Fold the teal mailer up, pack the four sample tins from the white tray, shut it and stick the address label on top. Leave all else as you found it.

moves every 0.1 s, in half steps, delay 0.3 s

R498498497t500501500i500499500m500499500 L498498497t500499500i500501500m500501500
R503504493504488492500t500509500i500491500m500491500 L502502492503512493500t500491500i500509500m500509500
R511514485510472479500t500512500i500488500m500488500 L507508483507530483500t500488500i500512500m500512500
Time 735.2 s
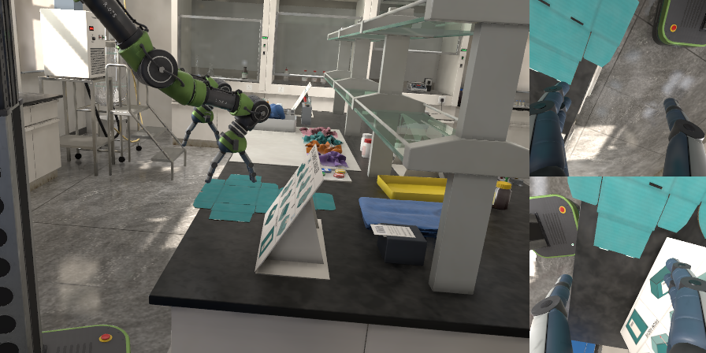C516 R484605600500600500595500532126t500425646i512574647m488574647e431520562 L444603714500600500405500468126t500575645i512426647m488426647e394519671

R516520477516456470500t500511500i500489500m500489500 L510506472509548474500t500489500i500511500m500511500
R517516471516448467500t500510499i500490499m500490499 L509498460511560470500t500489500i500511500m500511500
R514502468514442468500t500511500i500489500m500489500 L507484447511568473500t500489500i500511500m500511500
R510486462510438472500t500511500i500489500m500489500 L506472438509572474500t500489500i500511500m500511500
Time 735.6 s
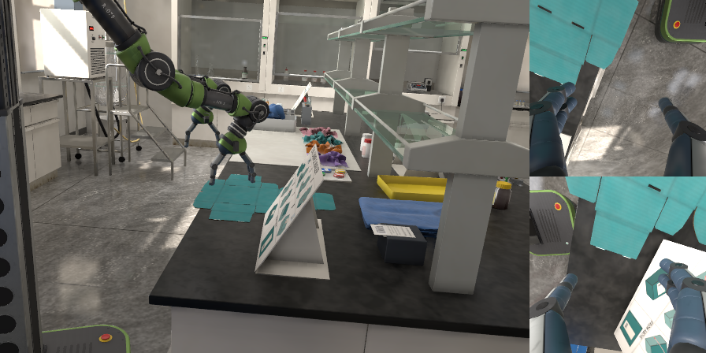C516 R485606599505600503592494539112t500435646i512564647m488564647e429521561 L445604713505600502403505477112t500566646i512436647m488436647e392521669

R505468455506432474500t500512500i500488500m500488500 L504458429508574477500t500489500i500511500m500511500
R500452447505426475500t500511500i500489500m500489500 L503448423510576479500t500489500i500511500m500511500
R493436441503422476500t500511500i500489500m500489500 L501440417509576482500t500489500i500511500m500511500
R487424436501420477500t500511500i500488500m500488500 L500436415507578483500t500489500i500511500m500511500
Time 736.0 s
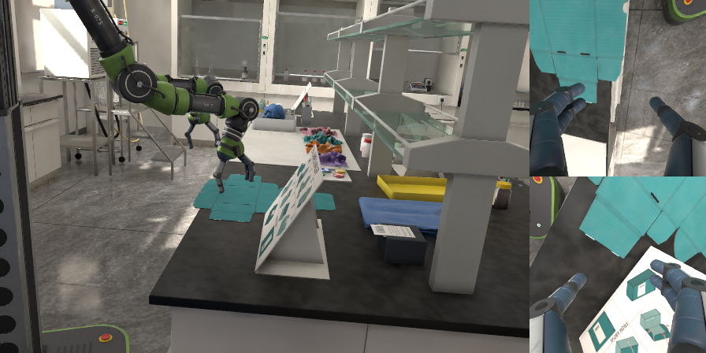C516 R488607594519597515573476564087t500447646i512551647m488551647e419529554 L447601705520598502403520513087t500553646i512448647m488448647e381531658

R485418433500418478500t500512500i500488500m500488500 L501434414507578483500t500489500i500512500m500512500
R483416434497418478500t500512500i500488500m500488500 L501434414507578483500t500488500i500512500m500512500
R487420436497418478500t500512500i500488500m500488500 L502436416507578483500t500488500i500512500m500512500
R488424438496420476500t500513500i500488500m500488500 L505438419509576482500t500487500i500513500m500513500
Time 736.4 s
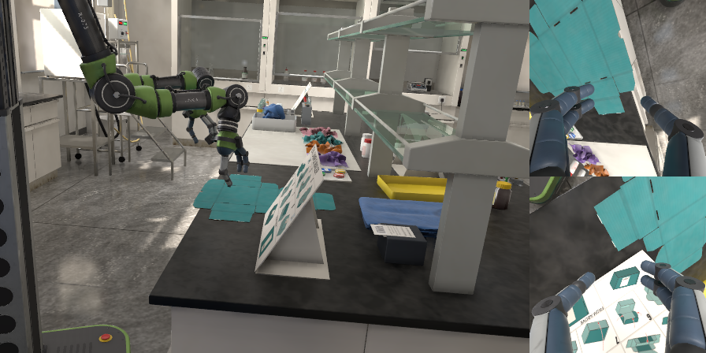C516 R488598587522594525542467585064t500459646i512540647m488540647e407536546 L448594694529596497416527548065t500542646i512459647m488459647e369537648

R491426438496420476500t500504500i500498500m500498500 L506440421509576482500t500488500i500512500m500512500
R490426439494422477500t500509497i500493498m500493498 L508440419509574482500t500492497i500506498m500506498
R490438451495436482500t500505500i500495500m500495500 L503450434507560485500t500496500i500504500m500504500
R493460468496460488500t500508497i500493498m500493498 L500468458503538491500t500493498i500505499m500505499
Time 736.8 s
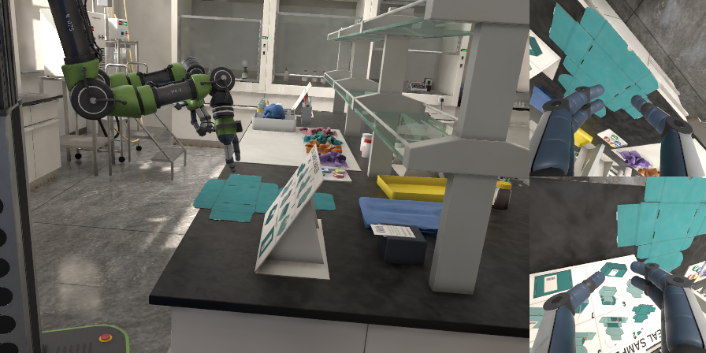C516 R486584576519591535491466594032t500475646i512524647m488524647e397539538 L450582679535593486451531582033t500525646i512475647m488475647e360539642

Rt500515494i500488496m500488496 Lt500487496i500511497m500511497
Rt500501500i500499500m500499500 Lt500497499i500503499m500503499
Rt500506499i500495499m500495499 Lt500505502i500498501m500498501
Rt500492504i500505503m500505503 Lt500508503
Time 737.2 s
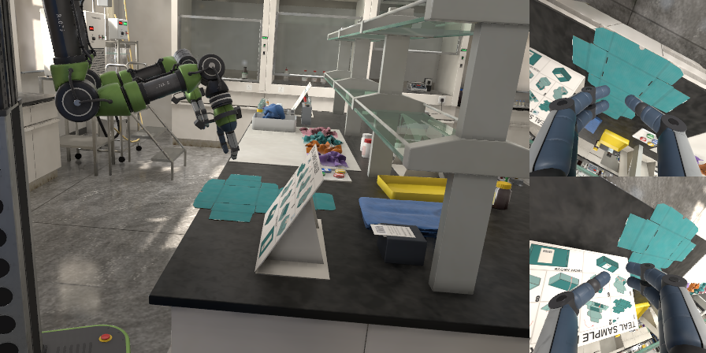C516 R485575569516591539459470586019t500482644i512519646m488519646e390540534 L451575669536591479480530593018t500517645i512482646m488482646e355540639

Ri500503502m500503502
hold
hold
R496498498 L496498498
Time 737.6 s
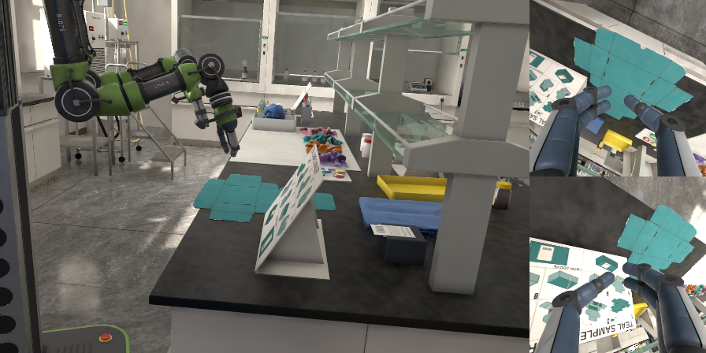C516 R485575569516591539457470585013t500485644i512516646m488516646e390540534 L451575669536591478482530594018t500518645i512483646m488483646e354540638

L496498498
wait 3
B500505498
B501512494
B501521489
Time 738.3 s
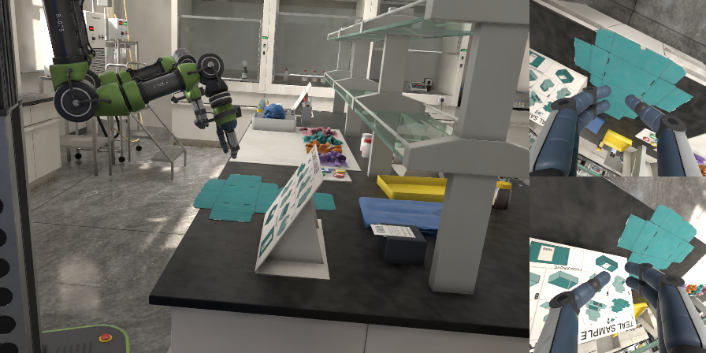C516 R485575568516591539457470585020t500481645i512518647m488518647e389540534 L451575669536591478482530594019t500519645i512482647m488482647e354540638

R496498508 B501529485
B502538482
B503544478
B503550475
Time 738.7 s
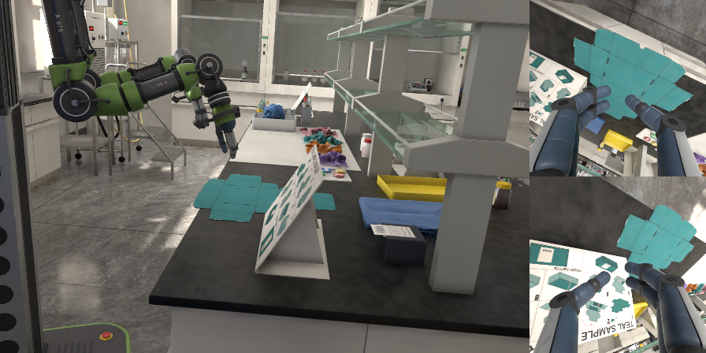C516 R484575569516590540458470586020t500481645i512518647m488518647e388540538 L451575670536591478483530594019t500519645i512482647m488482647e354540642

B504555472
B504560470
B505563468
B505565468
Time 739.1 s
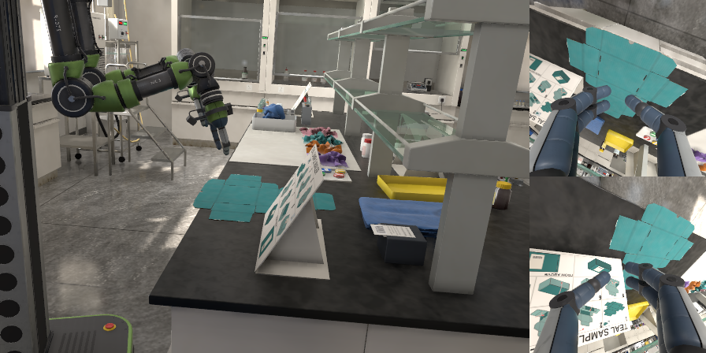C516 R478575579519591538464470589020t500481645i512518647m488518647e380540552 L452575682534591475489530595019t500519645i512482647m488482647e353540659

B505567467
B504567467
B504566467
R497498499 B505564468
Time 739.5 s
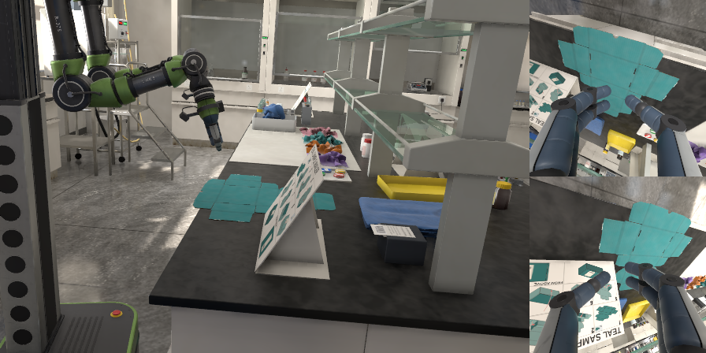C516 R472575592522591536473470591020t500481645i512518647m488518647e372540575 L455575697532591472498530595019t500519645i512482647m488482647e355540684

B505561469
B504557471
B503552474
B503546477
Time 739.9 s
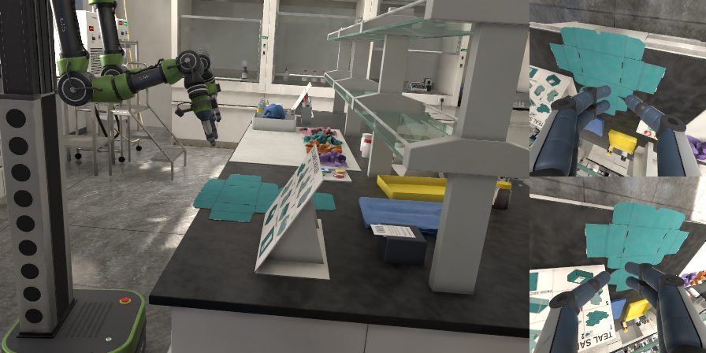C516 R467575606525591534481470594020t500481645i512518647m488518647e365540600 L459575712529591469506530595019t500519645i512482647m488482647e359540710

B502539480
B502531484
B501524488
B501516492
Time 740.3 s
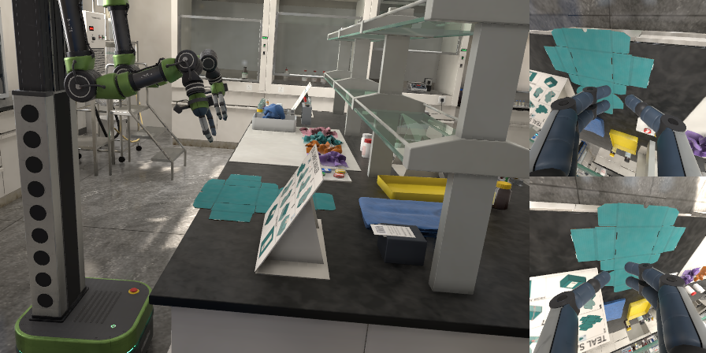C516 R463575621528591531489471595020t500481645i512518647m488518647e361540620 L465575727527590467515530594019t500519645i512482647m488482647e364540730

hold
hold
hold
hold
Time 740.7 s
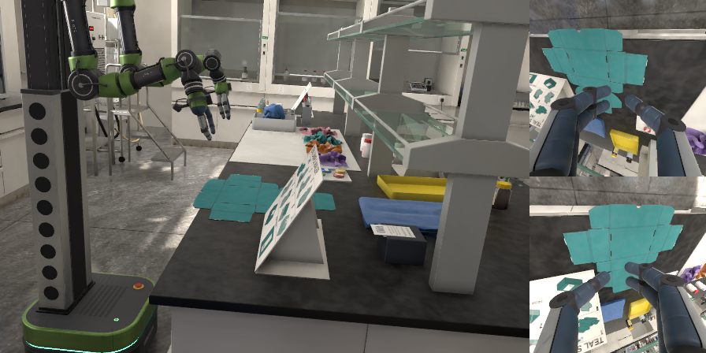C516 R462575626529591530493470595020t500481645i512518647m488518647e360540630 L468575732525591466519530594019t500519645i512482647m488482647e367540740

hold
hold
hold
R498504501 L498504501
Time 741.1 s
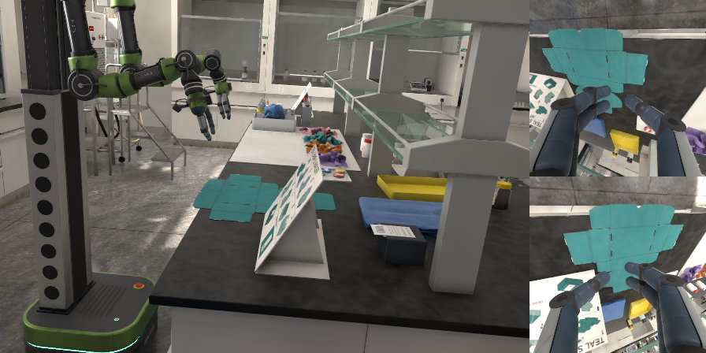C516 R461575625529591531493470595020t500481645i512518647m488518647e360540630 L468575731525591466519530594019t500519645i512482647m488482647e367540740

R497514499e502514499 L497512499e502514499
R496528498e502528499 L497526499e502528499
R497542499e502544499 L497542499e502544499
R497554499e500552500 L497554499e500552500
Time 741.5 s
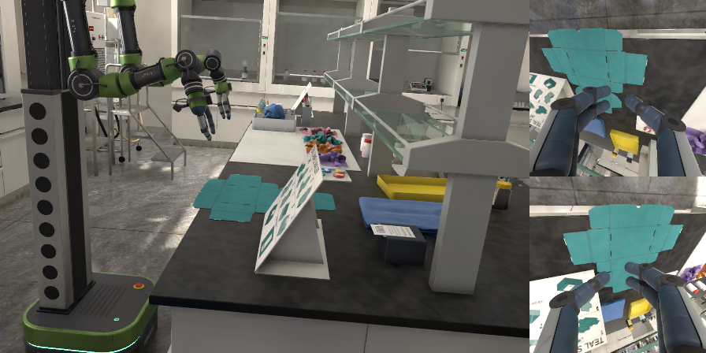C516 R462575626529591530493470595020t500481645i512518647m488518647e360540630 L468575732525591466519530594019t500519645i512482647m488482647e367540740

R498564501e500556500 L500566500e500556500
R498564501e500558500 L498564501e500558500
R498562501e500558500 L498562501e500558500
R497558499e502558499 L497558499e500558500
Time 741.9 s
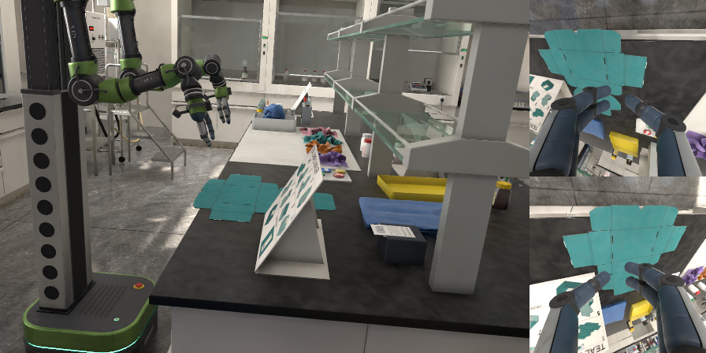C516 R461580626529591530493470595020t500481645i512518647m488518647e360546630 L468579732525591466519530594019t500519645i512482647m488482647e367546740

R497558499e502558499 L497558499e502558499
R497554499e503558501 L497554499e503558501
R498554501e503558501 L498554501e503558501
R498554501e503558501 L500554500e503558501
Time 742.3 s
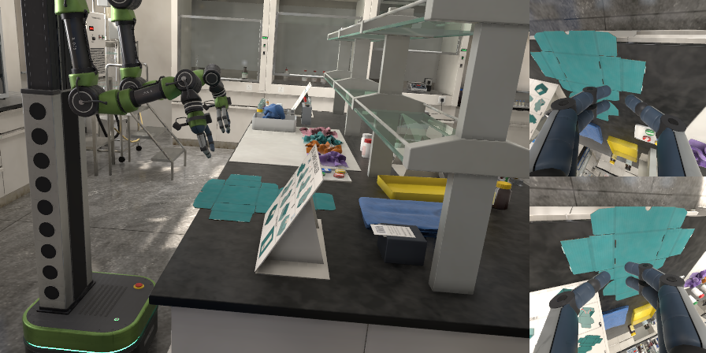C516 R461590626529591530493470595020t500481645i512518647m488518647e360555630 L468590732525591466519530594019t500519645i512482647m488482647e366555740

R500556500e503558501 L500556500e503558501
R499558498e502558499 L497558499e502558499
R497556499e502558499 L497556499e502558499
R497558499e500558500 L497558499e500558500
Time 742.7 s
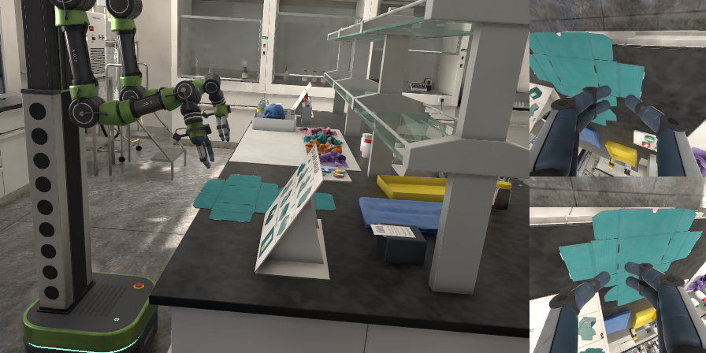C516 R461599626529591530493470595020t500481645i512518647m488518647e360564630 L468599732525591466519530594019t500519645i512482647m488482647e366564740

R497556499e502558499 L498556501e502558499
R498556501e503558501 L498556501e503558501
R498552501e503558501 L498550501e503558501
R498542501e504556499 L497542499e504556499
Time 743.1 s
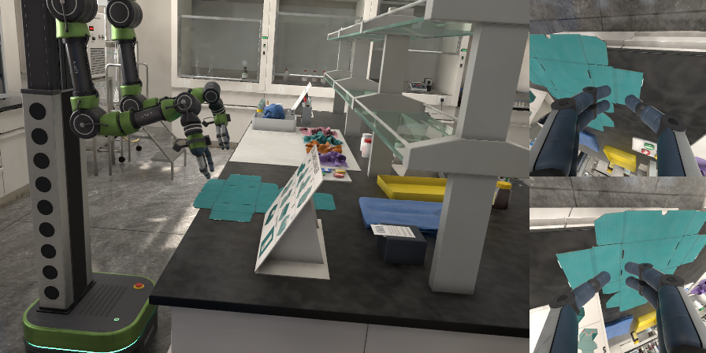C516 R461609626529591530493470595020t500481645i512518647m488518647e360573630 L468609732525591466519530594019t500519645i512482647m488482647e366573740

R498528501e504542499 L499528498e504542499
hold
hold
R497502499
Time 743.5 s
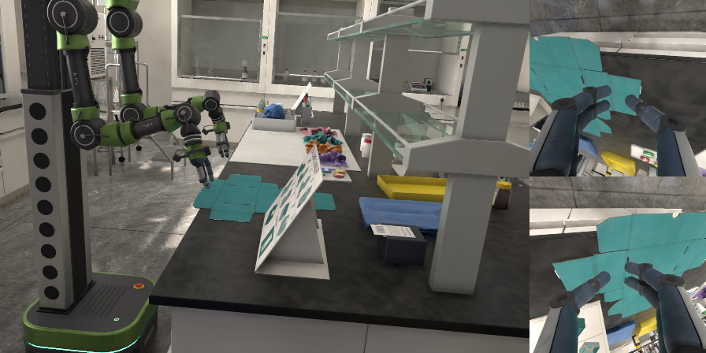C516 R461618626529591530493470595020t500481645i512518647m488518647e360582630 L468618732525591466519530594019t500519645i512482647m488482647e367582740

hold
hold
R537508487 L535508488
R575516475 L573516476
R609522464 L605522466
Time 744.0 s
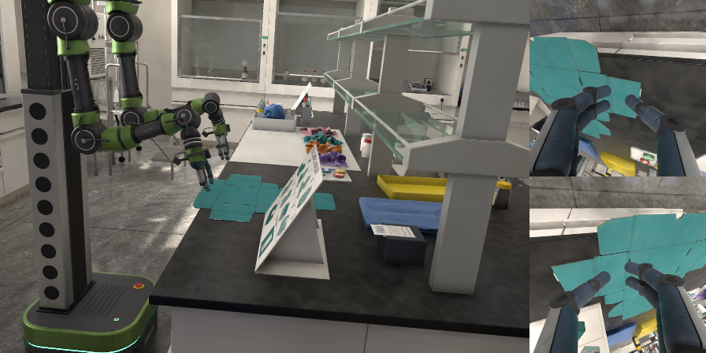C516 R461620626530591530493470595020t500481645i512518647m488518647e360585630 L468620732525591466519530594019t500519645i512482647m488482647e367585740

R620526459 L619526461
R621524457 L621526460
R620522459 L620524459
R618522460 L616522461
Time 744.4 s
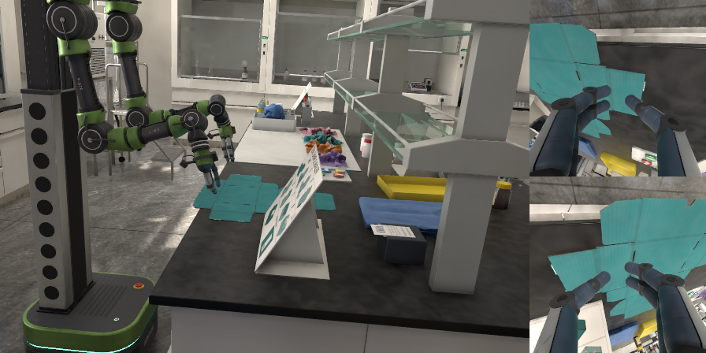C516 R470622623529591531493470595020t500481645i512518647m488518647e369584629 L477622729525591466519530594019t500519645i512482647m488482647e375584739

R615524462 L615524462
R600532469 L600532469
R581538476 L580538479
R550530488 L548530489
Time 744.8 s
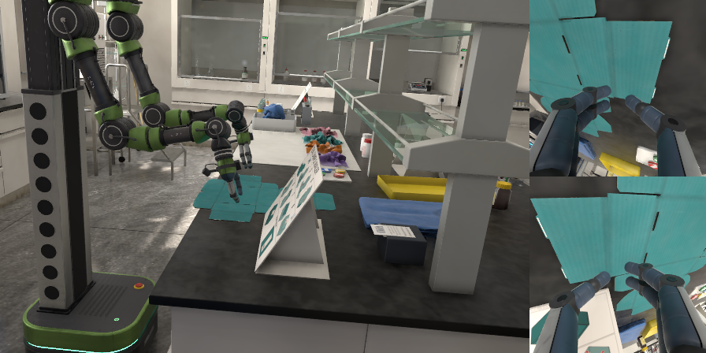C516 R490626617529591531493470595020t500481645i512518647m488518647e387579626 L496626723525591466519530594019t500519645i512482647m488482647e393579736

hold
hold
R500500500500500500500
L498500501
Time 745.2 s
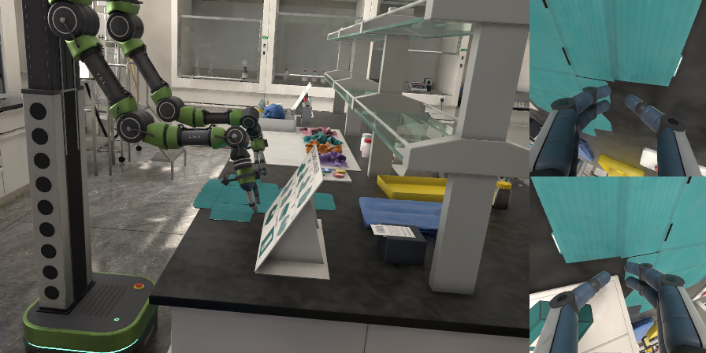C516 R505632613529591531493470595020t500481645i512518647m488518647e401571624 L511632719525591466519530594019t500519645i512482647m488482647e407572734

R500500500
hold
hold
hold
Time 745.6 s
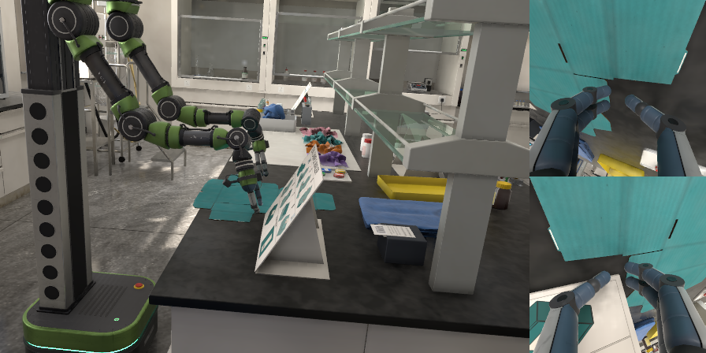C516 R505632613529591531493470595020t500481645i512518647m488518647e402570624 L511632719525591466519530594019t500519645i512482647m488482647e408571734

R497506502 L496506501
R497514502 L497514499
R498522501 L497522499
R496522501 L496522501
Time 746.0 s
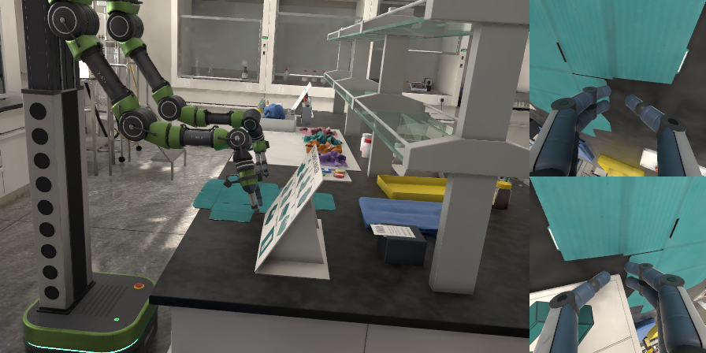C516 R506633613529591531493470595020t500481645i512518647m488518647e402570624 L512632719525591466519530594019t500519645i512482647m488482647e408571734

R488516501 L489518502
R480510502 L481510504
R472504502 L473504504
R469502504 L467502506
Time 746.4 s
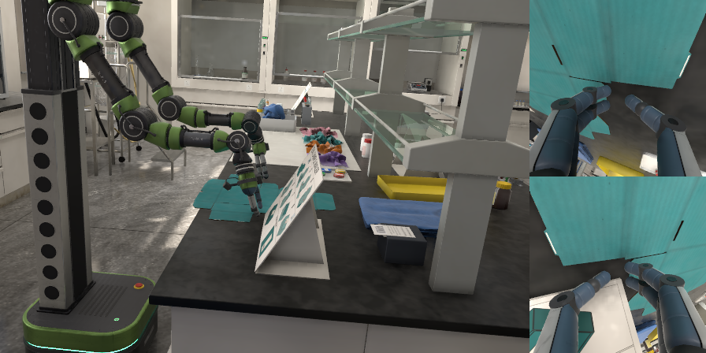C516 R506635613529591531493470595020t500481645i512518647m488518647e403570624 L512635719525591466519530594019t500519645i512482647m488482647e408571734

R462502512 L461502510
R455502519t500499501 L455502519
R443502530 L444502529t500502501
R431502538t500498501 L434502538
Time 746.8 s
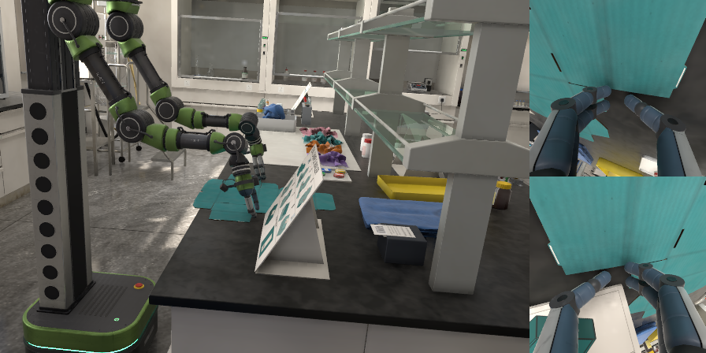C516 R502636613529591531493470595019t500482645i512518647m488518647e399572624 L509636720526591466519530594019t500518645i512482647m488482647e405573734

R423502543 L427502543t500503501
R421502545 L426502544
R429502542 L431502541
R440502537 L439502535t500503501
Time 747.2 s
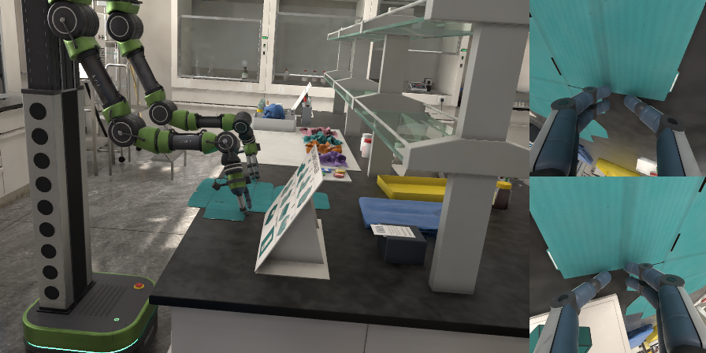C516 R496636616529591531493470595019t500482645i512518647m488518647e391577626 L502636722526591466519530594018t500518645i512482647m488482647e397577736

R458504524 L458502524t500504501
R476504514t500498501
hold
hold
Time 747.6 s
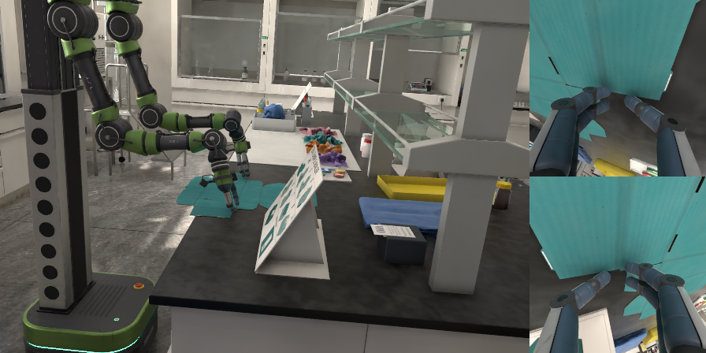C516 R484636623529591530493470595020t500481645i512518647m488518647e380581629 L490636729526590466519530594019t500518645i512482647m488482647e386581738

hold
R501488502 L500488500t500508501i500496500m500496500
R500474510502502499500 L506474498496502501500t500518501i500487500m500487500
R476468550509506489500 L517464496476506500500t500529500i500479500m500479500
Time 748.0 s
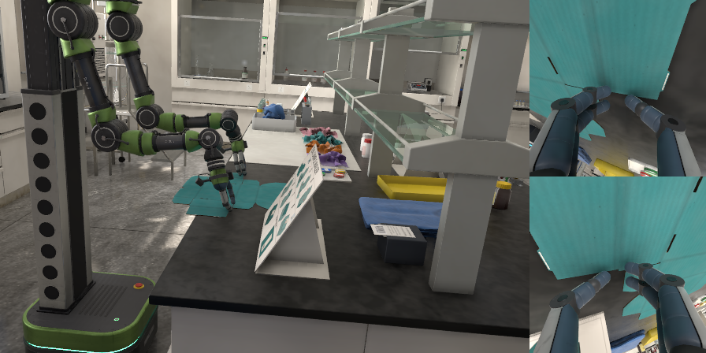C516 R481636624529591530493470595020t500481646i512518647m488518647e377582629 L488636731526590466519530594019t500519645i512482647m488482647e384582739

R445472596517510479500t500501500 L525464490450510498500t500527499i500474500m500474500
R418482635523512470500t500501499 L530466487427514497500t500516499i500480500m500480500
R404488654526514467500 L531466486417516496500t500506500
R402494660528514466500 L534466486416516495500
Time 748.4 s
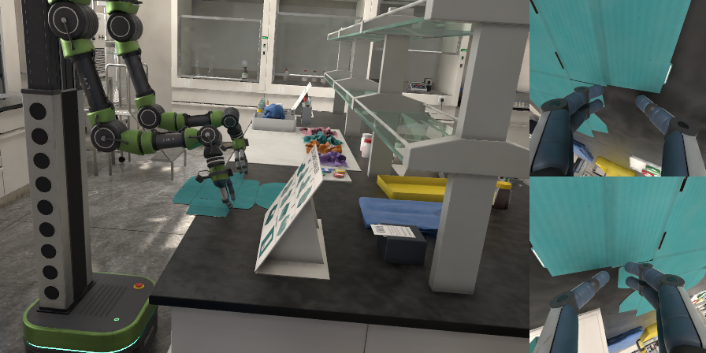C516 R480633628532589532494468595022t500479646i512518647m488518647e376582629 L490633730525588460520536591054t500539646i512468647m488468647e385582739

R405498661531514467500 L531472486422514496500t500499500
R408502656531512467500 L530478487431512495500
R415504648529512468500 L525486487439510496500
R428508625526508475500 L524494486444508497500
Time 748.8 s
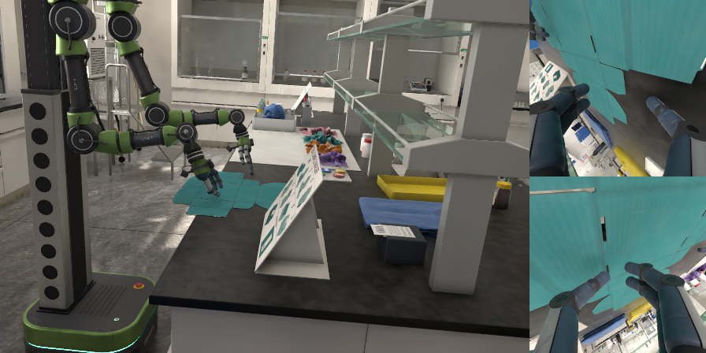C516 R466631652549577540494457590020t500481645i512518647m488518647e355586631 L494628727521563425528569566080t500550646i512453647m488453647e391580744

R443510597521506481500 L520502484452508497500
R466508560514502488500 L514504488466504499500
R483506531 L507502493
L502500496493500500500
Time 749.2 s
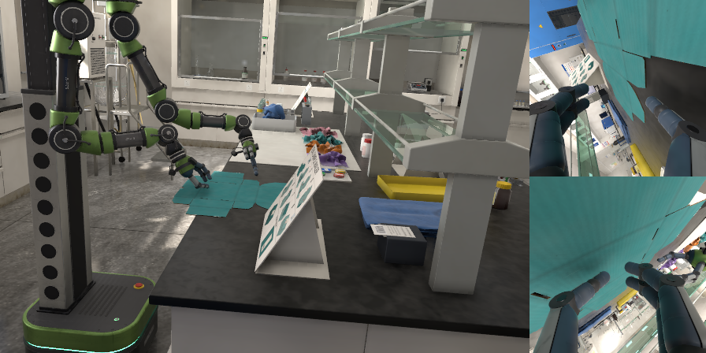C516 R453632674563562546493446584020t500480645i512518647m488518647e340585626 L499626724517534407533587538079t500549646i512452647m488452647e399576750

hold
R496500501502500499500
L497498499
hold
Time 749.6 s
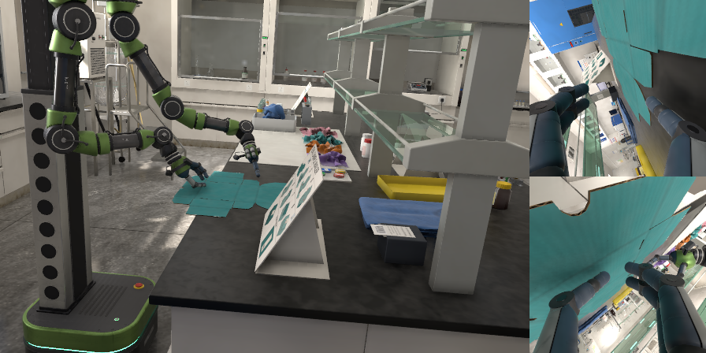C516 R450633679566558548491443581020t500480645i512518647m488518647e338585623 L500626723516523404534590527079t500549646i512452647m488452647e404573752

hold
R499498498
hold
L499498498
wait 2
R499506498
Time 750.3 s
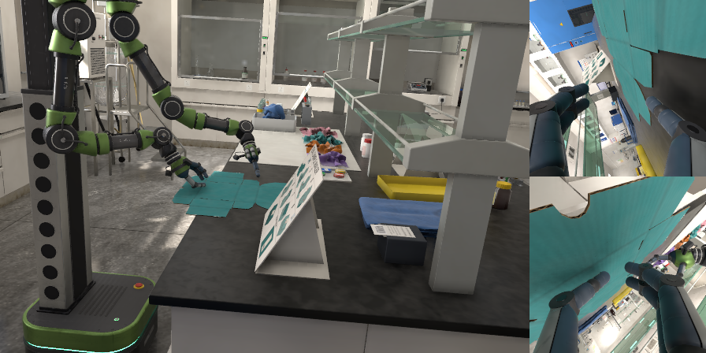C516 R450633680566557549491442581020t500480645i512518647m488518647e337585623 L500626723516522404534590527079t500549646i512452647m488452647e404573752

R497512499
R497516499
R497516499
R497514499
R497512499
R496514501
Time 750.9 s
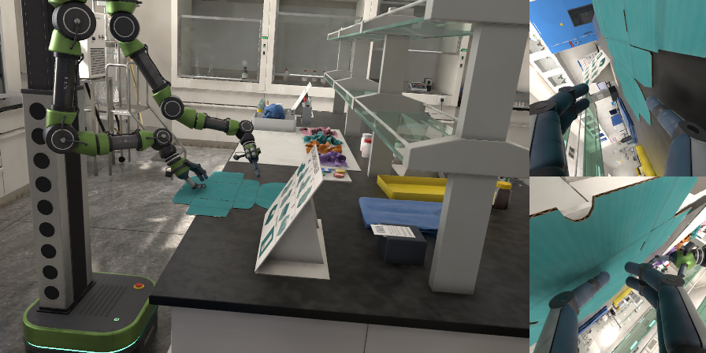C516 R450634679566557548491442581020t500480645i512518647m488518647e337585623 L500626723516522404534590527079t500549646i512452647m488452647e405573752

R496514501
hold
Rt500498501
hold
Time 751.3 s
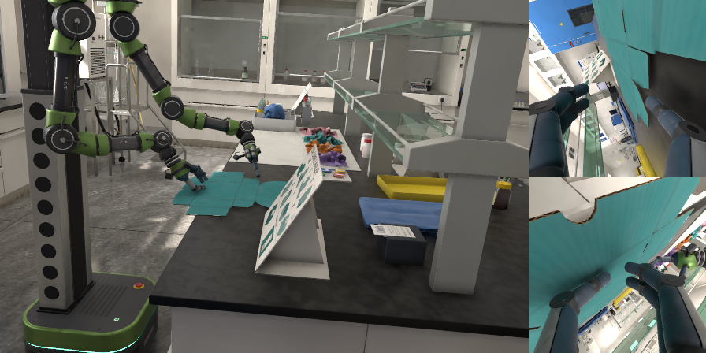C516 R450636679566557548491442581019t500482645i512518647m488518647e337585623 L500626723516523404534590527079t500549646i512452647m488452647e405573752

hold
R497506499t500497502 L496498469500510500500
R497508499 L494498439500518500500
R497508499t500496502 L493498412500526500500
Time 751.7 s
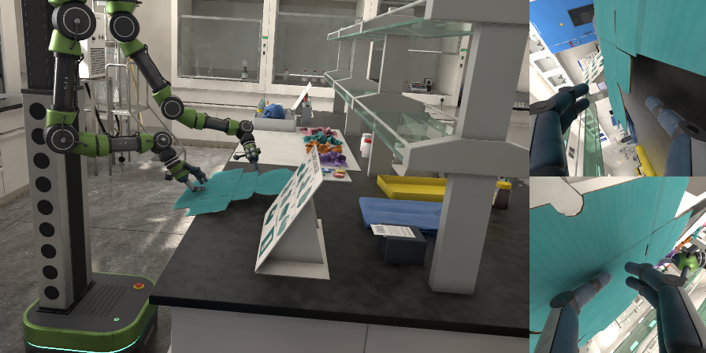C516 R450637680566557548491442581019t500482645i512518647m488518647e337585623 L500626723516522404534590527079t500549646i512452647m488452647e405573752

R497506499t500496501 L490498405500528500500
L491498409500526500500
L490498419500524500500
Rt500496501 L493498430500520500500
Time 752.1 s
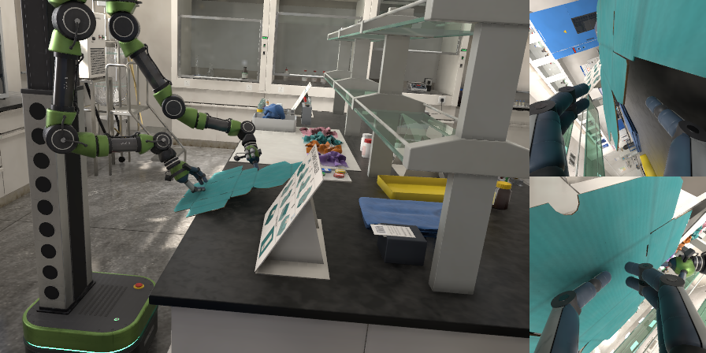C516 R450638680566557548491442581019t500482646i512518647m488518647e338585623 L500626716509522403536590524079t500549646i512452647m488452647e407571750

R497500499 L493498441502518499500
R499490498t500495501 L494498460
R502478499
R511466495 L497498492
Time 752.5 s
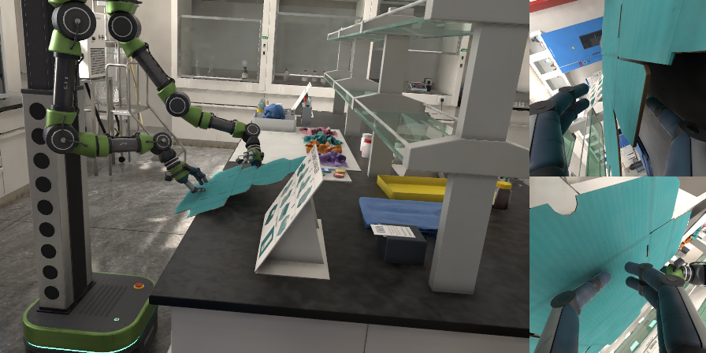C516 R450638680566557549491442581019t500482646i512518647m488518647e338585623 L499626702496522403539590519079t500549646i512452647m488452647e413568746

R524462493t500497500
R549466486t500502499
R570474481t500503499
R588480476
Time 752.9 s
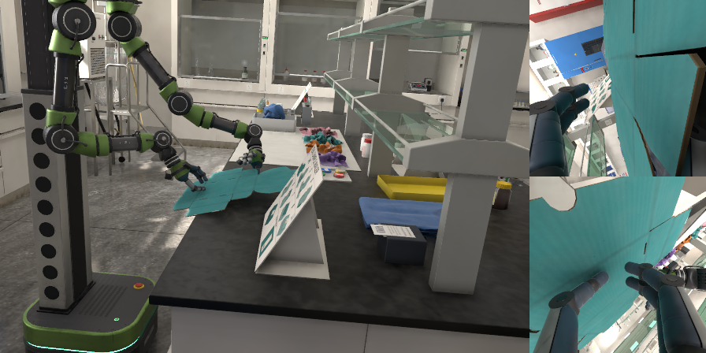C516 R450636679566557548491442581023t500478646i512518647m488518647e338585623 L498626697491523403540590517079t500549646i512452647m488452647e415566744

R589486475
R573500479t500501500
R550514485
R526524492
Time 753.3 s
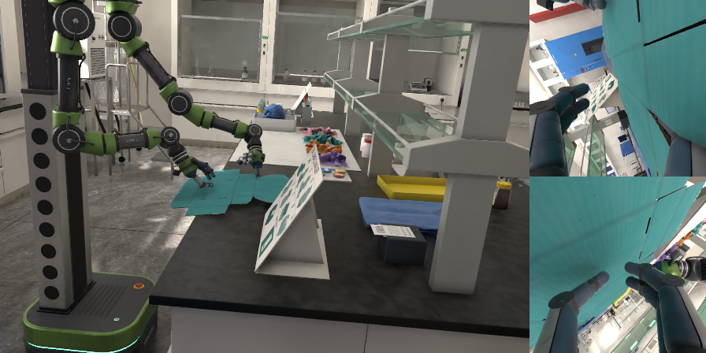C516 R460631677566557549491442581021t500480646i512518647m488518647e343586627 L498626697491523403540590518080t500549645i512452647m488452647e415566744

R509526496
R501526497
R499526498
R497530499
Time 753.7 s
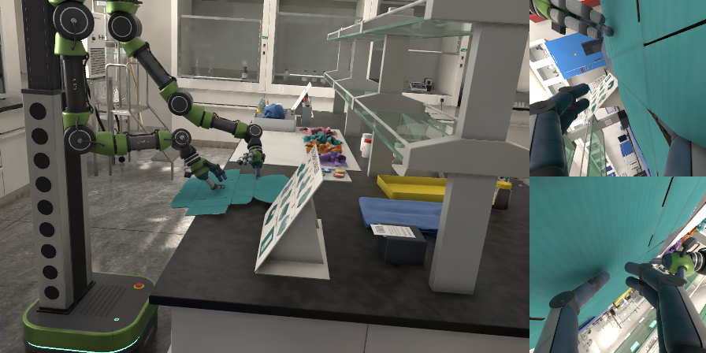C516 R470632675566557549491442581020t500481646i512518647m488518647e351586631 L498626697491523403540590518080t500549645i512452647m488452647e415566744

R496530501t500496502
Rt500494502 Lt500497501
R495522503t500492503 Lt500495501
Rt500490503
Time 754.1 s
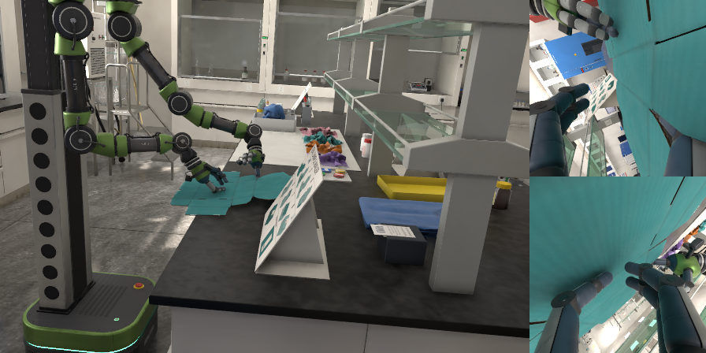C516 R470635674566557548491442581016t500485644i512518647m488518647e351586631 L498626697491523403540590518082t500552645i512452647m488452647e415566744

Rt500488504 Lt500493500
Rt500487504 Lt500493500
Rt500485505 Lt500493500
Rt500484505 Lt500493500
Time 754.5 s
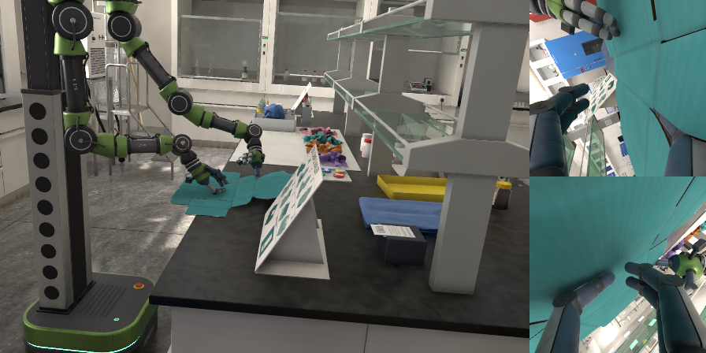C516 R471636674567557548490442581013t500488643i512518647m488518647e351586631 L498626697491523403540590518083t500552646i512452647m488452647e416566744

Rt500483505
Rt500481505 L488498501499498498500
Rt500480505 L478496503499496498500
Rt500479505 L472490505498500494500
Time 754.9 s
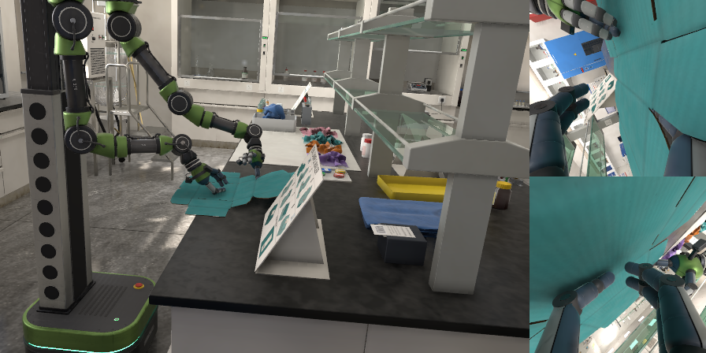C516 R471636674567557548490443581014t500487643i512518647m488518647e351586631 L498626697491523403540590518081t500550645i512452647m488452647e416566744

Rt500478505 L470482506496508491500t500494501
Rt500477506 L470476506496514488500
Rt500476506 L470476506495516486500
Rt500475506 L466474504493514483500t500494500
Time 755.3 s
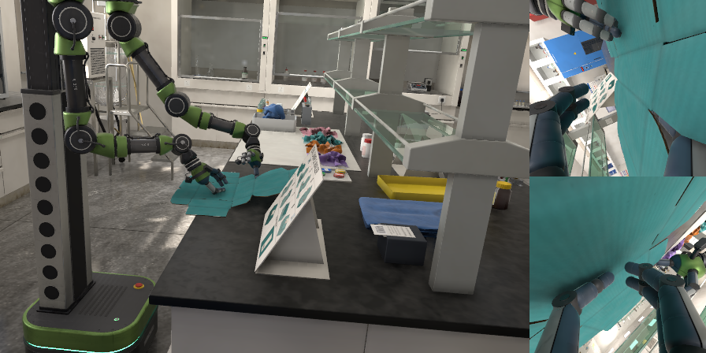C516 R470636674567557548490443581014t500487643i512518647m488518647e351586631 L496625698493523403541589518080t500550645i512452647m488452647e412569744

R497520499t500475505 L462476505492510478500t500494500
Rt500474505 L456478506493508476500
Rt500473505 L451480507493506476500
L449484506493506476500
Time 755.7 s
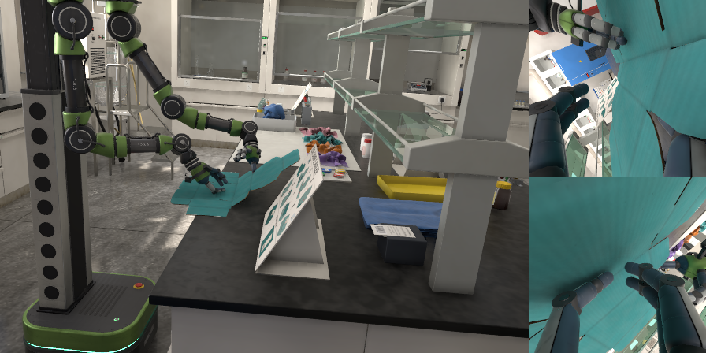C516 R470636674567557548490442581016t500485644i512518647m488518647e351586631 L492621699488521403549586513079t500549646i512452647m488452647e408571744

Rt500472505 L446488506491504477500
Rt500471505 L445492504491504477500
Rt500470505 L443498505494502477500t500496500
L442502504494498477500
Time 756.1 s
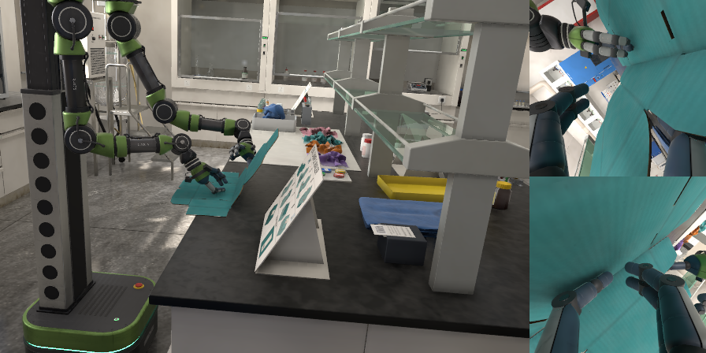C516 R470636675567557548490442581016t500485644i512518647m488518647e351586631 L486618699487520403561579508078t500548646i512452647m488452647e398577744

Rt500469504 L443508503495494479500t500497500
Rt500469504 L443512503494490480500
Rt500468504 L445516501493488483500
L460514501494490487500t500498500
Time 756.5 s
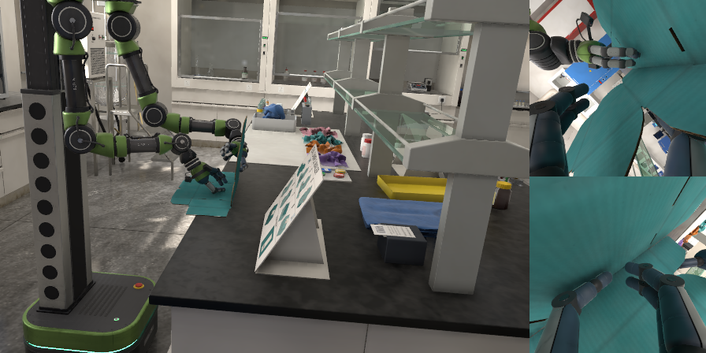C516 R470636675567557548490442581017t500484645i512518647m488518647e351586631 L478616700488518402571570504078t500548646i512452647m488452647e387581744

Rt500468504 L480510499497494495500
L512500499502504506500
Rt500468503 L538492498506510515500
Rt500467503 L559488498509512523500
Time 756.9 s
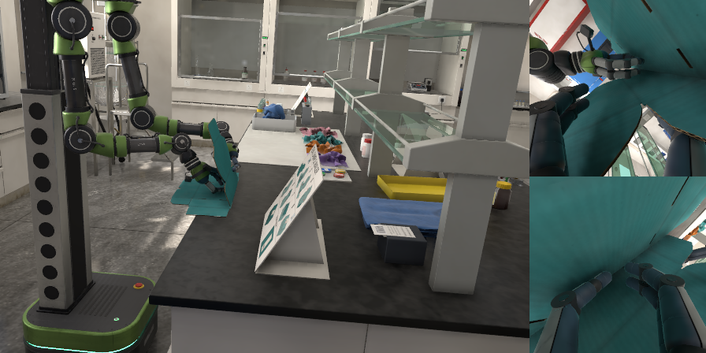C516 R470636675567556548490442581018t500483645i512518647m488518647e351586631 L470618700495516401577563506078t500548646i512452647m488452647e374584743

L568492497509510528500t500499500
L571498494509506530500
L570506493508502533500t500501500
L566514491509498535500t500501499
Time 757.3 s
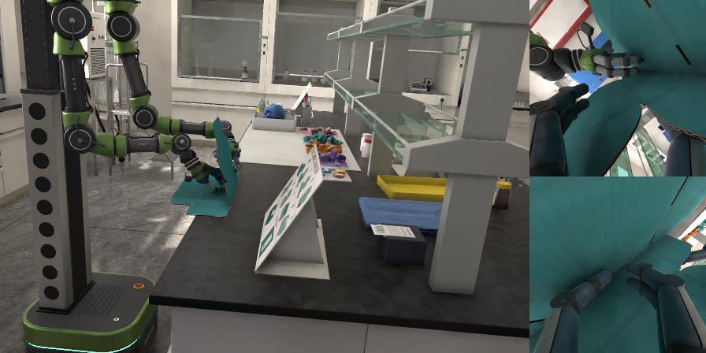C516 R470635675567556549490442581019t500482645i512518647m488518647e351586631 L473617700492517402575566505077t500547646i512452647m488452647e380583744

Rt500467503 L561520490511494534500t500502499
L556526490510492532500
L549528490510490529500
L534524493508492522500
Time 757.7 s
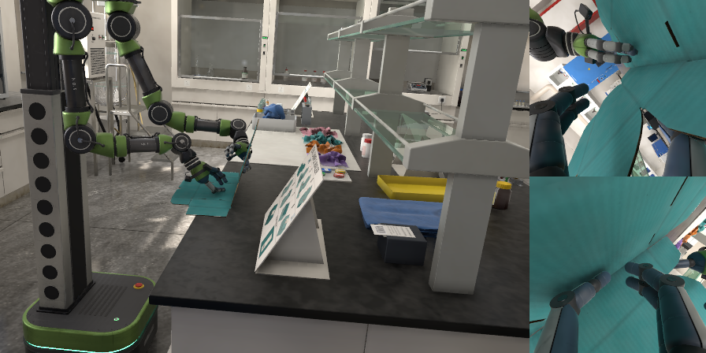C516 R470635675567556549490442581019t500482645i512518647m488518647e351586631 L483617700487518403565576505077t500547646i512452647m488452647e396577745

Lt500500501
hold
hold
hold
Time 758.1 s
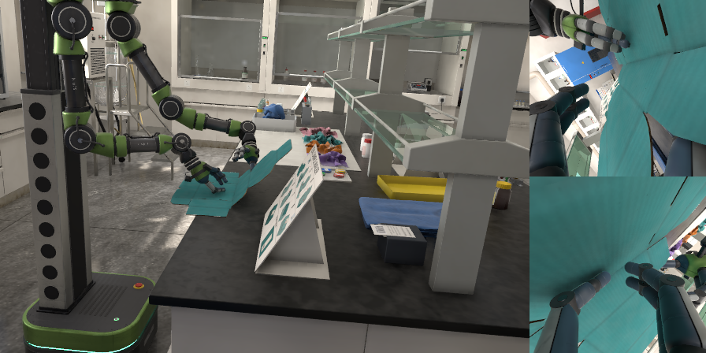C516 R470635675567556549490442581019t500482645i512518647m488518647e351586631 L491621699487520403550586511079t500549645i512452647m488452647e408572744

hold
hold
L503502498
L505504497
L508504497
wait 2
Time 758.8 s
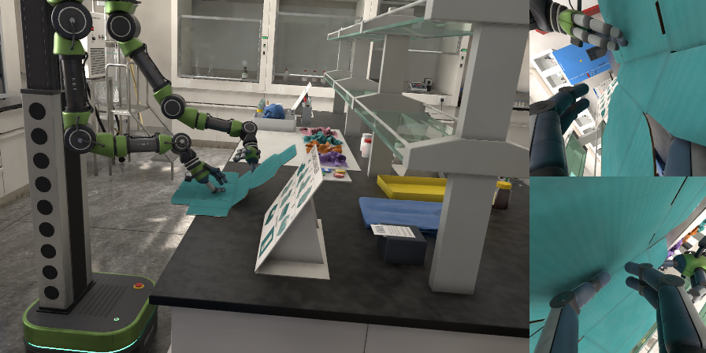C516 R470635675567556549490442581019t500481645i512518647m488518647e351586631 L492622699488521403547587513079t500549646i512452647m488452647e409571744

hold
hold
L509510513509500496500
L515518529518500490500
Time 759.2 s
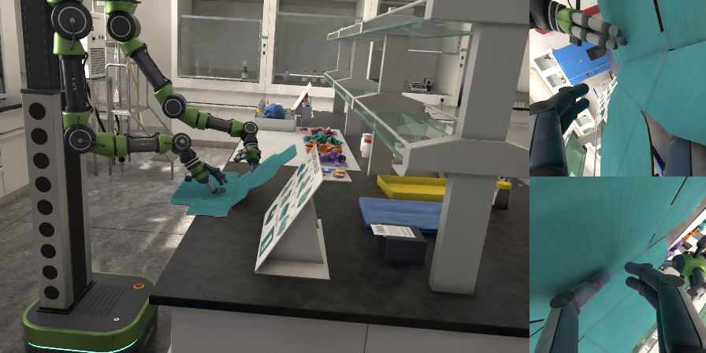C516 R470635675567556549490442581019t500481645i512518647m488518647e351586631 L493622699488521403547587513079t500549646i512452647m488452647e410570744

L510524546524500486500
L499526559527502483500
L484526557529502482500
L470526552531502481500
L459526533531500481500
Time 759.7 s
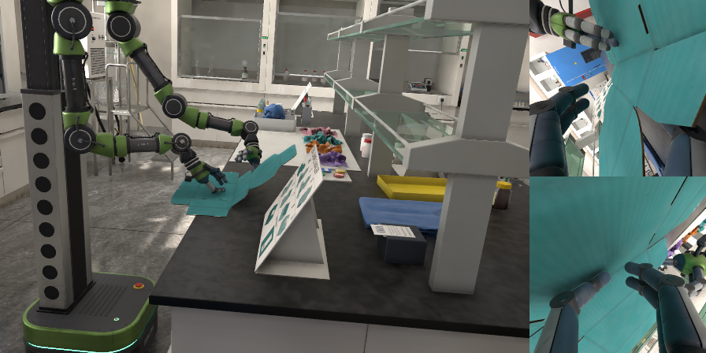C516 R470635675567556549490442581019t500482645i512518647m488518647e351586631 L494625702489528405550584519079t500549646i512452647m488452647e410570745

L454522517530500484500
Rt500467503 L459510507522500490500
L466496499
L466476497502496503500t500502500
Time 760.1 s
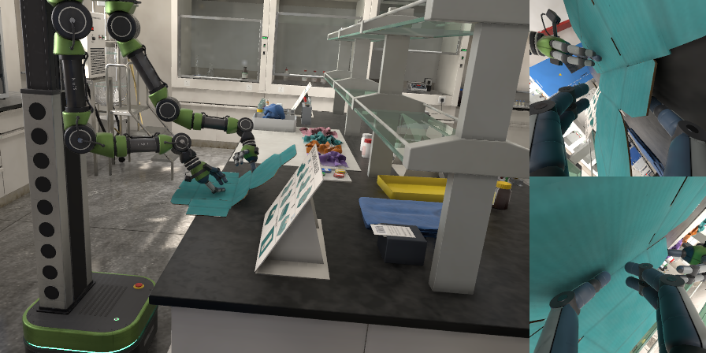C516 R470635675567556549490442581020t500481645i512518647m488518647e351586631 L491628710491542410557576530079t500549646i512452647m488452647e401575746

L463458492497490509500
L456446479493486515500
L454446466493486517500
L459452448493486517500
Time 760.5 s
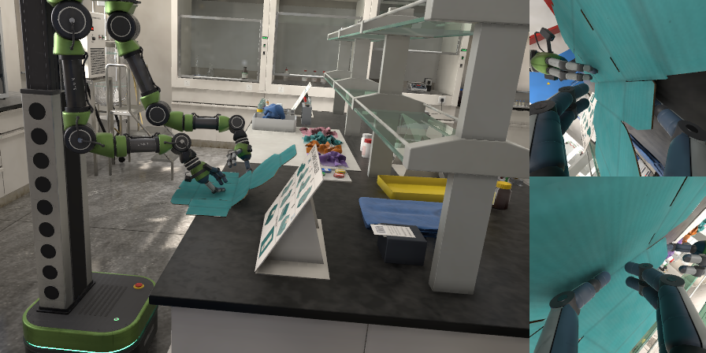C516 R470635675567556549490442581020t500481645i512518647m488518647e351586631 L484629712494553415561569539079t500549646i512452647m488452647e392580744

L469462434493486517500
Rt500467503 L483478422490484517500t500497500
L496492417489482515500
L509512418487482516500
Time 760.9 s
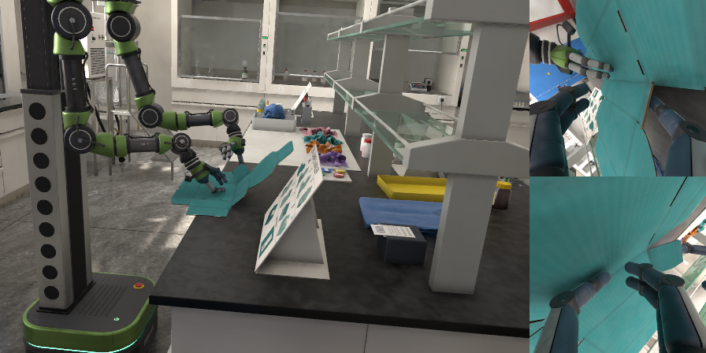C516 R470635675567556549490442581020t500481645i512518647m488518647e351586631 L477621708497550413552575541081t500551646i512452647m488452647e384582743

L520526423486482515500t500497500
L527534437487482514500
L531536454488484511500
L528532471491488508500
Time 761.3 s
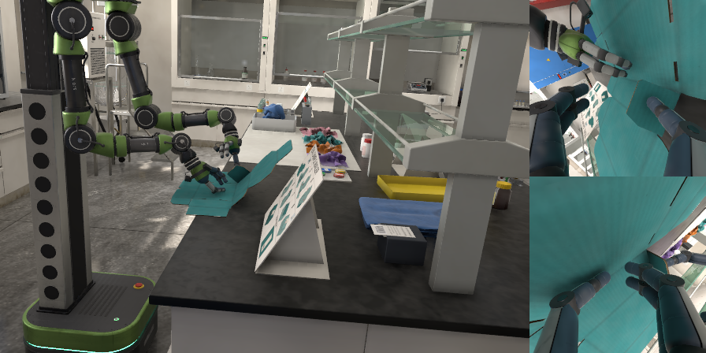C516 R470635675567556549490442581020t500481645i512518647m488518647e351586631 L476618696501545411542581541080t500550646i512452647m488452647e382583740

L525528483495492506500
L516518489
L507506495
L486484512504506495500t500502500
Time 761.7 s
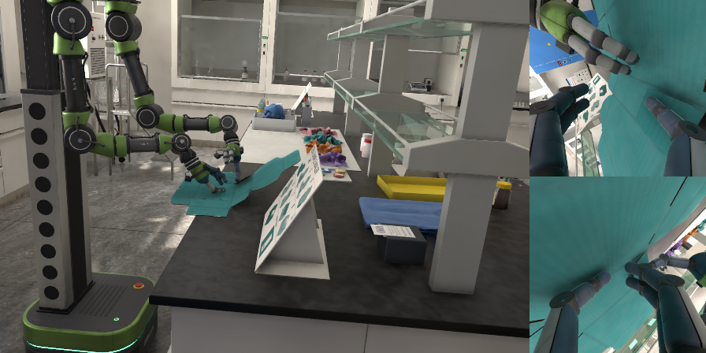C516 R470635675567556549490442581020t500481645i512518647m488518647e351586631 L480623687507539408533586538078t500547646i512452647m488452647e385582739

L469462533510514490500t500503500
L463456559514520485500
L469462578516524484500
L487484590515524483500
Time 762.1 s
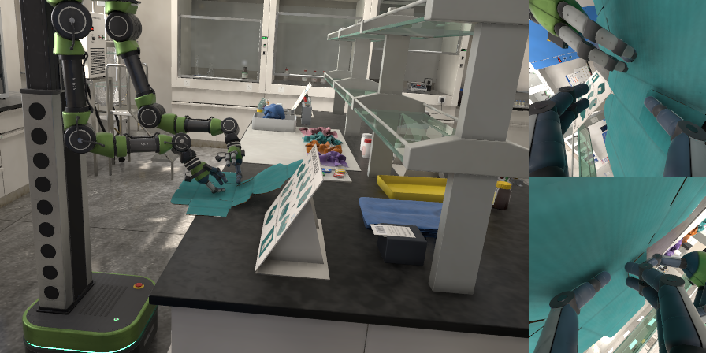C516 R470635675567556549490442581020t500481645i512518647m488518647e351586631 L481624687507538408532587538077t500547646i512452647m488452647e386581738

L502502591513522484500
L509510569508516487500
hold
hold
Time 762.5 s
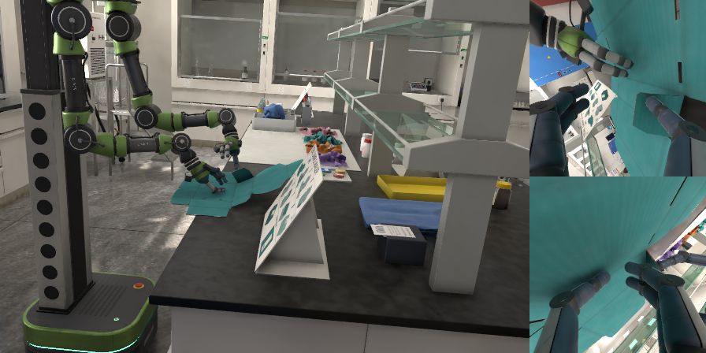C516 R470635675567556549490442581020t500481645i512518647m488518647e351586631 L476618698501545411543580541080t500549646i512452647m488452647e382583741

L504502502
hold
hold
L503504498494488516500t500498500i500501500m500501500
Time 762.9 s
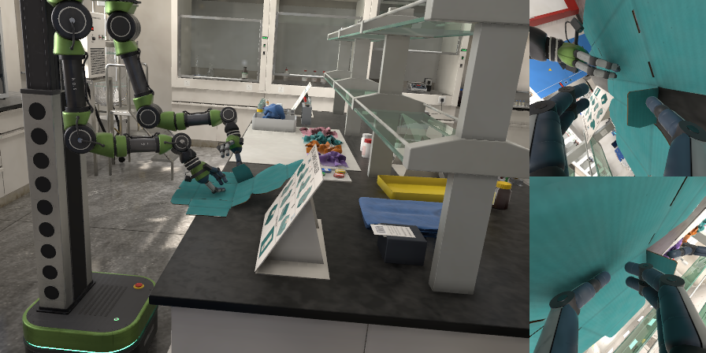C516 R470635675567556549490442581020t500481645i512518647m488518647e351586631 L476619707497548412551576540080t500549646i512452647m488452647e383582742

L503506498487476534500t500495500i500504500m500504500
L502506499480468545500
L502506499478464549500i500503500m500503500
L502506499478464549500t500489499i500509499m500509499
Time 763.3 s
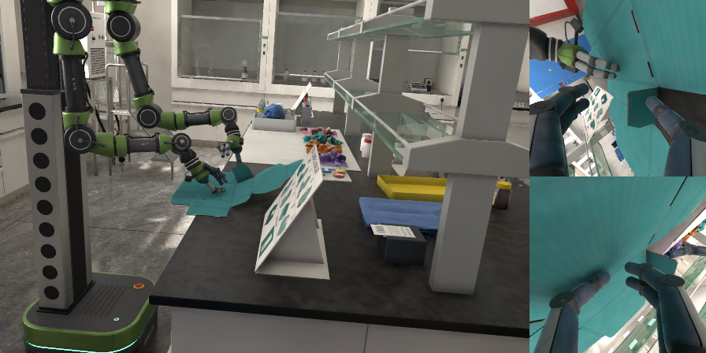C516 R470635675567556549490442581020t500481645i512518647m488518647e351586631 L476619707497548412549577540079t500549646i512452647m488452647e383582742

L502506499478464549500t500497500i500502500m500502500
L502506499480464548500t500501500
L502506499480464548500i500497500m500497500
L502506499480464548500
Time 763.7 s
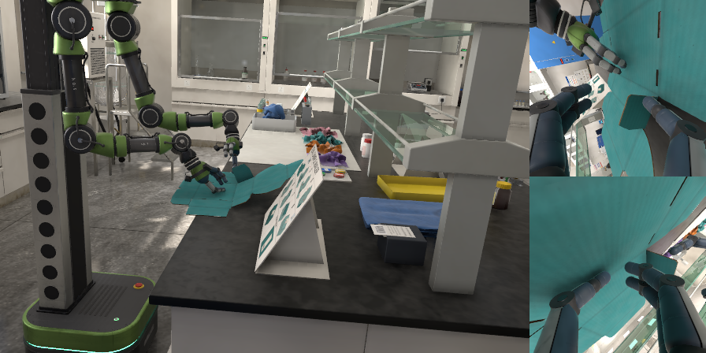C516 R470635675567556549490442581020t500481645i512518647m488518647e351586631 L476620707502538408525589538071t500544646i512456647m488456647e385582743

L502504499480464548500
L502504499480466548500
L502504499481466547500
L503504498481466547500
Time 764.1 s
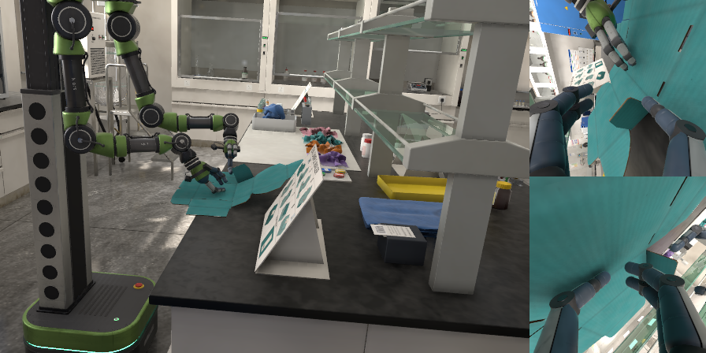C516 R470635675567556549490442581020t500481645i512518647m488518647e351586631 L476620707514528405490596526069t500543645i512458647m488458647e385582744

L503504498483466549500
L504504499483466549500
L504504499483468549500
L506504498483468549500
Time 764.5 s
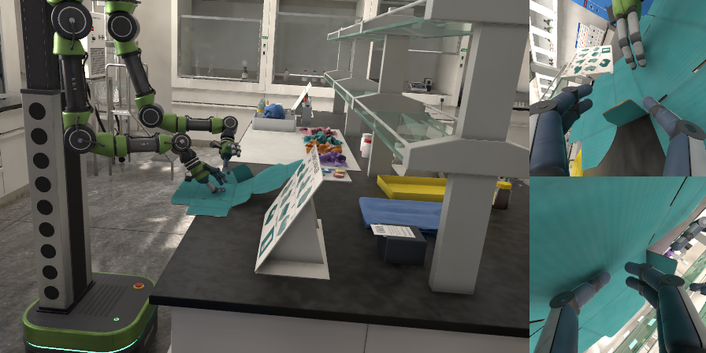C516 R470635675567556549490442581020t500481645i512518647m488518647e351586631 L477620707526522406462592511069t500544645i512457646m488457646e384582745

L507504495483468549500
L507504495483468549500
L507504495483470549500
L509504496483470549500
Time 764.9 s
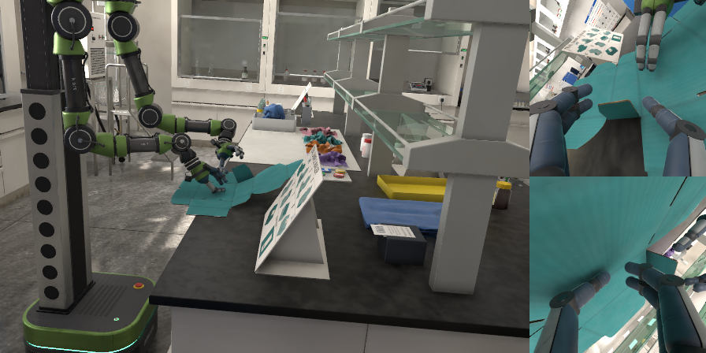C516 R470635675567556549490442581020t500481645i512518647m488518647e351586631 L477621707536521409442581496069t500544645i512457646m488457646e383582745

L511506495483470549500
L513506494482470551500
L513506494482472551500
L513506494483472553500
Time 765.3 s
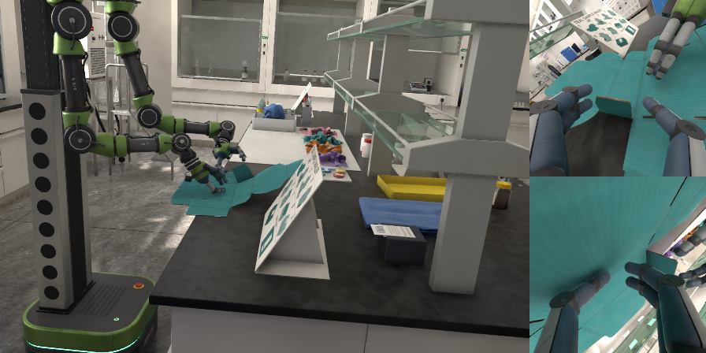C516 R470635675567556549490442581020t500481645i512518647m488518647e351586631 L478621707546523414425562477069t500544645i512457646m488457646e383582745

L514506493483472553500
L516506491481472554500
L519506489480472555500
L522508490479470558500
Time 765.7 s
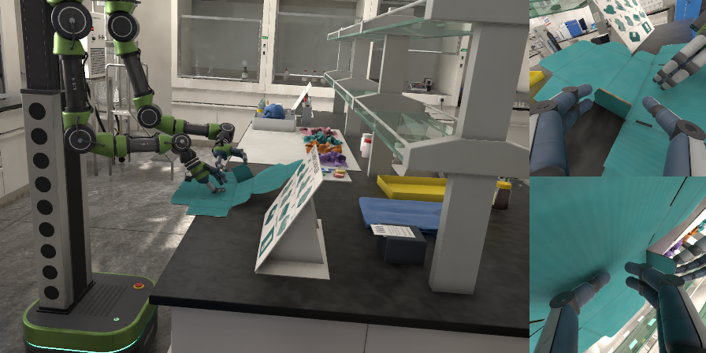C516 R470635675567556549490442581020t500481645i512518647m488518647e351586631 L480622706553529420416533456069t500544645i512457646m488457646e383582745

L524508489480470562500
L525510487478468566500
L530512487477468569500
L531514486476468570500
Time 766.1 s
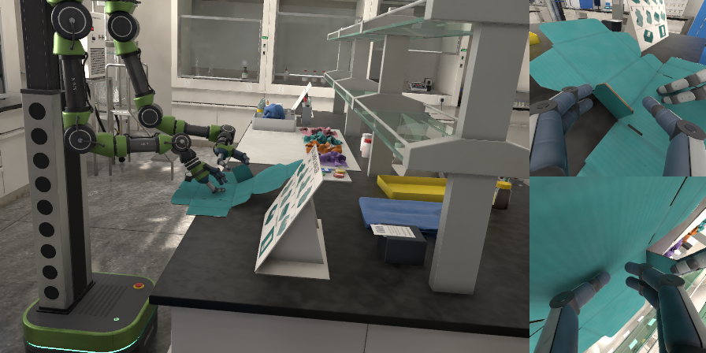C516 R470635675567556549490442581020t500481645i512518647m488518647e351586631 L483623705555537425419503441069t500544645i512457646m488457646e384582745

L536512485476470570500
L534512486477472565500
L534512486478474559500
L534512489480474555500
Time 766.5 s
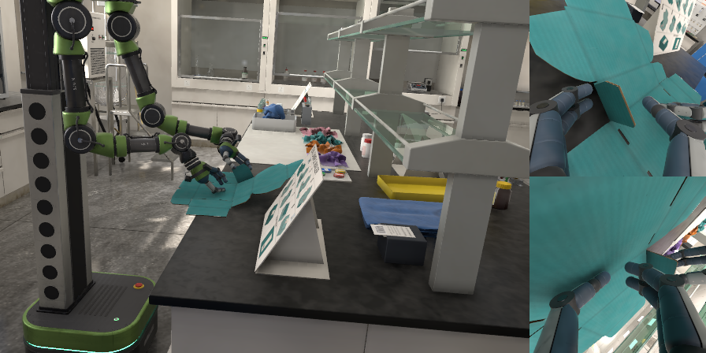C516 R470635675567556549490442581020t500481645i512518647m488518647e351586631 L487625704553547429436467431069t500544645i512457646m488457646e387581745

L533512487481476550500
L523516474488482535500
L512524460
L505524455498496508500
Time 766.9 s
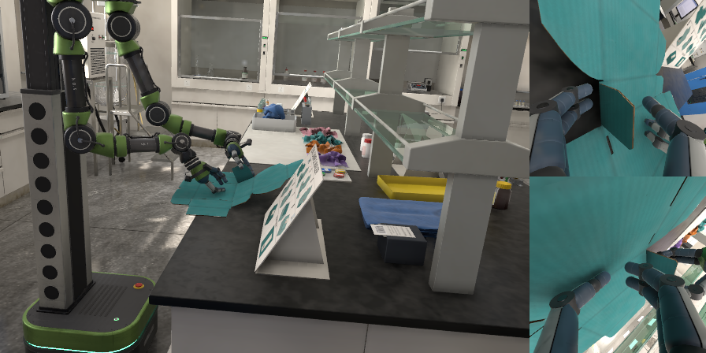C516 R470635675567556549490442581020t500481645i512518647m488518647e351586631 L492627702545555430462440429069t500544645i512457646m488457646e393579745

L502524457
L501516470
hold
hold
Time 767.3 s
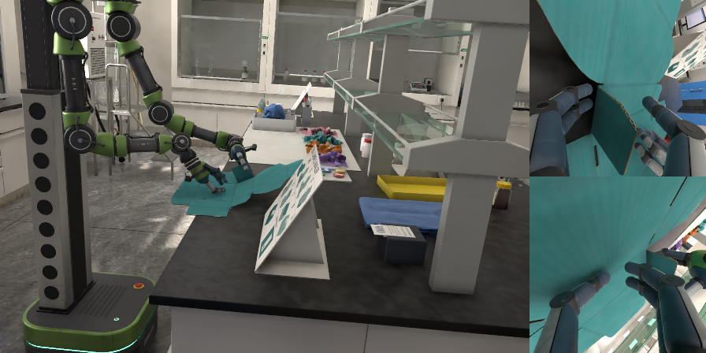C516 R470635675567556549490442581020t500481645i512518647m488518647e351586631 L495629697542557430478431431069t500544645i512457646m488457646e396578743

Lm500496501
hold
Lm500495501
L499506496m500494501
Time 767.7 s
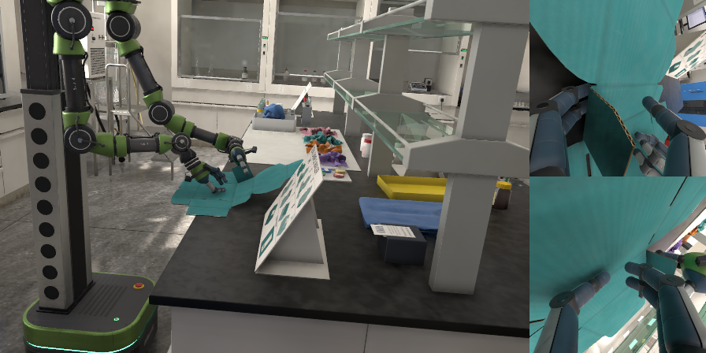C516 R470635675567556549490442581020t500481645i512518647m488518647e351586631 L495631694542558430478432430068t500544645i512457646m488460646e396578742

L499502496
L497496495m500493501
L495492496499504496500
L491490497500506490500m500494500
L486492500502514479500
L481492501506520469500m500500499
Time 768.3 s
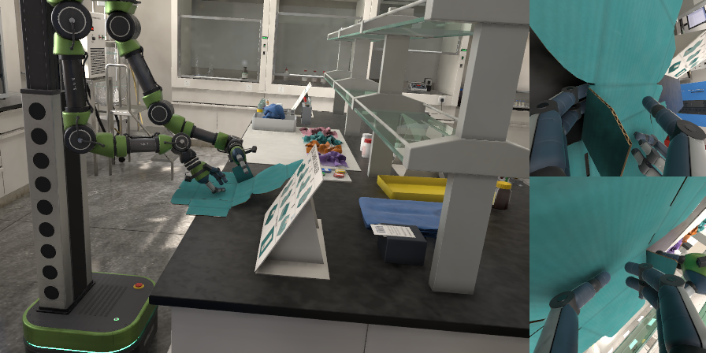C516 R470635675567556549490442581020t500481645i512518647m488518647e351586631 L495630694542558430478432430069t500544645i512457646m488458647e396578742

L478494500507524461500m500503499
L477496502509526457500m500504500
L477498502511526456500
L478502503511526456500
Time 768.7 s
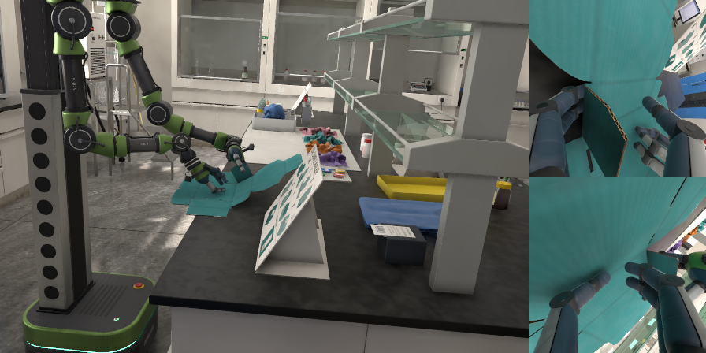C516 R470635675567556549490442581020t500481645i512518647m488518647e351586631 L492628694543554428465436431071t500544645i512457646m488454647e394579742

L480504502510522462500
L484504501507520468500
L487504502506516474500
L488504501505514475500i500502501
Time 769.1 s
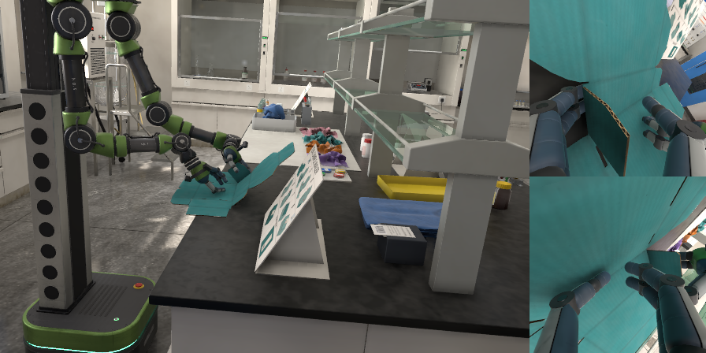C516 R470635675567556549490442581020t500481645i512518647m488518647e351586631 L488628694546548425442452434070t500544645i512456646m488457647e393579743

L488504501505514475500
L491506501505514475500
L491506501505514475500i500503500
L491506501505514475500
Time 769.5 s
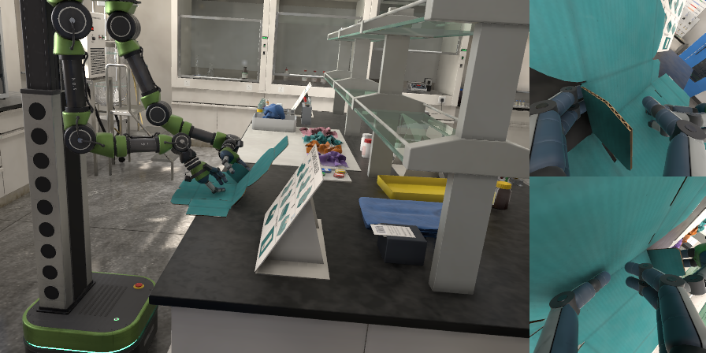C516 R470635675567556549490442581020t500481645i512518647m488518647e351586631 L486628695546544423431463438070t500544645i512456646m488457647e393579743

L491506501505514475500i500503500
L491506501506512474500i500503500
L492508503506512474500
L492508503506512474500i500504500
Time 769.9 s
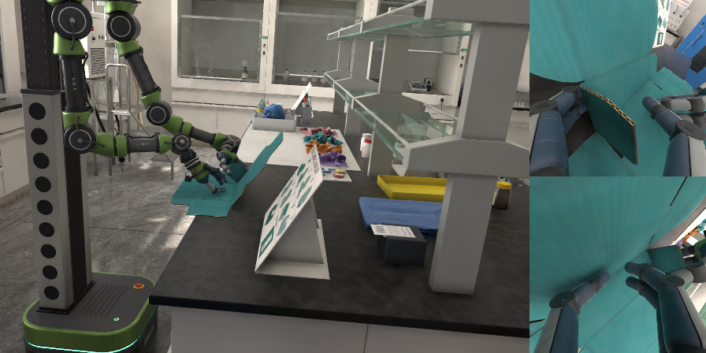C516 R470635675567556549490442581020t500481645i512518647m488518647e351586631 L484629695546539420421476443070t500544645i512456647m488457647e393579743

L491508504507514471500i500504499
L489510505509518467500
L489512505508520463500
L490512507509520460500
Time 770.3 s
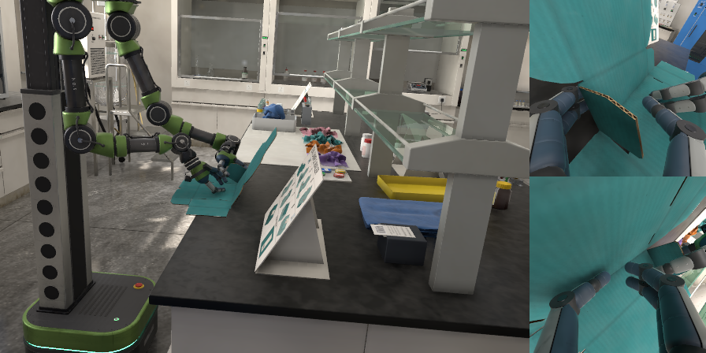C516 R470635675567556549490442581020t500481645i512518647m488518647e351586631 L483629696546535418416488448070t500544645i512456647m488457647e393579744

L490512507509518460500i500502500
L492512506509518460500
L493512505508516463500
L496512505507514468500i500502500
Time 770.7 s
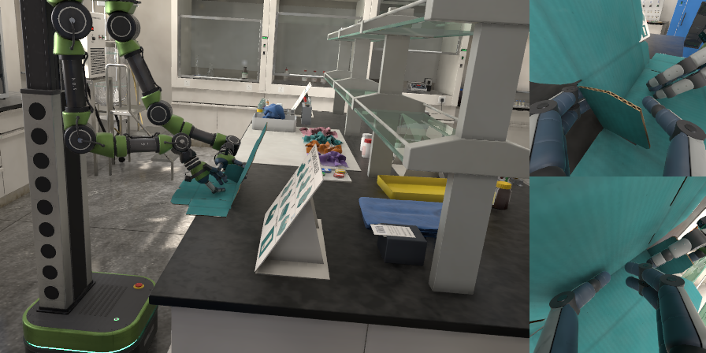C516 R470635675567556549490442581020t500481645i512518647m488518647e351586631 L481631697544529415410510457069t500544645i512458646m488457647e394579744

L496510505507512471500
L495510503508510473500
L489508505508512470500
L483510504507512468500
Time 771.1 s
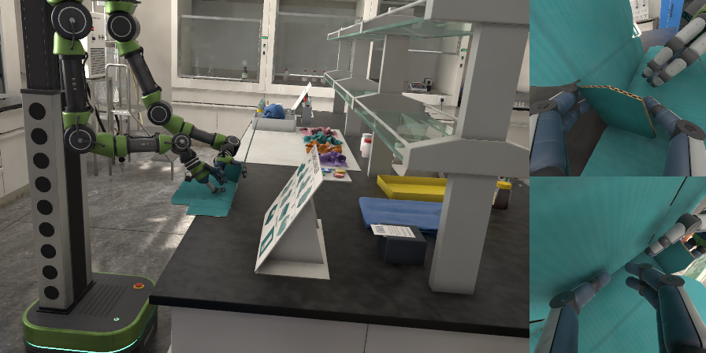C516 R470635675567556549490442581020t500481645i512518647m488518647e351586631 L479632698542525413411528465069t500544645i512457646m488457647e394579744

L485514503506508477500
L491518501503504486500
L497524499
L500530500
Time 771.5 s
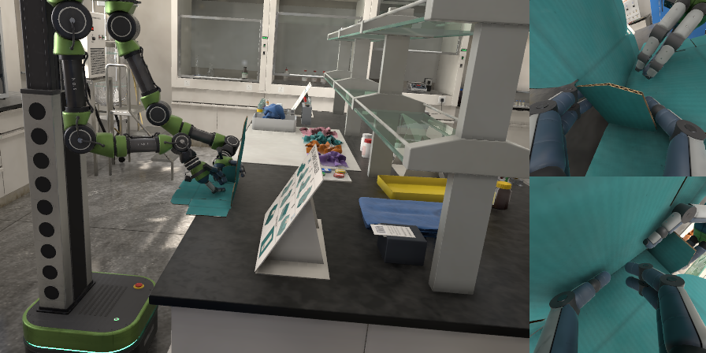C516 R470635675567556549490442581020t500481645i512518647m488518647e351586631 L477633699540522411415545473070t500544645i512456646m488457647e392579744

L503530501t500504500i500504501
Lt500506500
L503528501t500508500
Lt500509500i500505500
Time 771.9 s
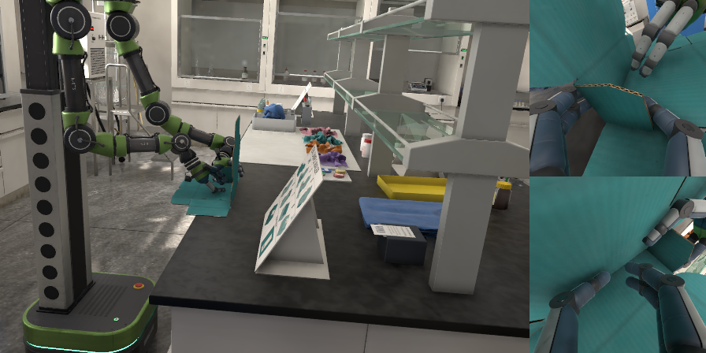C516 R470635675567556549490442581020t500481645i512518647m488518647e352586631 L476634699539520410416548474066t500540645i512456646m488457647e392579745

Lt500510501i500505500
Rt500468503 Lt500511500
R500526493t500464502i500504500m500504500 Lt500512500i500505499
R500514493t500458500i500510500m500510500 Lt500514500i500506499
R500500493 Lt500515500
R500490493 Lt500515500
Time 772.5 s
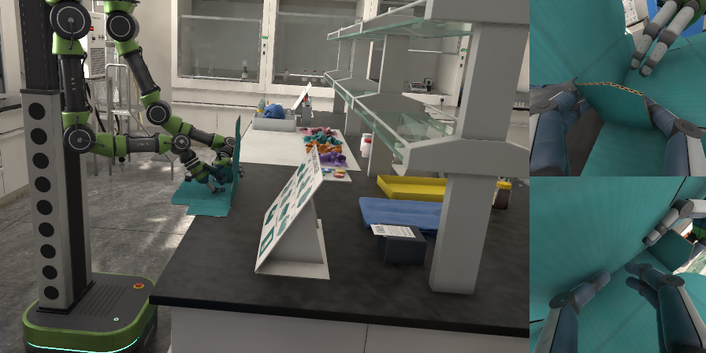C516 R470635675567556549489442581021t500480645i512518647m488518647e352586631 L476634699539520410415546474065t500539645i512456647m488457647e393579745

R493484493502504506500t500467499 Lt500516500
R452488497515522511500 Lt500517500
R402494502532540514500t500481498 Lt500518499
R363498505544554518500t500490499 Lt500519499
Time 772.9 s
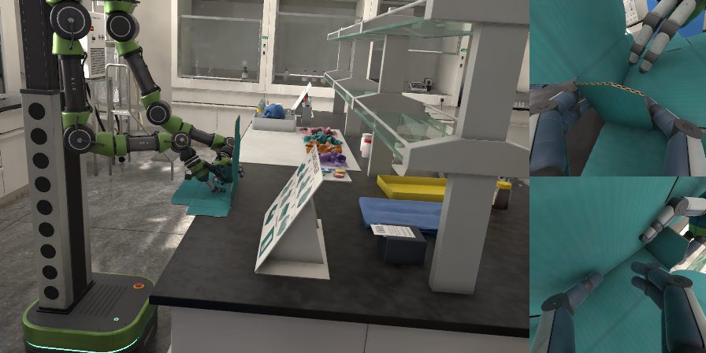C516 R470633675567556549489442581043t500467647i512527647m488527647e351586631 L477634699539520410415546474065t500539645i512457647m488457647e393579745

R342500507549562522500t500497500
R340498508552564522500t500501500 Lt500519499i500503500
R343498509550562524500t500503500
R365502506546556521500t500506500 Lt500520498
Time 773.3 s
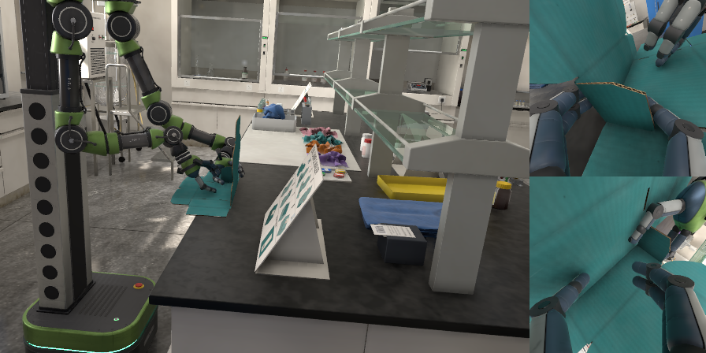C516 R459629675572553544505432574059t500451646i512528647m488528647e342586627 L477634699538520410415545474066t500541645i512458647m488457647e393579745

R391510505541548518500t500508500 Lt500521498
R420522504534540513500t500512500 Lt500521498i500502500
R443534505530536511500t500512499 Lt500522498
R465550505527532511500t500509499
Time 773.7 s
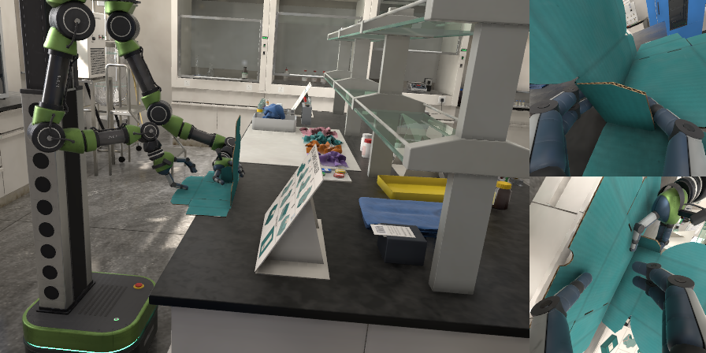C516 R435629676579552533534419547055t500455646i512528647m488528647e329582614 L477634699538520410415545474066t500541645i512458647m488457647e394579745

R485560506523530508500 Lt500522498
R512548504516522506500 Lt500523498i500501500
R540526502t500501500
R555508499
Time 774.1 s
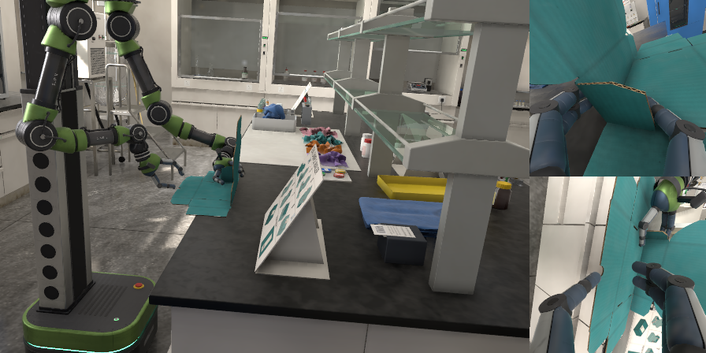C516 R424633676582552524547415524042t500469646i512528647m488528647e326580607 L477634699538520410415545474067t500542645i512458647m488457647e394579745

R559500498 Lt500524498
R543500499501500502500 Li500501499
R526500499 Lt500525498
hold
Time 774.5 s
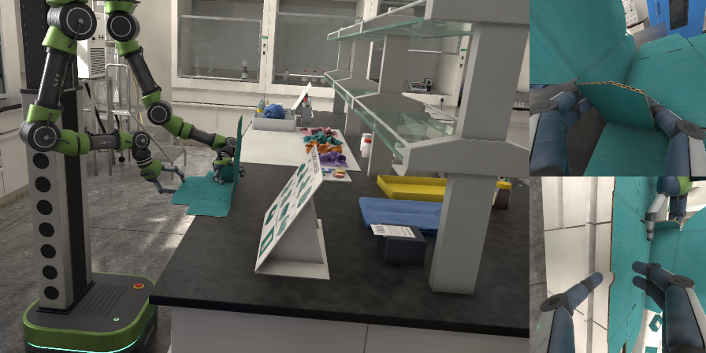C516 R427639677583553520551415513040t500471646i512528647m488528647e328581610 L477634699538520410415545474067t500542645i512458647m488457647e394579745

hold
Lt500525497
Li500501500
hold
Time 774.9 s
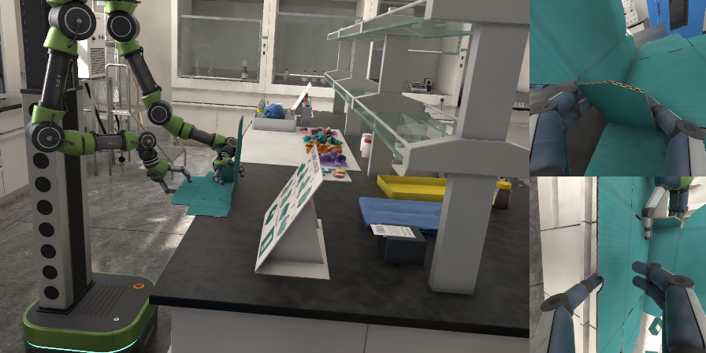C516 R432638677582553520552415513040t500471646i512528647m488528647e330582614 L477634699538519410415545474069t500543646i512457646m488457647e394579745

hold
R504502499 Lt500525497
R507504500
hold
Lt500526497
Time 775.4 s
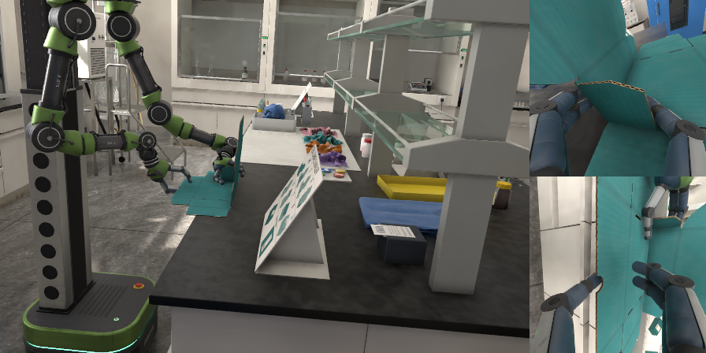C516 R433638676582553520551415513040t500471646i512528647m488528647e330582614 L477634699538519410415545473069t500543646i512457646m488457647e394579745

hold
hold
R502498499
R504490499
R504472499498500508500 Li500502501
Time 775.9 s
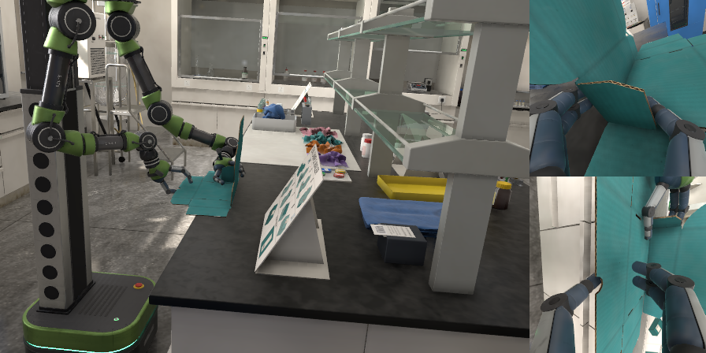C516 R433639677582553520551415513040t500471646i512528647m488528647e330582614 L477634699538519410415545473069t500543646i512457646m488457647e394579745

R508456502497500514500 Lt500526496
R514444500497500514500
R522438500 Li500502500
R530438498t500503499 Lt500526496
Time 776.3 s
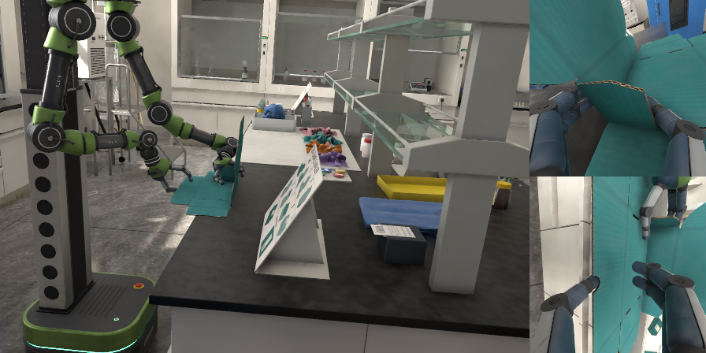C516 R433636676581555520553416513041t500470646i512528647m488528647e330582614 L477634699538519410415545473069t500544646i512457647m488457647e394579745

R538442498t500506499
R548450499t500508499
R557456497t500509499 Li500502499
R564468497t500510498
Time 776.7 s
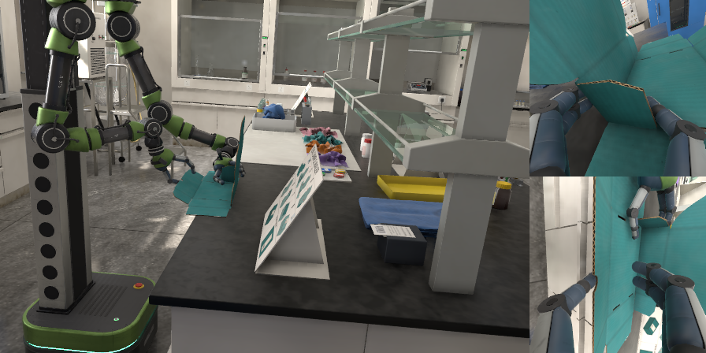C516 R436627676578559520557419514046t500465646i512528647m488528647e332583617 L478634699539519410415545473070t500544645i512457647m488457647e394579745

R568476497t500511498
R571490497t500511498
R571500497t500511498
R569514498t500509498
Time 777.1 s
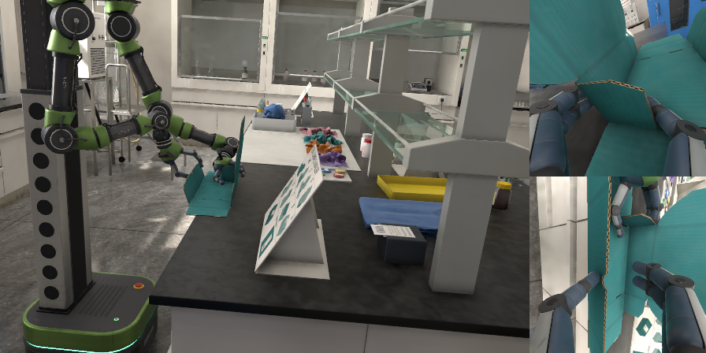C516 R444621676578559520557419514044t500467646i512528647m488528647e337585622 L478634699539519410415545473070t500544645i512457647m488457647e394579745

R565522496
R548522499
R525514497t500501500
R486496500t500498501
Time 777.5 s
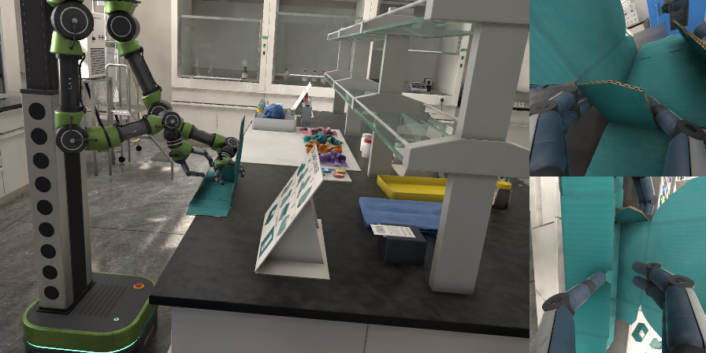C516 R454621676578559520557419514035t500476644i512528647m488528647e345586628 L478634699539519410415545473070t500544645i512457646m488457647e394578745

R452484501t500496501 Li500502500
R425486503t500494502
R413498504t500493502
R412518503t500493502
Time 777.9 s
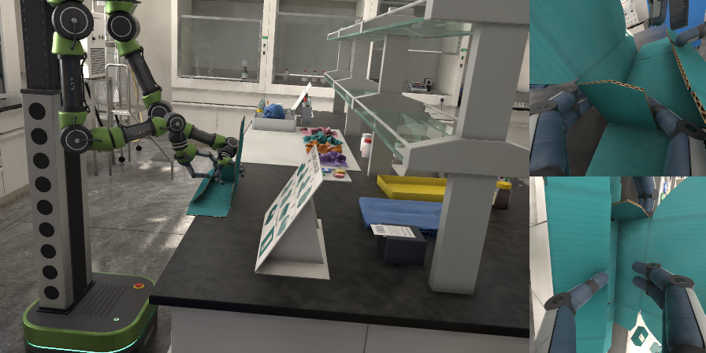C516 R457622676579559520557419514032t500479644i512528647m488528647e348586629 L478634699538519410415545473070t500544645i512457646m488457647e394578745

R419532502t500495501
R444530500
R468520500t500499500
Rt500501500
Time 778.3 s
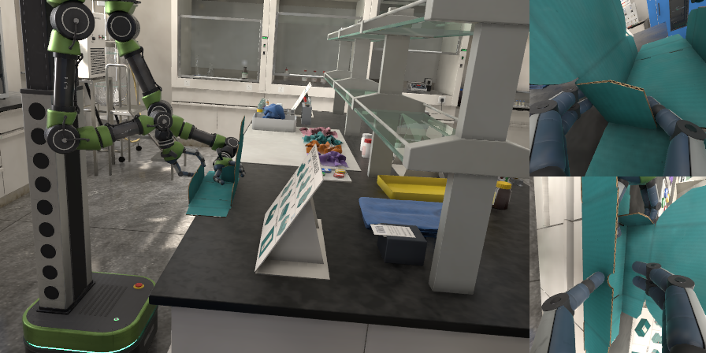C516 R444621676579559519557419514039t500472646i512528647m488528647e339585624 L478634699539519410415545473070t500544645i512457647m488457647e394578745

hold
hold
hold
R505502465507478495500t500492500i500508500m500508500
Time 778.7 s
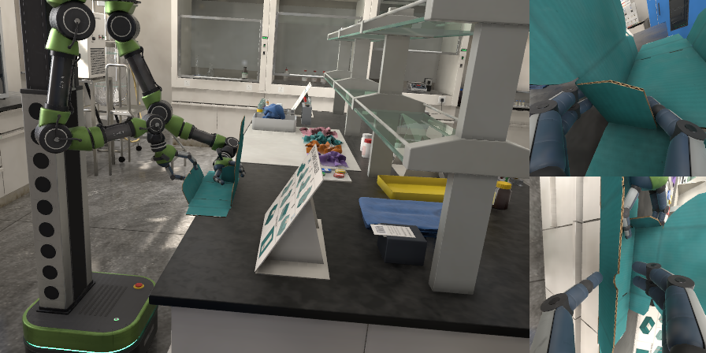C516 R438624676579558519557419514041t500470646i512528647m488528647e334584619 L478634699539519410415545473070t500544645i512457647m488457647e394578745

R510502430512456489500t500484500i500516500m500516500
R509502401517440483500t500481500i500519500m500519500
R507502391520436479500
R506504389520434476500
R509506389523430474500
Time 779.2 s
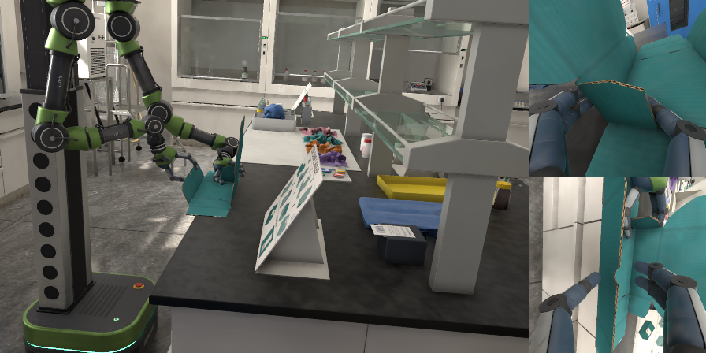C516 R438625673577557528554418517053t500464646i512534647m488534647e329583619 L478634699539519410415545473070t500544645i512457647m488457647e394578745

R507508391526428470500
R503510391528430466500
R498508395528434466500
R496504403526444467500
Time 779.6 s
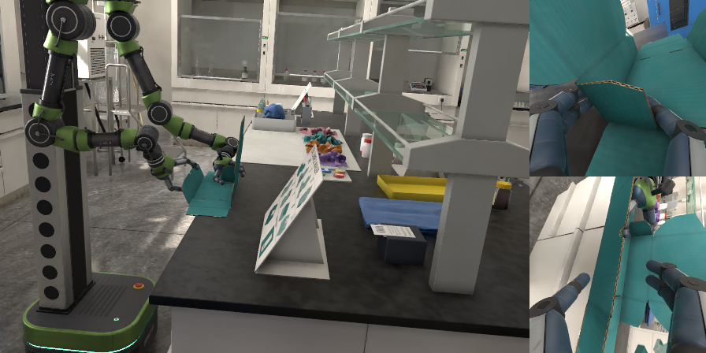C516 R439625657566544561538411523079t500451646i512547647m488547647e324582632 L478634699539519410415545473070t500544645i512457647m488457647e394578745

R500498422521456474500
R507494451513474484500
R523488477504482488500
R543484495497482485500
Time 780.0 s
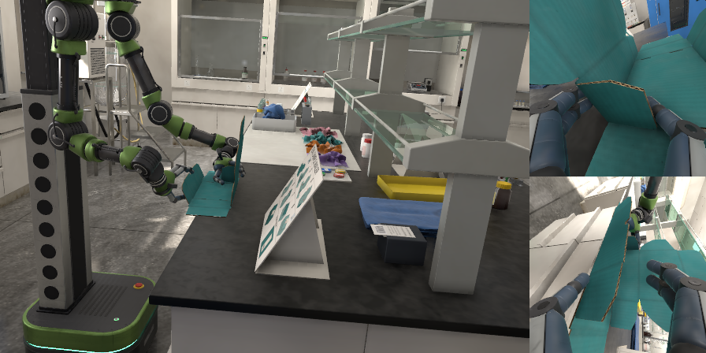C516 R439626643548525584517403519080t500451646i512548647m488548647e341585635 L478634699539519410415545473070t500544645i512457647m488457647e394579745

R557478509494478480500
R565476523493474476500
R562478540492472474500
R550482555492470471500 Lt500526497
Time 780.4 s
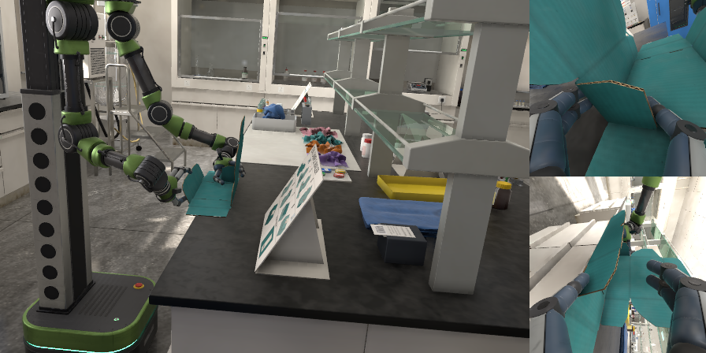C516 R441625635535514593504401513080t500451646i512548647m488548647e351586630 L478634699539519410415545473070t500544645i512457647m488457647e394578745

R535488568493472476500t500501500
R522496577496474483500t500501499
R507504580499474491500
R489512578499476496500
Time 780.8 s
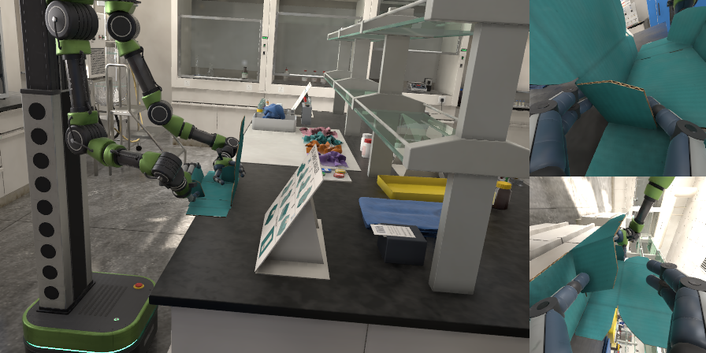C516 R449621639524514596489402516080t500450646i512548647m488548647e359585626 L478634699538519410415545473070t500544645i512457647m488457647e394578745

R476520570502478499500
R467524554500480500500
R466522538500484500500
R470518523500488500500
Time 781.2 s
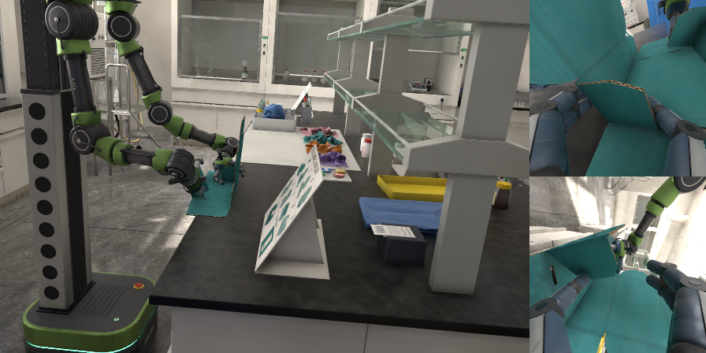C516 R452620652508514599477404516079t500451645i512548647m488548647e362585627 L478634699538519410415545473070t500544646i512457647m488457647e394578745

R476514514500492500500
R486510507t500499501
R504500495501502502500
R531484478501510502500
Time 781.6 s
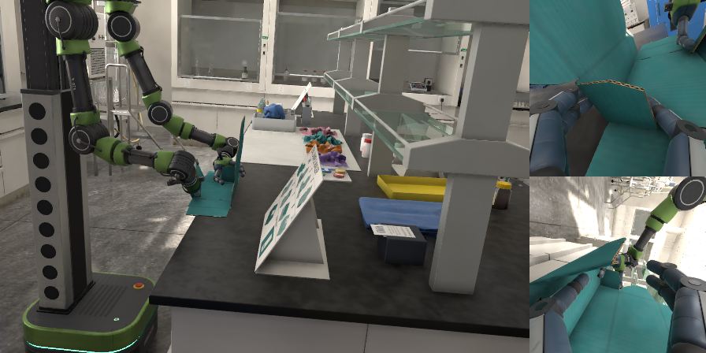C516 R447623659500514599476404514079t500451645i512548647m488548647e360585628 L478634699538519410415545473070t500544646i512457647m488457647e394578745

R549474454501520502500
R550470431500526500500
R533478414499530503500
R510490406501532512500
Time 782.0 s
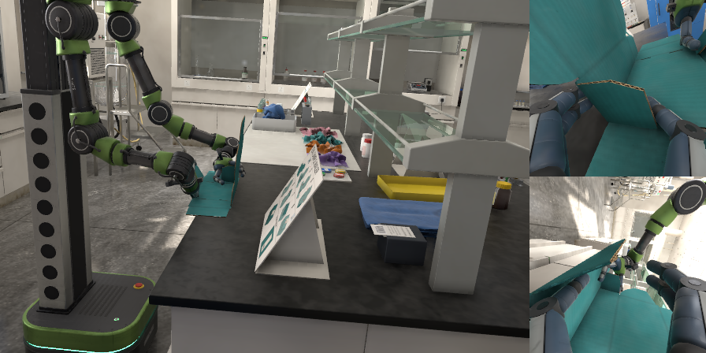C516 R446624660499514599476404513080t500451646i512548647m488548647e360585628 L478634699538519410415545473070t500544646i512457647m488457647e394578745

R495500416503528515500 Lt500525497
R493502444502520511500
R495502472502510506500
hold
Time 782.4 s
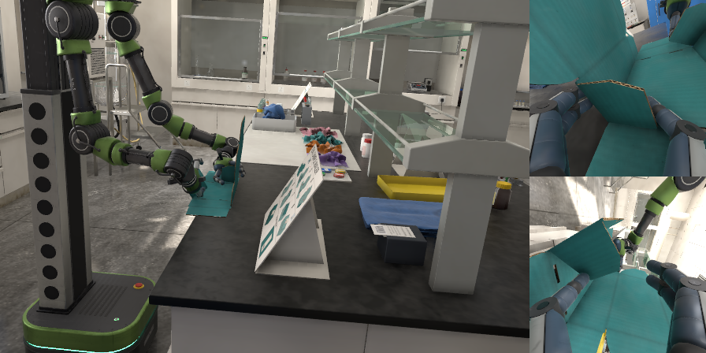C516 R452620648514514598479404516080t500451646i512548647m488548647e361585626 L478634699538519410415545473070t500544646i512457647m488457647e394578745

hold
hold
hold
R541506464484488487500
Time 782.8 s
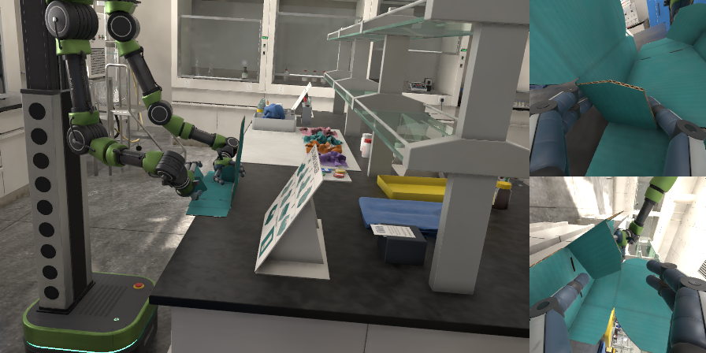C516 R451620641521514597485403517080t500450646i512548647m488548647e360585626 L478634699538519410415545473070t500544646i512457647m488457647e394578745

R583510433466474472500
R624512419451462461500
R640514432444456458500
R630512459449460462500
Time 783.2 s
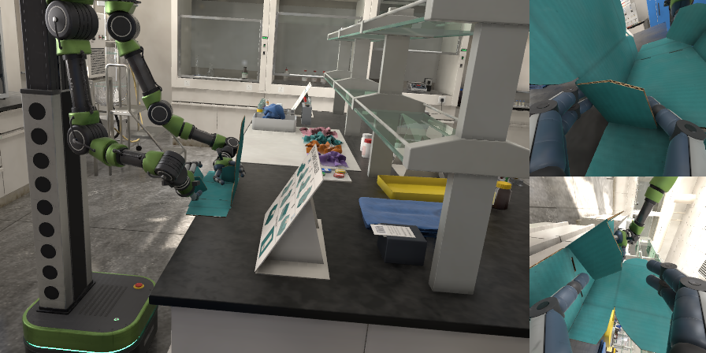C516 R452620640520515597484403518080t500450646i512548647m488548647e361585626 L478634699538519410415545473070t500544646i512457647m488457647e394578745

R605508483458468468500
R574508512467476474500
R547506533474480479500 Lt500525496
R522506550480484485500
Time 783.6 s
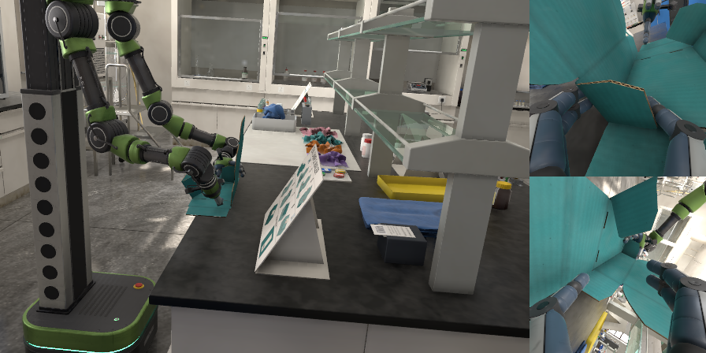C516 R471623629505536593458416535080t500450646i512548647m488548647e382579617 L478634699538519410415545474070t500544646i512457647m488457647e394578745

R504506555486486490500
R489504544
R479504526 Lt500524497
R461502515502504503500
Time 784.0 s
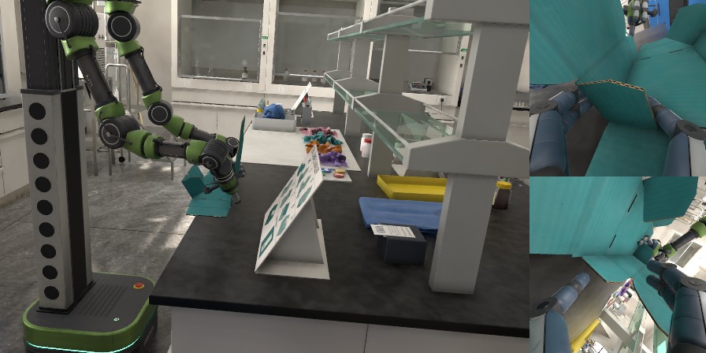C516 R481624632499550587443429541080t500450646i512548647m488548647e390576618 L478634699538519410415545473070t500544645i512457647m488457647e394578745

R446502513506510508500
R434504524507514514500
R436504537509514516500
R445504555510514518500t500501500
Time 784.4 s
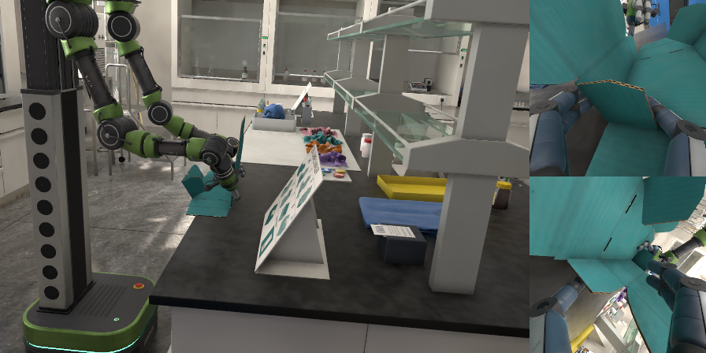C516 R478625638497553585440431541080t500450646i512548647m488548647e386578621 L478634699538519410415545473070t500544645i512457647m488457647e394578745

R459504567511514516500
R480504577511516516500
R500502580513518515500
R523502579515520514500t500501500
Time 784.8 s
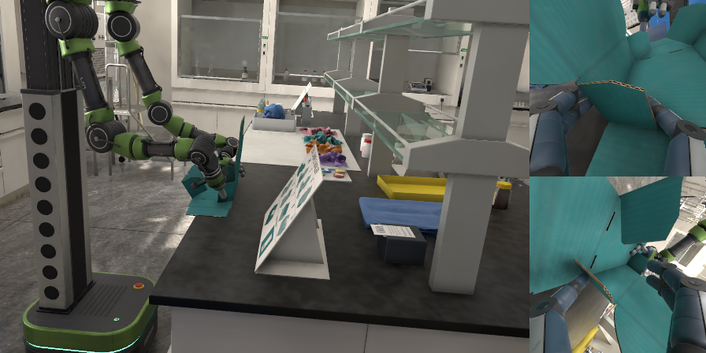C516 R468625642500550587449425543081t500450646i512548647m488548647e376582624 L478634699538519410415545473070t500544645i512457647m488457647e394578745

R540502572515520514500t500501499
R550502558514518513500
R553502541511514509500
R547502526509510506500t500501500
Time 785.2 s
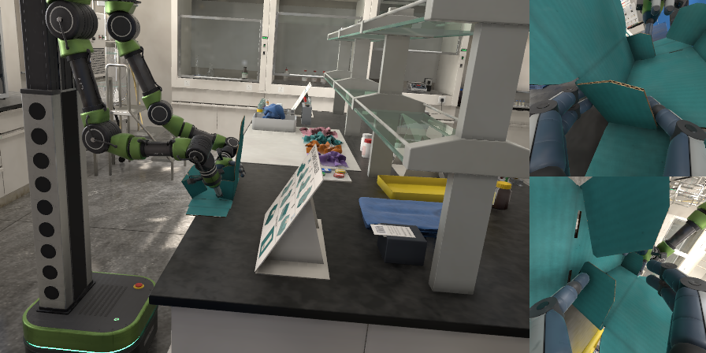C516 R466625654505544590460419542080t500450646i512548647m488548647e372583627 L478634699538519410415545473070t500544645i512457647m488457647e394578745

R539502514506508505500 Li500501501
R525502507
R508500502501502502500
R479498488495494493500 Li500503500
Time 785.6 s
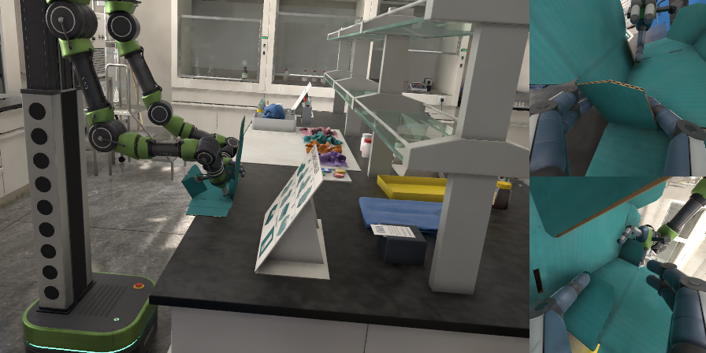C516 R474625662510539592468414540079t500451645i512548647m488548647e377582628 L478634699538519410415545473070t500544645i512457647m488457647e394578745

R449498472489486488500t500498501 Li500504500
R432500445485480486500 Lt500513499i500501499
R438500424484476484500 Lt500499500i500502499m500503499
R464498409483476483500t500499500 Lt500494500i500504500m500505500
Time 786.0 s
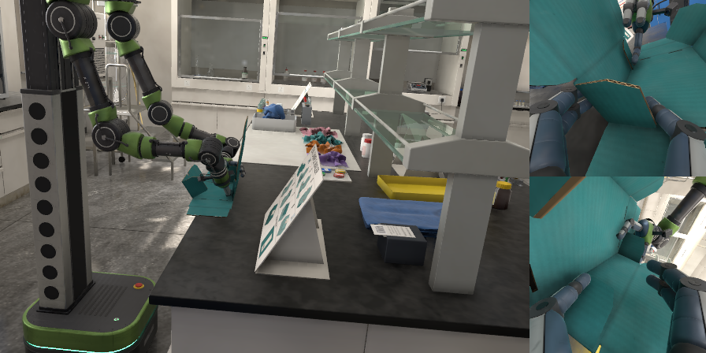C516 R476625663511538592471413539078t500453645i512548647m488548647e379581628 L478634699539519410415545473071t500544645i512455647m488457647e394578745

R488500406486478483500 Li500504500m500504500
R503500430489484488500 Lt500498500i500507500m500504500
R507502461 Lt500501500i500506500
Lt500503500m500501500
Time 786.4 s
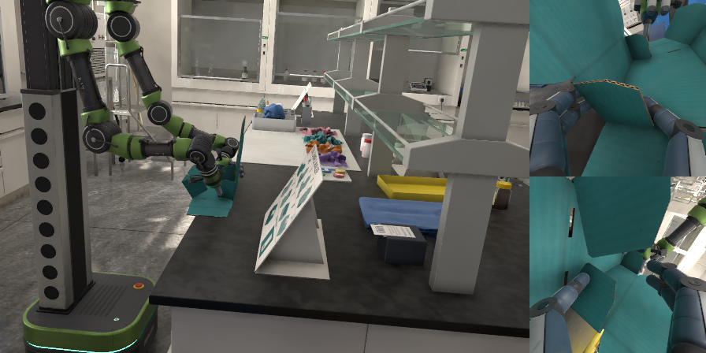C516 R466625652504545589458420542080t500451646i512548647m488548647e372583626 L477634699538520410414545474065t500538645i512453647m488459646e394579745

Li500505500
Lt500505501i500504500m500499500
R503502501
R502502499502502503500t500504500i500496500m500496500 Li500503500
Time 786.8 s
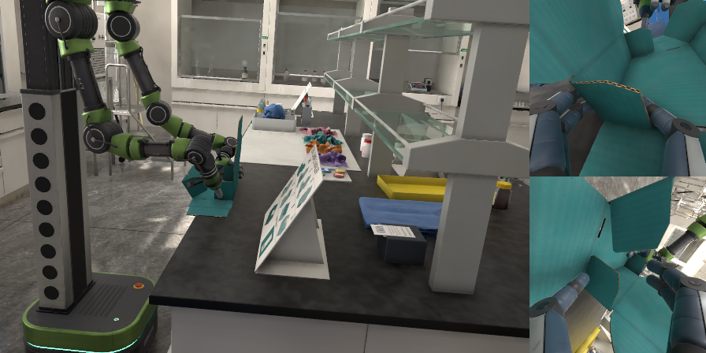C516 R466625643501548587451424542080t500450646i512548647m488548647e374583624 L476635699538522410414545475058t500534644i512454647m488462646e393579745

R496500491515508511500t500506500 Lt500506501
R491498480528516522500t500507500i500495500m500495500
R482494471542522532500t500502500i500498500m500498500 Lm500499500
R477490467550526541500t500505500i500495500m500495500
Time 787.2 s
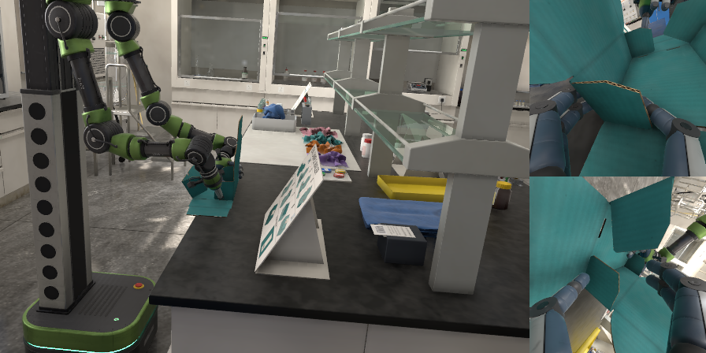C516 R466625643500549587451424543079t500451646i512547647m488547647e374583624 L476635699538522410414545475059t500534645i512454647m488462646e393579745

R472486466556530546500i500495500m500495500
R467484467560532548500t500504500
R467486467560532548500t500508499i500494499m500494499
R467488467559530547500t500518497i500487498m500487498
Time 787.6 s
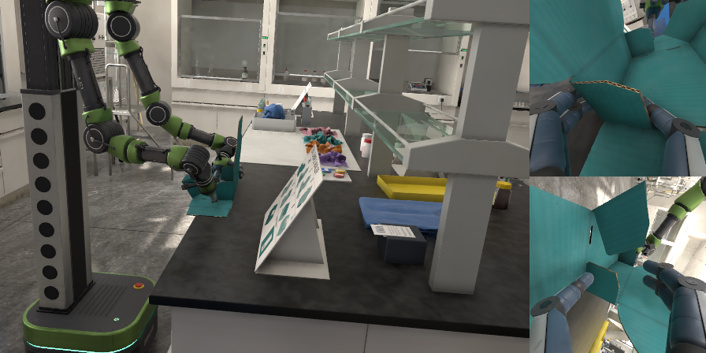C516 R464624640504532595467411531069t500457646i512543647m488543647e375582622 L476635699538522410414545475059t500534645i512454647m488461646e393579745

R470492467558530545500t500499500i500499500m500499500
R471498469554528543500t500494501
R474502469552526540500t500490501i500506501m500506501
R477506470551524538500
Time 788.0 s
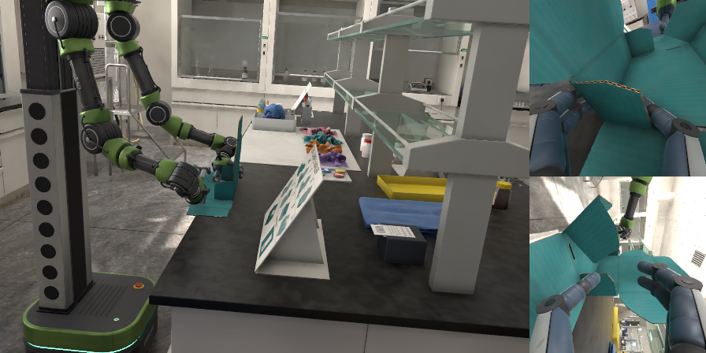C516 R458620634518500598499400500046t500470644i512533646m488533646e374582618 L476635699538522410414545475059t500534645i512454647m488461646e393579745

R481510469549524536500
R484514470549524536500
R483518468549526536500
R482524466552526537500
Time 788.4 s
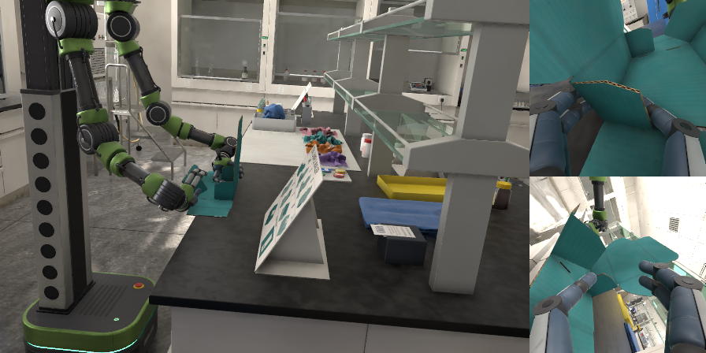C516 R454620628535479591519406471059t500461645i512537647m488537647e372582616 L476635699538522410414545475059t500534645i512454647m488461646e393579745

R481530465557528541500
R481534462561530543500
R480540460567532544500
R478544462570532544500
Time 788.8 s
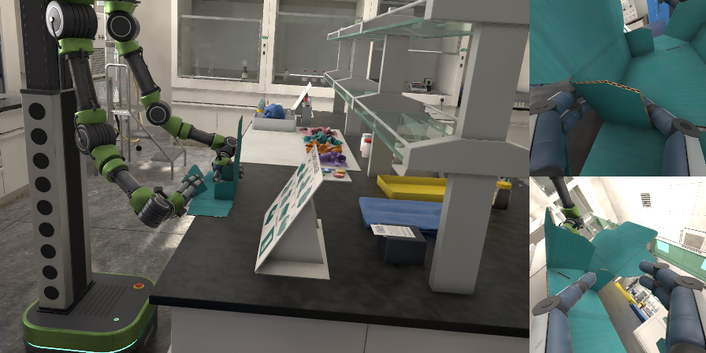C516 R451622623553464577531423444060t500461645i512538647m488538647e371582615 L476635699538522410414545475059t500534645i512454647m488461646e393579745

R477548467571532546500
R476548473571530546500
R475548478568528543500
R477546484566528539500
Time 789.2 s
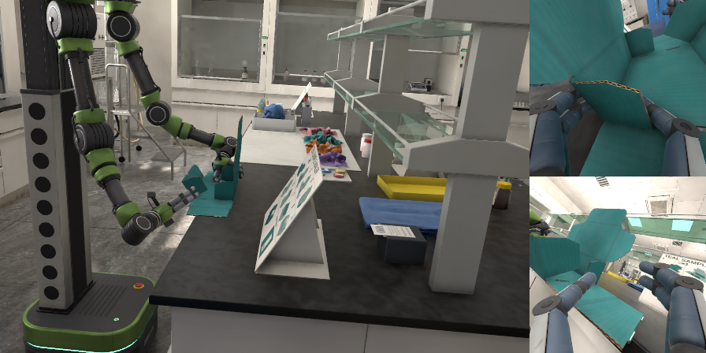C516 R449628616574457552534457416060t500461645i512538647m488538647e370582613 L476635699538522410414545475059t500534645i512454647m488461646e393579745

R478544489561526536500
R478542493560524534500
R478544496559522532500
R479546498559522532500
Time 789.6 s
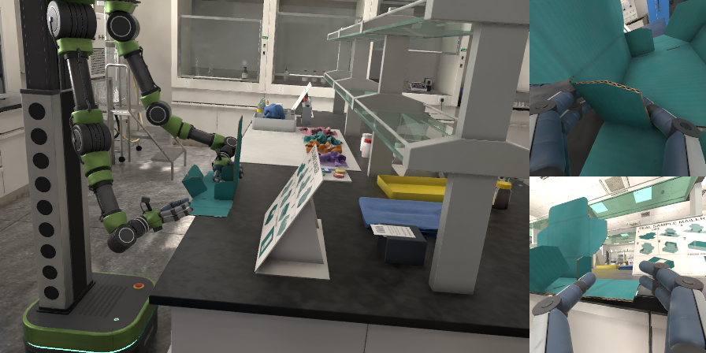C516 R445635611590463524525498403060t500461645i512538647m488538647e368582613 L476635699538522410414545475059t500534645i512454647m488461646e393579745

R480552499559522532500
R482556498559522532500
R485560496559522532500
R491562494555520530500
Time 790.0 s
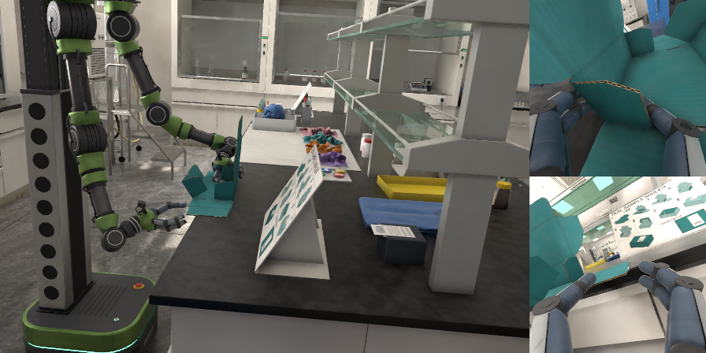C516 R442642609597476502510533406060t500461645i512538647m488538647e363584618 L476635699538522410414545475059t500534645i512454647m488461646e393579745

R504550495539514522500
R521532495
R535514498
R540502499
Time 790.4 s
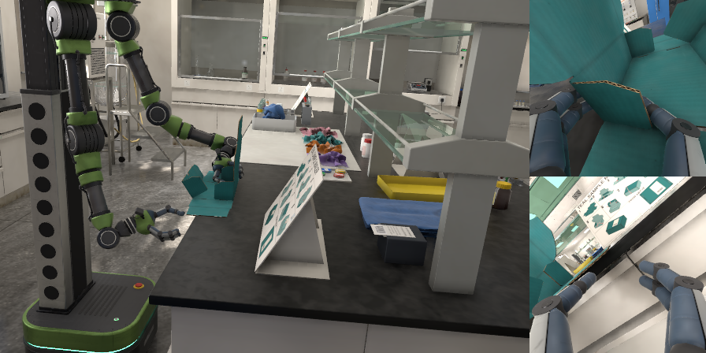C516 R439652608599495487492560420060t500461645i512538647m488538647e359585623 L476635699538522410414545475059t500534645i512454647m488461646e393579745

R542494500501500502500
R537488501
R527490501
hold
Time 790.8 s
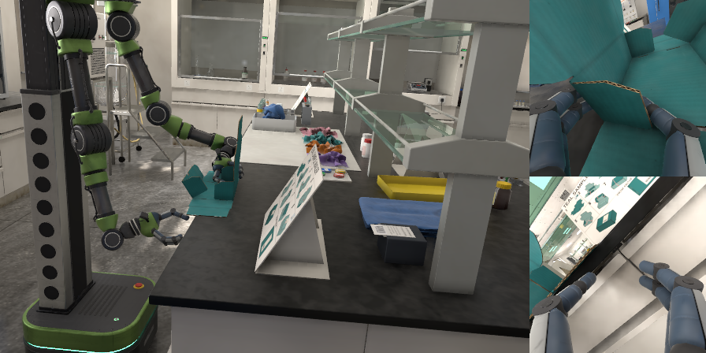C516 R443654608599499484488564424060t500461645i512538647m488538647e366584619 L476635699538522410414545475059t500534645i512454647m488461646e393579745

hold
hold
hold
R503496501t500496500i500504500m500504500
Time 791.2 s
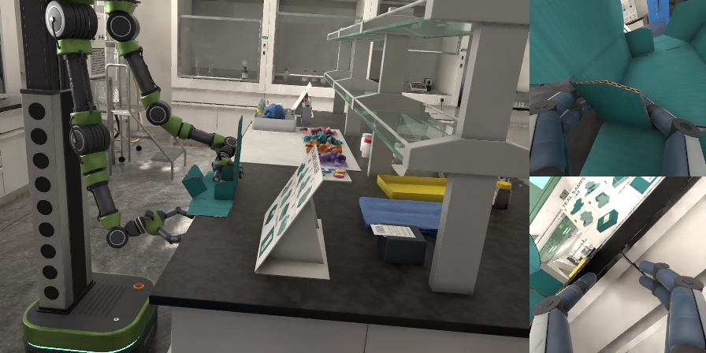C516 R447653608599500484488565425060t500461645i512538647m488538647e364585621 L476635699538522410414545475059t500534645i512454647m488461646e393579745

R503486501t500492500i500509500m500509500
R504470502503498498500i500508500m500508500
R505452507509496496500
R504436509514494493500
R505426514519494492500t500498500
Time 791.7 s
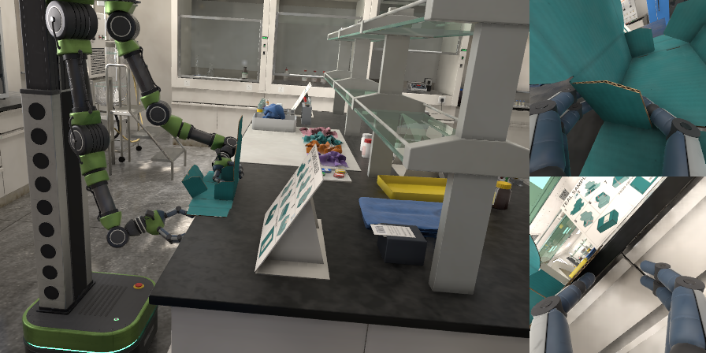C516 R448652608599500485488565425066t500458645i512541647m488541647e362585623 L476635699538522410414545475059t500534645i512454647m488461646e393579745

R507418527526490492500
R508414543534486493500
R508426560544484496500t500498500
R506442569548486503500
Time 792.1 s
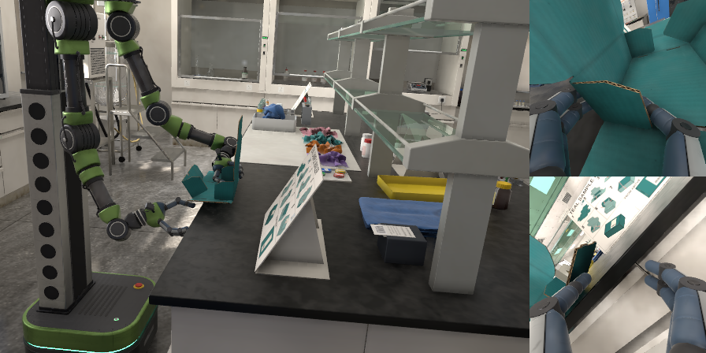C516 R448645609599499487491568428075t500454645i512546647m488546647e351586630 L476635699538522410414545475059t500534645i512454647m488461646e393579745

R502454574547492516500
R495458574544496533500
R487458572544496550500
R482458569545494561500
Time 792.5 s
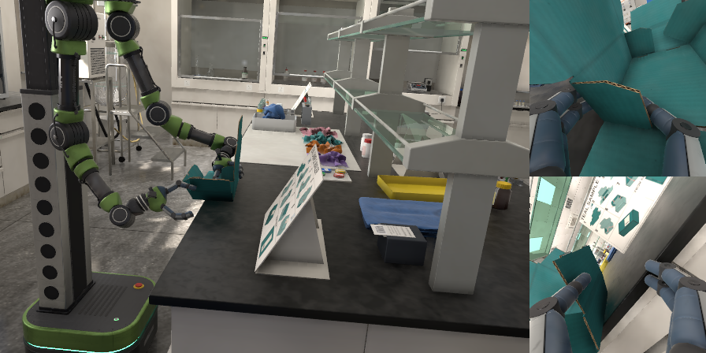C516 R449631617600499494498583444076t500453645i512546647m488546647e339585636 L476635699538522410414545474059t500534645i512454647m488461646e393579745

R480460570549494568500
R482466569552492568500
R484476562549492561500
R486486551545494554500
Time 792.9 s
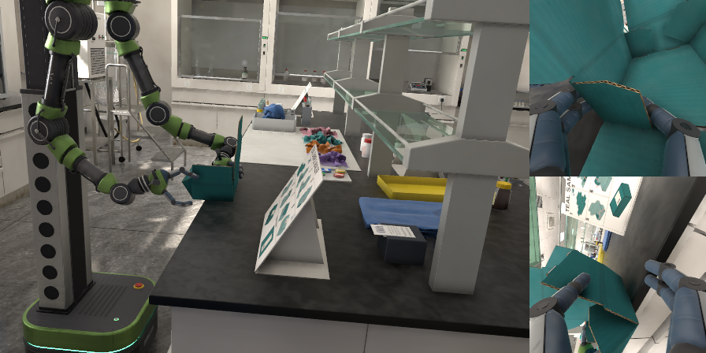C516 R447625628597523499479591465076t500452645i512546647m488546647e320580637 L476635699538522410414545474059t500534645i512454647m488461646e393579745

R490492541539494546500
R493496536531494534500
R498500536523492523500
R505502538515490511500t500501500
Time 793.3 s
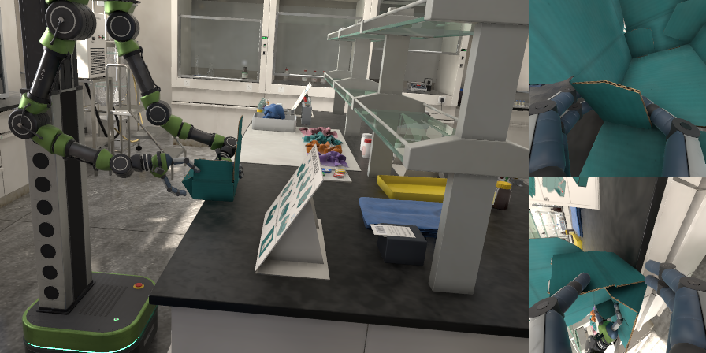C516 R444622638585551512451586485077t500452645i512546647m488546647e308576633 L476635699538522410415545475059t500534645i512454647m488461646e393579745

R507502539511490505500
R509502530507492503500t500502501
hold
hold
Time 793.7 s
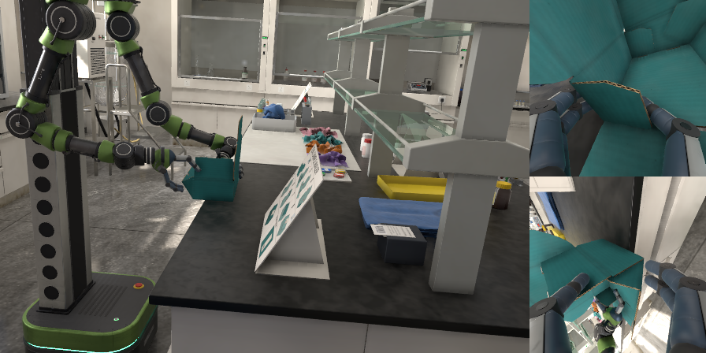C516 R442621644574563525436577496078t500451645i512546647m488546647e307575631 L476635699538522410414545475059t500534645i512454647m488461646e393579745

R505504507
hold
Rt500500499
hold
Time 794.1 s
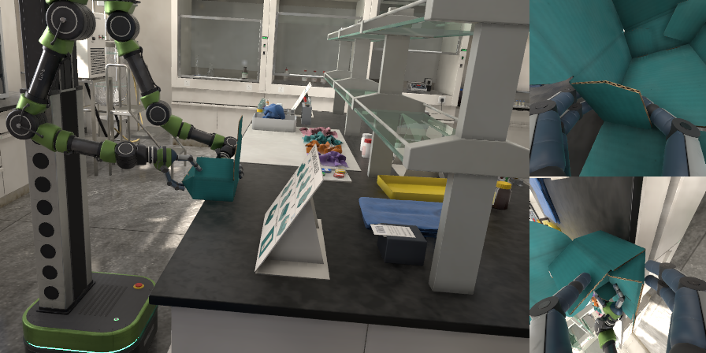C516 R442621648572563529435576497076t500453646i512546647m488546647e308576630 L476635699538522410414545475059t500534645i512454647m488461646e393579745

Rt500502499i500497500m500497500
R510504508492496506500t500505500i500495500m500495500
R516504513486494507500
R521504517479492512500t500506500i500495500m500500499
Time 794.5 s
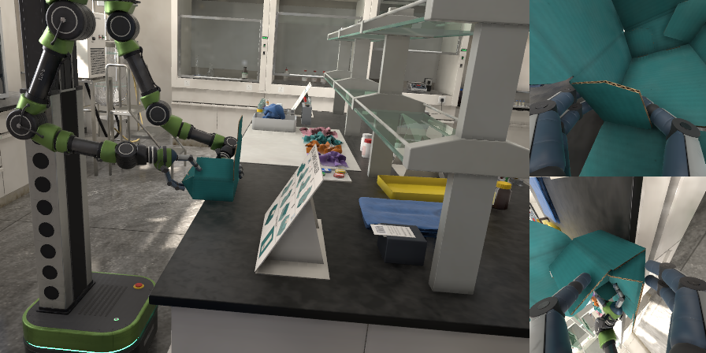C516 R442621648572563530435576497075t500453645i512546647m488546647e308576630 L476635699538522410414545475059t500534645i512454647m488461646e393579745

R525504519477492513500t500505500i500496500m500501500
R529502517476492514500t500508500i500494500m500493500
R532502514474486515500t500517498i500486499m500485499
R536504509469478519500t500523495i500481497m500480497
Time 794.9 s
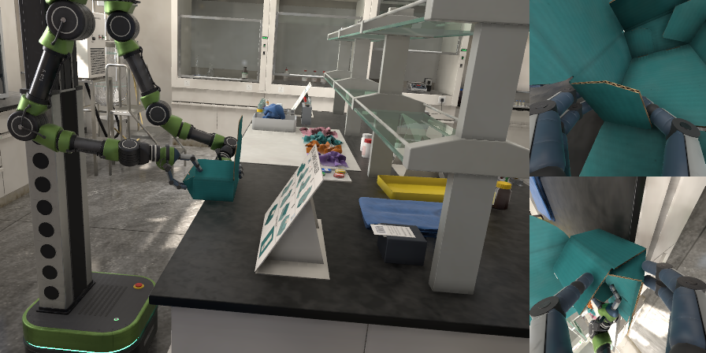C516 R443621650569567527433573490067t500458645i512541647m488543646e310577629 L476635699538522410415545475059t500534645i512454647m488461646e393579745

R539506507465472524500t500514497i500486498m500489498
R535510508469470533500t500510499i500486498m500491499
R528514510476468543500t500502501i500491499m500498501
R523520508486474546500t500496502i500494500m500502501
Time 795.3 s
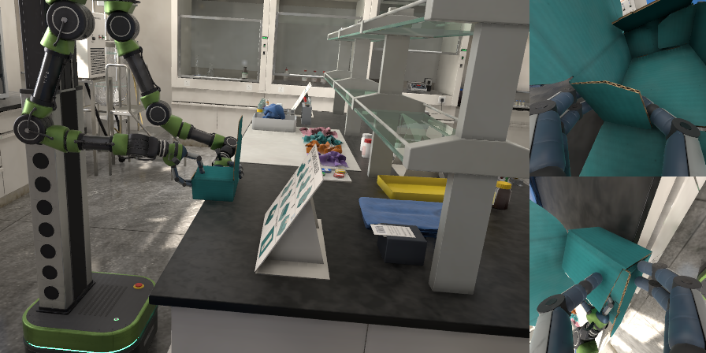C516 R448621652562575522429566473040t500473643i512533646m488528645e315579627 L476635699538522410415545475059t500534645i512454647m488461646e393579745

R516528506491480543500t500499501i500492500m500500501
R514538503495490535500t500498501i500494500m500500501
R514546500499496530500t500499501i500495500m500500501
R513542498500498522500i500496500
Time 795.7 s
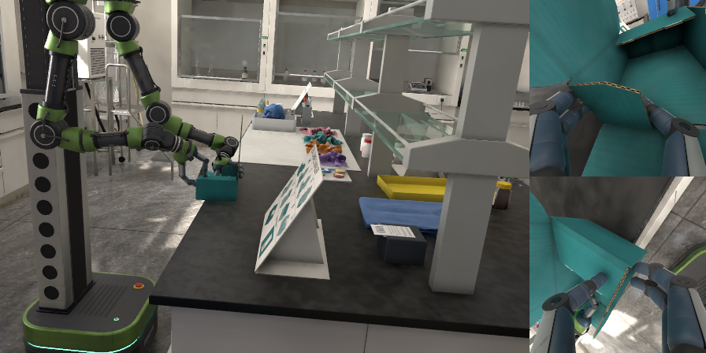C516 R451622653545587520425549456033t500477643i512530646m488525645e327583629 L477635699539522411415545474058t500533645i512454647m488461646e393579745

Rt500499501i500497500m500501500
Rm500501500
Rt500499500
Rt500499500m500501500
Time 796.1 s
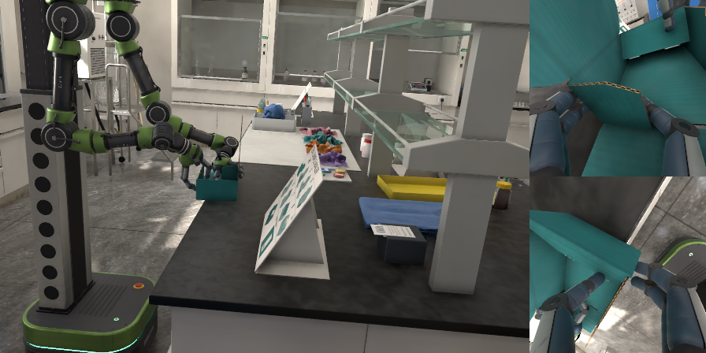C516 R451628653528594520419534452037t500473645i512529646m488526646e336585630 L477635699539522411415545474058t500533645i512453647m488461646e393579745

hold
hold
R518516495497510507500m500501500
R532524493495520513500i500498501
R535526488489508512500
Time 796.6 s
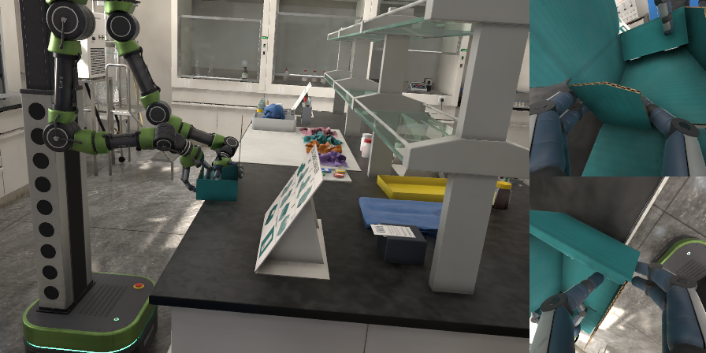C516 R451629653526595520419532452039t500472645i512529646m488527646e337585630 L477635699539522411415545474058t500533645i512453647m488461646e393579745

R527522483481484508500
R519518482476460504500
R519514482475446503500
R525512483476436500500
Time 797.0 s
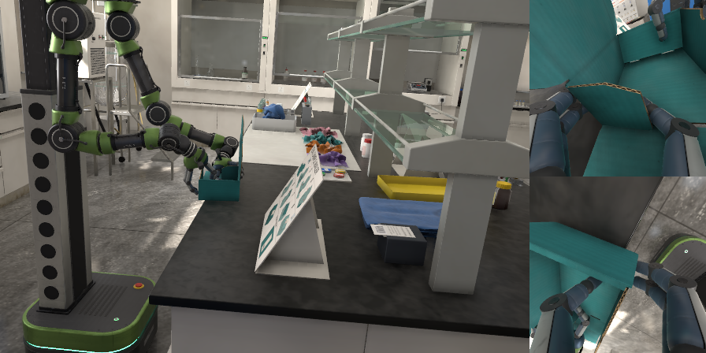C516 R454631653523596516414528456040t500472645i512530647m488527646e341585630 L477635699539522411415545474058t500533645i512453647m488461646e393579745

R526512485476430497500
R529510485475424493500
R531510486475422488500
R535512488474420487500
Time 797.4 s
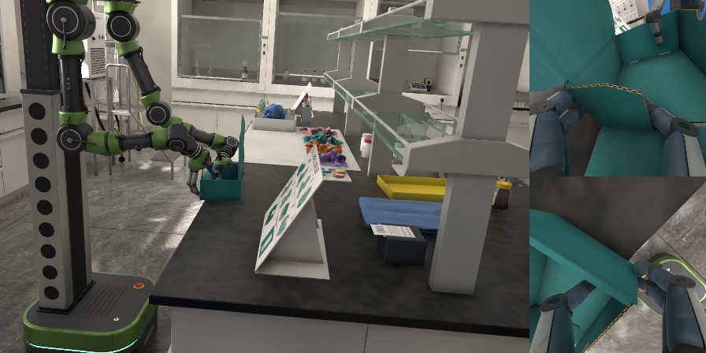C516 R457633650518598508430518431040t500471645i512529647m488528646e348586630 L477635699539523411415545474058t500532645i512453647m488461646e393579745

R538514491475418488500
R535514495477424492500
R530516498481432496500t500493500i500507499m500506500
R522514497484452499500t500489500i500510499m500510500
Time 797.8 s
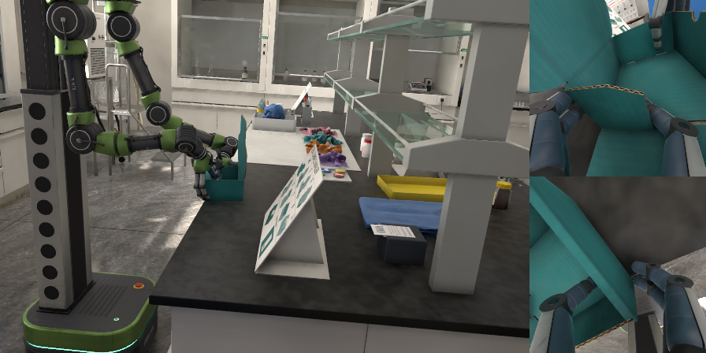C516 R461635648522598502465510407041t500470645i512528647m488529646e356586631 L477635699539523411415545474058t500532645i512453647m488461646e393579745

R513510498t500488500
Rt500491500i500506500
R503502501
R503502501500498500500
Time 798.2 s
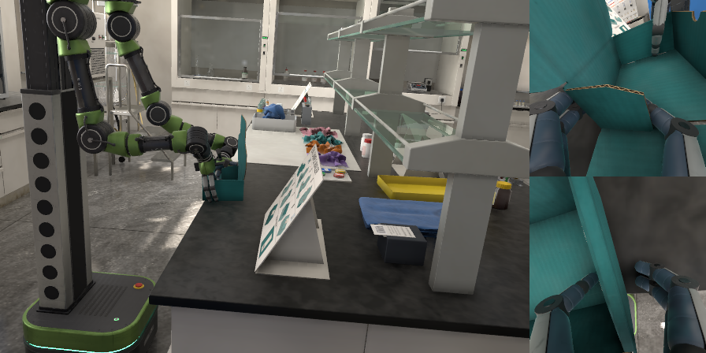C516 R466637647524597500499500400055t500462645i512534646m488534646e365585630 L477635699539523411415545474058t500532645i512453647m488461646e393579745

Rt500501500
Rt500502500
R502502499501498502500t500504501
R512500496501488502500t500504501
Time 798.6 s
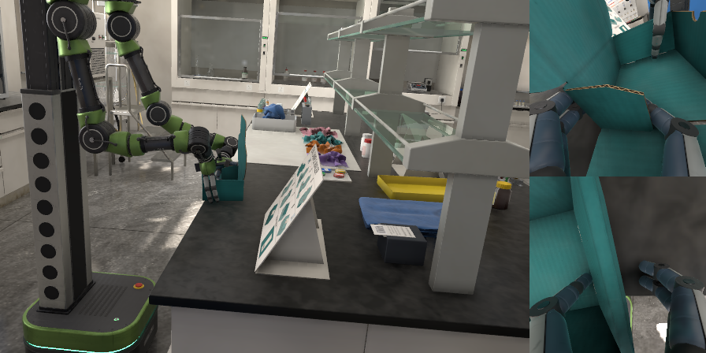C516 R466637647525597499502499400065t500455645i512538646m488538646e367584630 L477635699539523411415545474058t500532645i512453647m488461646e393579745

R526498492500476500500t500505501
R538498488500466500500t500505500
R544496486500462500500
R537494484500468500500t500504499
R525492480t500504500
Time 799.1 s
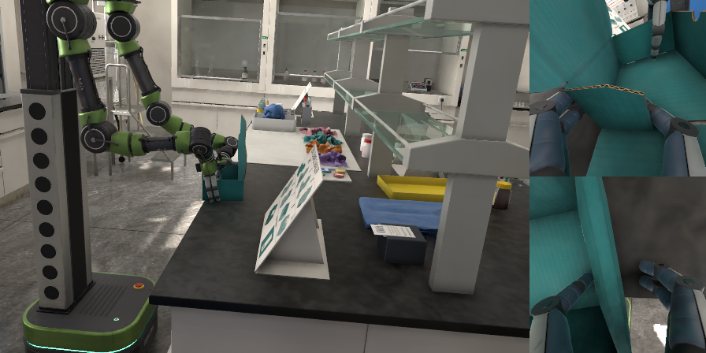C516 R467637647524597501507500400063t500458646i512538646m488538646e369584630 L477635699539523411415545474058t500532645i512453647m488461646e393579745

R514492478
R508492477t500507500
R507492475
R506490474t500512499
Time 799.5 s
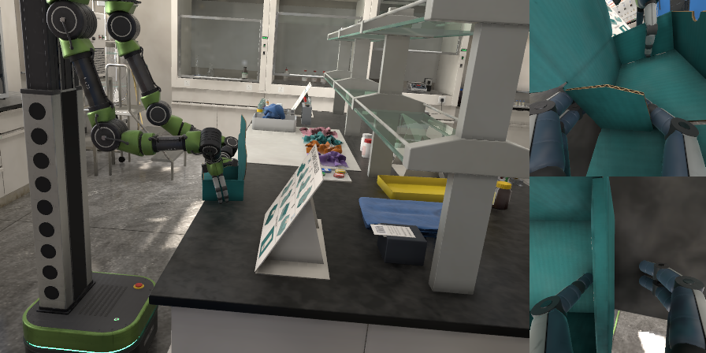C516 R473636645524597506525500403063t500458646i512538646m488538646e378582629 L477635699539523411415545474058t500532645i512453647m488461646e393579745

R506488474t500515498
R506488474t500518498
R505494479t500519498
R504500485t500520498
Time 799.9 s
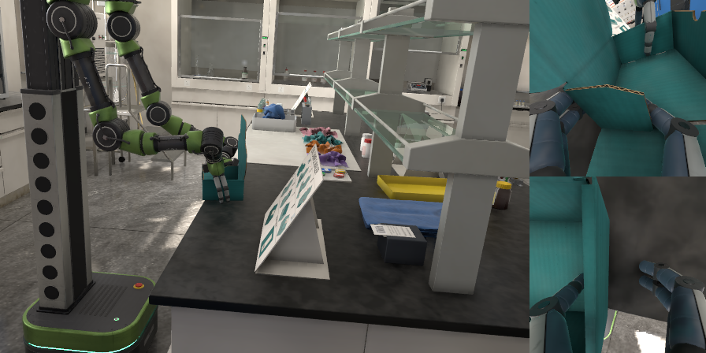C516 R473635643523597506527500404069t500451646i512538646m488538646e379581629 L477635699539522411415545474058t500532645i512453647m488461646e392579745

R502504492t500516498
hold
R502504492
Rt500517497
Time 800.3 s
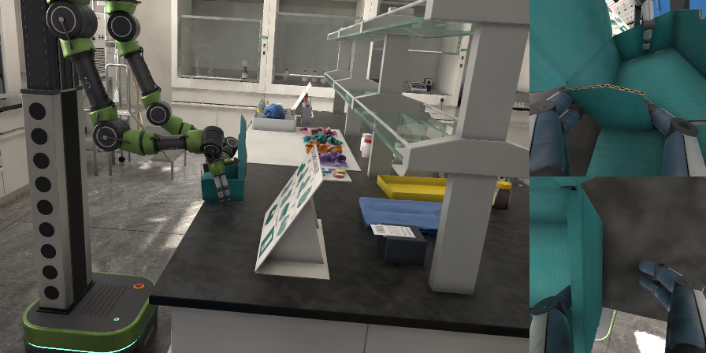C516 R474634641524597506526499404062t500458645i512538646m488538646e380581628 L477635699539522411415545474058t500532645i512453647m488461646e393579745

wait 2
R497498502503510493500t500517498
R493490515507518485500t500517498
R490472521509522484500t500517498
R490450521509518484500t500514498
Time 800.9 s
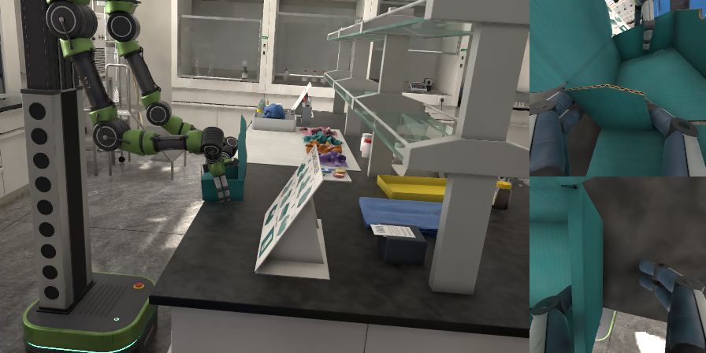C516 R474634641524597506527500404061t500460645i512538646m488538646e380581628 L477635699539523411415545474058t500532645i512453647m488461646e393579745

R489426512t500509498
R485414503504506495500t500505499
R484418487t500501499
R483434473t500498500
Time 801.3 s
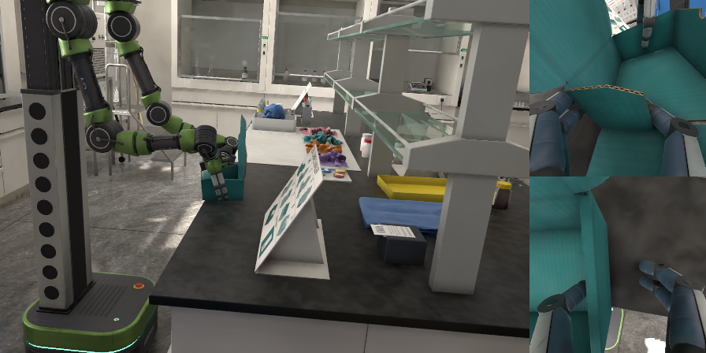C516 R473632643530595507519502402052t500468645i512538646m488538646e373583629 L477635699539523411415545474058t500532645i512453647m488461646e393579745

R488460462t500497500
R493486461t500493501
R498508472t500491501
R501522484t500492501
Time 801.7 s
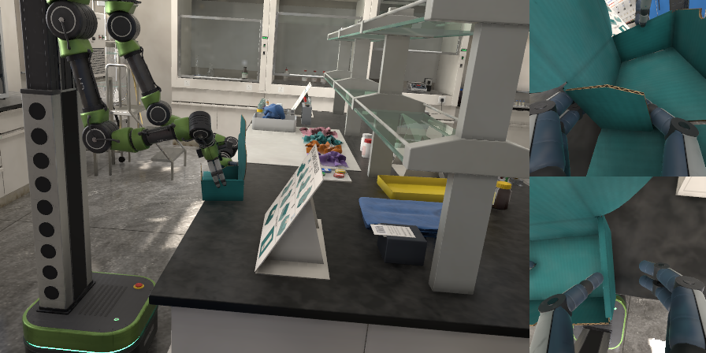C516 R470619643534594508515503401049t500471644i512538646m488538646e371584629 L477635699539523411414545475058t500532645i512453647m488461646e393579745

R502530496
R502532499
R500536500t500498501
R502540499
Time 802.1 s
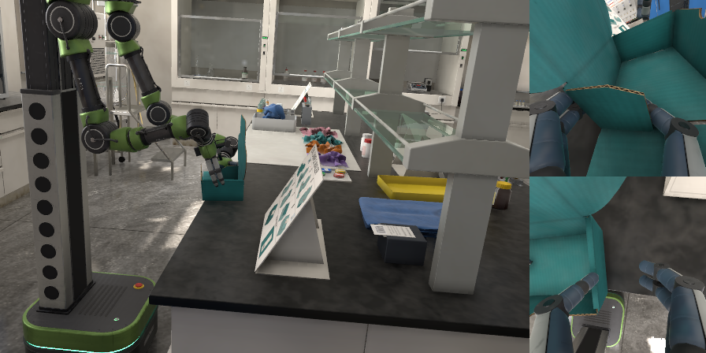C516 R470618637533594508515503401057t500463645i512538646m488538646e371584628 L477635699539523411414545475058t500532645i512453647m488461646e393579745

R502540499t500498502
hold
hold
hold
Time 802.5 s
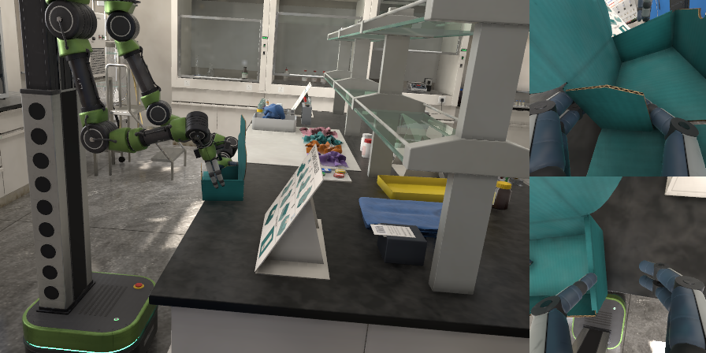C516 R470618637534593511516506401059t500462644i512538646m488538646e370584627 L477635699539523411415546475058t500532645i512453647m488461646e393579745

R501520502t500498503
R501502502
R506492505
R513488508
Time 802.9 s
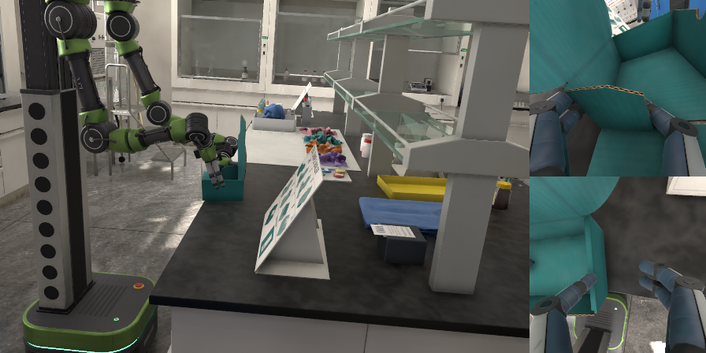C516 R470619637534593513516507402059t500461644i512538646m488538646e371584627 L477635699539523411415546475057t500532645i512453647m488461646e393579745

R521490510
R523496508
R516512506t500501498
R509526503
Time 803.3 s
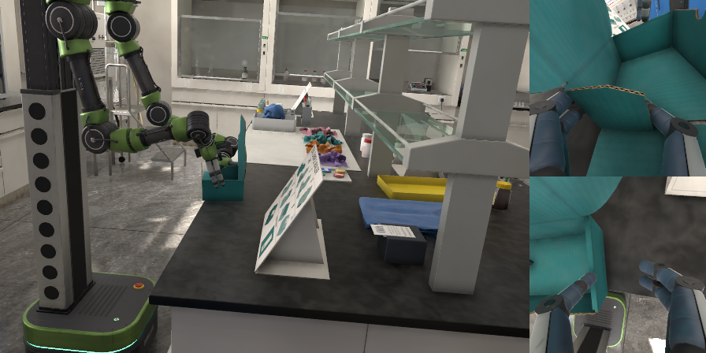C516 R470618638533594510515505401061t500460647i512538646m488538646e371584627 L477635699539523411415545475057t500532645i512453647m488461646e393579745

R506534501
R503534501
R500532500
Rt500500501
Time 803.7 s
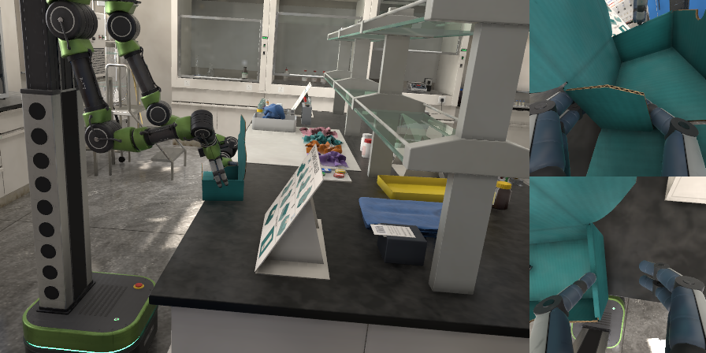C516 R473619639533594508515503401060t500460646i512538646m488538646e373583628 L477635699539523411415545475057t500532645i512453647m488461646e393579745

hold
Rt500501502
hold
hold
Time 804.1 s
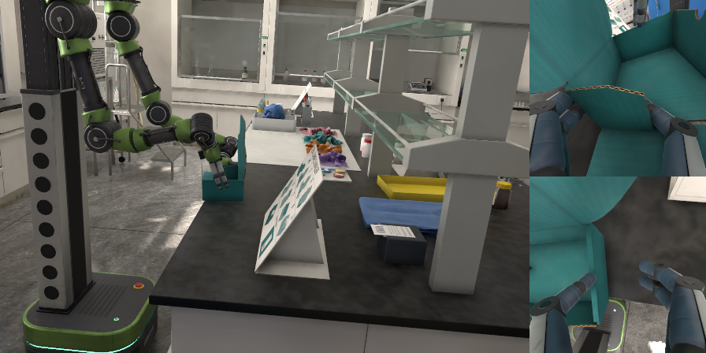C516 R473620639534593510515505401060t500461644i512538646m488538646e373583627 L477635699539523411415546475057t500532645i512453647m488461646e393579745

R502512499t500500502
R501496497t500500502
R502482499t500500502
R502472499t500500502
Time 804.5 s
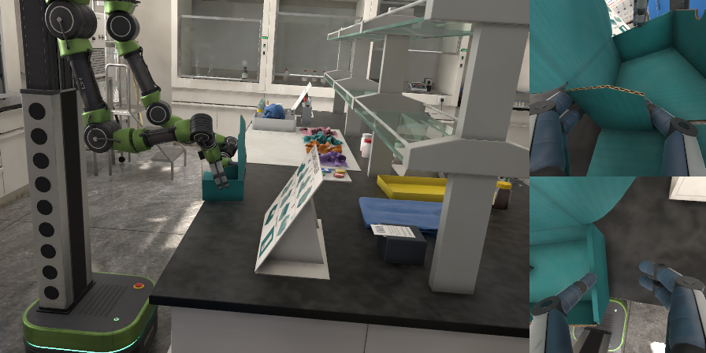C516 R473620639534593511515506401059t500461645i512538646m488538646e373583627 L477635699539523411415546475057t500532645i512453647m488461646e393579745

R501472502
Rt500501500
Rt500500498
hold
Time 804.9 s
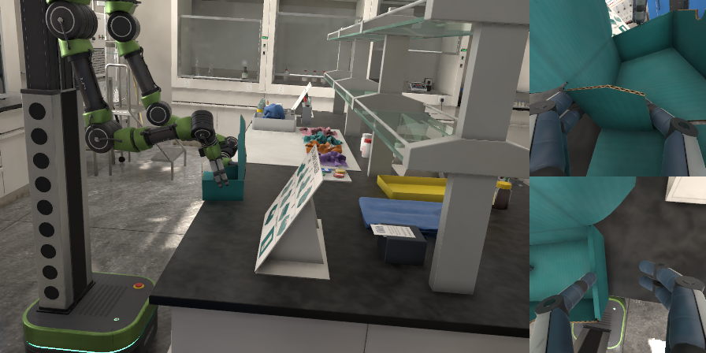C516 R473617638533594509515504401060t500461647i512538646m488538646e374583627 L477635699539523411414545475057t500532645i512453647m488461646e393579745

hold
R502502499
hold
hold
R506512523494494499500
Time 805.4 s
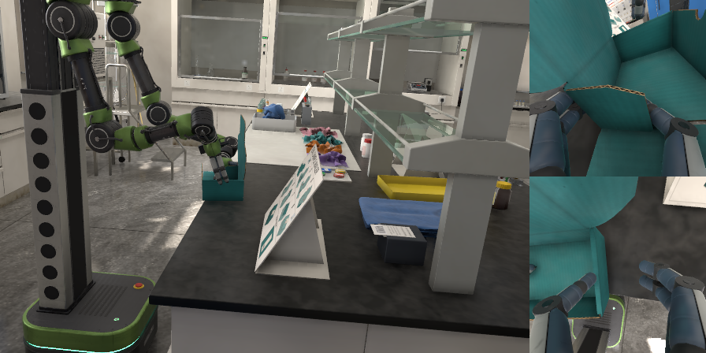C516 R473615639533594508515503401060t500461645i512538646m488538646e374583627 L477635699539523411415545475057t500532645i512453647m488461646e393579745

R512528545486486497500
R519560567473476497500
R522586575466470497500
R522596567466472497500
R518588554471476496500
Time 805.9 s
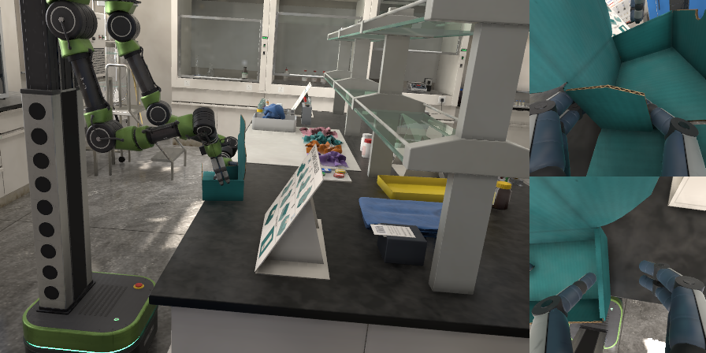C516 R474618642534594506519499402060t500461645i512538646m488538646e375583628 L477635699539523411415545475057t500532645i512453647m488461646e393579745

R511566534481484496500
R505548518
R502534506
R501528502
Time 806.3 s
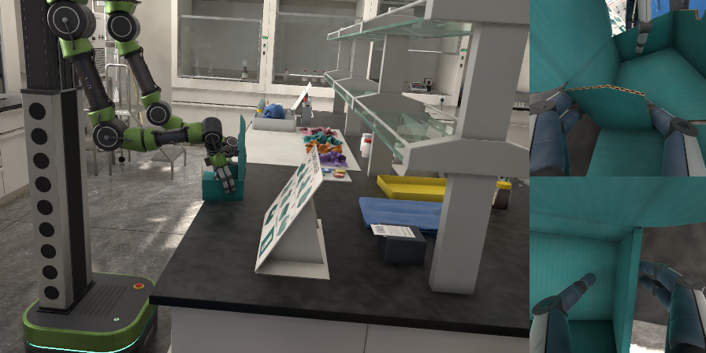C516 R477632652536593494533482407060t500461645i512538646m488538646e377582632 L477635699539523411415545475057t500532645i512453647m488461646e393579745

R502530499t500499501
R502534496
Rt500497502
Rt500495502
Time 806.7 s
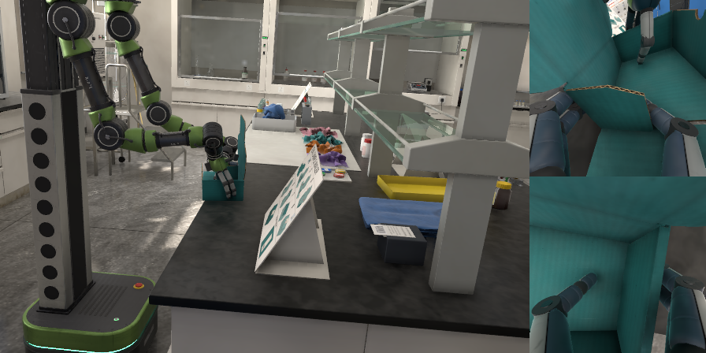C516 R477635654537593494535480409058t500463644i512538646m488538646e378582633 L477635699539523411415546475057t500532645i512453647m488461646e393579745

hold
Rt500493503
hold
Rt500492503
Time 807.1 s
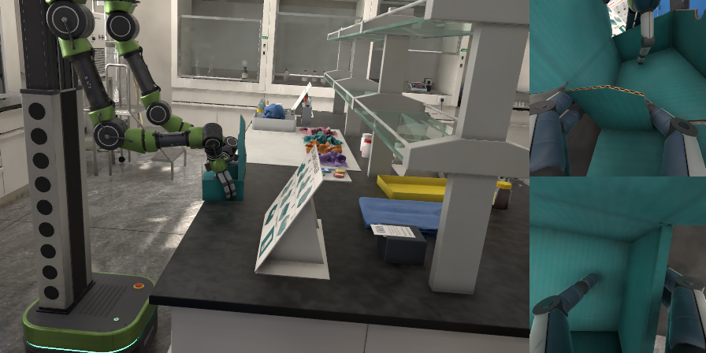C516 R477636654537593495536481409056t500465644i512538646m488538646e378582633 L477635699539523411415546474057t500532645i512453647m488461646e393579745

R501532494t500491503
R495532493493506500500
R488532494493512500500t500490503
R479532495491516501500t500489503
R472532495491520501500
R465534495491520501500t500488502
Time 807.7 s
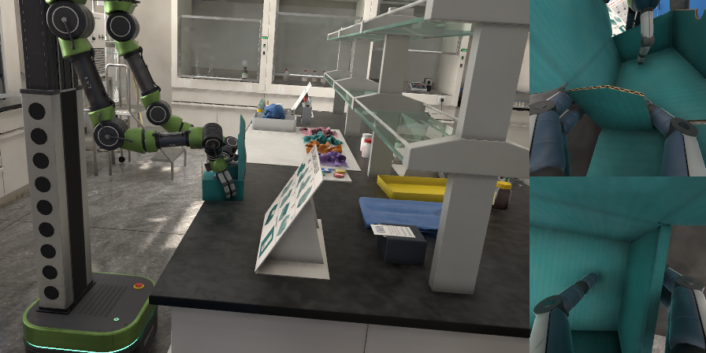C516 R477635654537593496536482408057t500464645i512538646m488538646e378582633 L477635699539523411415546475057t500532645i512453647m488461646e393579745

R461534496492520503500
R459534497492516506500t500486501
R462534497492512506500t500485501
R471534496492508506500
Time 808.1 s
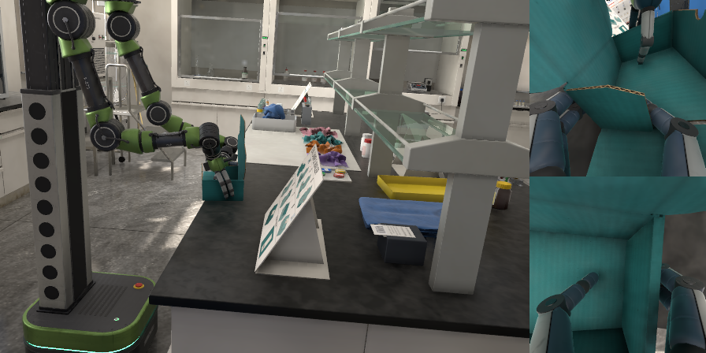C516 R476635654538592492526482405056t500465646i512538646m488538646e374583633 L477635699539523411415545475057t500532645i512453647m488461646e393579745

Rt500484500
Rt500484500
Rt500484500
R484534499t500484500
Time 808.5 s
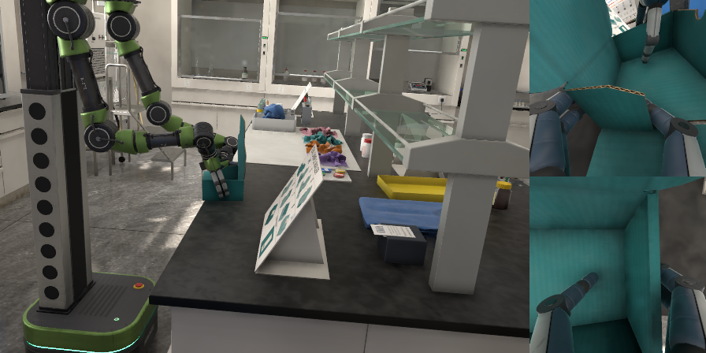C516 R472635653538592489517481403057t500464646i512538646m488538646e369584633 L477635699539523411415546475057t500532645i512453647m488461646e393579745

hold
R486534500493496507500t500484500
R494534499493488507500t500483501
R503532498493478507500
R513532498492470506500t500482501
R518532497492468506500
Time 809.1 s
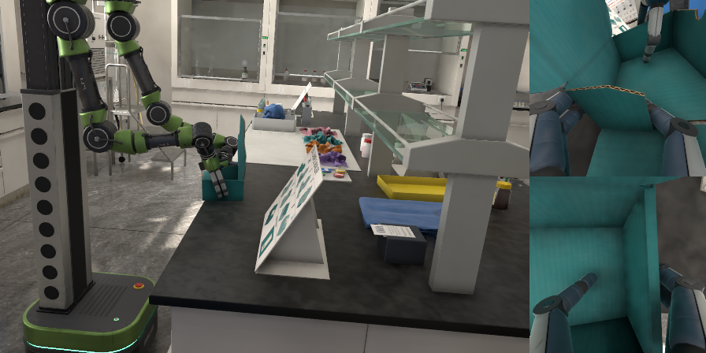C516 R472635653538592488516481403058t500463645i512538646m488538646e369584633 L477635699539523411415546475057t500532645i512453647m488461646e393579745

R516532499491474504500t500482501
R512532499492486503500
hold
hold
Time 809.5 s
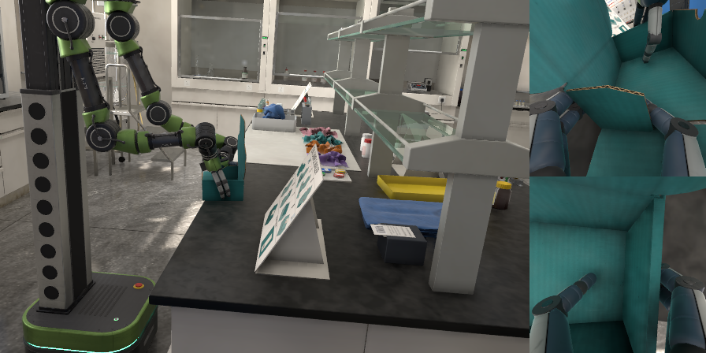C516 R473635653537592493529481406059t500461645i512538646m488538646e373583633 L477635699539523411415546475057t500532645i512453647m488461646e393579745

R504532499
Rt500484502
Rt500485502 L499520498
L501510502499494491500t500510501i500503500m500498500
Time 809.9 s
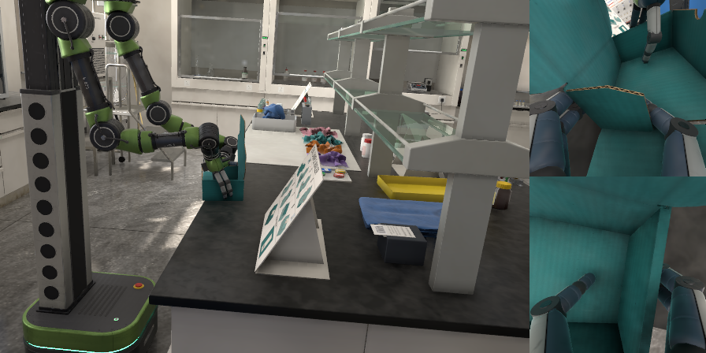C516 R474635653537593496536482408061t500460645i512538646m488538646e375583632 L477635699539523411415546475057t500532645i512453647m488461646e393579745

L502496503498488494500t500514501i500501500m500494500
L506486505491474508500t500517501i500499500m500491500
L506478505481464525500t500517500
Rt500486502 L506472501472462541500t500513499
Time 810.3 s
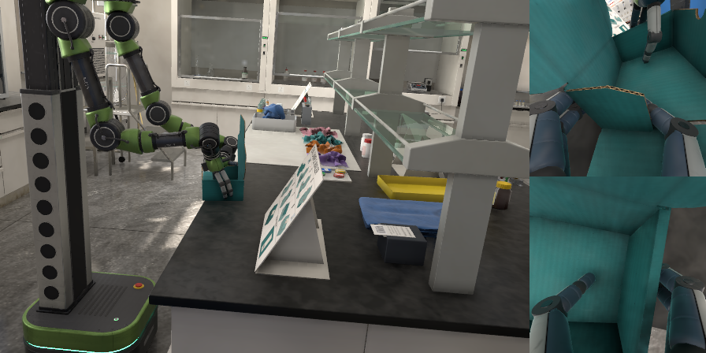C516 R474635653536593496536482408061t500460645i512538646m488538646e375582632 L477635699540523411415546474059t500533645i512453647m488460646e393579745

L503470498468470552500t500505499
L503472493464478557500t500501500
Rt500487501 L502478496464484557500t500498500
Rt500487501 L499486513472490541500
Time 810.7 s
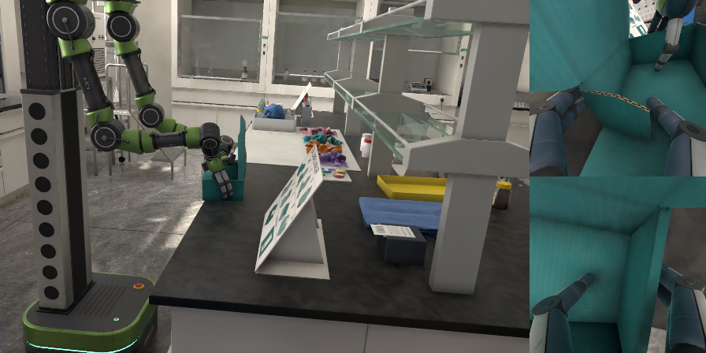C516 R474635653536593496537483409061t500460646i512538646m488538646e376583632 L478631700552521417416531455081t500550645i512453647m488452646e385582744

L496494532484494523500
L485500549494494509500
Rt500488501 L476502560498490504500
L463504567498480501500
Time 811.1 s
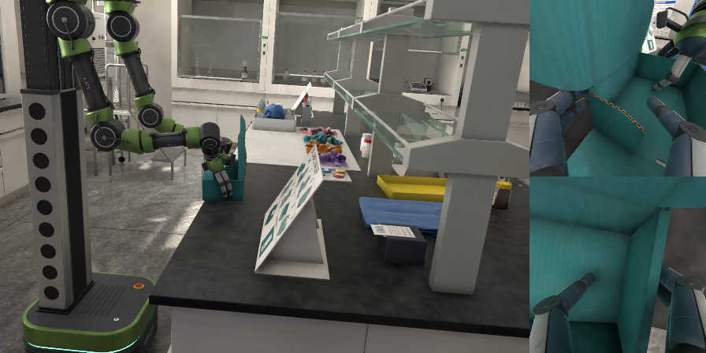C516 R474635653536593497537483409061t500460646i512538646m488538646e376582632 L478627700553521418416502446080t500550645i512453647m488452646e384582744

L460502572499472498500
L470506572505482489500
Rt500488501 L482506573511498478500
L484504572521512464500
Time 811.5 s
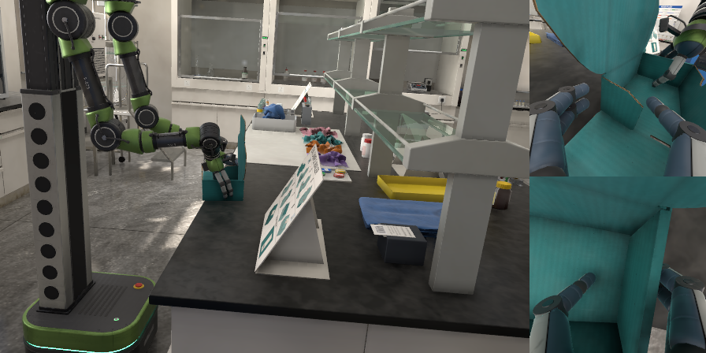C516 R474635653536593497537483409061t500460646i512538646m488538646e376582632 L474627708557521420419497441080t500549645i512453647m488452646e379583746

L476502568529518453500
L461496556535520444500
L446492542539520437500
Rt500488501 L436488527542522430500
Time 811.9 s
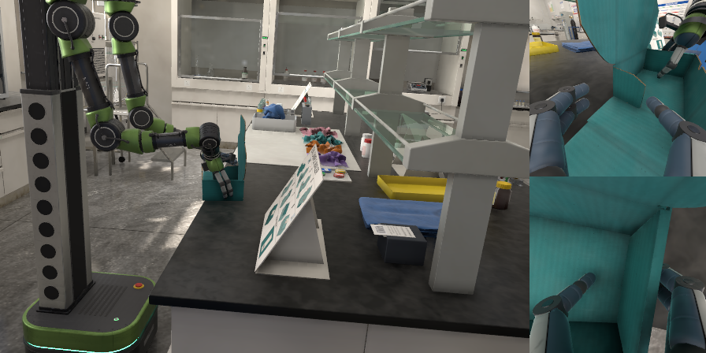C516 R474635653536593496536482409060t500460646i512538646m488538646e376582632 L469627720563519425423508437080t500549645i512453647m488452646e372585746

L431486513545524428500
L431488506546526427500
Rt500489501 L432492501545526428500
L439496496542526434500
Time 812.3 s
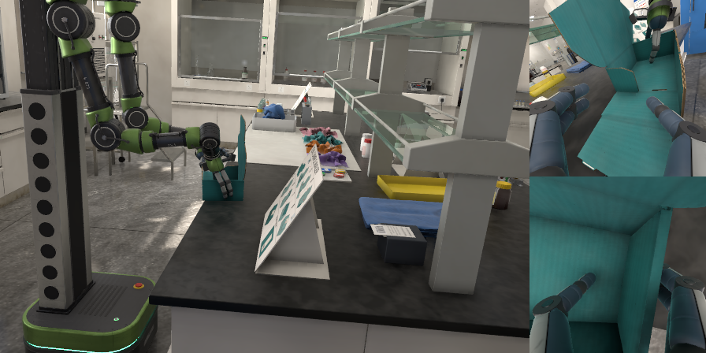C516 R474635653536593496537483409060t500460646i512538646m488538646e376582632 L460625728560514421427550453080t500549645i512453647m488452646e366585745

L445498491538522439500
L454498483536520446500
L461500476534518450500
Rt500489502 L470500460532516451500
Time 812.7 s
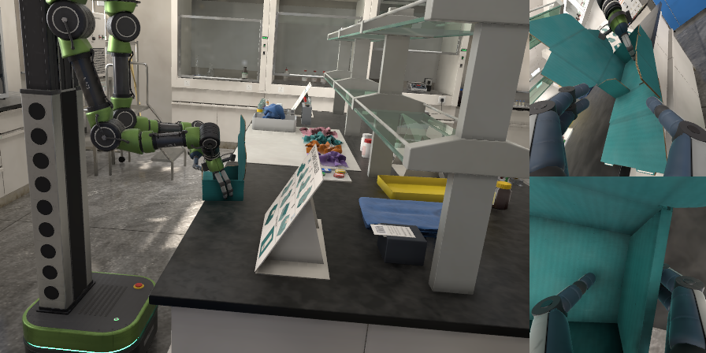C516 R474635653536593496536482409060t500460645i512538646m488538646e376582632 L448624727553512416448583479080t500549645i512453647m488452646e355586739

L478500447529514451500
L489500435524512454500
L499500432520510462500
L511500449512506475500
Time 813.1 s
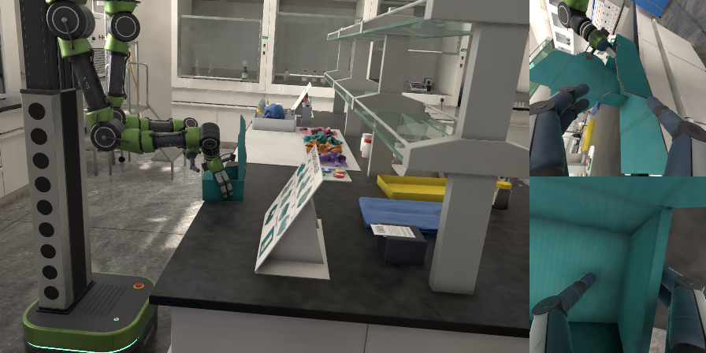C516 R474635653536593496536482409060t500460645i512538646m488538646e376582632 L442623724549514414469595498080t500549645i512453647m488452646e345585734

L524500471507504485500
L542504490505510487500
L560506495507518483500
L571508487510526479500
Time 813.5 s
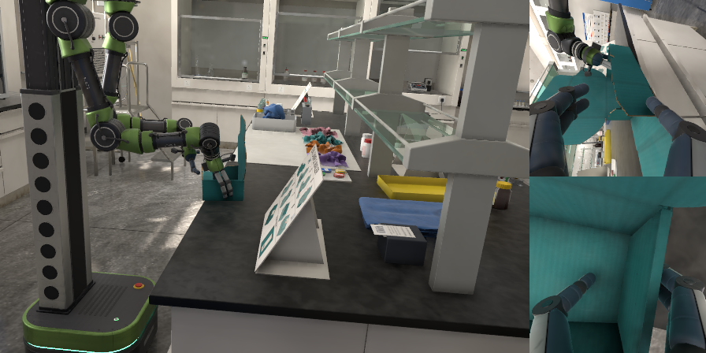C516 R474635653536593496536482409060t500461645i512538646m488538646e376582632 L441623714547514413491599512080t500549645i512453647m488452646e337583734

L573508472510528476500
Rt500489502 L566508455511528473500
L553506439509528474500
L536506429506528481500t500500501
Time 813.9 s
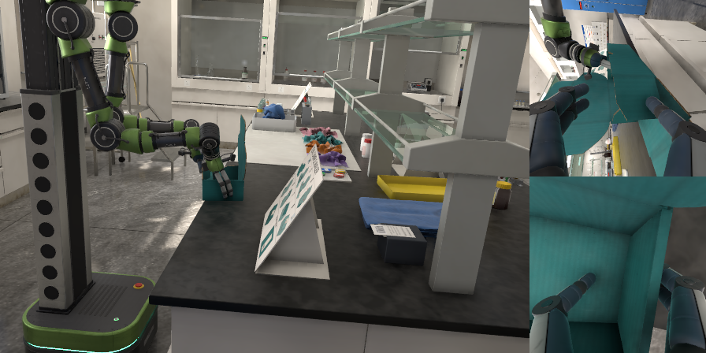C516 R474635653536593496536482409060t500461645i512538646m488538646e376582633 L449623712539514409503599516079t500549645i512453647m488452646e344585737

Rt500489502 L521506422504526488500
L501508421501524494500
L484508424502524499500
L471508437500522500500
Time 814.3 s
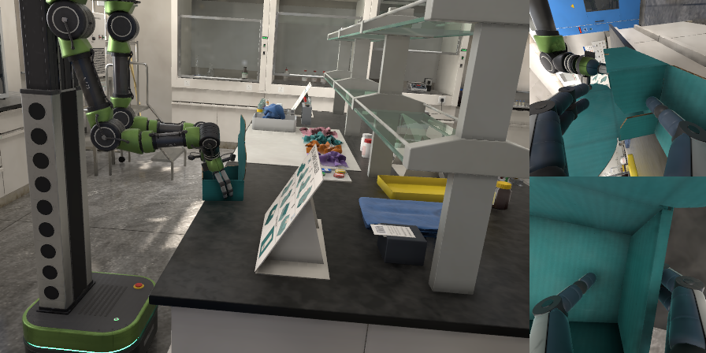C516 R474635653536593496536482409060t500461645i512538646m488538646e375582633 L456624704528514405517597519079t500549645i512453647m488452646e354586740

L467508452500518500500
L468508468498514501500
L474506479498510501500t500500499
L482504488
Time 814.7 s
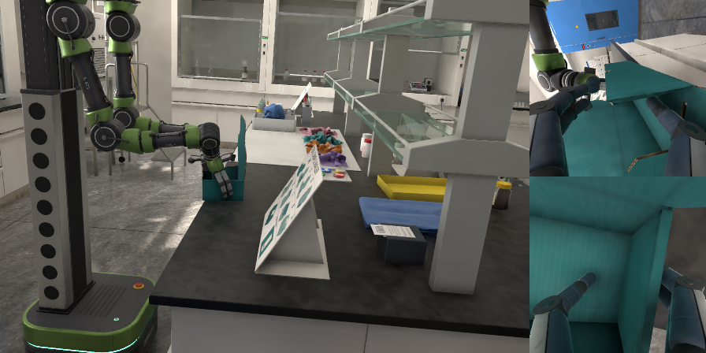C516 R474635653536593496536483409060t500461645i512538646m488538646e375582633 L454625691514514402522596517080t500549646i512453647m488452646e358586741

L496502498
L523502516501492502500
L546500539499484503500
L554496565499474503500
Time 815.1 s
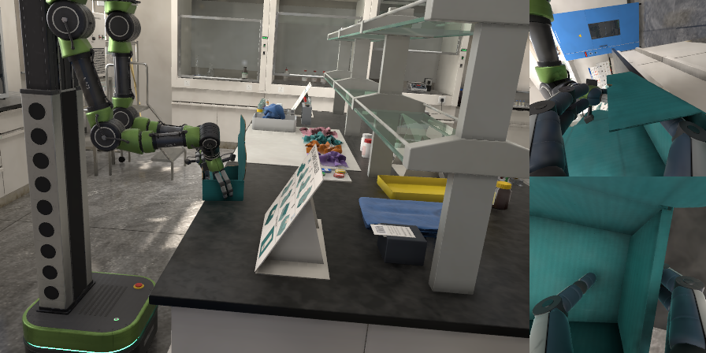C516 R474635653536593496537483409060t500461645i512538646m488538646e376582633 L450625688509514401524596516080t500550645i512453647m488452646e356586741

L544494584499472503500
L519496594498468508500
L496498593497468514500
L488500567496476512500
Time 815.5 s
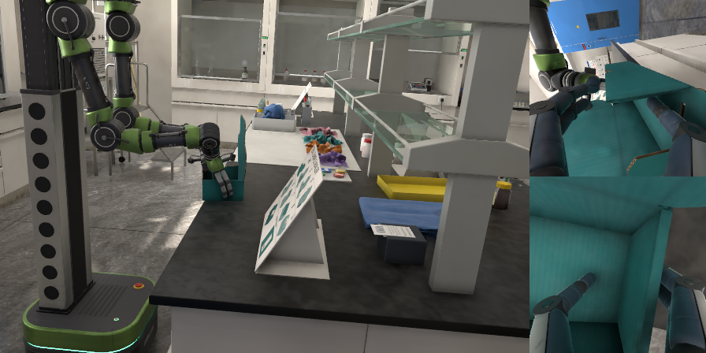C516 R474635653536593497536483409060t500461646i512538646m488538646e376582632 L455625694518514403522596517080t500550645i512453647m488452646e357586741

L492500537498486508500
hold
hold
hold
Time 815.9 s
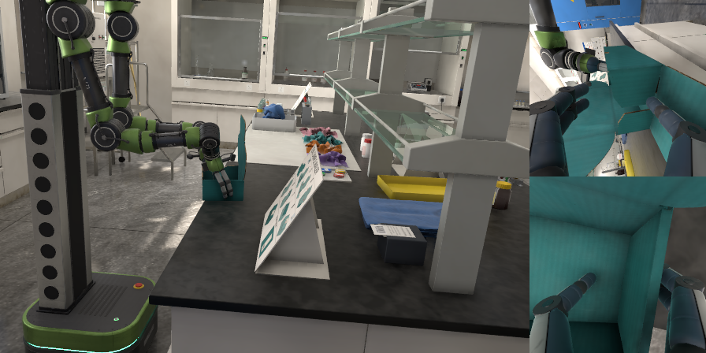C516 R474635653536593497536483409060t500461646i512538646m488538646e376582632 L455624707531514406514597519080t500549645i512453647m488452646e353586740

hold
hold
hold
L507504503
hold
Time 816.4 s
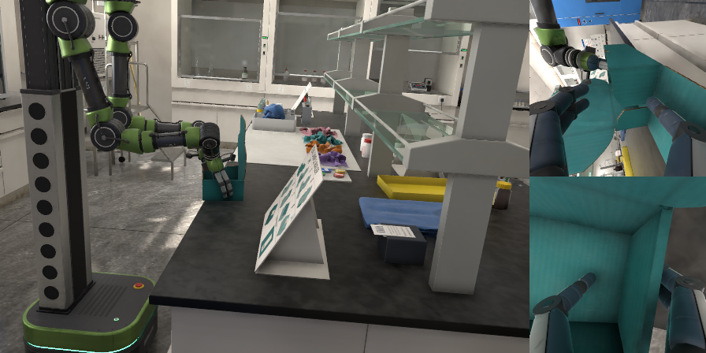C516 R474635653536593496536483409060t500461646i512538646m488538646e375582633 L455624709533514407512597519080t500549645i512453647m488452646e352586739

hold
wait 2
L497500495501484504500t500494500i500505500m500505500
L489498491502468511500
L481496486504454512500t500494500m500505500
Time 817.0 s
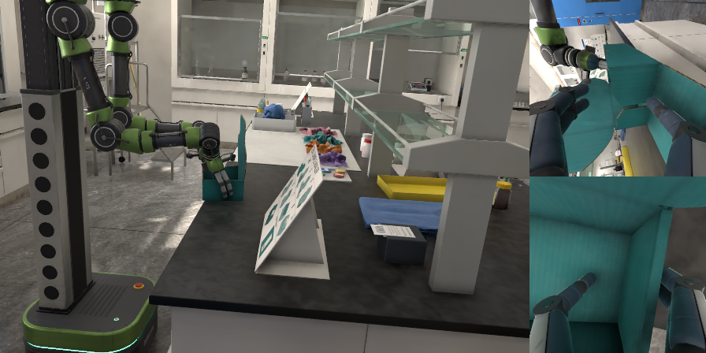C516 R474635653536593496536483409060t500461646i512538646m488538646e376582633 L455624709533514407512597519080t500549645i512453647m488452646e352586739

L478496486505448514500t500494500i500505500m500505500
L479496488504446512500i500505500m500505500
L479496488502446513500i500502500m500502500
L478496489502448513500t500490499i500508499m500508499
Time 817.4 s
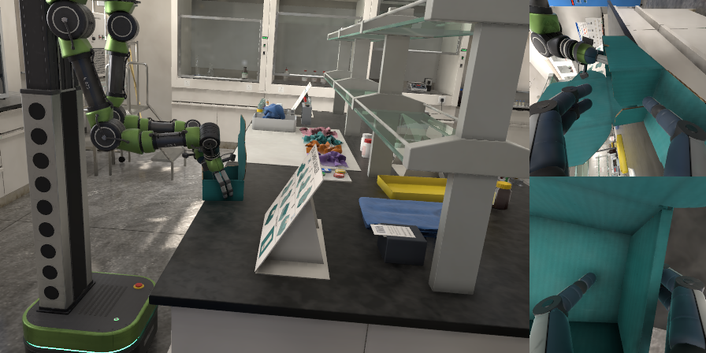C516 R474635653536593497537483409060t500461646i512538646m488538646e376582632 L453624708547517413504597522069t500544645i512457647m488457646e345585738

L478496489502448513500t500496500i500503500m500503500
L476496487501448512500t500491499i500508499m500508499
L476498487498446511500t500504501i500498501m500498501
L478498486497446509500
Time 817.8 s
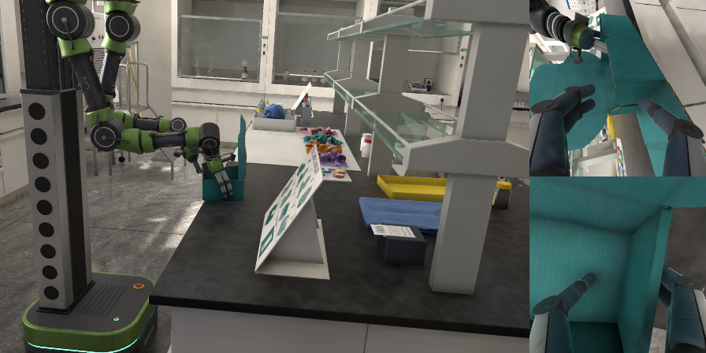C516 R474635653536593496536482409060t500461646i512538646m488538646e376582632 L450623706568523431490597523056t500536645i512463646m488463646e330582740

L481498486496448508500t500506501
L484500484497448507500i500498500
L490502482496448505500
L494504480496448505500
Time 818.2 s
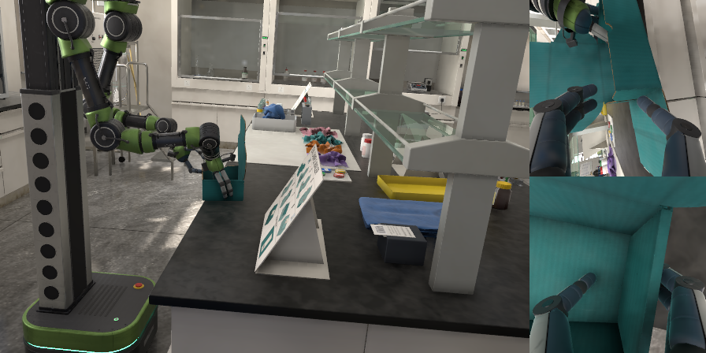C516 R474635653536593496536482409060t500461646i512538646m488538646e376582632 L446622704584528453479596518057t500537645i512463647m488463647e322578750

L500504478495448503500
L503504476496450501500
L505506475497450499500
L503506473498450497500
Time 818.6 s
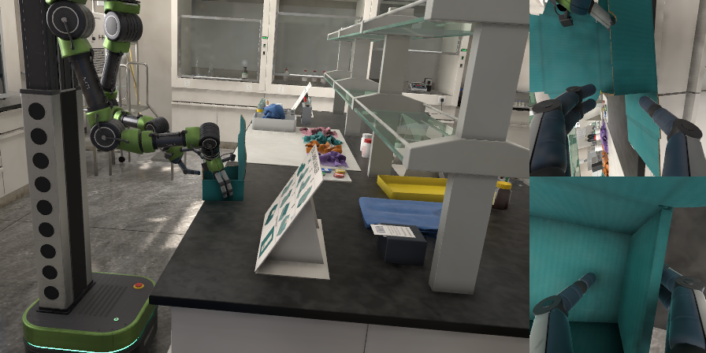C516 R474635653536593496536482409060t500461646i512538646m488538646e376582633 L444623702592530474472595511060t500539646i512462647m488462647e326578761

L505504472497452495500
L515504480498464497500
L529502492499480498500
L538502505500500500500
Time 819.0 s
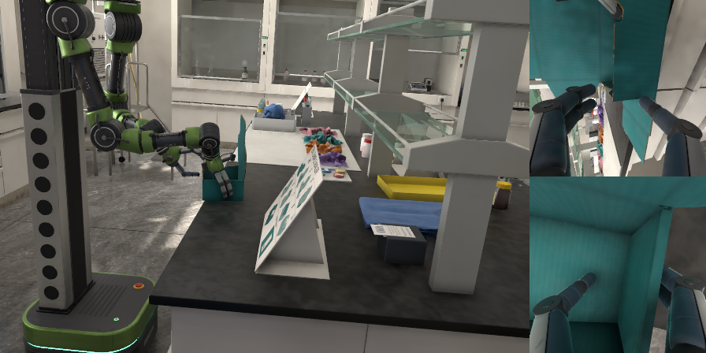C516 R474635653536593496536482409060t500461646i512538646m488538646e375582633 L444623698596529502471596501060t500539646i512462647m488462647e338581762

L537504515498512501500
L537502518498520501500
L535502519500522500500
hold
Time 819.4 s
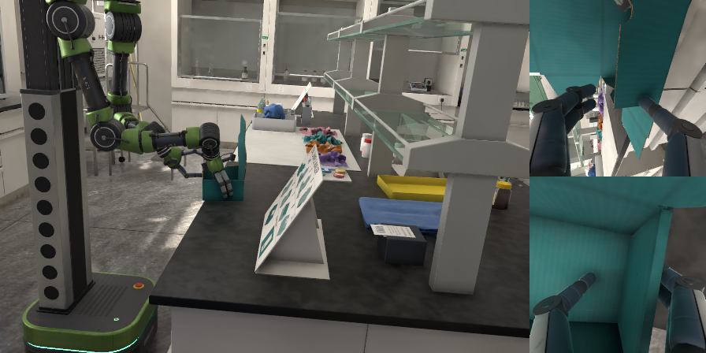C516 R474635653536593497536483408060t500461646i512538646m488538646e376582633 L447623697595527512473596497060t500539646i512462647m488462647e344583757

Rt500490501 L516502509502510499500
L492502503
Rt500491501 L472502502
L471502500
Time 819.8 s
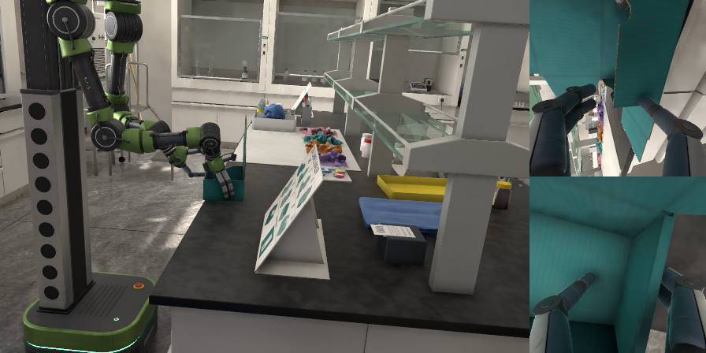C516 R475635654537593496535482408061t500460646i512538646m488538646e376582633 L451623700596528503472596499060t500539645i512462647m488462647e340583757

hold
L493500500
Rt500492501
hold
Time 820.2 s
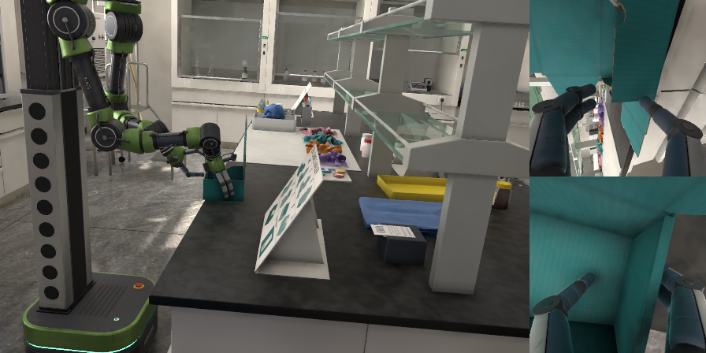C516 R476635654537593496535482408061t500460646i512538646m488538646e376582633 L448623700596528501472596500060t500539646i512462647m488462647e339582760

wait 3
L501502497
Rt500493502
hold
hold
R495532496491504501500 L502508513481502504500
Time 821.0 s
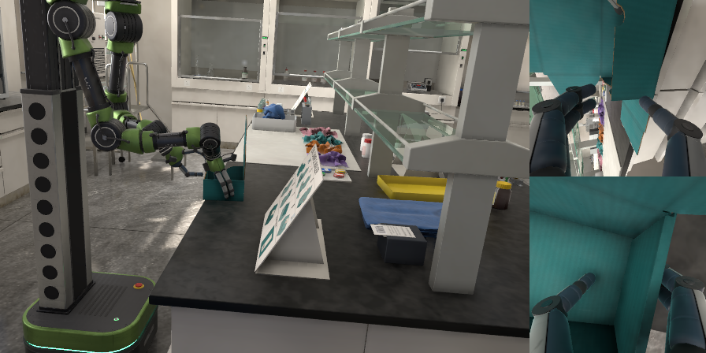C516 R476635654537593496535482408061t500460645i512538646m488538646e376582633 L447623700596527501473596500060t500539646i512462647m488462647e338582760

R498532497491510501500 L501514526461506507500
R501532497491514501500 L499518537445506509500
R502532499491514501500 L497520538438504509500
R503532498490512500500 L495522538434502507500
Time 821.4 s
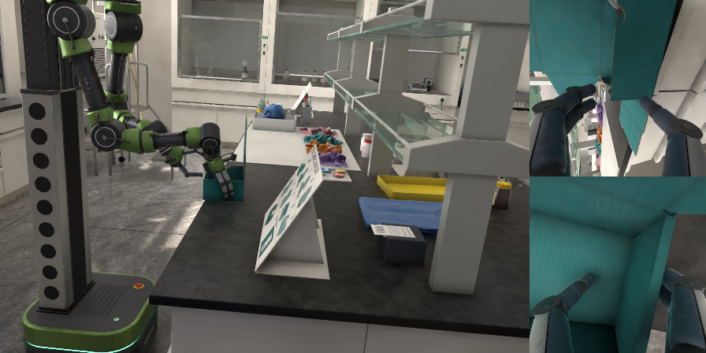C516 R475635654537593496534483408060t500461646i512538646m488538646e376582633 L447624701596528499472596496060t500539646i512462647m488462647e338582761

R503532498490508500500 L495528538430498505500
R505532497 L493532536428496501500
L495534535427492500500
L496536532427490497500
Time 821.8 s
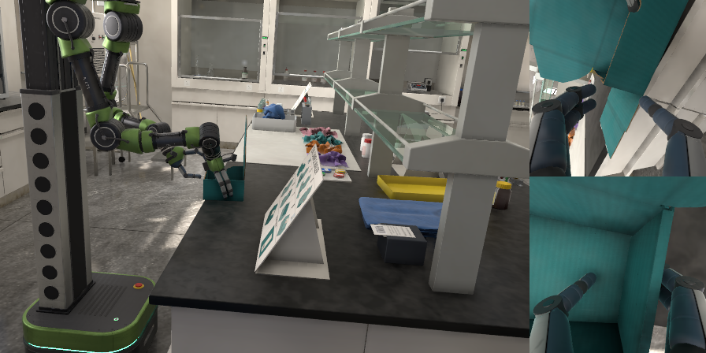C516 R475635654536593494529483406059t500461646i512538646m488538646e375583633 L445627706594530486467588466060t500539646i512462647m488462647e325578759

L498536528431488495500
L500538524432486493500
Rt500491501 L503538522434486492500
L506536523438486492500
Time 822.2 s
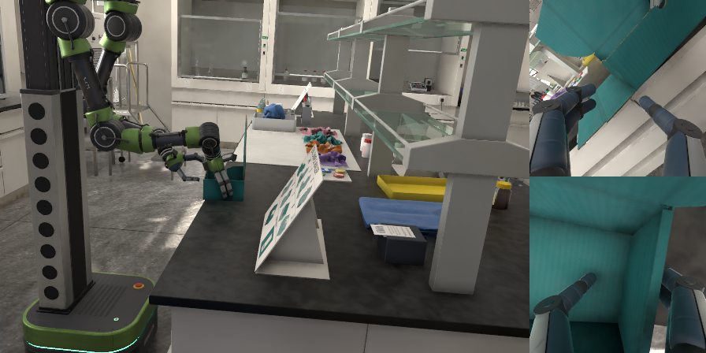C516 R475635654536593494529482406059t500461646i512538646m488538646e375583633 L443633711595523479469568434060t500539646i512462647m488462647e317577749

L506534523441486492500
L507532524444488493500
L507534524444488493500
Rt500491502 L508534529441486495500
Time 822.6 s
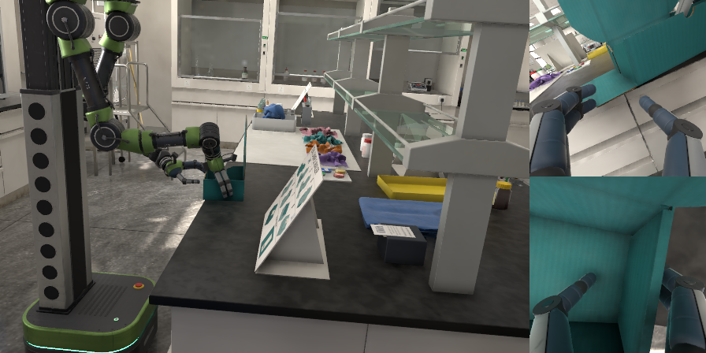C516 R475635654536593494529482406059t500461645i512538646m488538646e375583633 L443639714597512480477542412060t500539646i512462647m488462647e320578741

L508536536436486496500
L509538548430484497500
L510540561422484500500
Rt500490502 L513540579416484505500
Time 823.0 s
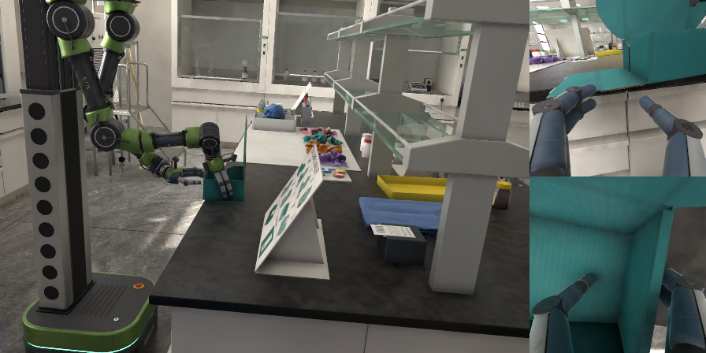C516 R475635654536593494529482406060t500461645i512538646m488538646e375583633 L443643718599503484483517403060t500539646i512462647m488462647e327581738

L513540593412486510500
L512538599418490511500
L512534591428494511500
L519524567450498508500
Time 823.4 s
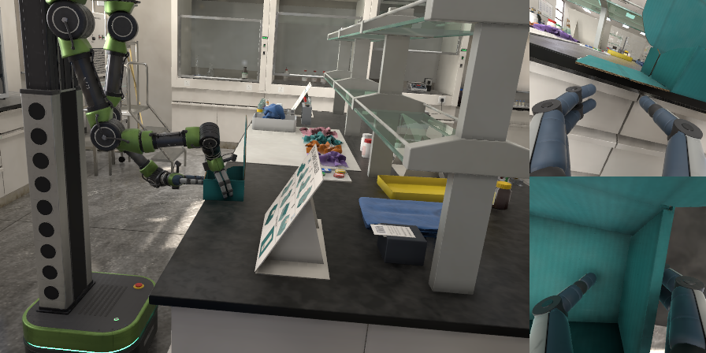C516 R475635654536593494529482406059t500461645i512538646m488538646e375583633 L444649728600497493493471405060t500539646i512462647m488462647e341584737

L531516537
L537508515
L542502505496500501500
Rt500489502 L542494500498500501500
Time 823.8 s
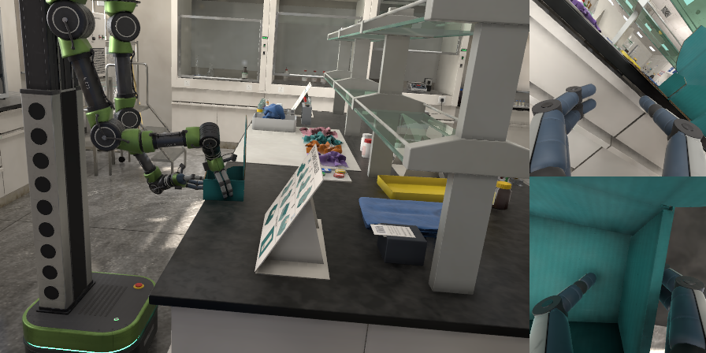C516 R475635654535593494529482406059t500461645i512538646m488538646e375583633 L445654742600499497497438421060t500539646i512462647m488462647e359586741

L539490500
L529492500
hold
hold
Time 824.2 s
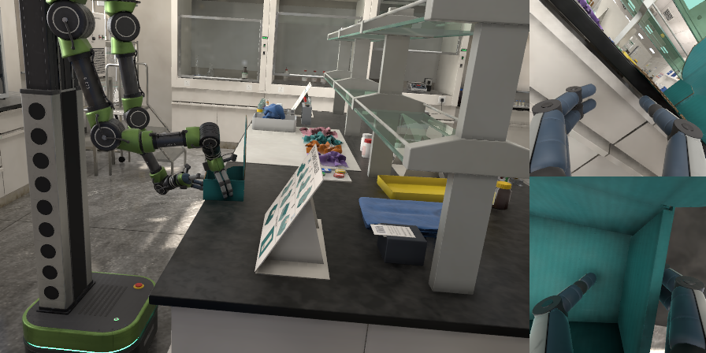C516 R475635654535593494529482406059t500461645i512538646m488538646e375583633 L451654743600499497497436423060t500539646i512462647m488462647e368585746

hold
hold
hold
hold
L504502499
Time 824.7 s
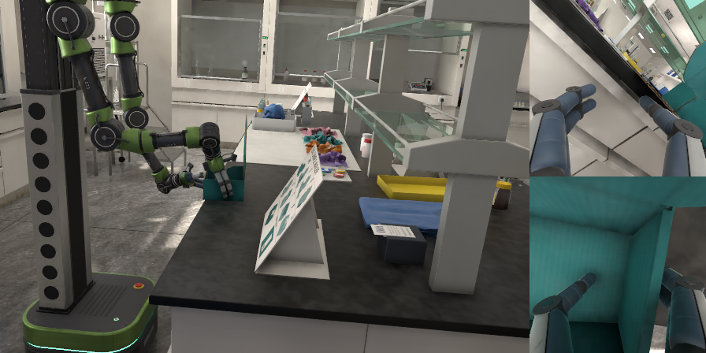C516 R475635654535593494529482406060t500461645i512538646m488538646e375583633 L453653744600500497497436423060t500539646i512462647m488462647e367585745

hold
L506504498
hold
Rt500489502
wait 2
L503496501
Rt500488502 L504486499
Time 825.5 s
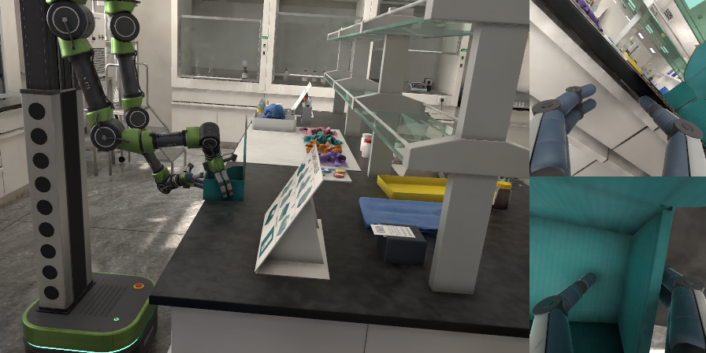C516 R475635654535593494529482406060t500461645i512538646m488538646e375583633 L454653743600500497497436423060t500539646i512462647m488462647e368585745

L505468497494502499500
L504452492489504498500
L505436489483506497500
Rt500488502 L507424485481506496500
L508414470472510498500
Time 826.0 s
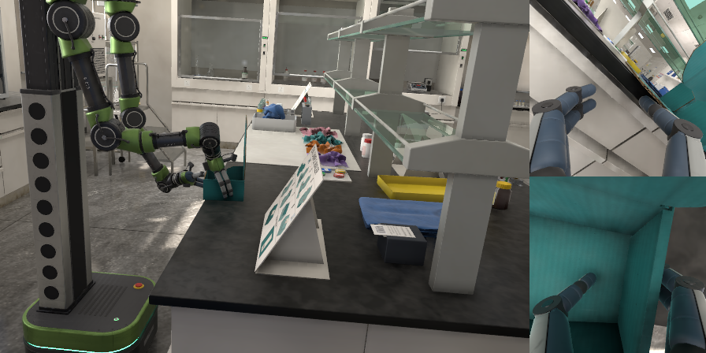C516 R475635654535593494529482406060t500461645i512538646m488538646e375583633 L454651743600500497497436423060t500539646i512462647m488462647e363586743

L509410453464514501500
Rt500488502 L506420438457516508500
L504436429454514515500t500501500
L499448428458508527500
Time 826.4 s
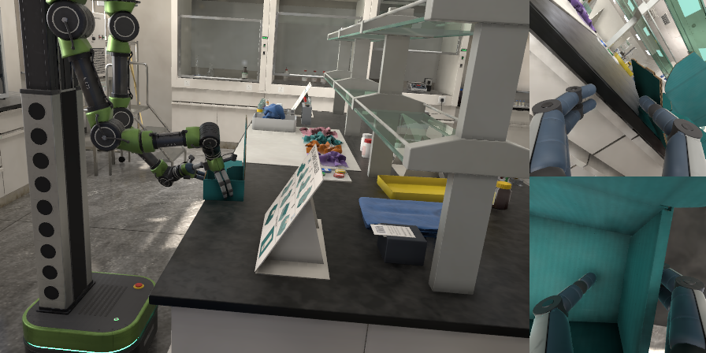C516 R475635654535593494529482406060t500461646i512538646m488538646e375582633 L454640741600498493493428431059t500539646i512462647m488462647e351586738

L495456430464504542500
L489458435468504559500
L484460438471506571500t500502500
L482464439467508576500
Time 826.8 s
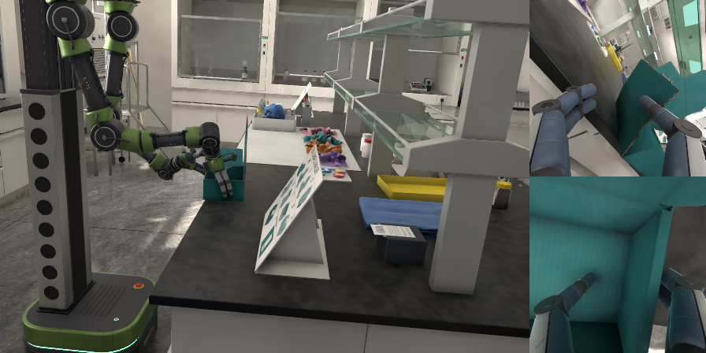C516 R475635654536593494529483406060t500461646i512538646m488538646e375582633 L455628731599501486494414450059t500538646i512462647m488462647e339584738

L485470440464508578500
L488478447466506570500
L490488458470506559500
L493496468475504549500
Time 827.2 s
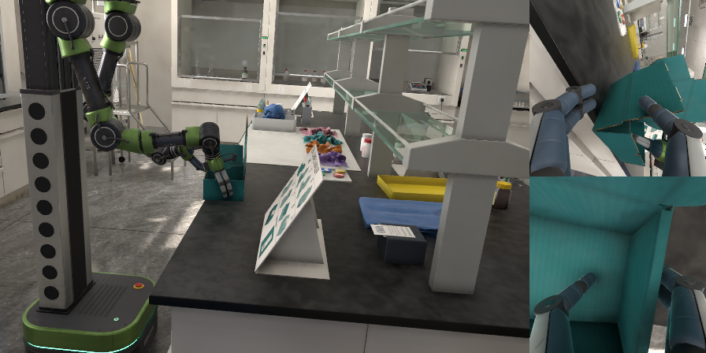C516 R475635654536593494529483406060t500461646i512538646m488538646e375582633 L453622720593532480524409466060t500539646i512462647m488462647e322579744

L496498473480504541500
Rt500488501 L501500470482506530500
L506502467486510519500t500499500
L510504462488510511500
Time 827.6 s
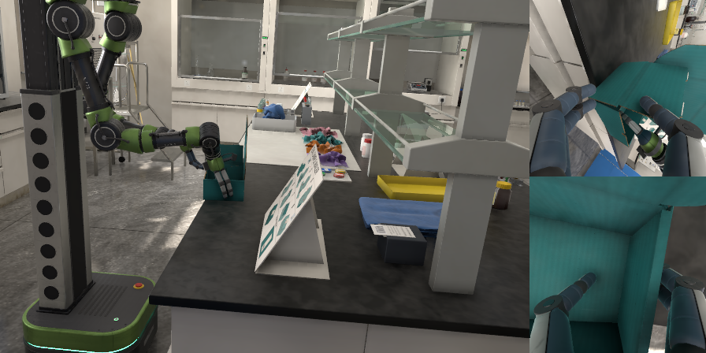C516 R475635654536593494529482406060t500461646i512538646m488538646e375582633 L450620712576557469553418480061t500540646i512462647m488462647e318577748

L512504460496510508500
L518506466506510508500t500499500
L524506471517510507500
L527506476523510508500
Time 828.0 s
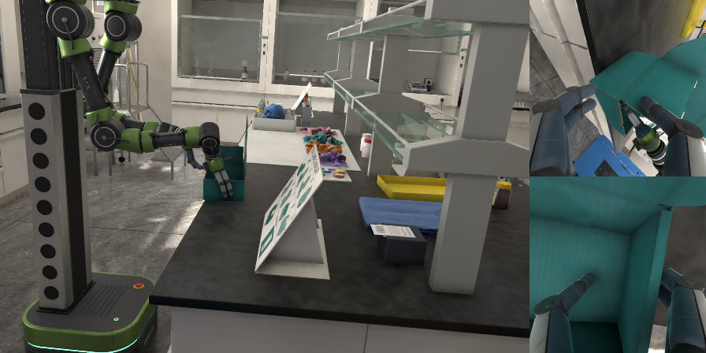C516 R475635654536593494529482406060t500461646i512538646m488538646e375582633 L449620708568563462562423484061t500540645i512462647m488462647e320578748

L530506480526510509500
Rt500489500 L536508482534518511500
L543512488545528515500
L542516490549536525500
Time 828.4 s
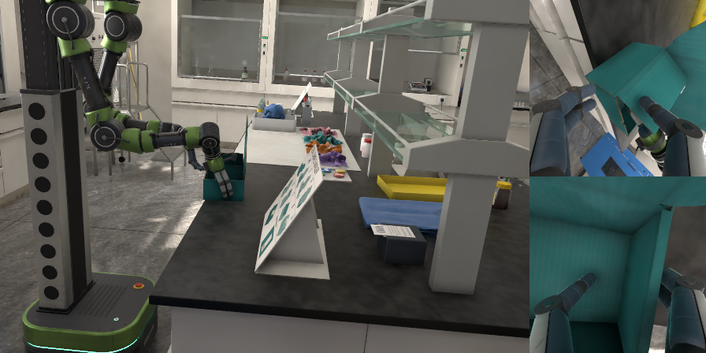C516 R475635654536593493529482406060t500461646i512538646m488538646e375582633 L452620703563567461564427477060t500539645i512462647m488462647e324579749

L536520492543536538500
Rt500489502 L525526495532530543500
L519530499523522540500
L514538500514512534500m500501500
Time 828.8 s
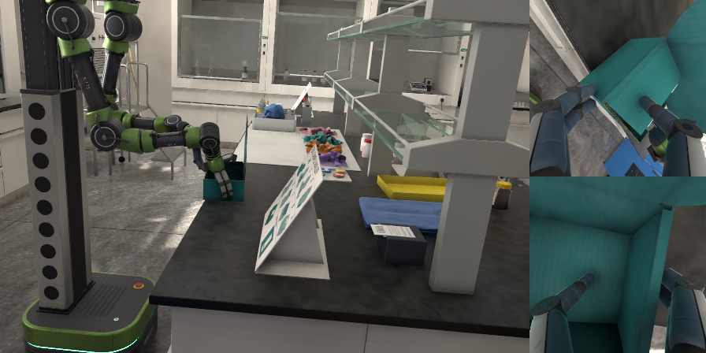C516 R475635654536593493529482406060t500461645i512538646m488538646e375583633 L457621700553578468564438455060t500539645i512462647m488462647e333582747

L514544503508506529500
L513540501505502521500
Rt500490502 L510530500503500515500m500502500
hold
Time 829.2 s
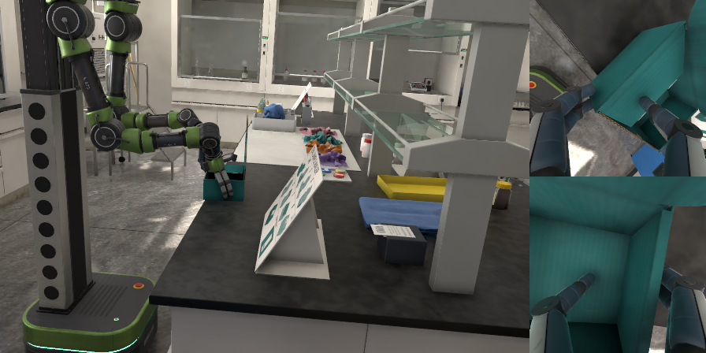C516 R475635654536593493529482406061t500460645i512538646m488538646e375582633 L459624699533591474567458439060t500539645i512462647m488461647e346585743

Rt500490502
Rt500490503 Lm500503500
hold
R503532498
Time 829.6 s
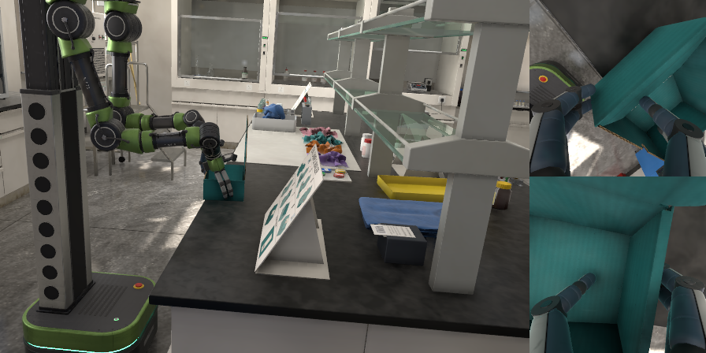C516 R475635654536593493529482406060t500460645i512538646m488538646e375582633 L459629700522594476571467437061t500539645i512462647m488461647e351586742

L507514503502490503500m500503500
L512524506507472510500
L512528511512478511500m500503500
L514524513519504506500m500503500
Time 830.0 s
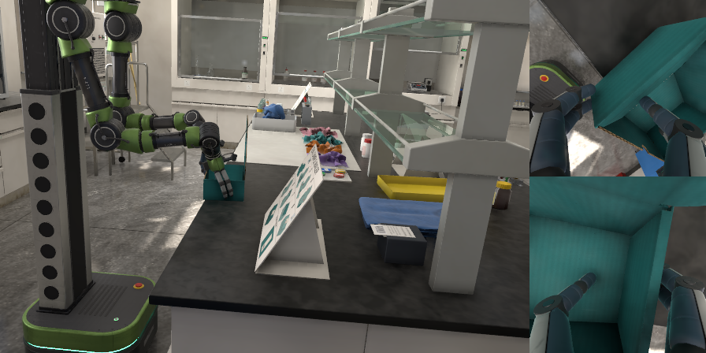C516 R475635654536593494529482406060t500461646i512538646m488538646e375582633 L459629700522595476571468438061t500540645i512462647m488461647e351586742

L515518514523532501500
Rt500489501 L519516514525550497500t500499501
L525514512525560495500
L528514512524568493500m500502500
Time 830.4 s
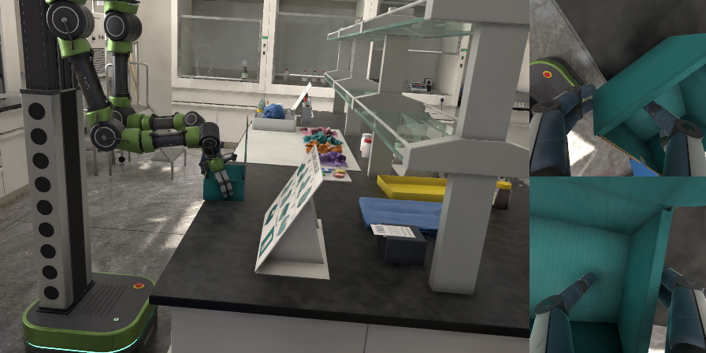C516 R475635654536593494529483406060t500461646i512538646m488538646e375582633 L460632701519597483578474443061t500540645i512462647m488462646e353586742

L531512510524574489500m500499500
L533512509521578485500t500498500m500498500
L535512505523578484500
Rt500490501 L537514504523580484500t500498499
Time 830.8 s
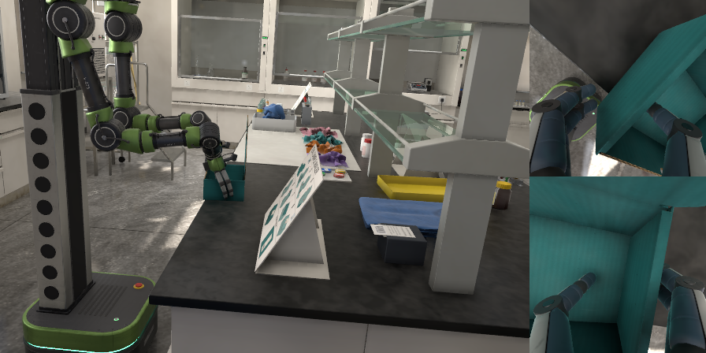C516 R475635654536593494529483406060t500461646i512538646m488538646e375583633 L462633703517598490561482423060t500540646i512462647m488464647e359586740

L536516499522574490500
L533518499520568494500t500498499
Rt500490501 L525514497515550497500
L516510499509530499500t500498500
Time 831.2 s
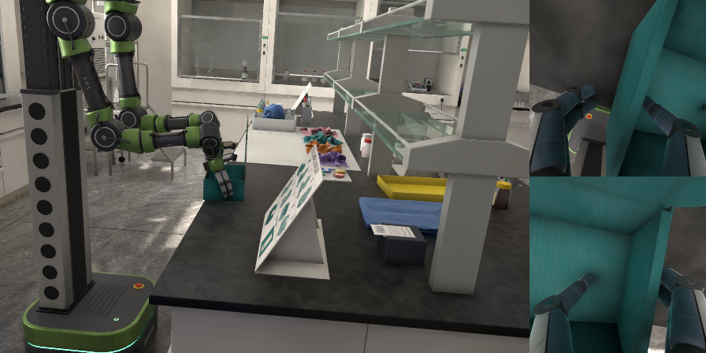C516 R475635654536593494529483406060t500461646i512538646m488538646e375582633 L467635705522598495523490403060t500540646i512462647m488463647e367585739

hold
hold
hold
hold
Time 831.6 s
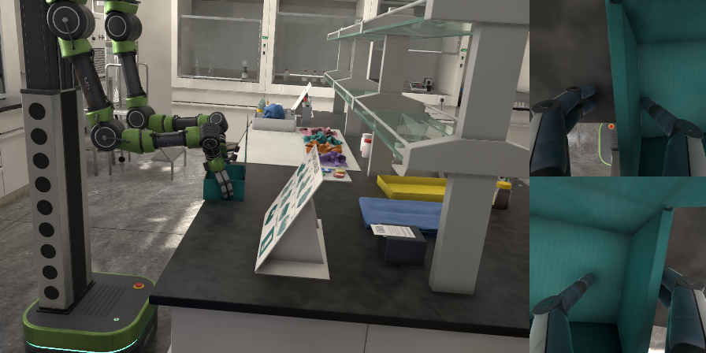C516 R475635654536593494529483406060t500461645i512538646m488538646e375582633 L471637705524597497488500401060t500539645i512462647m488462647e375584738

L500500507500492500500
L497498517500484500500
L496496522500484500500
L499492523
L502492523t500496500
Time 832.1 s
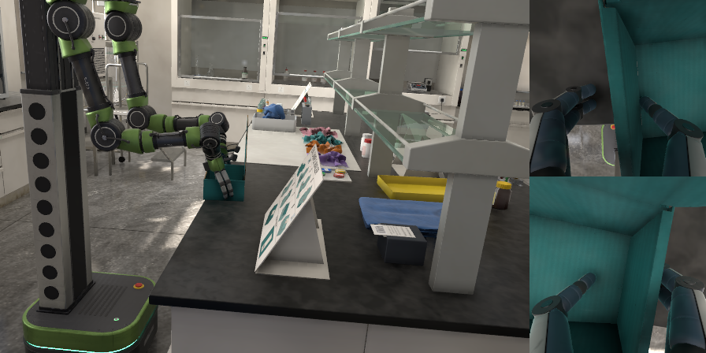C516 R475635654536593494529483406060t500461645i512538646m488538646e375582633 L471637705524597497485501401060t500539645i512462647m488462647e376584738

L502492523
L502492523t500492500
Rt500493502 L502490523
L502490523t500487499
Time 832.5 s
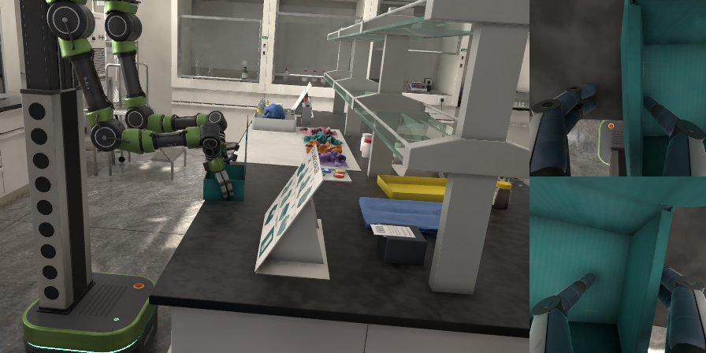C516 R476635654536593494529483406061t500460645i512538646m488538646e375583633 L471636707525597499492501400064t500544646i512462647m488462647e373585738

Rt500495502 L502492523t500486499
Rt500497502 L501498519t500484498
Rt500499502 L502504513t500483498
Rt500500502 L502506511t500480498
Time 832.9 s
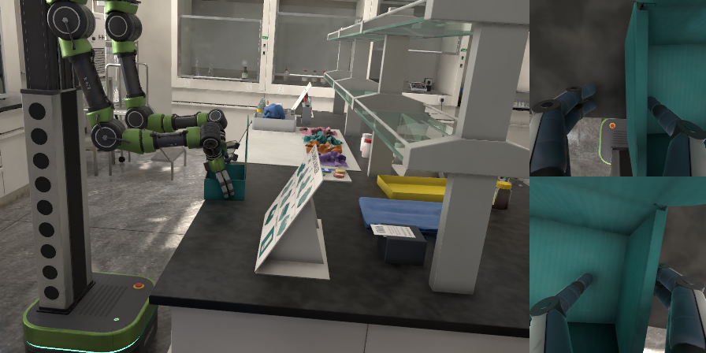C516 R476635654536593494528483406064t500456645i512538646m488538646e376582633 L471634710525597499492501400068t500547646i512462647m488462646e373585739

Rt500502502 Lt500478498
Rt500503502 Lt500477497
Rt500504501 Lt500476497
Rt500505501 L501504512t500475497
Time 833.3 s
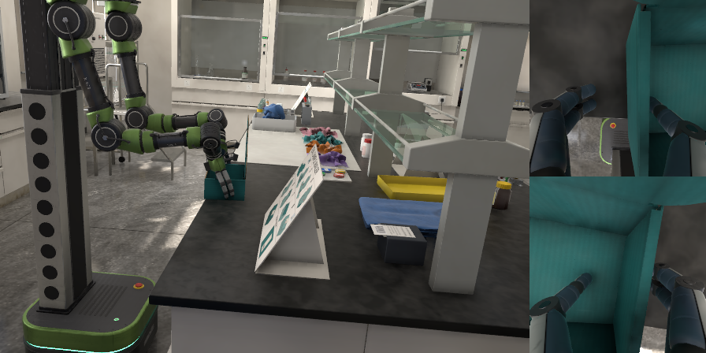C516 R476635654536593495528484405066t500455646i512538646m488538646e376582633 L471634711525597499492501400068t500547646i512462647m488462646e373585739

Rt500506501 Lt500475496
Lt500476496
Rt500507501
hold
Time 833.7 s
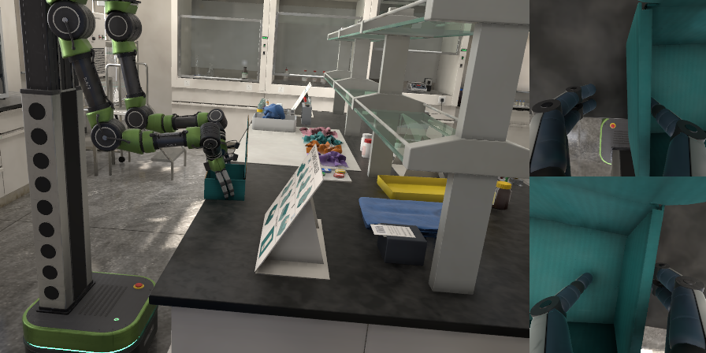C516 R476635654536593495528484405065t500456646i512538646m488538646e376582633 L471634711525597498492500400064t500543645i512462647m488462647e373585739

Rt500507501 Lt500485497
Rt500508501 Lt500486498
R496526491 L504502502t500487498
R496518488t500509501 L503504498t500488498
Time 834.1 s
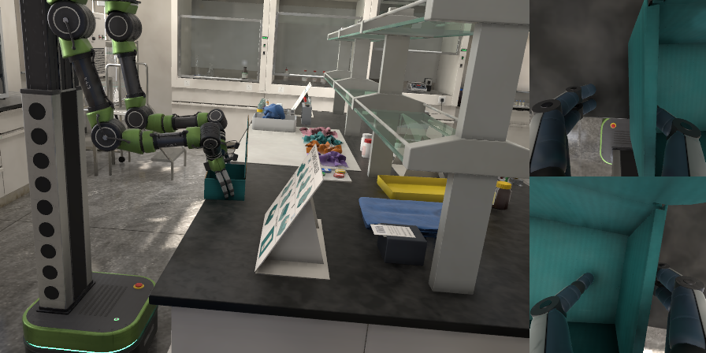C516 R476635655536593495528484405063t500458645i512538646m488538646e375582633 L470635712525597499492501400055t500534645i512462647m488462647e373585739

R498516472 L504506495t500489498
R499518452t500510501 L504506492t500491499
R499520435t500511501 L503506491t500493499
R498522431 L504506488500498500500t500495500
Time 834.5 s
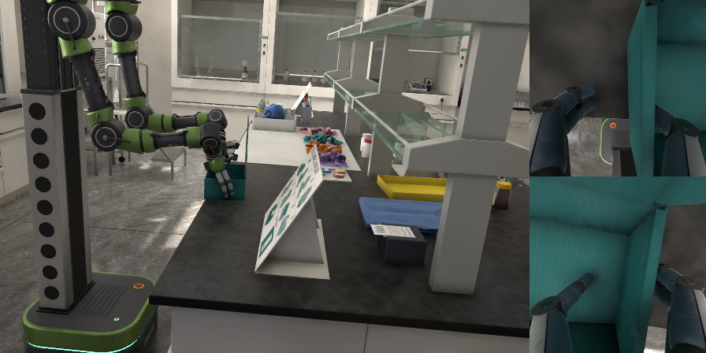C516 R476635655536593494528483405063t500458646i512538646m488538646e375583633 L471635711524597499492501400054t500533645i512462647m488462647e373585739

R497528443 L504508488t500498500
R495532462t500508500 L503508486t500501501
R496534476 L502506489t500504501
Rt500506500 Lt500505501
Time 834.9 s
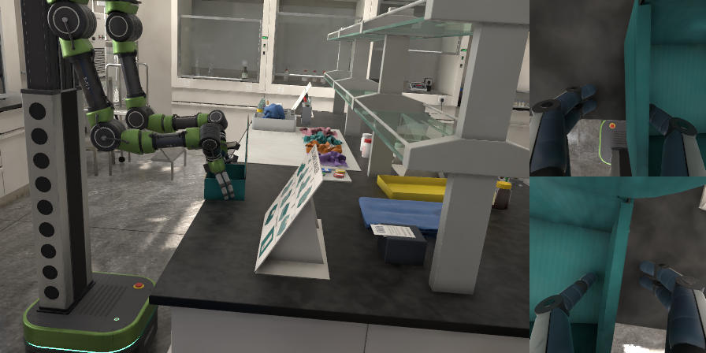C516 R477635647536593493528482406059t500462646i512538646m488538646e375583632 L471636710524597499492501400049t500529644i512462647m488462647e373585739

Rt500503501 Lt500506501
Rt500499501 Lt500506500
Rt500496502 Lt500505500
Rt500494502
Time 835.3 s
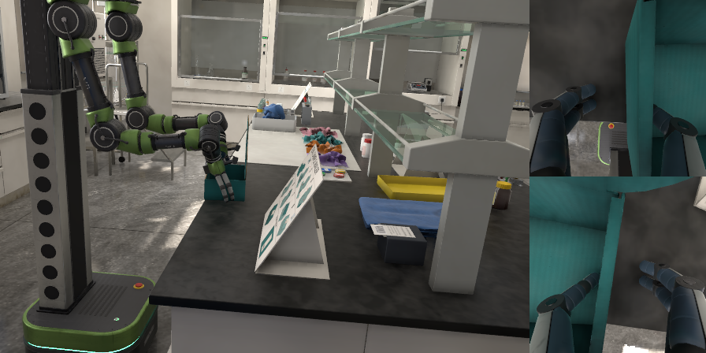C516 R477636645537593493528482406053t500468645i512538646m488538646e376582631 L471637709524597499493500400053t500532645i512462647m488462647e374584739

Rt500491502 Lt500502500
Rt500490502
Rt500488502 L501498497
Rt500487503 L498498497
Rt500485503
Rt500484503
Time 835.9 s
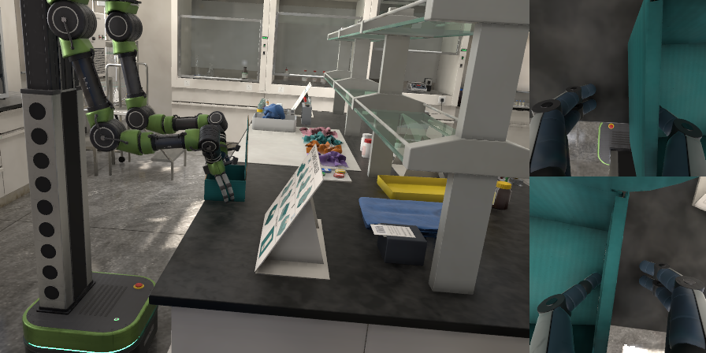C516 R477636644537593492527481406051t500470644i512538646m488538646e376583631 L471637708524597499492501400059t500539646i512462647m488462647e374585738

Rt500483503
Rt500482502
Rt500481502
Rt500480502
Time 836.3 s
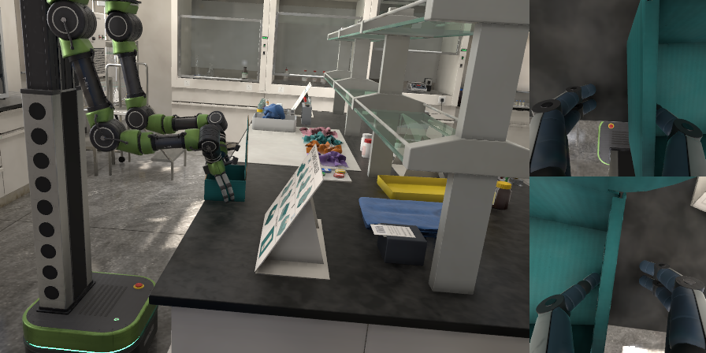C516 R477636644537593492527481406053t500468644i512538646m488538646e376582631 L471636708524597499492501400060t500539646i512462647m488462647e373585738

R492530498t500479502 L502500496
Rt500478502 L503500486
Rt500477501 L501498484
Rt500476501 L500496493
Rt500476501 L500494507
Rt500475500 L500492514
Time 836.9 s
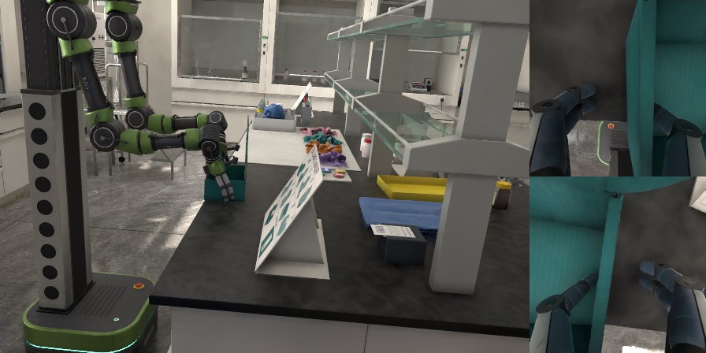C516 R477635643537593492527481406055t500466645i512538646m488538646e376582631 L471636708524597499492501400060t500539646i512462647m488462647e374585738

Rt500474500 L501492519
Rt500473500 L501492519
Rt500473500 L500492522
Rt500473500 L500492529
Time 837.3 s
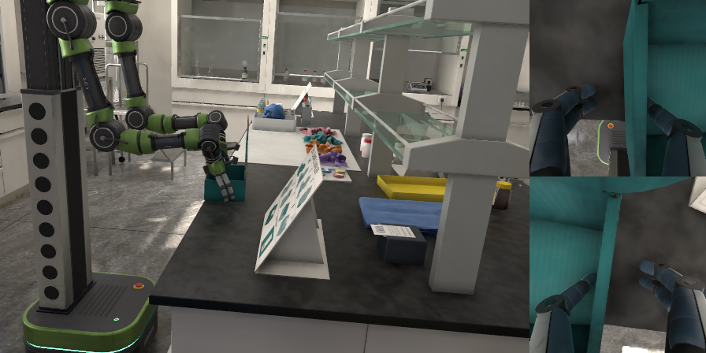C516 R477635643537593492527481406056t500465645i512538646m488538646e376582631 L471635707525597499492501400060t500539646i512462647m488462647e374585738

Rt500473500 L500496529
Rt500472499 L500502522
L500506514t500495499
Lt500493499
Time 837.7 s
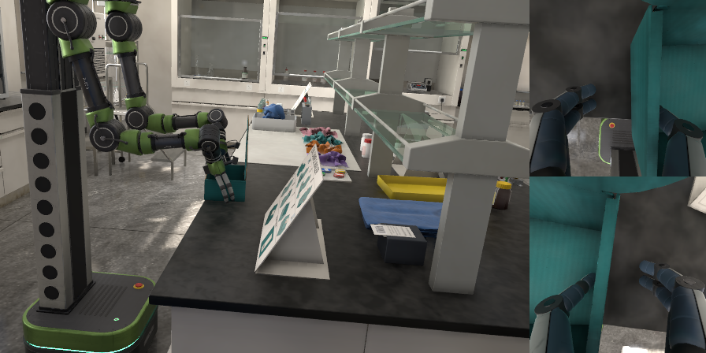C516 R477635643537593492527481406057t500464645i512538646m488538646e376582631 L471634710524597499492501400062t500541646i512462647m488462647e373585739

Lt500492499
Rt500481500 Lt500493500
Rt500485500 Lt500494500
Rt500489501 Lt500495500
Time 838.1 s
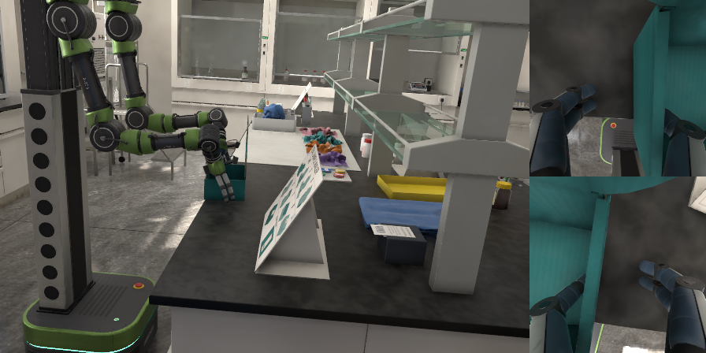C516 R477635643537593493527482406065t500456645i512538646m488538646e376582631 L471634713525597499493501400063t500543645i512462647m488462647e373585739

Rt500492501 Lt500496500
Rt500494501
Rt500496502
Rt500498502 Lt500497500
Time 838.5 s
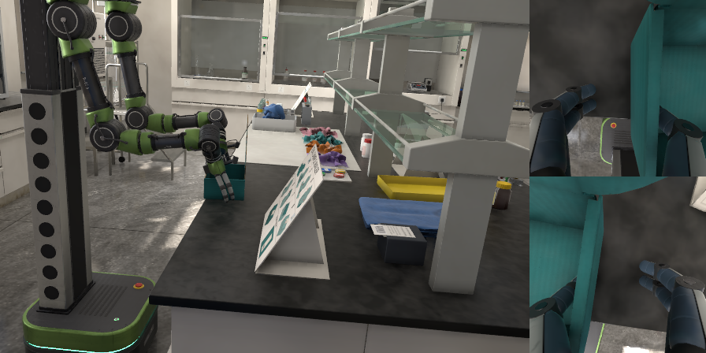C516 R477635643537593494527483405071t500450645i512538646m488538646e376582630 L471634713524597499493501400059t500538645i512462647m488462647e373585739

Rt500499502
Rt500501501
Rt500502501 Lt500497500
Rt500503501 L499500496501496497500
Rt500504501 L496498488497490492500
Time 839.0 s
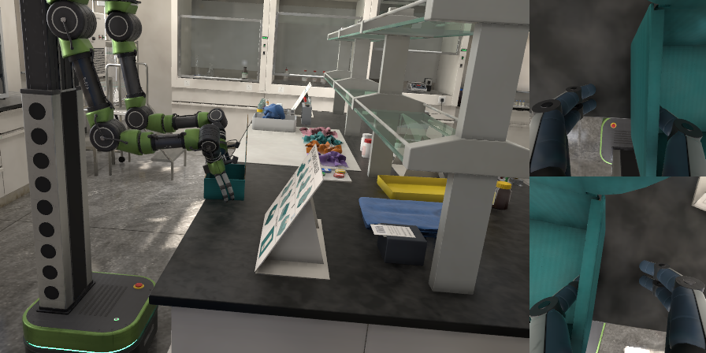C516 R477635644536593495528484405068t500453646i512538646m488538646e376582630 L471634713525597499493500400059t500539645i512462647m488462647e373585739

Rt500505501 L495496479495486486500
Rt500506501 L495494475493484483500t500498500
Rt500507502 L494494477494486485500t500501500
Rt500508502 L496496483496490491500t500502500
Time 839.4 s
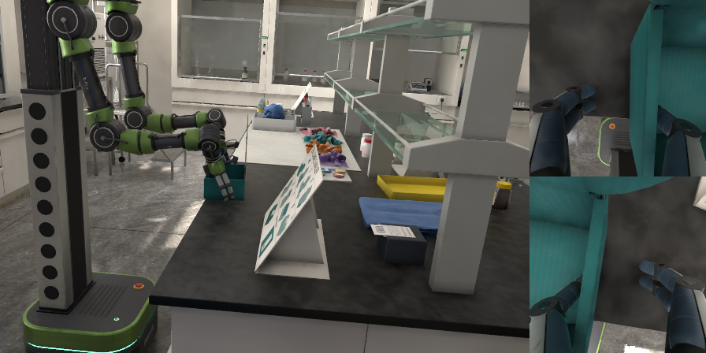C516 R477635644536593495528484405066t500455646i512538646m488538646e376582631 L470634713527596499495500400058t500537646i512462647m488462647e372585739

Rt500508502 L499498491t500503500
Rt500509501
Rt500509501
Rt500510501
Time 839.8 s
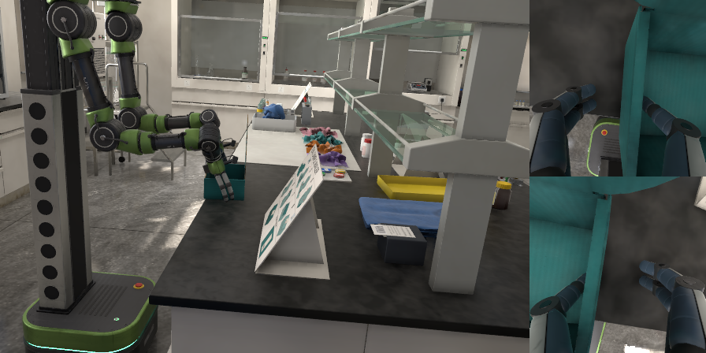C516 R477635645536593495528484405065t500456646i512538646m488538646e376582631 L469633710534594498502497400058t500537646i512462647m488462647e365586740

Rt500511501
hold
Rt500512500
Rt500512500 L504502495
Rt500513500
Rt500513500
Rt500513500 L502502496
Rt500513500
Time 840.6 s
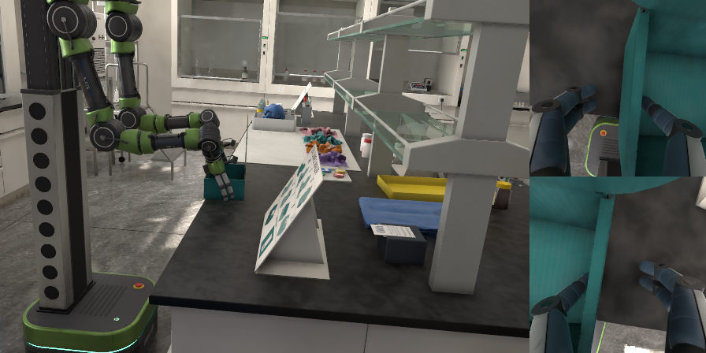C516 R477635645536593495528484405063t500458646i512538646m488538646e376582631 L470633709534594498503497400060t500539646i512462647m488462647e365586740

hold
hold
L500500500
L501496502
L501478502
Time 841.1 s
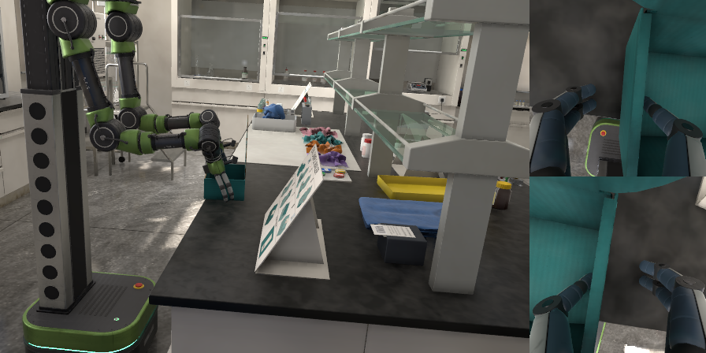C516 R477635645536593494528483405059t500462645i512538646m488538646e375583631 L470633709534594498503497400060t500539646i512462647m488462647e365586740

Rt500509501 L501458502
L496434501
L489420502
L484422511
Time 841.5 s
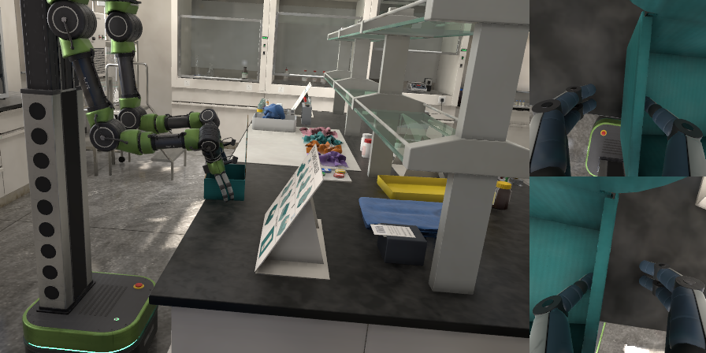C516 R477635645536593494528483405059t500462645i512538646m488538646e375583631 L470632710534594498503497400060t500539646i512462647m488462647e365586740

L480436521
Rt500508501 L484462530
L490486531
L497508524
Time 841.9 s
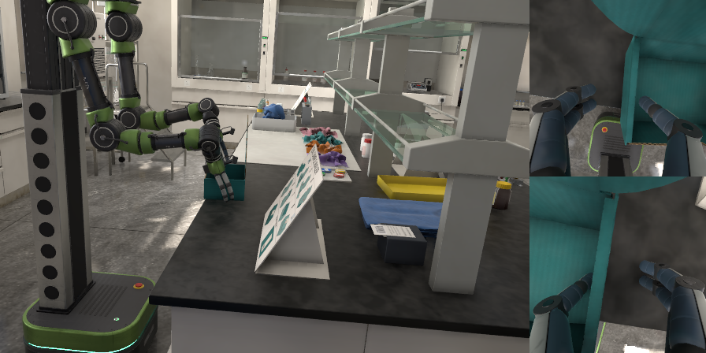C516 R477635645536593494528483405059t500462645i512538646m488538646e375583631 L468621711534594498503497400060t500539646i512462647m488462647e365586740

L501522512
L502530503
Rt500507501 L502532499
L503538498
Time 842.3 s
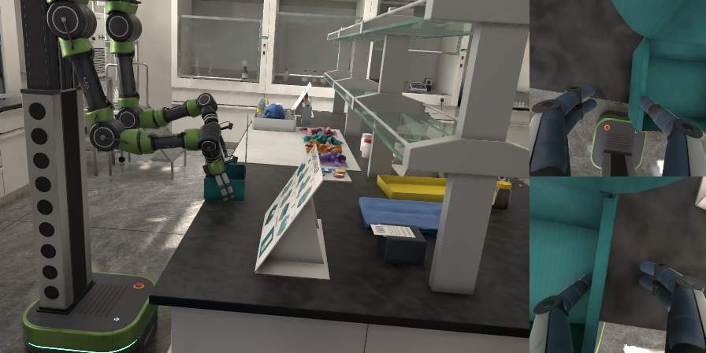C516 R477635645536593494528483405059t500462646i512538646m488538646e375583631 L466617716534594498503497400060t500539646i512462647m488462647e363586740

L502540499
L502540499
hold
Lt500499502
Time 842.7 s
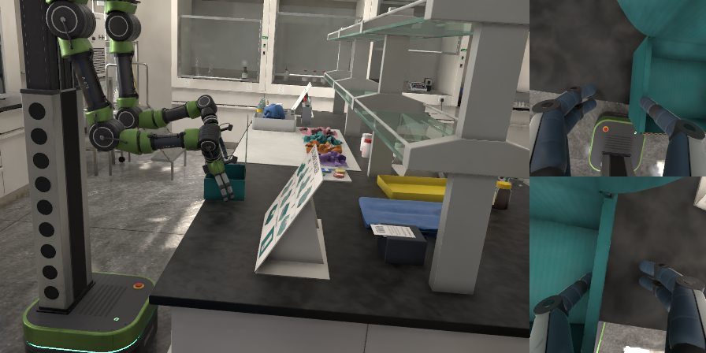C516 R477635645537593494527483405060t500461646i512538646m488538646e376582631 L466619716535593496503494400060t500540644i512462647m488462647e362586740

hold
Lt500499503
Rt500507500
hold
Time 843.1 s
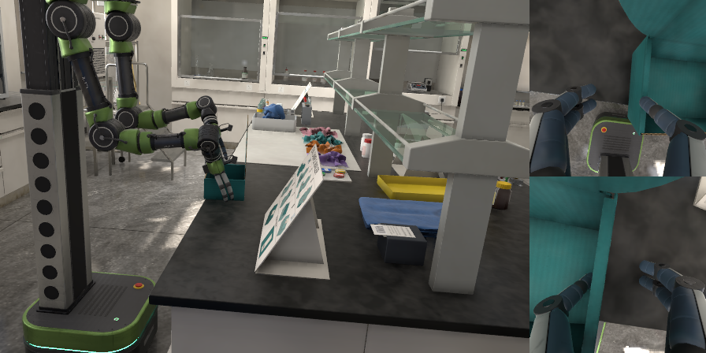C516 R476635645537593494527483405059t500461646i512538646m488538646e375582631 L466619716536593493502492400060t500539644i512462647m488462647e362586741

hold
L502520499
Rt500506500 L503504498
Rt500506501 L509494496t500499502
L515488494
L523490494
Rt500506501 L524498493
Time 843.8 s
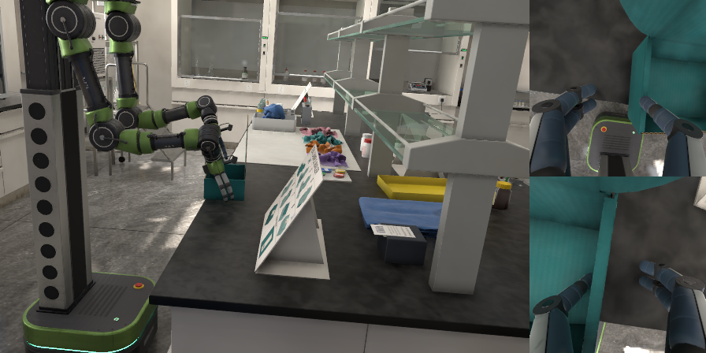C516 R477635645537593494527483405059t500462645i512538646m488538646e375583631 L466618716535593494503492400061t500540646i512462647m488462647e362586741

L518514495t500500499
L511526495t500500498
L505534497
L503540498t500501499
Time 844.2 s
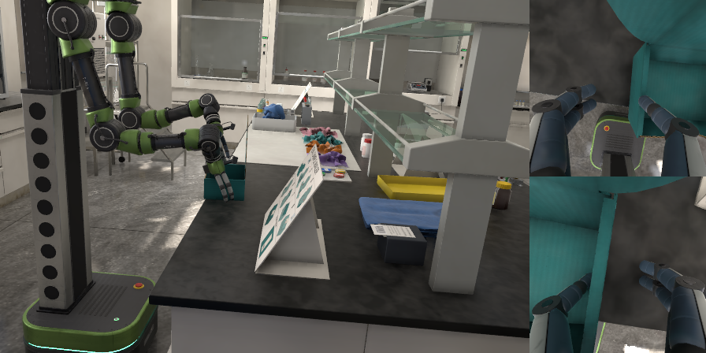C516 R477635645536593494528483405060t500461645i512538646m488538646e375583631 L468617716534594497503496400059t500539647i512462647m488462647e366586740

L502540499
Lt500501501
Rt500506501 Lt500501502
L502536499
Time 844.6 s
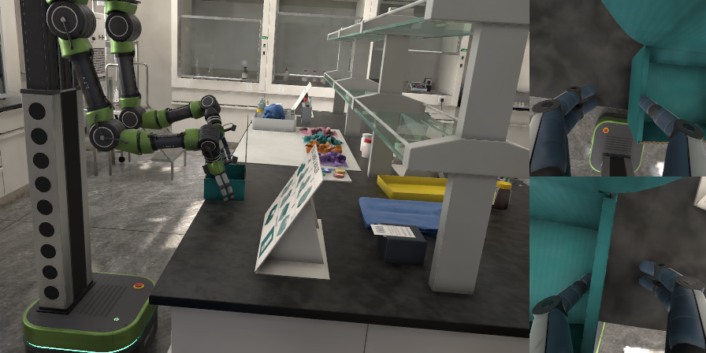C516 R477635645537593494527483405060t500461645i512538646m488538646e376582631 L470618716535594496502495400059t500539645i512462647m488462647e366585740

Rt500506502 Lt500501503
hold
Lt500502503
Rt500505501 Lt500502503
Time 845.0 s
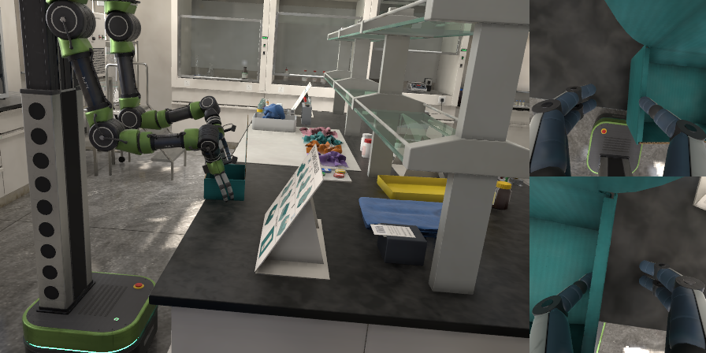C516 R477635645537593493527482405060t500461645i512538646m488538646e375582631 L470619716536593494502493400059t500538644i512462647m488462647e366585740

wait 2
L502522499t500503503
L502506499
Rt500505500 L503492498
L503482498
Rt500504500 L504482495
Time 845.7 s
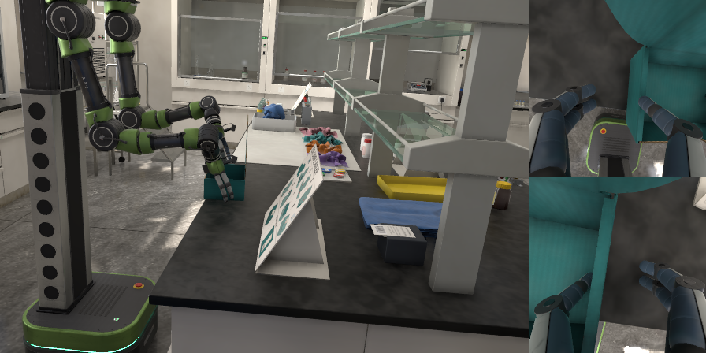C516 R476635645537593493527482405059t500461646i512538646m488538646e375583631 L469619716536593493502492400059t500538645i512462647m488462647e366586740

L502484496t500500499
Lt500498498
hold
hold
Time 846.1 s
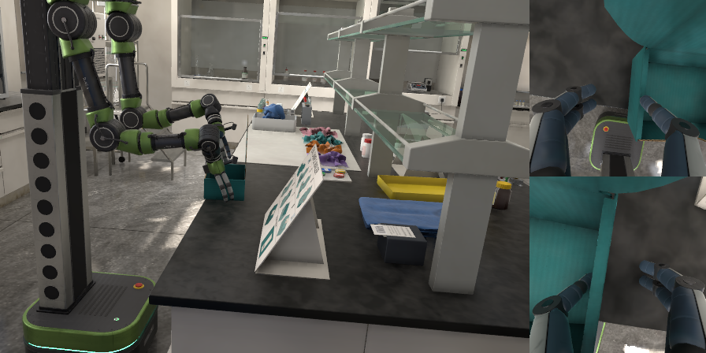C516 R477635645536593494528483405060t500461645i512538646m488538646e375583631 L470617716534594497503496400062t500541648i512462647m488462647e367586740

hold
R495516486t500505502 L480488489516514489500
R495498486 L459474482534528479500
R496476488 L440468476547542470500
R496450491 L431470475555548467500
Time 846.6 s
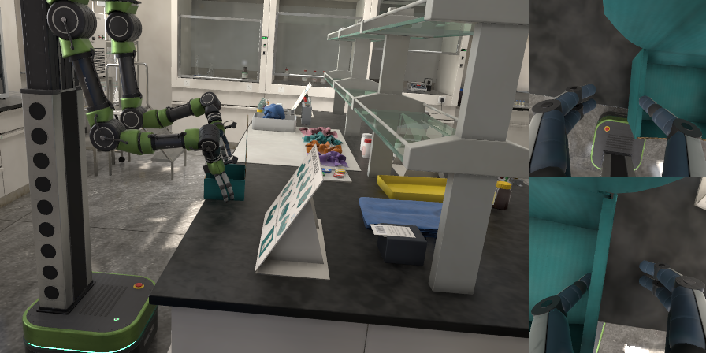C516 R477635645536593494528483405060t500461645i512538646m488538646e375583631 L470615716534594498503497400060t500539646i512462647m488462647e367585740

R498422497 L430480476557550466500
R496404501t500498499 L431490477555548467500
R497402502t500496499 L438500480552548466500
R498406501 L445510480552546469500
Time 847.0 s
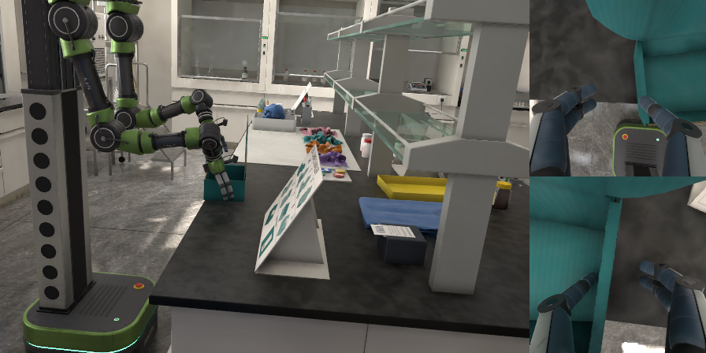C516 R477633643535593491527480406056t500465647i512538646m488538646e375583631 L463612713547588510486519403060t500539646i512462647m488462646e359586740

R500420500 L455516480552546469500
R493438500496496498500 L459522480552546469500
R464460508483480485500 L465526481550546470500
R430478519464460469500 L469530480550546470500
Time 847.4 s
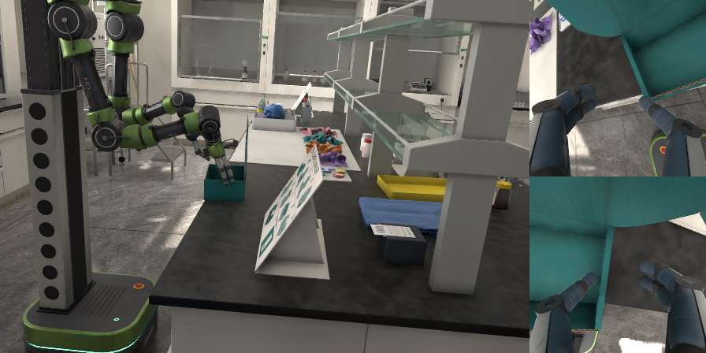C516 R476618643536593490527479406059t500462646i512538646m488538646e377582631 L453610710565573520468550420060t500539646i512462647m488462647e347585745

R406490526452446458500 L477534482550546470500
R397494527447440452500 L483534483548544471500
R409500524449442455500 L491536484547542473500
R427506521453446460500 L501536484545540474500
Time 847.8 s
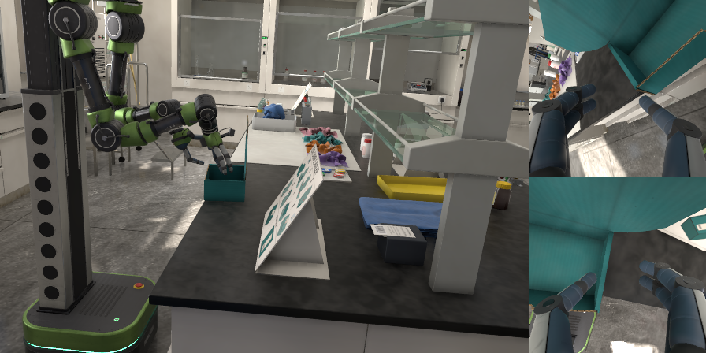C516 R473610644543589486533470411060t500461646i512538646m488538646e373583632 L449614706580556520461575447060t500539646i512462647m488462647e340583753

R446516518456452465500 L511534485542538476500
R458524517459456465500 L515530487537534477500
R467532516459456465500 L510520490526524485500
R474540515458454464500 L504512495
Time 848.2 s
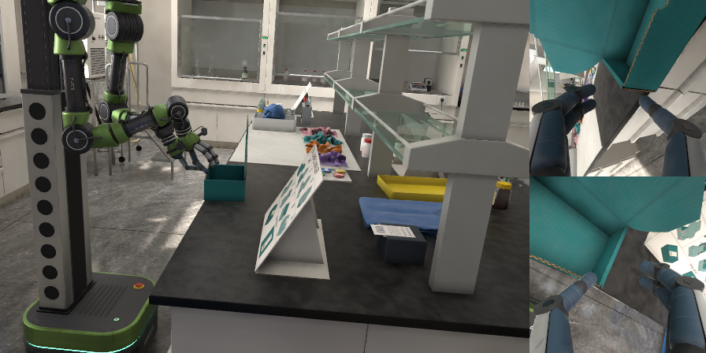C516 R460609647566573482545442433060t500461646i512538646m488538646e348586630 L447618704590540514464590474060t500539646i512462647m488462647e338582758

R480546516456454465500
R484552516456454465500
R486550515459456465500 L500500500
R489544512464462469500
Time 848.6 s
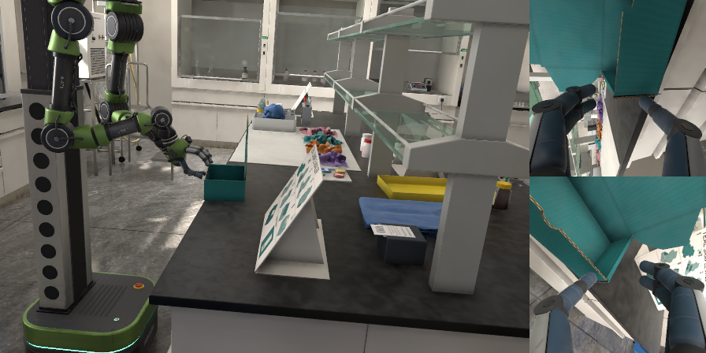C516 R454613650583554486545420460060t500461646i512538646m488538646e333584625 L449622702596529504472596497060t500539646i512462647m488462647e339582759

R491530511475472478500
hold
hold
hold
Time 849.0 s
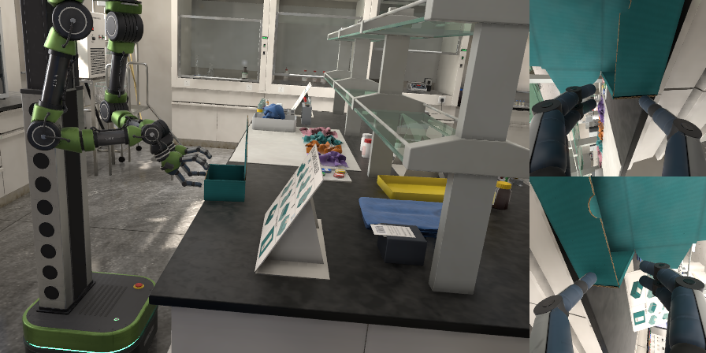C516 R452620653594535498534407490060t500461646i512538646m488538646e325582620 L449623701596528503472596499060t500539646i512462647m488462647e339582759

hold
hold
hold
hold
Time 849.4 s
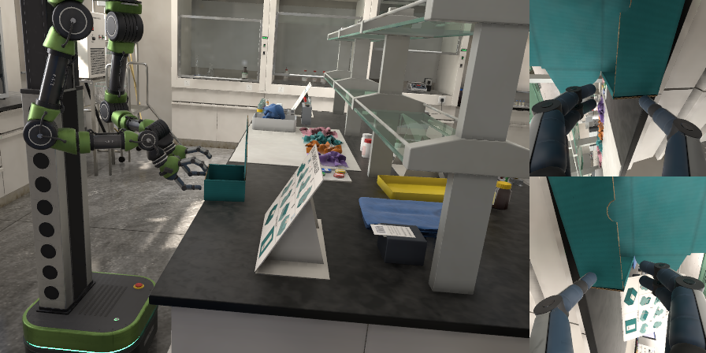C516 R451623654596528504528404501060t500461646i512538646m488538646e323581620 L450623702596528504472596499060t500539646i512462647m488462647e339582759

R497498499 L497498502
R496498498 L496498505
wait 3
R514498485 L511498485500498500500
R529498472499498498500 L525498473
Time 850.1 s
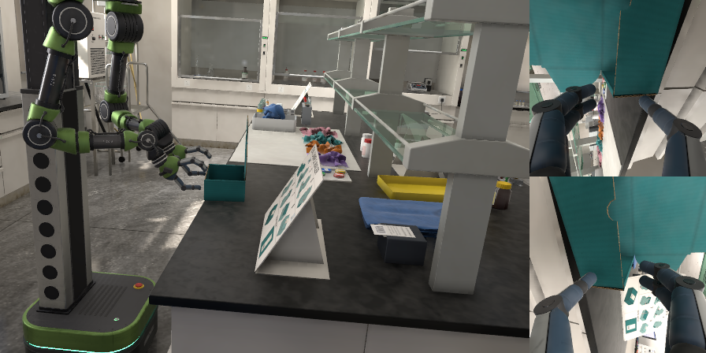C516 R451622654596528504528404501060t500461646i512538646m488538646e323581619 L449622702596528504472596499060t500539646i512462647m488462647e338582759

R543498478499504498500 L549498476500504500500
R548500491500510500500 L565500492500510500500
R551498506500516500500 L578500504500516500500
R547500511500518500500 L578500511499518498500
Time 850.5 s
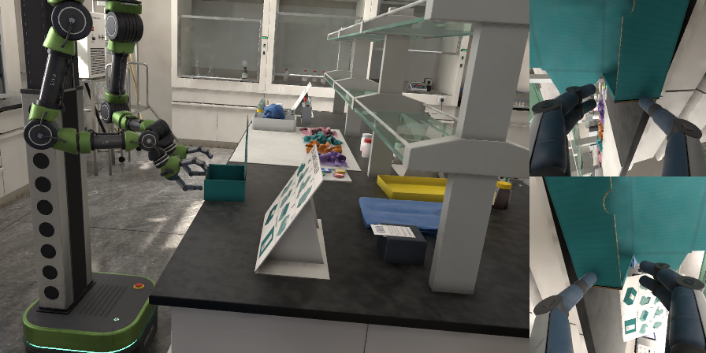C516 R453622652596528504528404501060t500461646i512538646m488538646e323581621 L451622700596528504472596499060t500539646i512462647m488462647e340583758

R534498511500516500500 L557498509499514498500
R513498508 L527498508
R479498505 L483498504502504499500
R452498504 L453498506
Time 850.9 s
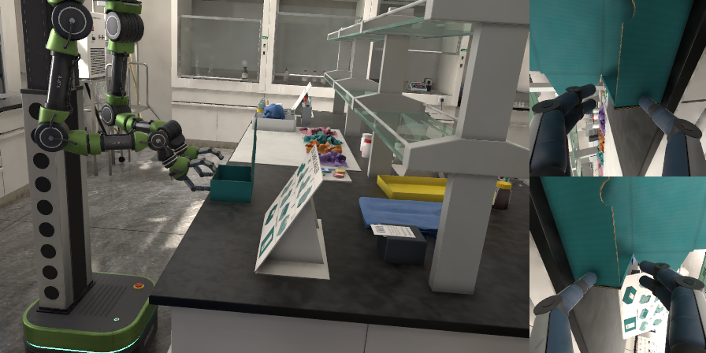C516 R462622652596527497527404499060t500461646i512538646m488538646e331584624 L463623700596528496472596501060t500539646i512462647m488462647e343584751

R449498504 L449498504
L466498504500500500500
hold
hold
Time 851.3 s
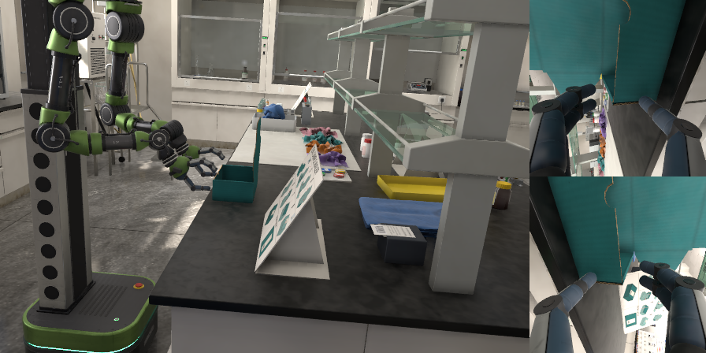C516 R459622652596528494528404498060t500461646i512538646m488538646e332584623 L462622701596528494472596502060t500539646i512462647m488462647e342584751

hold
R500500500
R497498499497496499500 L498498501503504501500
R494486492483478504500 L496486508516520501500
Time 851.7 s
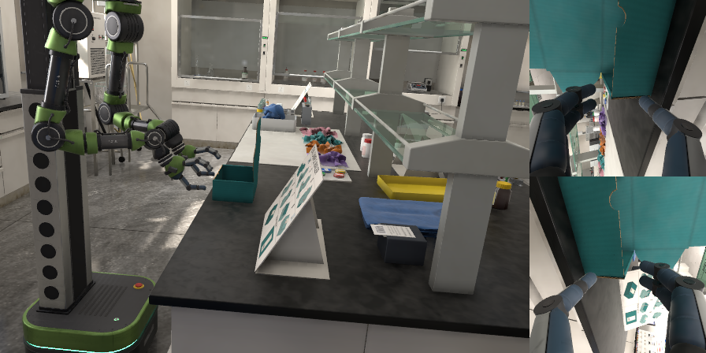C516 R456622653596528494528404498060t500461646i512538646m488538646e329583621 L459622701596528494472596502060t500539646i512462647m488462647e340583753

R490472485467460508500 L494472519533540502500
R488462479455444512500 L492462527546556503500
R487458477450436512500 L490458528551564504500
R487458477449434514500 L493456529552566505500
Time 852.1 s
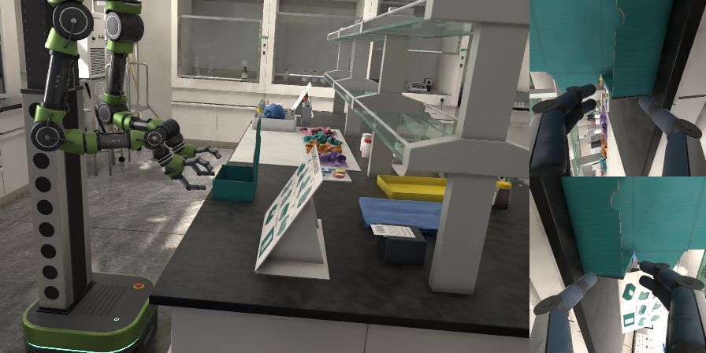C516 R456621652596528498528404503060t500461646i512538646m488538646e328583621 L459622701595529490472596507060t500539646i512462647m488462647e339583753

R489458476449434514500 L492458527552566505500
R489456476449434514500 L493456529554568504500
R489456476449432514500 L493456529554568504500
R489456476447432515500 L494456531555570506500
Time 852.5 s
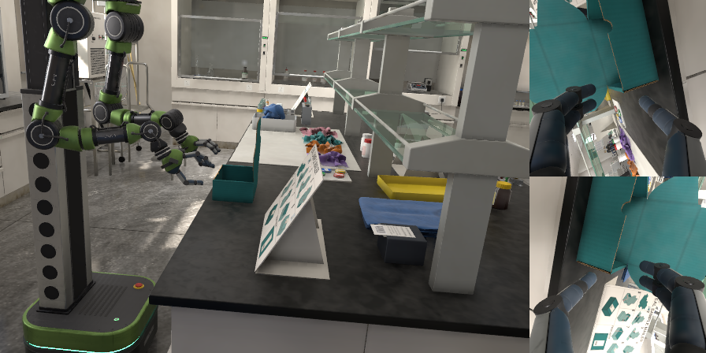C516 R454615649590537521527412538060t500461646i512538646m488538646e325582624 L458615705587537467478588541060t500539646i512462647m488462647e334582752

R489456476447430515500 L493456529555570506500
R490456475447430515500 L496456529555570506500
R490458475448430516500 L495458528554570504500
R490458475447430515500 L496458529554570504500
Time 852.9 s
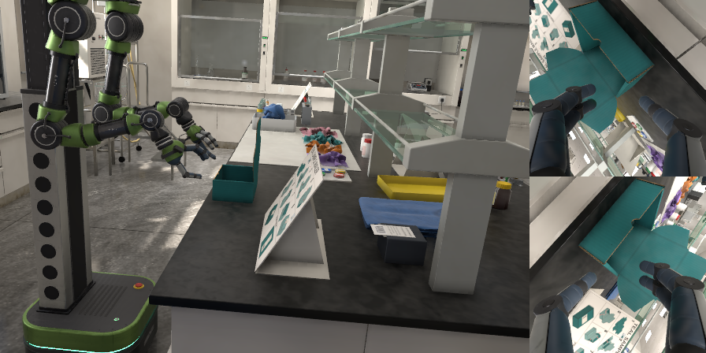C516 R452609646576552540513428569060t500461646i512538646m488538646e327583628 L456609709570552451496572570060t500539646i512462647m488462647e335583747

R490458478449430514500 L495458528554570504500
R490456478449430514500 L495456528555570506500
R490456478449430514500 L493458529555570506500
R490456478447430515500 L495458528555570506500
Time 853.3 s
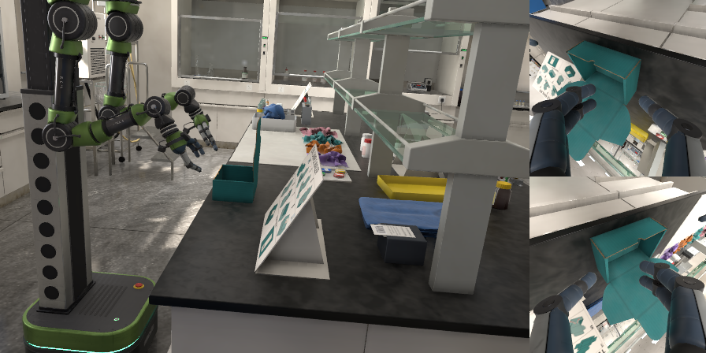C516 R451602642554569547487451586060t500461646i512538646m488538646e336585630 L455603714548569446524549584060t500539646i512462647m488462647e343585743

R490458478448430516500 L494458526555570506500
R488460479448430516500 L494458526552570505500
R488460479450430515500 L493460525553570507500
R488460479449430514500 L492460527553570507500
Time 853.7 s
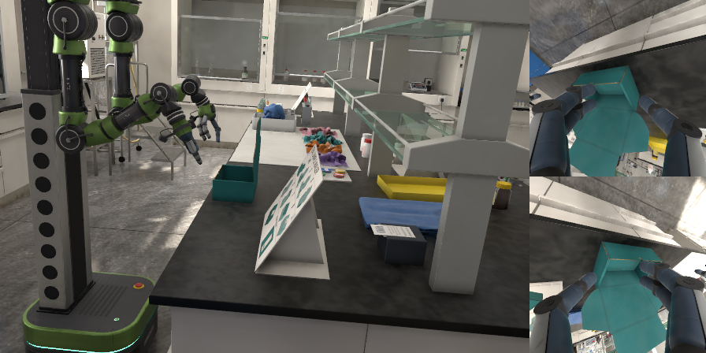C516 R449596639531585542456474586060t500461646i512538646m488538646e347586631 L454596718526585455555526580060t500539646i512462647m488462647e354586741

R489458481449430514500 L493460525553570507500
R489460481449432514500 L493460525552570505500
R489462484451436514500 L492462523549564505500
R491474487466454511500 L494472516537546504500
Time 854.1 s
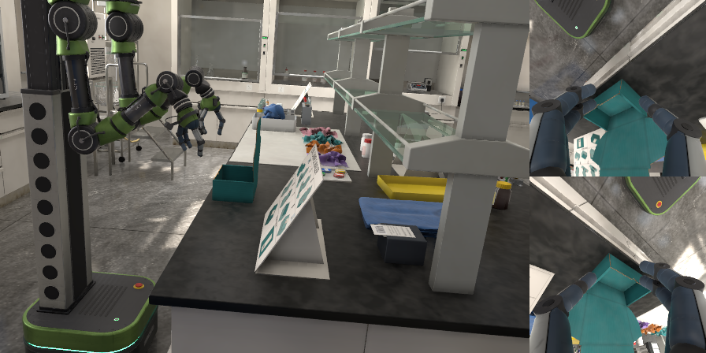C516 R447590635511596524428491568060t500461646i512538646m488538646e357586631 L453590723508597475581508558060t500539646i512462647m488462647e364586740

R494484492480474506500 L497484509521526502500
hold
hold
L497498499500502500500
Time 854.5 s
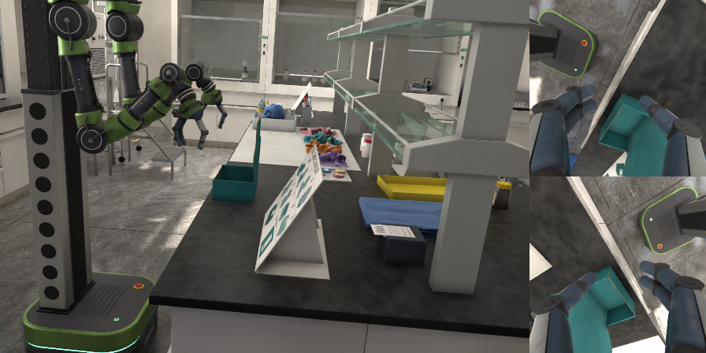C516 R446586632501600504411500545060t500461646i512538646m488538646e363585632 L452586726501600496595500532060t500539646i512462647m488462647e370585738

hold
hold
hold
hold
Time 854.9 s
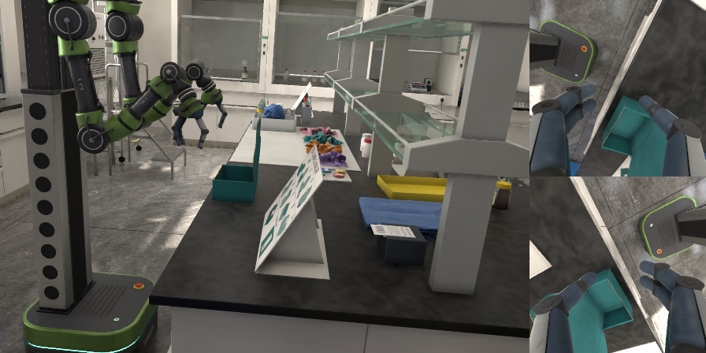C516 R445585631500600500409500541060t500461646i512538646m488538646e364585632 L452585727500600500596500528060t500539646i512462647m488462647e371585737

R497498502
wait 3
B500500501
B502506507
B505518520
B508531535
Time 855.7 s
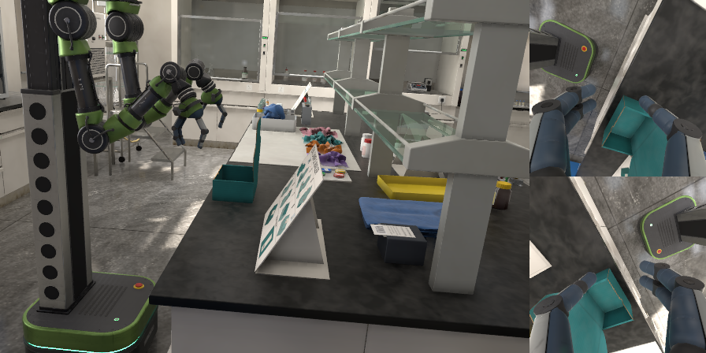C516 R445585632500600500409500541060t500461646i512538646m488538646e364585632 L452585727500600500596500527060t500539646i512462647m488462647e371585737

B511542548
B513551558
L498502508 B514559565
B515562570
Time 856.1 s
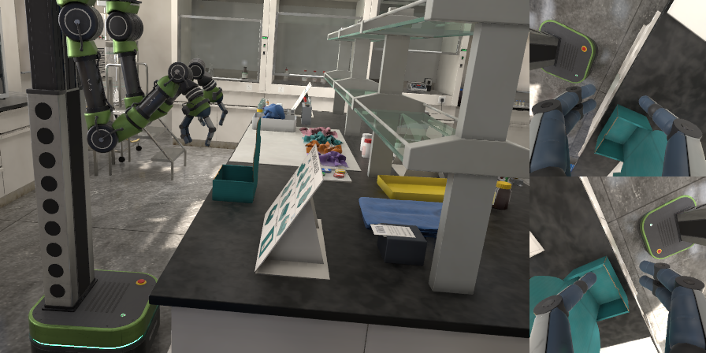C516 R452585647500600501406500534060t500461646i512538646m488538646e369585640 L451584743500600501594500534060t500539646i512462647m488462647e370585746

B515563571
B514561569
B513556563
B511548555
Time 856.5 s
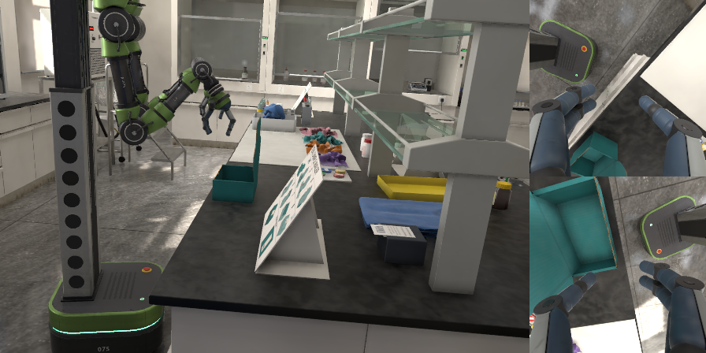C516 R464585698500600500401500515060t500461646i512538646m488538646e384585671 L445585791500600500585500552060t500539646i512462647m488462647e365585776

B509538544
L499496491 B507527531
B504514516
B505505509
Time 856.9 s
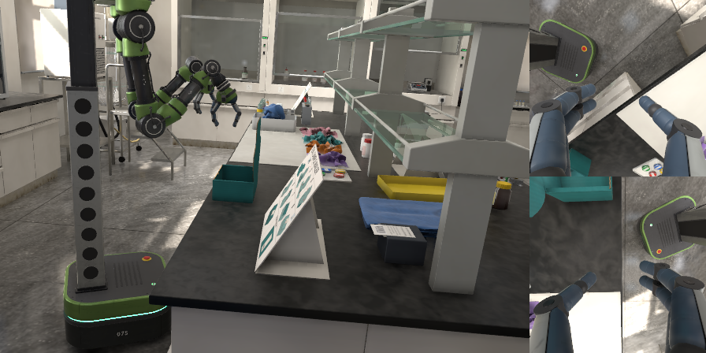C516 R466585744500600499400500497060t500461646i512538646m488538646e392585705 L430585832500600499575500566060t500539646i512462647m488462647e354585803

B512504515
B524510529
B536517542
B545522553
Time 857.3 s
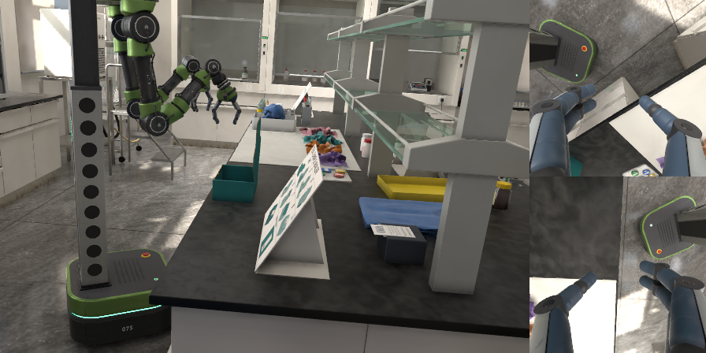C516 R465585755500600500400500492060t500461646i512538646m488538646e393585716 L425585841500600500571500570060t500539646i512462647m488462647e350585812

B550525561
B552526564
B551525563
B547523558
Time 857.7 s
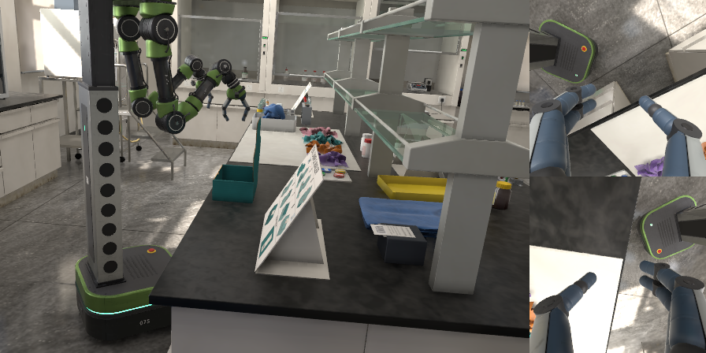C516 R475585785500600500402500479060t500461646i512538646m488538646e407585734 L424585866500600500561500579060t500539646i512462647m488462647e352585824

B540520550
B530515539
B519509525
hold
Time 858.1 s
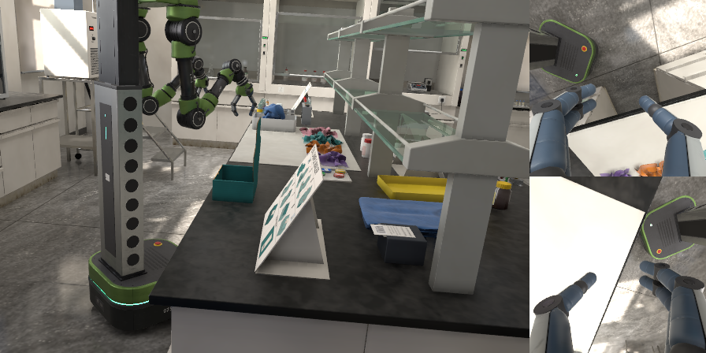C516 R481585828500600500408500462060t500461646i512538646m488538646e423585765 L416585898500600500546500589060t500539646i512462647m488462647e353585844

hold
hold
hold
hold
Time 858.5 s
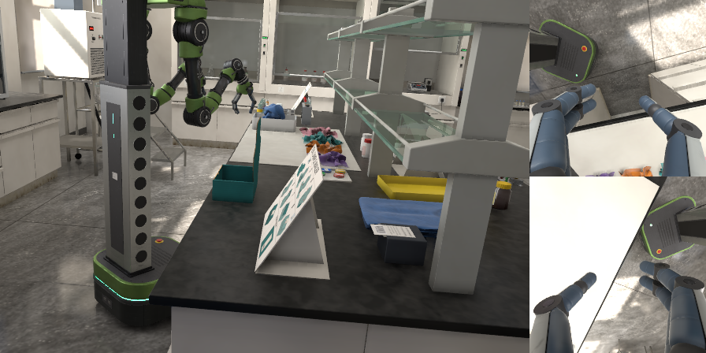C516 R480585842500600499410500456060t500461646i512538646m488538646e428585779 L412585908500600500541500591060t500539646i512462647m488462647e351585852

hold
hold
hold
hold
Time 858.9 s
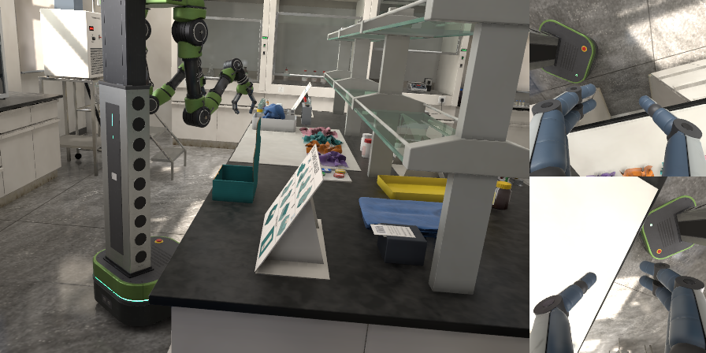C516 R481585841500600500410500456060t500461646i512538646m488538646e428585779 L412585907500600500541500591060t500539646i512462647m488462647e352585852

hold
hold
hold
hold
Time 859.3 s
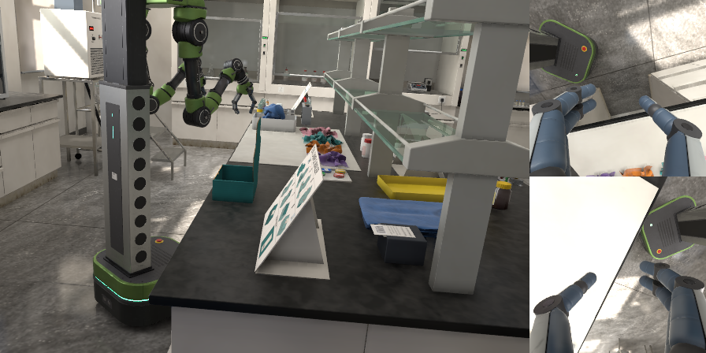C516 R481585841500600500410500456060t500461646i512538646m488538646e428585779 L412585907500600500541500591060t500539646i512462647m488462647e352585852

R499508498e500508500 L499508498e500508500
R498522497e500524500 L498522497e500524500
R498540497e500540500 L498540497e500540500
R499556498e498552497 L499556498e496552498
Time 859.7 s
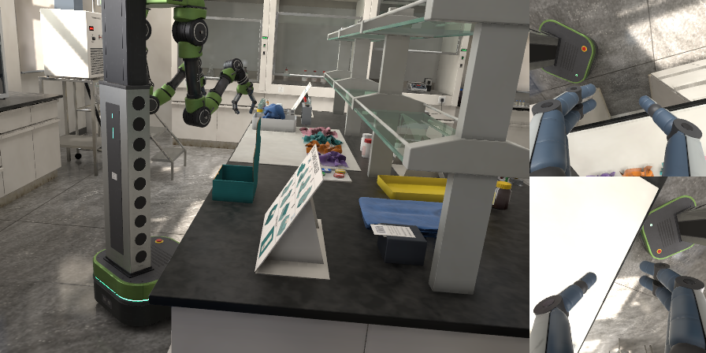C516 R481585841500600500410500456060t500461646i512538646m488538646e428585779 L412585907500600500541500591060t500539646i512462647m488462647e352585852

R499564498e497556495 L499564498e495556496
R499566498e497558495 L499566498e495558496
R499562498e499558498 L497560499e497558499
R499560498e499558498 L499558498e500558500
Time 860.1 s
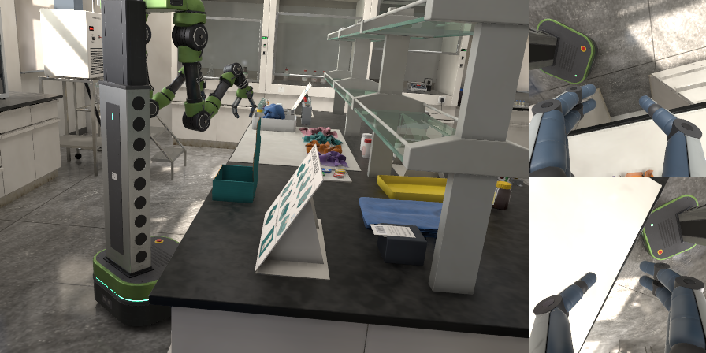C516 R481590841500600500410500456060t500461646i512538646m488538646e428590779 L412590907500600500541500591060t500539646i512462647m488462647e351590852

R497556499e501558502 L499556498e501558502
R497554499e501558502 L499556498e501558502
R499554498e501558502 L499556498e501558502
R499554498e501558502 L499554498e501558502
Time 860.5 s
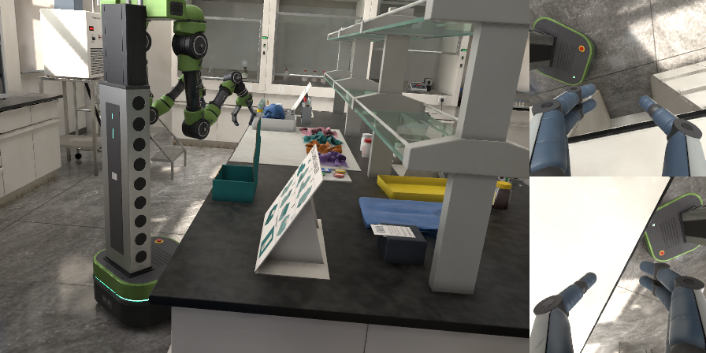C516 R481602841500600500410500456060t500461646i512538646m488538646e427599778 L412602907500600500541500591060t500539646i512462647m488462647e351599851

R499550498e503556505 L499550498e505556504
R499538498e507550510 L499536498e509550506
hold
hold
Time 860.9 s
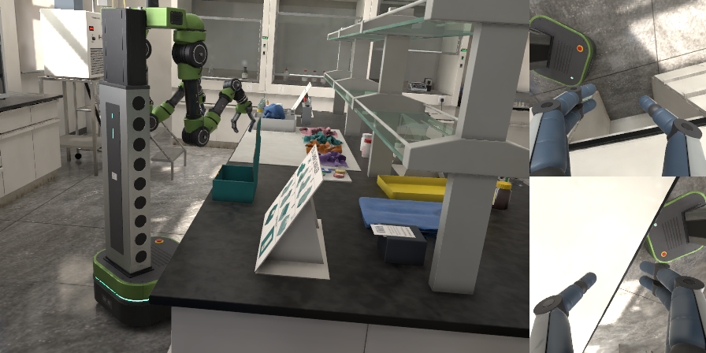C516 R481610841500600500410500456060t500461646i512538646m488538646e427608778 L412611907500600500541500591060t500539646i512462647m488462647e351608851

L497502499
hold
hold
hold
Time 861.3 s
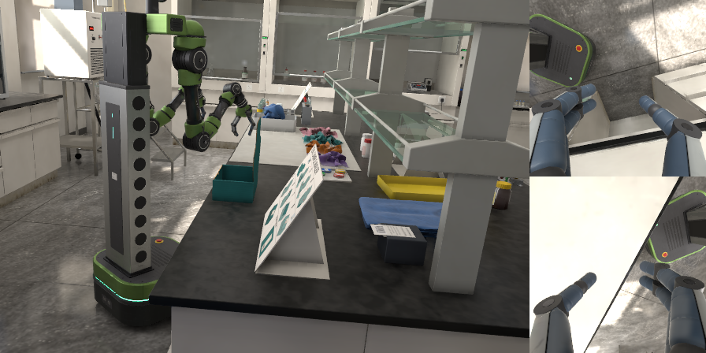C516 R481614841500600500410500456060t500461646i512538646m488538646e428614779 L412614907500600500541500591060t500539646i512462647m488462647e352614852

R523502474500516500500
R548502447500532500500
R570504425500544500500
R578504417500550500500
R582504414500552500500
R582504414499552498500
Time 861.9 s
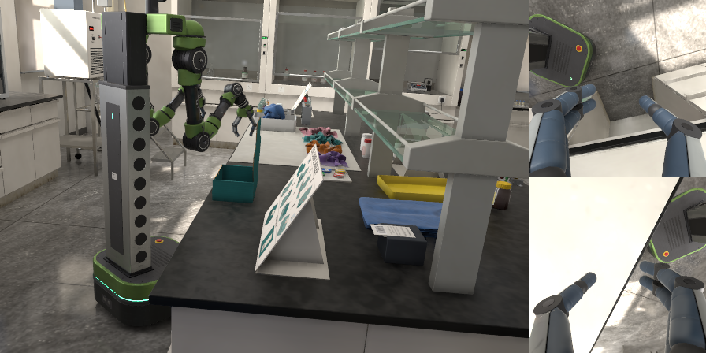C516 R482614840500600500408500460060t500461646i512538646m488538646e429614779 L412614907500600500541500591060t500539646i512462647m488462647e352614852

R582504412499552498500
R582504412499552498500
R581504413499552498500 L499500498
R581504413499552498500
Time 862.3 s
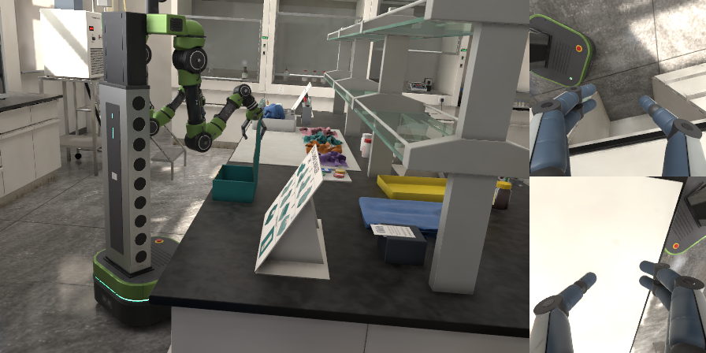C516 R497615826499600501401499489060t500461646i512538646m488538646e431614778 L412614907500600500541500591060t500539646i512462647m488462647e352614852

R582502414499552498500
R581502413499552498500
R582502414499550498500
R581504413499550498500
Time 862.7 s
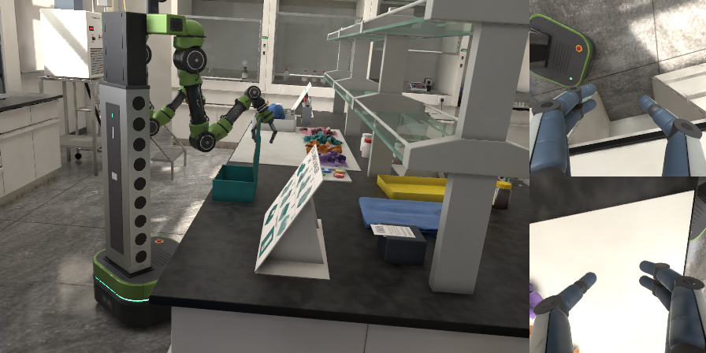C516 R510616812500600501401499517060t500461646i512538646m488538646e436614778 L412614907500600500541500591060t500539646i512462647m488462647e352614852

R582504414499552498500
R581504413499552498500
R581502413499552498500
R581502413499552498500
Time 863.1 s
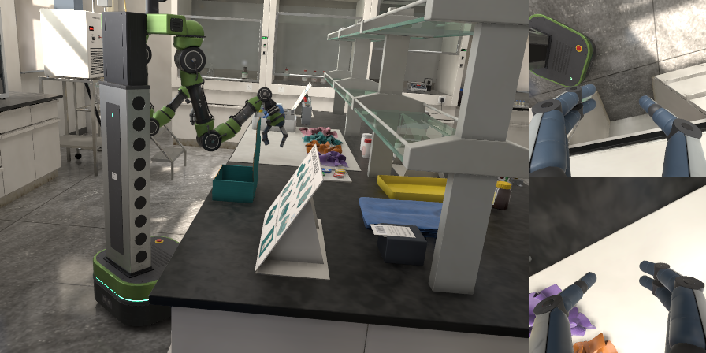C516 R524617799500600501410499544060t500461646i512538646m488538646e444612778 L412614907500600500541500591060t500539646i512462647m488462647e352614852

R582502414500552500500
R582502414498552501500
R582502414499552498500
R579502414499552498500
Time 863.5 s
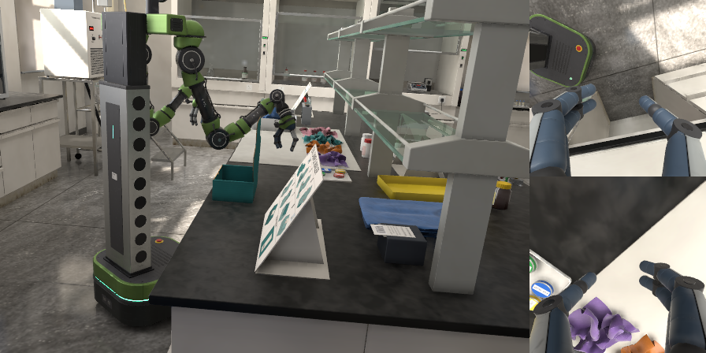C516 R537618786500600501426500567060t500461646i512538646m488538646e454609777 L412614907500600500541500591060t500539646i512462647m488462647e352614852

R579502414499550498500
R579502414499550498500
R579502414499550498500
R579502414499552498500
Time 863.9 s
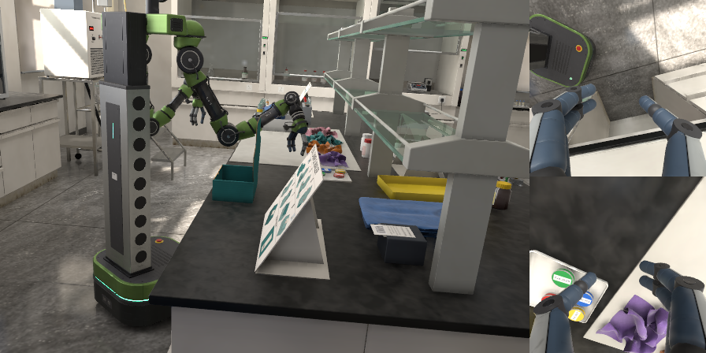C516 R551618773500600501448499585060t500461646i512538646m488538646e467603775 L412614907500600500541500591060t500539646i512462647m488462647e352614852

R580500415499552498500
R574500420499548498500
R552498442499534498500
hold
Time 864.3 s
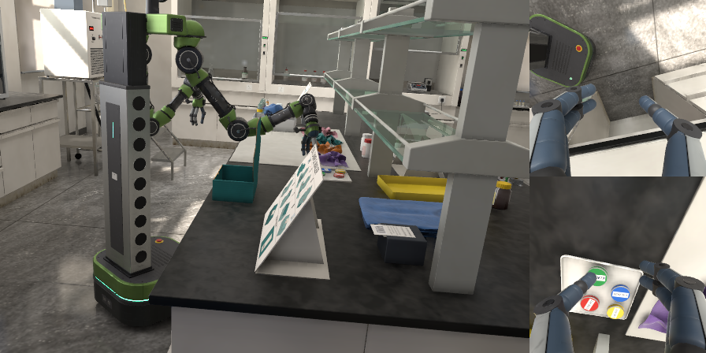C516 R564619759500600501474499596060t500461646i512538646m488538646e479595771 L412614907500600500541500591060t500539646i512462647m488462647e352614852

hold
hold
hold
hold
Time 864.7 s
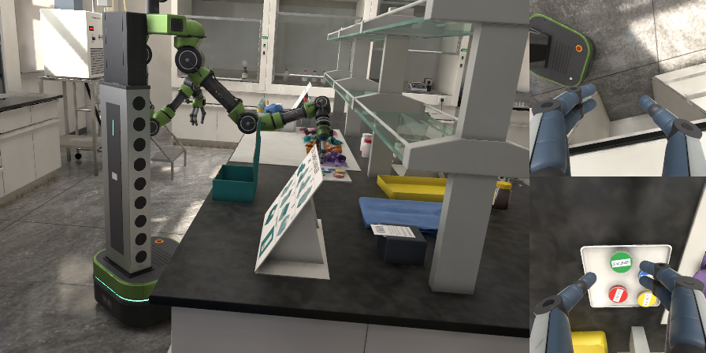C516 R574620749500600500495500600060t500461646i512538646m488538646e489586767 L412614907500600500541500591060t500539646i512462647m488462647e351614852

hold
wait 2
R497498502
hold
R497498502
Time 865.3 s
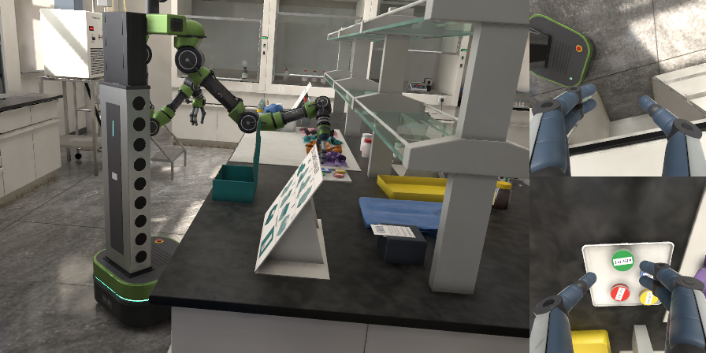C516 R574620749500600500495500600060t500461646i512538646m488538646e490585767 L412614907500600500541500591060t500539646i512462647m488462647e351614852

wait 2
R498520511500492500500
R498544518500484500500
R498562521500482500500
R499564516500484500500
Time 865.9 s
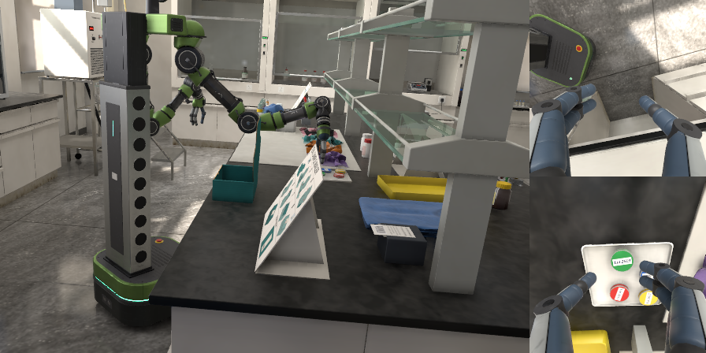C516 R574620749500600500495500600060t500461646i512538646m488538646e490586767 L412614907500600500541500591060t500539646i512462647m488462647e351614852

R498558508
R498550504
R497542502
R497534502
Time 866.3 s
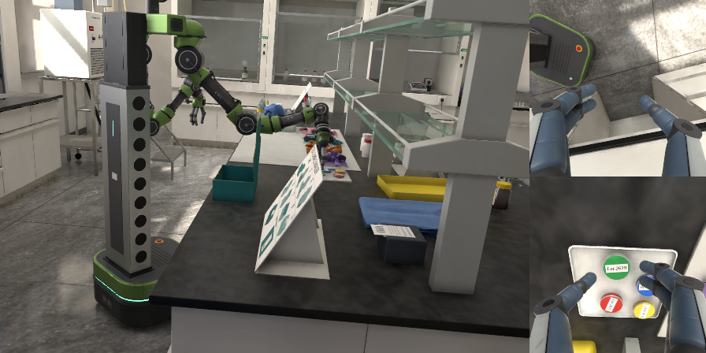C516 R574629752500600500486500599060t500461646i512538646m488538646e487588768 L412614907500600500541500591060t500539646i512462647m488462647e351614852

R498522501
hold
R497502499
hold
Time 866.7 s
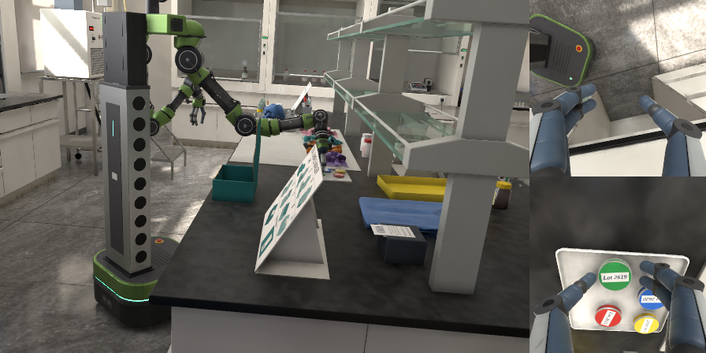C516 R574636753500600500485500599060t500461646i512538646m488538646e486589769 L412614907500600500541500591060t500539646i512462647m488462647e351614852

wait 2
Rt500504499i500496500m500496500
Rt500505499i500495500m500495500
Rt500505500i500495500
Rt500505500i500495500m500495500
Rt500505500i500495500m500495500
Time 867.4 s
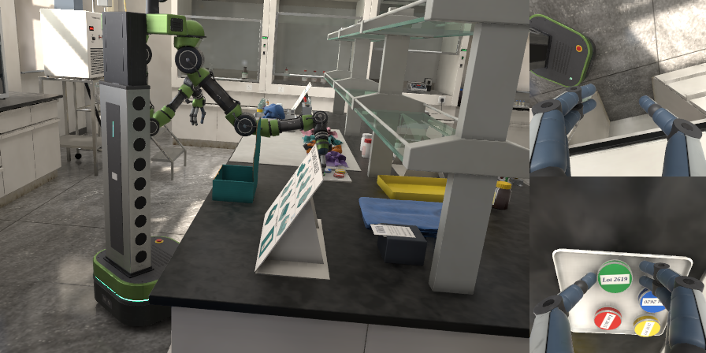C516 R574637752500600500485500599057t500463645i512537646m488536646e486589769 L412614907500600500541500591060t500539646i512462647m488462647e351614852

Rt500505500i500495500
Rt500505500i500495500m500495500
Rt500499500i500495500m500501500
Ri500495500
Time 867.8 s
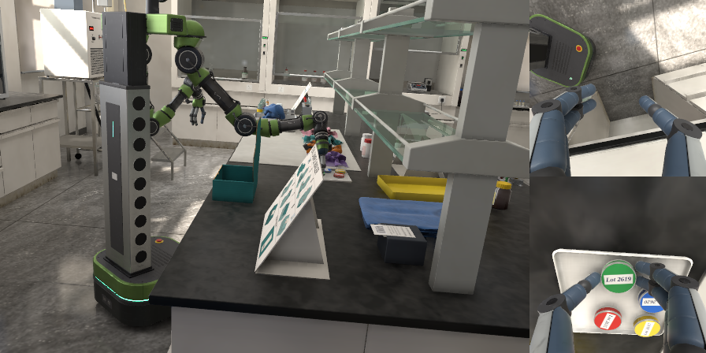C516 R574637752500600500485500599046t500468645i512532647m488531646e486589769 L412614907500600500541500591060t500539646i512462647m488462647e351614852

Rt500505499i500498499m500497499
Rt500514497i500493498m500490498
Rt500521494i500488497m500485497
R497496499t500520494i500486497m500484497
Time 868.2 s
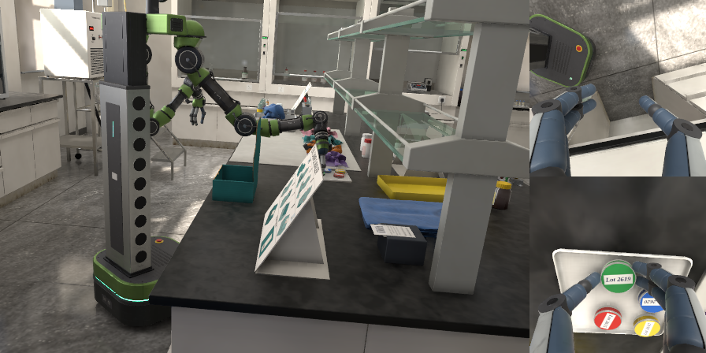C516 R574637753500600500485500599045t500468645i512528647m488532646e486589769 L412614907500600500541500591060t500539646i512462647m488462647e351614852

R497484499i500485496
R497468499m500483496
R498444501
R492422498
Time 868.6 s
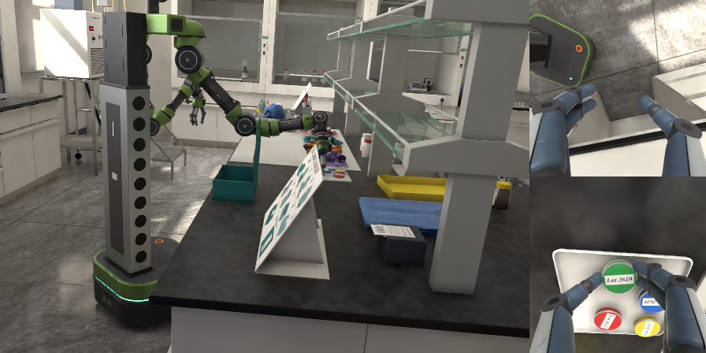C516 R574637752500600500485500599041t500472645i512528646m488531646e486589769 L412614907500600500541500591060t500539646i512462647m488462647e352614852

R465410485493500500500
R433408471486500500500
R404416457480498499500
R388420451479498498500
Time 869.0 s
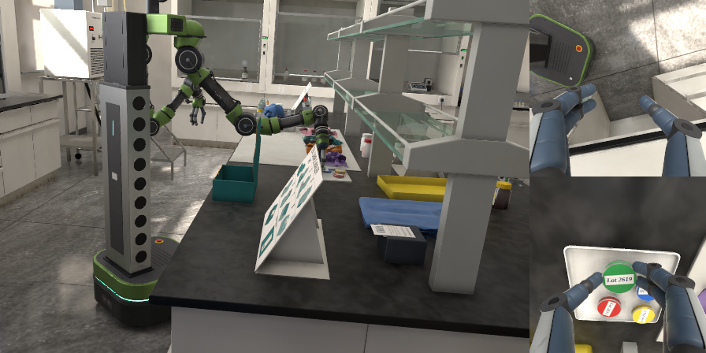C516 R574629752500600500485500599040t500472645i512528646m488531646e486589769 L412614907500600500541500591060t500539646i512462647m488462647e351614852

R380424447481498496500
R380424447481498496500
R382420448480498499500
R384416451478498500500
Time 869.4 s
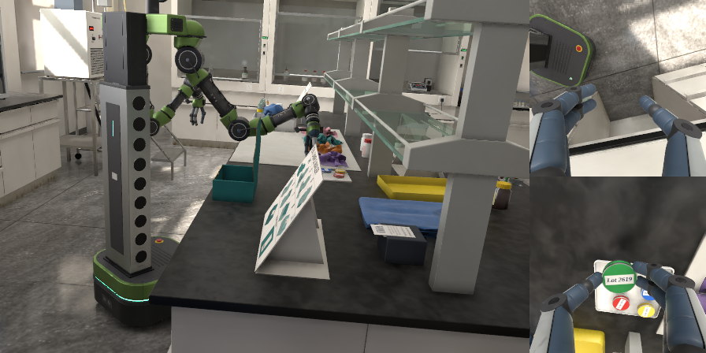C516 R561615746502600490484510598040t500472645i512528646m488531646e479595768 L412614907500600500541500591060t500539646i512462647m488462647e351614852

R386410455477498502500
R388408458477500502500
R389404460478502503500
R389404460479504505500
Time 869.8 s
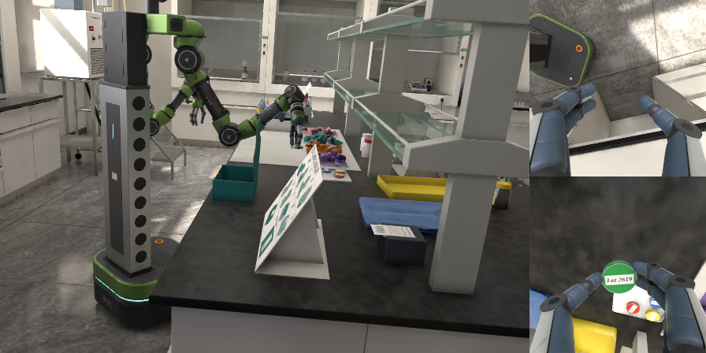C516 R543603737504598480483520596040t500472645i512528646m488531646e469602767 L412614907500600500541500591060t500539646i512462647m488462647e352614852

R389406460479504505500
R387410456480506506500
R384422449483508507500
R381438441487510506500
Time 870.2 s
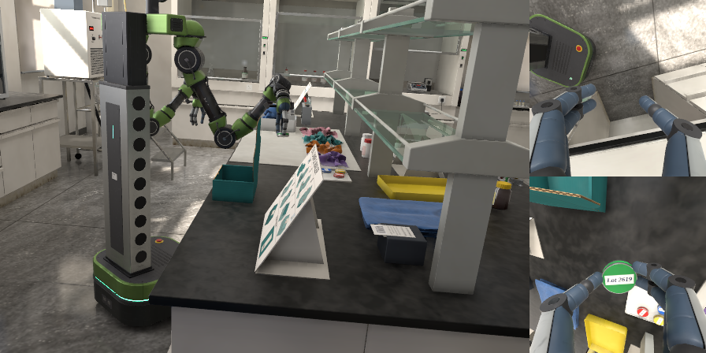C516 R528590731504595470483530594040t500472645i512528646m488531646e464605766 L412614907500600500541500591060t500539646i512462647m488462647e352614852

R382468428495510503500
R387500418502510503500
R400536408512508499500
R415562405519506499500
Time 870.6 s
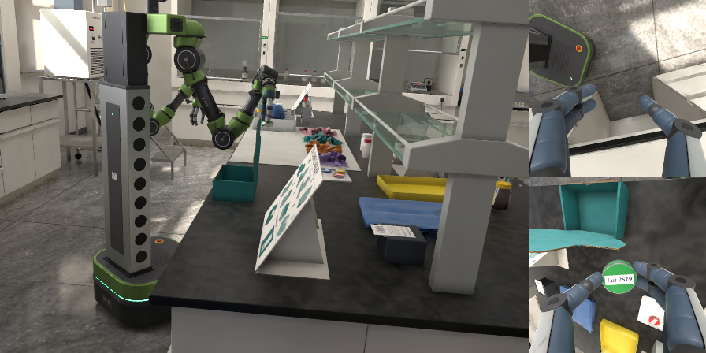C516 R508576721500592461486539591040t500472645i512528646m488531646e463605764 L412614907500600500541500591060t500539646i512462647m488462647e352614852

R431584404525504497500
R448596404531500496500
R466606405534498496500
R483608405537496494500
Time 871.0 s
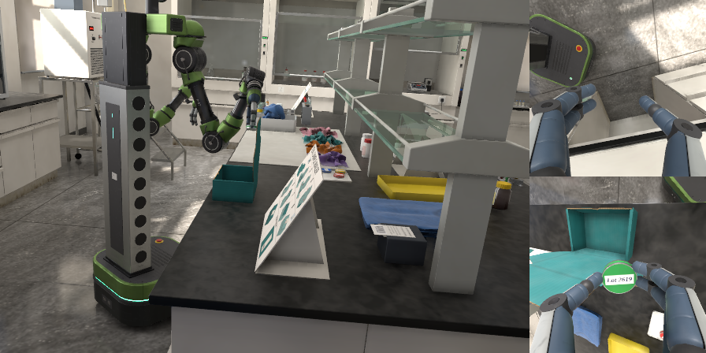C516 R495580709498594465490534593040t500472645i512528646m488531646e454609757 L412614907500600500541500591060t500539646i512462647m488462647e352614852

R500604405538494495500
R513592410537492497500
R515562434528492498500
R510534462
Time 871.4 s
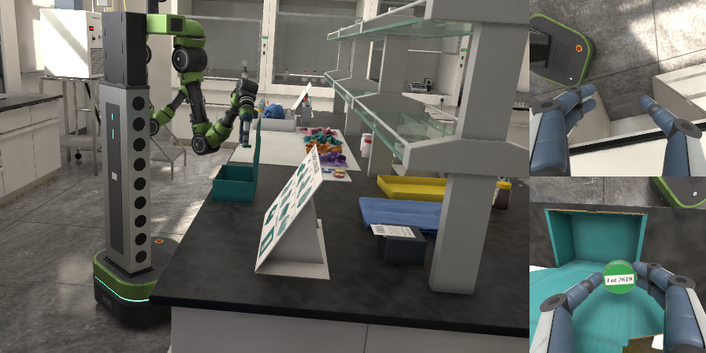C516 R489599692499599485489515598040t500472645i512528646m488531646e443611752 L412614907500600500541500591060t500539646i512462647m488462647e352614852

hold
hold
hold
hold
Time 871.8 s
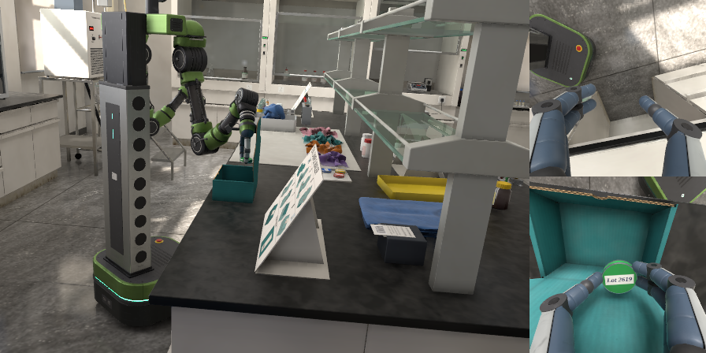C516 R491609683500600500486500599040t500472645i512528646m488531646e443610746 L412614907500600500541500591060t500539646i512462647m488462647e352614852

hold
hold
R498528501
R498558501
R497584502
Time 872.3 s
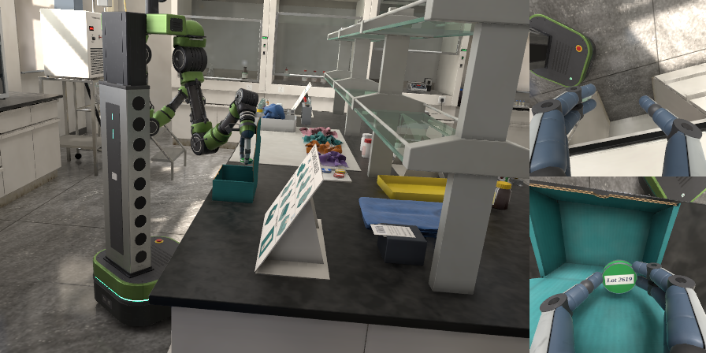C516 R492609682500600500485500599040t500472645i512528646m488531646e443610746 L412614907500600500541500591060t500539646i512462647m488462647e352614852

R497592502
R496592501
R496588501
R497574499
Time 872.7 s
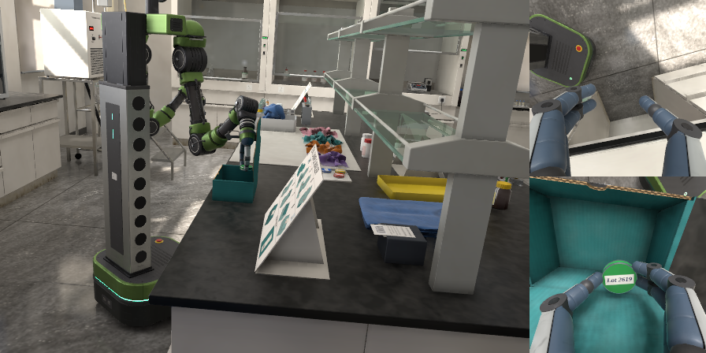C516 R492618683500600500485500599040t500472645i512528646m488531646e440611749 L412614907500600500541500591060t500539646i512462647m488462647e352614852

R497556499
R498540501
R498532501
R498522501
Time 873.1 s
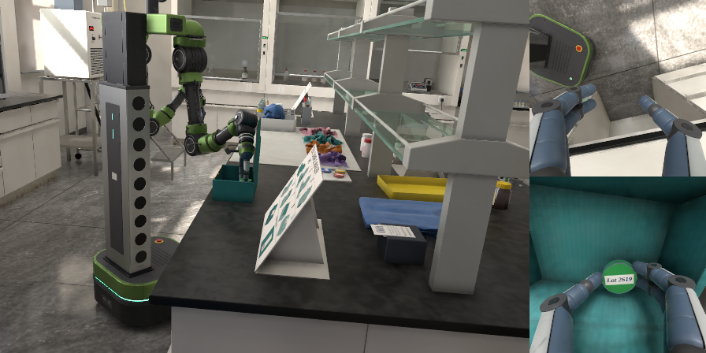C516 R492631683500600500485500599040t500472645i512528646m488531646e435613754 L412614907500600500541500591060t500539646i512462647m488462647e352614852

R497512499
hold
hold
hold
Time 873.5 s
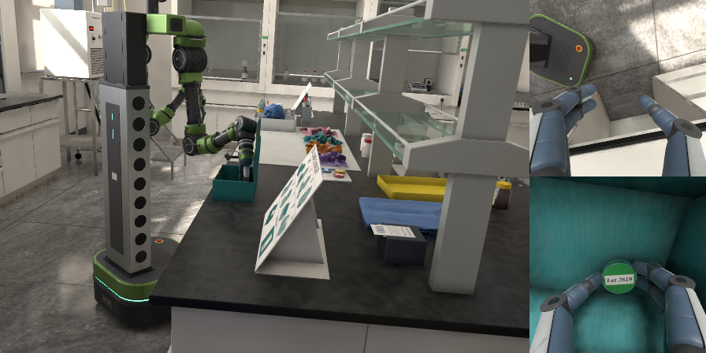C516 R492637683500600500485500599040t500472645i512528646m488531646e433614756 L412614907500600500541500591060t500539646i512462647m488462647e352614852

Rt500513497i500489497m500486497
Rt500504499i500496499m500495499
Rt500499500i500501500m500501500
Rt500498500i500502500m500502500
Rt500497500i500503500m500504500
Rt500497500i500504500m500504500
hold
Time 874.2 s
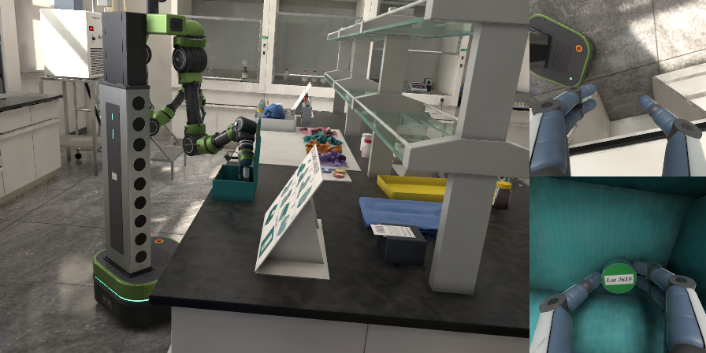C516 R492637683500600500485500599043t500470645i512529646m488532647e432614756 L412614907500600500541500591060t500539646i512462647m488462647e352614852

Rt500498500i500503500m500501500
R497494499t500498500i500502500m500499500
R497476499m500499500
R497452499
R497422499t500499501
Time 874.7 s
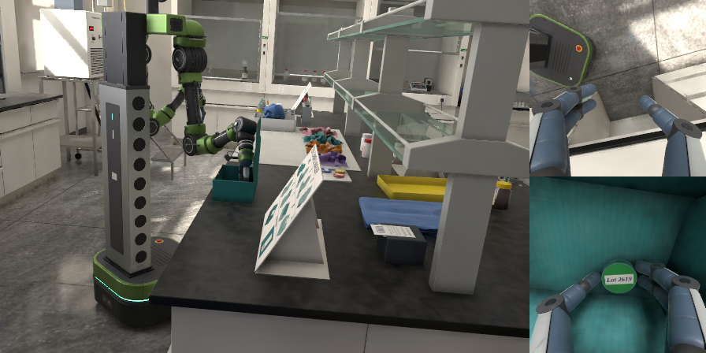C516 R492637683500600500485500599050t500467645i512533646m488535647e432614756 L412614907500600500541500591060t500539646i512462647m488462647e352614852

R497396499
R498380501
R497370502498500501500
R490364510489504498500
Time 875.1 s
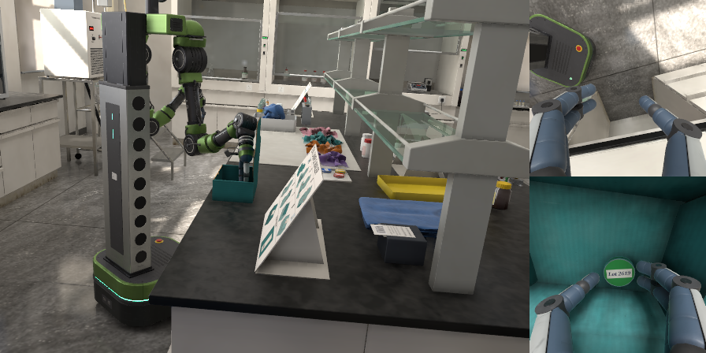C516 R492631683500600500485500599052t500465645i512534646m488535647e434613755 L412614907500600500541500591060t500539646i512462647m488462647e352614852

R482358520478506496500
R479356529471510493500
R482354537465510492500
R488356540465510492500
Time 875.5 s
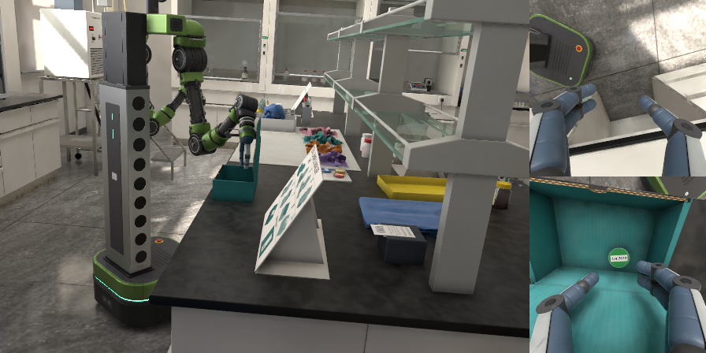C516 R491612683501600498486502599053t500465646i512534646m488535647e441611748 L412614907500600500541500591060t500539646i512462647m488462647e352614852

R501358543467508494500
R517362546468506496500
R537370550469502497500
R561388557474496498500
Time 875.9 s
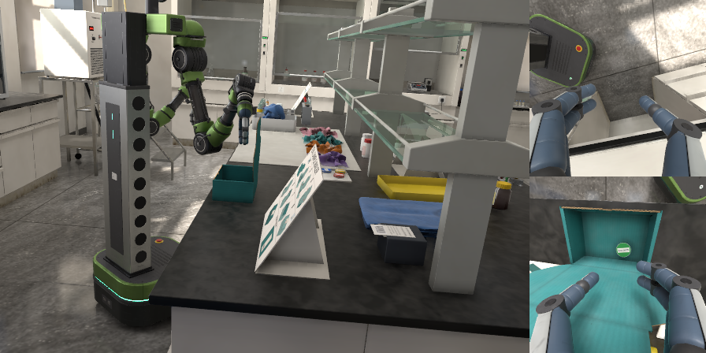C516 R489589687504598481491520598053t500465646i512534646m488535647e447609746 L412614907500600500541500591060t500539646i512462647m488462647e352614852

R584408561480490499500
R606440565488484504500
R619468566495478506500
R623496566503474508500
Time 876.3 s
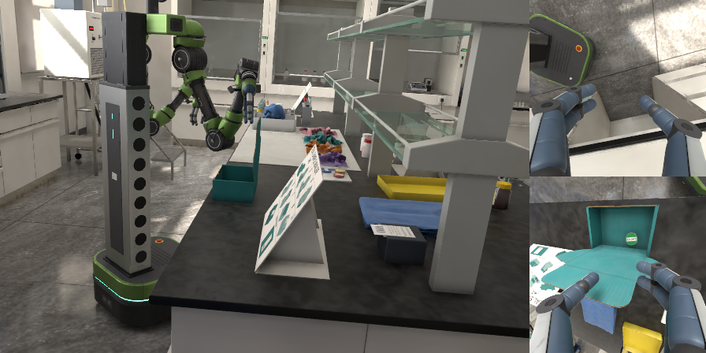C516 R494568694507593464493537593053t500465646i512534646m488535647e462603746 L412614907500600500541500591060t500539646i512462647m488462647e352614852

R623518566508470509500
R622536567513468508500
R617548567514466510500
R612558571516464509500
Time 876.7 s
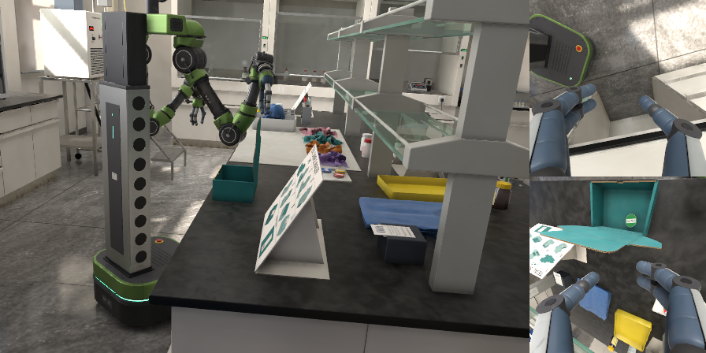C516 R512561705508591460483541590053t500465646i512534646m488535647e474597752 L412614907500600500541500591060t500539646i512462647m488462647e352614852

R606564573518462509500
R601572576518462509500
R598576578518462509500
R593580582518462509500
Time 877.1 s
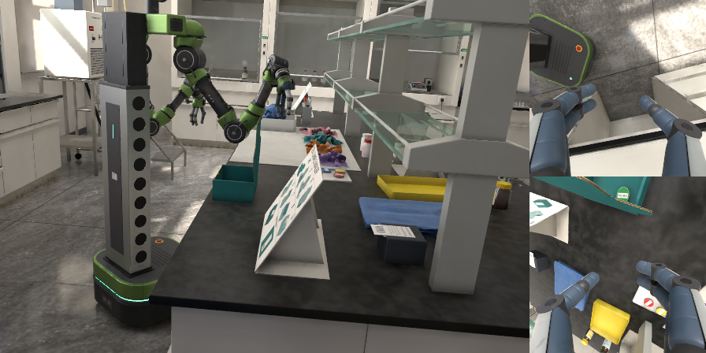C516 R531568716509594468465533588053t500465646i512534646m488535647e477596757 L412614907500600500541500591060t500539646i512462647m488462647e352614852

R588582585518462509500
R583582588517462507500
R579584589516462509500
R576586589515464507500
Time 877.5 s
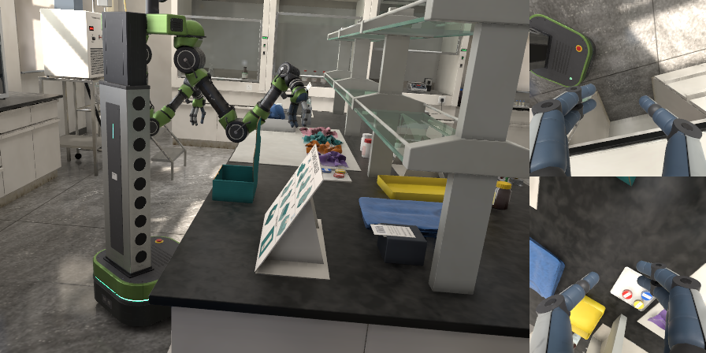C516 R547580729508597478446522581053t500465646i512534646m488535647e478596761 L412614907500600500541500591060t500539646i512462647m488462647e352614852

R574590590515466507500
R575592587512468506500
R574596585512470506500
R576598581511472505500
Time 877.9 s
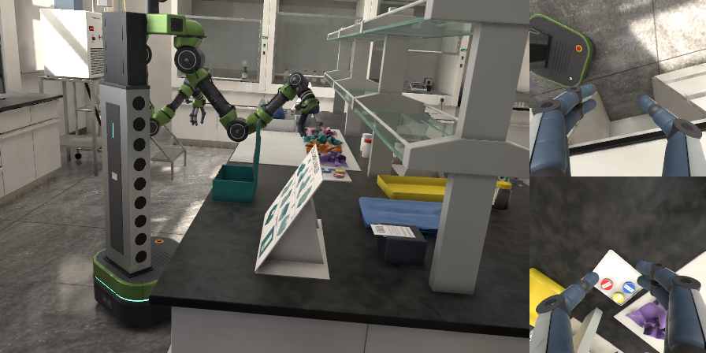C516 R560593743505599488430513570053t500465646i512534646m488535647e479595765 L412614907500600500541500591060t500539646i512462647m488462647e352614852

R574600575511472505500
R571598568511476505500
R563592559509478503500
R543566541
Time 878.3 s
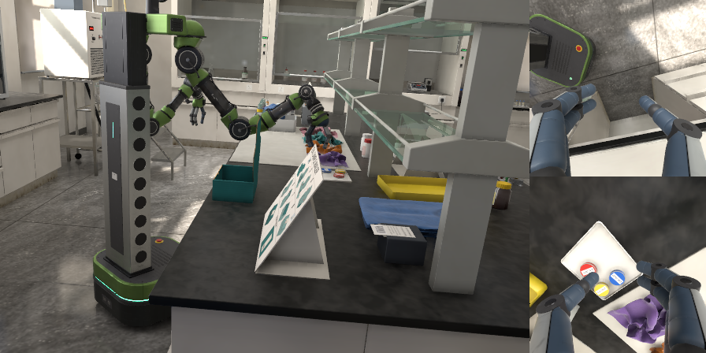C516 R570606756503600493420506559053t500465646i512534646m488535647e480594769 L412614907500600500541500591060t500539646i512462647m488462647e352614852

hold
R507514507503496498500
hold
hold
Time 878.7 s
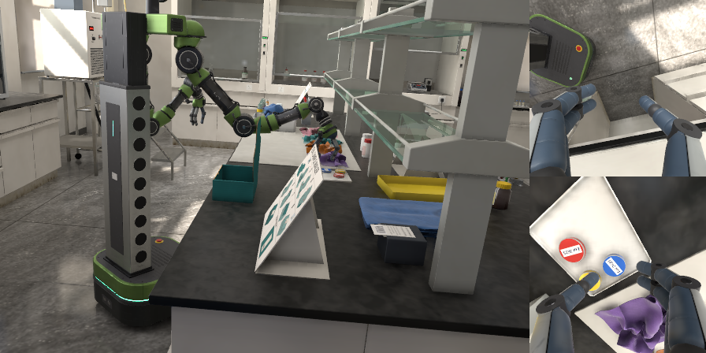C516 R582622767499600499412500548052t500465646i512534646m488535647e484591772 L412614907500600500541500591060t500539646i512462647m488462647e351614852

hold
R499516498t500496500i500504500m500503500
R502532499
R501544497m500503500
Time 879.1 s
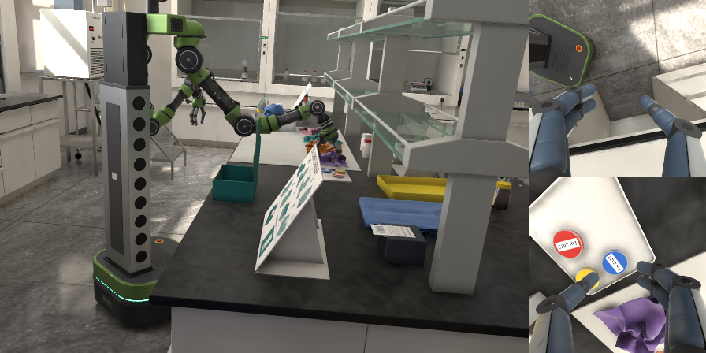C516 R583624768500600500411500546052t500465646i512534646m488535647e484591772 L412614907500600500541500591060t500539646i512462647m488462647e351614852

R499544498
R497538499
R497532499
R498528501
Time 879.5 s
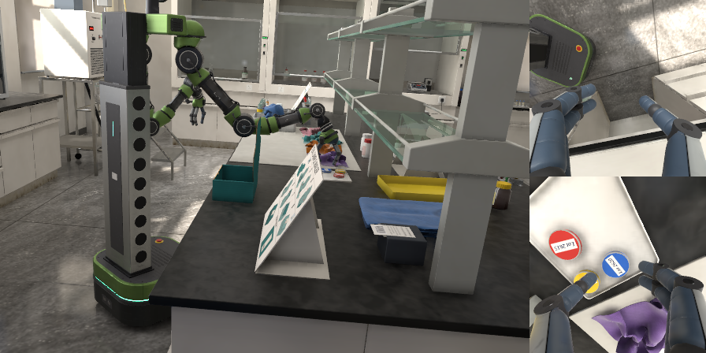C516 R584628768500600500411500546058t500462646i512537646m488537647e484591771 L412614907500600500541500591060t500539646i512462647m488462647e351614852

R497524499
R497516499
R497508499
hold
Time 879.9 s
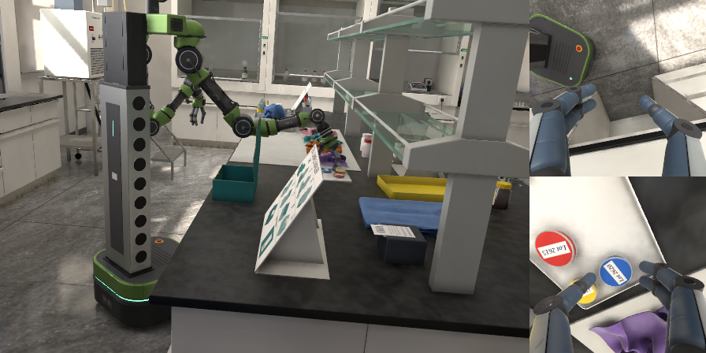C516 R584635768500600500411500546059t500461646i512537646m488538647e483592771 L412614907500600500541500591060t500539646i512462647m488462647e351614852

hold
Rt500504500i500496500m500496500
Rt500505500i500495500m500495500
hold
Rt500505500i500495500m500495500
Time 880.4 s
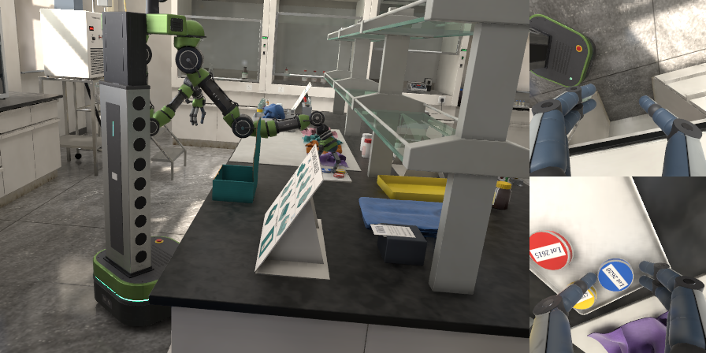C516 R584637768500600500411500546059t500461646i512537646m488538647e483592771 L412614907500600500541500591060t500539646i512462647m488462647e351614852

Rt500505500i500495500m500495500
Rt500505500i500495500m500495500
Rt500506500i500495500m500495500
Rt500501500i500495500m500499500
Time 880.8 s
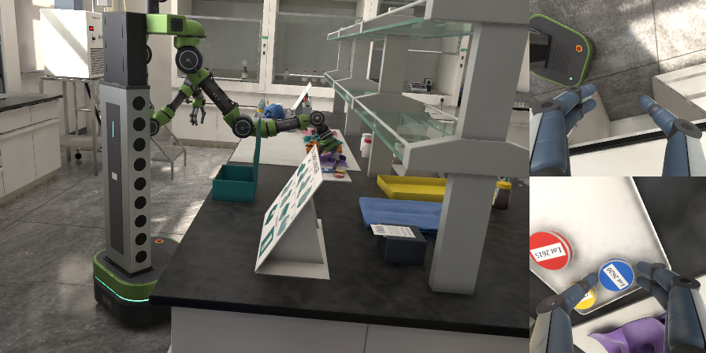C516 R584637768500600500411500546051t500465646i512533646m488533647e483592771 L412614907500600500541500591060t500539646i512462647m488462647e351614852

Rt500508498i500496499m500495499
Rt500515495i500490497m500489497
R498496501t500521493i500486496m500485496
R498484501i500485496m500485496
R498468501i500484496m500484496
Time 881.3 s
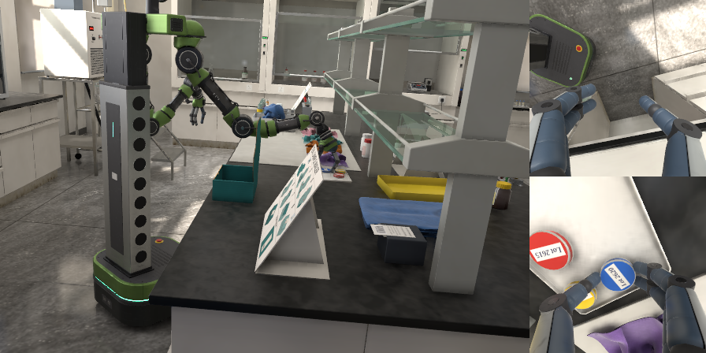C516 R584637768500600500411500546044t500468646i512529647m488529647e482592771 L412614907500600500541500591060t500539646i512462647m488462647e351614852

R497442499
R492422496499502498500
R472410473498506494500
R448408449496510491500
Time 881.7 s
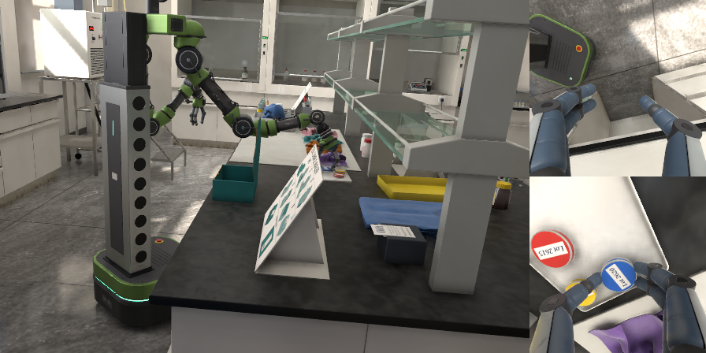C516 R584634768500600500411500546041t500471645i512529646m488529646e483592771 L412614907500600500541500591060t500539646i512462647m488462647e352614852

R428408428495514489500
R420408419495514489500
R418408416496514491500
R416408414497514492500
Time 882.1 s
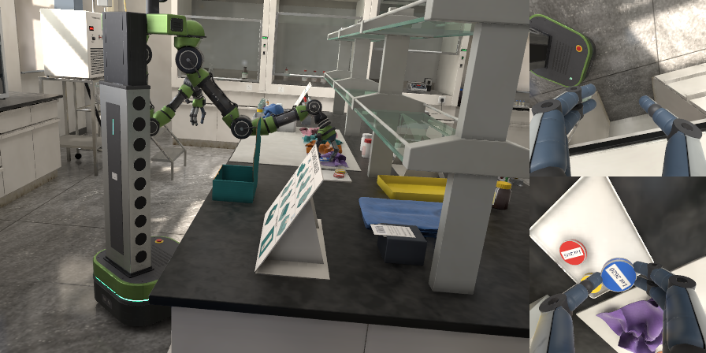C516 R580621764504600499413504549041t500471645i512529646m488529646e482593770 L412614907500600500541500591060t500539646i512462647m488462647e351614852

R416408414499514491500
R416408414497514492500
R416410414497516492500
R416410414496516491500
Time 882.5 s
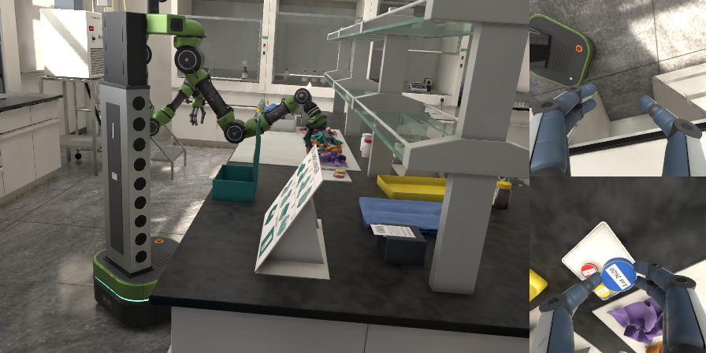C516 R568607750509600497417510555041t500471645i512529646m488529646e475598766 L412614907500600500541500591060t500539646i512462647m488462647e352614852

R416408414495518489500
R416408414495518486500
R416408414495520486500
R415410415494520485500
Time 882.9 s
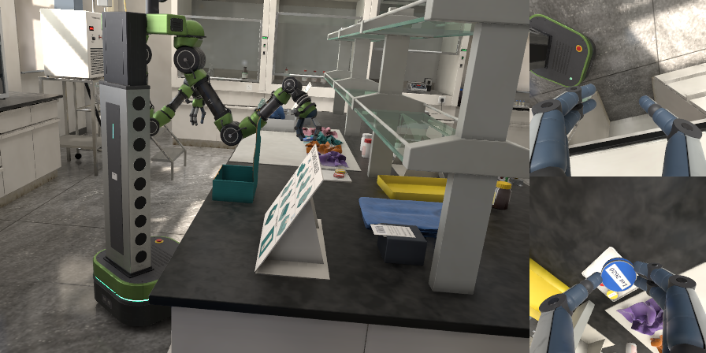C516 R556593737514599494423515562041t500471645i512529646m488529646e472600761 L412614907500600500541500591060t500539646i512462647m488462647e352614852

R413412417491520484500
R410414416491520484500
R410416416493520483500
R408418416493520483500
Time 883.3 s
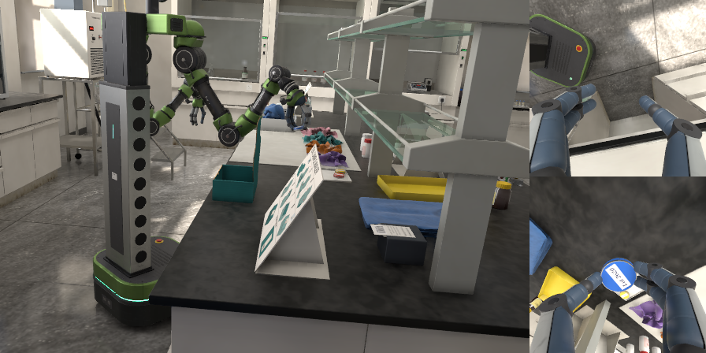C516 R543579723522597490431523569041t500471645i512529646m488529646e472599754 L412614907500600500541500591060t500539646i512462647m488462647e352614852

R405422415492518481500
R400426416492518481500
R396434416493518483500
R393442416494518485500
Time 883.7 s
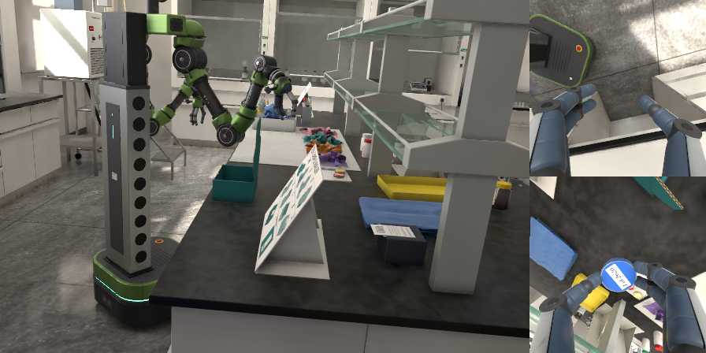C516 R530566709530594484442531575041t500471645i512529646m488529646e471598746 L412614907500600500541500591060t500539646i512462647m488462647e352614852

R389456414495518489500
R388472412497518492500
R388498412503520498500
R392526414508520504500
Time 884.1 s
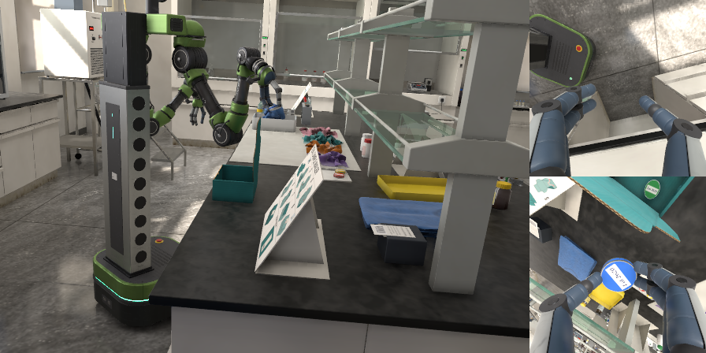C516 R517557697536591478451539578041t500471645i512529646m488529646e469596736 L412614907500600500541500591060t500539646i512462647m488462647e352614852

R405560419512520511500
R421586428516520516500
R444608439521522520500
R460624450523522523500
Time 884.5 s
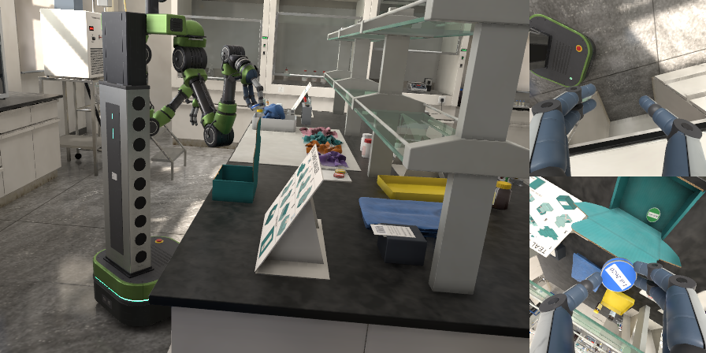C516 R498556681535590475461538584041t500471645i512529646m488529646e460595725 L412614907500600500541500591060t500539646i512462647m488462647e352614852

R476634458524524525500
R488638465524524525500
R497640471523524523500t500518495m500483495
R505640475523522523500
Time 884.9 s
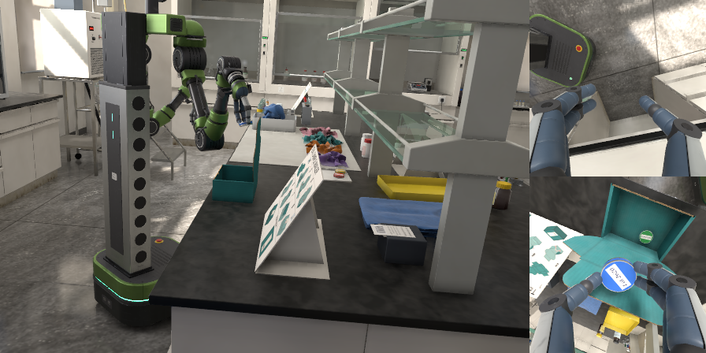C516 R490570672525595481467527591041t500471645i512529646m488529646e450601727 L412614907500600500541500591060t500539646i512462647m488462647e352614852

R510634479520522522500
R510620483519520521500
R509584489512514514500
R504546495
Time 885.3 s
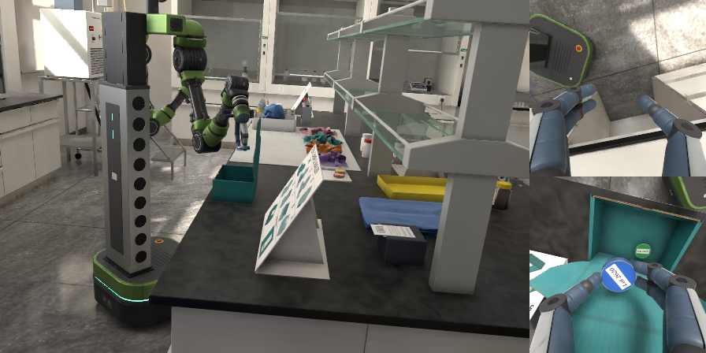C516 R489593667510599492477510597041t500471645i512529646m488529646e446605733 L412614907500600500541500591060t500539646i512462647m488462647e352614852

hold
hold
hold
hold
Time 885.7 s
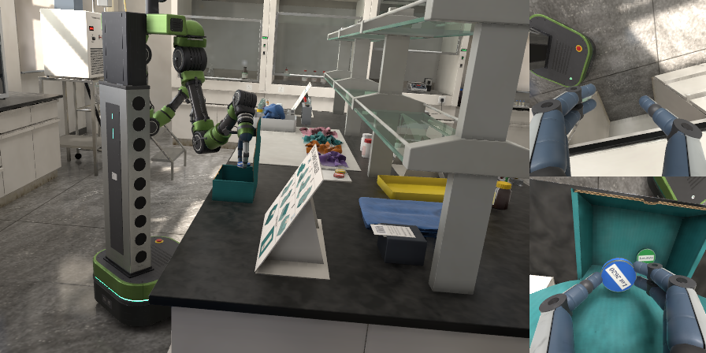C516 R491609665500600500485500599041t500471645i512529646m488529646e446606735 L412614907500600500541500591060t500539646i512462647m488462647e352614852

R499528498
R499560498
R497584499
R497592499
R496592501
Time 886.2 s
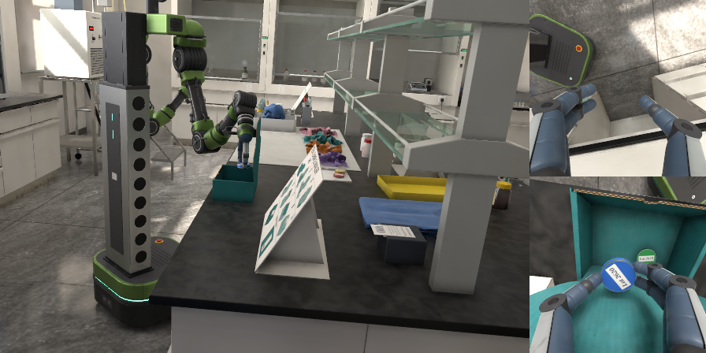C516 R491610665500600500485500599041t500471645i512529646m488529646e446606736 L412614907500600500541500591060t500539646i512462647m488462647e352614852

R497588499
R497572499
R498556501
R498540501
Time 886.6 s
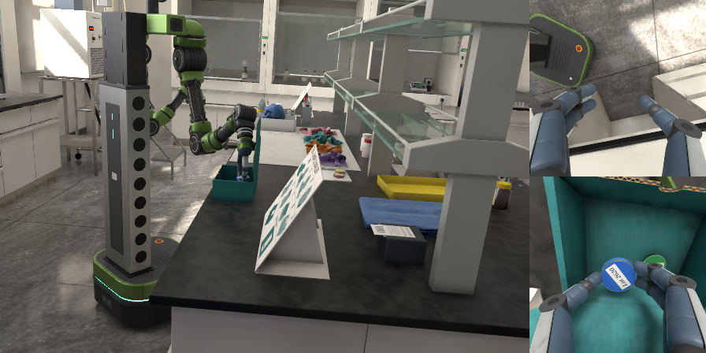C516 R491624664500600500485500599041t500471645i512529646m488529646e441609741 L412614907500600500541500591060t500539646i512462647m488462647e352614852

R497532502
R496522501
hold
hold
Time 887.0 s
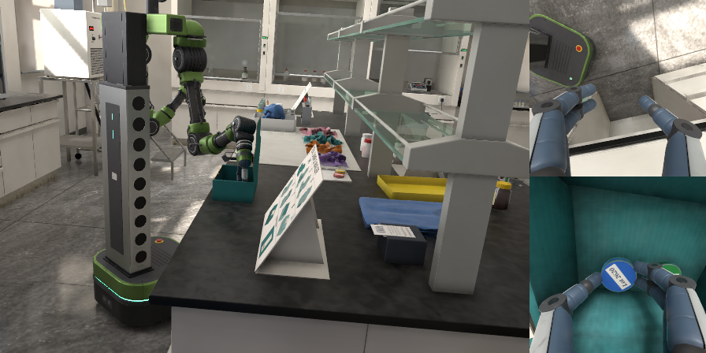C516 R491634664500600500485500599041t500471645i512529646m488529646e439611745 L412614907500600500541500591060t500539646i512462647m488462647e352614852

Rt500517496i500483495
hold
hold
Rt500509498i500492498m500492498
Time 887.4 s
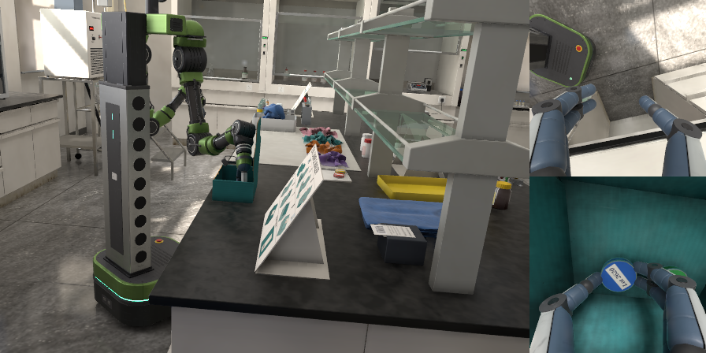C516 R491637665500600500485500599041t500471645i512529646m488529646e438611746 L412614907500600500541500591060t500539646i512462647m488462647e352614852

Rt500501499i500501500m500501500
Rt500499499i500502500m500502500
Rt500498499i500503500m500503500
Rt500497500i500504500m500504500
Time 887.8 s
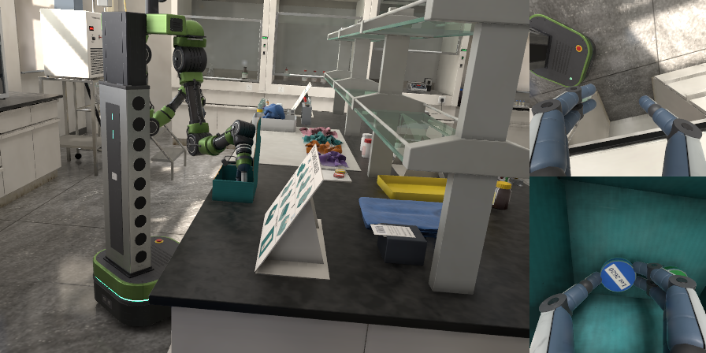C516 R491637664500600500485500599042t500470645i512528646m488528646e438611746 L412614907500600500541500591060t500539646i512462647m488462647e352614852

hold
hold
hold
R498486501t500499501
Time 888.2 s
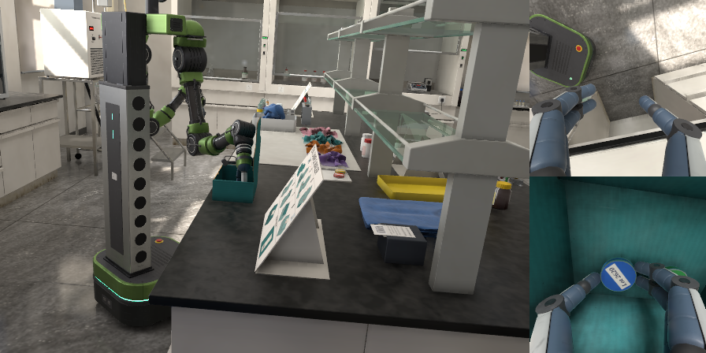C516 R491637665500600500485500599048t500467645i512532646m488532646e438611746 L412614907500600500541500591060t500539646i512462647m488462647e352614852

R498466501i500501501
R498436501t500499501
R497408499t500499500
R497386499
R497374499
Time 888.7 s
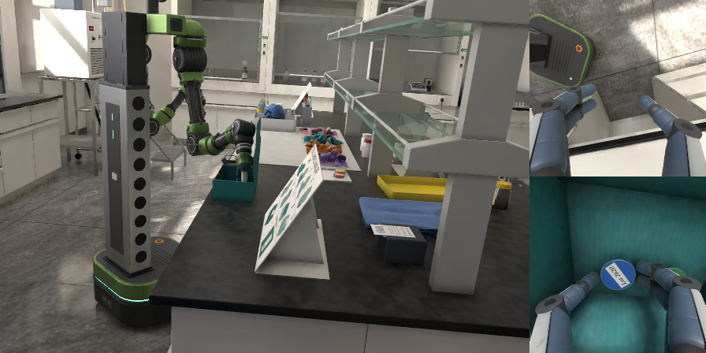C516 R491636665500600500485500599051t500465645i512533646m488534646e438611745 L412614907500600500541500591060t500539646i512462647m488462647e352614852

R494366502498500497500
R489360505492496491500
R484356509485494486500
R484354511480492482500
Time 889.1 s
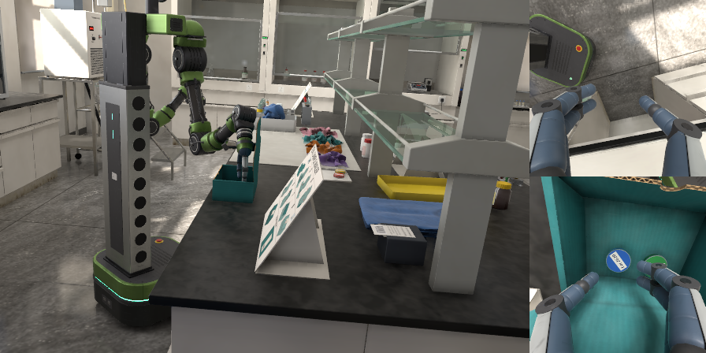C516 R491620664500600499485501599053t500464645i512534647m488534646e442609740 L412614907500600500541500591060t500539646i512462647m488462647e352614852

R486354515477492482500
R491356516477490482500
R502358520477490484500
R511358524477490484500
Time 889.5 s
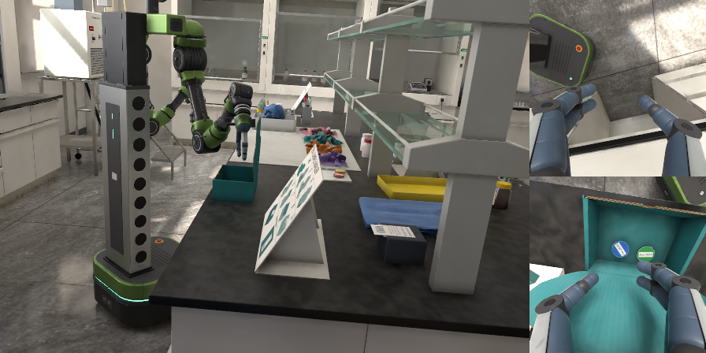C516 R490601665506600494483507598053t500464645i512534647m488534646e446605734 L412614907500600500541500591060t500539646i512462647m488462647e352614852

R527364532478490486500
R544372540478488486500
R564390551480488489500
R585416560484488494500
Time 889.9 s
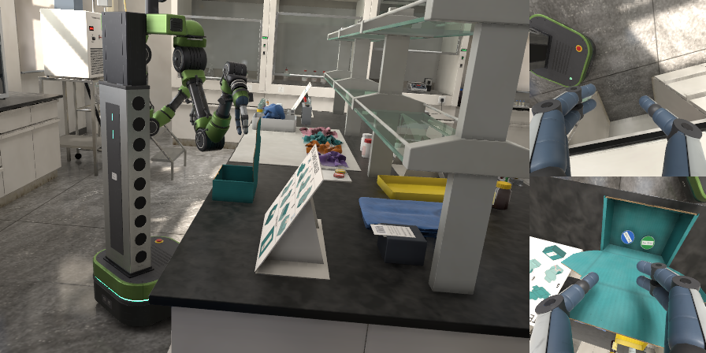C516 R490575668517597481479522595053t500464645i512534647m488534646e451601728 L412614907500600500541500591060t500539646i512462647m488462647e352614852

R603448568490488500500
R612480571495490503500
R616508573501490504500
R614530574505492507500
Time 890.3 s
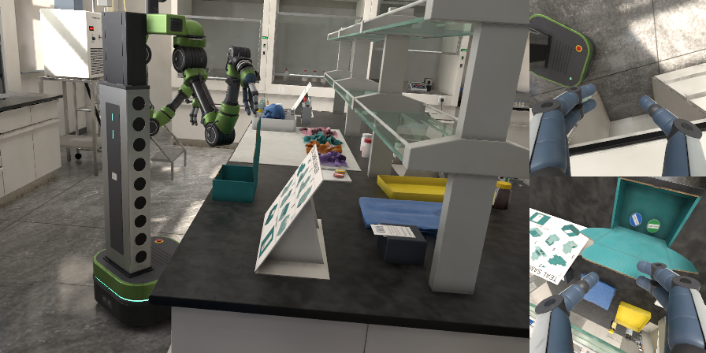C516 R499557675525593472475534591053t500464645i512534647m488534646e463593724 L412614907500600500541500591060t500539646i512462647m488462647e352614852

R610546575507492507500
R606556573508492509500
R602566573508492509500
R599572573508492509500
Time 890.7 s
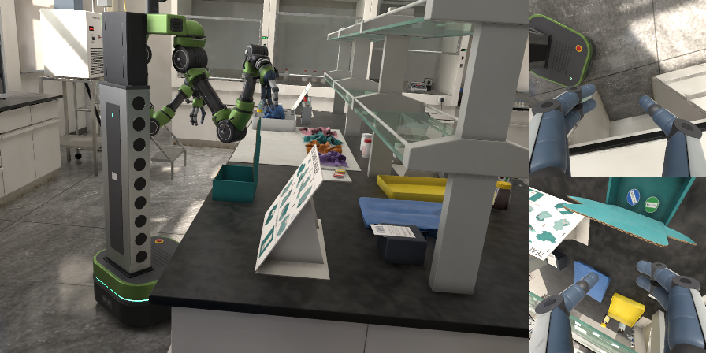C516 R517556686524593472469535589053t500464645i512534647m488534646e474591733 L412614907500600500541500591060t500539646i512462647m488462647e352614852

R596576572510492508500
R594578573510494508500
R592580573513494508500
R590582574513492508500
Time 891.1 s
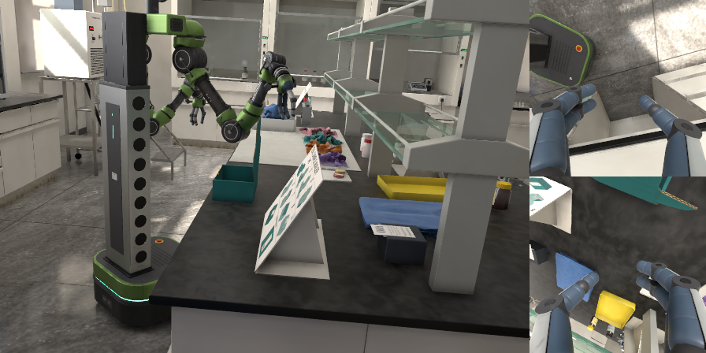C516 R532565697520595476465530589053t500464645i512534647m488534646e477593743 L412614907500600500541500591060t500539646i512462647m488462647e352614852

R587582573513492508500
R587584573510492508500
R587584573510492508500
R588584575509492506500
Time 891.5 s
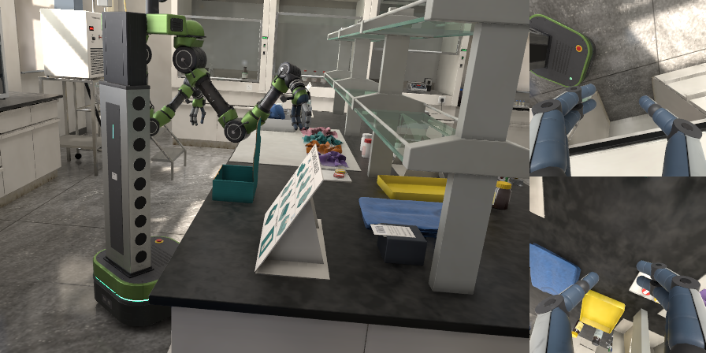C516 R548579710515597484460521589053t500464645i512534647m488534646e479593751 L412614907500600500541500591060t500539646i512462647m488462647e352614852

R587582576509492506500
R587582576507492507500
R588582575507492507500
R588582575507492507500
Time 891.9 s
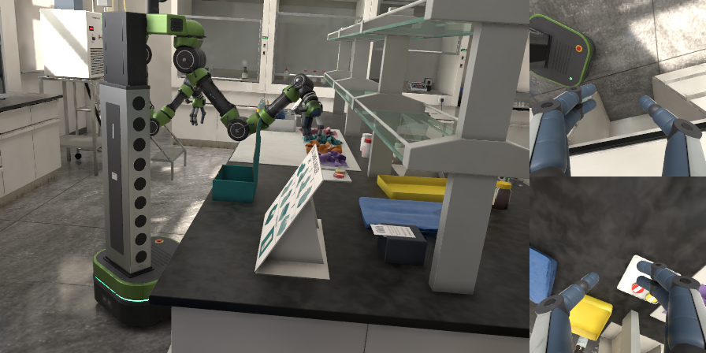C516 R563593722511599490455514588053t500464645i512534647m488534646e481592756 L412614907500600500541500591060t500539646i512462647m488462647e352614852

R590582574507494507500
R590582574507494507500
R588580571507494507500
R583576567509492506500
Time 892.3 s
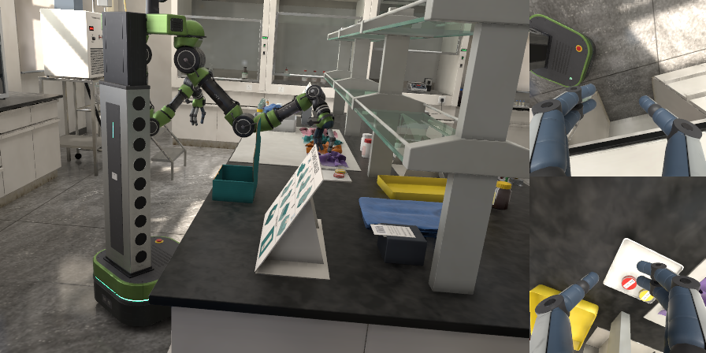C516 R577606734506600494451508587053t500464645i512534647m488534646e486588761 L412614907500600500541500591060t500539646i512462647m488462647e352614852

R565560552508494504500
R538534534
hold
R503500505
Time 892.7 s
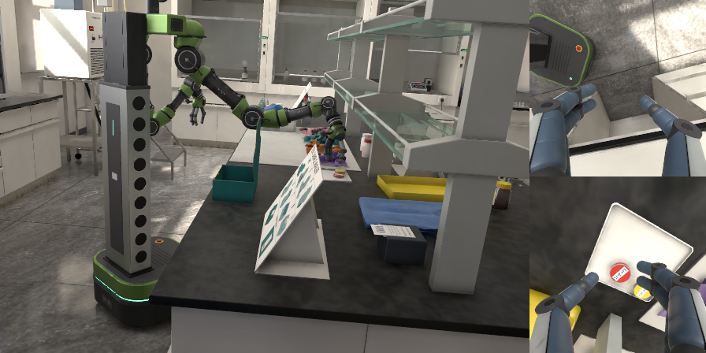C516 R591620746501600498448503585053t500464645i512534647m488534646e495579765 L412614907500600500541500591060t500539646i512462647m488462647e351614852

hold
hold
hold
R500512500500490500500t500497500i500504500m500504501
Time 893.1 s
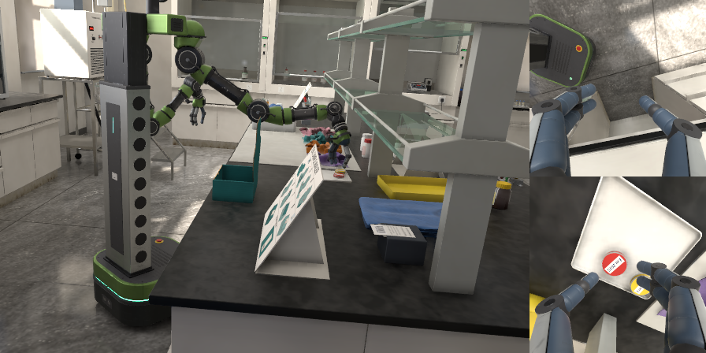C516 R596624750500600500446500584053t500464645i512534647m488534646e500573767 L412614907500600500541500591060t500539646i512462647m488462647e351614852

R502526499500480500500
R502542499500480500500t500497500m500504500
R499546498500486500500
R497542499
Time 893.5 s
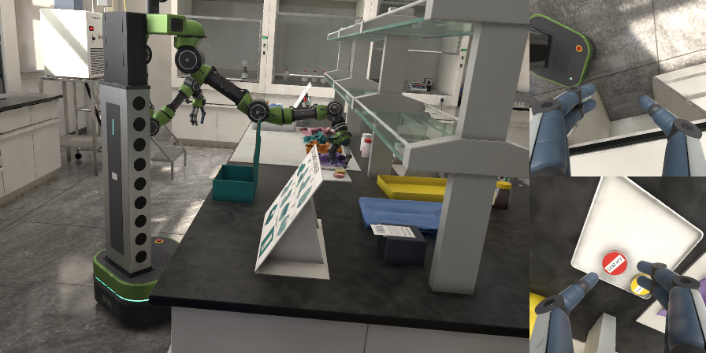C516 R596625751500600500444500583055t500463645i512536647m488535647e500573767 L412614907500600500541500591060t500539646i512462647m488462647e351614852

R497536499
R497530499
R497526499
hold
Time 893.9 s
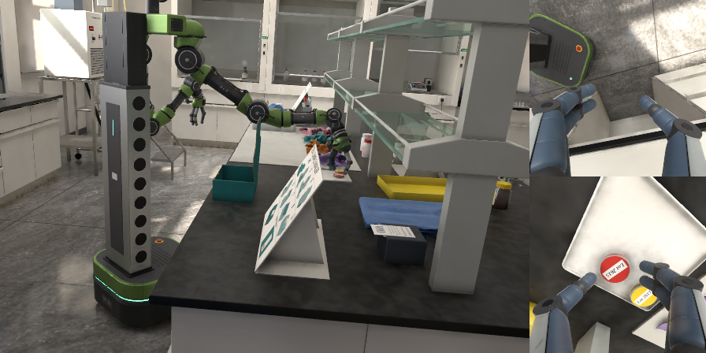C516 R596632750500600500438500579060t500461645i512538647m488538646e499573766 L412614907500600500541500591060t500539646i512462647m488462647e351614852

R496508501
hold
hold
hold
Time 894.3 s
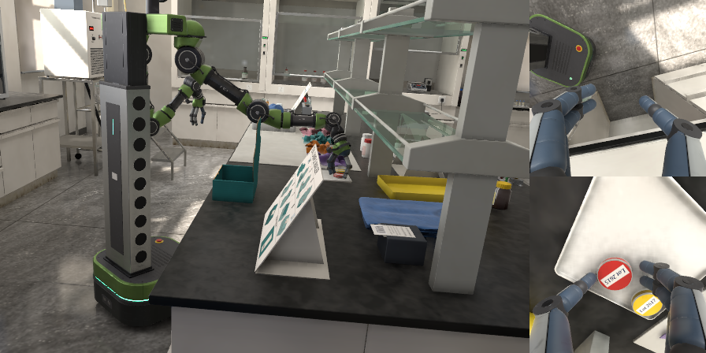C516 R597637750500600500438500578060t500461645i512538647m488538646e499573766 L412614907500600500541500591060t500539646i512462647m488462647e351614852

Rt500505500i500495500m500495500
R497498499
Rt500505500i500495500m500495500
Rt500505500i500495500m500495500
Rt500505500i500495500m500495500
Rt500505500i500495500m500495500
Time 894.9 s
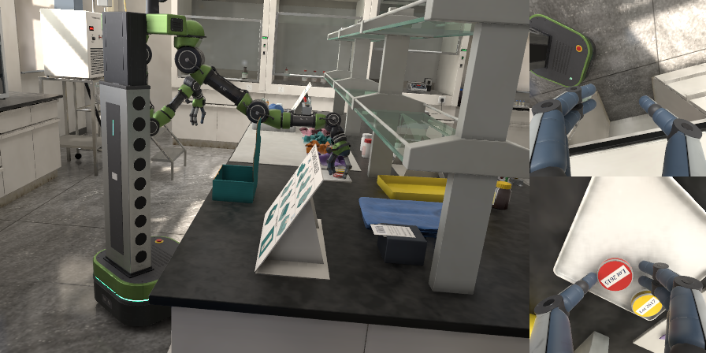C516 R596637750500600500438500578057t500463645i512537647m488536646e499573766 L412614907500600500541500591060t500539646i512462647m488462647e351614852

Rt500505500i500495500m500495500
Rt500500499i500494500m500501500
Rt500504499i500497499m500497499
Rt500512497i500492498m500492498
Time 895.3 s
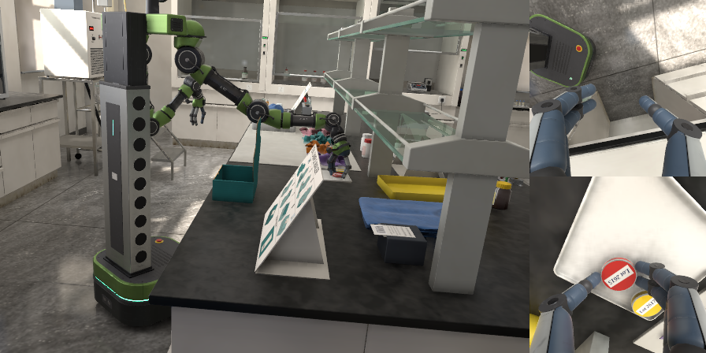C516 R596637750500600500438500578045t500469646i512531647m488531647e499573766 L412614907500600500541500591060t500539646i512462647m488462647e351614852

Rt500519495i500487497m500486497
Rt500520494i500485496m500484496
R497490499t500519494i500484496
R497478499m500484496
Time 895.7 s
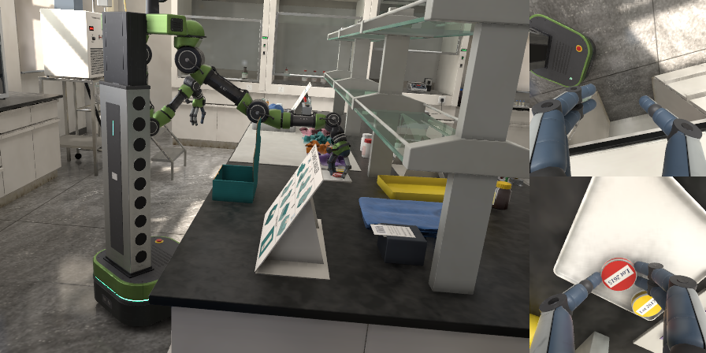C516 R596637750500600500438500578042t500471645i512530647m488530646e499573766 L412614907500600500541500591060t500539646i512462647m488462647e351614852

R497456499
R497430499
R478416496497502499500
R444414485492506498500
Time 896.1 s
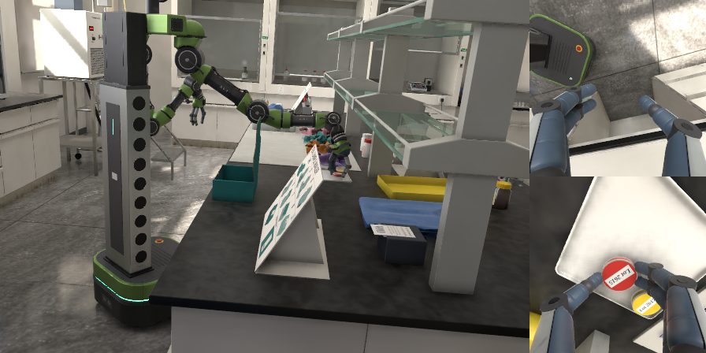C516 R596635750500600500438500578041t500472645i512530647m488530646e499573766 L412614907500600500541500591060t500539646i512462647m488462647e351614852

R408420476488510496500
R385426468486514497500
R376430462486516497500
R374432458484516499500
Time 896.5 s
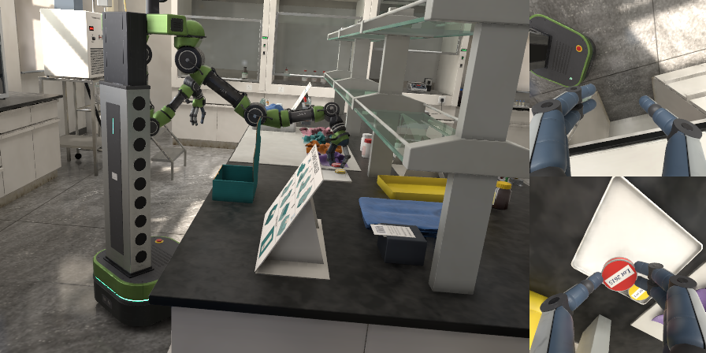C516 R593624749501600498439502579041t500472645i512530647m488530646e497577766 L412614907500600500541500591060t500539646i512462647m488462647e351614852

R374432458484516499500
R375430460486516500500
R377426463486516500500
R378424465484516499500
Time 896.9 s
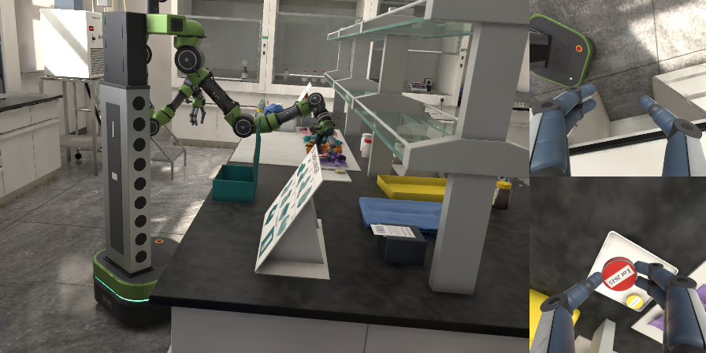C516 R574613743503599490446510583041t500472645i512530647m488530646e485590766 L412614907500600500541500591060t500539646i512462647m488462647e351614852

R379422469484516499500
R379420469483516500500
R380418471483516500500
R380418471483516500500
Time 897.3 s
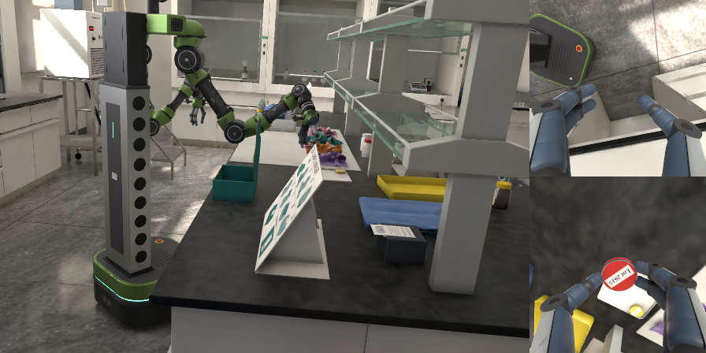C516 R556601736503598482453518587041t500472645i512530647m488530646e475598765 L412614907500600500541500591060t500539646i512462647m488462647e352614852

R379422472483518500500
R377424470483518500500
R375430467483520500500
R375434463483520500500
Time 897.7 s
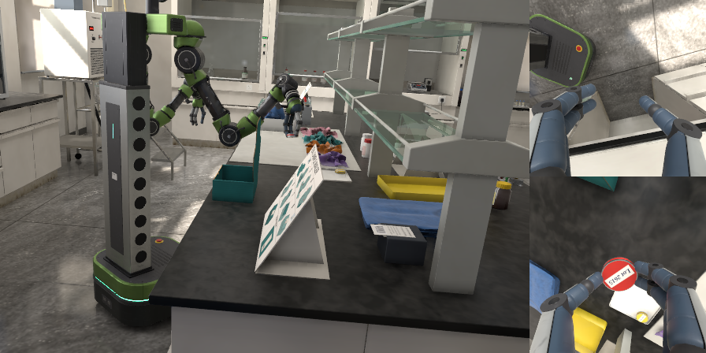C516 R537589731503596473461526588041t500472645i512530647m488530646e470602765 L412614907500600500541500591060t500539646i512462647m488462647e352614852

R372448455486520500500
R372464448489522502500
R375486436494522502500
R383512425501522502500
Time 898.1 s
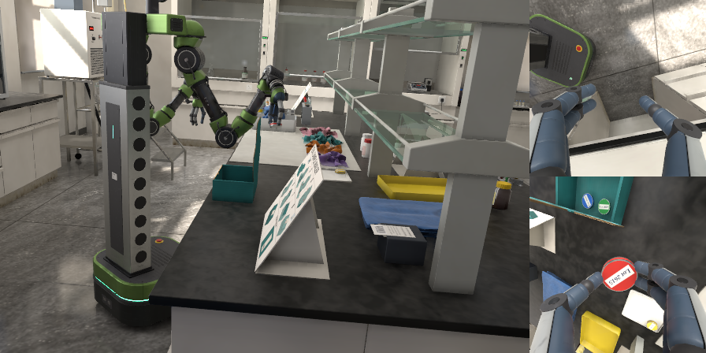C516 R518578725501593464470535589041t500472645i512530647m488530646e466604765 L412614907500600500541500591060t500539646i512462647m488462647e352614852

R394538417508520502500
R408562413514516503500
R423580413520512501500
R434590412526510499500
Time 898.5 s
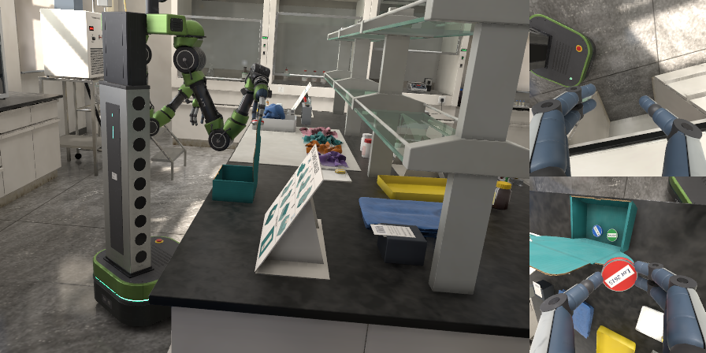C516 R502576717497592462479537590041t500472645i512530647m488530646e460607761 L412614907500600500541500591060t500539646i512462647m488462647e352614852

R443598411529506497500
R447600410533502494500
R450600410536498492500
R450594413538496488500
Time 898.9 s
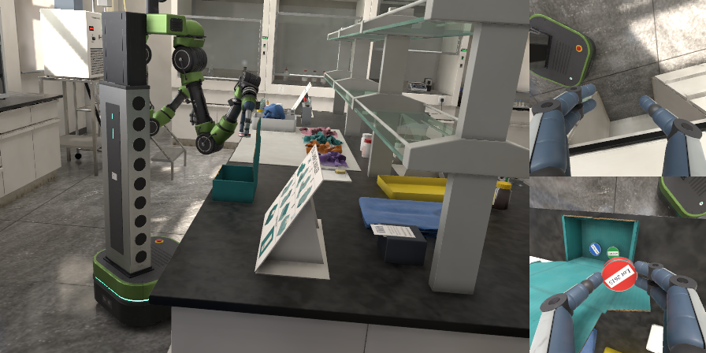C516 R488589701494596474486525596041t500472645i512530647m488530646e447611755 L412614907500600500541500591060t500539646i512462647m488462647e352614852

R457574430533496487500
R469546456522496490500
hold
hold
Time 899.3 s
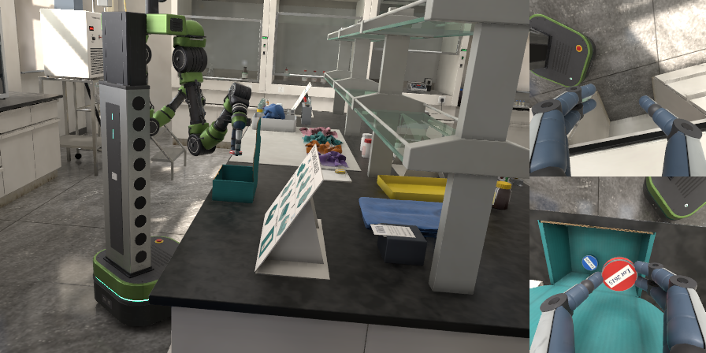C516 R481605687497600493486506599041t500472645i512530647m488530646e438612751 L412614907500600500541500591060t500539646i512462647m488462647e352614852

R496500498500500500500
hold
hold
R500528500
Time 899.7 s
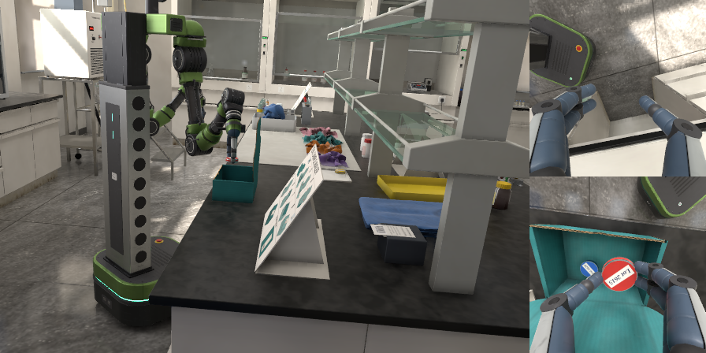C516 R478609683500600500485500599041t500472645i512530647m488530646e436612749 L412614907500600500541500591060t500539646i512462647m488462647e352614852

R498558501
R498584501
R498592501
R497594499
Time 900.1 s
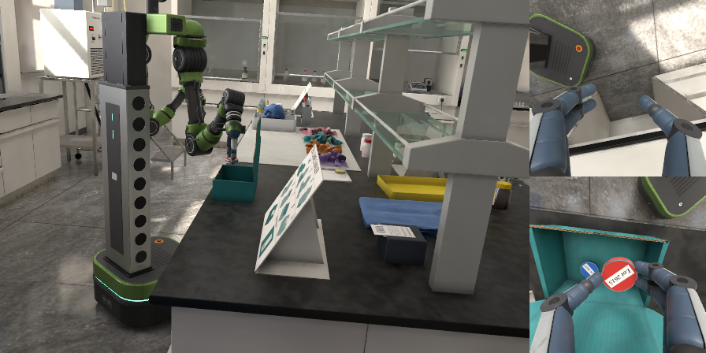C516 R478611683500600500485500599041t500472645i512530647m488530646e436612749 L412614907500600500541500591060t500539646i512462647m488462647e352614852

R496590501
R496572501
R498554501
R498540501
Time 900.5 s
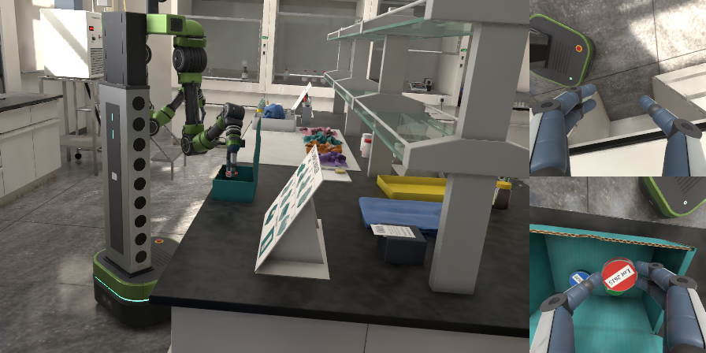C516 R479625683500600500485500599041t500472645i512530647m488530646e430614756 L412614907500600500541500591060t500539646i512462647m488462647e352614852

R498534501
hold
R497512499
hold
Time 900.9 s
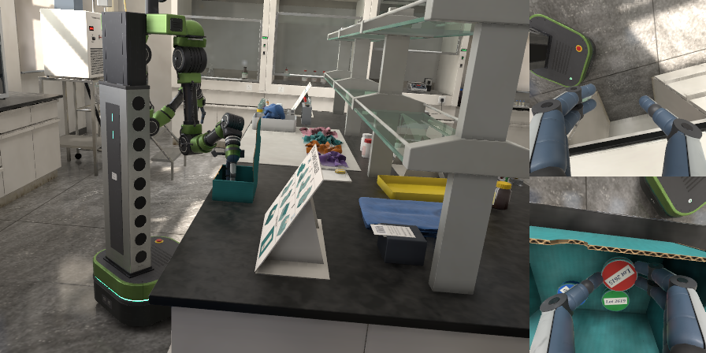C516 R479635683500600500485500599041t500472645i512530647m488530646e427615761 L412614907500600500541500591060t500539646i512462647m488462647e352614852

hold
hold
Rt500513497i500487497m500487497
Rt500505499i500496499m500496499
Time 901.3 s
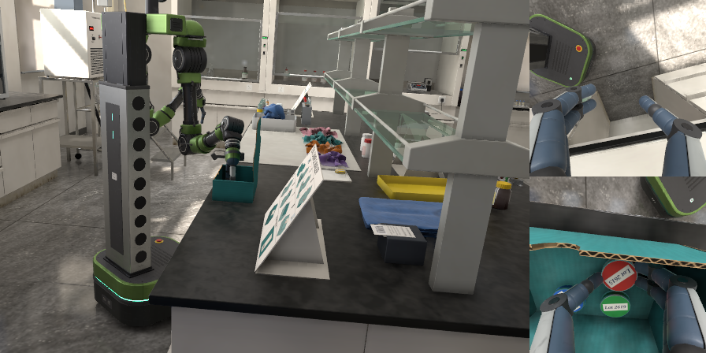C516 R478637683500600500485500599041t500472645i512530647m488530646e426615762 L412614907500600500541500591060t500539646i512462647m488462647e352614852

Rt500499500i500501500m500501500
Rt500498500i500502500m500502500
Rt500497500i500503500m500503500
Rt500497500i500504500m500504500
Rm500503500
Rt500497500i500501500m500501500
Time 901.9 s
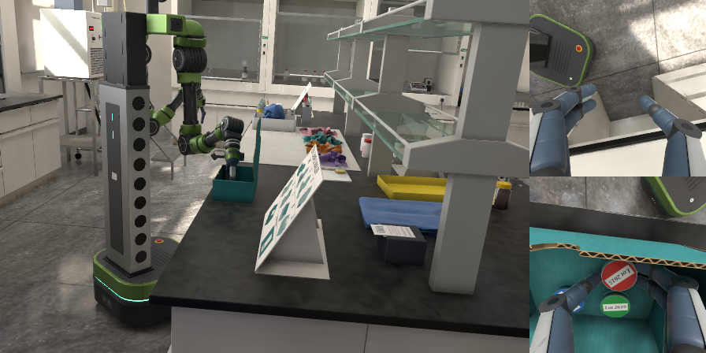C516 R478637683500600500485500599045t500469645i512532647m488532646e426615762 L412614907500600500541500591060t500539646i512462647m488462647e352614852

R498496501
R497478499t500498500
R497454499
R499422498
R497396499
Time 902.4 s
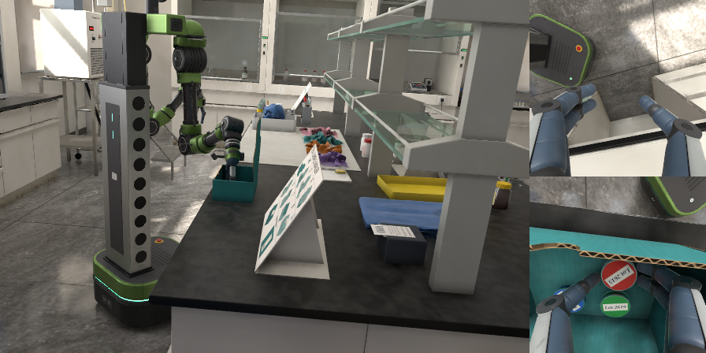C516 R478637683500600500485500599051t500466645i512535647m488534646e426615762 L412614907500600500541500591060t500539646i512462647m488462647e352614852

R497378499
R500370500497500499500
R510364508489504498500
R523362516476506497500
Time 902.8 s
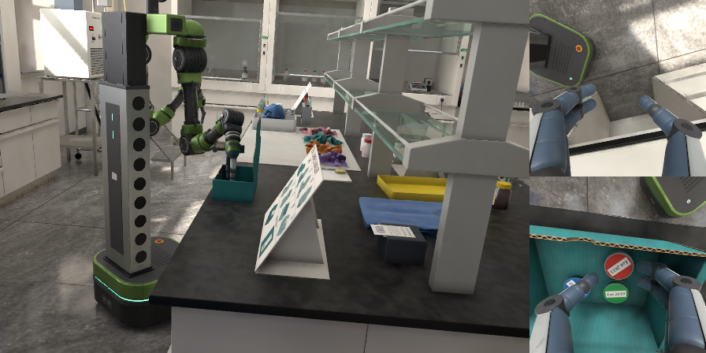C516 R478629683500600500485500599052t500465645i512535647m488534646e428615758 L412614907500600500541500591060t500539646i512462647m488462647e352614852

R533360523468508496500
R537360528465508495500m500501500
R540360533465508492500
R542364539467506494500
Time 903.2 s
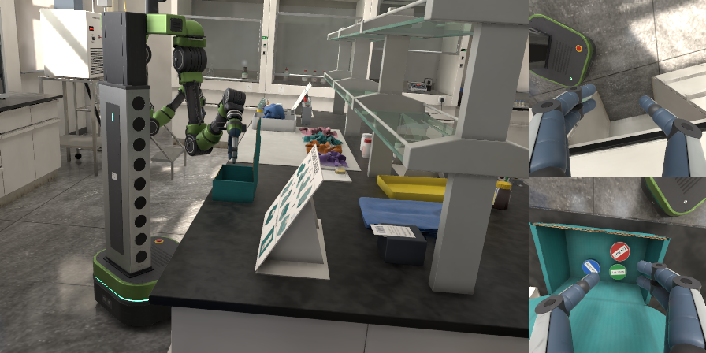C516 R480606684501600494486506599052t500465645i512535647m488534646e436612750 L412614907500600500541500591060t500539646i512462647m488462647e352614852

R547368547469506494500
R554374553474504494500
R563386563477500494500
R574402573482496495500
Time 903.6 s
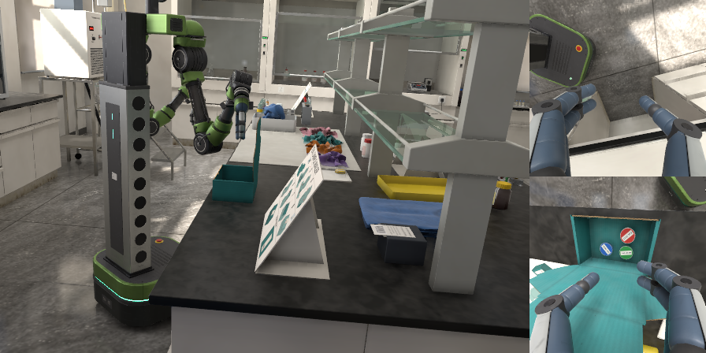C516 R486584688504597475491525596052t500465645i512535647m488535646e448609746 L412614907500600500541500591060t500539646i512462647m488462647e352614852

R587430581489490498500
R598458585494486499500
R605494585501482502500
R608522583507480503500
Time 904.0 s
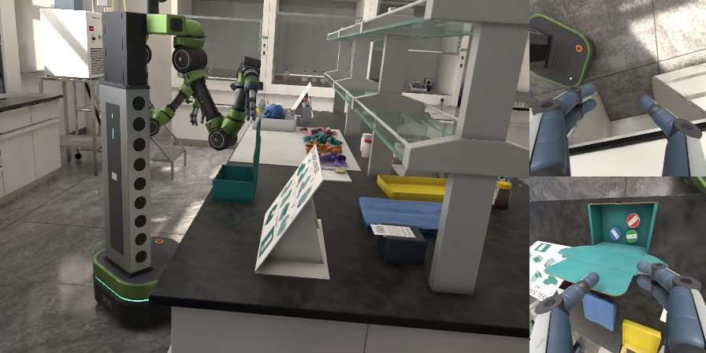C516 R496566697507592462493539592052t500465645i512535647m488535646e465602747 L412614907500600500541500591060t500539646i512462647m488462647e352614852

R608544579511478505500
R606560573513478505500
R604570569513478505500
R602578566516478506500
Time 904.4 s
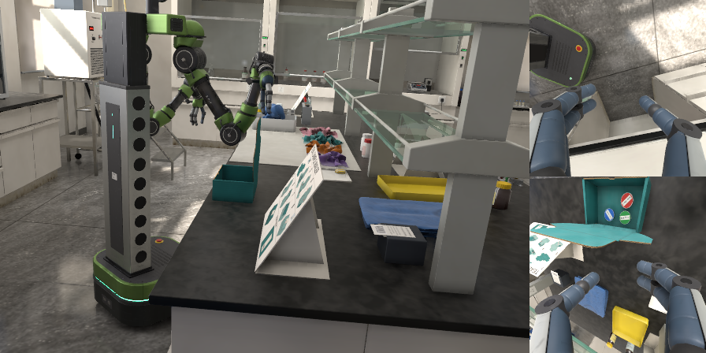C516 R513562711509592461485540590052t500465645i512535647m488535646e474598756 L412614907500600500541500591060t500539646i512462647m488462647e352614852

R600582564516478506500
R601584562516478506500
R600586560516478506500
R600586560516478506500
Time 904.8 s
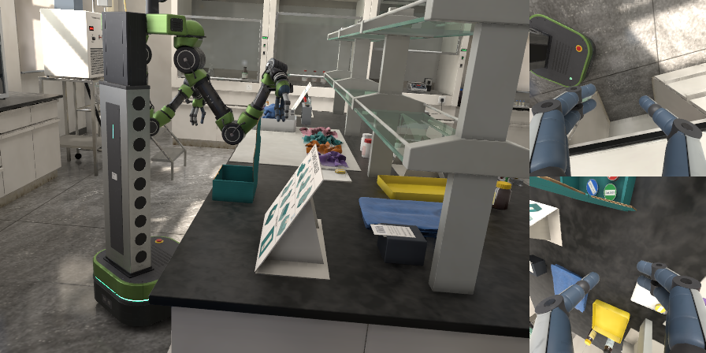C516 R529573723510594469473533590052t500465645i512535647m488535646e474599762 L412614907500600500541500591060t500539646i512462647m488462647e352614852

R603584560515478504500
R603582560513478505500
R604580562513478505500
R605576564513478505500
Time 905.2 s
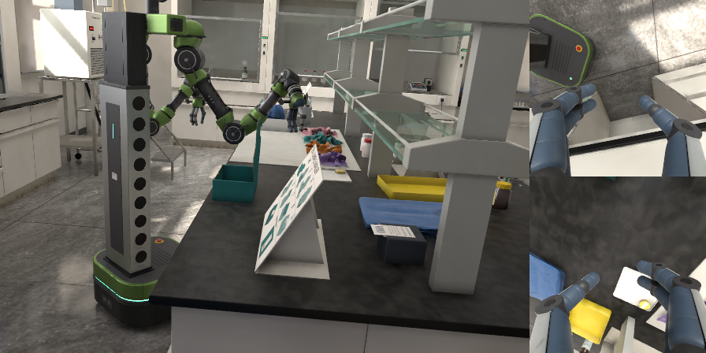C516 R546586733508597478461524589052t500465645i512535647m488535646e474598765 L412614907500600500541500591060t500539646i512462647m488462647e352614852

R608574564513480505500
R610568568511480505500
R610566568511480505500
R609562570511480505500
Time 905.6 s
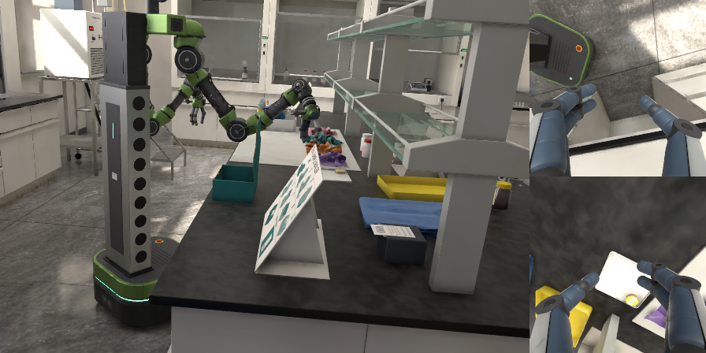C516 R562599743506599485450516585052t500465645i512535647m488535646e478596767 L412614907500600500541500591060t500539646i512462647m488462647e352614852

R609562570512480504500
R608562569512480504500
R603564565512480504500
R592562556512482504500
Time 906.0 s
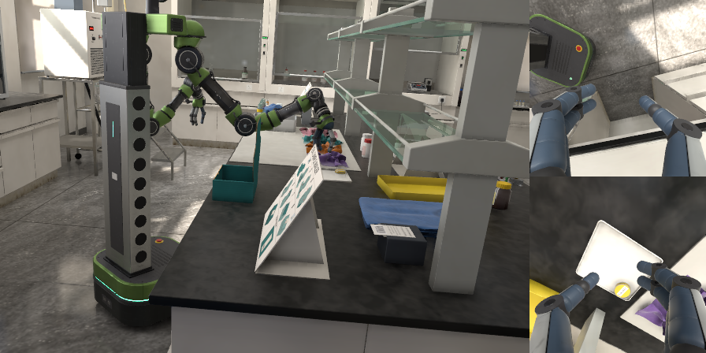C516 R577609753504599490442510581052t500465645i512535647m488535646e487588770 L412614907500600500541500591060t500539646i512462647m488462647e351614852

R562544537
R532524522507492500500
R510506508503496498500
hold
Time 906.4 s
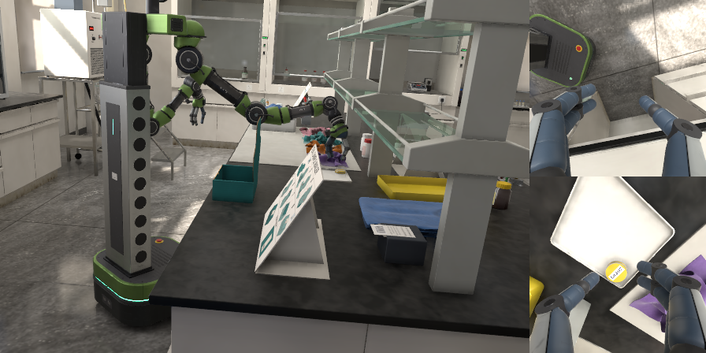C516 R595620764500600497433503574052t500465645i512535647m488535646e498574774 L412614907500600500541500591060t500539646i512462647m488462647e351614852

hold
hold
hold
hold
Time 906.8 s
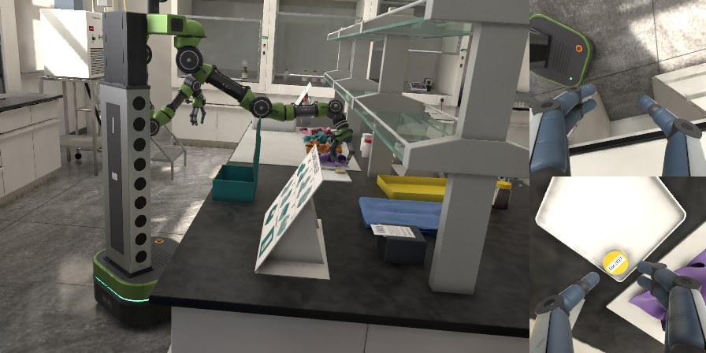C516 R601624768500600500430500571052t500465645i512535647m488535646e502569774 L412614907500600500541500591060t500539646i512462647m488462647e351614852

hold
R496496498
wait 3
R492512496500496500500
R488526494500494500500
R487536492500494500500
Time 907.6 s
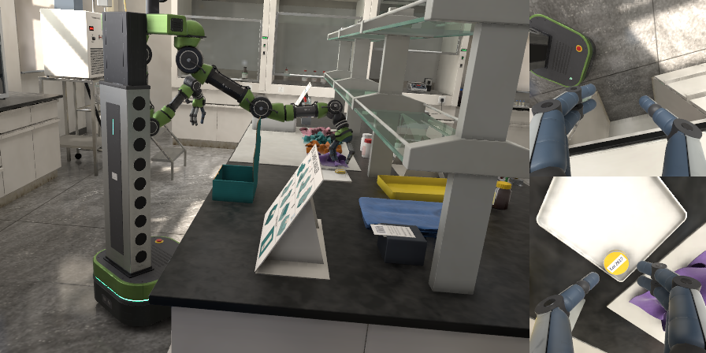C516 R601624768500600500430500571052t500465645i512535647m488535646e502569774 L412614907500600500541500591060t500539646i512462647m488462647e351614852

R491534494
R493532497
R494530499
R497524499
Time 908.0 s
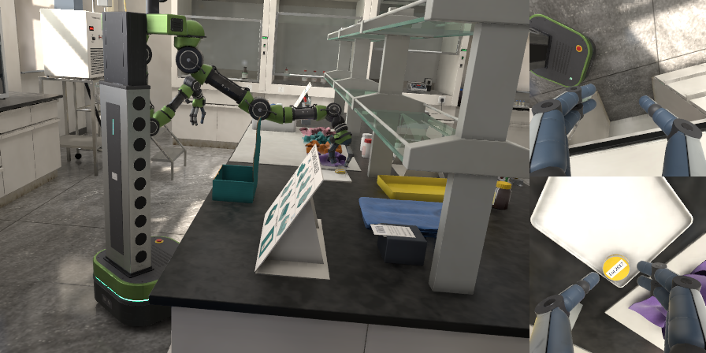C516 R600628767500600500428500569052t500465645i512535647m488535646e501571773 L412614907500600500541500591060t500539646i512462647m488462647e351614852

R497520499
R497516499
R497516499
R497510499
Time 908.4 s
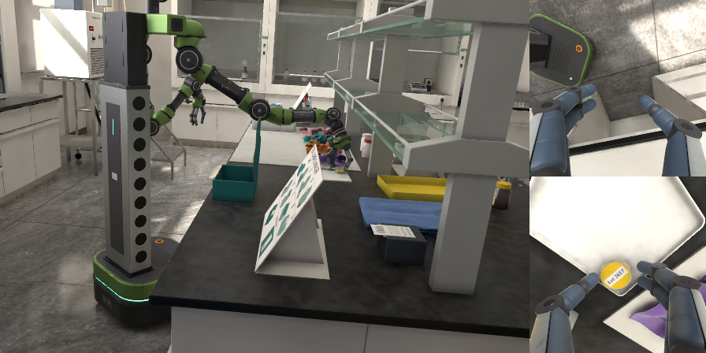C516 R599633767500600500428500569052t500465645i512535647m488535646e500571773 L412614907500600500541500591060t500539646i512462647m488462647e351614852

hold
hold
R496498501
hold
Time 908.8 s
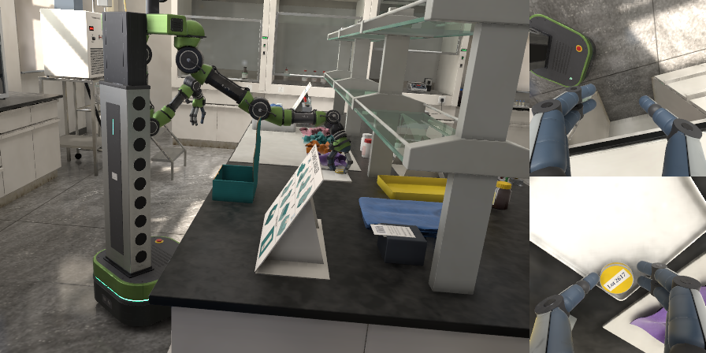C516 R599636767500600500428500569052t500465645i512535647m488535646e501571773 L412614907500600500541500591060t500539646i512462647m488462647e351614852

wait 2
Rt500504500i500495500m500495500
hold
Rt500504500i500495500
Rt500504500i500495500m500495500
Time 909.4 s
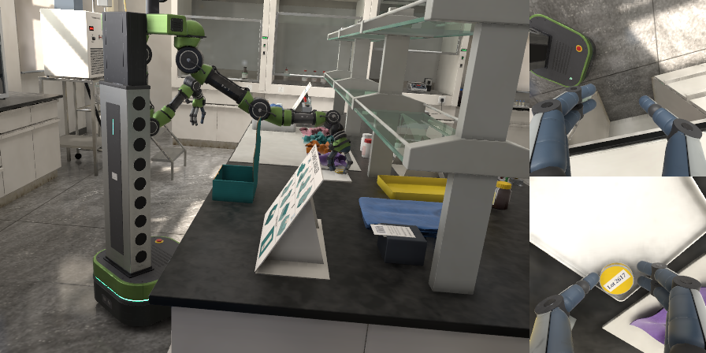C516 R599636767500600500428500569052t500465645i512535647m488535646e500571773 L412614907500600500541500591060t500539646i512462647m488462647e351614852

Rt500499500i500495500m500501500
Ri500495500m500501500
Ri500495500
Ri500495500
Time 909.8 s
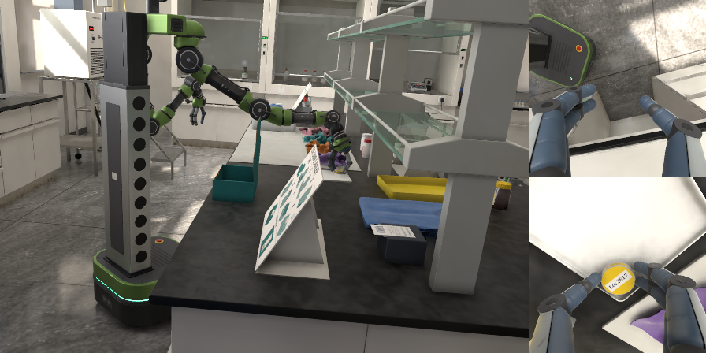C516 R599636767500600500428500569044t500469645i512529647m488531647e500571773 L412614907500600500541500591060t500539646i512462647m488462647e351614852

Ri500495500
Ri500498500
Rt500506499i500496498m500495499
Rt500513497i500491497m500490498
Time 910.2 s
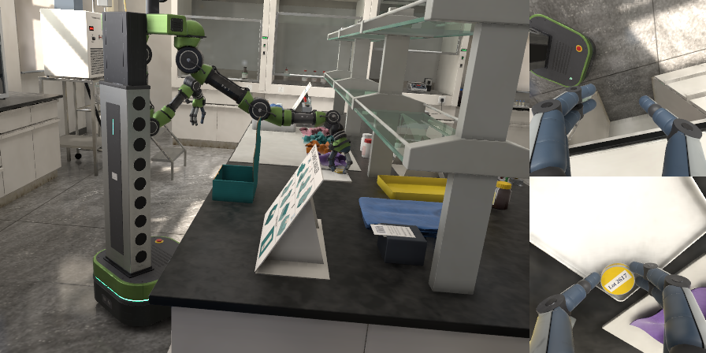C516 R599636767500600500428500569043t500467645i512523647m488532646e500571773 L412614907500600500541500591060t500539646i512462647m488462647e351614852

Rt500520494i500486495m500485496
Rt500518495m500486497
R497492499t500517495i500487496m500483496
R497480499t500516496
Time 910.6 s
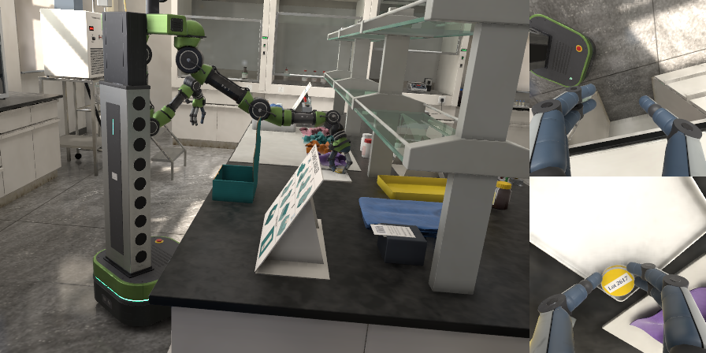C516 R599636767500600500428500569037t500470644i512520646m488530646e500571773 L412614907500600500541500591060t500539646i512462647m488462647e351614852

R497464499m500482496
R497442499
R487426495499502498500
R458418481495508496500
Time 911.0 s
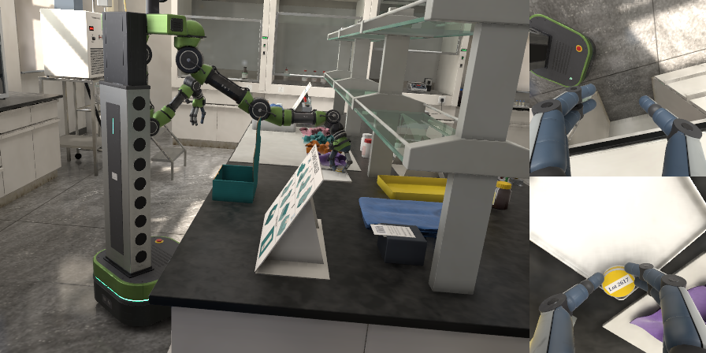C516 R599635767500600500428500569034t500472644i512518645m488530646e500571773 L412614907500600500541500591060t500539646i512462647m488462647e351614852

R425416465492516496500
R401420452489520495500
R389420445489524495500
R385422443488524496500
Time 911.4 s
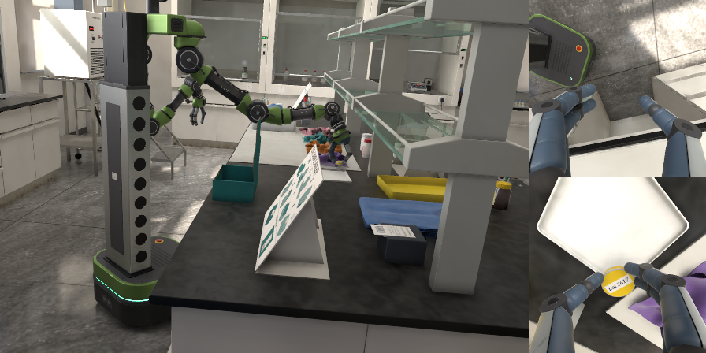C516 R597624765501600499429502571034t500472644i512517645m488529646e498574773 L412614907500600500541500591060t500539646i512462647m488462647e351614852

R385424443488526496500i500491497
R385424446487526495500
R385424446487526495500
R383424447487526495500
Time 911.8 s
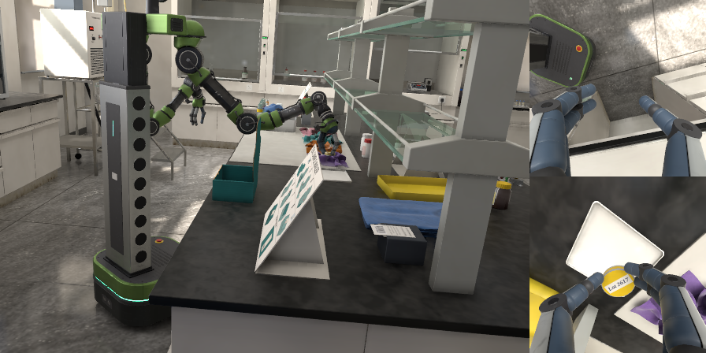C516 R581612756504600493439509578034t500472644i512517645m488529646e488587771 L412614907500600500541500591060t500539646i512462647m488462647e351614852

R383424447487526495500
R383424450485526496500
R382426453485526496500
R382426453485526496500
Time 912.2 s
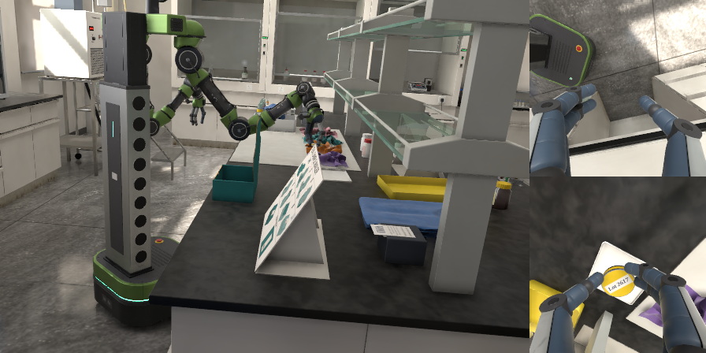C516 R563600747507599485450517585034t500472644i512517645m488529646e479595769 L412614907500600500541500591060t500539646i512462647m488462647e352614852

R380428454484526494500
R379430452484528494500
R378434450482528495500
R376440447484528494500
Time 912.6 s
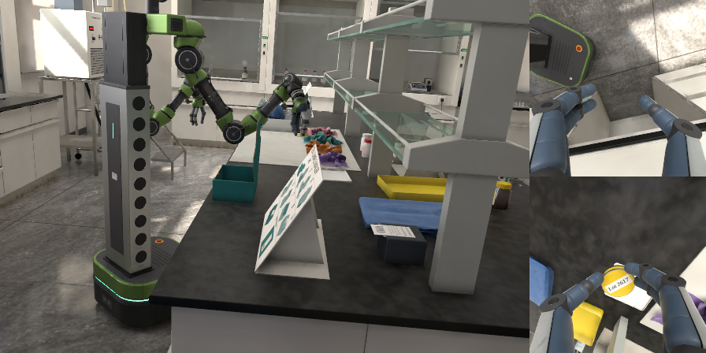C516 R545589739508597476463525590034t500472644i512517645m488529646e474599768 L412614907500600500541500591060t500539646i512462647m488462647e352614852

R375446446484528494500
R373456439485530493500
R374466434488532494500
R378480426491532494500
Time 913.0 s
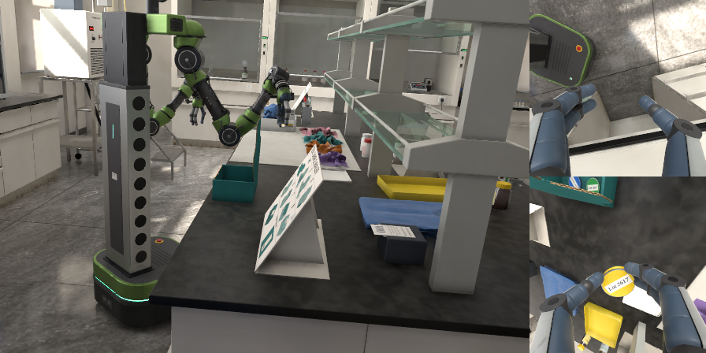C516 R527579731508594467478534591034t500472644i512517645m488529646e469602767 L412614907500600500541500591060t500539646i512462647m488462647e352614852

R382494417495532493500
R389512409500530493500
R397526401505530494500
R407540397511528495500
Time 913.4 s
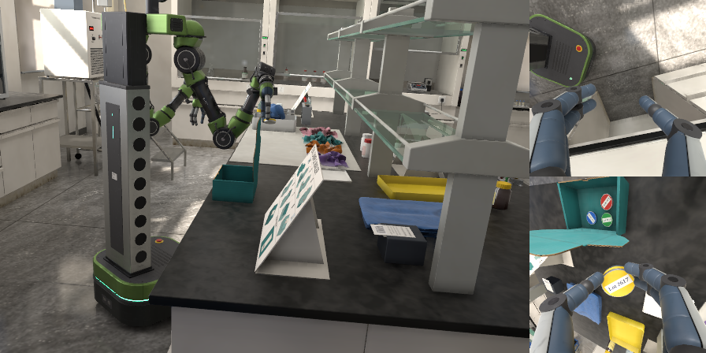C516 R508574720506592461494540592034t500472644i512517645m488529646e464605763 L412614907500600500541500591060t500539646i512462647m488462647e352614852

R417552394514528495500i500492498m500482495
R428562392519526496500
R438572392524524496500
R444578391527522496500
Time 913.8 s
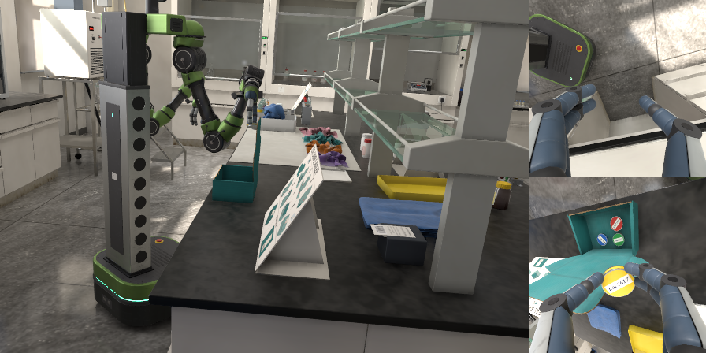C516 R494577706504593463508537593034t500472644i512517645m488529646e455608756 L412614907500600500541500591060t500539646i512462647m488462647e352614852

R451582390529522497500
R457586391532522497500
R462588392532520497500
R468586398532518497500
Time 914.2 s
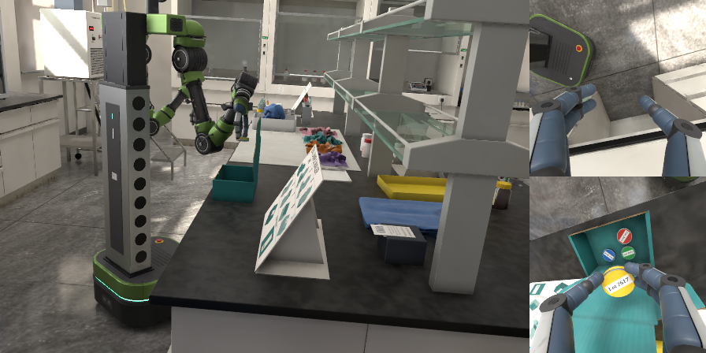C516 R484588689501597474522525594034t500472644i512518646m488529646e447609749 L412614907500600500541500591060t500539646i512462647m488462647e352614852

R475576411528516498500
R482550439520510498500
hold
hold
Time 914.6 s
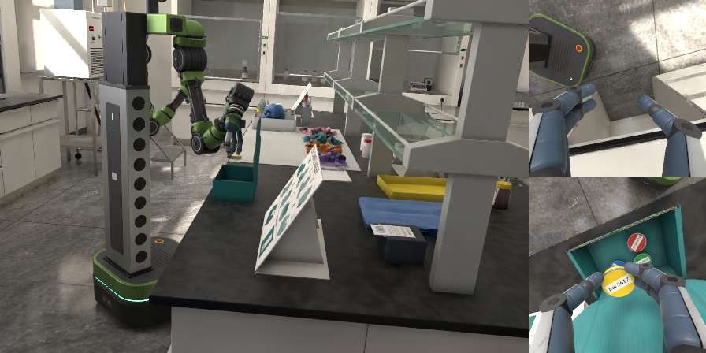C516 R479602673500600492532508594034t500472644i512518646m488529646e444608741 L412614907500600500541500591060t500539646i512462647m488462647e352614852

hold
hold
hold
hold
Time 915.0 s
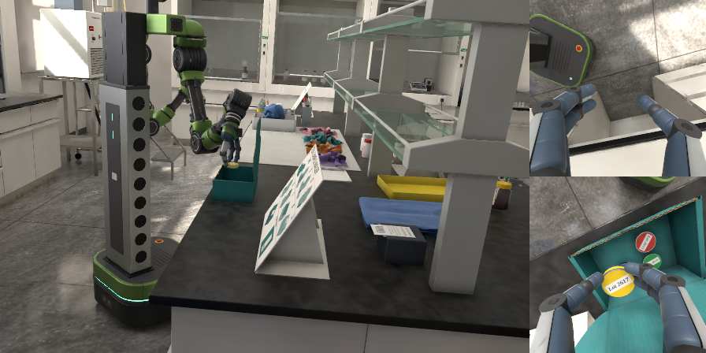C516 R477609665500600501537499593034t500472644i512518646m488529646e444607736 L412614907500600500541500591060t500539646i512462647m488462647e352614852

hold
R498500501
hold
hold
R500500500
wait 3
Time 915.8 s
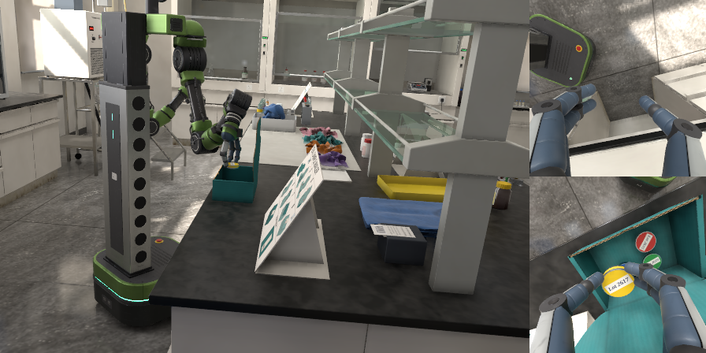C516 R477609665500600501537499593034t500472644i512518646m488529646e444607736 L412614907500600500541500591060t500539646i512462647m488462647e352614852

R489520502
R483544504
R483566504
R488576504
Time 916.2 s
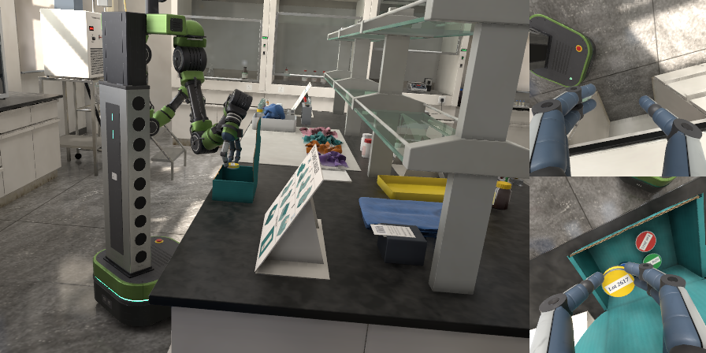C516 R477609665500600501537499593034t500472644i512518646m488529646e444607736 L412614907500600500541500591060t500539646i512462647m488462647e352614852

R494580502
R497580502
R498572501i500492498m500481494
R498560501
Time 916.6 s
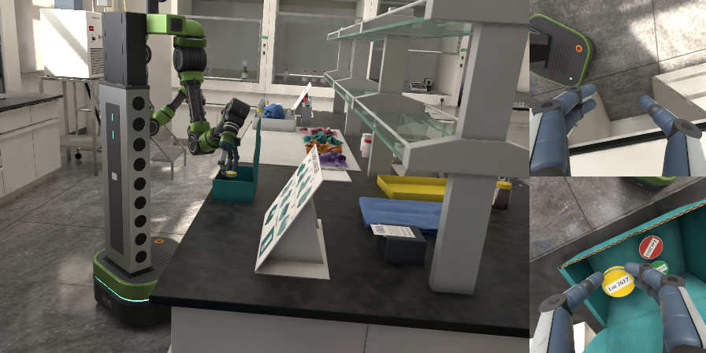C516 R475619666500600501537499593034t500472644i512518646m488529646e440609740 L412614907500600500541500591060t500539646i512462647m488462647e352614852

R498546501
R498536501
R498530501
R497526502
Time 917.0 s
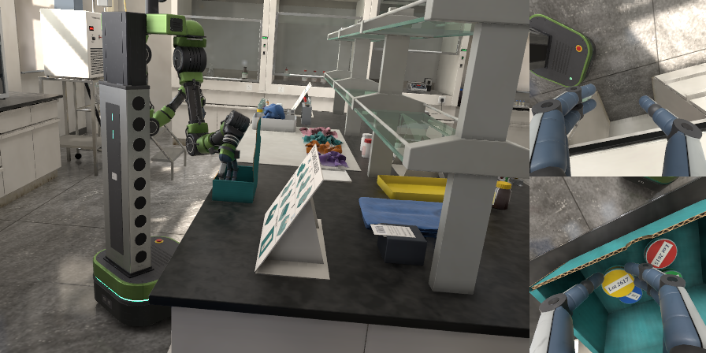C516 R475631666500600501537499593034t500472644i512518646m488529646e437611745 L412614907500600500541500591060t500539646i512462647m488462647e352614852

R497518502
R497508499
hold
hold
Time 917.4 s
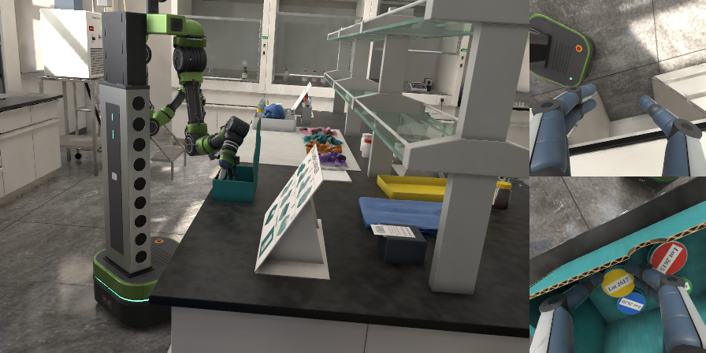C516 R475635666500600501537499593034t500472644i512517646m488529646e436612747 L412614907500600500541500591060t500539646i512462647m488462647e352614852

hold
Rt500508498i500496499m500490497
Rt500499500i500499500m500499500
Rt500498500i500501500m500501500
Rt500498500i500503500m500503500
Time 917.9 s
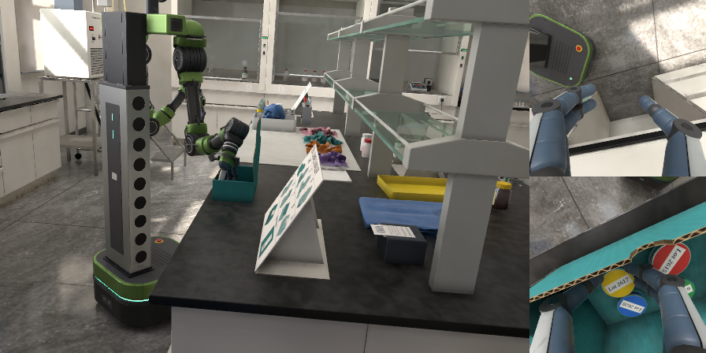C516 R475636666500600501537499593034t500472644i512517646m488529646e435612747 L412614907500600500541500591060t500539646i512462647m488462647e352614852

Rt500497500i500504500m500504500
Rt500494500i500511500m500506500
Rt500494501i500514500m500504500
Rt500498501m500501500
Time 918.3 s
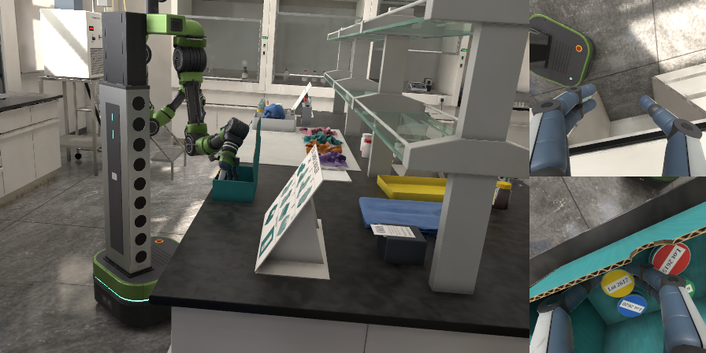C516 R475636666500600501537499593039t500469644i512519646m488532646e435612747 L412614907500600500541500591060t500539646i512462647m488462647e352614852

Rt500500501
Ri500503500
R498488501
R498468501
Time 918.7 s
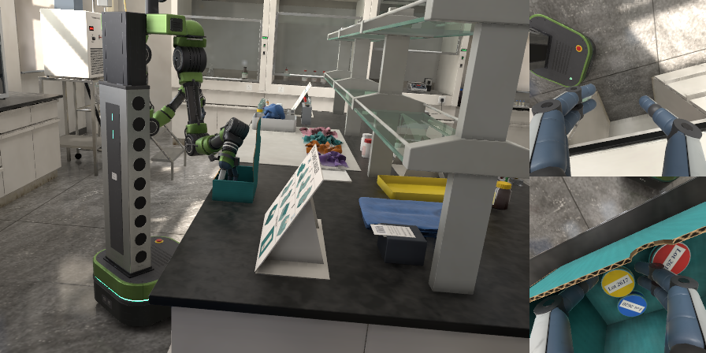C516 R475636666500600501537499593053t500464645i512532646m488535646e435612747 L412614907500600500541500591060t500539646i512462647m488462647e352614852

R497436499
R497408499
R497386499
R497374499500500500500
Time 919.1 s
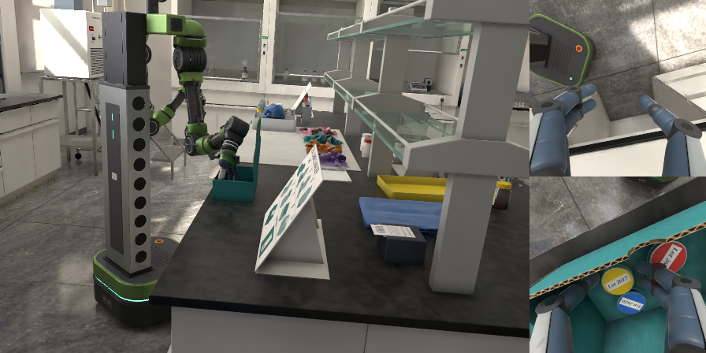C516 R475634666500600501537499593052t500465645i512534646m488535646e436612747 L412614907500600500541500591060t500539646i512462647m488462647e352614852

R497388524497492499500
R499422566491480497500
R501458607486468497500
R505480630486460500500
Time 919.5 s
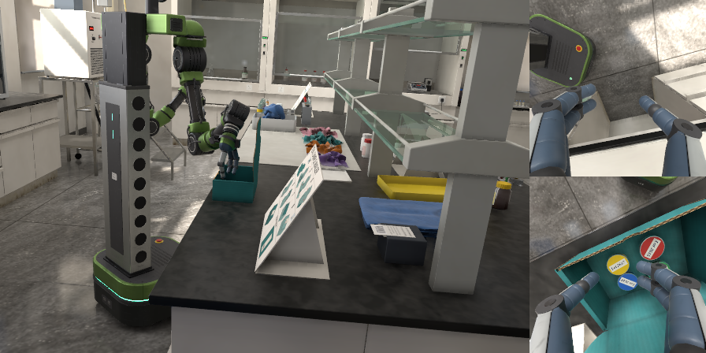C516 R475619666500600500537500593052t500465646i512534646m488535646e440610741 L412614907500600500541500591060t500539646i512462647m488462647e352614852

R512492637488456504500
R520498634493454507500
R527504630497452509500
R530508628501452512500
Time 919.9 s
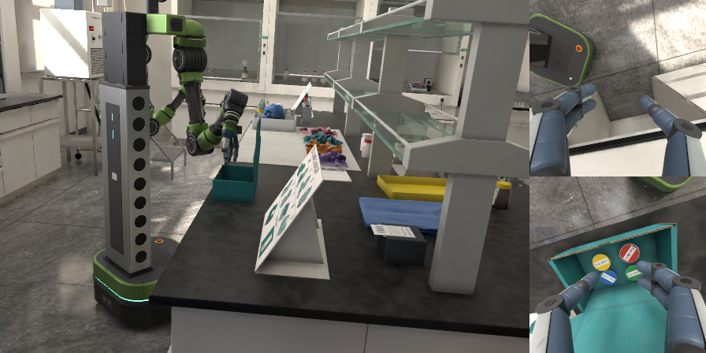C516 R476609681502600493521507598052t500465646i512534646m488535646e437612748 L412614907500600500541500591060t500539646i512462647m488462647e352614852

R533512625503452515500
R535516624506454515500
R535518624507454514500
R535520624507454514500
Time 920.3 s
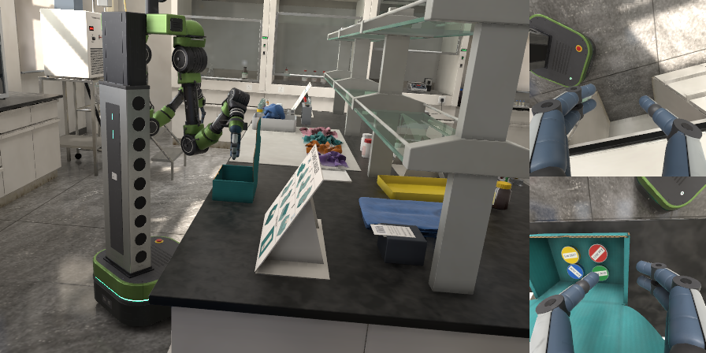C516 R480610702498599490494510599052t500465646i512534646m488535646e430615761 L412614907500600500541500591060t500539646i512462647m488462647e352614852

R533520625509452513500
R533520625508452512500
R530520628510452510500
R528520632508452509500
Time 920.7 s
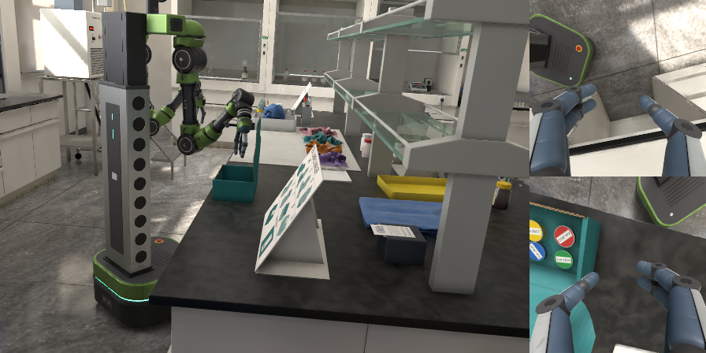C516 R484612719493599491472507596052t500465646i512534646m488535646e424615766 L412614907500600500541500591060t500539646i512462647m488462647e352614852

R522518633509452506500
R517516634508452504500
R512512633507452503500
R506510632507452503500
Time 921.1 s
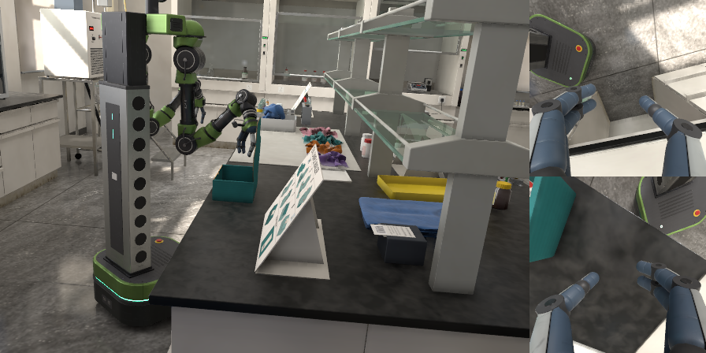C516 R490616742488599492445501584052t500465646i512534646m488535646e421615768 L412614907500600500541500591060t500539646i512462647m488462647e352614852

R503508631506452501500
R498504630507450500500
R494500628506450498500
R488496627506450498500
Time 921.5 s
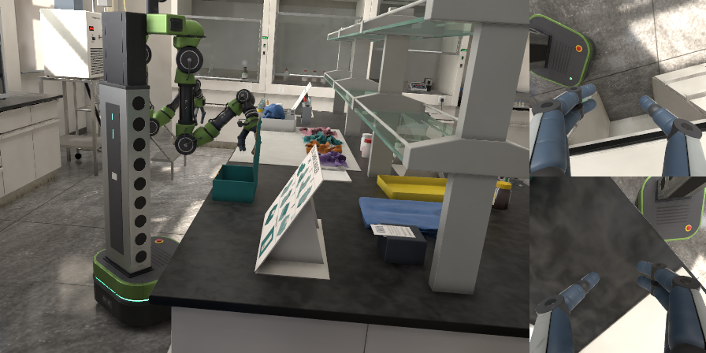C516 R491617760488599491428498569052t500465646i512534646m488535646e418615767 L412614907500600500541500591060t500539646i512462647m488462647e352614852

R484492625506452498500
R482488625506452498500
R478484622508452497500
R474482620508450497500
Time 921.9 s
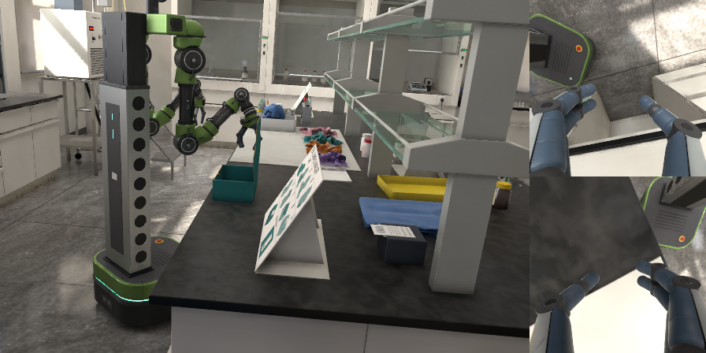C516 R490618783492599490410497544052t500465646i512534646m488535646e418615767 L412614907500600500541500591060t500539646i512462647m488462647e352614852

R473478619509450496500
R471474620509452496500
R469472621511452498500
R469470624511452498500
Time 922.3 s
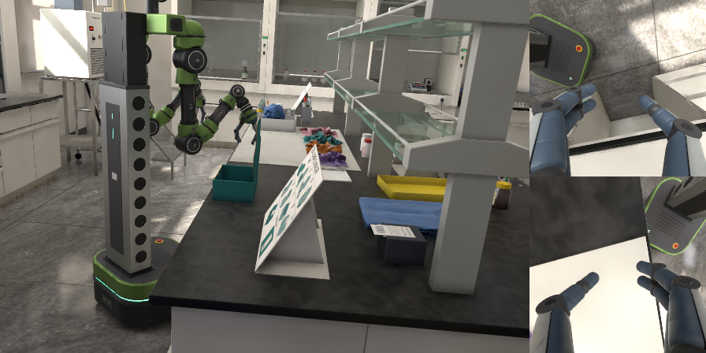C516 R486615802496599491402498519052t500465646i512534646m488535646e421615768 L412614907500600500541500591060t500539646i512462647m488462647e352614852

R467468625512452499500
R467466628512452499500
R473472609510462500500
R481480571507474500500
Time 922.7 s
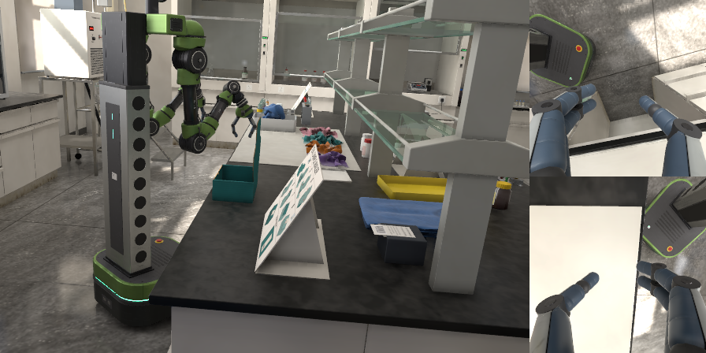C516 R481611821500600495400499492052t500465646i512534646m488535646e425615773 L412614907500600500541500591060t500539646i512462647m488462647e352614852

R491490536
hold
hold
hold
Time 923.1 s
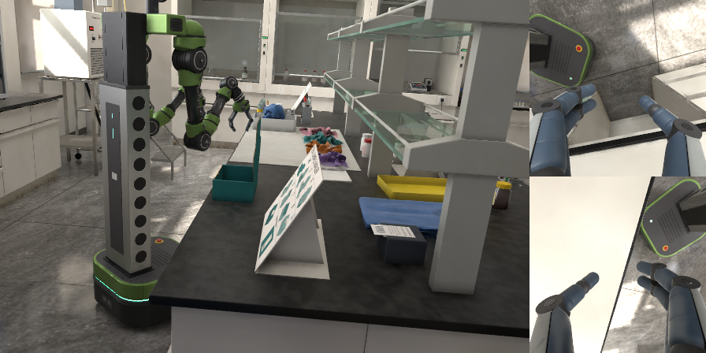C516 R477607837500600499404500473052t500465646i512534646m488535646e429614781 L412614907500600500541500591060t500539646i512462647m488462647e352614852

hold
R499496498 L500496500
R499490498e500490500 L500490500e501490502
R499478498e500480500 L499478498e501480502
R499464498e500464500 L499464498e500464500
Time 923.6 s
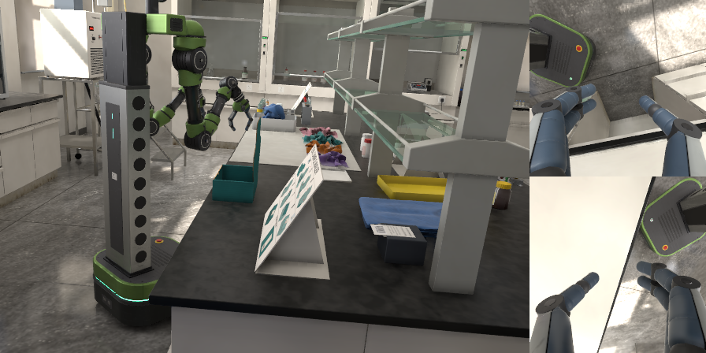C516 R477607838500600500404500471052t500465646i512534646m488535646e429614782 L412614907500600500541500591060t500539646i512462647m488462647e352614852

R499452498e500454500 L499452498e500454500
R499440498e503446505 L499440498e504446502
R499432498e506442508 L499432498e509442506
R499432498e506442508 L499430498e509442506
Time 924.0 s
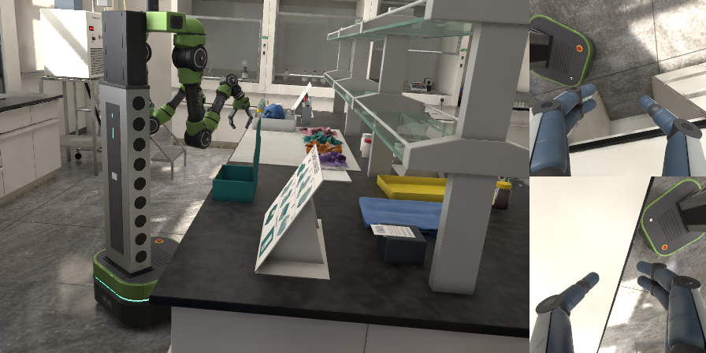C516 R477604838500600500404500472052t500465646i512534646m488535646e429611782 L412612907500600500541500591060t500539646i512462647m488462647e352612852

R499438498e502442503 L499438498e504442502
R499442498e500442500 L499442498e501442502
R499442498e500442500 L499442498e500442500
R499442498e500442500 L499440498e501442502
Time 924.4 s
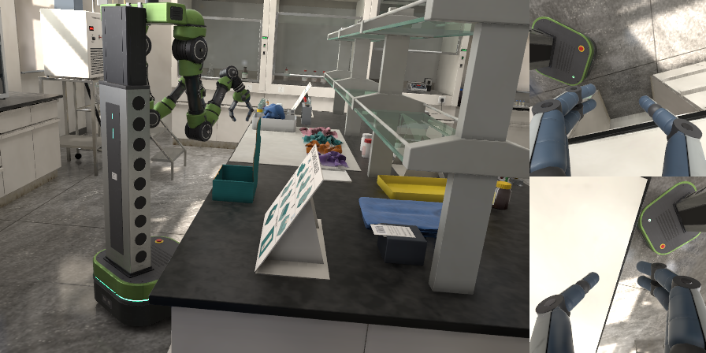C516 R477593838500600500404500472052t500465646i512534646m488535646e430603783 L412601907500600500541500591060t500539646i512462647m488462647e353603853

R499440498e501442502 L499438498e501442502
R499442498e500442500 L499442498e500442500
R497442499e500442500 L497442499e500442500
R497440499e501442502 L497442499e501442502
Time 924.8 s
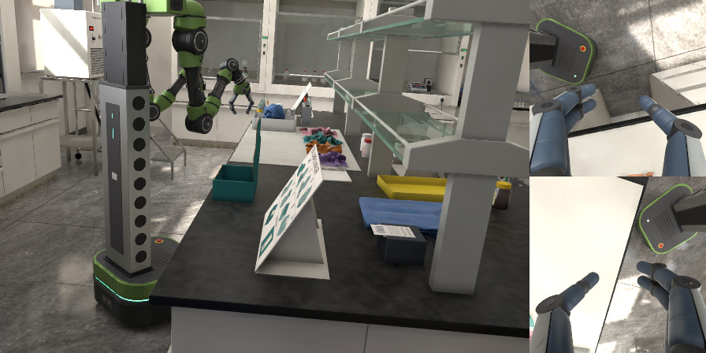C516 R477584838500600500404500472052t500465646i512534646m488535646e430594783 L412591907500600500541500591060t500539646i512462647m488462647e353594853

R497442499e500442500 L497442499e500442500
R499440498e501442502 L499440498e501442502
R499442498e500442500 L499440498e501442502
R499442498e500442500 L499442498e500442500
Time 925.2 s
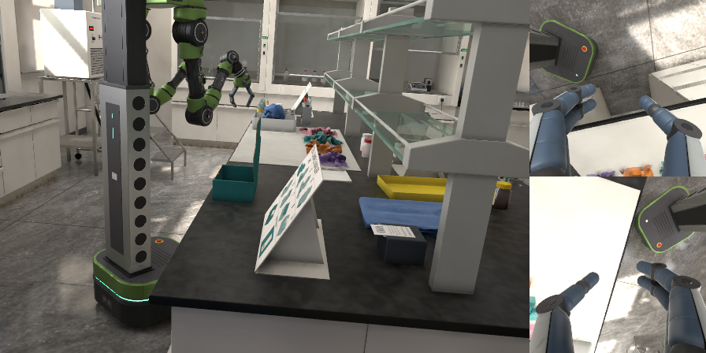C516 R477575838500600500404500472052t500465646i512534646m488535646e430584783 L412582907500600500541500591060t500539646i512462647m488462647e353585853

R499442498e499442498 L499442498e500442500
R499442498e500442500 L499442498e500442500
R499440498e500442500 L499440498e501442502
R499442498e500442500 L499442498e500442500
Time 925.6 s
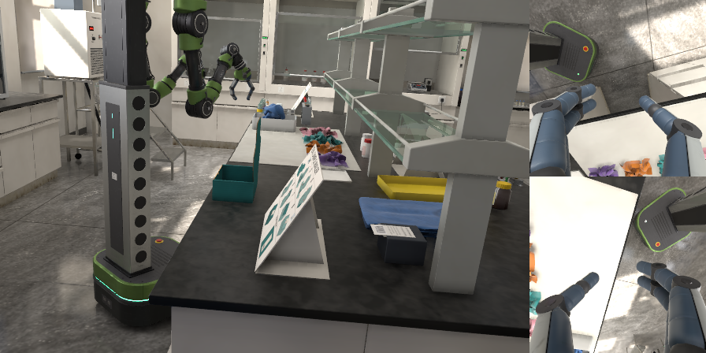C516 R477567838500600500404500472052t500465646i512534646m488535646e430575784 L412574907500600500541500591060t500539646i512462647m488462647e353576853

R499446498e497442495 L499446498e496442498
R499458498e493448490 L499458498e492446496
R498470497e494462492 L499470498e494460495
hold
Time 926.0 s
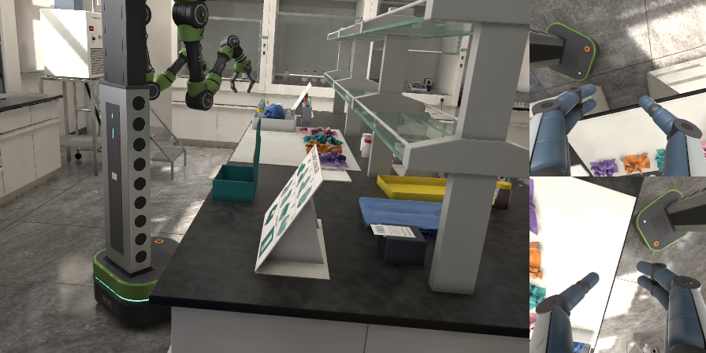C516 R477557838500600500404500472052t500465646i512534646m488535646e430566784 L412564907500600500541500591060t500539646i512462647m488462647e353567853

hold
hold
hold
B499499498
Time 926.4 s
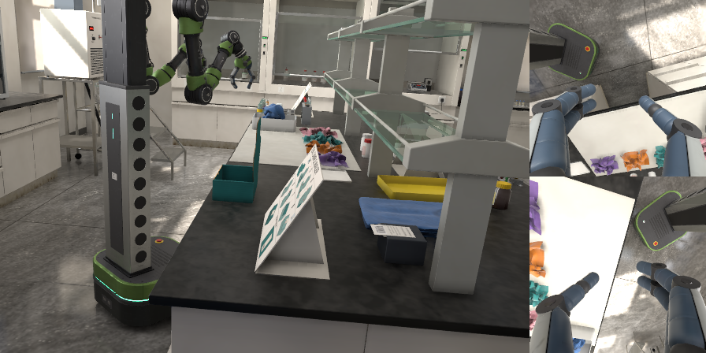C516 R477552838500600500404500472052t500465646i512534646m488535646e429559782 L412560907500600500541500591060t500539646i512462647m488462647e352560852

B492495489
B480489474
B467483458
B457477445
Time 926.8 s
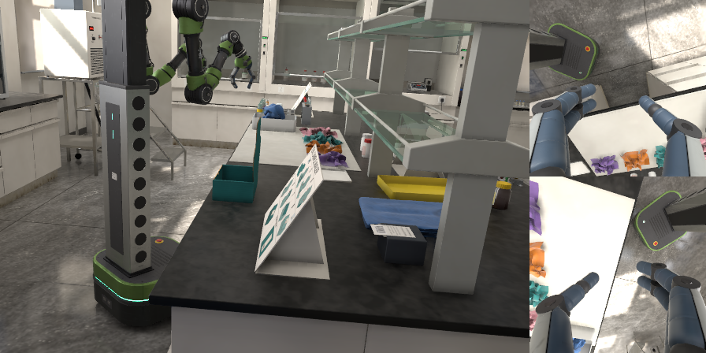C516 R477552837500600500404500472052t500465646i512534646m488535646e429559782 L413560907500600500541500591060t500539646i512462647m488462647e352560852

B450473436
B445472431
B445473430
B449474434
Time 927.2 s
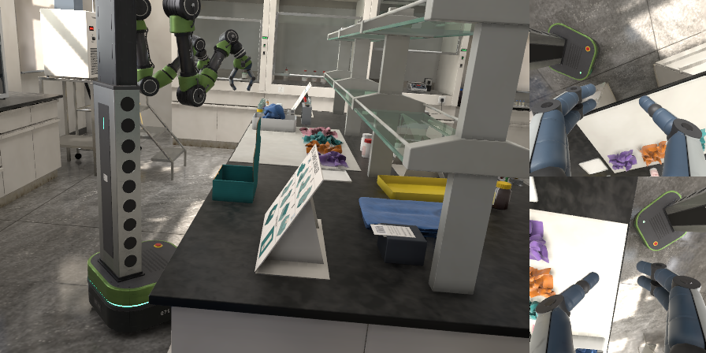C516 R477552806500600499401500485052t500465646i512534646m488535646e423559761 L423560884500600500553500585060t500539646i512462647m488462647e354560840

L497502509 B456477442
B464482453
B476487468
B489493484
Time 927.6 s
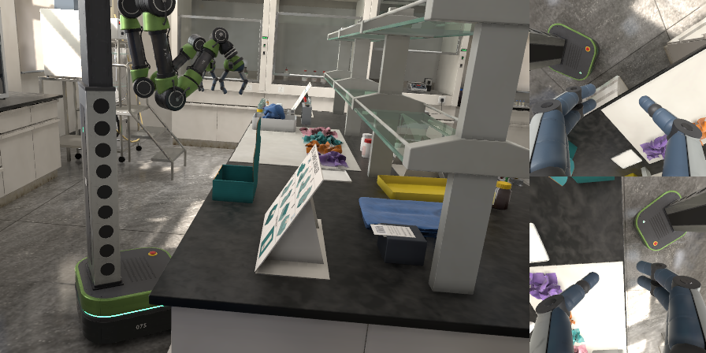C516 R469552758500600500400500505052t500465646i512534646m488535646e408559726 L431559846500600501569500573060t500539646i512462647m488462647e356560817

B496494491
B497486485
B494473473
B490461461
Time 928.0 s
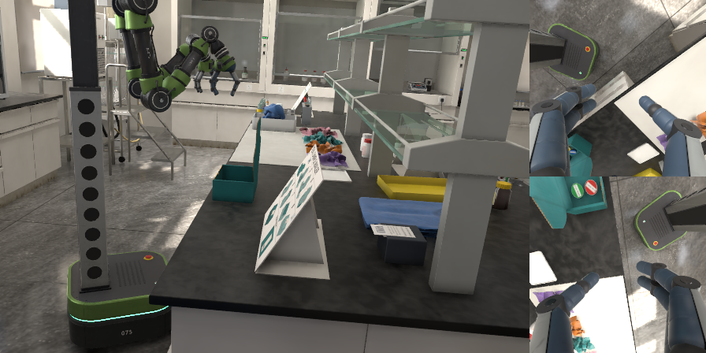C516 R463552740501600500401501513052t500465646i512534646m488535646e398559710 L432559831500600501574499567060t500539646i512462647m488462647e356560806

B485452451
B483445442
B482441437
B481439436
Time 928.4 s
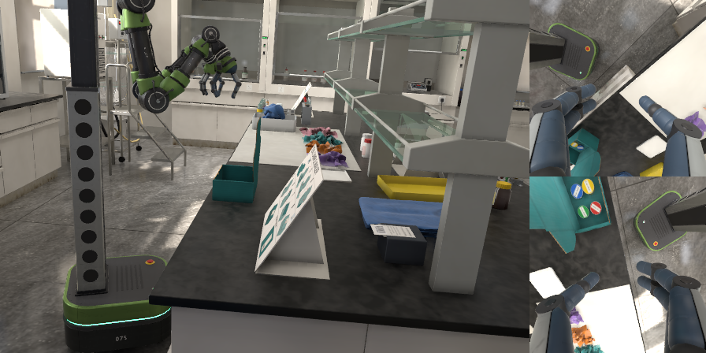C516 R465552720500600499402500522052t500465646i512534646m488535646e397559696 L443560812500600499580501560060t500539646i512462647m488462647e362560795

R500498510500500500500 B482441438
B483445441
B485451447
B488459457
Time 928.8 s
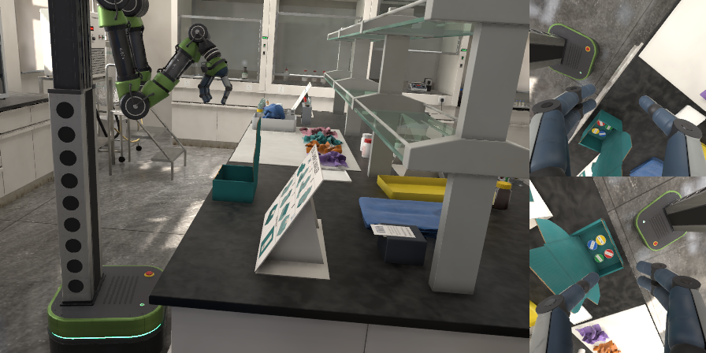C516 R459552669500600500408500540052t500465646i512534646m488535646e388559662 L454560764500600500590500544060t500539646i512462647m488462647e371560765

B492470468
B495482480
hold
hold
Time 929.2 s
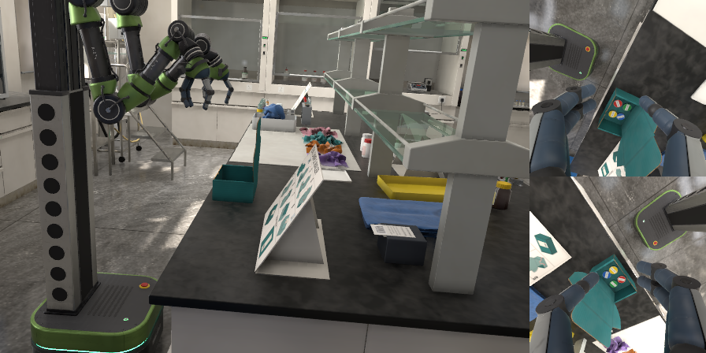C516 R449552632500600501415500553052t500465646i512534646m488535646e377559634 L457559727500600501595500531060t500539646i512462647m488462647e376560739

hold
hold
hold
hold
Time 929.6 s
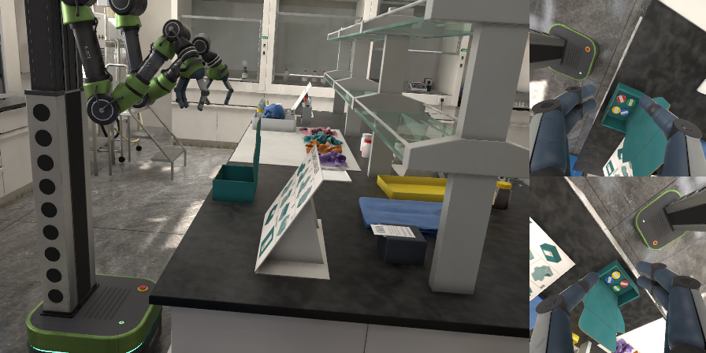C516 R447552628500600500416500555052t500465646i512534646m488535646e374559629 L458560723500600500596500528060t500539646i512462647m488462647e376560733

hold
hold
hold
R511516502520524498500t500502500i500499500m500499500 L503508498491486504500
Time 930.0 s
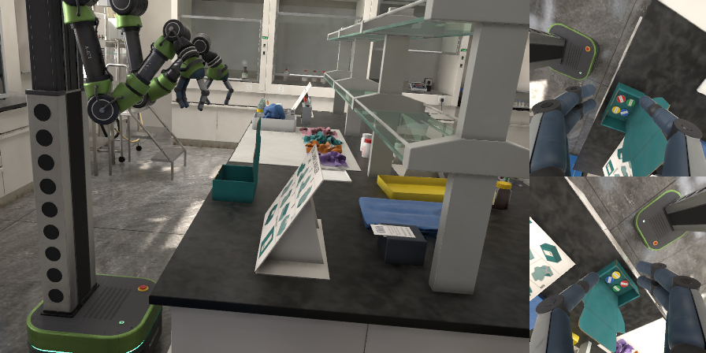C516 R447552628500600500416500555052t500465646i512534646m488535646e374559629 L457559723500600500596500528060t500539646i512462647m488462647e376560733

R522532497539548497500t500505500i500495500m500490500 L506516488482472505500
R531546488555568496500t500505500 L511524480476460507500
R535550483560576495500t500505500i500495500m500495500 L514526478474454508500
R534550479561580497500t500505500i500495500m500497500 L516528477472452509500
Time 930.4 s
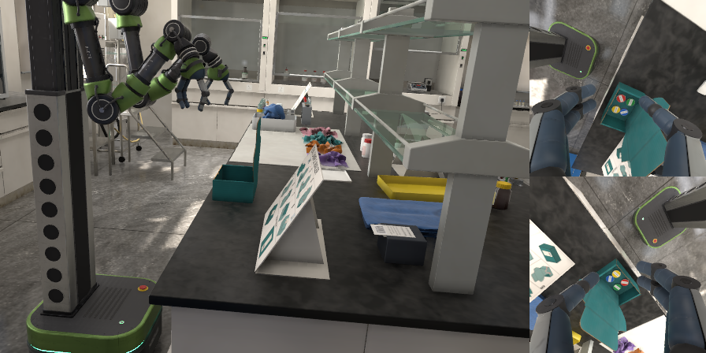C516 R448553629501600505419498559051t500466646i512534646m488534646e374559628 L458560723499600498595502531060t500539646i512462647m488462647e377560733

R532548480559582498500t500501500i500499500m500501500 L514528478472452509500
R532548483559584501500t500506498i500496499m500495499 L512528479472454509500
R530546484558586503500t500502500i500498500m500498500 L512528479472454509500
R530546487557586505500t500506499i500496500m500496500 L512528479472452509500
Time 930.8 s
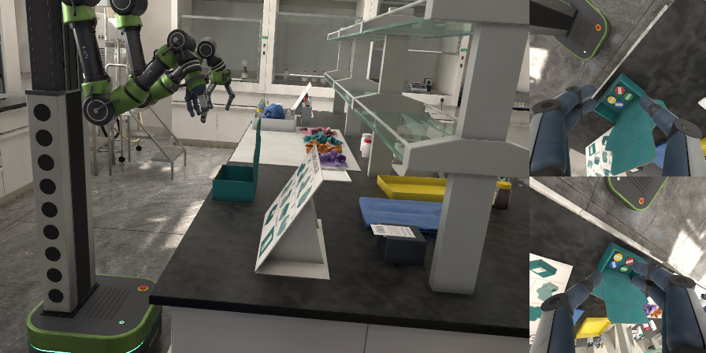C516 R454561627510593535449475582038t500472646i512528646m488527646e373559626 L460565719497599483584512552060t500539646i512462647m488462647e379559733

R531544488556586507500t500510498i500492499m500493499 L512528479472452509500
R530544491556584510500t500499501i500500501m500501501 L512528479472452509500
R530544494555584513500t500496501 L512528479474452508500
R529542497555584516500m500504501 L512528479474452508500
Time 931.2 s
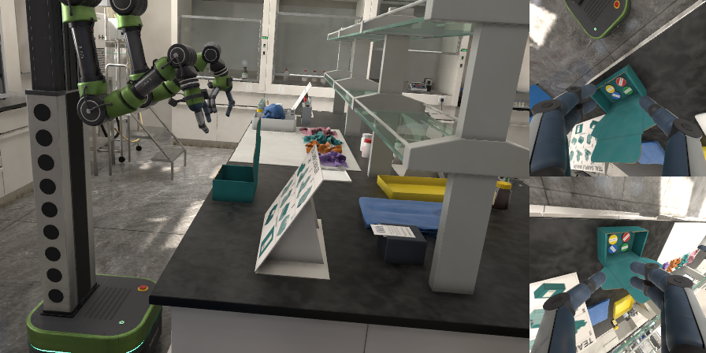C516 R459568625529579554489447584031t500476645i512525646m488524646e370560624 L463569715499595468568525569060t500539646i512462647m488462647e380559733

R530542498554584519500i500502500 L512528479474452508500
R531542503554584521500 L511528478475452510500
R532540504554584526500 L510528479475452510500
R532538504552584530500 L510528479476452511500
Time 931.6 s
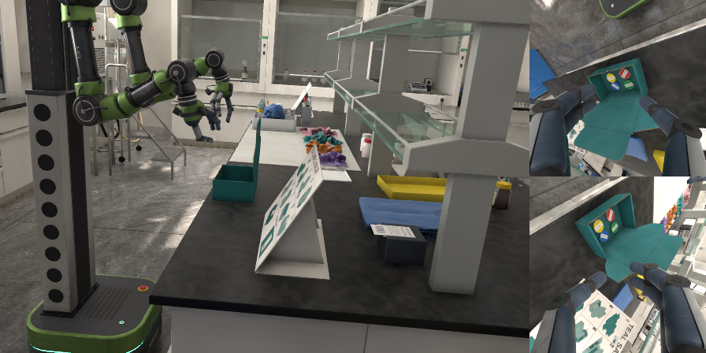C516 R465575625549565558528425560033t500475645i512525647m488524647e366560623 L465574711505589455546538580060t500539646i512462647m488462647e380559734

R532536504553582534500 L511528478475452510500
R534536503552580537500 L511528478476450511500
R534534503552580540500 L511528478476450511500
R536532502550578544500 L511526478476450511500
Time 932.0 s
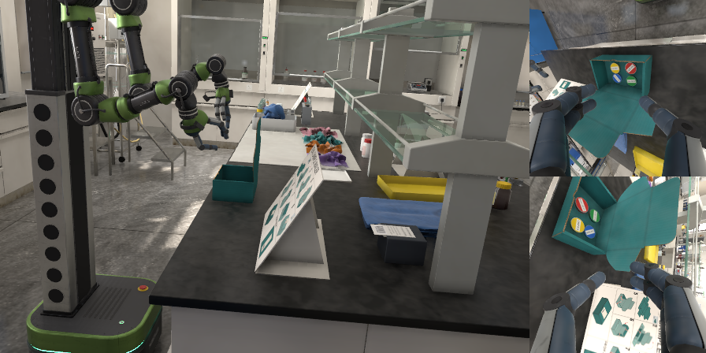C516 R471581625565558549558420517034t500474645i512525647m488525647e365560624 L468578708514583445522551583060t500539646i512462647m488462647e378559734

R534530501548578545500 L511528478476452511500
R535528498547576547500 L511526478477452513500
R534528493547576550500 L510528479479452515500
R536524489546574553500 L508526477480450514500
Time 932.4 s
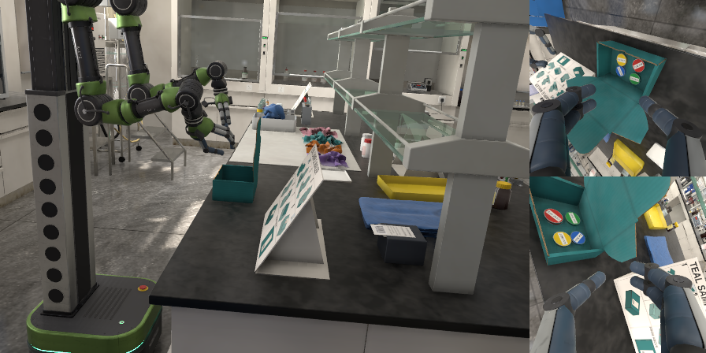C516 R477587625570562536571437468034t500474645i512525647m488525647e368560623 L470582704525576440496563578060t500539646i512462647m488462647e377560734

R535524488546574556500 L508528477480450514500
R535522483546574556500 L510526476480450514500
R535520481546572556500 L510526476479450515500
R534520479546572556500 L511526478480450516500
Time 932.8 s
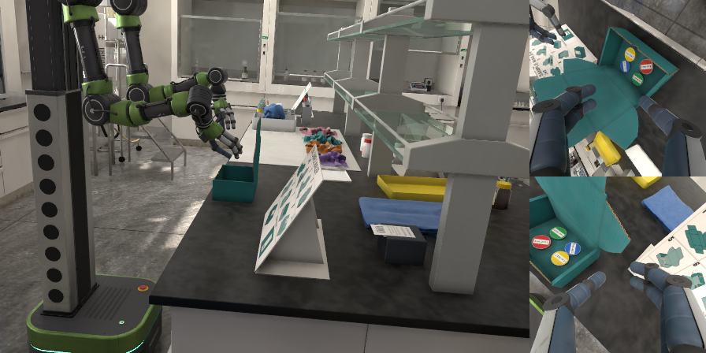C516 R482591625565571525564465432034t500474645i512525647m488525647e375559621 L472586701534572439475569568060t500539646i512462647m488462647e376560734

R534518479544570557500 L511526478480450516500
R531516478542566554500 L511526478481450515500
R528514481540560550500 L510524476483452517500
R525512483536554545500 L510524476483452517500
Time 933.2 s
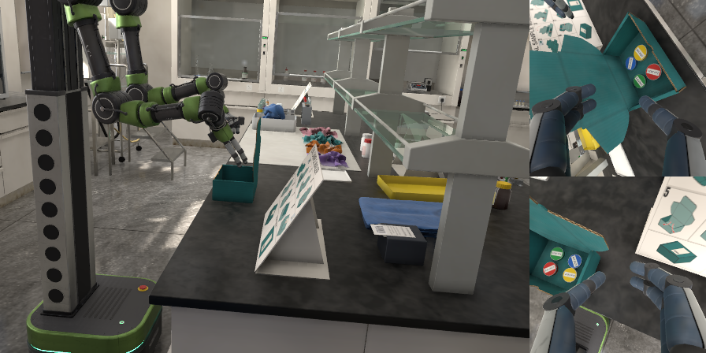C516 R489595621547586521532506406034t500474645i512525647m488525647e384556618 L475591696546568443451573547060t500539646i512462647m488462647e374560734

R521510485533550541500 L510524476481452518500
R519508489529546536500 L511524478481450518500
R516510491530544533500 L511524478481450518500
R515508494529542531500 L511524478482450520500
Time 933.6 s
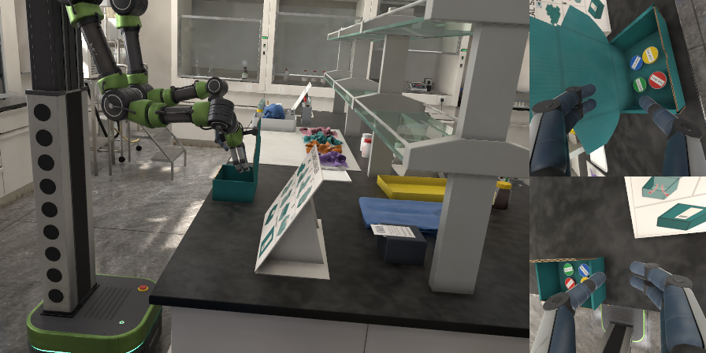C516 R493598619532591526499528404034t500474645i512525647m488525647e393553614 L477595693554567449436572527060t500539646i512462647m488462647e374560734

R515510494529540531500 L511524478482452520500
R515508497529540531500 L510524476482452520500
R513510501530540533500 L511524478482454520500
R513508505532540532500 L510522479482454520500
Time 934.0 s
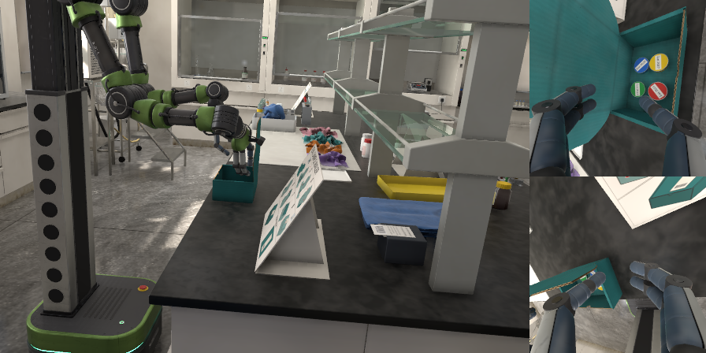C516 R495600617521591535470540413034t500474645i512525647m488525647e397550612 L479599690560568458425567501060t500539646i512462647m488462647e375560733

R512510511532542532500 L510520479484456519500
R513510518533544533500 L508518480485460517500
R510512525534544535500 L509518482487462516500
R511512536537546535500 L509516484487466516500
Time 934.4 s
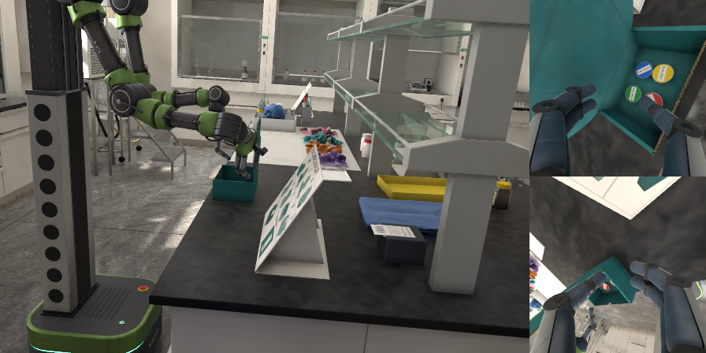C516 R498602617512587547442545432034t500474645i512525647m488525647e401548610 L482603686562571468422556472060t500539646i512462647m488462647e377559732

R509514548538548537500 L507516485487468516500
R505516560537546535500 L508512487487470514500
R504514565532542532500 L506510488489472512500
R501510550522530521500 L504506492
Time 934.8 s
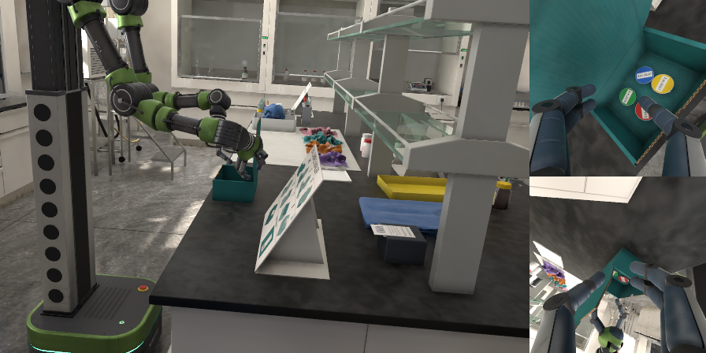C516 R500604622509579561419541458034t500474645i512525647m488525647e402548609 L484606683561575476425546452060t500539646i512462647m488462647e379559731

hold
L497502499498496501500
R498500504501502502500 L497500499
hold
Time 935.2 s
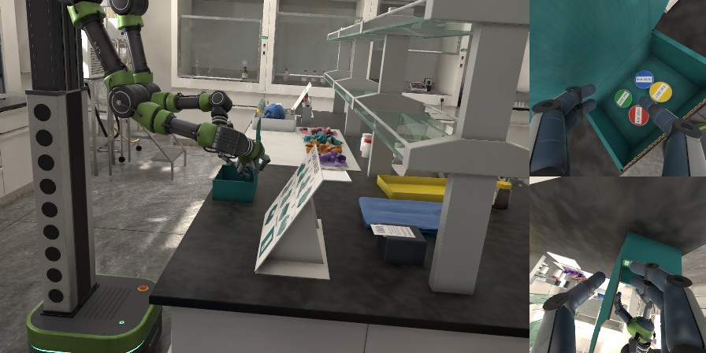C516 R501606630510571570407532480034t500474645i512525647m488525647e399550613 L485608681560578480430539440060t500539646i512462647m488462647e381559730

hold
L507526503
L514554503500498500500
L519576504
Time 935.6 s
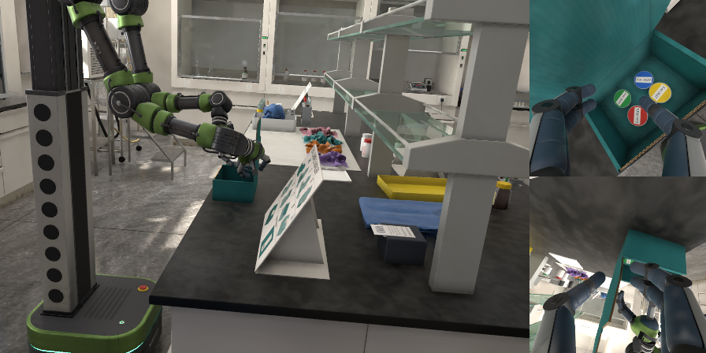C516 R501606632510569571406531484034t500474645i512525647m488525647e398550613 L485609681560578481431538439060t500539646i512462647m488462647e381559730

L521586502
R498498501 L520586501
L517582500
L510568500
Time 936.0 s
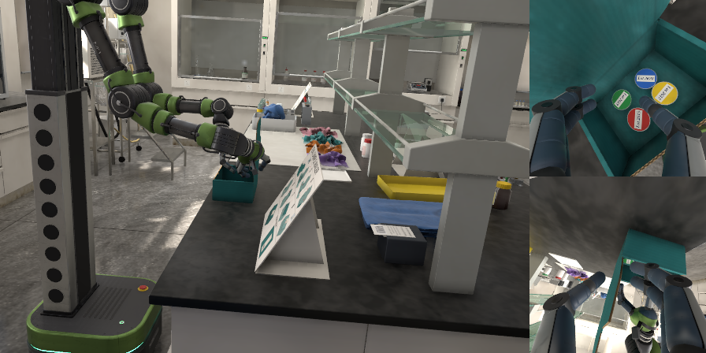C516 R501606632510570571406530484034t500474645i512525647m488525647e398550613 L487617681560578481431538438060t500539646i512462647m488462647e383558730

R497498502 L503556501
R488498504 L500542500
R480496506 L498536501
R475498505 L498530501
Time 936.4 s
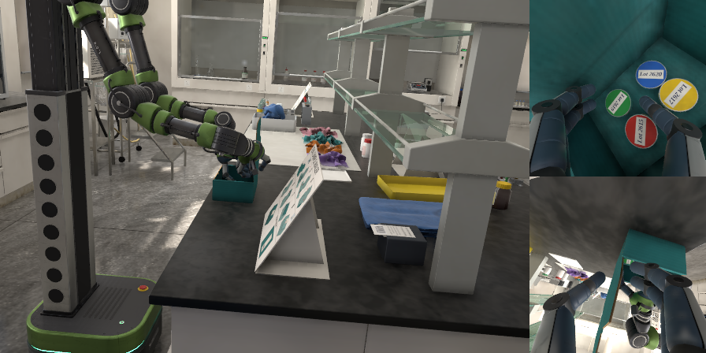C516 R501606632510570571406531484034t500474645i512525647m488525647e398550613 L490629681560578481431538438060t500539646i512462647m488462647e388557728

R475496505 L497528502
R469500504
R465500505 Lt500504501
R461500507 Lt500506501
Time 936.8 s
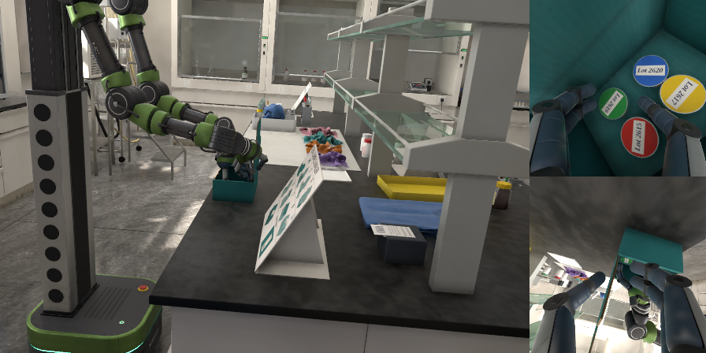C516 R498606632510570571406531484034t500474645i512525647m488525647e396551614 L490634680560578480431537438057t500537645i512462647m488462647e391556727

R457500512 Lt500508502
R458498520 L500522507t500509502
R459498526 Lt500509502
R461498532t500502500 Lt500510502
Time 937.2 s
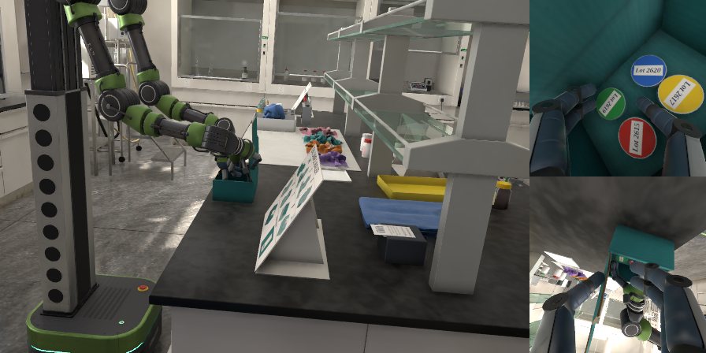C516 R493605632511570571406531484035t500473646i512525647m488525647e391554615 L490634680559578479431536438055t500534644i512462647m488462647e392556727

R466498536 Lt500511502
R472498541 Lt500512503
R477498545 Lt500512503
R483500549 Lt500513503
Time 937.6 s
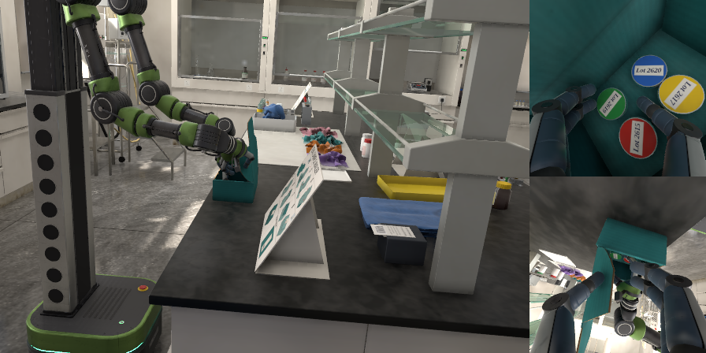C516 R486605636511570571406531484035t500473646i512525647m488525647e384556618 L490634680559578479430536438056t500535644i512462647m488462647e392556727

R488500550t500502500 Lt500513502
R495500549 Lt500514502
R500500549
R503500537 Lt500514502
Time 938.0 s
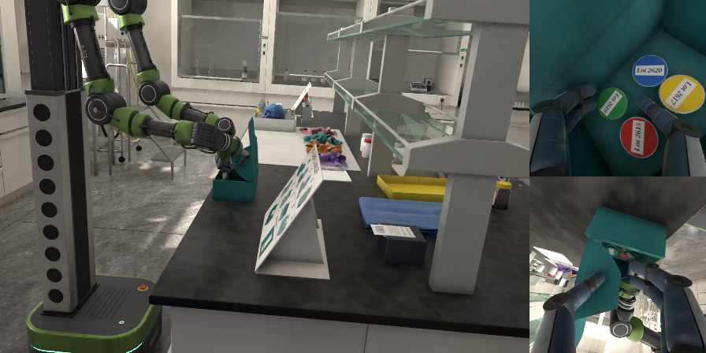C516 R482605642511570571406531484035t500473646i512525647m488525647e378558620 L490634681559578479430536438057t500536645i512462647m488462647e392556727

R504500519500498500500 Lt500515501
R502502492
R500502471t500499500 Lt500515501
R502502457 Lt500515501
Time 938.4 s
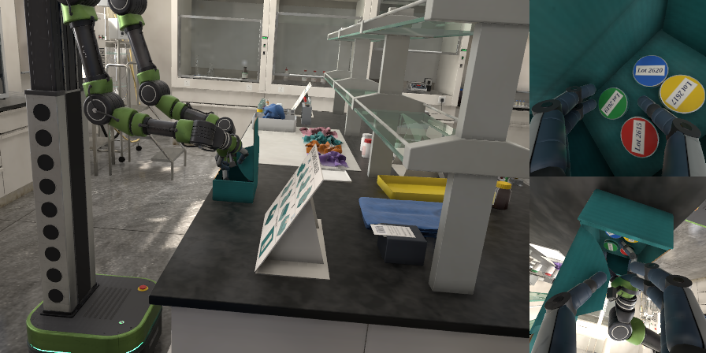C516 R482605649510570571406531484032t500476646i512525647m488525647e376558622 L490634681559578479431536437058t500537646i512462647m488462647e392556727

R507500451t500498500 Lt500516501
R515500451
R523502452t500497500
R525502456
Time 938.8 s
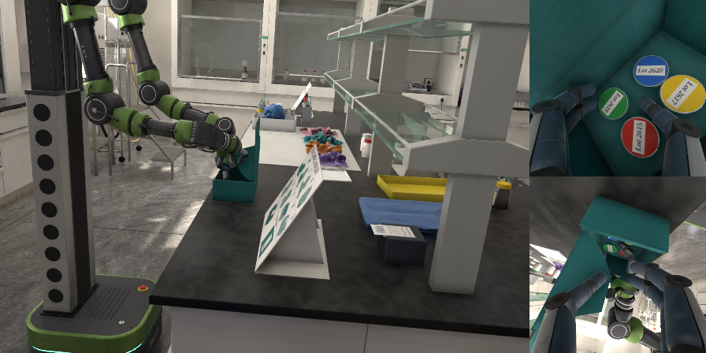C516 R482605645510570571406531483032t500476645i512525647m488525647e377558622 L490634681559578479431536437058t500537646i512462647m488462647e392556727

R526502460 Lt500517501
R518500473t500501500
Rt500501500
Lt500517500
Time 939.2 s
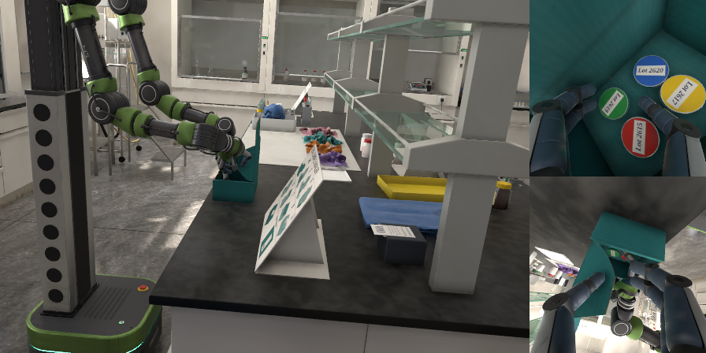C516 R485605637510569571406531483035t500473645i512525647m488525647e381557619 L490634681559578479431536437058t500538646i512462647m488462647e392556727

hold
Lt500518500
hold
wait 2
R502502499
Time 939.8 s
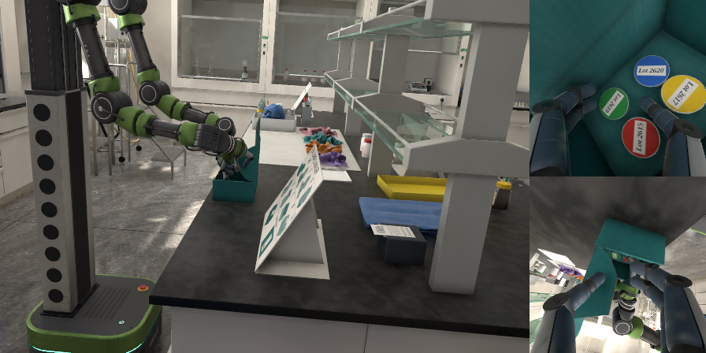C516 R487605635510570571406531483034t500474645i512525647m488525647e384556617 L491634681559578479431536437059t500539645i512462647m488462647e392556727

R503504498
hold
Lt500518501
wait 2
R512456489485484486500t500492500i500508500m500509500 L494512502t500503501i500502500m500501500
R521412481472468471500t500487500i500513500m500513500 L496494501t500492499i500507499m500507499
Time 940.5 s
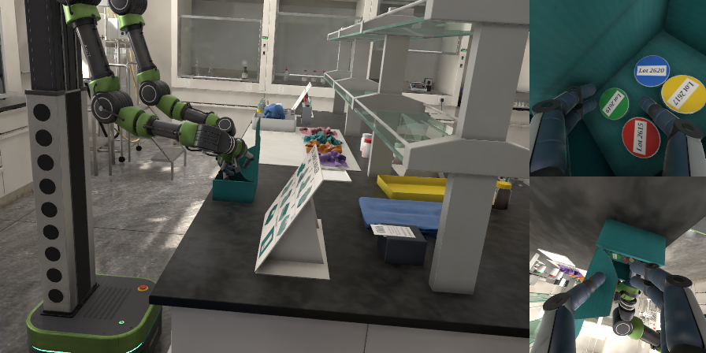C516 R487606634510570571406531483034t500474645i512525647m488525647e384556617 L491634681559578479431536437059t500539645i512462647m488462647e392556727

R523386484460454460500 L496470501t500483497i500514498m500513498
R515390497457450459500 L496444501t500477494i500517496m500517497
R503404515457450459500 L489416502t500503501i500498501m500498501
R495418525458450461500 L478404503m500492502
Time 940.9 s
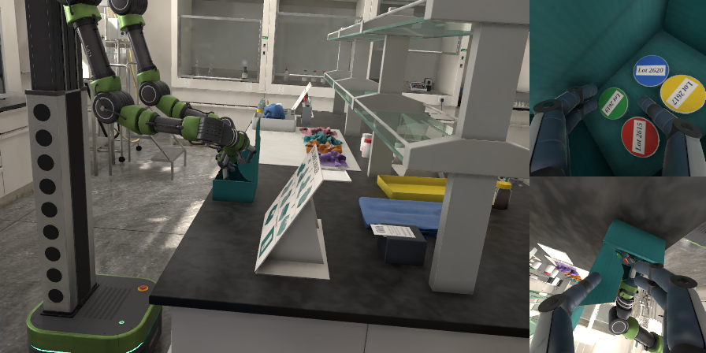C516 R489598632510574566411537472051t500465646i512533647m488533647e385556617 L490634681559578480430536438053t500536645i512465647m488466646e392556727

R489434537458452464500 L473402504i500490502
R488446542459452465500 L475404503
R488460550460452467500 L481420504
R486470551460452467500 L485436506499504498500
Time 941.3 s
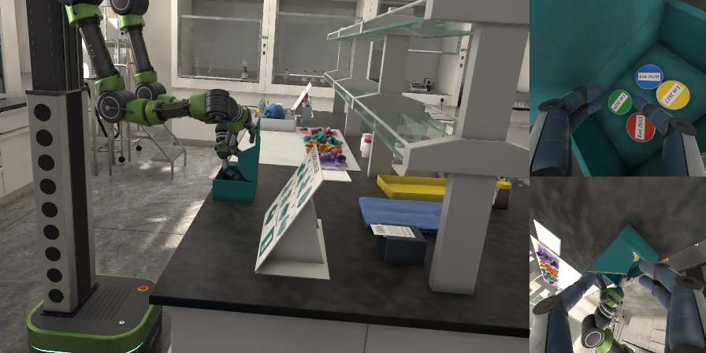C516 R490584634513586550433545441059t500461645i512538647m488537647e388555617 L489621681560578481431538438046t500532645i512468647m488468646e387557729

R484478555462452466500 L492442523494522487500
R481484557463452467500 L496440544487544475500
R480494560463454467500 L500434560482562464500
R482502559464454469500 L503430568479572459500
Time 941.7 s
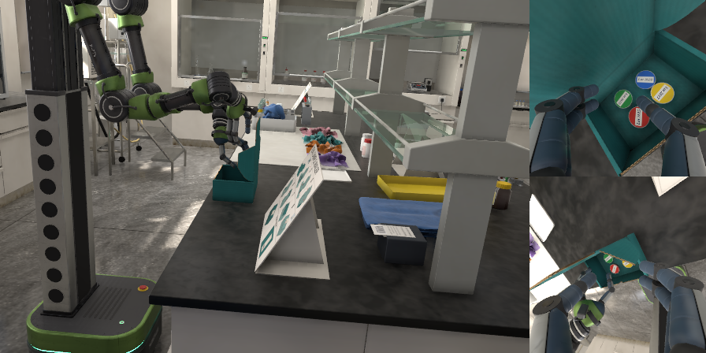C516 R489578641519592534460539417060t500461645i512538647m488537647e389555620 L486609681560577480431538439052t500535646i512466647m488466647e382558730

R484514557464452469500 L505428567478576454500
R484524555464450469500 L507428566478576454500
R486538553463448467500 L514434563478574454500
R488552552462444466500 L524440563479570456500
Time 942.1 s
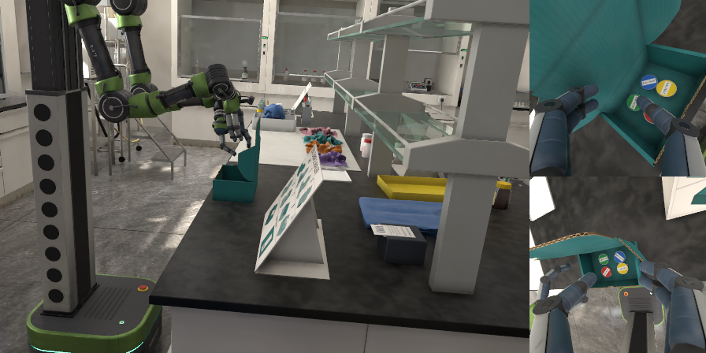C516 R486577649529593521489525404060t500461645i512538647m488537647e386556624 L486598690562563454422547459052t500535646i512466647m488466647e379559734

R489570551461440464500 L539452563480566460500
R493586549459436462500 L553460563479564463500
R495602545459434462500 L568470553482562466500
R497612541459434462500 L578474539484558470500
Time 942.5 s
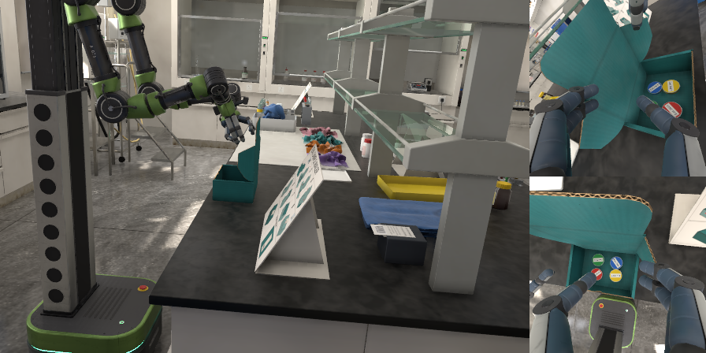C516 R484583658541590512520504402060t500461645i512538647m488537647e383557627 L489588699551542425424563484052t500535646i512466647m488466647e385558737

R499606534464440466500 L575476514487554475500
R499592527471448472500 L565476496491546477500
R500562517480466482500 L541482486494532485500
R497532509489480491500 L519488489
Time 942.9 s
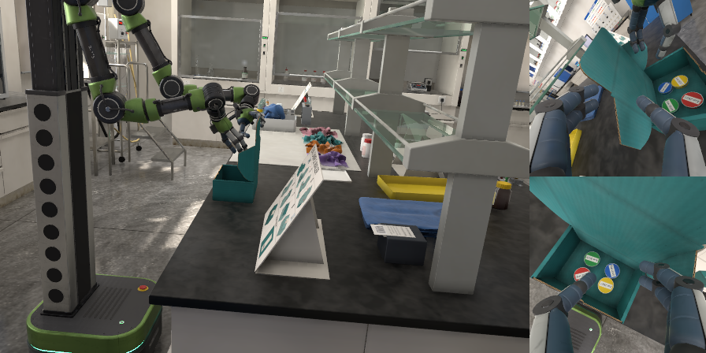C516 R484599665555583510551476417060t500461645i512538647m488537647e378558629 L499583707529526408435576501052t500535646i512466647m488466647e406550743

R497510502495492496500
hold
hold
hold
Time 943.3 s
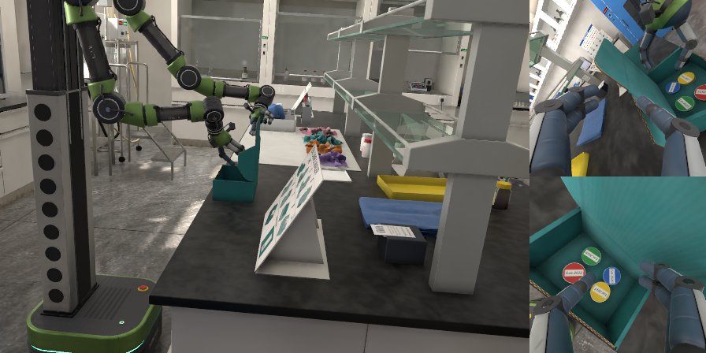C516 R485609668561578513562463431060t500461645i512538647m488537647e377558630 L506581706514520403442581509052t500535646i512466647m488466647e423539745

hold
hold
L498498497
R496496498
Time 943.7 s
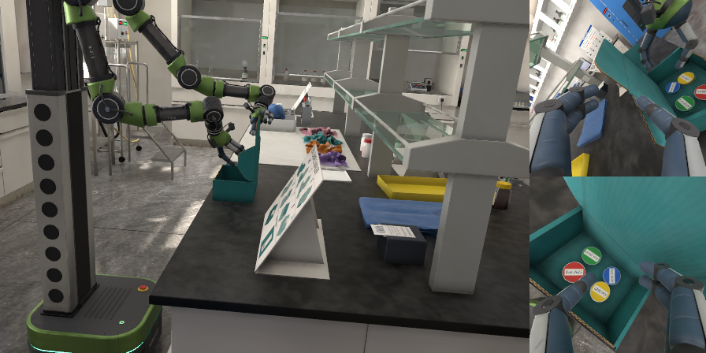C516 R485609668561578513563462432060t500461645i512538647m488537647e377558630 L506580706514521403442581509052t500535646i512466647m488466647e424538745

hold
L496498498
hold
hold
R504526499
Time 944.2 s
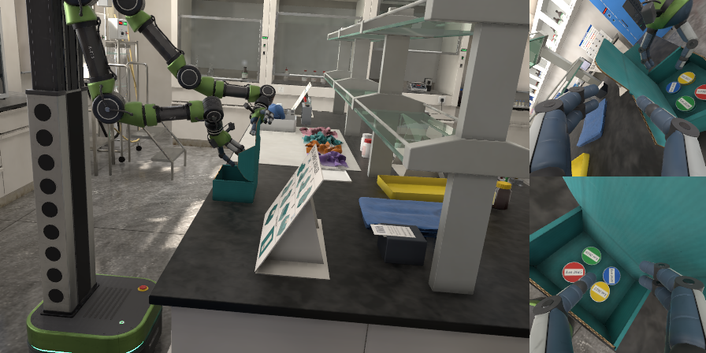C516 R485609668561578513562462432060t500461645i512538647m488537647e377558630 L506580706514521403442581509052t500535646i512466647m488466647e424538745

R513554501
R517578500
R519588499 L498498497
R518588497 L495498486502500503500
R517580496 L493498473502500506500
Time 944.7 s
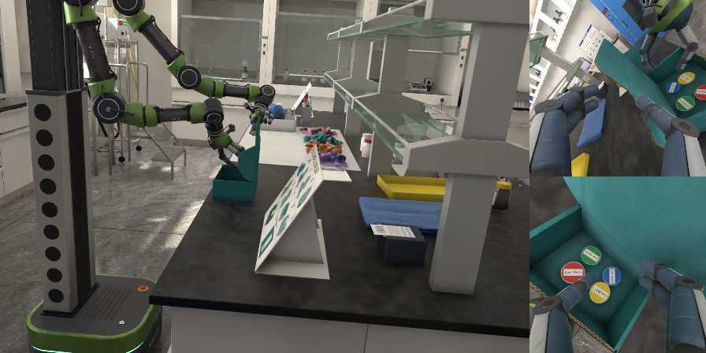C516 R485612668561578513562462432060t500461645i512538647m488537647e377558630 L506580706514521403442581509052t500535646i512466647m488466647e424538745

R511568498 L493498461
R503554498 L493498454
R499544498 L493498451
R497536499 L493498454499500498500
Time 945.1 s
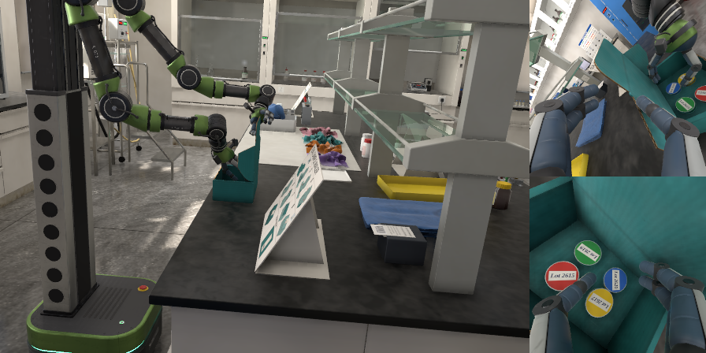C516 R489625668561578513562462432060t500461645i512538647m488537647e382557631 L506580704514522403441580510052t500535646i512466647m488466647e424538745

R499530498 L494496467499500484500
R497526499 L495498482497500471500
R498526497 L497500492497500463500
Rt500497501 L498502497497500463500
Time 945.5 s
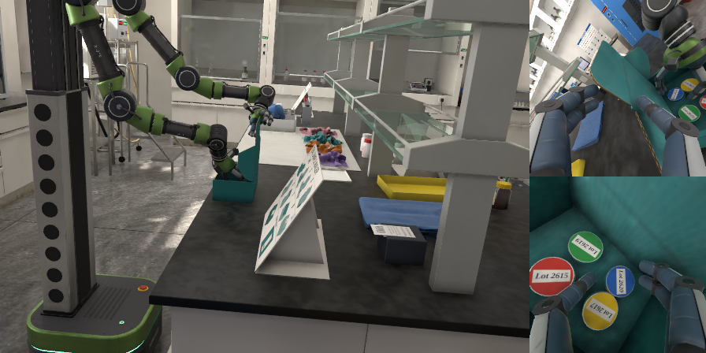C516 R490633668561578513562462432059t500461645i512538647m488537647e386556632 L505581697513522403440579510052t500535646i512466647m488466647e423539741

Rt500495502 L499500498497500463500
Rt500493502 L494500499498500462500
Rt500492503 L492500498498500462500
Rt500491503 L489500498497500461500
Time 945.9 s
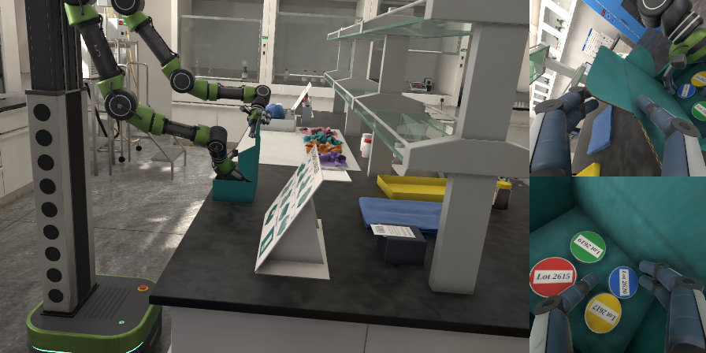C516 R489634668561578514563463431055t500465644i512538647m488537647e387555632 L504580695516519403452587509052t500535646i512466647m488466647e418543740

Rt500490503 L487500499497500461500
Rt500490502 L489500498497500461500
Rt500489502 L490502500497500461500
Rt500488502 L490504500496500459500
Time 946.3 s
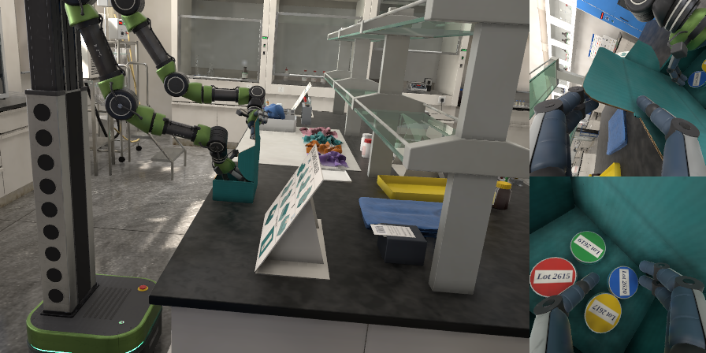C516 R489634668561578515563464431055t500465645i512538647m488537647e387555632 L503580695519514403473596508053t500535646i512465647m488466647e412547740

L490508500495500457500
Rt500487502 L490508500495500457500
Rt500487502 L490510500495498457500
R498524497t500486502 L490510500495498457500t500501500
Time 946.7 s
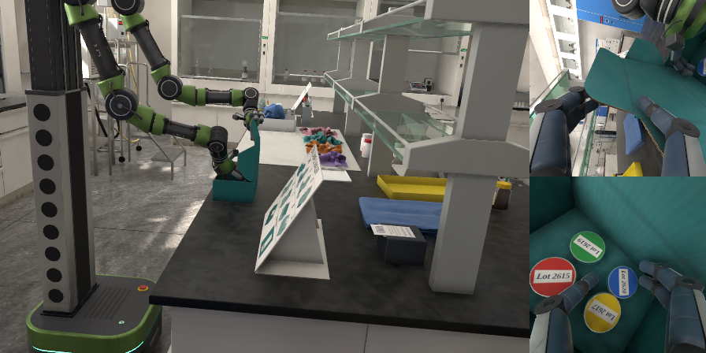C516 R490634668561578515563464431056t500465645i512538647m488537647e388555632 L501580695521509403490599507053t500536646i512465647m488466647e405551740

L490514500496500456500
Rt500486501 L492520498497500453500t500502500
Rt500485501 L492524498499500452500t500503500
L490528500500500454500t500504500
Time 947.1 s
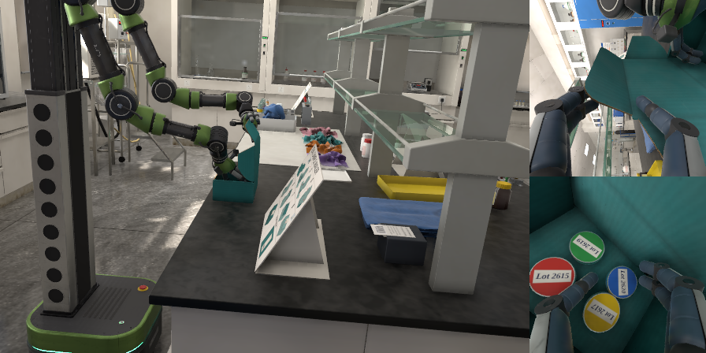C516 R490634668561578515563464431057t500463645i512538647m488537647e388555632 L499581695523501403515599505051t500534645i512465647m488466647e399553740

Rt500485501 L493532500499500467500t500506501i500501500
Rt500484501 L497536499t500507501
L500540500497498492500t500508501
L502542499t500508501i500504500
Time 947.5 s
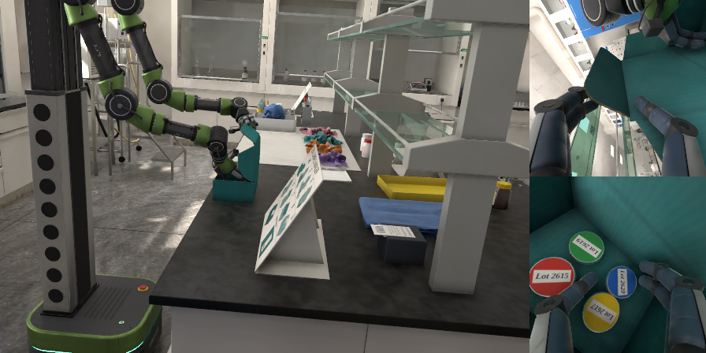C516 R490634668561578515563464431058t500463646i512538647m488537647e388555632 L497584695522495403538592504049t500531645i512464647m488466647e394555739

Rt500483501 L502546499498498501500i500506499
L503544498501498504500t500505500
L503536498t500497499i500503499m500502499
Rt500482500 L503518498t500490498i500507499m500506499
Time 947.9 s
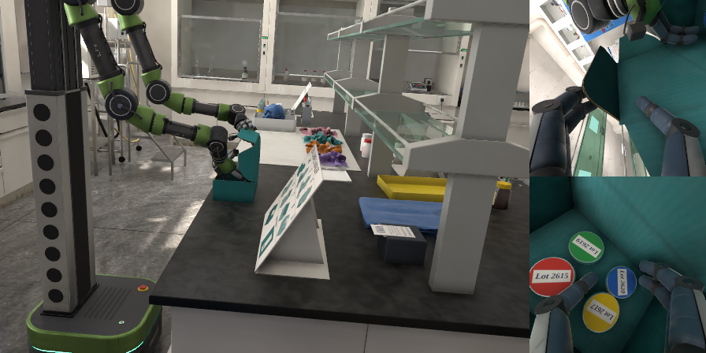C516 R490634668561578515563464431058t500463646i512538647m488537647e388555632 L497589695522492403546589503055t500536645i512461647m488466647e394555740

L502494499502500499500t500483497i500512498m500511498
L499470498501502497500t500483497i500515498m500513498
Rt500482500 L499454498502502496500t500506501i500505500m500497500
L500448500503502501500m500491501
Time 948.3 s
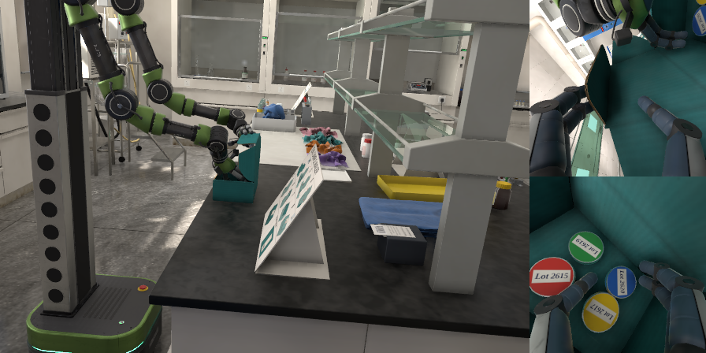C516 R490634668561578515563464431058t500462646i512538647m488537647e388555632 L497594695522492403545589503055t500535645i512460647m488467646e396555740

L504456499504500512500m500490502
L507466500501500526500t500505501m500496501
L511474498499500534500
L512478499500500539500
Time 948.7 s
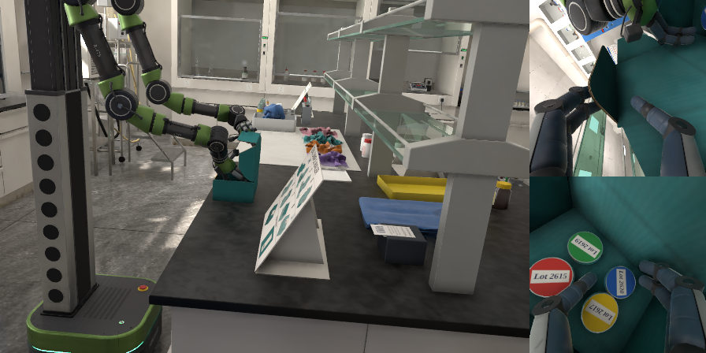C516 R490634667561578515563464431059t500461645i512538647m488537647e388555632 L497588695522493403546589504046t500531645i512466646m488470646e394555739

L512484499501500540500
L507490500502500542500
Rt500482501 L504494499502500545500i500499500
L505496504504500544500
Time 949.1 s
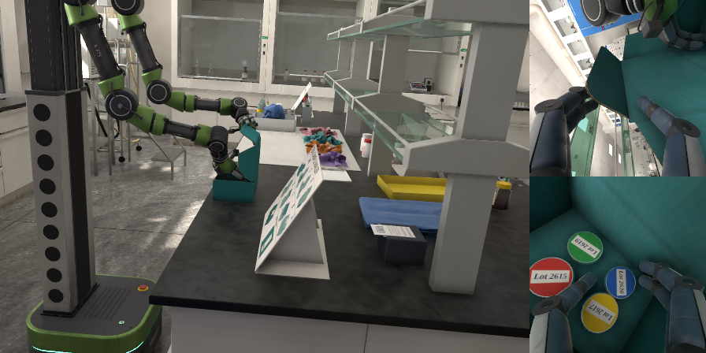C516 R490634667561578515563464431059t500461645i512538647m488537647e388555632 L498583695523496403532595504053t500536645i512466646m488465647e395555739

L506498523503502532500
L505500543
L506500561
L506500564499500503500
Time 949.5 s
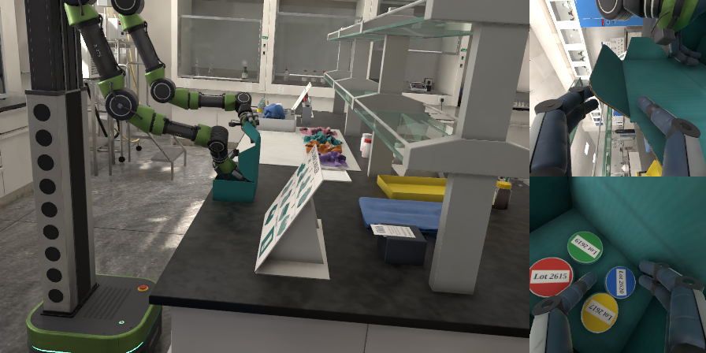C516 R490634667561578515563464431059t500461645i512538647m488537647e388555632 L499582695523502403509599505053t500536645i512466646m488465647e399553740

L502500549
hold
L502500511
L502500503
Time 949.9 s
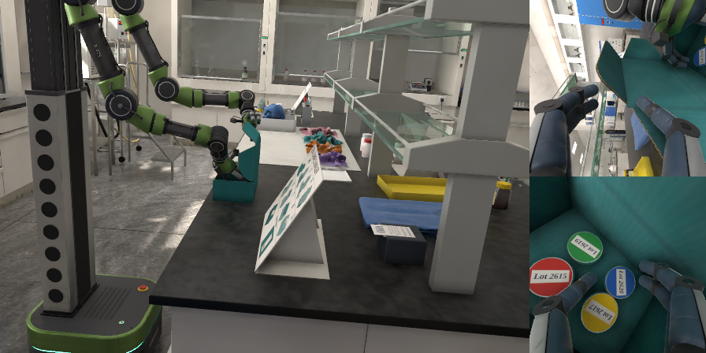C516 R490634667561578515563464431060t500461645i512538647m488537647e388555632 L499582703522505403501600505053t500536645i512465646m488465647e402552742

hold
hold
hold
hold
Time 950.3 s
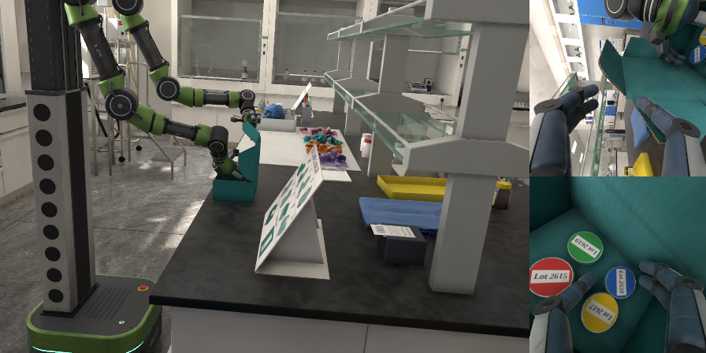C516 R490634667561578515563464431059t500461645i512538647m488537647e388555632 L499582706522505403501600505053t500536645i512465646m488465647e403552744

Rt500481500 L503502501
L504502502
hold
L503502501
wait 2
L501508519491484518500t500495500i500505500m500505500
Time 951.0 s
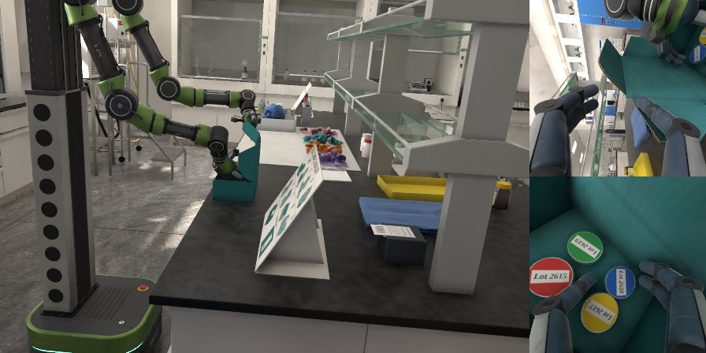C516 R490634667561578515563464431060t500461645i512538647m488537647e388555632 L500582706522505403501600505053t500536645i512465646m488465647e403551744

L500514539483468539500
L500520553474452557500t500495500i500505500m500506500
L501520558469444565500t500495500i500505500m500506500
L501520555467442569500t500495500i500505500m500505500
L502520549468442570500t500499500i500501500m500502500
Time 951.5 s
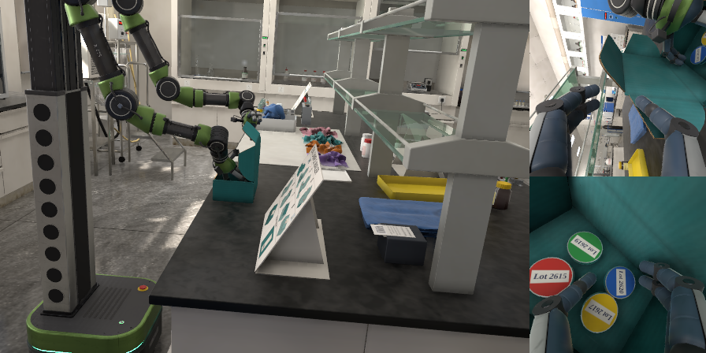C516 R490634667561578515563464431060t500461645i512538647m488537647e388555632 L500583709528503404493600501047t500533646i512468647m488468647e402552744

L504520544469444568500t500493498i500505499m500506498
L505518538472446565500t500498500i500502500m500501500
L505516535472450561500t500495499i500504499m500504499
L506516530473454560500t500501501i500500501m500499501
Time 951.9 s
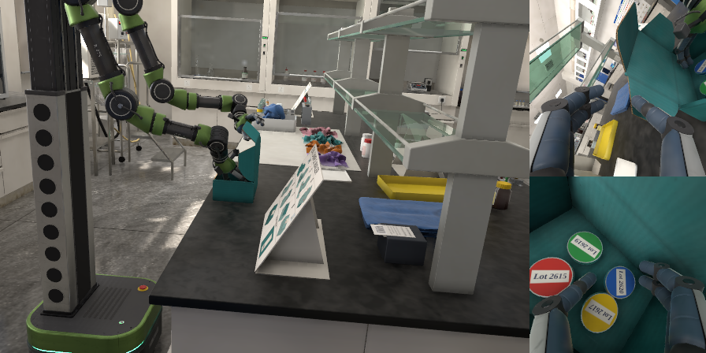C516 R490634667561578515563464431060t500461645i512538647m488537647e388555632 L501585718555503417462590477037t500528646i512473646m488474647e395555745

L507516527472456558500m500499500
L507516524474456557500
L508514522474458557500
L506514520473458555500t500501500
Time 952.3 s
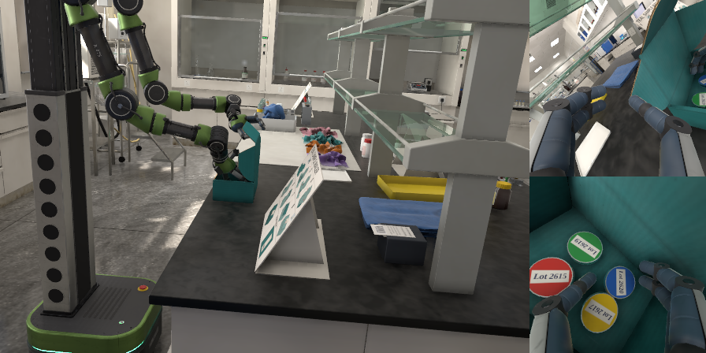C516 R490634667561578515563464431060t500461645i512538647m488537647e388555632 L502588724574513434445567451030t500524645i512476646m488477646e389557744

L508514519471458557500
L508514519472458558500
L511512519470458559500
L511512516470456562500
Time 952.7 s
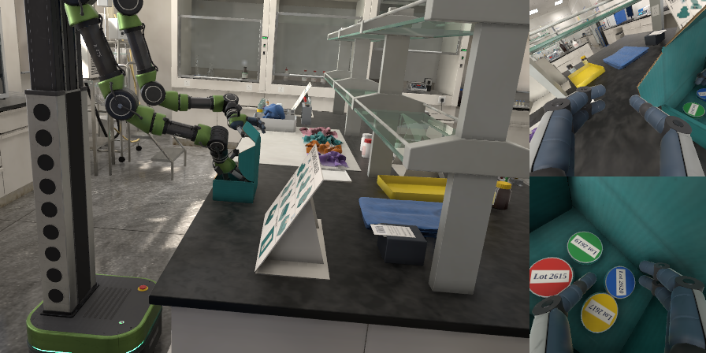C516 R490634667561578515563464431060t500461645i512538647m488537647e388555632 L503591728581529450442540429033t500526646i512475647m488475646e386557743

L513514515468456563500
Rt500481501 L512514514467456564500
L511516512467458564500
L510516510466458563500
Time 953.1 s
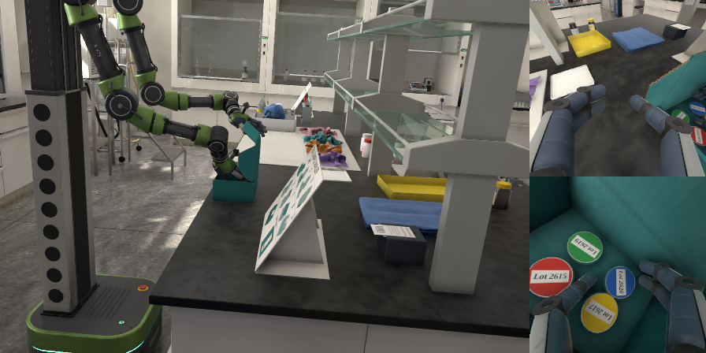C516 R490634667561578515563464431060t500461645i512538647m488537647e388555632 L504593731579547462452510413034t500526646i512475647m488475646e386557743

L510514508467460562500
L510514508468462559500
L511514505468464556500
L509514503470464555500
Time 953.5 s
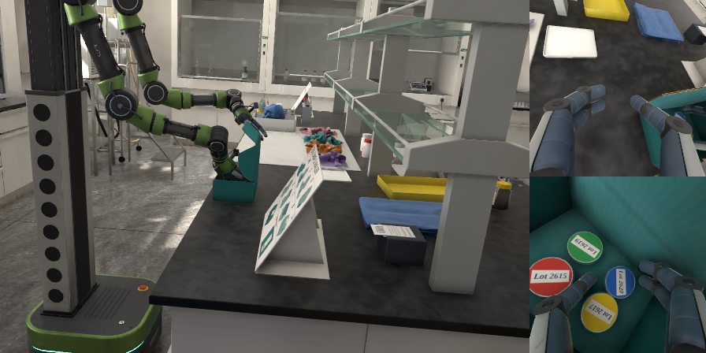C516 R490634667561578515563464431060t500461646i512538647m488537647e388555632 L505595733569565469473484405034t500526646i512475647m488475646e389556744

Rt500481500 L509514499469466553500
L509512496469466553500
L507514493469466553500
L508512490469466553500
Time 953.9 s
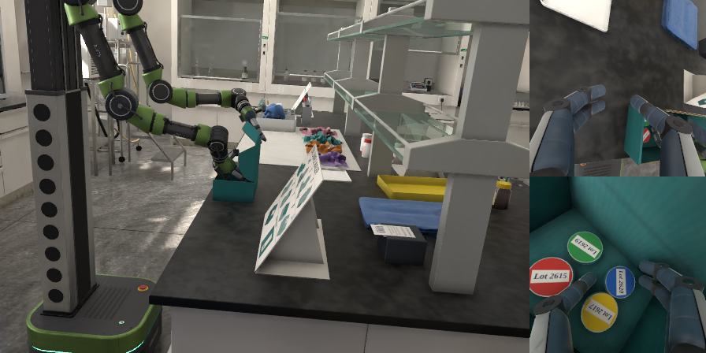C516 R490634667561578515563464431060t500461646i512538647m488537647e388555632 L506598734551580468505460409034t500526646i512475647m488475646e395555745

L505514487467466554500
L506514481467464554500
L503516473464462557500
Rt500481499 L502516464462460558500
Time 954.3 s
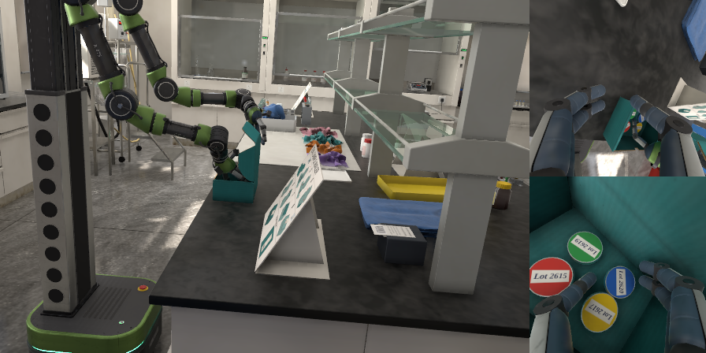C516 R490634667561578515563464431060t500461646i512538647m488537647e388555632 L507600733533586461534450420034t500526646i512475647m488475646e400553746

L500518451459460560500
L499518442457460561500
L496518435459462557500
L495516433464466549500
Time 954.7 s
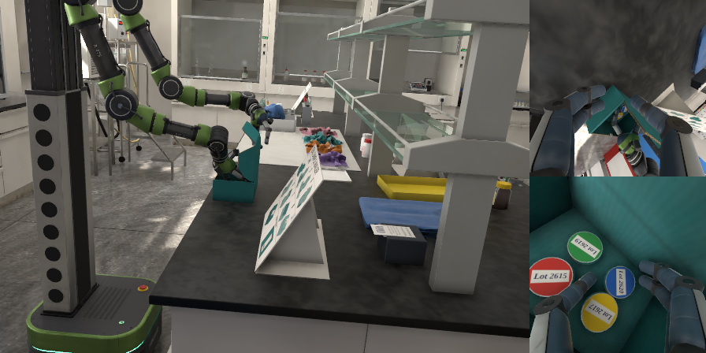C516 R490634667561578515563464431060t500461646i512538647m488537647e388555632 L507602730518585450560450437034t500526646i512475647m488475646e405550747

L495510450475476534500
hold
L499502488
Rt500482501
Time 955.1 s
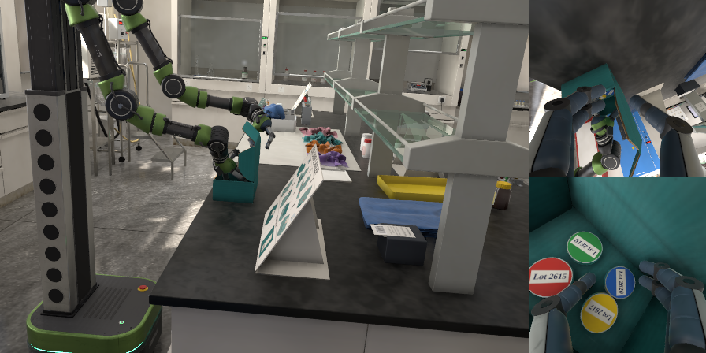C516 R490634667561578515563464431060t500461645i512538647m488537647e388555632 L507605721505575434585462463034t500526646i512475647m488475646e408549746

hold
hold
L491500501
L482500503
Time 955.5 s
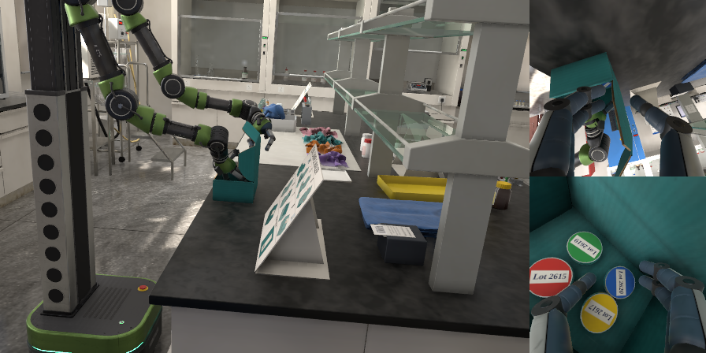C516 R490634667561578515563464431060t500461645i512538647m488537647e388555632 L506606715502569428591470473034t500526646i512475647m488475646e408549745

L477500502
L475502503
L471500503
L462500505
L455502502
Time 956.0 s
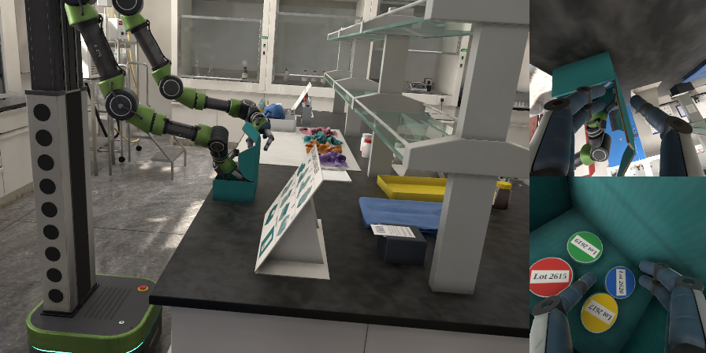C516 R490634667561578515563464431060t500461645i512538647m488537647e388555632 L504605716502569428591470473034t500526646i512475647m488475646e405550744

L453500499
L453500491
L455500485t500499500
L457500476
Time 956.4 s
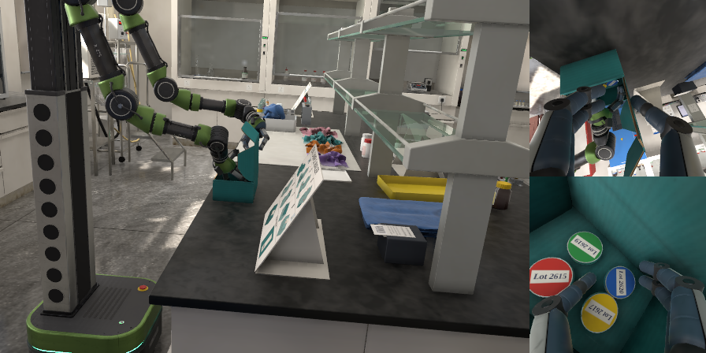C516 R490634667561578515563464431060t500461645i512538647m488537647e388555632 L499605716502570428591470473034t500527646i512475647m488475646e399553744

L459500472
L463502465t500498499
L468500461
L475500457
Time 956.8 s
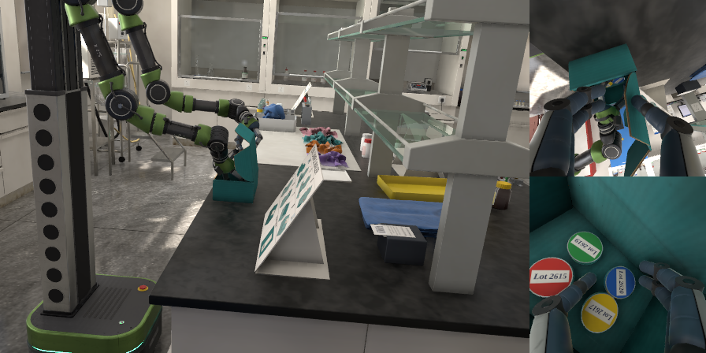C516 R490634667561578515563464431060t500461645i512538647m488537647e388555632 L492605714503570428592470474035t500527646i512475647m488475646e391556742

L478500454t500498500
L486500451
L491500452
Rt500481501 L497502463
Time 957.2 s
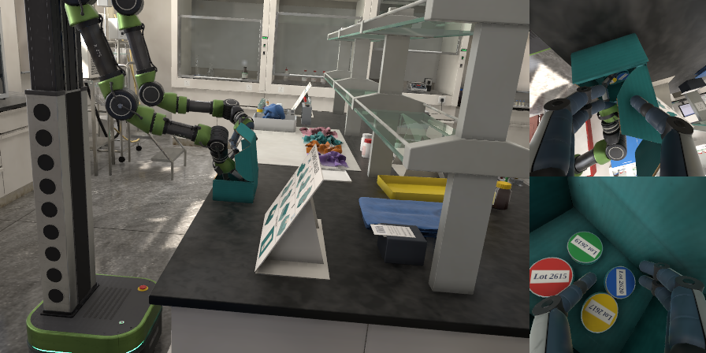C516 R490634667561578515563464431060t500461645i512538647m488537647e388555632 L487605709503570428592470474034t500526645i512475647m488475646e385558740

L499502481
L502502506
L505502528t500501501
L510502542t500502501
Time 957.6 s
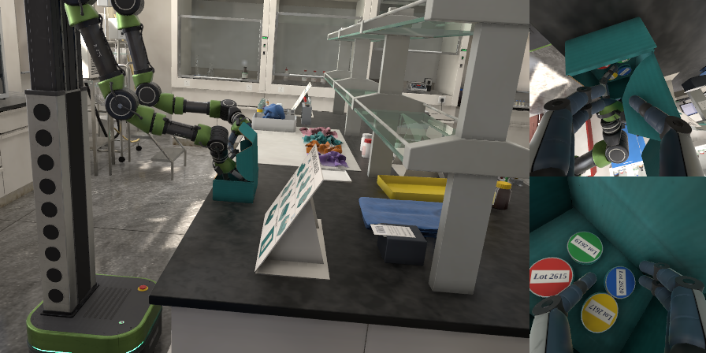C516 R490634667561578515563464431060t500461645i512538647m488537647e388555632 L485605702502570428591470473032t500524645i512475647m488475646e383558738

L516502547
L523502547
L528500544t500502500
L530500540t500502500
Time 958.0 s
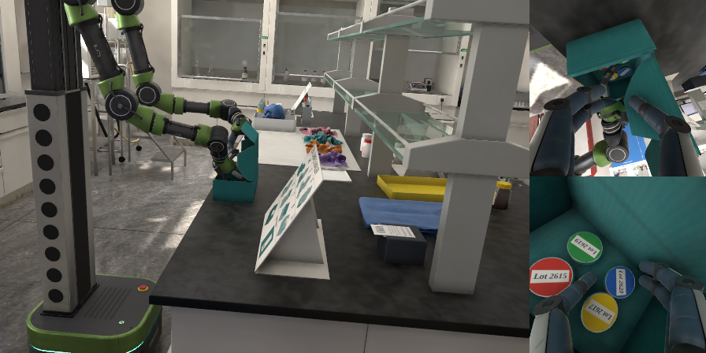C516 R490634667561578515563464431060t500461646i512538647m488537647e388555632 L485605704502569428591470473032t500524645i512475647m488475646e383558739

L529500536
L521502524t500500499
hold
Lt500499500
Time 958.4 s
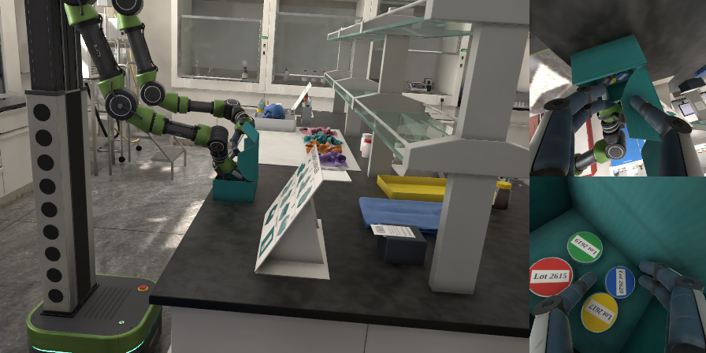C516 R490634667561578515563464431060t500461646i512538647m488537647e388555632 L488605711502569428591469473034t500526646i512475647m488475646e388557741

L502500503
hold
Rt500482500
R494524502 L502500503502502496500t500504500i500496500m500496500
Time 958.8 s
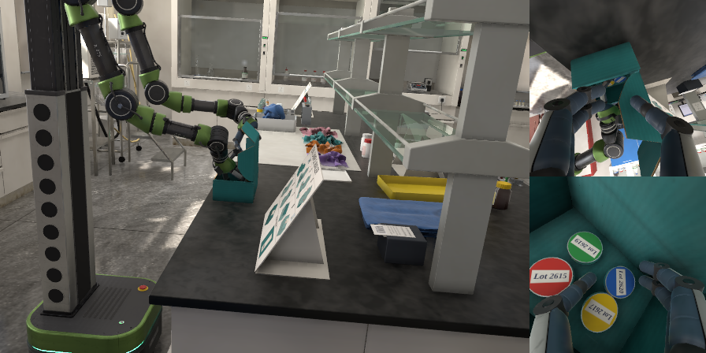C516 R490634667561578515563464431060t500461646i512538647m488537647e388555632 L491605714502569428591470473034t500526645i512475647m488475646e391556742

R494512502 L506496513513514484500t500513500i500488500m500487500
R494494502 L510492525526530470500i500488500
R494472502 L514486534536542458500
R492448503 L512484538540550453500
R485422503t500492499 L507482534542550452500
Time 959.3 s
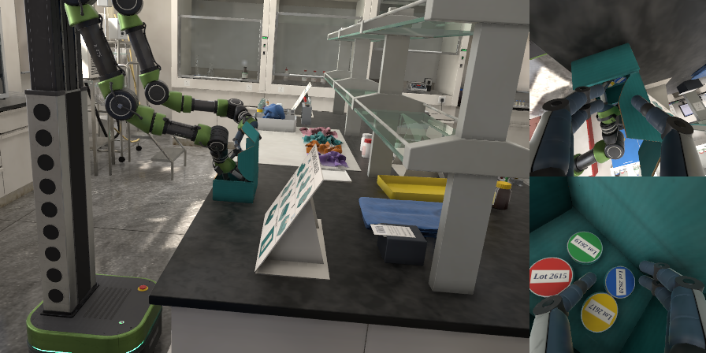C516 R490634667561578515563464431060t500461646i512538647m488537647e388555632 L491605715502571429590468471041t500530646i512471647m488471647e391556742

R480404502t500510500 L506482530539550451500
R474400501t500515500 L507484524537550452500
R476404500t500515500 L509484520534548454500
R480420499 L510486518534548457500
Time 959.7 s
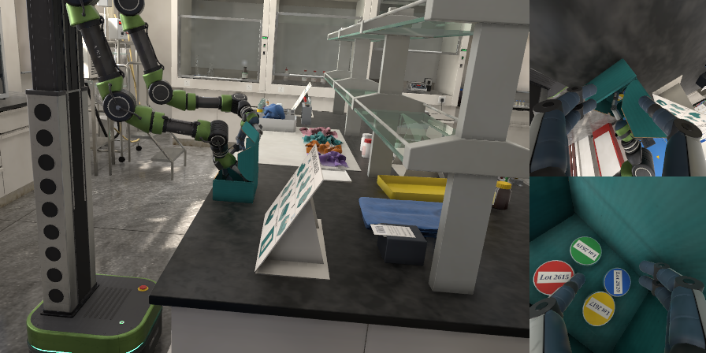C516 R490628668561578513563463432077t500444646i512538647m488537647e384557631 L494604721505583445571458444059t500539646i512463647m488463646e394555743

R482436498499498498500 L507488514532546458500
R475446485497488495500 L506488513531546457500
R463446472495478489500 L505488511529546458500
R457442459493468486500 L503488508528546459500
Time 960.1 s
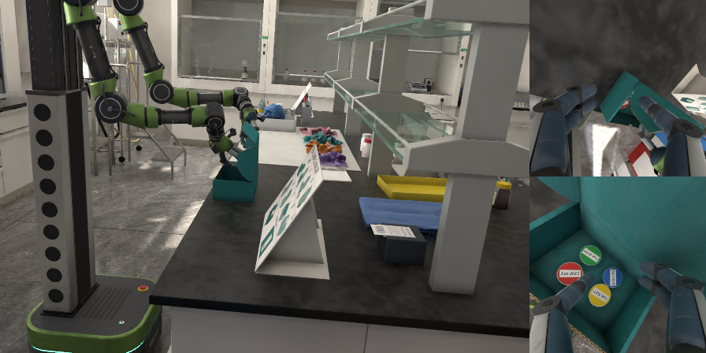C516 R486612668561578513562462432061t500459646i512538647m488537647e378558630 L495601725515590460542458420059t500539646i512463647m488462646e395555743

R454440454491464484500 L502488506527546462500
R457438455493462483500 L502490503525546463500
R458438454493462483500 L505490504525544463500
R465440453493462483500 L507490503523544462500
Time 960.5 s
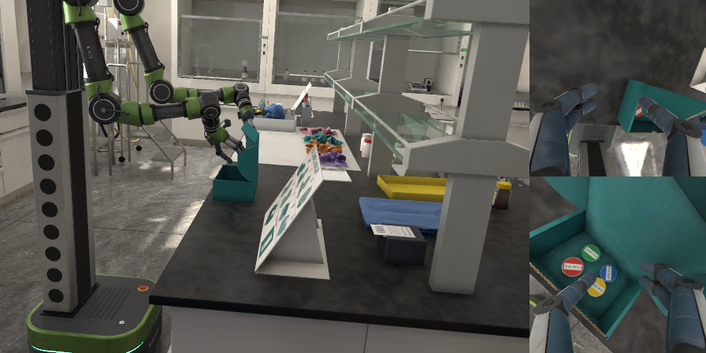C516 R483605666563576516566459437060t500461646i512538647m488537647e373559629 L497600728525592469515465407059t500539646i512463647m488462646e395555743

R470446453492464481500 L506490501521544464500
R478454454492466481500 L504490499521544466500
R485462454493468483500 L503490498521544466500
R495468457493468483500 L503490498519544468500
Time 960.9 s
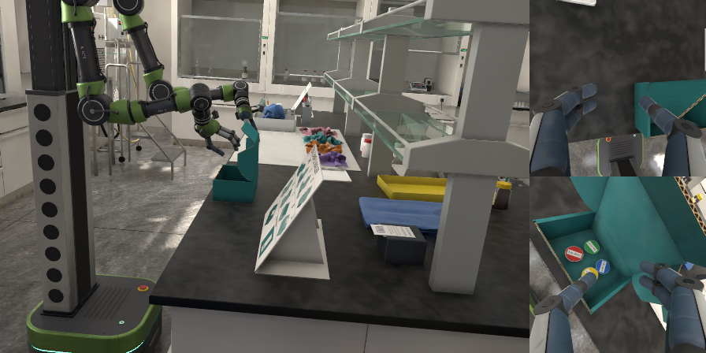C516 R476594657566570528573449455060t500461646i512538647m488537647e367560627 L498598729539589475482481403059t500539646i512463647m488462646e394555742

R502474457493470483500 L504490495519544468500
R509480457493472483500 L504490495519544468500
R514486456491472484500 L503490493519546468500
R519490458493472486500 L504490492517546469500
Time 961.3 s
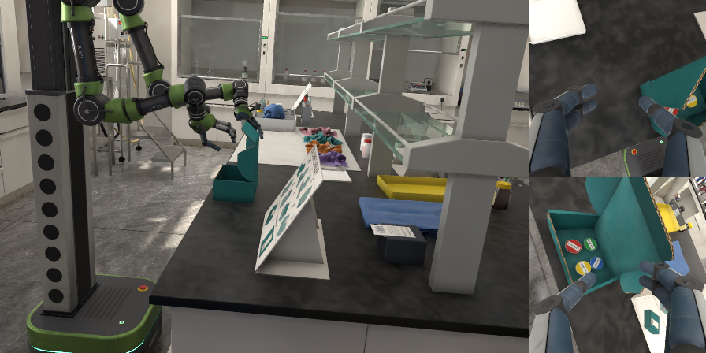C516 R473587651566565538575440471060t500461646i512538647m488537647e365560626 L499597729549583475457498410059t500539646i512463647m488462646e394555742

R525494456493472486500 L503490491516546470500
R533496456491470484500 L505490489517546471500
R540500456490468485500 L505490489517548471500
R546502461490466485500 L504490488517548471500
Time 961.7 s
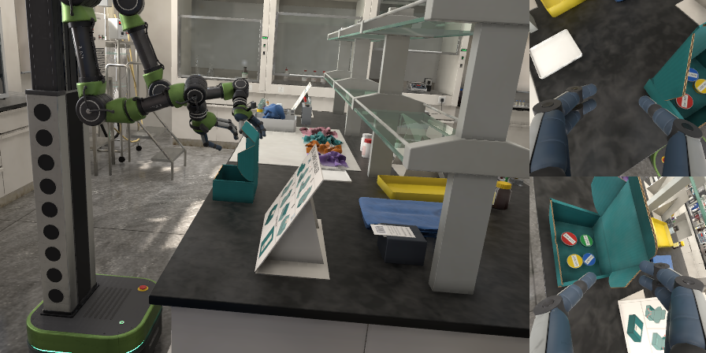C516 R475584644565560546573433485060t500461646i512538647m488537647e368560625 L500595728556577470437516424059t500539646i512463647m488462646e395555742

R549502466489466488500 L504490485515550473500
R549504473490468492500 L505488482515550473500
R548504481491468494500 L504486481516552470500
R546504490491470497500 L504486478516556470500
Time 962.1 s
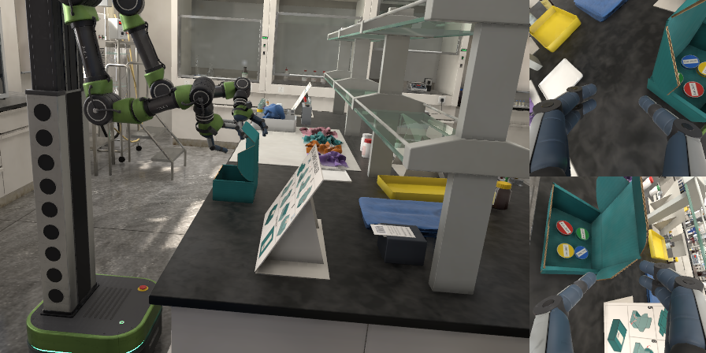C516 R482584638561557554568427501060t500461646i512538647m488537647e376558622 L501594726559571462424533444059t500539646i512463647m488462646e397554742

R545504498492472498500 L505486472517562469500
R542502508493474500500 L508484465519570468500
R542502515494474502500 L508482458519576465500
R538502523492476503500 L509480453519580465500
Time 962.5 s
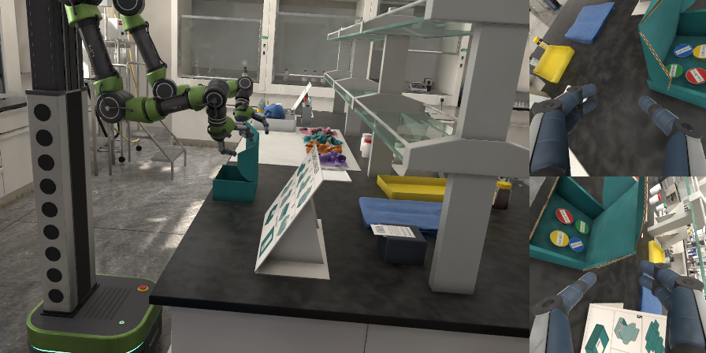C516 R489585635554558561564424514060t500461646i512538647m488537647e388555620 L502592723558566452419548467059t500539646i512463647m488462646e399553742

R535504527493478505500 L508480448519578468500
R529502528495482503500 L505480448518572473500
R523502526497488502500 L503482452516562477500
R513500518498492501500 L501486466510542486500
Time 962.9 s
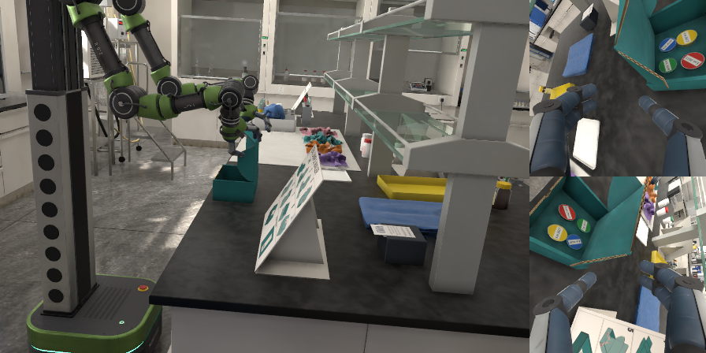C516 R496586636543560567561425528060t500461646i512538647m488537647e398551619 L504589716547562437425565508059t500539646i512463647m488462646e405551741

L499492481
L500496493502510496500
hold
L497498499
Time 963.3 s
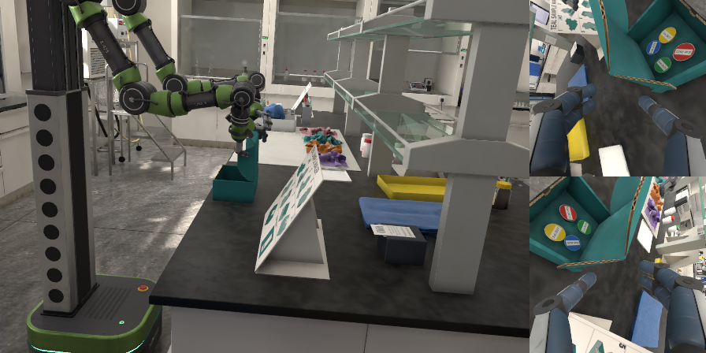C516 R500586640537563569559427534060t500461646i512538647m488537647e405547620 L505587709532562429441572536059t500539646i512463647m488462646e411547738

hold
hold
hold
hold
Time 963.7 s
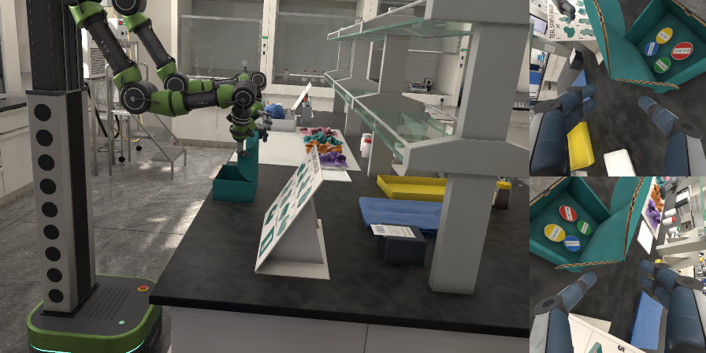C516 R501586641536563569559427535060t500461646i512538647m488537647e405547620 L505586708528563427445573541059t500539646i512463647m488462646e412547738

L496498501
L496496501
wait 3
R494500509 L494500492
R493502515499500498500 L490502482499500498500
R492502520 L490502478
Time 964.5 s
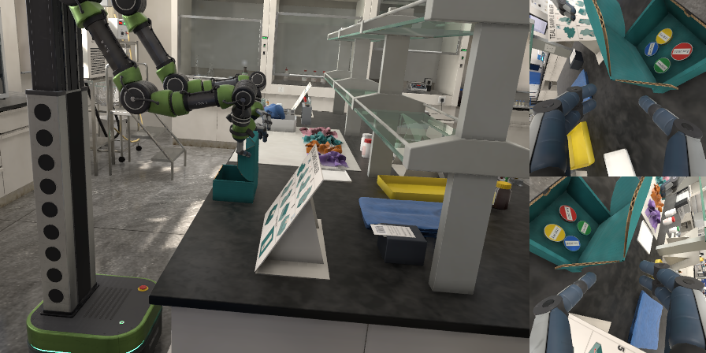C516 R501586641536563569559427535060t500461646i512538647m488537647e405547620 L505586708529563428445573541059t500539646i512463647m488462646e412547738

R494502519 L490502478
R493502517 L487500482
R490502517 L486502483
R486502519 L481502484
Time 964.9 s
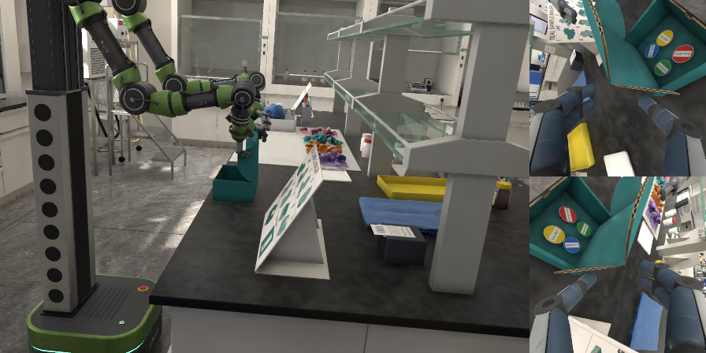C516 R500587643536563569559427535060t500461646i512538647m488537647e404548620 L504587706529562427445573541059t500539646i512463647m488462646e411548737

R485502520 L480502482
R485502520t500500499 L480502482
R486502519 L482502481
R489504515501500497500 L484504484501500497500
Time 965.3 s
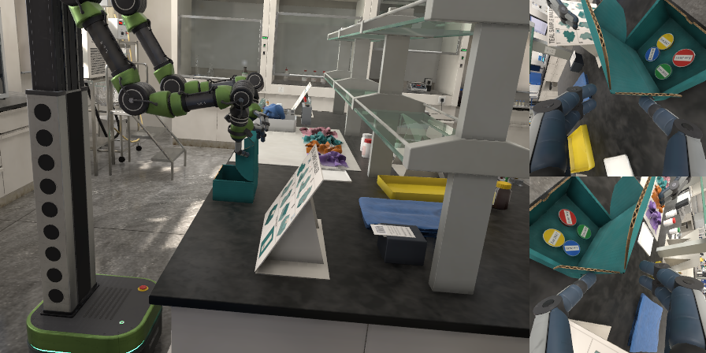C516 R499587645537563569559427535060t500461646i512538647m488537647e403549622 L502587703529562427446573541059t500539646i512463647m488462646e409549736

R487506509501500494500t500501500 L483506490499500496500
R482506505500500490500 L482506495499500491500
R478506503500500486500 L477506499499500484500
R469508504498500477500 L470508502497500475500
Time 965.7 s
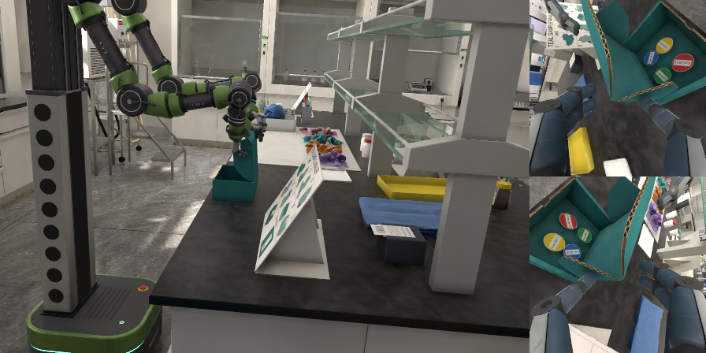C516 R497588648537563569558427536060t500460645i512538647m488537647e401550623 L500588700529562428446573541059t500539646i512463647m488462646e407550735

R460510506497500468500 L461510503497500468500
R455514505498500462500 L453514503497500463500
R452516504499500460500 L451516502497498461500
R452518504499502460500 L451518502496500459500
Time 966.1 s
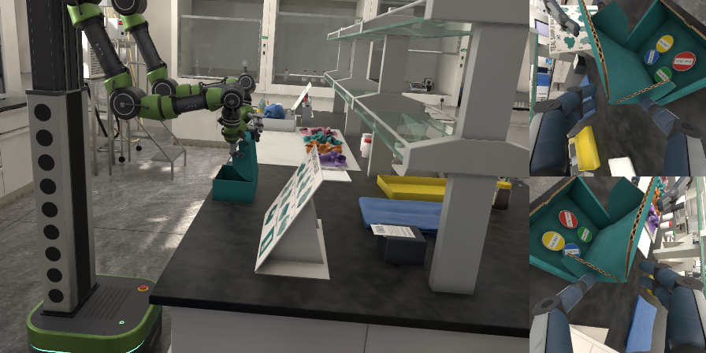C516 R494589649542560568552422536059t500461645i512538647m488537647e395553623 L496589700535559427453578541059t500539646i512463647m488462646e401553735

R453522503498502458500t500500501 L453522503496500459500
R456524504498500458500i500499500 L456524504496500459500i500500499
R458528502498500458500 L456526504496500459500
R458530502498500458500 L458528502496498459500
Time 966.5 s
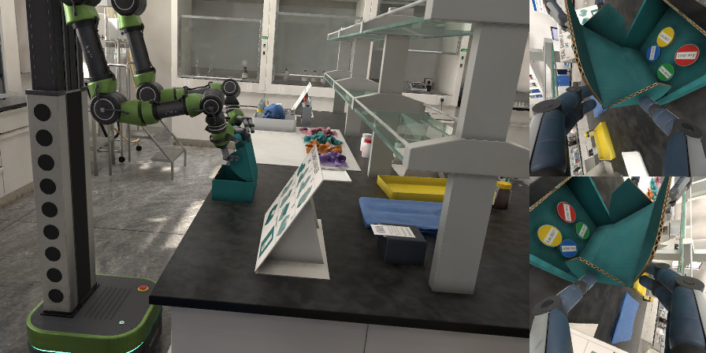C516 R487592649554550568534413537060t500461645i512539647m488537647e379558624 L490591700546550427471587540060t500539646i512462647m488462646e385558736

R459532504498500458500i500498500 L461530503496498459500
R461534503498500458500i500497500 L462534502496498459500i500502500
R463536503496500459500 L463536503498500458500
R467538501497502461500i500496500 L466536504496500459500
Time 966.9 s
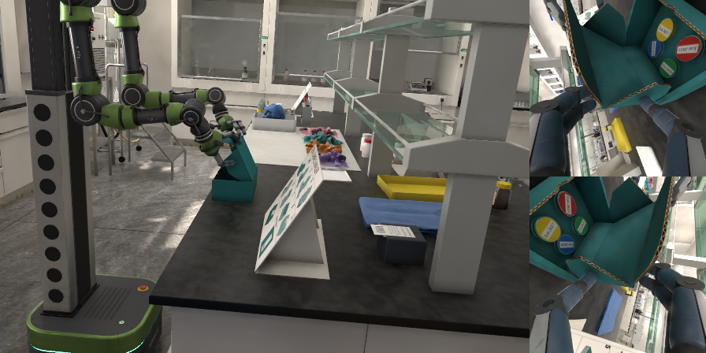C516 R481596650564537568513408538061t500461646i512540647m488537647e363560625 L483595700556537426490592539060t500539646i512461646m488462646e369560736

R470540499497502461500 L470538506496500459500
R472540498498502462500t500500499 L474540508497498461500i500503500
R473542497497500461500i500495499 L475540510497498461500
R478542496497500461500 L477540509497498461500
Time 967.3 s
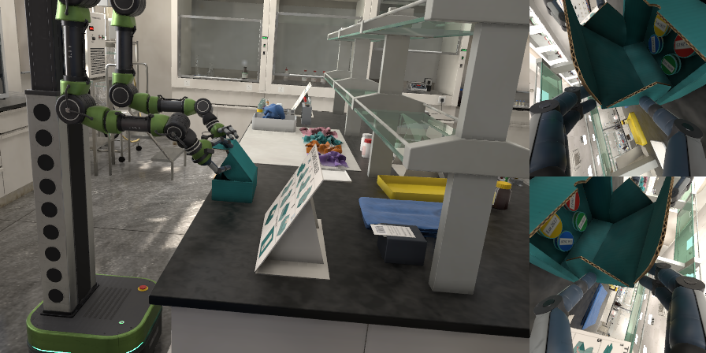C516 R475601650570523567493408539061t500461646i512540647m488537647e351560626 L478601701562523425511592538060t500539646i512461646m488462646e357560736

R479542495497500463500i500494499 L478540508497498463500i500504500
R487532495497502475500 L486530507499498474500i500504500
R492518496 L492516506499498488500i500504500
R501496497499502503500i500494500 L501496502501498504500
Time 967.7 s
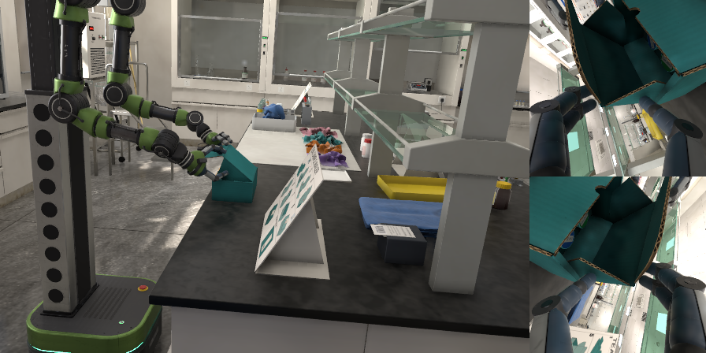C516 R472606650573508568473412539061t500461645i512540647m488537647e345560627 L474606701566508425531588536060t500539646i512461646m488462646e351560736

R508480497501500516500i500493500 L507480500501500516500i500504500
R513468498503500525500 L512468499503500525500
R515462497502500530500 L514462500503500529500
R517462496502502530500 L517462500503500532500i500501500
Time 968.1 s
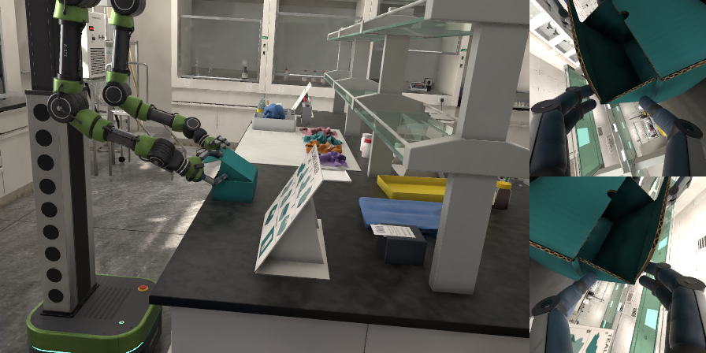C516 R470609649574503567467415540061t500461645i512539646m488537647e344560627 L473609702567503425537586536060t500539646i512462647m488462646e350559736

R517462496502502530500 L518462502502500530500i500499500
R518464495502502530500i500498500 L518462502503500529500i500498500
R517462493502500530500 L519460504503500529500
R521454488502500530500i500500499 L522454507503500529500i500498500
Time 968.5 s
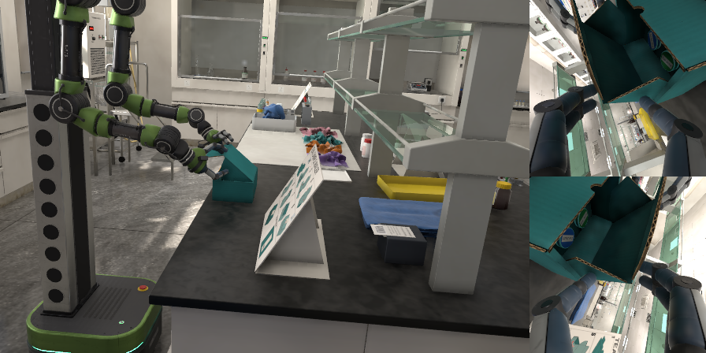C516 R473603649573515567482410539059t500461645i512535647m488537647e345560627 L476603702565514425522590537058t500539646i512464647m488462646e351560736

R520448484502500528500i500502500 L522448511502500528500
R515458487502500520500i500504500 L515458511502500520500
L508474509
hold
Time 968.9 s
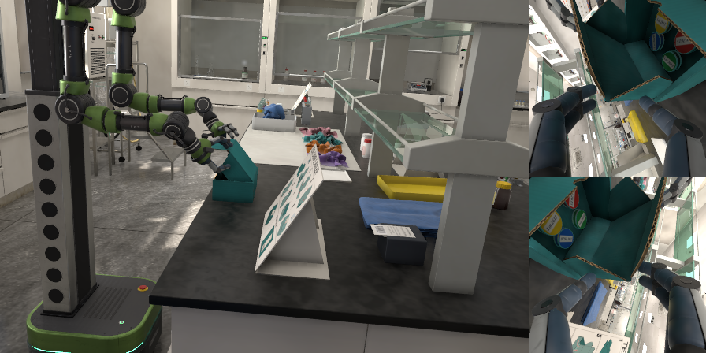C516 R476598648570526567497408539058t500461645i512534646m488537647e350560627 L479597703562525426507592538059t500539646i512463647m488462646e356560736

hold
R497496499
hold
R499494498499500503500t500504500i500496500m500496500 L503500501501500502500
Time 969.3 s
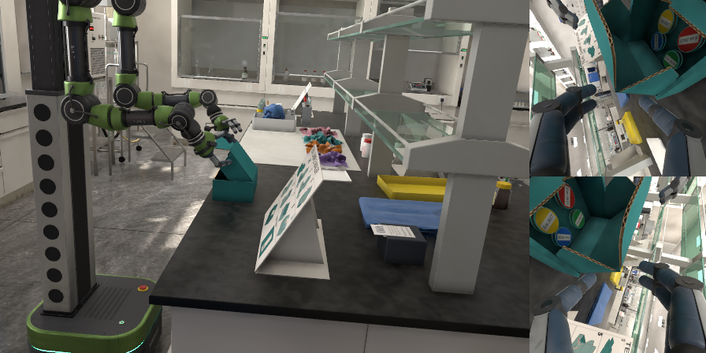C516 R478594646568530567504408538060t500461645i512538647m488537647e355560626 L481593704560530426501592538059t500539646i512462647m488462646e360560736

R494466492502506513500t500512500i500489500m500489500 L523504501506504505500
R489436488505514525500t500507499i500495499m500495499 L547510501514508510500
R488418501509520535500t500502500i500498500m500498500 L573530503523514516500
R489418522513522540500t500501500i500499500m500499500 L589554502531518520500
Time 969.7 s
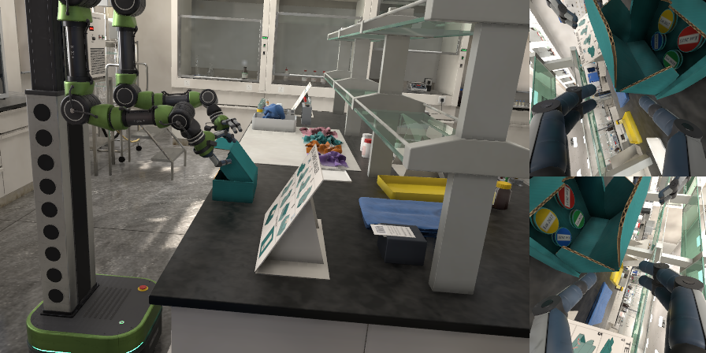C516 R478593646568531567504408538059t500461645i512537647m488537647e355560626 L481593704560530426501592538059t500539646i512462647m488462646e361560736

R491432557516524545500t500511498i500491499m500491498 L597584499539522522500
R491446589520526547500t500502501i500497500m500497500 L599606495544524521500
R489468622522526550500t500503500i500497500m500497500 L597612489544524521500
R486486646525528553500t500498501 L594606481540522523500
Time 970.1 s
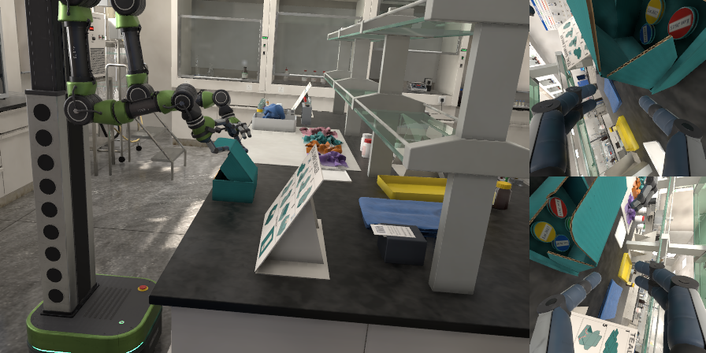C516 R476582647568540561525409532045t500468645i512531646m488531647e358560626 L492599705551544426496587549059t500539646i512462647m488462646e375560736

R485502658526528555500t500506499i500496500m500496500 L577592474534520521500
R485512661526528555500t500512497i500491498m500491498 L553580471528516520500
R486520641522524550500t500499500i500500501m500501500 L522568475524514513500
R486520614518520541500i500503501m500503501 L498556480520512508500
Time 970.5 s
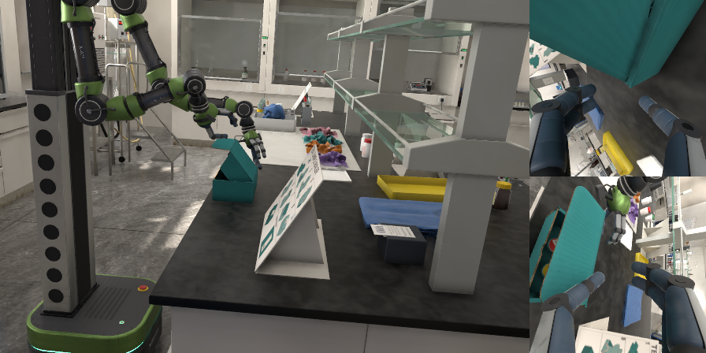C516 R475577665564552557553417516037t500473645i512527646m488527646e365560627 L508617703535565432494574567060t500539646i512462647m488462646e401553734

R488516574511512526500t500492502m500505501 L486538487
R491508540506506515500 L487520492508506502500
Ri500501500
hold
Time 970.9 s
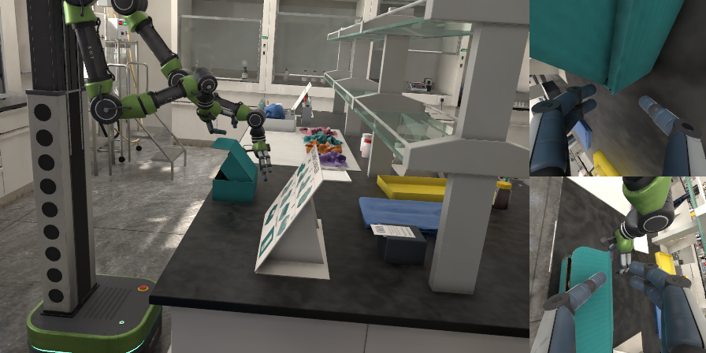C516 R473580686557561554574432499034t500474645i512525647m488525646e374559631 L512629700525575438495564576060t500539646i512462647m488462646e419542730

hold
hold
hold
R496506501 L488498504500498500500
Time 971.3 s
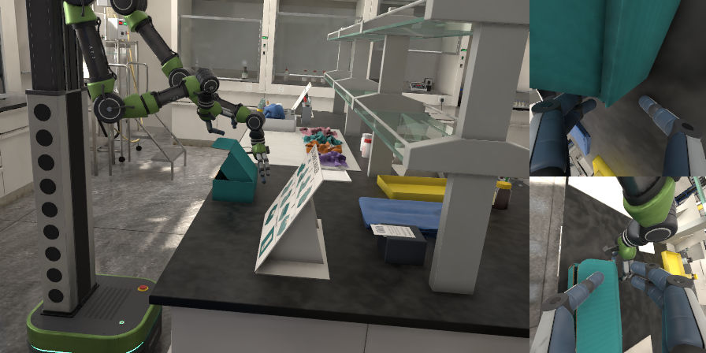C516 R472581690555563554577436497037t500472645i512526647m488526646e376558632 L511631699523577440496562578060t500539646i512462647m488462646e421541729

R494514499502498499500 L479498505
R494520499 L473498504
R494522499 L475498503
R487538499 L481498501
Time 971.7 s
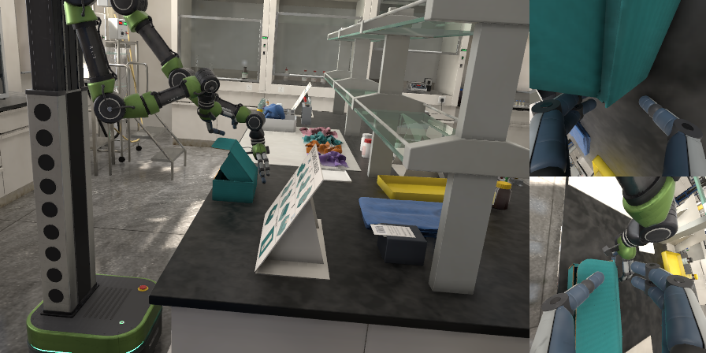C516 R472582690555563554577436497037t500472645i512527647m488526646e376558632 L511631699523577440496562578060t500539646i512462647m488462646e420541729

R481556501 L486498500
R478570500
R486572500
R494562499
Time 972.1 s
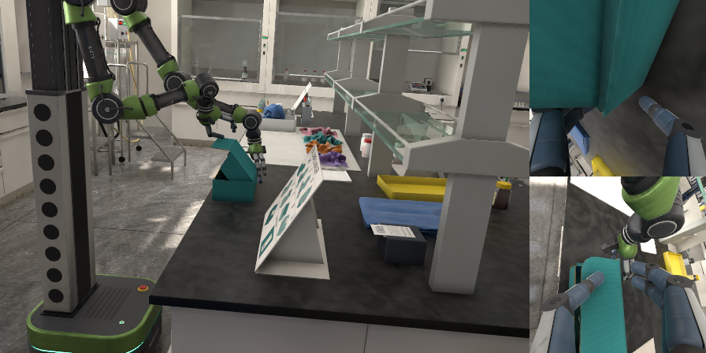C516 R471586690555563555577436497037t500473645i512527647m488527646e374559632 L508631700524577440495562578060t500539646i512462647m488462646e415545729

R506550498
R516538499
R520532498
R525526497498500501500
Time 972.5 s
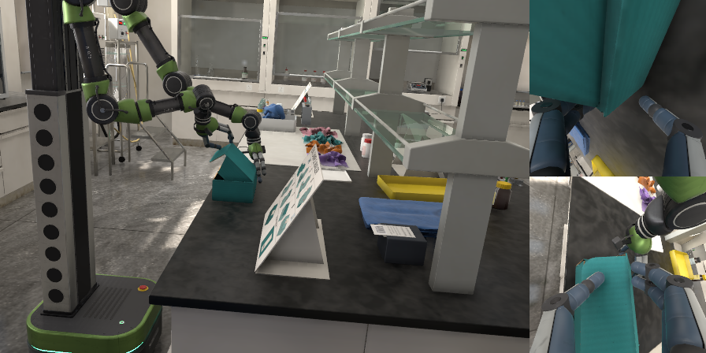C516 R469597690555563556577436497037t500473645i512527647m488526646e371559630 L507630700524577440495562578060t500539646i512462647m488462646e415545729

R525520497499500503500
R520510498t500500501
hold
hold
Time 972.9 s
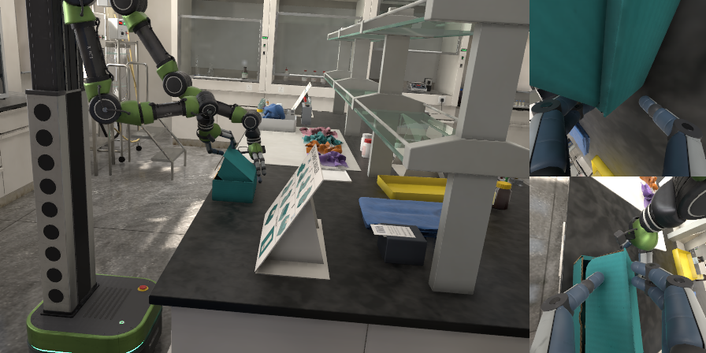C516 R472602690554563555577437497037t500472645i512527647m488526646e373559631 L507630700524577440495562578060t500539646i512462647m488462646e415545729

hold
hold
R493510500498500489500
R487520499498500480500t500501500
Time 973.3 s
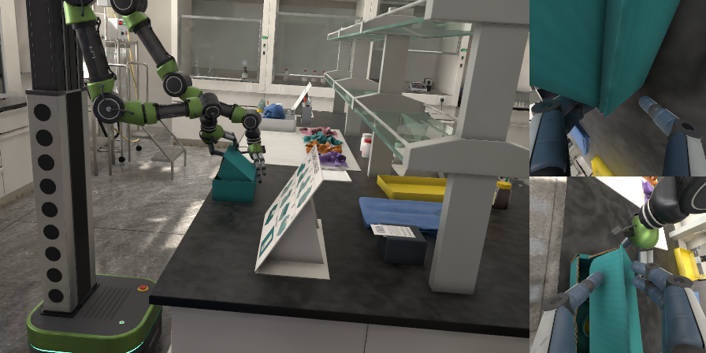C516 R474603689553564555578437497038t500472646i512527647m488526646e376558632 L507630700524577440495562578060t500539646i512462647m488462646e415545729

R480530499498500472500
R480532499497500468500
R481532501498500470500
R484532499498502470500t500501499
R487528499499500474500m500498500
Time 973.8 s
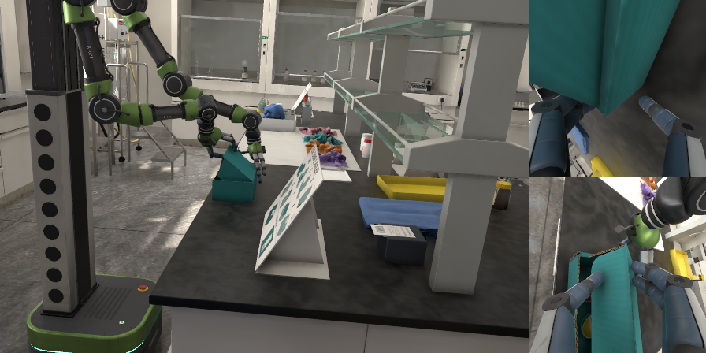C516 R473605689558560555573432497038t500472646i512527647m488527646e371559631 L507631700523577440495562578060t500539646i512462647m488462646e415545729

R487524499498500480500
R487512499499500498500m500497500
R486502500501500519500
R488494501503500532500t500501500m500496500 Li500501500
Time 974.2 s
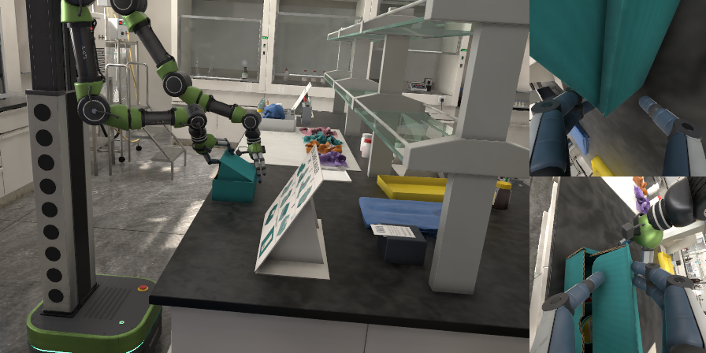C516 R471610689567550555561421498038t500472645i512527647m488528647e364560628 L507630700523577440495562578060t500539646i512462647m488462646e415545729

R490494500503500539500i500498499m500495499
R490498500502500542500t500503499i500497499
R488500501503500539500t500506499i500495499m500493498
R486510500502500535500t500500501i500500501m500496499
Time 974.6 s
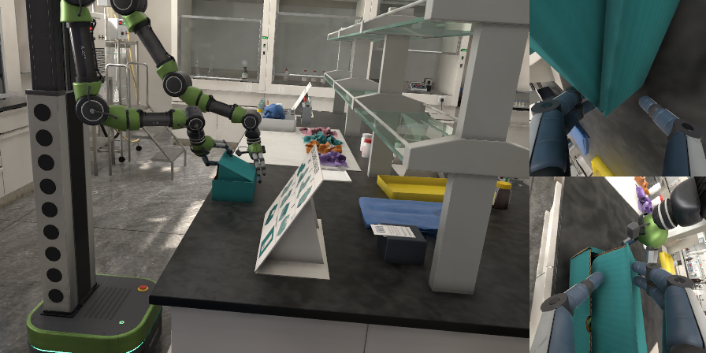C516 R469611689565553555565424498040t500471645i512528647m488530647e364560628 L507631700523577440495562578060t500539646i512462647m488462646e415545729

R486516500502500528500t500498501i500501500m500496499
R486524500m500496500
R486528500i500501500m500495499
R487532499m500494499
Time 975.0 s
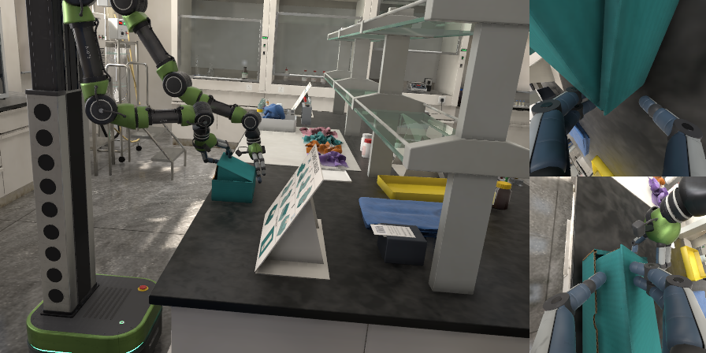C516 R468612689552565555579439497034t500475645i512524646m488529647e370559630 L507631700523577440495562578060t500539646i512462647m488462646e414545729

R488532501m500493499
R491530501m500493499
R493526500m500492499
R496522501
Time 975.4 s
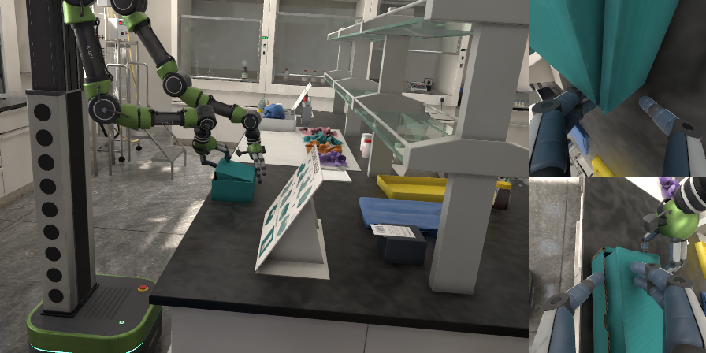C516 R466616689547568555584445496038t500473646i512526646m488530647e372559631 L507631700523577440495562578059t500539646i512462647m488462646e414545729

R497516499
R497510499m500494499
L500498500
R497494499 L503498498
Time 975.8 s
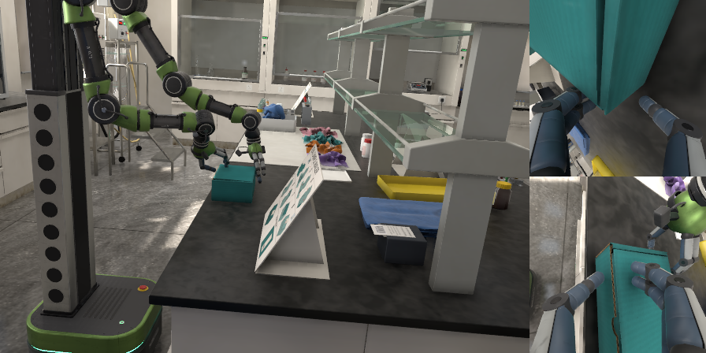C516 R465620689547568555584445496037t500472646i512526647m488527647e372559631 L507631700523577440495562578059t500539646i512462647m488462646e414545729

R497486499 L508496497
R498474501m500496498 L513488501
R500466500m500500499 L516478506
R500454500m500504501 L516462513
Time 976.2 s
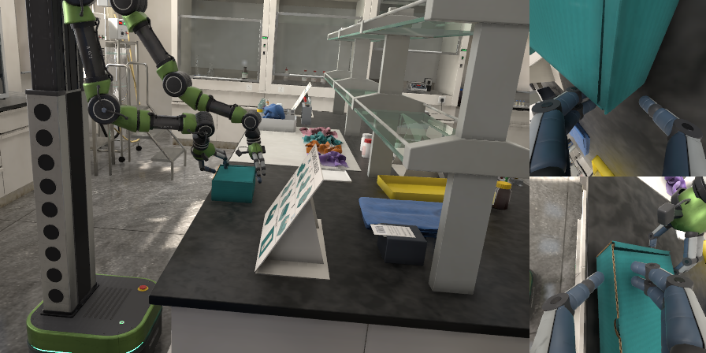C516 R465621689547568556584445496036t500472646i512526647m488526647e372559631 L507631700523577440495562578059t500539646i512462647m488462646e415545729

R500448500m500505501 L517452517
R498458501 L510460515
hold
R497490499
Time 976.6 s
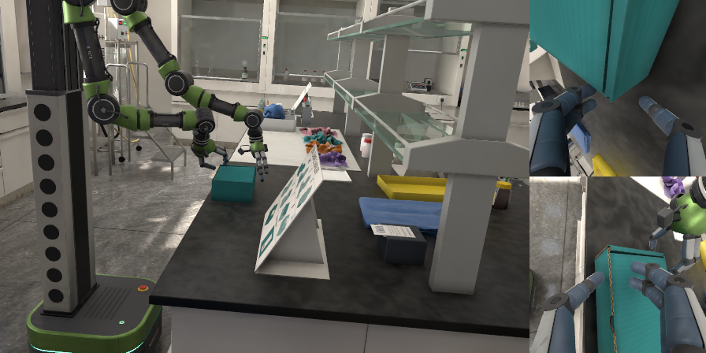C516 R465617689547569555584445496035t500472646i512526647m488523646e371559631 L510628700524577440495562578059t500539646i512462647m488462646e417544730

hold
hold
hold
R489482452489518491500t500505500i500496500m500496500 L490472507507508500500t500496500i500504500m500504500
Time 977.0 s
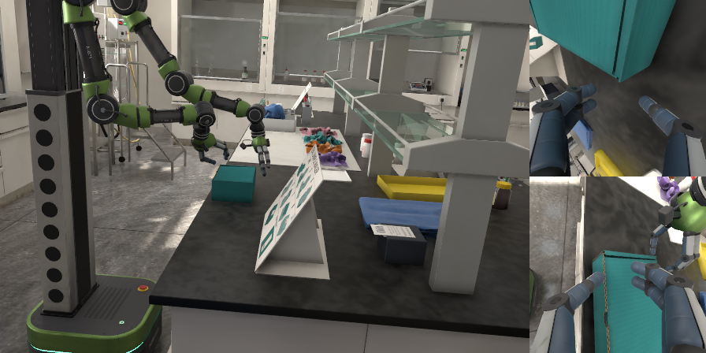C516 R465612690547569555584445496037t500472646i512526647m488526646e371559631 L511623702523577440495562578059t500539646i512462647m488462646e416544730

R477468404479538480500i500495500 L476448514516518499500t500488500i500512500m500512500
R466454363471552472500t500505500i500495500m500496500 L448430524525530497500t500488500i500512500
R460448348467558467500t500501500i500499500m500500501 L417426531531538496500t500488500i500512500m500512500
R461446342464562466500t500506498i500496499m500496499 L390430535535542495500t500498500i500501500m500501500
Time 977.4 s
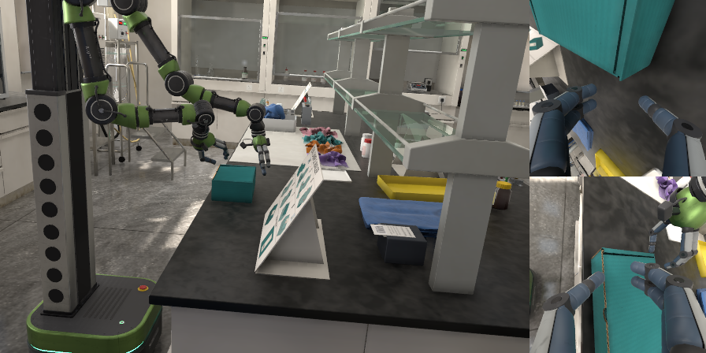C516 R465611686551569552582444495033t500474646i512525647m488525646e370560630 L511622703522578441496561579056t500537646i512464647m488464646e416544730

R464446342464562466500t500501500i500498500m500497500 L374434539538544495500t500492498i500506499m500506499
R467448343464564466500t500504499i500497499m500497499 L368436541539546497500t500496500i500504500m500503500
R468448342463562465500t500508498i500494499m500494499 L364436543539548497500t500495500i500505500m500505500
R468448342463564465500t500499500i500500501m500500501 L364434543539550497500i500504500m500504500
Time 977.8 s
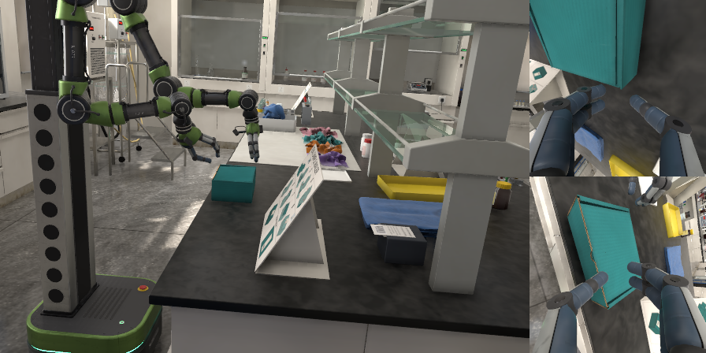C516 R460603662573565521568429482025t500479645i512521646m488522646e350560624 L498611707514586451514547587034t500526646i512475647m488474647e405551731

R468448342463562465500t500497501i500501501m500501501 L364432543542550498500t500493498i500506499m500505499
R468448342463562465500i500503501 L364432543542550498500t500484494i500512496m500512496
R468450342463562465500m500501500 L364432543542550498500t500497500i500502500m500502500
R469452346464562466500 L367436543542548498500t500505502i500497501m500498501
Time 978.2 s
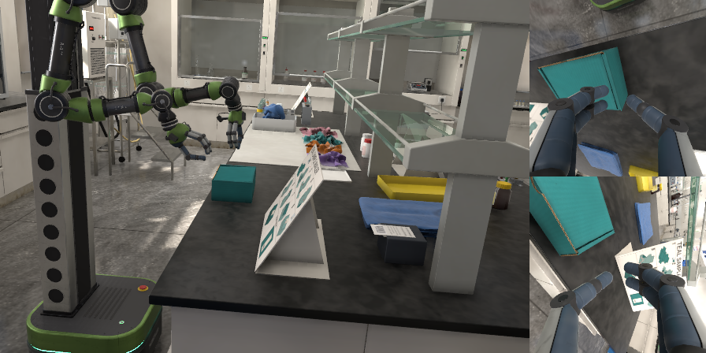C516 R456595636585550483546414478018t500483644i512518646m488518646e335558620 L477601714505595469538527588024t500521645i512480647m488479646e386558732

R473456358467558469500 L379442540539544500500
R479468400475542478500 L413460529529532500500
R487482443 L449476518
hold
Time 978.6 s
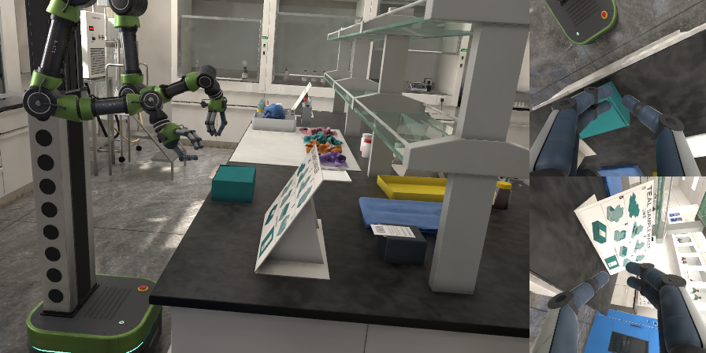C516 R452588614582531452526405482023t500479645i512520647m488520647e327555619 L459592719501599488558509581013t500515644i512484646m488484645e368560735

hold
hold
hold
L498500501
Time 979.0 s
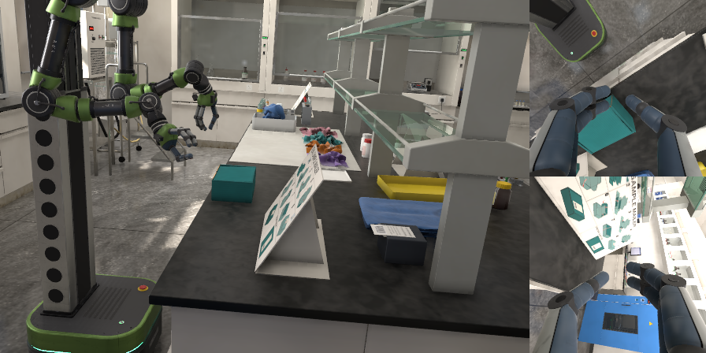C516 R450584601574518435514402488024t500479645i512520647m488520647e326555621 L448587723501600500568500573021t500520645i512481646m488481646e359560738

R498508501e500510500 L498510501e502510499
R498524501e500524500 L498524501e502526499
R498544501e500542500 L497544499e500542500
R498560501e500552500 L499560498e498552501
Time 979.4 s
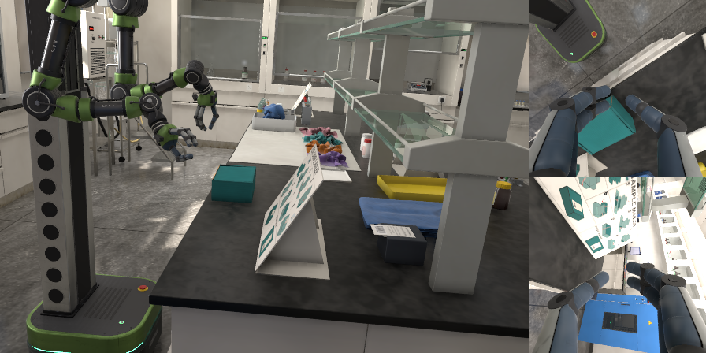C516 R450584600574518435514402489024t500479645i512520647m488520647e326555621 L448587723500600500569500573021t500520645i512481646m488481646e359560738

R498566501e500556500 L499566498e498556501
R497562499e500556500 L498564501e498556501
R497558499e500556500 L498558501e500556500
R497556499e498556501 L498556501e500556500
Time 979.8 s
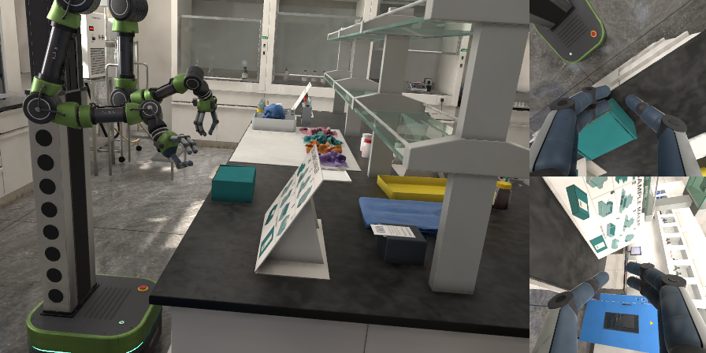C516 R450591600574518435514402489024t500479645i512520647m488520647e326560621 L448594723500600500569500573021t500520645i512481646m488481646e359565738

R498548501e500556500 L498548501e503556498
R498534501e500548500 L498532501e506548498
hold
hold
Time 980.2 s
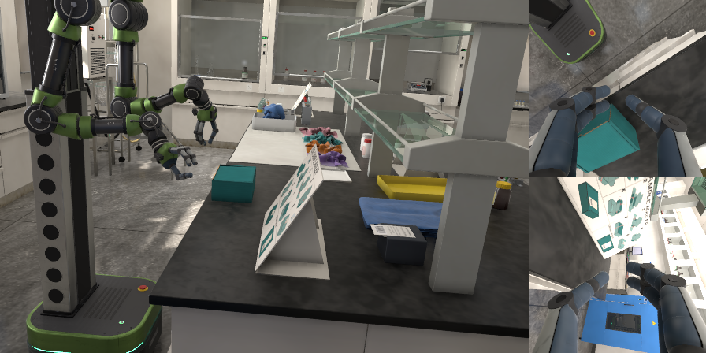C516 R450600600574518435514402489024t500479645i512520647m488520647e326569621 L448604723500600500569500573021t500520645i512481646m488481646e358574738

L497502499
hold
hold
hold
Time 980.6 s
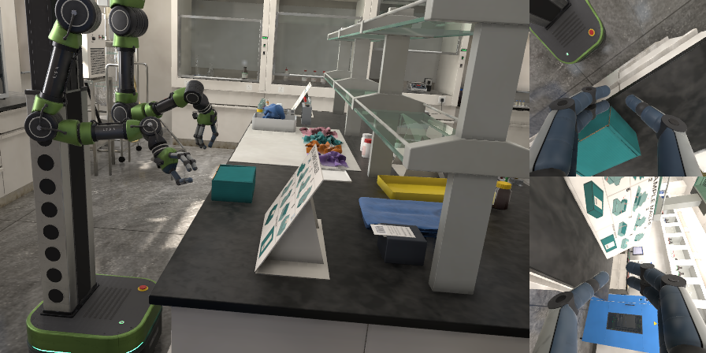C516 R450604600574518435514402489024t500479645i512520647m488520647e326575621 L448606723500600500569500573021t500520645i512481646m488481646e359580738

hold
B500499500
B499496501
B498492503
B496488505
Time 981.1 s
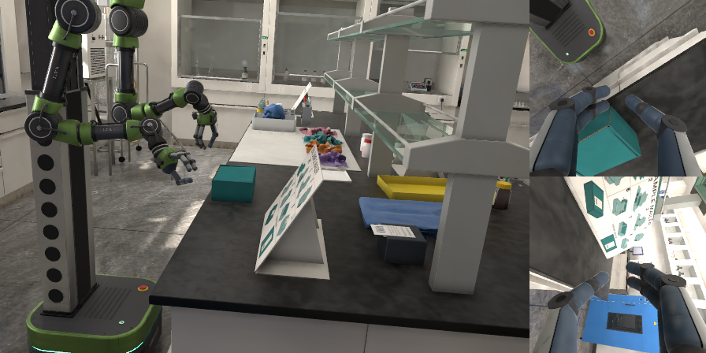C516 R450604600574518435514402489024t500479645i512520647m488520647e326575621 L448607723500600500569500573021t500520645i512481646m488481646e359580738

B495484506
B494480507
B494476509
B493472511
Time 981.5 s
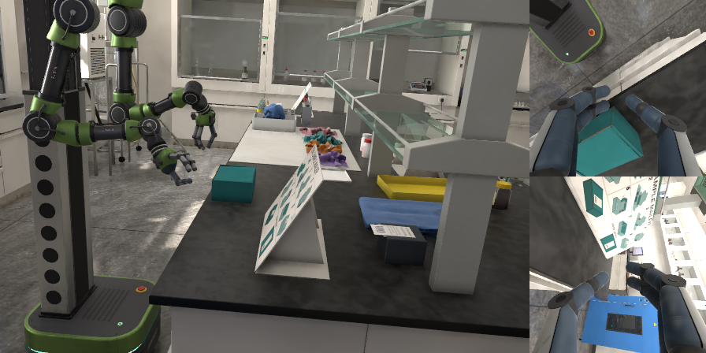C516 R450604599574518435514402489024t500479645i512520647m488520647e326575618 L446607722500600500568500573021t500520645i512481646m488481646e357580735

B492469512
B490466513
B489463514
B489459516
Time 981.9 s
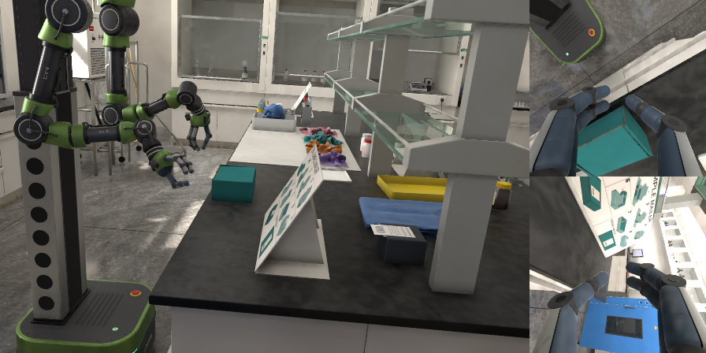C516 R449604591576518438514402489024t500479645i512520647m488520647e324575608 L441607713500600500566500575021t500520645i512481646m488481646e353580726

B488455517
B487452518
R499500496 B487450519
B486447520
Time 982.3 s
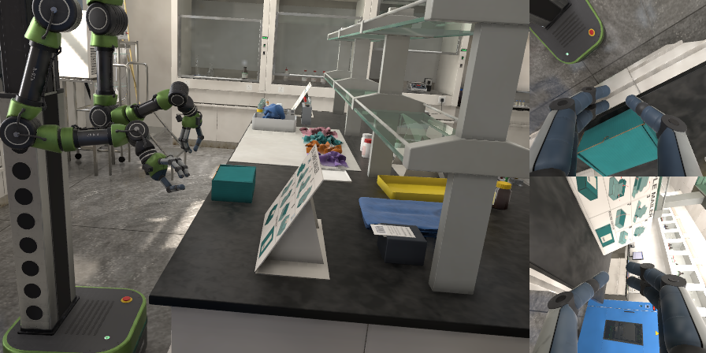C516 R447604579579518441514402490024t500479645i512520647m488520647e322575591 L434607701500600500562500578021t500520645i512481646m488481646e346580711

B485444521
B485441522
B484439523
B483437524
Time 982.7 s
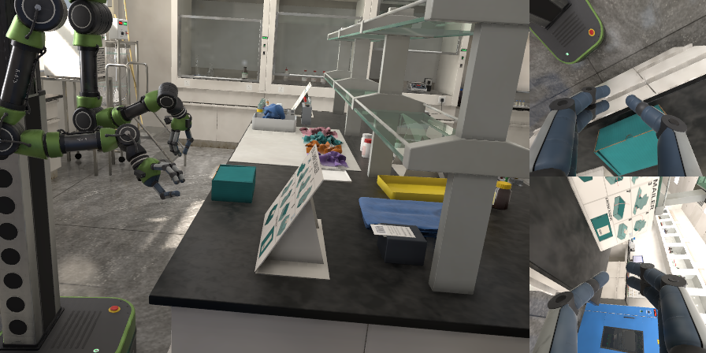C516 R446604564582518446515402491024t500479645i512520647m488520647e321575570 L426607685500600500558500582021t500520645i512481646m488481646e338580690

B483435525
B483432526
B482431526
B482430527
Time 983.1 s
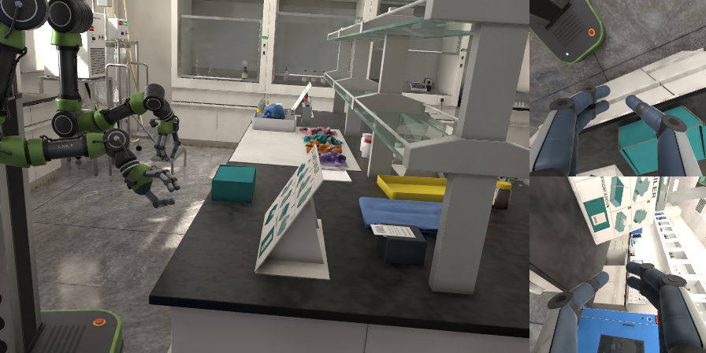C516 R446604545586518452516402492024t500479645i512520647m488520647e320575543 L418607665500600500552500585021t500520645i512481646m488481646e329580664

B482428527
B481427528
B481426528
B481426528
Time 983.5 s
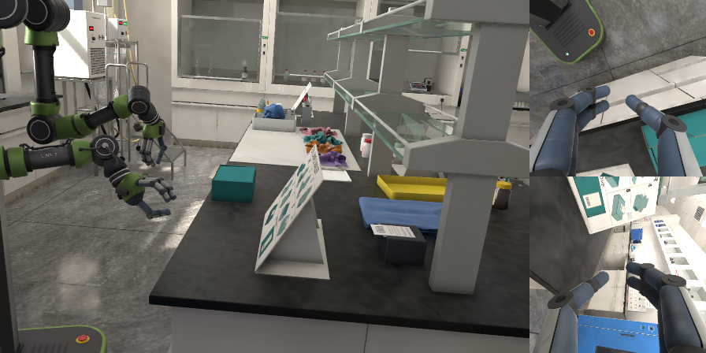C516 R447604525589518459516402493024t500479645i512520647m488520647e322575513 L410607642500600500545500589021t500520645i512481646m488481646e322580634

B481425528
B480425528
B480425529
B481425529
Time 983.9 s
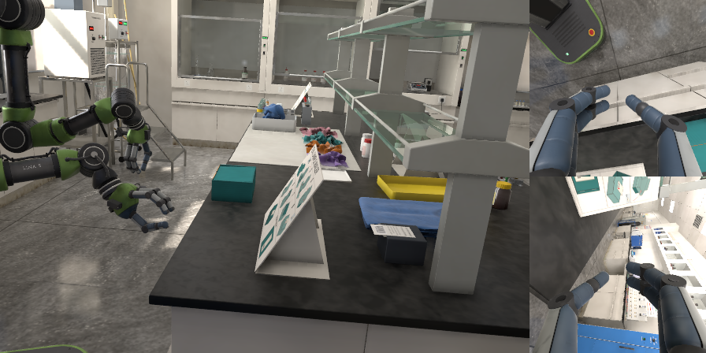C516 R450604505592518465517402494024t500479645i512520647m488520647e327575481 L404607620500600500538500592021t500520645i512481646m488481646e317580602

B481425528
B481426528
B481427528
B482427528
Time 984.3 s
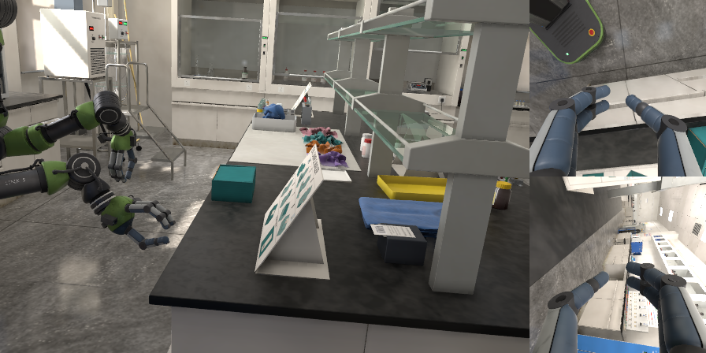C516 R456604481595518474517402496024t500479645i512520647m488520647e335575449 L399607590500600500529500596021t500520645i512481646m488481646e314580568

B482428527
B482430526
B482432526
B482434525
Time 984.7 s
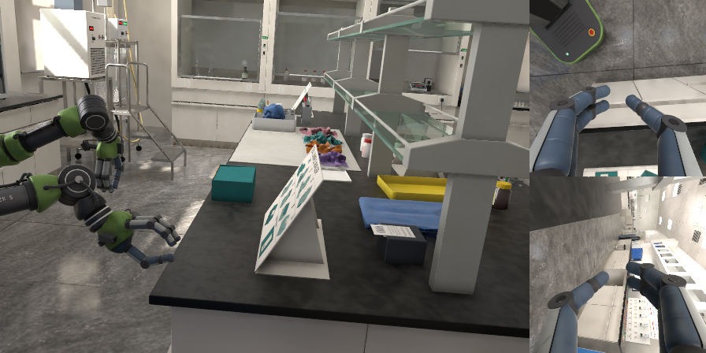C516 R463604460597518482517402497024t500479645i512520647m488520647e345575418 L398607564500600500521500598021t500520645i512481646m488481646e314580535

B483435525
B484437524
B484439523
B484442522
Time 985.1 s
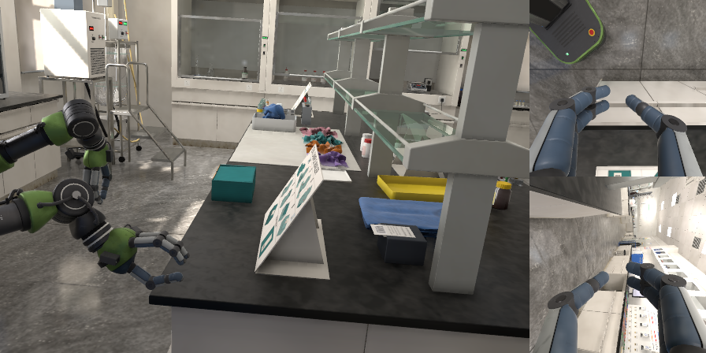C516 R471604441598518490518402499024t500479645i512520647m488520647e357575390 L398607540500600500514500599021t500520645i512481646m488481646e317580505

B485445521
B486448520
B487450519
B488453518
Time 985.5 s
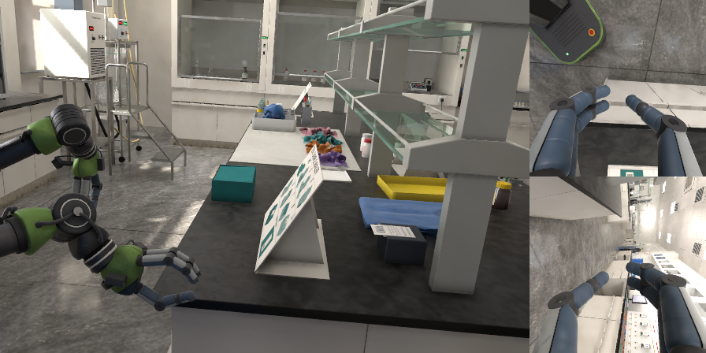C516 R479604426598518496518402500024t500479645i512520647m488520647e369575366 L399607519500600500507500600021t500520645i512481646m488481646e321580478

B488456516
B489460515
B490463514
B491467513
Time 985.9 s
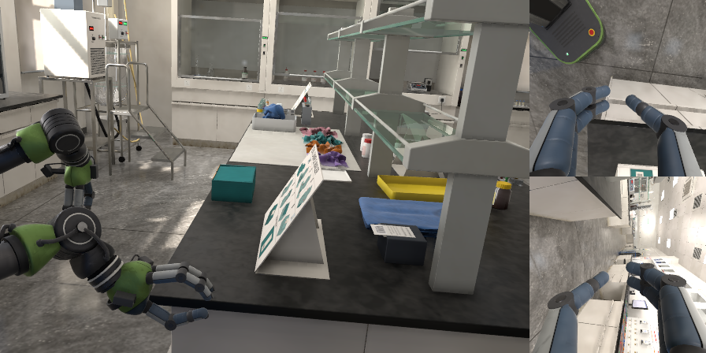C516 R487604413598518502518402501024t500479645i512520647m488520647e380575347 L402607502500600500502500600021t500520645i512481646m488481646e326580456

B492470511
B493474510
B494477509
B495481507
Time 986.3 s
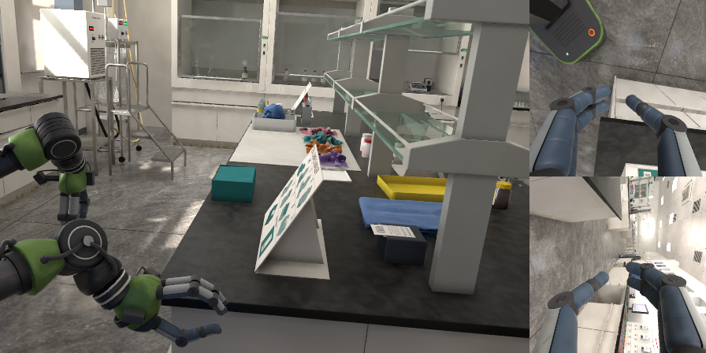C516 R493604404598518506518402501024t500479645i512520647m488520647e389575333 L404607490500600500498500600021t500520645i512481646m488481646e330580439

B496485505
B497489504
B498493503
hold
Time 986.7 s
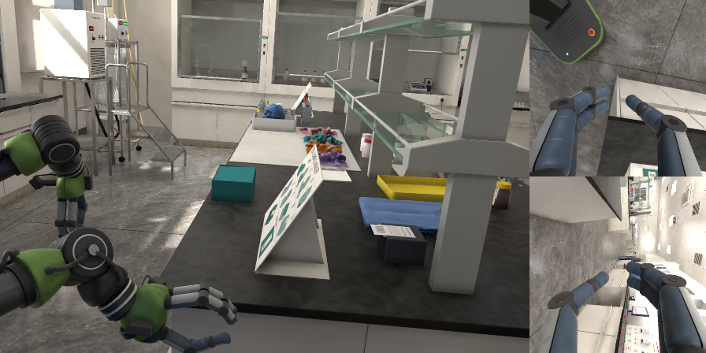C516 R496604399598518508518402502024t500479645i512520647m488520647e395575325 L406607483500600500495500600021t500520645i512481646m488481646e334580429

B501496505
B505489514
B510480526
B514472537
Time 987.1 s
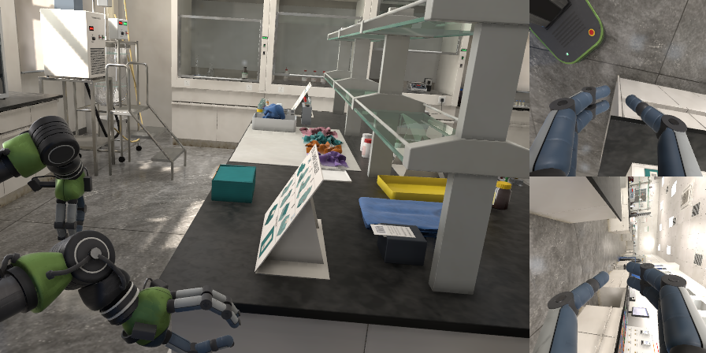C516 R498604397598518509518402502024t500479645i512520647m488520647e397575322 L407607480500600500494500600021t500520645i512481646m488481646e335580426

B518463547
B523456556
B527450564
B529446571
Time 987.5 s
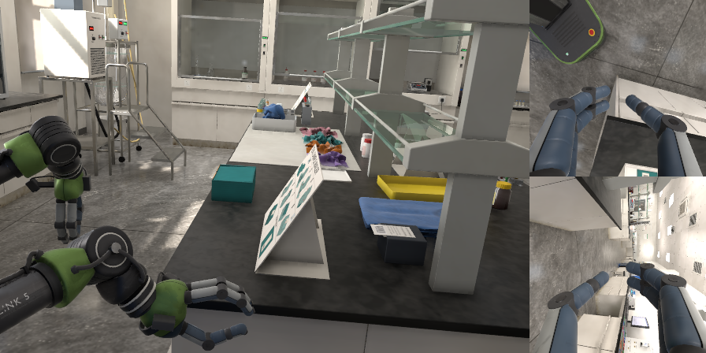C516 R504603406597517517517402504024t500479645i512520647m488520647e408575322 L406607480500600500486500599021t500520645i512481646m488481646e339580421

B531443576
B533441579
B534440580
B533440580
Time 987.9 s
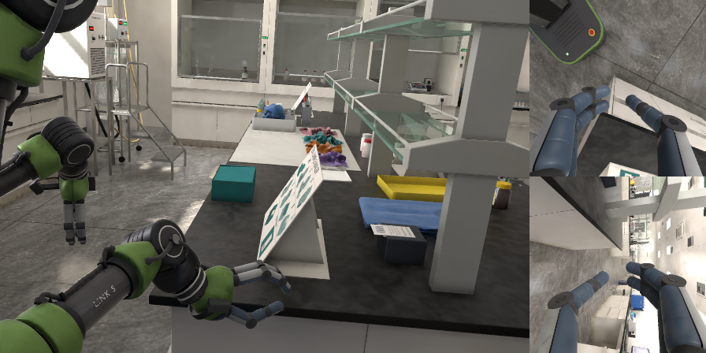C516 R517603422593518533516402506024t500479645i512520647m488520647e440575324 L409607480500600500469500595021t500520645i512481646m488481646e353580409

B532442577
B530445572
B528450566
B524455559
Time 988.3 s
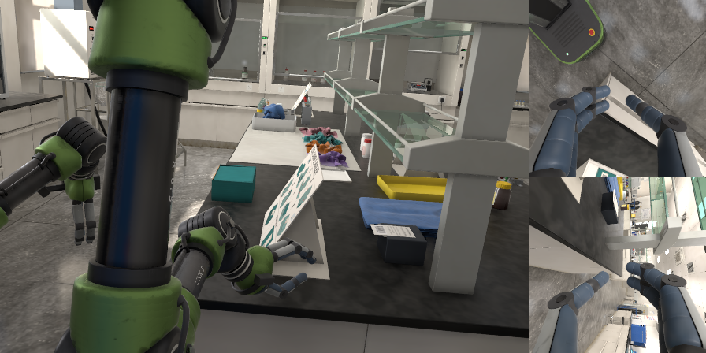C516 R531604454581518556514402510024t500479645i512520647m488520647e477575336 L411607480500600500445500584021t500520645i512481646m488481646e373580399

B520462551
R494496499502500499500 B515469540
R495496496 B511478529
B506487517
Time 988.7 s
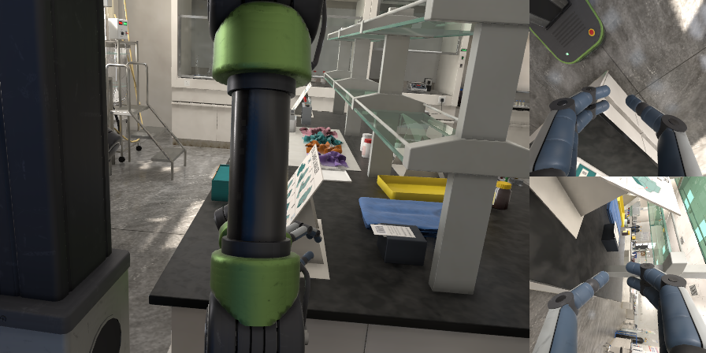C516 R536604475570518569512402513024t500479645i512520647m488520647e507575353 L413607481500600500432500573021t500520645i512481646m488481646e392580394

hold
hold
hold
hold
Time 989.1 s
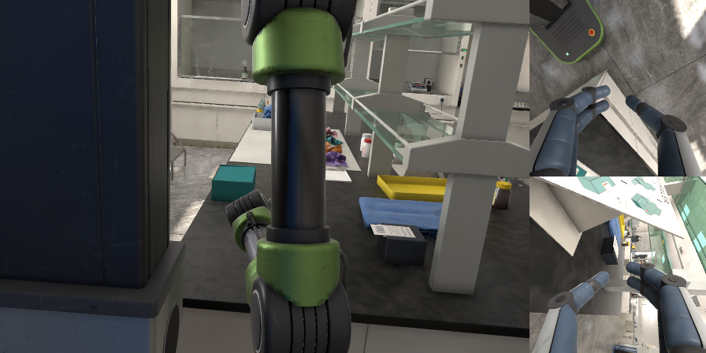C516 R537604487563517576511402513024t500479645i512520647m488520647e519575363 L414607482500600500425500567021t500520645i512481646m488481646e401580392

hold
R544508521503502501500
R583514542504502499500
R614520560506504498500
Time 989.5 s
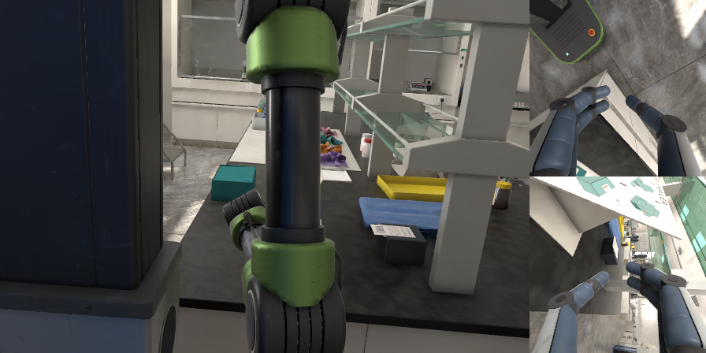C516 R536603487563517576511401513024t500479645i512520647m488520647e519575362 L413607481500600500425500567021t500520645i512481646m488481646e401580392

R626520566508504497500
R632522567509504499500
R636522567509502499500
R636522567509502499500
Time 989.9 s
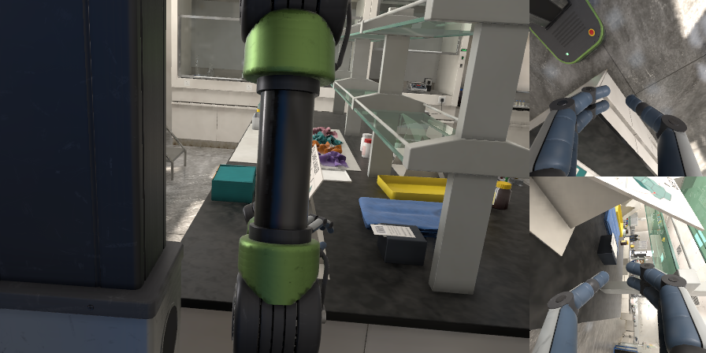C516 R548606494564515575511401511024t500479645i512520647m488520647e514576366 L413607481500600500425500567021t500520645i512481646m488481646e401580392

R635522565509502499500
R626520563508502497500
R614518555506502498500
R579512537
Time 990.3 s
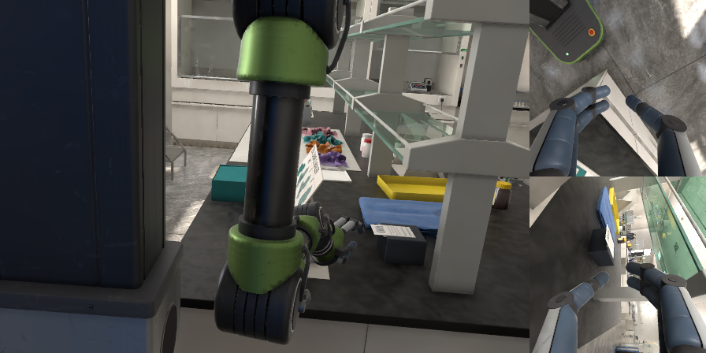C516 R568610505565511575510401506024t500479645i512520647m488520647e509579380 L413607481500600500425500567021t500520645i512481646m488481646e401580392

R545506520
hold
hold
hold
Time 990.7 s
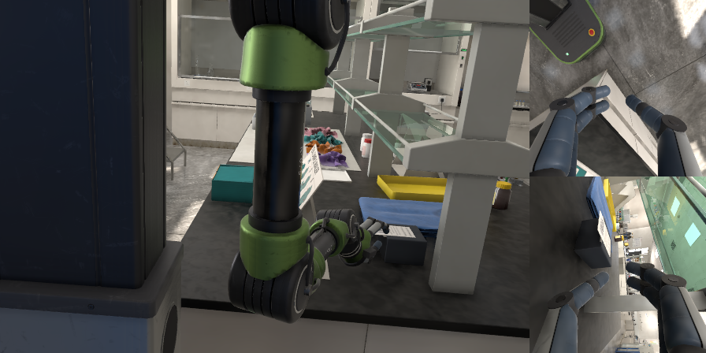C516 R585612514566508575509400502024t500479645i512520647m488520647e513580394 L413607481500600500425500567021t500520645i512481646m488481646e401580392

hold
hold
hold
R497498499
R496498501
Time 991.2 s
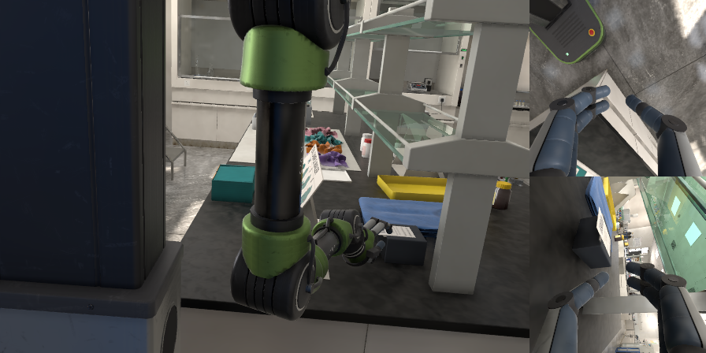C516 R586613515566508575509400503024t500479645i512520647m488520647e514580396 L413607481500600500425500567021t500520645i512481646m488481646e401580392

hold
hold
hold
hold
R504512519501500497500
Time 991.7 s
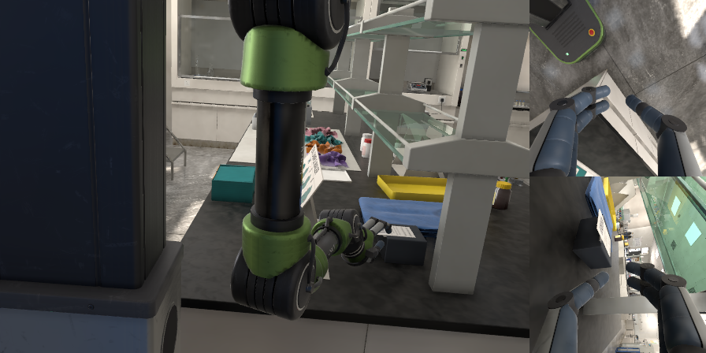C516 R586613515566508575509400503024t500479645i512520647m488520647e514580396 L413607481500600500425500567021t500520645i512481646m488481646e401580392

R508526540500500493500
R512538560500500490500
R516540565500500490500
R516536565500500493500
R513530561499498496500
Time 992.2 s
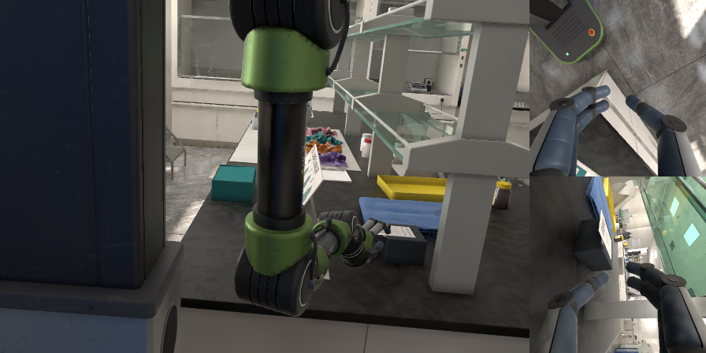C516 R586615518566507575507400502024t500479645i512520647m488520647e515580398 L413607481500600500425500567021t500520645i512481646m488481646e401580392

R513522557
R511516555499500498500
R509510552
R507506549
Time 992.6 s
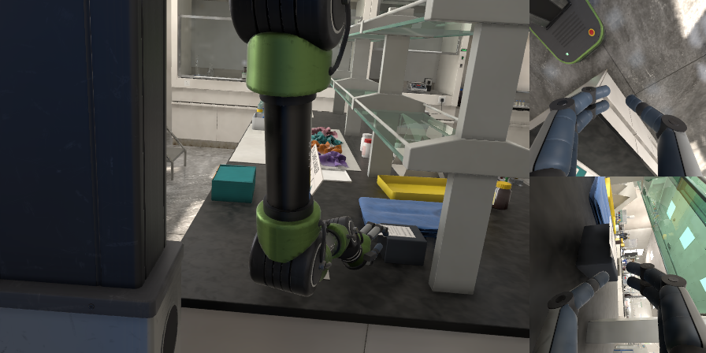C516 R589621529566504575503400502024t500479645i512520647m488520647e519579409 L413607481500600500425500567021t500520645i512481646m488481646e401580392

R505502545
R502500542
R502498542
R503498539
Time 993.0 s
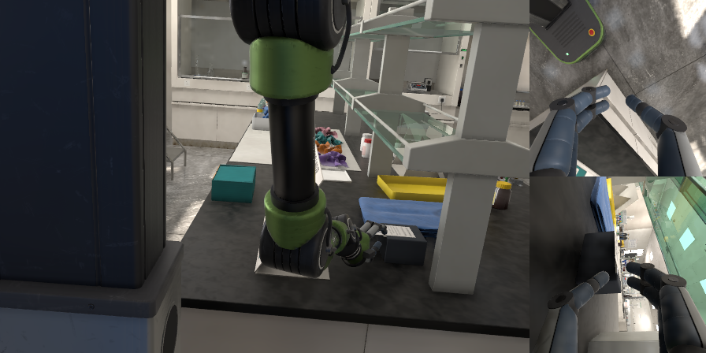C516 R590623537567503575502400503024t500479645i512520647m488520647e523576419 L413607481500600500425500567021t500520645i512481646m488481646e401580392

R503498539
R503496539
R500496529
hold
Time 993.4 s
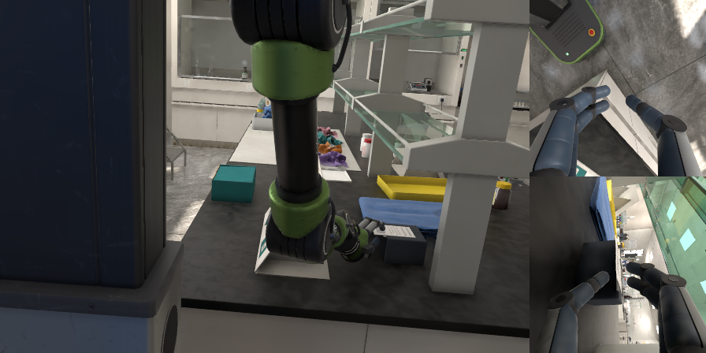C516 R591623544567503575502400503024t500479645i512520647m488520647e525574426 L413607481500600500425500567021t500520645i512481646m488481646e401580392

hold
hold
R499498498
hold
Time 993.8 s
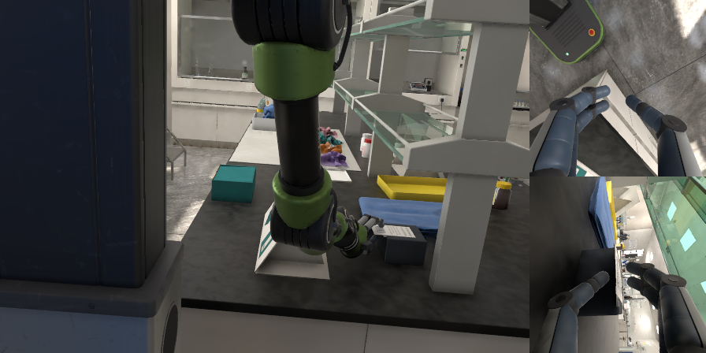C516 R591623549567504575502400503024t500479645i512520647m488520647e527571432 L413607481500600500425500567021t500520645i512481646m488481646e401580392

Rt500504500i500495500m500496500
Rt500505500m500495500
Ri500494500m500495500
Rt500505500i500494500m500495500
Rt500505500i500494500m500495500
Rt500505500i500494500m500495500
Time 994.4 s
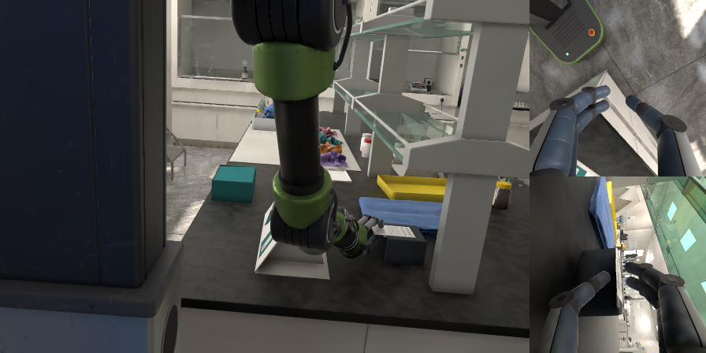C516 R591623549567504575503400503020t500481645i512518647m488518647e527571432 L413607481500600500425500567021t500520645i512481646m488481646e401580392

Rt500505500i500494500m500495500
Rt500505500i500494500m500495500
Rt500505500m500495500
Rt500501500i500498500m500499500
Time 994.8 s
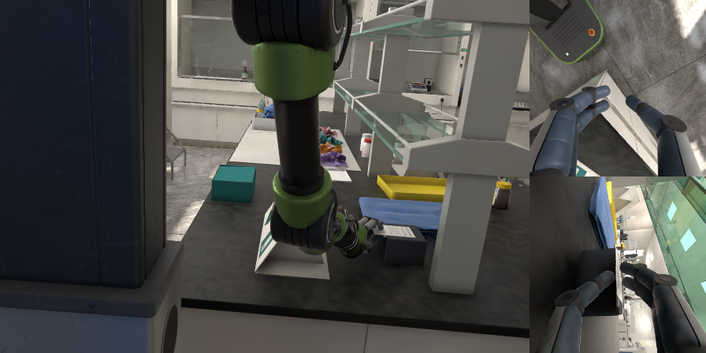C516 R591623549567504575503400503007t500488645i512511647m488512647e527571432 L413607481500600500425500567021t500520645i512481646m488481646e401580392

Rt500505497i500494497m500496498
Rt500511494i500490495m500492496
R499496498t500515492i500487493m500489494
R501488497m500490495
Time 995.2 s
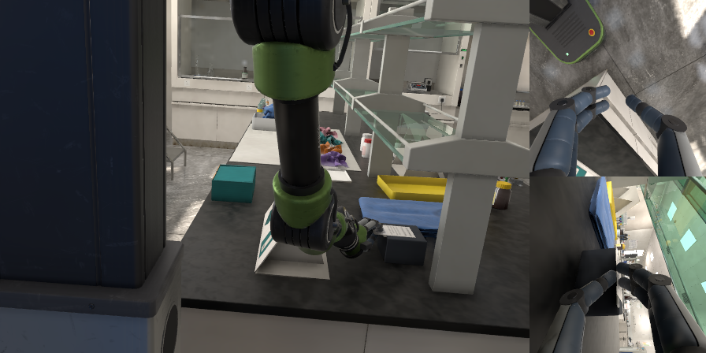C516 R591623549567504575503400503000t500491646i512507648m488507647e527571432 L413607481500600500425500567021t500520645i512481646m488481646e401580392

R503480498
R508470497
R512464496
R518456495
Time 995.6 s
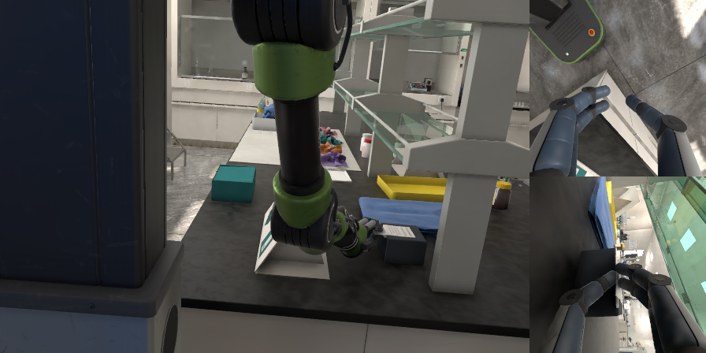C516 R591623549566504575502400503000t500493644i512505646m488506645e527571432 L413607481500600500425500567021t500520645i512481646m488481646e401580392

R523450494499500503500
R525446495
R527444496
R527442496501500502500
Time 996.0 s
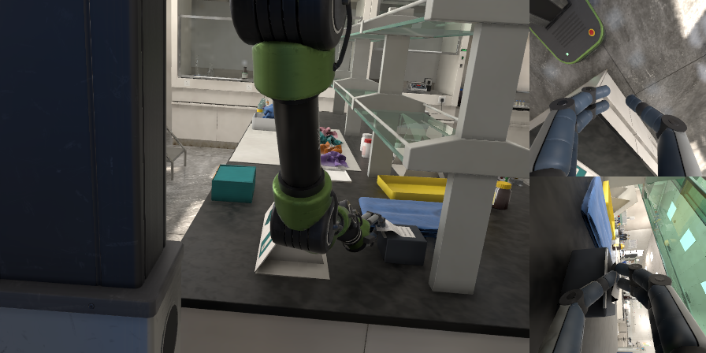C516 R592619549566504575503400503000t500493644i512505646m488505645e527572431 L413607481500600500425500567021t500520645i512481646m488481646e401580392

R529442497502500503500
R531440496
R528442495
R519456496501500502500
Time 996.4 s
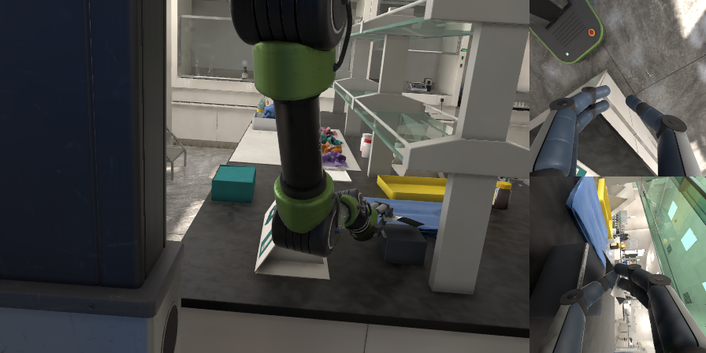C516 R597610549566505575504400503000t500494644i512504645m488505645e528572429 L413607481500600500425500567021t500520645i512481646m488481646e401580392

hold
hold
hold
hold
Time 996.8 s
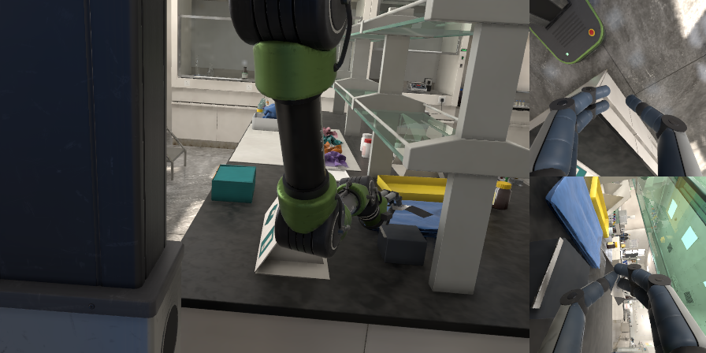C516 R602601548566505575506400502000t500494644i512504645m488505645e529572429 L413607481500600500425500567021t500520645i512481646m488481646e401580392

hold
R483486458498486501500
R463476419495472503500
R444474383493462505500
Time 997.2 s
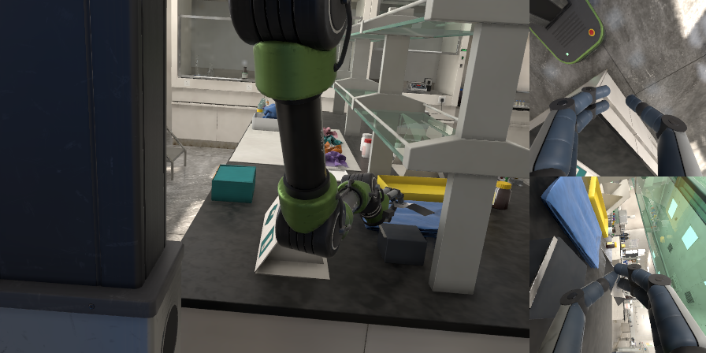C516 R602600548566506575506400502000t500494644i512504645m488505645e529572429 L413607481500600500425500567021t500520645i512481646m488481646e401580392

R431474372495460506500
R421482372493460507500
R416490375493460507500
R411498379491462508500
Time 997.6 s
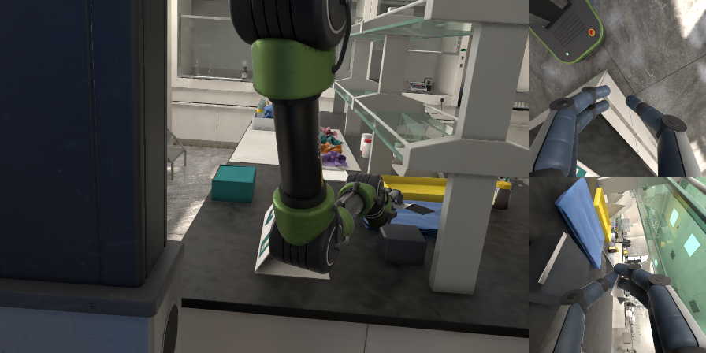C516 R598598539558509581507400505000t500494644i512504645m488505645e526576418 L413607482500600500425500567021t500520645i512481646m488481646e401580392

R410502380490462510500
R406506382488460511500
R406508385486458512500
R404512389486456512500
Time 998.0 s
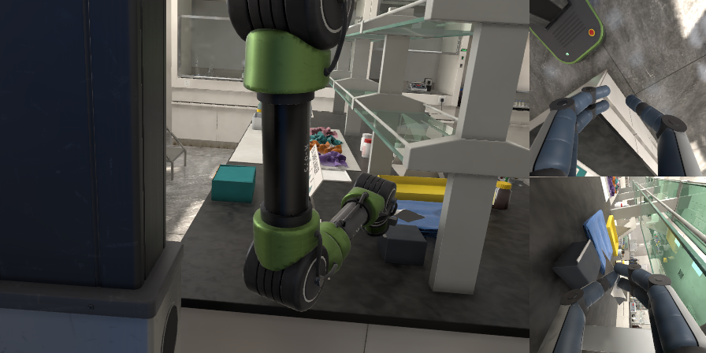C516 R586596520539515591510401512000t500494644i512504645m488505645e517580400 L413607481500600500425500567021t500520645i512481646m488481646e401580392

R404514396486454515500
R405514405486454515500
R406512414487454516500
R408510423487452516500
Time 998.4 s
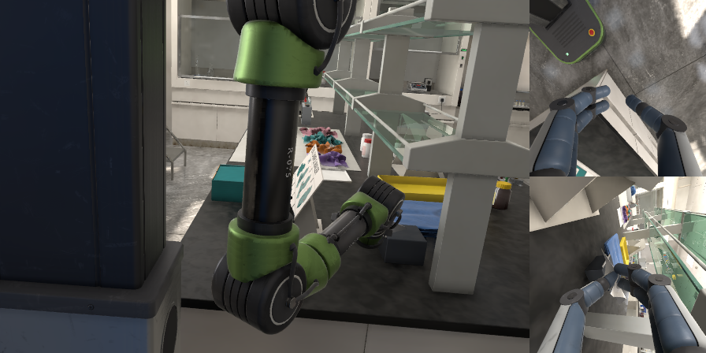C516 R571598501518523596512403521000t500494644i512504645m488505645e507580387 L413607481500600500425500567021t500520645i512481646m488481646e401580392

R407508433487452516500
R407506443487452516500
R407506453487452516500
R400504465489450515500
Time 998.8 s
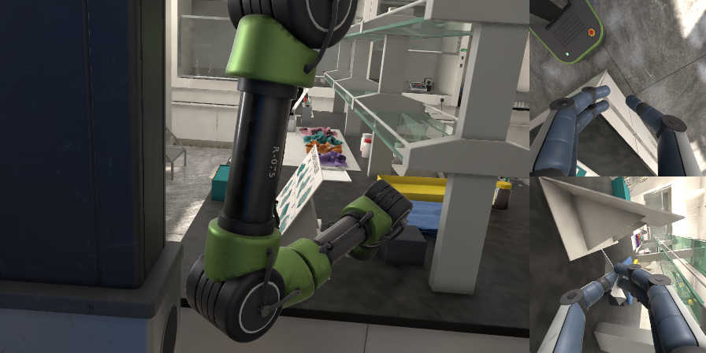C516 R556600487492531595513406532000t500494644i512504645m488505645e500579382 L413607481500600500425500567021t500520645i512481646m488481646e401580392

R394502473489450515500
R382500484491450516500
R375498494493452515500
R365496506495454513500
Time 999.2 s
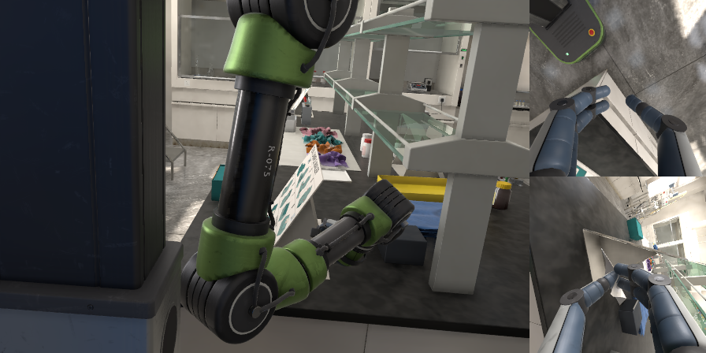C516 R541601479466536587511410542000t500494644i512504645m488505645e499578381 L413607481500600500425500567021t500520645i512481646m488481646e401580392

R361492513497458509500
R358490520498464508500
R356488524500470507500i500490496m500490496
R356486527502474506500
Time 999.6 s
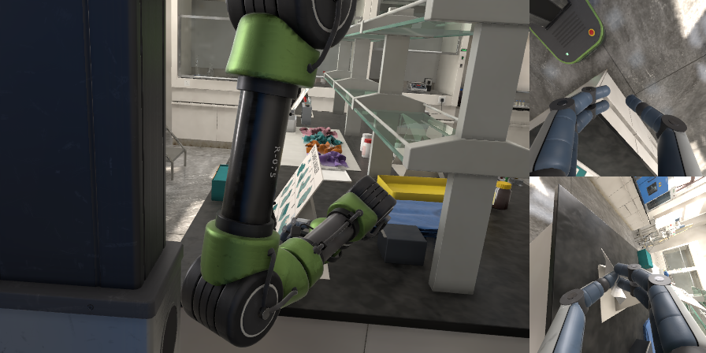C516 R521601477442536573506412548000t500494644i512504645m488505645e501578379 L413607481500600500425500567021t500520645i512481646m488481646e401580392

R356484527505478507500
R357484526506484505500
R364484521507488503500
R401486515
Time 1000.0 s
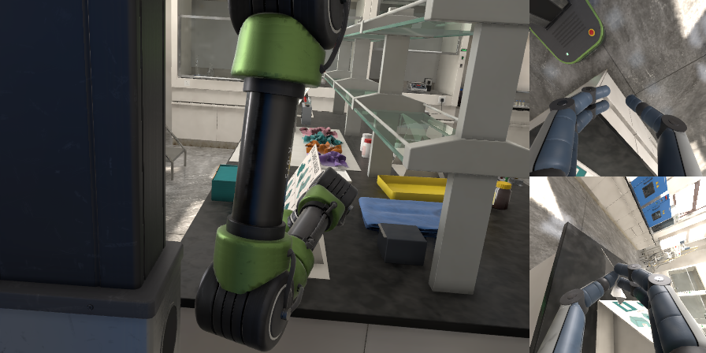C516 R499600480429534561501413549000t500494644i512504646m488505645e505578376 L413607481500600500425500567021t500520645i512481646m488481646e401580392

R442490508
hold
R493498500
R497498499501500502500
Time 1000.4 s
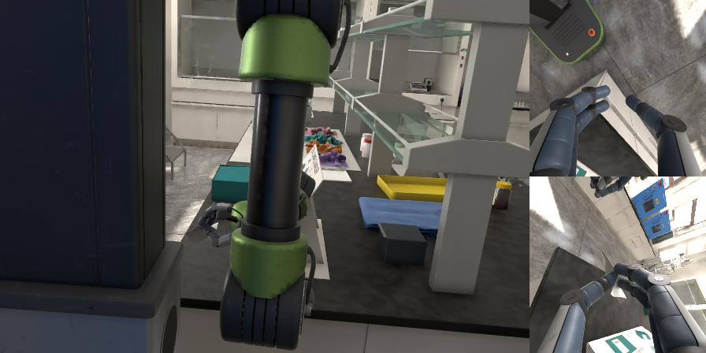C516 R479598483424531557499412547000t500494644i512504646m488505646e511579375 L413607481500600500425500567021t500520645i512481646m488481646e401580392

R499500498
hold
R501498497
R501490497e500490500 L501490497e500490500
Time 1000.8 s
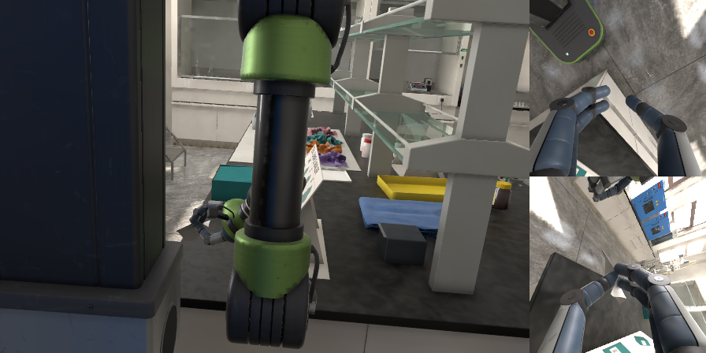C516 R475597484423531556499411546000t500494644i512504646m488505646e512579376 L413607481500600500425500567021t500520645i512481646m488481646e401580392

R501474497e500476500 L501474497e500476500
R501454497e500460500 L501454497e501460502
R499438498e499450503 L499438498e502450503
R499432498e499446503 L499432498e501444504
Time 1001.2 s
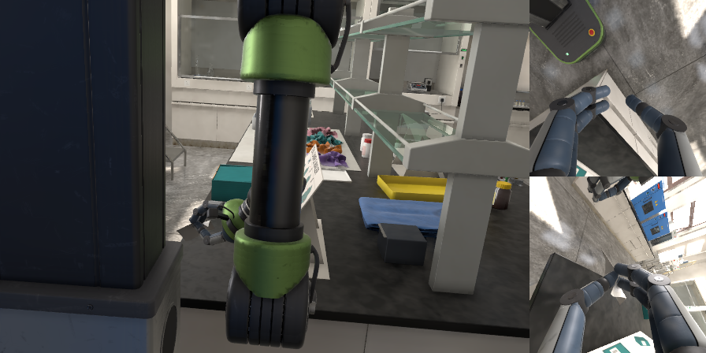C516 R474597484423530556499411546000t500494644i512504646m488505646e512579376 L413607481500600500425500567021t500520645i512481646m488481646e401580392

R499436498e499444503 L499436498e501444502
R501442497t500511495m500489495e500444500 L501442497e500444500
R501446497e500444500 L501444497e500444500
R501450497e499444498 L501450497e499444498
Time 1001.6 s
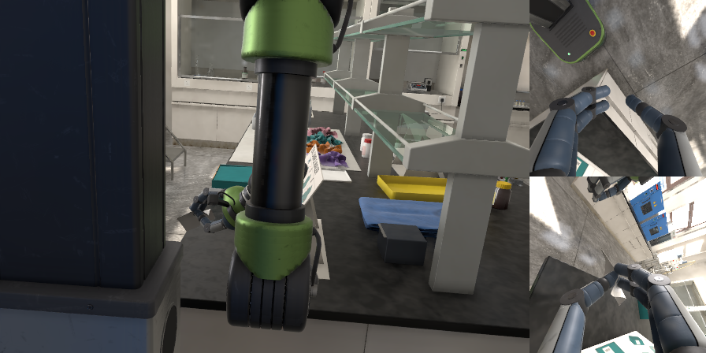C516 R474589484423530556499411546000t500494644i512504646m488505646e512572376 L413598481500600500425500567021t500520645i512481646m488481646e401573393

R501462497e501448497 L499462498e499448496
hold
hold
hold
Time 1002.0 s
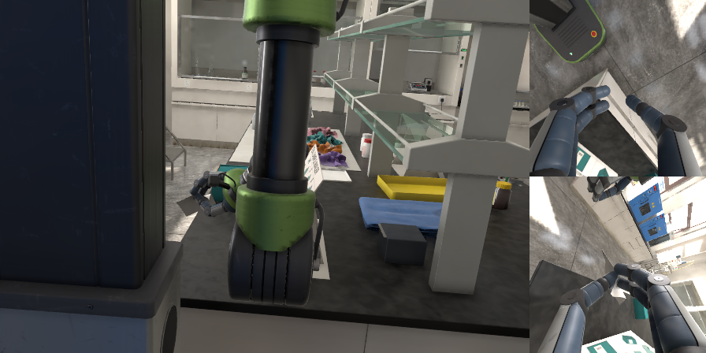C516 R475580484423530556499411546000t500494644i512504646m488505645e512563376 L413589481500600500425500567021t500520645i512481646m488481646e401564393

hold
hold
B498504495
L501498497 B495512486
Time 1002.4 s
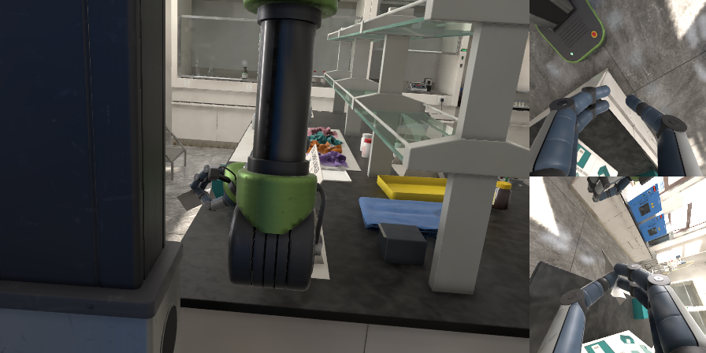C516 R475577484423530556499411546000t500494644i512504646m488505645e512559376 L413587481500600500425500567021t500520645i512481646m488481646e401560392

B491521474
B488530463
R489496495 B484538453
B482545444
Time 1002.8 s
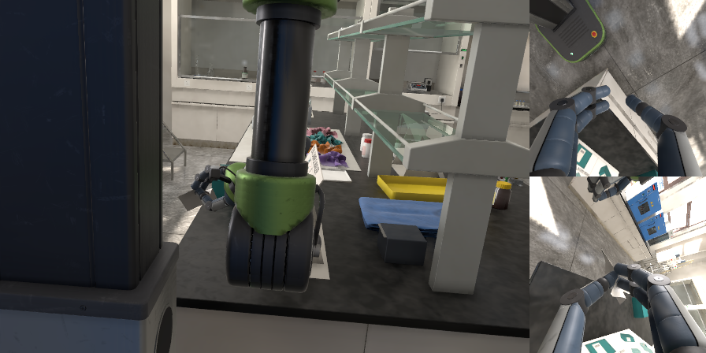C516 R475577483424530558500411546000t500494644i512504646m488505645e510559374 L414587482500600500427500568021t500520645i512481646m488481646e399560392

B480551437
B478557430
B477561425
B477564421
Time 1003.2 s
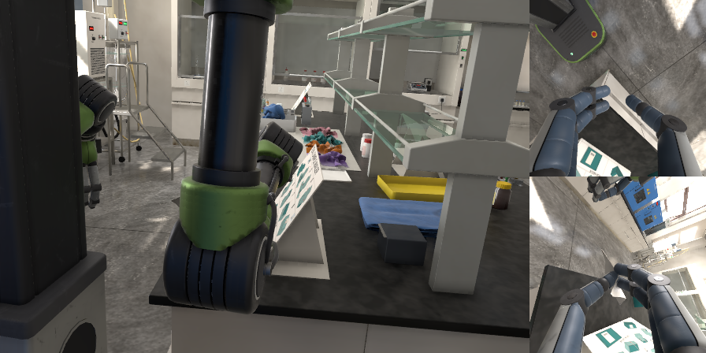C516 R473577474432530567506411546000t500494644i512504646m488505645e493559361 L412587480500600500436500577021t500520645i512481646m488481646e386560394

B476565419
B476566419
B476564421
B477561425
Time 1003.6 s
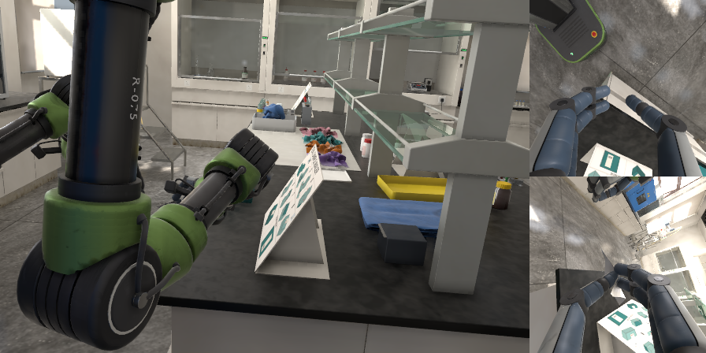C516 R468577460449530580516411543000t500494644i512504646m488505645e463559346 L410587480500600500455500589021t500520645i512481646m488481646e366560402

B479557430
B481552436
B482546443
B484538452
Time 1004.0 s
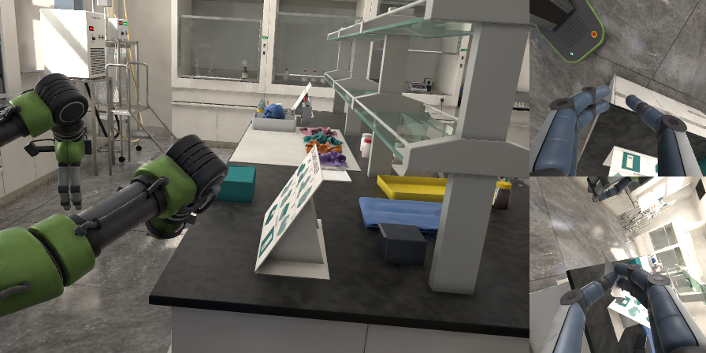C516 R459577447469530590525411538000t500494644i512504646m488505645e428559337 L407587480500600500477500597021t500520645i512481646m488481646e347560414

B487530462
B491521473
B495512485
B499505494
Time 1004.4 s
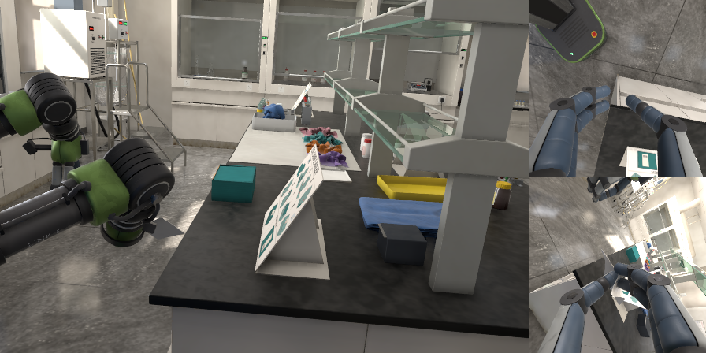C516 R451577440485530594532411534000t500494644i512504646m488505645e402559336 L405587481500600500494500600021t500520645i512481646m488481646e335560426

B501503498
B502506498
B503510497
B504514495
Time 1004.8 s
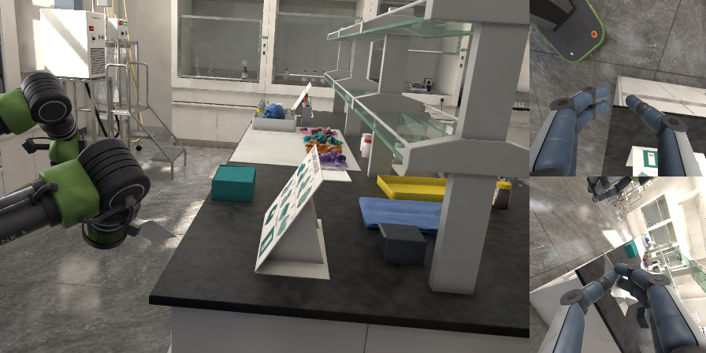C516 R448577438490530595533411532000t500494644i512504646m488505645e394559337 L405587481500600500499500600021t500520645i512481646m488481646e331560430

B505519494
B507523492
B508526491
B509529489
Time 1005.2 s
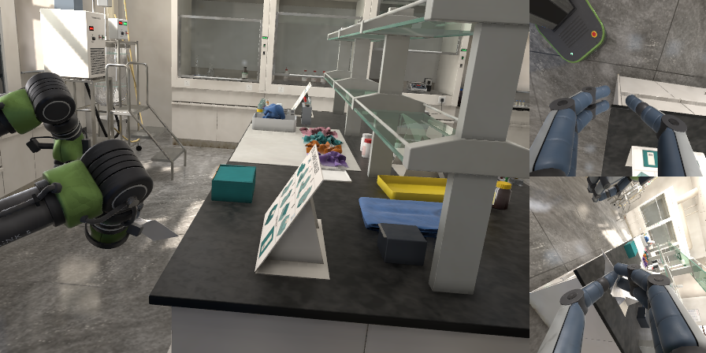C516 R448577440491530595534411531000t500494644i512504646m488505645e392559340 L406587484500600500500500600021t500520645i512481646m488481646e330560434

B510533488
B512537486
B513540485
B514543484
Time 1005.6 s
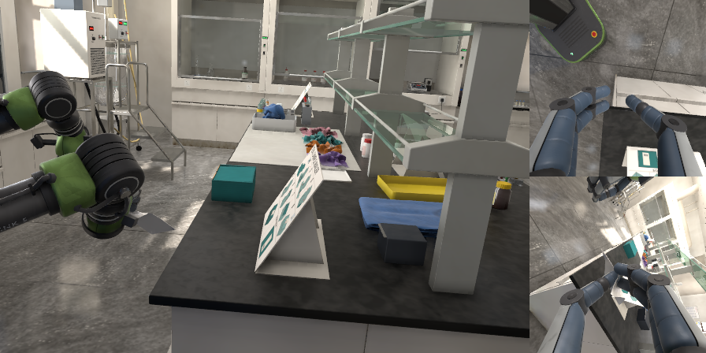C516 R445577448493530595535411530000t500494644i512504646m488505645e386559350 L403587493500600500503500600021t500520645i512481646m488481646e327560445

B514546483
B515550482
B517552481
B518555480
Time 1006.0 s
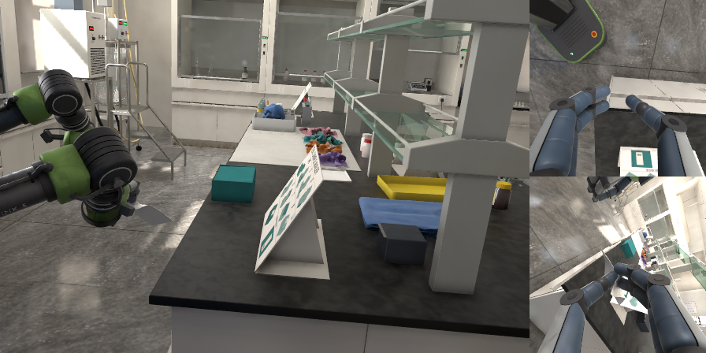C516 R441577460497530595536411529000t500494644i512504646m488505645e378559365 L402587507500600500507500600021t500520645i512481646m488481646e324560463

B518557479
B519560478
B520562477
B521564477
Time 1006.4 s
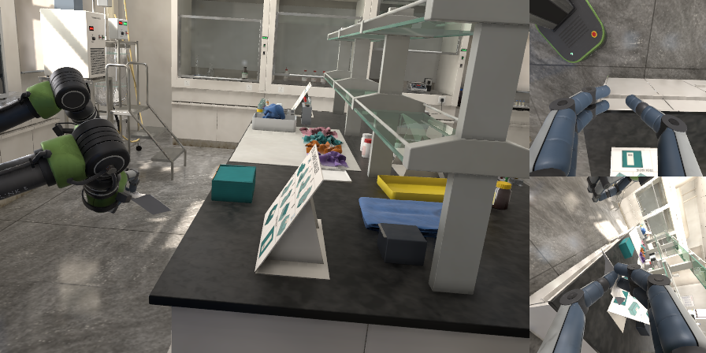C516 R437577477503530595537411527000t500494644i512504646m488505645e369559385 L400587526500600500513500599021t500520645i512481646m488481646e320560486

B521566476
B522568475
B522569474
B523570474
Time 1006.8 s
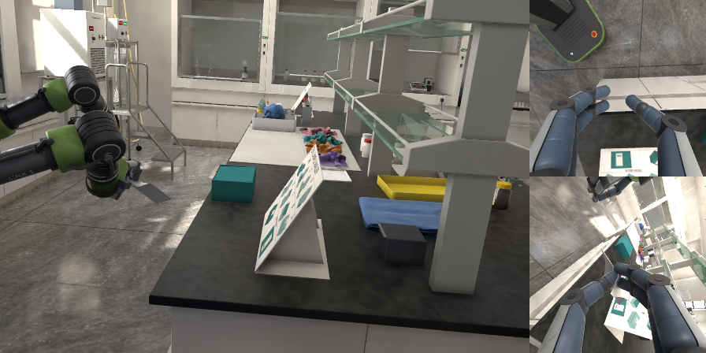C516 R433577497509530595539411524000t500494644i512504646m488505645e359559410 L400587548500600500519500598021t500520645i512481646m488481646e317560514

B523571474
B524572474
B524573473
B524573473
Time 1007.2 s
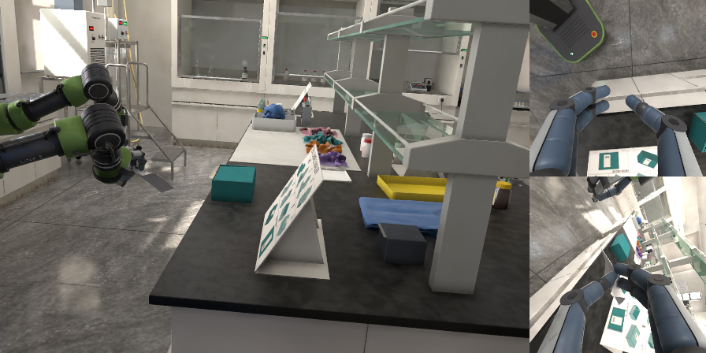C516 R430577520516530594541411521000t500494644i512504646m488505645e350559438 L401587573500600500527500596021t500520645i512481646m488481646e316560545

B523574473
B524574473
B524573473
B524572473
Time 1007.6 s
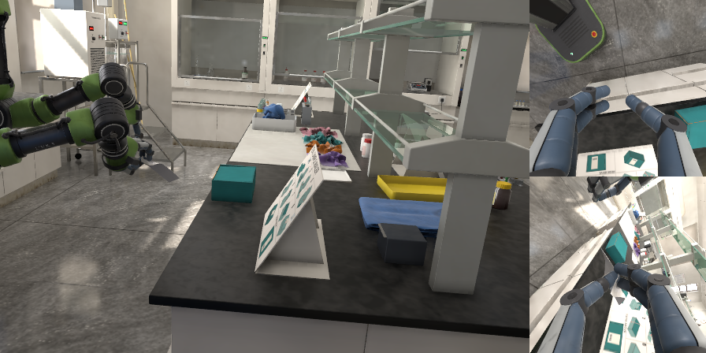C516 R429577541523530593542411518000t500494644i512504646m488505645e343559469 L404587596500600500533500594021t500520645i512481646m488481646e317560578

B523572474
B523572474
B523571474
B523570474
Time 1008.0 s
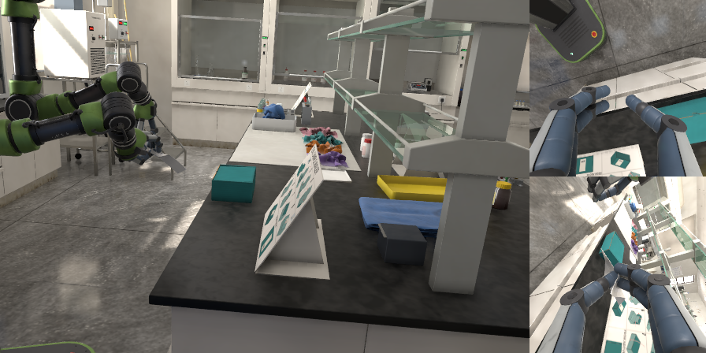C516 R430577565530530590544411515000t500494644i512504646m488505645e338559500 L409587623500600500541500591021t500520645i512481646m488481646e321560611

B522568475
B521566476
B521564476
B520562477
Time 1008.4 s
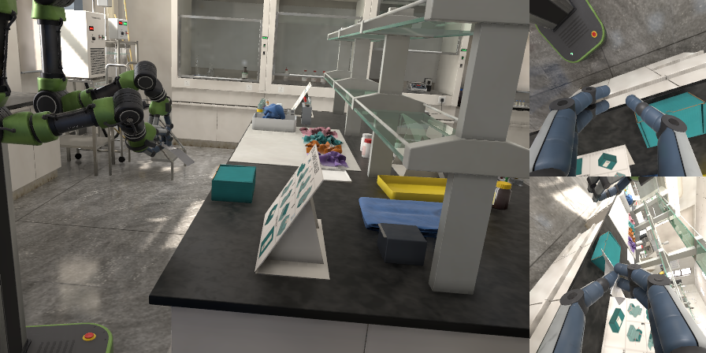C516 R433577591538530587545411511000t500494644i512504646m488505645e336559531 L417587651500600500549500587021t500520645i512481646m488481646e328560643

B519560478
B518558479
B518556480
B517553481
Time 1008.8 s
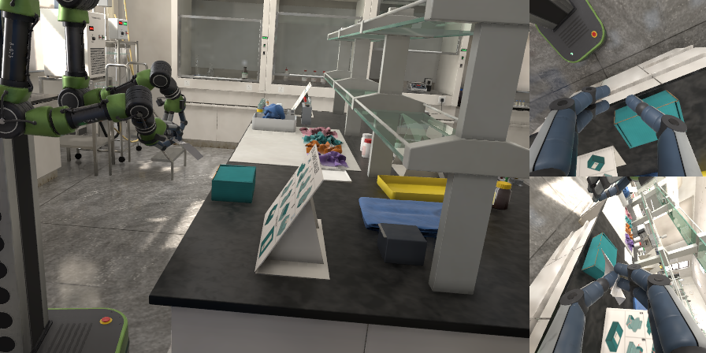C516 R437577612544530584545411508000t500494644i512504646m488505645e336559559 L426587673500600500555500584021t500520645i512481646m488481646e336560671

B516550481
B515547482
B514544484
B513541485
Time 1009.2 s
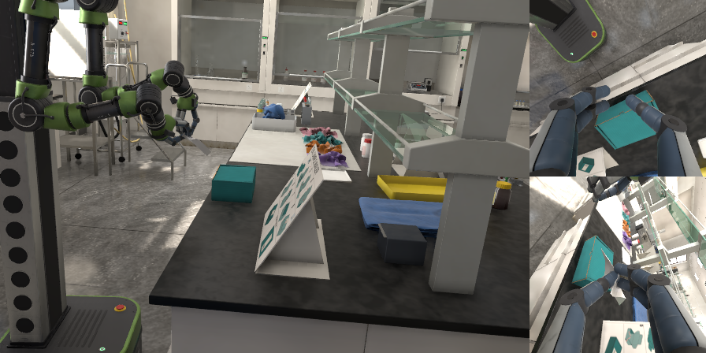C516 R441577629549530582546411505000t500494644i512504646m488505645e337559584 L433587689500600500559500581021t500520645i512481646m488481646e344560695

B512538486
B510534488
B509530489
B508527490
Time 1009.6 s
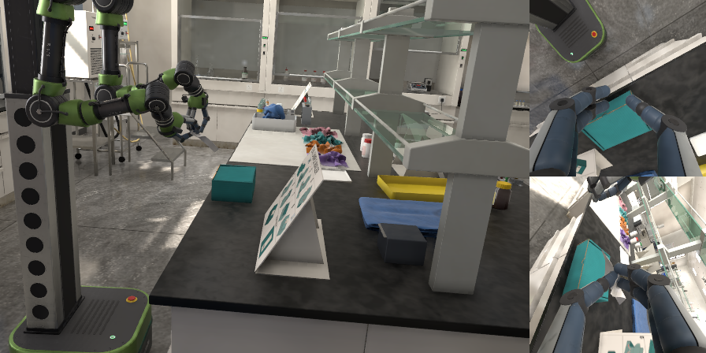C516 R447577645553530579546411503000t500494644i512504646m488505645e340559603 L442587706500600500564500577021t500520645i512481646m488481646e352560714

B507523491
B506519493
B505515495
B504512496
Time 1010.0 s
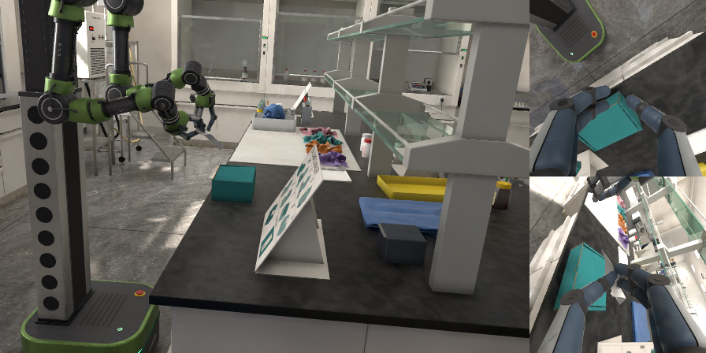C516 R450577654556530577546411501000t500494644i512504646m488505645e342559616 L447587716500600500566500575021t500520645i512481646m488481646e358560727

B502508497
hold
Rt500511495i500489494
hold
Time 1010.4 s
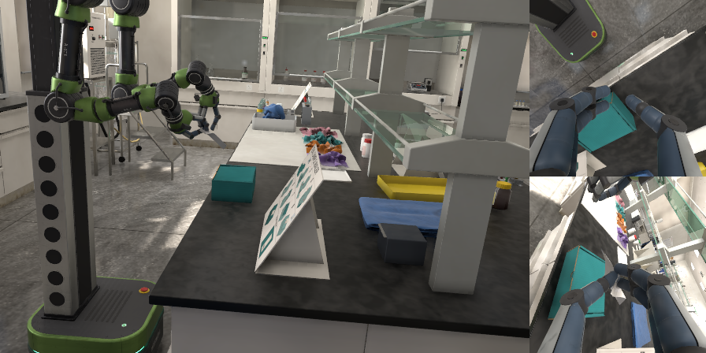C516 R452577659557530576546411501000t500494644i512504646m488505645e343559623 L450587721500600500568500574021t500520645i512481646m488481646e361560734

hold
hold
hold
hold
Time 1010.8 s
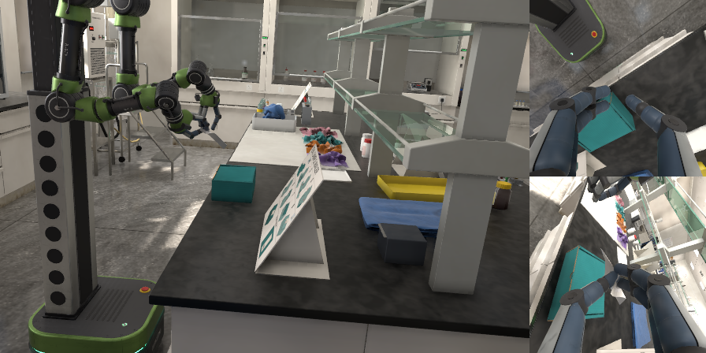C516 R452577660557530576546411500000t500494644i512503646m488505645e343559624 L450587721500600500568500574021t500520645i512481646m488481646e362560734

hold
hold
R520514511 L530518480500486500500
R541530520 L564538458500470500500
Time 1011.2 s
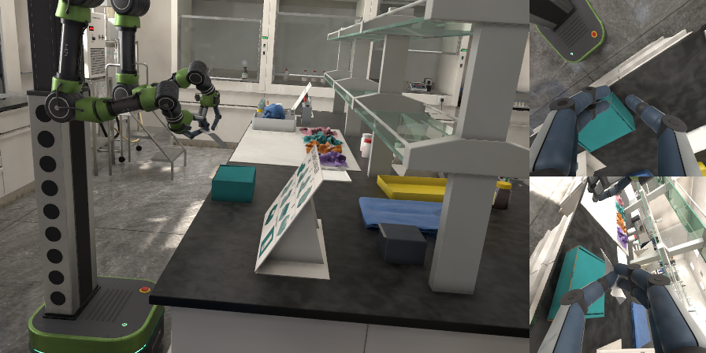C516 R452577660557530576546411500000t500494644i512503646m488505645e343559624 L451587721500600500568500574021t500520645i512481646m488481646e362560734

R560542531500498500500 L593554441500460500500
R569548533 L605560434500454500500
R572548533500498500500 L609560432500452500500
R570548534 L606560432500452500500
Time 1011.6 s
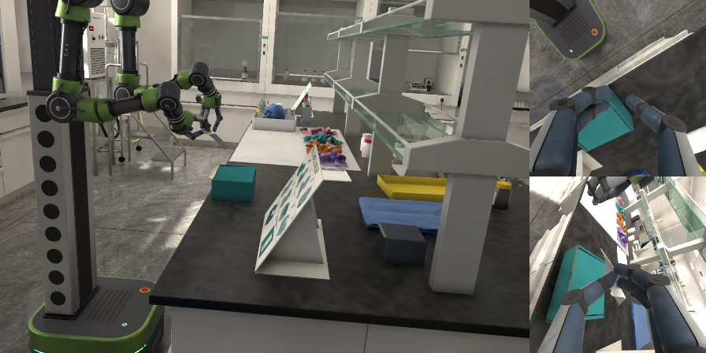C516 R454579661557530576546411500000t500494644i512503646m488505645e346559623 L454589719500600500563500577021t500520645i512481646m488481646e366560733

R568546535 L604558433499452498500
R565546535499498498500 L603558434499454498500
R560542531 L598556437499456498500
R554538528 L588550444500460500500
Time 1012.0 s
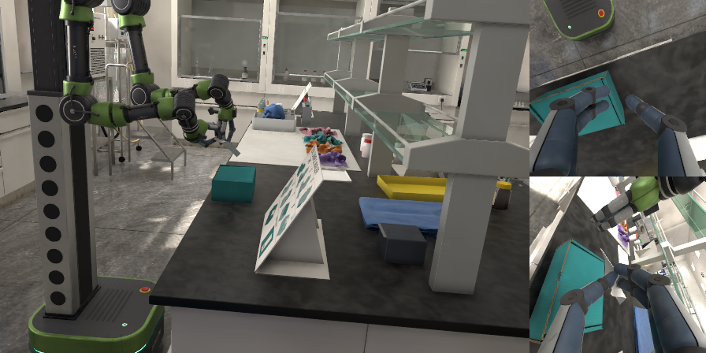C516 R466587666556530577546411501000t500494644i512503646m488505645e356560622 L472599708499600500542500591021t500520645i512481646m488481646e385558725

R537526518 L560534461502472499500
L531516478
L509504492499494498500
hold
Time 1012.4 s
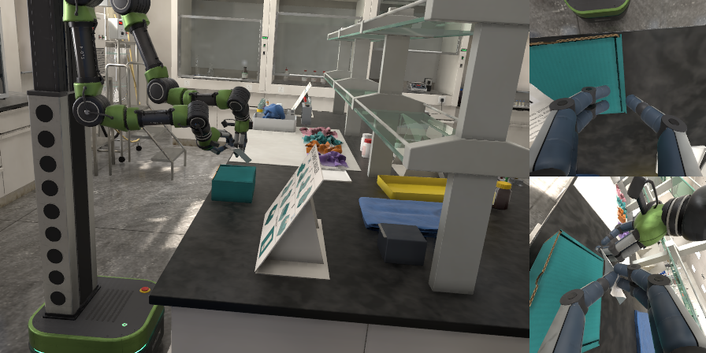C516 R476594672556530577546411501000t500494644i512503646m488505645e366560623 L488608699500600500518500598021t500520645i512481646m488481646e405550716

R497496502
hold
hold
hold
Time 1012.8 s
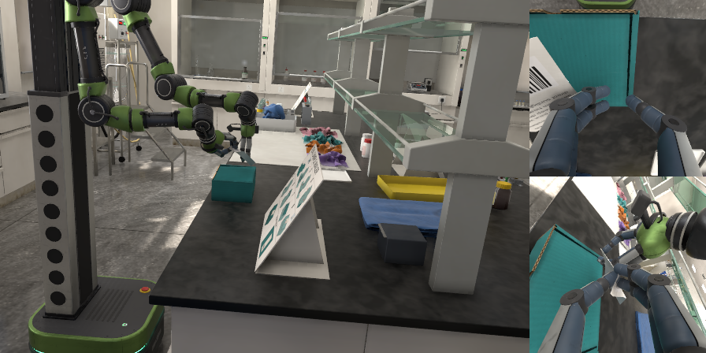C516 R479596673556530577546411501000t500494644i512503646m488505645e369560623 L492611696500600500512500599021t500520645i512481646m488481646e411547713

L499500503
R497500499
hold
hold
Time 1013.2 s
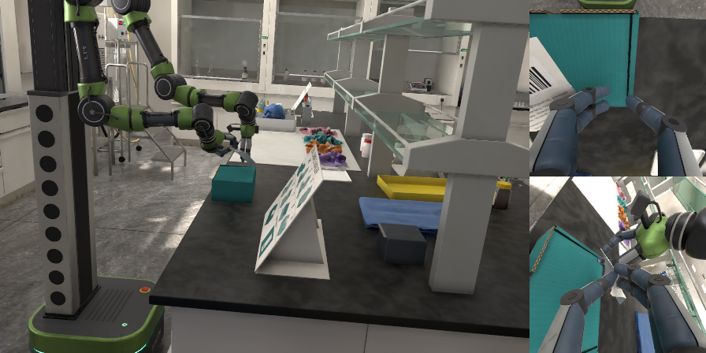C516 R479595673556530577546411501000t500494644i512503646m488505645e369560623 L492611696500600500511500599021t500520645i512481646m488481646e411547713

hold
R499510498
R497522499
R494534499i500490495m500489494
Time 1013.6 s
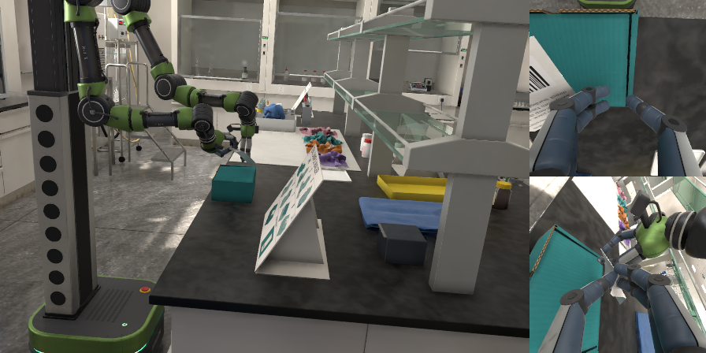C516 R478596673556530577546411501000t500494644i512503646m488505645e369560623 L492611696500600500512500599021t500520645i512481646m488481646e411547713

R492538498
R488538496
R482536495
R479534495
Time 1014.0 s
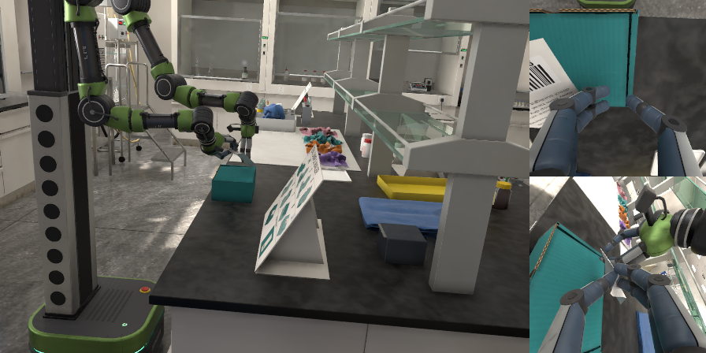C516 R479598673556530577545411501000t500494644i512503646m488505645e369560623 L492611696500600500512500599021t500520645i512481646m488481646e411547713

R478534496 L498498497
R476534497 L495500475
R476534497 L491504448
R478534496 L486506427
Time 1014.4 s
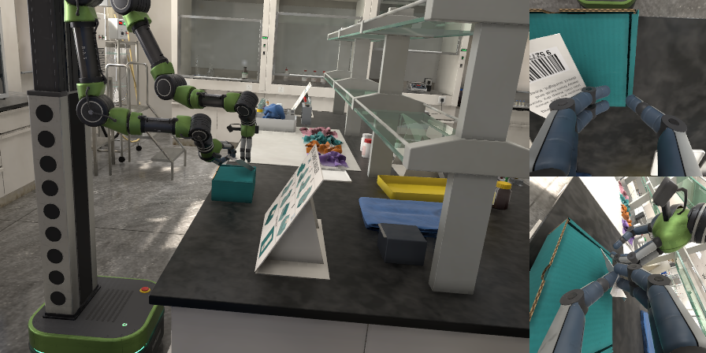C516 R477604672556530577545411501000t500494644i512503646m488504645e368560623 L492611696500600500512500599021t500520645i512481646m488481646e411547713

R479532495 L485506418
R485522496 L482506415
L485508418
L487514436
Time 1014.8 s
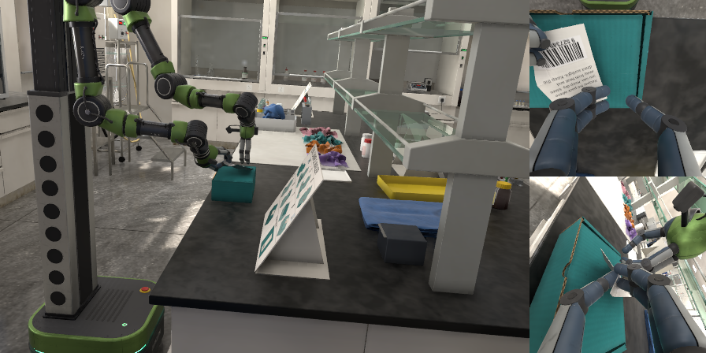C516 R474609671556530577546411501000t500494644i512503646m488504645e365560623 L492611692500600500512500599021t500520645i512481646m488481646e412545710

L491522455
R498500501 L493528476
L496528491
L496526498
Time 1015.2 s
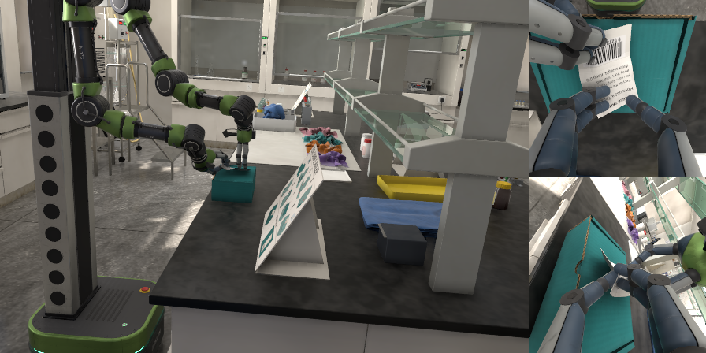C516 R471613671556530577546411501000t500494644i512503646m488504645e364560623 L490613677500600500512500599021t500520645i512481646m488481646e414542703

L496528501
Ri500488494m500493497 L495530503
L496532505i500497503
Rt500513494i500486493m500496498 Li500495503
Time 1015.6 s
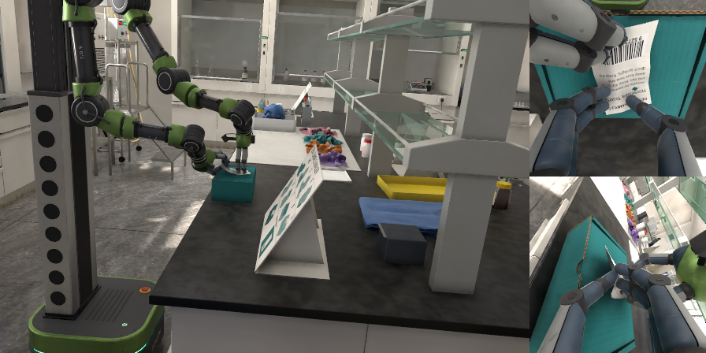C516 R471613671556530577546411501000t500493644i512505646m488503644e364560623 L489617674500600500512500599021t500520645i512482645m488481646e416539701

hold
Lt500497500i500497502m500502500
Lt500494498i500500501m500504499
Lt500493498i500501501m500505499
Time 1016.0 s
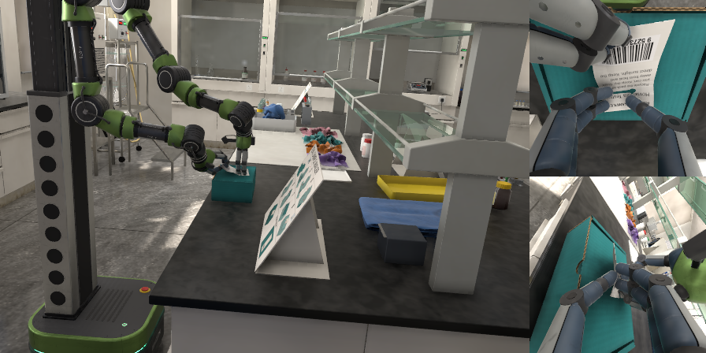C516 R471613671556530577546411501000t500492645i512506646m488501644e365560623 L490618673500600500511500599019t500519645i512485644m488481646e418538700

Lt500493498m500505499
Rt500510495i500489495m500497498 Lm500504500
R501496502t500503499i500496499m500499500
R501494502t500499500i500501500m500501500 Lt500500501m500501501
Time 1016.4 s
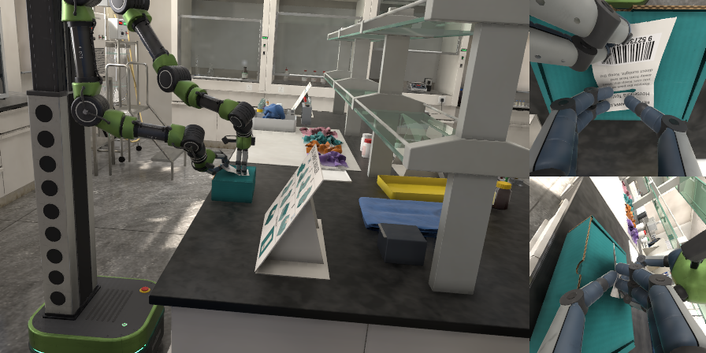C516 R471613671556530577546411501000t500492645i512505646m488502644e365560623 L490618673501600500511500599014t500516643i512487643m488483645e418538700

R503492501t500498500i500502500m500502500 Lt500501501i500496502m500500501
R504492502t500497500i500504500m500503500 Lt500503502i500495503m500499502
R504492502t500496499i500504499m500505500 Lt500504502m500498502
R504492502t500492500i500508500m500509502 Li500494503
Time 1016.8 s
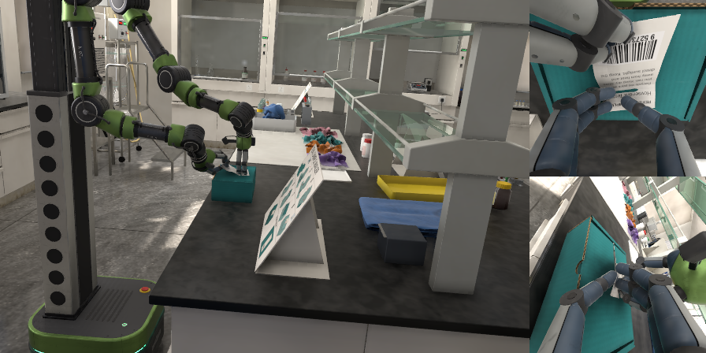C516 R471613671556530577546411501000t500491645i512506647m488503644e365560623 L490618673501600499512501599009t500513642i512488643m488485644e418538700

Rt500492500m500509502 Lt500505503
Rt500494500m500508502 Lt500506503m500497502
Rt500496500
Rm500503501 Li500494503
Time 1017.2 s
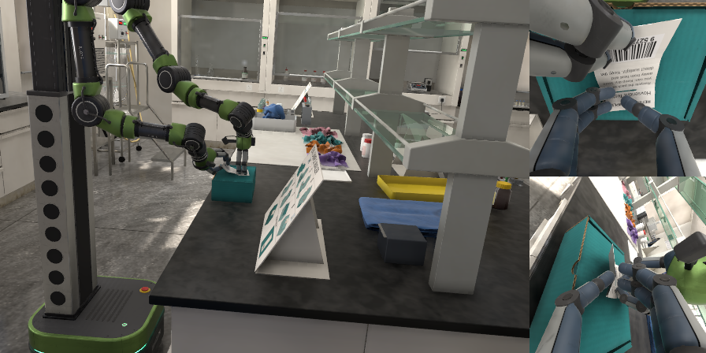C516 R472612671556530577545411501006t500486645i512511646m488507644e365560623 L490618673501600499512501599009t500513642i512488643m488485644e418538700

hold
Rt500501500 Lt500507503
Rt500502500
Rt500503500
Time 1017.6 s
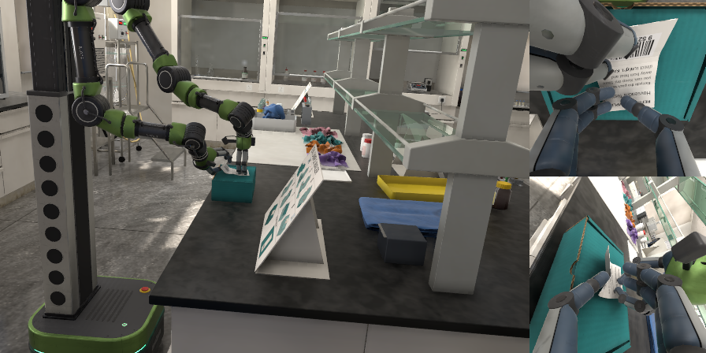C516 R472611671556530577545411501019t500479646i512515647m488515646e365560623 L490618673501600499512500599009t500512642i512488644m488485644e417538700

Rt500503500
Rt500503499
hold
Rt500502499
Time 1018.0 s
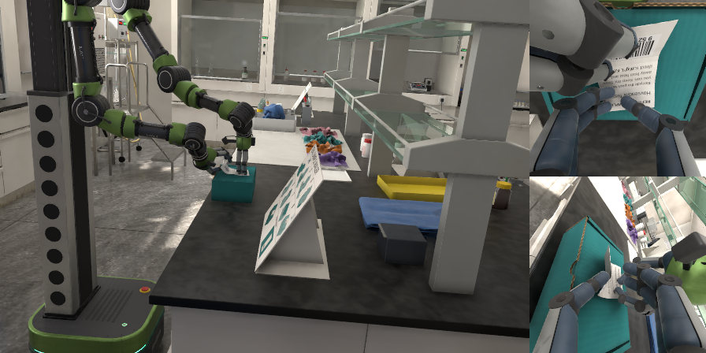C516 R472611671556530577545411501019t500480646i512516647m488515647e365560623 L490618673501600499512500599009t500513642i512488644m488485644e417538700

Rt500502500
R497500499 Lm500496503
R496500501
R494500502
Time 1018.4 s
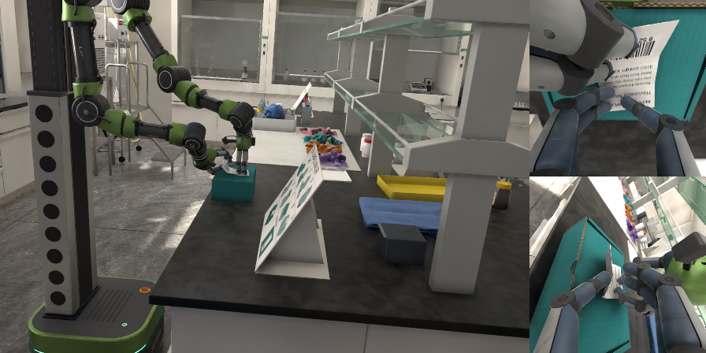C516 R472611671556530577545411501016t500482645i512516647m488515647e365560623 L490618673501600499512500599009t500513642i512488644m488485644e418538700

R494498502
R492498503
R491498501
R491500501
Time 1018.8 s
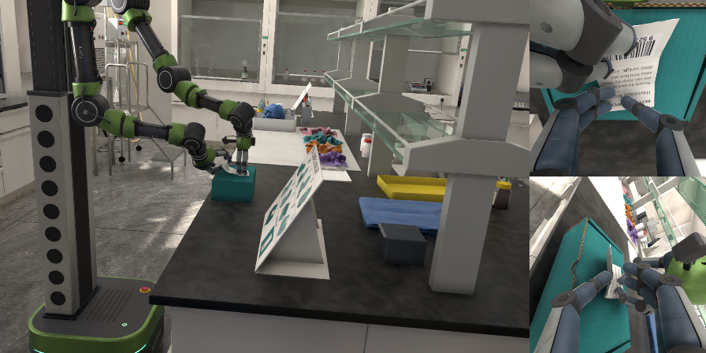C516 R472611671556530577545411501016t500483646i512516647m488515647e365560623 L490618673501600499512501599009t500513642i512488644m488485644e418538700

R491500501
R494498502
R496500501
R494500502
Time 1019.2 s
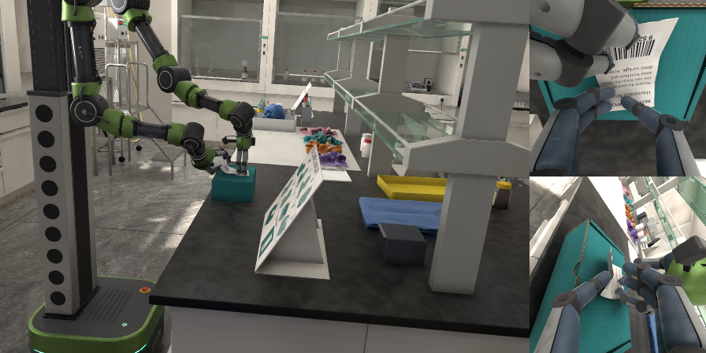C516 R471611671556530577546411501015t500483646i512516647m488515647e364560622 L490618673501600499512501599009t500513643i512488644m488485644e417538700

R491500501
R489500502
R489500502
R489500502
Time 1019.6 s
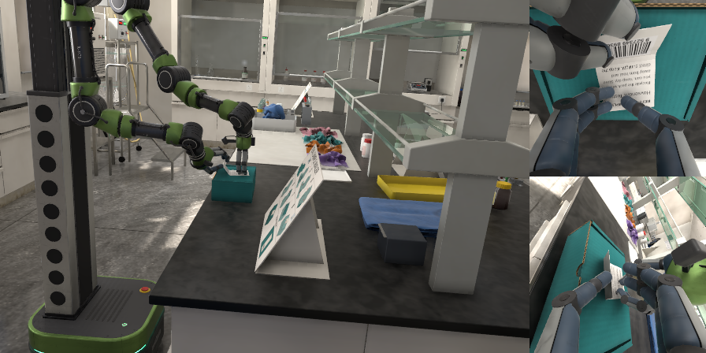C516 R470611671556530577545411501015t500483645i512516647m488515647e363560622 L490618673501600499512500599009t500513643i512487644m488485644e417538700

R489500502
R487500502
R487500502
R489500502
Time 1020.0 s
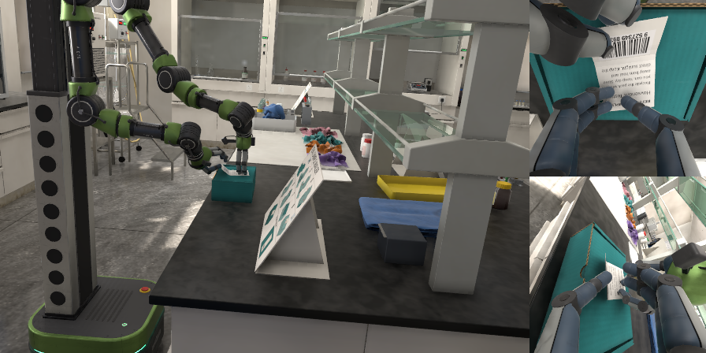C516 R468611671556530577546411501015t500483645i512516647m488515647e361560622 L490618673502600499512500599009t500513643i512487644m488485644e417538700

hold
hold
hold
hold
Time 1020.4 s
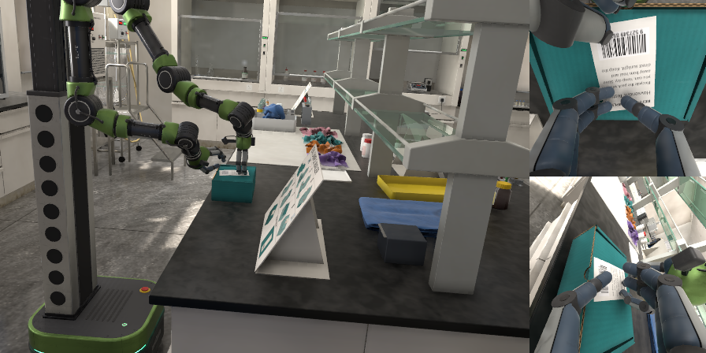C516 R466611671556530577545411501015t500483645i512516647m488515647e359560622 L490618673502600499512500599009t500513643i512487644m488485644e417538700

hold
hold
R501502502
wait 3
R482498503 L491514508
R463494503 L491506508
R440486505 L494502512
R426476505 L499500516
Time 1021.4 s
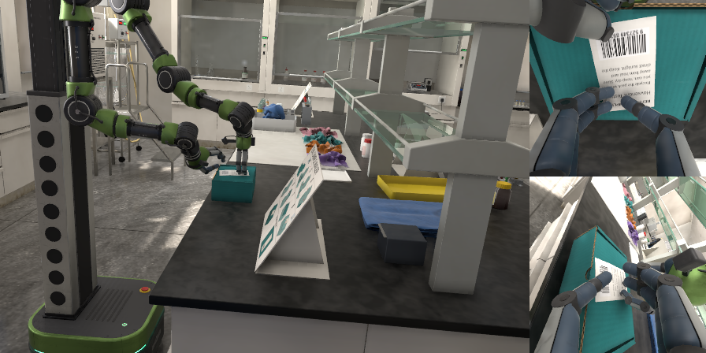C516 R466611671556530577545411501015t500483645i512516647m488515647e359560622 L490618673502600499512500599009t500513643i512487644m488485644e417538700

R412466507 L501500519
R407460506 L500502522m500498501
R405458507 L487502516
R411460505 L471504510i500499500
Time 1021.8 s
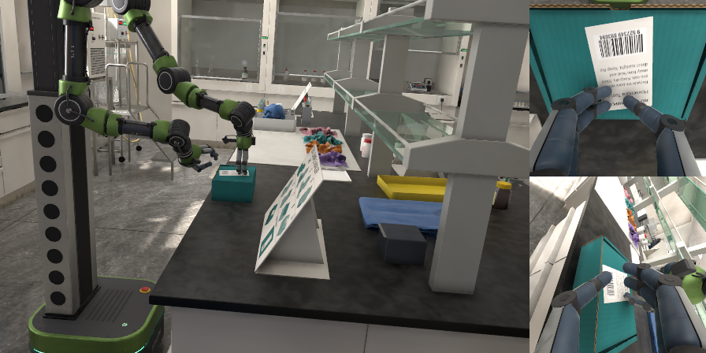C516 R457609671556530577546411502015t500483645i512516647m488515647e351560621 L490618674501600499512500599017t500517644i512483646m488482646e417539701

R436470506 L456504504
R461482503 L450502501
L446502499
L446502499
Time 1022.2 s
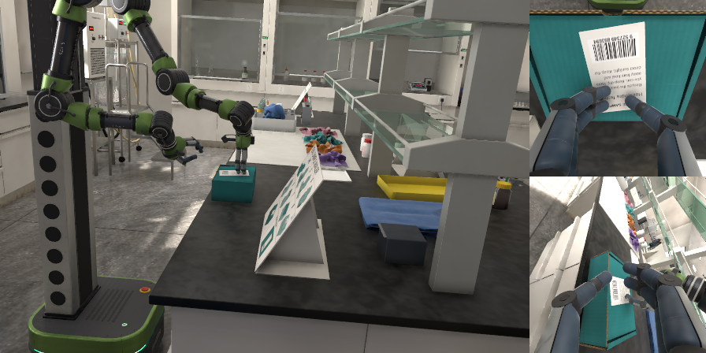C516 R443603671556530577546411502015t500483645i512516647m488515647e336557620 L488618676500600500512500599020t500519645i512482646m488481646e415541702

L447502498
L447502498
L447500498
L450502498
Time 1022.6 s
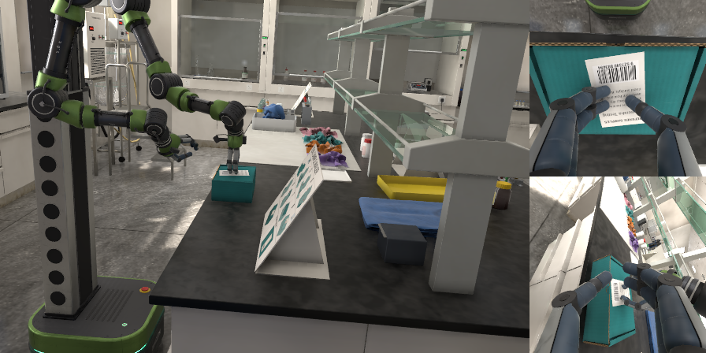C516 R440601672556530577546411501015t500483645i512516647m488515647e332555619 L480618675500600500512500599020t500519645i512481646m488481646e408546705

L463506499
L480510499
L490504500t500501500
L494500502
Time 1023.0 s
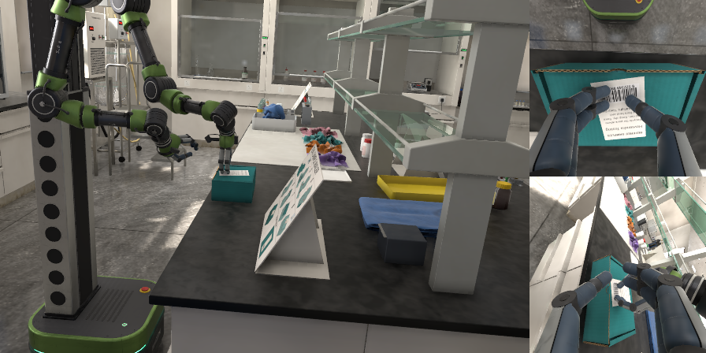C516 R440601672556530577546411501015t500483645i512516647m488515647e332555619 L473618674500600500512500599020t500519645i512481646m488481646e402550707

L496498501
Lt500502501m500498501
hold
hold
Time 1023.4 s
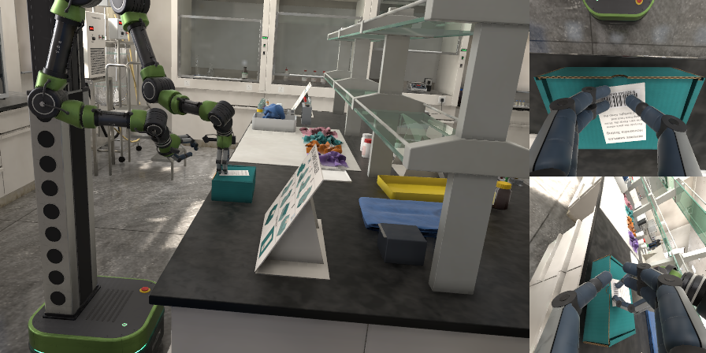C516 R440601672556530577546411501015t500483645i512516647m488515647e332555619 L471618674500600500512500599020t500519645i512481646m488482646e400550708

hold
hold
hold
R497500502 Lm500499500
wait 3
R498498501 L499502503t500504500i500495500m500496500
L502506503t500511500i500491500m500492500
L512506504t500512500m500491500
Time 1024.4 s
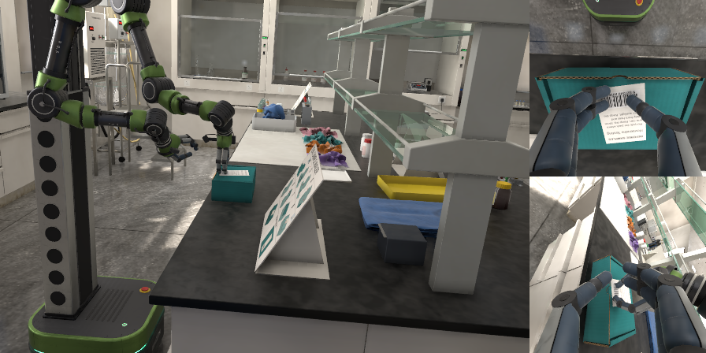C516 R439601672556530577546411501015t500483645i512516647m488515647e331555619 L471618674500600500512500599022t500521646i512481646m488480647e400550708

L519506504t500511500i500494500m500491500
L529506504t500508500m500493500
L536504507t500506500m500494500
L541504506t500503500i500501500m500498500
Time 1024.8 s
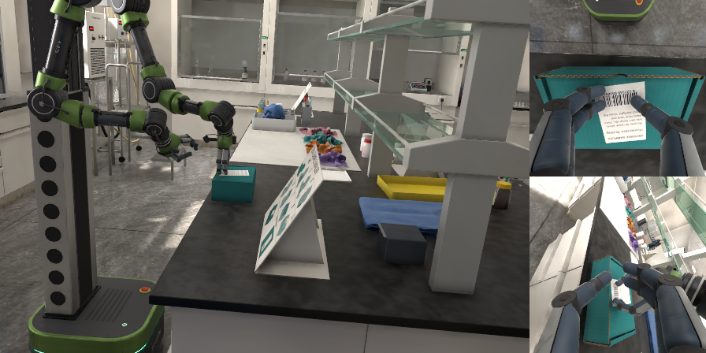C516 R439601672556530577546411501015t500483645i512516647m488515647e331555619 L472618674500600500512500599034t500527645i512475646m488476646e401550707

L543504506t500494499i500504499m500504500
L543504506t500486498i500509498m500511499
L543504506t500478495i500515496m500517497
L542502508t500482495
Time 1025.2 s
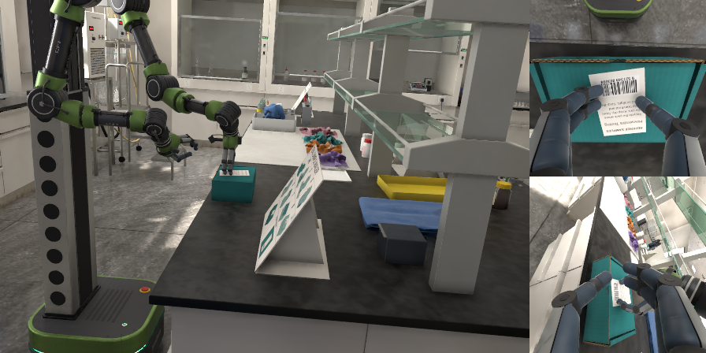C516 R439601672556530577546411501015t500483645i512516647m488515647e331555619 L478618675500600500511500599045t500533645i512472646m488470646e405548706

L542502508t500493498i500504499m500505499
L541498506t500515505i500487504m500486504
L539498504i500486504m500482505
L529502504t500514504i500487503m500480505
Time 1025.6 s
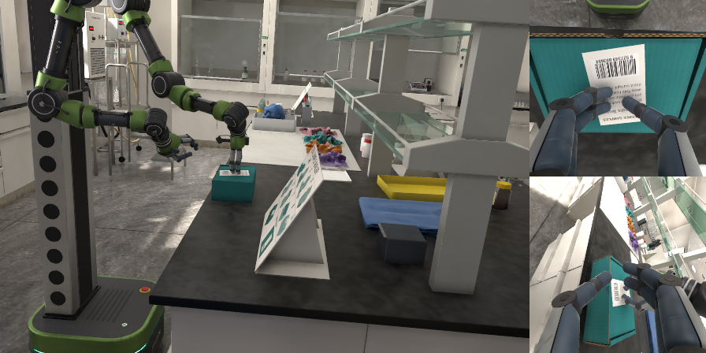C516 R439601672556530577546411501015t500483645i512516647m488515647e331555619 L485619676500600500512500599010t500513640i512486643m488485643e411544704

L518510505t500510502i500492501m500485503
L508514504t500507501i500497500m500488502
L504514502t500507501
hold
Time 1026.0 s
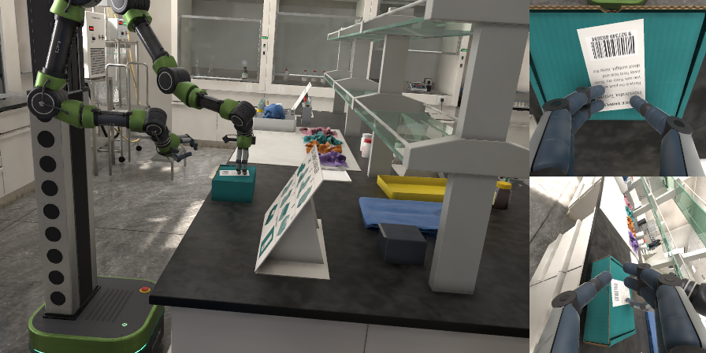C516 R439601672556530577545411501015t500483645i512516647m488515647e331555619 L490618676500600500512500599036t500526645i512473647m488473646e417540702

Li500501500
hold
Lm500492502
Rt500496500i500504500m500504500 L498512504t500505502
Rt500487500i500512500m500513500 L498500504m500493502
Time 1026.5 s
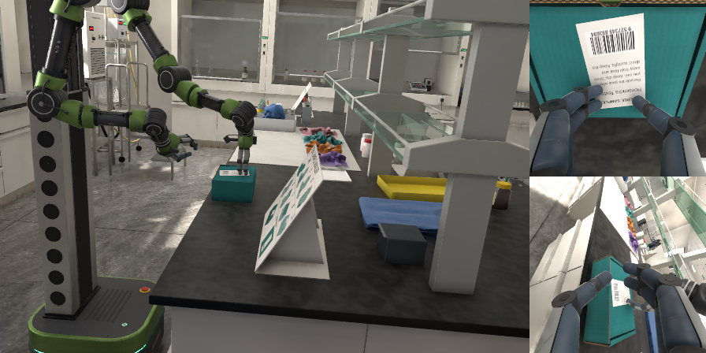C516 R439601672556530577545411501015t500483645i512516647m488515647e331555619 L491618676501600500511500599041t500529645i512472647m488470646e418538702

Rt500488500i500512500m500512500 L498484504
L497464502
L490446507500502500500t500501500m500497501
L460442530500512500500t500497499m500505499
L426450561500524500500t500496499m500507499
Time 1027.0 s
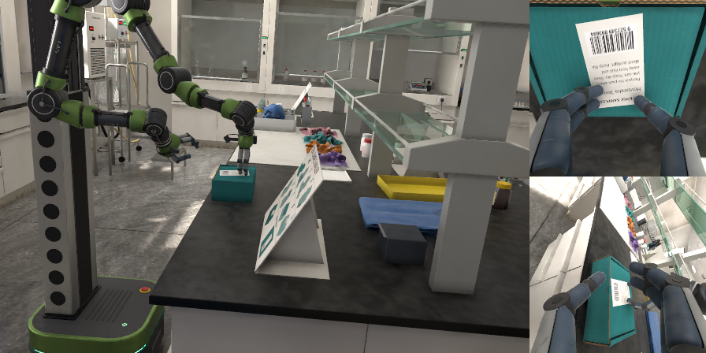C516 R440601672556530577546411501036t500473645i512525647m488526647e331555619 L491617676500600500511500599047t500533647i512472647m488466648e418539702

L398458585500532500500m500507498
L386462598500536500500m500504499
L384464602500538500500
L384464602500538500500
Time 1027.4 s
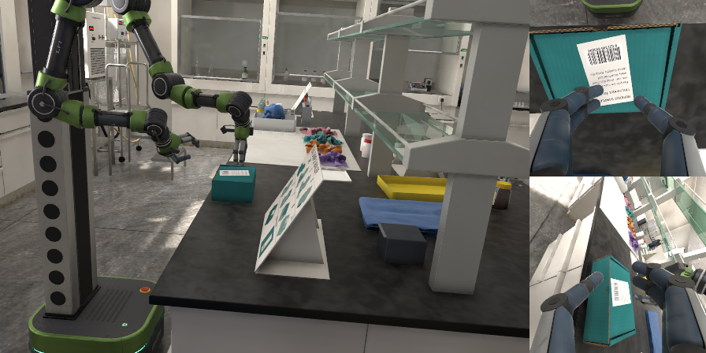C516 R439601671556530577546411501040t500471645i512528647m488528647e331555619 L485609681500600500519500598043t500531646i512472647m488469647e410545707

L384462602500538500500
L382462601502538499500
L382462601503540501500
L382462601503540501500
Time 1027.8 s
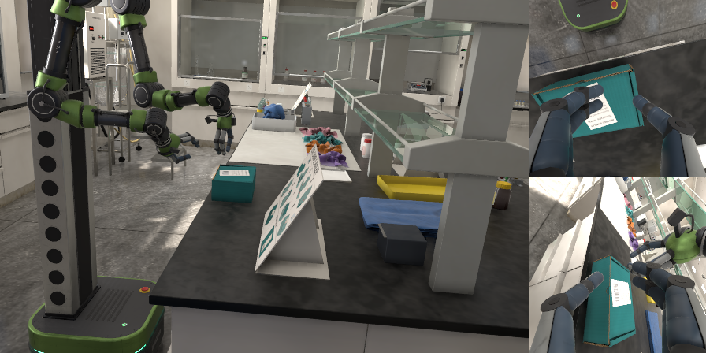C516 R439601672556530577546411501040t500471645i512528647m488528647e331555619 L467603696501600499538501593041t500530646i512472647m488472647e388557720

L382460601503538501500
L388462595503536501500
L418472568503526501500
L451484539
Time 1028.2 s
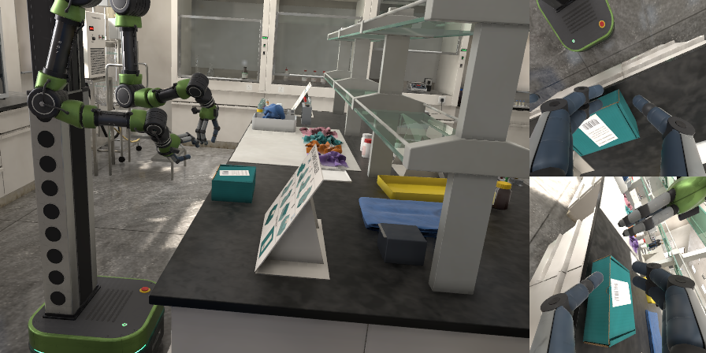C516 R439601672556530577546411501040t500471645i512528647m488528647e331555619 L451598709501600499555500584041t500530646i512472647m488472647e366560733

hold
hold
hold
hold
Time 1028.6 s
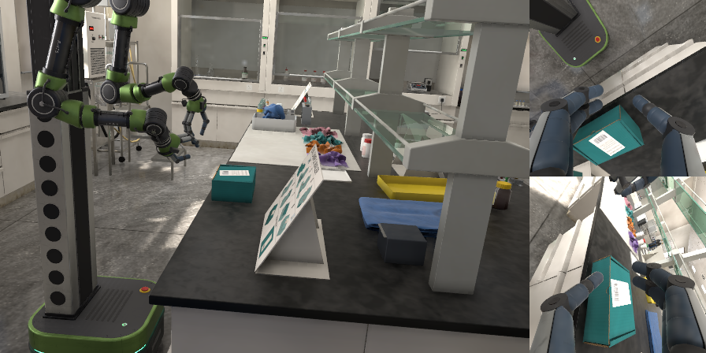C516 R439601672556530577545411501040t500471645i512528647m488528647e332555619 L436593722500600500567500574041t500530646i512472647m488472647e348558740

hold
hold
hold
hold
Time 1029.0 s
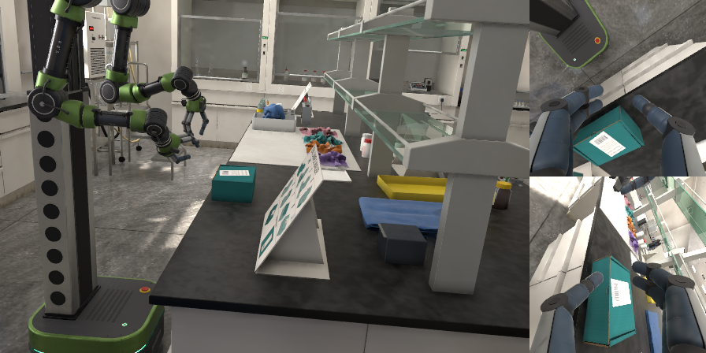C516 R439601672556530577546411501040t500471645i512528647m488528647e332555619 L436593722500600500568500574041t500530646i512472647m488472647e347558741

hold
hold
hold
hold
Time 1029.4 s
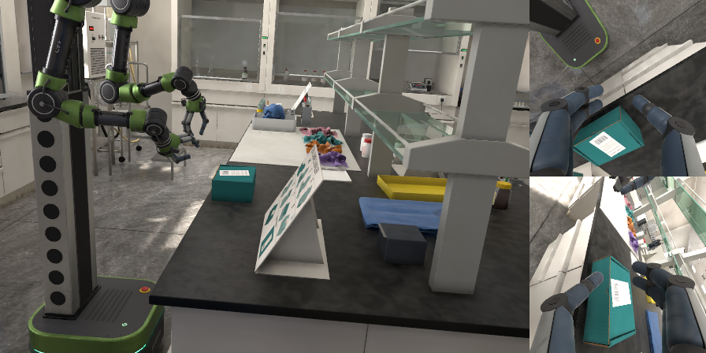C516 R439601672556530577546411501040t500471645i512528647m488528647e331555619 L436593722500600500568500574041t500530646i512472647m488472647e347558741

hold
hold
hold
hold
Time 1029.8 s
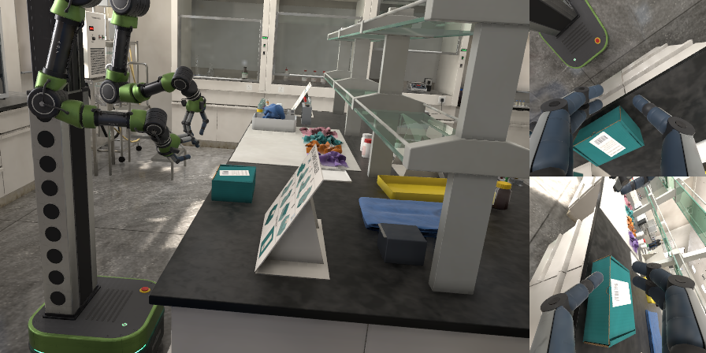C516 R439601672556530577546411501040t500471645i512528647m488528647e331555619 L436593722500600500568500574041t500530646i512472647m488472647e347558741

done
